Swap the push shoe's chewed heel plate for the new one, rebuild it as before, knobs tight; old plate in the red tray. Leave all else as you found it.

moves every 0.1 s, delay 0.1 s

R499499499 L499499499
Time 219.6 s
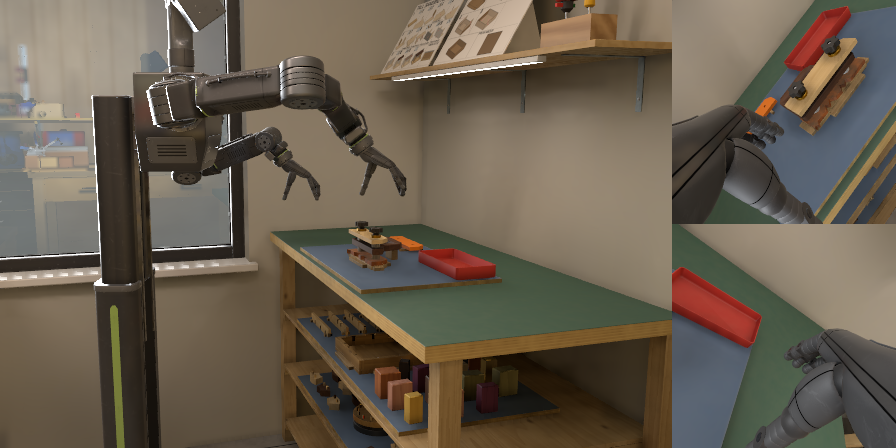C509 R528548683500600500600500502081t513490603i518589604m503590605r489590602l476588586e481483612 L471562774500600500400500498080t513510603i518411604m503410605r489410602l476412586e379540795

B503503505
B510510519
B519520537
B527529552
B531535561
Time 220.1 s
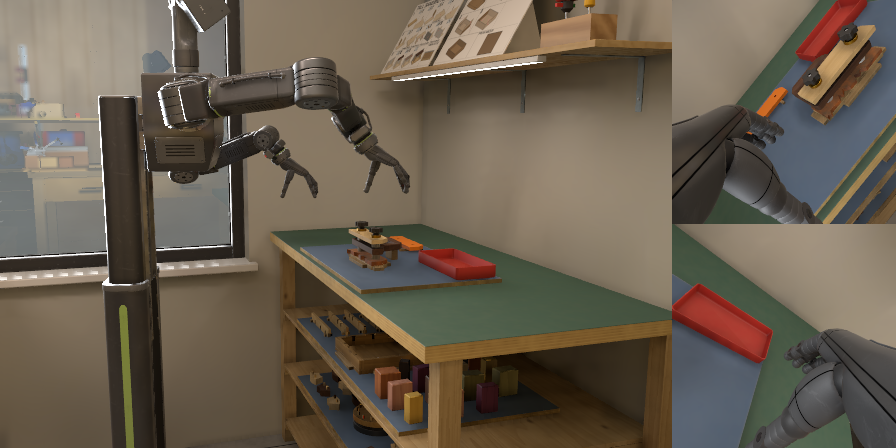C509 R533547698500600501600500510081t513490603i518589604m503590605r489590602l476588586e489483622 L469561784500600500400500490080t513510603i518411604m503410605r489410602l476412586e377539799

B532536563
B529533558
B524526547
B516517532
B507507514
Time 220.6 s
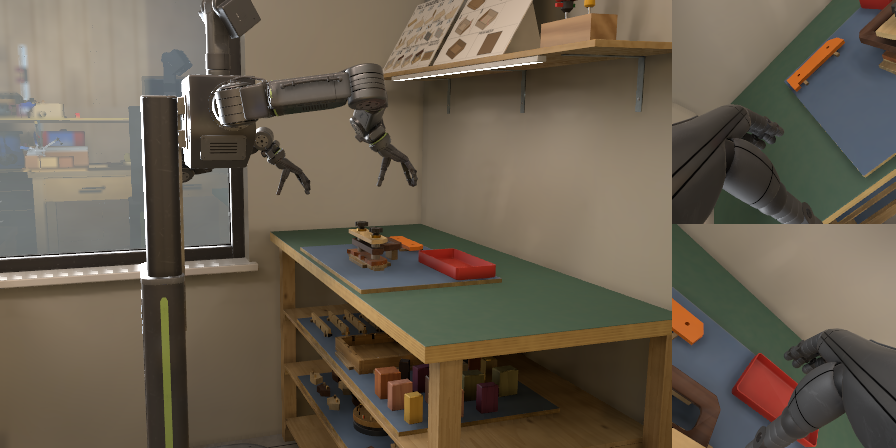C509 R542548748500600499595500530081t513490603i518589604m503590605r489590602l476588586e515483663 L462562819500600499405500470080t513510603i518411604m503410605r489410602l476412586e367539812

hold
hold
hold
hold
hold
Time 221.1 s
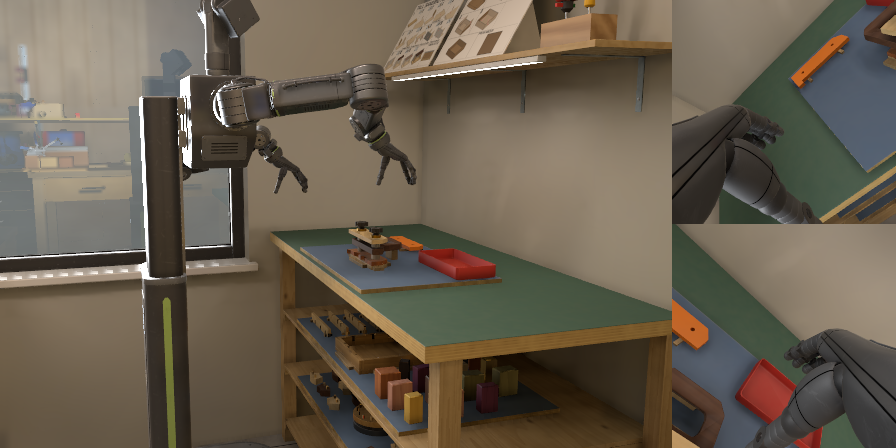C509 R541547749500600500595500531081t513490603i518589604m503590605r489590602l476588586e517483668 L461561819500600500405500469080t513510603i518411604m503410605r489410602l476412586e367539813

hold
hold
hold
hold
hold
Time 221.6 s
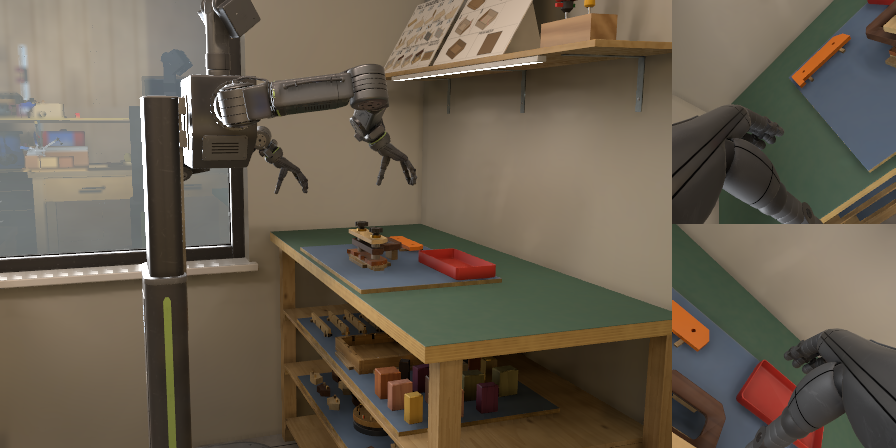C509 R541547749500600500595500531081t513490603i518589604m503590605r489590602l476588586e517483668 L461561820500600500405500469080t513510603i518411604m503410605r489410602l476412586e367539813

hold
hold
Lr500501500
Li501500500m501500500r500517501l501507503
Li502500500r501544490l503531505
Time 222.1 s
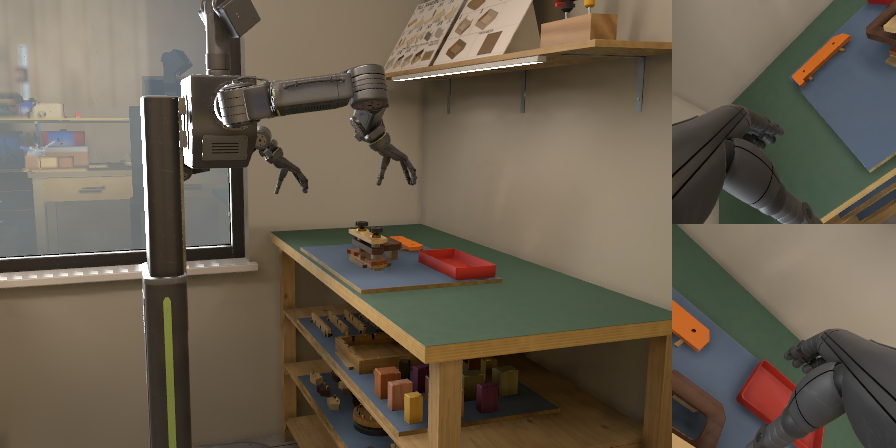C509 R541548750500600500595500531081t513490603i518589604m503590605r489590602l476588586e517483668 L461562820500600500405500469080t513510603i518411604m503410605r489411602l476412586e367539813

Lm502500500r502554465l506551489
Lr502539456l505547465
Ll504525460
Ll501505476
Ll500499491
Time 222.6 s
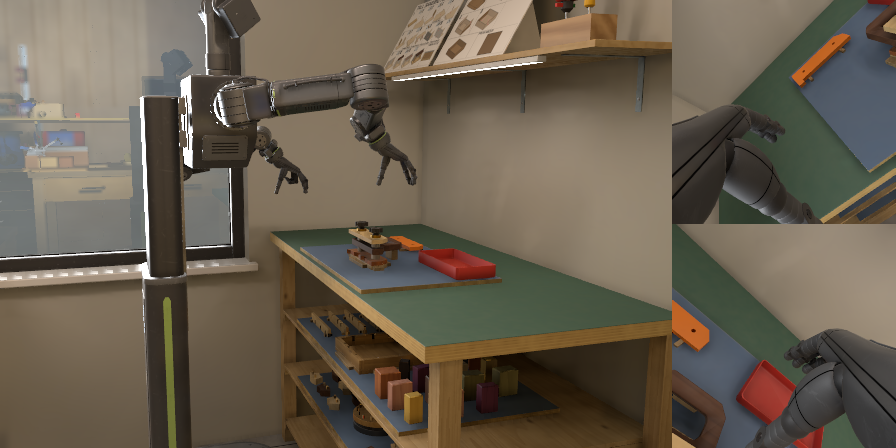C509 R542548749500600500595500531081t513490603i518589604m503590605r489590602l476588586e517483668 L461562820500600500405500469080t513510603i520411604m505410605r492467560l482468555e367539813

Lr500499496l500499497
Rr500499500
Ri501500500m501500500r500483501l501493503 Lr500500498l500500499
Ri502500500r501456489l503469505 Lr500500499
Rm502500500r502446464l506449489
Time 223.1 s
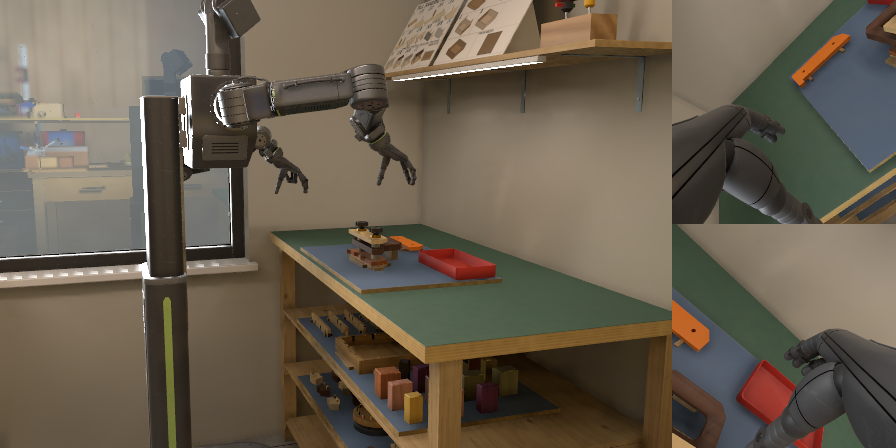C509 R541548749500600500595500531081t513490603i518589604m504590605r490581603l477584588e517483668 L461562820500600500405500469080t513511603i520411604m505410605r492467556l482467550e367539813

Rr502463455l505453465
Rr501486465l504475460
Rl501495474
Rr500500496l499502492
Rr500500498l500501497
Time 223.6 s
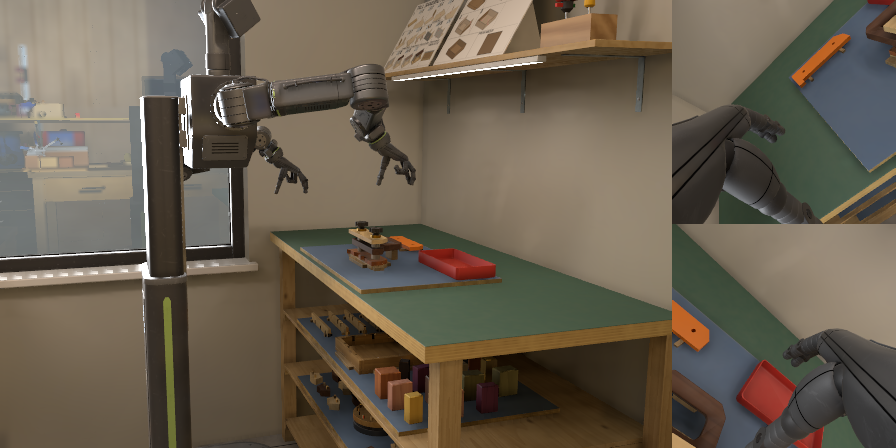C509 R541548749500600500595500531081t513489603i520589604m505590605r491534557l482533552e517483668 L461562820500600500405500469080t513511603i520411604m505410605r492467556l482467550e367539813

L501499497500501500500
L506499494499503499500
L513499488497506498500e513505506
L521499482496510497500e520508508
L529498476494514496500e528510511
L536496470494518495500e535509514
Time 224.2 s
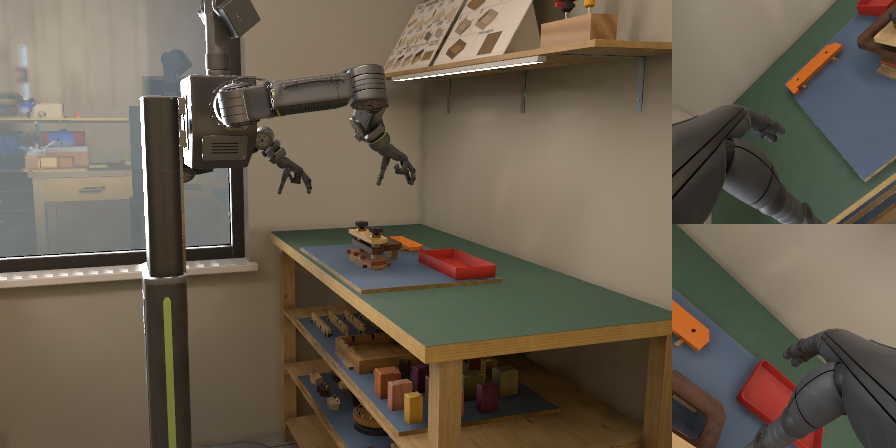C509 R541547749500600500595500531081t513489603i520589604m505590605r491534556l482533550e517483668 L466562816502600496403501477080t513511603i520411604m505410605r492467556l482467550e372542816

L540494465493522494500e541508517
L543491460494525494500e547505519
L543488457495527494500e551501521
L542485457496528495500e554494523
L539484458498529496500e555488524
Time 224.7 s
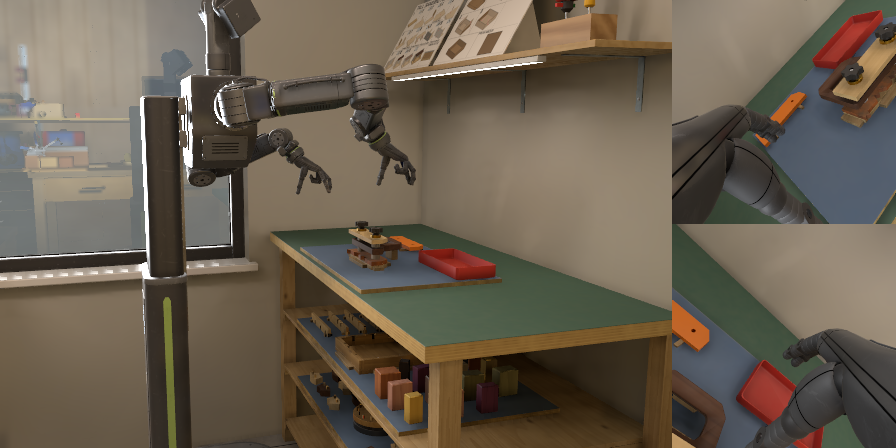C509 R542548750500600500595500531081t513489603i520589604m505590605r491534556l482533550e517483668 L484559801506599487401507510080t513511603i520411604m505410605r492467555l482467550e392543824

L535483462500528496500e554481523
L531484468502527497500e551475522
L527484475503525498500e547470521
L523485484504522499500e542463521
L519486492505519500500e536460519
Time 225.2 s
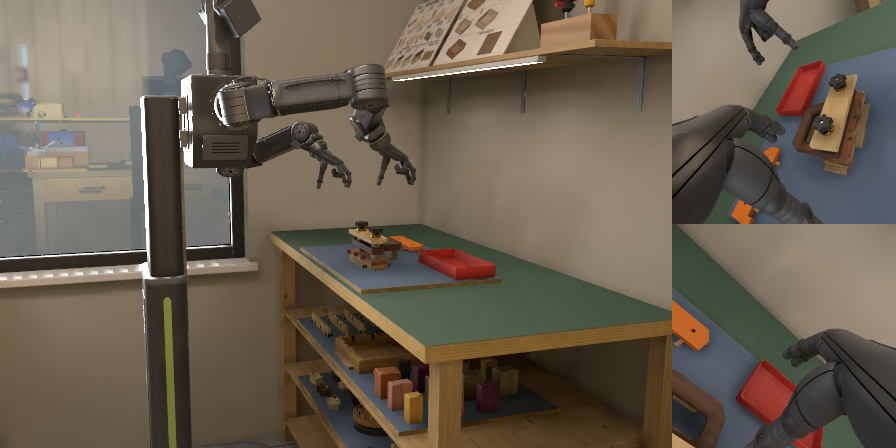C509 R542548749500600500595500531081t513489603i520589604m505590605r491534556l482533550e517483668 L498553787504599486413510548080t513511603i520411604m505410605r492467555l482467550e413532834

L516487500506515500500e529458517
L514487507506512500500e523458514
L512487512506509501500e517460512
L510487515505506501500e513464509
L508488517505504500500e508469507
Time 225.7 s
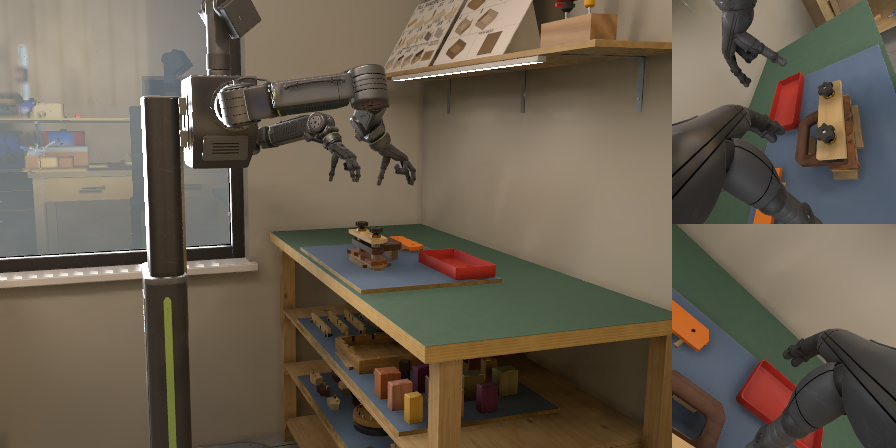C509 R542547749500600500595500531081t513489603i520589604m505590605r491534556l482533550e517483668 L504548788501600494423504564080t513511603i520411604m505410605r492467555l482467550e422518839

L506489516504502500500e505475505
L505491515503501500500e503478504
L503492512502500500500e501484503
L502494508e501489502
hold
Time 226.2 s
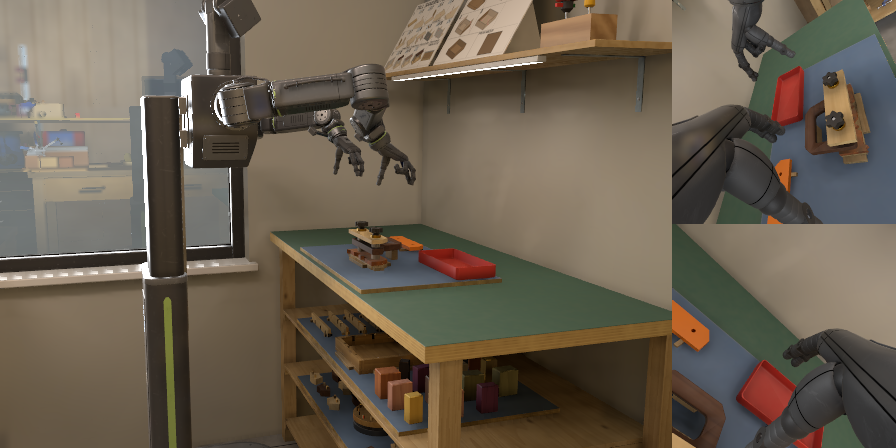C509 R541548749500600500595500531081t513489603i520589604m505590605r491534556l482533550e517483668 L507544795500600499426501567080t513511603i520411604m505410605r492467555l482467550e423507842

hold
hold
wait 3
L498499497
hold
hold
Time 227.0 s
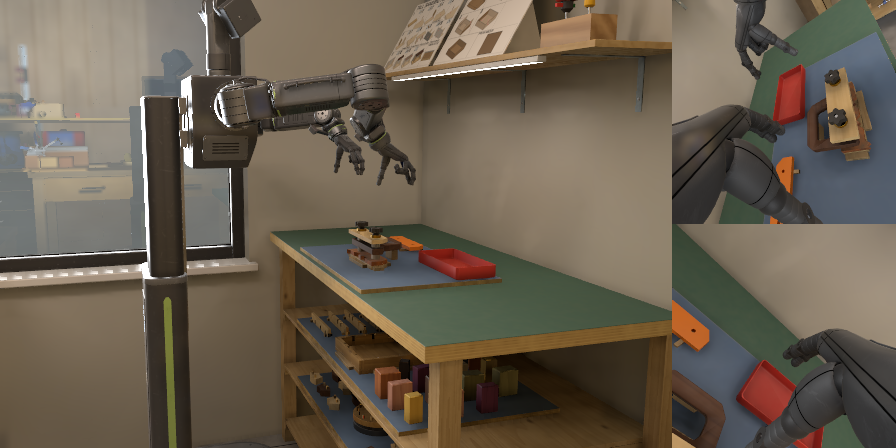C509 R542548749500600500595500531081t513489603i520589604m505590605r491534556l482533550e517483668 L507543796500600500426500567080t513511603i520411604m505410605r492467555l482467550e423505842

L499499498
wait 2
R499500498 L499500499
R499505498e500507501 L499505499e502507499
R499514499e500515501 L499514499e502515499
R499523499e500524501 L500523498e502523499
R500530499e501529502 L500530498e502527499
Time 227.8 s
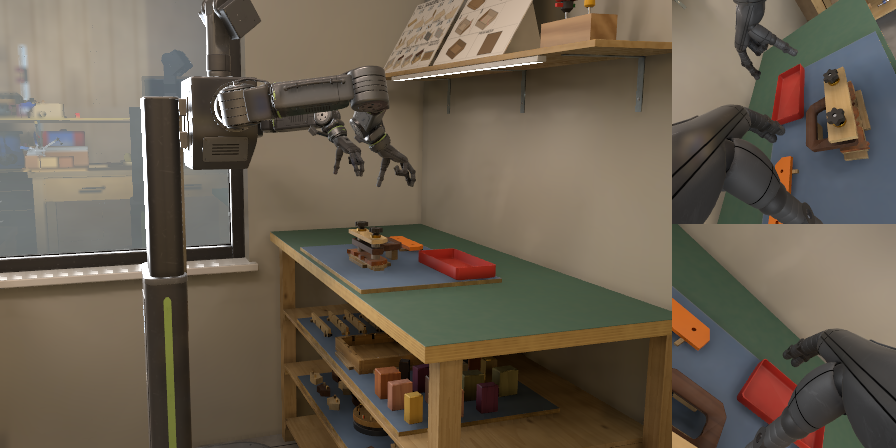C509 R541550749500600500595500531081t513489603i520589604m505590605r491534556l482533550e517487668 L507546796500600500426500567080t513511603i520411604m505410605r492467555l482467550e423509842

R500527499e500527501 L500526499e502525499
R499526499e500526501 L499525499e501525500
R498524498e500526501 L498524499e502526500
R498526498e500528500 L498526498e502528500
R499527498e500529500 L499527498e502529499
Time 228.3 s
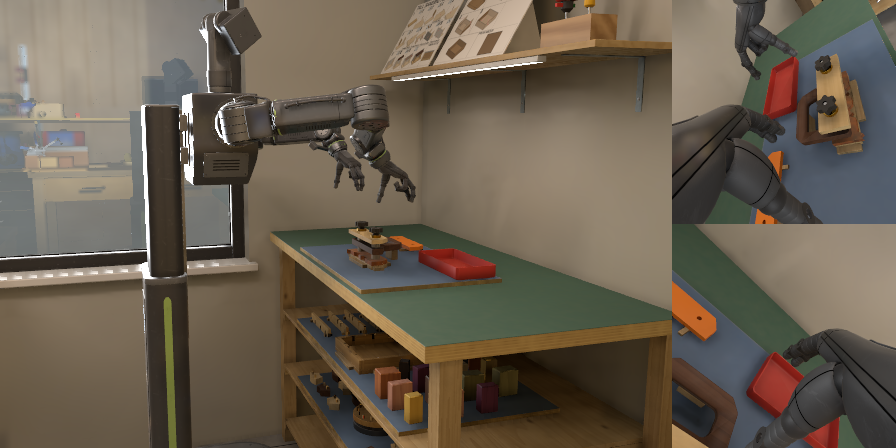C509 R541561749500600500595500531081t513489603i520589604m505590605r491534556l482533550e518496668 L507557796500600500426500567080t513511603i520411604m505410605r492467555l482467550e423518842

R500525499e500527501 L500525499e502527499
R500520499e500523501 L500520499e502524500
Re499515500 Le501517500
hold
R499500499
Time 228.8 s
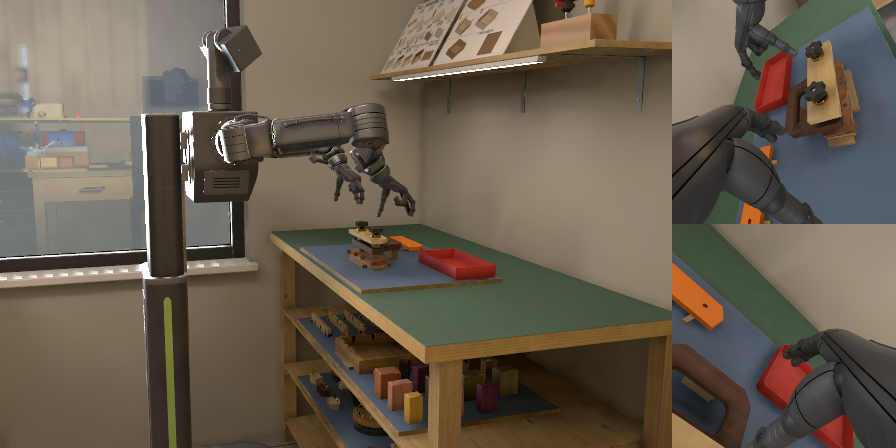C509 R542571749500600500595500531081t513489603i520589604m505590605r491534556l482533550e517507668 L507567796500600500426500567080t513511603i520411604m505410605r492467555l482467550e423529842

hold
hold
hold
hold
R491500491t500505501i500492501m500495500 L502502487t500495501i500508501m500505500
R482501482t500510501i500487501m500489500 L506504474t500490501i500513501m500511500
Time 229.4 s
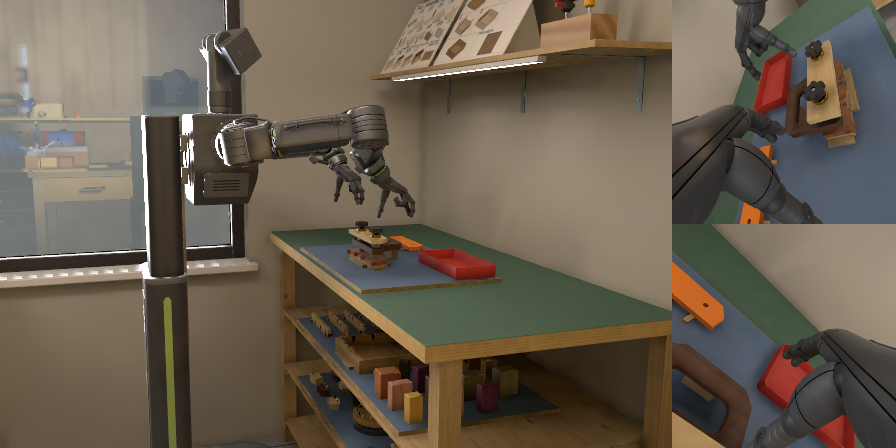C509 R541571749500600500595500531081t513489603i520589604m505590605r491534556l482533550e517507667 L507567796500600500425500567080t513511603i520411604m505411605r492467555l482467550e424529842

R471502470t500511501i500486501m500488500e497487478 L512507456501501500500t500489501i500514501m500512500
R464503463501501500500t500513500i500489500m500488500e495482476 L516509444t500487500i500511500m500512500
R465503464t500512500i500491500m500488500e494481478 L518510436t500488500i500509500m500512500
R472503471t500506500i500496500m500495500e495485484 L518510436t500494500i500504500m500505500
R482502482t500506500i500496500m500495500e496489494 L515509446t500494500i500504500m500505500
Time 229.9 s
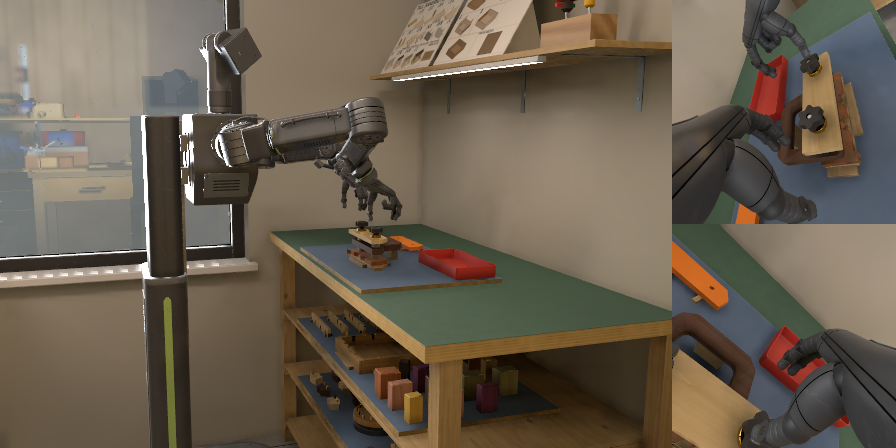C509 R531572739501600501595499531055t513505604i520571606m505574605r491534556l482533550e516502659 L513570779499600500426499567055t513495604i520429606m505426605r492467555l482467550e436533838

Rt500505500r500500499 L511506459t500495500
Rt501517498i500492499m500492499r500500498l501500498 L505504476t501483498i500508499m500508499r500499498l500500498
Rt500502500i500499500m500499500r500500499l501500500 L502501489t500498500i500501500m500501500r500499500l500500499
Rt500498500i500501500m500499500r500500501 Lt500502500i500499500m500501500l501500500
Rm500502500r500500501 L499499499m500498500r500500501l500500501
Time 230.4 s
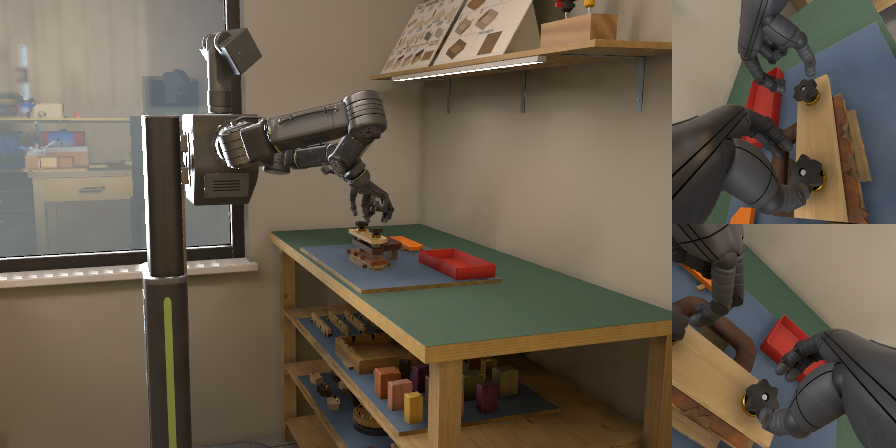C509 R527573734500600501595500531034t513518604i520564605m505566605r491534554l482533549e515499657 L518573763500600501426499567034t513482604i520436605m505434605r492466554l482467549e448536831

hold
Rt500498500 Lt500502500
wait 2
L499500501
R498499499
hold
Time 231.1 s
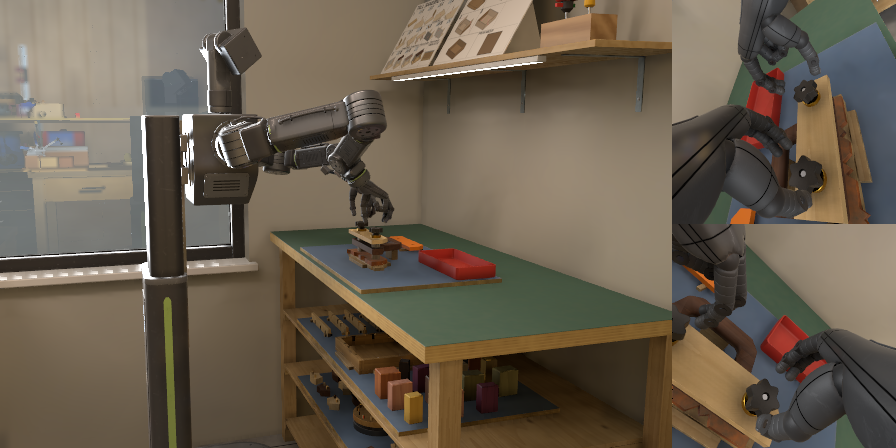C509 R527573734500600501595500531044t513511604i520567605m505568605r492534556l482533550e515499657 L518573763500600500426500567044t513489604i520433605m505432605r492466555l482467550e448536831

hold
hold
R501507500 L499506497
R503514500499499500500 L499512496
R503518500 L499516496
R501516499t500503500i500497500m500498500 L499516498t500497500i500503500m500502500
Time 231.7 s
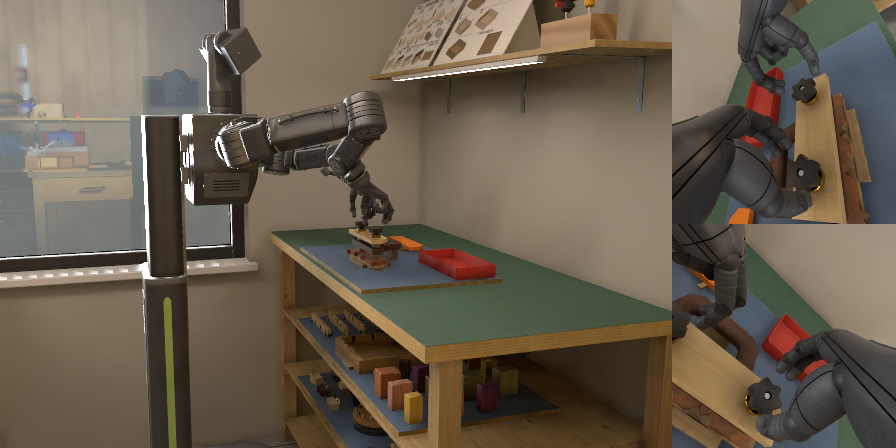C509 R527575734500600500595500531044t513511604i520567605m505568605r492534556l482533550e516500658 L518575763500600500426500567044t513489604i520433605m505432605r492466555l482467550e448537831

R500512499t500509500i500492500m500492500 L499512499t500491500i500508500m500508500
Rt500512500i500488500m500488500 L499507499t500488500i500512500m500512500
Rt500504500i500498500m500498500 Lt500496500i500502500m500502500
R499501500t501518496i499493498m500494498r500500498l500500499 Lt501481495i499509498m500507498r500500498l501500499
Rt504534486i498484495m499487494l500500498 Lt504464485i498517494m499515493l501500498
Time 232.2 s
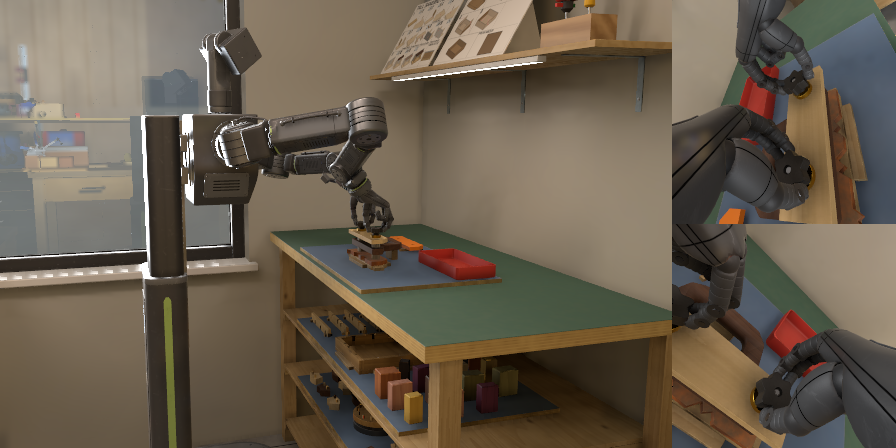C509 R527579734500600500595500531031t513517605i520561606m505561605r492534556l482533550e516503658 L518579762500600500426500567031t513483605i520439606m505439605r492466555l482467550e447540830

Rt506544476i498477491m499479490r500500497 Lt506456476i498524491m499521490r500500497
Rt506542477m499480491l500500498 Ll501500498
R500499499500499500500t506543476i498475491m499478491r500500498l501500498 L500499499500498500500t506457475i497525490m499522490r500500498l500500498
R500499500500492500500r500500498 L500499499500493500500t506457476i496525491r500500498
R500500500500482500500t506541478i496476492m500479492r500500498l501500498e498498487 L500499499500485500500t506459479i497523492m499521492r500500498l500500498
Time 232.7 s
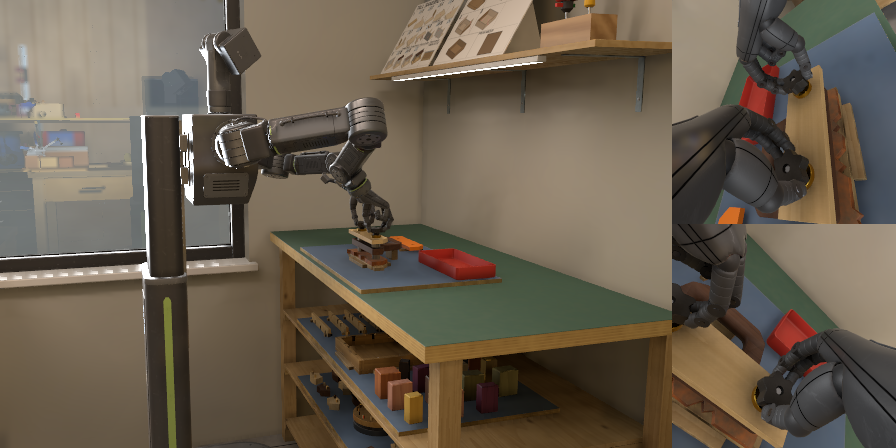C509 R527579734500600499595500532026t512521604i522559605m504560604r492534552l482533547e516504658 L517579763500600500425500566026t512479604i519440605m505440604r492466552l483467547e447540830

R499500500501467500500t506538480i495478492m501482492r500500498l500500498 L500499499500474500500t506461480m500519492r500500498
R499500501501456500500t508533485i494482494m502487494r500500498e493491475 L500500499500465499500t505463482i499520493m500518493r500500498l500499498
R498500501500447500500t508528489i496485495m501489496r500500498l500500498e492490475 L500500499500459499500t505467486i498518495m499516494r500500498e508507492
R498500500500445500500t508525491i496486496m501490497r500501498e494495479 L500499500500456499500t506470488i498515495m498514495r500499498l500499498e516498490
R498500500500447500500t507522492m501491497l500501499e496501484 L500499500500458499500t506472489i498514496m498513495e521487490
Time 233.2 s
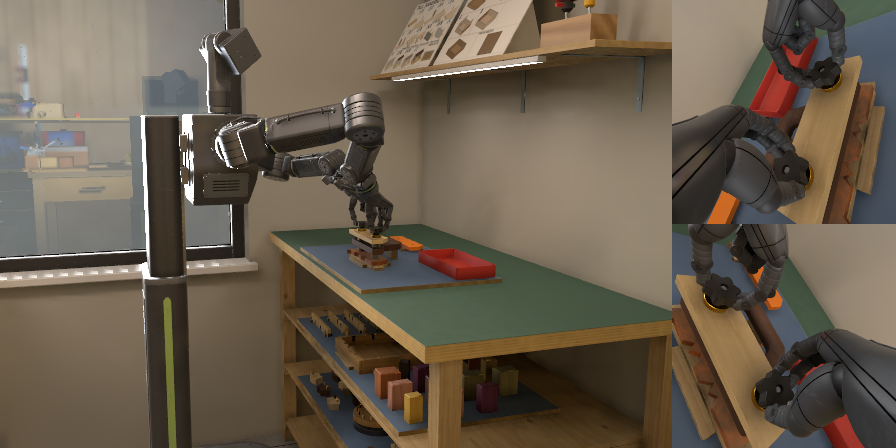C509 R527579734500600498558501582025t511522604i521560605m503558604r492533549l482533544e514501648 L518579762499600500403499523027t511480604i520441605m506440605r492466549l482466544e449541828

R498500501501451500500t506522493l500501499e499505491 L499499500500460499500t506474491i498512496m499512496e525475490
R499499501501454500500t505524491i496482495m502490496r500501499 L499499499500463500500i498513496r499499499l500499499e532454487
R499499501501456500500t505527490i496481494m502488496l500501499 L499499499500465500500t506469488i498515495m500514495e536433483
R498499501501455500500e503522497 L499499500500465500500t506467487i498517495m499515495e538421474
R497499500502453501500t504529489i497481494r499501499e506540505 L499499500501463500500t507467486m499516494r500499499e537421462
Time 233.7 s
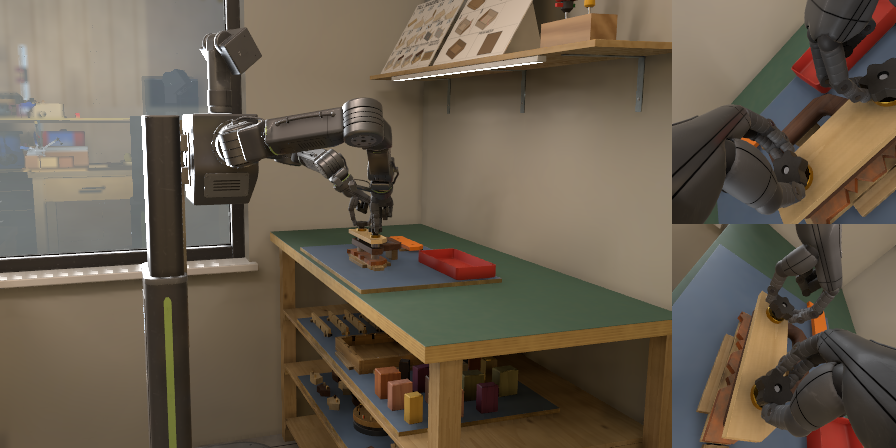C509 R528580734501600498500502600025t513521604i520560605m504557604r492535548l482535543e514504645 L518579762500600499403499474027t511480604i519441605m506440605r491465547l482465543e459528824

R497499500502449501500 L499499501501460500500t508466486i499518495e534426451
R497499499501445501500 L499499502501456500500e530436444
R497499499501443501500 L499499502501454500500e525447441
R496499499500443501500t504527489r500501500e508513544 L499499501501454500500e520460442
R497499498500450501500t504526490i497481494m500489495e506505543 L499499500501460500500t506467487i497517495e515474451
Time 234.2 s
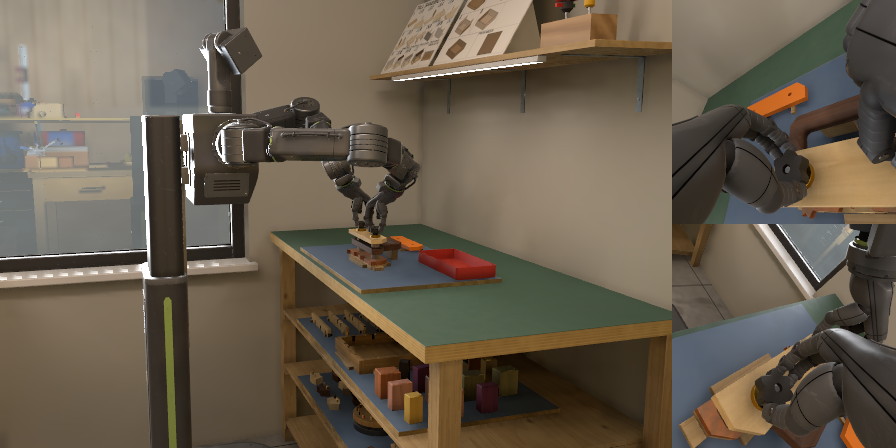C509 R527579735501600500425500566025t512522604i520560605m504558605r491536547l482535543e517518656 L518579763500600500440499420027t513480604i520441605m505441604r491464547l482465543e474496801

R497499498500460501500e504496538 L499499500500468500500t505468487m499514495e510484463
R498499498500475500500 L498499500500480500500
R498499498500487500500
hold
hold
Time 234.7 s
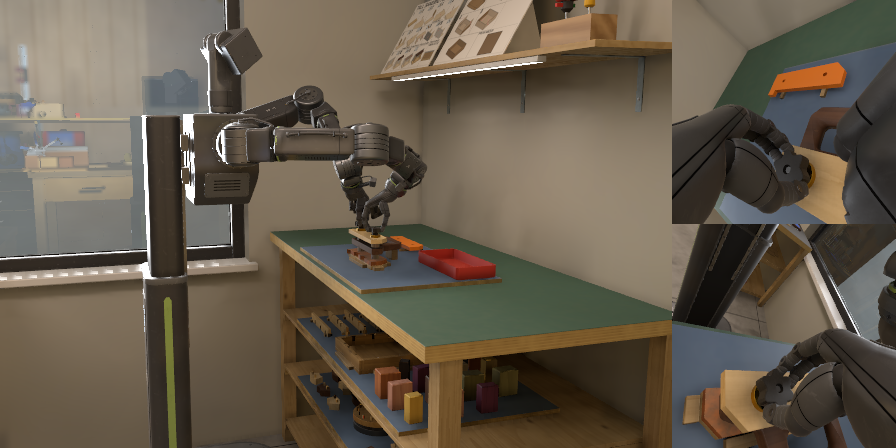C509 R527579735500600501406499535025t512522604i520560605m503558605r491536547l482535543e518517665 L518579763500600500465500406027t514480604i519441605m504441604r491464547l482465543e476491792

L499500499t503469488i499516495m500513495
hold
R498499499500500500500
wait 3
R498499499499501500500t504518495i498488497m501492497 Lt501479493i500511497m500509497e501498495
R498499498498502499500t501504499i500497499m500498499e500495504 L499500500501501500500t500495499i500503499m500502499e501499496
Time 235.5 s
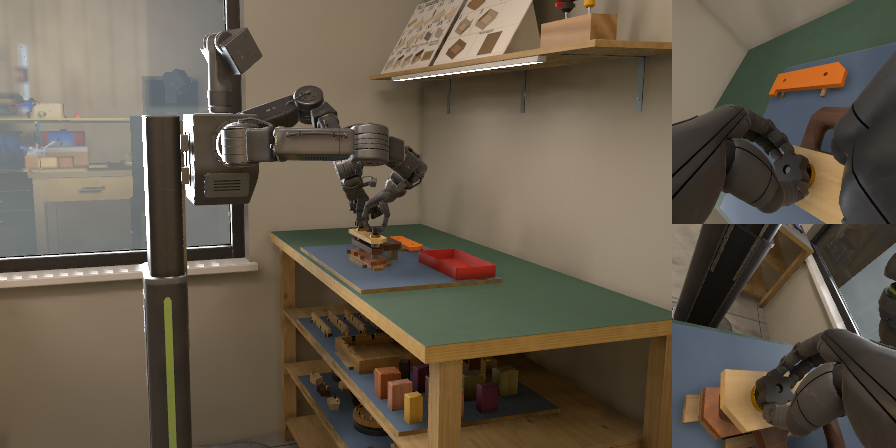C509 R527579735500600501406499534025t512521604i520560605m504558605r491536547l482535543e518517665 L518579763500600500466500406027t514480604i519440605m504441604r491464547l482465543e476491792

Rt500499500i500501500m500501500 Lt500501500i500499500m500499500e500495494
R498499498498503500500t500499500i500502500m500502500 L499499500500503500500t500501500i499499500m500499500
R499500498499514500500t500499500i500502500m500503500 L499499499500514500500t500502500i500498500m500498500
R499500498499529500500t501499500i500503500m500503500 L499499499500529500500t500502500i500498500m500498500
R499500498499545500500t501493500i500507500m501507500r500500501l500500501e496491465 L499500499500545500500t499508500i500493500m500493500r500500501l500500501e487496528
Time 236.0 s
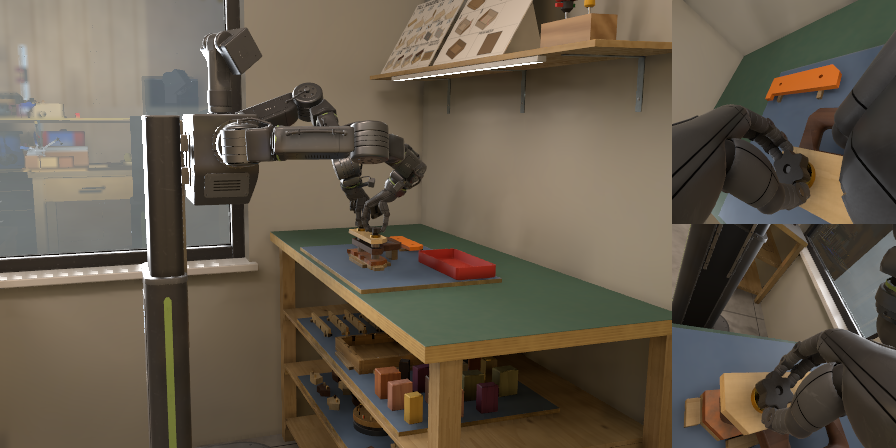C509 R527579735500600500410500543031t511518604i520562605m503560605r491536547l482535543e518516665 L518579763500600500457500410032t514483604i519437605m505439605r491464547l482465543e476489791

R499499499499557500500t502491500m501508500r500500503l501498502 L498499499500556500500i501492500m500493500r500503503l501502502e482505544
R499499499499563500500i500503500m502505500r500499503l500498504 L498499500500562500500t499505500i501495500m501496500r500502505l500502504e475517561
R499499500500565500500t501497500r500498506l500499503 L498499501500564500500t499501500i501500500r500501503l500501503e470528567
R499499500501561500500l500501504e490458485 L498500501499560499500r500500502l501501503e467531562
R499498501502555499500t500501500r500500503l501500504e490448506 L498500502499554499500r500499503l501500504e469526549
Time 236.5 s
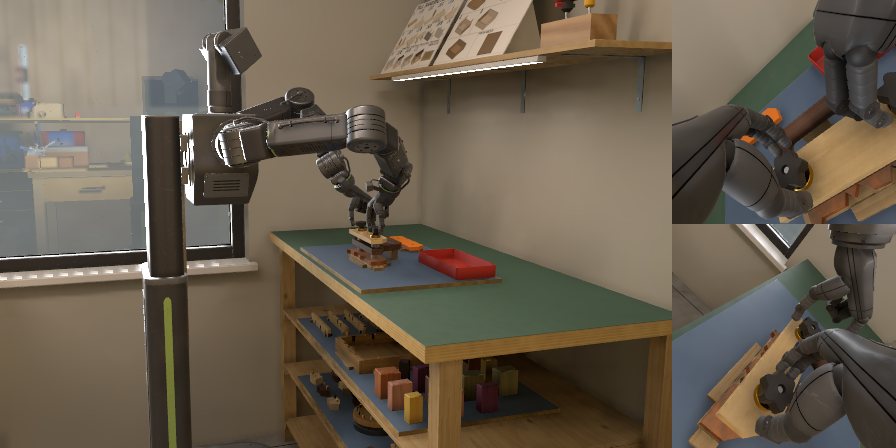C509 R528580734500600497471502596045t513510604i520568605m505567605r491535552l482533546e516508650 L518579762499600501404499471045t513490604i520431605m505433605r492466551l482467546e468492809

R498498501502542500500r500500502l501499503 L499499501499543498500e475520534
R498497501502531500500e488445536 L499499501500532498500r500499503
R497498499501524501500 L500499500500524499500m500499501r500500502l500500501
R497499499500522501500r500499501 L500499500500522500500e492502508
R497500499500527501500e508536474 L499500499500527501500r500501501e491507510
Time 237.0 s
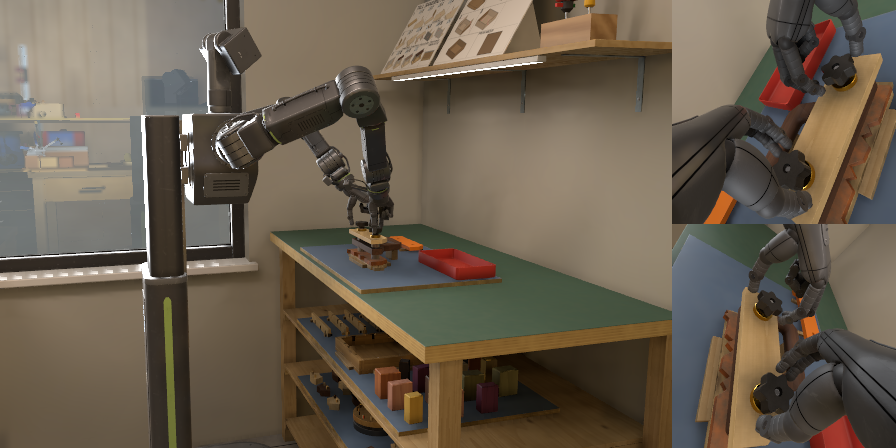C509 R527579735499600499528501596045t513510604i520568605m505567605r491534555l482533550e511487656 L518579763500600501404500529044t513489604i520432605m506432605r492466555l482467550e458498823

R500500499500535500500e511552468 L499500499500534501500e491510511
R503498498501541499500 L499500499499539500500e494503506
R503497499501544499500 L500499500499542499500e496513507
R501498500501547499500 L500499500499546499500e497536510
R499499500500551499500 L499498500499551499500
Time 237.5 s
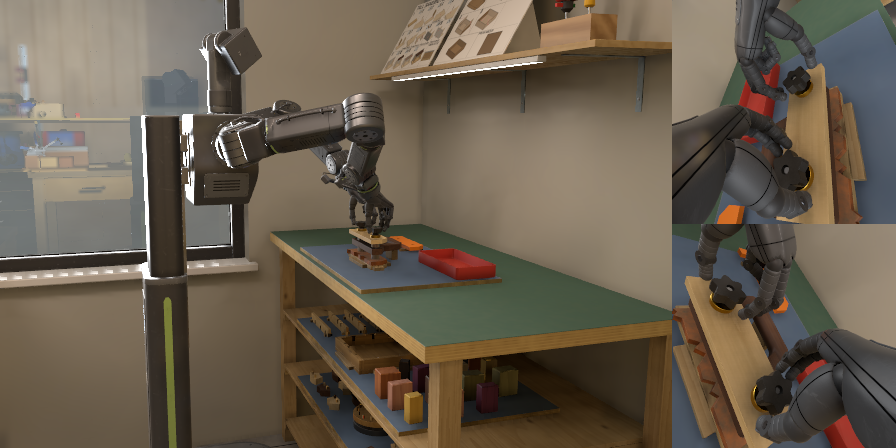C509 R527579734498600500576501565045t513510604i520568605m505567605r492533556l482533550e515502650 L518580762500600501433499575045t513489604i520432605m506432606r492466556l482467550e455504827

R499500500500555499500e507501542 L497499500499557500500
R498500500499560500500e502481561 L497499500498562500500
R498500499499560500500e495467571 L497499498498561500500
R498499498499555499500e489464568 L498498498498556500500e528516473
R499498498499543498500e487472555 L498498498499543499500
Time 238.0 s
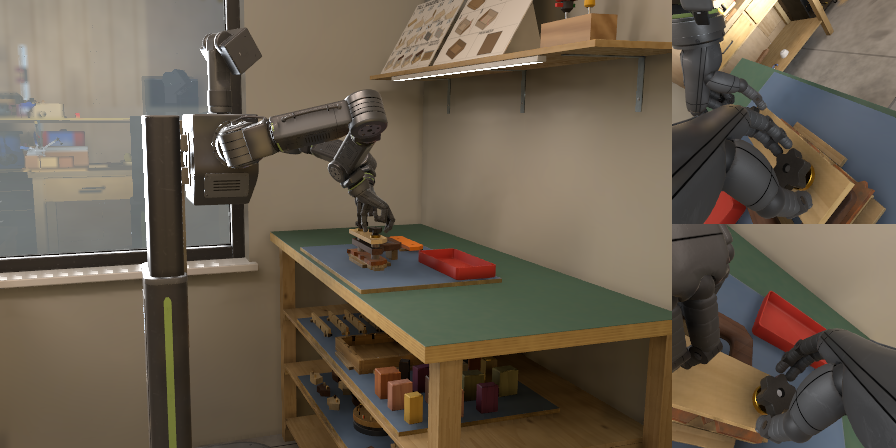C509 R527580734498600501599502489045t513510604i520568605m505567605r492533556l482533550e515496672 L518580763500600500511500599045t513489604i520432605m506432606r492466556l482467550e461519823

R499498498499526499500 L498498498499526499500
hold
hold
hold
hold
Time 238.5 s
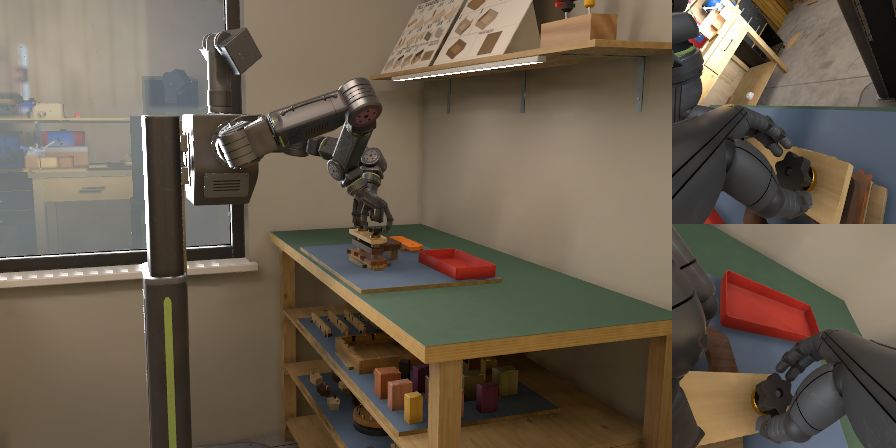C509 R527579734500600501594501466045t513510604i520568605m505567605r492533556l482533550e512492680 L517579762500600499533501594045t513489604i520432605m506432606r492466556l482467550e465520820

R499499500499493500500t500503500i500498500m500498500 L500500500502497501500t500497500i500502500m500503500
R499499500499486499500t500506500i500495500m500495500 L500500501502494501500t500495500i500505500m500506500
R499499500499487499500t500505500 Lt500495500i500505500
Rt500505500i500495500m500496500 L499500500t500495500i500505500m500506500
Rt500504500i500495500m500496500 Lt500496500i500505500m500505500
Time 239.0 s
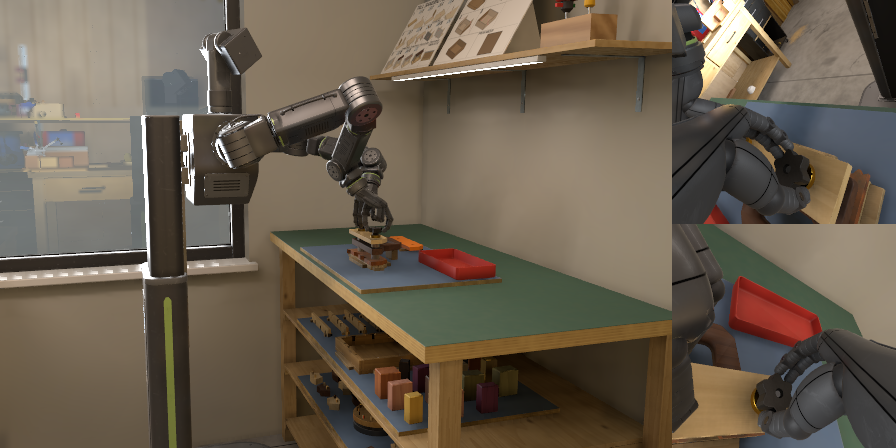C509 R527579734500600500598500478036t513515604i520564605m505563605r492533556l482533550e512491679 L518580763499600501529500596035t513485604i520437605m506437606r492466556l482467550e465520820

R499500500500498500500i500495500m500496500 L499500500500498500500t500496500i500505500
R499500499500493500500t500504500i500498500m500499500 L499499499500493500500t500496500i500503500m500501499
R499500499500485500500t501519495i499492498m500493498r500501498l500500499e500496491 L499499499500484500500t501484496i499508498m499509496r500500499l500500499
R499499500500472500500t503535487i498484495m499485494r500500497l500500498 L499500499501471499500t503469489i498515495m499517493r500500497l500500498
R499499500500459500500t504539482i498481493m499483492l501500498e505506462 L500499500501458499500t504465485i498517494m499519492l501500498e480486519
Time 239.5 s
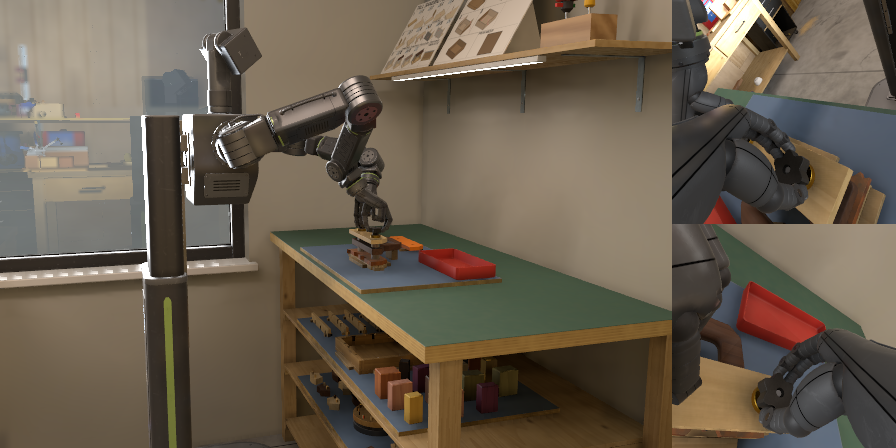C509 R527579735500600499600500494028t513519604i520560605m505559605r492534554l482533549e512490676 L517580763499600501513499599028t512481604i520441605m505440605r492466555l482467549e462519823

R499499500501448501500t503534485i498482494m499485493r500500498l501500498e508524442 L500499499500447500500t504469488i498515495m499517493l501500498
R499499499501443500500t503532487i498481494m500484494r500500498l501501498e506529435 L500499499500441500500t504471489i498515496m499517494r500500498l501499498
R500499498501444500500t502528490i499483496m500485495r500500498e502529439 L500499499499443499500t503475492i498513497m499515496r500500498
R500499499501448499500t501523493i500486497m501488497r500500498l500500498 L499499499499448499500t502480494i499511498m500512497r500500498l500500498e496457496
R500499499501452500500t500517496i500489498m500491498r500500498l500500498e496513466 L498499500499452500500t500485496i500508499m500509498r500500498l500500498e499474496
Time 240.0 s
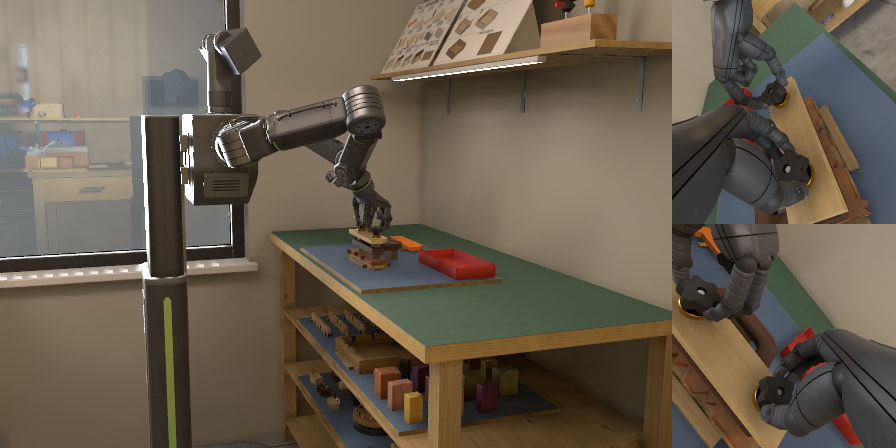C509 R527579735500600499575501566027t514520604i520560605m505559605r492534551l483533546e514498653 L518580763499600502438498579027t514481604i519441605m505441605r492466551l483466546e455505827

R499500499500454500500t499512497i499492498m500493498r500500498e496509474 L498500500499453500500t499489498i500506499m500507498r500500498
R499500499500455500500t499508498i499493499m500495499r500500498l500500498e498512483 L499500500499453500500t500492498i500505499m500506498r500500498l500500498
R499500499501456500500t498506499i499495499m500496499r500501498l500501499e499512487 L500499500499453499500t501495499i499504499m500505499r500499498l500499498
R499500500501456500500i499493499m500495499 L500499500500453499500t501496499i499503499l500499499
R500500500501456501500t499512498i499490498m500492498 L500499500500453499500t501492499i499505499m500507498
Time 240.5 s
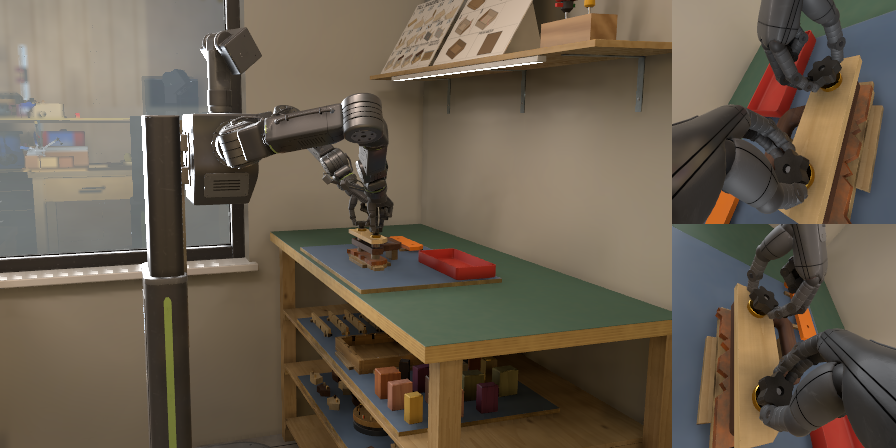C509 R527579735501600499519501598029t513519605i520561606m505560605r492534548l482534544e513503645 L518580763498600499403498523029t512482604i520440605m505440606r492466548l482466544e457506826

R499500500501453501500t499516496i499488497m500491497r500501499l500501499 L500499500500451499500t501487497i499507498m500509497r499499500e523506480
R499499499501449501500 L500499500500448499500t502482495i499510498m500512496r499499499e529495470
R498499499501445501500t499515496i499490498 L499500500501443500500t502481495e535477456
R498499499501441502500t499514496m500493498r499501499 L499499500501439500500r500499499l500499499e537464441
R498499499501439502500e509519543 L499499500501438500500e534459432
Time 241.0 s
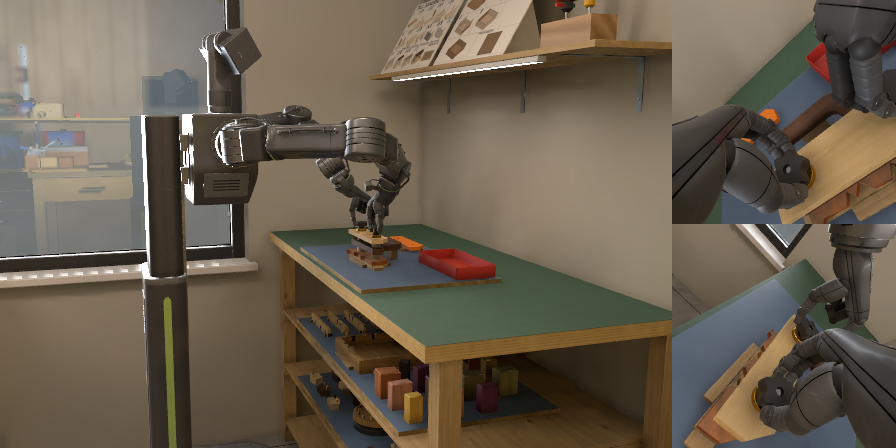C509 R527579735501600499448502585028t513519605i520560606m506560605r492535547l482535543e516516650 L518580763499600498414498449028t513482604i520441605m506441605r491465548l482465544e468502813

R498499499501439502500t499512497i499491498e508507551 L499499500501439500500t501483496i499508498m499510497e527462431
R497499500500448501500t500506499i500496499m500496499e506496549 L498499500501447500500t501492498i500504499m499505499e519471440
R498499500500460501500t501500500i500501500m500499500r501500500e503492541 L498499500501458500500t501500500i500499500m500499500l500501501e512481454
R498499500500484500500t501499500m500501500 L499499500500483500500t500501500e504486474
R498499500500511500500t501499500i500502500m500502500 L499499499500510500500t500501500i500498500m500498500
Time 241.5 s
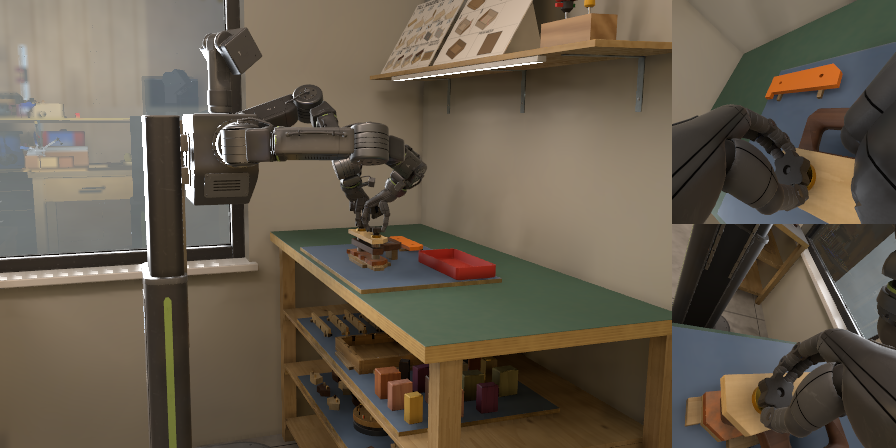C509 R527579735500600500406500534031t513517605i520561606m506560605r492536547l482535543e518516666 L518580763500600499467499406031t512484604i520441605m506440606r491464547l481465544e476489791

R498499500500536499500t500498500i500502500m500503500e498492472 L499499500500536500500t500501500i500497500m500498500e490492517
R499499500500554500500t500497500i500504500m500504500 L499499499500554500500t501503500i500496500m500497500e484498537
R499499500500564500500t500493500i500506500m500506500r500499501l500499501 L498499499500564500500t500506500i500493500m500493500r500501503l500500501e478509554
R499499501500568500500t500495500m499506500r500498505l500498505 L498499499500568500500l500500503e472526569
R499499501501566500500m499503500r499499504l500499503 L498499500500565499500t500503500r500503504l501502504e468534569
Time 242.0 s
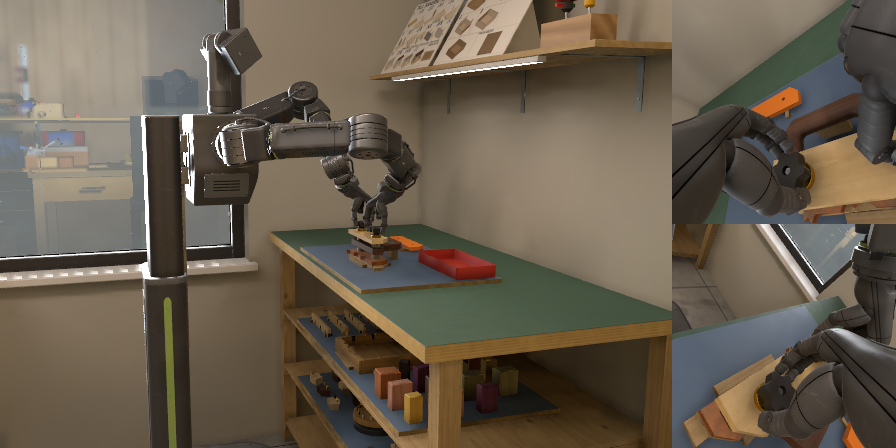C509 R528580734501600499443502582041t512513605i520566606m506566605r492535547l482534543e517512654 L518579762499600499418498443040t513488604i520435605m506435606r491465549l481466544e472488800

R498498502502561500500i500501500l500499502e489449497 L498499502500560499500r500501505l501501504e467532559
R498498502502549500500m500499500r499501503l501499502 L499499502500550499500m499500500l501500502
R498497501502537500500l501499503e488444532 L499499501499538499500t500499500l500500501e479516527
R498497499501527501500r500501503 L500499500499528499500r500500502l500500501
R497499499501522502500r500500502e495481514 L500499500499522499500e490508512
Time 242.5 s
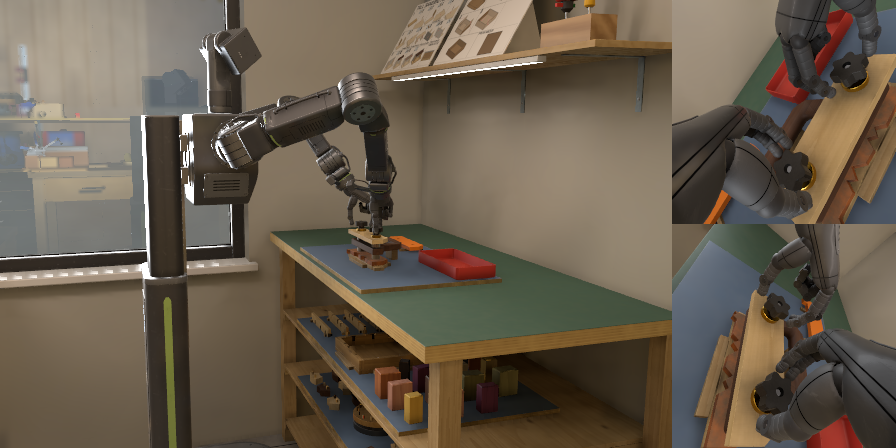C509 R528579735501600499519501598044t512511604i520568606m505568605r491535553l482532549e511486657 L518579763499600500402499518044t513489604i520432605m505432606r492466554l482467549e459498822

R496500499501522501500l500500501e503513488 L499500500500523500500e491506510
R498500499501530500500e509535473 L499500499500530500500e491508510
R501499499501538499500r500499501 L499500499500537500500l501500501e492508509
R502498499501544499500 L499499499500542500500e495513508
R501498500501547499500 L499499500499545499500
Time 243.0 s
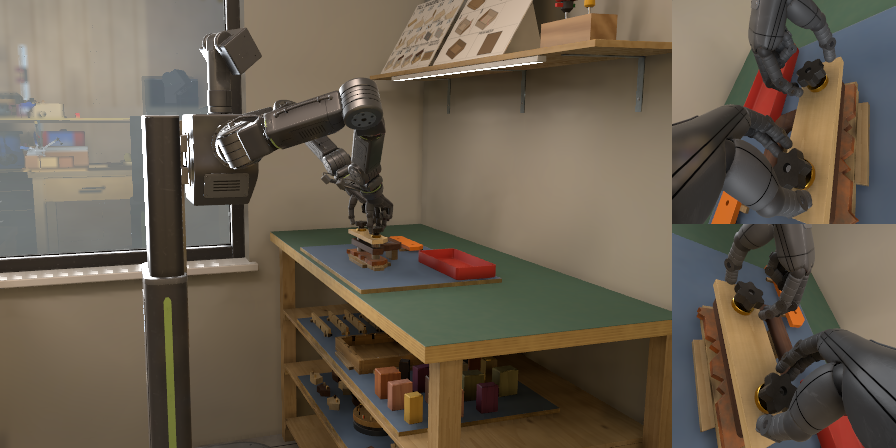C509 R527579734499600500560501580044t512511605i520568606m505568605r491534555l482532550e513496651 L518580763498600501420498560044t513489604i520432605m505432606r492466555l482467550e455502826

R500498500500550499500 L499499501499550499500
R499499500500554499500e508511533 L499499500499555499500
R499500500500559500500e505500549 L498499499499561500500
R498500499499564500500e499485564 L498498498498565500500
R498499499499563500500e491473571 L497498498498564500500
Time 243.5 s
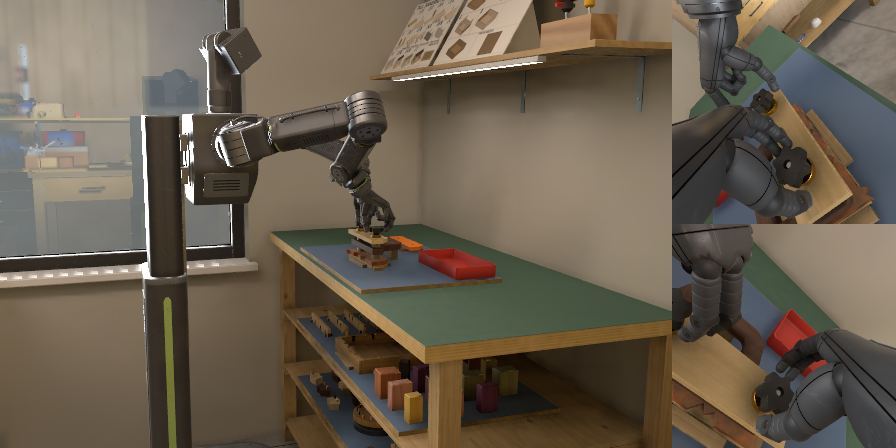C509 R528579735499600501599501512044t512511604i520568606m505568605r491534555l482532550e516498665 L518580763499600503487497599044t513489604i520432605m505432606r492466556l482467550e459516826

R497499499499557499500e484469569 L497498498498558500500
R498498499499542499500e485476551 L498499498499542500500e525505474
R498498499499524499500 L498499498500524500500
hold
hold
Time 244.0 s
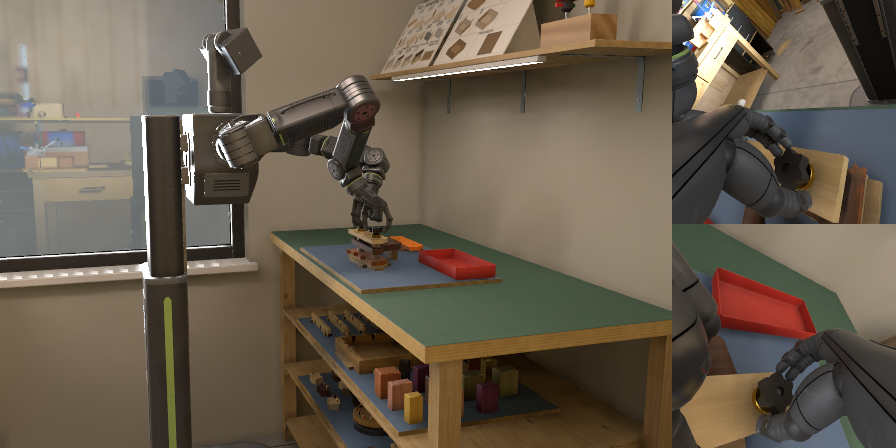C509 R527579735500600500591500458044t512511605i520568606m505568605r491534555l482532550e511490683 L517579763500600500542500591044t513489604i520432605m505432606r492466556l482467550e467519818

hold
hold
R500500499500498500500t500503500i500497500m500497500 L499499500500499500500t500497500i500503500m500504500
R501500499500496500500t500505500i500491500m500495500 L499499500500498500500t500495500i500505500m500506500
Rt500505500i500495500m500495500
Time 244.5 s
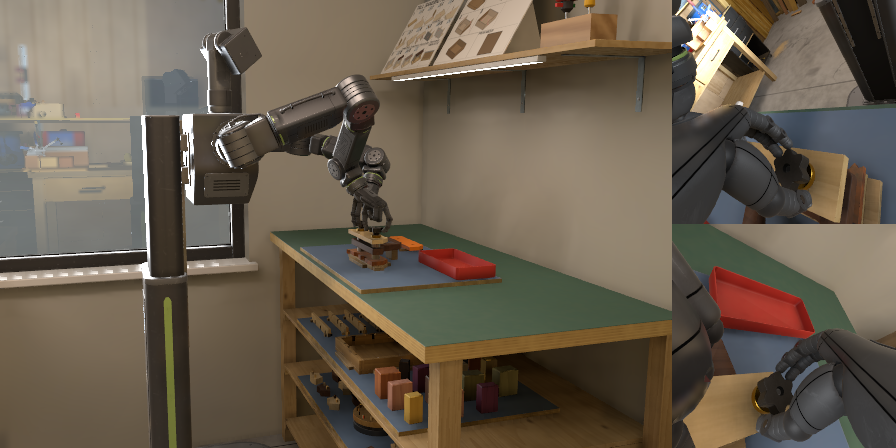C509 R527579734500600500591500459040t513513605i520565606m505565605r491534555l482532550e511490684 L517579763500600501542500591039t513487604i520435605m505435606r492466556l482467550e467519817

Rt500505500i500494500m500495500 L499499499500498500500t500496500i500505500m500506500
R499500499500499500500t500504500i500496500m500495500 Lt500496500i500505500
R499500499500498500500t500504500 L499500499500498500500t500496500i500505500m500501500
R499500499500492500500t500507499i500496499m500497499 L499500500500493500500t499500500i500501500m500502499
R499500499500484500500t502522494i499489497m500491497r500500498l500501499 L499500500500484500500t501486497i499507498m500508497r500500499l500500499
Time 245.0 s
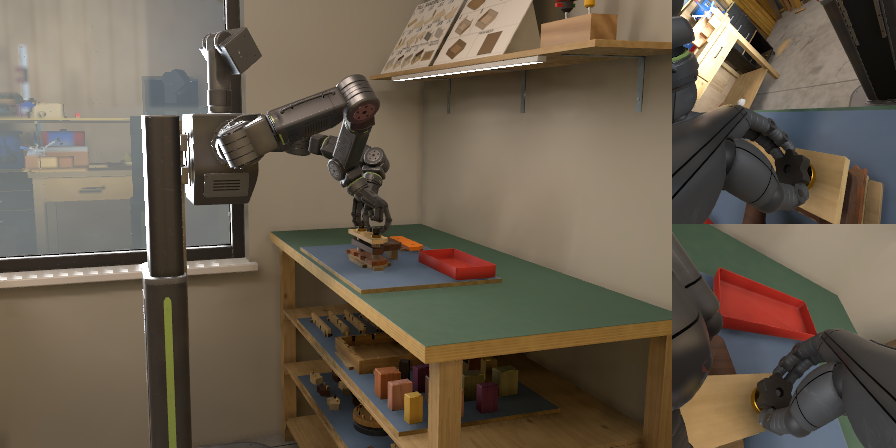C509 R528579734500600500593500463030t513517605i520560606m505560605r491534555l482532550e511489683 L517579763500600501538500592031t513483605i520440606m505439606r492466556l482467550e466519818

R499499500500470500500t503534486i498482494m500485493l501500498e500493482 L499499500500470499500t502473491i498513496m500515494r500500497l500500498e484494518
R499499500500457500500t503531489i498484495m500487495r500500497e504498467 L499499499500456499500t504468487i498516495m499518493
R499499500500445501500t502529490i498483495m499486495l501501498e510515445 L499499499500445500500t504471489i498514496m499517494l500500498
R498499500500440500500t502525492i498485496m499488496r500500498l501500498e513533428 L500499499500439500500t504472490i498515496r500500498l501500498
R499499499501443500500t501521494i499488497m499490497r500500498e508534432 L500499499499442499500t504474491i498514497m500516495r500500498
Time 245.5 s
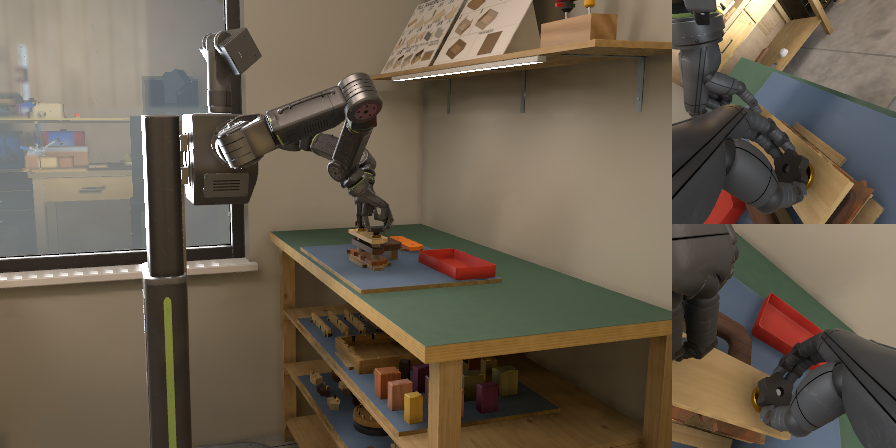C509 R527579735499600499597501525027t513519604i520559605m505559605r491534552l483533547e514492667 L517579763499600502477498597027t513480604i520441605m505440605r492466553l482467547e458513826

R500499499501449499500t501515496i499491498m500493498r500500498l500500498e502526445 L500499499499448499500t502478493i499512497m500513496r500500498l501500498
R500499499501454499500t500509498i500493499m500496499r500500498l500500498e498517458 L499499500499454499500t500484496i499508499m500509498r500500498l500500498e499458491
R500499499501457500500t499507499i499494499m500497499r500500498e497514467 L498500499499457500500t499489497i499505499m500507498r500500498e499482496
R499500499501457501500t499506499i500495499r500501498l500501499e496509474 L498500499499458500500t499492498i499504499m500505498r500500498l500500498
R499500500500457501500t499508499i499493499m500496499e497505484 L500500500499456499500t500495499i500503499m500505498r500499498
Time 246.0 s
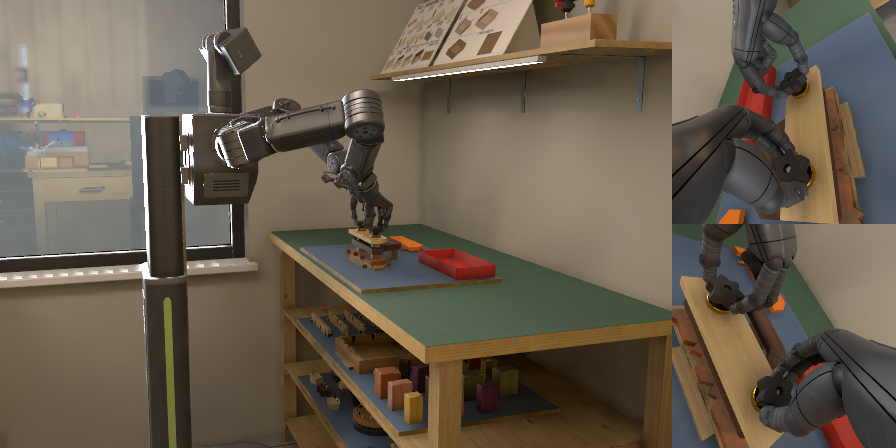C509 R527579735500600499558501581029t514518605i520560606m505560605r492534549l482533544e514500649 L517579763499600501420498560028t512481604i520441605m506440606r492467550l482467545e455500826

R499500500500456500500t499511498i499491498m500494499l500501499 L500499500499454499500t502493499i500504499m499506498r500499499l500499499
R500499499501457500500t499514497i499490498m500493498r500501499l500501499e500502498 L501498500500454499500t502487498i499507499m499509498
R500499500501457500500t499513497 L500499500500455499500t503478494i498510498m499513496r500499500
R500500500501454501500t499511497r500501499 L500499500500452499500t503475492i498513497m499515495e522509482
R499499499501449501500i499491498m500494498r500501499 L500499500500448499500t502477493i499512497m499513496r500499499l500499499e529497470
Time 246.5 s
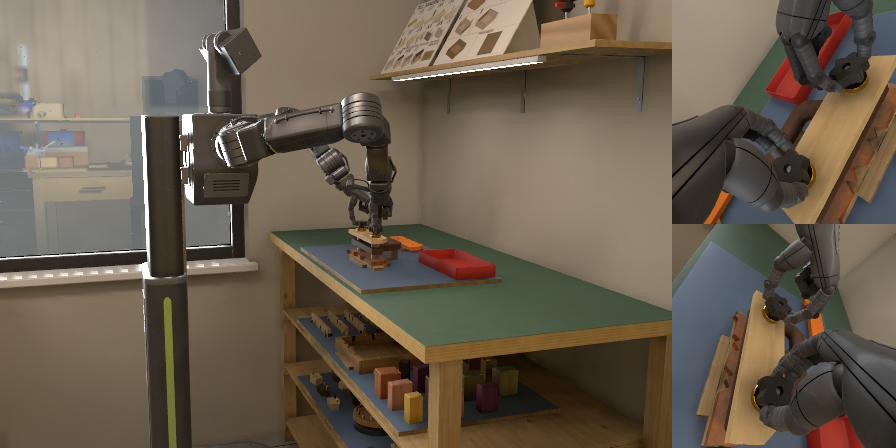C509 R528579735501600498498502600028t513519605i520560606m505560605r492535548l482535543e514505646 L518579763499600500400499498027t514481604i520441605m505440605r492465548l482466544e460507824

R498499499501442502500t499510498 L500499499500442500500t501480494i499511497m500512496e536478454
R498499499501437502500t499511498 L499499500501438500500t500482495i499509498m500510497e538463439
R497499499501435502500t499513497i499489498m499492498 L499499500501436500500t500484496i499508498m500509497r499499499e534456430
R497499499501437502500t500512497i499490498e508512551 L499499500501436500500t500487497i499506499m500507498e527457425
R497499499500446502500t500505499i499495499m500496499e506498550 L499499500501445500500t500494499i500503499m500503499e518466433
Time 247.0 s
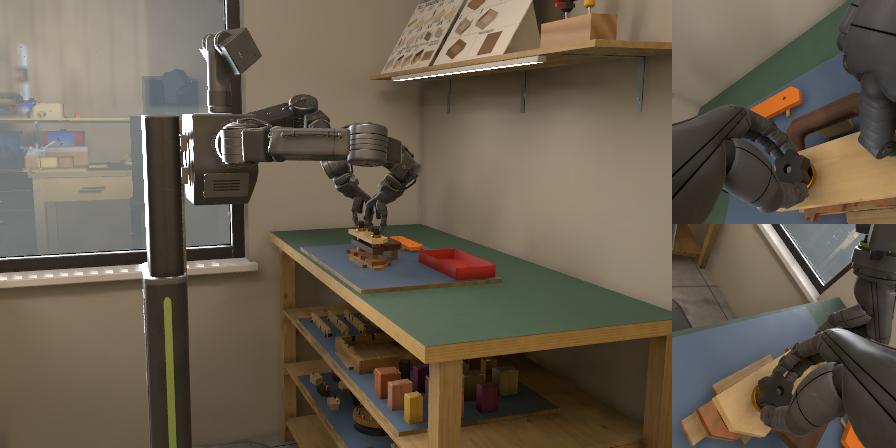C509 R528579735502600500427501568028t512519604i520560606m505560605r492536547l482535543e517517653 L518579763499600499431499427028t513481604i520441605m505441605r492464547l482465543e471497807

R498499500500459501500t501499500i500501500m501500500 L499498500501459499500t501500500i500499500m500500501r501501500e511478450
R498499500499485501500t501499500m501501500e501493520 L499499500501485499500t500501500m500499500
R498499500499513500500t501498500i500502500m500502500 L499499500500513500500t501501500i500498500m500498500
R498499500499538500500t501498500i500502500m500503500e497490471 L499499500500539500500t501501500i500497500m500498499e490496523
R498499500500555500500t501496500i500504500m500504500 L499499499500555500500t501503500i500496500m500496500e484505546
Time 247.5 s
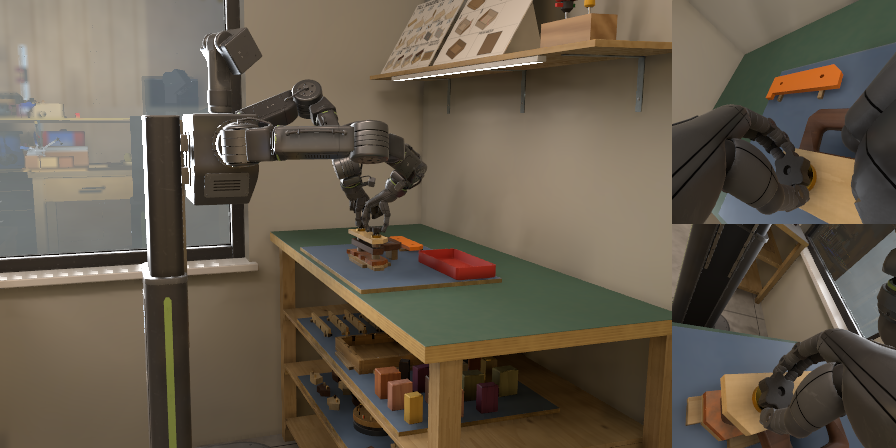C509 R527579735500600500410500544032t512517604i520562606m506562605r492536547l482535543e518516665 L518579763500600500457500410032t513484605i520440605m506439606r492465547l482465543e476487789

R499498501500564500500t500494500i500506500m500507500r500500501l500500501 L498499499500564500500t500506500i500494500m500494500r499500503l500501503e478515560
R499498501501568500500m500506499r500498506l500498505 L498500499500568500500t499505500i500495500r499501503e471529572
R499498502501565500500m500502500r500498505 L498499501500565499500t499503500r499501506l500502505e467533568
R498498502502560500500r500499503l500499502e489448499 L498499501499560499500l500500503e466532559
R498498502502548500500i500500499r500500502l500500501 L498499502499549498500
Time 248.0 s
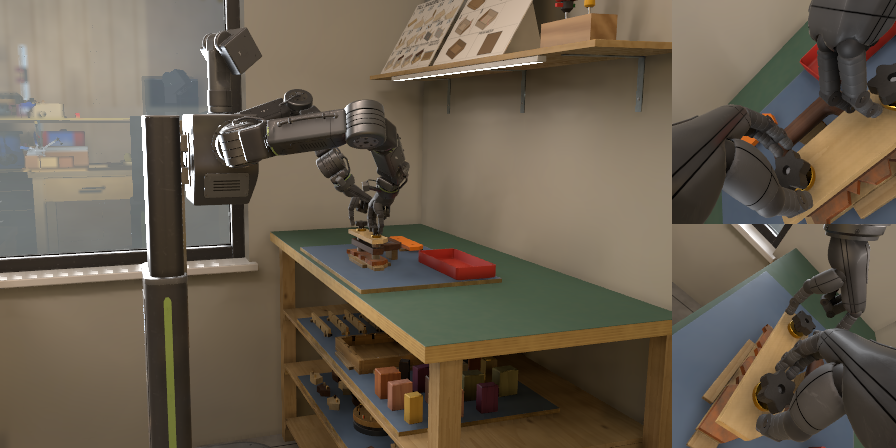C509 R528580734501600498488502599045t513511604i520568606m506569605r492534552l482533548e514500650 L518579762498600500401498487044t513490605i520433605m506433606r491466553l482467547e464495816

R498497500502536500500l501500501e488445532 L499499501499537498500r500500502l500500501
R498498499501526501500l501499502 L499499500500527498500r500500502l500500501e487506515
R497499499501522502500r500500502l500500501e496485512 L500499500500522499500t500499500e490507512
R496500499500523501500l500500501 L499500499500524500500e491509511
R498500499501531500500l500500501 L499500499500531501500e491510511
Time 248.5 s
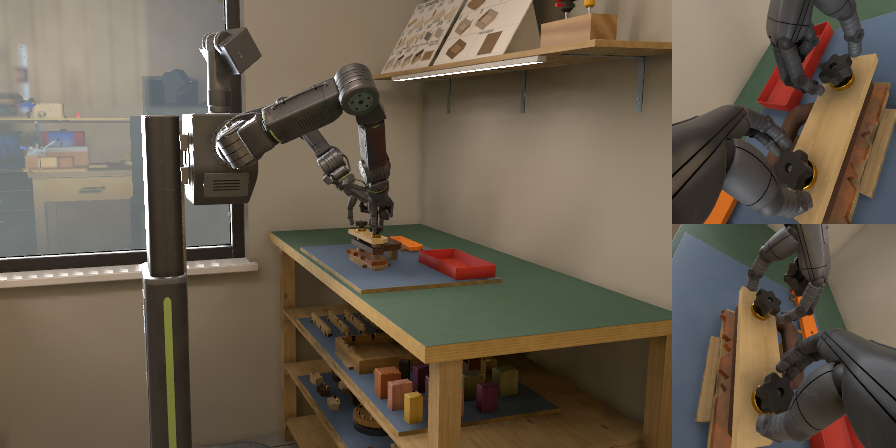C509 R527579735499600499531501595044t513511604i520568605m506568605r492534555l482533549e511487657 L518579763500600500405500531044t513489605i520433605m506433606r491466555l481466549e457499824

R501499499501539499500 L498500499500538501500e493504507
R502498499501544499500 L499499500500542500500e496506505
R501498500501545499500 L500498500499544499500e497520507
R500498500500551499500e508513523 L500498500499550499500
R500499500500557499500 L499499500499557500500
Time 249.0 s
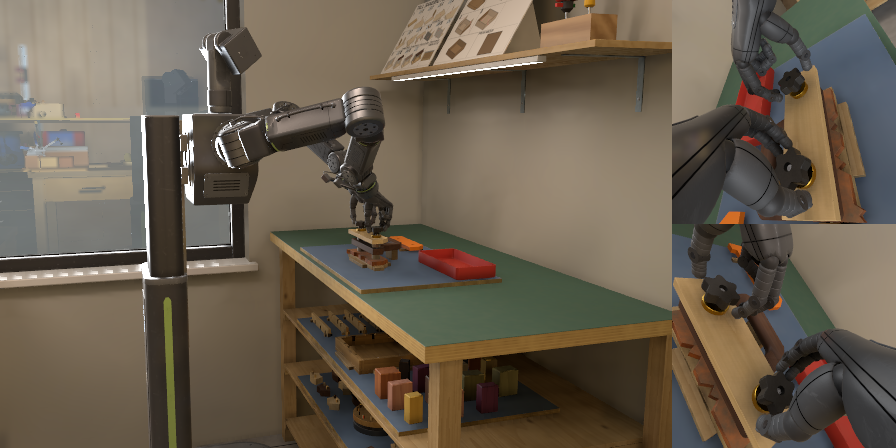C509 R527579734499600500575501566044t513511604i520568605m506568605r492534555l482532550e514498652 L518579763499600502434498575044t513489605i520433605m506433606r491466555l481466549e455502827

R499499500500563500500e505497553 L497499499498564500500
R498500500499566500500e497479569 L497499498498568500500
R498499499499562499500e489469573 L497498498497564500500
R498499498499555499500e483468567 L497498498498556500500
R498498498499538499500 L498498498499538500500
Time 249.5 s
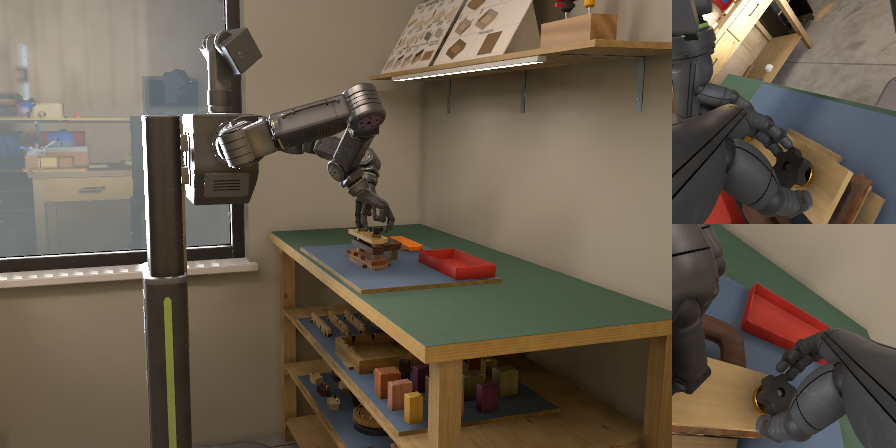C509 R528579735499600500598501482044t513511604i520568605m506568605r492534555l482532550e515495673 L517579763500600501518500598043t513489605i520433605m506433606r491466555l481466549e461518823

R499498499499521499500 L498499498500521500500
R499499499
hold
hold
R499500499500497500500t500502500i500498501m500498500 L500499500501499499500t500498500i500502500m500502500l501501501
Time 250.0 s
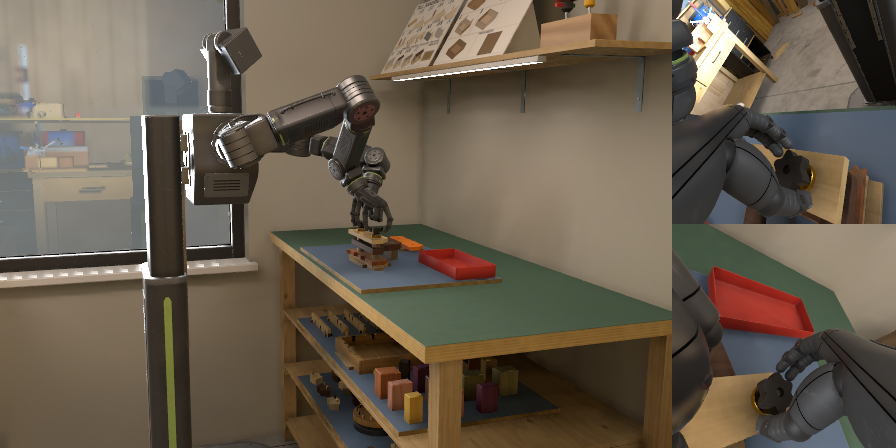C509 R527579734500600500591500457044t513511604i520568605m506568605r492534555l482532550e511490684 L517579763499600500543500590043t513489605i520433605m506433606r491466555l481466549e467520818

R498499499500495500500t500505500i500495501m500495500 L500499500501498499500t500495500i500505500m500506500
R498499499500495500500i500495500m500495500 Ll501501501
Rt500505500i500495500m500495500 Lt500495500i500505500m500506500
Rt500504500i500494500m500494500 Lt500495500i500505500m500505500
R500500499500498500500t500504500e499498500 L499500499500499500500t500495499m500501499
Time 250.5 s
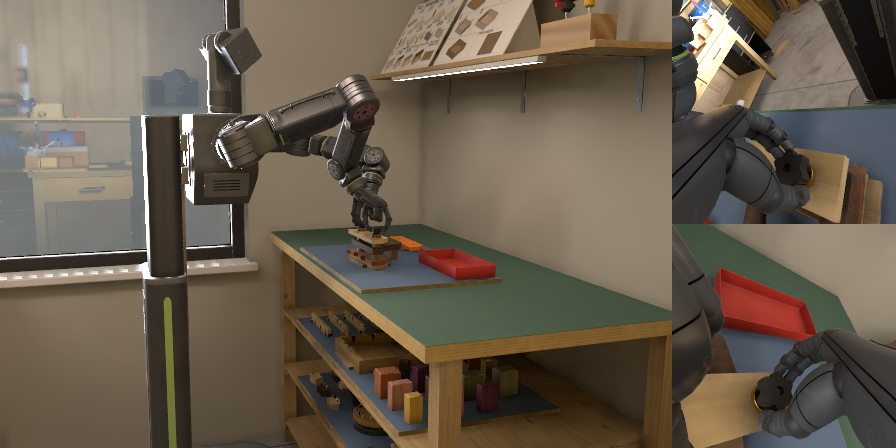C509 R527579734500600500593500462033t513516604i520562606m506562606r492534555l482532550e511489683 L517579763500600501541499591032t513483605i520439605m506439606r491466555l482467550e467520818

R500500499500492500500t500504500i500499500m500499500e499497497 L499500499500493500500t500495499i499502500m499503499e497497503
R499500500500484500500t501509498i499495498m499495498 L499500500500483500500t501483495i499508498m499509496r500500498l500500499
R499499500500470501500t502521494i499490497m499490496r500500498l500501498 L499499499500469499500t503472490i498514496m499516494l500500498
R499499500501457501500t502528491i498485496m499487495l501500498e505500465 L500499499500456499500t504469488i498516495m499517493r500500497l501500498e478489523
R499499500501445501500r500500497e511516443 L500499499500445500500i498516495m499518493l501500498
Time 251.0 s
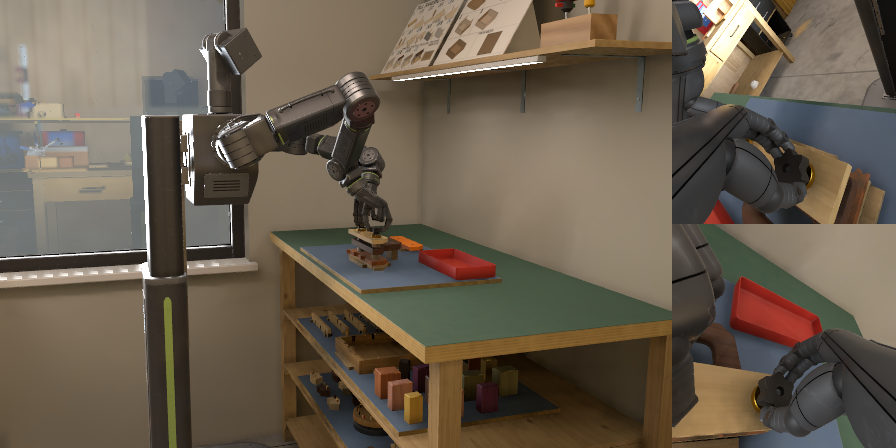C509 R527579734499600499599500484028t513519604i520560605m505559605r492534554l482533549e511488681 L517579763500600501519499598027t513480604i520440605m505440605r491466554l482467548e464519821

R498499500501440500500t502527491i498484496m500486495l501501498e513534428 L500499499500439500500m499517494r500500498l501500498
R499499499501443499500t502525491m500487495r500500498l501500498e508534433 L500499499499442499500t502472490i499514496m500515495r500500498
R500499498501449499500t502522493i499487497m500488496r500500498e501525447 L500499499499448499500t501476492i499512497m500513496r500500498l500500498
R500499499501453499500t501517495i500489497m500491497r500500498l500500498e498517459 L499499499498453499500t500482495i499509499m500509498r500500498e497464494
R500499500501455500500t499514496i500491498m500492498r500500498e497513468 L498499499499455500500t499486496i499506499m500508498r500500498l500500498e498488498
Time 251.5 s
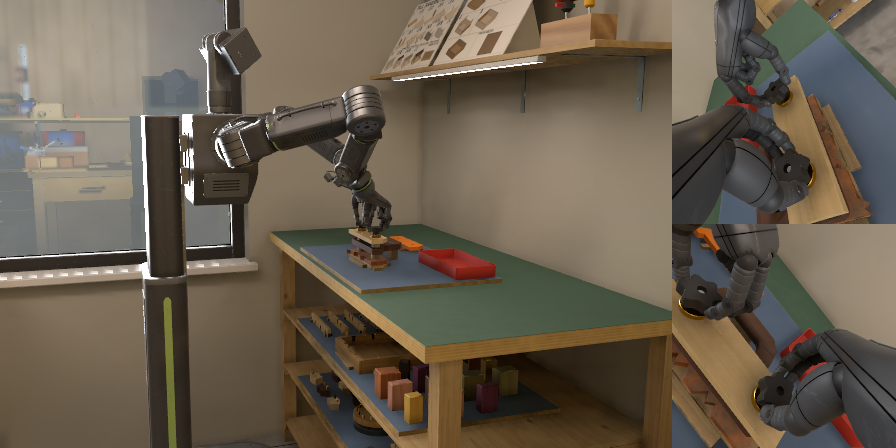C509 R527579735500600499580501560027t514520604i519560605m505559605r492534551l483533546e514497656 L518579763500600502441498581027t514481604i520441605m505441605r492467551l482467546e455505827

R499499499500455500500t499512497i500492498m500494498r500500498l500500498e497511477 L499499499499455500500t499491498i499505499m500506499r500500498
R499500499500455500500t499511498r500500498l500501498e498509485 L500499499499454500500t500494499i499503499m500505499r500499498l500499498
R499499500500455500500t499512497e499512487 L501499500499453499500t502493499m500506498l500499499
R499499500501455500500t499515496i499489498m499491498r499501499 L500499500500452498500t503488498i499506499m499508498
R499499500501454501500t500518495i498488497m499490497 L500499500500451499500t503481495i499509498m499511496r500499499l500499500
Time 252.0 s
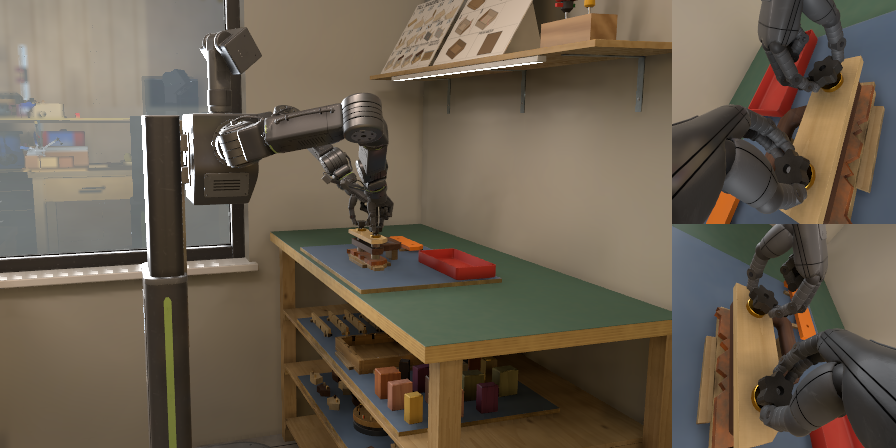C509 R527579735501600498519502598028t513519604i520560605m506560605r492534548l482534543e513503645 L518579763498600500402498522029t512481604i520440605m506440605r492466548l482466543e457506826

R499499499501451501500t500519495m499489497r500501499l500501500 L500499500500448499500t503478494i499510498m499512496e525504478
R498499500501446502500i498487497r500501499 L500499500500445500500t502479494r500499499l500499499e533488463
R498499499501440502500 L500499499500440500500t501480494r500499499e538469447
R497499500501436502500t499518495m500490497r500501499 L500499500501436500500t501481495e537458435
R497499499501435502500e509517547 L499499500501435500500t501482495i499509498m500510497e532456427
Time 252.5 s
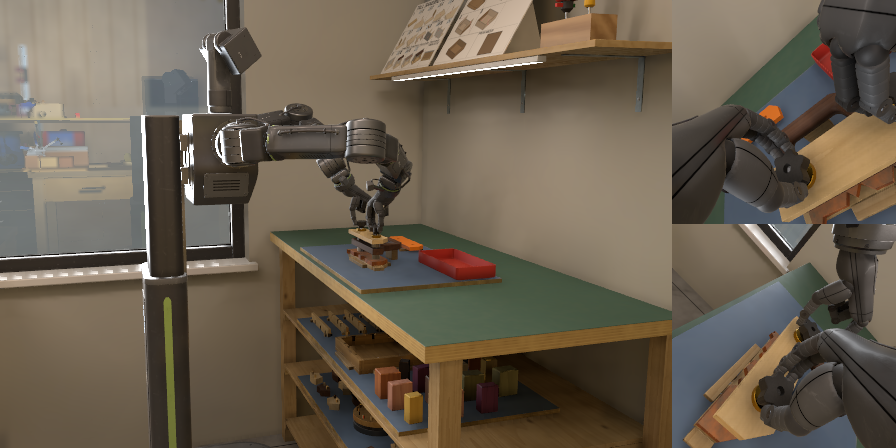C509 R528579735502600499443502582028t513520604i520560605m505560605r492535547l482535543e516517650 L518579763498600498418498443028t513481604i520441605m505440605r492465547l482465543e470500811

R497499500500439502500t500512497i500492498m500493498e508501553 L499499501502439500500t501487497i499506499m500507498e524460427
R497499500500451501500t501503500i500498500m500498500e505492548 L499498501501450499500t500496500i500502500m500502500e515469439
R498498500500468501500t502500500i500501500m500501500 L499498500501468499500t500501500i500499500m500499500
R498499500500497500500t502499500i500502500r500499500e500492508 L499499500500496499500i500498500m500498500e501489485
R498499500499523500500t501499500i500502500m500502500e499492484 L499499500500523500500t501501500i500497500m500498500e494493508
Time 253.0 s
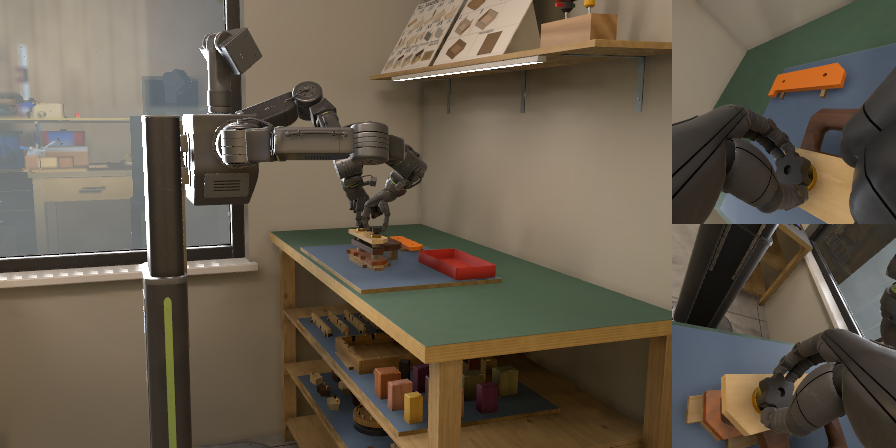C509 R527579734500600500406500535031t512518605i520562605m505561606r492536547l482535543e518516665 L518579763500600499466499406031t512484605i520440605m506439606r492464547l482465543e476488789

R498499500499546500500t501498500i500503500m500503500 L499499500500546500500t501501500i500497500m500497500e487495529
R498499500500560500500t501494500i500506500m500506500r500500501l500500501 L498499499500560500500t501505500i500494500m500494500r500500501l500500501e482507549
R499498501500566500500t500494500i500505500m500507499r500501504 L498500499500566500500t500506500r500501503l500501503e476517562
R499498502501567500500r500499505l500498504 L498500499500567500500i500496500r500503504l501502505e470531571
R499498501501562500500m500501500r500499503l500499503e489458485 L498499501500563499500t500502500r500501505l500501503e467534565
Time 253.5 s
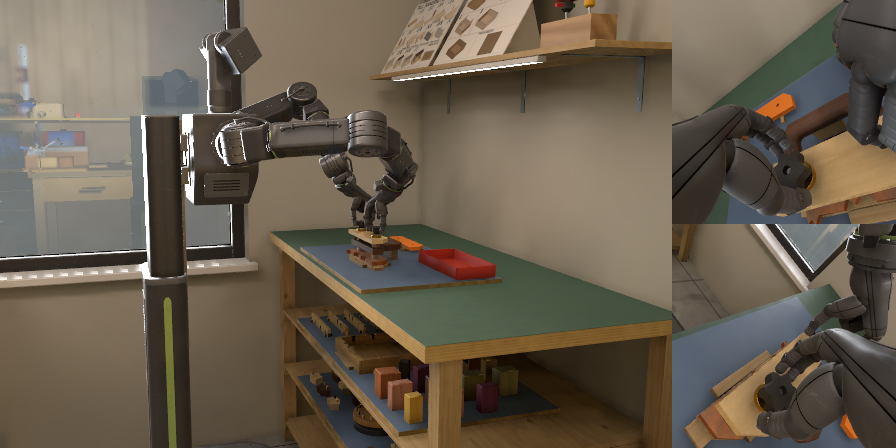C509 R527579734501600498451502587043t513512605i520567605m505568605r492535549l482535544e516510653 L518579762498600500413498451042t513489605i520434605m506433605r492465549l481465544e471488802

R498498502502555500500r500498503l500498505e489447506 L498499502500556499500l501502503e469529552
R498498501502543500500r500499503e489442525 L499499502500544498500r500500502l501501502e475521536
R498498500502532500500l501499502e488446536 L499499501499533499500r500500502l501501502
R498498499501525501500l501500501 L500498500499525499500e487510516
R497499499501522501500r500500501e498495502 L499499500499523500500r500500502l500500501
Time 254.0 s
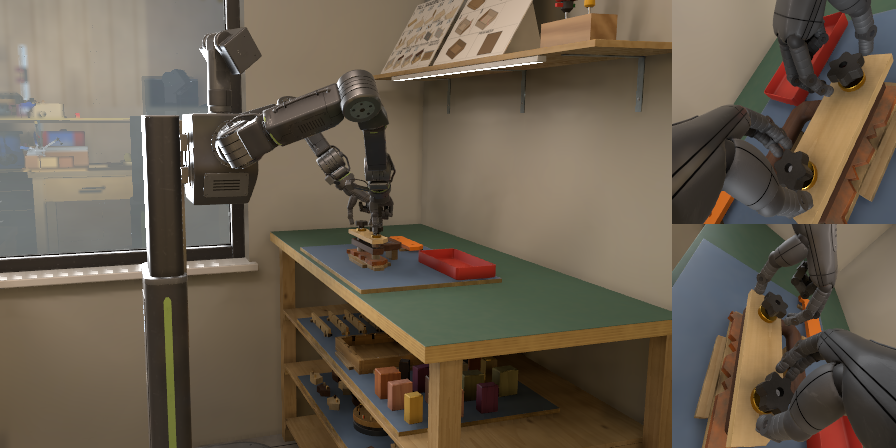C509 R528579735501600499518501598044t512511605i520568605m505568605r492533554l482533549e512489655 L518579763499600501402499518044t513490605i520433605m506433605r492466554l483468549e459498822

R497500499500528501500l500500501 L499500499500528500500l500500501e491506510
R499500499501536500500 L499500498500535500500e493504507
R502498499501542499500 L499500499500541500500e495506506
R502498500501546498500 L499499500500544500500e496514507
R501498501501549499500 L500498501499548499500
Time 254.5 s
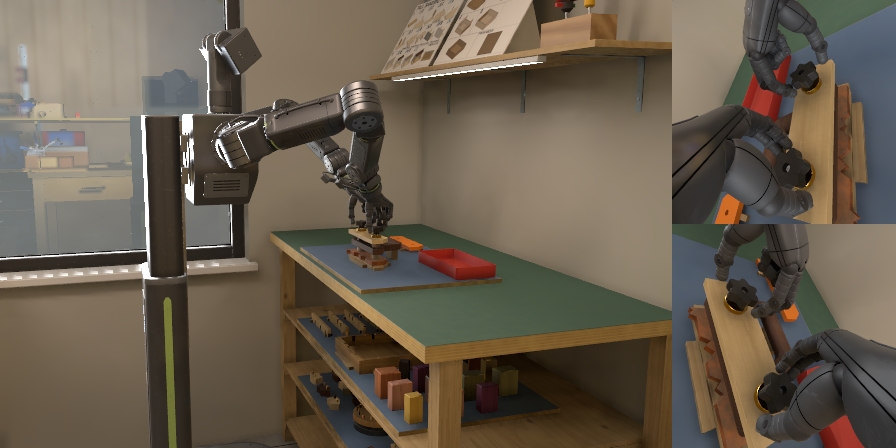C509 R527579734499600499566501575044t512511605i520568605m505568605r492533555l482533550e514497652 L517579763498600502425497566044t513490605i520433605m506433605r492466555l482468550e455501826

R499499501500553499500 L499499500499553499500
R499499500500557500500e507506541 L498499499498558500500
R498500499500562500500e502490558 L497499498498563500500
R498500499499563500500e494475570 L497498498498565500500
R498499499499559499500e486469572 L497498498498561500500
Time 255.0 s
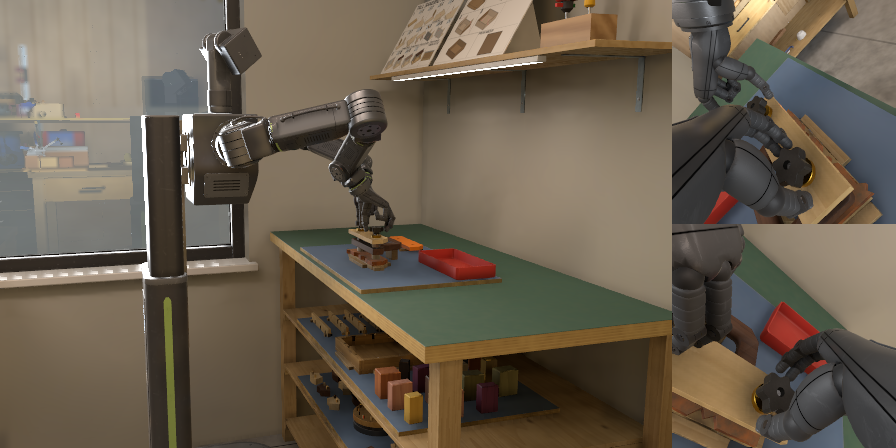C509 R527579734499600501599501510044t512511605i520568605m505568605r492533555l482533550e516499663 L518579763499600502489498599044t513490605i520433605m506433605r492466555l482468550e458514827

R498498499499549499500e483472559 L498498499499550500500e528508471
R498498499499531499500 L498499499499531500500
R499498498
R499499498499505500500
hold
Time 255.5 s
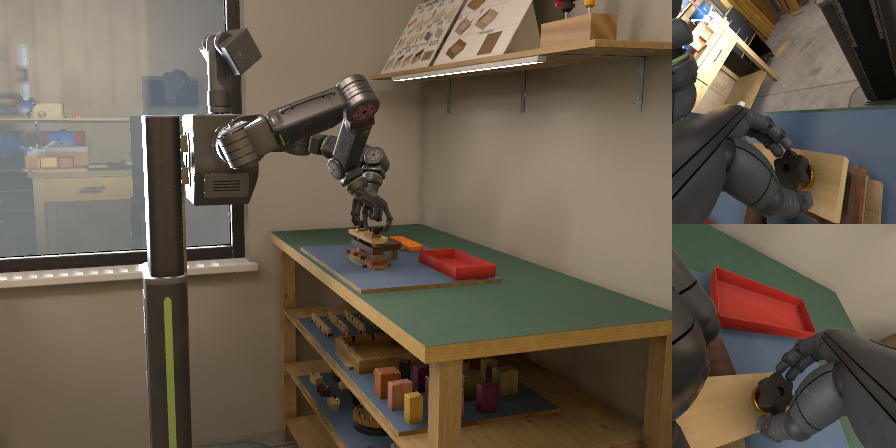C509 R527579734500600500591500458044t512511605i520568605m505568605r492533555l482533550e511489684 L517579763500600500542500591044t513490605i520433605m506433605r492466555l482468550e467519818

R499500499
R500500500500500500500t500501500i500499500m500499500 Lt500499500i500501500m499502500
R500500500500499500500t500505500i500495500m500495500 L499499499t500493500i500505500m499505500
R500500500500497500500 L499499498501499500500t500490500m500505500
Rt500505500i500495500m500495500 Lt500495500i500505500m500505500
Rt500504500i500495500m500495500 Lt500495500i500505500m500505500
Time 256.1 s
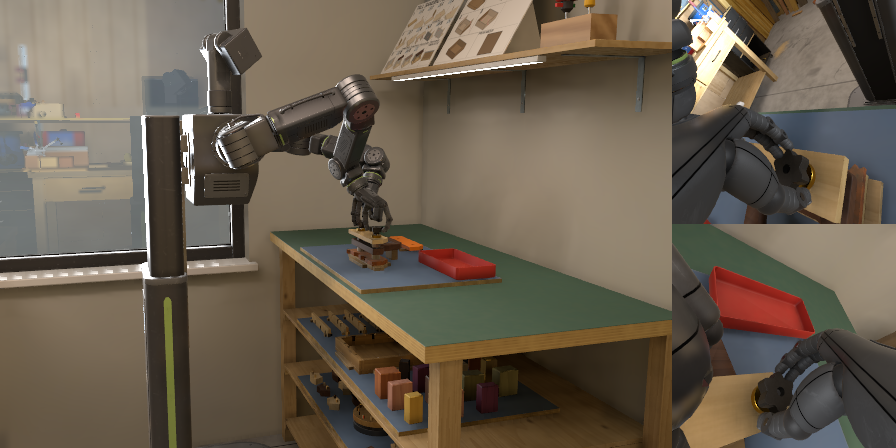C509 R527579735500600500591500459038t513514605i520564605m505564605r492533555l482533550e511489684 L517579763500600500542500591035t513485605i520436605m505436605r492466555l482468550e467519818

Rt500504500i500495500m500495500 L499500499t500494499i500503500m500503499
Rt500504500 Lt501479494i499509498m500509497r500499498l500499499
R499499499501494500500t501510498i499495499m500495498r500501500l500500499 L499500499500494500500t503466486i498515495m499515493r500500497l500500498
R499499499501487500500t502525492i499488496m500488495r500501498l500500498 L499499499500487500500t503468487m499514494l501500498
R499499499500473500500t503532488i498484495m500485494r500500497l501500498e500493485 L499499499500473500500t503470489i498515496m499515495r500500498l501500498e486494515
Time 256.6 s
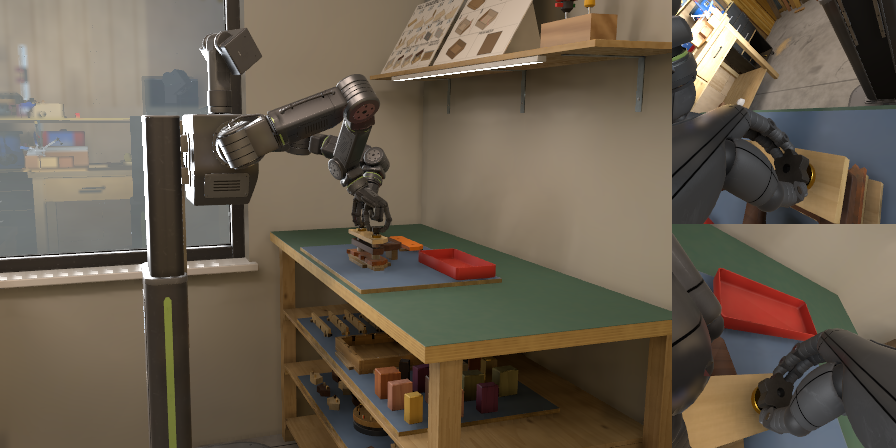C509 R528579735500600500593500463029t513518605i520560606m505560605r492534555l482533550e511489684 L517579763500600501538499592027t513480604i520440605m505440605r492466553l482467548e467519818

R499499500500460500500t502527490i499486496m500487495l501500498 L499499498500460499500t503473490i499514496m500514495r500500498l501500498
R499499500500448500500t502526491i499486496r500500498l501501498e509509452 L499499499500448499500t502475491i499512497m500512496r500500498l500500498
R499499500501440500500t502523493i499487497m499488496r500500498e514530430 L500499499500440499500t501480494i499510498m500510497r500500498l500500498
R499499500501441500500t502520495i499489498m499490497r500500498l500500498e511536429 L500499499500440500500t501485496i499508499m500508498r500500498l500500498
R500499499501447499500t501516496i499491498m500492498r500500498l500500498e504528441 L501499498499446500500t501488497i500506499m500506499r500500498e492453499
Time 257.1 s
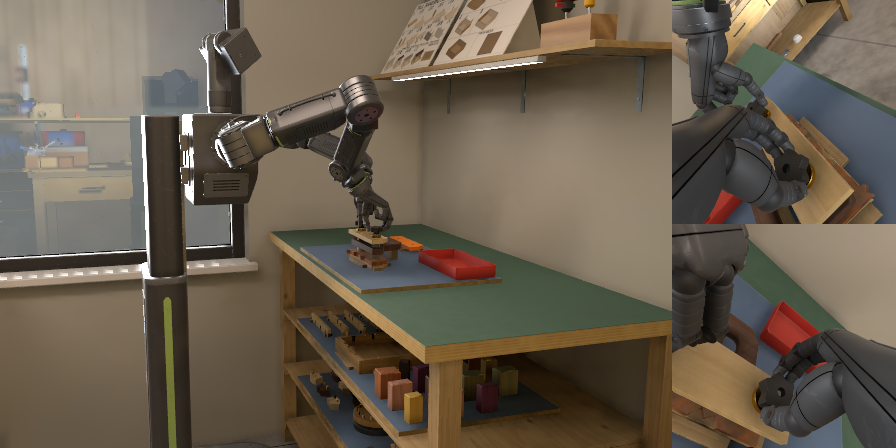C509 R527579735499600499593501536027t513519604i520559605m505559605r492534551l483533546e514494663 L517579763500600503465497594028t513481605i520440605m505440605r492466550l483467545e457510827

R500499499501452499500t500510498i499493499m500494499r500500498e499520455 L500499499498452499500t500489498i500505499m500505499r499499498l500499499e501447486
R500499499501456500500t499508498i499495499m500496499r499500498l500500498e497516464 L499499499498456500500t500490498i500504499m500504499l500499499e502463488
R500499499501459500500t499506499i500496499r499501498l500501499e497511473 L498500499499459500500t500487497m499505499e499494498
R500500499500459500500i500495499e497508481 L499500499499459500500t501484496i499507499m499507498r500499499l500499499
R499500500500458500500t499510498i500493499m500494499e498508487 L500499500500456499500t503482495i499508498m499509497
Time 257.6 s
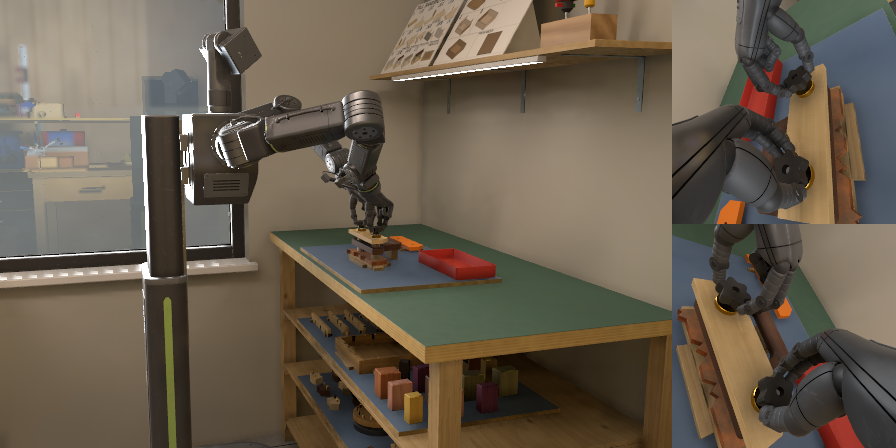C509 R527579735500600499551501586029t514518605i520560605m505559605r491534548l482534544e514500648 L517579762498600501416498554028t511481604i520440605m505439605r491465548l482466544e456499825

R499499500501456500500t499515496i499491498m500493497r500501499l500501499e500515490 L501499501500454498500t505480495i499509498m500511497r500499499
R499499500501455501500t499516496i499490498m500492497 L501499500500452499500i498510498r500499499l500499499
R500499499501452501500t499515496r500501499 L501499500500450499500t503480494
R499499500501448501500r500501499 L501499500500447499500e527503474
R498499500501443501500 L500499500500442500500t501482495i499510498m499510497e534486458
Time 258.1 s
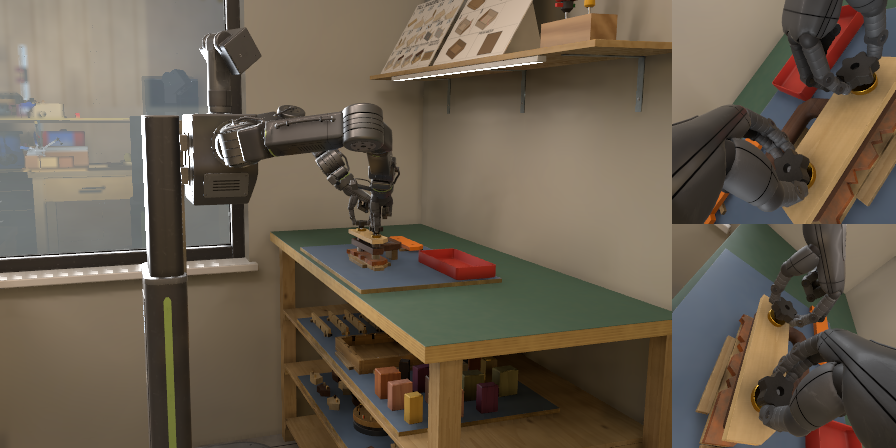C509 R528579735501600498494502600028t514519604i520560606m505559605r492535547l482535543e514507645 L518579763498600500400498494028t514480604i520440605m506440605r492464547l482465542e459505824

R498499500501438502500 L500499500500438500500t501483495i499509498m499509497e537469442
R498499500501435502500e510521543 L499499500501436500500t501484496e534458432
R497499500500435502500t498515496e509510552 L499499500501436500500t501485496i499508498m500508498e528458425
R497499500500443502500t499507499i499494499m500495499e507496552 L499499500501443499500t500492498i500504499m500504499e520468434
R497498500500456501500t501500500i500499500m500499500e504491545 L499498500501455499500t500499500i500500501m500500501e512479448
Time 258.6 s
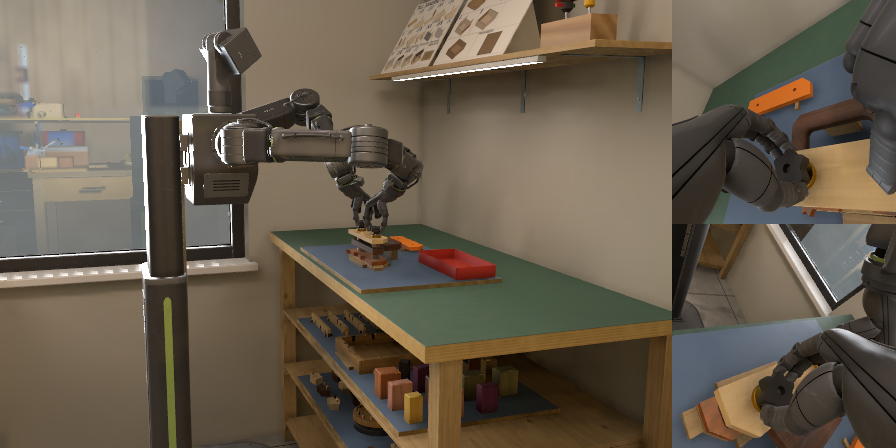C509 R527579735501600500414501551028t513519604i520560606m505560605r492536547l482535543e518518660 L518579763499600499449498414028t513481604i520440605m505440605r492464547l482465542e475490795

R498498500500479501500t501499500i500501500m500501500 L499499500501479499500t500501500i500499500m500499500e505486469
R498499501499507501500t501498500i500502500m500501500e499491499 L499499500500508500500t501501500i500498500m500498500
R498499500499533500500t500498500i500502500m500502500 L499499500500534500500t501501500i500497500m500498500e491493516
R498499500499553500500t500498500i500503500m500503500 L499499499500553500500t501502500i500496500m500497500e485504543
R499499500500563500500t500494500i500506500m500507500r500500502l500500501 L498499500500563500500t500507500i500494500m500494500r500500502l500501503e479512558
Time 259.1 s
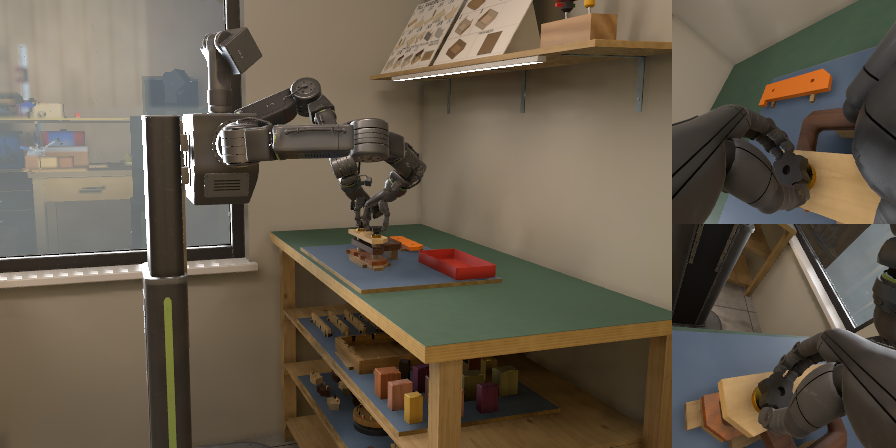C509 R527579734501600499421501561034t514516604i520563606m506564606r492536547l482535543e518513659 L518579763499600499439499421034t514484605i520437606m505437606r492464547l482465542e473486793

R499498501500567500500m500506499r500499503l501498503 L498499500500567500500r500501503l500501502e473526570
R499498501501566500500t499496500i500503500m500504500r500498506l500498504 L498500500500566500500t499504500r500502506l501502505e469534570
R498498502501561500500m500501500l500499502e489450495 L498499501500561499500r500501503l500501502e467533561
R497498502502551500500m500499500r500500503l500500501 L499499502499551498500l501502503e471525545
R498498501502538500500r500500503l500500501e487443532 L499499501499539498500r500500502l501501502e479516530
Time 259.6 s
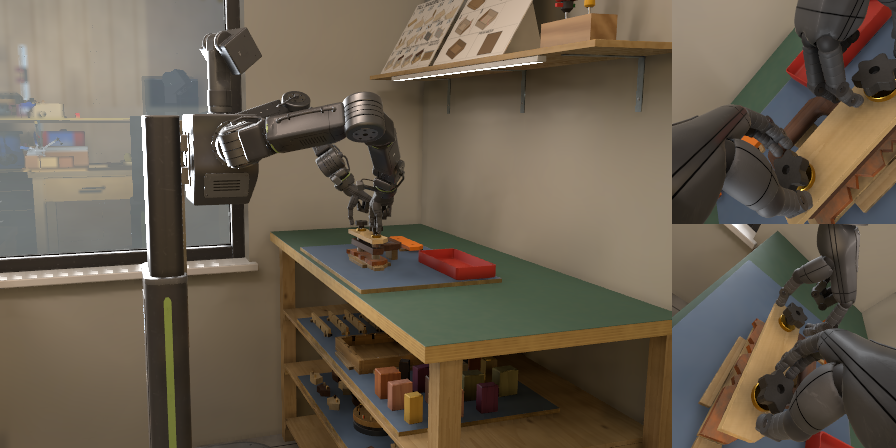C509 R528579735501600498493502600044t513511604i520568606m506569605r492534553l482533546e514501650 L518579762498600501400498492045t513489605i520432605m506432606r492466552l482467547e464494815

R498497499502528501500r500500502e489456531 L499499500499529499500l501501502e485512519
R497499499501523501500e495483512 L500499500499524499500e489511514
R497500499501523501500r500500501l501500501 L499499499500524500500r500500502l500500501e490510512
R499500500501531500500l501500501 L499500499500530500500e491507510
R501498499501539499500l500500501 L498500499500538501500e494503506
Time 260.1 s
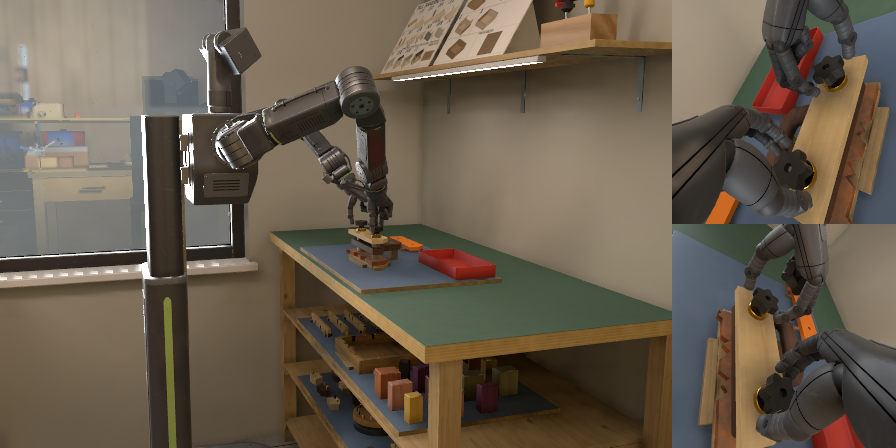C509 R527579735499600499534501594044t513511604i520568606m506568605r492534555l482533548e511487656 L517579763499600501406499535045t513489605i520432605m506432606r492466554l482468549e457500825

R502497499501544499500l500500501 L499499500500543500500r500500501l500499501e497505504
R501498500501547499500l500500502 L500498500500546499500
R500499500500551499500e508513523 L500499500499550499500
R500499500500556499500 L499499500499556500500
R499500500500561500500e505499550 L498499499498562500500
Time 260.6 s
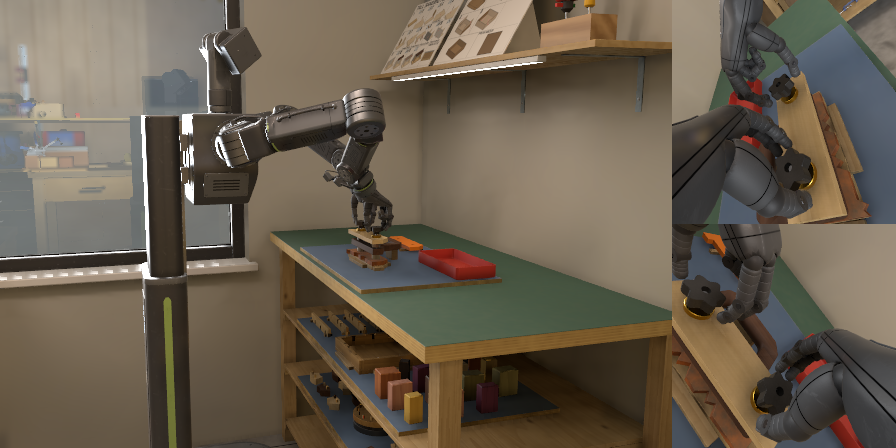C509 R528579735499600500589501545044t513511604i520568606m506568605r492534555l482533550e515499657 L518579763499600503454497588045t513489605i520432605m506432606r492466555l482467550e456509828

R498500500500565500500e498482566 L497498499498567500500
R498500499499562500500e490470571 L497498498498564500500
R498499498498556499500e484469568 L497498498498557500500e530513470
R498498498499540499500e485478549 L497499498499540500500
R498498499499523499500 L498499498500522500500
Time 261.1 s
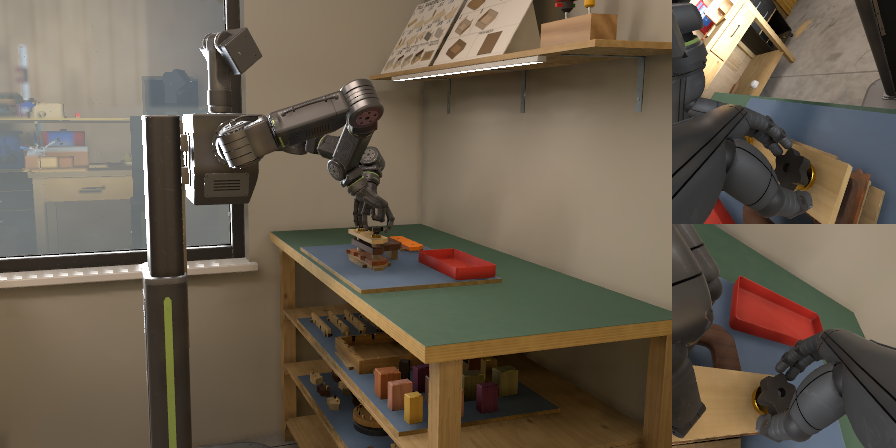C509 R528579735499600501595501469044t513511604i520568606m506568605r492534555l482533550e513492678 L517579763500600501531499595045t513489605i520432605m506432606r492466555l482467550e464518821

L499499499500509500500
hold
L499500499
L499500499
hold
Rt500501500i500498499m500499500 Lt500499500i500501500m500502500
R500499499500498500500t500505500i500494499m500495500 L499499499501498500500t500495500i500505500m500506500
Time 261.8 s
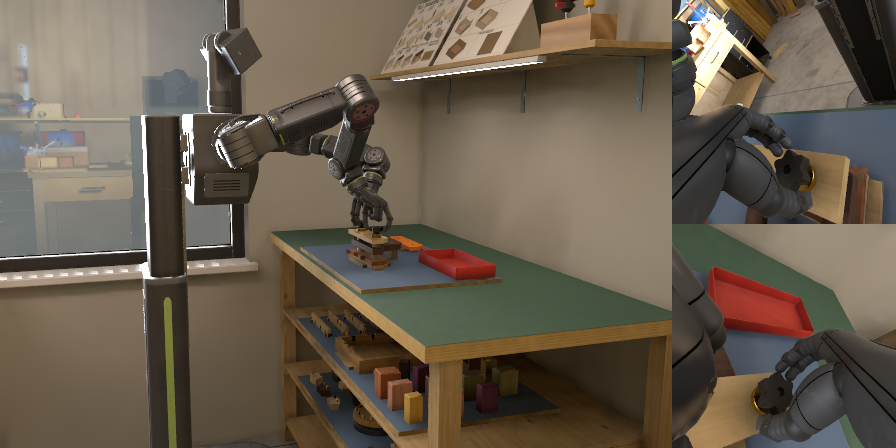C509 R527579735500600500590500457044t513511604i520567606m506568605r492534555l482533550e511489685 L517579763500600500543500590044t513489605i520432605m505432606r492466555l482467550e467519817

R500499498500496500500 L499499499500496499500
R500499498500496500500t500505500i500495500m500495500 Lt500495500i500505500m500506500
Rt500504500i500496500m500495500 Lt500495500i500505500m500505500
Rt500504500i500496500m500495500 L498500500500499500500t500496500i500505500
Rt500502500i499500500m500499500 Li500502500
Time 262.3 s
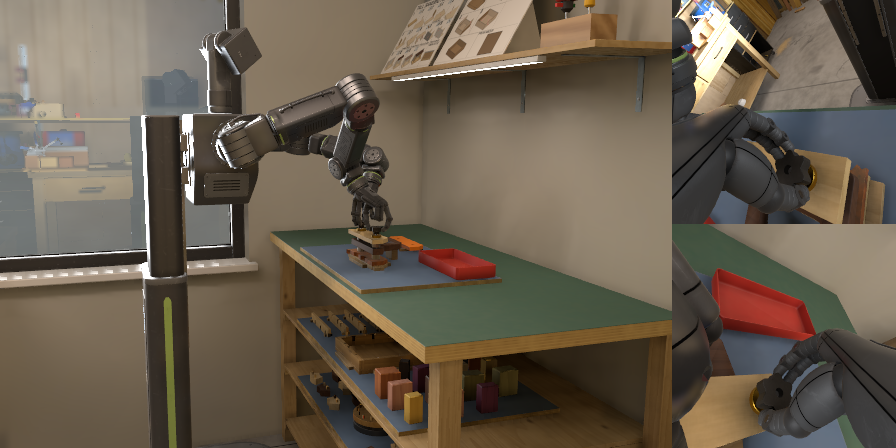C509 R528579734500600500592500461031t513516605i520560605m506560605r492534555l482533550e511489684 L517579763501600500540500592031t513483605i520440606m505440606r492466555l482467550e466519818

R499500499500494500500t501517496i499493499m499494498r500500499l500500499 L499500499500494500500t501482496i499508498m499509497r500500499l500500499e500497501
R499500500500487500500t503534487i498485496m499486494r500500497l500500498 L499500499500487500500t503468488i498515495m499516493r500500497l500500498
R499500500500474500500t504540482i498481494m499482492l501500498 L499500499500474500500t504468487i498515495m499516493
R500499499501461500500t503535484i498482494m500485493l501500498 L500499499500461500500t504472490m500516494l501500498
R499499499501448500500t503534486i498481494m500484494r500500498l501501498e509510450 L500499499501448500500t504475492i499512497m500514495r500500498l501500498e475483522
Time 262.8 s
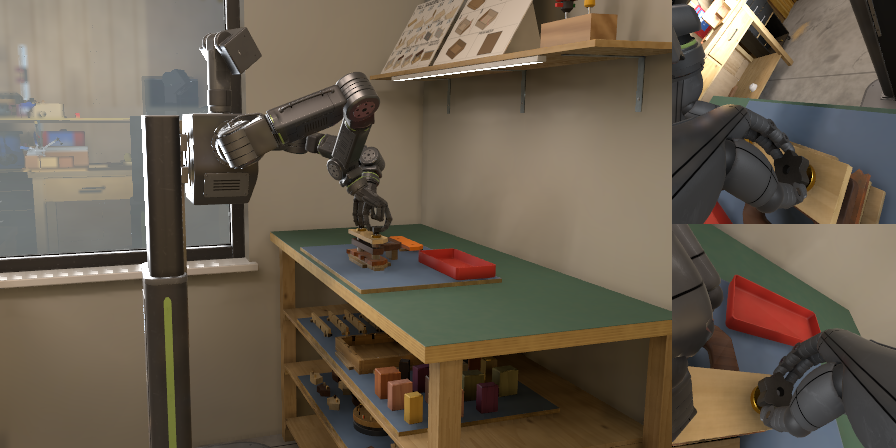C509 R527579735500600500599500485027t513520604i519559605m505559604r492534553l482533548e511488679 L517579763500600501515499599027t512481604i519441605m505441605r492466553l482467548e462517822

R499499500501440500500t502530489i499484496m500486495r500500498e512528431 L500499499500440500500t503478493i499511497m500512496r500500498
R499499500500441500500t501524492i499487497m499489497r500500498l500500498e510536429 L500499499500441500500t503482495i499509498m499510497r500500498l500500498e482460511
R500499499501447499500t501517495i499491498m499492498r500500498l500500498 L500499499499447499500t502487497i499507499m499508498r500500498l500500498
R500499499501454499500t501511498i499494499m500495499r500500498e499520455 L500499500499454499500t501491499i500504500m499506499r500500498e500451488
R500499499501457500500t500508499i500495499m500496499r500500498l500500498e497516465 L498499500499458500500t500492499i500503500m500505499r500500498l500500498e501468491
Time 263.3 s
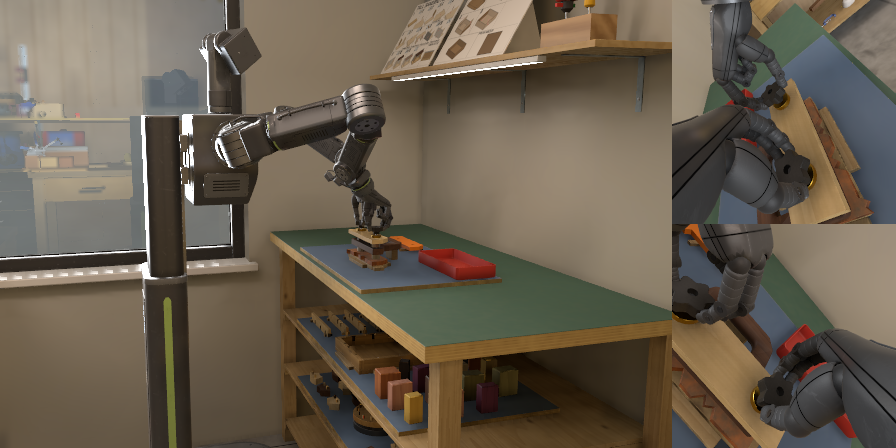C509 R527579735500600500583501555028t513519604i520560605m505559605r492534550l482534545e514496658 L518579763500600502445498583028t513482604i520441605m505441605r492466550l482467545e456505827

R500500499500459500500t499506499i500496499m500497499r500501498e497512473 L498499500499459500500i500504499r500499498l500499499e499495499
R499500499500458500500t498505499l500501499e497509480 L499500500499458500500
R498500500500457500500t498509498i499493499m500495499e498509486 L500500500499456499500t501493498
R499499500501455500500t498514497i499490498m500492498r499501500e500517489 L500499500500454498500t502492498m499507498r499499500l500499500
R499499500501454501500t500521493i499486496m500488496 L500499500500453499500t502489498i499506499m499508498l500499499
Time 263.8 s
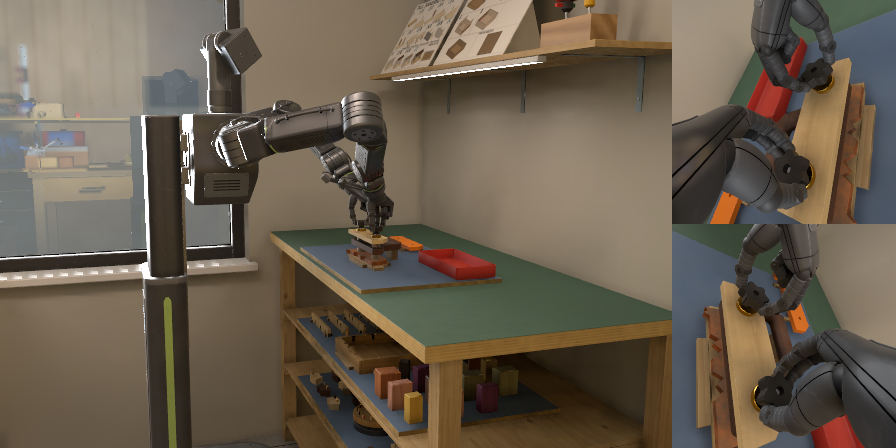C509 R527579735500600498529502596028t513519604i520560605m505560605r492535548l482535544e513502646 L517579762498600500405498531029t512482604i520440605m506440606r492465548l482466544e456502826

R500500499501452501500t501523493i499486496m500488496r500501499l500500499 L500499500500451499500t503484496i499509498m499511496e521512483
R499500500501448501500t500521493r500501499 L500499500500447500500t503480495i498511498m500513496r500499499e527503474
R498499499502443501500t500520494i498487497 L499499500500442500500m500512496e534488459
R498499499502438501500t500519494m499489496 L499499499501438500500t502481495i499510498e537471444
R498499499501435502500t500518495i499488497m499490497e510523541 L499499500501435500500t502483496i499509498m499510497e535460432
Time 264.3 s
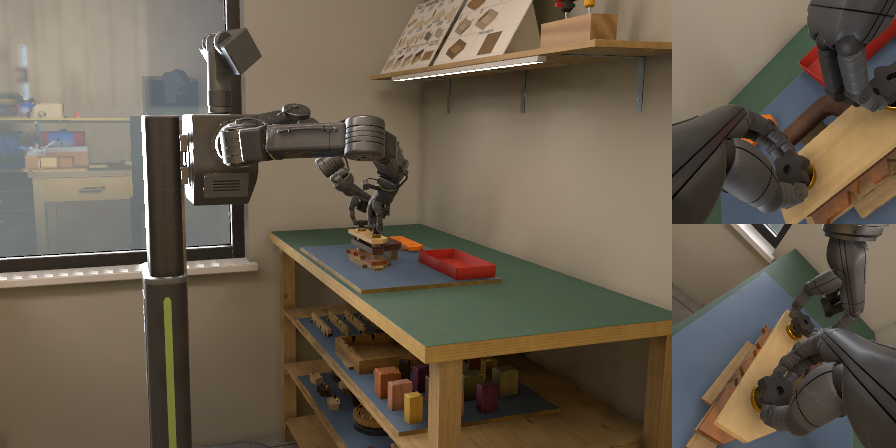C509 R528579735501600499455502589028t513520604i520560605m506560605r492536547l482535543e516516648 L518579763499600498411498455028t513481604i520441605m506441605r492464547l482465543e467501814

R498499499501435502500t499517495e509512551 L498499500502435500500t502485496i499508498m499509497e530459424
R498499499501442502500t500510498i500493499m500494499e507498553 L498499500502442500500t501491498i499504499m500505498e521464429
R498499499501455501500t501501500i499499500m500499500e504491545 L498499500501454500500t500499500i500501500m500501500e513475443
R498499500500477500500t502499500i499501500m500501500 L498499499501476500500t499500500i500499500m500499500
R498499500499505500500t501499500i500502500m500501500e500489503 L498499499500504500500t500501500i500498500m500498500
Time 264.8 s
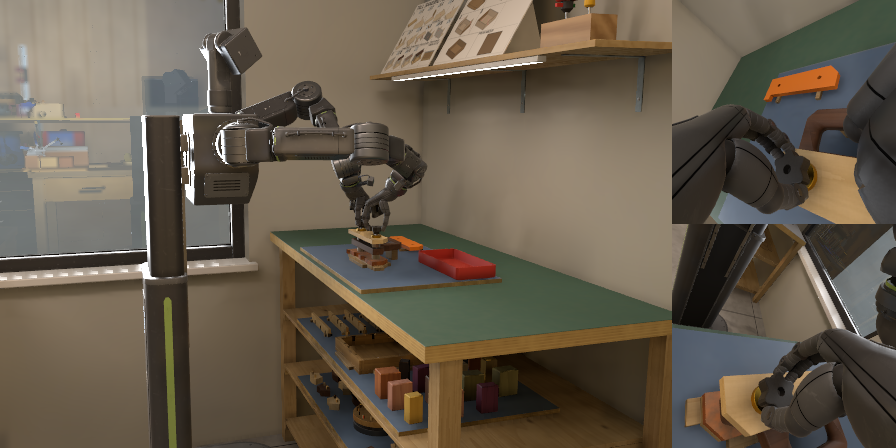C509 R527579735500600500406500534030t513518604i519561605m505561605r492536547l482535543e518516665 L518579763500600499466499406030t512483605i520440606m506440606r492464547l482465543e476487789

R499499500499531500500t501498500i500502500m500502500 L499499499500531501500t500501500i500497500m500498500e493495514
R499499500500551500500t500498500i500503500m500503500 L499499499500551501500t501502500i500497500m500498500e486503541
R499499500500562500500t500493500i500506500m500507500r500499502l500499502 L498499499500562500500t500507500i500492500m500493500r500501502l500501502e481511555
R499499500500567500500t500494500i500504500m500506499r500499503l500499504 L498499499500566500500t500506500i500494500m500494500r500501503l500501503e474525569
R499498501501566500500m500504500r500497504 L498499500500566499500t500504500i500496500e469534570
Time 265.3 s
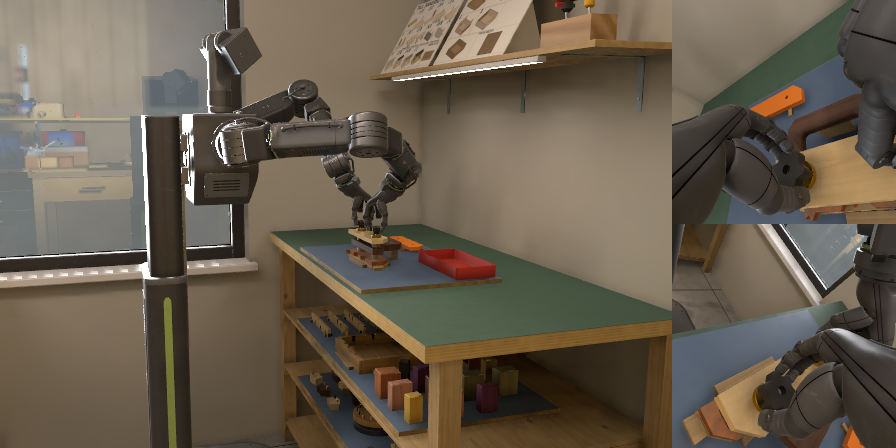C509 R528579734501600498448502585042t513512604i519567605m505568605r492535549l482534545e516508652 L518579762498600500415498448042t512488605i520433606m506433606r492465549l482466545e470488804

R499498501501562500500m500501500r500499505e489454491 L498499501500561499500r500503503l501502503e467533562
R498498502502552500500m500499500 L499499502500552498500r500501505l501502503e470526548
R498498501502539500500l500500501e487443530 L499499502499540498500
R498498499502529500500r500500502l500500501e488455531 L499499501499529499500
R497498499501523501500l500500501 L500499500499523499500l500500501e490505511
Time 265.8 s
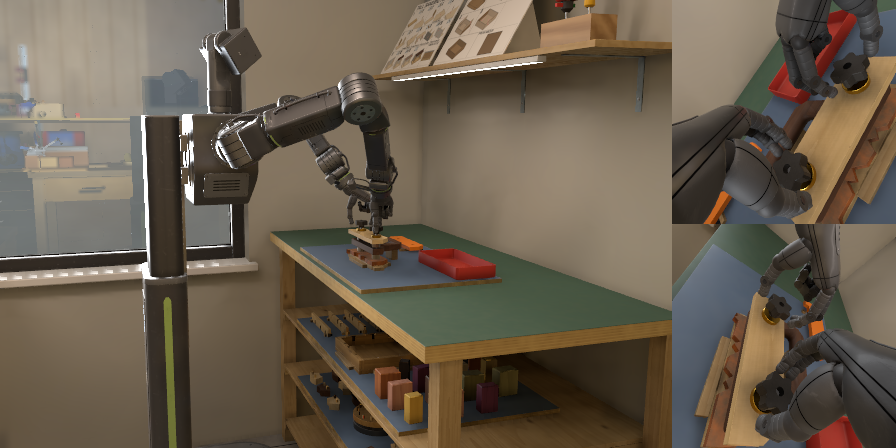C509 R528579735501600499517501599044t513511604i519567605m505568605r492534554l481534547e511486657 L517579763499600500401499517045t513489605i520432606m506432605r492466555l482468549e459497822

R497499499500522501500r500500502l501500501 L500499499500522500500r500500501e491507511
R498500500500528501500l501499502 L499500499500528500500e491510511
R501500499500536499500l500500501 L498500499500536501500l500499501e492510510
R502498499501543498500l500500501 L499500500500541500500e495506506
R501497500501545498500l500500501 L500499500500544499500e497517507
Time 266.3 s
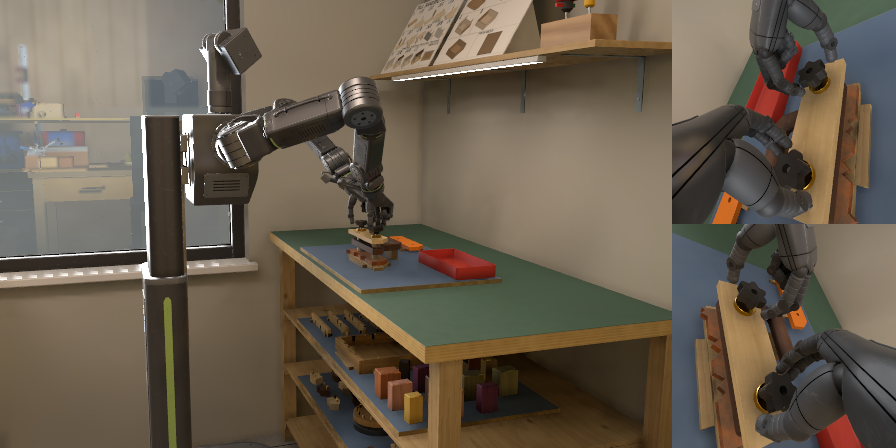C509 R527579734499600499557502582044t513511604i519567605m505568605r492534556l482533549e513495651 L517579762498600501418498558045t513489605i520432606m506432605r492466556l482467550e455500826

R500498500501549499500 L500499501500548499500
R500499500501555499500e508510532 L499499500499555500500
R499500500500561500500e507503546 L497499499498562500500
R499500500500566500500e500485564 L497498499498567500500
R498500500499564500500e492473572 L497498498498566500500
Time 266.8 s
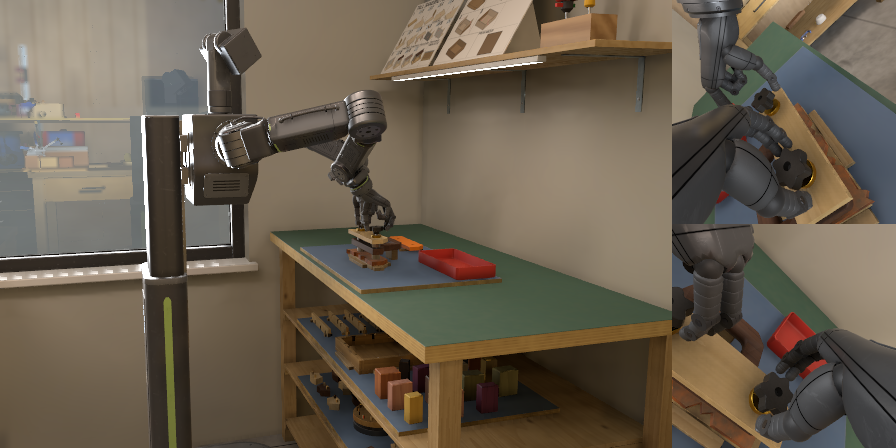C509 R528579735499600501599501515044t513511604i519567605m505568605r492534556l482533550e516498664 L517579763499600502484497599045t513489605i520432606m506432605r492466556l482467550e458515826

R498499499499558499500e485468570 L497498498498559500500
R498498498499544499500e485476553 L497498498498544500500
R498498498499526499500 L498499498499526500500
hold
hold
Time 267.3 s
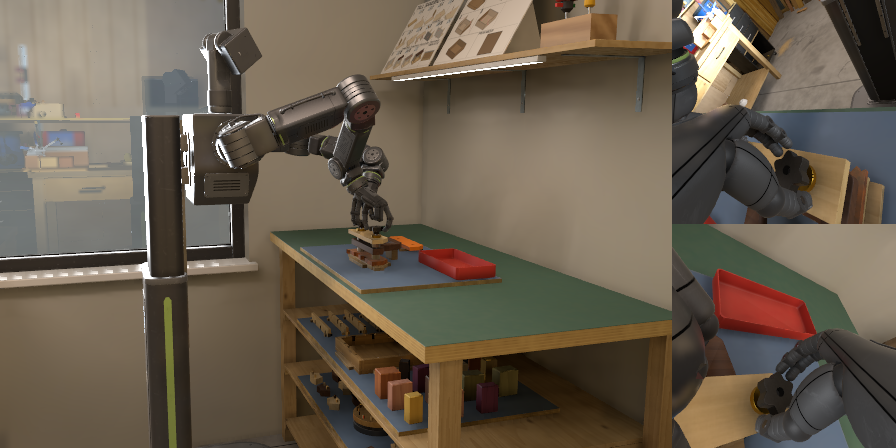C509 R527579734500600501591500459044t513511604i519567605m505568605r492534556l482533550e511490683 L517579763500600499541500591045t513489605i520432606m506432605r492466556l482467550e466520819

hold
hold
R499500500500498500500t500503500i501497500m500497500 L499499500501499500500t500497500i500503500m500503500
R499500500500496500500t500505500i501495500m500492500 L500499500501497500500t500495500i500505500m500505500
Ri500495500m500495500 Li500505500m500505500
Rt499505500i500495500m500495500 Lt500495500i500506500m500506500
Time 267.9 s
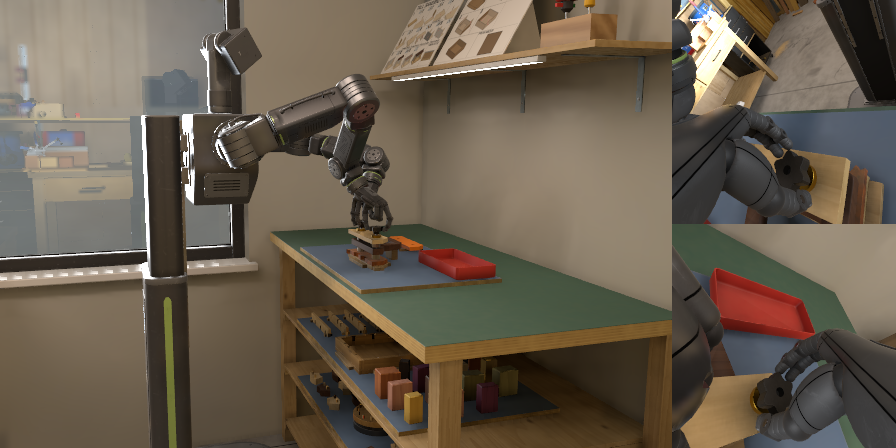C509 R527579735500600500591500459040t513513604i520565605m505565605r492534556l482533550e511489684 L517579763500600500541500591040t513487605i520434606m506434606r492466556l482467550e467519818

Rt499504500i500495500m500496500 Lt500496500i500506500m500506500
R499499500500499500500t500504500 L499500500500499500500t500496500
R499499500500492500500t500500499i500499500m501500500 L499500500500493500500t500499500i500502500m500501500
R499500500500484500500t501517496i499492498m500493497r500500498l500500499 L499500500500484500500t501487497i499507498m499506497r500500499l500500499e492496509
R499500500500470500500t503532488i498484495m499485494l501500498e500492483 L499500500500469499500t502476492i498513496m499512495r500500497l500500498
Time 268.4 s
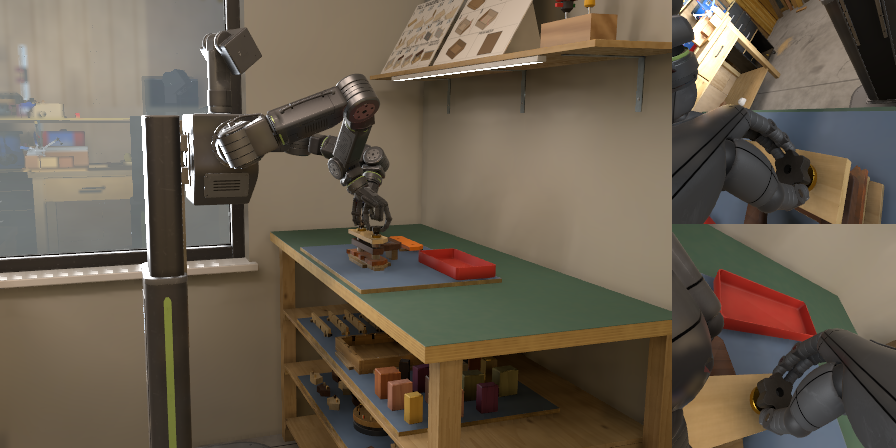C509 R527579734500600500593500463031t513517605i520560606m505560605r492534556l482533550e511489683 L517579763500600501538500592031t513483605i520440606m506440606r492466556l482467550e466519818

R499499500500457500500t504537484i498480493m499482492r500500497 L499499500500456499500t503473491i498514496m499514495l501500498
R499499500500445500500t504534486i498481494m499484494l501500498e508508449 L499499500500445500500m499514495l501500498
R499499500500439500500t503532487r500500498l501500498e513529430 L500499499500439500500t503476493r500500498l501499498e477471518
R499499499501442500500t503529489i498484495m499486495r500500498e510537428 L500499499500442500500t503478494i499513497m500513496r500500498
R500499499501448500500t503523493i498487497m500489497r500500498l500500498e504533440 L500499499499447499500t502481495i499511498m500511497r500500498l500500498
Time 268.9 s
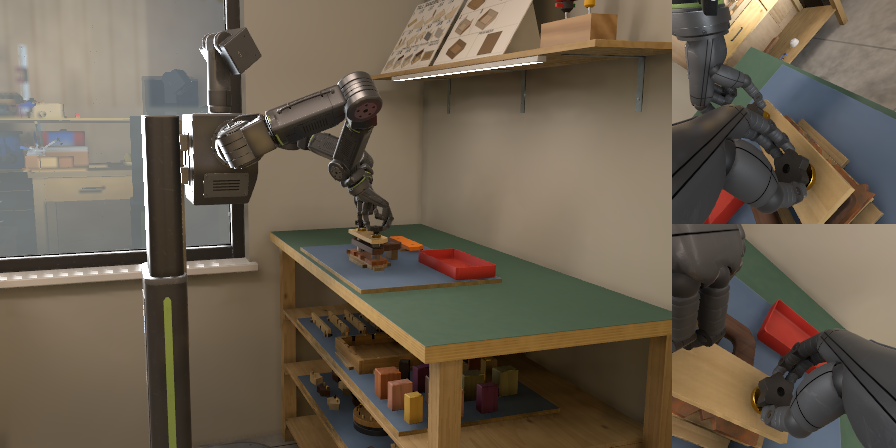C509 R527579735499600499597501525027t512520604i520559605m505559605r492534553l483533547e513490668 L517579763499600502476498597027t512481604i520441605m505440605r492466553l483467547e457513827

R500499499501453500500t502515496i499491498m500493498r500500498l500500498e499522455 L499499500499453499500t501485496i499508498m500508498r500500498l500500498e497464495
R500499500501454500500t500510498i499493499m500495499r500500498e497515467 L498499500499455500500t500488498i499506499m499506499r500500498e498488499
R499500500500454500500t499505499i499495499m500497499r500500498l500500498e497512475 L499500500499454500500t500492499i499505499m499505499r500500498l500500498
R499500500500454500500t498504499i499496499m500498499r500501498l500501499e498512482 L500499501499453499500t501493499r500499498l500499498
R499499500501454500500t498508499i499493499m500496499e499517485 L500499501499452498500i500505499m500505499
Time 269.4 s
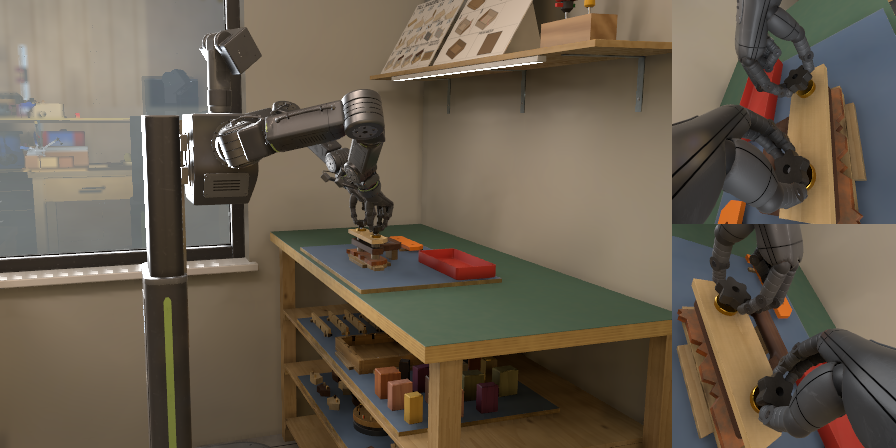C509 R527579735500600498550502587029t514518604i520560606m505559605r492534549l482533544e513501647 L517579763498600501415498552029t512482605i520441606m505440606r492466549l482466544e455503827

R499499500502454500500t499514497i499490498m500493498 L500499501500451499500t501494499
R500499500501452500500t500522494i499486497m500489497r500501499l500501500 L500499500500449499500t501493498m500506498r499499500
R499500500501448501500t500525492i499484496m500487496l500501499 L500499500500446500500t501492498e528501474
R498499500501443502500t500523493i499485496m500488496 L500499500500443500500t501491498i499506499r500499499e535483459
R497499500501438502500t499520494i499486496m499489496r499501499 L499499500501439500500t501488497i499507498m499508497r500499499e538465445
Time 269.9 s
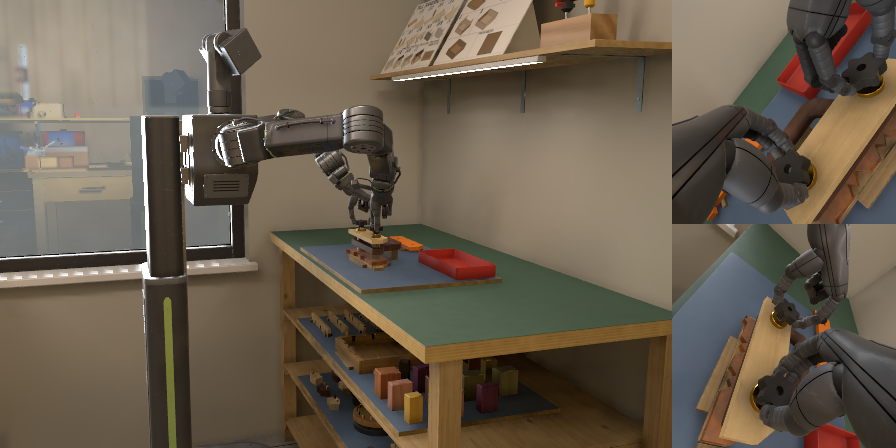C509 R528579735502600498489502599028t514520604i520560606m505559605r492535548l482535544e514510645 L518578763499600499401498489029t513482604i521441606m506440606r491465548l482465543e460507823

R497499500501436502500t499518495i499488497m499490497e510524540 L499499500501436500500t501482496i498510498m499510497e536456434
R497499499501436502500t499516496i499490498m499492498e509513550 L498499500502436500500t502481495e531455425
R497499500500441502500t499510498i499494499m500495499e507499553 L498499500502441500500t501489498i499506499m500506499e522461428
R497499500500453501500t501502500i500499500m500499500e504490547 L498498500501453500500t500498500i500501500m500501500e514472441
Rt501499500i500501500m501500500r501500500 Lt500501500i501499500m500499500
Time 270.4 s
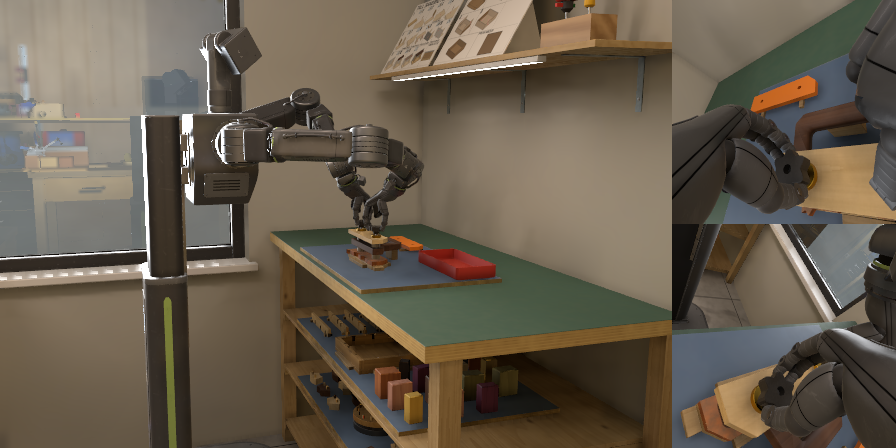C509 R527579735501600501412500547028t512519604i520561606m505560605r491536547l482535543e518517663 L518579763499600499453499412028t513482604i520441606m506440605r491464547l482465543e475489792

R498499500499502501500t501499500i500501500m500501500e500490505 L499499500500501500500t500502500i500498500m500498500
R498499500499528500500t501498500i500502500m500502500e499492482 L499499500500528500500t500502500i500498500m500498500
R498499500499550500500t501498500i500502500m500503500 L499499499500550500500t500503500i500497500m500497500e487504536
R499499500500561500500t501493500i500506500m500507500r500499502l500499502 L498499499500562500500t500506500i500493500m500494500r500501502l500500501e480512554
R499499501501567500500t500494500m500507499r500498503l501498503e490474460 L498499499500567500500r500502503l500501503e474526569
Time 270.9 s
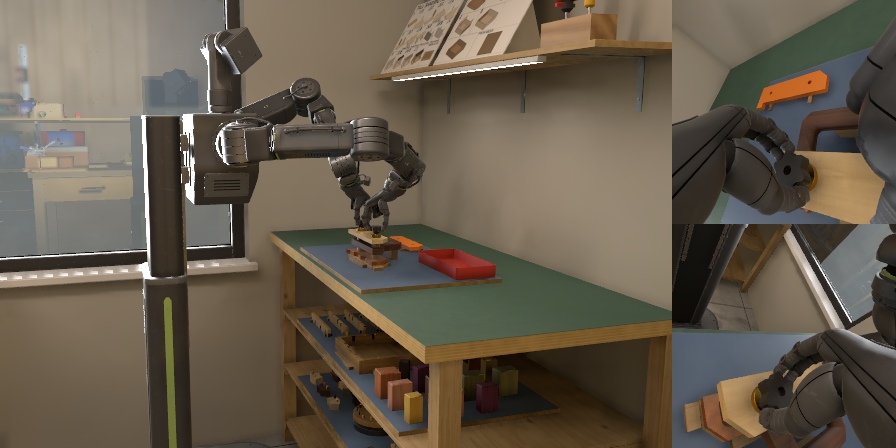C509 R527579735501600499418501558034t513517605i520563606m505563606r492536547l482535543e518513660 L518579763499600499442499418034t512485605i520439606m506438606r491464547l482465543e474486793

R499498501501566500500m500505499r500498505l500499504 L498499500500566499500t500503500r500502505l501502503e469531569
R499498501501561500500m500501500r499500504l500499503e490460486 L499499501499561499500r500501504l500501504e468530560
R498498501502553500500m500499500r499500502e490452506 L499499502499553498500e470524546
R498498502502541500500r500500502l500500501 L499499502499541498500r500500502l500500503e477518531
R497497500502531501500m500499500r500500502l500500501e488449534 L499499500500532498500r500500502
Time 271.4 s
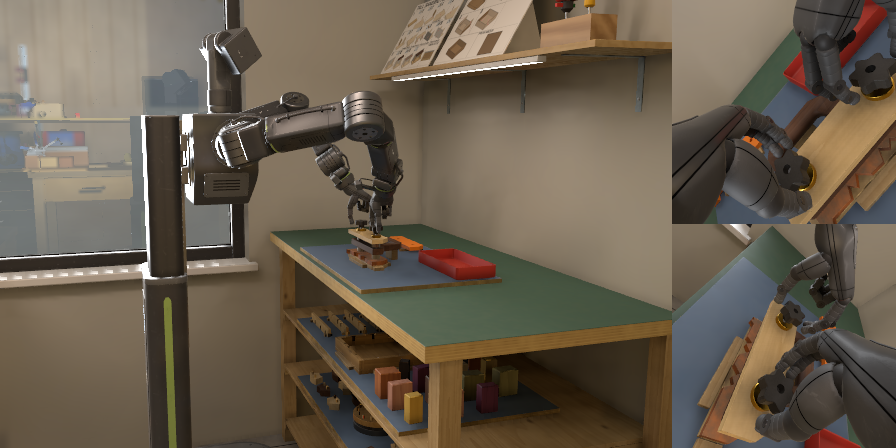C509 R528579735501600498503502600045t513511605i520568606m505569605r491534553l482533548e513493652 L518579763498600500400498502044t512489605i520433606m506433606r492466553l482467548e460497821

R497498499501525501500l500500501 L500499500500525499500e488510515
R497499499500525501500r500500502l500500501e501503496 L499499500500525500500r500500502l500500501
R498500499500531501500l500500501 L499500499500531501500e492506509
R501499499501539500500 L499500499500538501500e493506508
R502498499501544499500l501500501 L499500499499543500500e495514508
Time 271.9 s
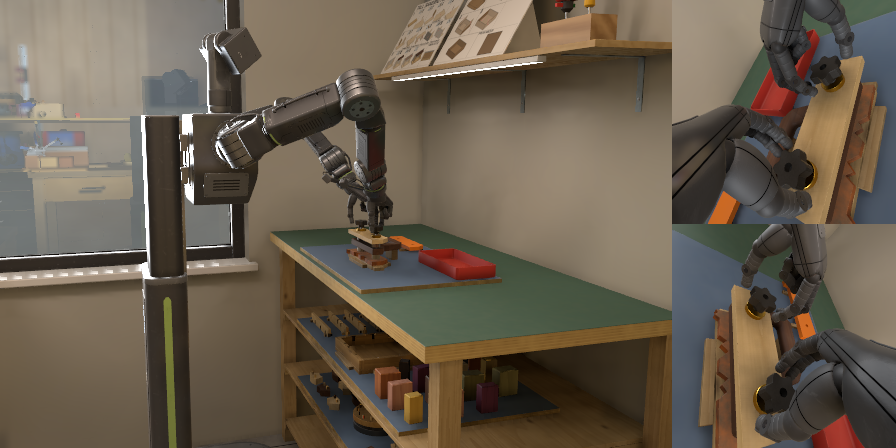C509 R527579735499600498543502590045t513511605i520568606m505568605r492534555l482533549e512493652 L517579763498600501410498544044t512489605i520433606m506433606r492466555l482467550e456499825

R501498500501547498500 L500499500499545499500
R500498501501551499500e508514521 L500499501499550499500
R499499501500554499500 L499498500499555499500
R499500500500559500500e505499548 L497498499498561500500
R498500499499563500500e498484564 L497498498498565500500
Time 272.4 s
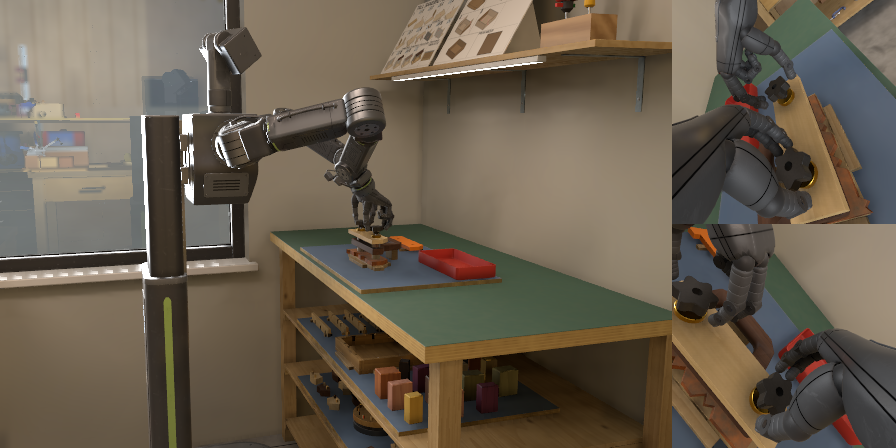C509 R528578735499600500589501546045t513511605i520568606m505568605r492534556l482533550e515499657 L518579763499600503452497588044t512489605i520432606m506433606r492466556l482467550e455509828

R498499499499562499500e489471573 L497499498498563500500
R498498499499557499500e483468569 L497499498498557500500e530514470
R498498499499542499500e484476552 L497499499499542500500
R499498499499525499500 L498499499500524500500
hold
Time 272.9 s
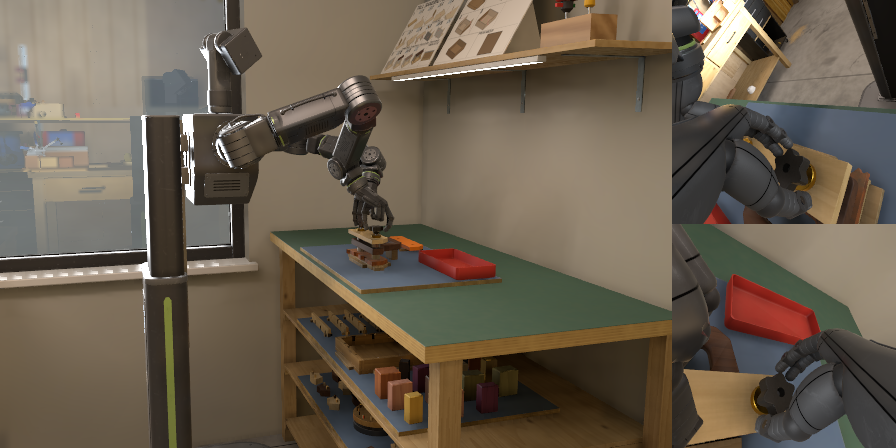C509 R527579735499600500594501466045t513511605i520568606m505568605r492534556l482533550e511489682 L517578763500600500534500594044t512489605i520432606m506433606r492466556l482467550e465519819

L499499498
hold
hold
R499500499500498500500t500503500i500497500m500497500 Lt500496500i500504500m500504500
Rt500505500i500495500m500495500 L499500499499499499500t500495500i500506500m500506500
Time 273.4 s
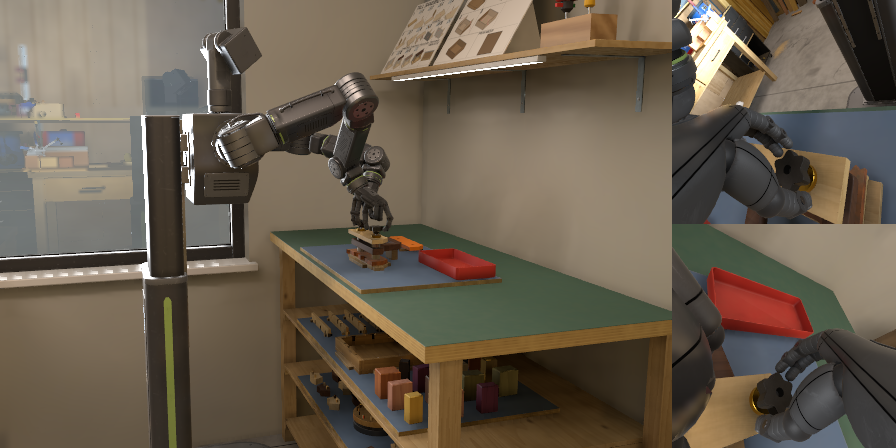C509 R527578735500600500590500457044t513511605i520568606m505567605r492534556l482533550e510488685 L517578763500600501542499591043t512489605i520433606m506433606r492466556l482467550e467519818

R499500499501498500500i500494500m500495500 Lt500495500
Rt499505500i500494500m500495500 Lt500495500i500506500m500506500
Rt499504500i500494500m500495500 Lt500496500
R499499499500498500500t500504500m500496500 L499499499500498500500t500496500
R499499499500492500500t500501500m500499500 L499499499500492500500t501494499i499505499m500504499
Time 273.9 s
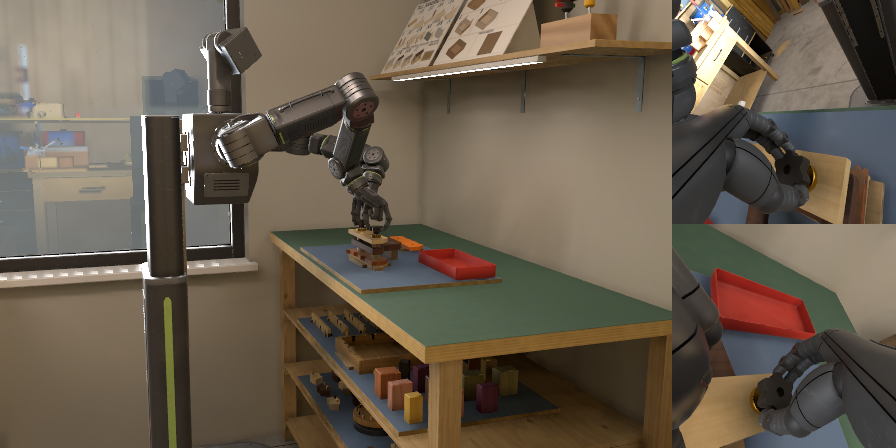C509 R527578734500600500591500459031t513517605i520560606m505560605r492534556l482533550e510488684 L517578763501600500541500591031t512484605i520440606m506440606r492466556l482467550e466519818

R499499500500483500500t501516496i499491497m500494497r500500499l500500499 L499499499500484500500t502479494i498512497m499511496r500500498l501500498e492496509
R499499500500470500500t502530490i498484495m499487495r500500497l500500498 L499499499501470500500t503468488i498517494m499516493
R499499500500457500500t503531489i498483495m499487495e504499467 L500499499501457500500t503473491i498514496m499514494r500500497
R498499500500445500500t503529490m499487496l501500498e511515445 L500499499500445500500t503476492m499513495l501500498e475481523
R498499499500439500500t503526491m500488496r500500498l501500498e514533427 L500499499500439500500t503479494i498511497m499511496r500500498
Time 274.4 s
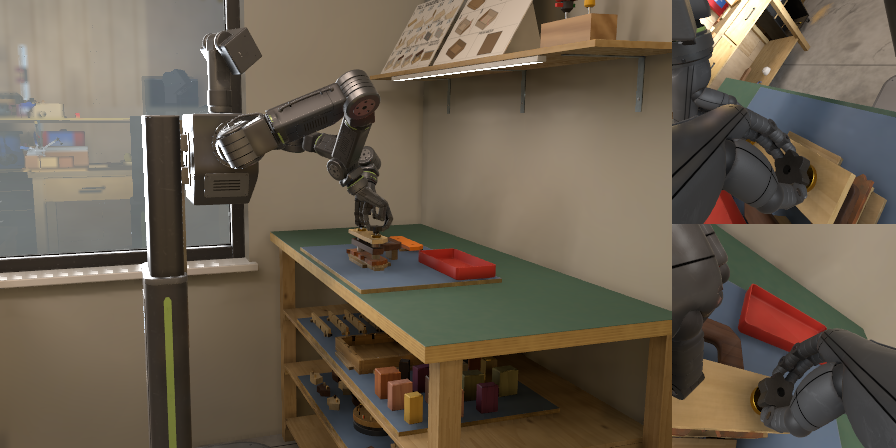C509 R527579735499600500600501505027t512519604i520559605m505559605r492534553l482533548e512488674 L517579763500600502496498600027t512481604i520442605m505441605r492466553l482467548e460515825

R499499499501442500500t502522493i498486496m500490497r500500498e510535430 L500499499499442499500t502483496i499509498m500509497r500500498l500500498
R500499499501449499500t502517495i498488497m500492497r500500498l500500498e503529443 L500499500499448499500t501487497i499508498m500507498r500500498l500500498
R500499499501454499500t501511498i499492498m500495499r500500498l500500498e498518458 L499499500499454499500t500490498i500506499m500505499r500500498e498459492
R499499500501457500500t500508498i499493498m500496499r500500498e497514467 L498499500499458500500t500492498i500505499r500500498l500500498e499481496
R499499499501458501500i499493499m500497500r500500498l500500498e496508476 L498499500499459500500t500491498r500499498l500499498
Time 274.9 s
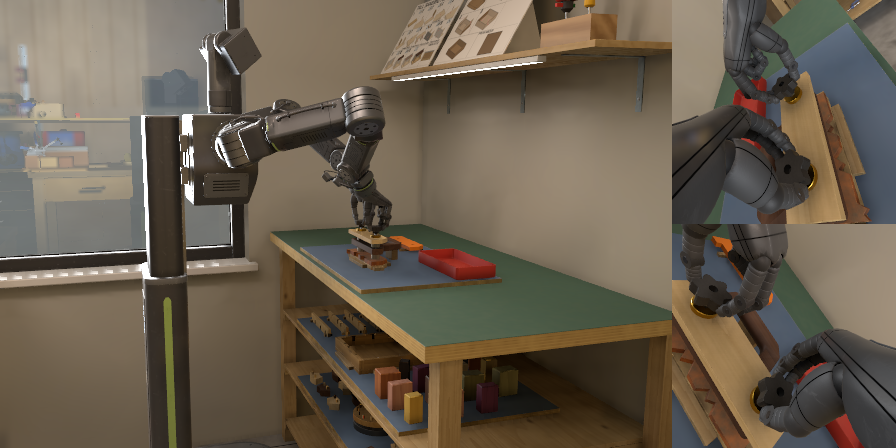C509 R527578735500600499569501573029t514518604i520560606m505559605r492534550l482533545e514499651 L517578763499600502428498570028t512482604i520441606m506441606r492467550l482467545e455499825

R499500500500458501500t499508498m500497499r500501498l500501499e497506483 L499500500499457500500t501490498i499506499m499507498
R499500500500456500500t499512497i499491498m500495498 L500499500499455499500t502488498i499507499m499508498r500499499
R499499500501457500500t499517496i499487497m500492498e500502498 L500499500500454499500t503485497i499509498m499510497r500499499l500499499
R500499500501457500500t500519495i499486496m500491497r499501499l500501499 L500499501500455499500
R500499500501455500500t500521494i499486496m500490497 L500499500500452499500m500509497r500499499e522509482
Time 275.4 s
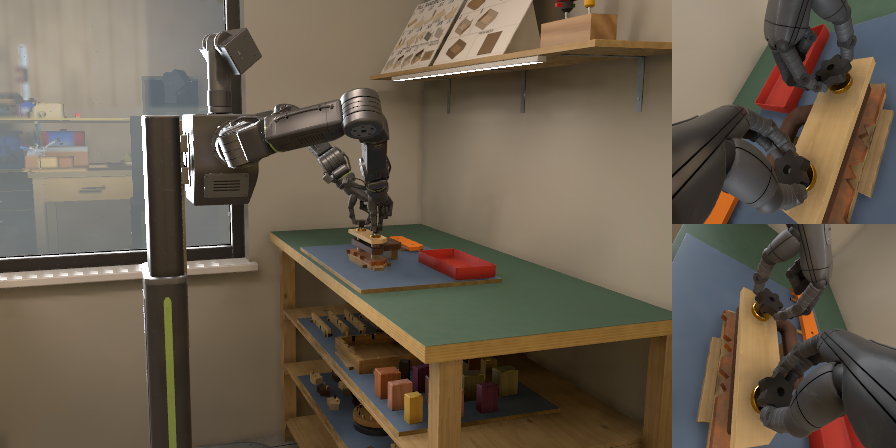C509 R527578735500600498518502598028t513519604i520559606m505559605r492535548l482534544e513499647 L517578763499600500402499520028t512482604i521441606m505441606r492465548l482466543e456503826

R499499499501449501500 L499499500500448500500t502487497i498508498m500508497e528501472
R498499499501443502500t500520495i498487497r500501499 L499499499501442500500t501489498m500508498e535485458
R498499499501437502500t500519495i498488497m500492497 L499499499501437500500i499507498m499507498r499499499e538469442
R498499499501435502500t500517496m500492498 L498499500501435500500t501490498e535459431
R497499499501436502500t499515496i499489497m500493498e509514551 L498499500501436500500i499506499e528458425
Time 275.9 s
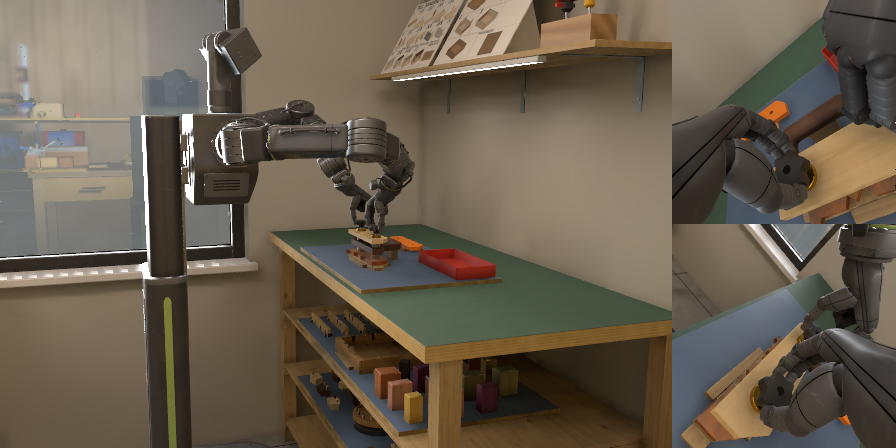C509 R528578735502600499443502582028t513519604i520560606m506559605r492536547l482535543e516514649 L518578763499600499417499444028t512482604i520442605m505441606r492464547l482465543e468501813

R497498500500444502500t500507499i500495499m500496499e506500551 L498498500502444500500t501495499i499503499m500503499e520466431
R498498500500457502500t501500500i500499500m500499500e503493544 L498498499501456500500t500501500i499500500m501500500r501501500e512474444
R498498500500481501500t501499500i500501500m500501500 L498498499501480500500i500499500m500499500e504481465
R498499500500508500500t501499500i500502500m500501500e500491499 L498499499500508500500t500502500i500498500m500498500
R498499500499532500500t500498500i500502500m500502500 L498499499501532501500t500502500i500498500m500498500e492492513
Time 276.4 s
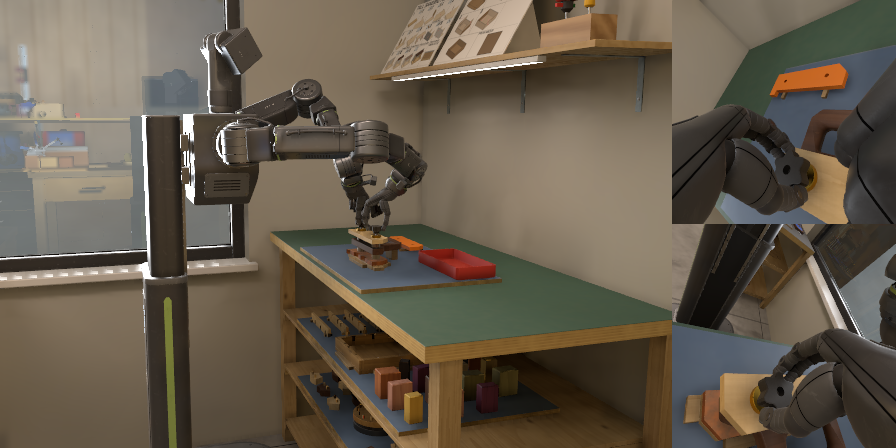C509 R527578735500600500406500534031t513517604i520561606m506561605r492536547l482535543e518516666 L518578763500600500465500406031t511484604i520440606m506439606r492465547l482465543e476487788

R498499500499548500500t500497500i500503500m500503500 L498499499500548501500t500503500i500497500m500497500e488504538
R499499500500554500500t500493500i500507500m500508500r500500501l500498502 L498499500500554501500t501506500i500492500m500494500r500501503l500501501e484514553
R499499501501555500500t500495500i500505500m499508500r500498505l500498505 L499500500500554500500t501504500i500492499l500502504e481520558
R499499501501550500500m499504500r500499504l500499503 L499499500500550499500i500495500r499501506l500501503e478527557
R499498501501545501500l500500502 L499499500500545499500i500499500e477527551
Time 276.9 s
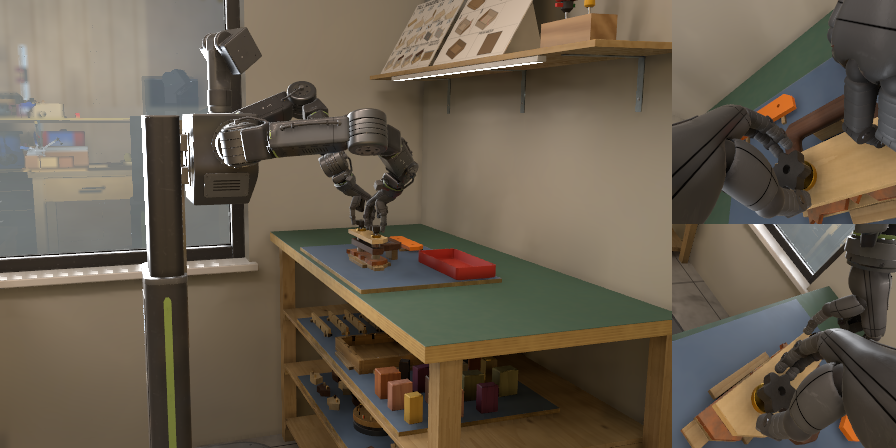C509 R527579735501600499449501586044t513511605i520567606m505569605r492535550l482533546e516509653 L518578762498600500414499449044t512489604i520431605m506433606r492466550l482467545e470487802

R499498500501541500500m500498500r500498503l500500501e493472492 L499499500499541499500i500501500l501500504e476527546
R499499500500540500500r500498503e493468501 L499499501499540499500r500500502
R498499500501536500500r500499503l501500501e493464510 L499500501500536499500i500501500r500500502e480513527
R498499501501531500500l501500501e491457524 L499500501500531499500e484512521
R498498500501526500500l500500501e489454533 L499499500500526500500l500500501
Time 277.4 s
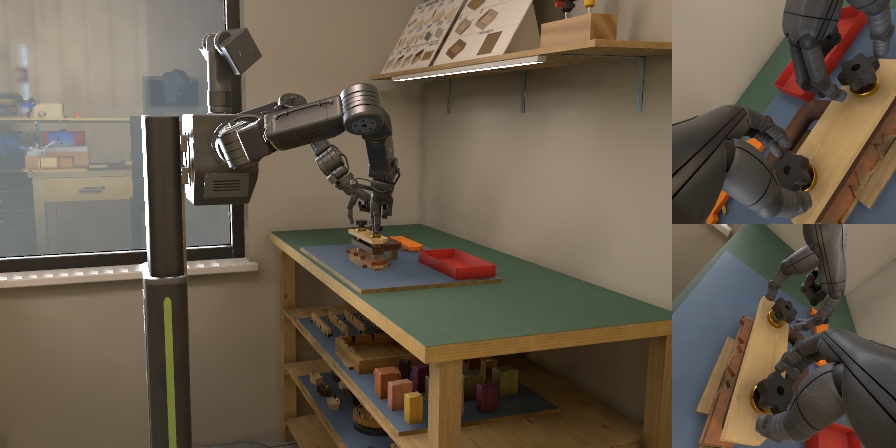C509 R528579735500600499505501600044t513511604i520568606m505568605r492533554l482533547e513496650 L518578762499600501400499506044t512489604i520432605m506432606r491466555l482467549e461496819

R497499500500523501500r500501501l500500501 L499499500499524500500e489508513
R496500500500525501500l500500501 L499499500499525500500e490509512
R498500499500533501500l500500501e510541472 L498500500500532500500e490508511
R501499499501541499500l500500501e512552472 L498500499500540501500e495497503
R504497498501545498500 L500500499500543500500e498501502
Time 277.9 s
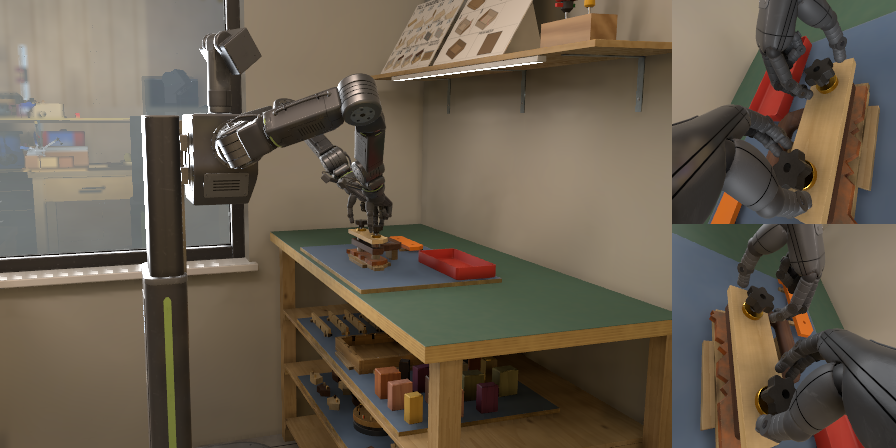C509 R526579735499600499544502590044t513511604i520568606m505568605r492534555l482533549e512491653 L517578763499600501411499546044t512489604i520432605m506432606r491466555l482467550e456499825

R503497499501544498500 L501498499499543499500
R501498500501534499500l501500501 L500498500499534498500
R499499501500520499500 L498498500499521499500
R498499500500509500500 L498499500
hold
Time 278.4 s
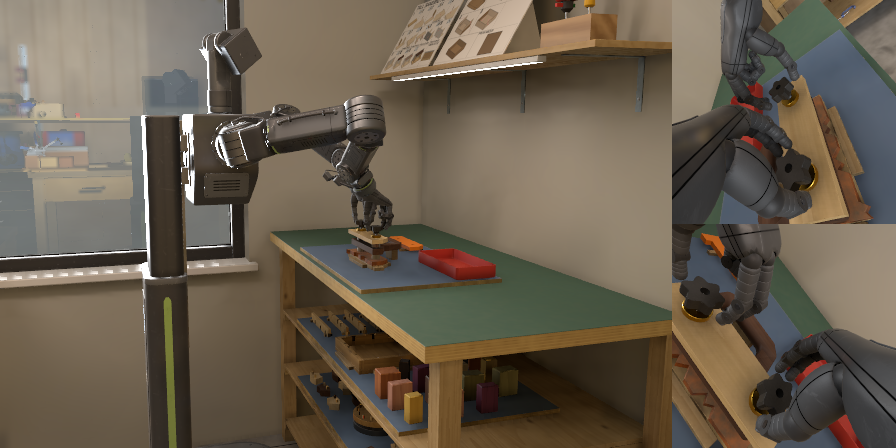C509 R528578735500600500581500558044t513511604i520568606m505568605r492534555l482533550e515502652 L517578763500600501443499582044t512489604i520432605m506432606r491466555l482467550e455504827

R499500498
hold
hold
R499500500500499500500t500501500i499499500m500499500 Lt500499500m500501499
R499500500500497499500t500505500i499494500m500495500 L499500500499499500500t500495500i500505500m500506499
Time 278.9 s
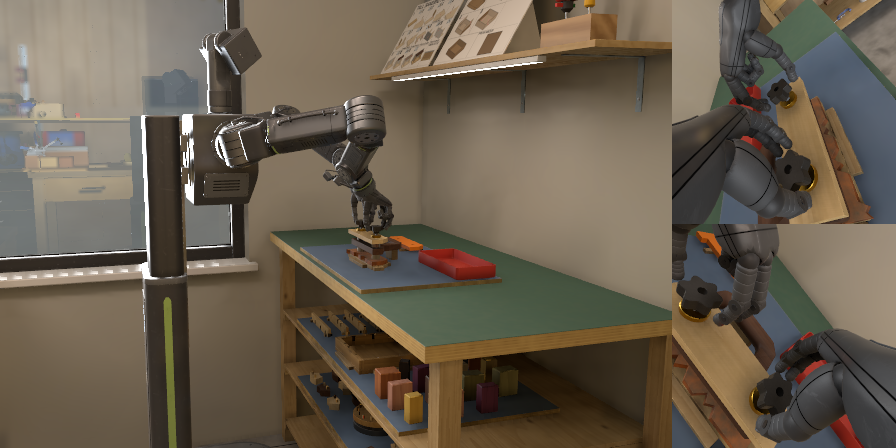C509 R528578735500600500582500557044t513511605i520567606m505568605r492534555l483533550e515502652 L517578763500600501444499583044t512489604i520432605m506432606r491466555l482467550e455505827

R499500500500494499500 L498500500
Rt500505500i500494500m500495500 L498500500499499499500t500495500i500505500m500505500
Rt500504500i500495500m500495500 Lt500496500i500505500m500504500
R499499500500499500500t500504500m500495500 Lt500496500i500505500m500504500
R499499500500499500500t500504500 L499499499500498500500t500496500m499500500
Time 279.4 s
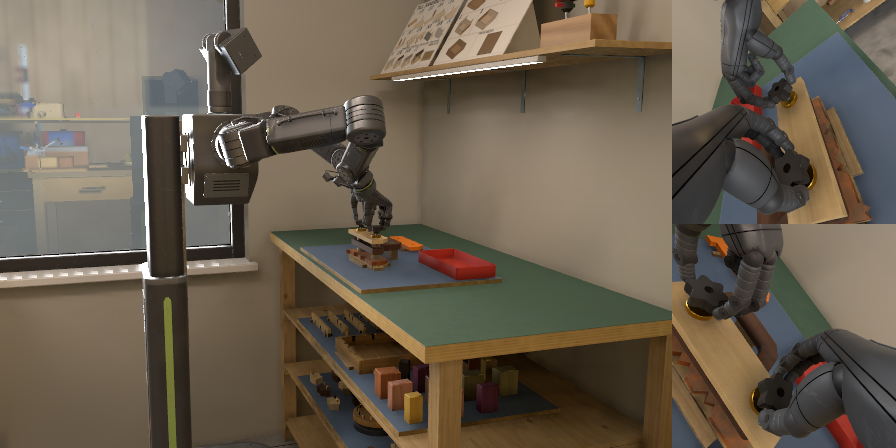C509 R528578735500600500579500561031t513516605i520560606m505560605r492534555l483533550e515502651 L517578763500600499443501582031t513483604i520439606m506439605r491466555l482467550e454505828

R499499500500494500500t500508499i500494499m500497499 L499499499500491500500t501493499i499504499m500503499
R498499500500487500500t502522494i499488496m500491496r500500498l500500498 L499500500500482500500t502477493i499512497m499511496r500500498l500500498e500492498
R498499499500479500500t503531489i498483495m500486494 L498500500501471500500t504464485i498518494m499518493e498501502
R498499499500473500500t502524492i499487496m500490496r500500497 L498500499501462500500t504467487r500500497
R499499500500470500500t501522494i499486497l500500498e497497492 L499499499500457500500t504469488l501500498
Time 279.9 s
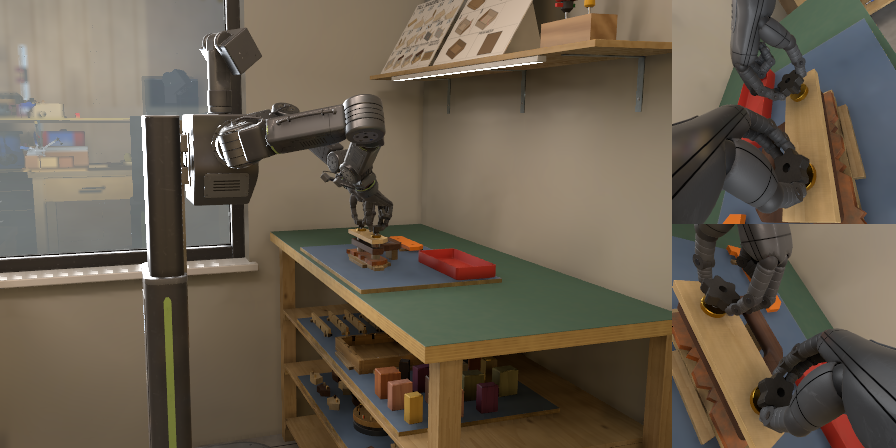C509 R527578735500600500564500576027t513519604i520559606m506559605r492534553l482533548e514501649 L517579763499600501422499563027t512480604i520441605m505440605r491466553l482467548e454504828

R499499500500470500500t501519495i499488497m499491497r500500498e498502492 L500499500499456499500t504473490i498516496m500516495r500500498
R499499500500471500500t501516496i499489498m499492498r500500498l501500498e499506492 L500499500499458499500t504477492i498513497m500513496r500500498l501499498
R499499500500472500500t500512497i499491498m499494499r500500498l501501498e499504493 L500499500500460499500t503482495i499510498m500510498r500500498l500500498
R499500499501472500500t500509498i499493498m500496499r500500498e500508496 L499499500500460499500t502487497i499508498m500507498r500500498
R499499500501472500500t500507499i499494499m500497499r500500498l500500498 L499499500500459499500t501491498i499506499m500505499r500500498l500500498e521503482
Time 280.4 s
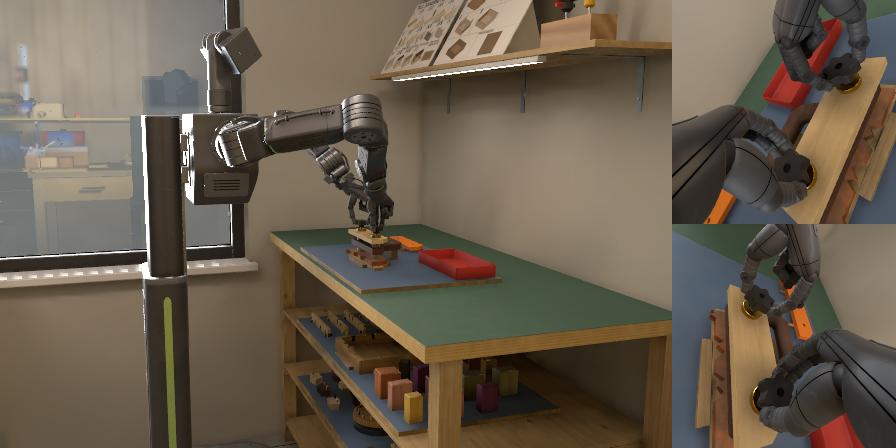C509 R527578735500600499527501596028t513518604i520559606m505559605r492534550l483534545e513502645 L517578763500600500400500507028t513481604i520441605m505440605r492466550l482467546e457509826

R498499500501469500500t500506499r500501498l500500498 L499500500500456500500t501493499i499505499m500504499r500499498e527493473
R498499500500467499500t500509498i499493498m500496499 L499500499500454500500t500493499i499504499e531478463
R498499499500468500500t500512498i499492498m500495499l500501499 L499500499500456500500t501490498i499506499m500506498l500499499e530471458
R498499499501473500500t500513497r499501499 L499499500501463500500t501484496i499508498m500508497r500499499e524469460
R498497499501482500500t501516497i499491498m500494498 L498497500501475500500t503482495i499509498m500510497e515475471
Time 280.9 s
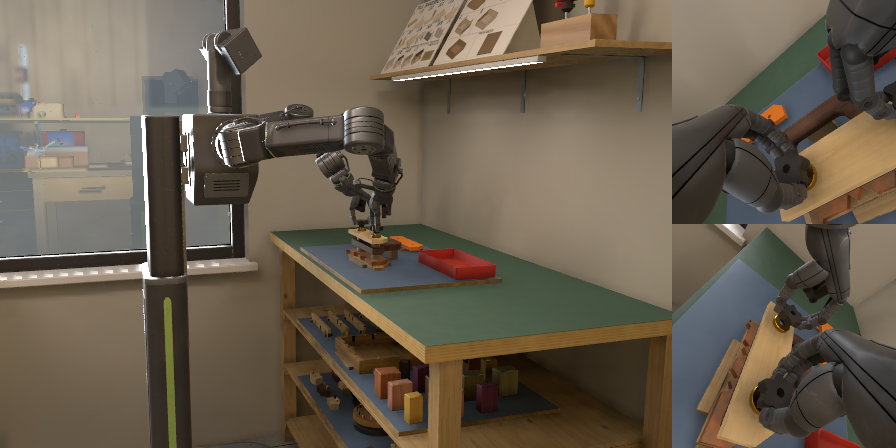C509 R527578735500600500487500599029t513517604i520558606m505559605r492535548l482534544e514508645 L518578763500600499413500451029t512482604i520441605m505440605r492465548l482466544e467504816

R498495500m500493498l500501499 L499494500501487500500t502481495i499510498r500499499l500499499e507480482
R499494500t501515497r500501499 L498494500t502481495e502488491
Rt501513497m500494498 L499496500500498500500r500499499e501494496
Rt501512497i499492498m499495498
Rt501511498i499493499 L499499500t502483496i499509498
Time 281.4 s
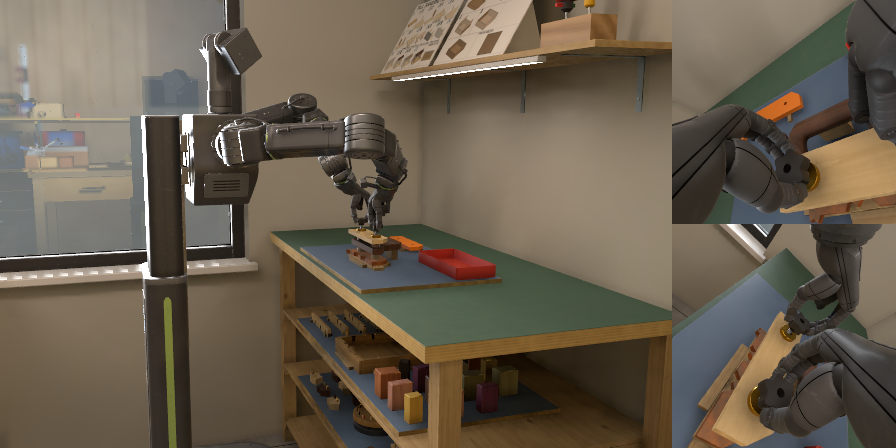C509 R527577735500600501476500597028t512518605i520558606m506559605r491536547l482535543e514512645 L518577763500600500422500437028t513481604i520441606m506440605r492464547l482465543e470496808

Rt501510498m499496499 Lt501484496i499508498m499508498
Rt502513497i499492498m500495498 Lt501485496
R499495500t501512498m500495499 L499495501t501486497i499507498m500507498
R499485499 L499484502e495483497
R505477493500499500500 L500477510500502500500e487470501
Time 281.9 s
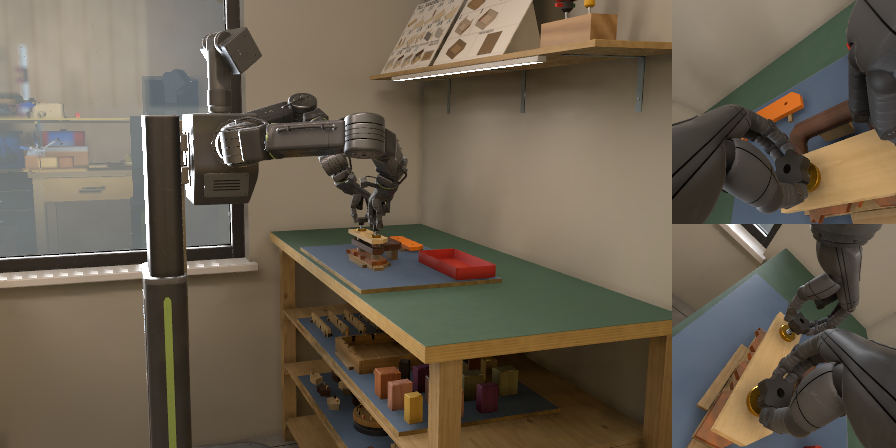C509 R527575735500600500476500597028t513517605i520558606m505559605r491536547l482535543e514511644 L518575763500600500422500437028t513482604i520441605m506440605r492464547l482465543e470494808

R518477479500497500500 L503477528500505500500e477471514
R531483465499495500500 L506483547500508500500t501485496e468482530
R540491456499494500500 L509490560500510500500e463499543
R544496453499493500500t501512498i500493499m500496499 L510496566500511500500t501484496i500508498m499508497e460519551
R546499452500493500500t501511498i500494499 L510499568500511500500e457533553
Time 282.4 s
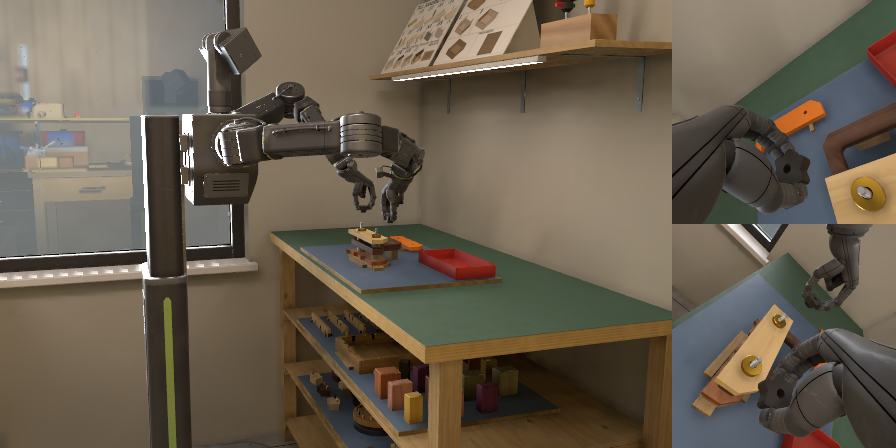C509 R538569723500600500471500596028t513517605i520558605m505558605r491536547l482535543e512511639 L520569778500600500417500445028t513481604i520441605m506440605r492464547l482465543e461487815

R545503452500493500500 L509504568500510500500t501483496e458538547
R543511454500494500500t501510498 L508511565500510500500i499508498e462538538
R537522458499495499500t501509499i499494499m500497499 L507521558501509500500
R529536467499496499500t501508499i499495499l500499501 L505534545501507499500
R520546477499497499500m500498499r500500501 L503545531501505499500e496533508
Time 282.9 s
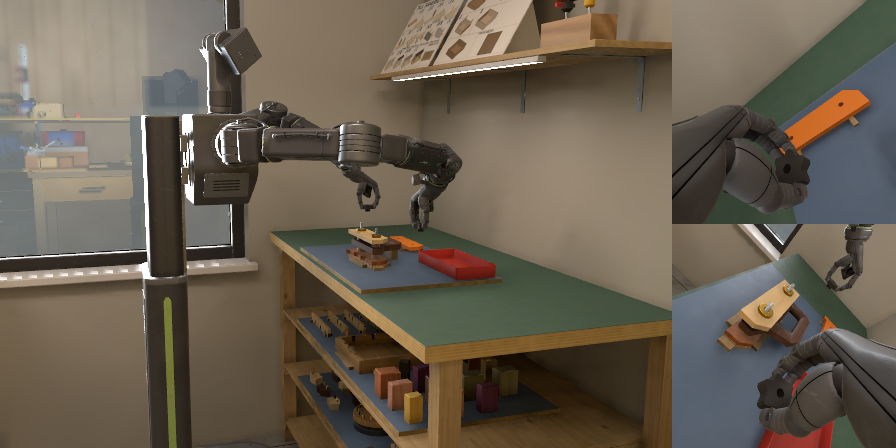C509 R557573704500600500462500593029t513517605i520558606m505558606r491536547l482535543e512516637 L524573805499600500409499458028t512482604i520441605m505441605r492464547l482465543e444501834

R511553488t501507499 L501552517e502535504
R504554494i500496499r500499502l501500501 L500554507
R500552498l501500501 L499552502
R499545499t501508499i500495499 L499546499
R498534499t501509498m500497499 L498535499
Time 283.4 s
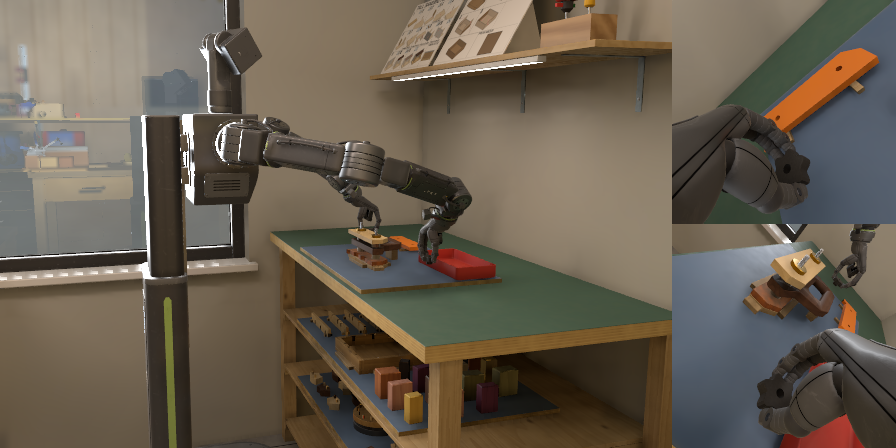C509 R561597700500600500460500592029t513517605i520558606m505559605r492535549l482534544e513530643 L525597812500600500408500461028t512482604i520441605m505441605r492464547l482465543e445517835

R498522500t501510498i499494499r500500499 L499522499
R499511500 L499511499
Rt501511498i499493498m500496499r500501499l500500499
Rr500501499
Rt502511498r500501499
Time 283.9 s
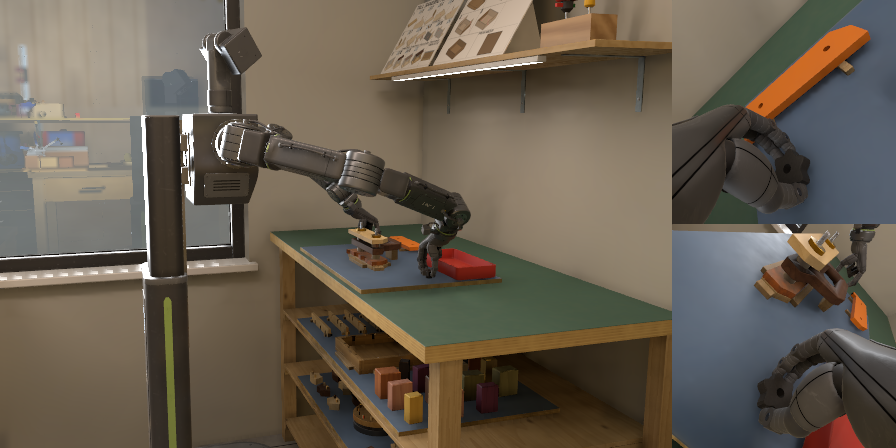C509 R561603700500600500460500592029t513517605i520558606m506559605r492535548l482534544e513533645 L525603811500600500408500461028t512482604i520441605m505441605r492464547l482465543e446521835

Rt502513497i499493498m499495498l500501499 L499500500
Rt502512498m499496499r500500499 Lt501485496i499507498m500507498
R499500500500500501500t500505500i500497500m500498500l500501500 Lt500493499i499503499m500503499
R499499500t499500500i500501500m501501500r500500501l500499501 L499499500501500501500t500501500i500499500m500499500
R499499500499500501500t499499500m501501500r500500501 Lt500501500i500499500m500499500
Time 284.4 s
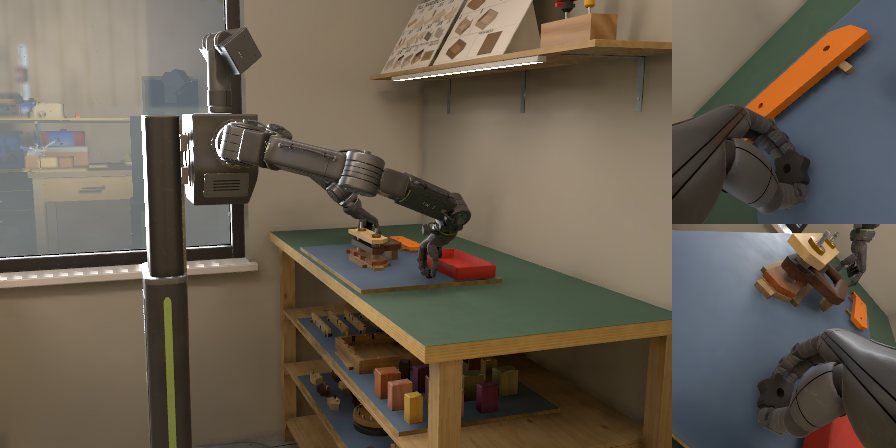C509 R561603700500600500460500592030t513516605i520559606m506559605r492536547l482535543e513533645 L525603811500600500408500461029t512482604i520440605m505440605r492464547l482465543e446521835

Rt500498500i500502500m500502500 Lt500502500i500498500m500498500
R499489500t500498500i500502500m500503500e502492501 L499490499t500502500i500498500m500498500
R498477500t500495500i500505500m500505500e502485496 L499477499t500504500i500495500m500496500
R495465500500506500500t500495500i500508500m500507500r500500501l501499503 L499459496t500505500i500494500m500494500r500500501l500500502
R492460500500513500500t500501500i500502500m500501500r500498505 L498446491t500501500i500498500m500499500r500502505l500502504e493471503
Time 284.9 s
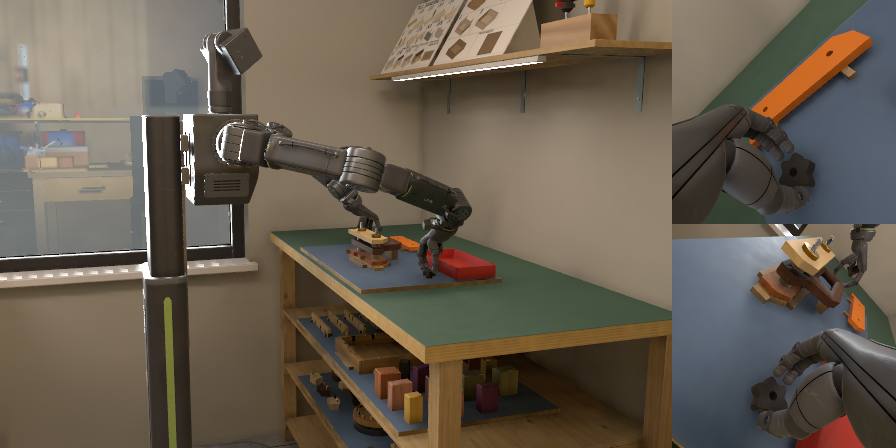C509 R561597700499600499462501592040t513512605i520564606m506564605r492536549l482534544e513529643 L525597811499600501408500461039t512487604i520435605m505435605r492464547l482465543e445517835

R489464500500519500500t500498500i500505500m499505500 L497442479500501500500t500505500i500495500m500495500r500501504l501503504e498468499
R488472500501522500500t500493500i500508500m500509500r500500503 L497445466t500509500i500490500m500491500r500503504l501502504e504469495
R487481500501524500500t500488500i500512500m500513500r500500502l500500501 L497458452500502500500t500511500i500488500m500488500r500501504l500500503e514477489
R488486500501525500500r500500502l500500501 L497472441500502500500r500501504
R488489501501525500500l500500501 L497485435500503500500l500500502
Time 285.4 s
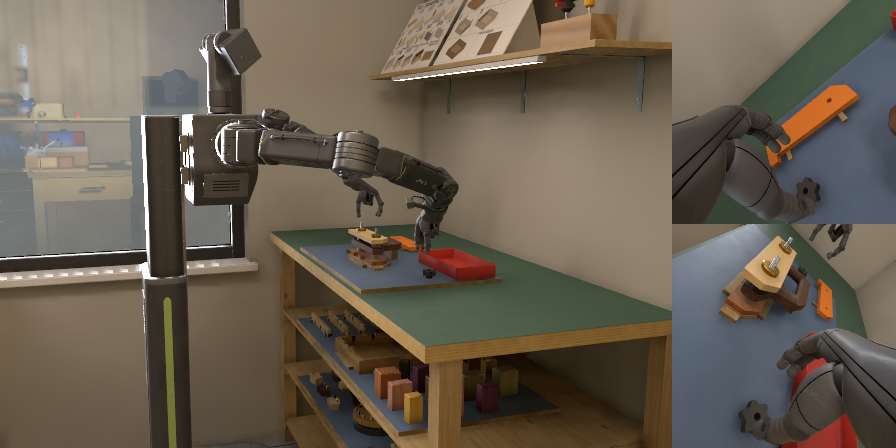C509 R557586700499600499492501600061t513503605i520576606m506577605r492534554l482533547e508520630 L525576796500600501407500462061t512497605i520423605m505424605r492467554l482467549e447506833

R487490501500524500500l500500501 L496494432499503500500
R487491501500524500500r500500501l500500501 L496499431e539498469
R487492501500524500500l500500501 L496500430499502500500e540498465
R487492501501525500500l500500501 L496500430499503500500e541489456
R487492501501525500500l500500501 L495500432499503500500e538485452
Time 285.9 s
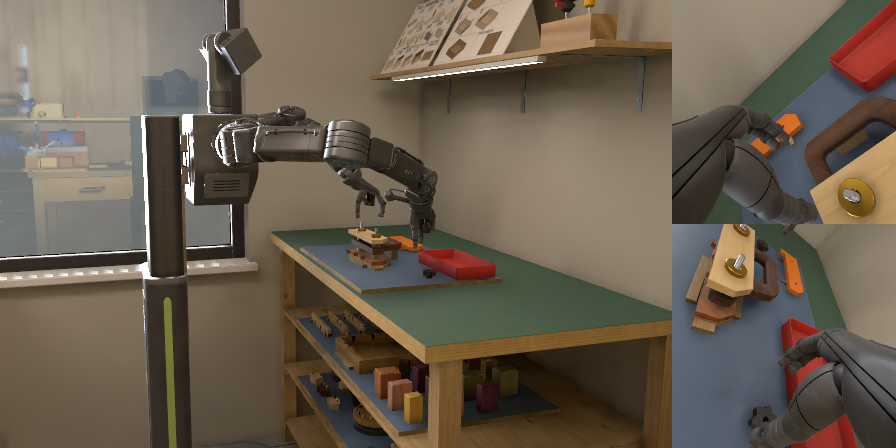C509 R552583700499600499525501597065t513500605i520577606m506578605r492534555l482533549e505515624 L524575770500600500406500465063t512499604i520422605m505422605r492467555l482467550e460505823

R487492501501525500500 L496500442e531480453
R487492502500524500500e494491494 L496500456499502500500e523485460
R487492502500525500500e495497494 L497500474e513492476
R487492503500525500500 L498500488
R487492503500525500500
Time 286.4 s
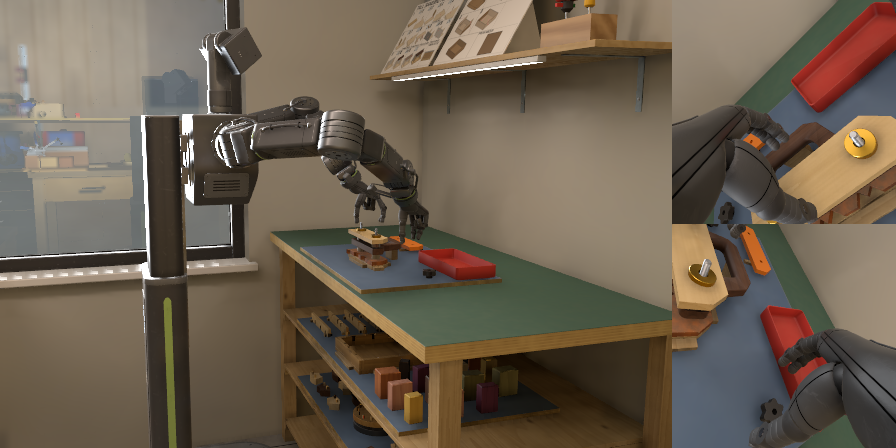C509 R547580700499600499557501582065t513500605i520577606m506578605r492534555l482533550e501510620 L523575750500600500405500468063t512499604i520422605m505422605r492467555l482467550e472499806

R487492503500525500500
R488492501500525500500
R488492501500525499500
R488492501500525499500
R488492502500524499500
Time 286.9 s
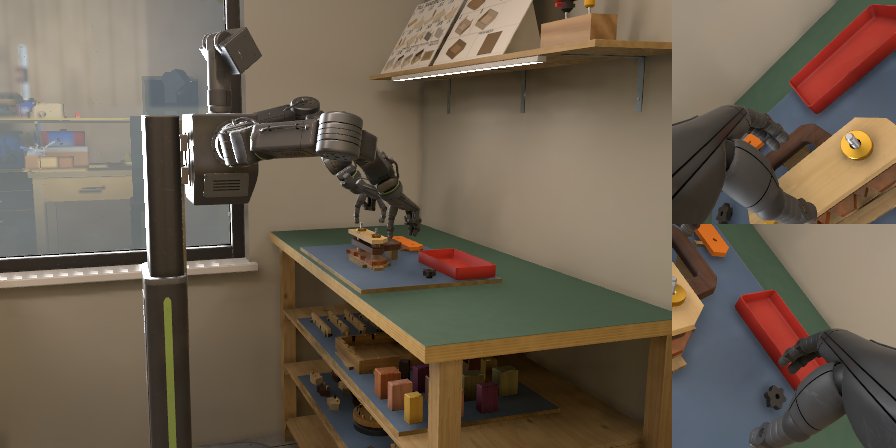C509 R542577701499600500583501556065t513500605i520577606m506578605r492534555l482533550e500511619 L523575749500600500405499468063t512499604i520422605m505422605r492467555l482467550e473499805

R489494502500521500500e507496510
R491495502500516500500
R494496501500510500500
hold
hold
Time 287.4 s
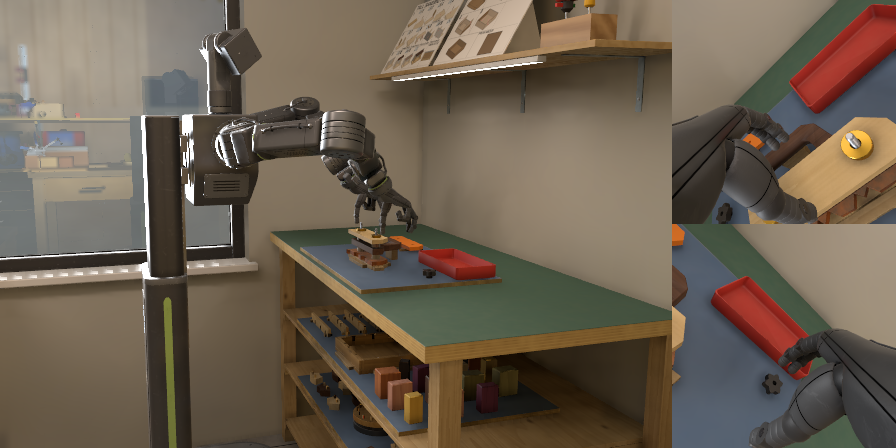C509 R539575701500600500594500533065t513500605i520577606m506578605r492534555l482533550e502510621 L523575749500600499405499468063t512499604i520422605m505422605r492467555l482467550e473499805

hold
hold
hold
R499500501
R498500502 L498499501
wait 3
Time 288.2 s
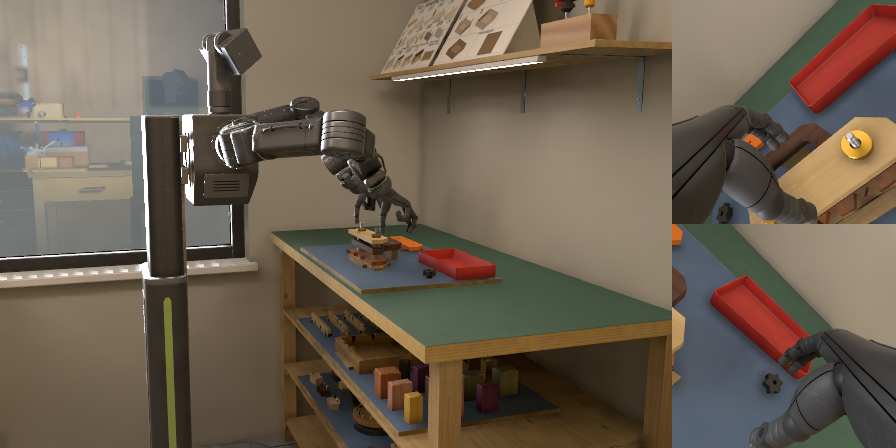C509 R539575702500600500594500533065t513500605i520577606m506578605r492534555l482533550e503510622 L523575749500600500405499468063t512499604i520422605m505422605r492467555l482467550e473499805

L498511501501500499500
L497523500
L497530500
L498528500t500497500i500504500m500503500
L498519500t500495500i500506500m500505500
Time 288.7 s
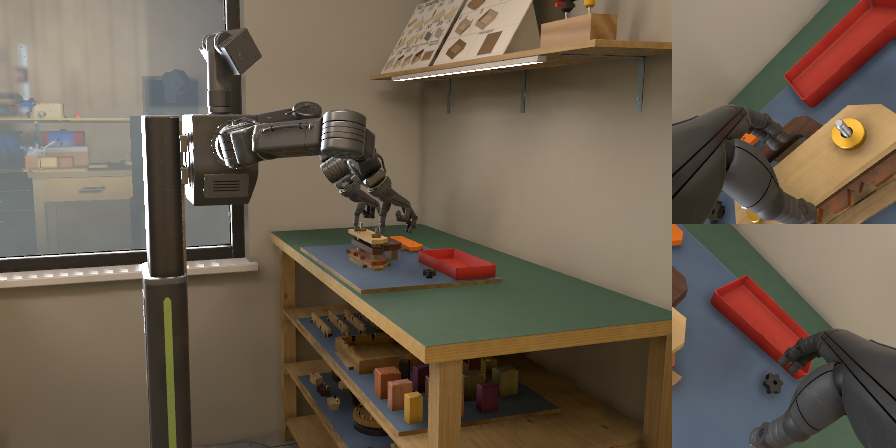C509 R539575702500600500594500533065t513500605i520577606m506578605r492534555l482533550e503510622 L522583749500600501405500468063t512499604i520422605m505422605r492467555l482467550e474503804

L498510500m500505500
Lt500495500i500506500m500505500e501500499
Lt500495500i500506500m500505500
Lt501500500i500501500m500501500
Lt501490500i499505500m500504500r500499499l500500499
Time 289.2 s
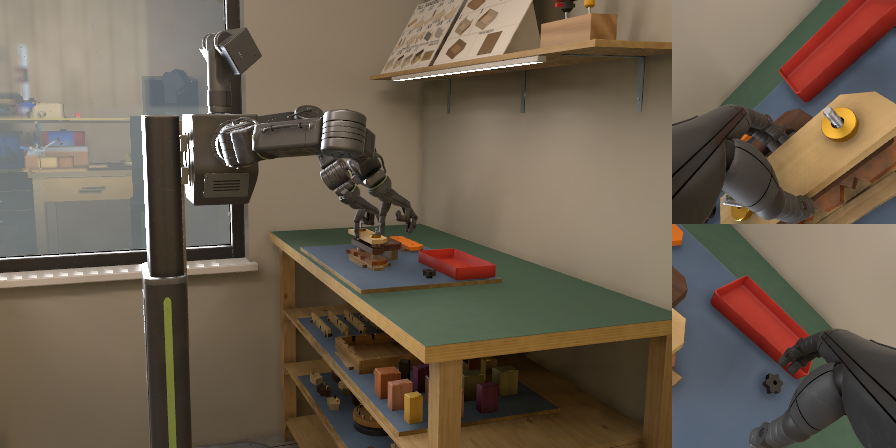C509 R539575702500600500594500533065t513500605i520577606m506578605r492534555l482533550e503510622 L522586749500600500405500468053t513495604i520429605m505428605r492467555l482467550e475506804

Lt501479498i499510500m500509499r500500498l501500498
Lt502470495i499514499m500513497r500500497
Lt502472495l501500498
Lt502471494i499515498m499514497r500500498l500500498
Lr500500498l500500498
Lr500500498l500500498
hold
L499499501i499515498m500514497r500500498l500499498
L499494501
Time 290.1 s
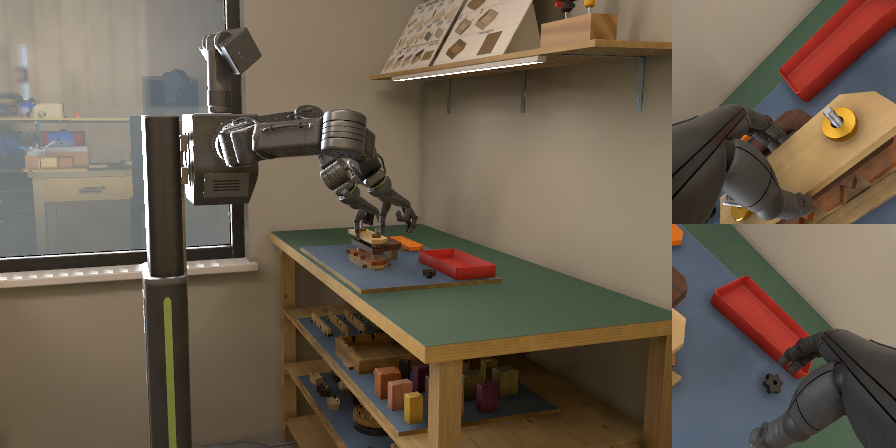C509 R539575702500600500594500533065t513500605i520577606m506578605r492534555l482533550e503510622 L522586749500600500405500468050t512492604i520429605m505429605r492467550l482467545e475506804

L499487501
L499477501r500499498l500499499
L499469501
L499468500e494481502
L498472500e494482502
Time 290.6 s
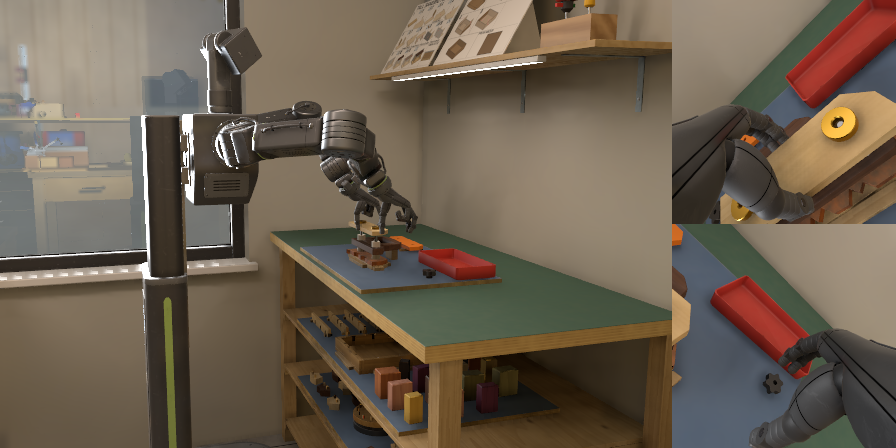C509 R539575702500600500594500533065t513500605i520577606m506578605r492534555l482533550e503510622 L522578749500600500405501468050t513492604i520430605m505429605r492466548l482465543e473500805

L498482500r499499499l500499499e496488501
hold
hold
hold
hold
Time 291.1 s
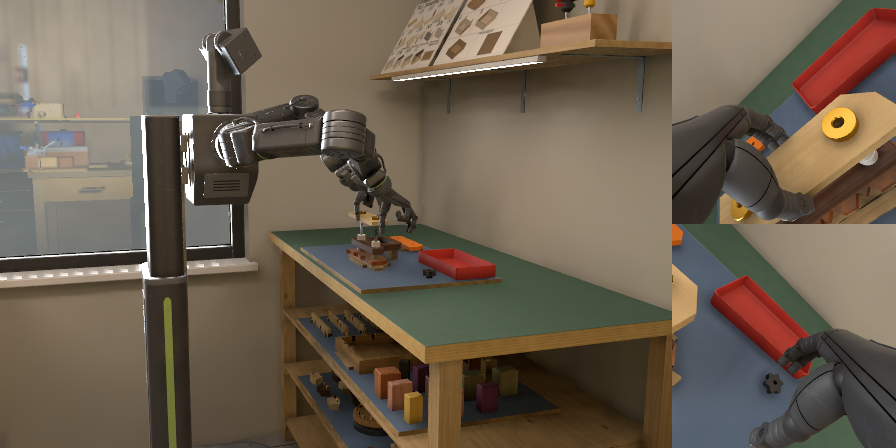C509 R539575702500600500594500533065t513500605i520577606m506578605r492534555l482533550e503510622 L522573749500600500405500468050t513492604i520430605m505429605r491465547l482464543e472497805

L493499510
R498499502 L487499521
R495499511 L478499537e477497532
R492499523 L472499548e467497541
R487499539 L468500556e458497547
R484500551 L466500558e451500548
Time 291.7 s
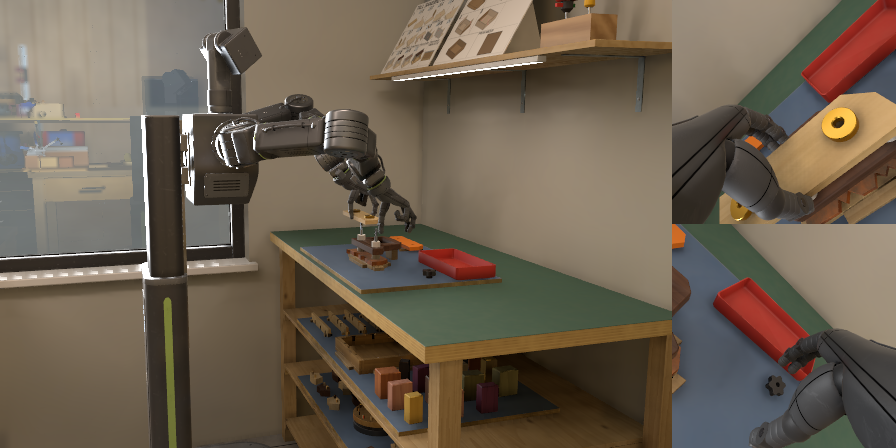C509 R538575706500600500594500533065t513500605i520577606m506578605r492534555l482533550e506509627 L515573761501600500405501468050t513492604i520430605m505429605r491465547l482464543e462496819

R481500559 L466500559500500500500e445502546
R480501562 L466500558
R479500563e520489570 L466505555e435523544
R479500563500500500500e514479575 L468513551500500500500e435537538
R480499561e507477575 L473527543e445545529
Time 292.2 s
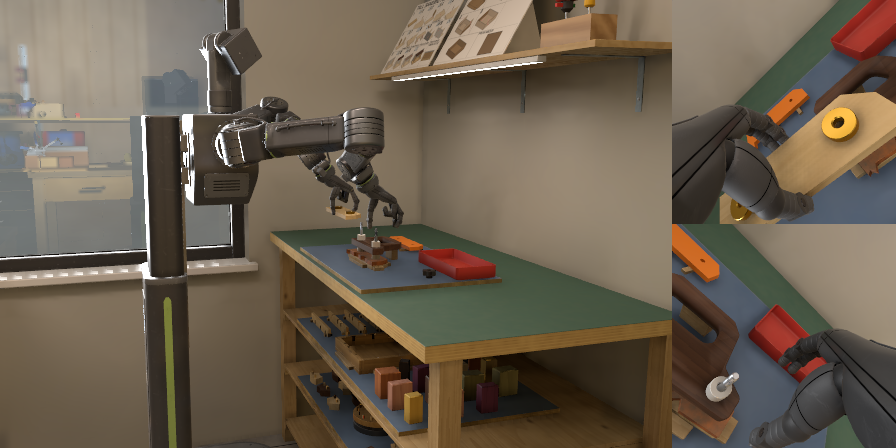C509 R530575731499600500594501533065t513500605i520577606m506578605r492534555l482533550e516506655 L501574786501600500405501468050t513492604i520430605m505429605r491465547l482464543e436503838

R481500558e500479571 L480539534e461543519
R484500548e497486557 L487547521e480541509
R488500535e496493541 L493551510e495535502
R493499519 L497549502
L498545499
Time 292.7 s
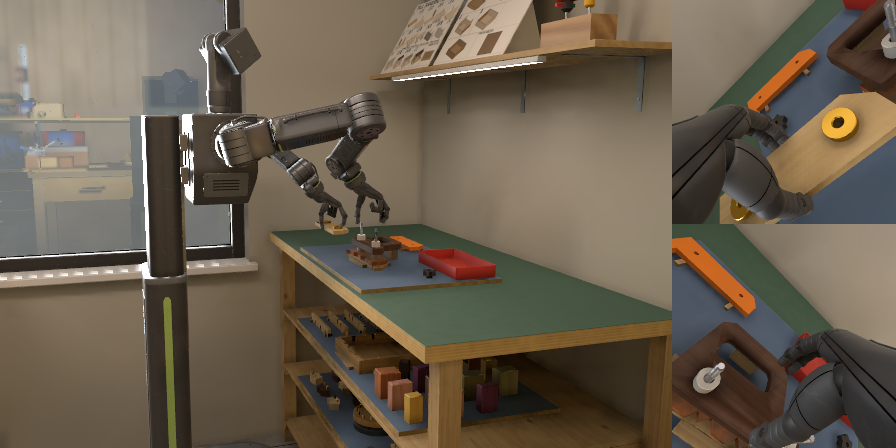C509 R523575752499600499594501533065t513500605i520577606m506578605r492534555l482533550e516500675 L495590797501600500405501468050t513492604i520430605m505429605r491465547l482464543e426517842

L499535498
L499524499
L499513499
hold
hold
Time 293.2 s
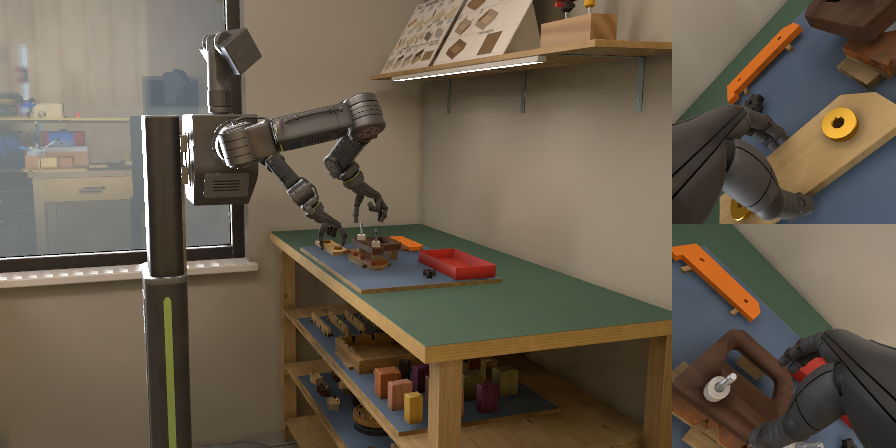C509 R523575754499600500594501533065t513500605i520577606m506578605r492534555l482533550e515500678 L495605797501600500405501468050t513492604i520430605m505429605r491465547l482464543e429524841

hold
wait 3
R501499497
hold
hold
hold
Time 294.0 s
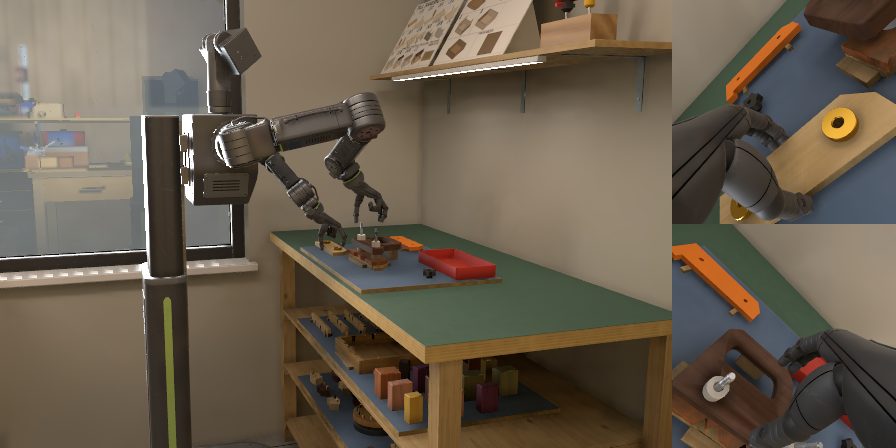C509 R523575753499600500594501533065t513500605i520577606m506578605r492534555l482533550e515500677 L495605797501600500405501468050t512492604i520429605m505429605r491465547l482464543e429524841

hold
L499499499
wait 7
R499511499 L499500499501500500500t501478497i499511499m500510498r500499500
R500523498501501499500 L500500499502500500500t500493500i500504500m500504500
R500536498 Lt500501500i500499500m500499500r500501500
R500543498e503527509 Lt500501500i500499500m500499500r500501500
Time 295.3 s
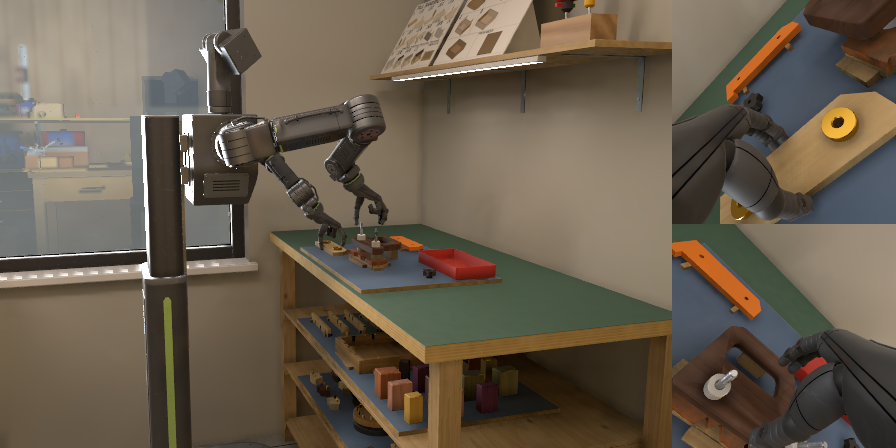C509 R523580753500600500595500532065t513500605i520577606m506578605r492534555l482533550e516504678 L495605797501600501405501468051t512493604i520429605m506429605r491464547l482464543e430524841

R499540499500500500500 L499500499t500502500i500498500m500498500
R499531499t500501500i500499500m500497500 Lt500502500i500498500m500498500
R499518499t500503500i500497500m500495500 L499496499t500507500i500495500m500495500r500500501l500501501
R499509499 L499491498t500508500i500494500m500493500r500500503l501502502
Rt500503500i500497500m500495500 L499482498t500506500i500497500m500496500r500499505l500501503
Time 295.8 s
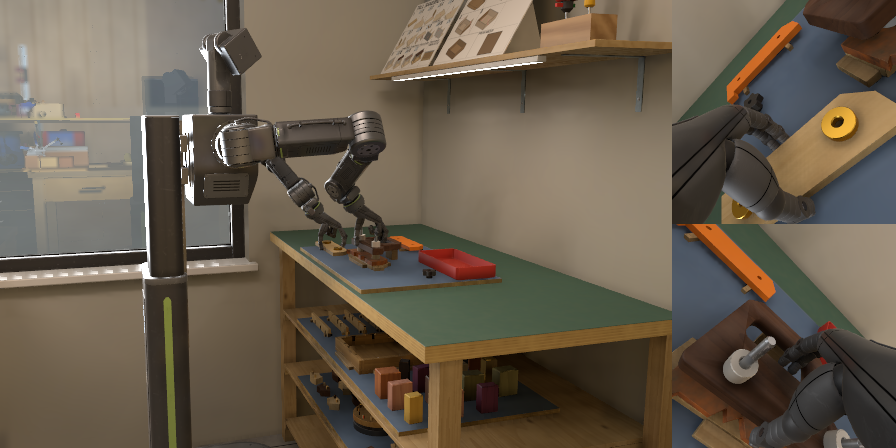C509 R523594753500600500595500532061t513502605i520576606m506575605r492534555l482533550e517512681 L495604798501600501405501468061t512498604i520424605m506424605r492466547l482465543e429524841

Rt500503500i500497500m500495500 L499476498t500501500m500499500r500501505l501502504
Rt500503500i500497500m500495500 L501470499499500499500t500498500l500501505
Rt500503500i500496500m499500500 L502466499497500499500t500497500i500503500m500503500r500501504l500501504
Rt500498500m500501500 L506465500494500498500t500492500i500508500m500508500l500500503e487485504
Ri500496500 L508467499491500497500t500488500i500512500m500512500e486486504
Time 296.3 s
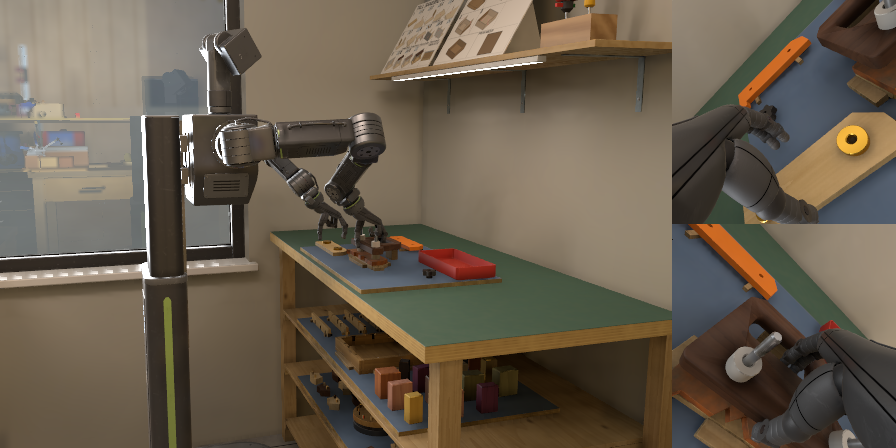C509 R523594753500600500595500532054t513505605i520572606m506571605r492534555l482533550e517512681 L495595797501600500405501468065t512500604i520423605m506422605r492466553l482467549e426521842

Rt500504500i499499500m500496500 L511472499489500497500t500488500i500512500m500512500e487487502
Rt501516499i499494499m500491498r500500498l501500499 L512477499488500497500t500490500i500505500m500505500
Rt501527497i499489499m499487497l501500498 L512480500488500497500t500496500i500504500m500504500
Rt501527496i499487499m499487497r500500497 L512481499487500496500t500497500
Rt502528495i499485498m500485497l500500498 L512482500487500496500t501496499i499504499m500504499
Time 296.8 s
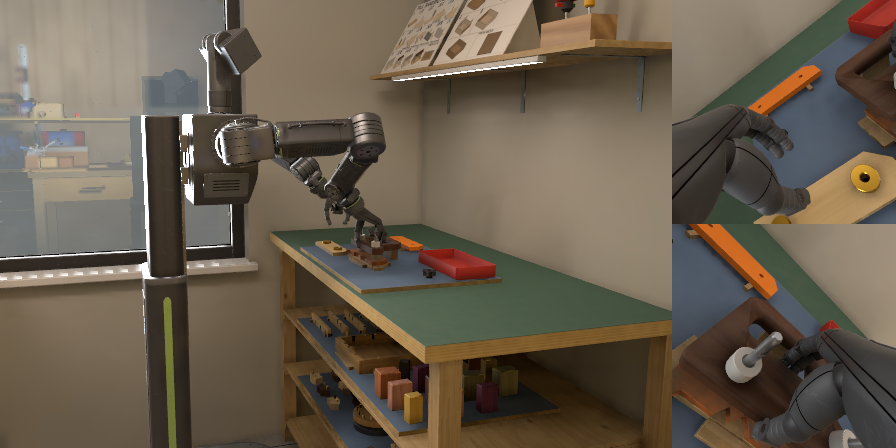C509 R523594753500600500595500532051t513506605i520570605m505570605r492534554l482533548e517512681 L500583797506598483405500468038t512486605i520436605m506435605r492466555l482467550e420516844

Rm500485497r500500498l500500498 L511483499488500496500t500499500i500501500m500501500
R499494498r500500498 L510485499489500497500
R499487498r500500498l500500498 L508487499491500497500
R499475499 L506490499493500497500i500499500
R499465499r500500498l500501498e498477495 L504492499495500498500
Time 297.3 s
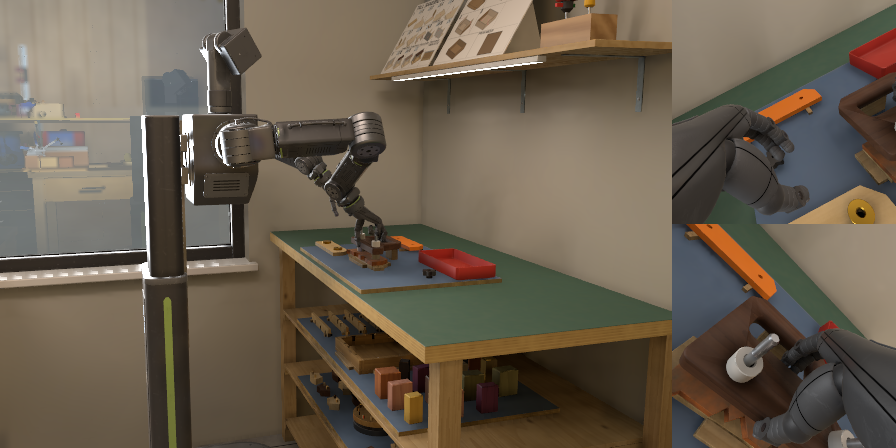C509 R523593753500600500595500532050t513507605i520569605m505570605r492534551l482533546e517511681 L505577797510594468405499468035t512485604i520437605m506437605r492466555l482467550e417515844

R499458499e497472493
R499456499r500500498l500501498e496472493
R499462498
R499470499
R500482498t501528495i499486498r499501499l500501499
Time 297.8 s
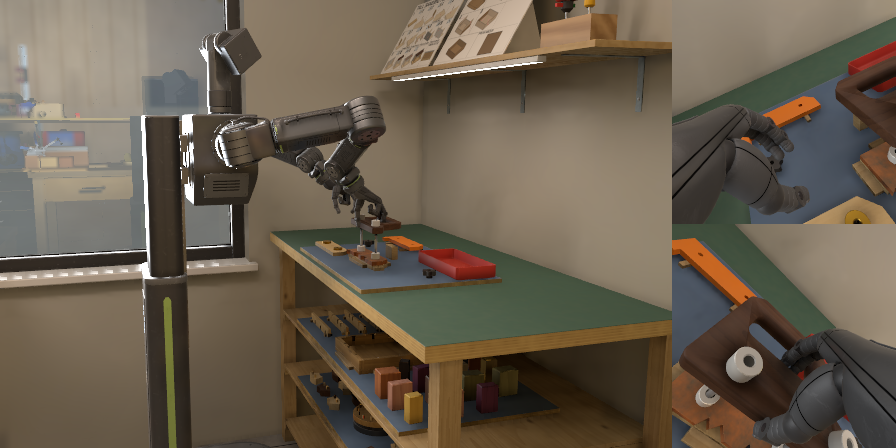C509 R523576753500600500595500532050t513506605i520569605m505569605r492534548l482534543e515500677 L506575797512593464405500468035t512485605i520437605m506437605r492466555l482467550e416515844

hold
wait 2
R499499499r500501499
hold
L499499498
R498499499 L500499497
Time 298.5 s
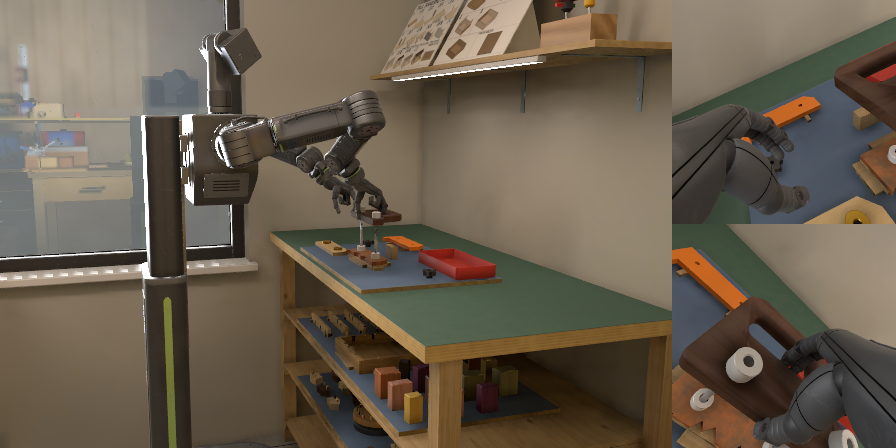C509 R523573753500600500595500532050t513506605i520569605m505569605r491536547l482535542e515499677 L506575797512593464405500468035t512485605i520437605m506437605r492466555l482467550e416515844

hold
L499499497
L499499498
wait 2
R500499487
R501499473 L500499497
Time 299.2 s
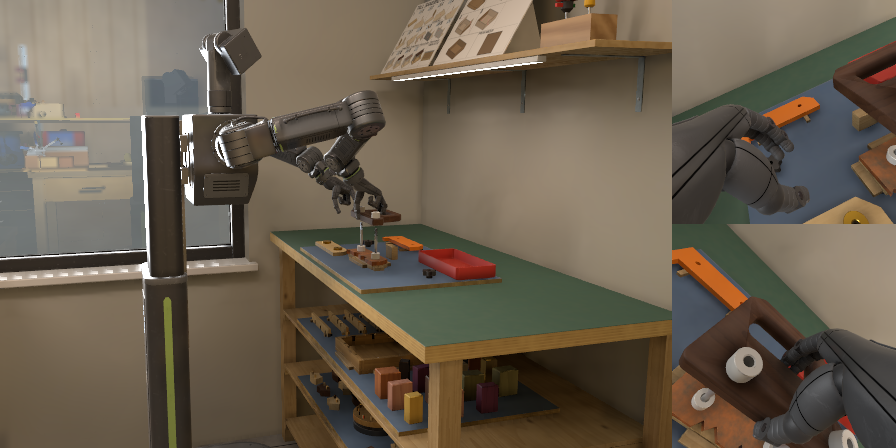C509 R523573753500600500595500532050t513506605i520569605m505569605r491536547l482535542e515499676 L506575796512593464405500468035t512485605i520437605m506437605r492466555l482467550e417515844

R502499455e500495460 L501499492
R502499441e497494448 L503499485
R502498434500501499500e494495438 L507500476
R502499430e489499433 L510500468
R502499430e483500430 L512501461
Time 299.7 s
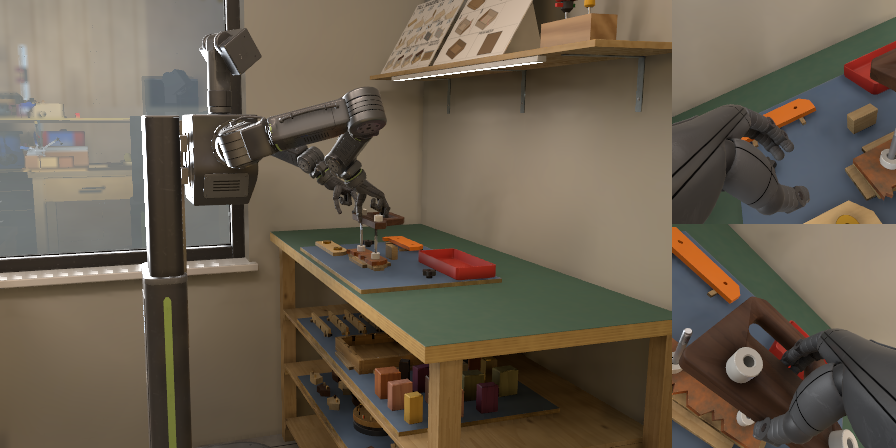C509 R524573733501600500595499532050t513506605i520569605m505569605r491536547l482535542e514497654 L508575791512593464405500468035t512485605i520437605m506437605r492466555l482467550e423515843

R502500430 L513500457
R502504431 L513500455e545499485
R502510434e468527430 L513500455
R502523444499501500500e471539441 L513500458
R501536455e475547454 L512500462
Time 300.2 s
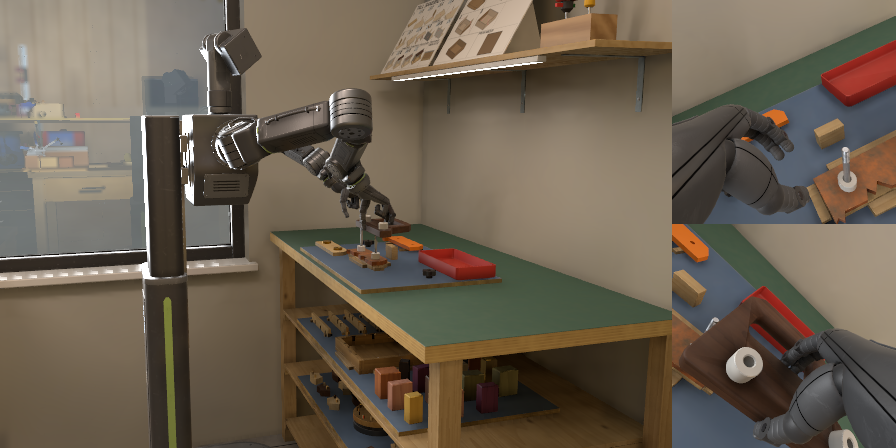C509 R526574707501600501595499532050t512506605i520569605m505569605r491536547l482535542e505501629 L513575775511593464405499468035t512485605i520437605m506437605r492466555l482467550e438515839

R500547470e486544477 L509500471
R500552483 L506500480
R499552493e501535501 L502500489
R498548498e505530507 L500500496
R498538500500500499500
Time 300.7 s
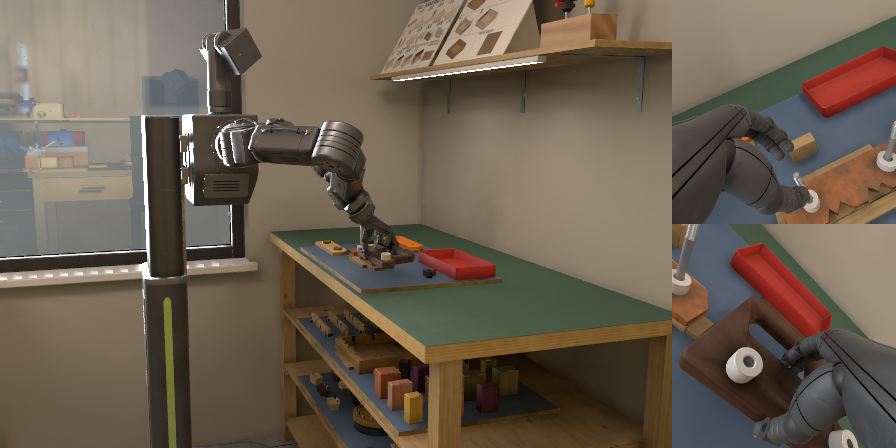C509 R527595694501600500595500531050t512506605i520569605m505569605r491536547l482535542e500521618 L517576763511593464405499468035t512485605i520437605m506437605r492466555l482467550e449515833

R498526500
R498514500
hold
hold
hold
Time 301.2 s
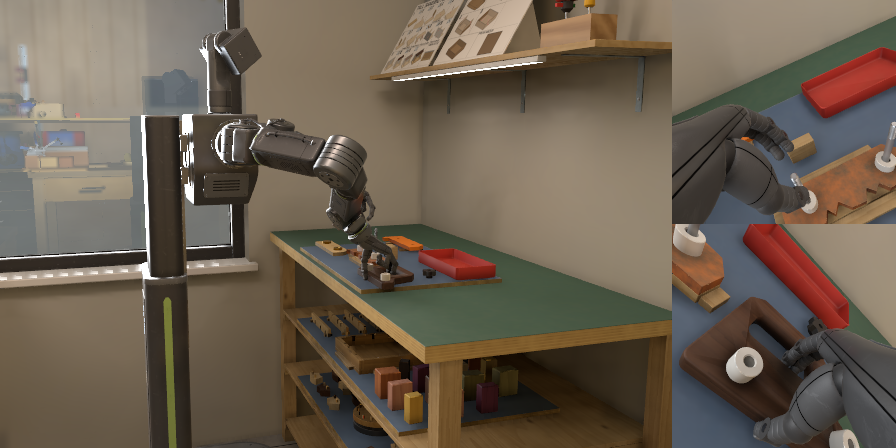C509 R526604694501600500595499531050t512506605i520569605m505569605r491536547l482535542e501525619 L517576763512593464405500468035t512485605i520437605m506437605r492466555l482467550e450515832

Rt503528495r500501500
hold
L499499501
hold
hold
L499500501
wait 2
Rt501515499i499493500m500492499
R500500500501500500500t500501500i500500501m500499500 L499499500
Rt500499500i500501500m500501500
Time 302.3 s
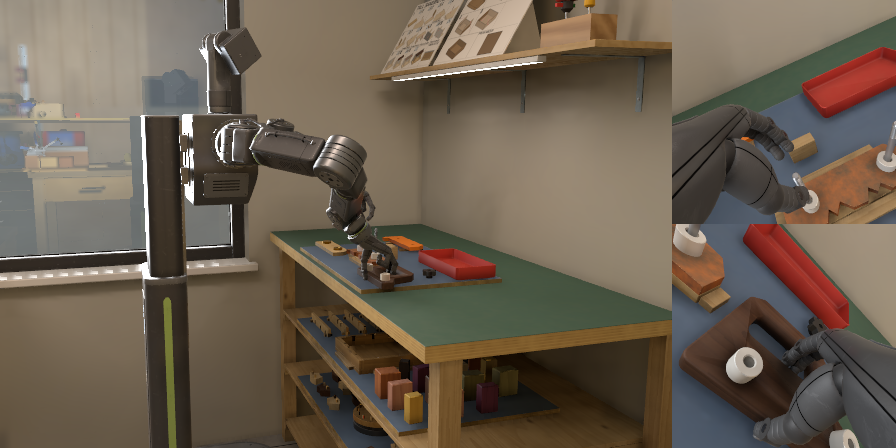C509 R527604694501600500595499531052t512505604i520570606m505570605r492536547l482535542e501525619 L517576763512593464405500468035t512485605i520437605m506437605r492466555l482467550e449515833

Rt500499500i500502500m500502500
Rt500499500i500502499m500502500
R499498500t500498500i500503500m500503500
R499489500t500494500i500507500m500507500r500498502l500499503
R499478501t500495500r500499503
R499462501t500498500r500498506l501498505
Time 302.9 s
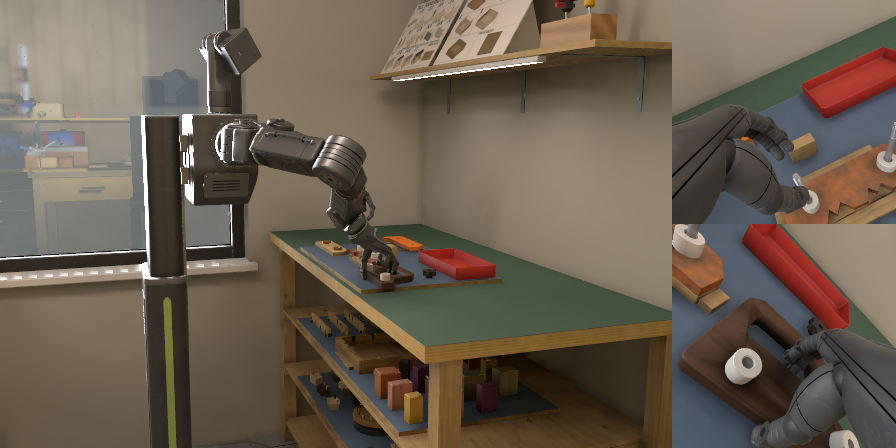C509 R527603694501600501595499531063t512500604i520576606m506576605r492535548l482535544e500524618 L518576763512593464405500468035t512485605i520437605m506437605r492466555l482467550e449515833

R499451503501500501500t501504500i500498500m500496500r500499507l501498506
R499444511503500501500t501510500i500491500m500490500
R499445520506500502500t500512500i500489500m500488500e501476502
R500454534509499503500t500512500i500489500m500489500e511479513
R501466545512499504500t500504500i500496500m500495500e518484522
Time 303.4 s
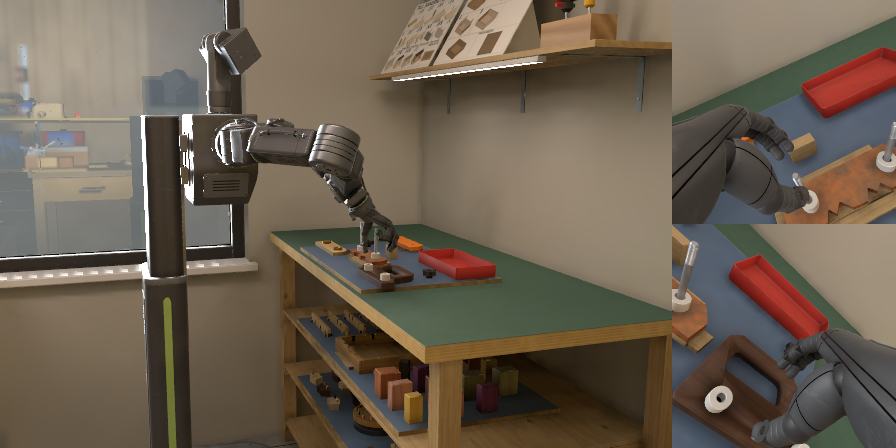C509 R527582698500600505595499530047t513508604i520569606m506568605r492534555l482532550e499515617 L517575763512593464405500468035t512485605i520437605m506437605r492466555l482467550e449515833

R502480554514499505500t500504500i500496500m500497500e524492532
R502490558516500505500t500503500
R501497559516500505500t500501500
R500500557516500505500t500507499i500495499m500496499r500500499l500501499
R500501547513499504500t500502500i500499500m500499500r500499500l500501500
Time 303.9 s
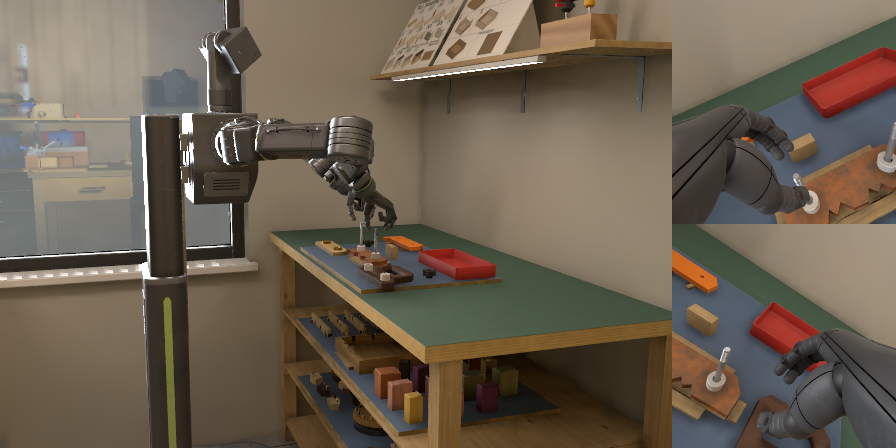C509 R527575722492597525595500531037t513514604i520564606m505563605r492534555l482532550e509515631 L518576763512593464405500468035t512485605i520437605m506437605r492466555l482467550e449515833

R500501535510499503500t500501500
R500501520507500502500m500502500r500500501
Ri500501500e503501506
Rl500499500
hold
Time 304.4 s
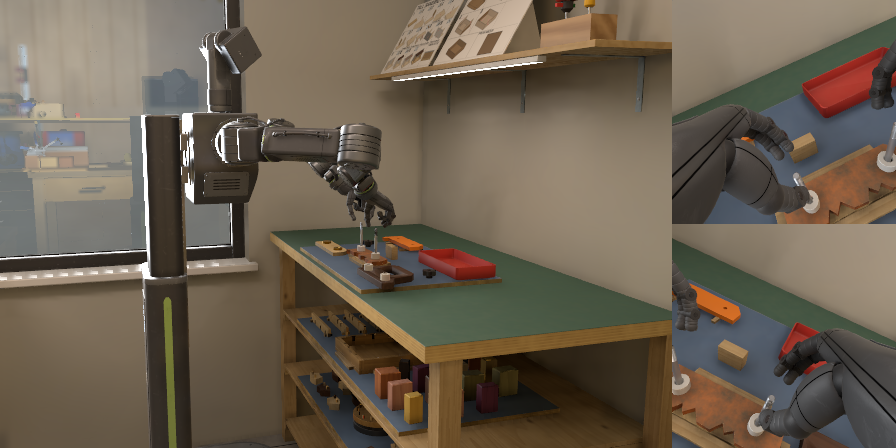C509 R528576734488593536595500531035t513516604i520563606m506563605r492534556l482533550e512517637 L518575764512593464405500468035t512485605i520437605m506437605r492466555l482467550e449515833

hold
hold
R498508500 L499508499
R498517500499500499500 L498517499
R497529500 L498530499
R498537500 L498537499501501499500
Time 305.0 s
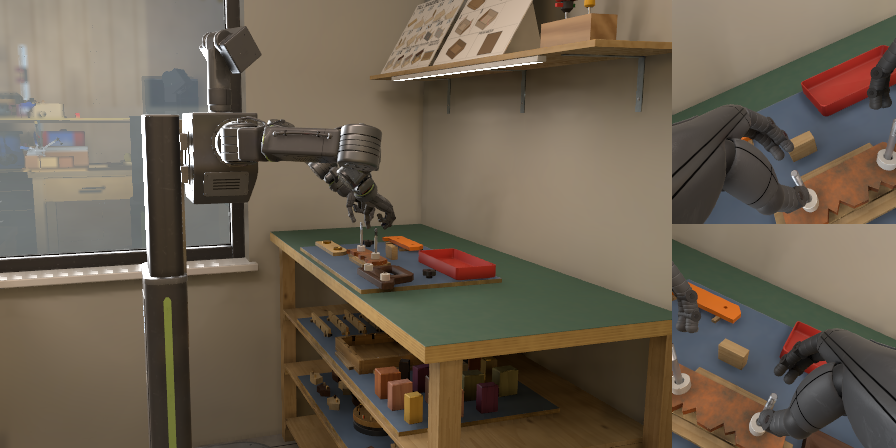C509 R527579734489593536595500531035t513516604i520563605m506563605r492534556l482532550e512520638 L517579763512593464405500468035t512485605i520437605m506437605r492466555l482467550e450518832

R498541499 L499541499
R499540499500500500500e500524506 L498540499
R499533499e501516506 L498533500
R499524499t500503500i500497500m500498500e501512505 L498525500t500497500i500503500m500503500e503514496
R499514499t500505500i500494500m500495500 L499515500t500495500i500505500m500505500
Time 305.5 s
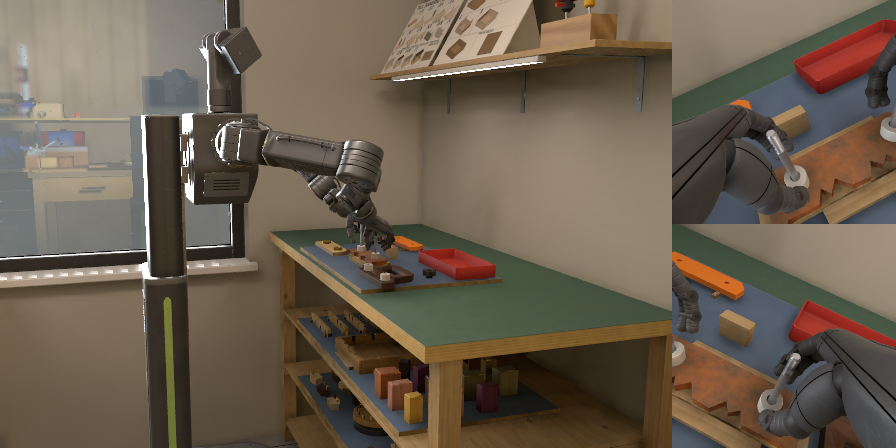C509 R527594734488593535595500531035t513516604i520563605m506563605r492534556l482532550e512528640 L517594763512593465405500469035t512485605i520437605m506437605r492466555l482467550e451527831

R499507500 Lt500495500m500505500
Rt500504500i500494500m500495500 Lt500495500i500505500m500505500
Rt500504500i500494500m500495500 Lt500496500i500505500m500505500
Rt500504500i500494500 Lt500496500i500505500m500505500
Rt500504500i500494500m500495500 Lt500495500i500505500m500506500
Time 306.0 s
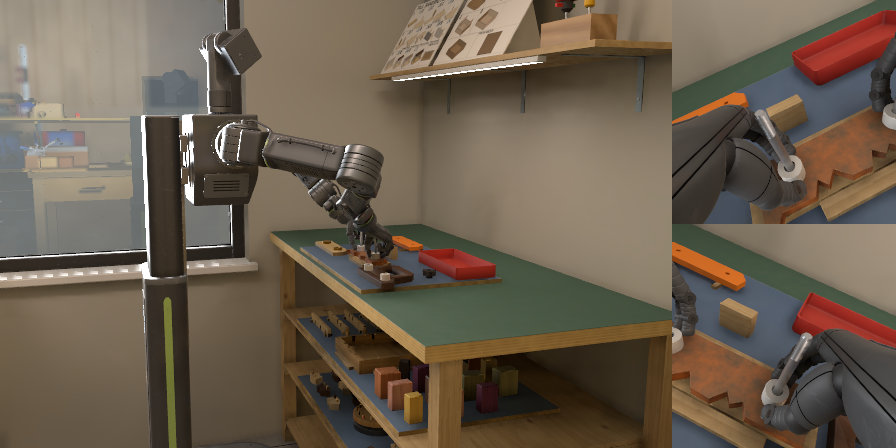C509 R527598734489593535595500531023t513521604i520555606m506557605r492534556l482532550e512530640 L517598763512593465405500469023t513479605i520443605m506443605r492466555l482467550e451529830

Rt500504499i499497499m500499499r500500499 Lt500500499i500503500m500503500
Rt501512497i499494498m499495498r500500498l501501498 Lt501492498i499503499m499504498l500500499
Rt502519494i498490496m499493497r500500497 Lt502484495i499506498m499506497r500500498l501500498
Rt502517495i498491497 Lt502478493i498509497m499509496
Rt502514496i498490497r500500498l500500498 Lt501482495i499508498m500507497r500500497l501500498
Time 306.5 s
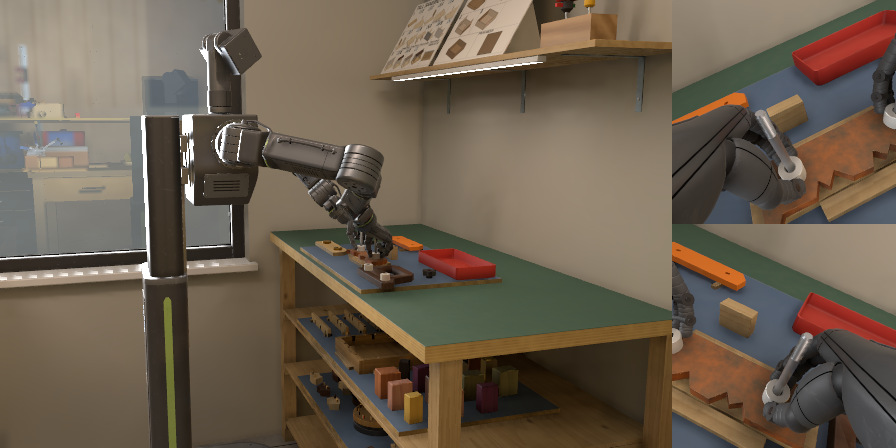C509 R527598734489593535595500531017t512524604i520553606m505554604r492534554l482533548e512530640 L517598763512593465405500469017t513476604i520446605m505446605r492466554l482467549e451529830

Rr500500498l500500498 Lt501486496l501500498
Rr500500498 Lr500500498
R499498499r500500498l500500498 L499498500r500500498l500500498
R499491499 L499492500r500500498l500500498
R499481499r500500498l500501498 L499481499
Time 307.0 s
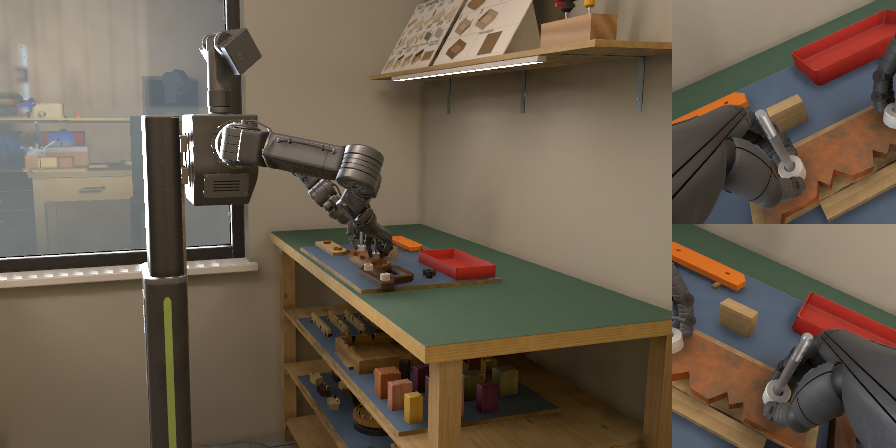C509 R527598734489593535595500531017t512524604i520553606m505554604r492534551l482533546e512530640 L517598763512593465405500469017t513476604i520446606m505446605r492466551l483467546e451529831

R499466500 L499465499t500486496r500500498l500500498
R499452500t503514496m500495499r500500498l500501498e501471495 L499451499e496470506
R499442500e500465493 L499442500e496464506
R503440498t503515495m500494498r500501498e498462492 L502441503t501485495i498508497r500499499l500499499e493461504
R520452494t503517494i498489496m500493497l500501499 L513453516t501483495i498509497m500508497r500499499
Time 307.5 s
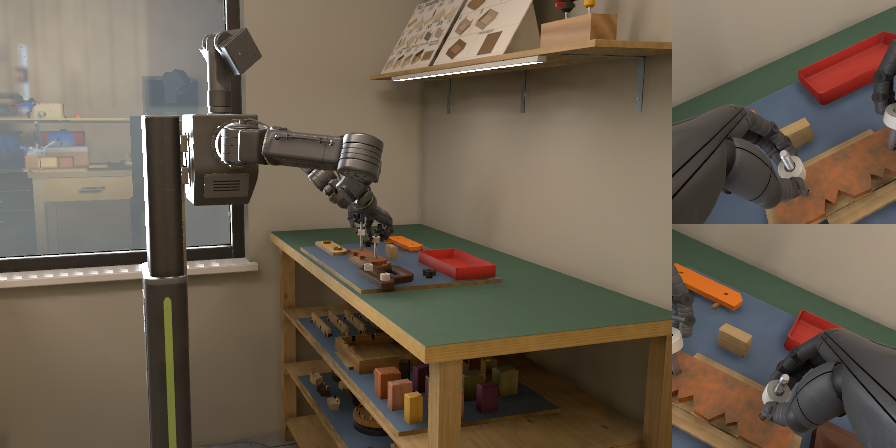C509 R527583734489593535595499531017t512524604i520553606m505554605r492534549l482534544e512521638 L517583763512593465405501469017t513476604i520446606m505446605r492467549l482467544e450520832

R539469489t502519494i498488496m500492497 L526470531t501485495i498508497m500507497
R553490486t502517494i498489496m500494497r500501499 L536490543t501486496r500499499l500499499
R557507485t502514496i499490497m500495498 L539506546
R547526488t502515496r499501500 L531526538t501485495e504509498
R532541491t502517495i498489497m500494498r499501500e505517508 L521541526t501482494i499509497m499508497r499499499l500499500
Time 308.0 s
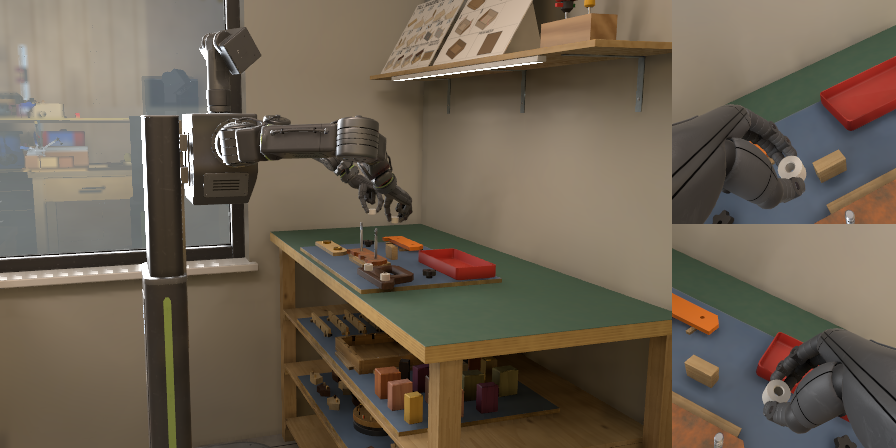C509 R545573730488593535595500531017t512524604i520553606m505554605r492535547l482535543e511515635 L529573777511593465405500469017t512476604i519446605m506447605r492465548l482465543e447513834

R516552495t503519494i498488496m500493498 L510551513t501480494i499510497m499509497
R505556497t503520493m500492497 L503556505t502480493m499509496
R500555499i498487495 L499555501
R498551499 L498552500i498511496m500510496
R498540499 L498540500
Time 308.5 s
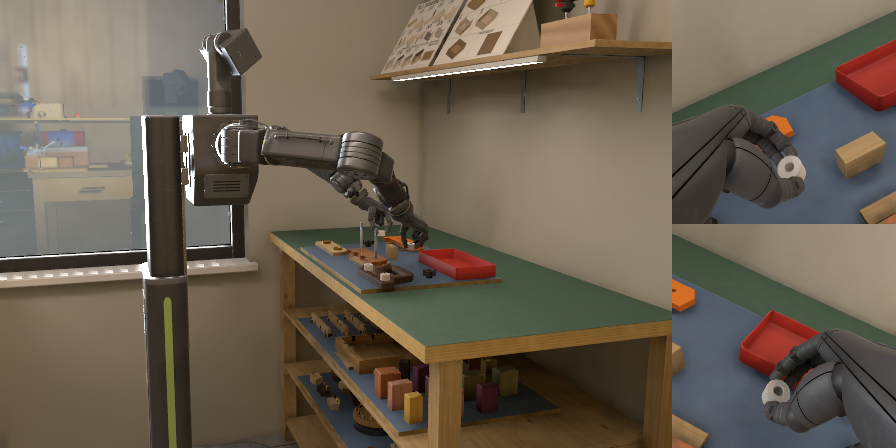C509 R552594728488593535595500532016t512524604i521552606m505554605r491536547l482535543e512526639 L534594782512593465405500469016t513475604i520446605m505446605r491464547l481465543e450526832

R498528499 L498528499e505516494
R498515500t503517494i498489496m500494497 L499515499t501484495i499509497m500508497r500499500
Rt503514496i498491497m500495498 Lt500487496i499507498m500507497
L499502500
hold
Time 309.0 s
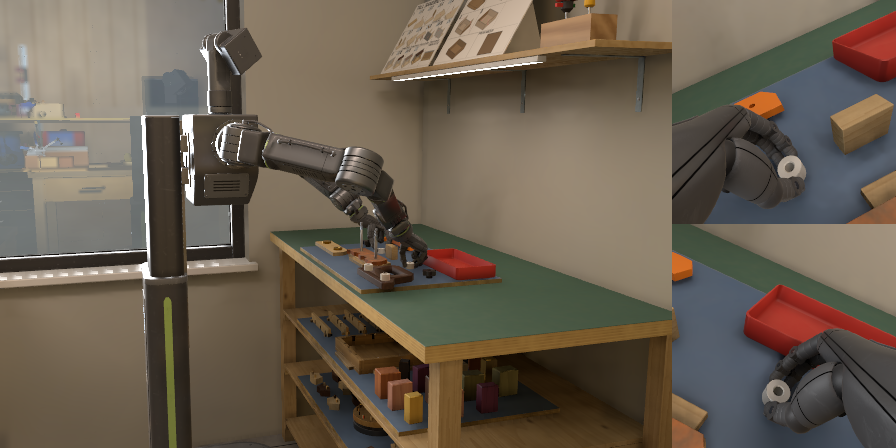C509 R551604728489593535595500531017t512524604i521553606m505554605r491536547l482535543e512531640 L534604782512593465405500469017t512476604i520447605m505447605r491464547l481465543e451530830

Lm500506498
hold
Lt501485496i498508498m500507498
Rt502511497i498493498m500497499 Lt501488497i499506498m500505498
R499500500501500500500t501504499i499498499m500499499 Lt500496499i500502499m500502499
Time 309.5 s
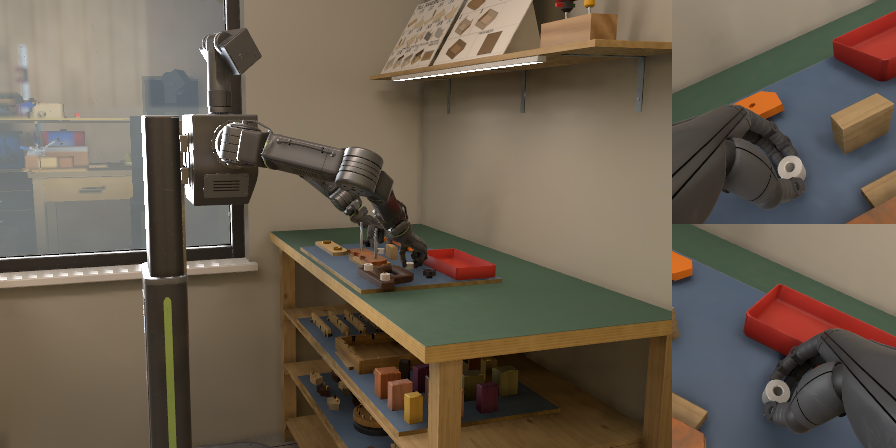C509 R551604728489593535595500531017t512524604i520553606m505554605r491536547l482535543e512531640 L533604782512593465405500469017t512476604i520446605m505447605r491464547l481465543e451530830

Rt500499500i500501500m500501500 L499499500501500501500t500501500i500499500m500499500
R500500499t500499500m500501500 Lt500501500m500498500
Rt500498500i500502500m500502500 L499499499t500502500i500498500m500498500
Rt500498500i500502500m500503500 Lt500502500i500498500m500497500
R499497500t500495500i500507500m500507501r500499501l500499501 L499498499t500505500i500494500m500494500r500501501l500501501
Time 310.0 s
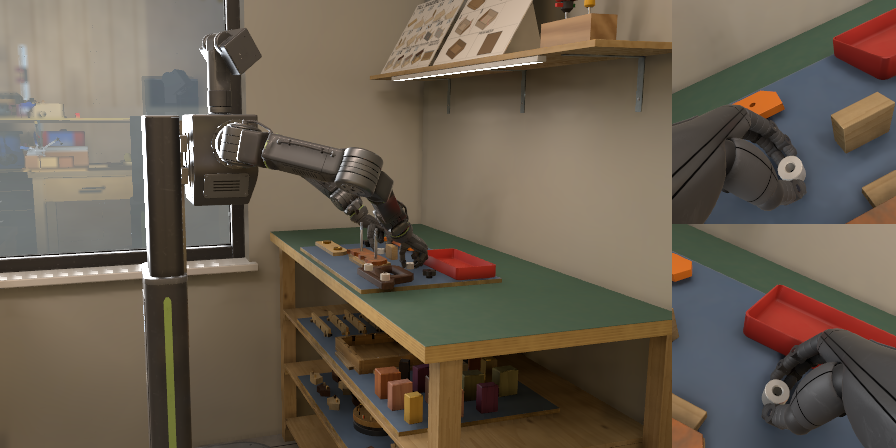C509 R552604728489593536595499531021t512521604i520555606m505555604r491536547l482535543e512532640 L533604783511593466405500469022t512479604i520445605m505445605r491464547l481465543e451529830

R499487500t500494500i500508500m500510501r500498503e502489500 L499490499t500505500i500493500m500493500r500500503l500500502
R499473500r500499505l500499503 L500479501501500500500t500501500i500497500m500498500r500502505l501502504
R498456500t500498500m500503500l501498505 L506471509505500501500t500505500i500495500m500495500r500501503l501503504
R495443502t500499500r500500502 L513468517509500503500t500510500i500490500m500490500r500502504l501502504
R486438509496499499500t500494500i500506500m500505500r500500502l500500503e503463499 L522477526514499504500t500515500i500485500m500484500r500501504l500500502
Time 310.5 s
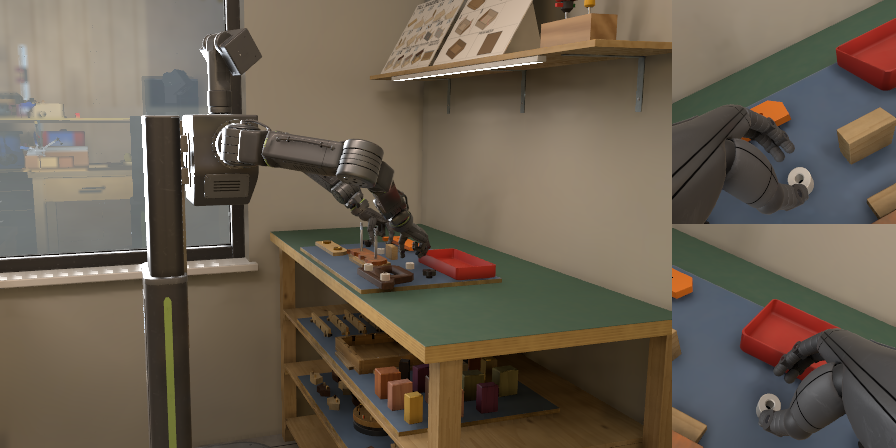C509 R551591728489593536595499531036t512515604i520563606m505564605r491534552l482533547e512524637 L535596785510595470405500469038t512486605i520435605m506435605r491466552l482468547e452524831

R476442517492499498500t500488500i500512500m500511500l500500501e505462511 L527488532518499506500t500513500i500487500m500487500r500501503l500500502
R462458529486499496500t500486500i500513500m500513500r500500502l500500502e511468529 L530497536520499506500r500500502
R451475537482500495500e515476549 L530501538520500507500l500500501
R444489542480499494500r500500502e516482564 L529502537520500506500
R443496543480499493500e512478576 L528501535520500506500
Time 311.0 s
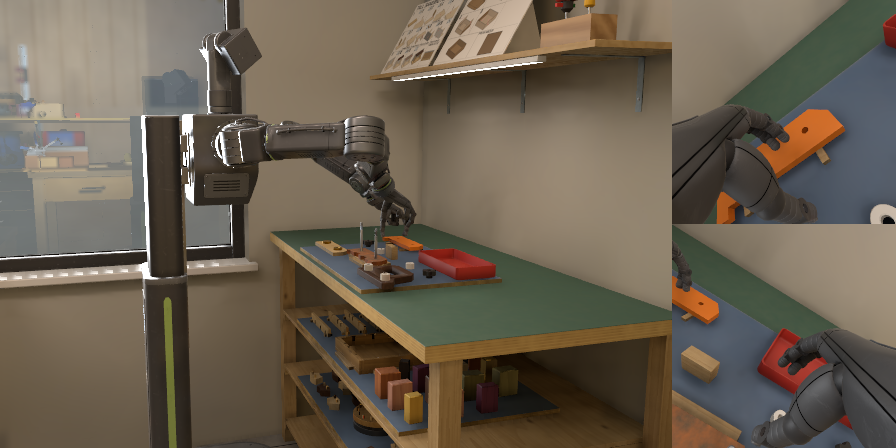C509 R536575739494598518595500532063t512501604i520577606m505577605r491534554l482533550e516511650 L547594801501600496405499468064t512499605i520423605m506423605r491466555l482467549e462517823

R451499536483499494500e505473574 L523501529517499505500
R462500526486500495500e499473563 L517500521513499503500
R478499514e497481539 L509500512
R489499506496500499500
L500499501502500500500
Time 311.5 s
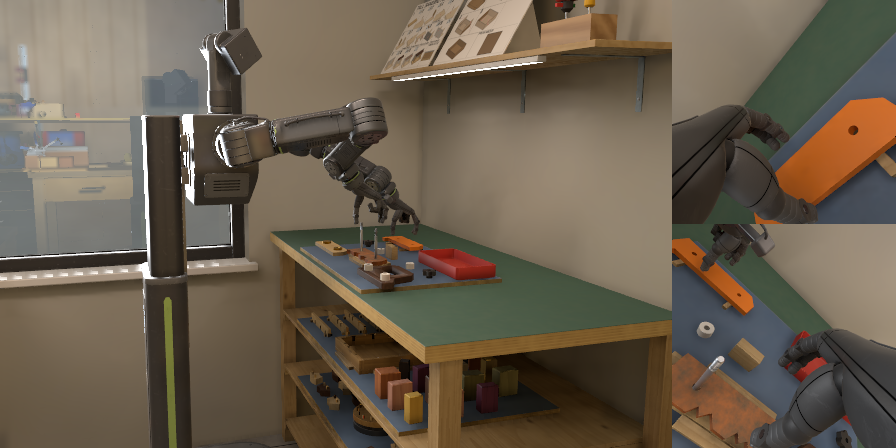C509 R522575749501600500595499532064t512500604i520577606m505578605r491534555l482533550e516502673 L554595810496599513405500468064t512499605i520423605m506423605r491466555l482467550e468518816

hold
hold
hold
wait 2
L499499498
hold
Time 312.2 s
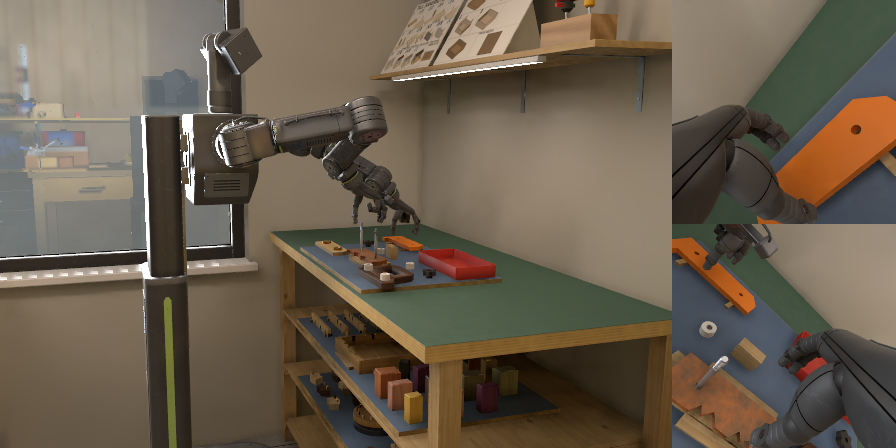C509 R522575749500600500595500532064t512500604i520577606m505578605r491534555l482533550e516502673 L554595810496599514405500468064t512499605i520423605m506423605r491466555l482467550e468518816

hold
hold
R499510499e500502504 L499508499
R500521499e500502508 L500516498499501500500
R500534499e501512512 L500521499
R500543499e502520513 L500519499t500497500i500503500m500503500
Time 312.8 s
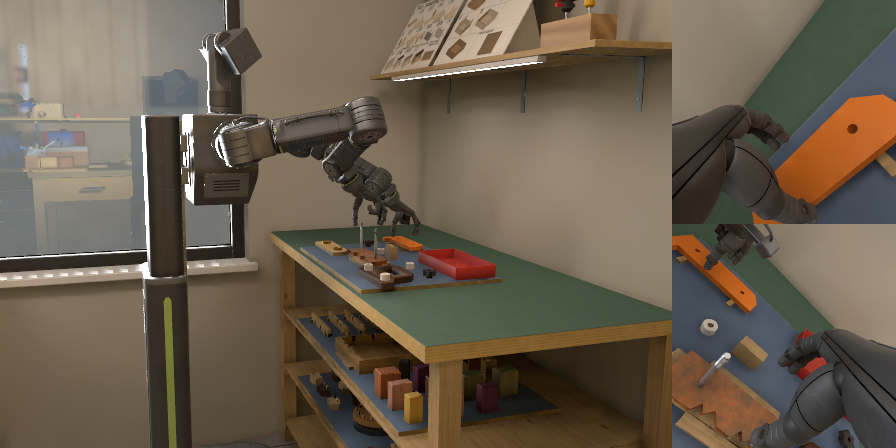C509 R522580749500600500595500532064t512500604i520577606m505578605r491534555l482533550e516503675 L555598810496599513405500468064t512499605i520423605m506423605r491466555l482467550e469521815

R500547499 L499514499t500495500i500505500m500505500
R499547499 L499507499m500505500
R499539499 L499502499t500495500i500505500m500505500
R498529499t500503500i500499500m500497500 Lt500496500i500505500m500505500
R498517499t500505500i500497500m500495500 Lt500499500i500505500m499500500
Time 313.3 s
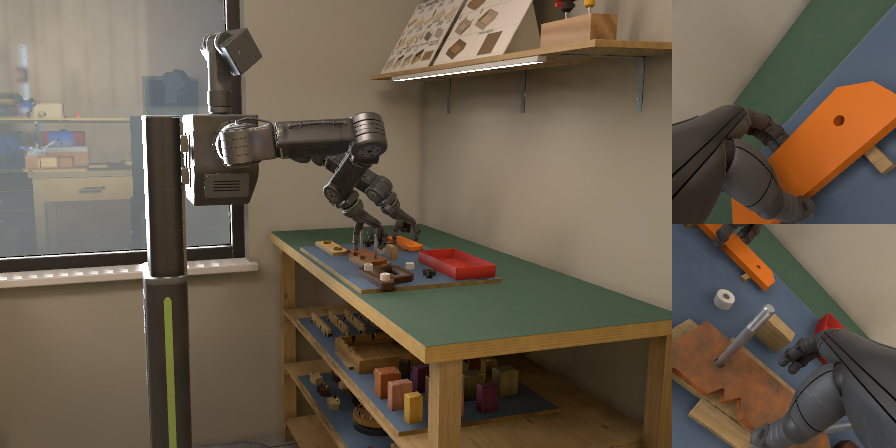C509 R523597749500600500595500532064t512500604i520577606m505578605r491534555l482533550e517513679 L555603810496599513405500468055t512495605i520427605m506427605r491466555l482467550e469523814

Rt500505500m500495500 Lt501491500i499504500m500504500r500500499
R499503499t500505500i500497500m500495500 Lt501479498i499508500m500508499r500500498l501500498
Rt500505500i500497500m500495500 Lt502470495i499512499m500513497
Rt500505500i500497500m500499500 Lt502472495i499513499r500500497
Rt501500500i500496500 Lt502472495i499515498m499515497l501500498
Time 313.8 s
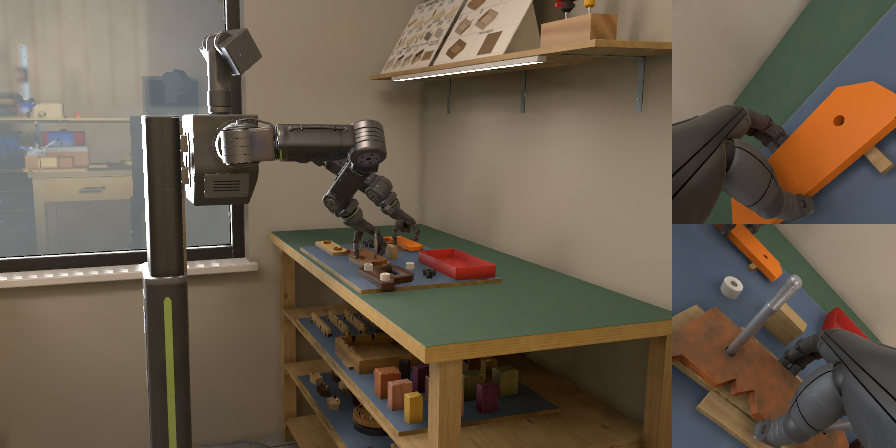C509 R522602749500600500595500532053t512507604i520573606m505572605r491534555l482533550e517517679 L555603810496599513405500469050t512492605i520429605m505429605r491466553l482467548e469523814

Rt500501500i500501500m500499500 Lr500500498
Rt501512500i499496500m500494500r500500499l501500499 Lr500500498l500500498
Rt501523497i499491499m500489498r500500498l501500498 Lm500514497r500500498l500500498
Rt502529495i499487499m500486497 L499498499
Rm499486497r500500498l501500498 L499493499t502471494r500500498l500499498
Rt502528494i499486499m499484497r500500498l501500498 L499485499
Rr500500498 L499473499
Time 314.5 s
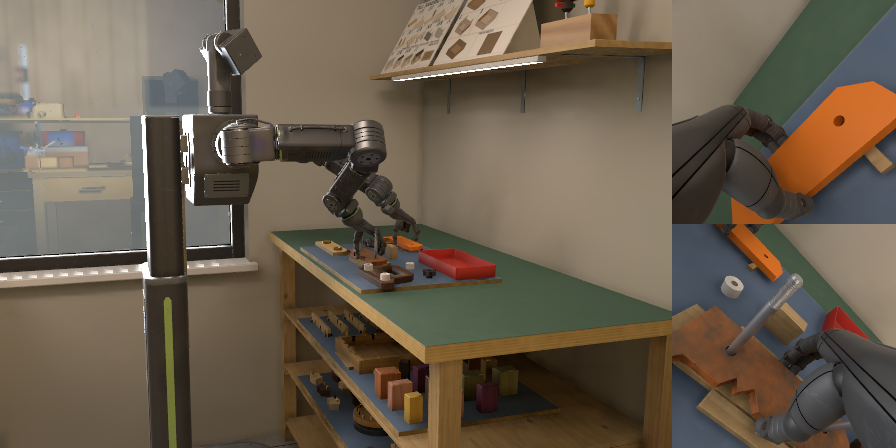C509 R522602749500600500595500532050t513509605i520572605m505572605r491534553l483533548e517517679 L555602810496599513405500469050t512492605i520430605m505429605r492466549l482467544e469522814

R499498499r500500498l500500498e501501500 L498464500r500499499l500499499e497478505
R499491499 L498463500
R499482499r500500498l500500498e500484498 L499469499
R499467499 L499480499
R500455500 Lr500499499
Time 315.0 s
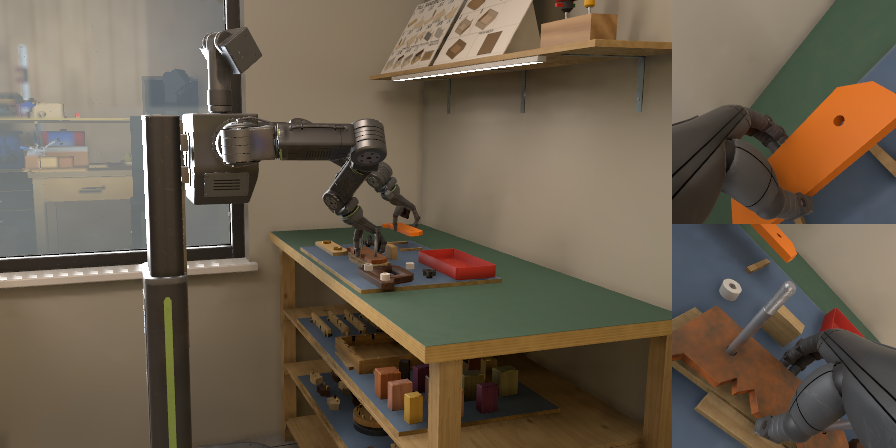C509 R522599749500600500595500532050t513509605i520572605m505571605r492534550l482533545e517515679 L555590810496599513405500469050t512492605i520429605m505429605r492466548l482465543e468515817

R499447500t501528494r500501498l500501499e497465489
R499445499e495464490
R499451499
R499460499
R499476499r500501499l500501499
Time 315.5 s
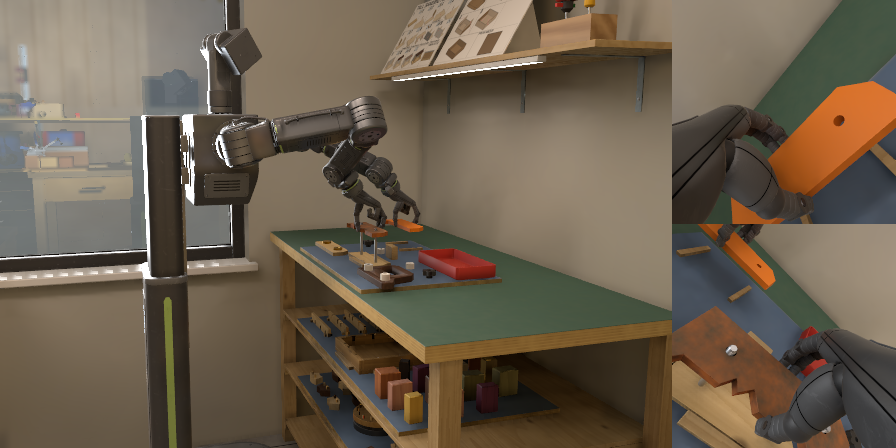C509 R522579749500600500595500532050t512509605i520572605m505571605r492535548l482534544e516501675 L555588810496599513405500469050t512492605i520429605m505429605r492465547l482465543e467514817

R499488499
hold
hold
hold
R509499495500501500500
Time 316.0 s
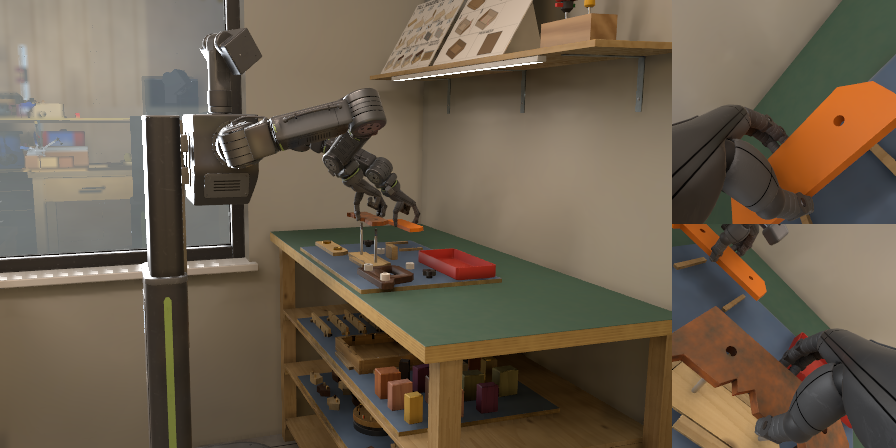C509 R522573749500600500595500532050t512509605i520572605m505571605r492536547l482535543e515498673 L555588810496599513405500469050t512492605i520429605m505429605r492465547l482465543e467514817

R521499491 L498497498
R538499484 L498487497
R550500478e501503475 L497476494
R557500475e500502475 L491464484
R560499474501501500500 L484460472
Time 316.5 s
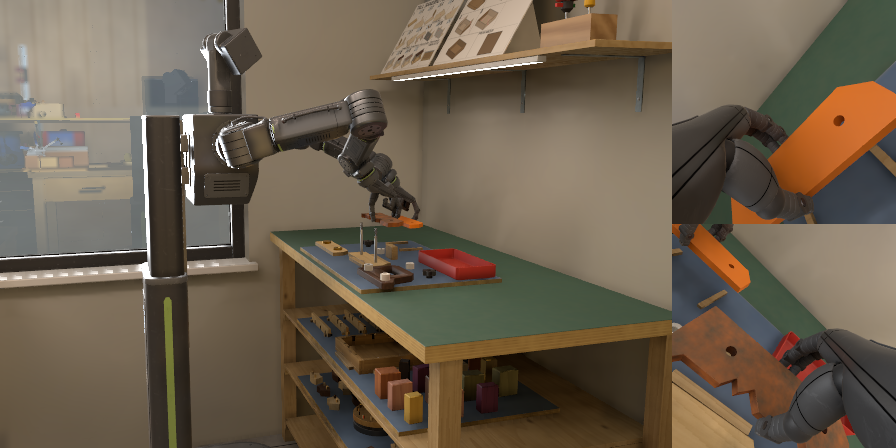C509 R538573743500600499595500532050t512509605i520572605m505571605r492536547l482535543e516498665 L554582808496599513405500468050t512492605i520429605m505429605r492465547l482465543e466510818

R561498474 L476467459e495473500
R561498474500501499500 L471479450
R561499474500501499500 L468490443
R561501474 L467496441
R559508475500501499500 L466499440
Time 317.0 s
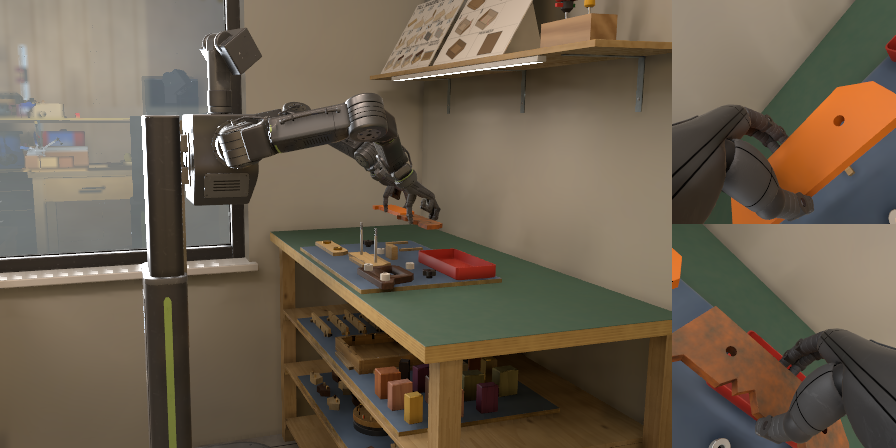C509 R562573734499600500595501531050t512509605i520572605m505571605r492536547l482535543e516501659 L544573790496599513405501468050t512492605i520429605m505429605r492465547l482465543e464502818

R555518476e504522508 L466499440t501472494r500499499e513492482
R544533481500501499500e505528513 L466499440e515492478
R532544486e505533516 L466499440e517487471
R517544493e504531515 L466500441e518482464
R507536497 L468500444e517476457
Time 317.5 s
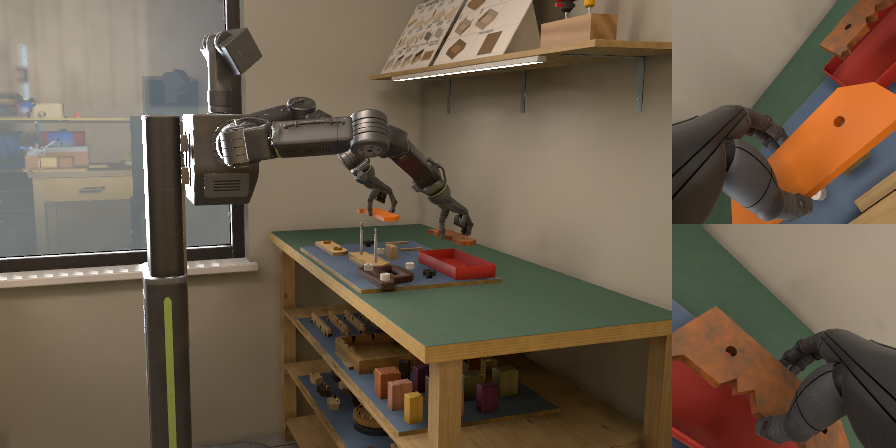C509 R583587725499600500596501530050t512509605i520572605m505571605r492536547l482535543e518513662 L530573763496599513405501468050t512492604i520430605m505429605r492464547l482465543e471497808

R501522499 L473503454e514482462
R498511500 L480505467e511492471
L488505482
hold
L497501498
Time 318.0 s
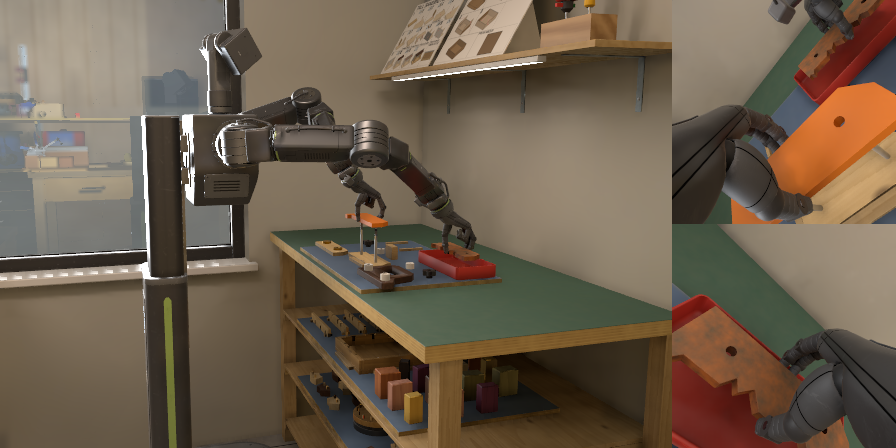C509 R583593725500600500596500530050t512509605i520572605m505571605r492536547l482535543e518517664 L522574749496599513405500468050t512492604i520430605m505429605r492464547l482465543e475492797

hold
hold
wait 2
Rt500528494 L499499501
R498498501
L499499502
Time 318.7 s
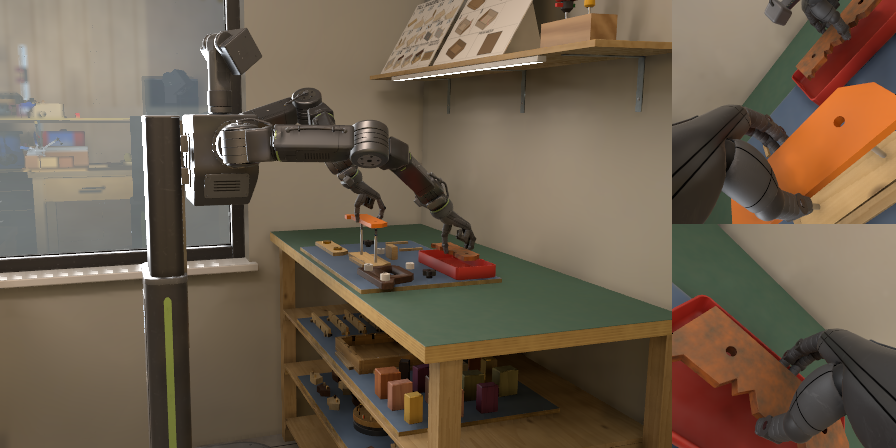C509 R583593725500600500596500529050t511509604i520572605m505572605r492536547l482535543e518517664 L522575749496599513405500468050t512492604i520430605m505429605r492464547l482465543e475492797

hold
hold
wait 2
Rt503528494 L498500500500499500500
L498501499t503471495
L498502499
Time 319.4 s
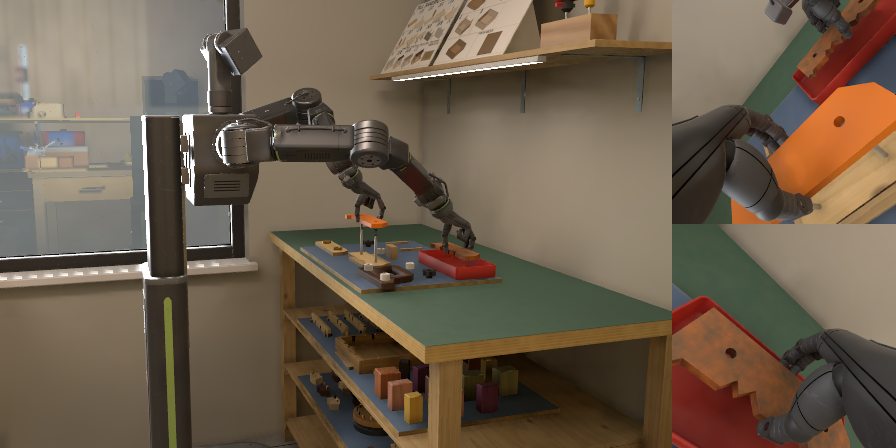C509 R583593725500600500596500529050t511509604i520571605m505572605r492536547l482535543e518517664 L522575750496599513405500468050t512492604i520430605m505429605r492464547l482465543e475493797

L498503499499499500500
L498504500
L499504500
L499505501
L499505500
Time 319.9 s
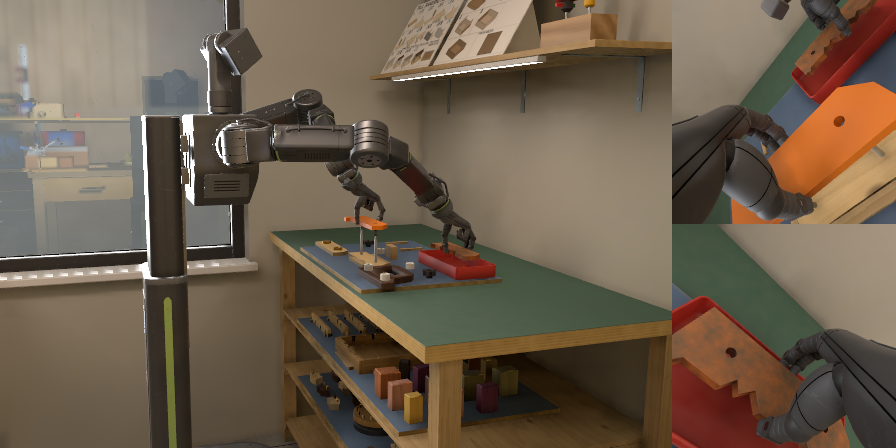C509 R583593725500600500596500529050t511509604i520571605m505572605r492536547l482535543e518517664 L522577749495599512406499467050t512492605i520430605m505429605r492464547l482465543e476494797

L499505500
L499504500
L498503500
Rt504528494
hold
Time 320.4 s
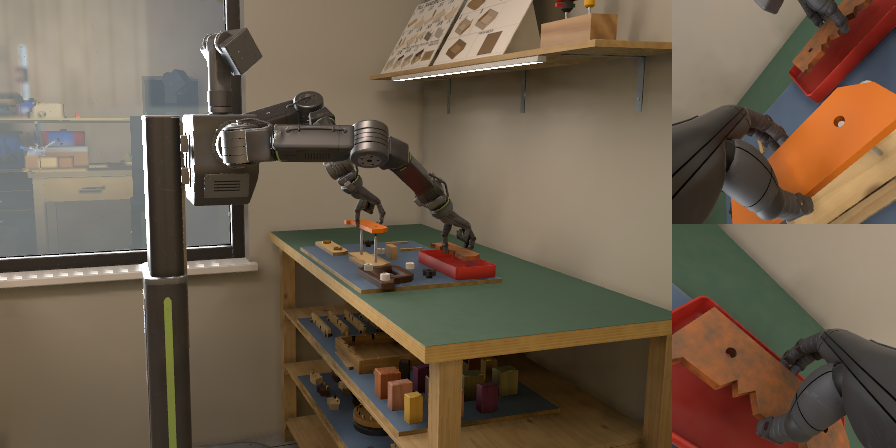C509 R583593725500600500596500529050t511509604i520571605m505572605r492536547l482535543e518517664 L522579749495599512406499467050t512492605i520430605m505429605r492464547l482465543e476495796

hold
R498507501500499499500 L499508501
R498515502500498499500 L499517501
R498523502 L499526500
R499524501 L499530500e508520493
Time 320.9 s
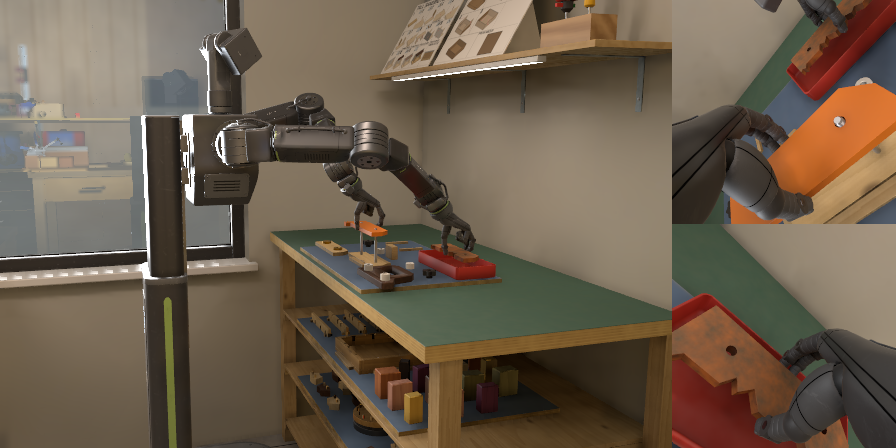C509 R583595726500600500595500530050t513509605i520571605m505571605r492536547l482535543e518518664 L522581749495599512406499467050t512492605i520430605m505429605r492464547l482465543e477497796

R498522500 L499532500e508521492
R498515499 L498532501e507522493
R498508500 L498531500e506524495
R498503500 L498528500e505522495
L499522500e504521496
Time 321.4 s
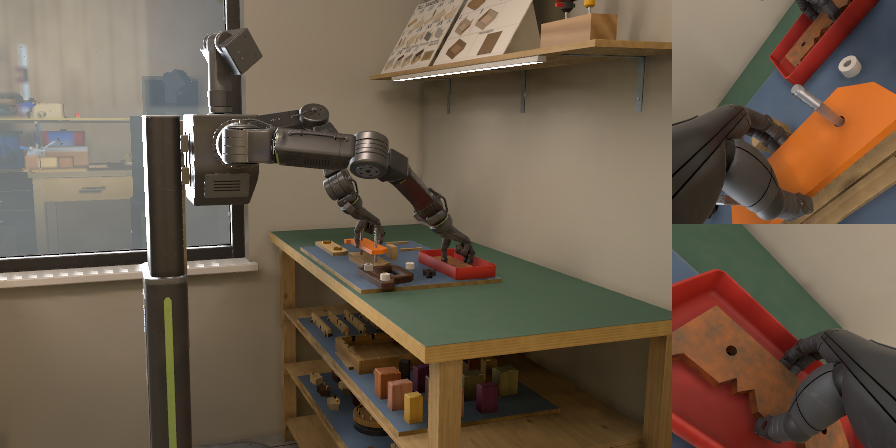C509 R583603726501600500595499531050t513509605i520571605m505571605r492536547l482535543e518523667 L522595749495599512406499467050t512492605i520430605m505429605r492464547l482465543e480506794

Rt501528494 L499516500e502518500
L499508500e501513501
hold
hold
hold
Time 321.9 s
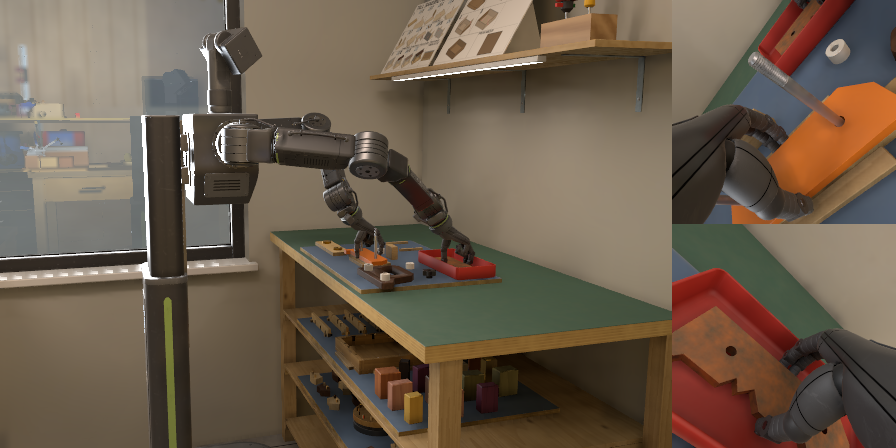C509 R583603726501600500595499531050t512509605i520572605m505571605r492536547l482535543e518523667 L522602749495599512406499467050t512492605i520430605m505429605r492464547l482465543e481512793

hold
Rt500514499i500493500m500492499 L499499501501500500500t501485499i499507500m500507499
R499499500501500500500t501500500i500500501m500499500 Lt501500500i500500501m500501500
Rt500499500i500501500m500501500 Lt500501500i500499500m500499500
Rt500499500i500502500m500502500 L499499500501500500500t500501500i500498500m500498500
Rt500499500i500502500m500503500 Lt500501500i500498500m500498500
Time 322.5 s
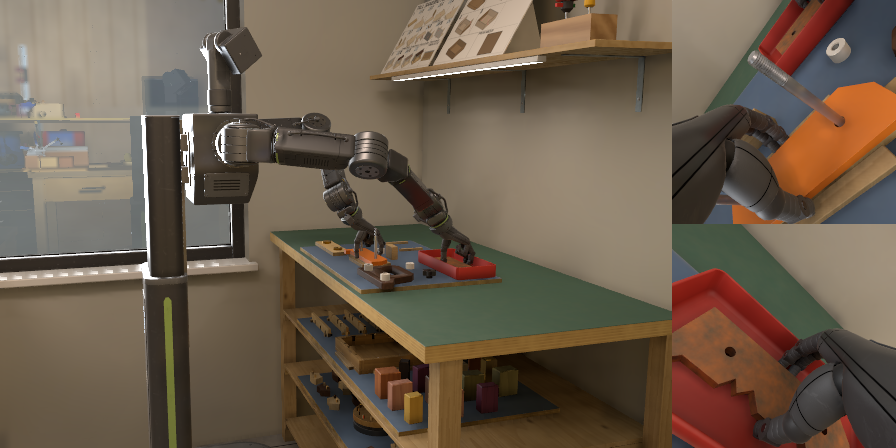C509 R583603726501600501595499531054t513506605i520573606m505573605r492536547l482535543e518524667 L522602749495599513406500467054t512495605i520428606m506428605r492464547l482465543e481512793

R498498500t500498500i500503500m500503500 L499498500t500502500i500497500m500497500
R498493500t500492500i500506500m500508500r500500501l500500501 L499488500t500507500i500494500m500493500r500501503l500500502
R498486500t500494500i500504500r500498505l500498505 L499476500t500505500i500496500m500496500l500501503
R498475500t500496500i500501500m500503500l500499504 L498461500t500503500r500502506l500501505
R497466500501500500500t500503500m500497500r500499507l501498506 L498449500t501499500e491466508
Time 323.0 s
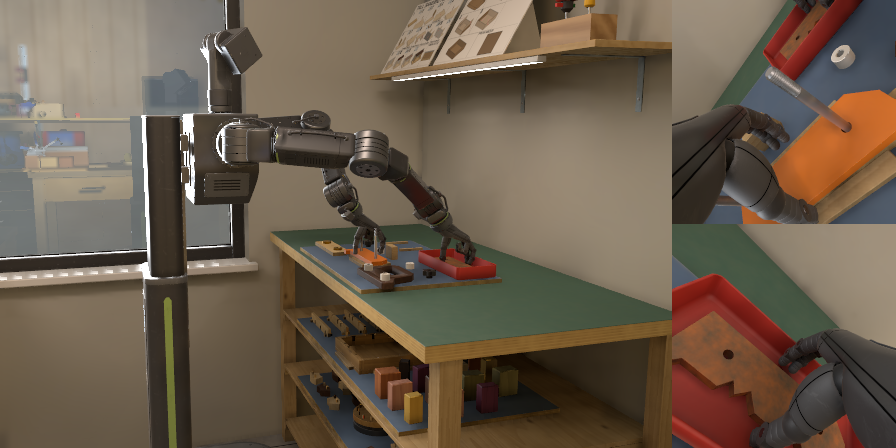C509 R583601726501600501595499531067t513500605i520579606m505580605r492534550l482534546e518523666 L522597749495599514406500467066t512501605i520422606m506422605r492465549l482466545e481510793

R489464500503500501500t500509500i500493500m500490500e499477486 L499443502499500500500r500500503e488462510
R479467501506500502500t500511500i500490500m500488500r500500503 L501443507497500500500r500500502l500500501e484464515
R467478501510500504500t500511500m500488500 L507458525492500498500r500500502l500500501e476477536
R459489502513500505500t500509500i500491500m500495500 L513476544486501495500e467494555
R454496503515500505500t500503500i500496500m500495500 L518490559481501493500r500500502l501501502e460508565
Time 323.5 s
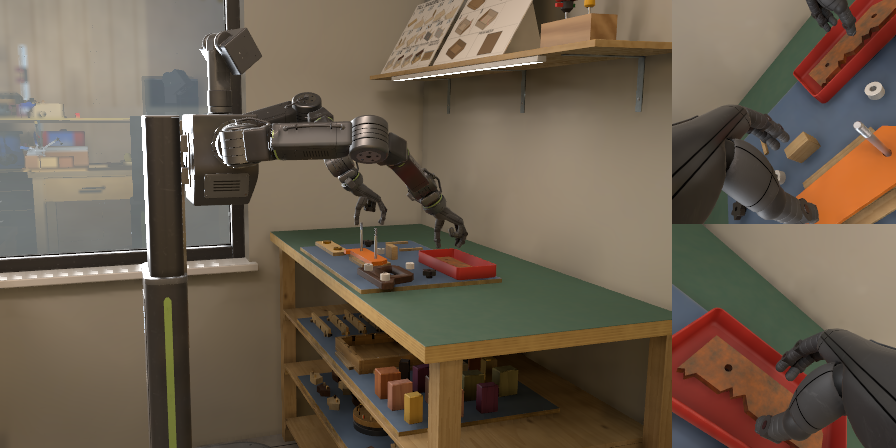C509 R576589726498600509595499531044t513511605i520568606m505567605r492534556l482532550e517514658 L524576753497600508406499467064t513499605i520422606m506422605r492466554l481466549e475496800

R453499503515500505500t500502500i500496500 L518500564479501493500t500498500i500501500m500503500e456518564
R452502503515500506500t500502499i500497499m500497499 L517513560478500493500t500492500i500507500m500508500e459528555
R453506501515500506500t501511498i499492498m500494498r500500498l500501499 L514528552479500493500t500488500i500510500m500512500e466537543
R461514501512500505500t500501500i500499500m500499500r499500500l500501500 L510543538482500493500t500489500i500510500m500512500e477542529
R471522500509499504500r500500501 L506553526485500494500t500491500m500505500
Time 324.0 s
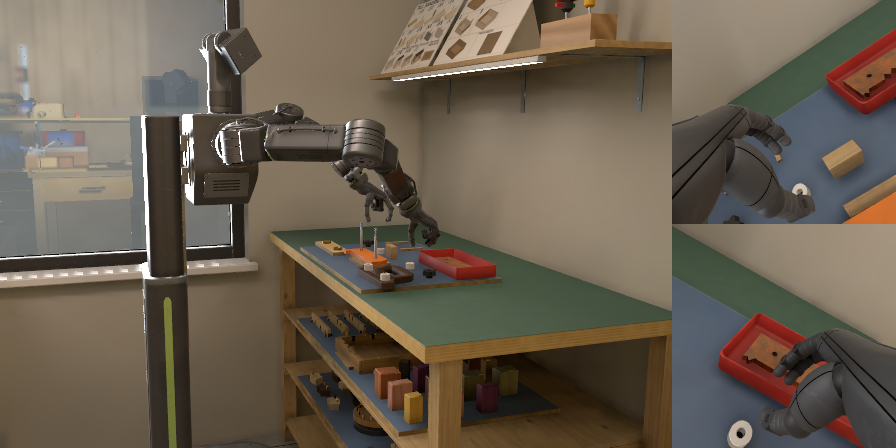C509 R555590728491595531595499530027t513520604i520560605m505560604r492534555l482533550e514517641 L532582778507597475405499468044t513489605i520431606m506433605r492466556l482467550e456507827

R483523500m500503501r500500501 L503550516489500496500t500497500i500505500m500504500
R492520500503500501500 L502540510492500497500t500497500
L500524505t500495499i499504499m500505499r500500499l500500499
R498505499 Lt500499500i500501500m500501500r499500500l500499500
Lm500499500l500499500
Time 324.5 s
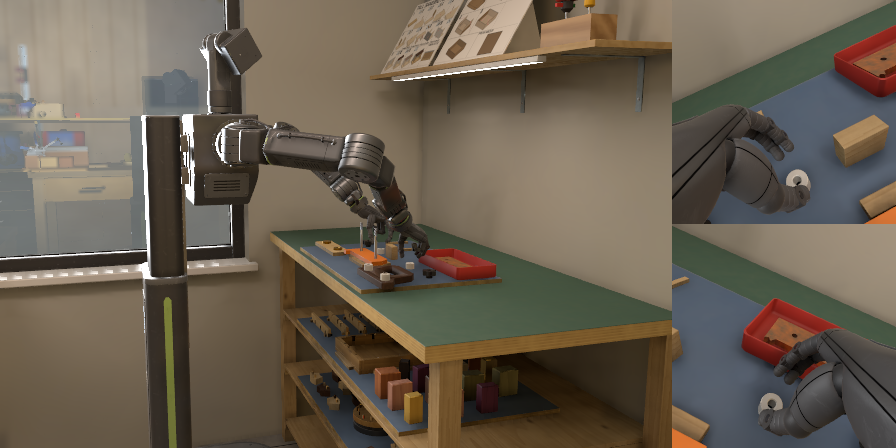C509 R551597728489593536595500531035t513516605i520563606m505563605r492534556l482533550e513524640 L533597783511593465405499469033t513483604i520437605m506438605r492466555l482467550e453519830

Ll500500501
hold
R499500500 Lr501500500l500501500
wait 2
L500499499
hold
L500499499
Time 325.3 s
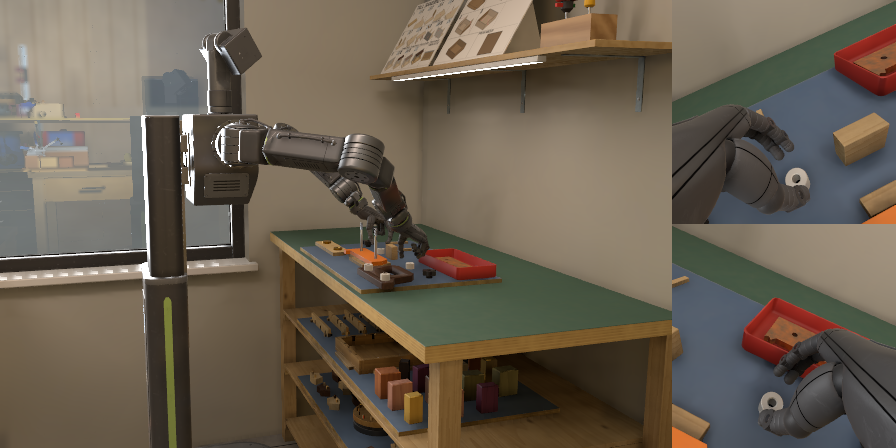C509 R551597728489593536595500531035t513516605i520563606m505563605r492534556l482533550e513524640 L533597782511593465405500469035t513484605i520436606m506437605r492466556l482468550e453520830

hold
hold
R500507499500499500500 L498506500
R501514499 L498513500499500499500
R501518499 L498517500
R500516500t500504500i500496500m500497500 L498516501t500497500i500504500m500503500
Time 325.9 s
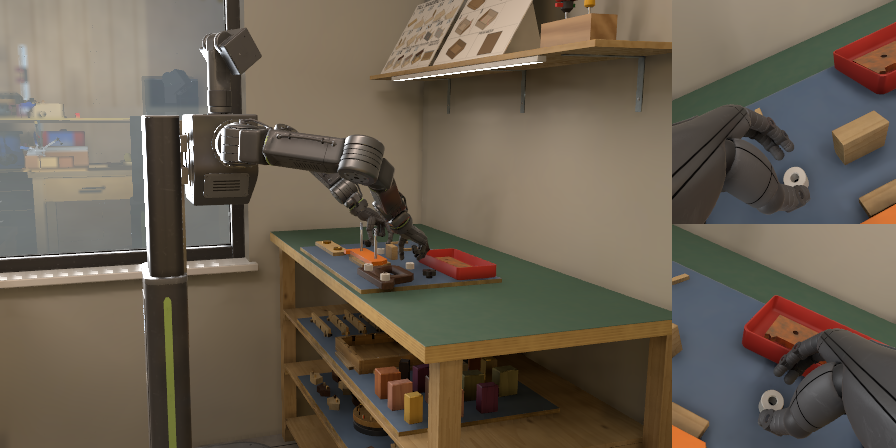C509 R551600728488593536595500531035t513516605i520563606m505563605r492534556l482533550e513526640 L533600782512593464405500469035t513484605i520436606m506437605r492466556l482468550e453523830

R499511500t500506500i500494500m500495500 L498511500t500494500i500506500m500505500
R499506500t500506500i500493500 L499506500i500507500
Rt500505500i500493500m500495500 Lt500495500i500507500m500505500
Rt500505500i500493500m500495500 Lt500495500i500507500m500505500
Rt500504500i500493500m500495500 Lt500495500i500507500m500505500
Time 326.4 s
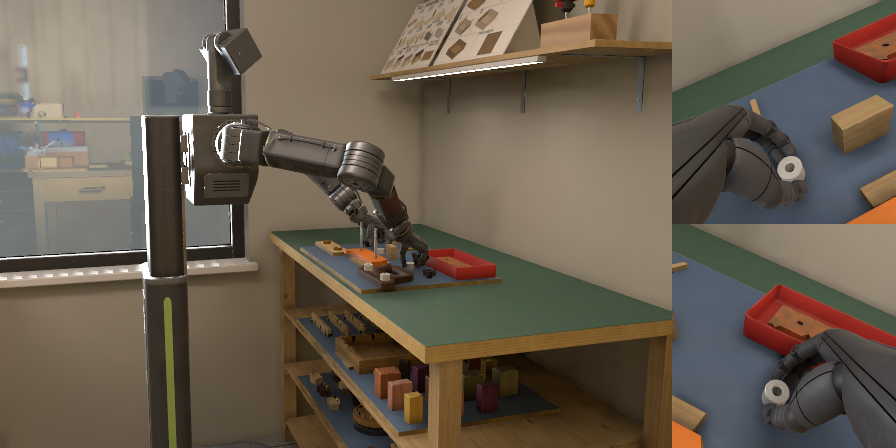C509 R552604728488593536595500531023t513522605i520556606m505559605r492534556l482533550e513528641 L533604782512592464405500469023t513479605i520444606m506442605r492466556l482468550e453525830

Rt500499500i500498499m500495500 Lt499500500i500502499m500505500
Rm500495500 Lt500498499i499503499m500501500
Rt500500499i499500499m500495500 Lt501489497i499506498m500503498r500500499l500499499
Rt500504499i499497500m500500499 Lt502480494i498510497m499506497r499500497l501500498
Rt501513497i499494498m500498498r500500499l500500499 Lt502476492i498512496m499509496
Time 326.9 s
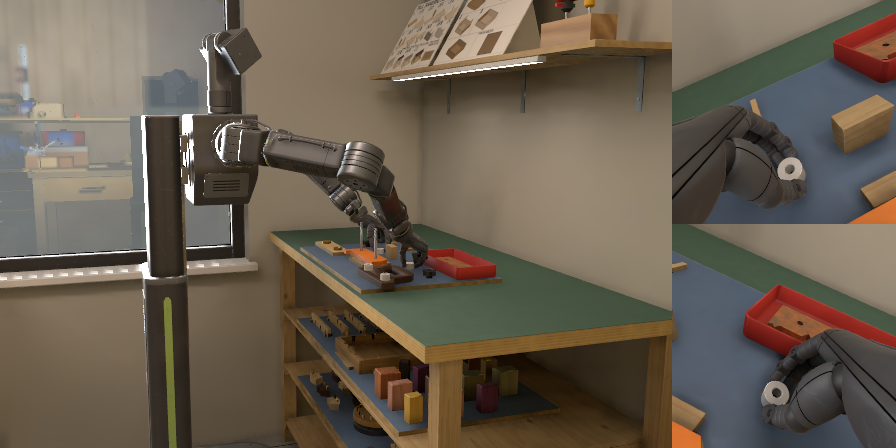C509 R552604728489593536595500531020t512520605i520553605m505552605r492534556l482533550e513528641 L533604782512592464405500469018t513477605i520448606m506446605r492466555l482467550e453525830

Rt502520494i499490497m500494497r500500497l500500498 Lt502478492l501500498
Rt502524493i498488496m499491497 Lr500500498l501500498
Rt502522493l501500498 Lt502480493m500510496r500500498
R499498499t502515496i498491497m499493498r500500498l501500498 L499498499r500500498l500500498
R499492499t502516495i498489496m500492497r500500498 L499491499
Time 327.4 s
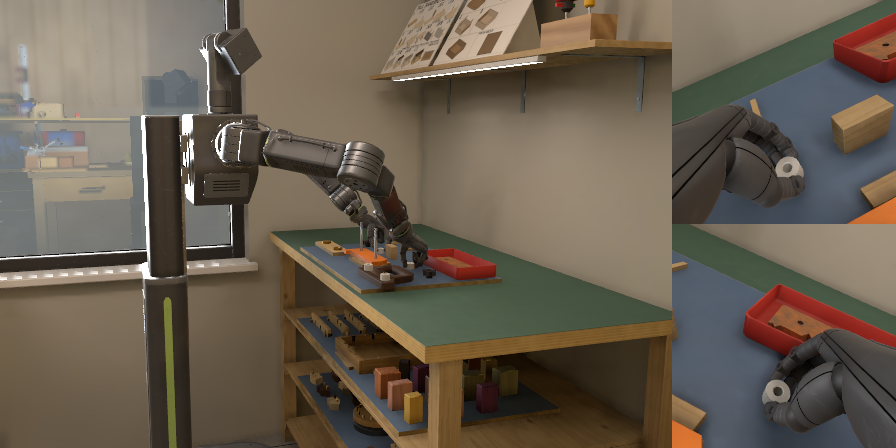C509 R552604728488593536595500531016t512524604i520552606m505553605r492534553l482533548e513528641 L533604782512592464405500469016t513475604i520448605m505446605r492466552l483467547e453525830

R499482499t502514496i498490497m500493497r500500498l500500498e502485500 L499481499r500500498l500500498e500484501
R499465500r500500498l500500498 L499465500e499473503
R498451500r500500498e501480498 L498451499e497463503
R496441500r500500498l500500498e498463492 L497442498t501480493r500499498l500499499e495458502
R491438501 L494439494
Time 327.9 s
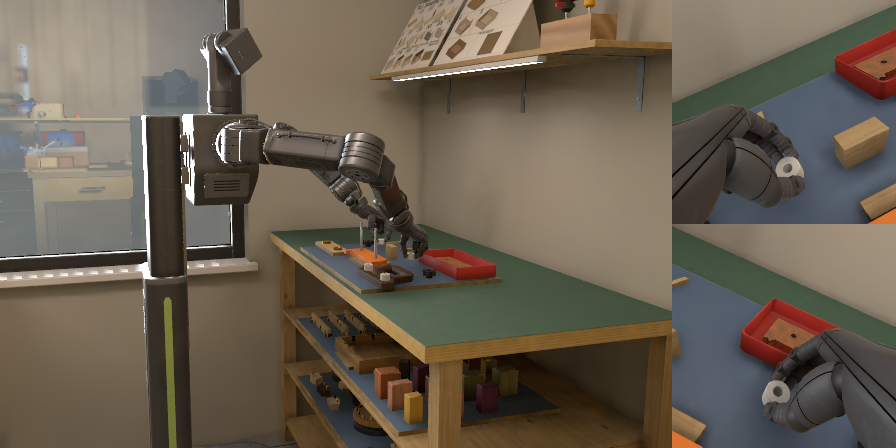C509 R552594728489593536595500531016t512523605i520552606m505553605r492534550l482533545e513522639 L533594782512592464405500468016t513475604i520448605m505446605r492466550l482467545e452518831

R478445505t503517494i499490496r500501498l500501498 L485446483
R462457509t503519494i499488496m500492497 L474457471
R449473512t503521492i498488495m500491496e498487498 L466473460r500499499l500499499
R444487513t503521493r500501499l500501499 L462487457
R452499512 L468498463e507501496
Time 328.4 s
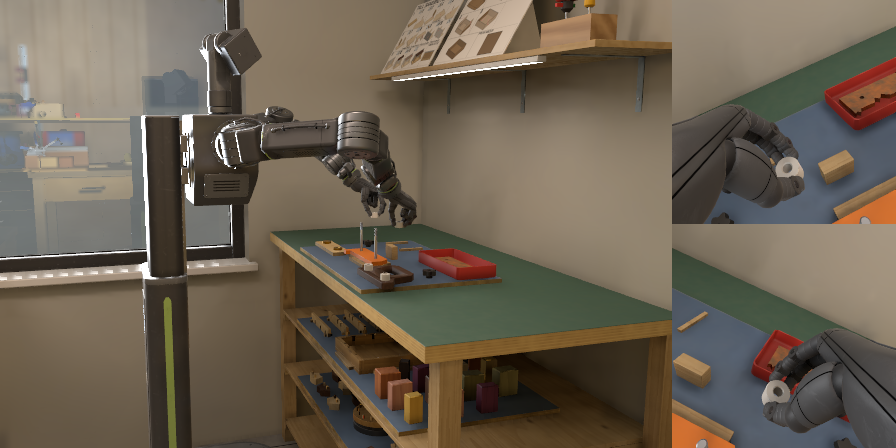C509 R539573731489593536595499531016t512524604i520552605m505553605r492534548l482534543e511510636 L525573772512593464405500468015t513475604i520448605m505445605r492465548l482466544e449505832

R464505509 L476505473e509503494
R479506505 L487506484e507503496
Rt502515496i499491497m500494498r499501500
L497501497
R498500500500499501500
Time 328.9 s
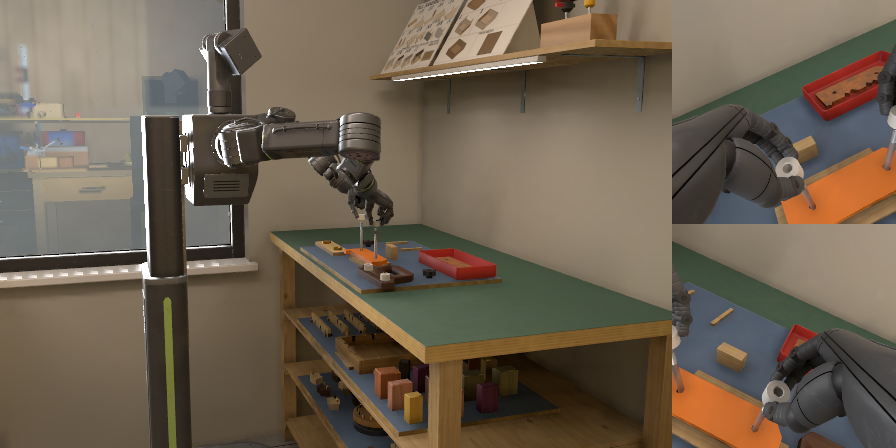C509 R527574734489593536595500531016t512523604i520552605m505553605r492535547l482535542e512512638 L518574763512593464405500468015t513475604i520448605m505445605r492465547l482465543e451506831

hold
hold
hold
hold
hold
R500500499
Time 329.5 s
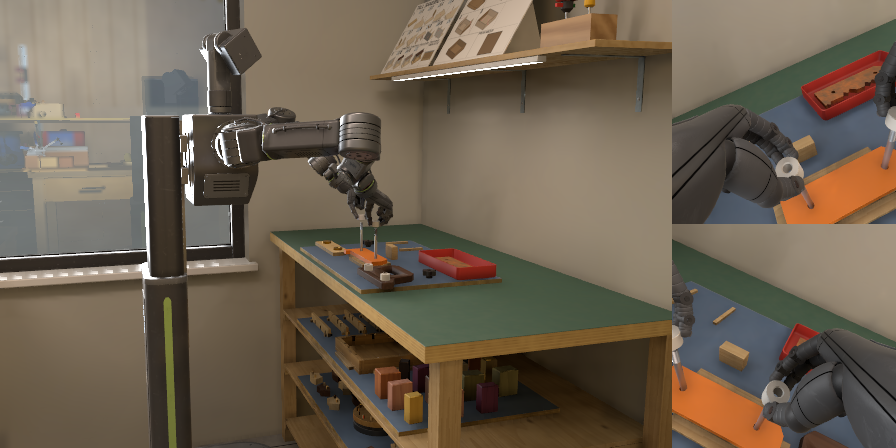C509 R527574734487593536595501532016t512523605i521552605m505553605r491536547l482535542e512511638 L517574763512592464405500469015t513475604i520448605m505445605r492465547l482465543e451506831

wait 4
R500501501 L499501499
R500502501 L500503498
R500504501 L500505498
R500505500 L500505499
R499505500 L499506499
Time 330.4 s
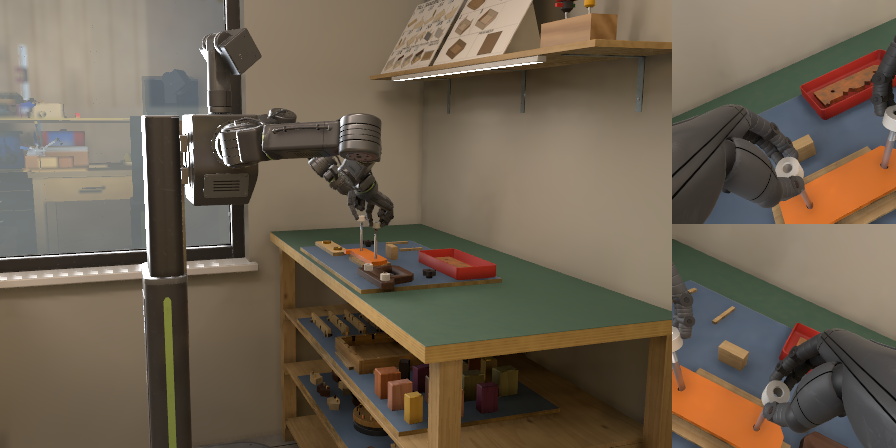C509 R528576734487593536595501532016t512523605i521552605m505553605r491536547l482535542e512512638 L518575763512592464405500469015t513475604i520448605m505445605r492465547l482465543e451507830

R499505500 L499506499
R498505500 L498506499
R499505500 L499505500
L499504500
hold
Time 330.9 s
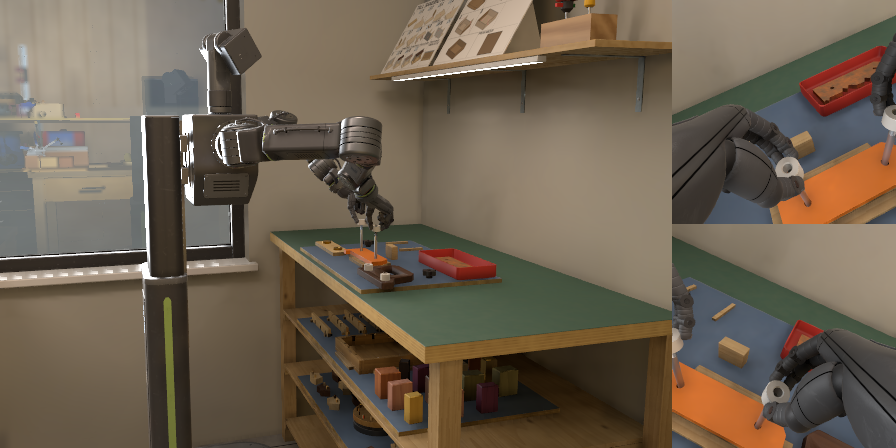C509 R528578734487593536595501532016t512523605i521552605m505553605r491536547l482535542e512514638 L518578763512592464405500469015t513475604i520448605m505445605r492465547l482465543e452509830

hold
hold
R499510499 L499509500
R499520499 L499520500
R499530500 L499530500
R499535500t503517495i498490497e503520507 L499535500e508522497
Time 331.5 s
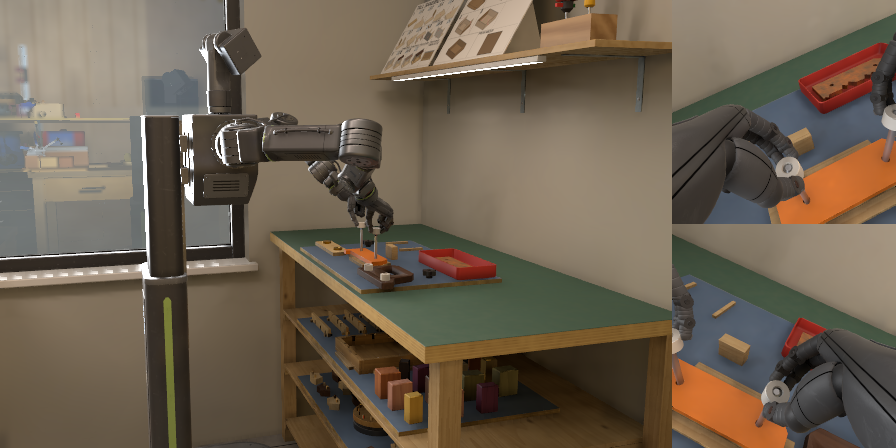C509 R528582734487593535595501532017t512523605i521552605m505552605r491536547l482535542e513518639 L517582763512592464405500469016t513475604i520448605m505445605r492465547l482465543e453513830

R499536500t503519494i497489496m500493497 L499535500
R499533499t503517495i498490497m500494498 L499533500
R498527499t503516496m500495498 L498527500
R499519499 L498519500
R499511499t502515496 L498511500
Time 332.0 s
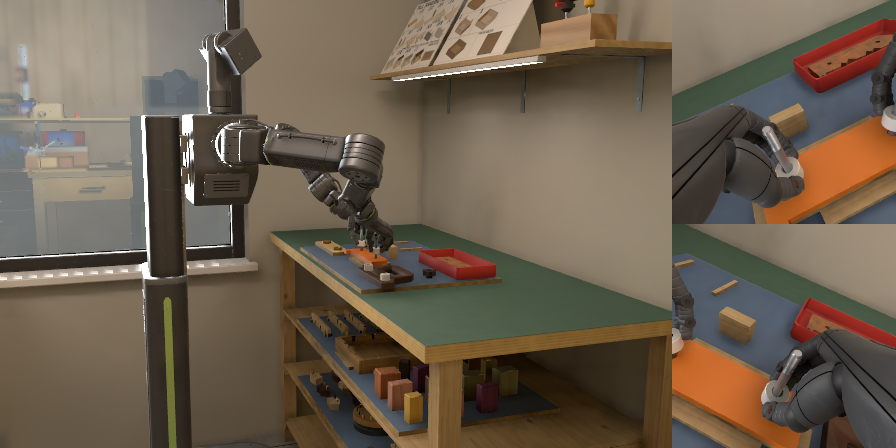C509 R528596734487593536595501532017t513523605i521552606m505552605r491536547l482535542e513526641 L518596763512592464405500469015t513475604i520448605m505445605r492465547l482465543e455522829

hold
L499501500
Rt501517495m500494498
R499500500
Rt501519494i497488495
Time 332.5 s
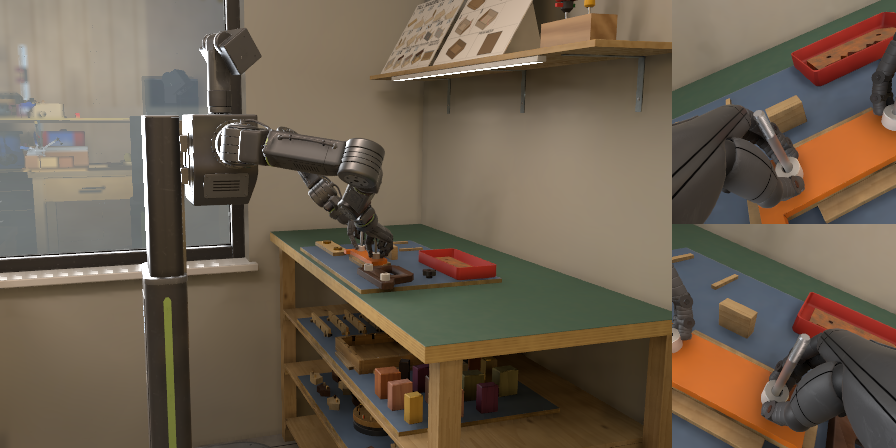C509 R528598734488593536595500532017t514523605i521552606m506552605r491536547l482535542e513527641 L517598763512592464405500469016t513475604i520448605m505445605r492465547l482465543e455523829

Rt500510498i498494498m500497499 L499500500501500500500t501490497i499506498m500505498
R499500500501500500500t501500500i501500500m499500500 Lt500499500i500500501m500501500
Rt500499500i501501500m500501500 L499499499501500501500t500501500i500499500m500499500
Rt500499500i501502500m500502500 Lt500501500i500498500m500498500
Rt500499500i500502500m500503500 Lt500501500i500498499m500498500
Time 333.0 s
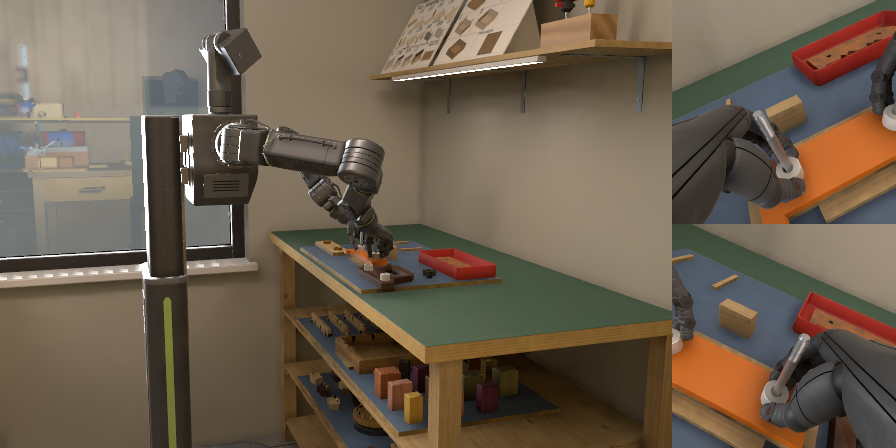C509 R528598734488592536595500532019t514521605i521553606m505553605r491536547l482535542e513527641 L517598763512593465405500469019t513477605i521447606m505444605r492465547l482465543e455523828

Rt500498500i500503500m500504501 L500500500t500502500i500497500m500497500
R499493499t500492499i499509500m500511501r500500502l500499503 L500493500t500508500i499490500m500492500r500500501l500500501
R499482499t499494500m500512501r500499503e501486498 L499481500t500507500i499491500r500501505l500502505e499485500
R499467500t499496499m500509500r501497504l501498505e501477496 L499464500t500505500i499494500m500495500e497474504
R499453500t499500500m500502500r500499505l500499502e500469495 L498450500m500499500r500501503l500501502e494464504
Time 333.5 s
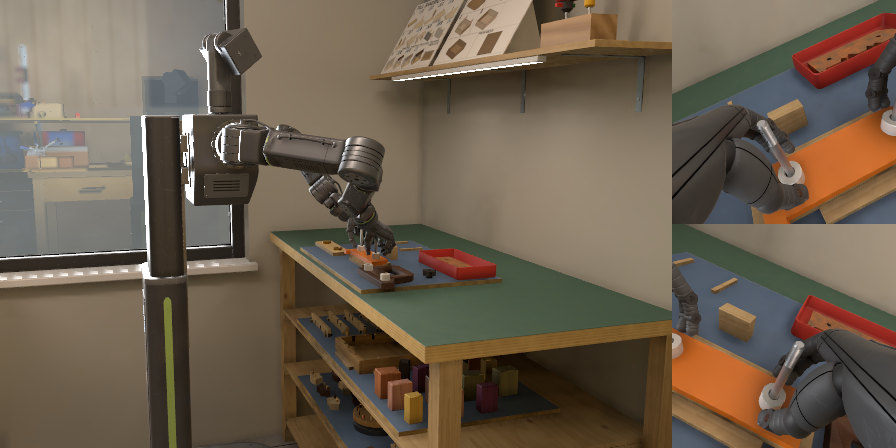C509 R528593734488592536595500532036t513515605i520563606m505565605r491535550l482534545e513523640 L518593763511593465405500469035t512484605i520437606m505436605r492466551l482467547e455519829

R498447494499500500500m500499500l501498503e496466489 L494446506502500500500m500501500r500500502l501500501e488462506
R497449482496500499500m500498500r500500503e491465482 L486451517505500501500r500500502l501500501e478462512
R496463467493500497500t500495500i500505500m500504500r500500502l501499502e486471473 L477467532508500503500t500505500i500495499m500496500l501501502e468470516
R496482452489500496500t500489500i500511500m500510500 L469486544511500504500t500510500i500490499m500490500r500500502l500500501
R496502443486500495500t500486500i500514500m500514500r500500501 L466507549514500505500t500514500i500486500m500486500l500500501e459504522
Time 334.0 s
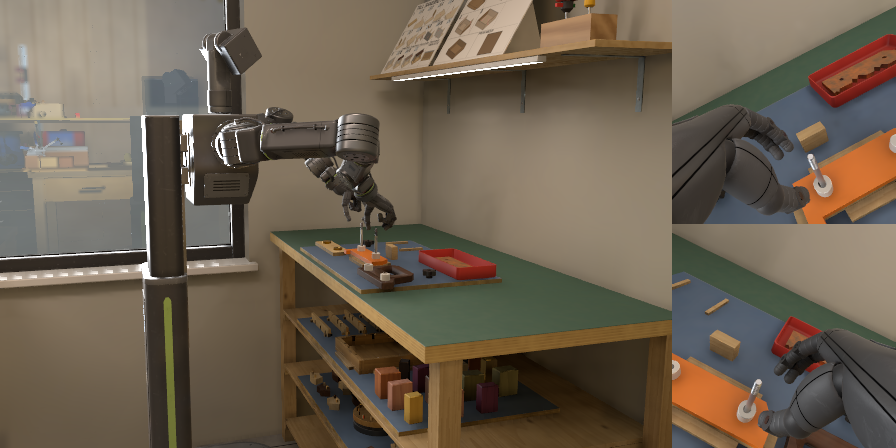C509 R527575724490595530595499532044t512511605i520568606m505568605r492534555l482532549e509511631 L511576772510596472405500468043t512488605i520433605m505433605r492466554l482468549e445505834

R496519441484500495500r500500501l500501501 L466526549515500505500i500490500l500500501e463521520
R496531443483500495500 L468539547516500506500r500500501l500500501e468531517
R496538446482500495500e484519477 L470545544516500506500e472535514
R496537453484500495500 L474543539514500505500
R497530462487501496500 L478535530511500504500
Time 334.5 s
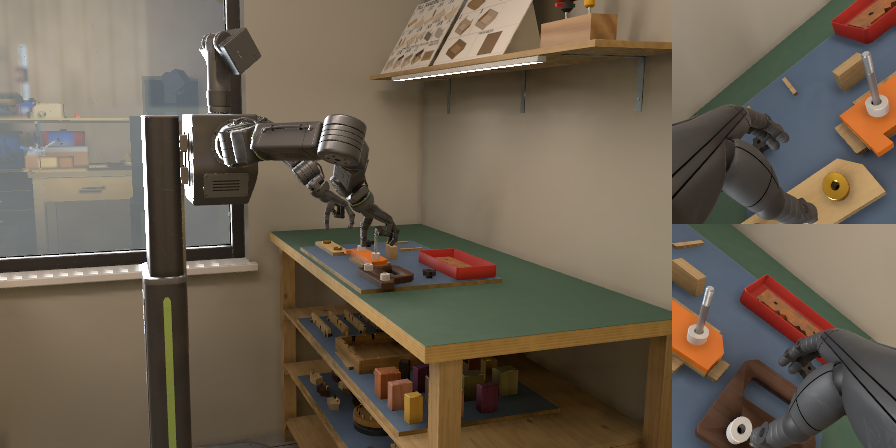C509 R527586702497599510595500532064t512501605i520578606m505578605r492534555l482533550e502513621 L499588790503600491405500469064t512499605i520423605m505422605r492466555l482467550e432513840

R497520475492501497500e492513491 L485524520508500502500e488516503
R498511486e496508496
R499504494498500499500e498504498 L496505504
Re500501500
hold
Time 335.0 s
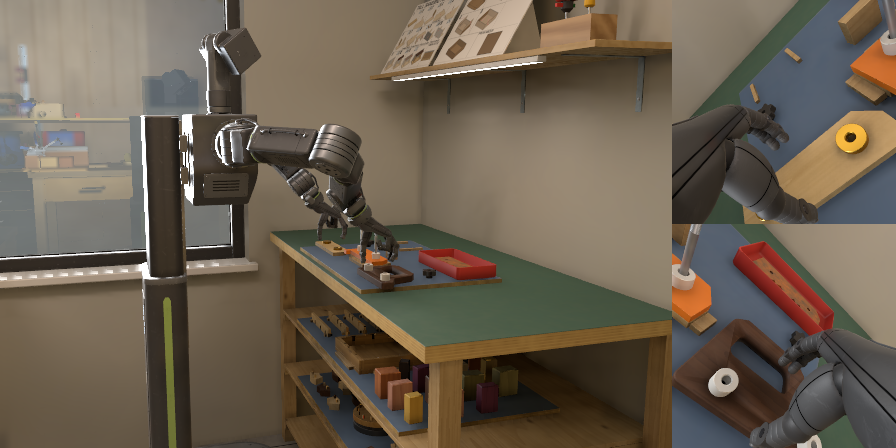C509 R526593694501600500595499531065t512501605i520578606m505578605r492534555l482533550e498519616 L494596797500600500405500469064t512499605i520423605m505422605r492466555l482467550e427520842

hold
R499506500
R499514500500499501500
R499522500
R499526500
R499524500
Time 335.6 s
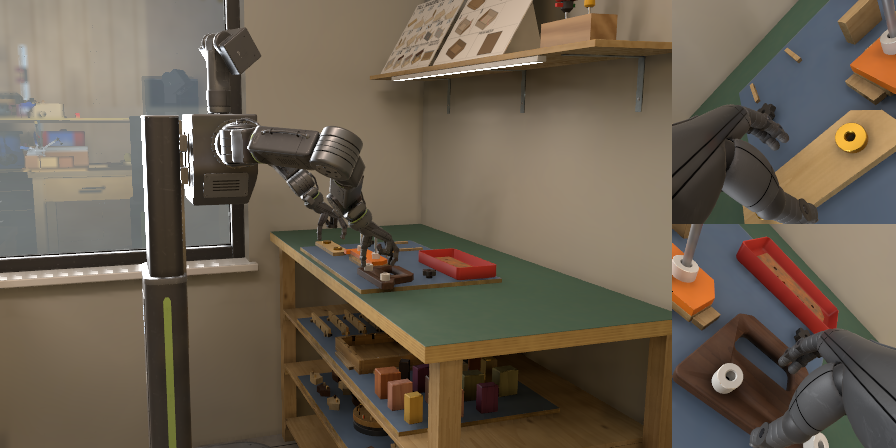C509 R526596694500600500595500532065t512501605i520578606m505578605r492534555l482533550e499520617 L494596797500600500405500469064t512499605i520423605m505422605r492466555l482467550e427520842

R499518500t500502500i500499500m500497500
R499511499t500504500i500497500m500495500
R499506500m500495500
Rt500504500i500497500m500495500
Rt500504500i500496500m500495500
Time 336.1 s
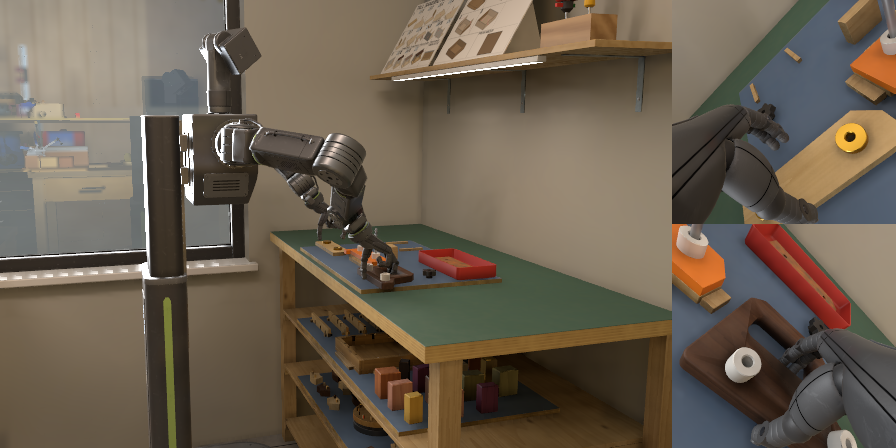C509 R526604694500600500595500532058t512504605i520575606m505574605r492534555l482533550e501524619 L494596797500600500405500469064t512499605i520423605m505422605r492466555l482467550e427520842

Rt500504500m500495500
Rt500499500i500496500m500500499
R499499499i500496500m500501500
hold
Rt501510500i499497500m500495500r500500499
Rt501521498i499492499m500489498r500500497l500500498
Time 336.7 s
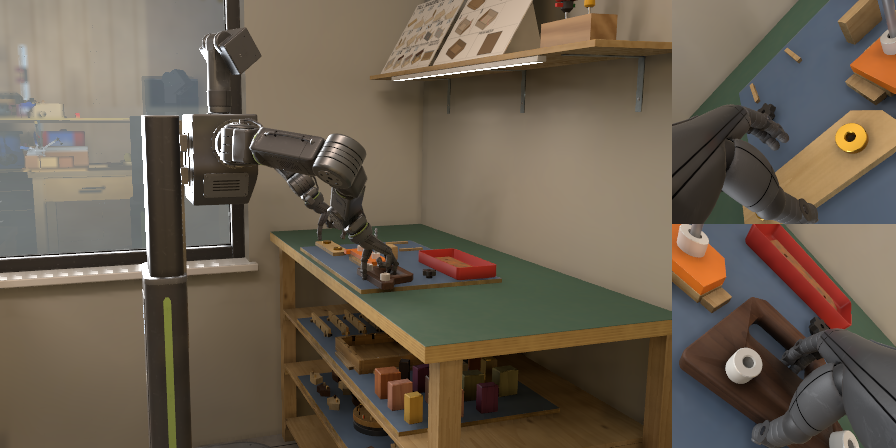C509 R526604694500600500595500532054t512504605i520570606m505572605r492534555l482533550e500524619 L494596797500600500405500469064t512499605i520423605m505422605r492466555l482467550e427520842

Rt502530495i499488498m500486497l501500498
Rt502528495i499487498
Rt502528495i499485498m499485497r500500498l501501498
R499498500r500500498l500500498
R499491500t501528495r500500498
R499481500r500500498l500500498
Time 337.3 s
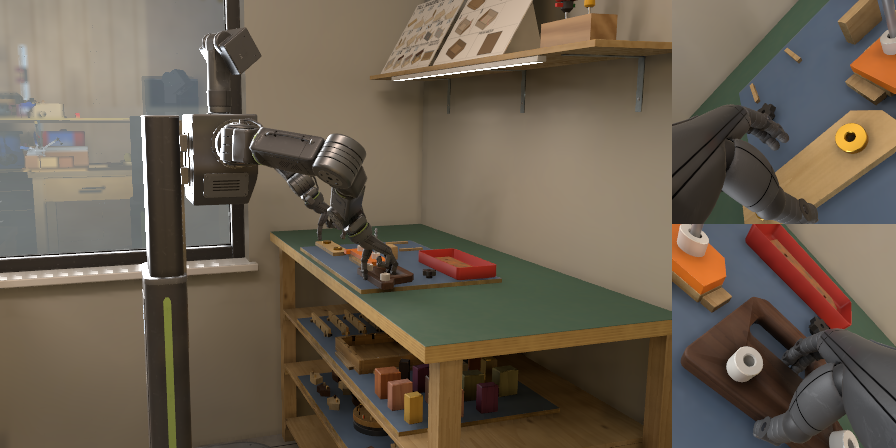C509 R526604694500600500595500532050t513507605i520570605m505570605r492534551l482533546e500524619 L494596797500600500405500469064t512499605i520423605m505422605r492466555l482467550e427520842

R499465500e495483492 L499499500
R499451501r500500498l500501498e493478490
R499442505e494474493 Le501499500
R498439513e500474501
R497446527r500501499l500501499e513475516
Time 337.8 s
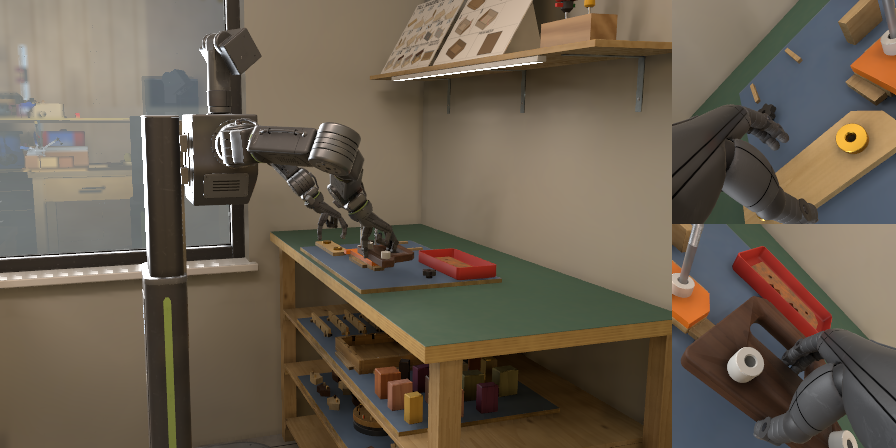C509 R526584695500600500595500532050t512507605i520570605m505570605r492534549l482534544e498515616 L494596797500600500405500469064t512499605i520423605m505422605r492466555l482467550e427520842

R497456541e525477533
R497471553e534480551
R496484561e536478564
R496493564r500501499e533477572
R495497565e526474578
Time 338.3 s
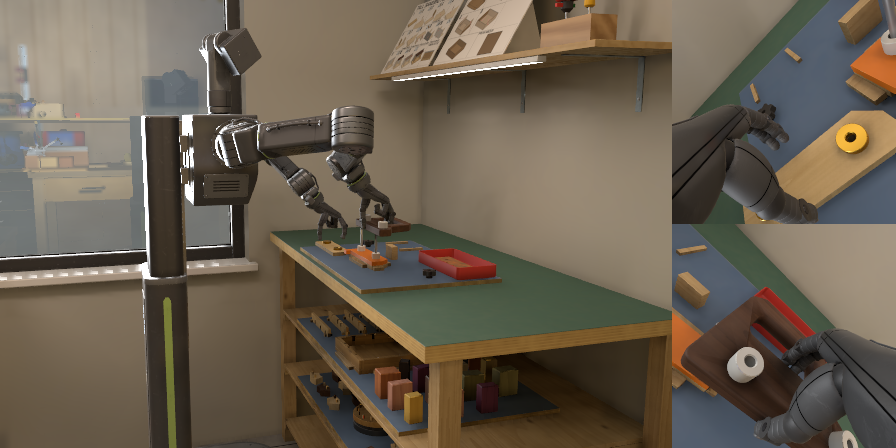C509 R525573717499600500595501532050t512507605i520570605m505570605r492535548l482535543e511506637 L495596797500600500405500469064t512499605i520423605m505422605r492466555l482467550e427520842

R495498565e519478576
R495499564e511479576
R496499563e506487570
R497499560e502494564
R497502549e500502550
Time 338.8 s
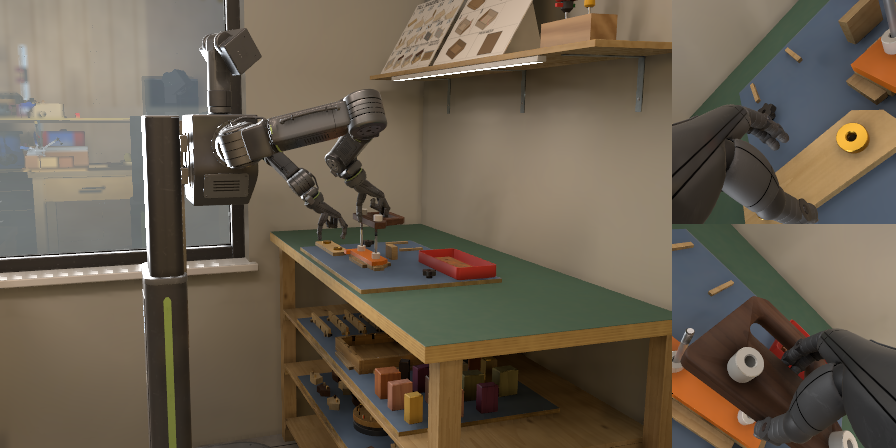C509 R524573742500600499595501532050t512507605i520570605m505570605r492535547l482535543e516499663 L494596798500600500405500469064t512499605i520423605m505422605r492466555l482467550e427520842

R497505534
R498505518
hold
hold
hold
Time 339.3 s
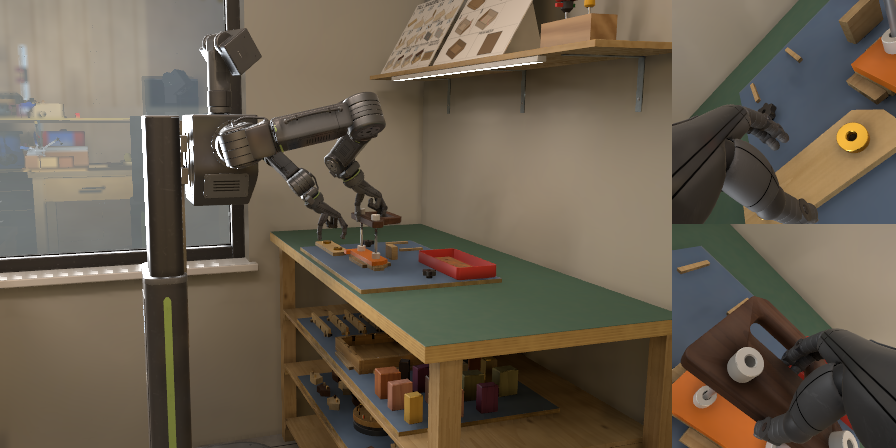C509 R523574753500600500595500532050t512507605i520570605m505570605r492535547l482535543e515500677 L494596798500600500405500469064t512499605i520423605m505422605r492466555l482467550e427520842

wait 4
R500498498
hold
hold
R499499498
hold
hold
hold
R500500499499500499500
R500501499
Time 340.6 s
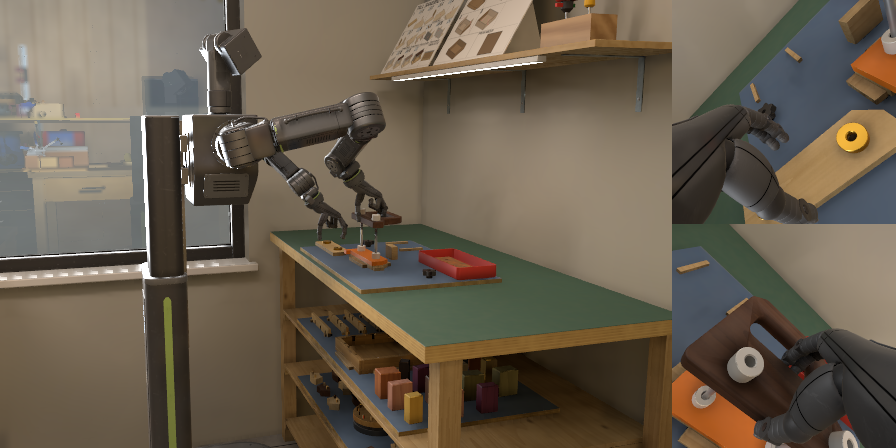C509 R523574753500600500595500532050t512507605i520570605m505570605r492535547l482535543e515500677 L494596798500600500405500469064t512499605i520423605m505422605r492466555l482467550e427520842

R500502500499501499500
R499502500
R499503499
R499504499500500500500
R499505498
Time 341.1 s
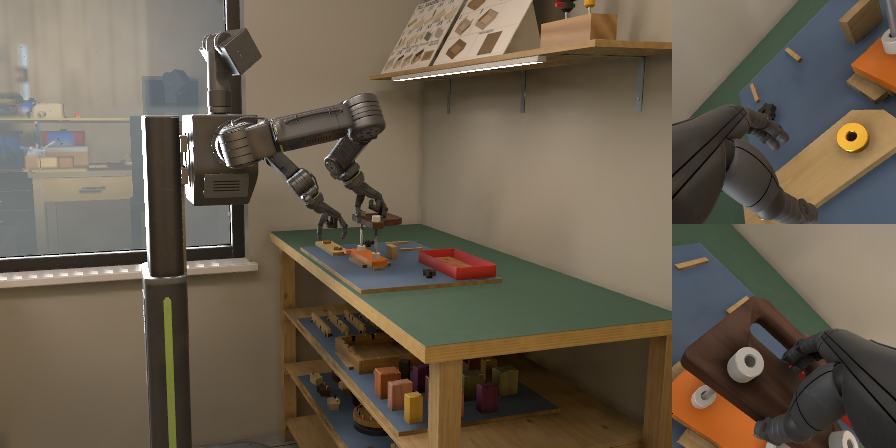C509 R523576753501600499595500531050t512507605i520570605m505570605r492535547l482535543e515501678 L494596798500600500405500469064t512499605i520423605m505422605r492466555l482467550e427520842

R499505499
R499505499
R499504499
hold
hold
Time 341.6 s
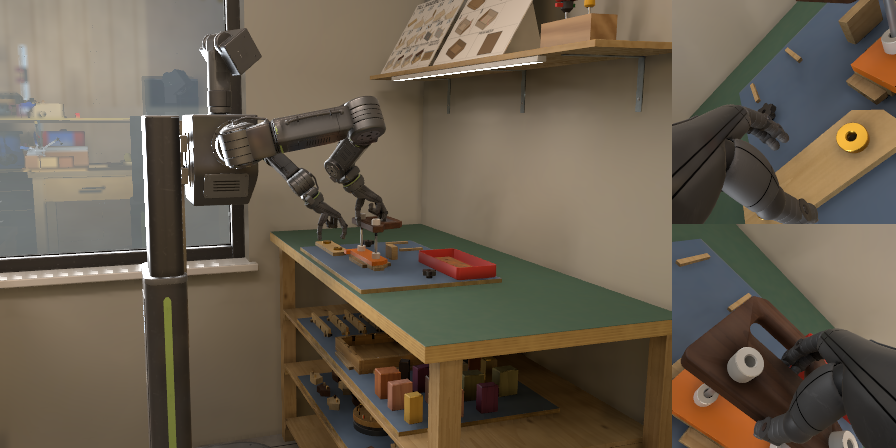C509 R523578753500600498595500531050t512507605i520570605m505570605r492535547l482535543e516502679 L494596798500600500405500469064t512499605i520423605m505422605r492466555l482467550e427520842

hold
R499507498
R499515498
R500524499e502515506
R500527499t500528495m500485497r499501499e501516509
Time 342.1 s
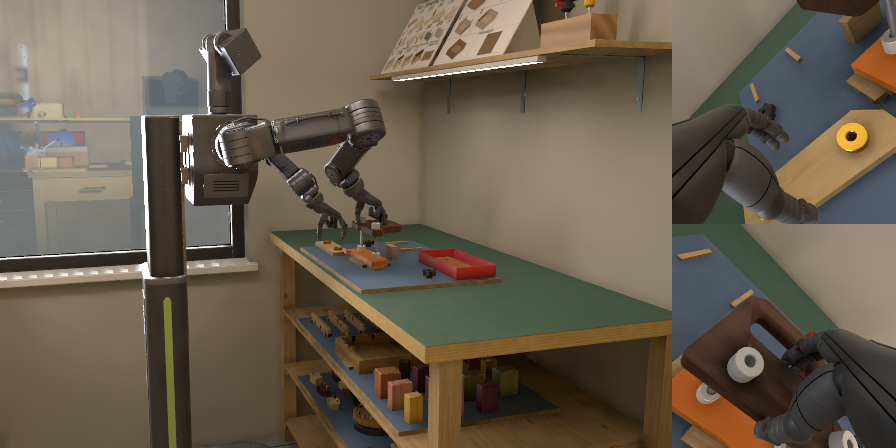C509 R523582753500600498595500531050t512507605i520570605m505570605r492535547l482535543e516504679 L494596798500600500405500469064t512499605i520423605m505422605r492466555l482467550e427520842

R500527499
R499525498
R499519499
R499515498
hold
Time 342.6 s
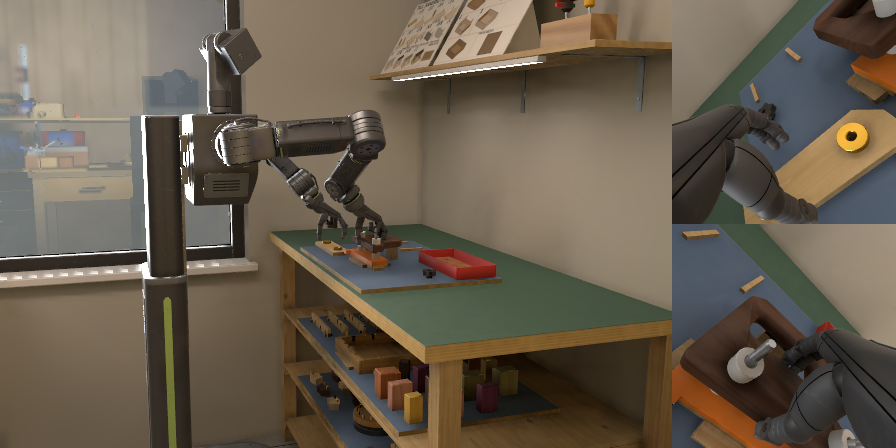C509 R523593754500600498595500531050t512507605i520570605m505570605r491536547l482535543e516511682 L494596798500600500405500469064t512499605i520423605m505422605r492466555l482467550e427520842

hold
hold
hold
Rt500514499i499493500m500492499 L500508498
R499499499501500500500t500499500i500499500m500499500 L501517498500500501500
Ri500501500m500501500 L501522498
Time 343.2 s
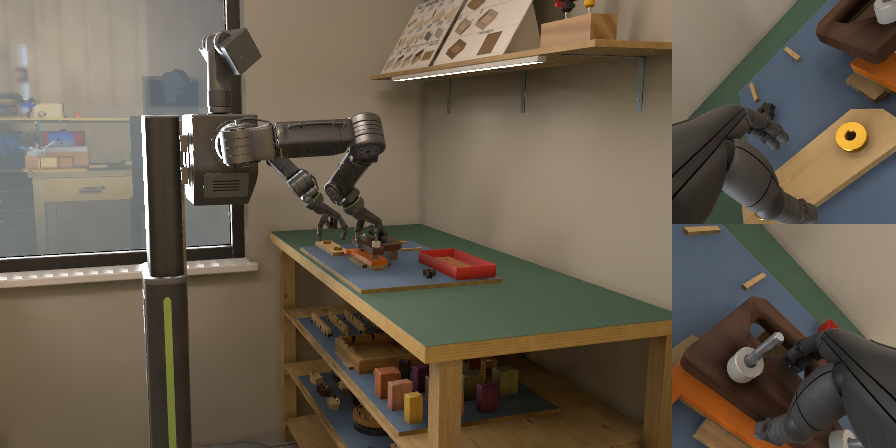C509 R523594753500600499595500531051t512507605i520570605m505570605r491536547l482535543e517512682 L494598797500600500405500469064t512499605i520423605m505422605r492466555l482467550e427520842

Rt500499500i500502500m500502500 L501520498t500498500i500503500m500503500
Rt500499500i500502500m500502500 L500514499t500495500i500505500m500505500
R499497498t500498500i500503500m500503500 Li500505500m500505500
R499487499t500494500i500506500m500506500r500499503l500500501 L499502499t500496500i500505500m500505500
R500474499t501496500l501498503e499481495 Lt500496500i500505500m500505500
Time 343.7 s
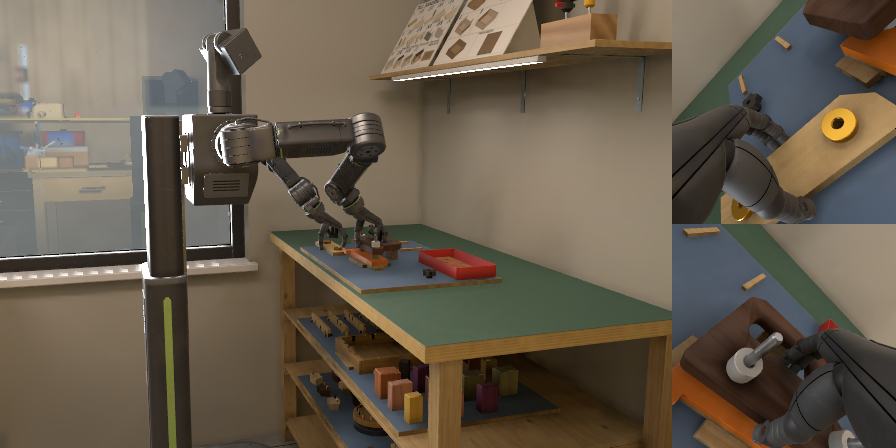C509 R523593753500600499595500531060t512502605i520575605m505575606r491536547l482535543e517512681 L495605797499600500405499469055t512495605i520428605m505427605r492466555l482467550e430524841

R500458499r500498506l500498504e498473492 Lt500496500i500501500m500505500
R501448496500498500500t501500500r500500504l500499502e497466485 Lt501500500m501500500
R507455487500492500500r500500503l500500501e498471472 Lt501490500i500505500m500504500r500500499
R514469476500484500500r500500502l501500501e499479457 Lt501479498i499511499m500509498r500500497l501500498
R520485468500479501500e499489448 Lt502471495i499515498m499514497
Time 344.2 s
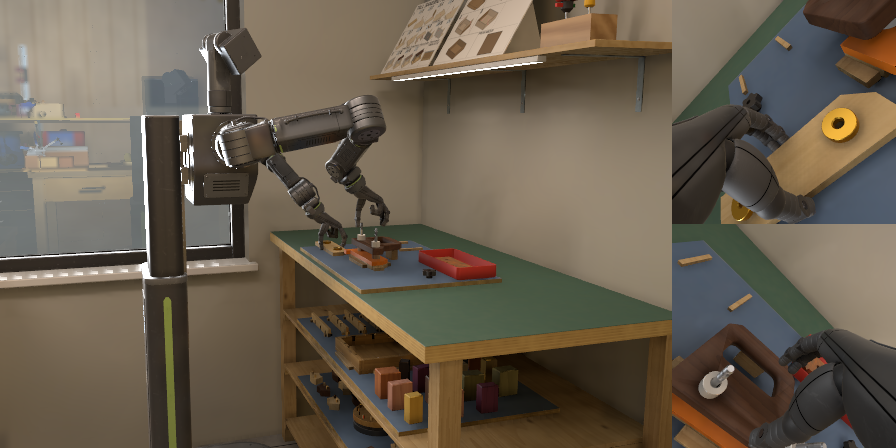C509 R526576750501600499592500539065t513500605i520578605m506578605r491535553l482533547e516500673 L495605797499600500405500469052t513493605i520429605m505428605r492466554l482467549e430524841

R523493465501476501500r500500502l500500501e497495446 Lt501473495
R524498464501476500500l500500501e495498448 Lt502472494i499516498m500515497r500500498l501500498
R524499464501476500500r500500501l500500501 Lt502472495r500500498
R523500464500476500500l500500501 Lr500500498l500500498
R522500465500476500500t500502500i500497500m500497500r500499501l501500502e491506459 L499498499r500500498l500500498
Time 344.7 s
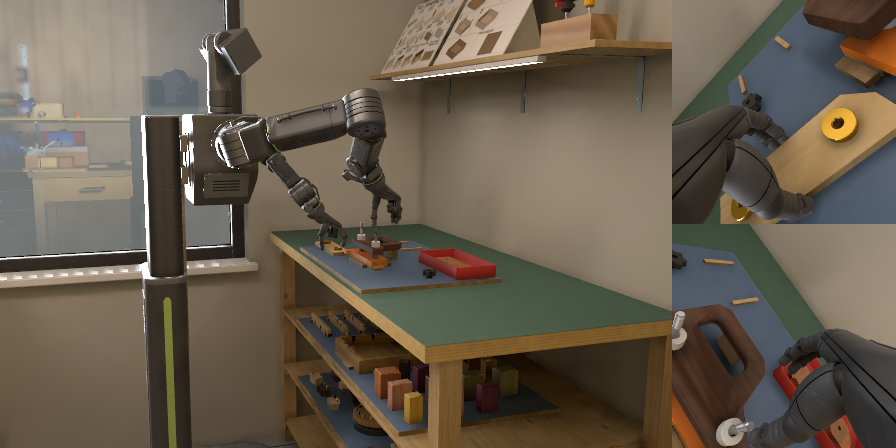C509 R536575736500600500573500568065t513500605i520578605m506578605r491535555l482533548e514498651 L495605797499600500405499469050t512493605i520430605m506430605r492466551l483467546e430524841

R522502467500475500500t500508500i500492500m500492500e491510462 L499490499
R521505468500475500500t500503500i500499500m500499500e492517466 L499479499r500500498l500499498
R520509470500475500500t500508500i500497500m500497499r500500499l500500499 L500461499
R518511472501475499500t500501500i500498500m500498500r500500499l500499500e497511487 L500446498e488475504
R516514474501475499500t500504500i500496500m500495500r501500500l500500501e497523484 L504437492r499499498l500499499e494471502
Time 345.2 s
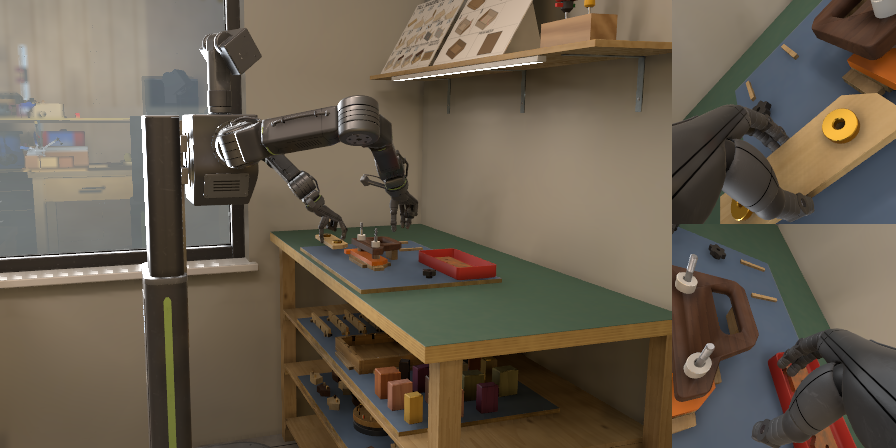C509 R544577724499600500547501588055t513506605i520574605m505574605r491534555l482533550e511503639 L495597797499600500405500468050t512493605i520430605m506430605r492466549l482467544e428522842

R516516476501476499500t500504500i500495500m500495500r500500501l500500501 L508436483e508469497
R515518476500476499500m500496500 L517447468e530473490
R515518476500475500500t500507500i499496500m500496500r500500499l500500499 L524461454500500500500e551477480
R515519476500475500500t501517497i499491499m500491498r500500497l500500498 L530478444e565482471
R515518476501475500500t500502500i500498500m500498500r500500499l501500500 L532489440e571477459
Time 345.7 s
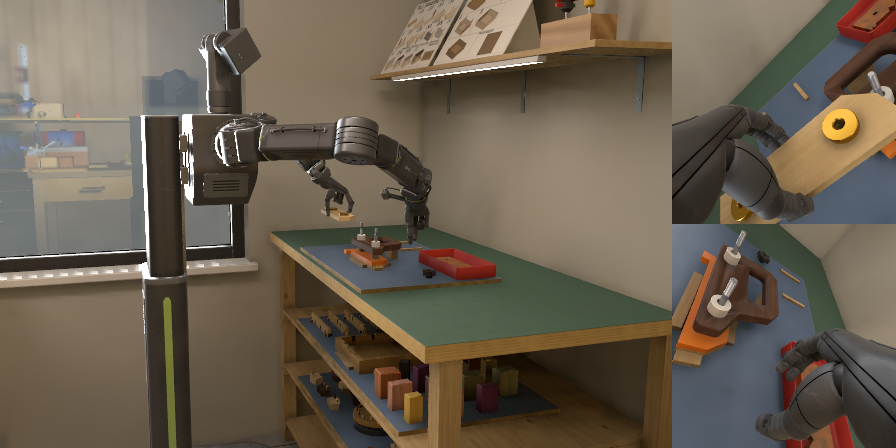C509 R551584714500600500514500599042t513513605i520567605m505567605r492534555l482533550e510514633 L501575786499600500405500468050t512493605i520430605m506430605r491465547l482466543e434510840

R514518476501475499500t500496500i500502500m500502500r500500501l500500501 L533496438r500499499l500499500e570472450
R514518477501475499500l500500501 L533498438e565469441
R514517477500475499500 L533498438e557475438
R513517479500476499500 L531499441e547487442
R511514482500480499500 L525501452e535497453
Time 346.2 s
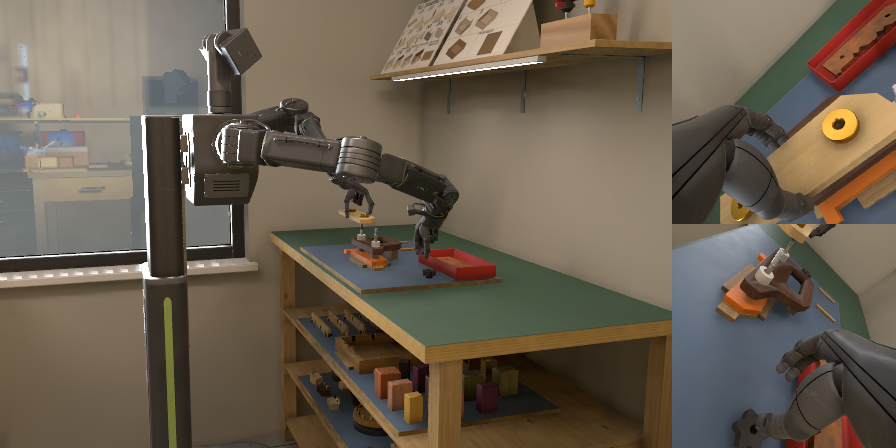C509 R558592704500600501478499597043t513512604i520567605m505567605r492534555l482533550e511525636 L516573760499600501405499468050t512493605i520430605m506430605r491464547l482465543e463499819

R508511487500485500500 L518505465e524500465
R504505493499491500500 L510504481e514500477
hold
hold
L498499500
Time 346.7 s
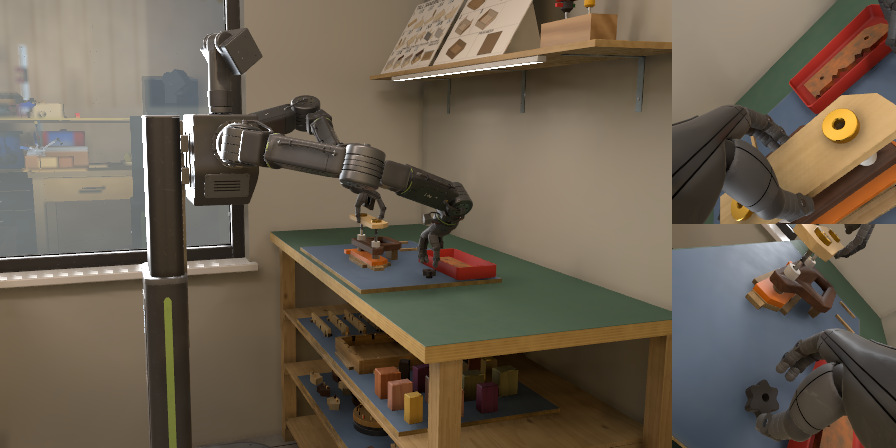C509 R562596699499600500461500592043t513512604i519568605m505567605r492534555l482533550e513529643 L523575749499600500405499468050t512493605i520430605m506430605r491464547l482465543e473498804

hold
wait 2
R498499501
R497499503 L498499502
L498499503
hold
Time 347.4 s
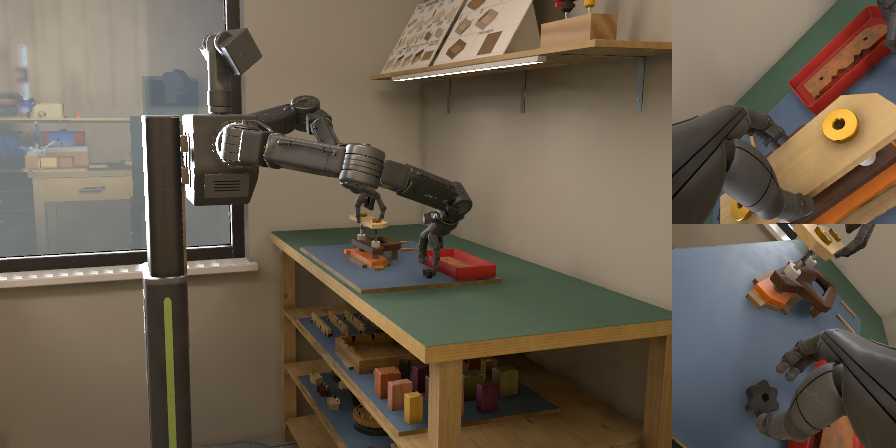C509 R561596700500600500461500592043t513512604i519568605m505567605r492534555l482533550e513529643 L523575749499600500405500468050t512493605i520430605m506430605r491464547l482465543e473498804

Lt503471495m499514498
hold
hold
L498499500
L498501500499499500500
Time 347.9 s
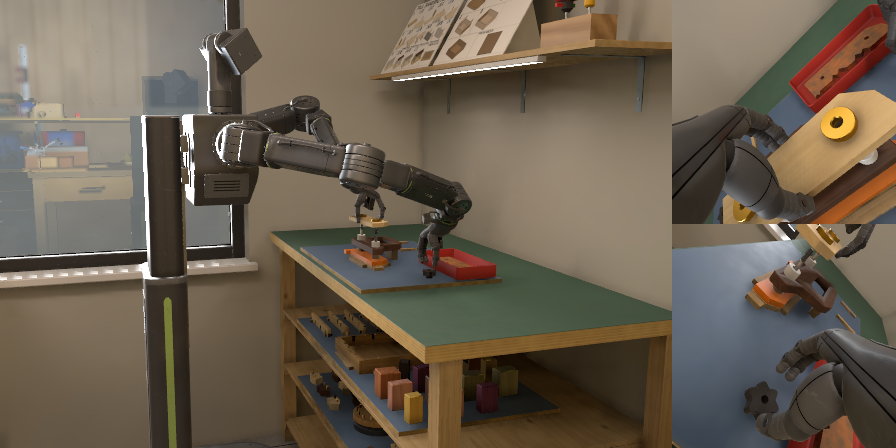C509 R561596700500600500461500592043t513512604i519568605m505567605r492534555l482533550e513529643 L523575749499600500405500468050t513493605i520430605m505430605r491464547l482465543e473498805

L498502500
L498503500
L498504500500499500500
L498505500
L499505501
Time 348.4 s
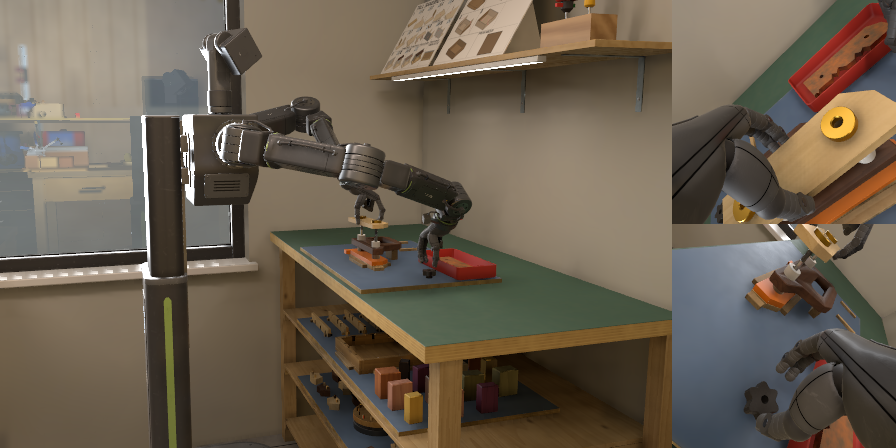C509 R561596700500600500461500592043t513512604i520568605m505567605r492534555l482533550e513529643 L522576749499600499405499467050t513493605i520430605m505430605r491464547l482465543e473499805

L499506501
L499505501
hold
hold
hold
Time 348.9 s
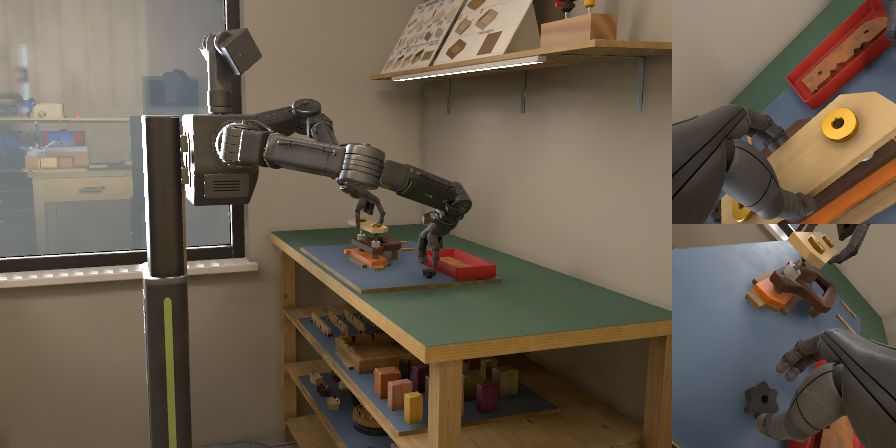C509 R561596700500600500461500592043t513512604i519568605m505567605r492534555l482533550e513529643 L523579749499600500406499467050t513493605i520430605m505430605r491464547l482465543e474501804

L498499500
hold
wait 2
L498508500
L498517500
L499520501
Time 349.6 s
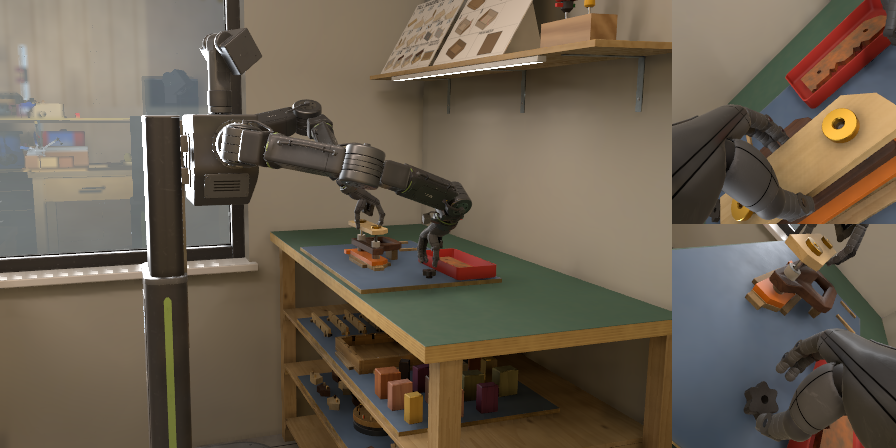C509 R561596700500600500461500592043t513512604i519568605m505567605r492534555l482533550e513529643 L522580749499600500406499467050t513493605i520430605m505430605r491464547l482465543e474501804

L499517501e504510497
L499510500
hold
Lt501471495m499514497
hold
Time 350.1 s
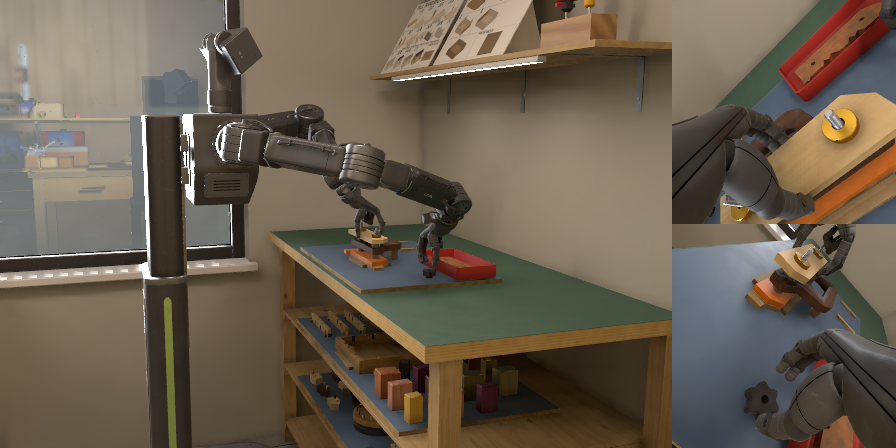C509 R561596700500600500461500592043t513512604i519568605m505567605r492534555l482533550e513529643 L522586749499600500406499467050t512493605i520430605m505430605r491464547l482465543e475505803

hold
Lt501485499i500507500m500507499
L499499501501500500500t501500500i501500500m501500500
Lt501501500i500499500m500499500
Lt500501500i500498500m500498500
Lt500501500i500498500m500498500
L498498500t500502500i500497500m500497500
L498488501t500506500i500494500m500494500r500500502l500501502
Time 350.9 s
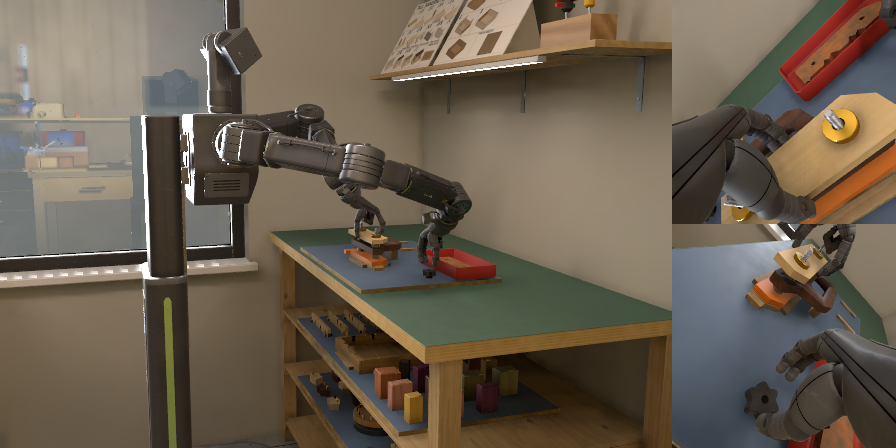C509 R561596700500600500461500592043t513512604i519568605m505567605r492534555l482533550e513529643 L523586749499600501406499467056t513496605i520427605m505427606r491464547l482465543e476505803

L498478503t500504500i500495500m500495500r500501503
L499470514t500502500m500497500r500502506l501502505
L500468528r500501503l500501502e480479524
L501477545l501502503e473483533
L501488558500499500500r500500502l501501502e469491538
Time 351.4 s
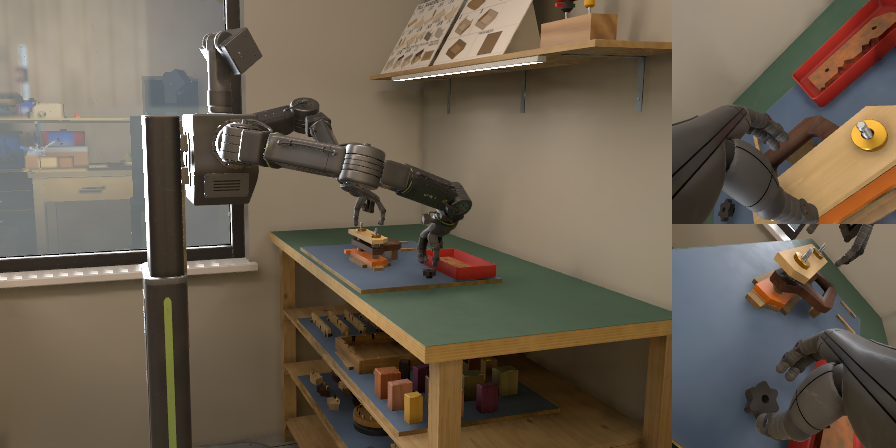C509 R561596700500600500461500592043t513512604i519568605m505567605r492534555l482533550e513529643 L523576756499600501406500467065t513500605i520422605m505422606r491466552l482467547e470498810

L502498565l501501502e467499540
L502504567500499500500t500498500i500503500m500502500r500500504l500500502e466505539
L502513564t500492500i500506500m500508500
L501521561500499499500t500490500m500510500e470524533
L501529559t500496500i500506500m500505500e474533529
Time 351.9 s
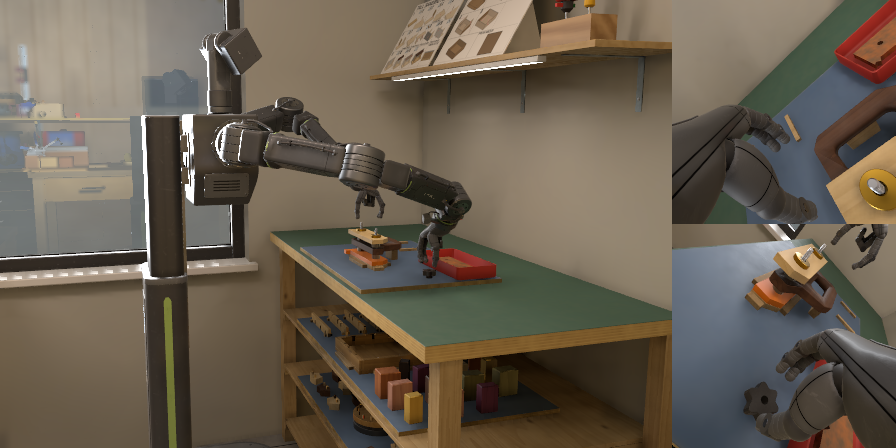C509 R561596700500600500461500592043t513512604i519568605m505567605r492534555l482533550e513529643 L524577781499600500406499466056t513496605i520426605m505427606r492466555l482468550e458498823

L501533558t500496500i500505500m500504500e473537527
L501535556500499499500i500502500m500502499e478534520
L500535553t500489499i499505500m500506499r500500498l500499499
L500529544t500498500i500501500m500501500r500501500l500499500
L500521533501499500500t500492499i500506500m500504500r500500499
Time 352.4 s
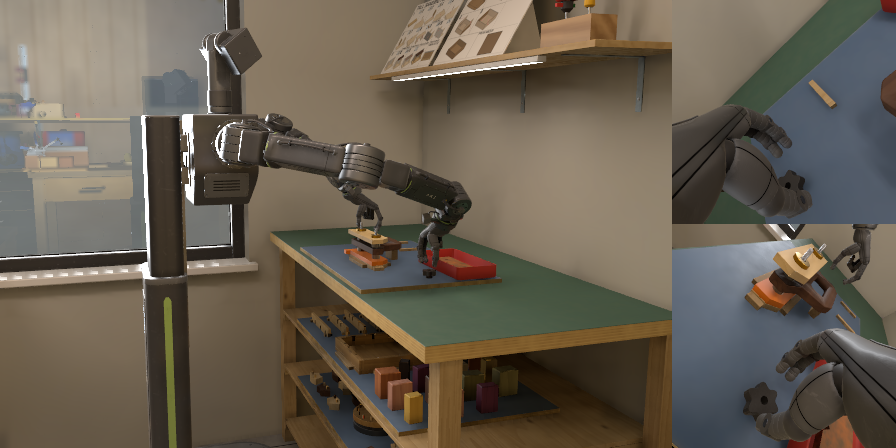C509 R561596700500600500461500592043t513512604i519568605m505567605r492534555l482533550e513529643 L525593806500600500406500465039t513485604i520433605m505435605r492466555l482467549e446513835

L500512519t500504500i500499500m500498500r500500501l501500501
Lt500503500i500499500m500498500
L499501502
hold
hold
hold
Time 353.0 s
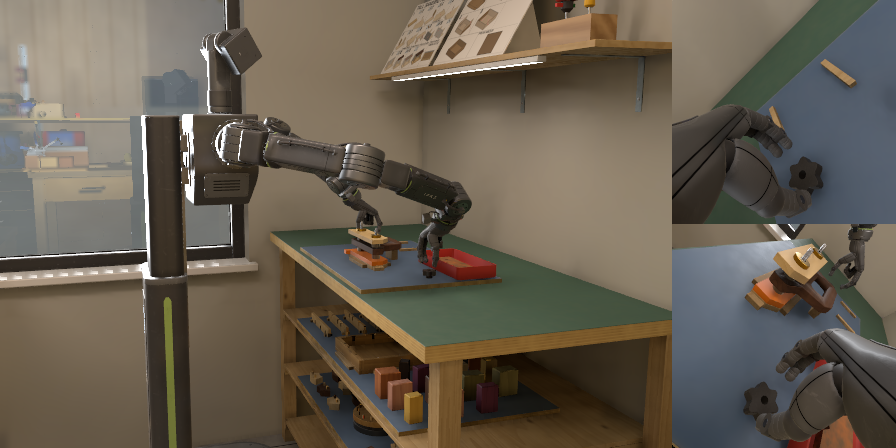C509 R561596700500600500461500592043t513512604i519568605m505567605r492534555l482533550e513529643 L525596811500600500407500464043t513488604i520433605m505432605r492466556l482467550e445515835

hold
L500499499
L500499498
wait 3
R499506499500499499500 L498506500
R500513499500498499500 L498513501499499499500
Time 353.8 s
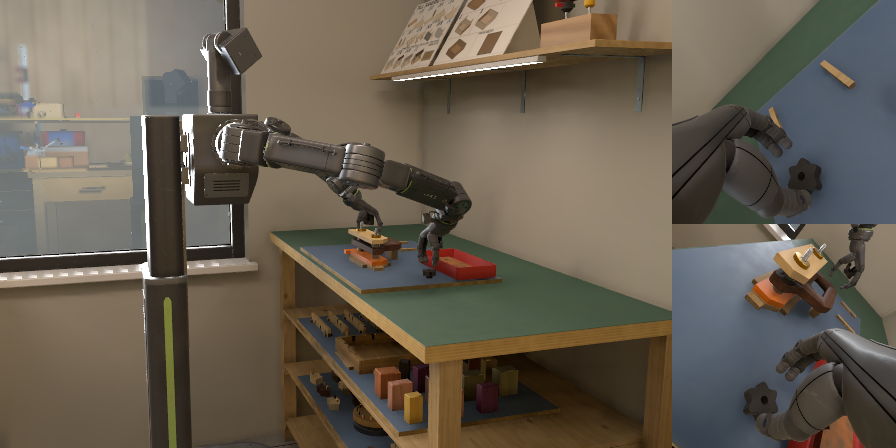C509 R561596700500600500461500592043t513512604i519568605m505567605r492534555l482533550e513529643 L525596811500600500407500464043t513488604i520433605m505432605r492466556l482467550e445515835

R500517499 L499517501
R499516500t500504500i500497500m500498500 L499517501t500497500i500503500m500503500
R499512499t500506500i500495500m500495500 L499511500t500495500i500505500m500505500
R499506499 L498506500t500495500
Rt500505500i500495500m500495500 Lt500495500i500505500m500505500
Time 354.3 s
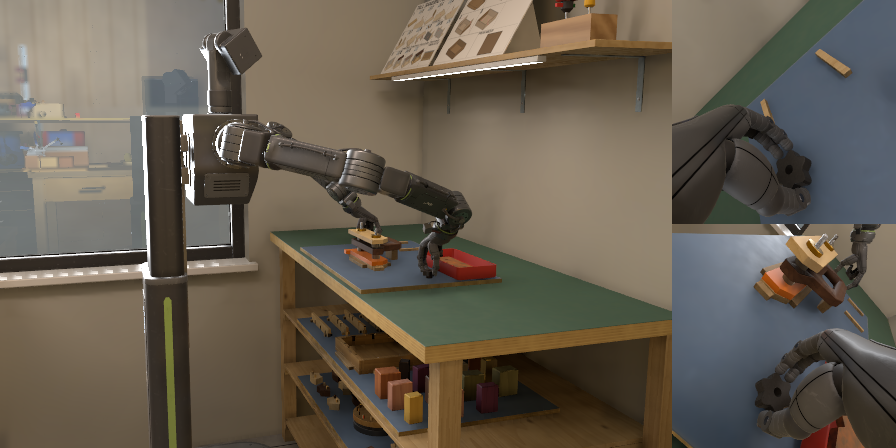C509 R562602700500600500459500591035t513516605i519564605m505563605r492534555l482533550e513533645 L525602811500600499407500464036t513485604i520436605m505437605r492466556l482467550e446519835

Rt500504500i500495500m500495500 Lt500496500i500505500m500505500
Rt499500500i501500500m500500501 Lt500496500
Rt501518495i499492498m500493497r500500499l500500499 Lt501492499i500503499m500503499
Rt503534486i498484495m499485494r500500497l501500498 Lt502474492i499511497m500511496r500500498l500500498
Rt505539482i498480494m499481492 Lt504461482i498519494m499518492
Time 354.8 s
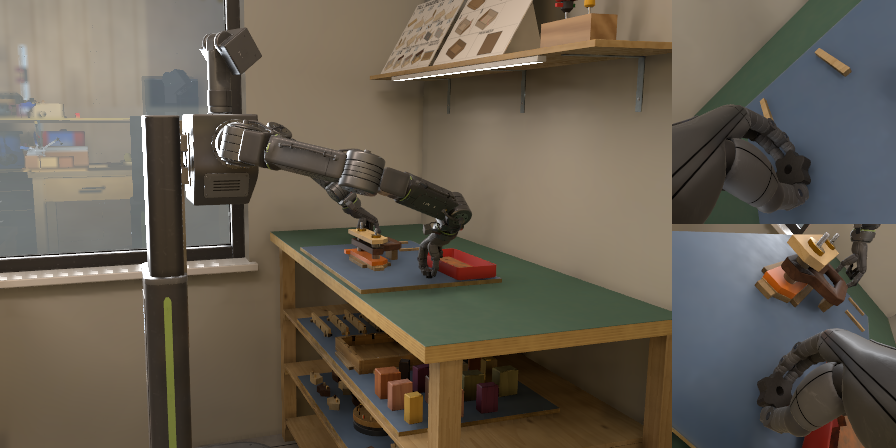C509 R562603700500600500459500591028t513520604i520561605m506561605r492534555l482533550e513533645 L525602811500600499407500464029t513482605i520440605m505440605r492466556l482467550e446519835

Rt504535484i498481494m499483493l501501498 Lt504464484i498518495m499517493r500500497
R498498500t504533485m499482493r500500498l501500498 L499498499t504467486i498519494m499518493l501500498
R498491500t503530488i499482495m499484494r500500498 L499491499t503471489i498517495m500517494r500500498
R499481500t502524492i500486497m500487496r500500498l500500498 L499481499t502477492i498514497m500513496r500500498l501500498
R499465500t501519494i500489498m501490497r500500498l500500498 L499465500t501483495i498510498m500510497r500500498l500500498
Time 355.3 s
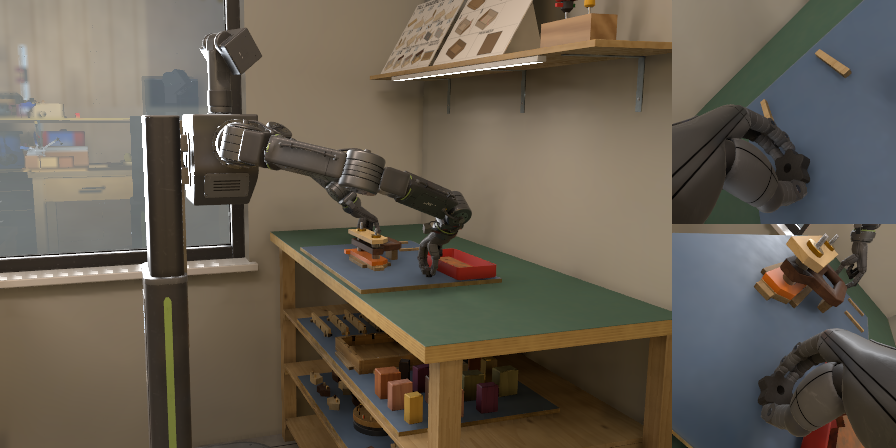C509 R561601700500600500459500591027t513521604i520560605m504560605r492534551l483533547e513532645 L525601811500600499407500464027t513480604i520440605m505440605r492466552l483467547e445519835

R498451500t501515496i499491498m500492498r500500498e500476490 L499451499t501488497i499508499m500507498r500500498l500500498e493471502
R494442503501498500500t501511498i499493499m500494499r500500498l500500498e499471489 L498442494500499500500t501491498i500506499m500506498r500500498l500500498
R489440508501496500500t501508498i499495499m500495499r500501498e500470492 L497440487500496500500t501493499i500504499m500504499r500500498
R480447519500492501500 L494447473500492500500t501493499r500499498l500499499
R470458529500489501500t501511498l500501499 L492458458500487501500t501489498i499505499m500505499
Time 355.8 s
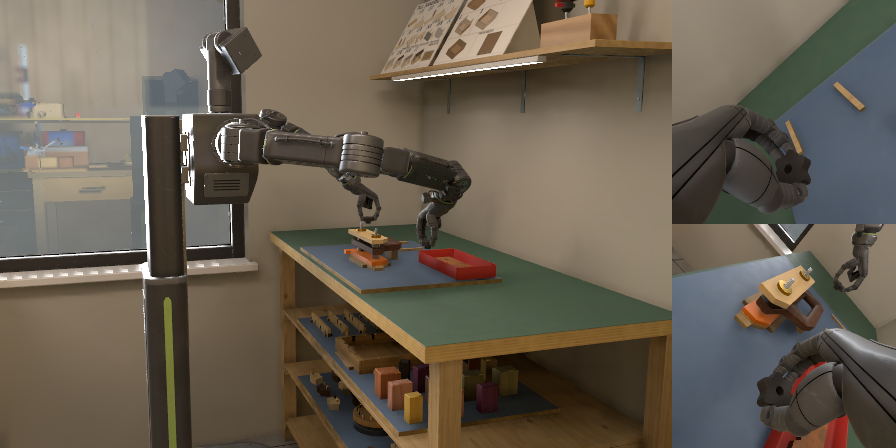C509 R560580702501600501457500590029t513519604i520560605m506560605r492534549l482533544e513522640 L525580809501600499408501461029t513482605i520440605m505440605r492466549l482467545e442508836

R461473538500485501500t501516496i499492498m499493497r499501499 L491473446500484501500t501484496i499507498m500507498l500499499
R457485543500483500500t502522493i499489497m499490496 L490486439500481501500t502481495i499509498m500509497r500499499e541487471
R454494545500482500500t502523493m499489496l500501499 L490494435500480500500l500499499e549479458
R453497546500482500500t502524492i499488497r500501499e508496525 L489497434500480500500t502481495i499510498m500510497e551470446
R453499545500482501500t502524492m500489496e508497529 L489499435500480500500r499499499e549464436
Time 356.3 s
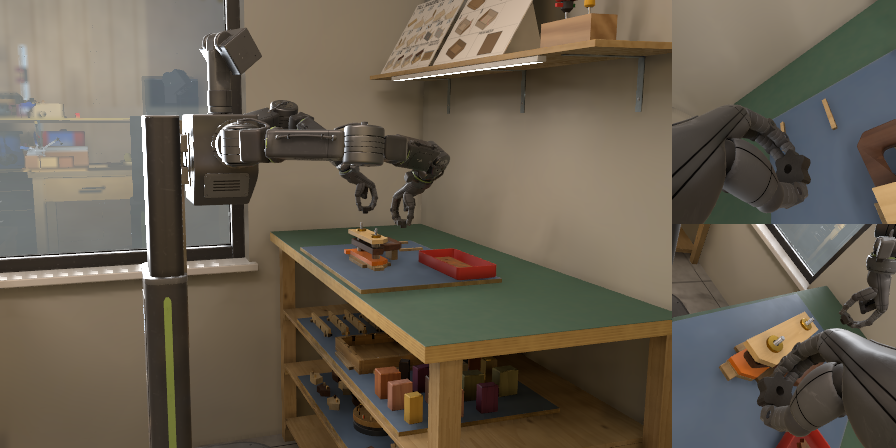C509 R543571718501600500438500578028t513520604i520560605m505560605r491535547l482534543e514517643 L521571786500600499420500439028t513481604i520441605m506440605r492465548l482465543e453500827

R455500543501482501500e508499531 L489500439501481500500e543465430
R463503535501486500500t502523493m500489497 L491503451501484500500i499509498m499509497e533472437
R473505525501490500500t502521493i499489497m499490497 L493505465500489500500t501482495e522482450
R485505514t501520494i499490498m499491497 L495505480t501483496i499508498m499508497e512491471
R492503507500497500500t501518495i499491498 L497503492499497500500t501484496
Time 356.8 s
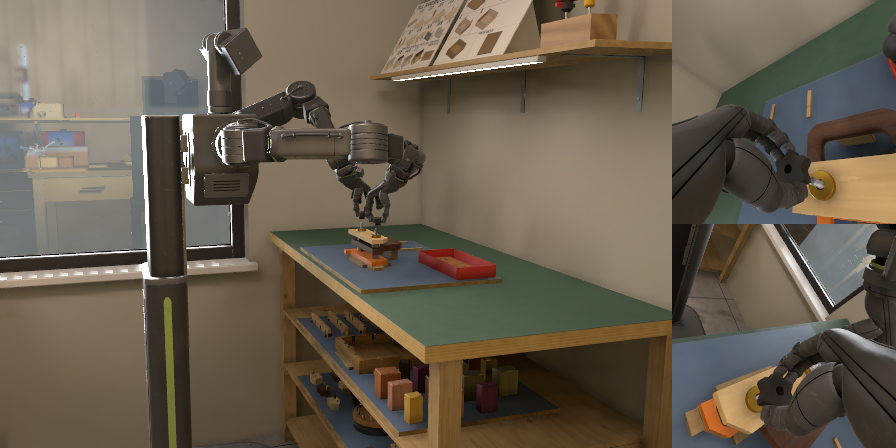C509 R527573734500600501422500563028t513520604i520560605m505560605r492536547l482535543e517516655 L518573763501600500437501422028t513481604i520441605m505441605r491464547l482465543e471486799

R497501502t501517495i499492498m500492497
Rt501516496m500493498 L499500500
Rt501515496 L499499500
Rt501517496m500492498
Rt501519495i500491498m500491497
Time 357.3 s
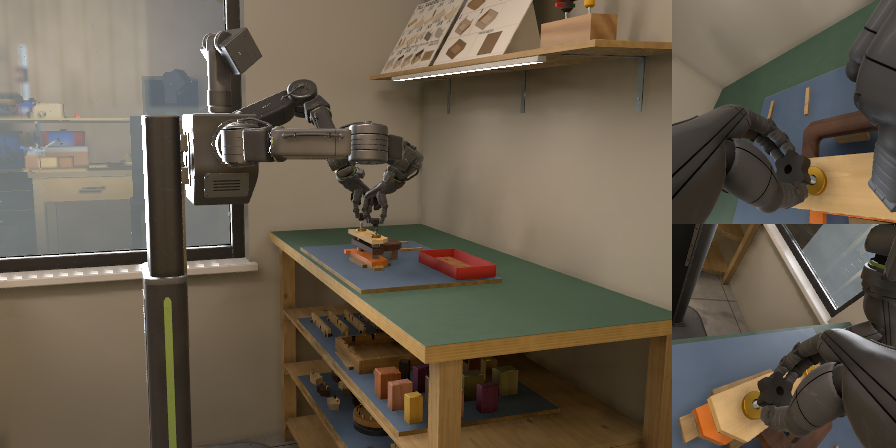C509 R527573734500600500422500562028t513519604i519560605m505560605r492536547l482535543e517516655 L518573763501600500438500422028t513481604i520441605m505441605r491464547l482465543e472486798

Rt502520494i499490498
Rm499490497
L498500501
Rm499491497
hold
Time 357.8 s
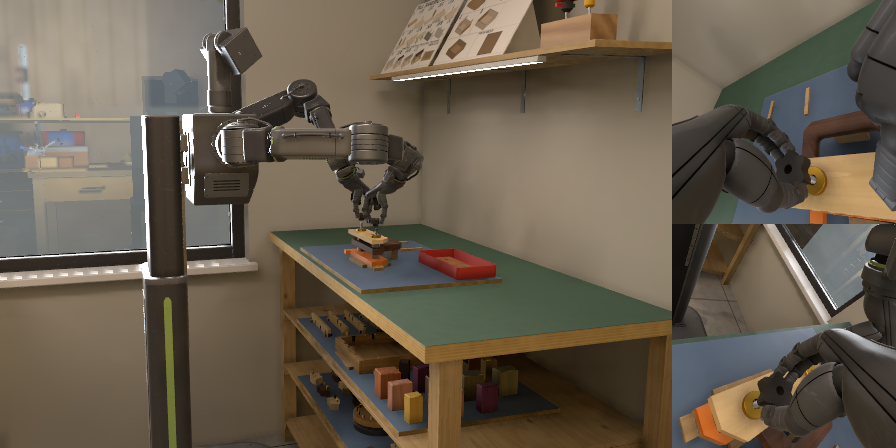C509 R527573734500600500422500562028t513520604i519560605m505560605r492536547l482535543e517516655 L518573763501600500438500422028t513481604i520441605m505441605r491464547l482465543e472486799

L499499501
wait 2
R500500500 L499500500
R501502501t501519495 L500502500
R501503502 L500504500
R500505502 L500505501
R500505501 L499506501
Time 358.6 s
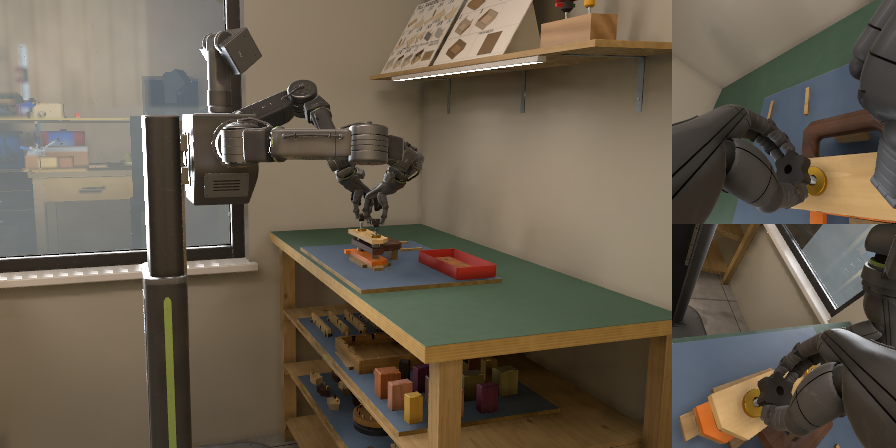C509 R527574735500600500422500562028t513520604i519560605m505560605r492536547l482535543e517517656 L518574763500600500438500422028t513481604i520441605m505441605r491464547l482465543e472487799

R499506500t501518495i500491498 L499506500
R499506500t501517495m500492497 L499506500
R499506500 L499506500
R499506500i499492498 L499506500t501482496
R499506500i499491498 L499506500
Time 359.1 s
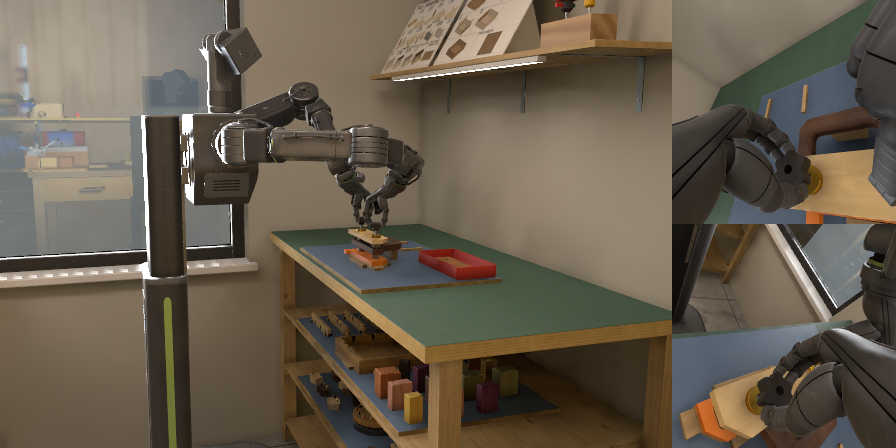C509 R528577735500600500422500562028t513520604i520560605m505560605r492536547l482535543e517519656 L518577763500600500438500422028t513482604i520441605m505441605r491464547l482465543e473489798

R498505500t501519495m500491497
Rt502520494i499490498m500490497 L499502500
Lt501484496m500507498
R499500500m499490497 Li499507499m500506498
hold
Lt501485497i499506499
R499500500500501500500 L499500501501501500500
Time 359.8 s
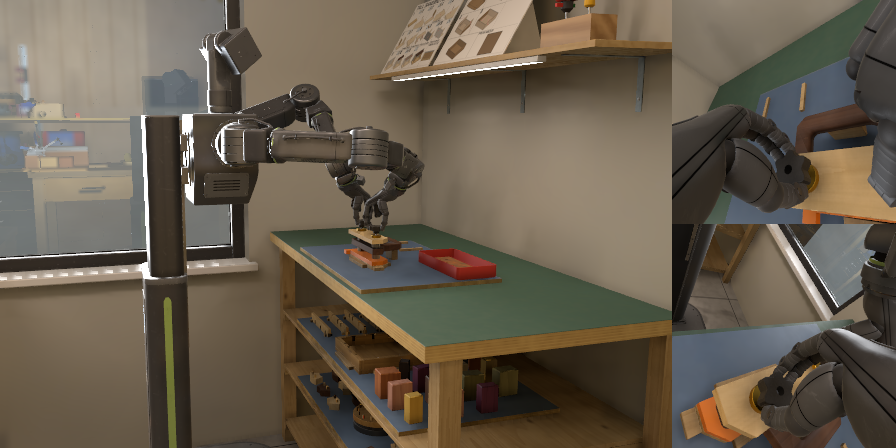C509 R528578735500600500422500562028t512520604i520560605m505560605r492536547l482535543e517520657 L518578763501600500438500422028t513482605i520441605m505441605r491464547l482465543e473490798

R499500500500507500500t502519495m500491497 L499500501501507500500t501486497m500506499
R499500500500516500500 L499500501501515500500t501487497
R499500500500528500500 L499500501500528500500m500505499e489493515
R499500500500540500500e494488474 L499500500500540500500t500487497i500505499e484500529
R500500501500551500500t503517495i499492498 L499501500500551501500m500504499e477518548
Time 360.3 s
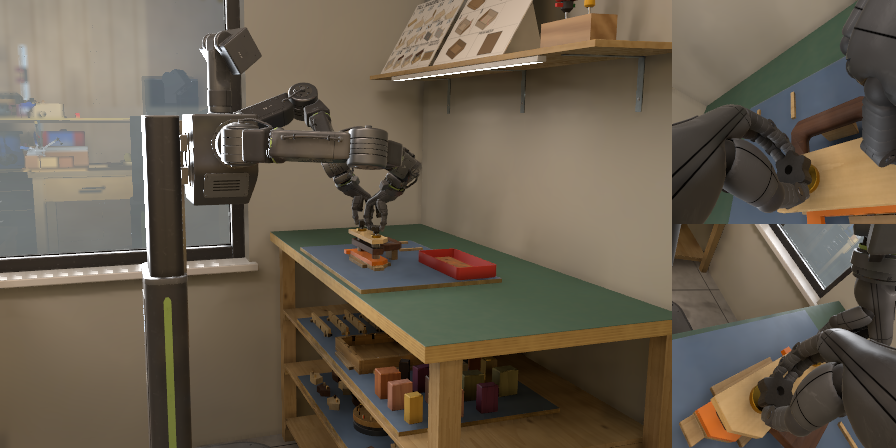C509 R528578735500600500437500577028t512520604i520560605m506560605r492536547l482535543e517519653 L518578763500600500423501436028t514482605i520441605m505441605r491464547l482465543e472489800

R500500501500557500500 L499500500500557500500t499487497e470530559
R500500501500556500500t503516496m499491498 L499500501500556500500t499487497i500506499e468533556
R499500500501552500500t502520494i499490498m499491497e494459499 L500500501500553499500t500486497m500506498
R498500500501548500500t502524493i499489498m499490497e496474502 L500500501500549499500e476516530
R498500500501546500500 L500501501499547500500e480513523
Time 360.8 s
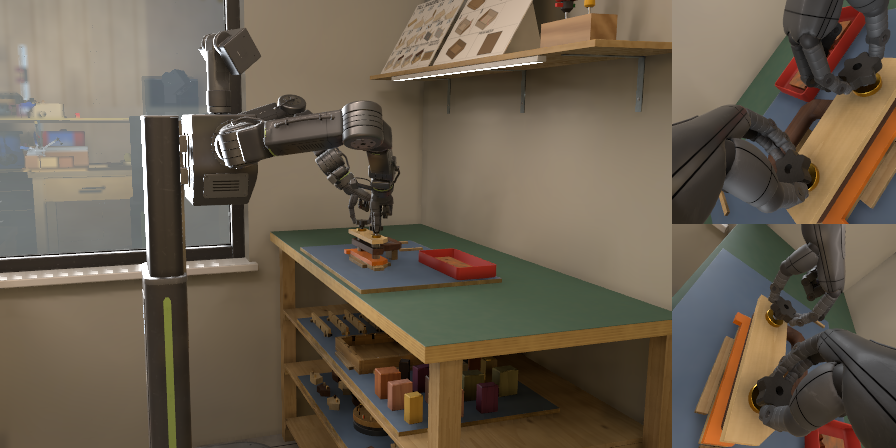C509 R528578735500600499516501599028t513519604i520560605m505560605r492536547l482535543e513503645 L518578763500600501401500516028t513482605i520440606m506441605r491464547l482465543e459497822

R499500501501545500500t502523493 L499501501499545500500e485512517
R500500501502544500500t503521494i499490498m500490497 L499501501499544500500e490515513
R501500501501545499500t503519495i499491498m500491498 L500501501499544499500e495515508
R501500501501545499500t503517496i499492498m500492498 L500500501499544499500
R501500501500548499500t502515496i499493498m500493498e508508528 L500501500499547500500
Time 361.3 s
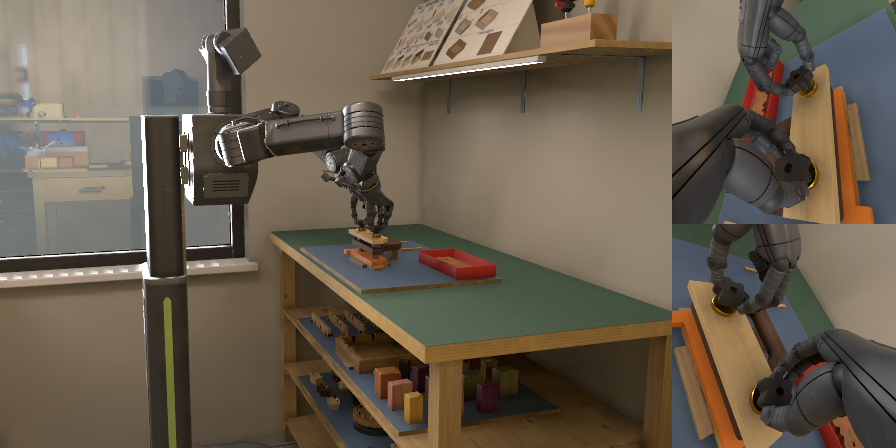C509 R528578735499600500568500573028t513519604i520559605m505560605r492536547l482535543e514506646 L518578763500600501427499568028t514481605i521440606m506441605r491464547l482465543e454502827

R500500501500551500500t502514496i499494498m500494498e508500538 L500500500499550500500
R500500501499555500500t502514497i499495499e505481555 L499501500498555501500
R500500501499558500500t503516496m499494498e500467566 L499501500498559501500t498487497i499508498
R500500500499560499500t504522494i499492498m499492497e492459574 L498500499498560501500
R500500500498559499500e486461573 L498500499498559500500t498489497i499507498e533514467
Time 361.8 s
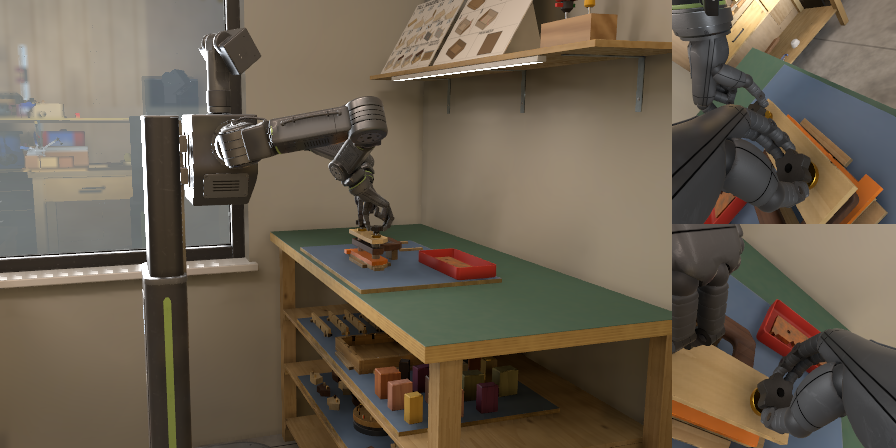C509 R528578735499600501600501497028t511518604i520559605m505559605r492536547l482535543e516499669 L518578763500600501503499600028t513481605i520440605m506440605r491464547l482465543e461517824

R500500500498551499500t502510498i500496499m500496499e483469562 L498501499499551500500t500495499i500503499m500503499
R500499500499539499500t500499500i500501500m501500500e485479546 L499500499499539501500t501500500i500499500m500499500e524497472
R500499500499514499500i500502500m501501500 L499500499500513501500t501501500i500498500
R500499500499487500500t501498500i500503500m500502500e495488501 L499500499500486501500t501501500i500498500m500498500e495491506
R499499500499462500500t502499500i500503500m500503500e502494477 L499500499501461500500t500502500i500498500m500498500
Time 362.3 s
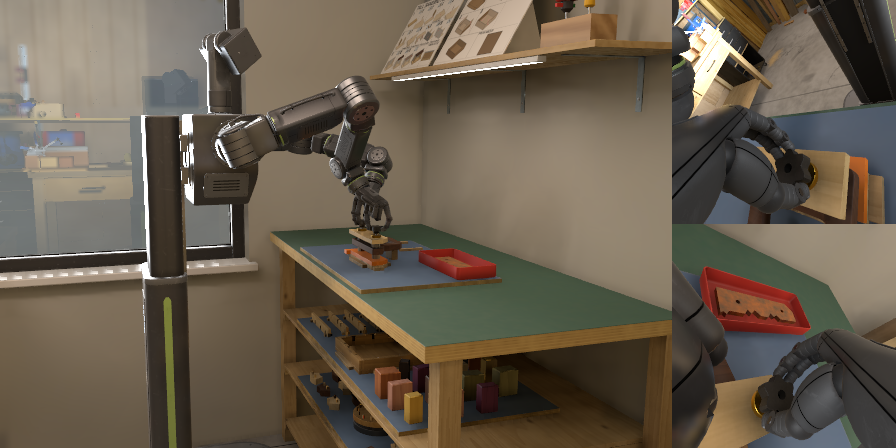C509 R528579735500600500590500457033t510515604i520560605m506560604r492536547l482535543e511489685 L518579763500600499543501590032t514483605i520438605m506439605r491464547l482465543e468517817

R498499500500445500500t502497500i500504500m500505500 L499499500501445500500t500504500i500496500m500496500
R497500499500436500500t502496500i500506500m500506500r500500503l500499503e511513439 L499499499500436500500t500506500i500494500m500493500r500500501l500502502
R497500499500433500500t501495500m500505501r500499503e513530425 L499499499499433499500t499505500r500502505l500501502
R499499498501440500500t501498500r500498506l500498505e509533430 L499498498499439499500m500497500r500501504l501502505e481461510
R500499497501450499500r500500504l500499503e503526445 L499497497498450499500l501501504
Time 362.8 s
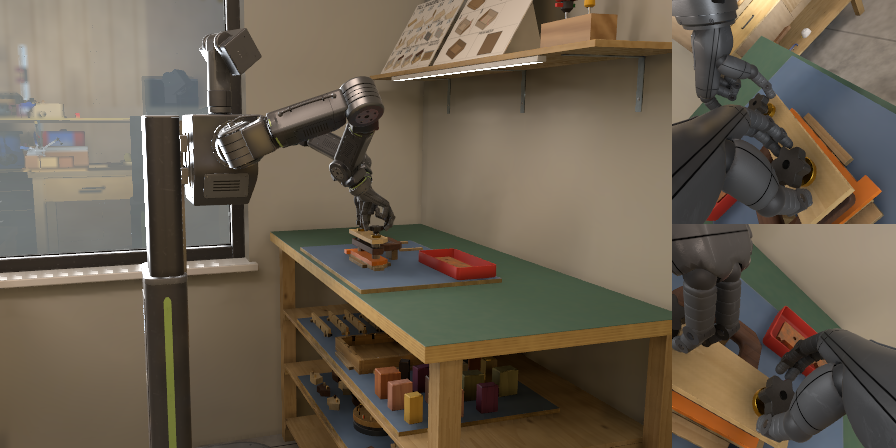C509 R528579736499600499595501532044t512510604i520566605m506567605r492535549l482534545e514492668 L518579764500600502467498594044t513488605i521433605m506431605r491465550l482466545e458510826

R500499498501459499500t500501500r500500503e499518460 L499498498498460499500i499500500r501501503l500500502
R499499499501464500500r500500502l501500501 L498498499499465500500m499501500l500500501e507453476
R499499500501468500500r500500502l501500501e497507479 L497499500499468500500r500501503l500500501e503478488
R500499499500469500500l501500501e498507484 L498499499499470500500e498510506
R499500500500467500500r500500501l500500501e498507486 L499499499499467499500l500500501
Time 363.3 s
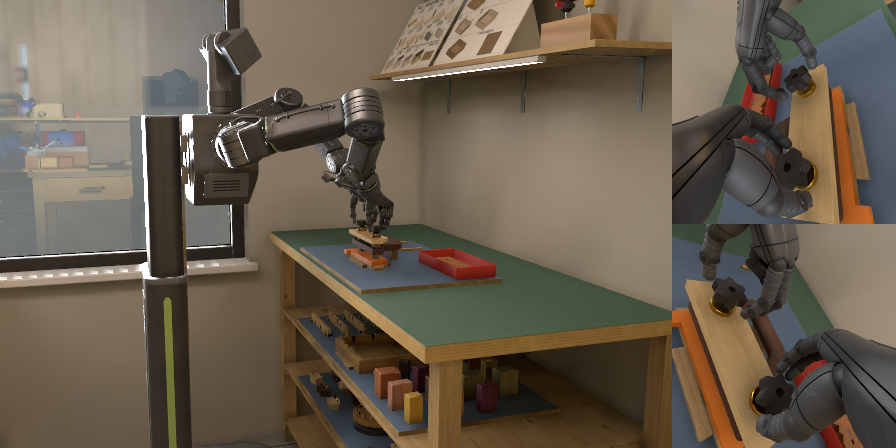C509 R528578735500600500557500582044t513511604i520567605m506568605r492535554l482533548e514499649 L518579763499600501419499558044t513489605i520432605m505432605r492467554l482467549e457493822

R499500500500462500500l500500502e499510489 L501499501500461499500l500500501
R499500500501458500500r500499501e501520490 L501498501500456499500r500500501
R500499500501456500500e503531491 L501498500500454499500
R500499499501452500500 L500498499500451499500l501500501
R499499499501444500500 L499500498500445499500e529504472
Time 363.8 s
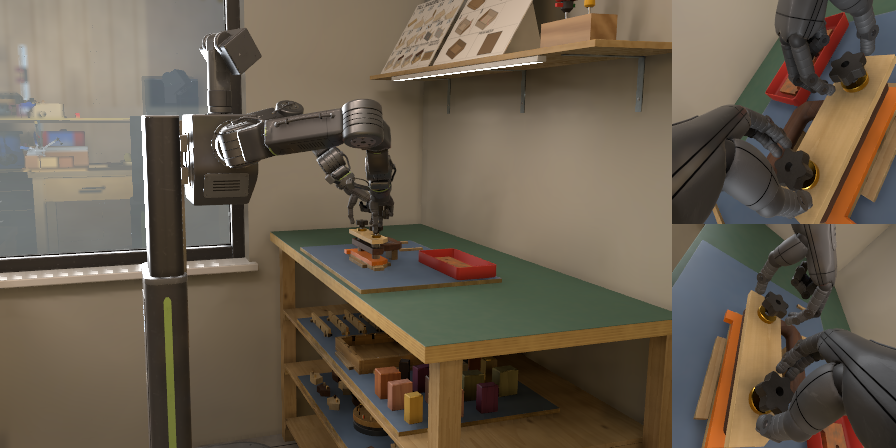C509 R528579735500600499509501600044t513511604i520567605m506568605r492534555l482533550e514505645 L518578763499600500400499508044t513489605i520432605m505432605r491467555l482467549e458501824

R497499499501437501500 L498500499500438499500e536486454
R497498500502432501500 L498500499500434500500e538468436
R496498500502433501500 L498499500501434500500e534461427
R497498500502439501500e508507549 L498498500502440500500e525464430
R497499500501452501500e506496545 L498498500502452500500e517475442
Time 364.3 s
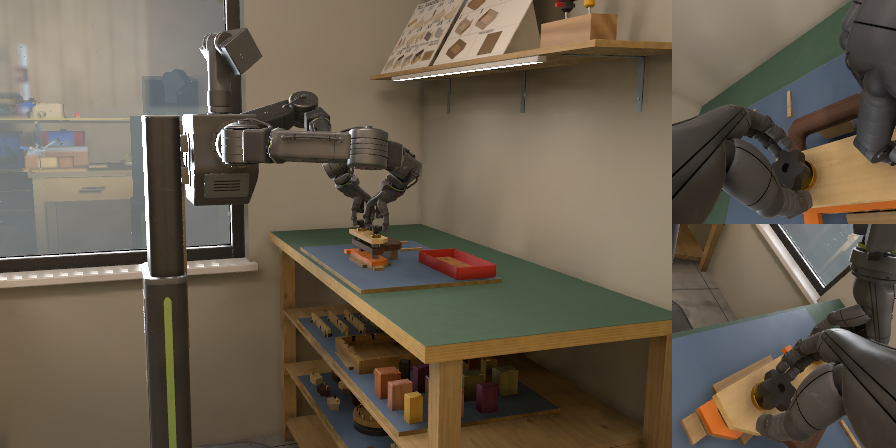C509 R528579734500600500421500561044t513511604i520567605m506568605r492534556l482533550e517520657 L518579763500600499438499421044t513489605i520432605m505432605r492467556l482467550e473492799

R498499501500470500500 L498498500501470500500
hold
hold
R499499500
hold
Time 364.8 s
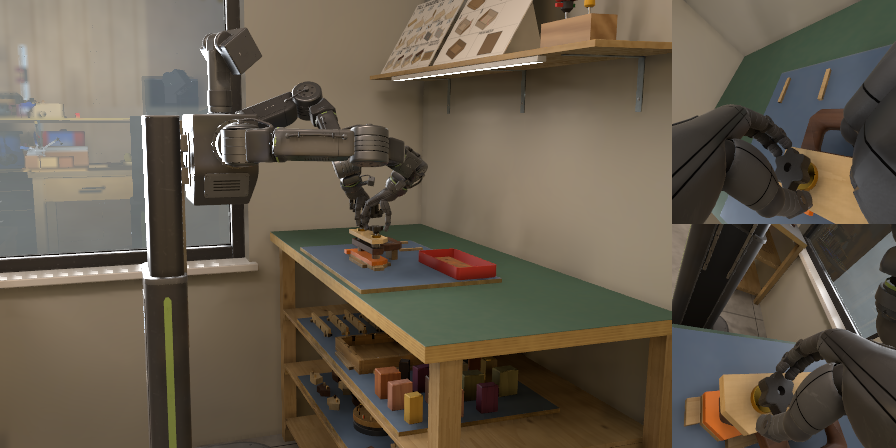C509 R528579735499600500408499539044t513511604i520567605m506568605r492534556l482533550e518518664 L518578763500600500461500408044t513489605i520432605m505432605r492467556l482467550e476488791

Rt500502500i500499501m500498500 Lt500498500i500502500m500502500
R499499500500499500500t500505500i500496501m500495500 L499499501500503500500t500495500i500505500m500505500
R498499500500498499500m500495500e500495505 L499499501500506499500e499500502
Rt500505500i500495500m500494500 Lt500495500i500505500m500505500
Rt500504500i500494500m500494500 Lt500496500i500505500m500505500
Rt500504500m500498500 L499499500500501500500t500496500m500505500
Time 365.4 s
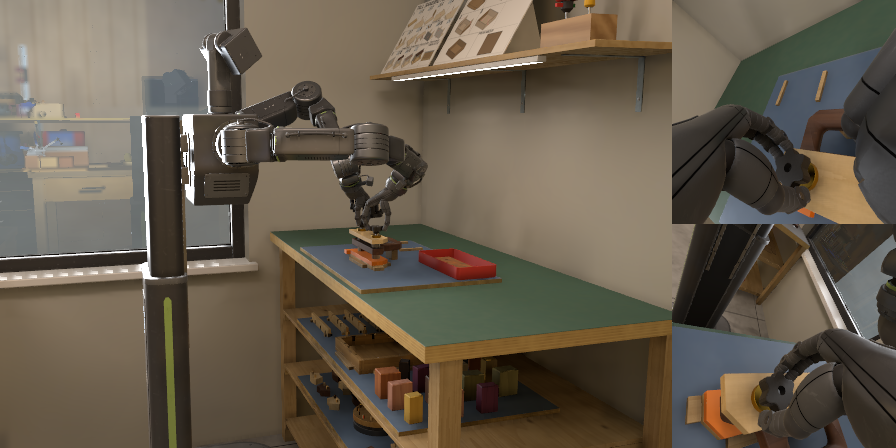C509 R528578735500600500407500537034t513516604i520563606m506562606r492534556l482533550e518516665 L518578763500600500456500410034t513484605i520438605m505438605r492467556l482467550e475488791

Rt500504500i500499500m500500499 L499499500500501500500t500499500i500501500m500501500
R500499500500506500500t501510498i500494498m499494498r500500499l500500499 L499499500500507500500t501487497i500506499m500506498r500499499l500500499
R500499500500514500500t502522493i499487496m499487495r500500498l500500498 L499499500500514500500t502471490i499513496m500513494r500500498l500500498
R499499500500528500500t503529489i498483495m499483494r500500497l501500498e498497478 L499499500500527500500t504464484i498518494m500518492r500500497
R499499500500542500500t503527490l501500498 L500499500500540500500t503468487i498517495m500516494l501500498e487500529
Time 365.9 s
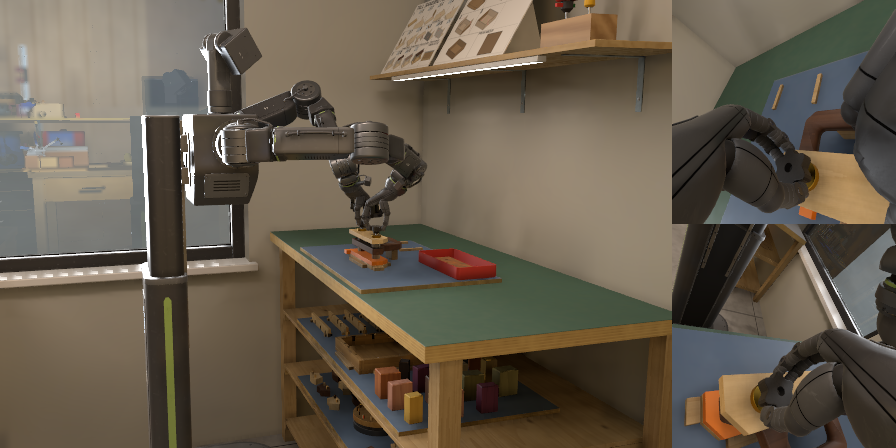C509 R528578735500600500410500543028t513519604i520560605m505561605r492534555l482533549e518516663 L518578763500600500450500413028t514481604i520440605m505440605r492466555l482467549e475487793

R499499500500554500500r500500498l501500498 L499499500500553500500t502469488i498517495m499516494r500500498l501500498e481509547
R499499500500562500500t503524492i499486496m500486495r500500498 L499499499500560500500t502472490i499516496m499515495r500500498e474526564
R499500501500564500500t502521493i499488497m500488496r500500498l500500498e490464473 L499500500500562500500t501476492i499513497m500513496r500500498l500500498e469534567
R499500501501562500500t501518495i499489498m500490497r500500498l500500498 L499500501500560499500t501482495i500510498m500510497r500500498l500500498e466534560
R499499501502553500500t501514496i499492498m499492498r500500498e490447506 L500499501500552499500t500488497i500507499m500507498r500500498
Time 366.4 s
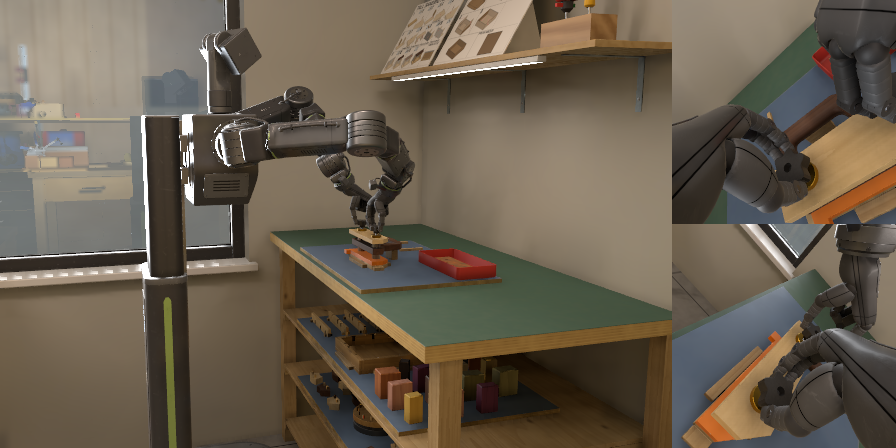C509 R528579735501600498472502596027t513519604i520559605m506559605r492534551l482533546e515504649 L518578763499600500403499478027t513480604i520440605m505440605r492467551l482467546e463495817

R500499500502543500500t501514497i499494499m499494499r500500498l500501498e491452516 L500500501500542499500t500492498i500505499m500505498r500500498l500500498e477516529
R499499500501535501500t501512498i499495499r500501498e493468515 L500499500500535499500t499494499i499504499m500504499r500499498e484511519
R498500500500535501500t500513497i499494499e500499500 L499500500500534500500i499505499l500499499e486511516
R498500500500539501500t501515497m499493498l500501499e505528486 L499500500500538501500t500488497i499507498m500506498e489509512
R501499500501545499500r500501499 L499500500500542501500t500481495i499510498m500509497r500499499e493508508
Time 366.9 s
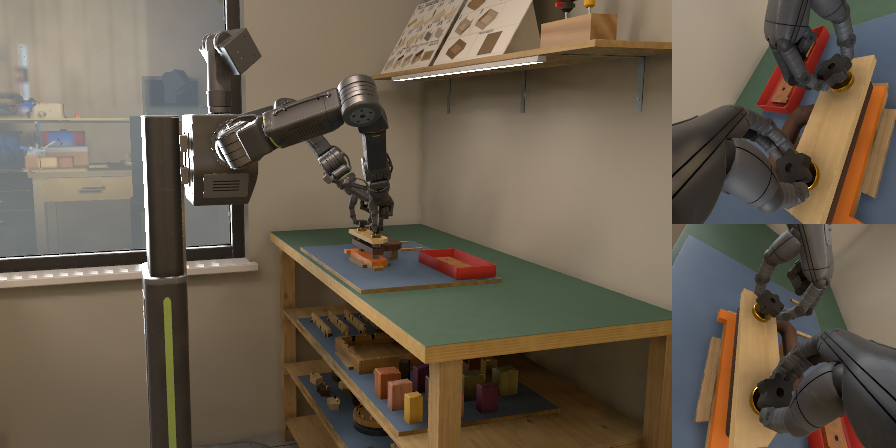C509 R527579735499600498532502595028t512518604i520559605m505559605r492534548l482534544e513495650 L518579763500600501407500538029t514482604i520440605m505440605r492466549l482466544e456500826

R502499499502548498500i499493499l500501499 L500500499499545500500t500479494i499512498m500511497l500499499e496519508
R502499500501551498500m500492498 L500500500499547500500t500477493i499513497m500512496
R501499500501554499500 L500500500499551500500r500499499
R501500501500559500500t501514497i499493498m500493498r499501499e507499545 L499500500499557500500t500479494i499512497m499511497
R500500500500563500500t501513497i499494498m500494498e502480561 L498500499498562501500t500481495i499511498m499510497
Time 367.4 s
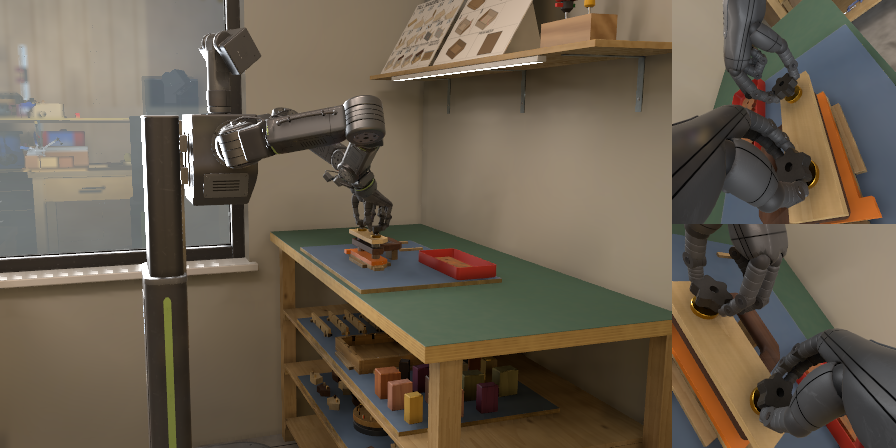C509 R528578735499600500587501550028t513518604i520559606m505559606r492535548l482535543e516503656 L518579763500600502452499588027t514481604i520440605m506441605r492465548l482465543e455512828

R500500500499565499500t501511497e493463576 L497500499498565501500t499483496i499509498m499509497r499499499
R500500499499565499500i499495499e486461577 L497500499498565502500t499486496i499508498m500508497e535517468
R500499499499558499500t501506499i500498500m500497499e482469568 L497500498499557502500t499493499i499505499m500504499e535503464
R500498499499546499500t501501500i500501500m500501500e483478551 L498499498499544502500t500501500i500501500m500501500r501501500
R500499500500522499500t501500500i500502500m500502500 L498499498500521501500t501501500i500499500m499500500
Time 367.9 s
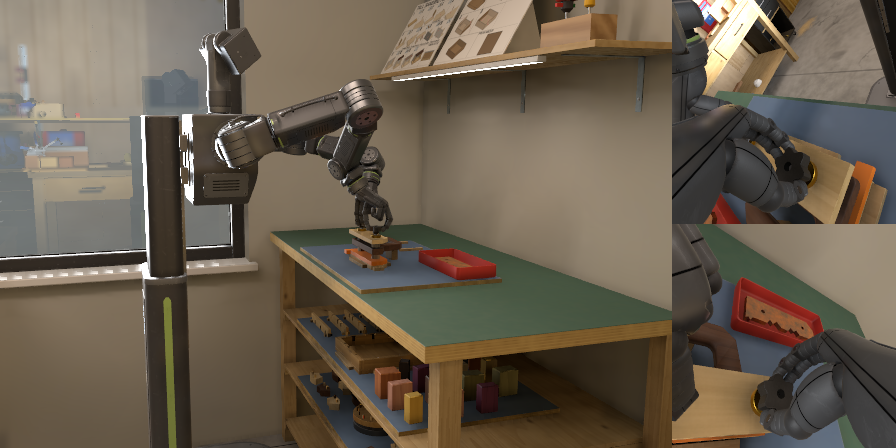C509 R528579735499600500593501463029t512516604i520558605m506559605r491536547l482535543e511490684 L518579763501600500537500593029t513481604i520439605m505440605r491464547l482465543e467519817

R500499500500493500500t501500500i500503500m500502500 L498499499500493501500t501502500m500499500e499496503
R499499500500467500500t501499500i500503500m500503500 L498499499501467500500t500502500i500498500m500498500
R499499500500448500500t501499500i500503500m500503500e506497461 L499499499501448500500t500503500i500498500m500497500e473486529
R498500500500437501500t501495500i500507500m500507500r500499503l500499502e513514440 L499499499500437500500t500507500i500494500m500493500r499500503l500501503
R498500500500433501500l501498503e516533424 L500499499499433500500t499506500i500495500m500494499r499501503
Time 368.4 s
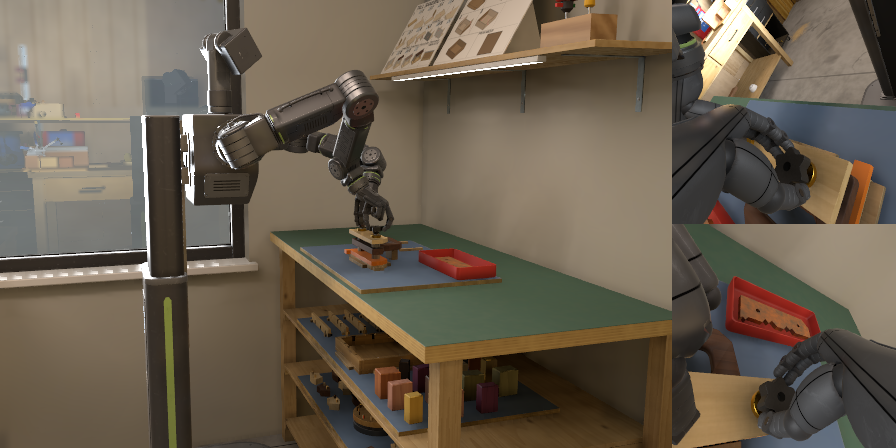C509 R528579735500600500599500490036t513513604i520562605m506563605r491536547l482535543e512488676 L518579764500600501510499599035t514484605i520436606m505436606r492465547l482465543e461514824

R498500498501437500500t500496500r500499506l500498505e511537426 L499498498498437500500t499504500m500496500r500501506l501502503
R500499497501447499500t500499500l500499502e504529441 L499498497498447499500m500500499r500501504l501501503
R500499498502456499500t500501500l500500501 L499498498499457499500m500501500l500500503e501449485
R499499499501462500500r500500502l501500501e498514468 L498498499499463500500r500500502l500500503e505456480
R499499500501465500500r500500502 L497498499499466500500r500500502e502482491
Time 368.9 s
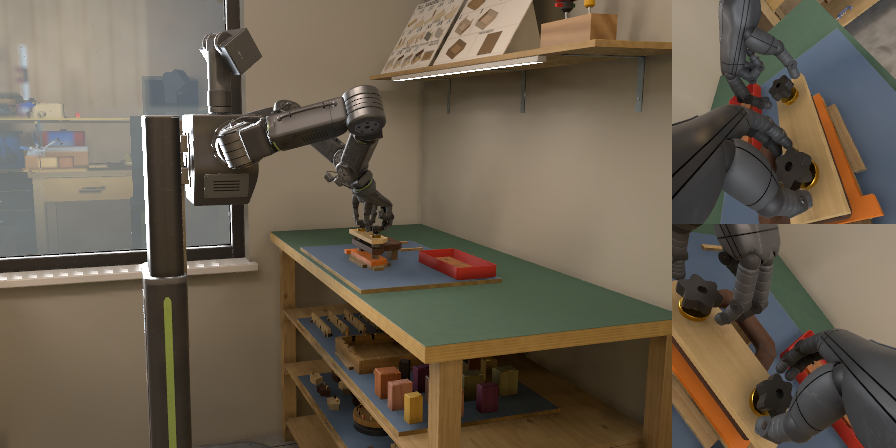C509 R528579735500600499576501565045t513510604i520567605m506568605r491534553l482533547e514498653 L519579763500600501435499576044t513489605i520432606m505432605r492466553l482467548e457495823

R499499500501466500500e498511481 L497499499499467500500
R499499499501464500500l500500501e498509485 L499499499499463499500l500500501
R499499500500460500500r500499501l500500502e499512486 L501498500499459499500r500500501
R499499500500457500500e501520489 L501498500499455498500
R500499500501454500500 L501498500500453499500
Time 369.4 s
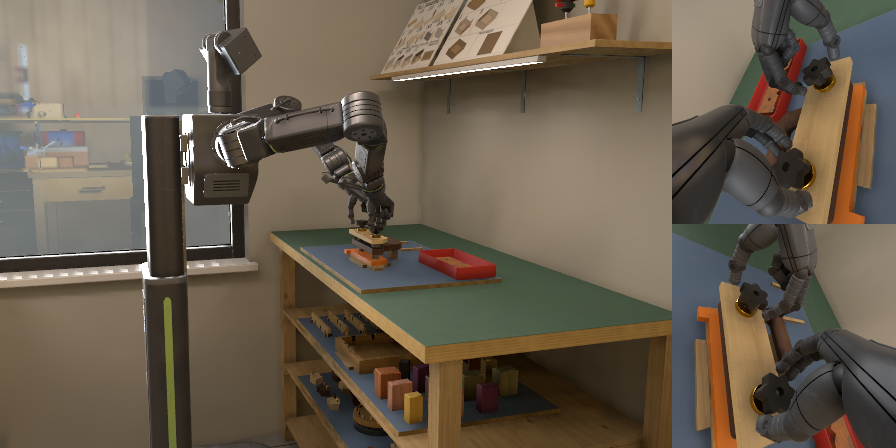C509 R528579735499600498532502595044t513511604i520567605m506568605r491534555l482533549e513503646 L518579763499600500405499532045t513489605i520432606m505432605r492466555l482467550e457500825

R499499499501448500500 L500499500500448499500
R498499499502441500500 L500499499500441499500e532498466
R497499499502434501500 L499500499500436500500e538479447
R497499500502431501500 L498499499501433500500e539463430
R497498500502435501500e509517547 L498499500502436500500e532461426
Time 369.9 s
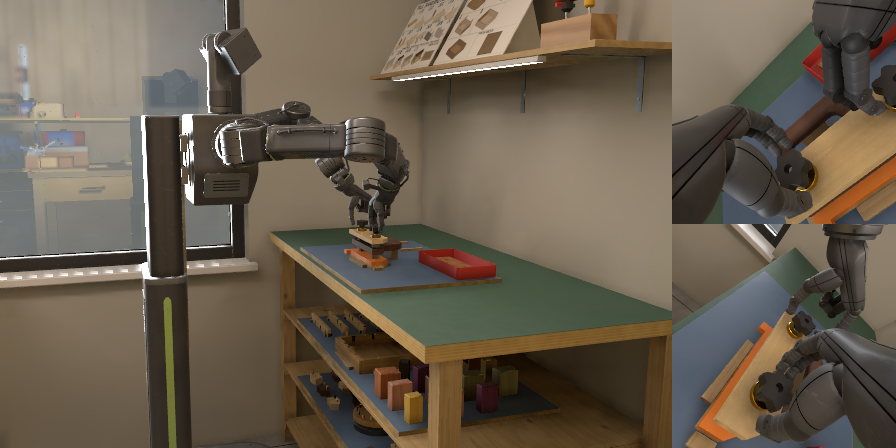C509 R528579735501600498462502593044t513511604i520567605m506568605r491533556l482533550e515515647 L518579763500600499408499461045t513489605i520432606m505432605r492466555l482467550e466501816

R497498500501442501500e507504549 L498498500502442500500e523467431
R497498501500458501500e505496540 L498498500501457499500e514478448
R498499501500476500500
L498498500500490500500
hold
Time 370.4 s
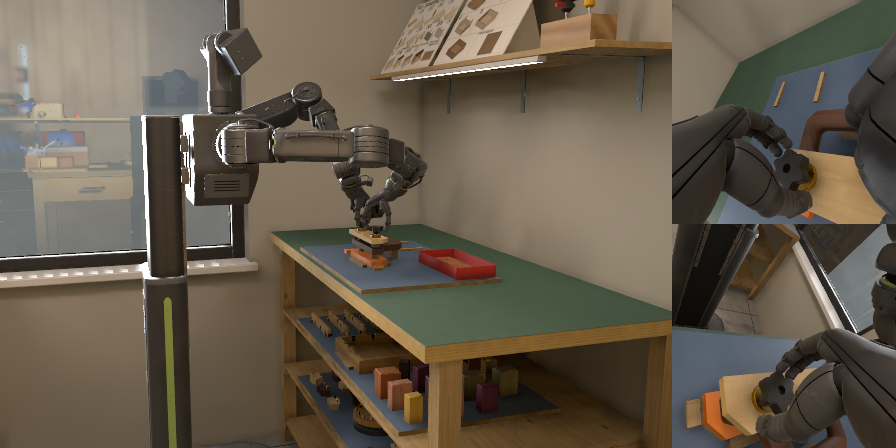C509 R528579735499600500409499542044t513511604i520567605m506568605r491533556l482533550e518518663 L518579763501600500458500409045t513489605i520432606m505432605r492466555l482467550e475488791

R499499500 L499499500
hold
Rt500504500i500497500m500497500 Lt500497500i500503500m500503500
R499499500500498499500t500505500i500495500m500495500 L499500501500501500500t500495500i500505500m500505500
R499499500499497499500t500505500e501496506 L499500501500502500500i500505500m500505500
Rt500504500i500495500m500495500e500495506 Lt500495500i500506500m500505500
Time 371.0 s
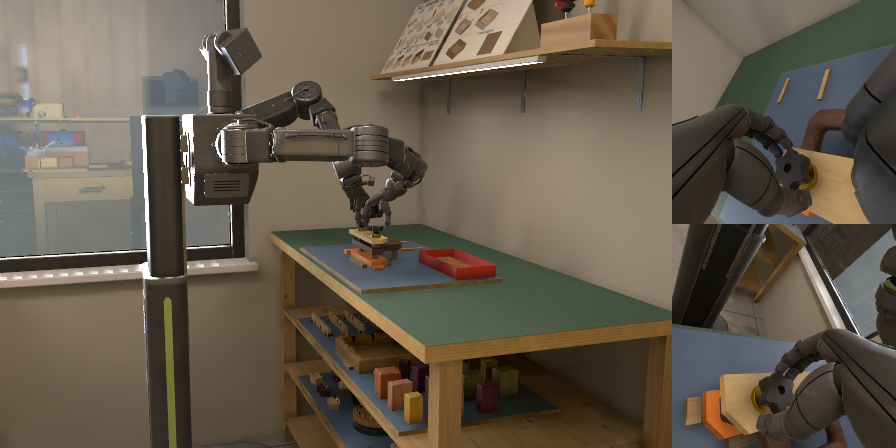C509 R528579735500600500408500539040t513513604i520565605m506566605r491533556l482533550e518518664 L518579763500600500460500408040t513487605i520434606m505434605r492466555l482467550e476488791

Rt500504500i500495500m500495500 Lt500496500i500506500m500505500
Rt500504500i500501500m499500500 L499500500500501500500t500496500m500505500
R499500500500502500500t500504500i500501500 L499500500500502500500t500499500i500501500m500501500
R499500500500508500500t500509498i500495499m499495498r500500499 L499499500500509500500t501481495i499509497m500508497r500500499l500500499
R499500500500518500500t502524492i499485497m500486496r500500498l500500498 L499499500500518500500t503467488i498517495m500514494r500500497l501500498
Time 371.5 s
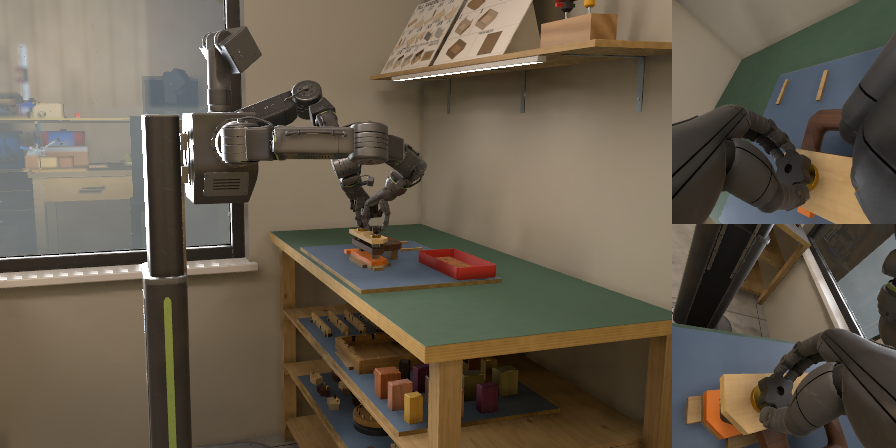C509 R528578735500600499408501539032t513519604i520563605m505563605r491533556l482533550e518517664 L518579763500600500457500410031t513483605i520440606m505440605r492466555l482467550e475487791

R498499500500532500500t504537482i498478493m500479491r500500497l501500498e498495474 L499499500500532500500t503466486i498518494m500515494e490499520
R499499500500545500500t505538481m499479491 L499499500500544500500t503468488l501500498e485502533
R499499500500556500500t505536483i497480494m499479492r500500498l501500498 L499499500500555500500t502472490i498516495m499513495r500500498l501500498e479510548
R499499501500563499500t505532486i497482495m499481493r500500498 L499499500500562500500t502476492i498514496m499511496r500500498e472524564
R499499501501564499500t505527489i498485496m499484495r500500498l500500498 L499500500500563500500t501481495i499511498m499509498r500500498l500500498e467536569
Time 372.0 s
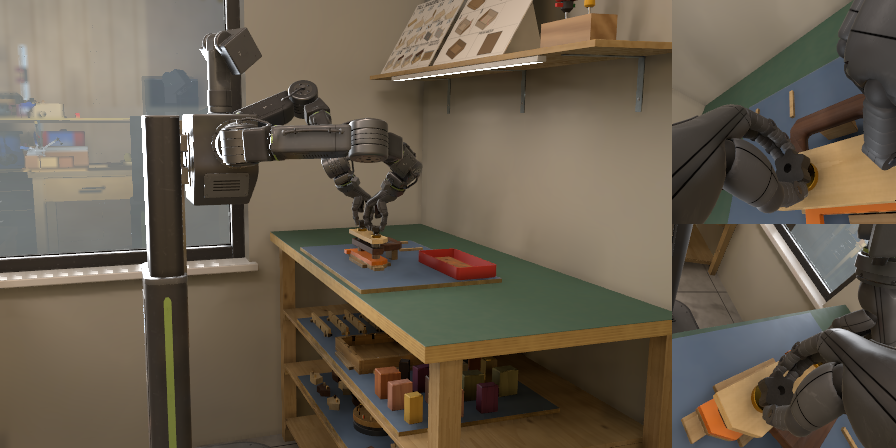C509 R528579735500600498443502582027t512521604i520560605m506561605r492533552l483533547e516511651 L518579763499600500415499447027t513481604i520441605m505441605r492466552l483467547e469489806

R500499501501560499500t503521493i499489497m498488496r500500498l500500498 L499499501500559499500t501486497i499508499m500506499r500500498l500500498e467534558
R499499501502551500500t502516496i499492499m499491498r500500498e491450508 L500499501499550499500t501490498i500507499m500505499r500500498e471525542
R499499500502542501500t500512497i499495499m500495499r500500498l500501498e492459515 L500500501499542499500t500493499i499506499m500504499r500500498l500500498e478516528
R498500500501538501500t499508499i499497500m500497500r500501498e497487505 L500500501499537500500t499496499i500505499m500503499r499499499l500499499
R498500501501539501500t499506499i500498500m500497500e503517491 L499500500500539500500m500502499e488504512
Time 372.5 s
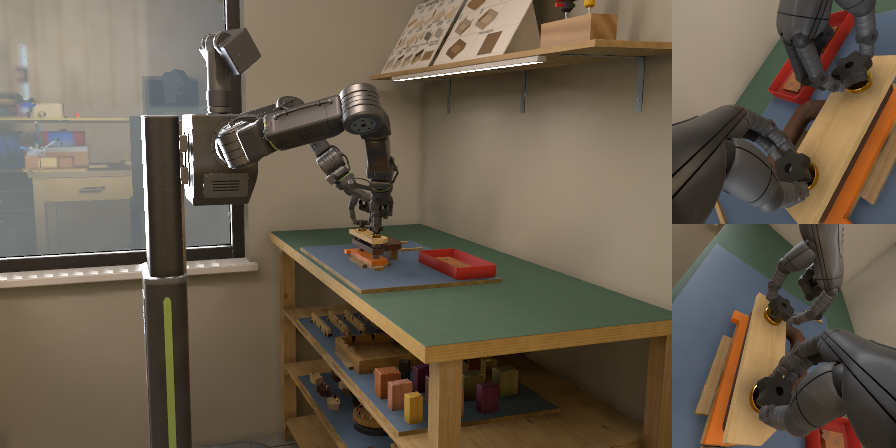C509 R528579735501600498513502599028t514519604i520559605m505560605r492533550l482533545e513495651 L518579763500600501401500516029t514482605i520440606m505441605r492467549l482467545e459499823

R500500501501543500500t501510498i500497499m500496499l500501499 L499500500500542500500t498493499r499498500e492503508
R501499500501546499500t504515497i500494499m500493498r500501499 L499500500499543500500t498489498i499508498m500505499e495505506
R502499500501546499500t504517495i499493498m499491497 L500500500499543500500t499484496i499510498m500507498r500499499l500499500e497520508
R501499501501550499500t504520494i499492498m499490497r500501499 L500500501499546500500t500483495i499511497m500509497l500499499
R501500501500554499500i499491498r500501499e508509533 L500500500499552500500t500484496r500499498
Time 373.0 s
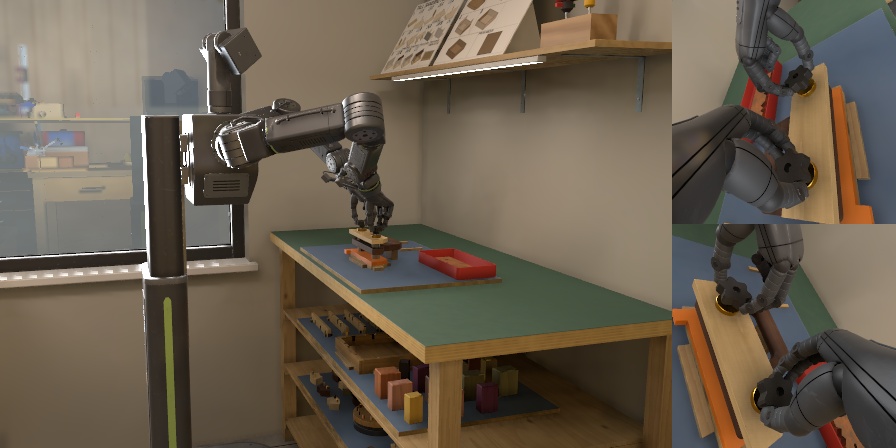C509 R528579735499600499572502570028t513519604i520560605m505560605r492535548l482535543e515503651 L518579763500600502432499574028t513481605i520440606m505440605r491465549l482466544e455504827

R500500501500560499500t502521494l500500499e506494550 L499500500498559501500m500508498
R500500501499564500500r500501499e500475566 L498500500498564501500t500485497i498510498
R500500500499566500500e491462577 L497500499498565502500t500485496
R500500500499564499500t502516496i499493499m500492498e483460577 L497500499498563502500t500488497i499509498m499507498e534517466
R500499500499553498500t501506499i500498500m500497500e482471563 L498500499498552502500t500496499i500504499m500503499e531505466
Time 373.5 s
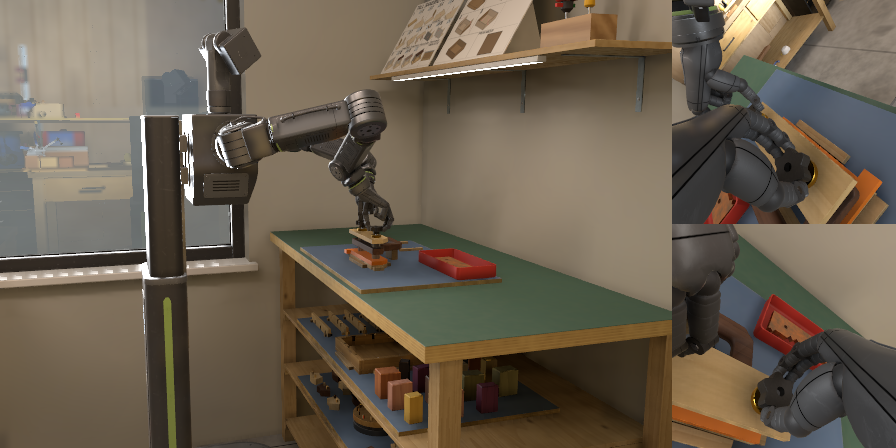C509 R528579735498600501599502489028t512519604i520559605m505560605r492536547l482535543e514493676 L518579763501600501512499599028t513481604i520440606m506440605r491464547l482465543e463519821

R500499500499538499500t501500500i500501500m500501500e486484543 L498500499499537501500t500501500i501500500m501500500
R500499500499511500500t501499500i500502500 L498499499500509501500t501501500i501499500m501499500
R500499500499483500500t502499500i500503500m500502500 L499499499500482501500t501502500i500498500m500498500
R499500500500458500500t502499500i500504500m500503500 L499499499500457501500t500502500i500498500m500498500
R498500500500443500500t502497500i500506500m500506500r500499501l500500501e507500455 L499499499500442500500t500505500i500495500m500495500r500500501l500500501e471485530
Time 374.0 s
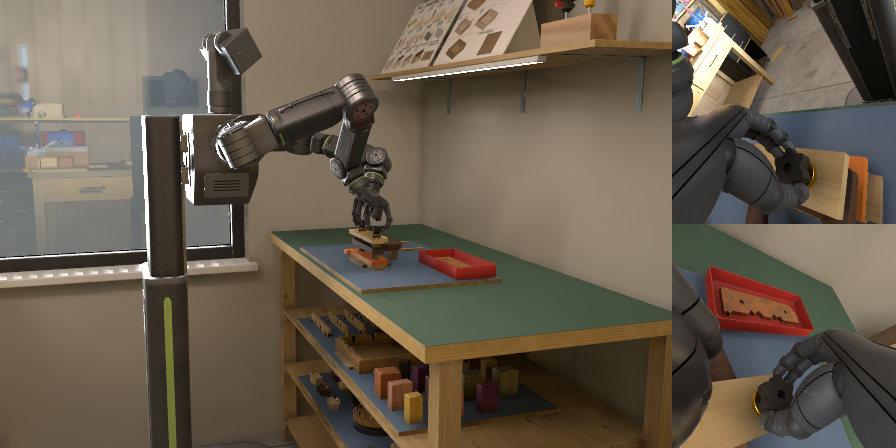C509 R528579735499600500593501464033t512515604i520561605m505561605r492536547l482535543e511488682 L518579763500600500536500593033t513483604i521438606m506437606r491464547l482465543e465518820

R497499500500435501500t501495500i500506500m500506500l500499503e512517436 L499499499500435500500t500506500i500494500m499494500r500502503
R498499499500433500500t500495500r500498505e513533425 L499498499500433500500t500505500i499496500l500502505
R499499498501441500500t500497500r500499504l501499505e509536430 L499498497499441500500t499503500m499498500r500503504l500501503
R500499497501452499500t499500500l501500503 L499498497498452499500r500501505
R500499498501460499500r499501504l500500503e499520461 L499498498498460499500l501501502e505446479
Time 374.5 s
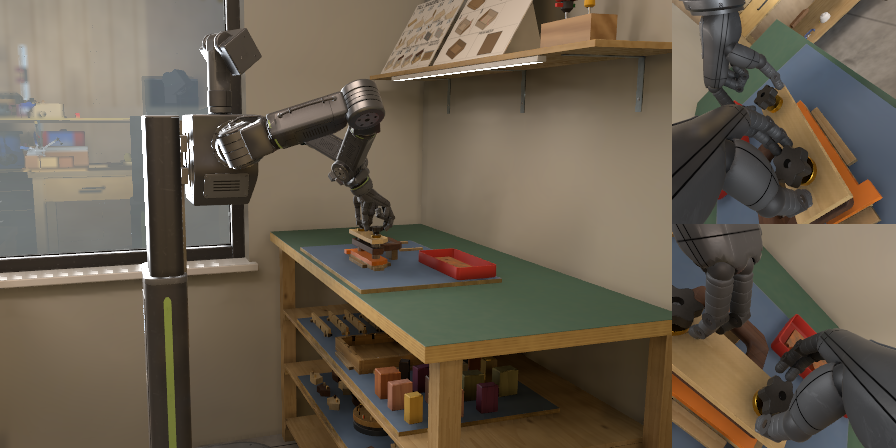C509 R528579736498600499590502544045t513510605i520567605m505567605r492534550l482534546e514495661 L518579764500600502456498590044t513489604i520433606m505431606r491466550l481467547e456506827

R499499499501464500500 L498498500499465500500m500501500l501501503e506459479
R499500499501467500500e498512477 L497498499499468500500e501488494
R499500499501468500500r500500501e498506485 L498499499499468500500r500500501e497518509
R499500500500465500500l501500501e499507490 L500499500499464499500
R499499501500460500500e500510493 L501499501500459498500
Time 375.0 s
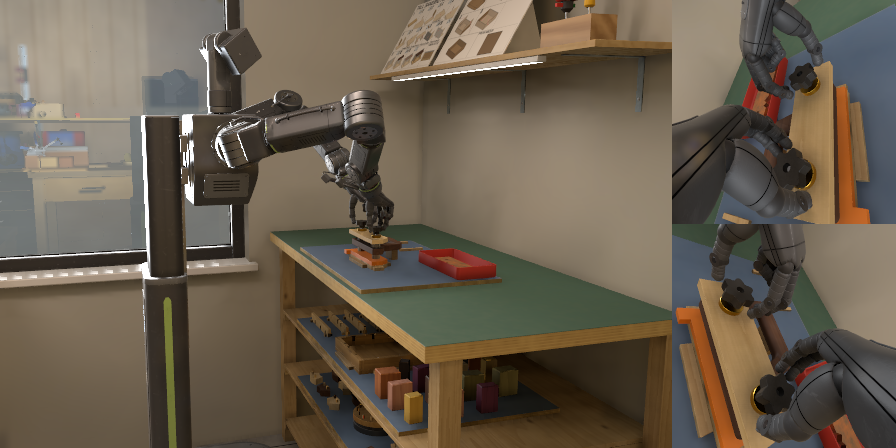C509 R528579735499600499550501586044t512511605i520567605m505568605r491535554l481534549e514500648 L518579763499600501414499551044t512489604i520433606m505432606r491467555l482467550e456497824

R500499500500456500500r500499501e502524491 L501498501500455498500
R500499500501453500500l500499501 L500498500500452498500
R500499499501447500500 L500499499500446499500e525510479
R498499499502440501500 L499500498500440500500e534494462
R497499500502434501500 L499500499500435500500e539475443
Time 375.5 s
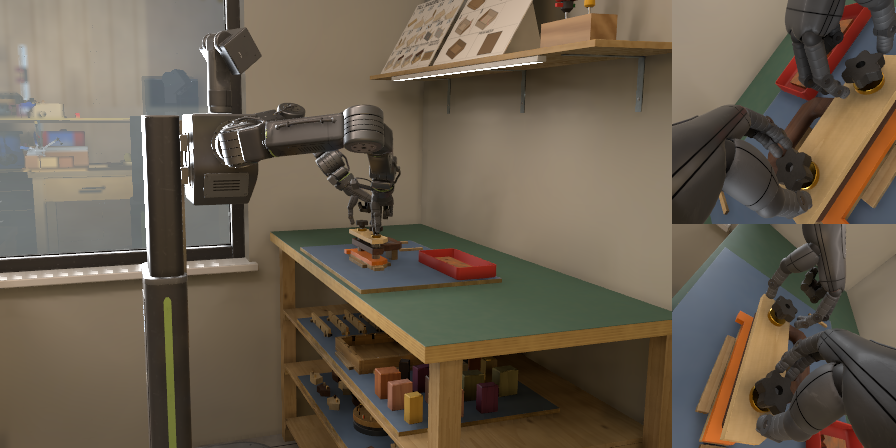C509 R528579735501600497486503599044t512511605i520567605m505568605r491534555l482533550e515513646 L518579763500600500401500484044t512489604i520433606m505432606r491467555l482467550e464503819

R496498500502431501500 L498499499501433500500e537462430
R497498500502436501500e509515546 L498498500501437500500e530462428
R497498500501444501500e507501548 L498498500502445500500e521468435
R498498500501462501500 L498498500501461499500e513480453
R498499501500479500500
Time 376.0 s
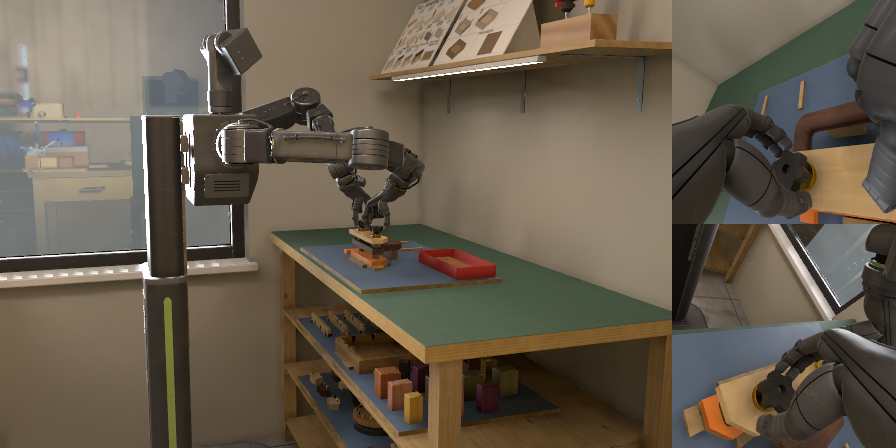C509 R528579735500600500413500550044t512511605i520567605m505568605r491534555l482533550e518519662 L518579763500600500450500414044t512489604i520433606m505432606r491467555l482467550e475489793

hold
hold
hold
R499499499499499499500t500502500i500498500m500498500e501495504 L499499500500503501500t500498500i500502500m500502500
R499499499499497499500t500505500i500495500m500495500e501494505 L498498501500506501500t500495500i500505500m500506500
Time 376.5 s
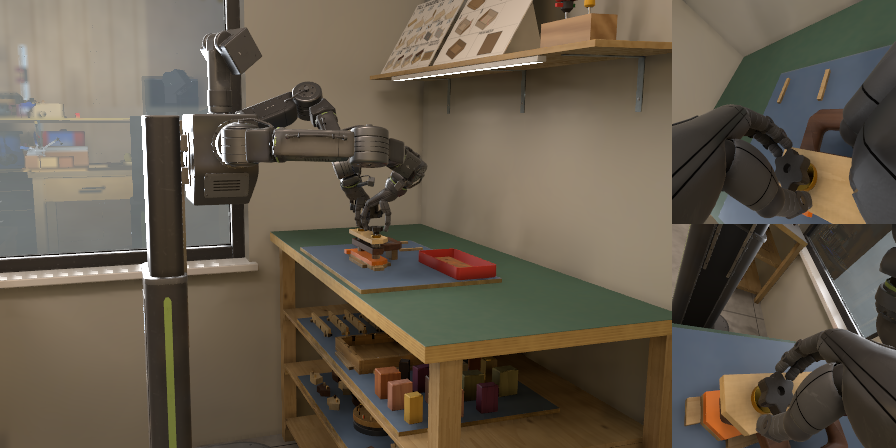C509 R528579735500600500408500539044t512511605i520567605m505568605r491534555l482533550e518518664 L518579763500600500460500408044t512489604i520433606m505432606r491467555l482467550e476488791

Rm500495500e501495505 Li500505500
Rt500505500i500495500m500495500 L498499501t500495500i500506500m500506500
Rt500504500i500495500m500495500 Lt500496500i500506500m500505500
R499499500500501500500t500504500i500495500m500495500 L499500500500502500500t500496500i500504500
R499499500500508500500t500501500i499499500m500499500 L499500500500508500500t500496500i500501500m500501500
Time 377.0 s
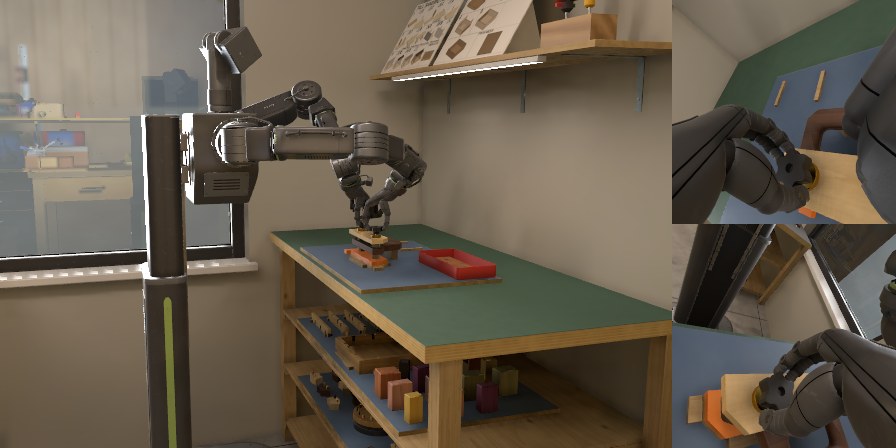C509 R527579735501600499407501537032t512517605i520562606m505562606r491534555l482533550e518517665 L518579764499600500455500410031t513484605i520440606m505440606r491467555l482467550e475488792

R499499500500517500500t501511498i499494499m500494498r500500499l501500499 L499499500500516500500t501486497i499508498m500508497r500499499l500500499
R499500500500531500500t502524493i498488497m500488495r500500497l501500498e497494476 L499500500500530500500t503472490i498515495m500514494r500500498l500500498
R500500500500544500500t504531488i498484495m499484493 L500500500500543500500t503469488i498518494m500516493r500500497l501500498e485501532
R499500500500556499500t503527490i498486496m499485494l501500498 L499499499500554500500t502473491i499515496m500513495l501500498e480510547
R499499501501563500500i499485496m499484495r500500498l501500498 L499499499500561500500t501475492r500500498l501499498e474525562
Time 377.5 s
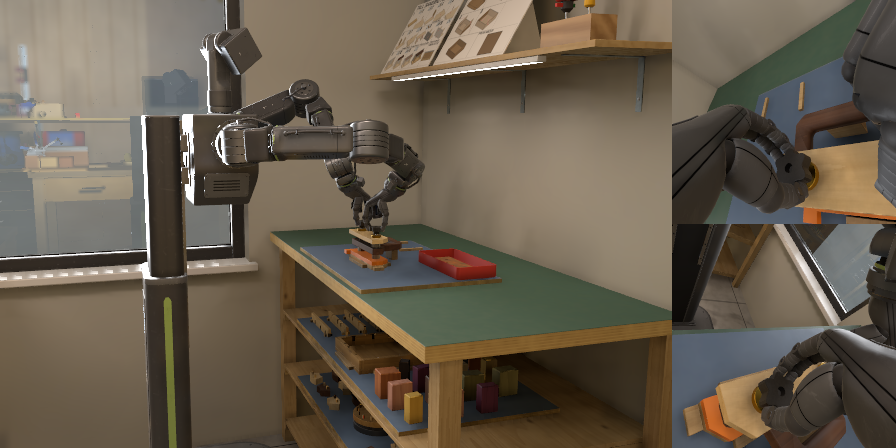C509 R527579735501600498422501563027t512520604i520560605m506560605r491534553l482533549e517515658 L518579764499600500431500428027t513481604i519441605m505442605r492466553l482467548e472487797

R500499501501564499500t503525491i499486496m500485495r500500498 L499499499500562499500t501478493i499513497m499512496r500500498e469532564
R500499501501561500500t502523493i499488497m500487496r500500498l500500498e490454491 L499499500500559499500t501483495i499510497m499509497r500500498l500500498e467533558
R500499501501552500500t501520494i499490498m499490497r500500498l500500498e491452507 L499499501500550499500t502487497i499508498m499507498r500500498l500500498
R499499500502543501500t500516496i499493499m499492498r500500498e492458515 L500500501500542499500t501491498i500506499m500506499r500500498e478516528
R498500500501538501500t500513497i499495499m499494498r500500498l500501498e496480508 L500500501500537499500t500493499m500505499r500499498l500499498e484510519
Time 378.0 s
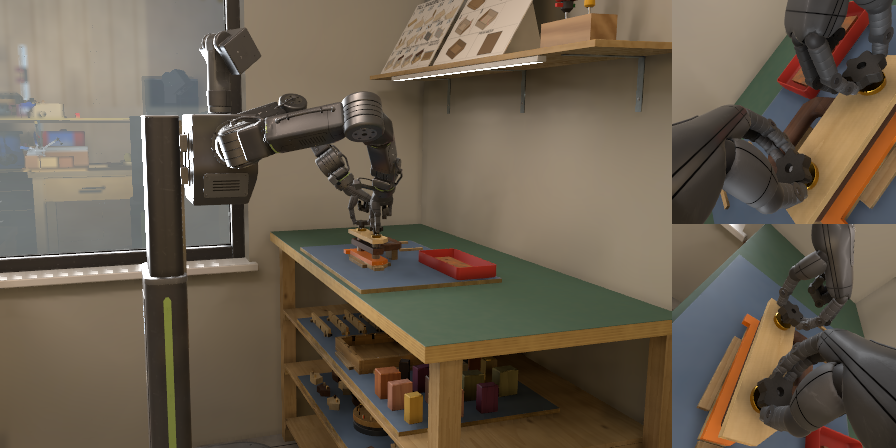C509 R528579735501600497500503600027t513519604i520559605m506559605r492533551l482533546e514499650 L518579763499600501400499505028t513481604i520441605m505441605r492467550l482467545e461497820

R498500500501539501500t500510498i499496499m499495499r500501498e502512493 L499500501500538500500t499492499e487508514
R500500501501543500500t500509498 L499500500500541501500t499489498i499507499r500499498e491507510
R501499500501547499500t502511498m499493498l500501499 L500500500500544500500i499508498m500506498l500499499e493512509
R501499500501549498500t503517496i499492498m500491497r500501499 L500500500499546500500m500506498r500499499e495529511
R501499501500552498500t503520495i499490498m500489497 L500500501499549500500
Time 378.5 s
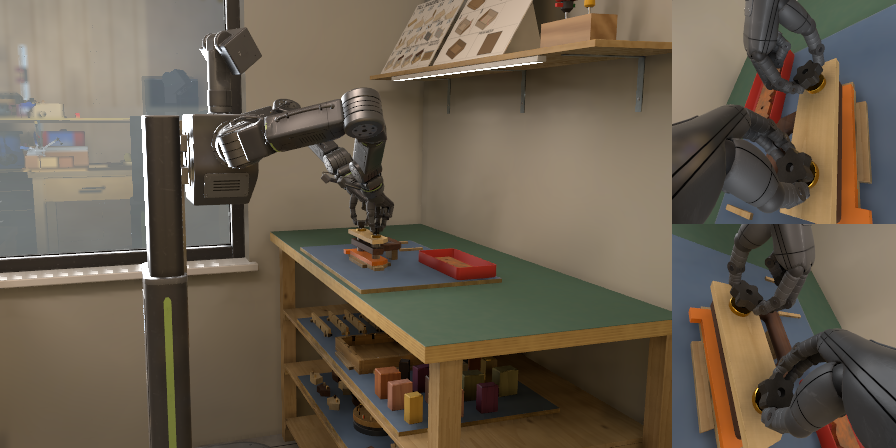C509 R527579735498600499561502579029t512519604i520560605m505560605r492534548l482534544e514501650 L518579763500600502424499565028t514482605i520441606m505441605r492466548l482465543e455503827

R501500501500556499500t502521494r500501499l500501499e509511532 L499500501499554501500t498490498i499507499
R501500500500561500500r500501499e505493551 L498500500498560501500
R500500500500565500500t502520495e499475566 L497500499498564501500t498488497i499510498m499508498r499499499
R500500500499566499500t502518495i499492498m499490497e490461576 L497500499498564501500e531523472
R500500500499563499500t501513497i499494499m499493498e482460576 L497500500498561501500t499492498i499508498m500506498r500499500e534512466
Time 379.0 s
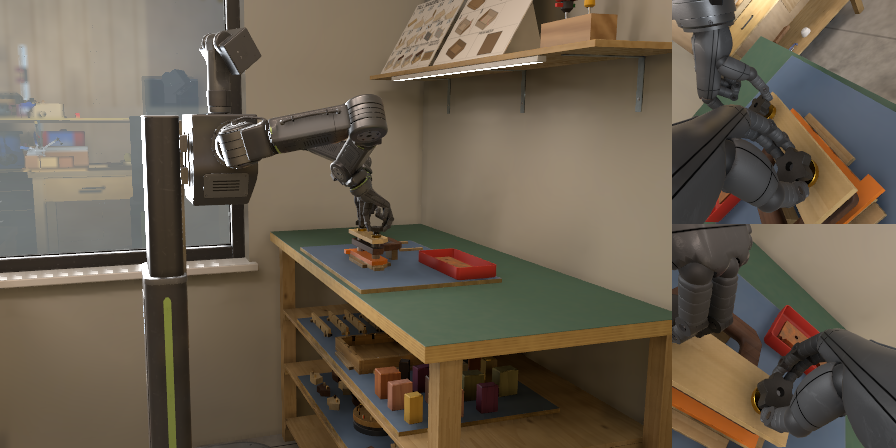C509 R528579735498600501599502515028t512519604i520559605m506560605r492536547l481535543e516500664 L518579763501600502486498599028t514481604i520439606m505440606r492465547l482465543e458516826

R500499499499552499500t501505499i500498499m500498499e481470561 L498499500499550502500t500498500i500503500m500502500r501500500
R500499500499536499500t501500500i500501500m500501500 L498499500500535502500t501501500i500499500m501500500
R500499500499507500500t501500500i500502500m500502500e493491515 L498499499500507501500t501502500i500499500m500499500r500501500e506497493
R499499500500480500500t501499500i500503500m500502500 L498500499500480501500t501503500i500499500m500499499
R499499500500456500500t501499500i500503500m500503500 L498499499501456501500t501503500i500498500m500498499
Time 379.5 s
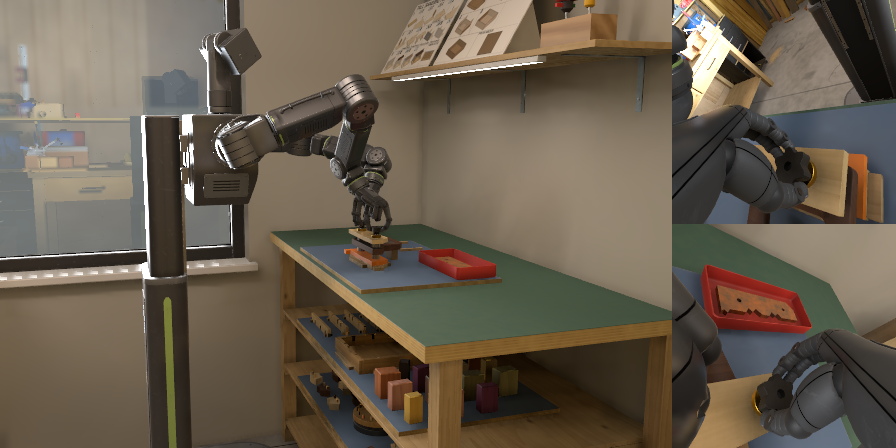C509 R528579735499600501589501455032t511516604i520559605m506561605r492536547l481535543e510488685 L518579763501600499545500589032t513482604i520437606m506438606r492465547l482465543e466519818

R498500500500442500500t501496500i500506500m500506500r500499501l500500501e508502453 L498499499501441501500t500506500i500494499m500495499r500500501l500500501e471484529
R497500500500434500500t501494500i500507500m500506500e514521433 L499498498500434501500t500506500m500495499r500500503
R497500499500434500500r500499505l501498504e514535424 L499498498499433500500t499504500r500501503l500502504
R499499498501442500500t500498500r500499504l501498505e509536431 L499498497498442500500i500499500m500499500r500501506l500501503
R500499497501452499500 L499498497498452499500r500501504l501502505
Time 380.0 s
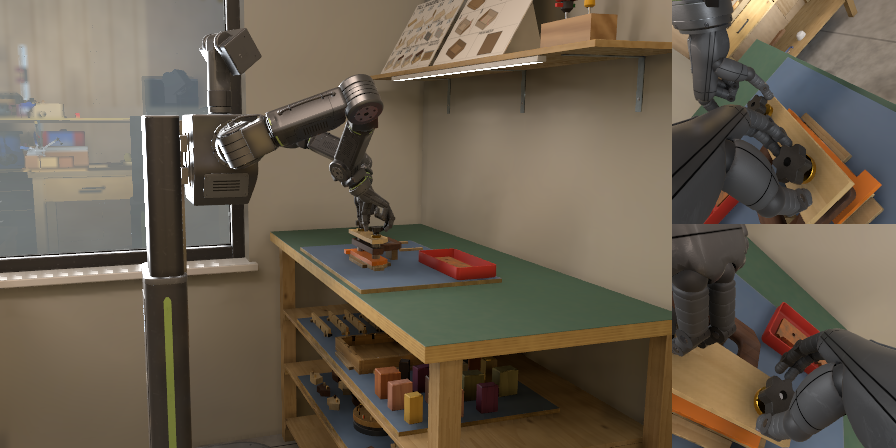C509 R527579736498600499596502529044t513511605i520567605m506567605r492535549l482535544e514492666 L518579764501600503471498596044t513488604i520432605m506431605r492465549l482465544e457511827

R500499498501459499500t500501500r500500502e499518462 L498498498498460499500r500500504e504453483
R499499500501461500500r500500502l500500501e497513471 L497499499499463500500l501501503e503475490
R499499500501462500500l500500501e498513476 L497499499499463500500r500500502e498507503
R499500500501461501500r500500502l500500501e498512481 L499499499499461500500l500500501
R499499500501459500500l500500501e499511488 L501498501499457499500
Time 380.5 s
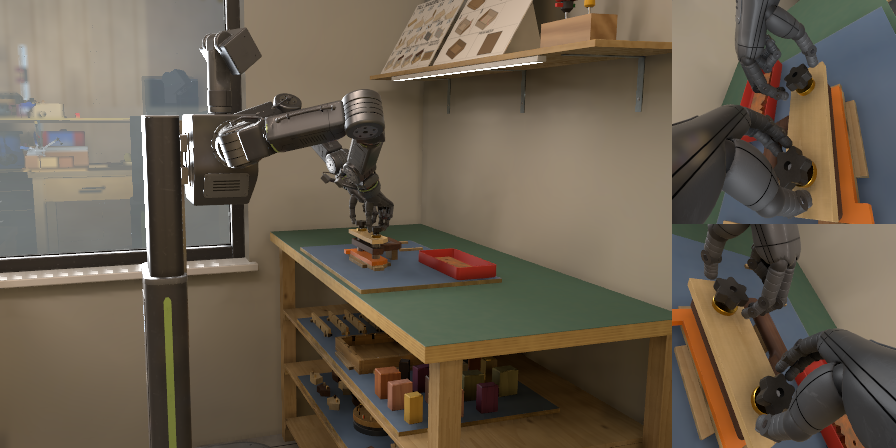C509 R527579735499600498555502584044t513511605i520568605m506568605r492534553l482533549e514501648 L517579763499600502417498556044t513489604i520432605m506432605r492466555l482468550e455499826

R500499500501456500500r500500502e500514490 L501498501500454498500
R500499500501454499500e502527491 L501498500500453498500
R500499499501449500500 L500499499500448499500
R499499499501442500500 L500499499500442499500e532496467
R497499499501435501500 L499500499500436500500e539476448
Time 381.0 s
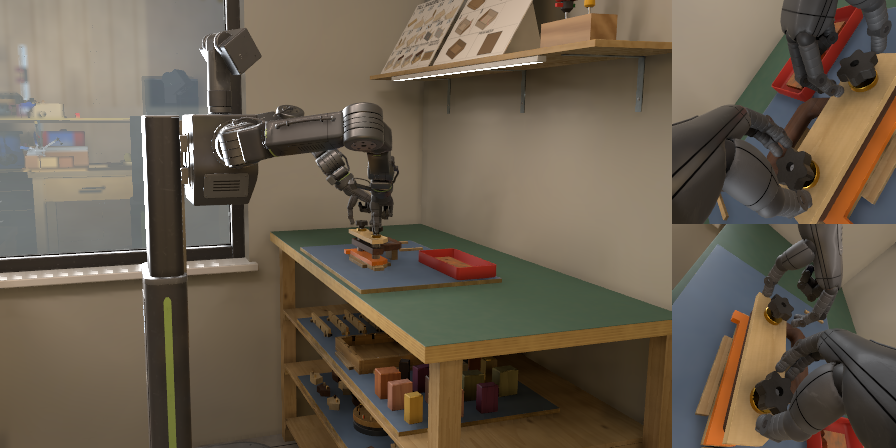C509 R528579735500600497491503600044t513511605i520568605m506568605r492534555l482533549e515512645 L518579764499600500401499490044t513489604i520432605m506432605r492466556l482467550e462505821

R497498500502431501500 L499499499501433500500e540460432
R497498500502434501500e509517545 L498499500501435500500e533458427
R497499500502441501500e507505548 L498498500502442500500e524464432
R497499500501456501500e505496541 L498498501502456500500e515476447
R498498501500474500500 L498498500501474500500
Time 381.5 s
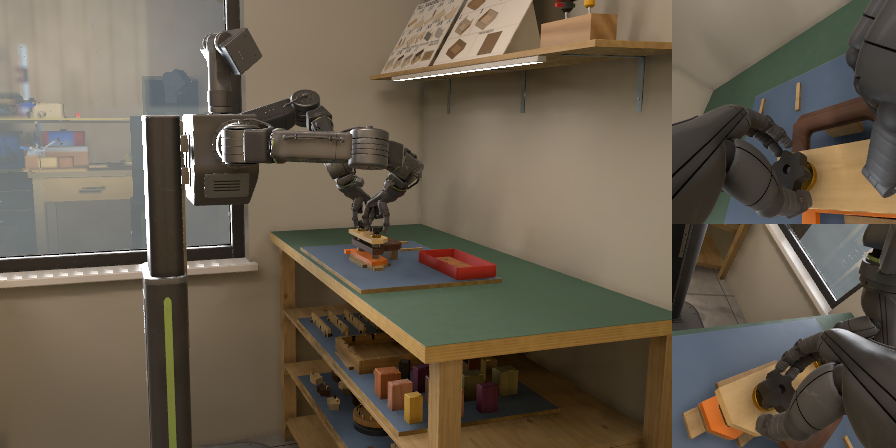C509 R528579735500600500415500553044t513511605i520568605m506568605r492534555l482533549e518519661 L518579763499600500446499416044t513489604i520432605m506432605r492466556l482467550e475490795

hold
hold
hold
L499499500
Rt500503500i499497500m500497500 Lt500497500i500503500m500503500
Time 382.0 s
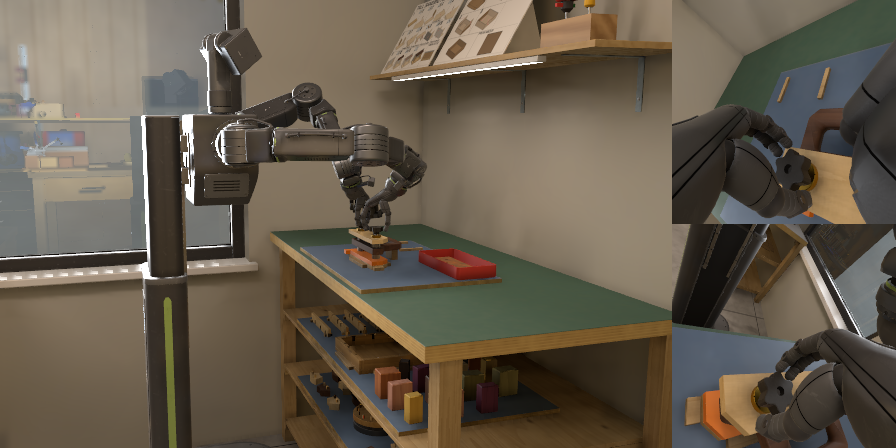C509 R528579735500600500408500539044t513511605i520568605m506568605r492534555l482533549e518518664 L518579763499600500460500408044t513489604i520432605m506432605r492466556l482467550e476489792

R498500500500499500500t500505500i499495500m500495500 L499499500500502499500t500495500i500505500m500508500
R498500500500497500500m500495500e501498505 L499499500500504499500i500505500m500505500
Rt500505500i500495500m500495500e500498505 Lt500496500i500505500m500505500
Rt500504500i500496500m500495500 Lt500496500i500505500m500504500
Rt500504500i500496500 Li500505500
R499500500500501500500t500503499i500499500m500498499 L499500500500502500500t500496500i499501500m500501500
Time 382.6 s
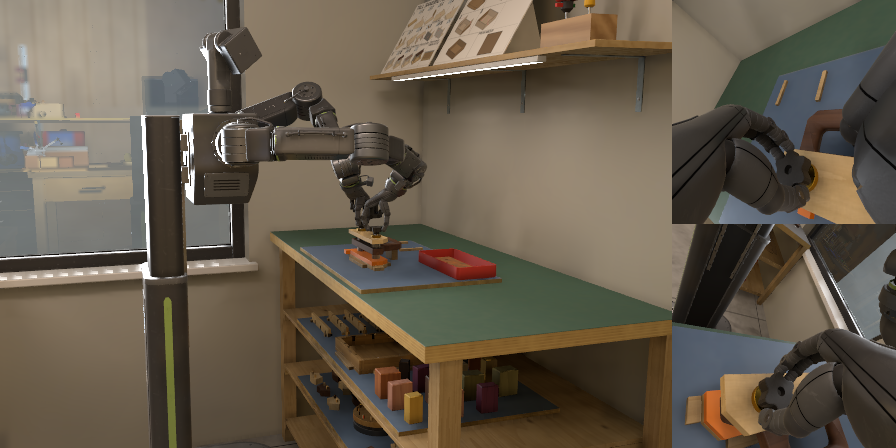C509 R527579735500600500407500537031t513517605i520561605m506561606r492534555l482533549e518517665 L518579763500600500457500410031t513484605i520439605m506440605r492466556l482467550e476488792

R499500500500508500500t501519494i499491498m499490496r500500498l500500499 L499500500500508500500t501479495i499509498m499509497r500500498l500499499
R499500500500517500500t503534487i498484496m499483493l500500498 L499500500500516500500t503465486i498516495m499516493l500500498
R499499500500531500500t504537484i498481494m499481492r500500497l501500498e497495476 L499499501500530500500t504463484i498518494m499517492r500500497l501500498
R499499500500544500500i498481494m499480492l501501498 L499499501500543500500t503466486i498518494m499517493l501500498e485500532
R499499500499556500500t504533486i499483495m499482493r500500498l501501498 L499499501500555500500t502470489i498516496m500515495r500500498l501500498e479509548
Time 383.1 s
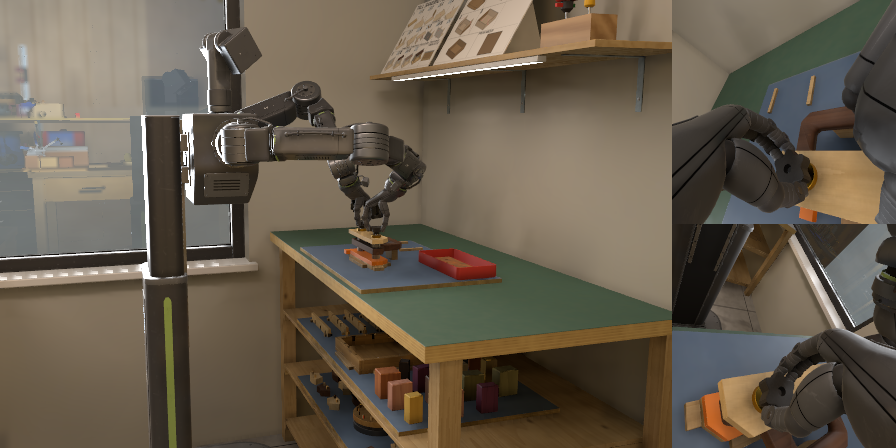C509 R527579735500600500415500552027t512520604i519559605m506560605r492534553l482533548e518516661 L518579763500600500443500418027t514481604i520441605m505441604r492466554l482467548e474487794

R500499501500562500500t504529489i499485496m499484495r500500498 L499500501500561500500t501475491i499513496m500513496r500500498l500500498e472525565
R500500501500564500500t503523493i499488497m499487496r500500498l500500498 L499500501499562499500t499481495i499510498m500509498r500500498l500500498e467533566
R500500501501561499500t502517495i499491498m499490497r500500498l500500498 L499500501499559499500t499486496i500508498m500507498r500500498l500500498e465534560
R500499500501552500500t500512497i499494499m499493498r500500498e491449509 L499500501500551499500t498490498i500506499m500506499r500500498
R499499500502542500500t499509498i500496499m500495499r500500498l500500498e491455516 L499500501500542499500t498493498i500505499m500505498r500500498l500499498e478516528
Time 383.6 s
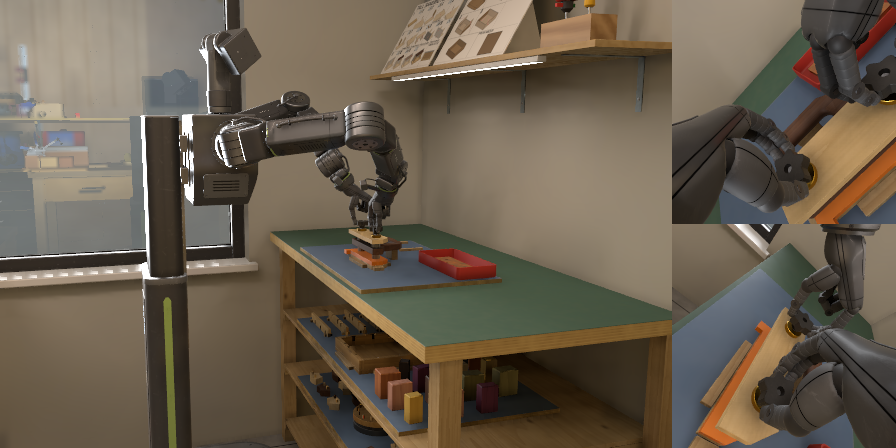C509 R528579735500600498493502600028t514519604i520559605m505559605r492534550l482534545e514498650 L518579763499600500400499496028t514481604i520440605m505441605r492466550l483467545e461497820

R498500499501535501500t499507499i500497500m500496500e495478509 L499500501500536499500t498495499i500504499m500504499r499499498l500499499e484510519
R498500500500536501500t499512498i499495499m500494499r499501499l500501499e501510494 L499500501499536500500t498492498i499506499m500506498e486509516
R499500500500541500500t500517495i499492498m499491497e506533485 L499500501500540501500t499487497i499508498m500508498l500499500e490507511
R501500500501546499500t502519495m499490496 L499500501500543500500t499481495i498512498m499511497r500499499l500499499e493512509
R502499500501549498500t504517496m499490497r500501499 L500500500499545499500t500478494i498513497m499513496e495526510
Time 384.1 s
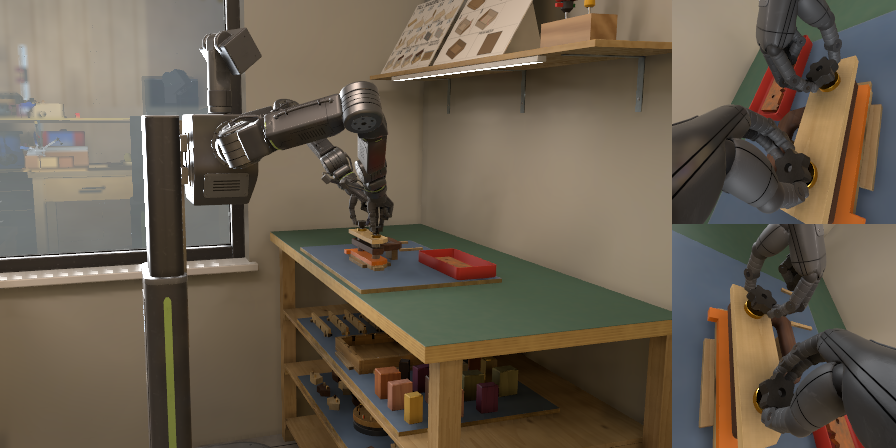C509 R527579735498600498541502591028t511519604i520559605m506560606r492534548l482535543e513497650 L518579763499600501411499546028t514481604i520440605m506440605r491466548l482466544e455500826

R501499500501552499500t503519495i499491498m499489497 L500500501499549500500r500499499
R501499500500555499500t502521494i499490498m499489496r500501499e508509532 L500500501499553500500t499480494i499512497m500511496r500499499
R501500500500560500500r500501499e506493549 L499500501498559501500t498482495i499511498m500510497
R500500500499564500500t502520495i499491498e500474566 L498500500498564501500t497484496i500510498m500509497
R500500500499566499500t502519495m500490497e492462576 L498500500498565501500t497486496i500509498m500508497
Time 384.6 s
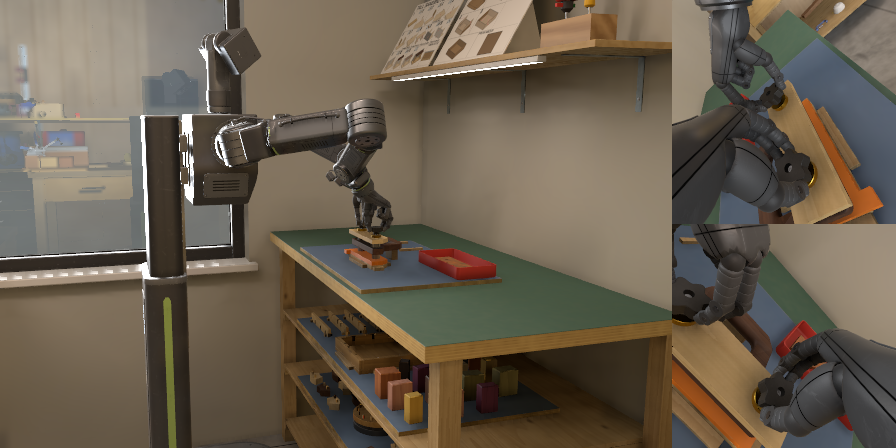C509 R528579735498600500596502528028t513519604i520559605m505559605r492536547l482535543e516501663 L518579763500600502472498596028t514481604i520440606m505441605r492464547l482465543e458516827

R500499499499564499500t501516496i499493499m500492498e483459578 L498500500498564501500t498489497i500508498m500507498e535513466
R500499499499554499500t501507498i500497499m500497499e481468564 L498500499498553501500t500495499i499503499m500503499e532501466
R500499499499540499500t501500500i500501500m499500500 L499499499499539501500t502500500i499499500m500501500
R500499499500513499500t501499500i500502500m500501500e492491519 L499499499500512500500t502501500i499498500m500499500
R499499500500485500500t501499500i500503500m500502500 L499499499500485500500t501502500i500498500m500499500
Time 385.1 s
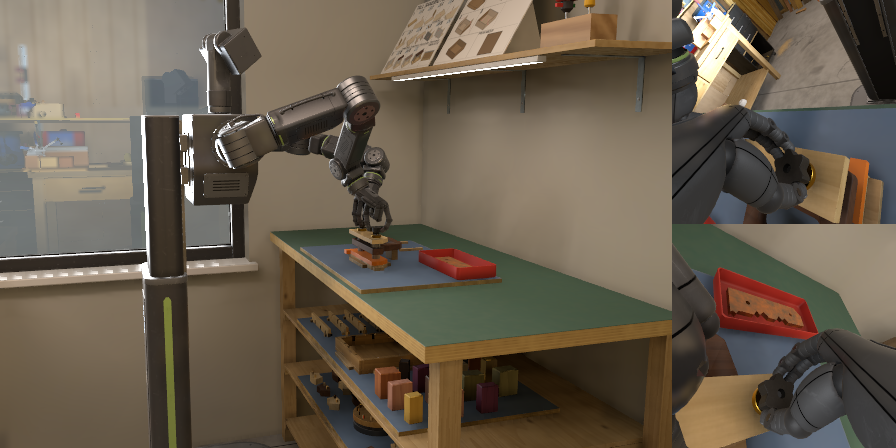C509 R528579735500600501588501453030t512516604i520559605m505560605r492536547l482535543e510490686 L518579763500600499547500588030t513482604i520439605m506439605r492464547l482465543e468518816

R499499500500460500500t501499500i500503500m500503500 L499499499501460500500t500502500i500498500m500498500
R498500500500444500500t501497500i500505500m500505500r500500501e507499458 L499499500500444500500t500504500i500496500m500496500e471485530
R498500500500435500500t500495500i500506500m500506500l500499503e513516437 L500499500500435500500t500506500i500495500m499494500r500502502l500502502
R497500499500433501500t500495500m500505500r500498505e514533424 L500499499499432500500m499494499r500502505l500502504
R499499498501441500500t500498500r500499503l501498504e510538427 L499499497499441499500t499503500m500497500r500501504l500501503
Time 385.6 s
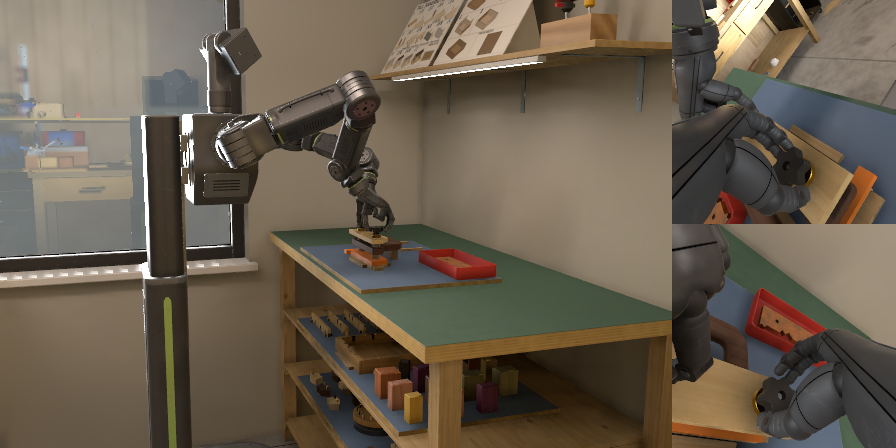C509 R528579736499600499599501515041t513512605i520566605m505566605r492536548l482535544e514491668 L518579764500600502484498599041t513487604i520434605m505433606r492465548l482466544e458511826

R500499497501452499500r500497504l500499504 L499498497498452499500r500500503l500500502
R500499498502460499500r500498503e499518461 L499498498498461499500m500501500r500500502l500500501
R499499500501466500500l500499502e498511473 L498498500499467500500l500500501e509448471
R499499500501470500500r500500502l500500501e498510479 L497498500499471500500m500501500r500500502l500500501e504473484
R499499499501472500500e498508484 L497499499499473500500l501500501
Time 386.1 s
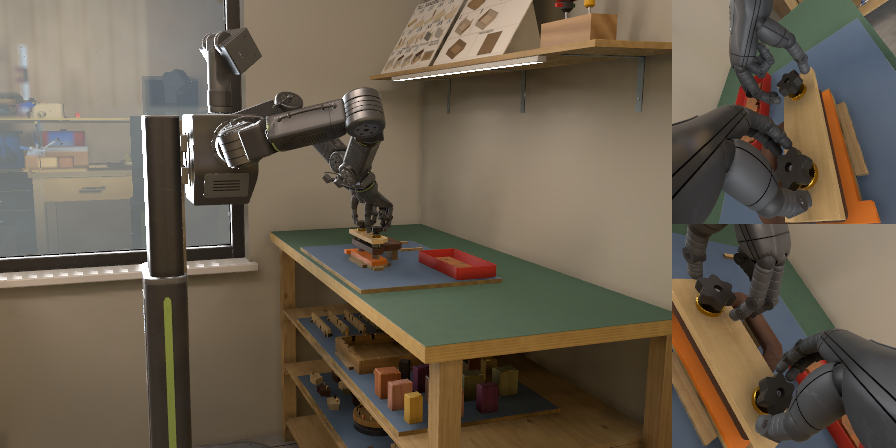C509 R528579735499600499571501570044t513510605i520567605m505567605r492533553l482533549e514499652 L518579763500600501430500571044t513489604i520432605m505432605r492466552l482467547e458492821

R499500500501472500500e498508487 L498500499499471500500r500500502l501500501e495529517
R499499500500467500500r500501501l501500501e499510490 L500499501500465499500l500500501
R499500500500461500500e500509494 L501498502500460499500r500500502l500500501
R499499500500457500500e502521493 L501498501500456499500l500500501
R500499500501454500500 L500499499500453499500l500500501
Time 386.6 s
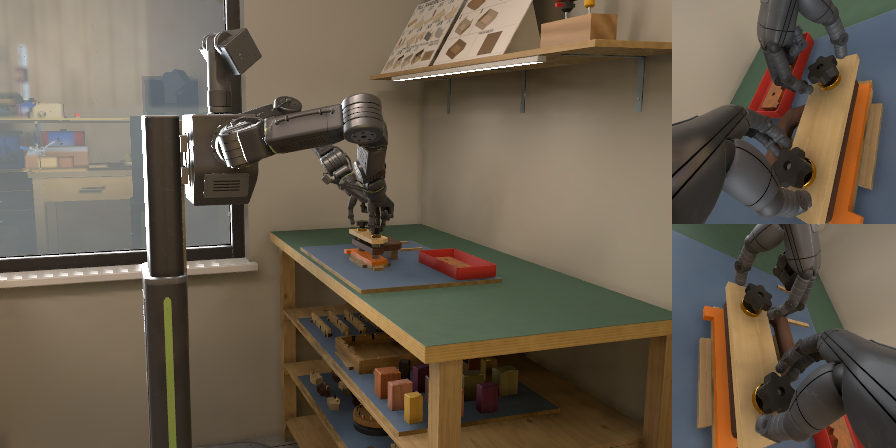C509 R527580735499600498527502596044t513510605i520567605m505568605r492533555l482533550e514503646 L518579764499600500404499526044t513489604i520432605m505432605r492466555l482467549e457500824

R499499499501447500500 L500499498500447499500l500500501e526508477
R498499499502439501500 L499499499500440499500e533498463
R497498500502433501500 L498499499500435500500e537480447
R497498500502432501500e510523541 L498499499501433500500e537467432
R497498500502437501500 L498499500501438500500e530464429
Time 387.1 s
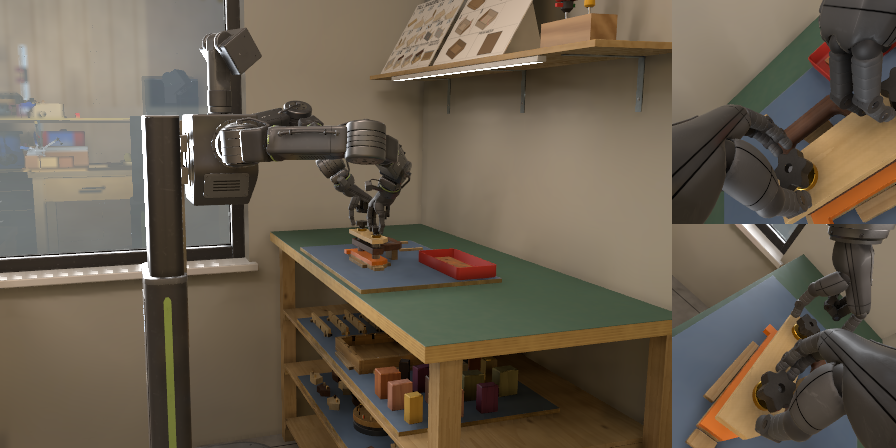C509 R528579735500600498447502585044t513511605i520567605m505568605r492534555l482533550e517518652 L518579763499600499415499447044t513489604i520432605m505432605r492466556l482467550e470497809

R497498500501446501500e506500547 L498499500502446500500e521470436
R497499500500463500500 L498498500501463500500
Le506491476
hold
hold
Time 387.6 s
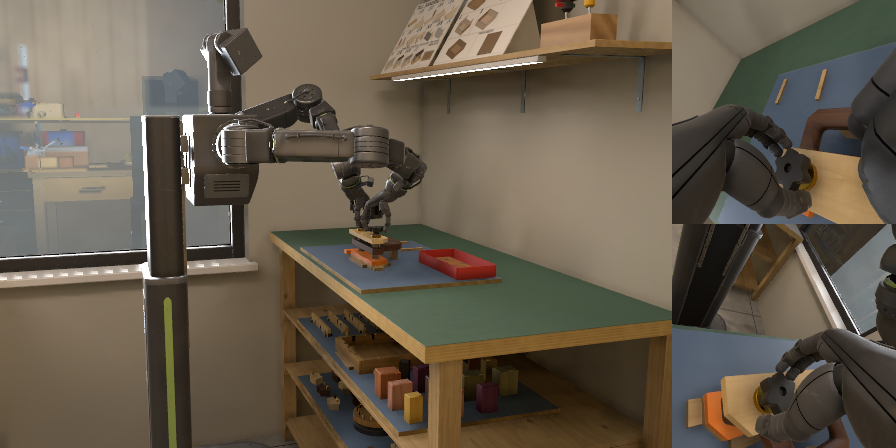C509 R527579735500600500409500541044t513511605i520567605m505568605r492534555l482533550e518518663 L518579763500600500459500409044t513489604i520432605m505432605r492466556l482467550e476490793

hold
R500499500500501500500t500502500i500498500m500498500e501497502 L499500500501502500500t500498500i500502500m500503500
R500499501501502500500t500505500i500495500m500495500e501496503 L499500500501504500500t500495500i500505500m500505500
Re500497501 L499500500500504500500m500505500
Rt500505500i500495500m500495500 Lt500495500i500505500m500505500
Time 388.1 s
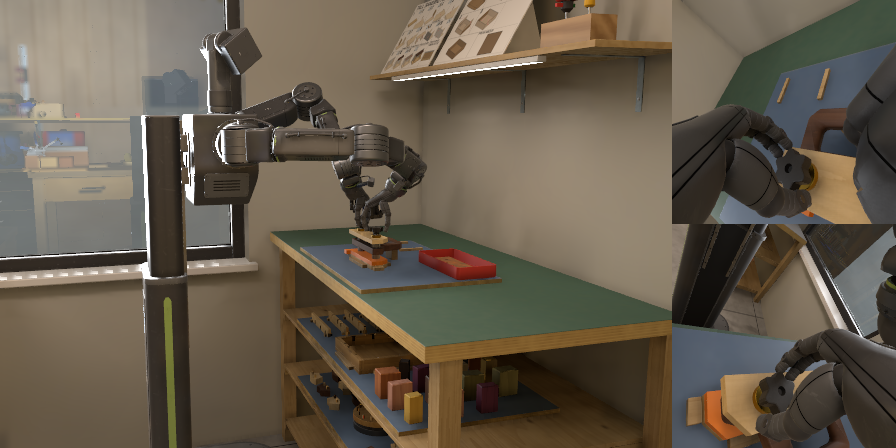C509 R528579735500600500409500541041t513512605i520565605m505566605r492534555l482533550e518517664 L518579763500600501459500409040t513487604i520434605m505435605r492466556l482467550e476489791

Rt500504500i500496500m500495500 Lt500496500i500505500m500505500
R499499500500501500500t500504500i500496500 L499499500500502500500t500496500i500505500m500504500
R499499500500508500500t500504500i500501500m501500500 L499499500500508499500t500499500i500501500m500501500
R499499500500517500500t500511498i499495499m500494498l500500499 L499499499500516499500t501483496i499508498m500508497r500500499l501500499
R499500500500531500500t502527491i498487497m500486495r500500498l500500498e497493477 L499500499500530500500t503468488i498516495m499516493r500500497l501500498
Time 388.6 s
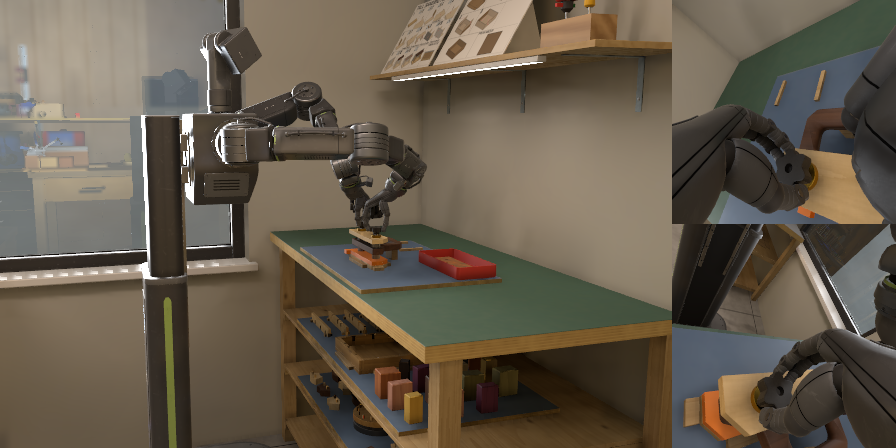C509 R528579735500600500411500545031t513518605i520562605m506562606r492534555l482533550e518517662 L518579763500600500453500412031t513483605i520440606m505440606r492466556l482467550e475488793

R499500500500543500500t504536483i498480494m499479491 L499500500500543500500t504464485i498519494m499518493e486502531
R499499500500554500500t504533486i498483495m499482493r500500497l500500498 L499499500500555500500t503469488i499517495m499515494l500500498e479509548
R499499501500561500500t504531487i498483495m498481493l501500498 L499499500500561500500t503470489m500515494r500500498l500500498e473525564
R499499501500563500500t504528489i498485496m498483494r500500498 L499499500500562500500t502474491i499514496m500513495r500500498e468533566
R499499501501559500500t503523492i499488497m499487496r500500498l501500498e490448498 L499499500500558499500t501480494i499511497m500510497r500500498l501499498e467534558
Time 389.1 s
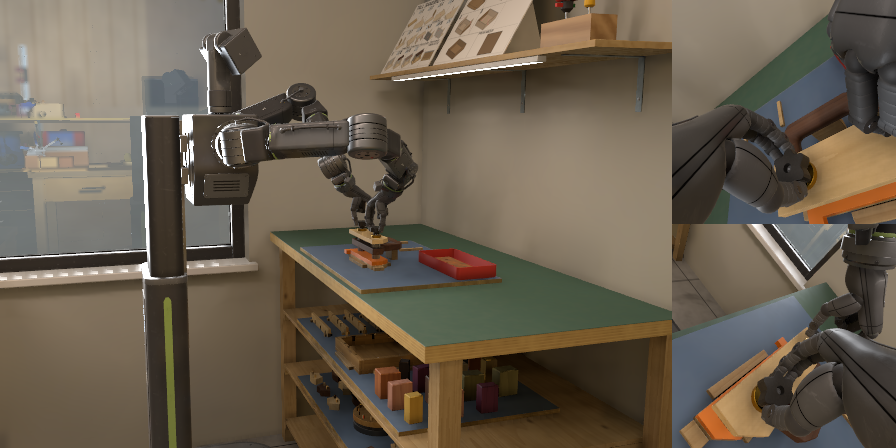C509 R528579735501600498461502592027t513520604i519559605m505560605r492533552l483533547e515507649 L518579763499600500407499463027t513480604i520441605m505441605r492466552l482467547e466493812

R499499501502547500500t501518495i500491498m500491497r500500498l500500498 L499499501500546499500t501486496i499508498m500508498r500500498
R499499501502534500500t499514497i500494499m500494498r500500498 L499499501500534499500t501490498i500506499m500506499r500500498l500500498
R499499500501525501500t499511498i500497500m500496499r500500498l500500498e489454535 L500499501499524499500t500493499i500505499m500505499r500500498l500500498e487507514
R499499500500520501500t500508498i500498500m500497499 L500499500499520500500m500504499r500500498e490508512
R498500501500520501500t500509498r500501499l500501499 L499500500500521500500t499489498i500506499m500505498r500499498l500499499
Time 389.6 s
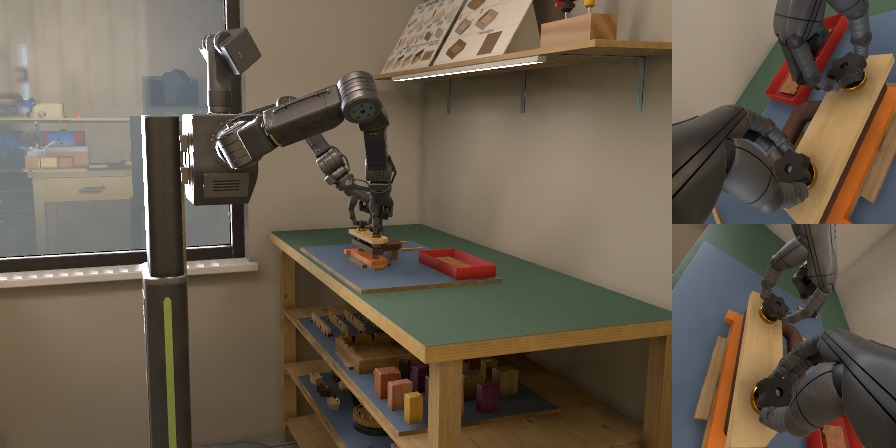C509 R528579735500600500517500599028t513518605i520559605m505559605r492533550l482533545e511487657 L518579763500600500402500518029t513482604i520440605m505441606r492466550l482466544e458498823

R498500501500528500500t501513497i499496499m500494498l500501499e510541470 L499500500500528500500t499487497i499507499m500506498e492504508
R500500500501537499500t503519496i499494499m500492498e513558464 L499500499500536501500t499486497i499508499e493502506
R502499499501543499500t505524494i499492498m500490497r499501499l500501499 L499500500500541500500t499485496i499509498m500507498r499499499e496500503
R502498500501545499500t506525493i499490498m499488497 L500500500500542500500t500485496e498516506
R502499501500548499500t504523493i499491497m499489496 L500500501500545499500t501486497i500508498
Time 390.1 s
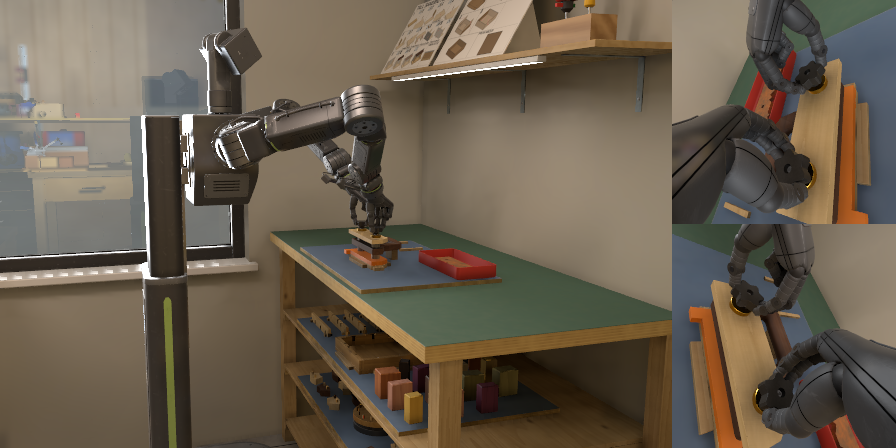C509 R527579735499600499561501579028t512519604i520559605m506559605r492534548l482534543e514501650 L518579763499600500422499563028t512482604i520441605m505441605r492465548l482465543e455501826

R501499501500551499500t503521494i499491498m499490497r500501499 L499500501499550500500r500499499
R501500501500556499500t503518495i499493498m500491497e506498545 L498500500499556500500
R500500500500561500500t503517496i499494499m500492498r500501499e501481561 L498500500498562500500e520538487
R500500500499564500500t503515497m500493498e492464576 L497500500498565500500
R500499500499564499500t503514497i500495499m500494498e485463577 L497500500498565500500t500487497e534516467
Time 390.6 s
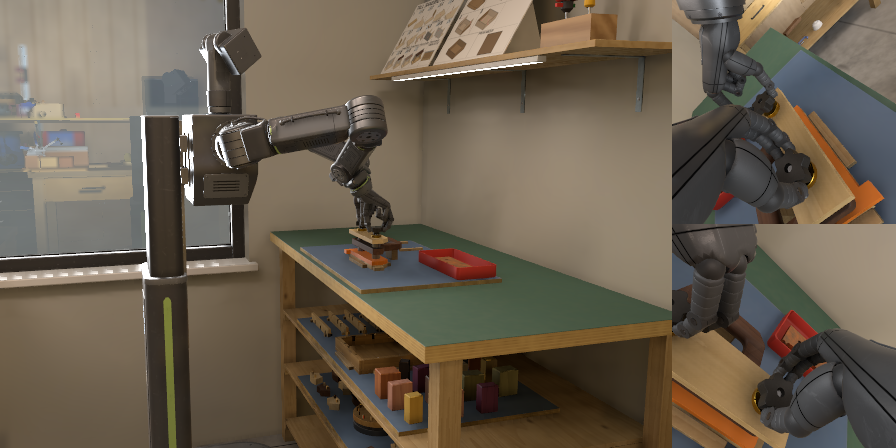C509 R528579735499600501599501513028t512518604i520559605m505559605r492536547l482535543e515498668 L518579763500600501487499599028t513481604i520440605m506441605r491464547l482465543e460517825

R500499500498556499500t502507499i500498499m500497499e482470567 L497500499499556500500t500494499i499504499m500503499e533506465
R500499500499544499500t500501500i500501500m500501500e484481549 L498499499500543500500t501500500i500499500m500501500
R499499500499519499500t501500500i500502500 L499499499500518500500t501501500m500499500
R499499500499491500500t502499500i500503500m500502500 L499500499501490500500t501501500i500498500m500498500
R499499500499465500500t502499500i500503500m500502500e499497494 L499500500501464500500t500502500i500498500m500497500e481493521
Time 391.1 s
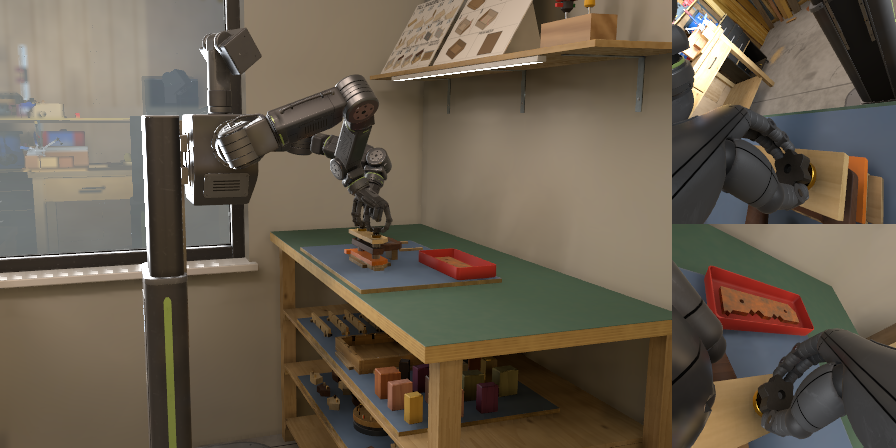C509 R528579735500600501589500454032t510515605i520559605m505560605r492536547l482535543e510488686 L518579763500600499547501588031t513483605i520439605m506440606r492464547l482465543e468519817

R498499500500447500500t502498500i500504500m500504500e507499460 L499499500501446500500t500503500i500497500m500497500
R497499500500437500500t502495499i500506500m500507500r500500501l500498502e514516437 L499499500500436500500t500506500i500494500m500493500r500500501l500501503e469477530
R497500499501433501500i500506500r500498505l500498505e516534421 L500499499499433499500m500494499r500502505
R499499498501439500500t501497500r500499504e511537426 L500498498498439499500r500501504l501502503
R500499497501450499500t500500501l500500502e504529443 L499497497498451499500m500499500r500503504l500501504
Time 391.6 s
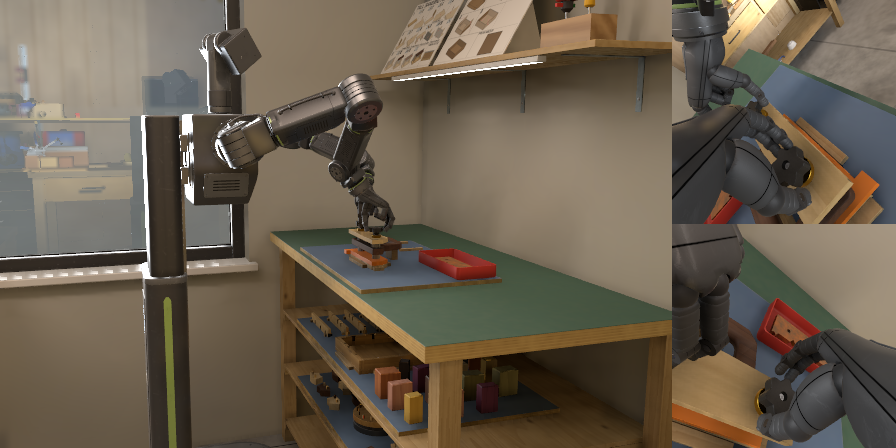C509 R528579736499600499598501522042t513511604i520566605m505567605r492535548l482533545e514491669 L518580764500600502478498598042t513488605i520433605m506433606r492465548l482466545e458511826

R500499498501460499500r500500502l501500501 L499498498498461499500m500501500r500502503
R500499499501466499500t500501500l501500501e498512472 L498499500499466500500e509446471
R499499500501470500500e498508479 L497499501499470500500r500500502e506466480
R499499499501472500500r500500502l500500501e498508484 L497499499499472501500l501500501
R499500499500473500500l500500502e498505488 L498499499499473500500e495525515
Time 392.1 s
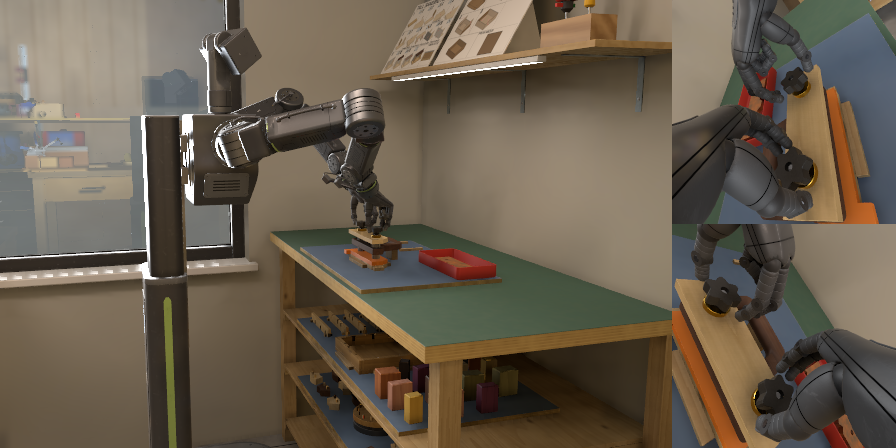C509 R528579735500600500564500577044t513511605i520567605m505568605r492534553l482533548e514500650 L518580763500600500423500564045t513489605i520432605m506432605r492467554l482467549e458491820

R499500500500469500500r500500502e498504489 L500499500500468499500r500499501
R499500500500463500500e499507491 L501498502500462499500
R499499500500458500500r500500501e501518490 L501498501500456499500r500499501
R500499500501455500500 L500498499500454499500
R499499499501449500500 L499499499500449499500
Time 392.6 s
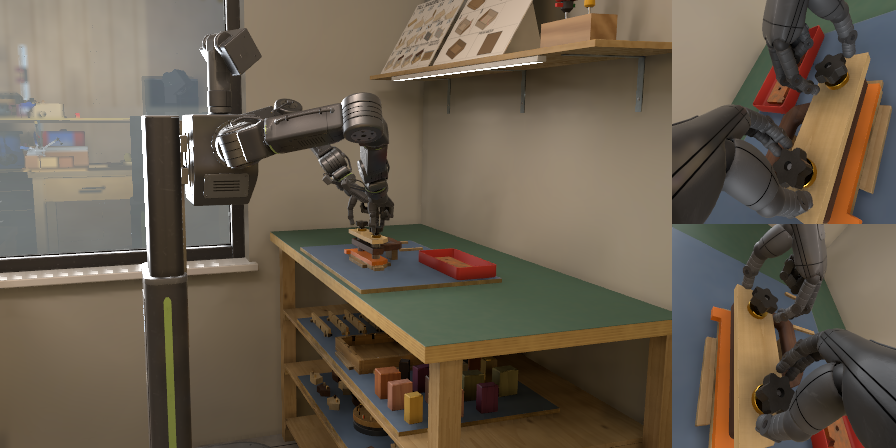C509 R528579735500600498518502598044t513511604i520567605m505568605r492534555l482533550e514505646 L518579764499600500402499517045t513489605i520432605m506432605r492466555l482467550e458502824

R498499499501442501500 L499499499500442499500e531499467
R497499500501435501500 L499500499500436500500e538480448
R497499500502431501500 L498500499501433500500e539464431
R497498500502435501500e509518546 L498499500502436500500e532461427
R497498500502442501500e507505548 L498498500502443500500e523467431
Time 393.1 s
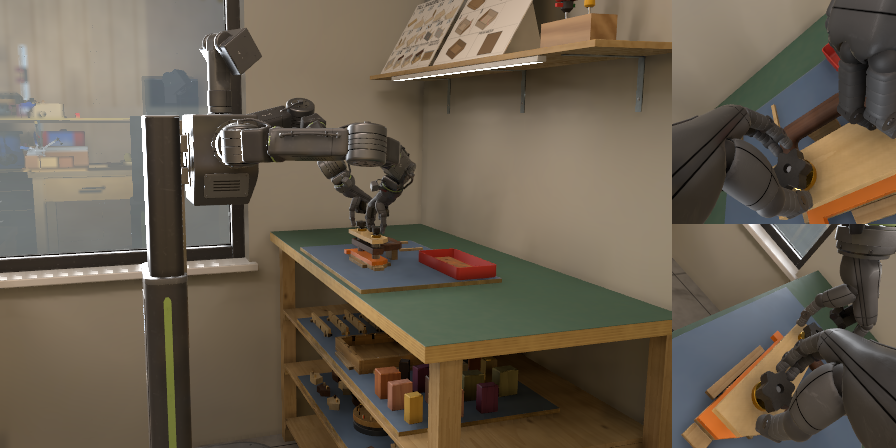C509 R528580735501600498444502583044t513511604i520567605m505568605r492534555l482533550e516518651 L518580763499600499417499444045t513489605i520432605m506432605r492466555l482467550e470498810

R497498500501458501500e504496540 L498497500501458500500e514478449
R498498501500476500500 L498498500501476500500
hold
L499499500500497500500
L499499500
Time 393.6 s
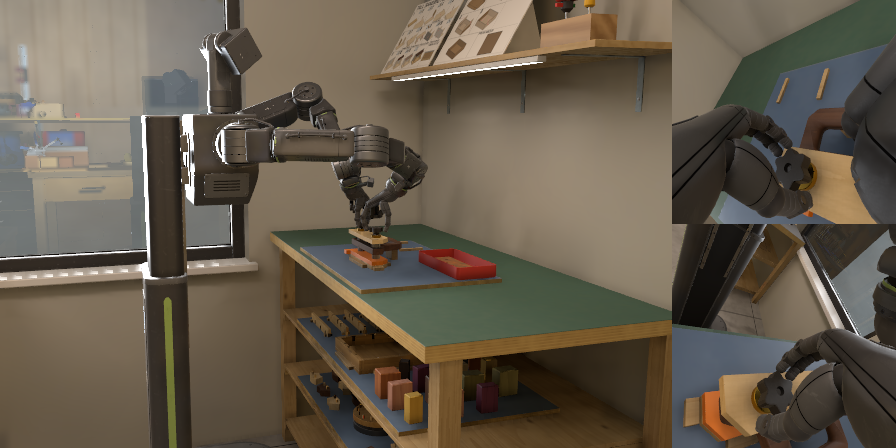C509 R527579735499600500408499540044t513511604i520567605m505568605r492534555l482533550e518518664 L518579763500600500460500408045t513489605i520432605m506432605r492466555l482467550e476489791

hold
R499500499500499499500t500503500i500497500m500497500 Lt500497500i500503500m500503500
R499500499500496499500t500505500i500495500m500495500 L499500500500501500500t500495500i500505500m500509500
R499500499500493499500m500495500e501497508 Li500505500m500505500
Rt500505500i500495500m500495500 Lt499495500i500505500m500505500
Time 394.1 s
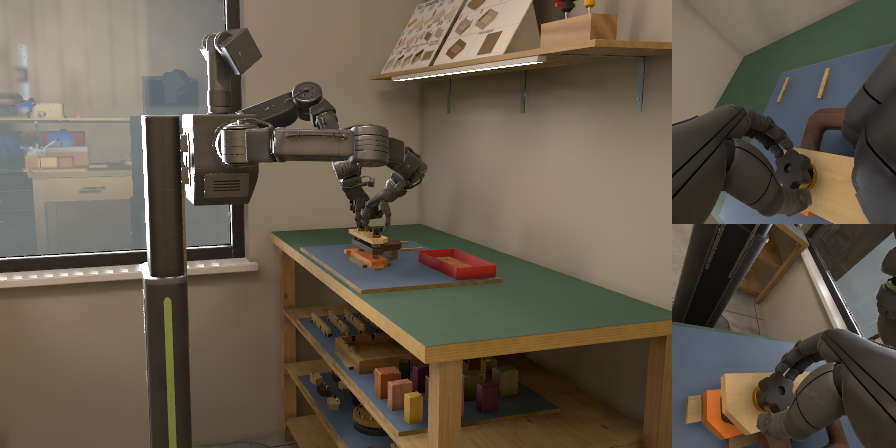C509 R528579735500600500407500537038t513514604i520564605m505565605r492534555l482533550e518518665 L518579763500600500460500408038t513487605i520435605m506437605r492466555l482467550e476488791

Rt500504500i500496500m500495500 Lt499496500i500505500m500504500
Rt500504500i500501500m500499500 Lt500496500i500504500
R499499500500501500500t500501500i500501500m500499500 L499499500500502500500t500499500i500501500m499500500
R499499499500508500500t501513497i499493499m500493498l500500499 L499499500500509500500t501483496i499508498m499507497r500500499l500500499
R499499500500518500500t502529489i499484496m499484494r500500498l500500498 L499499500500518500500t503470489i498515495m499514494r500500497l500500498
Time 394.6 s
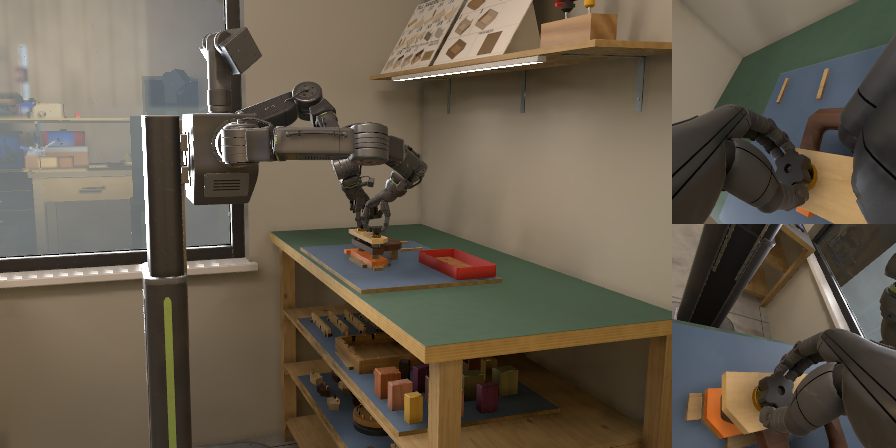C509 R528579735500600500406500534032t513518604i520563605m505562606r492534555l482533550e518517666 L518579763500600500459500409031t513483605i520440606m505439605r492466555l482467550e476488791

R499500500500533500500t505540480i498477493m499477490l501500498e498495475 L499499500500532500500t503467487i498517495m500516494e495498508
R499500500500546500500t505537482i498480494m499479491r500500498l501500498 L499499500500545500500t503469488i498517495m500516494l501500498e485499532
R499499500500557500500t504535484r500500498l501501498 L499499500499556500500t502471490m500515495r500500498l501499498e478509550
R499499501500563500500t504531487i498483495m499481493r500500498 L499499500499562500500t502474491i498515496m499513495r500500498e471526567
R499499501500564500500t503525491i498486497m499485495r500500498l500500498 L499499500499562500500t502480494i499511498m499510497r500500498l500500498e467537570
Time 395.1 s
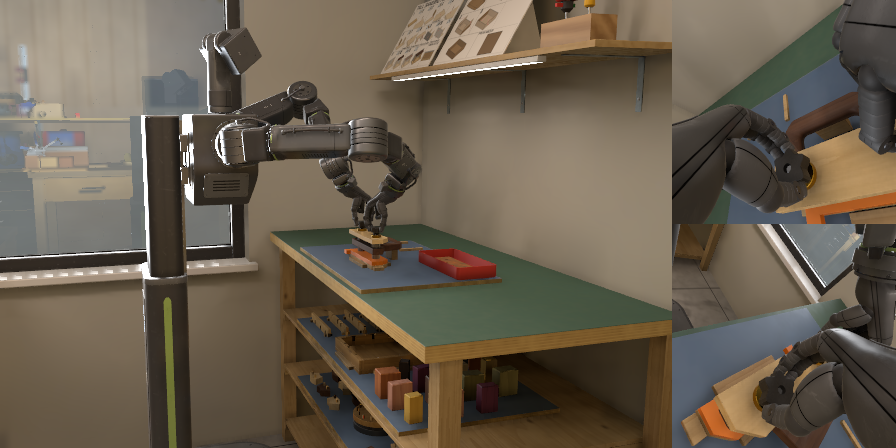C509 R528579735501600498448502586027t513521604i520560605m506561605r492534552l483533547e516512651 L518579763499600500411499454027t512481604i520441605m506441605r492466551l483467547e469490806

R499499501501560500500t502519494i499490498m499488497r500500498l500500498 L499499501500558499500t501485496i499508498m499508498r500500498l500500498e467534559
R499499501502547500500t501514496i499493499m498491498r500500498 L499499501500545498500t501489498i500507499m500506499r500500498
R499500501502534500500t500511497i499496499m499494498r500500498l500500498 L499500501500533499500t500492498i500505499m500504499r500500498l500500498e481514525
R500500501501526500500t500508499i499498500m499496499r500500498e491454531 L499500500500525499500t499494499i500504499r500499498l500499499
R500500500500522501500t500507499m500497499r500501498l500501499e490461532 L500500501499521500500t499494499r500499499e490507512
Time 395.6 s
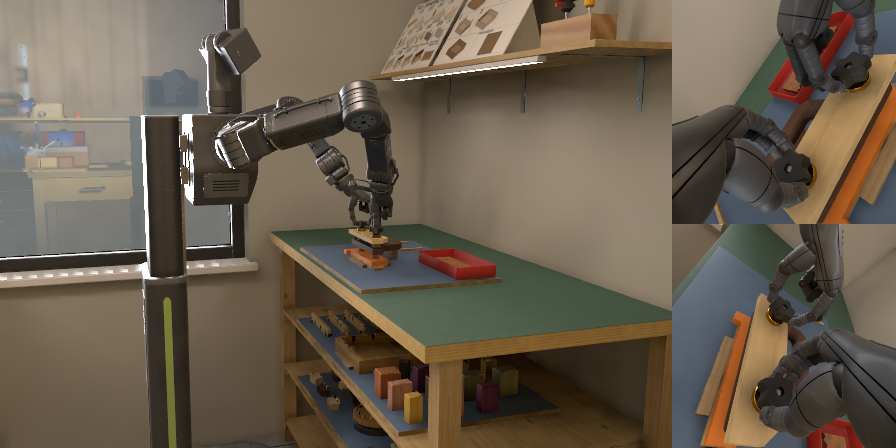C509 R528579735501600499509501600028t513519604i520560605m505560605r492534549l482533545e513495652 L518579763500600500401500514029t513482605i520440605m505441605r492466549l482467544e460498822

R497500500500523501500t500514497i500496499m500494498e497490509 L499500501500523500500t499489498i499507499m500506499e491507510
R497501500500531501500t501522494i499492498m500491497e507529479 L499500500500531501500t500484496i499509498m500508498r499499500e491509510
R500500501500540500500t502523493i499491498m499489497r499501499l500501499e512555466 L499500500500539501500t500481495i499511498m500509497r499499499l500499499e492509509
R503499500501547498500t505524493i499491498m499488496 L500500500500544500500t499483496e495511507
R504499500501551498500t506524492i499491498 L500500500499546500500t499485496i499509498m499508497r500499499e498525507
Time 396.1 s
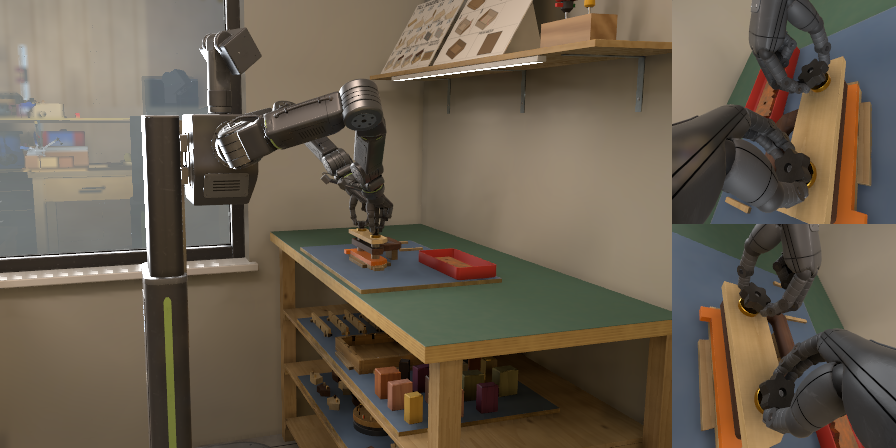C509 R527580735498600498549502587028t511519604i519559605m505560605r492535548l482535543e513494652 L518579763499600501416499555028t513481604i520440605m506441605r491465548l482465543e455501826

R503499500500555499500t504524493 L500500501499550500500t499486497i499508498m499507498
R502499501500559499500t502522494m500489497e509511534 L499500500499556500500t499487497m500506498
R501500501500563499500e506495551 L498500500498562500500t499488497i499508498
R500500500500566499500t501519494i500492498m500491497e499478567 L497500499498565501500m500507498
R500500500499566499500t501517496i500494499m499492498e489463577 L497500499498565501500t499487497i499509498m499508498e533521470
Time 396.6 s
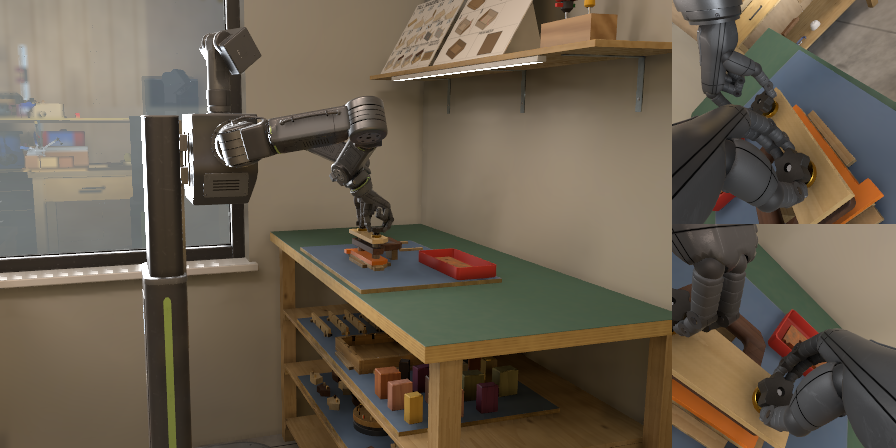C509 R528580735498600501599502513028t513519604i520559605m506559605r491536547l482535543e516500665 L518579763501600501489499599028t513481604i520440605m506440605r492464547l482465543e458517826

R500500499499562499500t501511497i500496499m499495498e482462575 L497500499499561501500t500492498i499506499m500505499
R500499499499550499500t501503500i499499500m500499500e480469561 L498499499499549501500t500498500i500501500m500501500e530502467
R500499499499531499500t501500500i499501500m501501500 L498499499500530501500t501501500i500499500m501499500
R500499500499502500500t502500500i500502500m501502500 L499499499500501501500t501501500i500498500m500499500
R500499500499475500500t502500500i500503500m500503500 L499500499501474500500t501502500i500498500m500498500
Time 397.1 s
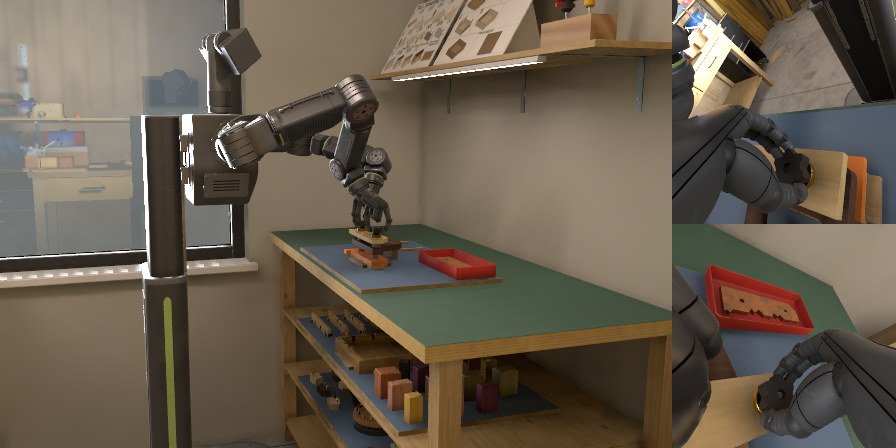C509 R528580735500600501588501453031t511516605i519559605m506560605r491536547l482535543e511489685 L518579763500600500547500588031t513482605i520438605m506439606r492464547l482465543e468519816

R499499500500453500500t502499500i500504500m500503500 L499500499501452500500t500502500i500497500m500497500e475491528
R498500500500440500500t501495500i500507500m500506500r500500501l500500501e510506448 L499499499500440500500t500507500i500494500m500493500r500500501l500500501
R497500499500434501500t500495500m500506500r500499504l500500503e515527428 L499499499500434500500t500506500i500495500m500494499r500501504l500500503e471472526
R498500498500435500500r500499503l500499503e513538423 L500498498499435499500i500497500r500501503l500501503
R499499497501444499500t499499500r500499505l501498505e507535433 L500498497498444499500m499500500r500501505l501502505
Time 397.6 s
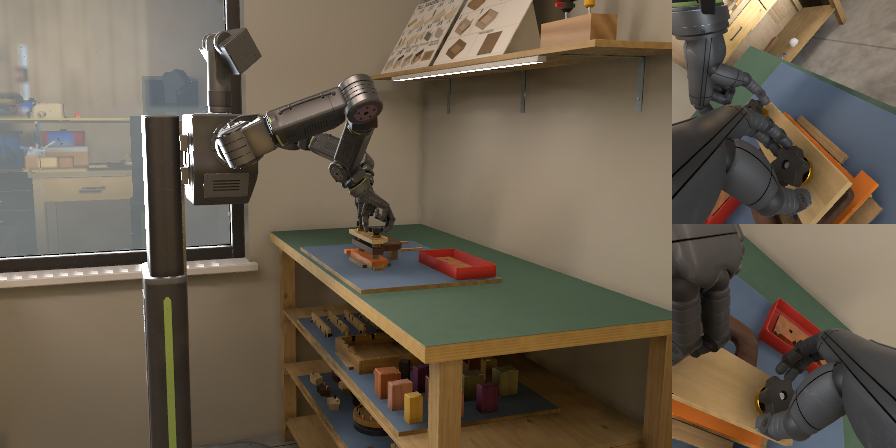C509 R528580736498600499597502524043t513511605i519567605m506567605r491535549l481535545e513490672 L518580764499600502476498597043t513488605i520433605m506432605r492465549l482465545e459514826

R500499497501453499500r500499504l500499503 L499497498498454499500r500500503
R499499499501460500500t500501500r500499504e498515465 L497498499498460500500r500499503l500501502e503455484
R499499500501462500500t500501500r500500502l500500501e497509475 L496499500499463500500m500501500r500500502l500500501e501481493
R499499500501463500500r500500502e497508480 L497499499499463500500l500500501e497512506
R499500500501461500500l501500501e498507485 L500499499499460499500
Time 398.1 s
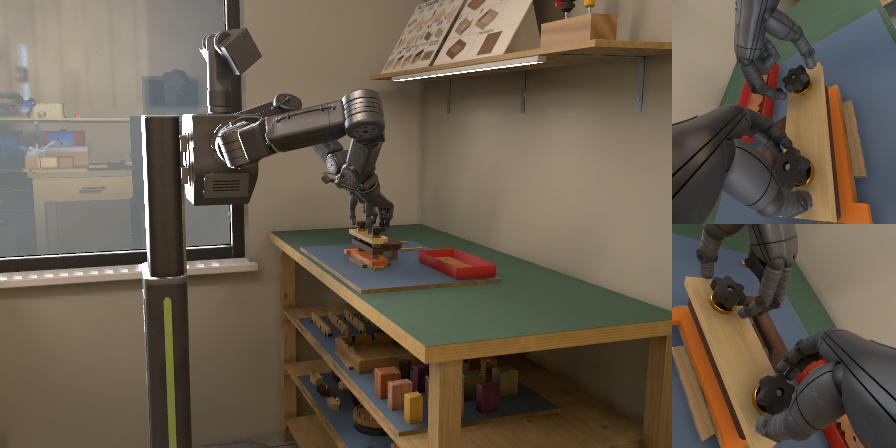C509 R528580735499600499557501582044t513511605i519567605m506568605r491534555l481533549e514500650 L517580763499600501419498558044t513489605i520432605m505432605r492465554l482467549e456498825

R499500500500458500500e499509488 L502498501499457498500r500501501
R500499500501456500500e501520490 L502498501500455498500l500500501
R500499500501455500500l500499501 L501498500500454499500
R500499500501450500500 L500499499500449499500e524508480
R498499499501442500500 L499499498500442500500e533491465
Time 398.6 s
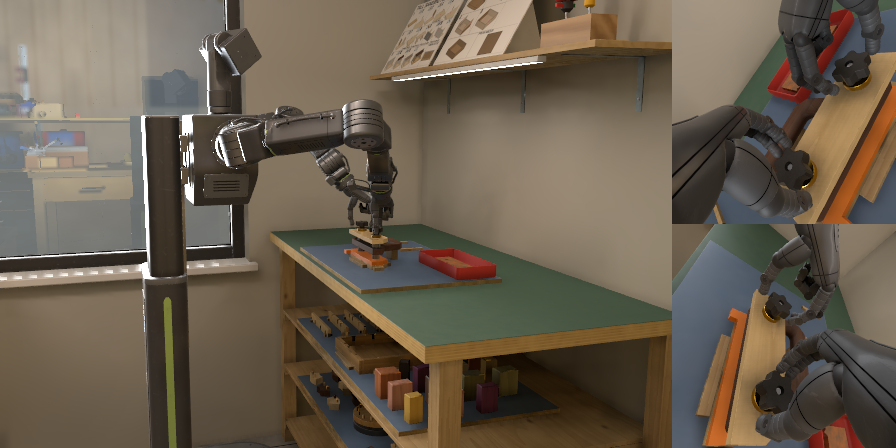C509 R528580735500600498497502600044t513511605i519567605m506568605r491534556l482533550e514508645 L518580763499600500400499496044t513489605i520432605m505432605r492466555l482467550e460506824

R497498499502435501500 L498500499500436500500e540472445
R497498499502431501500 L498499499501433500500e540461431
R497498500502434501500 L498499500502436500500e533460428
R497499500501442501500e507506549 L498498500502442500500e524467433
R497499501500458501500e505497540 L498498501502457499500e515478450
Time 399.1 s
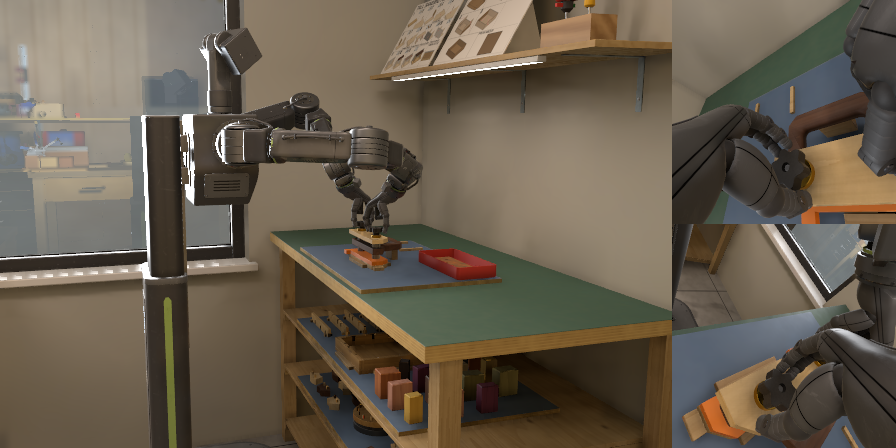C509 R528580734500600500418500558044t513511605i519567605m506568605r491534556l482533550e518520658 L518580763500600499442499419044t513489605i520432605m505432605r492466555l482467550e474493799

R498498501500476500500
L499498501500490500500
hold
L499499500
hold
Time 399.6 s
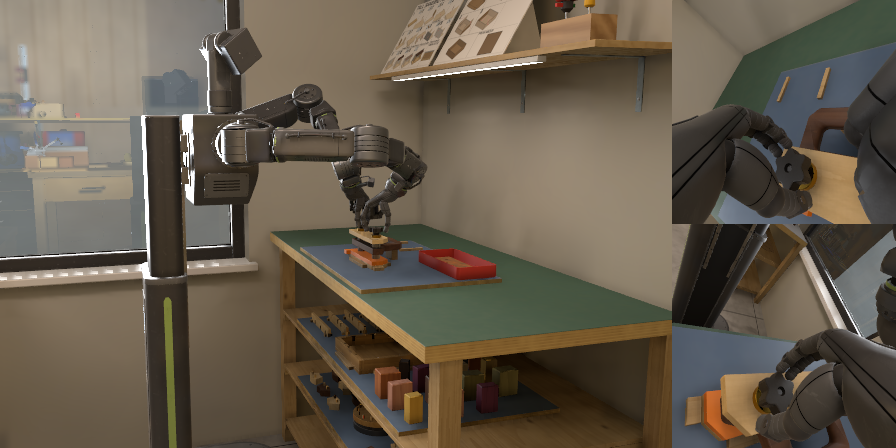C509 R527579735500600500408500539044t513511605i519567605m506568605r491534556l482533550e518518664 L518579763500600500461500408044t513489605i520432605m505432605r492466555l482467550e476490792

Rt500503500i500497501m500496500 Lt500497500i500503500m500503500
R499500500500499499500t500505500i500495501m500495500 L499499500501502500500t500495500i500505500m500505500
R499499500500498499500t500505500m500495500e500495506 L499499500501504500500i500505500m500505500e501502499
Rt500505500i500494500m500495500 Lt500495500i500505500m500505500e500499499
Rt500504500i500495500m500495500 Lt500496500i500506500m500505500
R498500500499499500500t500505500i500498500m500499500 Lt500496500
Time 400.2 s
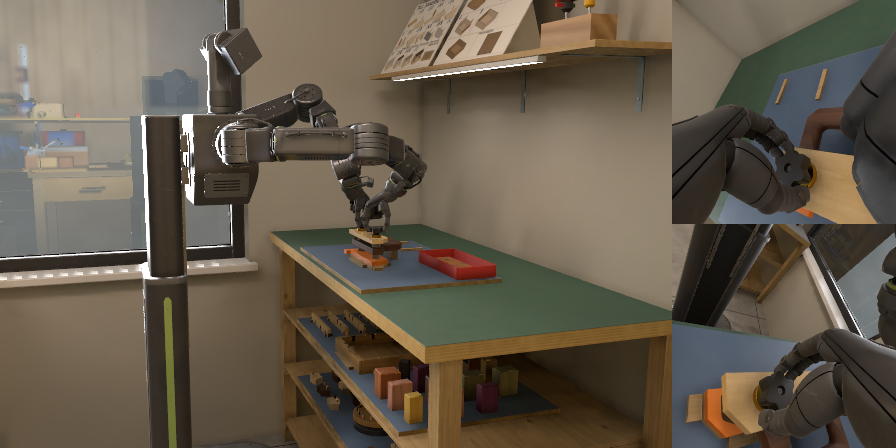C509 R528579735501600500407501538032t513517605i520562606m506562606r491534556l482533550e518517665 L518579763500600500458500409032t513483605i520439606m505439605r492466555l482467550e476490792

R499500500499501500500t500505499i500495499m499497499r500500499 L499500500500502500500t500499500i500501500m500501500
R499500500500508500500t501515496i499490497m499492497r500500498l501501498 L499500500500508500500t501484496i499508498m500507497r500500499l501500499
R499499500500518500500t502524492i499485496m499487495 L499500500500518500500t502471490i498514496m500514495r500500497l501500498
R499499500500532500500r500500497e498495475 L499499500500532500500t503468488i498516495m500515494e495498508
R499499500500545500500t503525492i499485496m500487496l501500498 L499499500500544500500t502470489i498517495l500500498e485500533
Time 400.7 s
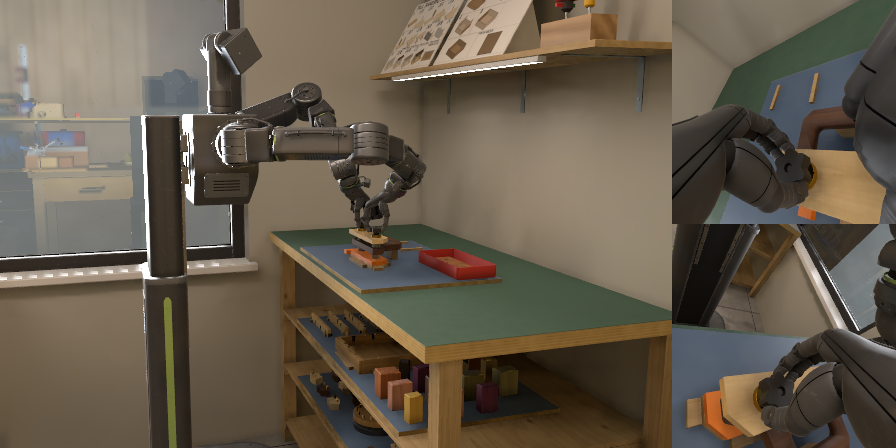C509 R528580735501600499413501549028t512520604i520560605m505561605r491534554l482533548e518517663 L518579763500600501447500415027t513481604i520441605m505441605r492466554l482467549e475489793

R499499501500557500500t503524492r500500498 L499499500499555500500t502473491i499516496r500500498l500500498e478510550
R500499501501563500500t503523492i498486496r500500498l500500498e491474465 L498500500499561500500t501476492i499514496m499512496r500500498e471527566
R500499501501564500500t503520494i498488497m499489497r500500498l500500498 L499499500500563500500t501480494i499511497m499510497r500500498l501500498e467532565
R500499501501560500500t502518495i498490498m499491498r500500498e490449495 L499499500500559499500t501485496i499508498m499507498r500500498e467529554
R500499501501550500500t501516496i498491498m499493498r500500498l500500498e491449510 L499499501500549499500t501490498i500507499m500506499r500500498l500500498e473520538
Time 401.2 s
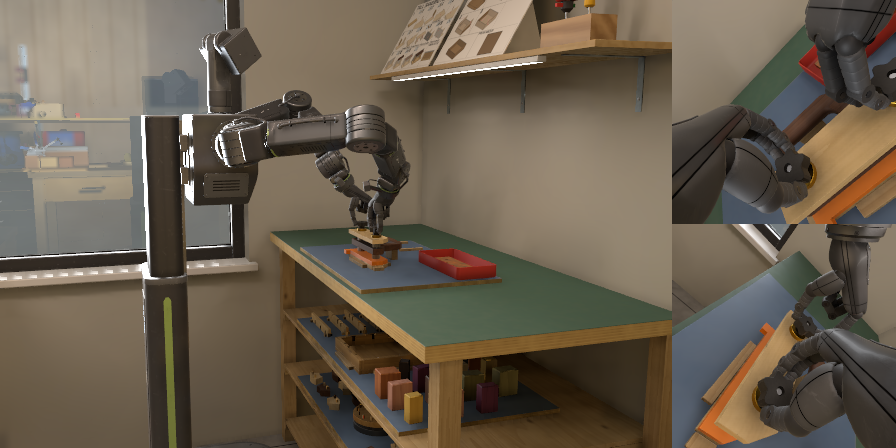C509 R528580735501600498478502597028t513519604i520559605m506559605r491534551l482533546e515508649 L518579763499600501402499481027t513481604i520441605m505441605r492466551l482467546e466494813

R499499500501540500500t501515496i498492498m499494498r500501498e491453520 L499499501500539499500t500493499i500505499m500504499r500500498
R498500500501533500500t500513497i499493499m499495499r500501498l500501498e495473514 L500500500499533500500t500494499r500499498e485509517
R497500500501534501500i499494499e501507495 L499500500499534501500t499492499i499507499l500499499e487510514
R499500500501539500500t501515496i499492498r500501499e506533483 L499500500499539501500t499489498m500506499e489511513
R502499500501545499500m500494498r500501499l500501499 L499500500500543500500t499486497i499508498m500507498r499499499l500499499e492512510
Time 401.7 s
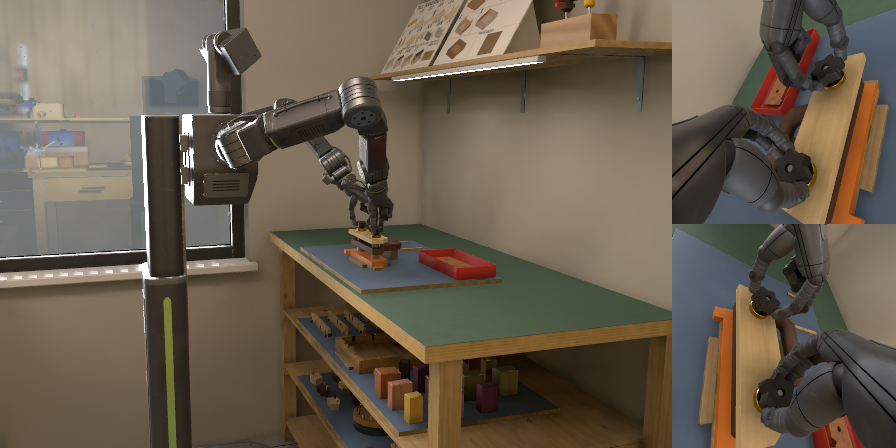C509 R527580735499600498534502594028t511518604i520559606m505560605r492534548l482534543e512493652 L518579763499600501408499539029t514482605i520440606m505441605r492466548l482466544e457500825

R503499500501548498500 L500500500499545499500t499487497l500499499e494522510
R502499500500552499500t503517496m500493498r500501499 L500500500499548500500t499489497m500506498
R501499501500555499500t502520495i499490498m500492498e508510531 L500500500499552500500r500499499
R501499501500560500500t502521494m499491497e507501544 L499500500499558501500t499489497
R500500500500564499500e502483561 L498500499498563501500t499486496i499510498m499508497
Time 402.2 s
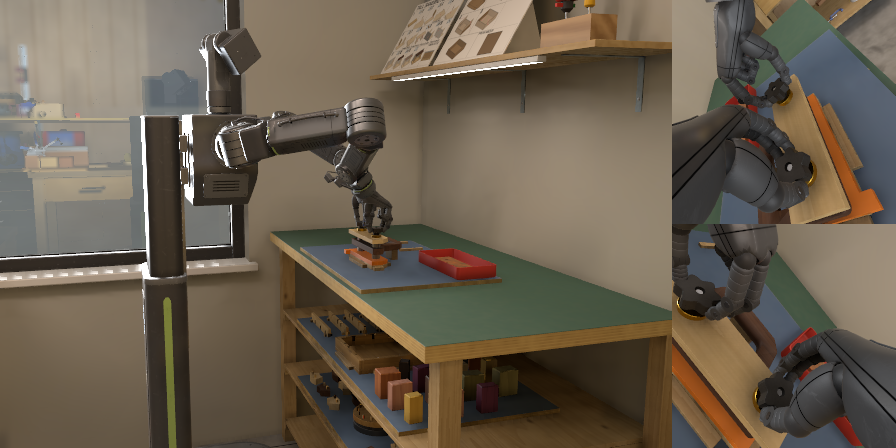C509 R528580735498600500592502539028t513519604i520559606m506559605r492536547l482535543e516504657 L518580763501600503462498593028t514481604i520439605m506440605r491464547l482465543e456513828

R499500500500565499500t502519495m499492497e494468573 L497500499498565502500t499482495i499512497m499510496
R499500500499564499500t502516496i499492498m500494498e485460578 L497500499498564502500t499483496m499510497e534518466
R500499500499555499500t501507498i500496499m500497499e481465567 L498499499498555502500t500492498i500505499m500505499e532507466
R500499500499542499500t501500500i500501500m500500501e482475550 L498499499499541501500t501501500i500499500m501500500
R500499500499516500500t501500500i500502500m500501500 L498499499499515501500t501501500m501499500
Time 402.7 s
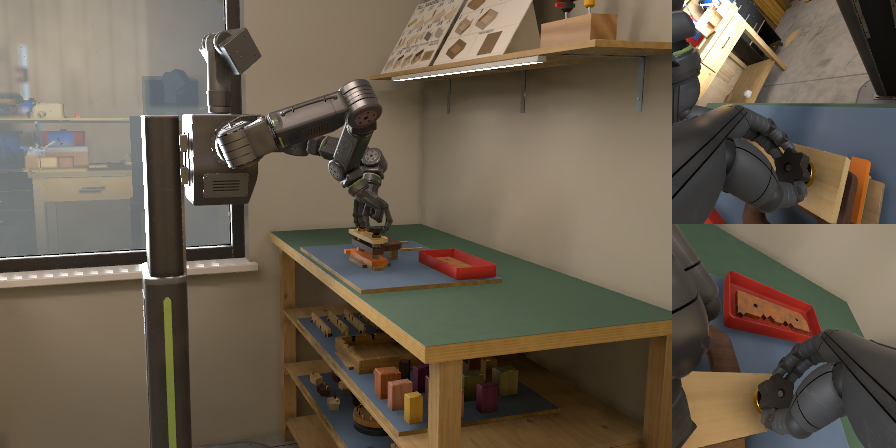C509 R528580735500600501590501457030t511517604i520558605m505560605r492536547l482535543e511491684 L518580763501600500544500590029t513481604i520439605m505439605r491464547l482465543e467520817

R500499500500488500500t502499500i500503500m500502500 L498499499500487501500t501502500i500498500m500498500
R499499500500462500500t502499500i500503500m500503500 L499499500500462501500t500502500i500498500m500498500e481493522
R498499500500445500500t502498500i500504500m500504500e508501457 L499499500501445500500t500504500i500496500m500496500
R497499500500436501500t502495500i500507500m500506500r500500503l500499503e514519436 L499499499500436500500t499506500i500495500m500494500r500500503l501502502
R498500499500433501500t501495500r500499503e515534423 L500499499500432500500r500501503l500501502
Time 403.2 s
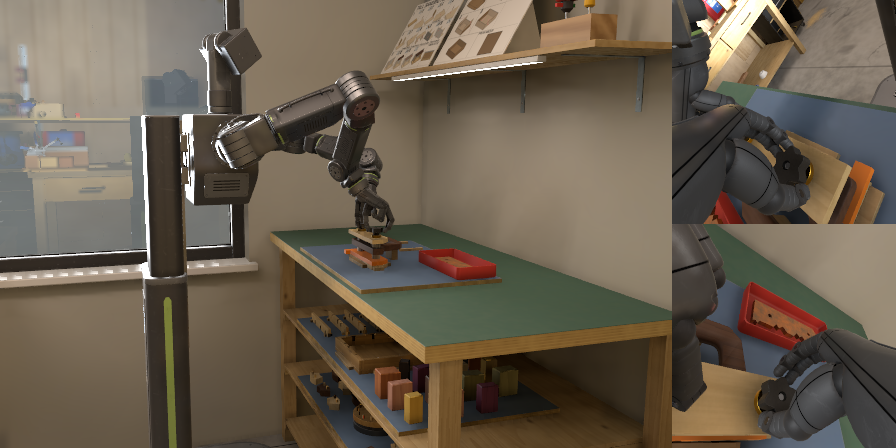C509 R528580736499600500600501494036t512514604i520563605m505563605r492536547l482535543e511487680 L518580764500600501506499600037t514484604i520435605m506435605r491464547l482465543e463518822

R499499498501440500500t500497500r500498506l501498505e510538427 L500498497498438499500i500498500r500502506l500502505
R500499497501449499500r500499503l500500503 L499497497498449499500m499500500r500500504l500501504
R500499498501457499500t499501500m500501500r500500503e499517460 L498498498498458499500m500501500r500500503l500500502e501451486
R499499499501460499500r500500502l500500501e497511470 L497498499499462500500r500500502l501500501e503469488
R499500500501462500500t500501500l500500501e497509477 L497499499499462500500r500500502l501500501
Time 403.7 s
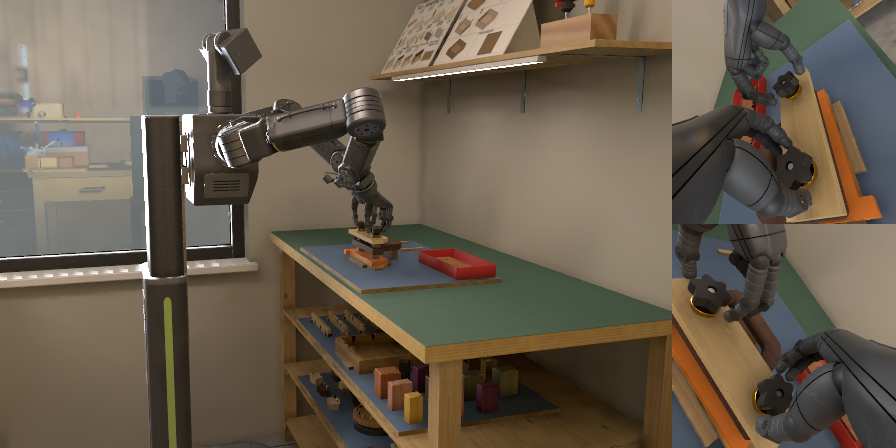C509 R528580735499600499574502567044t513510604i520568605m505567605r492534553l481534548e515498655 L518580763500600501433499574044t513488604i520432605m505432605r492465553l482467548e456500825

R499500499501461501500r500500502e497507482 L499499499499460500500
R499500500501459501500l500500501e499511487 L501499500499458499500r500500501l500500502
R500499500501456500500r500500501l501499502e500515488 L501498501499455498500
R500499500501454499500e502528489 L501498500500453498500r500501501
R500499500501450499500 L500498499500449499500
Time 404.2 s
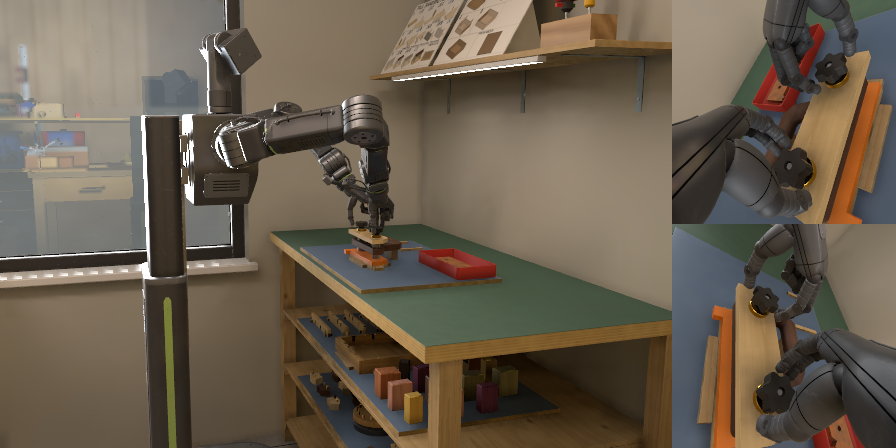C509 R528580735500600498516502599044t513511604i520568605m505568605r492534555l482533550e514505646 L518580764499600500401499516044t513488604i520432605m506432605r492466555l482467550e458503825

R498499499501443500500 L500499499500443499500e530503471
R497499499501436501500 L499500499500437500500e537487455
R497498500502432502500 L498500499501433500500e540469438
R497498500502433502500e509520545 L498499500501434500500e536462428
R497498500502440501500e508508548 L498498500502440500500e527464431
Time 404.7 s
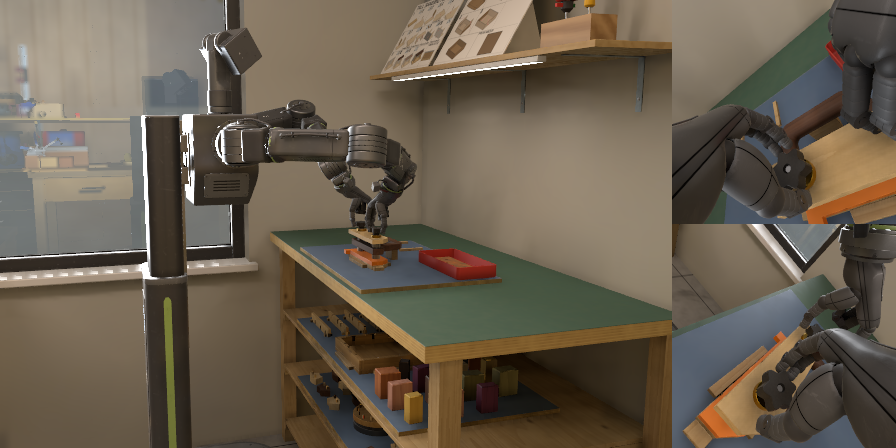C509 R528580735501600498441502581044t513511604i520568605m505568605r492534555l482533550e516518650 L518580763499600499420498441044t513488604i520432605m506432605r492466555l482467550e468501813

R497499500501452500500e505497543 L498497500502452500500e518474443
R498498501500470500500 L498497500501471500500
hold
L498499501500496500500
L499500501
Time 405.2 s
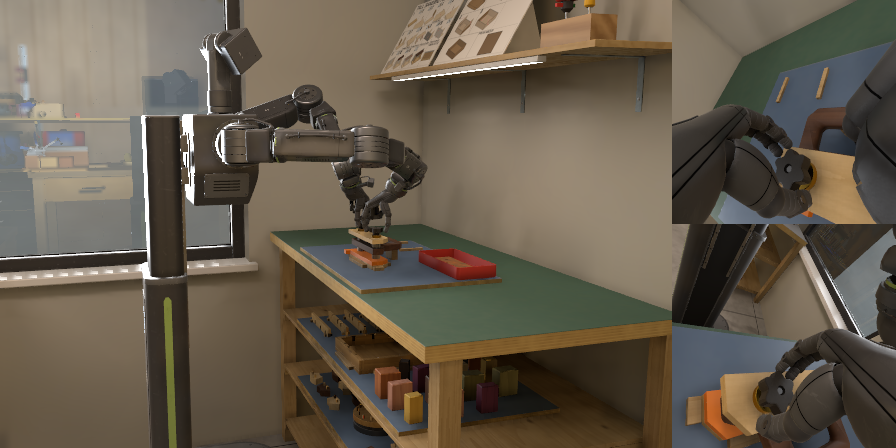C509 R528580735500600500408500539044t513511604i520568605m505568605r492534555l482533550e518519664 L518579763500600500460500408044t513488604i520432605m506432605r492466555l482467550e476491793

L499500500
Rt500502500i500498500m500498500 Lt500498500i500502500m500502500
R498499500500499499500t500507500i500493500m500493500 Lt500493500i500507500m500508500e500497496
R498499500501496499500t500512500i500488500m500488500e501497504 L499499500500501499500t500488500i500512500m500512500
Rt500504500i500498500m500498500 L499499500t500491499i499505499m500504499r500500499l500500499
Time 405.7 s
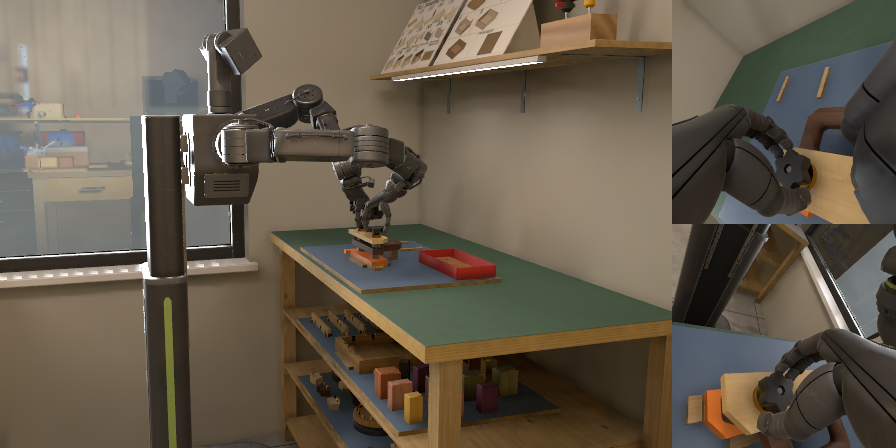C509 R528580735501600500407501538033t513516604i520562606m505562605r492534555l482533550e518518665 L518580763500600500460500408032t513483604i520438605m506439606r492466555l482467550e476490792

Rt501517496i499493498m500493497r500500499l500500499 Lt502476493i499511497m499510496r500500498l500500498
R499500499500499500500t503532488i498485495m499486494r500500497l500500498 Lt504461482i498517494m499517492r500500497l501500498
Rt506543477i497476492m499478490 Lt505456476i498521492m499521490l501500498
R498499500t506541478i498477492l501500498 Lt506456476i497523492m499522490r500500498l501499498
Rt506542477i498474491m499476490r500500498l501500498 L499499501500501500500i497524492m499523490r500500498
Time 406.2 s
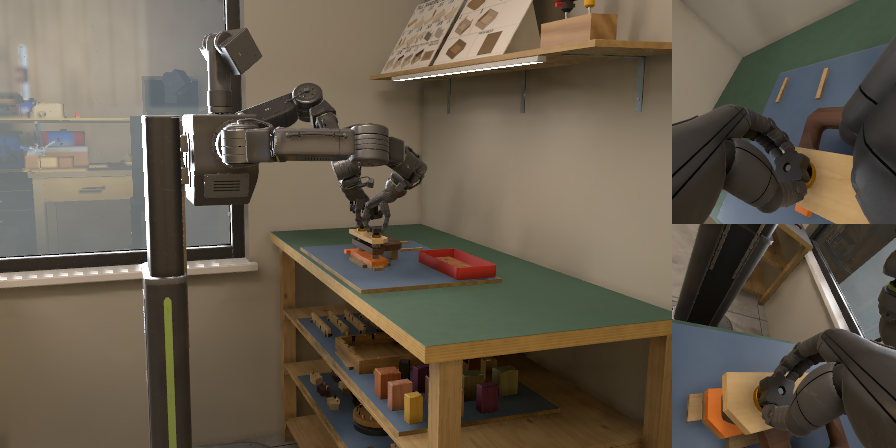C509 R528580735501600500407500536026t513521604i519560605m505560604r492534553l482533548e518517665 L518580763500600500460500409026t513479604i520441605m505440604r492466553l482467548e476489792

R498499500500508500500r500500498 L499499500500509500500i497523492r500500498l500500498e498496501
R498499500500518500500t506541477i497475491m500477490r500500498l500500498 L499499501500518500500t505459478i498522492m500521491r500500498l500500498
R499499500500527500500t505538480i496476492m505484493r500500498l500500498e498496479 L499499500500526500500t504462481i498520493m499519492r500500498
R499499500500531500500t504533485i496481494m506490496r500500498 L499499500500529500500t503465484i499518494m499516493r500500498l500500498e492498517
R498499500500532500500t504529488i496483495m505491496r500500498l500500498 L499499500500531500500t502467486i500517495m500515494r500499498e491506526
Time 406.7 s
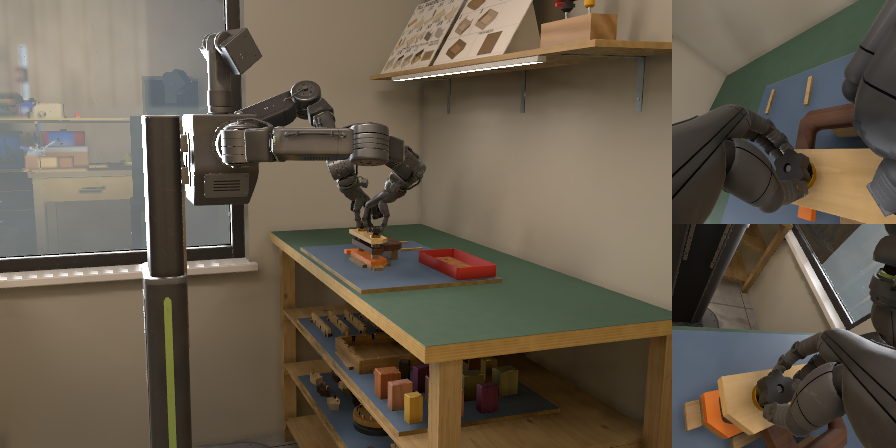C509 R528580735501600500416501554023t512522604i522560605m501556604r492534550l482533545e518517661 L518580763500600500441500419026t514480604i518441605m505441605r492466550l482466545e474487793

R498499500500532500500t504525491i496485496m503491497r500501498l500501498 L499499501500531500500t501469487i500516495l500499498e489511532
R498499500500531500500t505521493i496486497m502491497 L499499501500531500500t501470488i499515496m500514495
R498499501500531500500t505520493i497486496m502492497 L499499500500531499500t501471489r500499499e487508528
R498499500500532500500t506519494i497487497m501493498r499501499l500501499e495485484 L499499500500531499500i498514496m499513495l500499499e486513531
R498499500500532500500t506520494 L499499500500531500500e484520536
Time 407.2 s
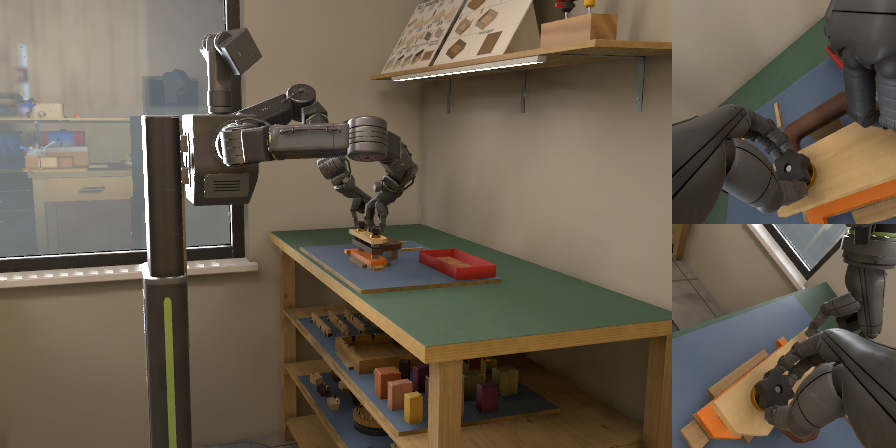C509 R528580735501600499449501586024t510521604i521559605m505557604r492535548l482534543e516513652 L518580763500600500412500453027t514480604i519441605m505441605r492465548l482465543e470489805

R498499500500532500500t506521493i497487496 L499499500500531500500t501470488i499515496r499499499e482524537
R498499501501532500500t507522493r500501499l500501500 L500499501500531500500e482521532
R498499500501532500500e495470502 L500499501500531499500
R499499501500532500500t507525491i497487496e495469508 L500499500500531499500e483513524
R499499501500532500500t508526491m500493497e495468512 L500499500500530499500
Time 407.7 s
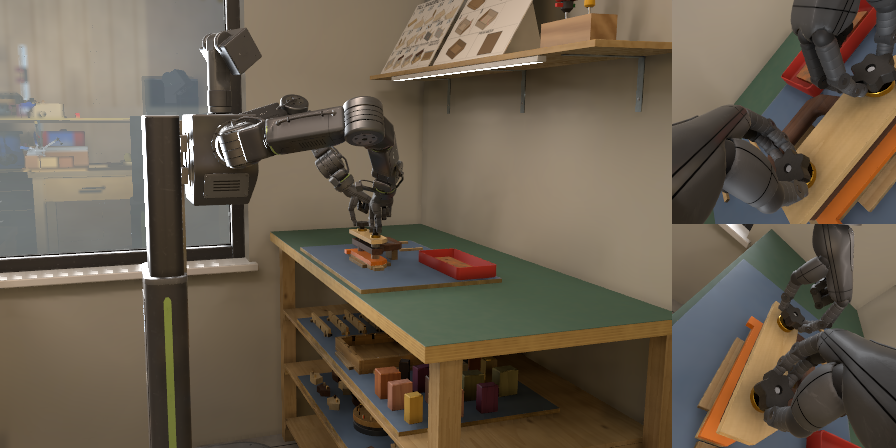C509 R528580735500600499493501600025t510520604i521559605m505557604r492536547l482535543e514503648 L518580763500600500400500497027t514480604i520441605m505441605r491464547l482465542e462497818

R498499501500531500500i496486496m500492497e497478511 L500499500499530500500e486508516
R497499501500531500500e500498500 L500499500499531500500e487507513
R498499502500531500500t508527490e503520491 L499499500499531500500e489508512
R499499502501532499500t509527490 L499499500500531500500e492508509
R500499502501533499500 L499499500500531500500t498470489e495507506
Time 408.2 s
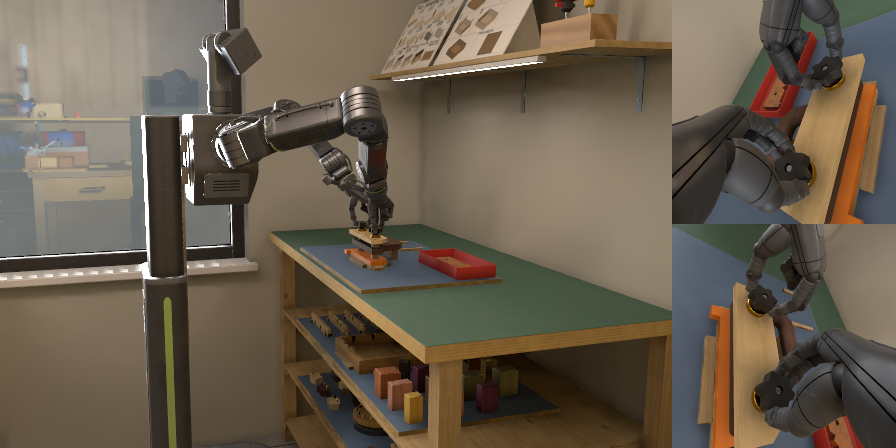C509 R527580735499600498537502593025t509520604i520558605m505557604r492536547l482535543e513498649 L518580763500600500409500540027t515481604i520440605m505442605r491464547l482465542e456500825

R500499502501533499500 L499500499500531500500e498508504
R500499502500532499500 L499499500499531500500
R500499502500532499500t511527490m500493498 L499499499499532499500
R500499502500532499500 L499499499500532499500
R500499502500533499500t512527491i498487496m500494498 L499499499500532499500t496470488m500512496
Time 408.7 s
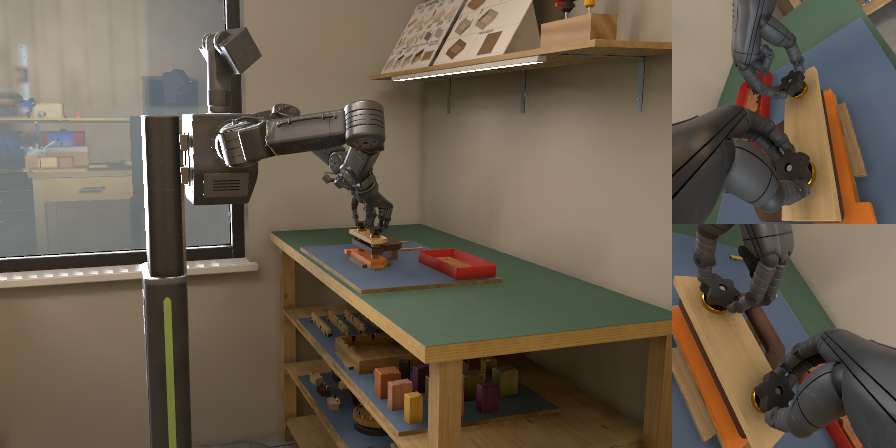C509 R527580734499600499575501566025t509520604i520558605m505556604r492536547l482535543e515505649 L518580763500600500435500576027t515481604i519440605m505442605r491464547l482465542e455504827

R500499502500532499500e505501525 L498499499499532500500
R501499502500527499500t513526491i498488496 L498499499499527500500
R501499502500520499500e502495521 L498499499499521500500
R500499502500515500500m501495499 L498499499500515500500t494470488
R500499502500512500500t515525491e501494515 L498499499500513500500
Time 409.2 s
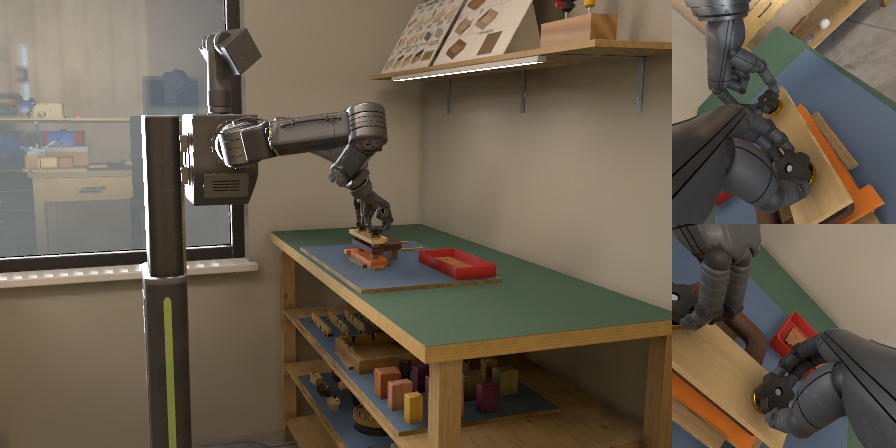C509 R528580734499600499594501533025t508519604i520557605m505556604r492536547l482535543e516506657 L518580763500600499467501594027t516481604i519440605m504442605r491464547l482465542e456514828

R500499502500512500500e501494514 L498499499500512500500
R500499502500512499500t516525491i497489497m500495498e500490517 L498499499500511500500
R500499502500512499500 L498499499500511500500t493470488i500515496m501510496
R500499502500511499500e499490517 L498499499500511500500
R499499500500499500500e500501500 L499500500500499500500
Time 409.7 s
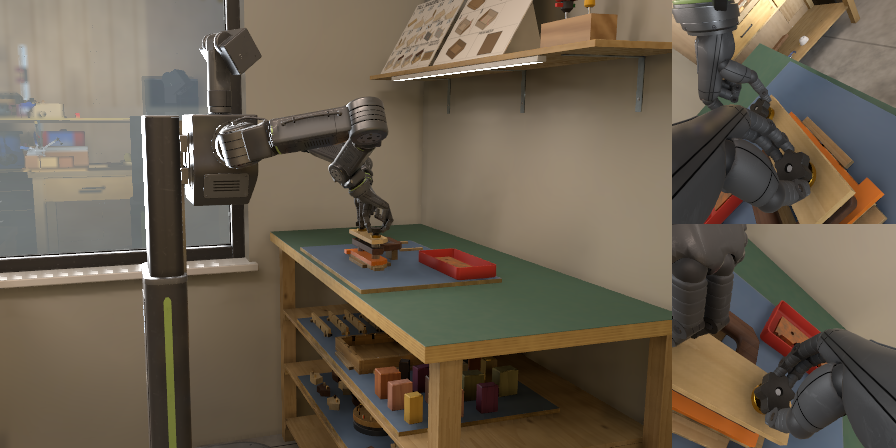C509 R527580734499600500599501517025t508519604i519558605m505557604r492536547l482535543e516502663 L518580763500600499483501599027t515481604i520440605m505442605r491464547l482465542e457517827

hold
Lt492471488i499514496
hold
L499499500
R499500500500500500500t514526490i498486496
hold
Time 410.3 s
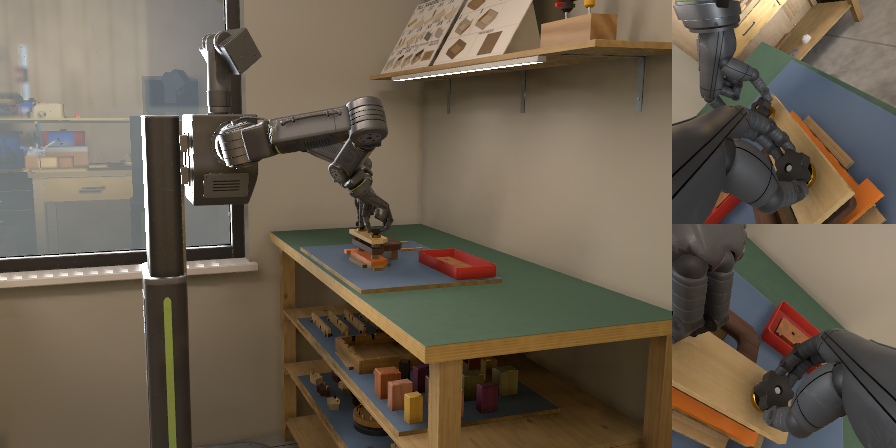C509 R527580734499600500598501521025t510520604i519559605m505557604r492536547l482535543e516503661 L518580763500600499478501598027t514481604i520440605m506441605r491464547l482465542e457517827

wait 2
Rt513524491i498486496 Lt495472489
R500499501500501500500t507512497i499493498m500497499 L499499500500501499500t496486497i499507499m500505499
R500499502501502500500t500499500i499500500m500500501 Lt500501500i500499500m500500501
Ri500501500m500501500 Lm500499500
Rt501499500i500502500m500502500 L499499500500501499500t499501500i500498500m500498500
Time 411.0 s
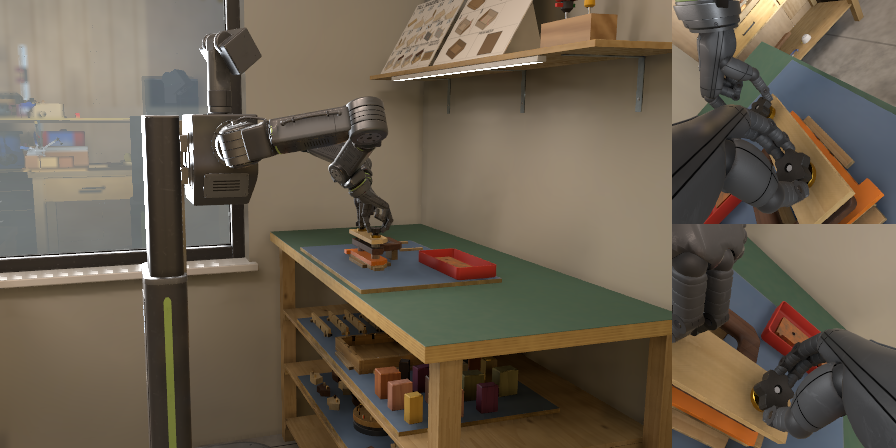C509 R527580734499600500598501521027t510519604i520560605m505557604r492536547l482535543e516503661 L518580763501600499479501598029t514482605i520440606m506441606r491464547l482465542e457516827

Rt502499500i500503500m500503500 Lt499501500i500498500m500498499
R499497501t502498500i500504500m500504500 L498498500t499503500i500497500m500497500
R499489500t503491500i500508500m500509500r500500501l500500502 L499490499t499509500i500493500m500493500r500502502l500501501
R500479499t503495500i500503500m500505500r500498505l501498504e496482497 L498479500t499503500i500497500m500497500r500502505l501502504
R499465492t503492500i500507500m500509500r500499504l500499503e492471489 L494464504t499506500i500493500m500493500r500501504l500501503
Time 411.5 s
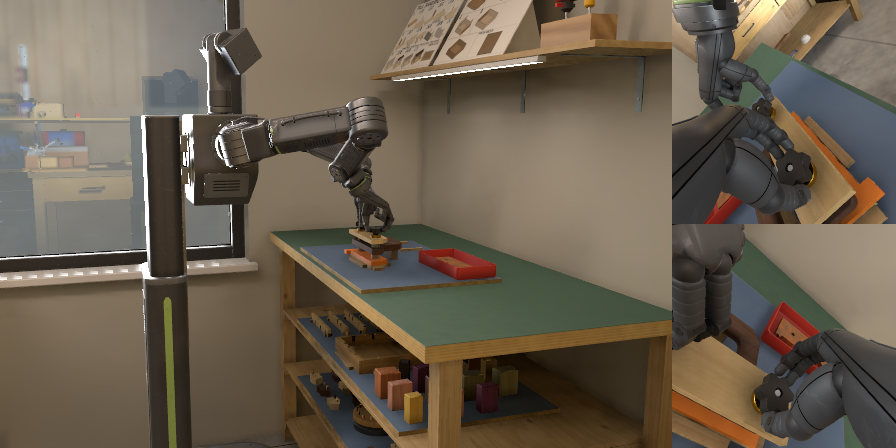C509 R527578735499600501598501520040t511513604i520566605m505564605r492536547l482535544e516501661 L518578763501600499479501598041t514488605i520434606m506435605r491465548l481465543e456515828

R498455484t501491500i500510500m500511500r500498506l501498504e485458483 L488455510t499509500i500490500m500490500r500500503l501501505
R495454471t500487500i500514500m500515500l500499503e481460468 L479454521t499514500i500486500m500486500r500500502
R494459459i500510500m500510500r500499504l500499503e478469455 L471459530t500511500i500491500l501501503
R493465452t500494500e477482445 L467465535r500500502l500501502
R493469451i500501500e476491443 L467469535l500500502
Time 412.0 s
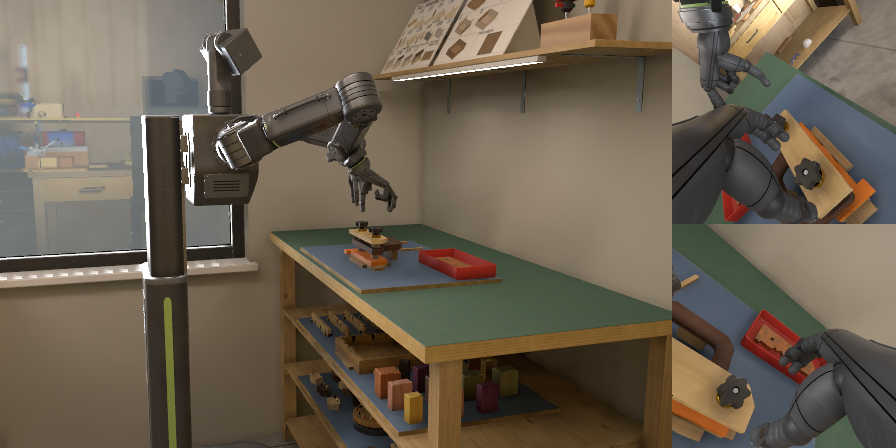C509 R527561725499600501598500520069t513499604i520580605m505580605r492534554l482533549e508487646 L511561771502600499479502598068t513501605i520420606m506421605r491466553l482467549e444508835

R494475458l501500501e478496452 L472475529r500500502
R496481469e482498464 L479481522
R498489481 L487489513
R499495491 Lr500500501
hold
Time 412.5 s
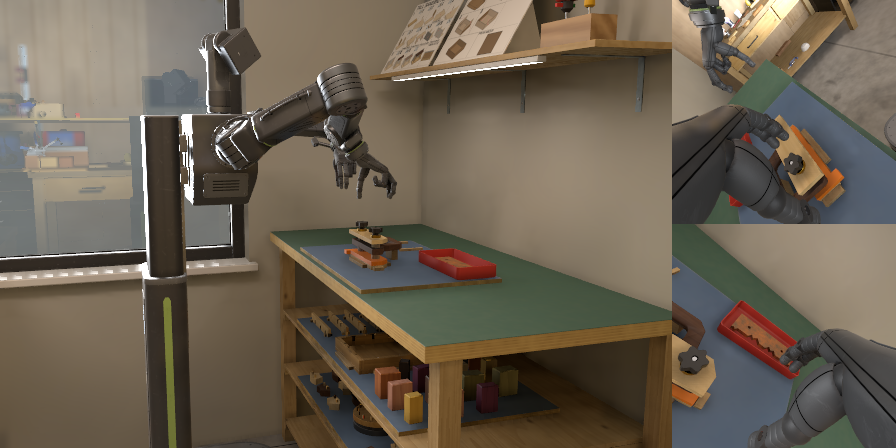C509 R525552711499600501598500520070t513497604i520581605m505580605r492534555l482533550e502486632 L502552781502600499479502598070t513502605i520420606m506420605r491466555l482467550e434507839

hold
hold
hold
hold
hold
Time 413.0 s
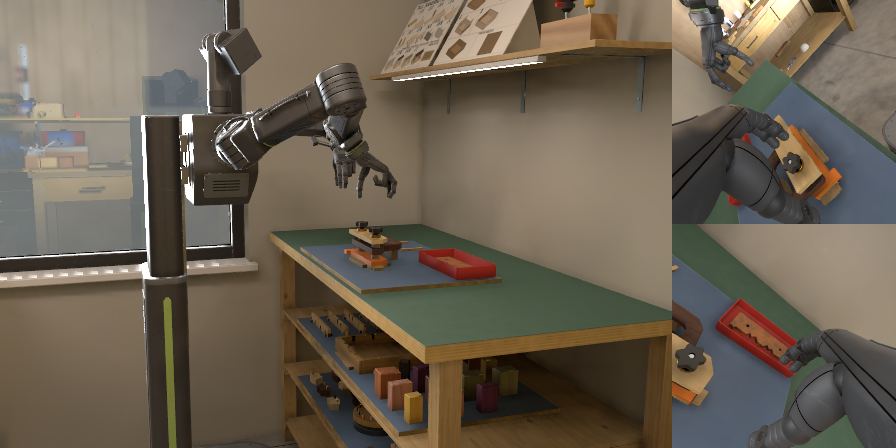C509 R525552710499600501598501520070t513497604i520581605m505580605r492534555l482533550e501486632 L501552781501600499479501598070t513502605i520420606m506420605r491466555l482467550e433507839

hold
hold
hold
hold
hold
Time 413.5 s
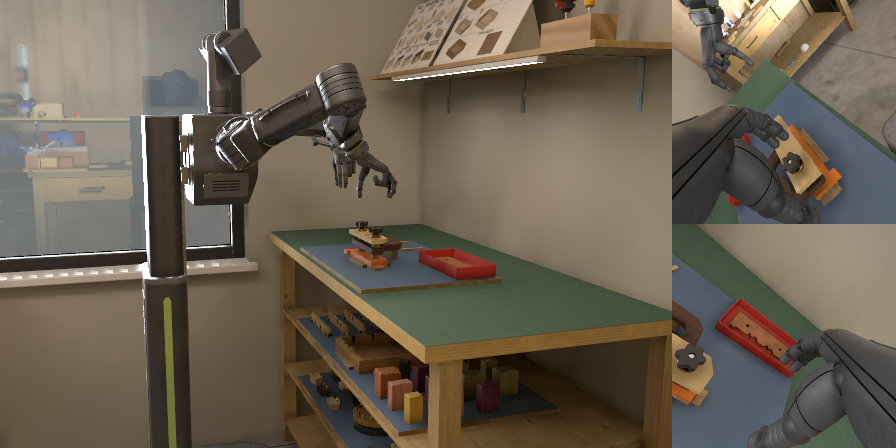C509 R525552710499600501598501520070t513497604i520581605m505580605r492534555l482533550e501486632 L502552781501600499479501598070t513502605i520420606m506420605r491466555l482467550e433507839

done
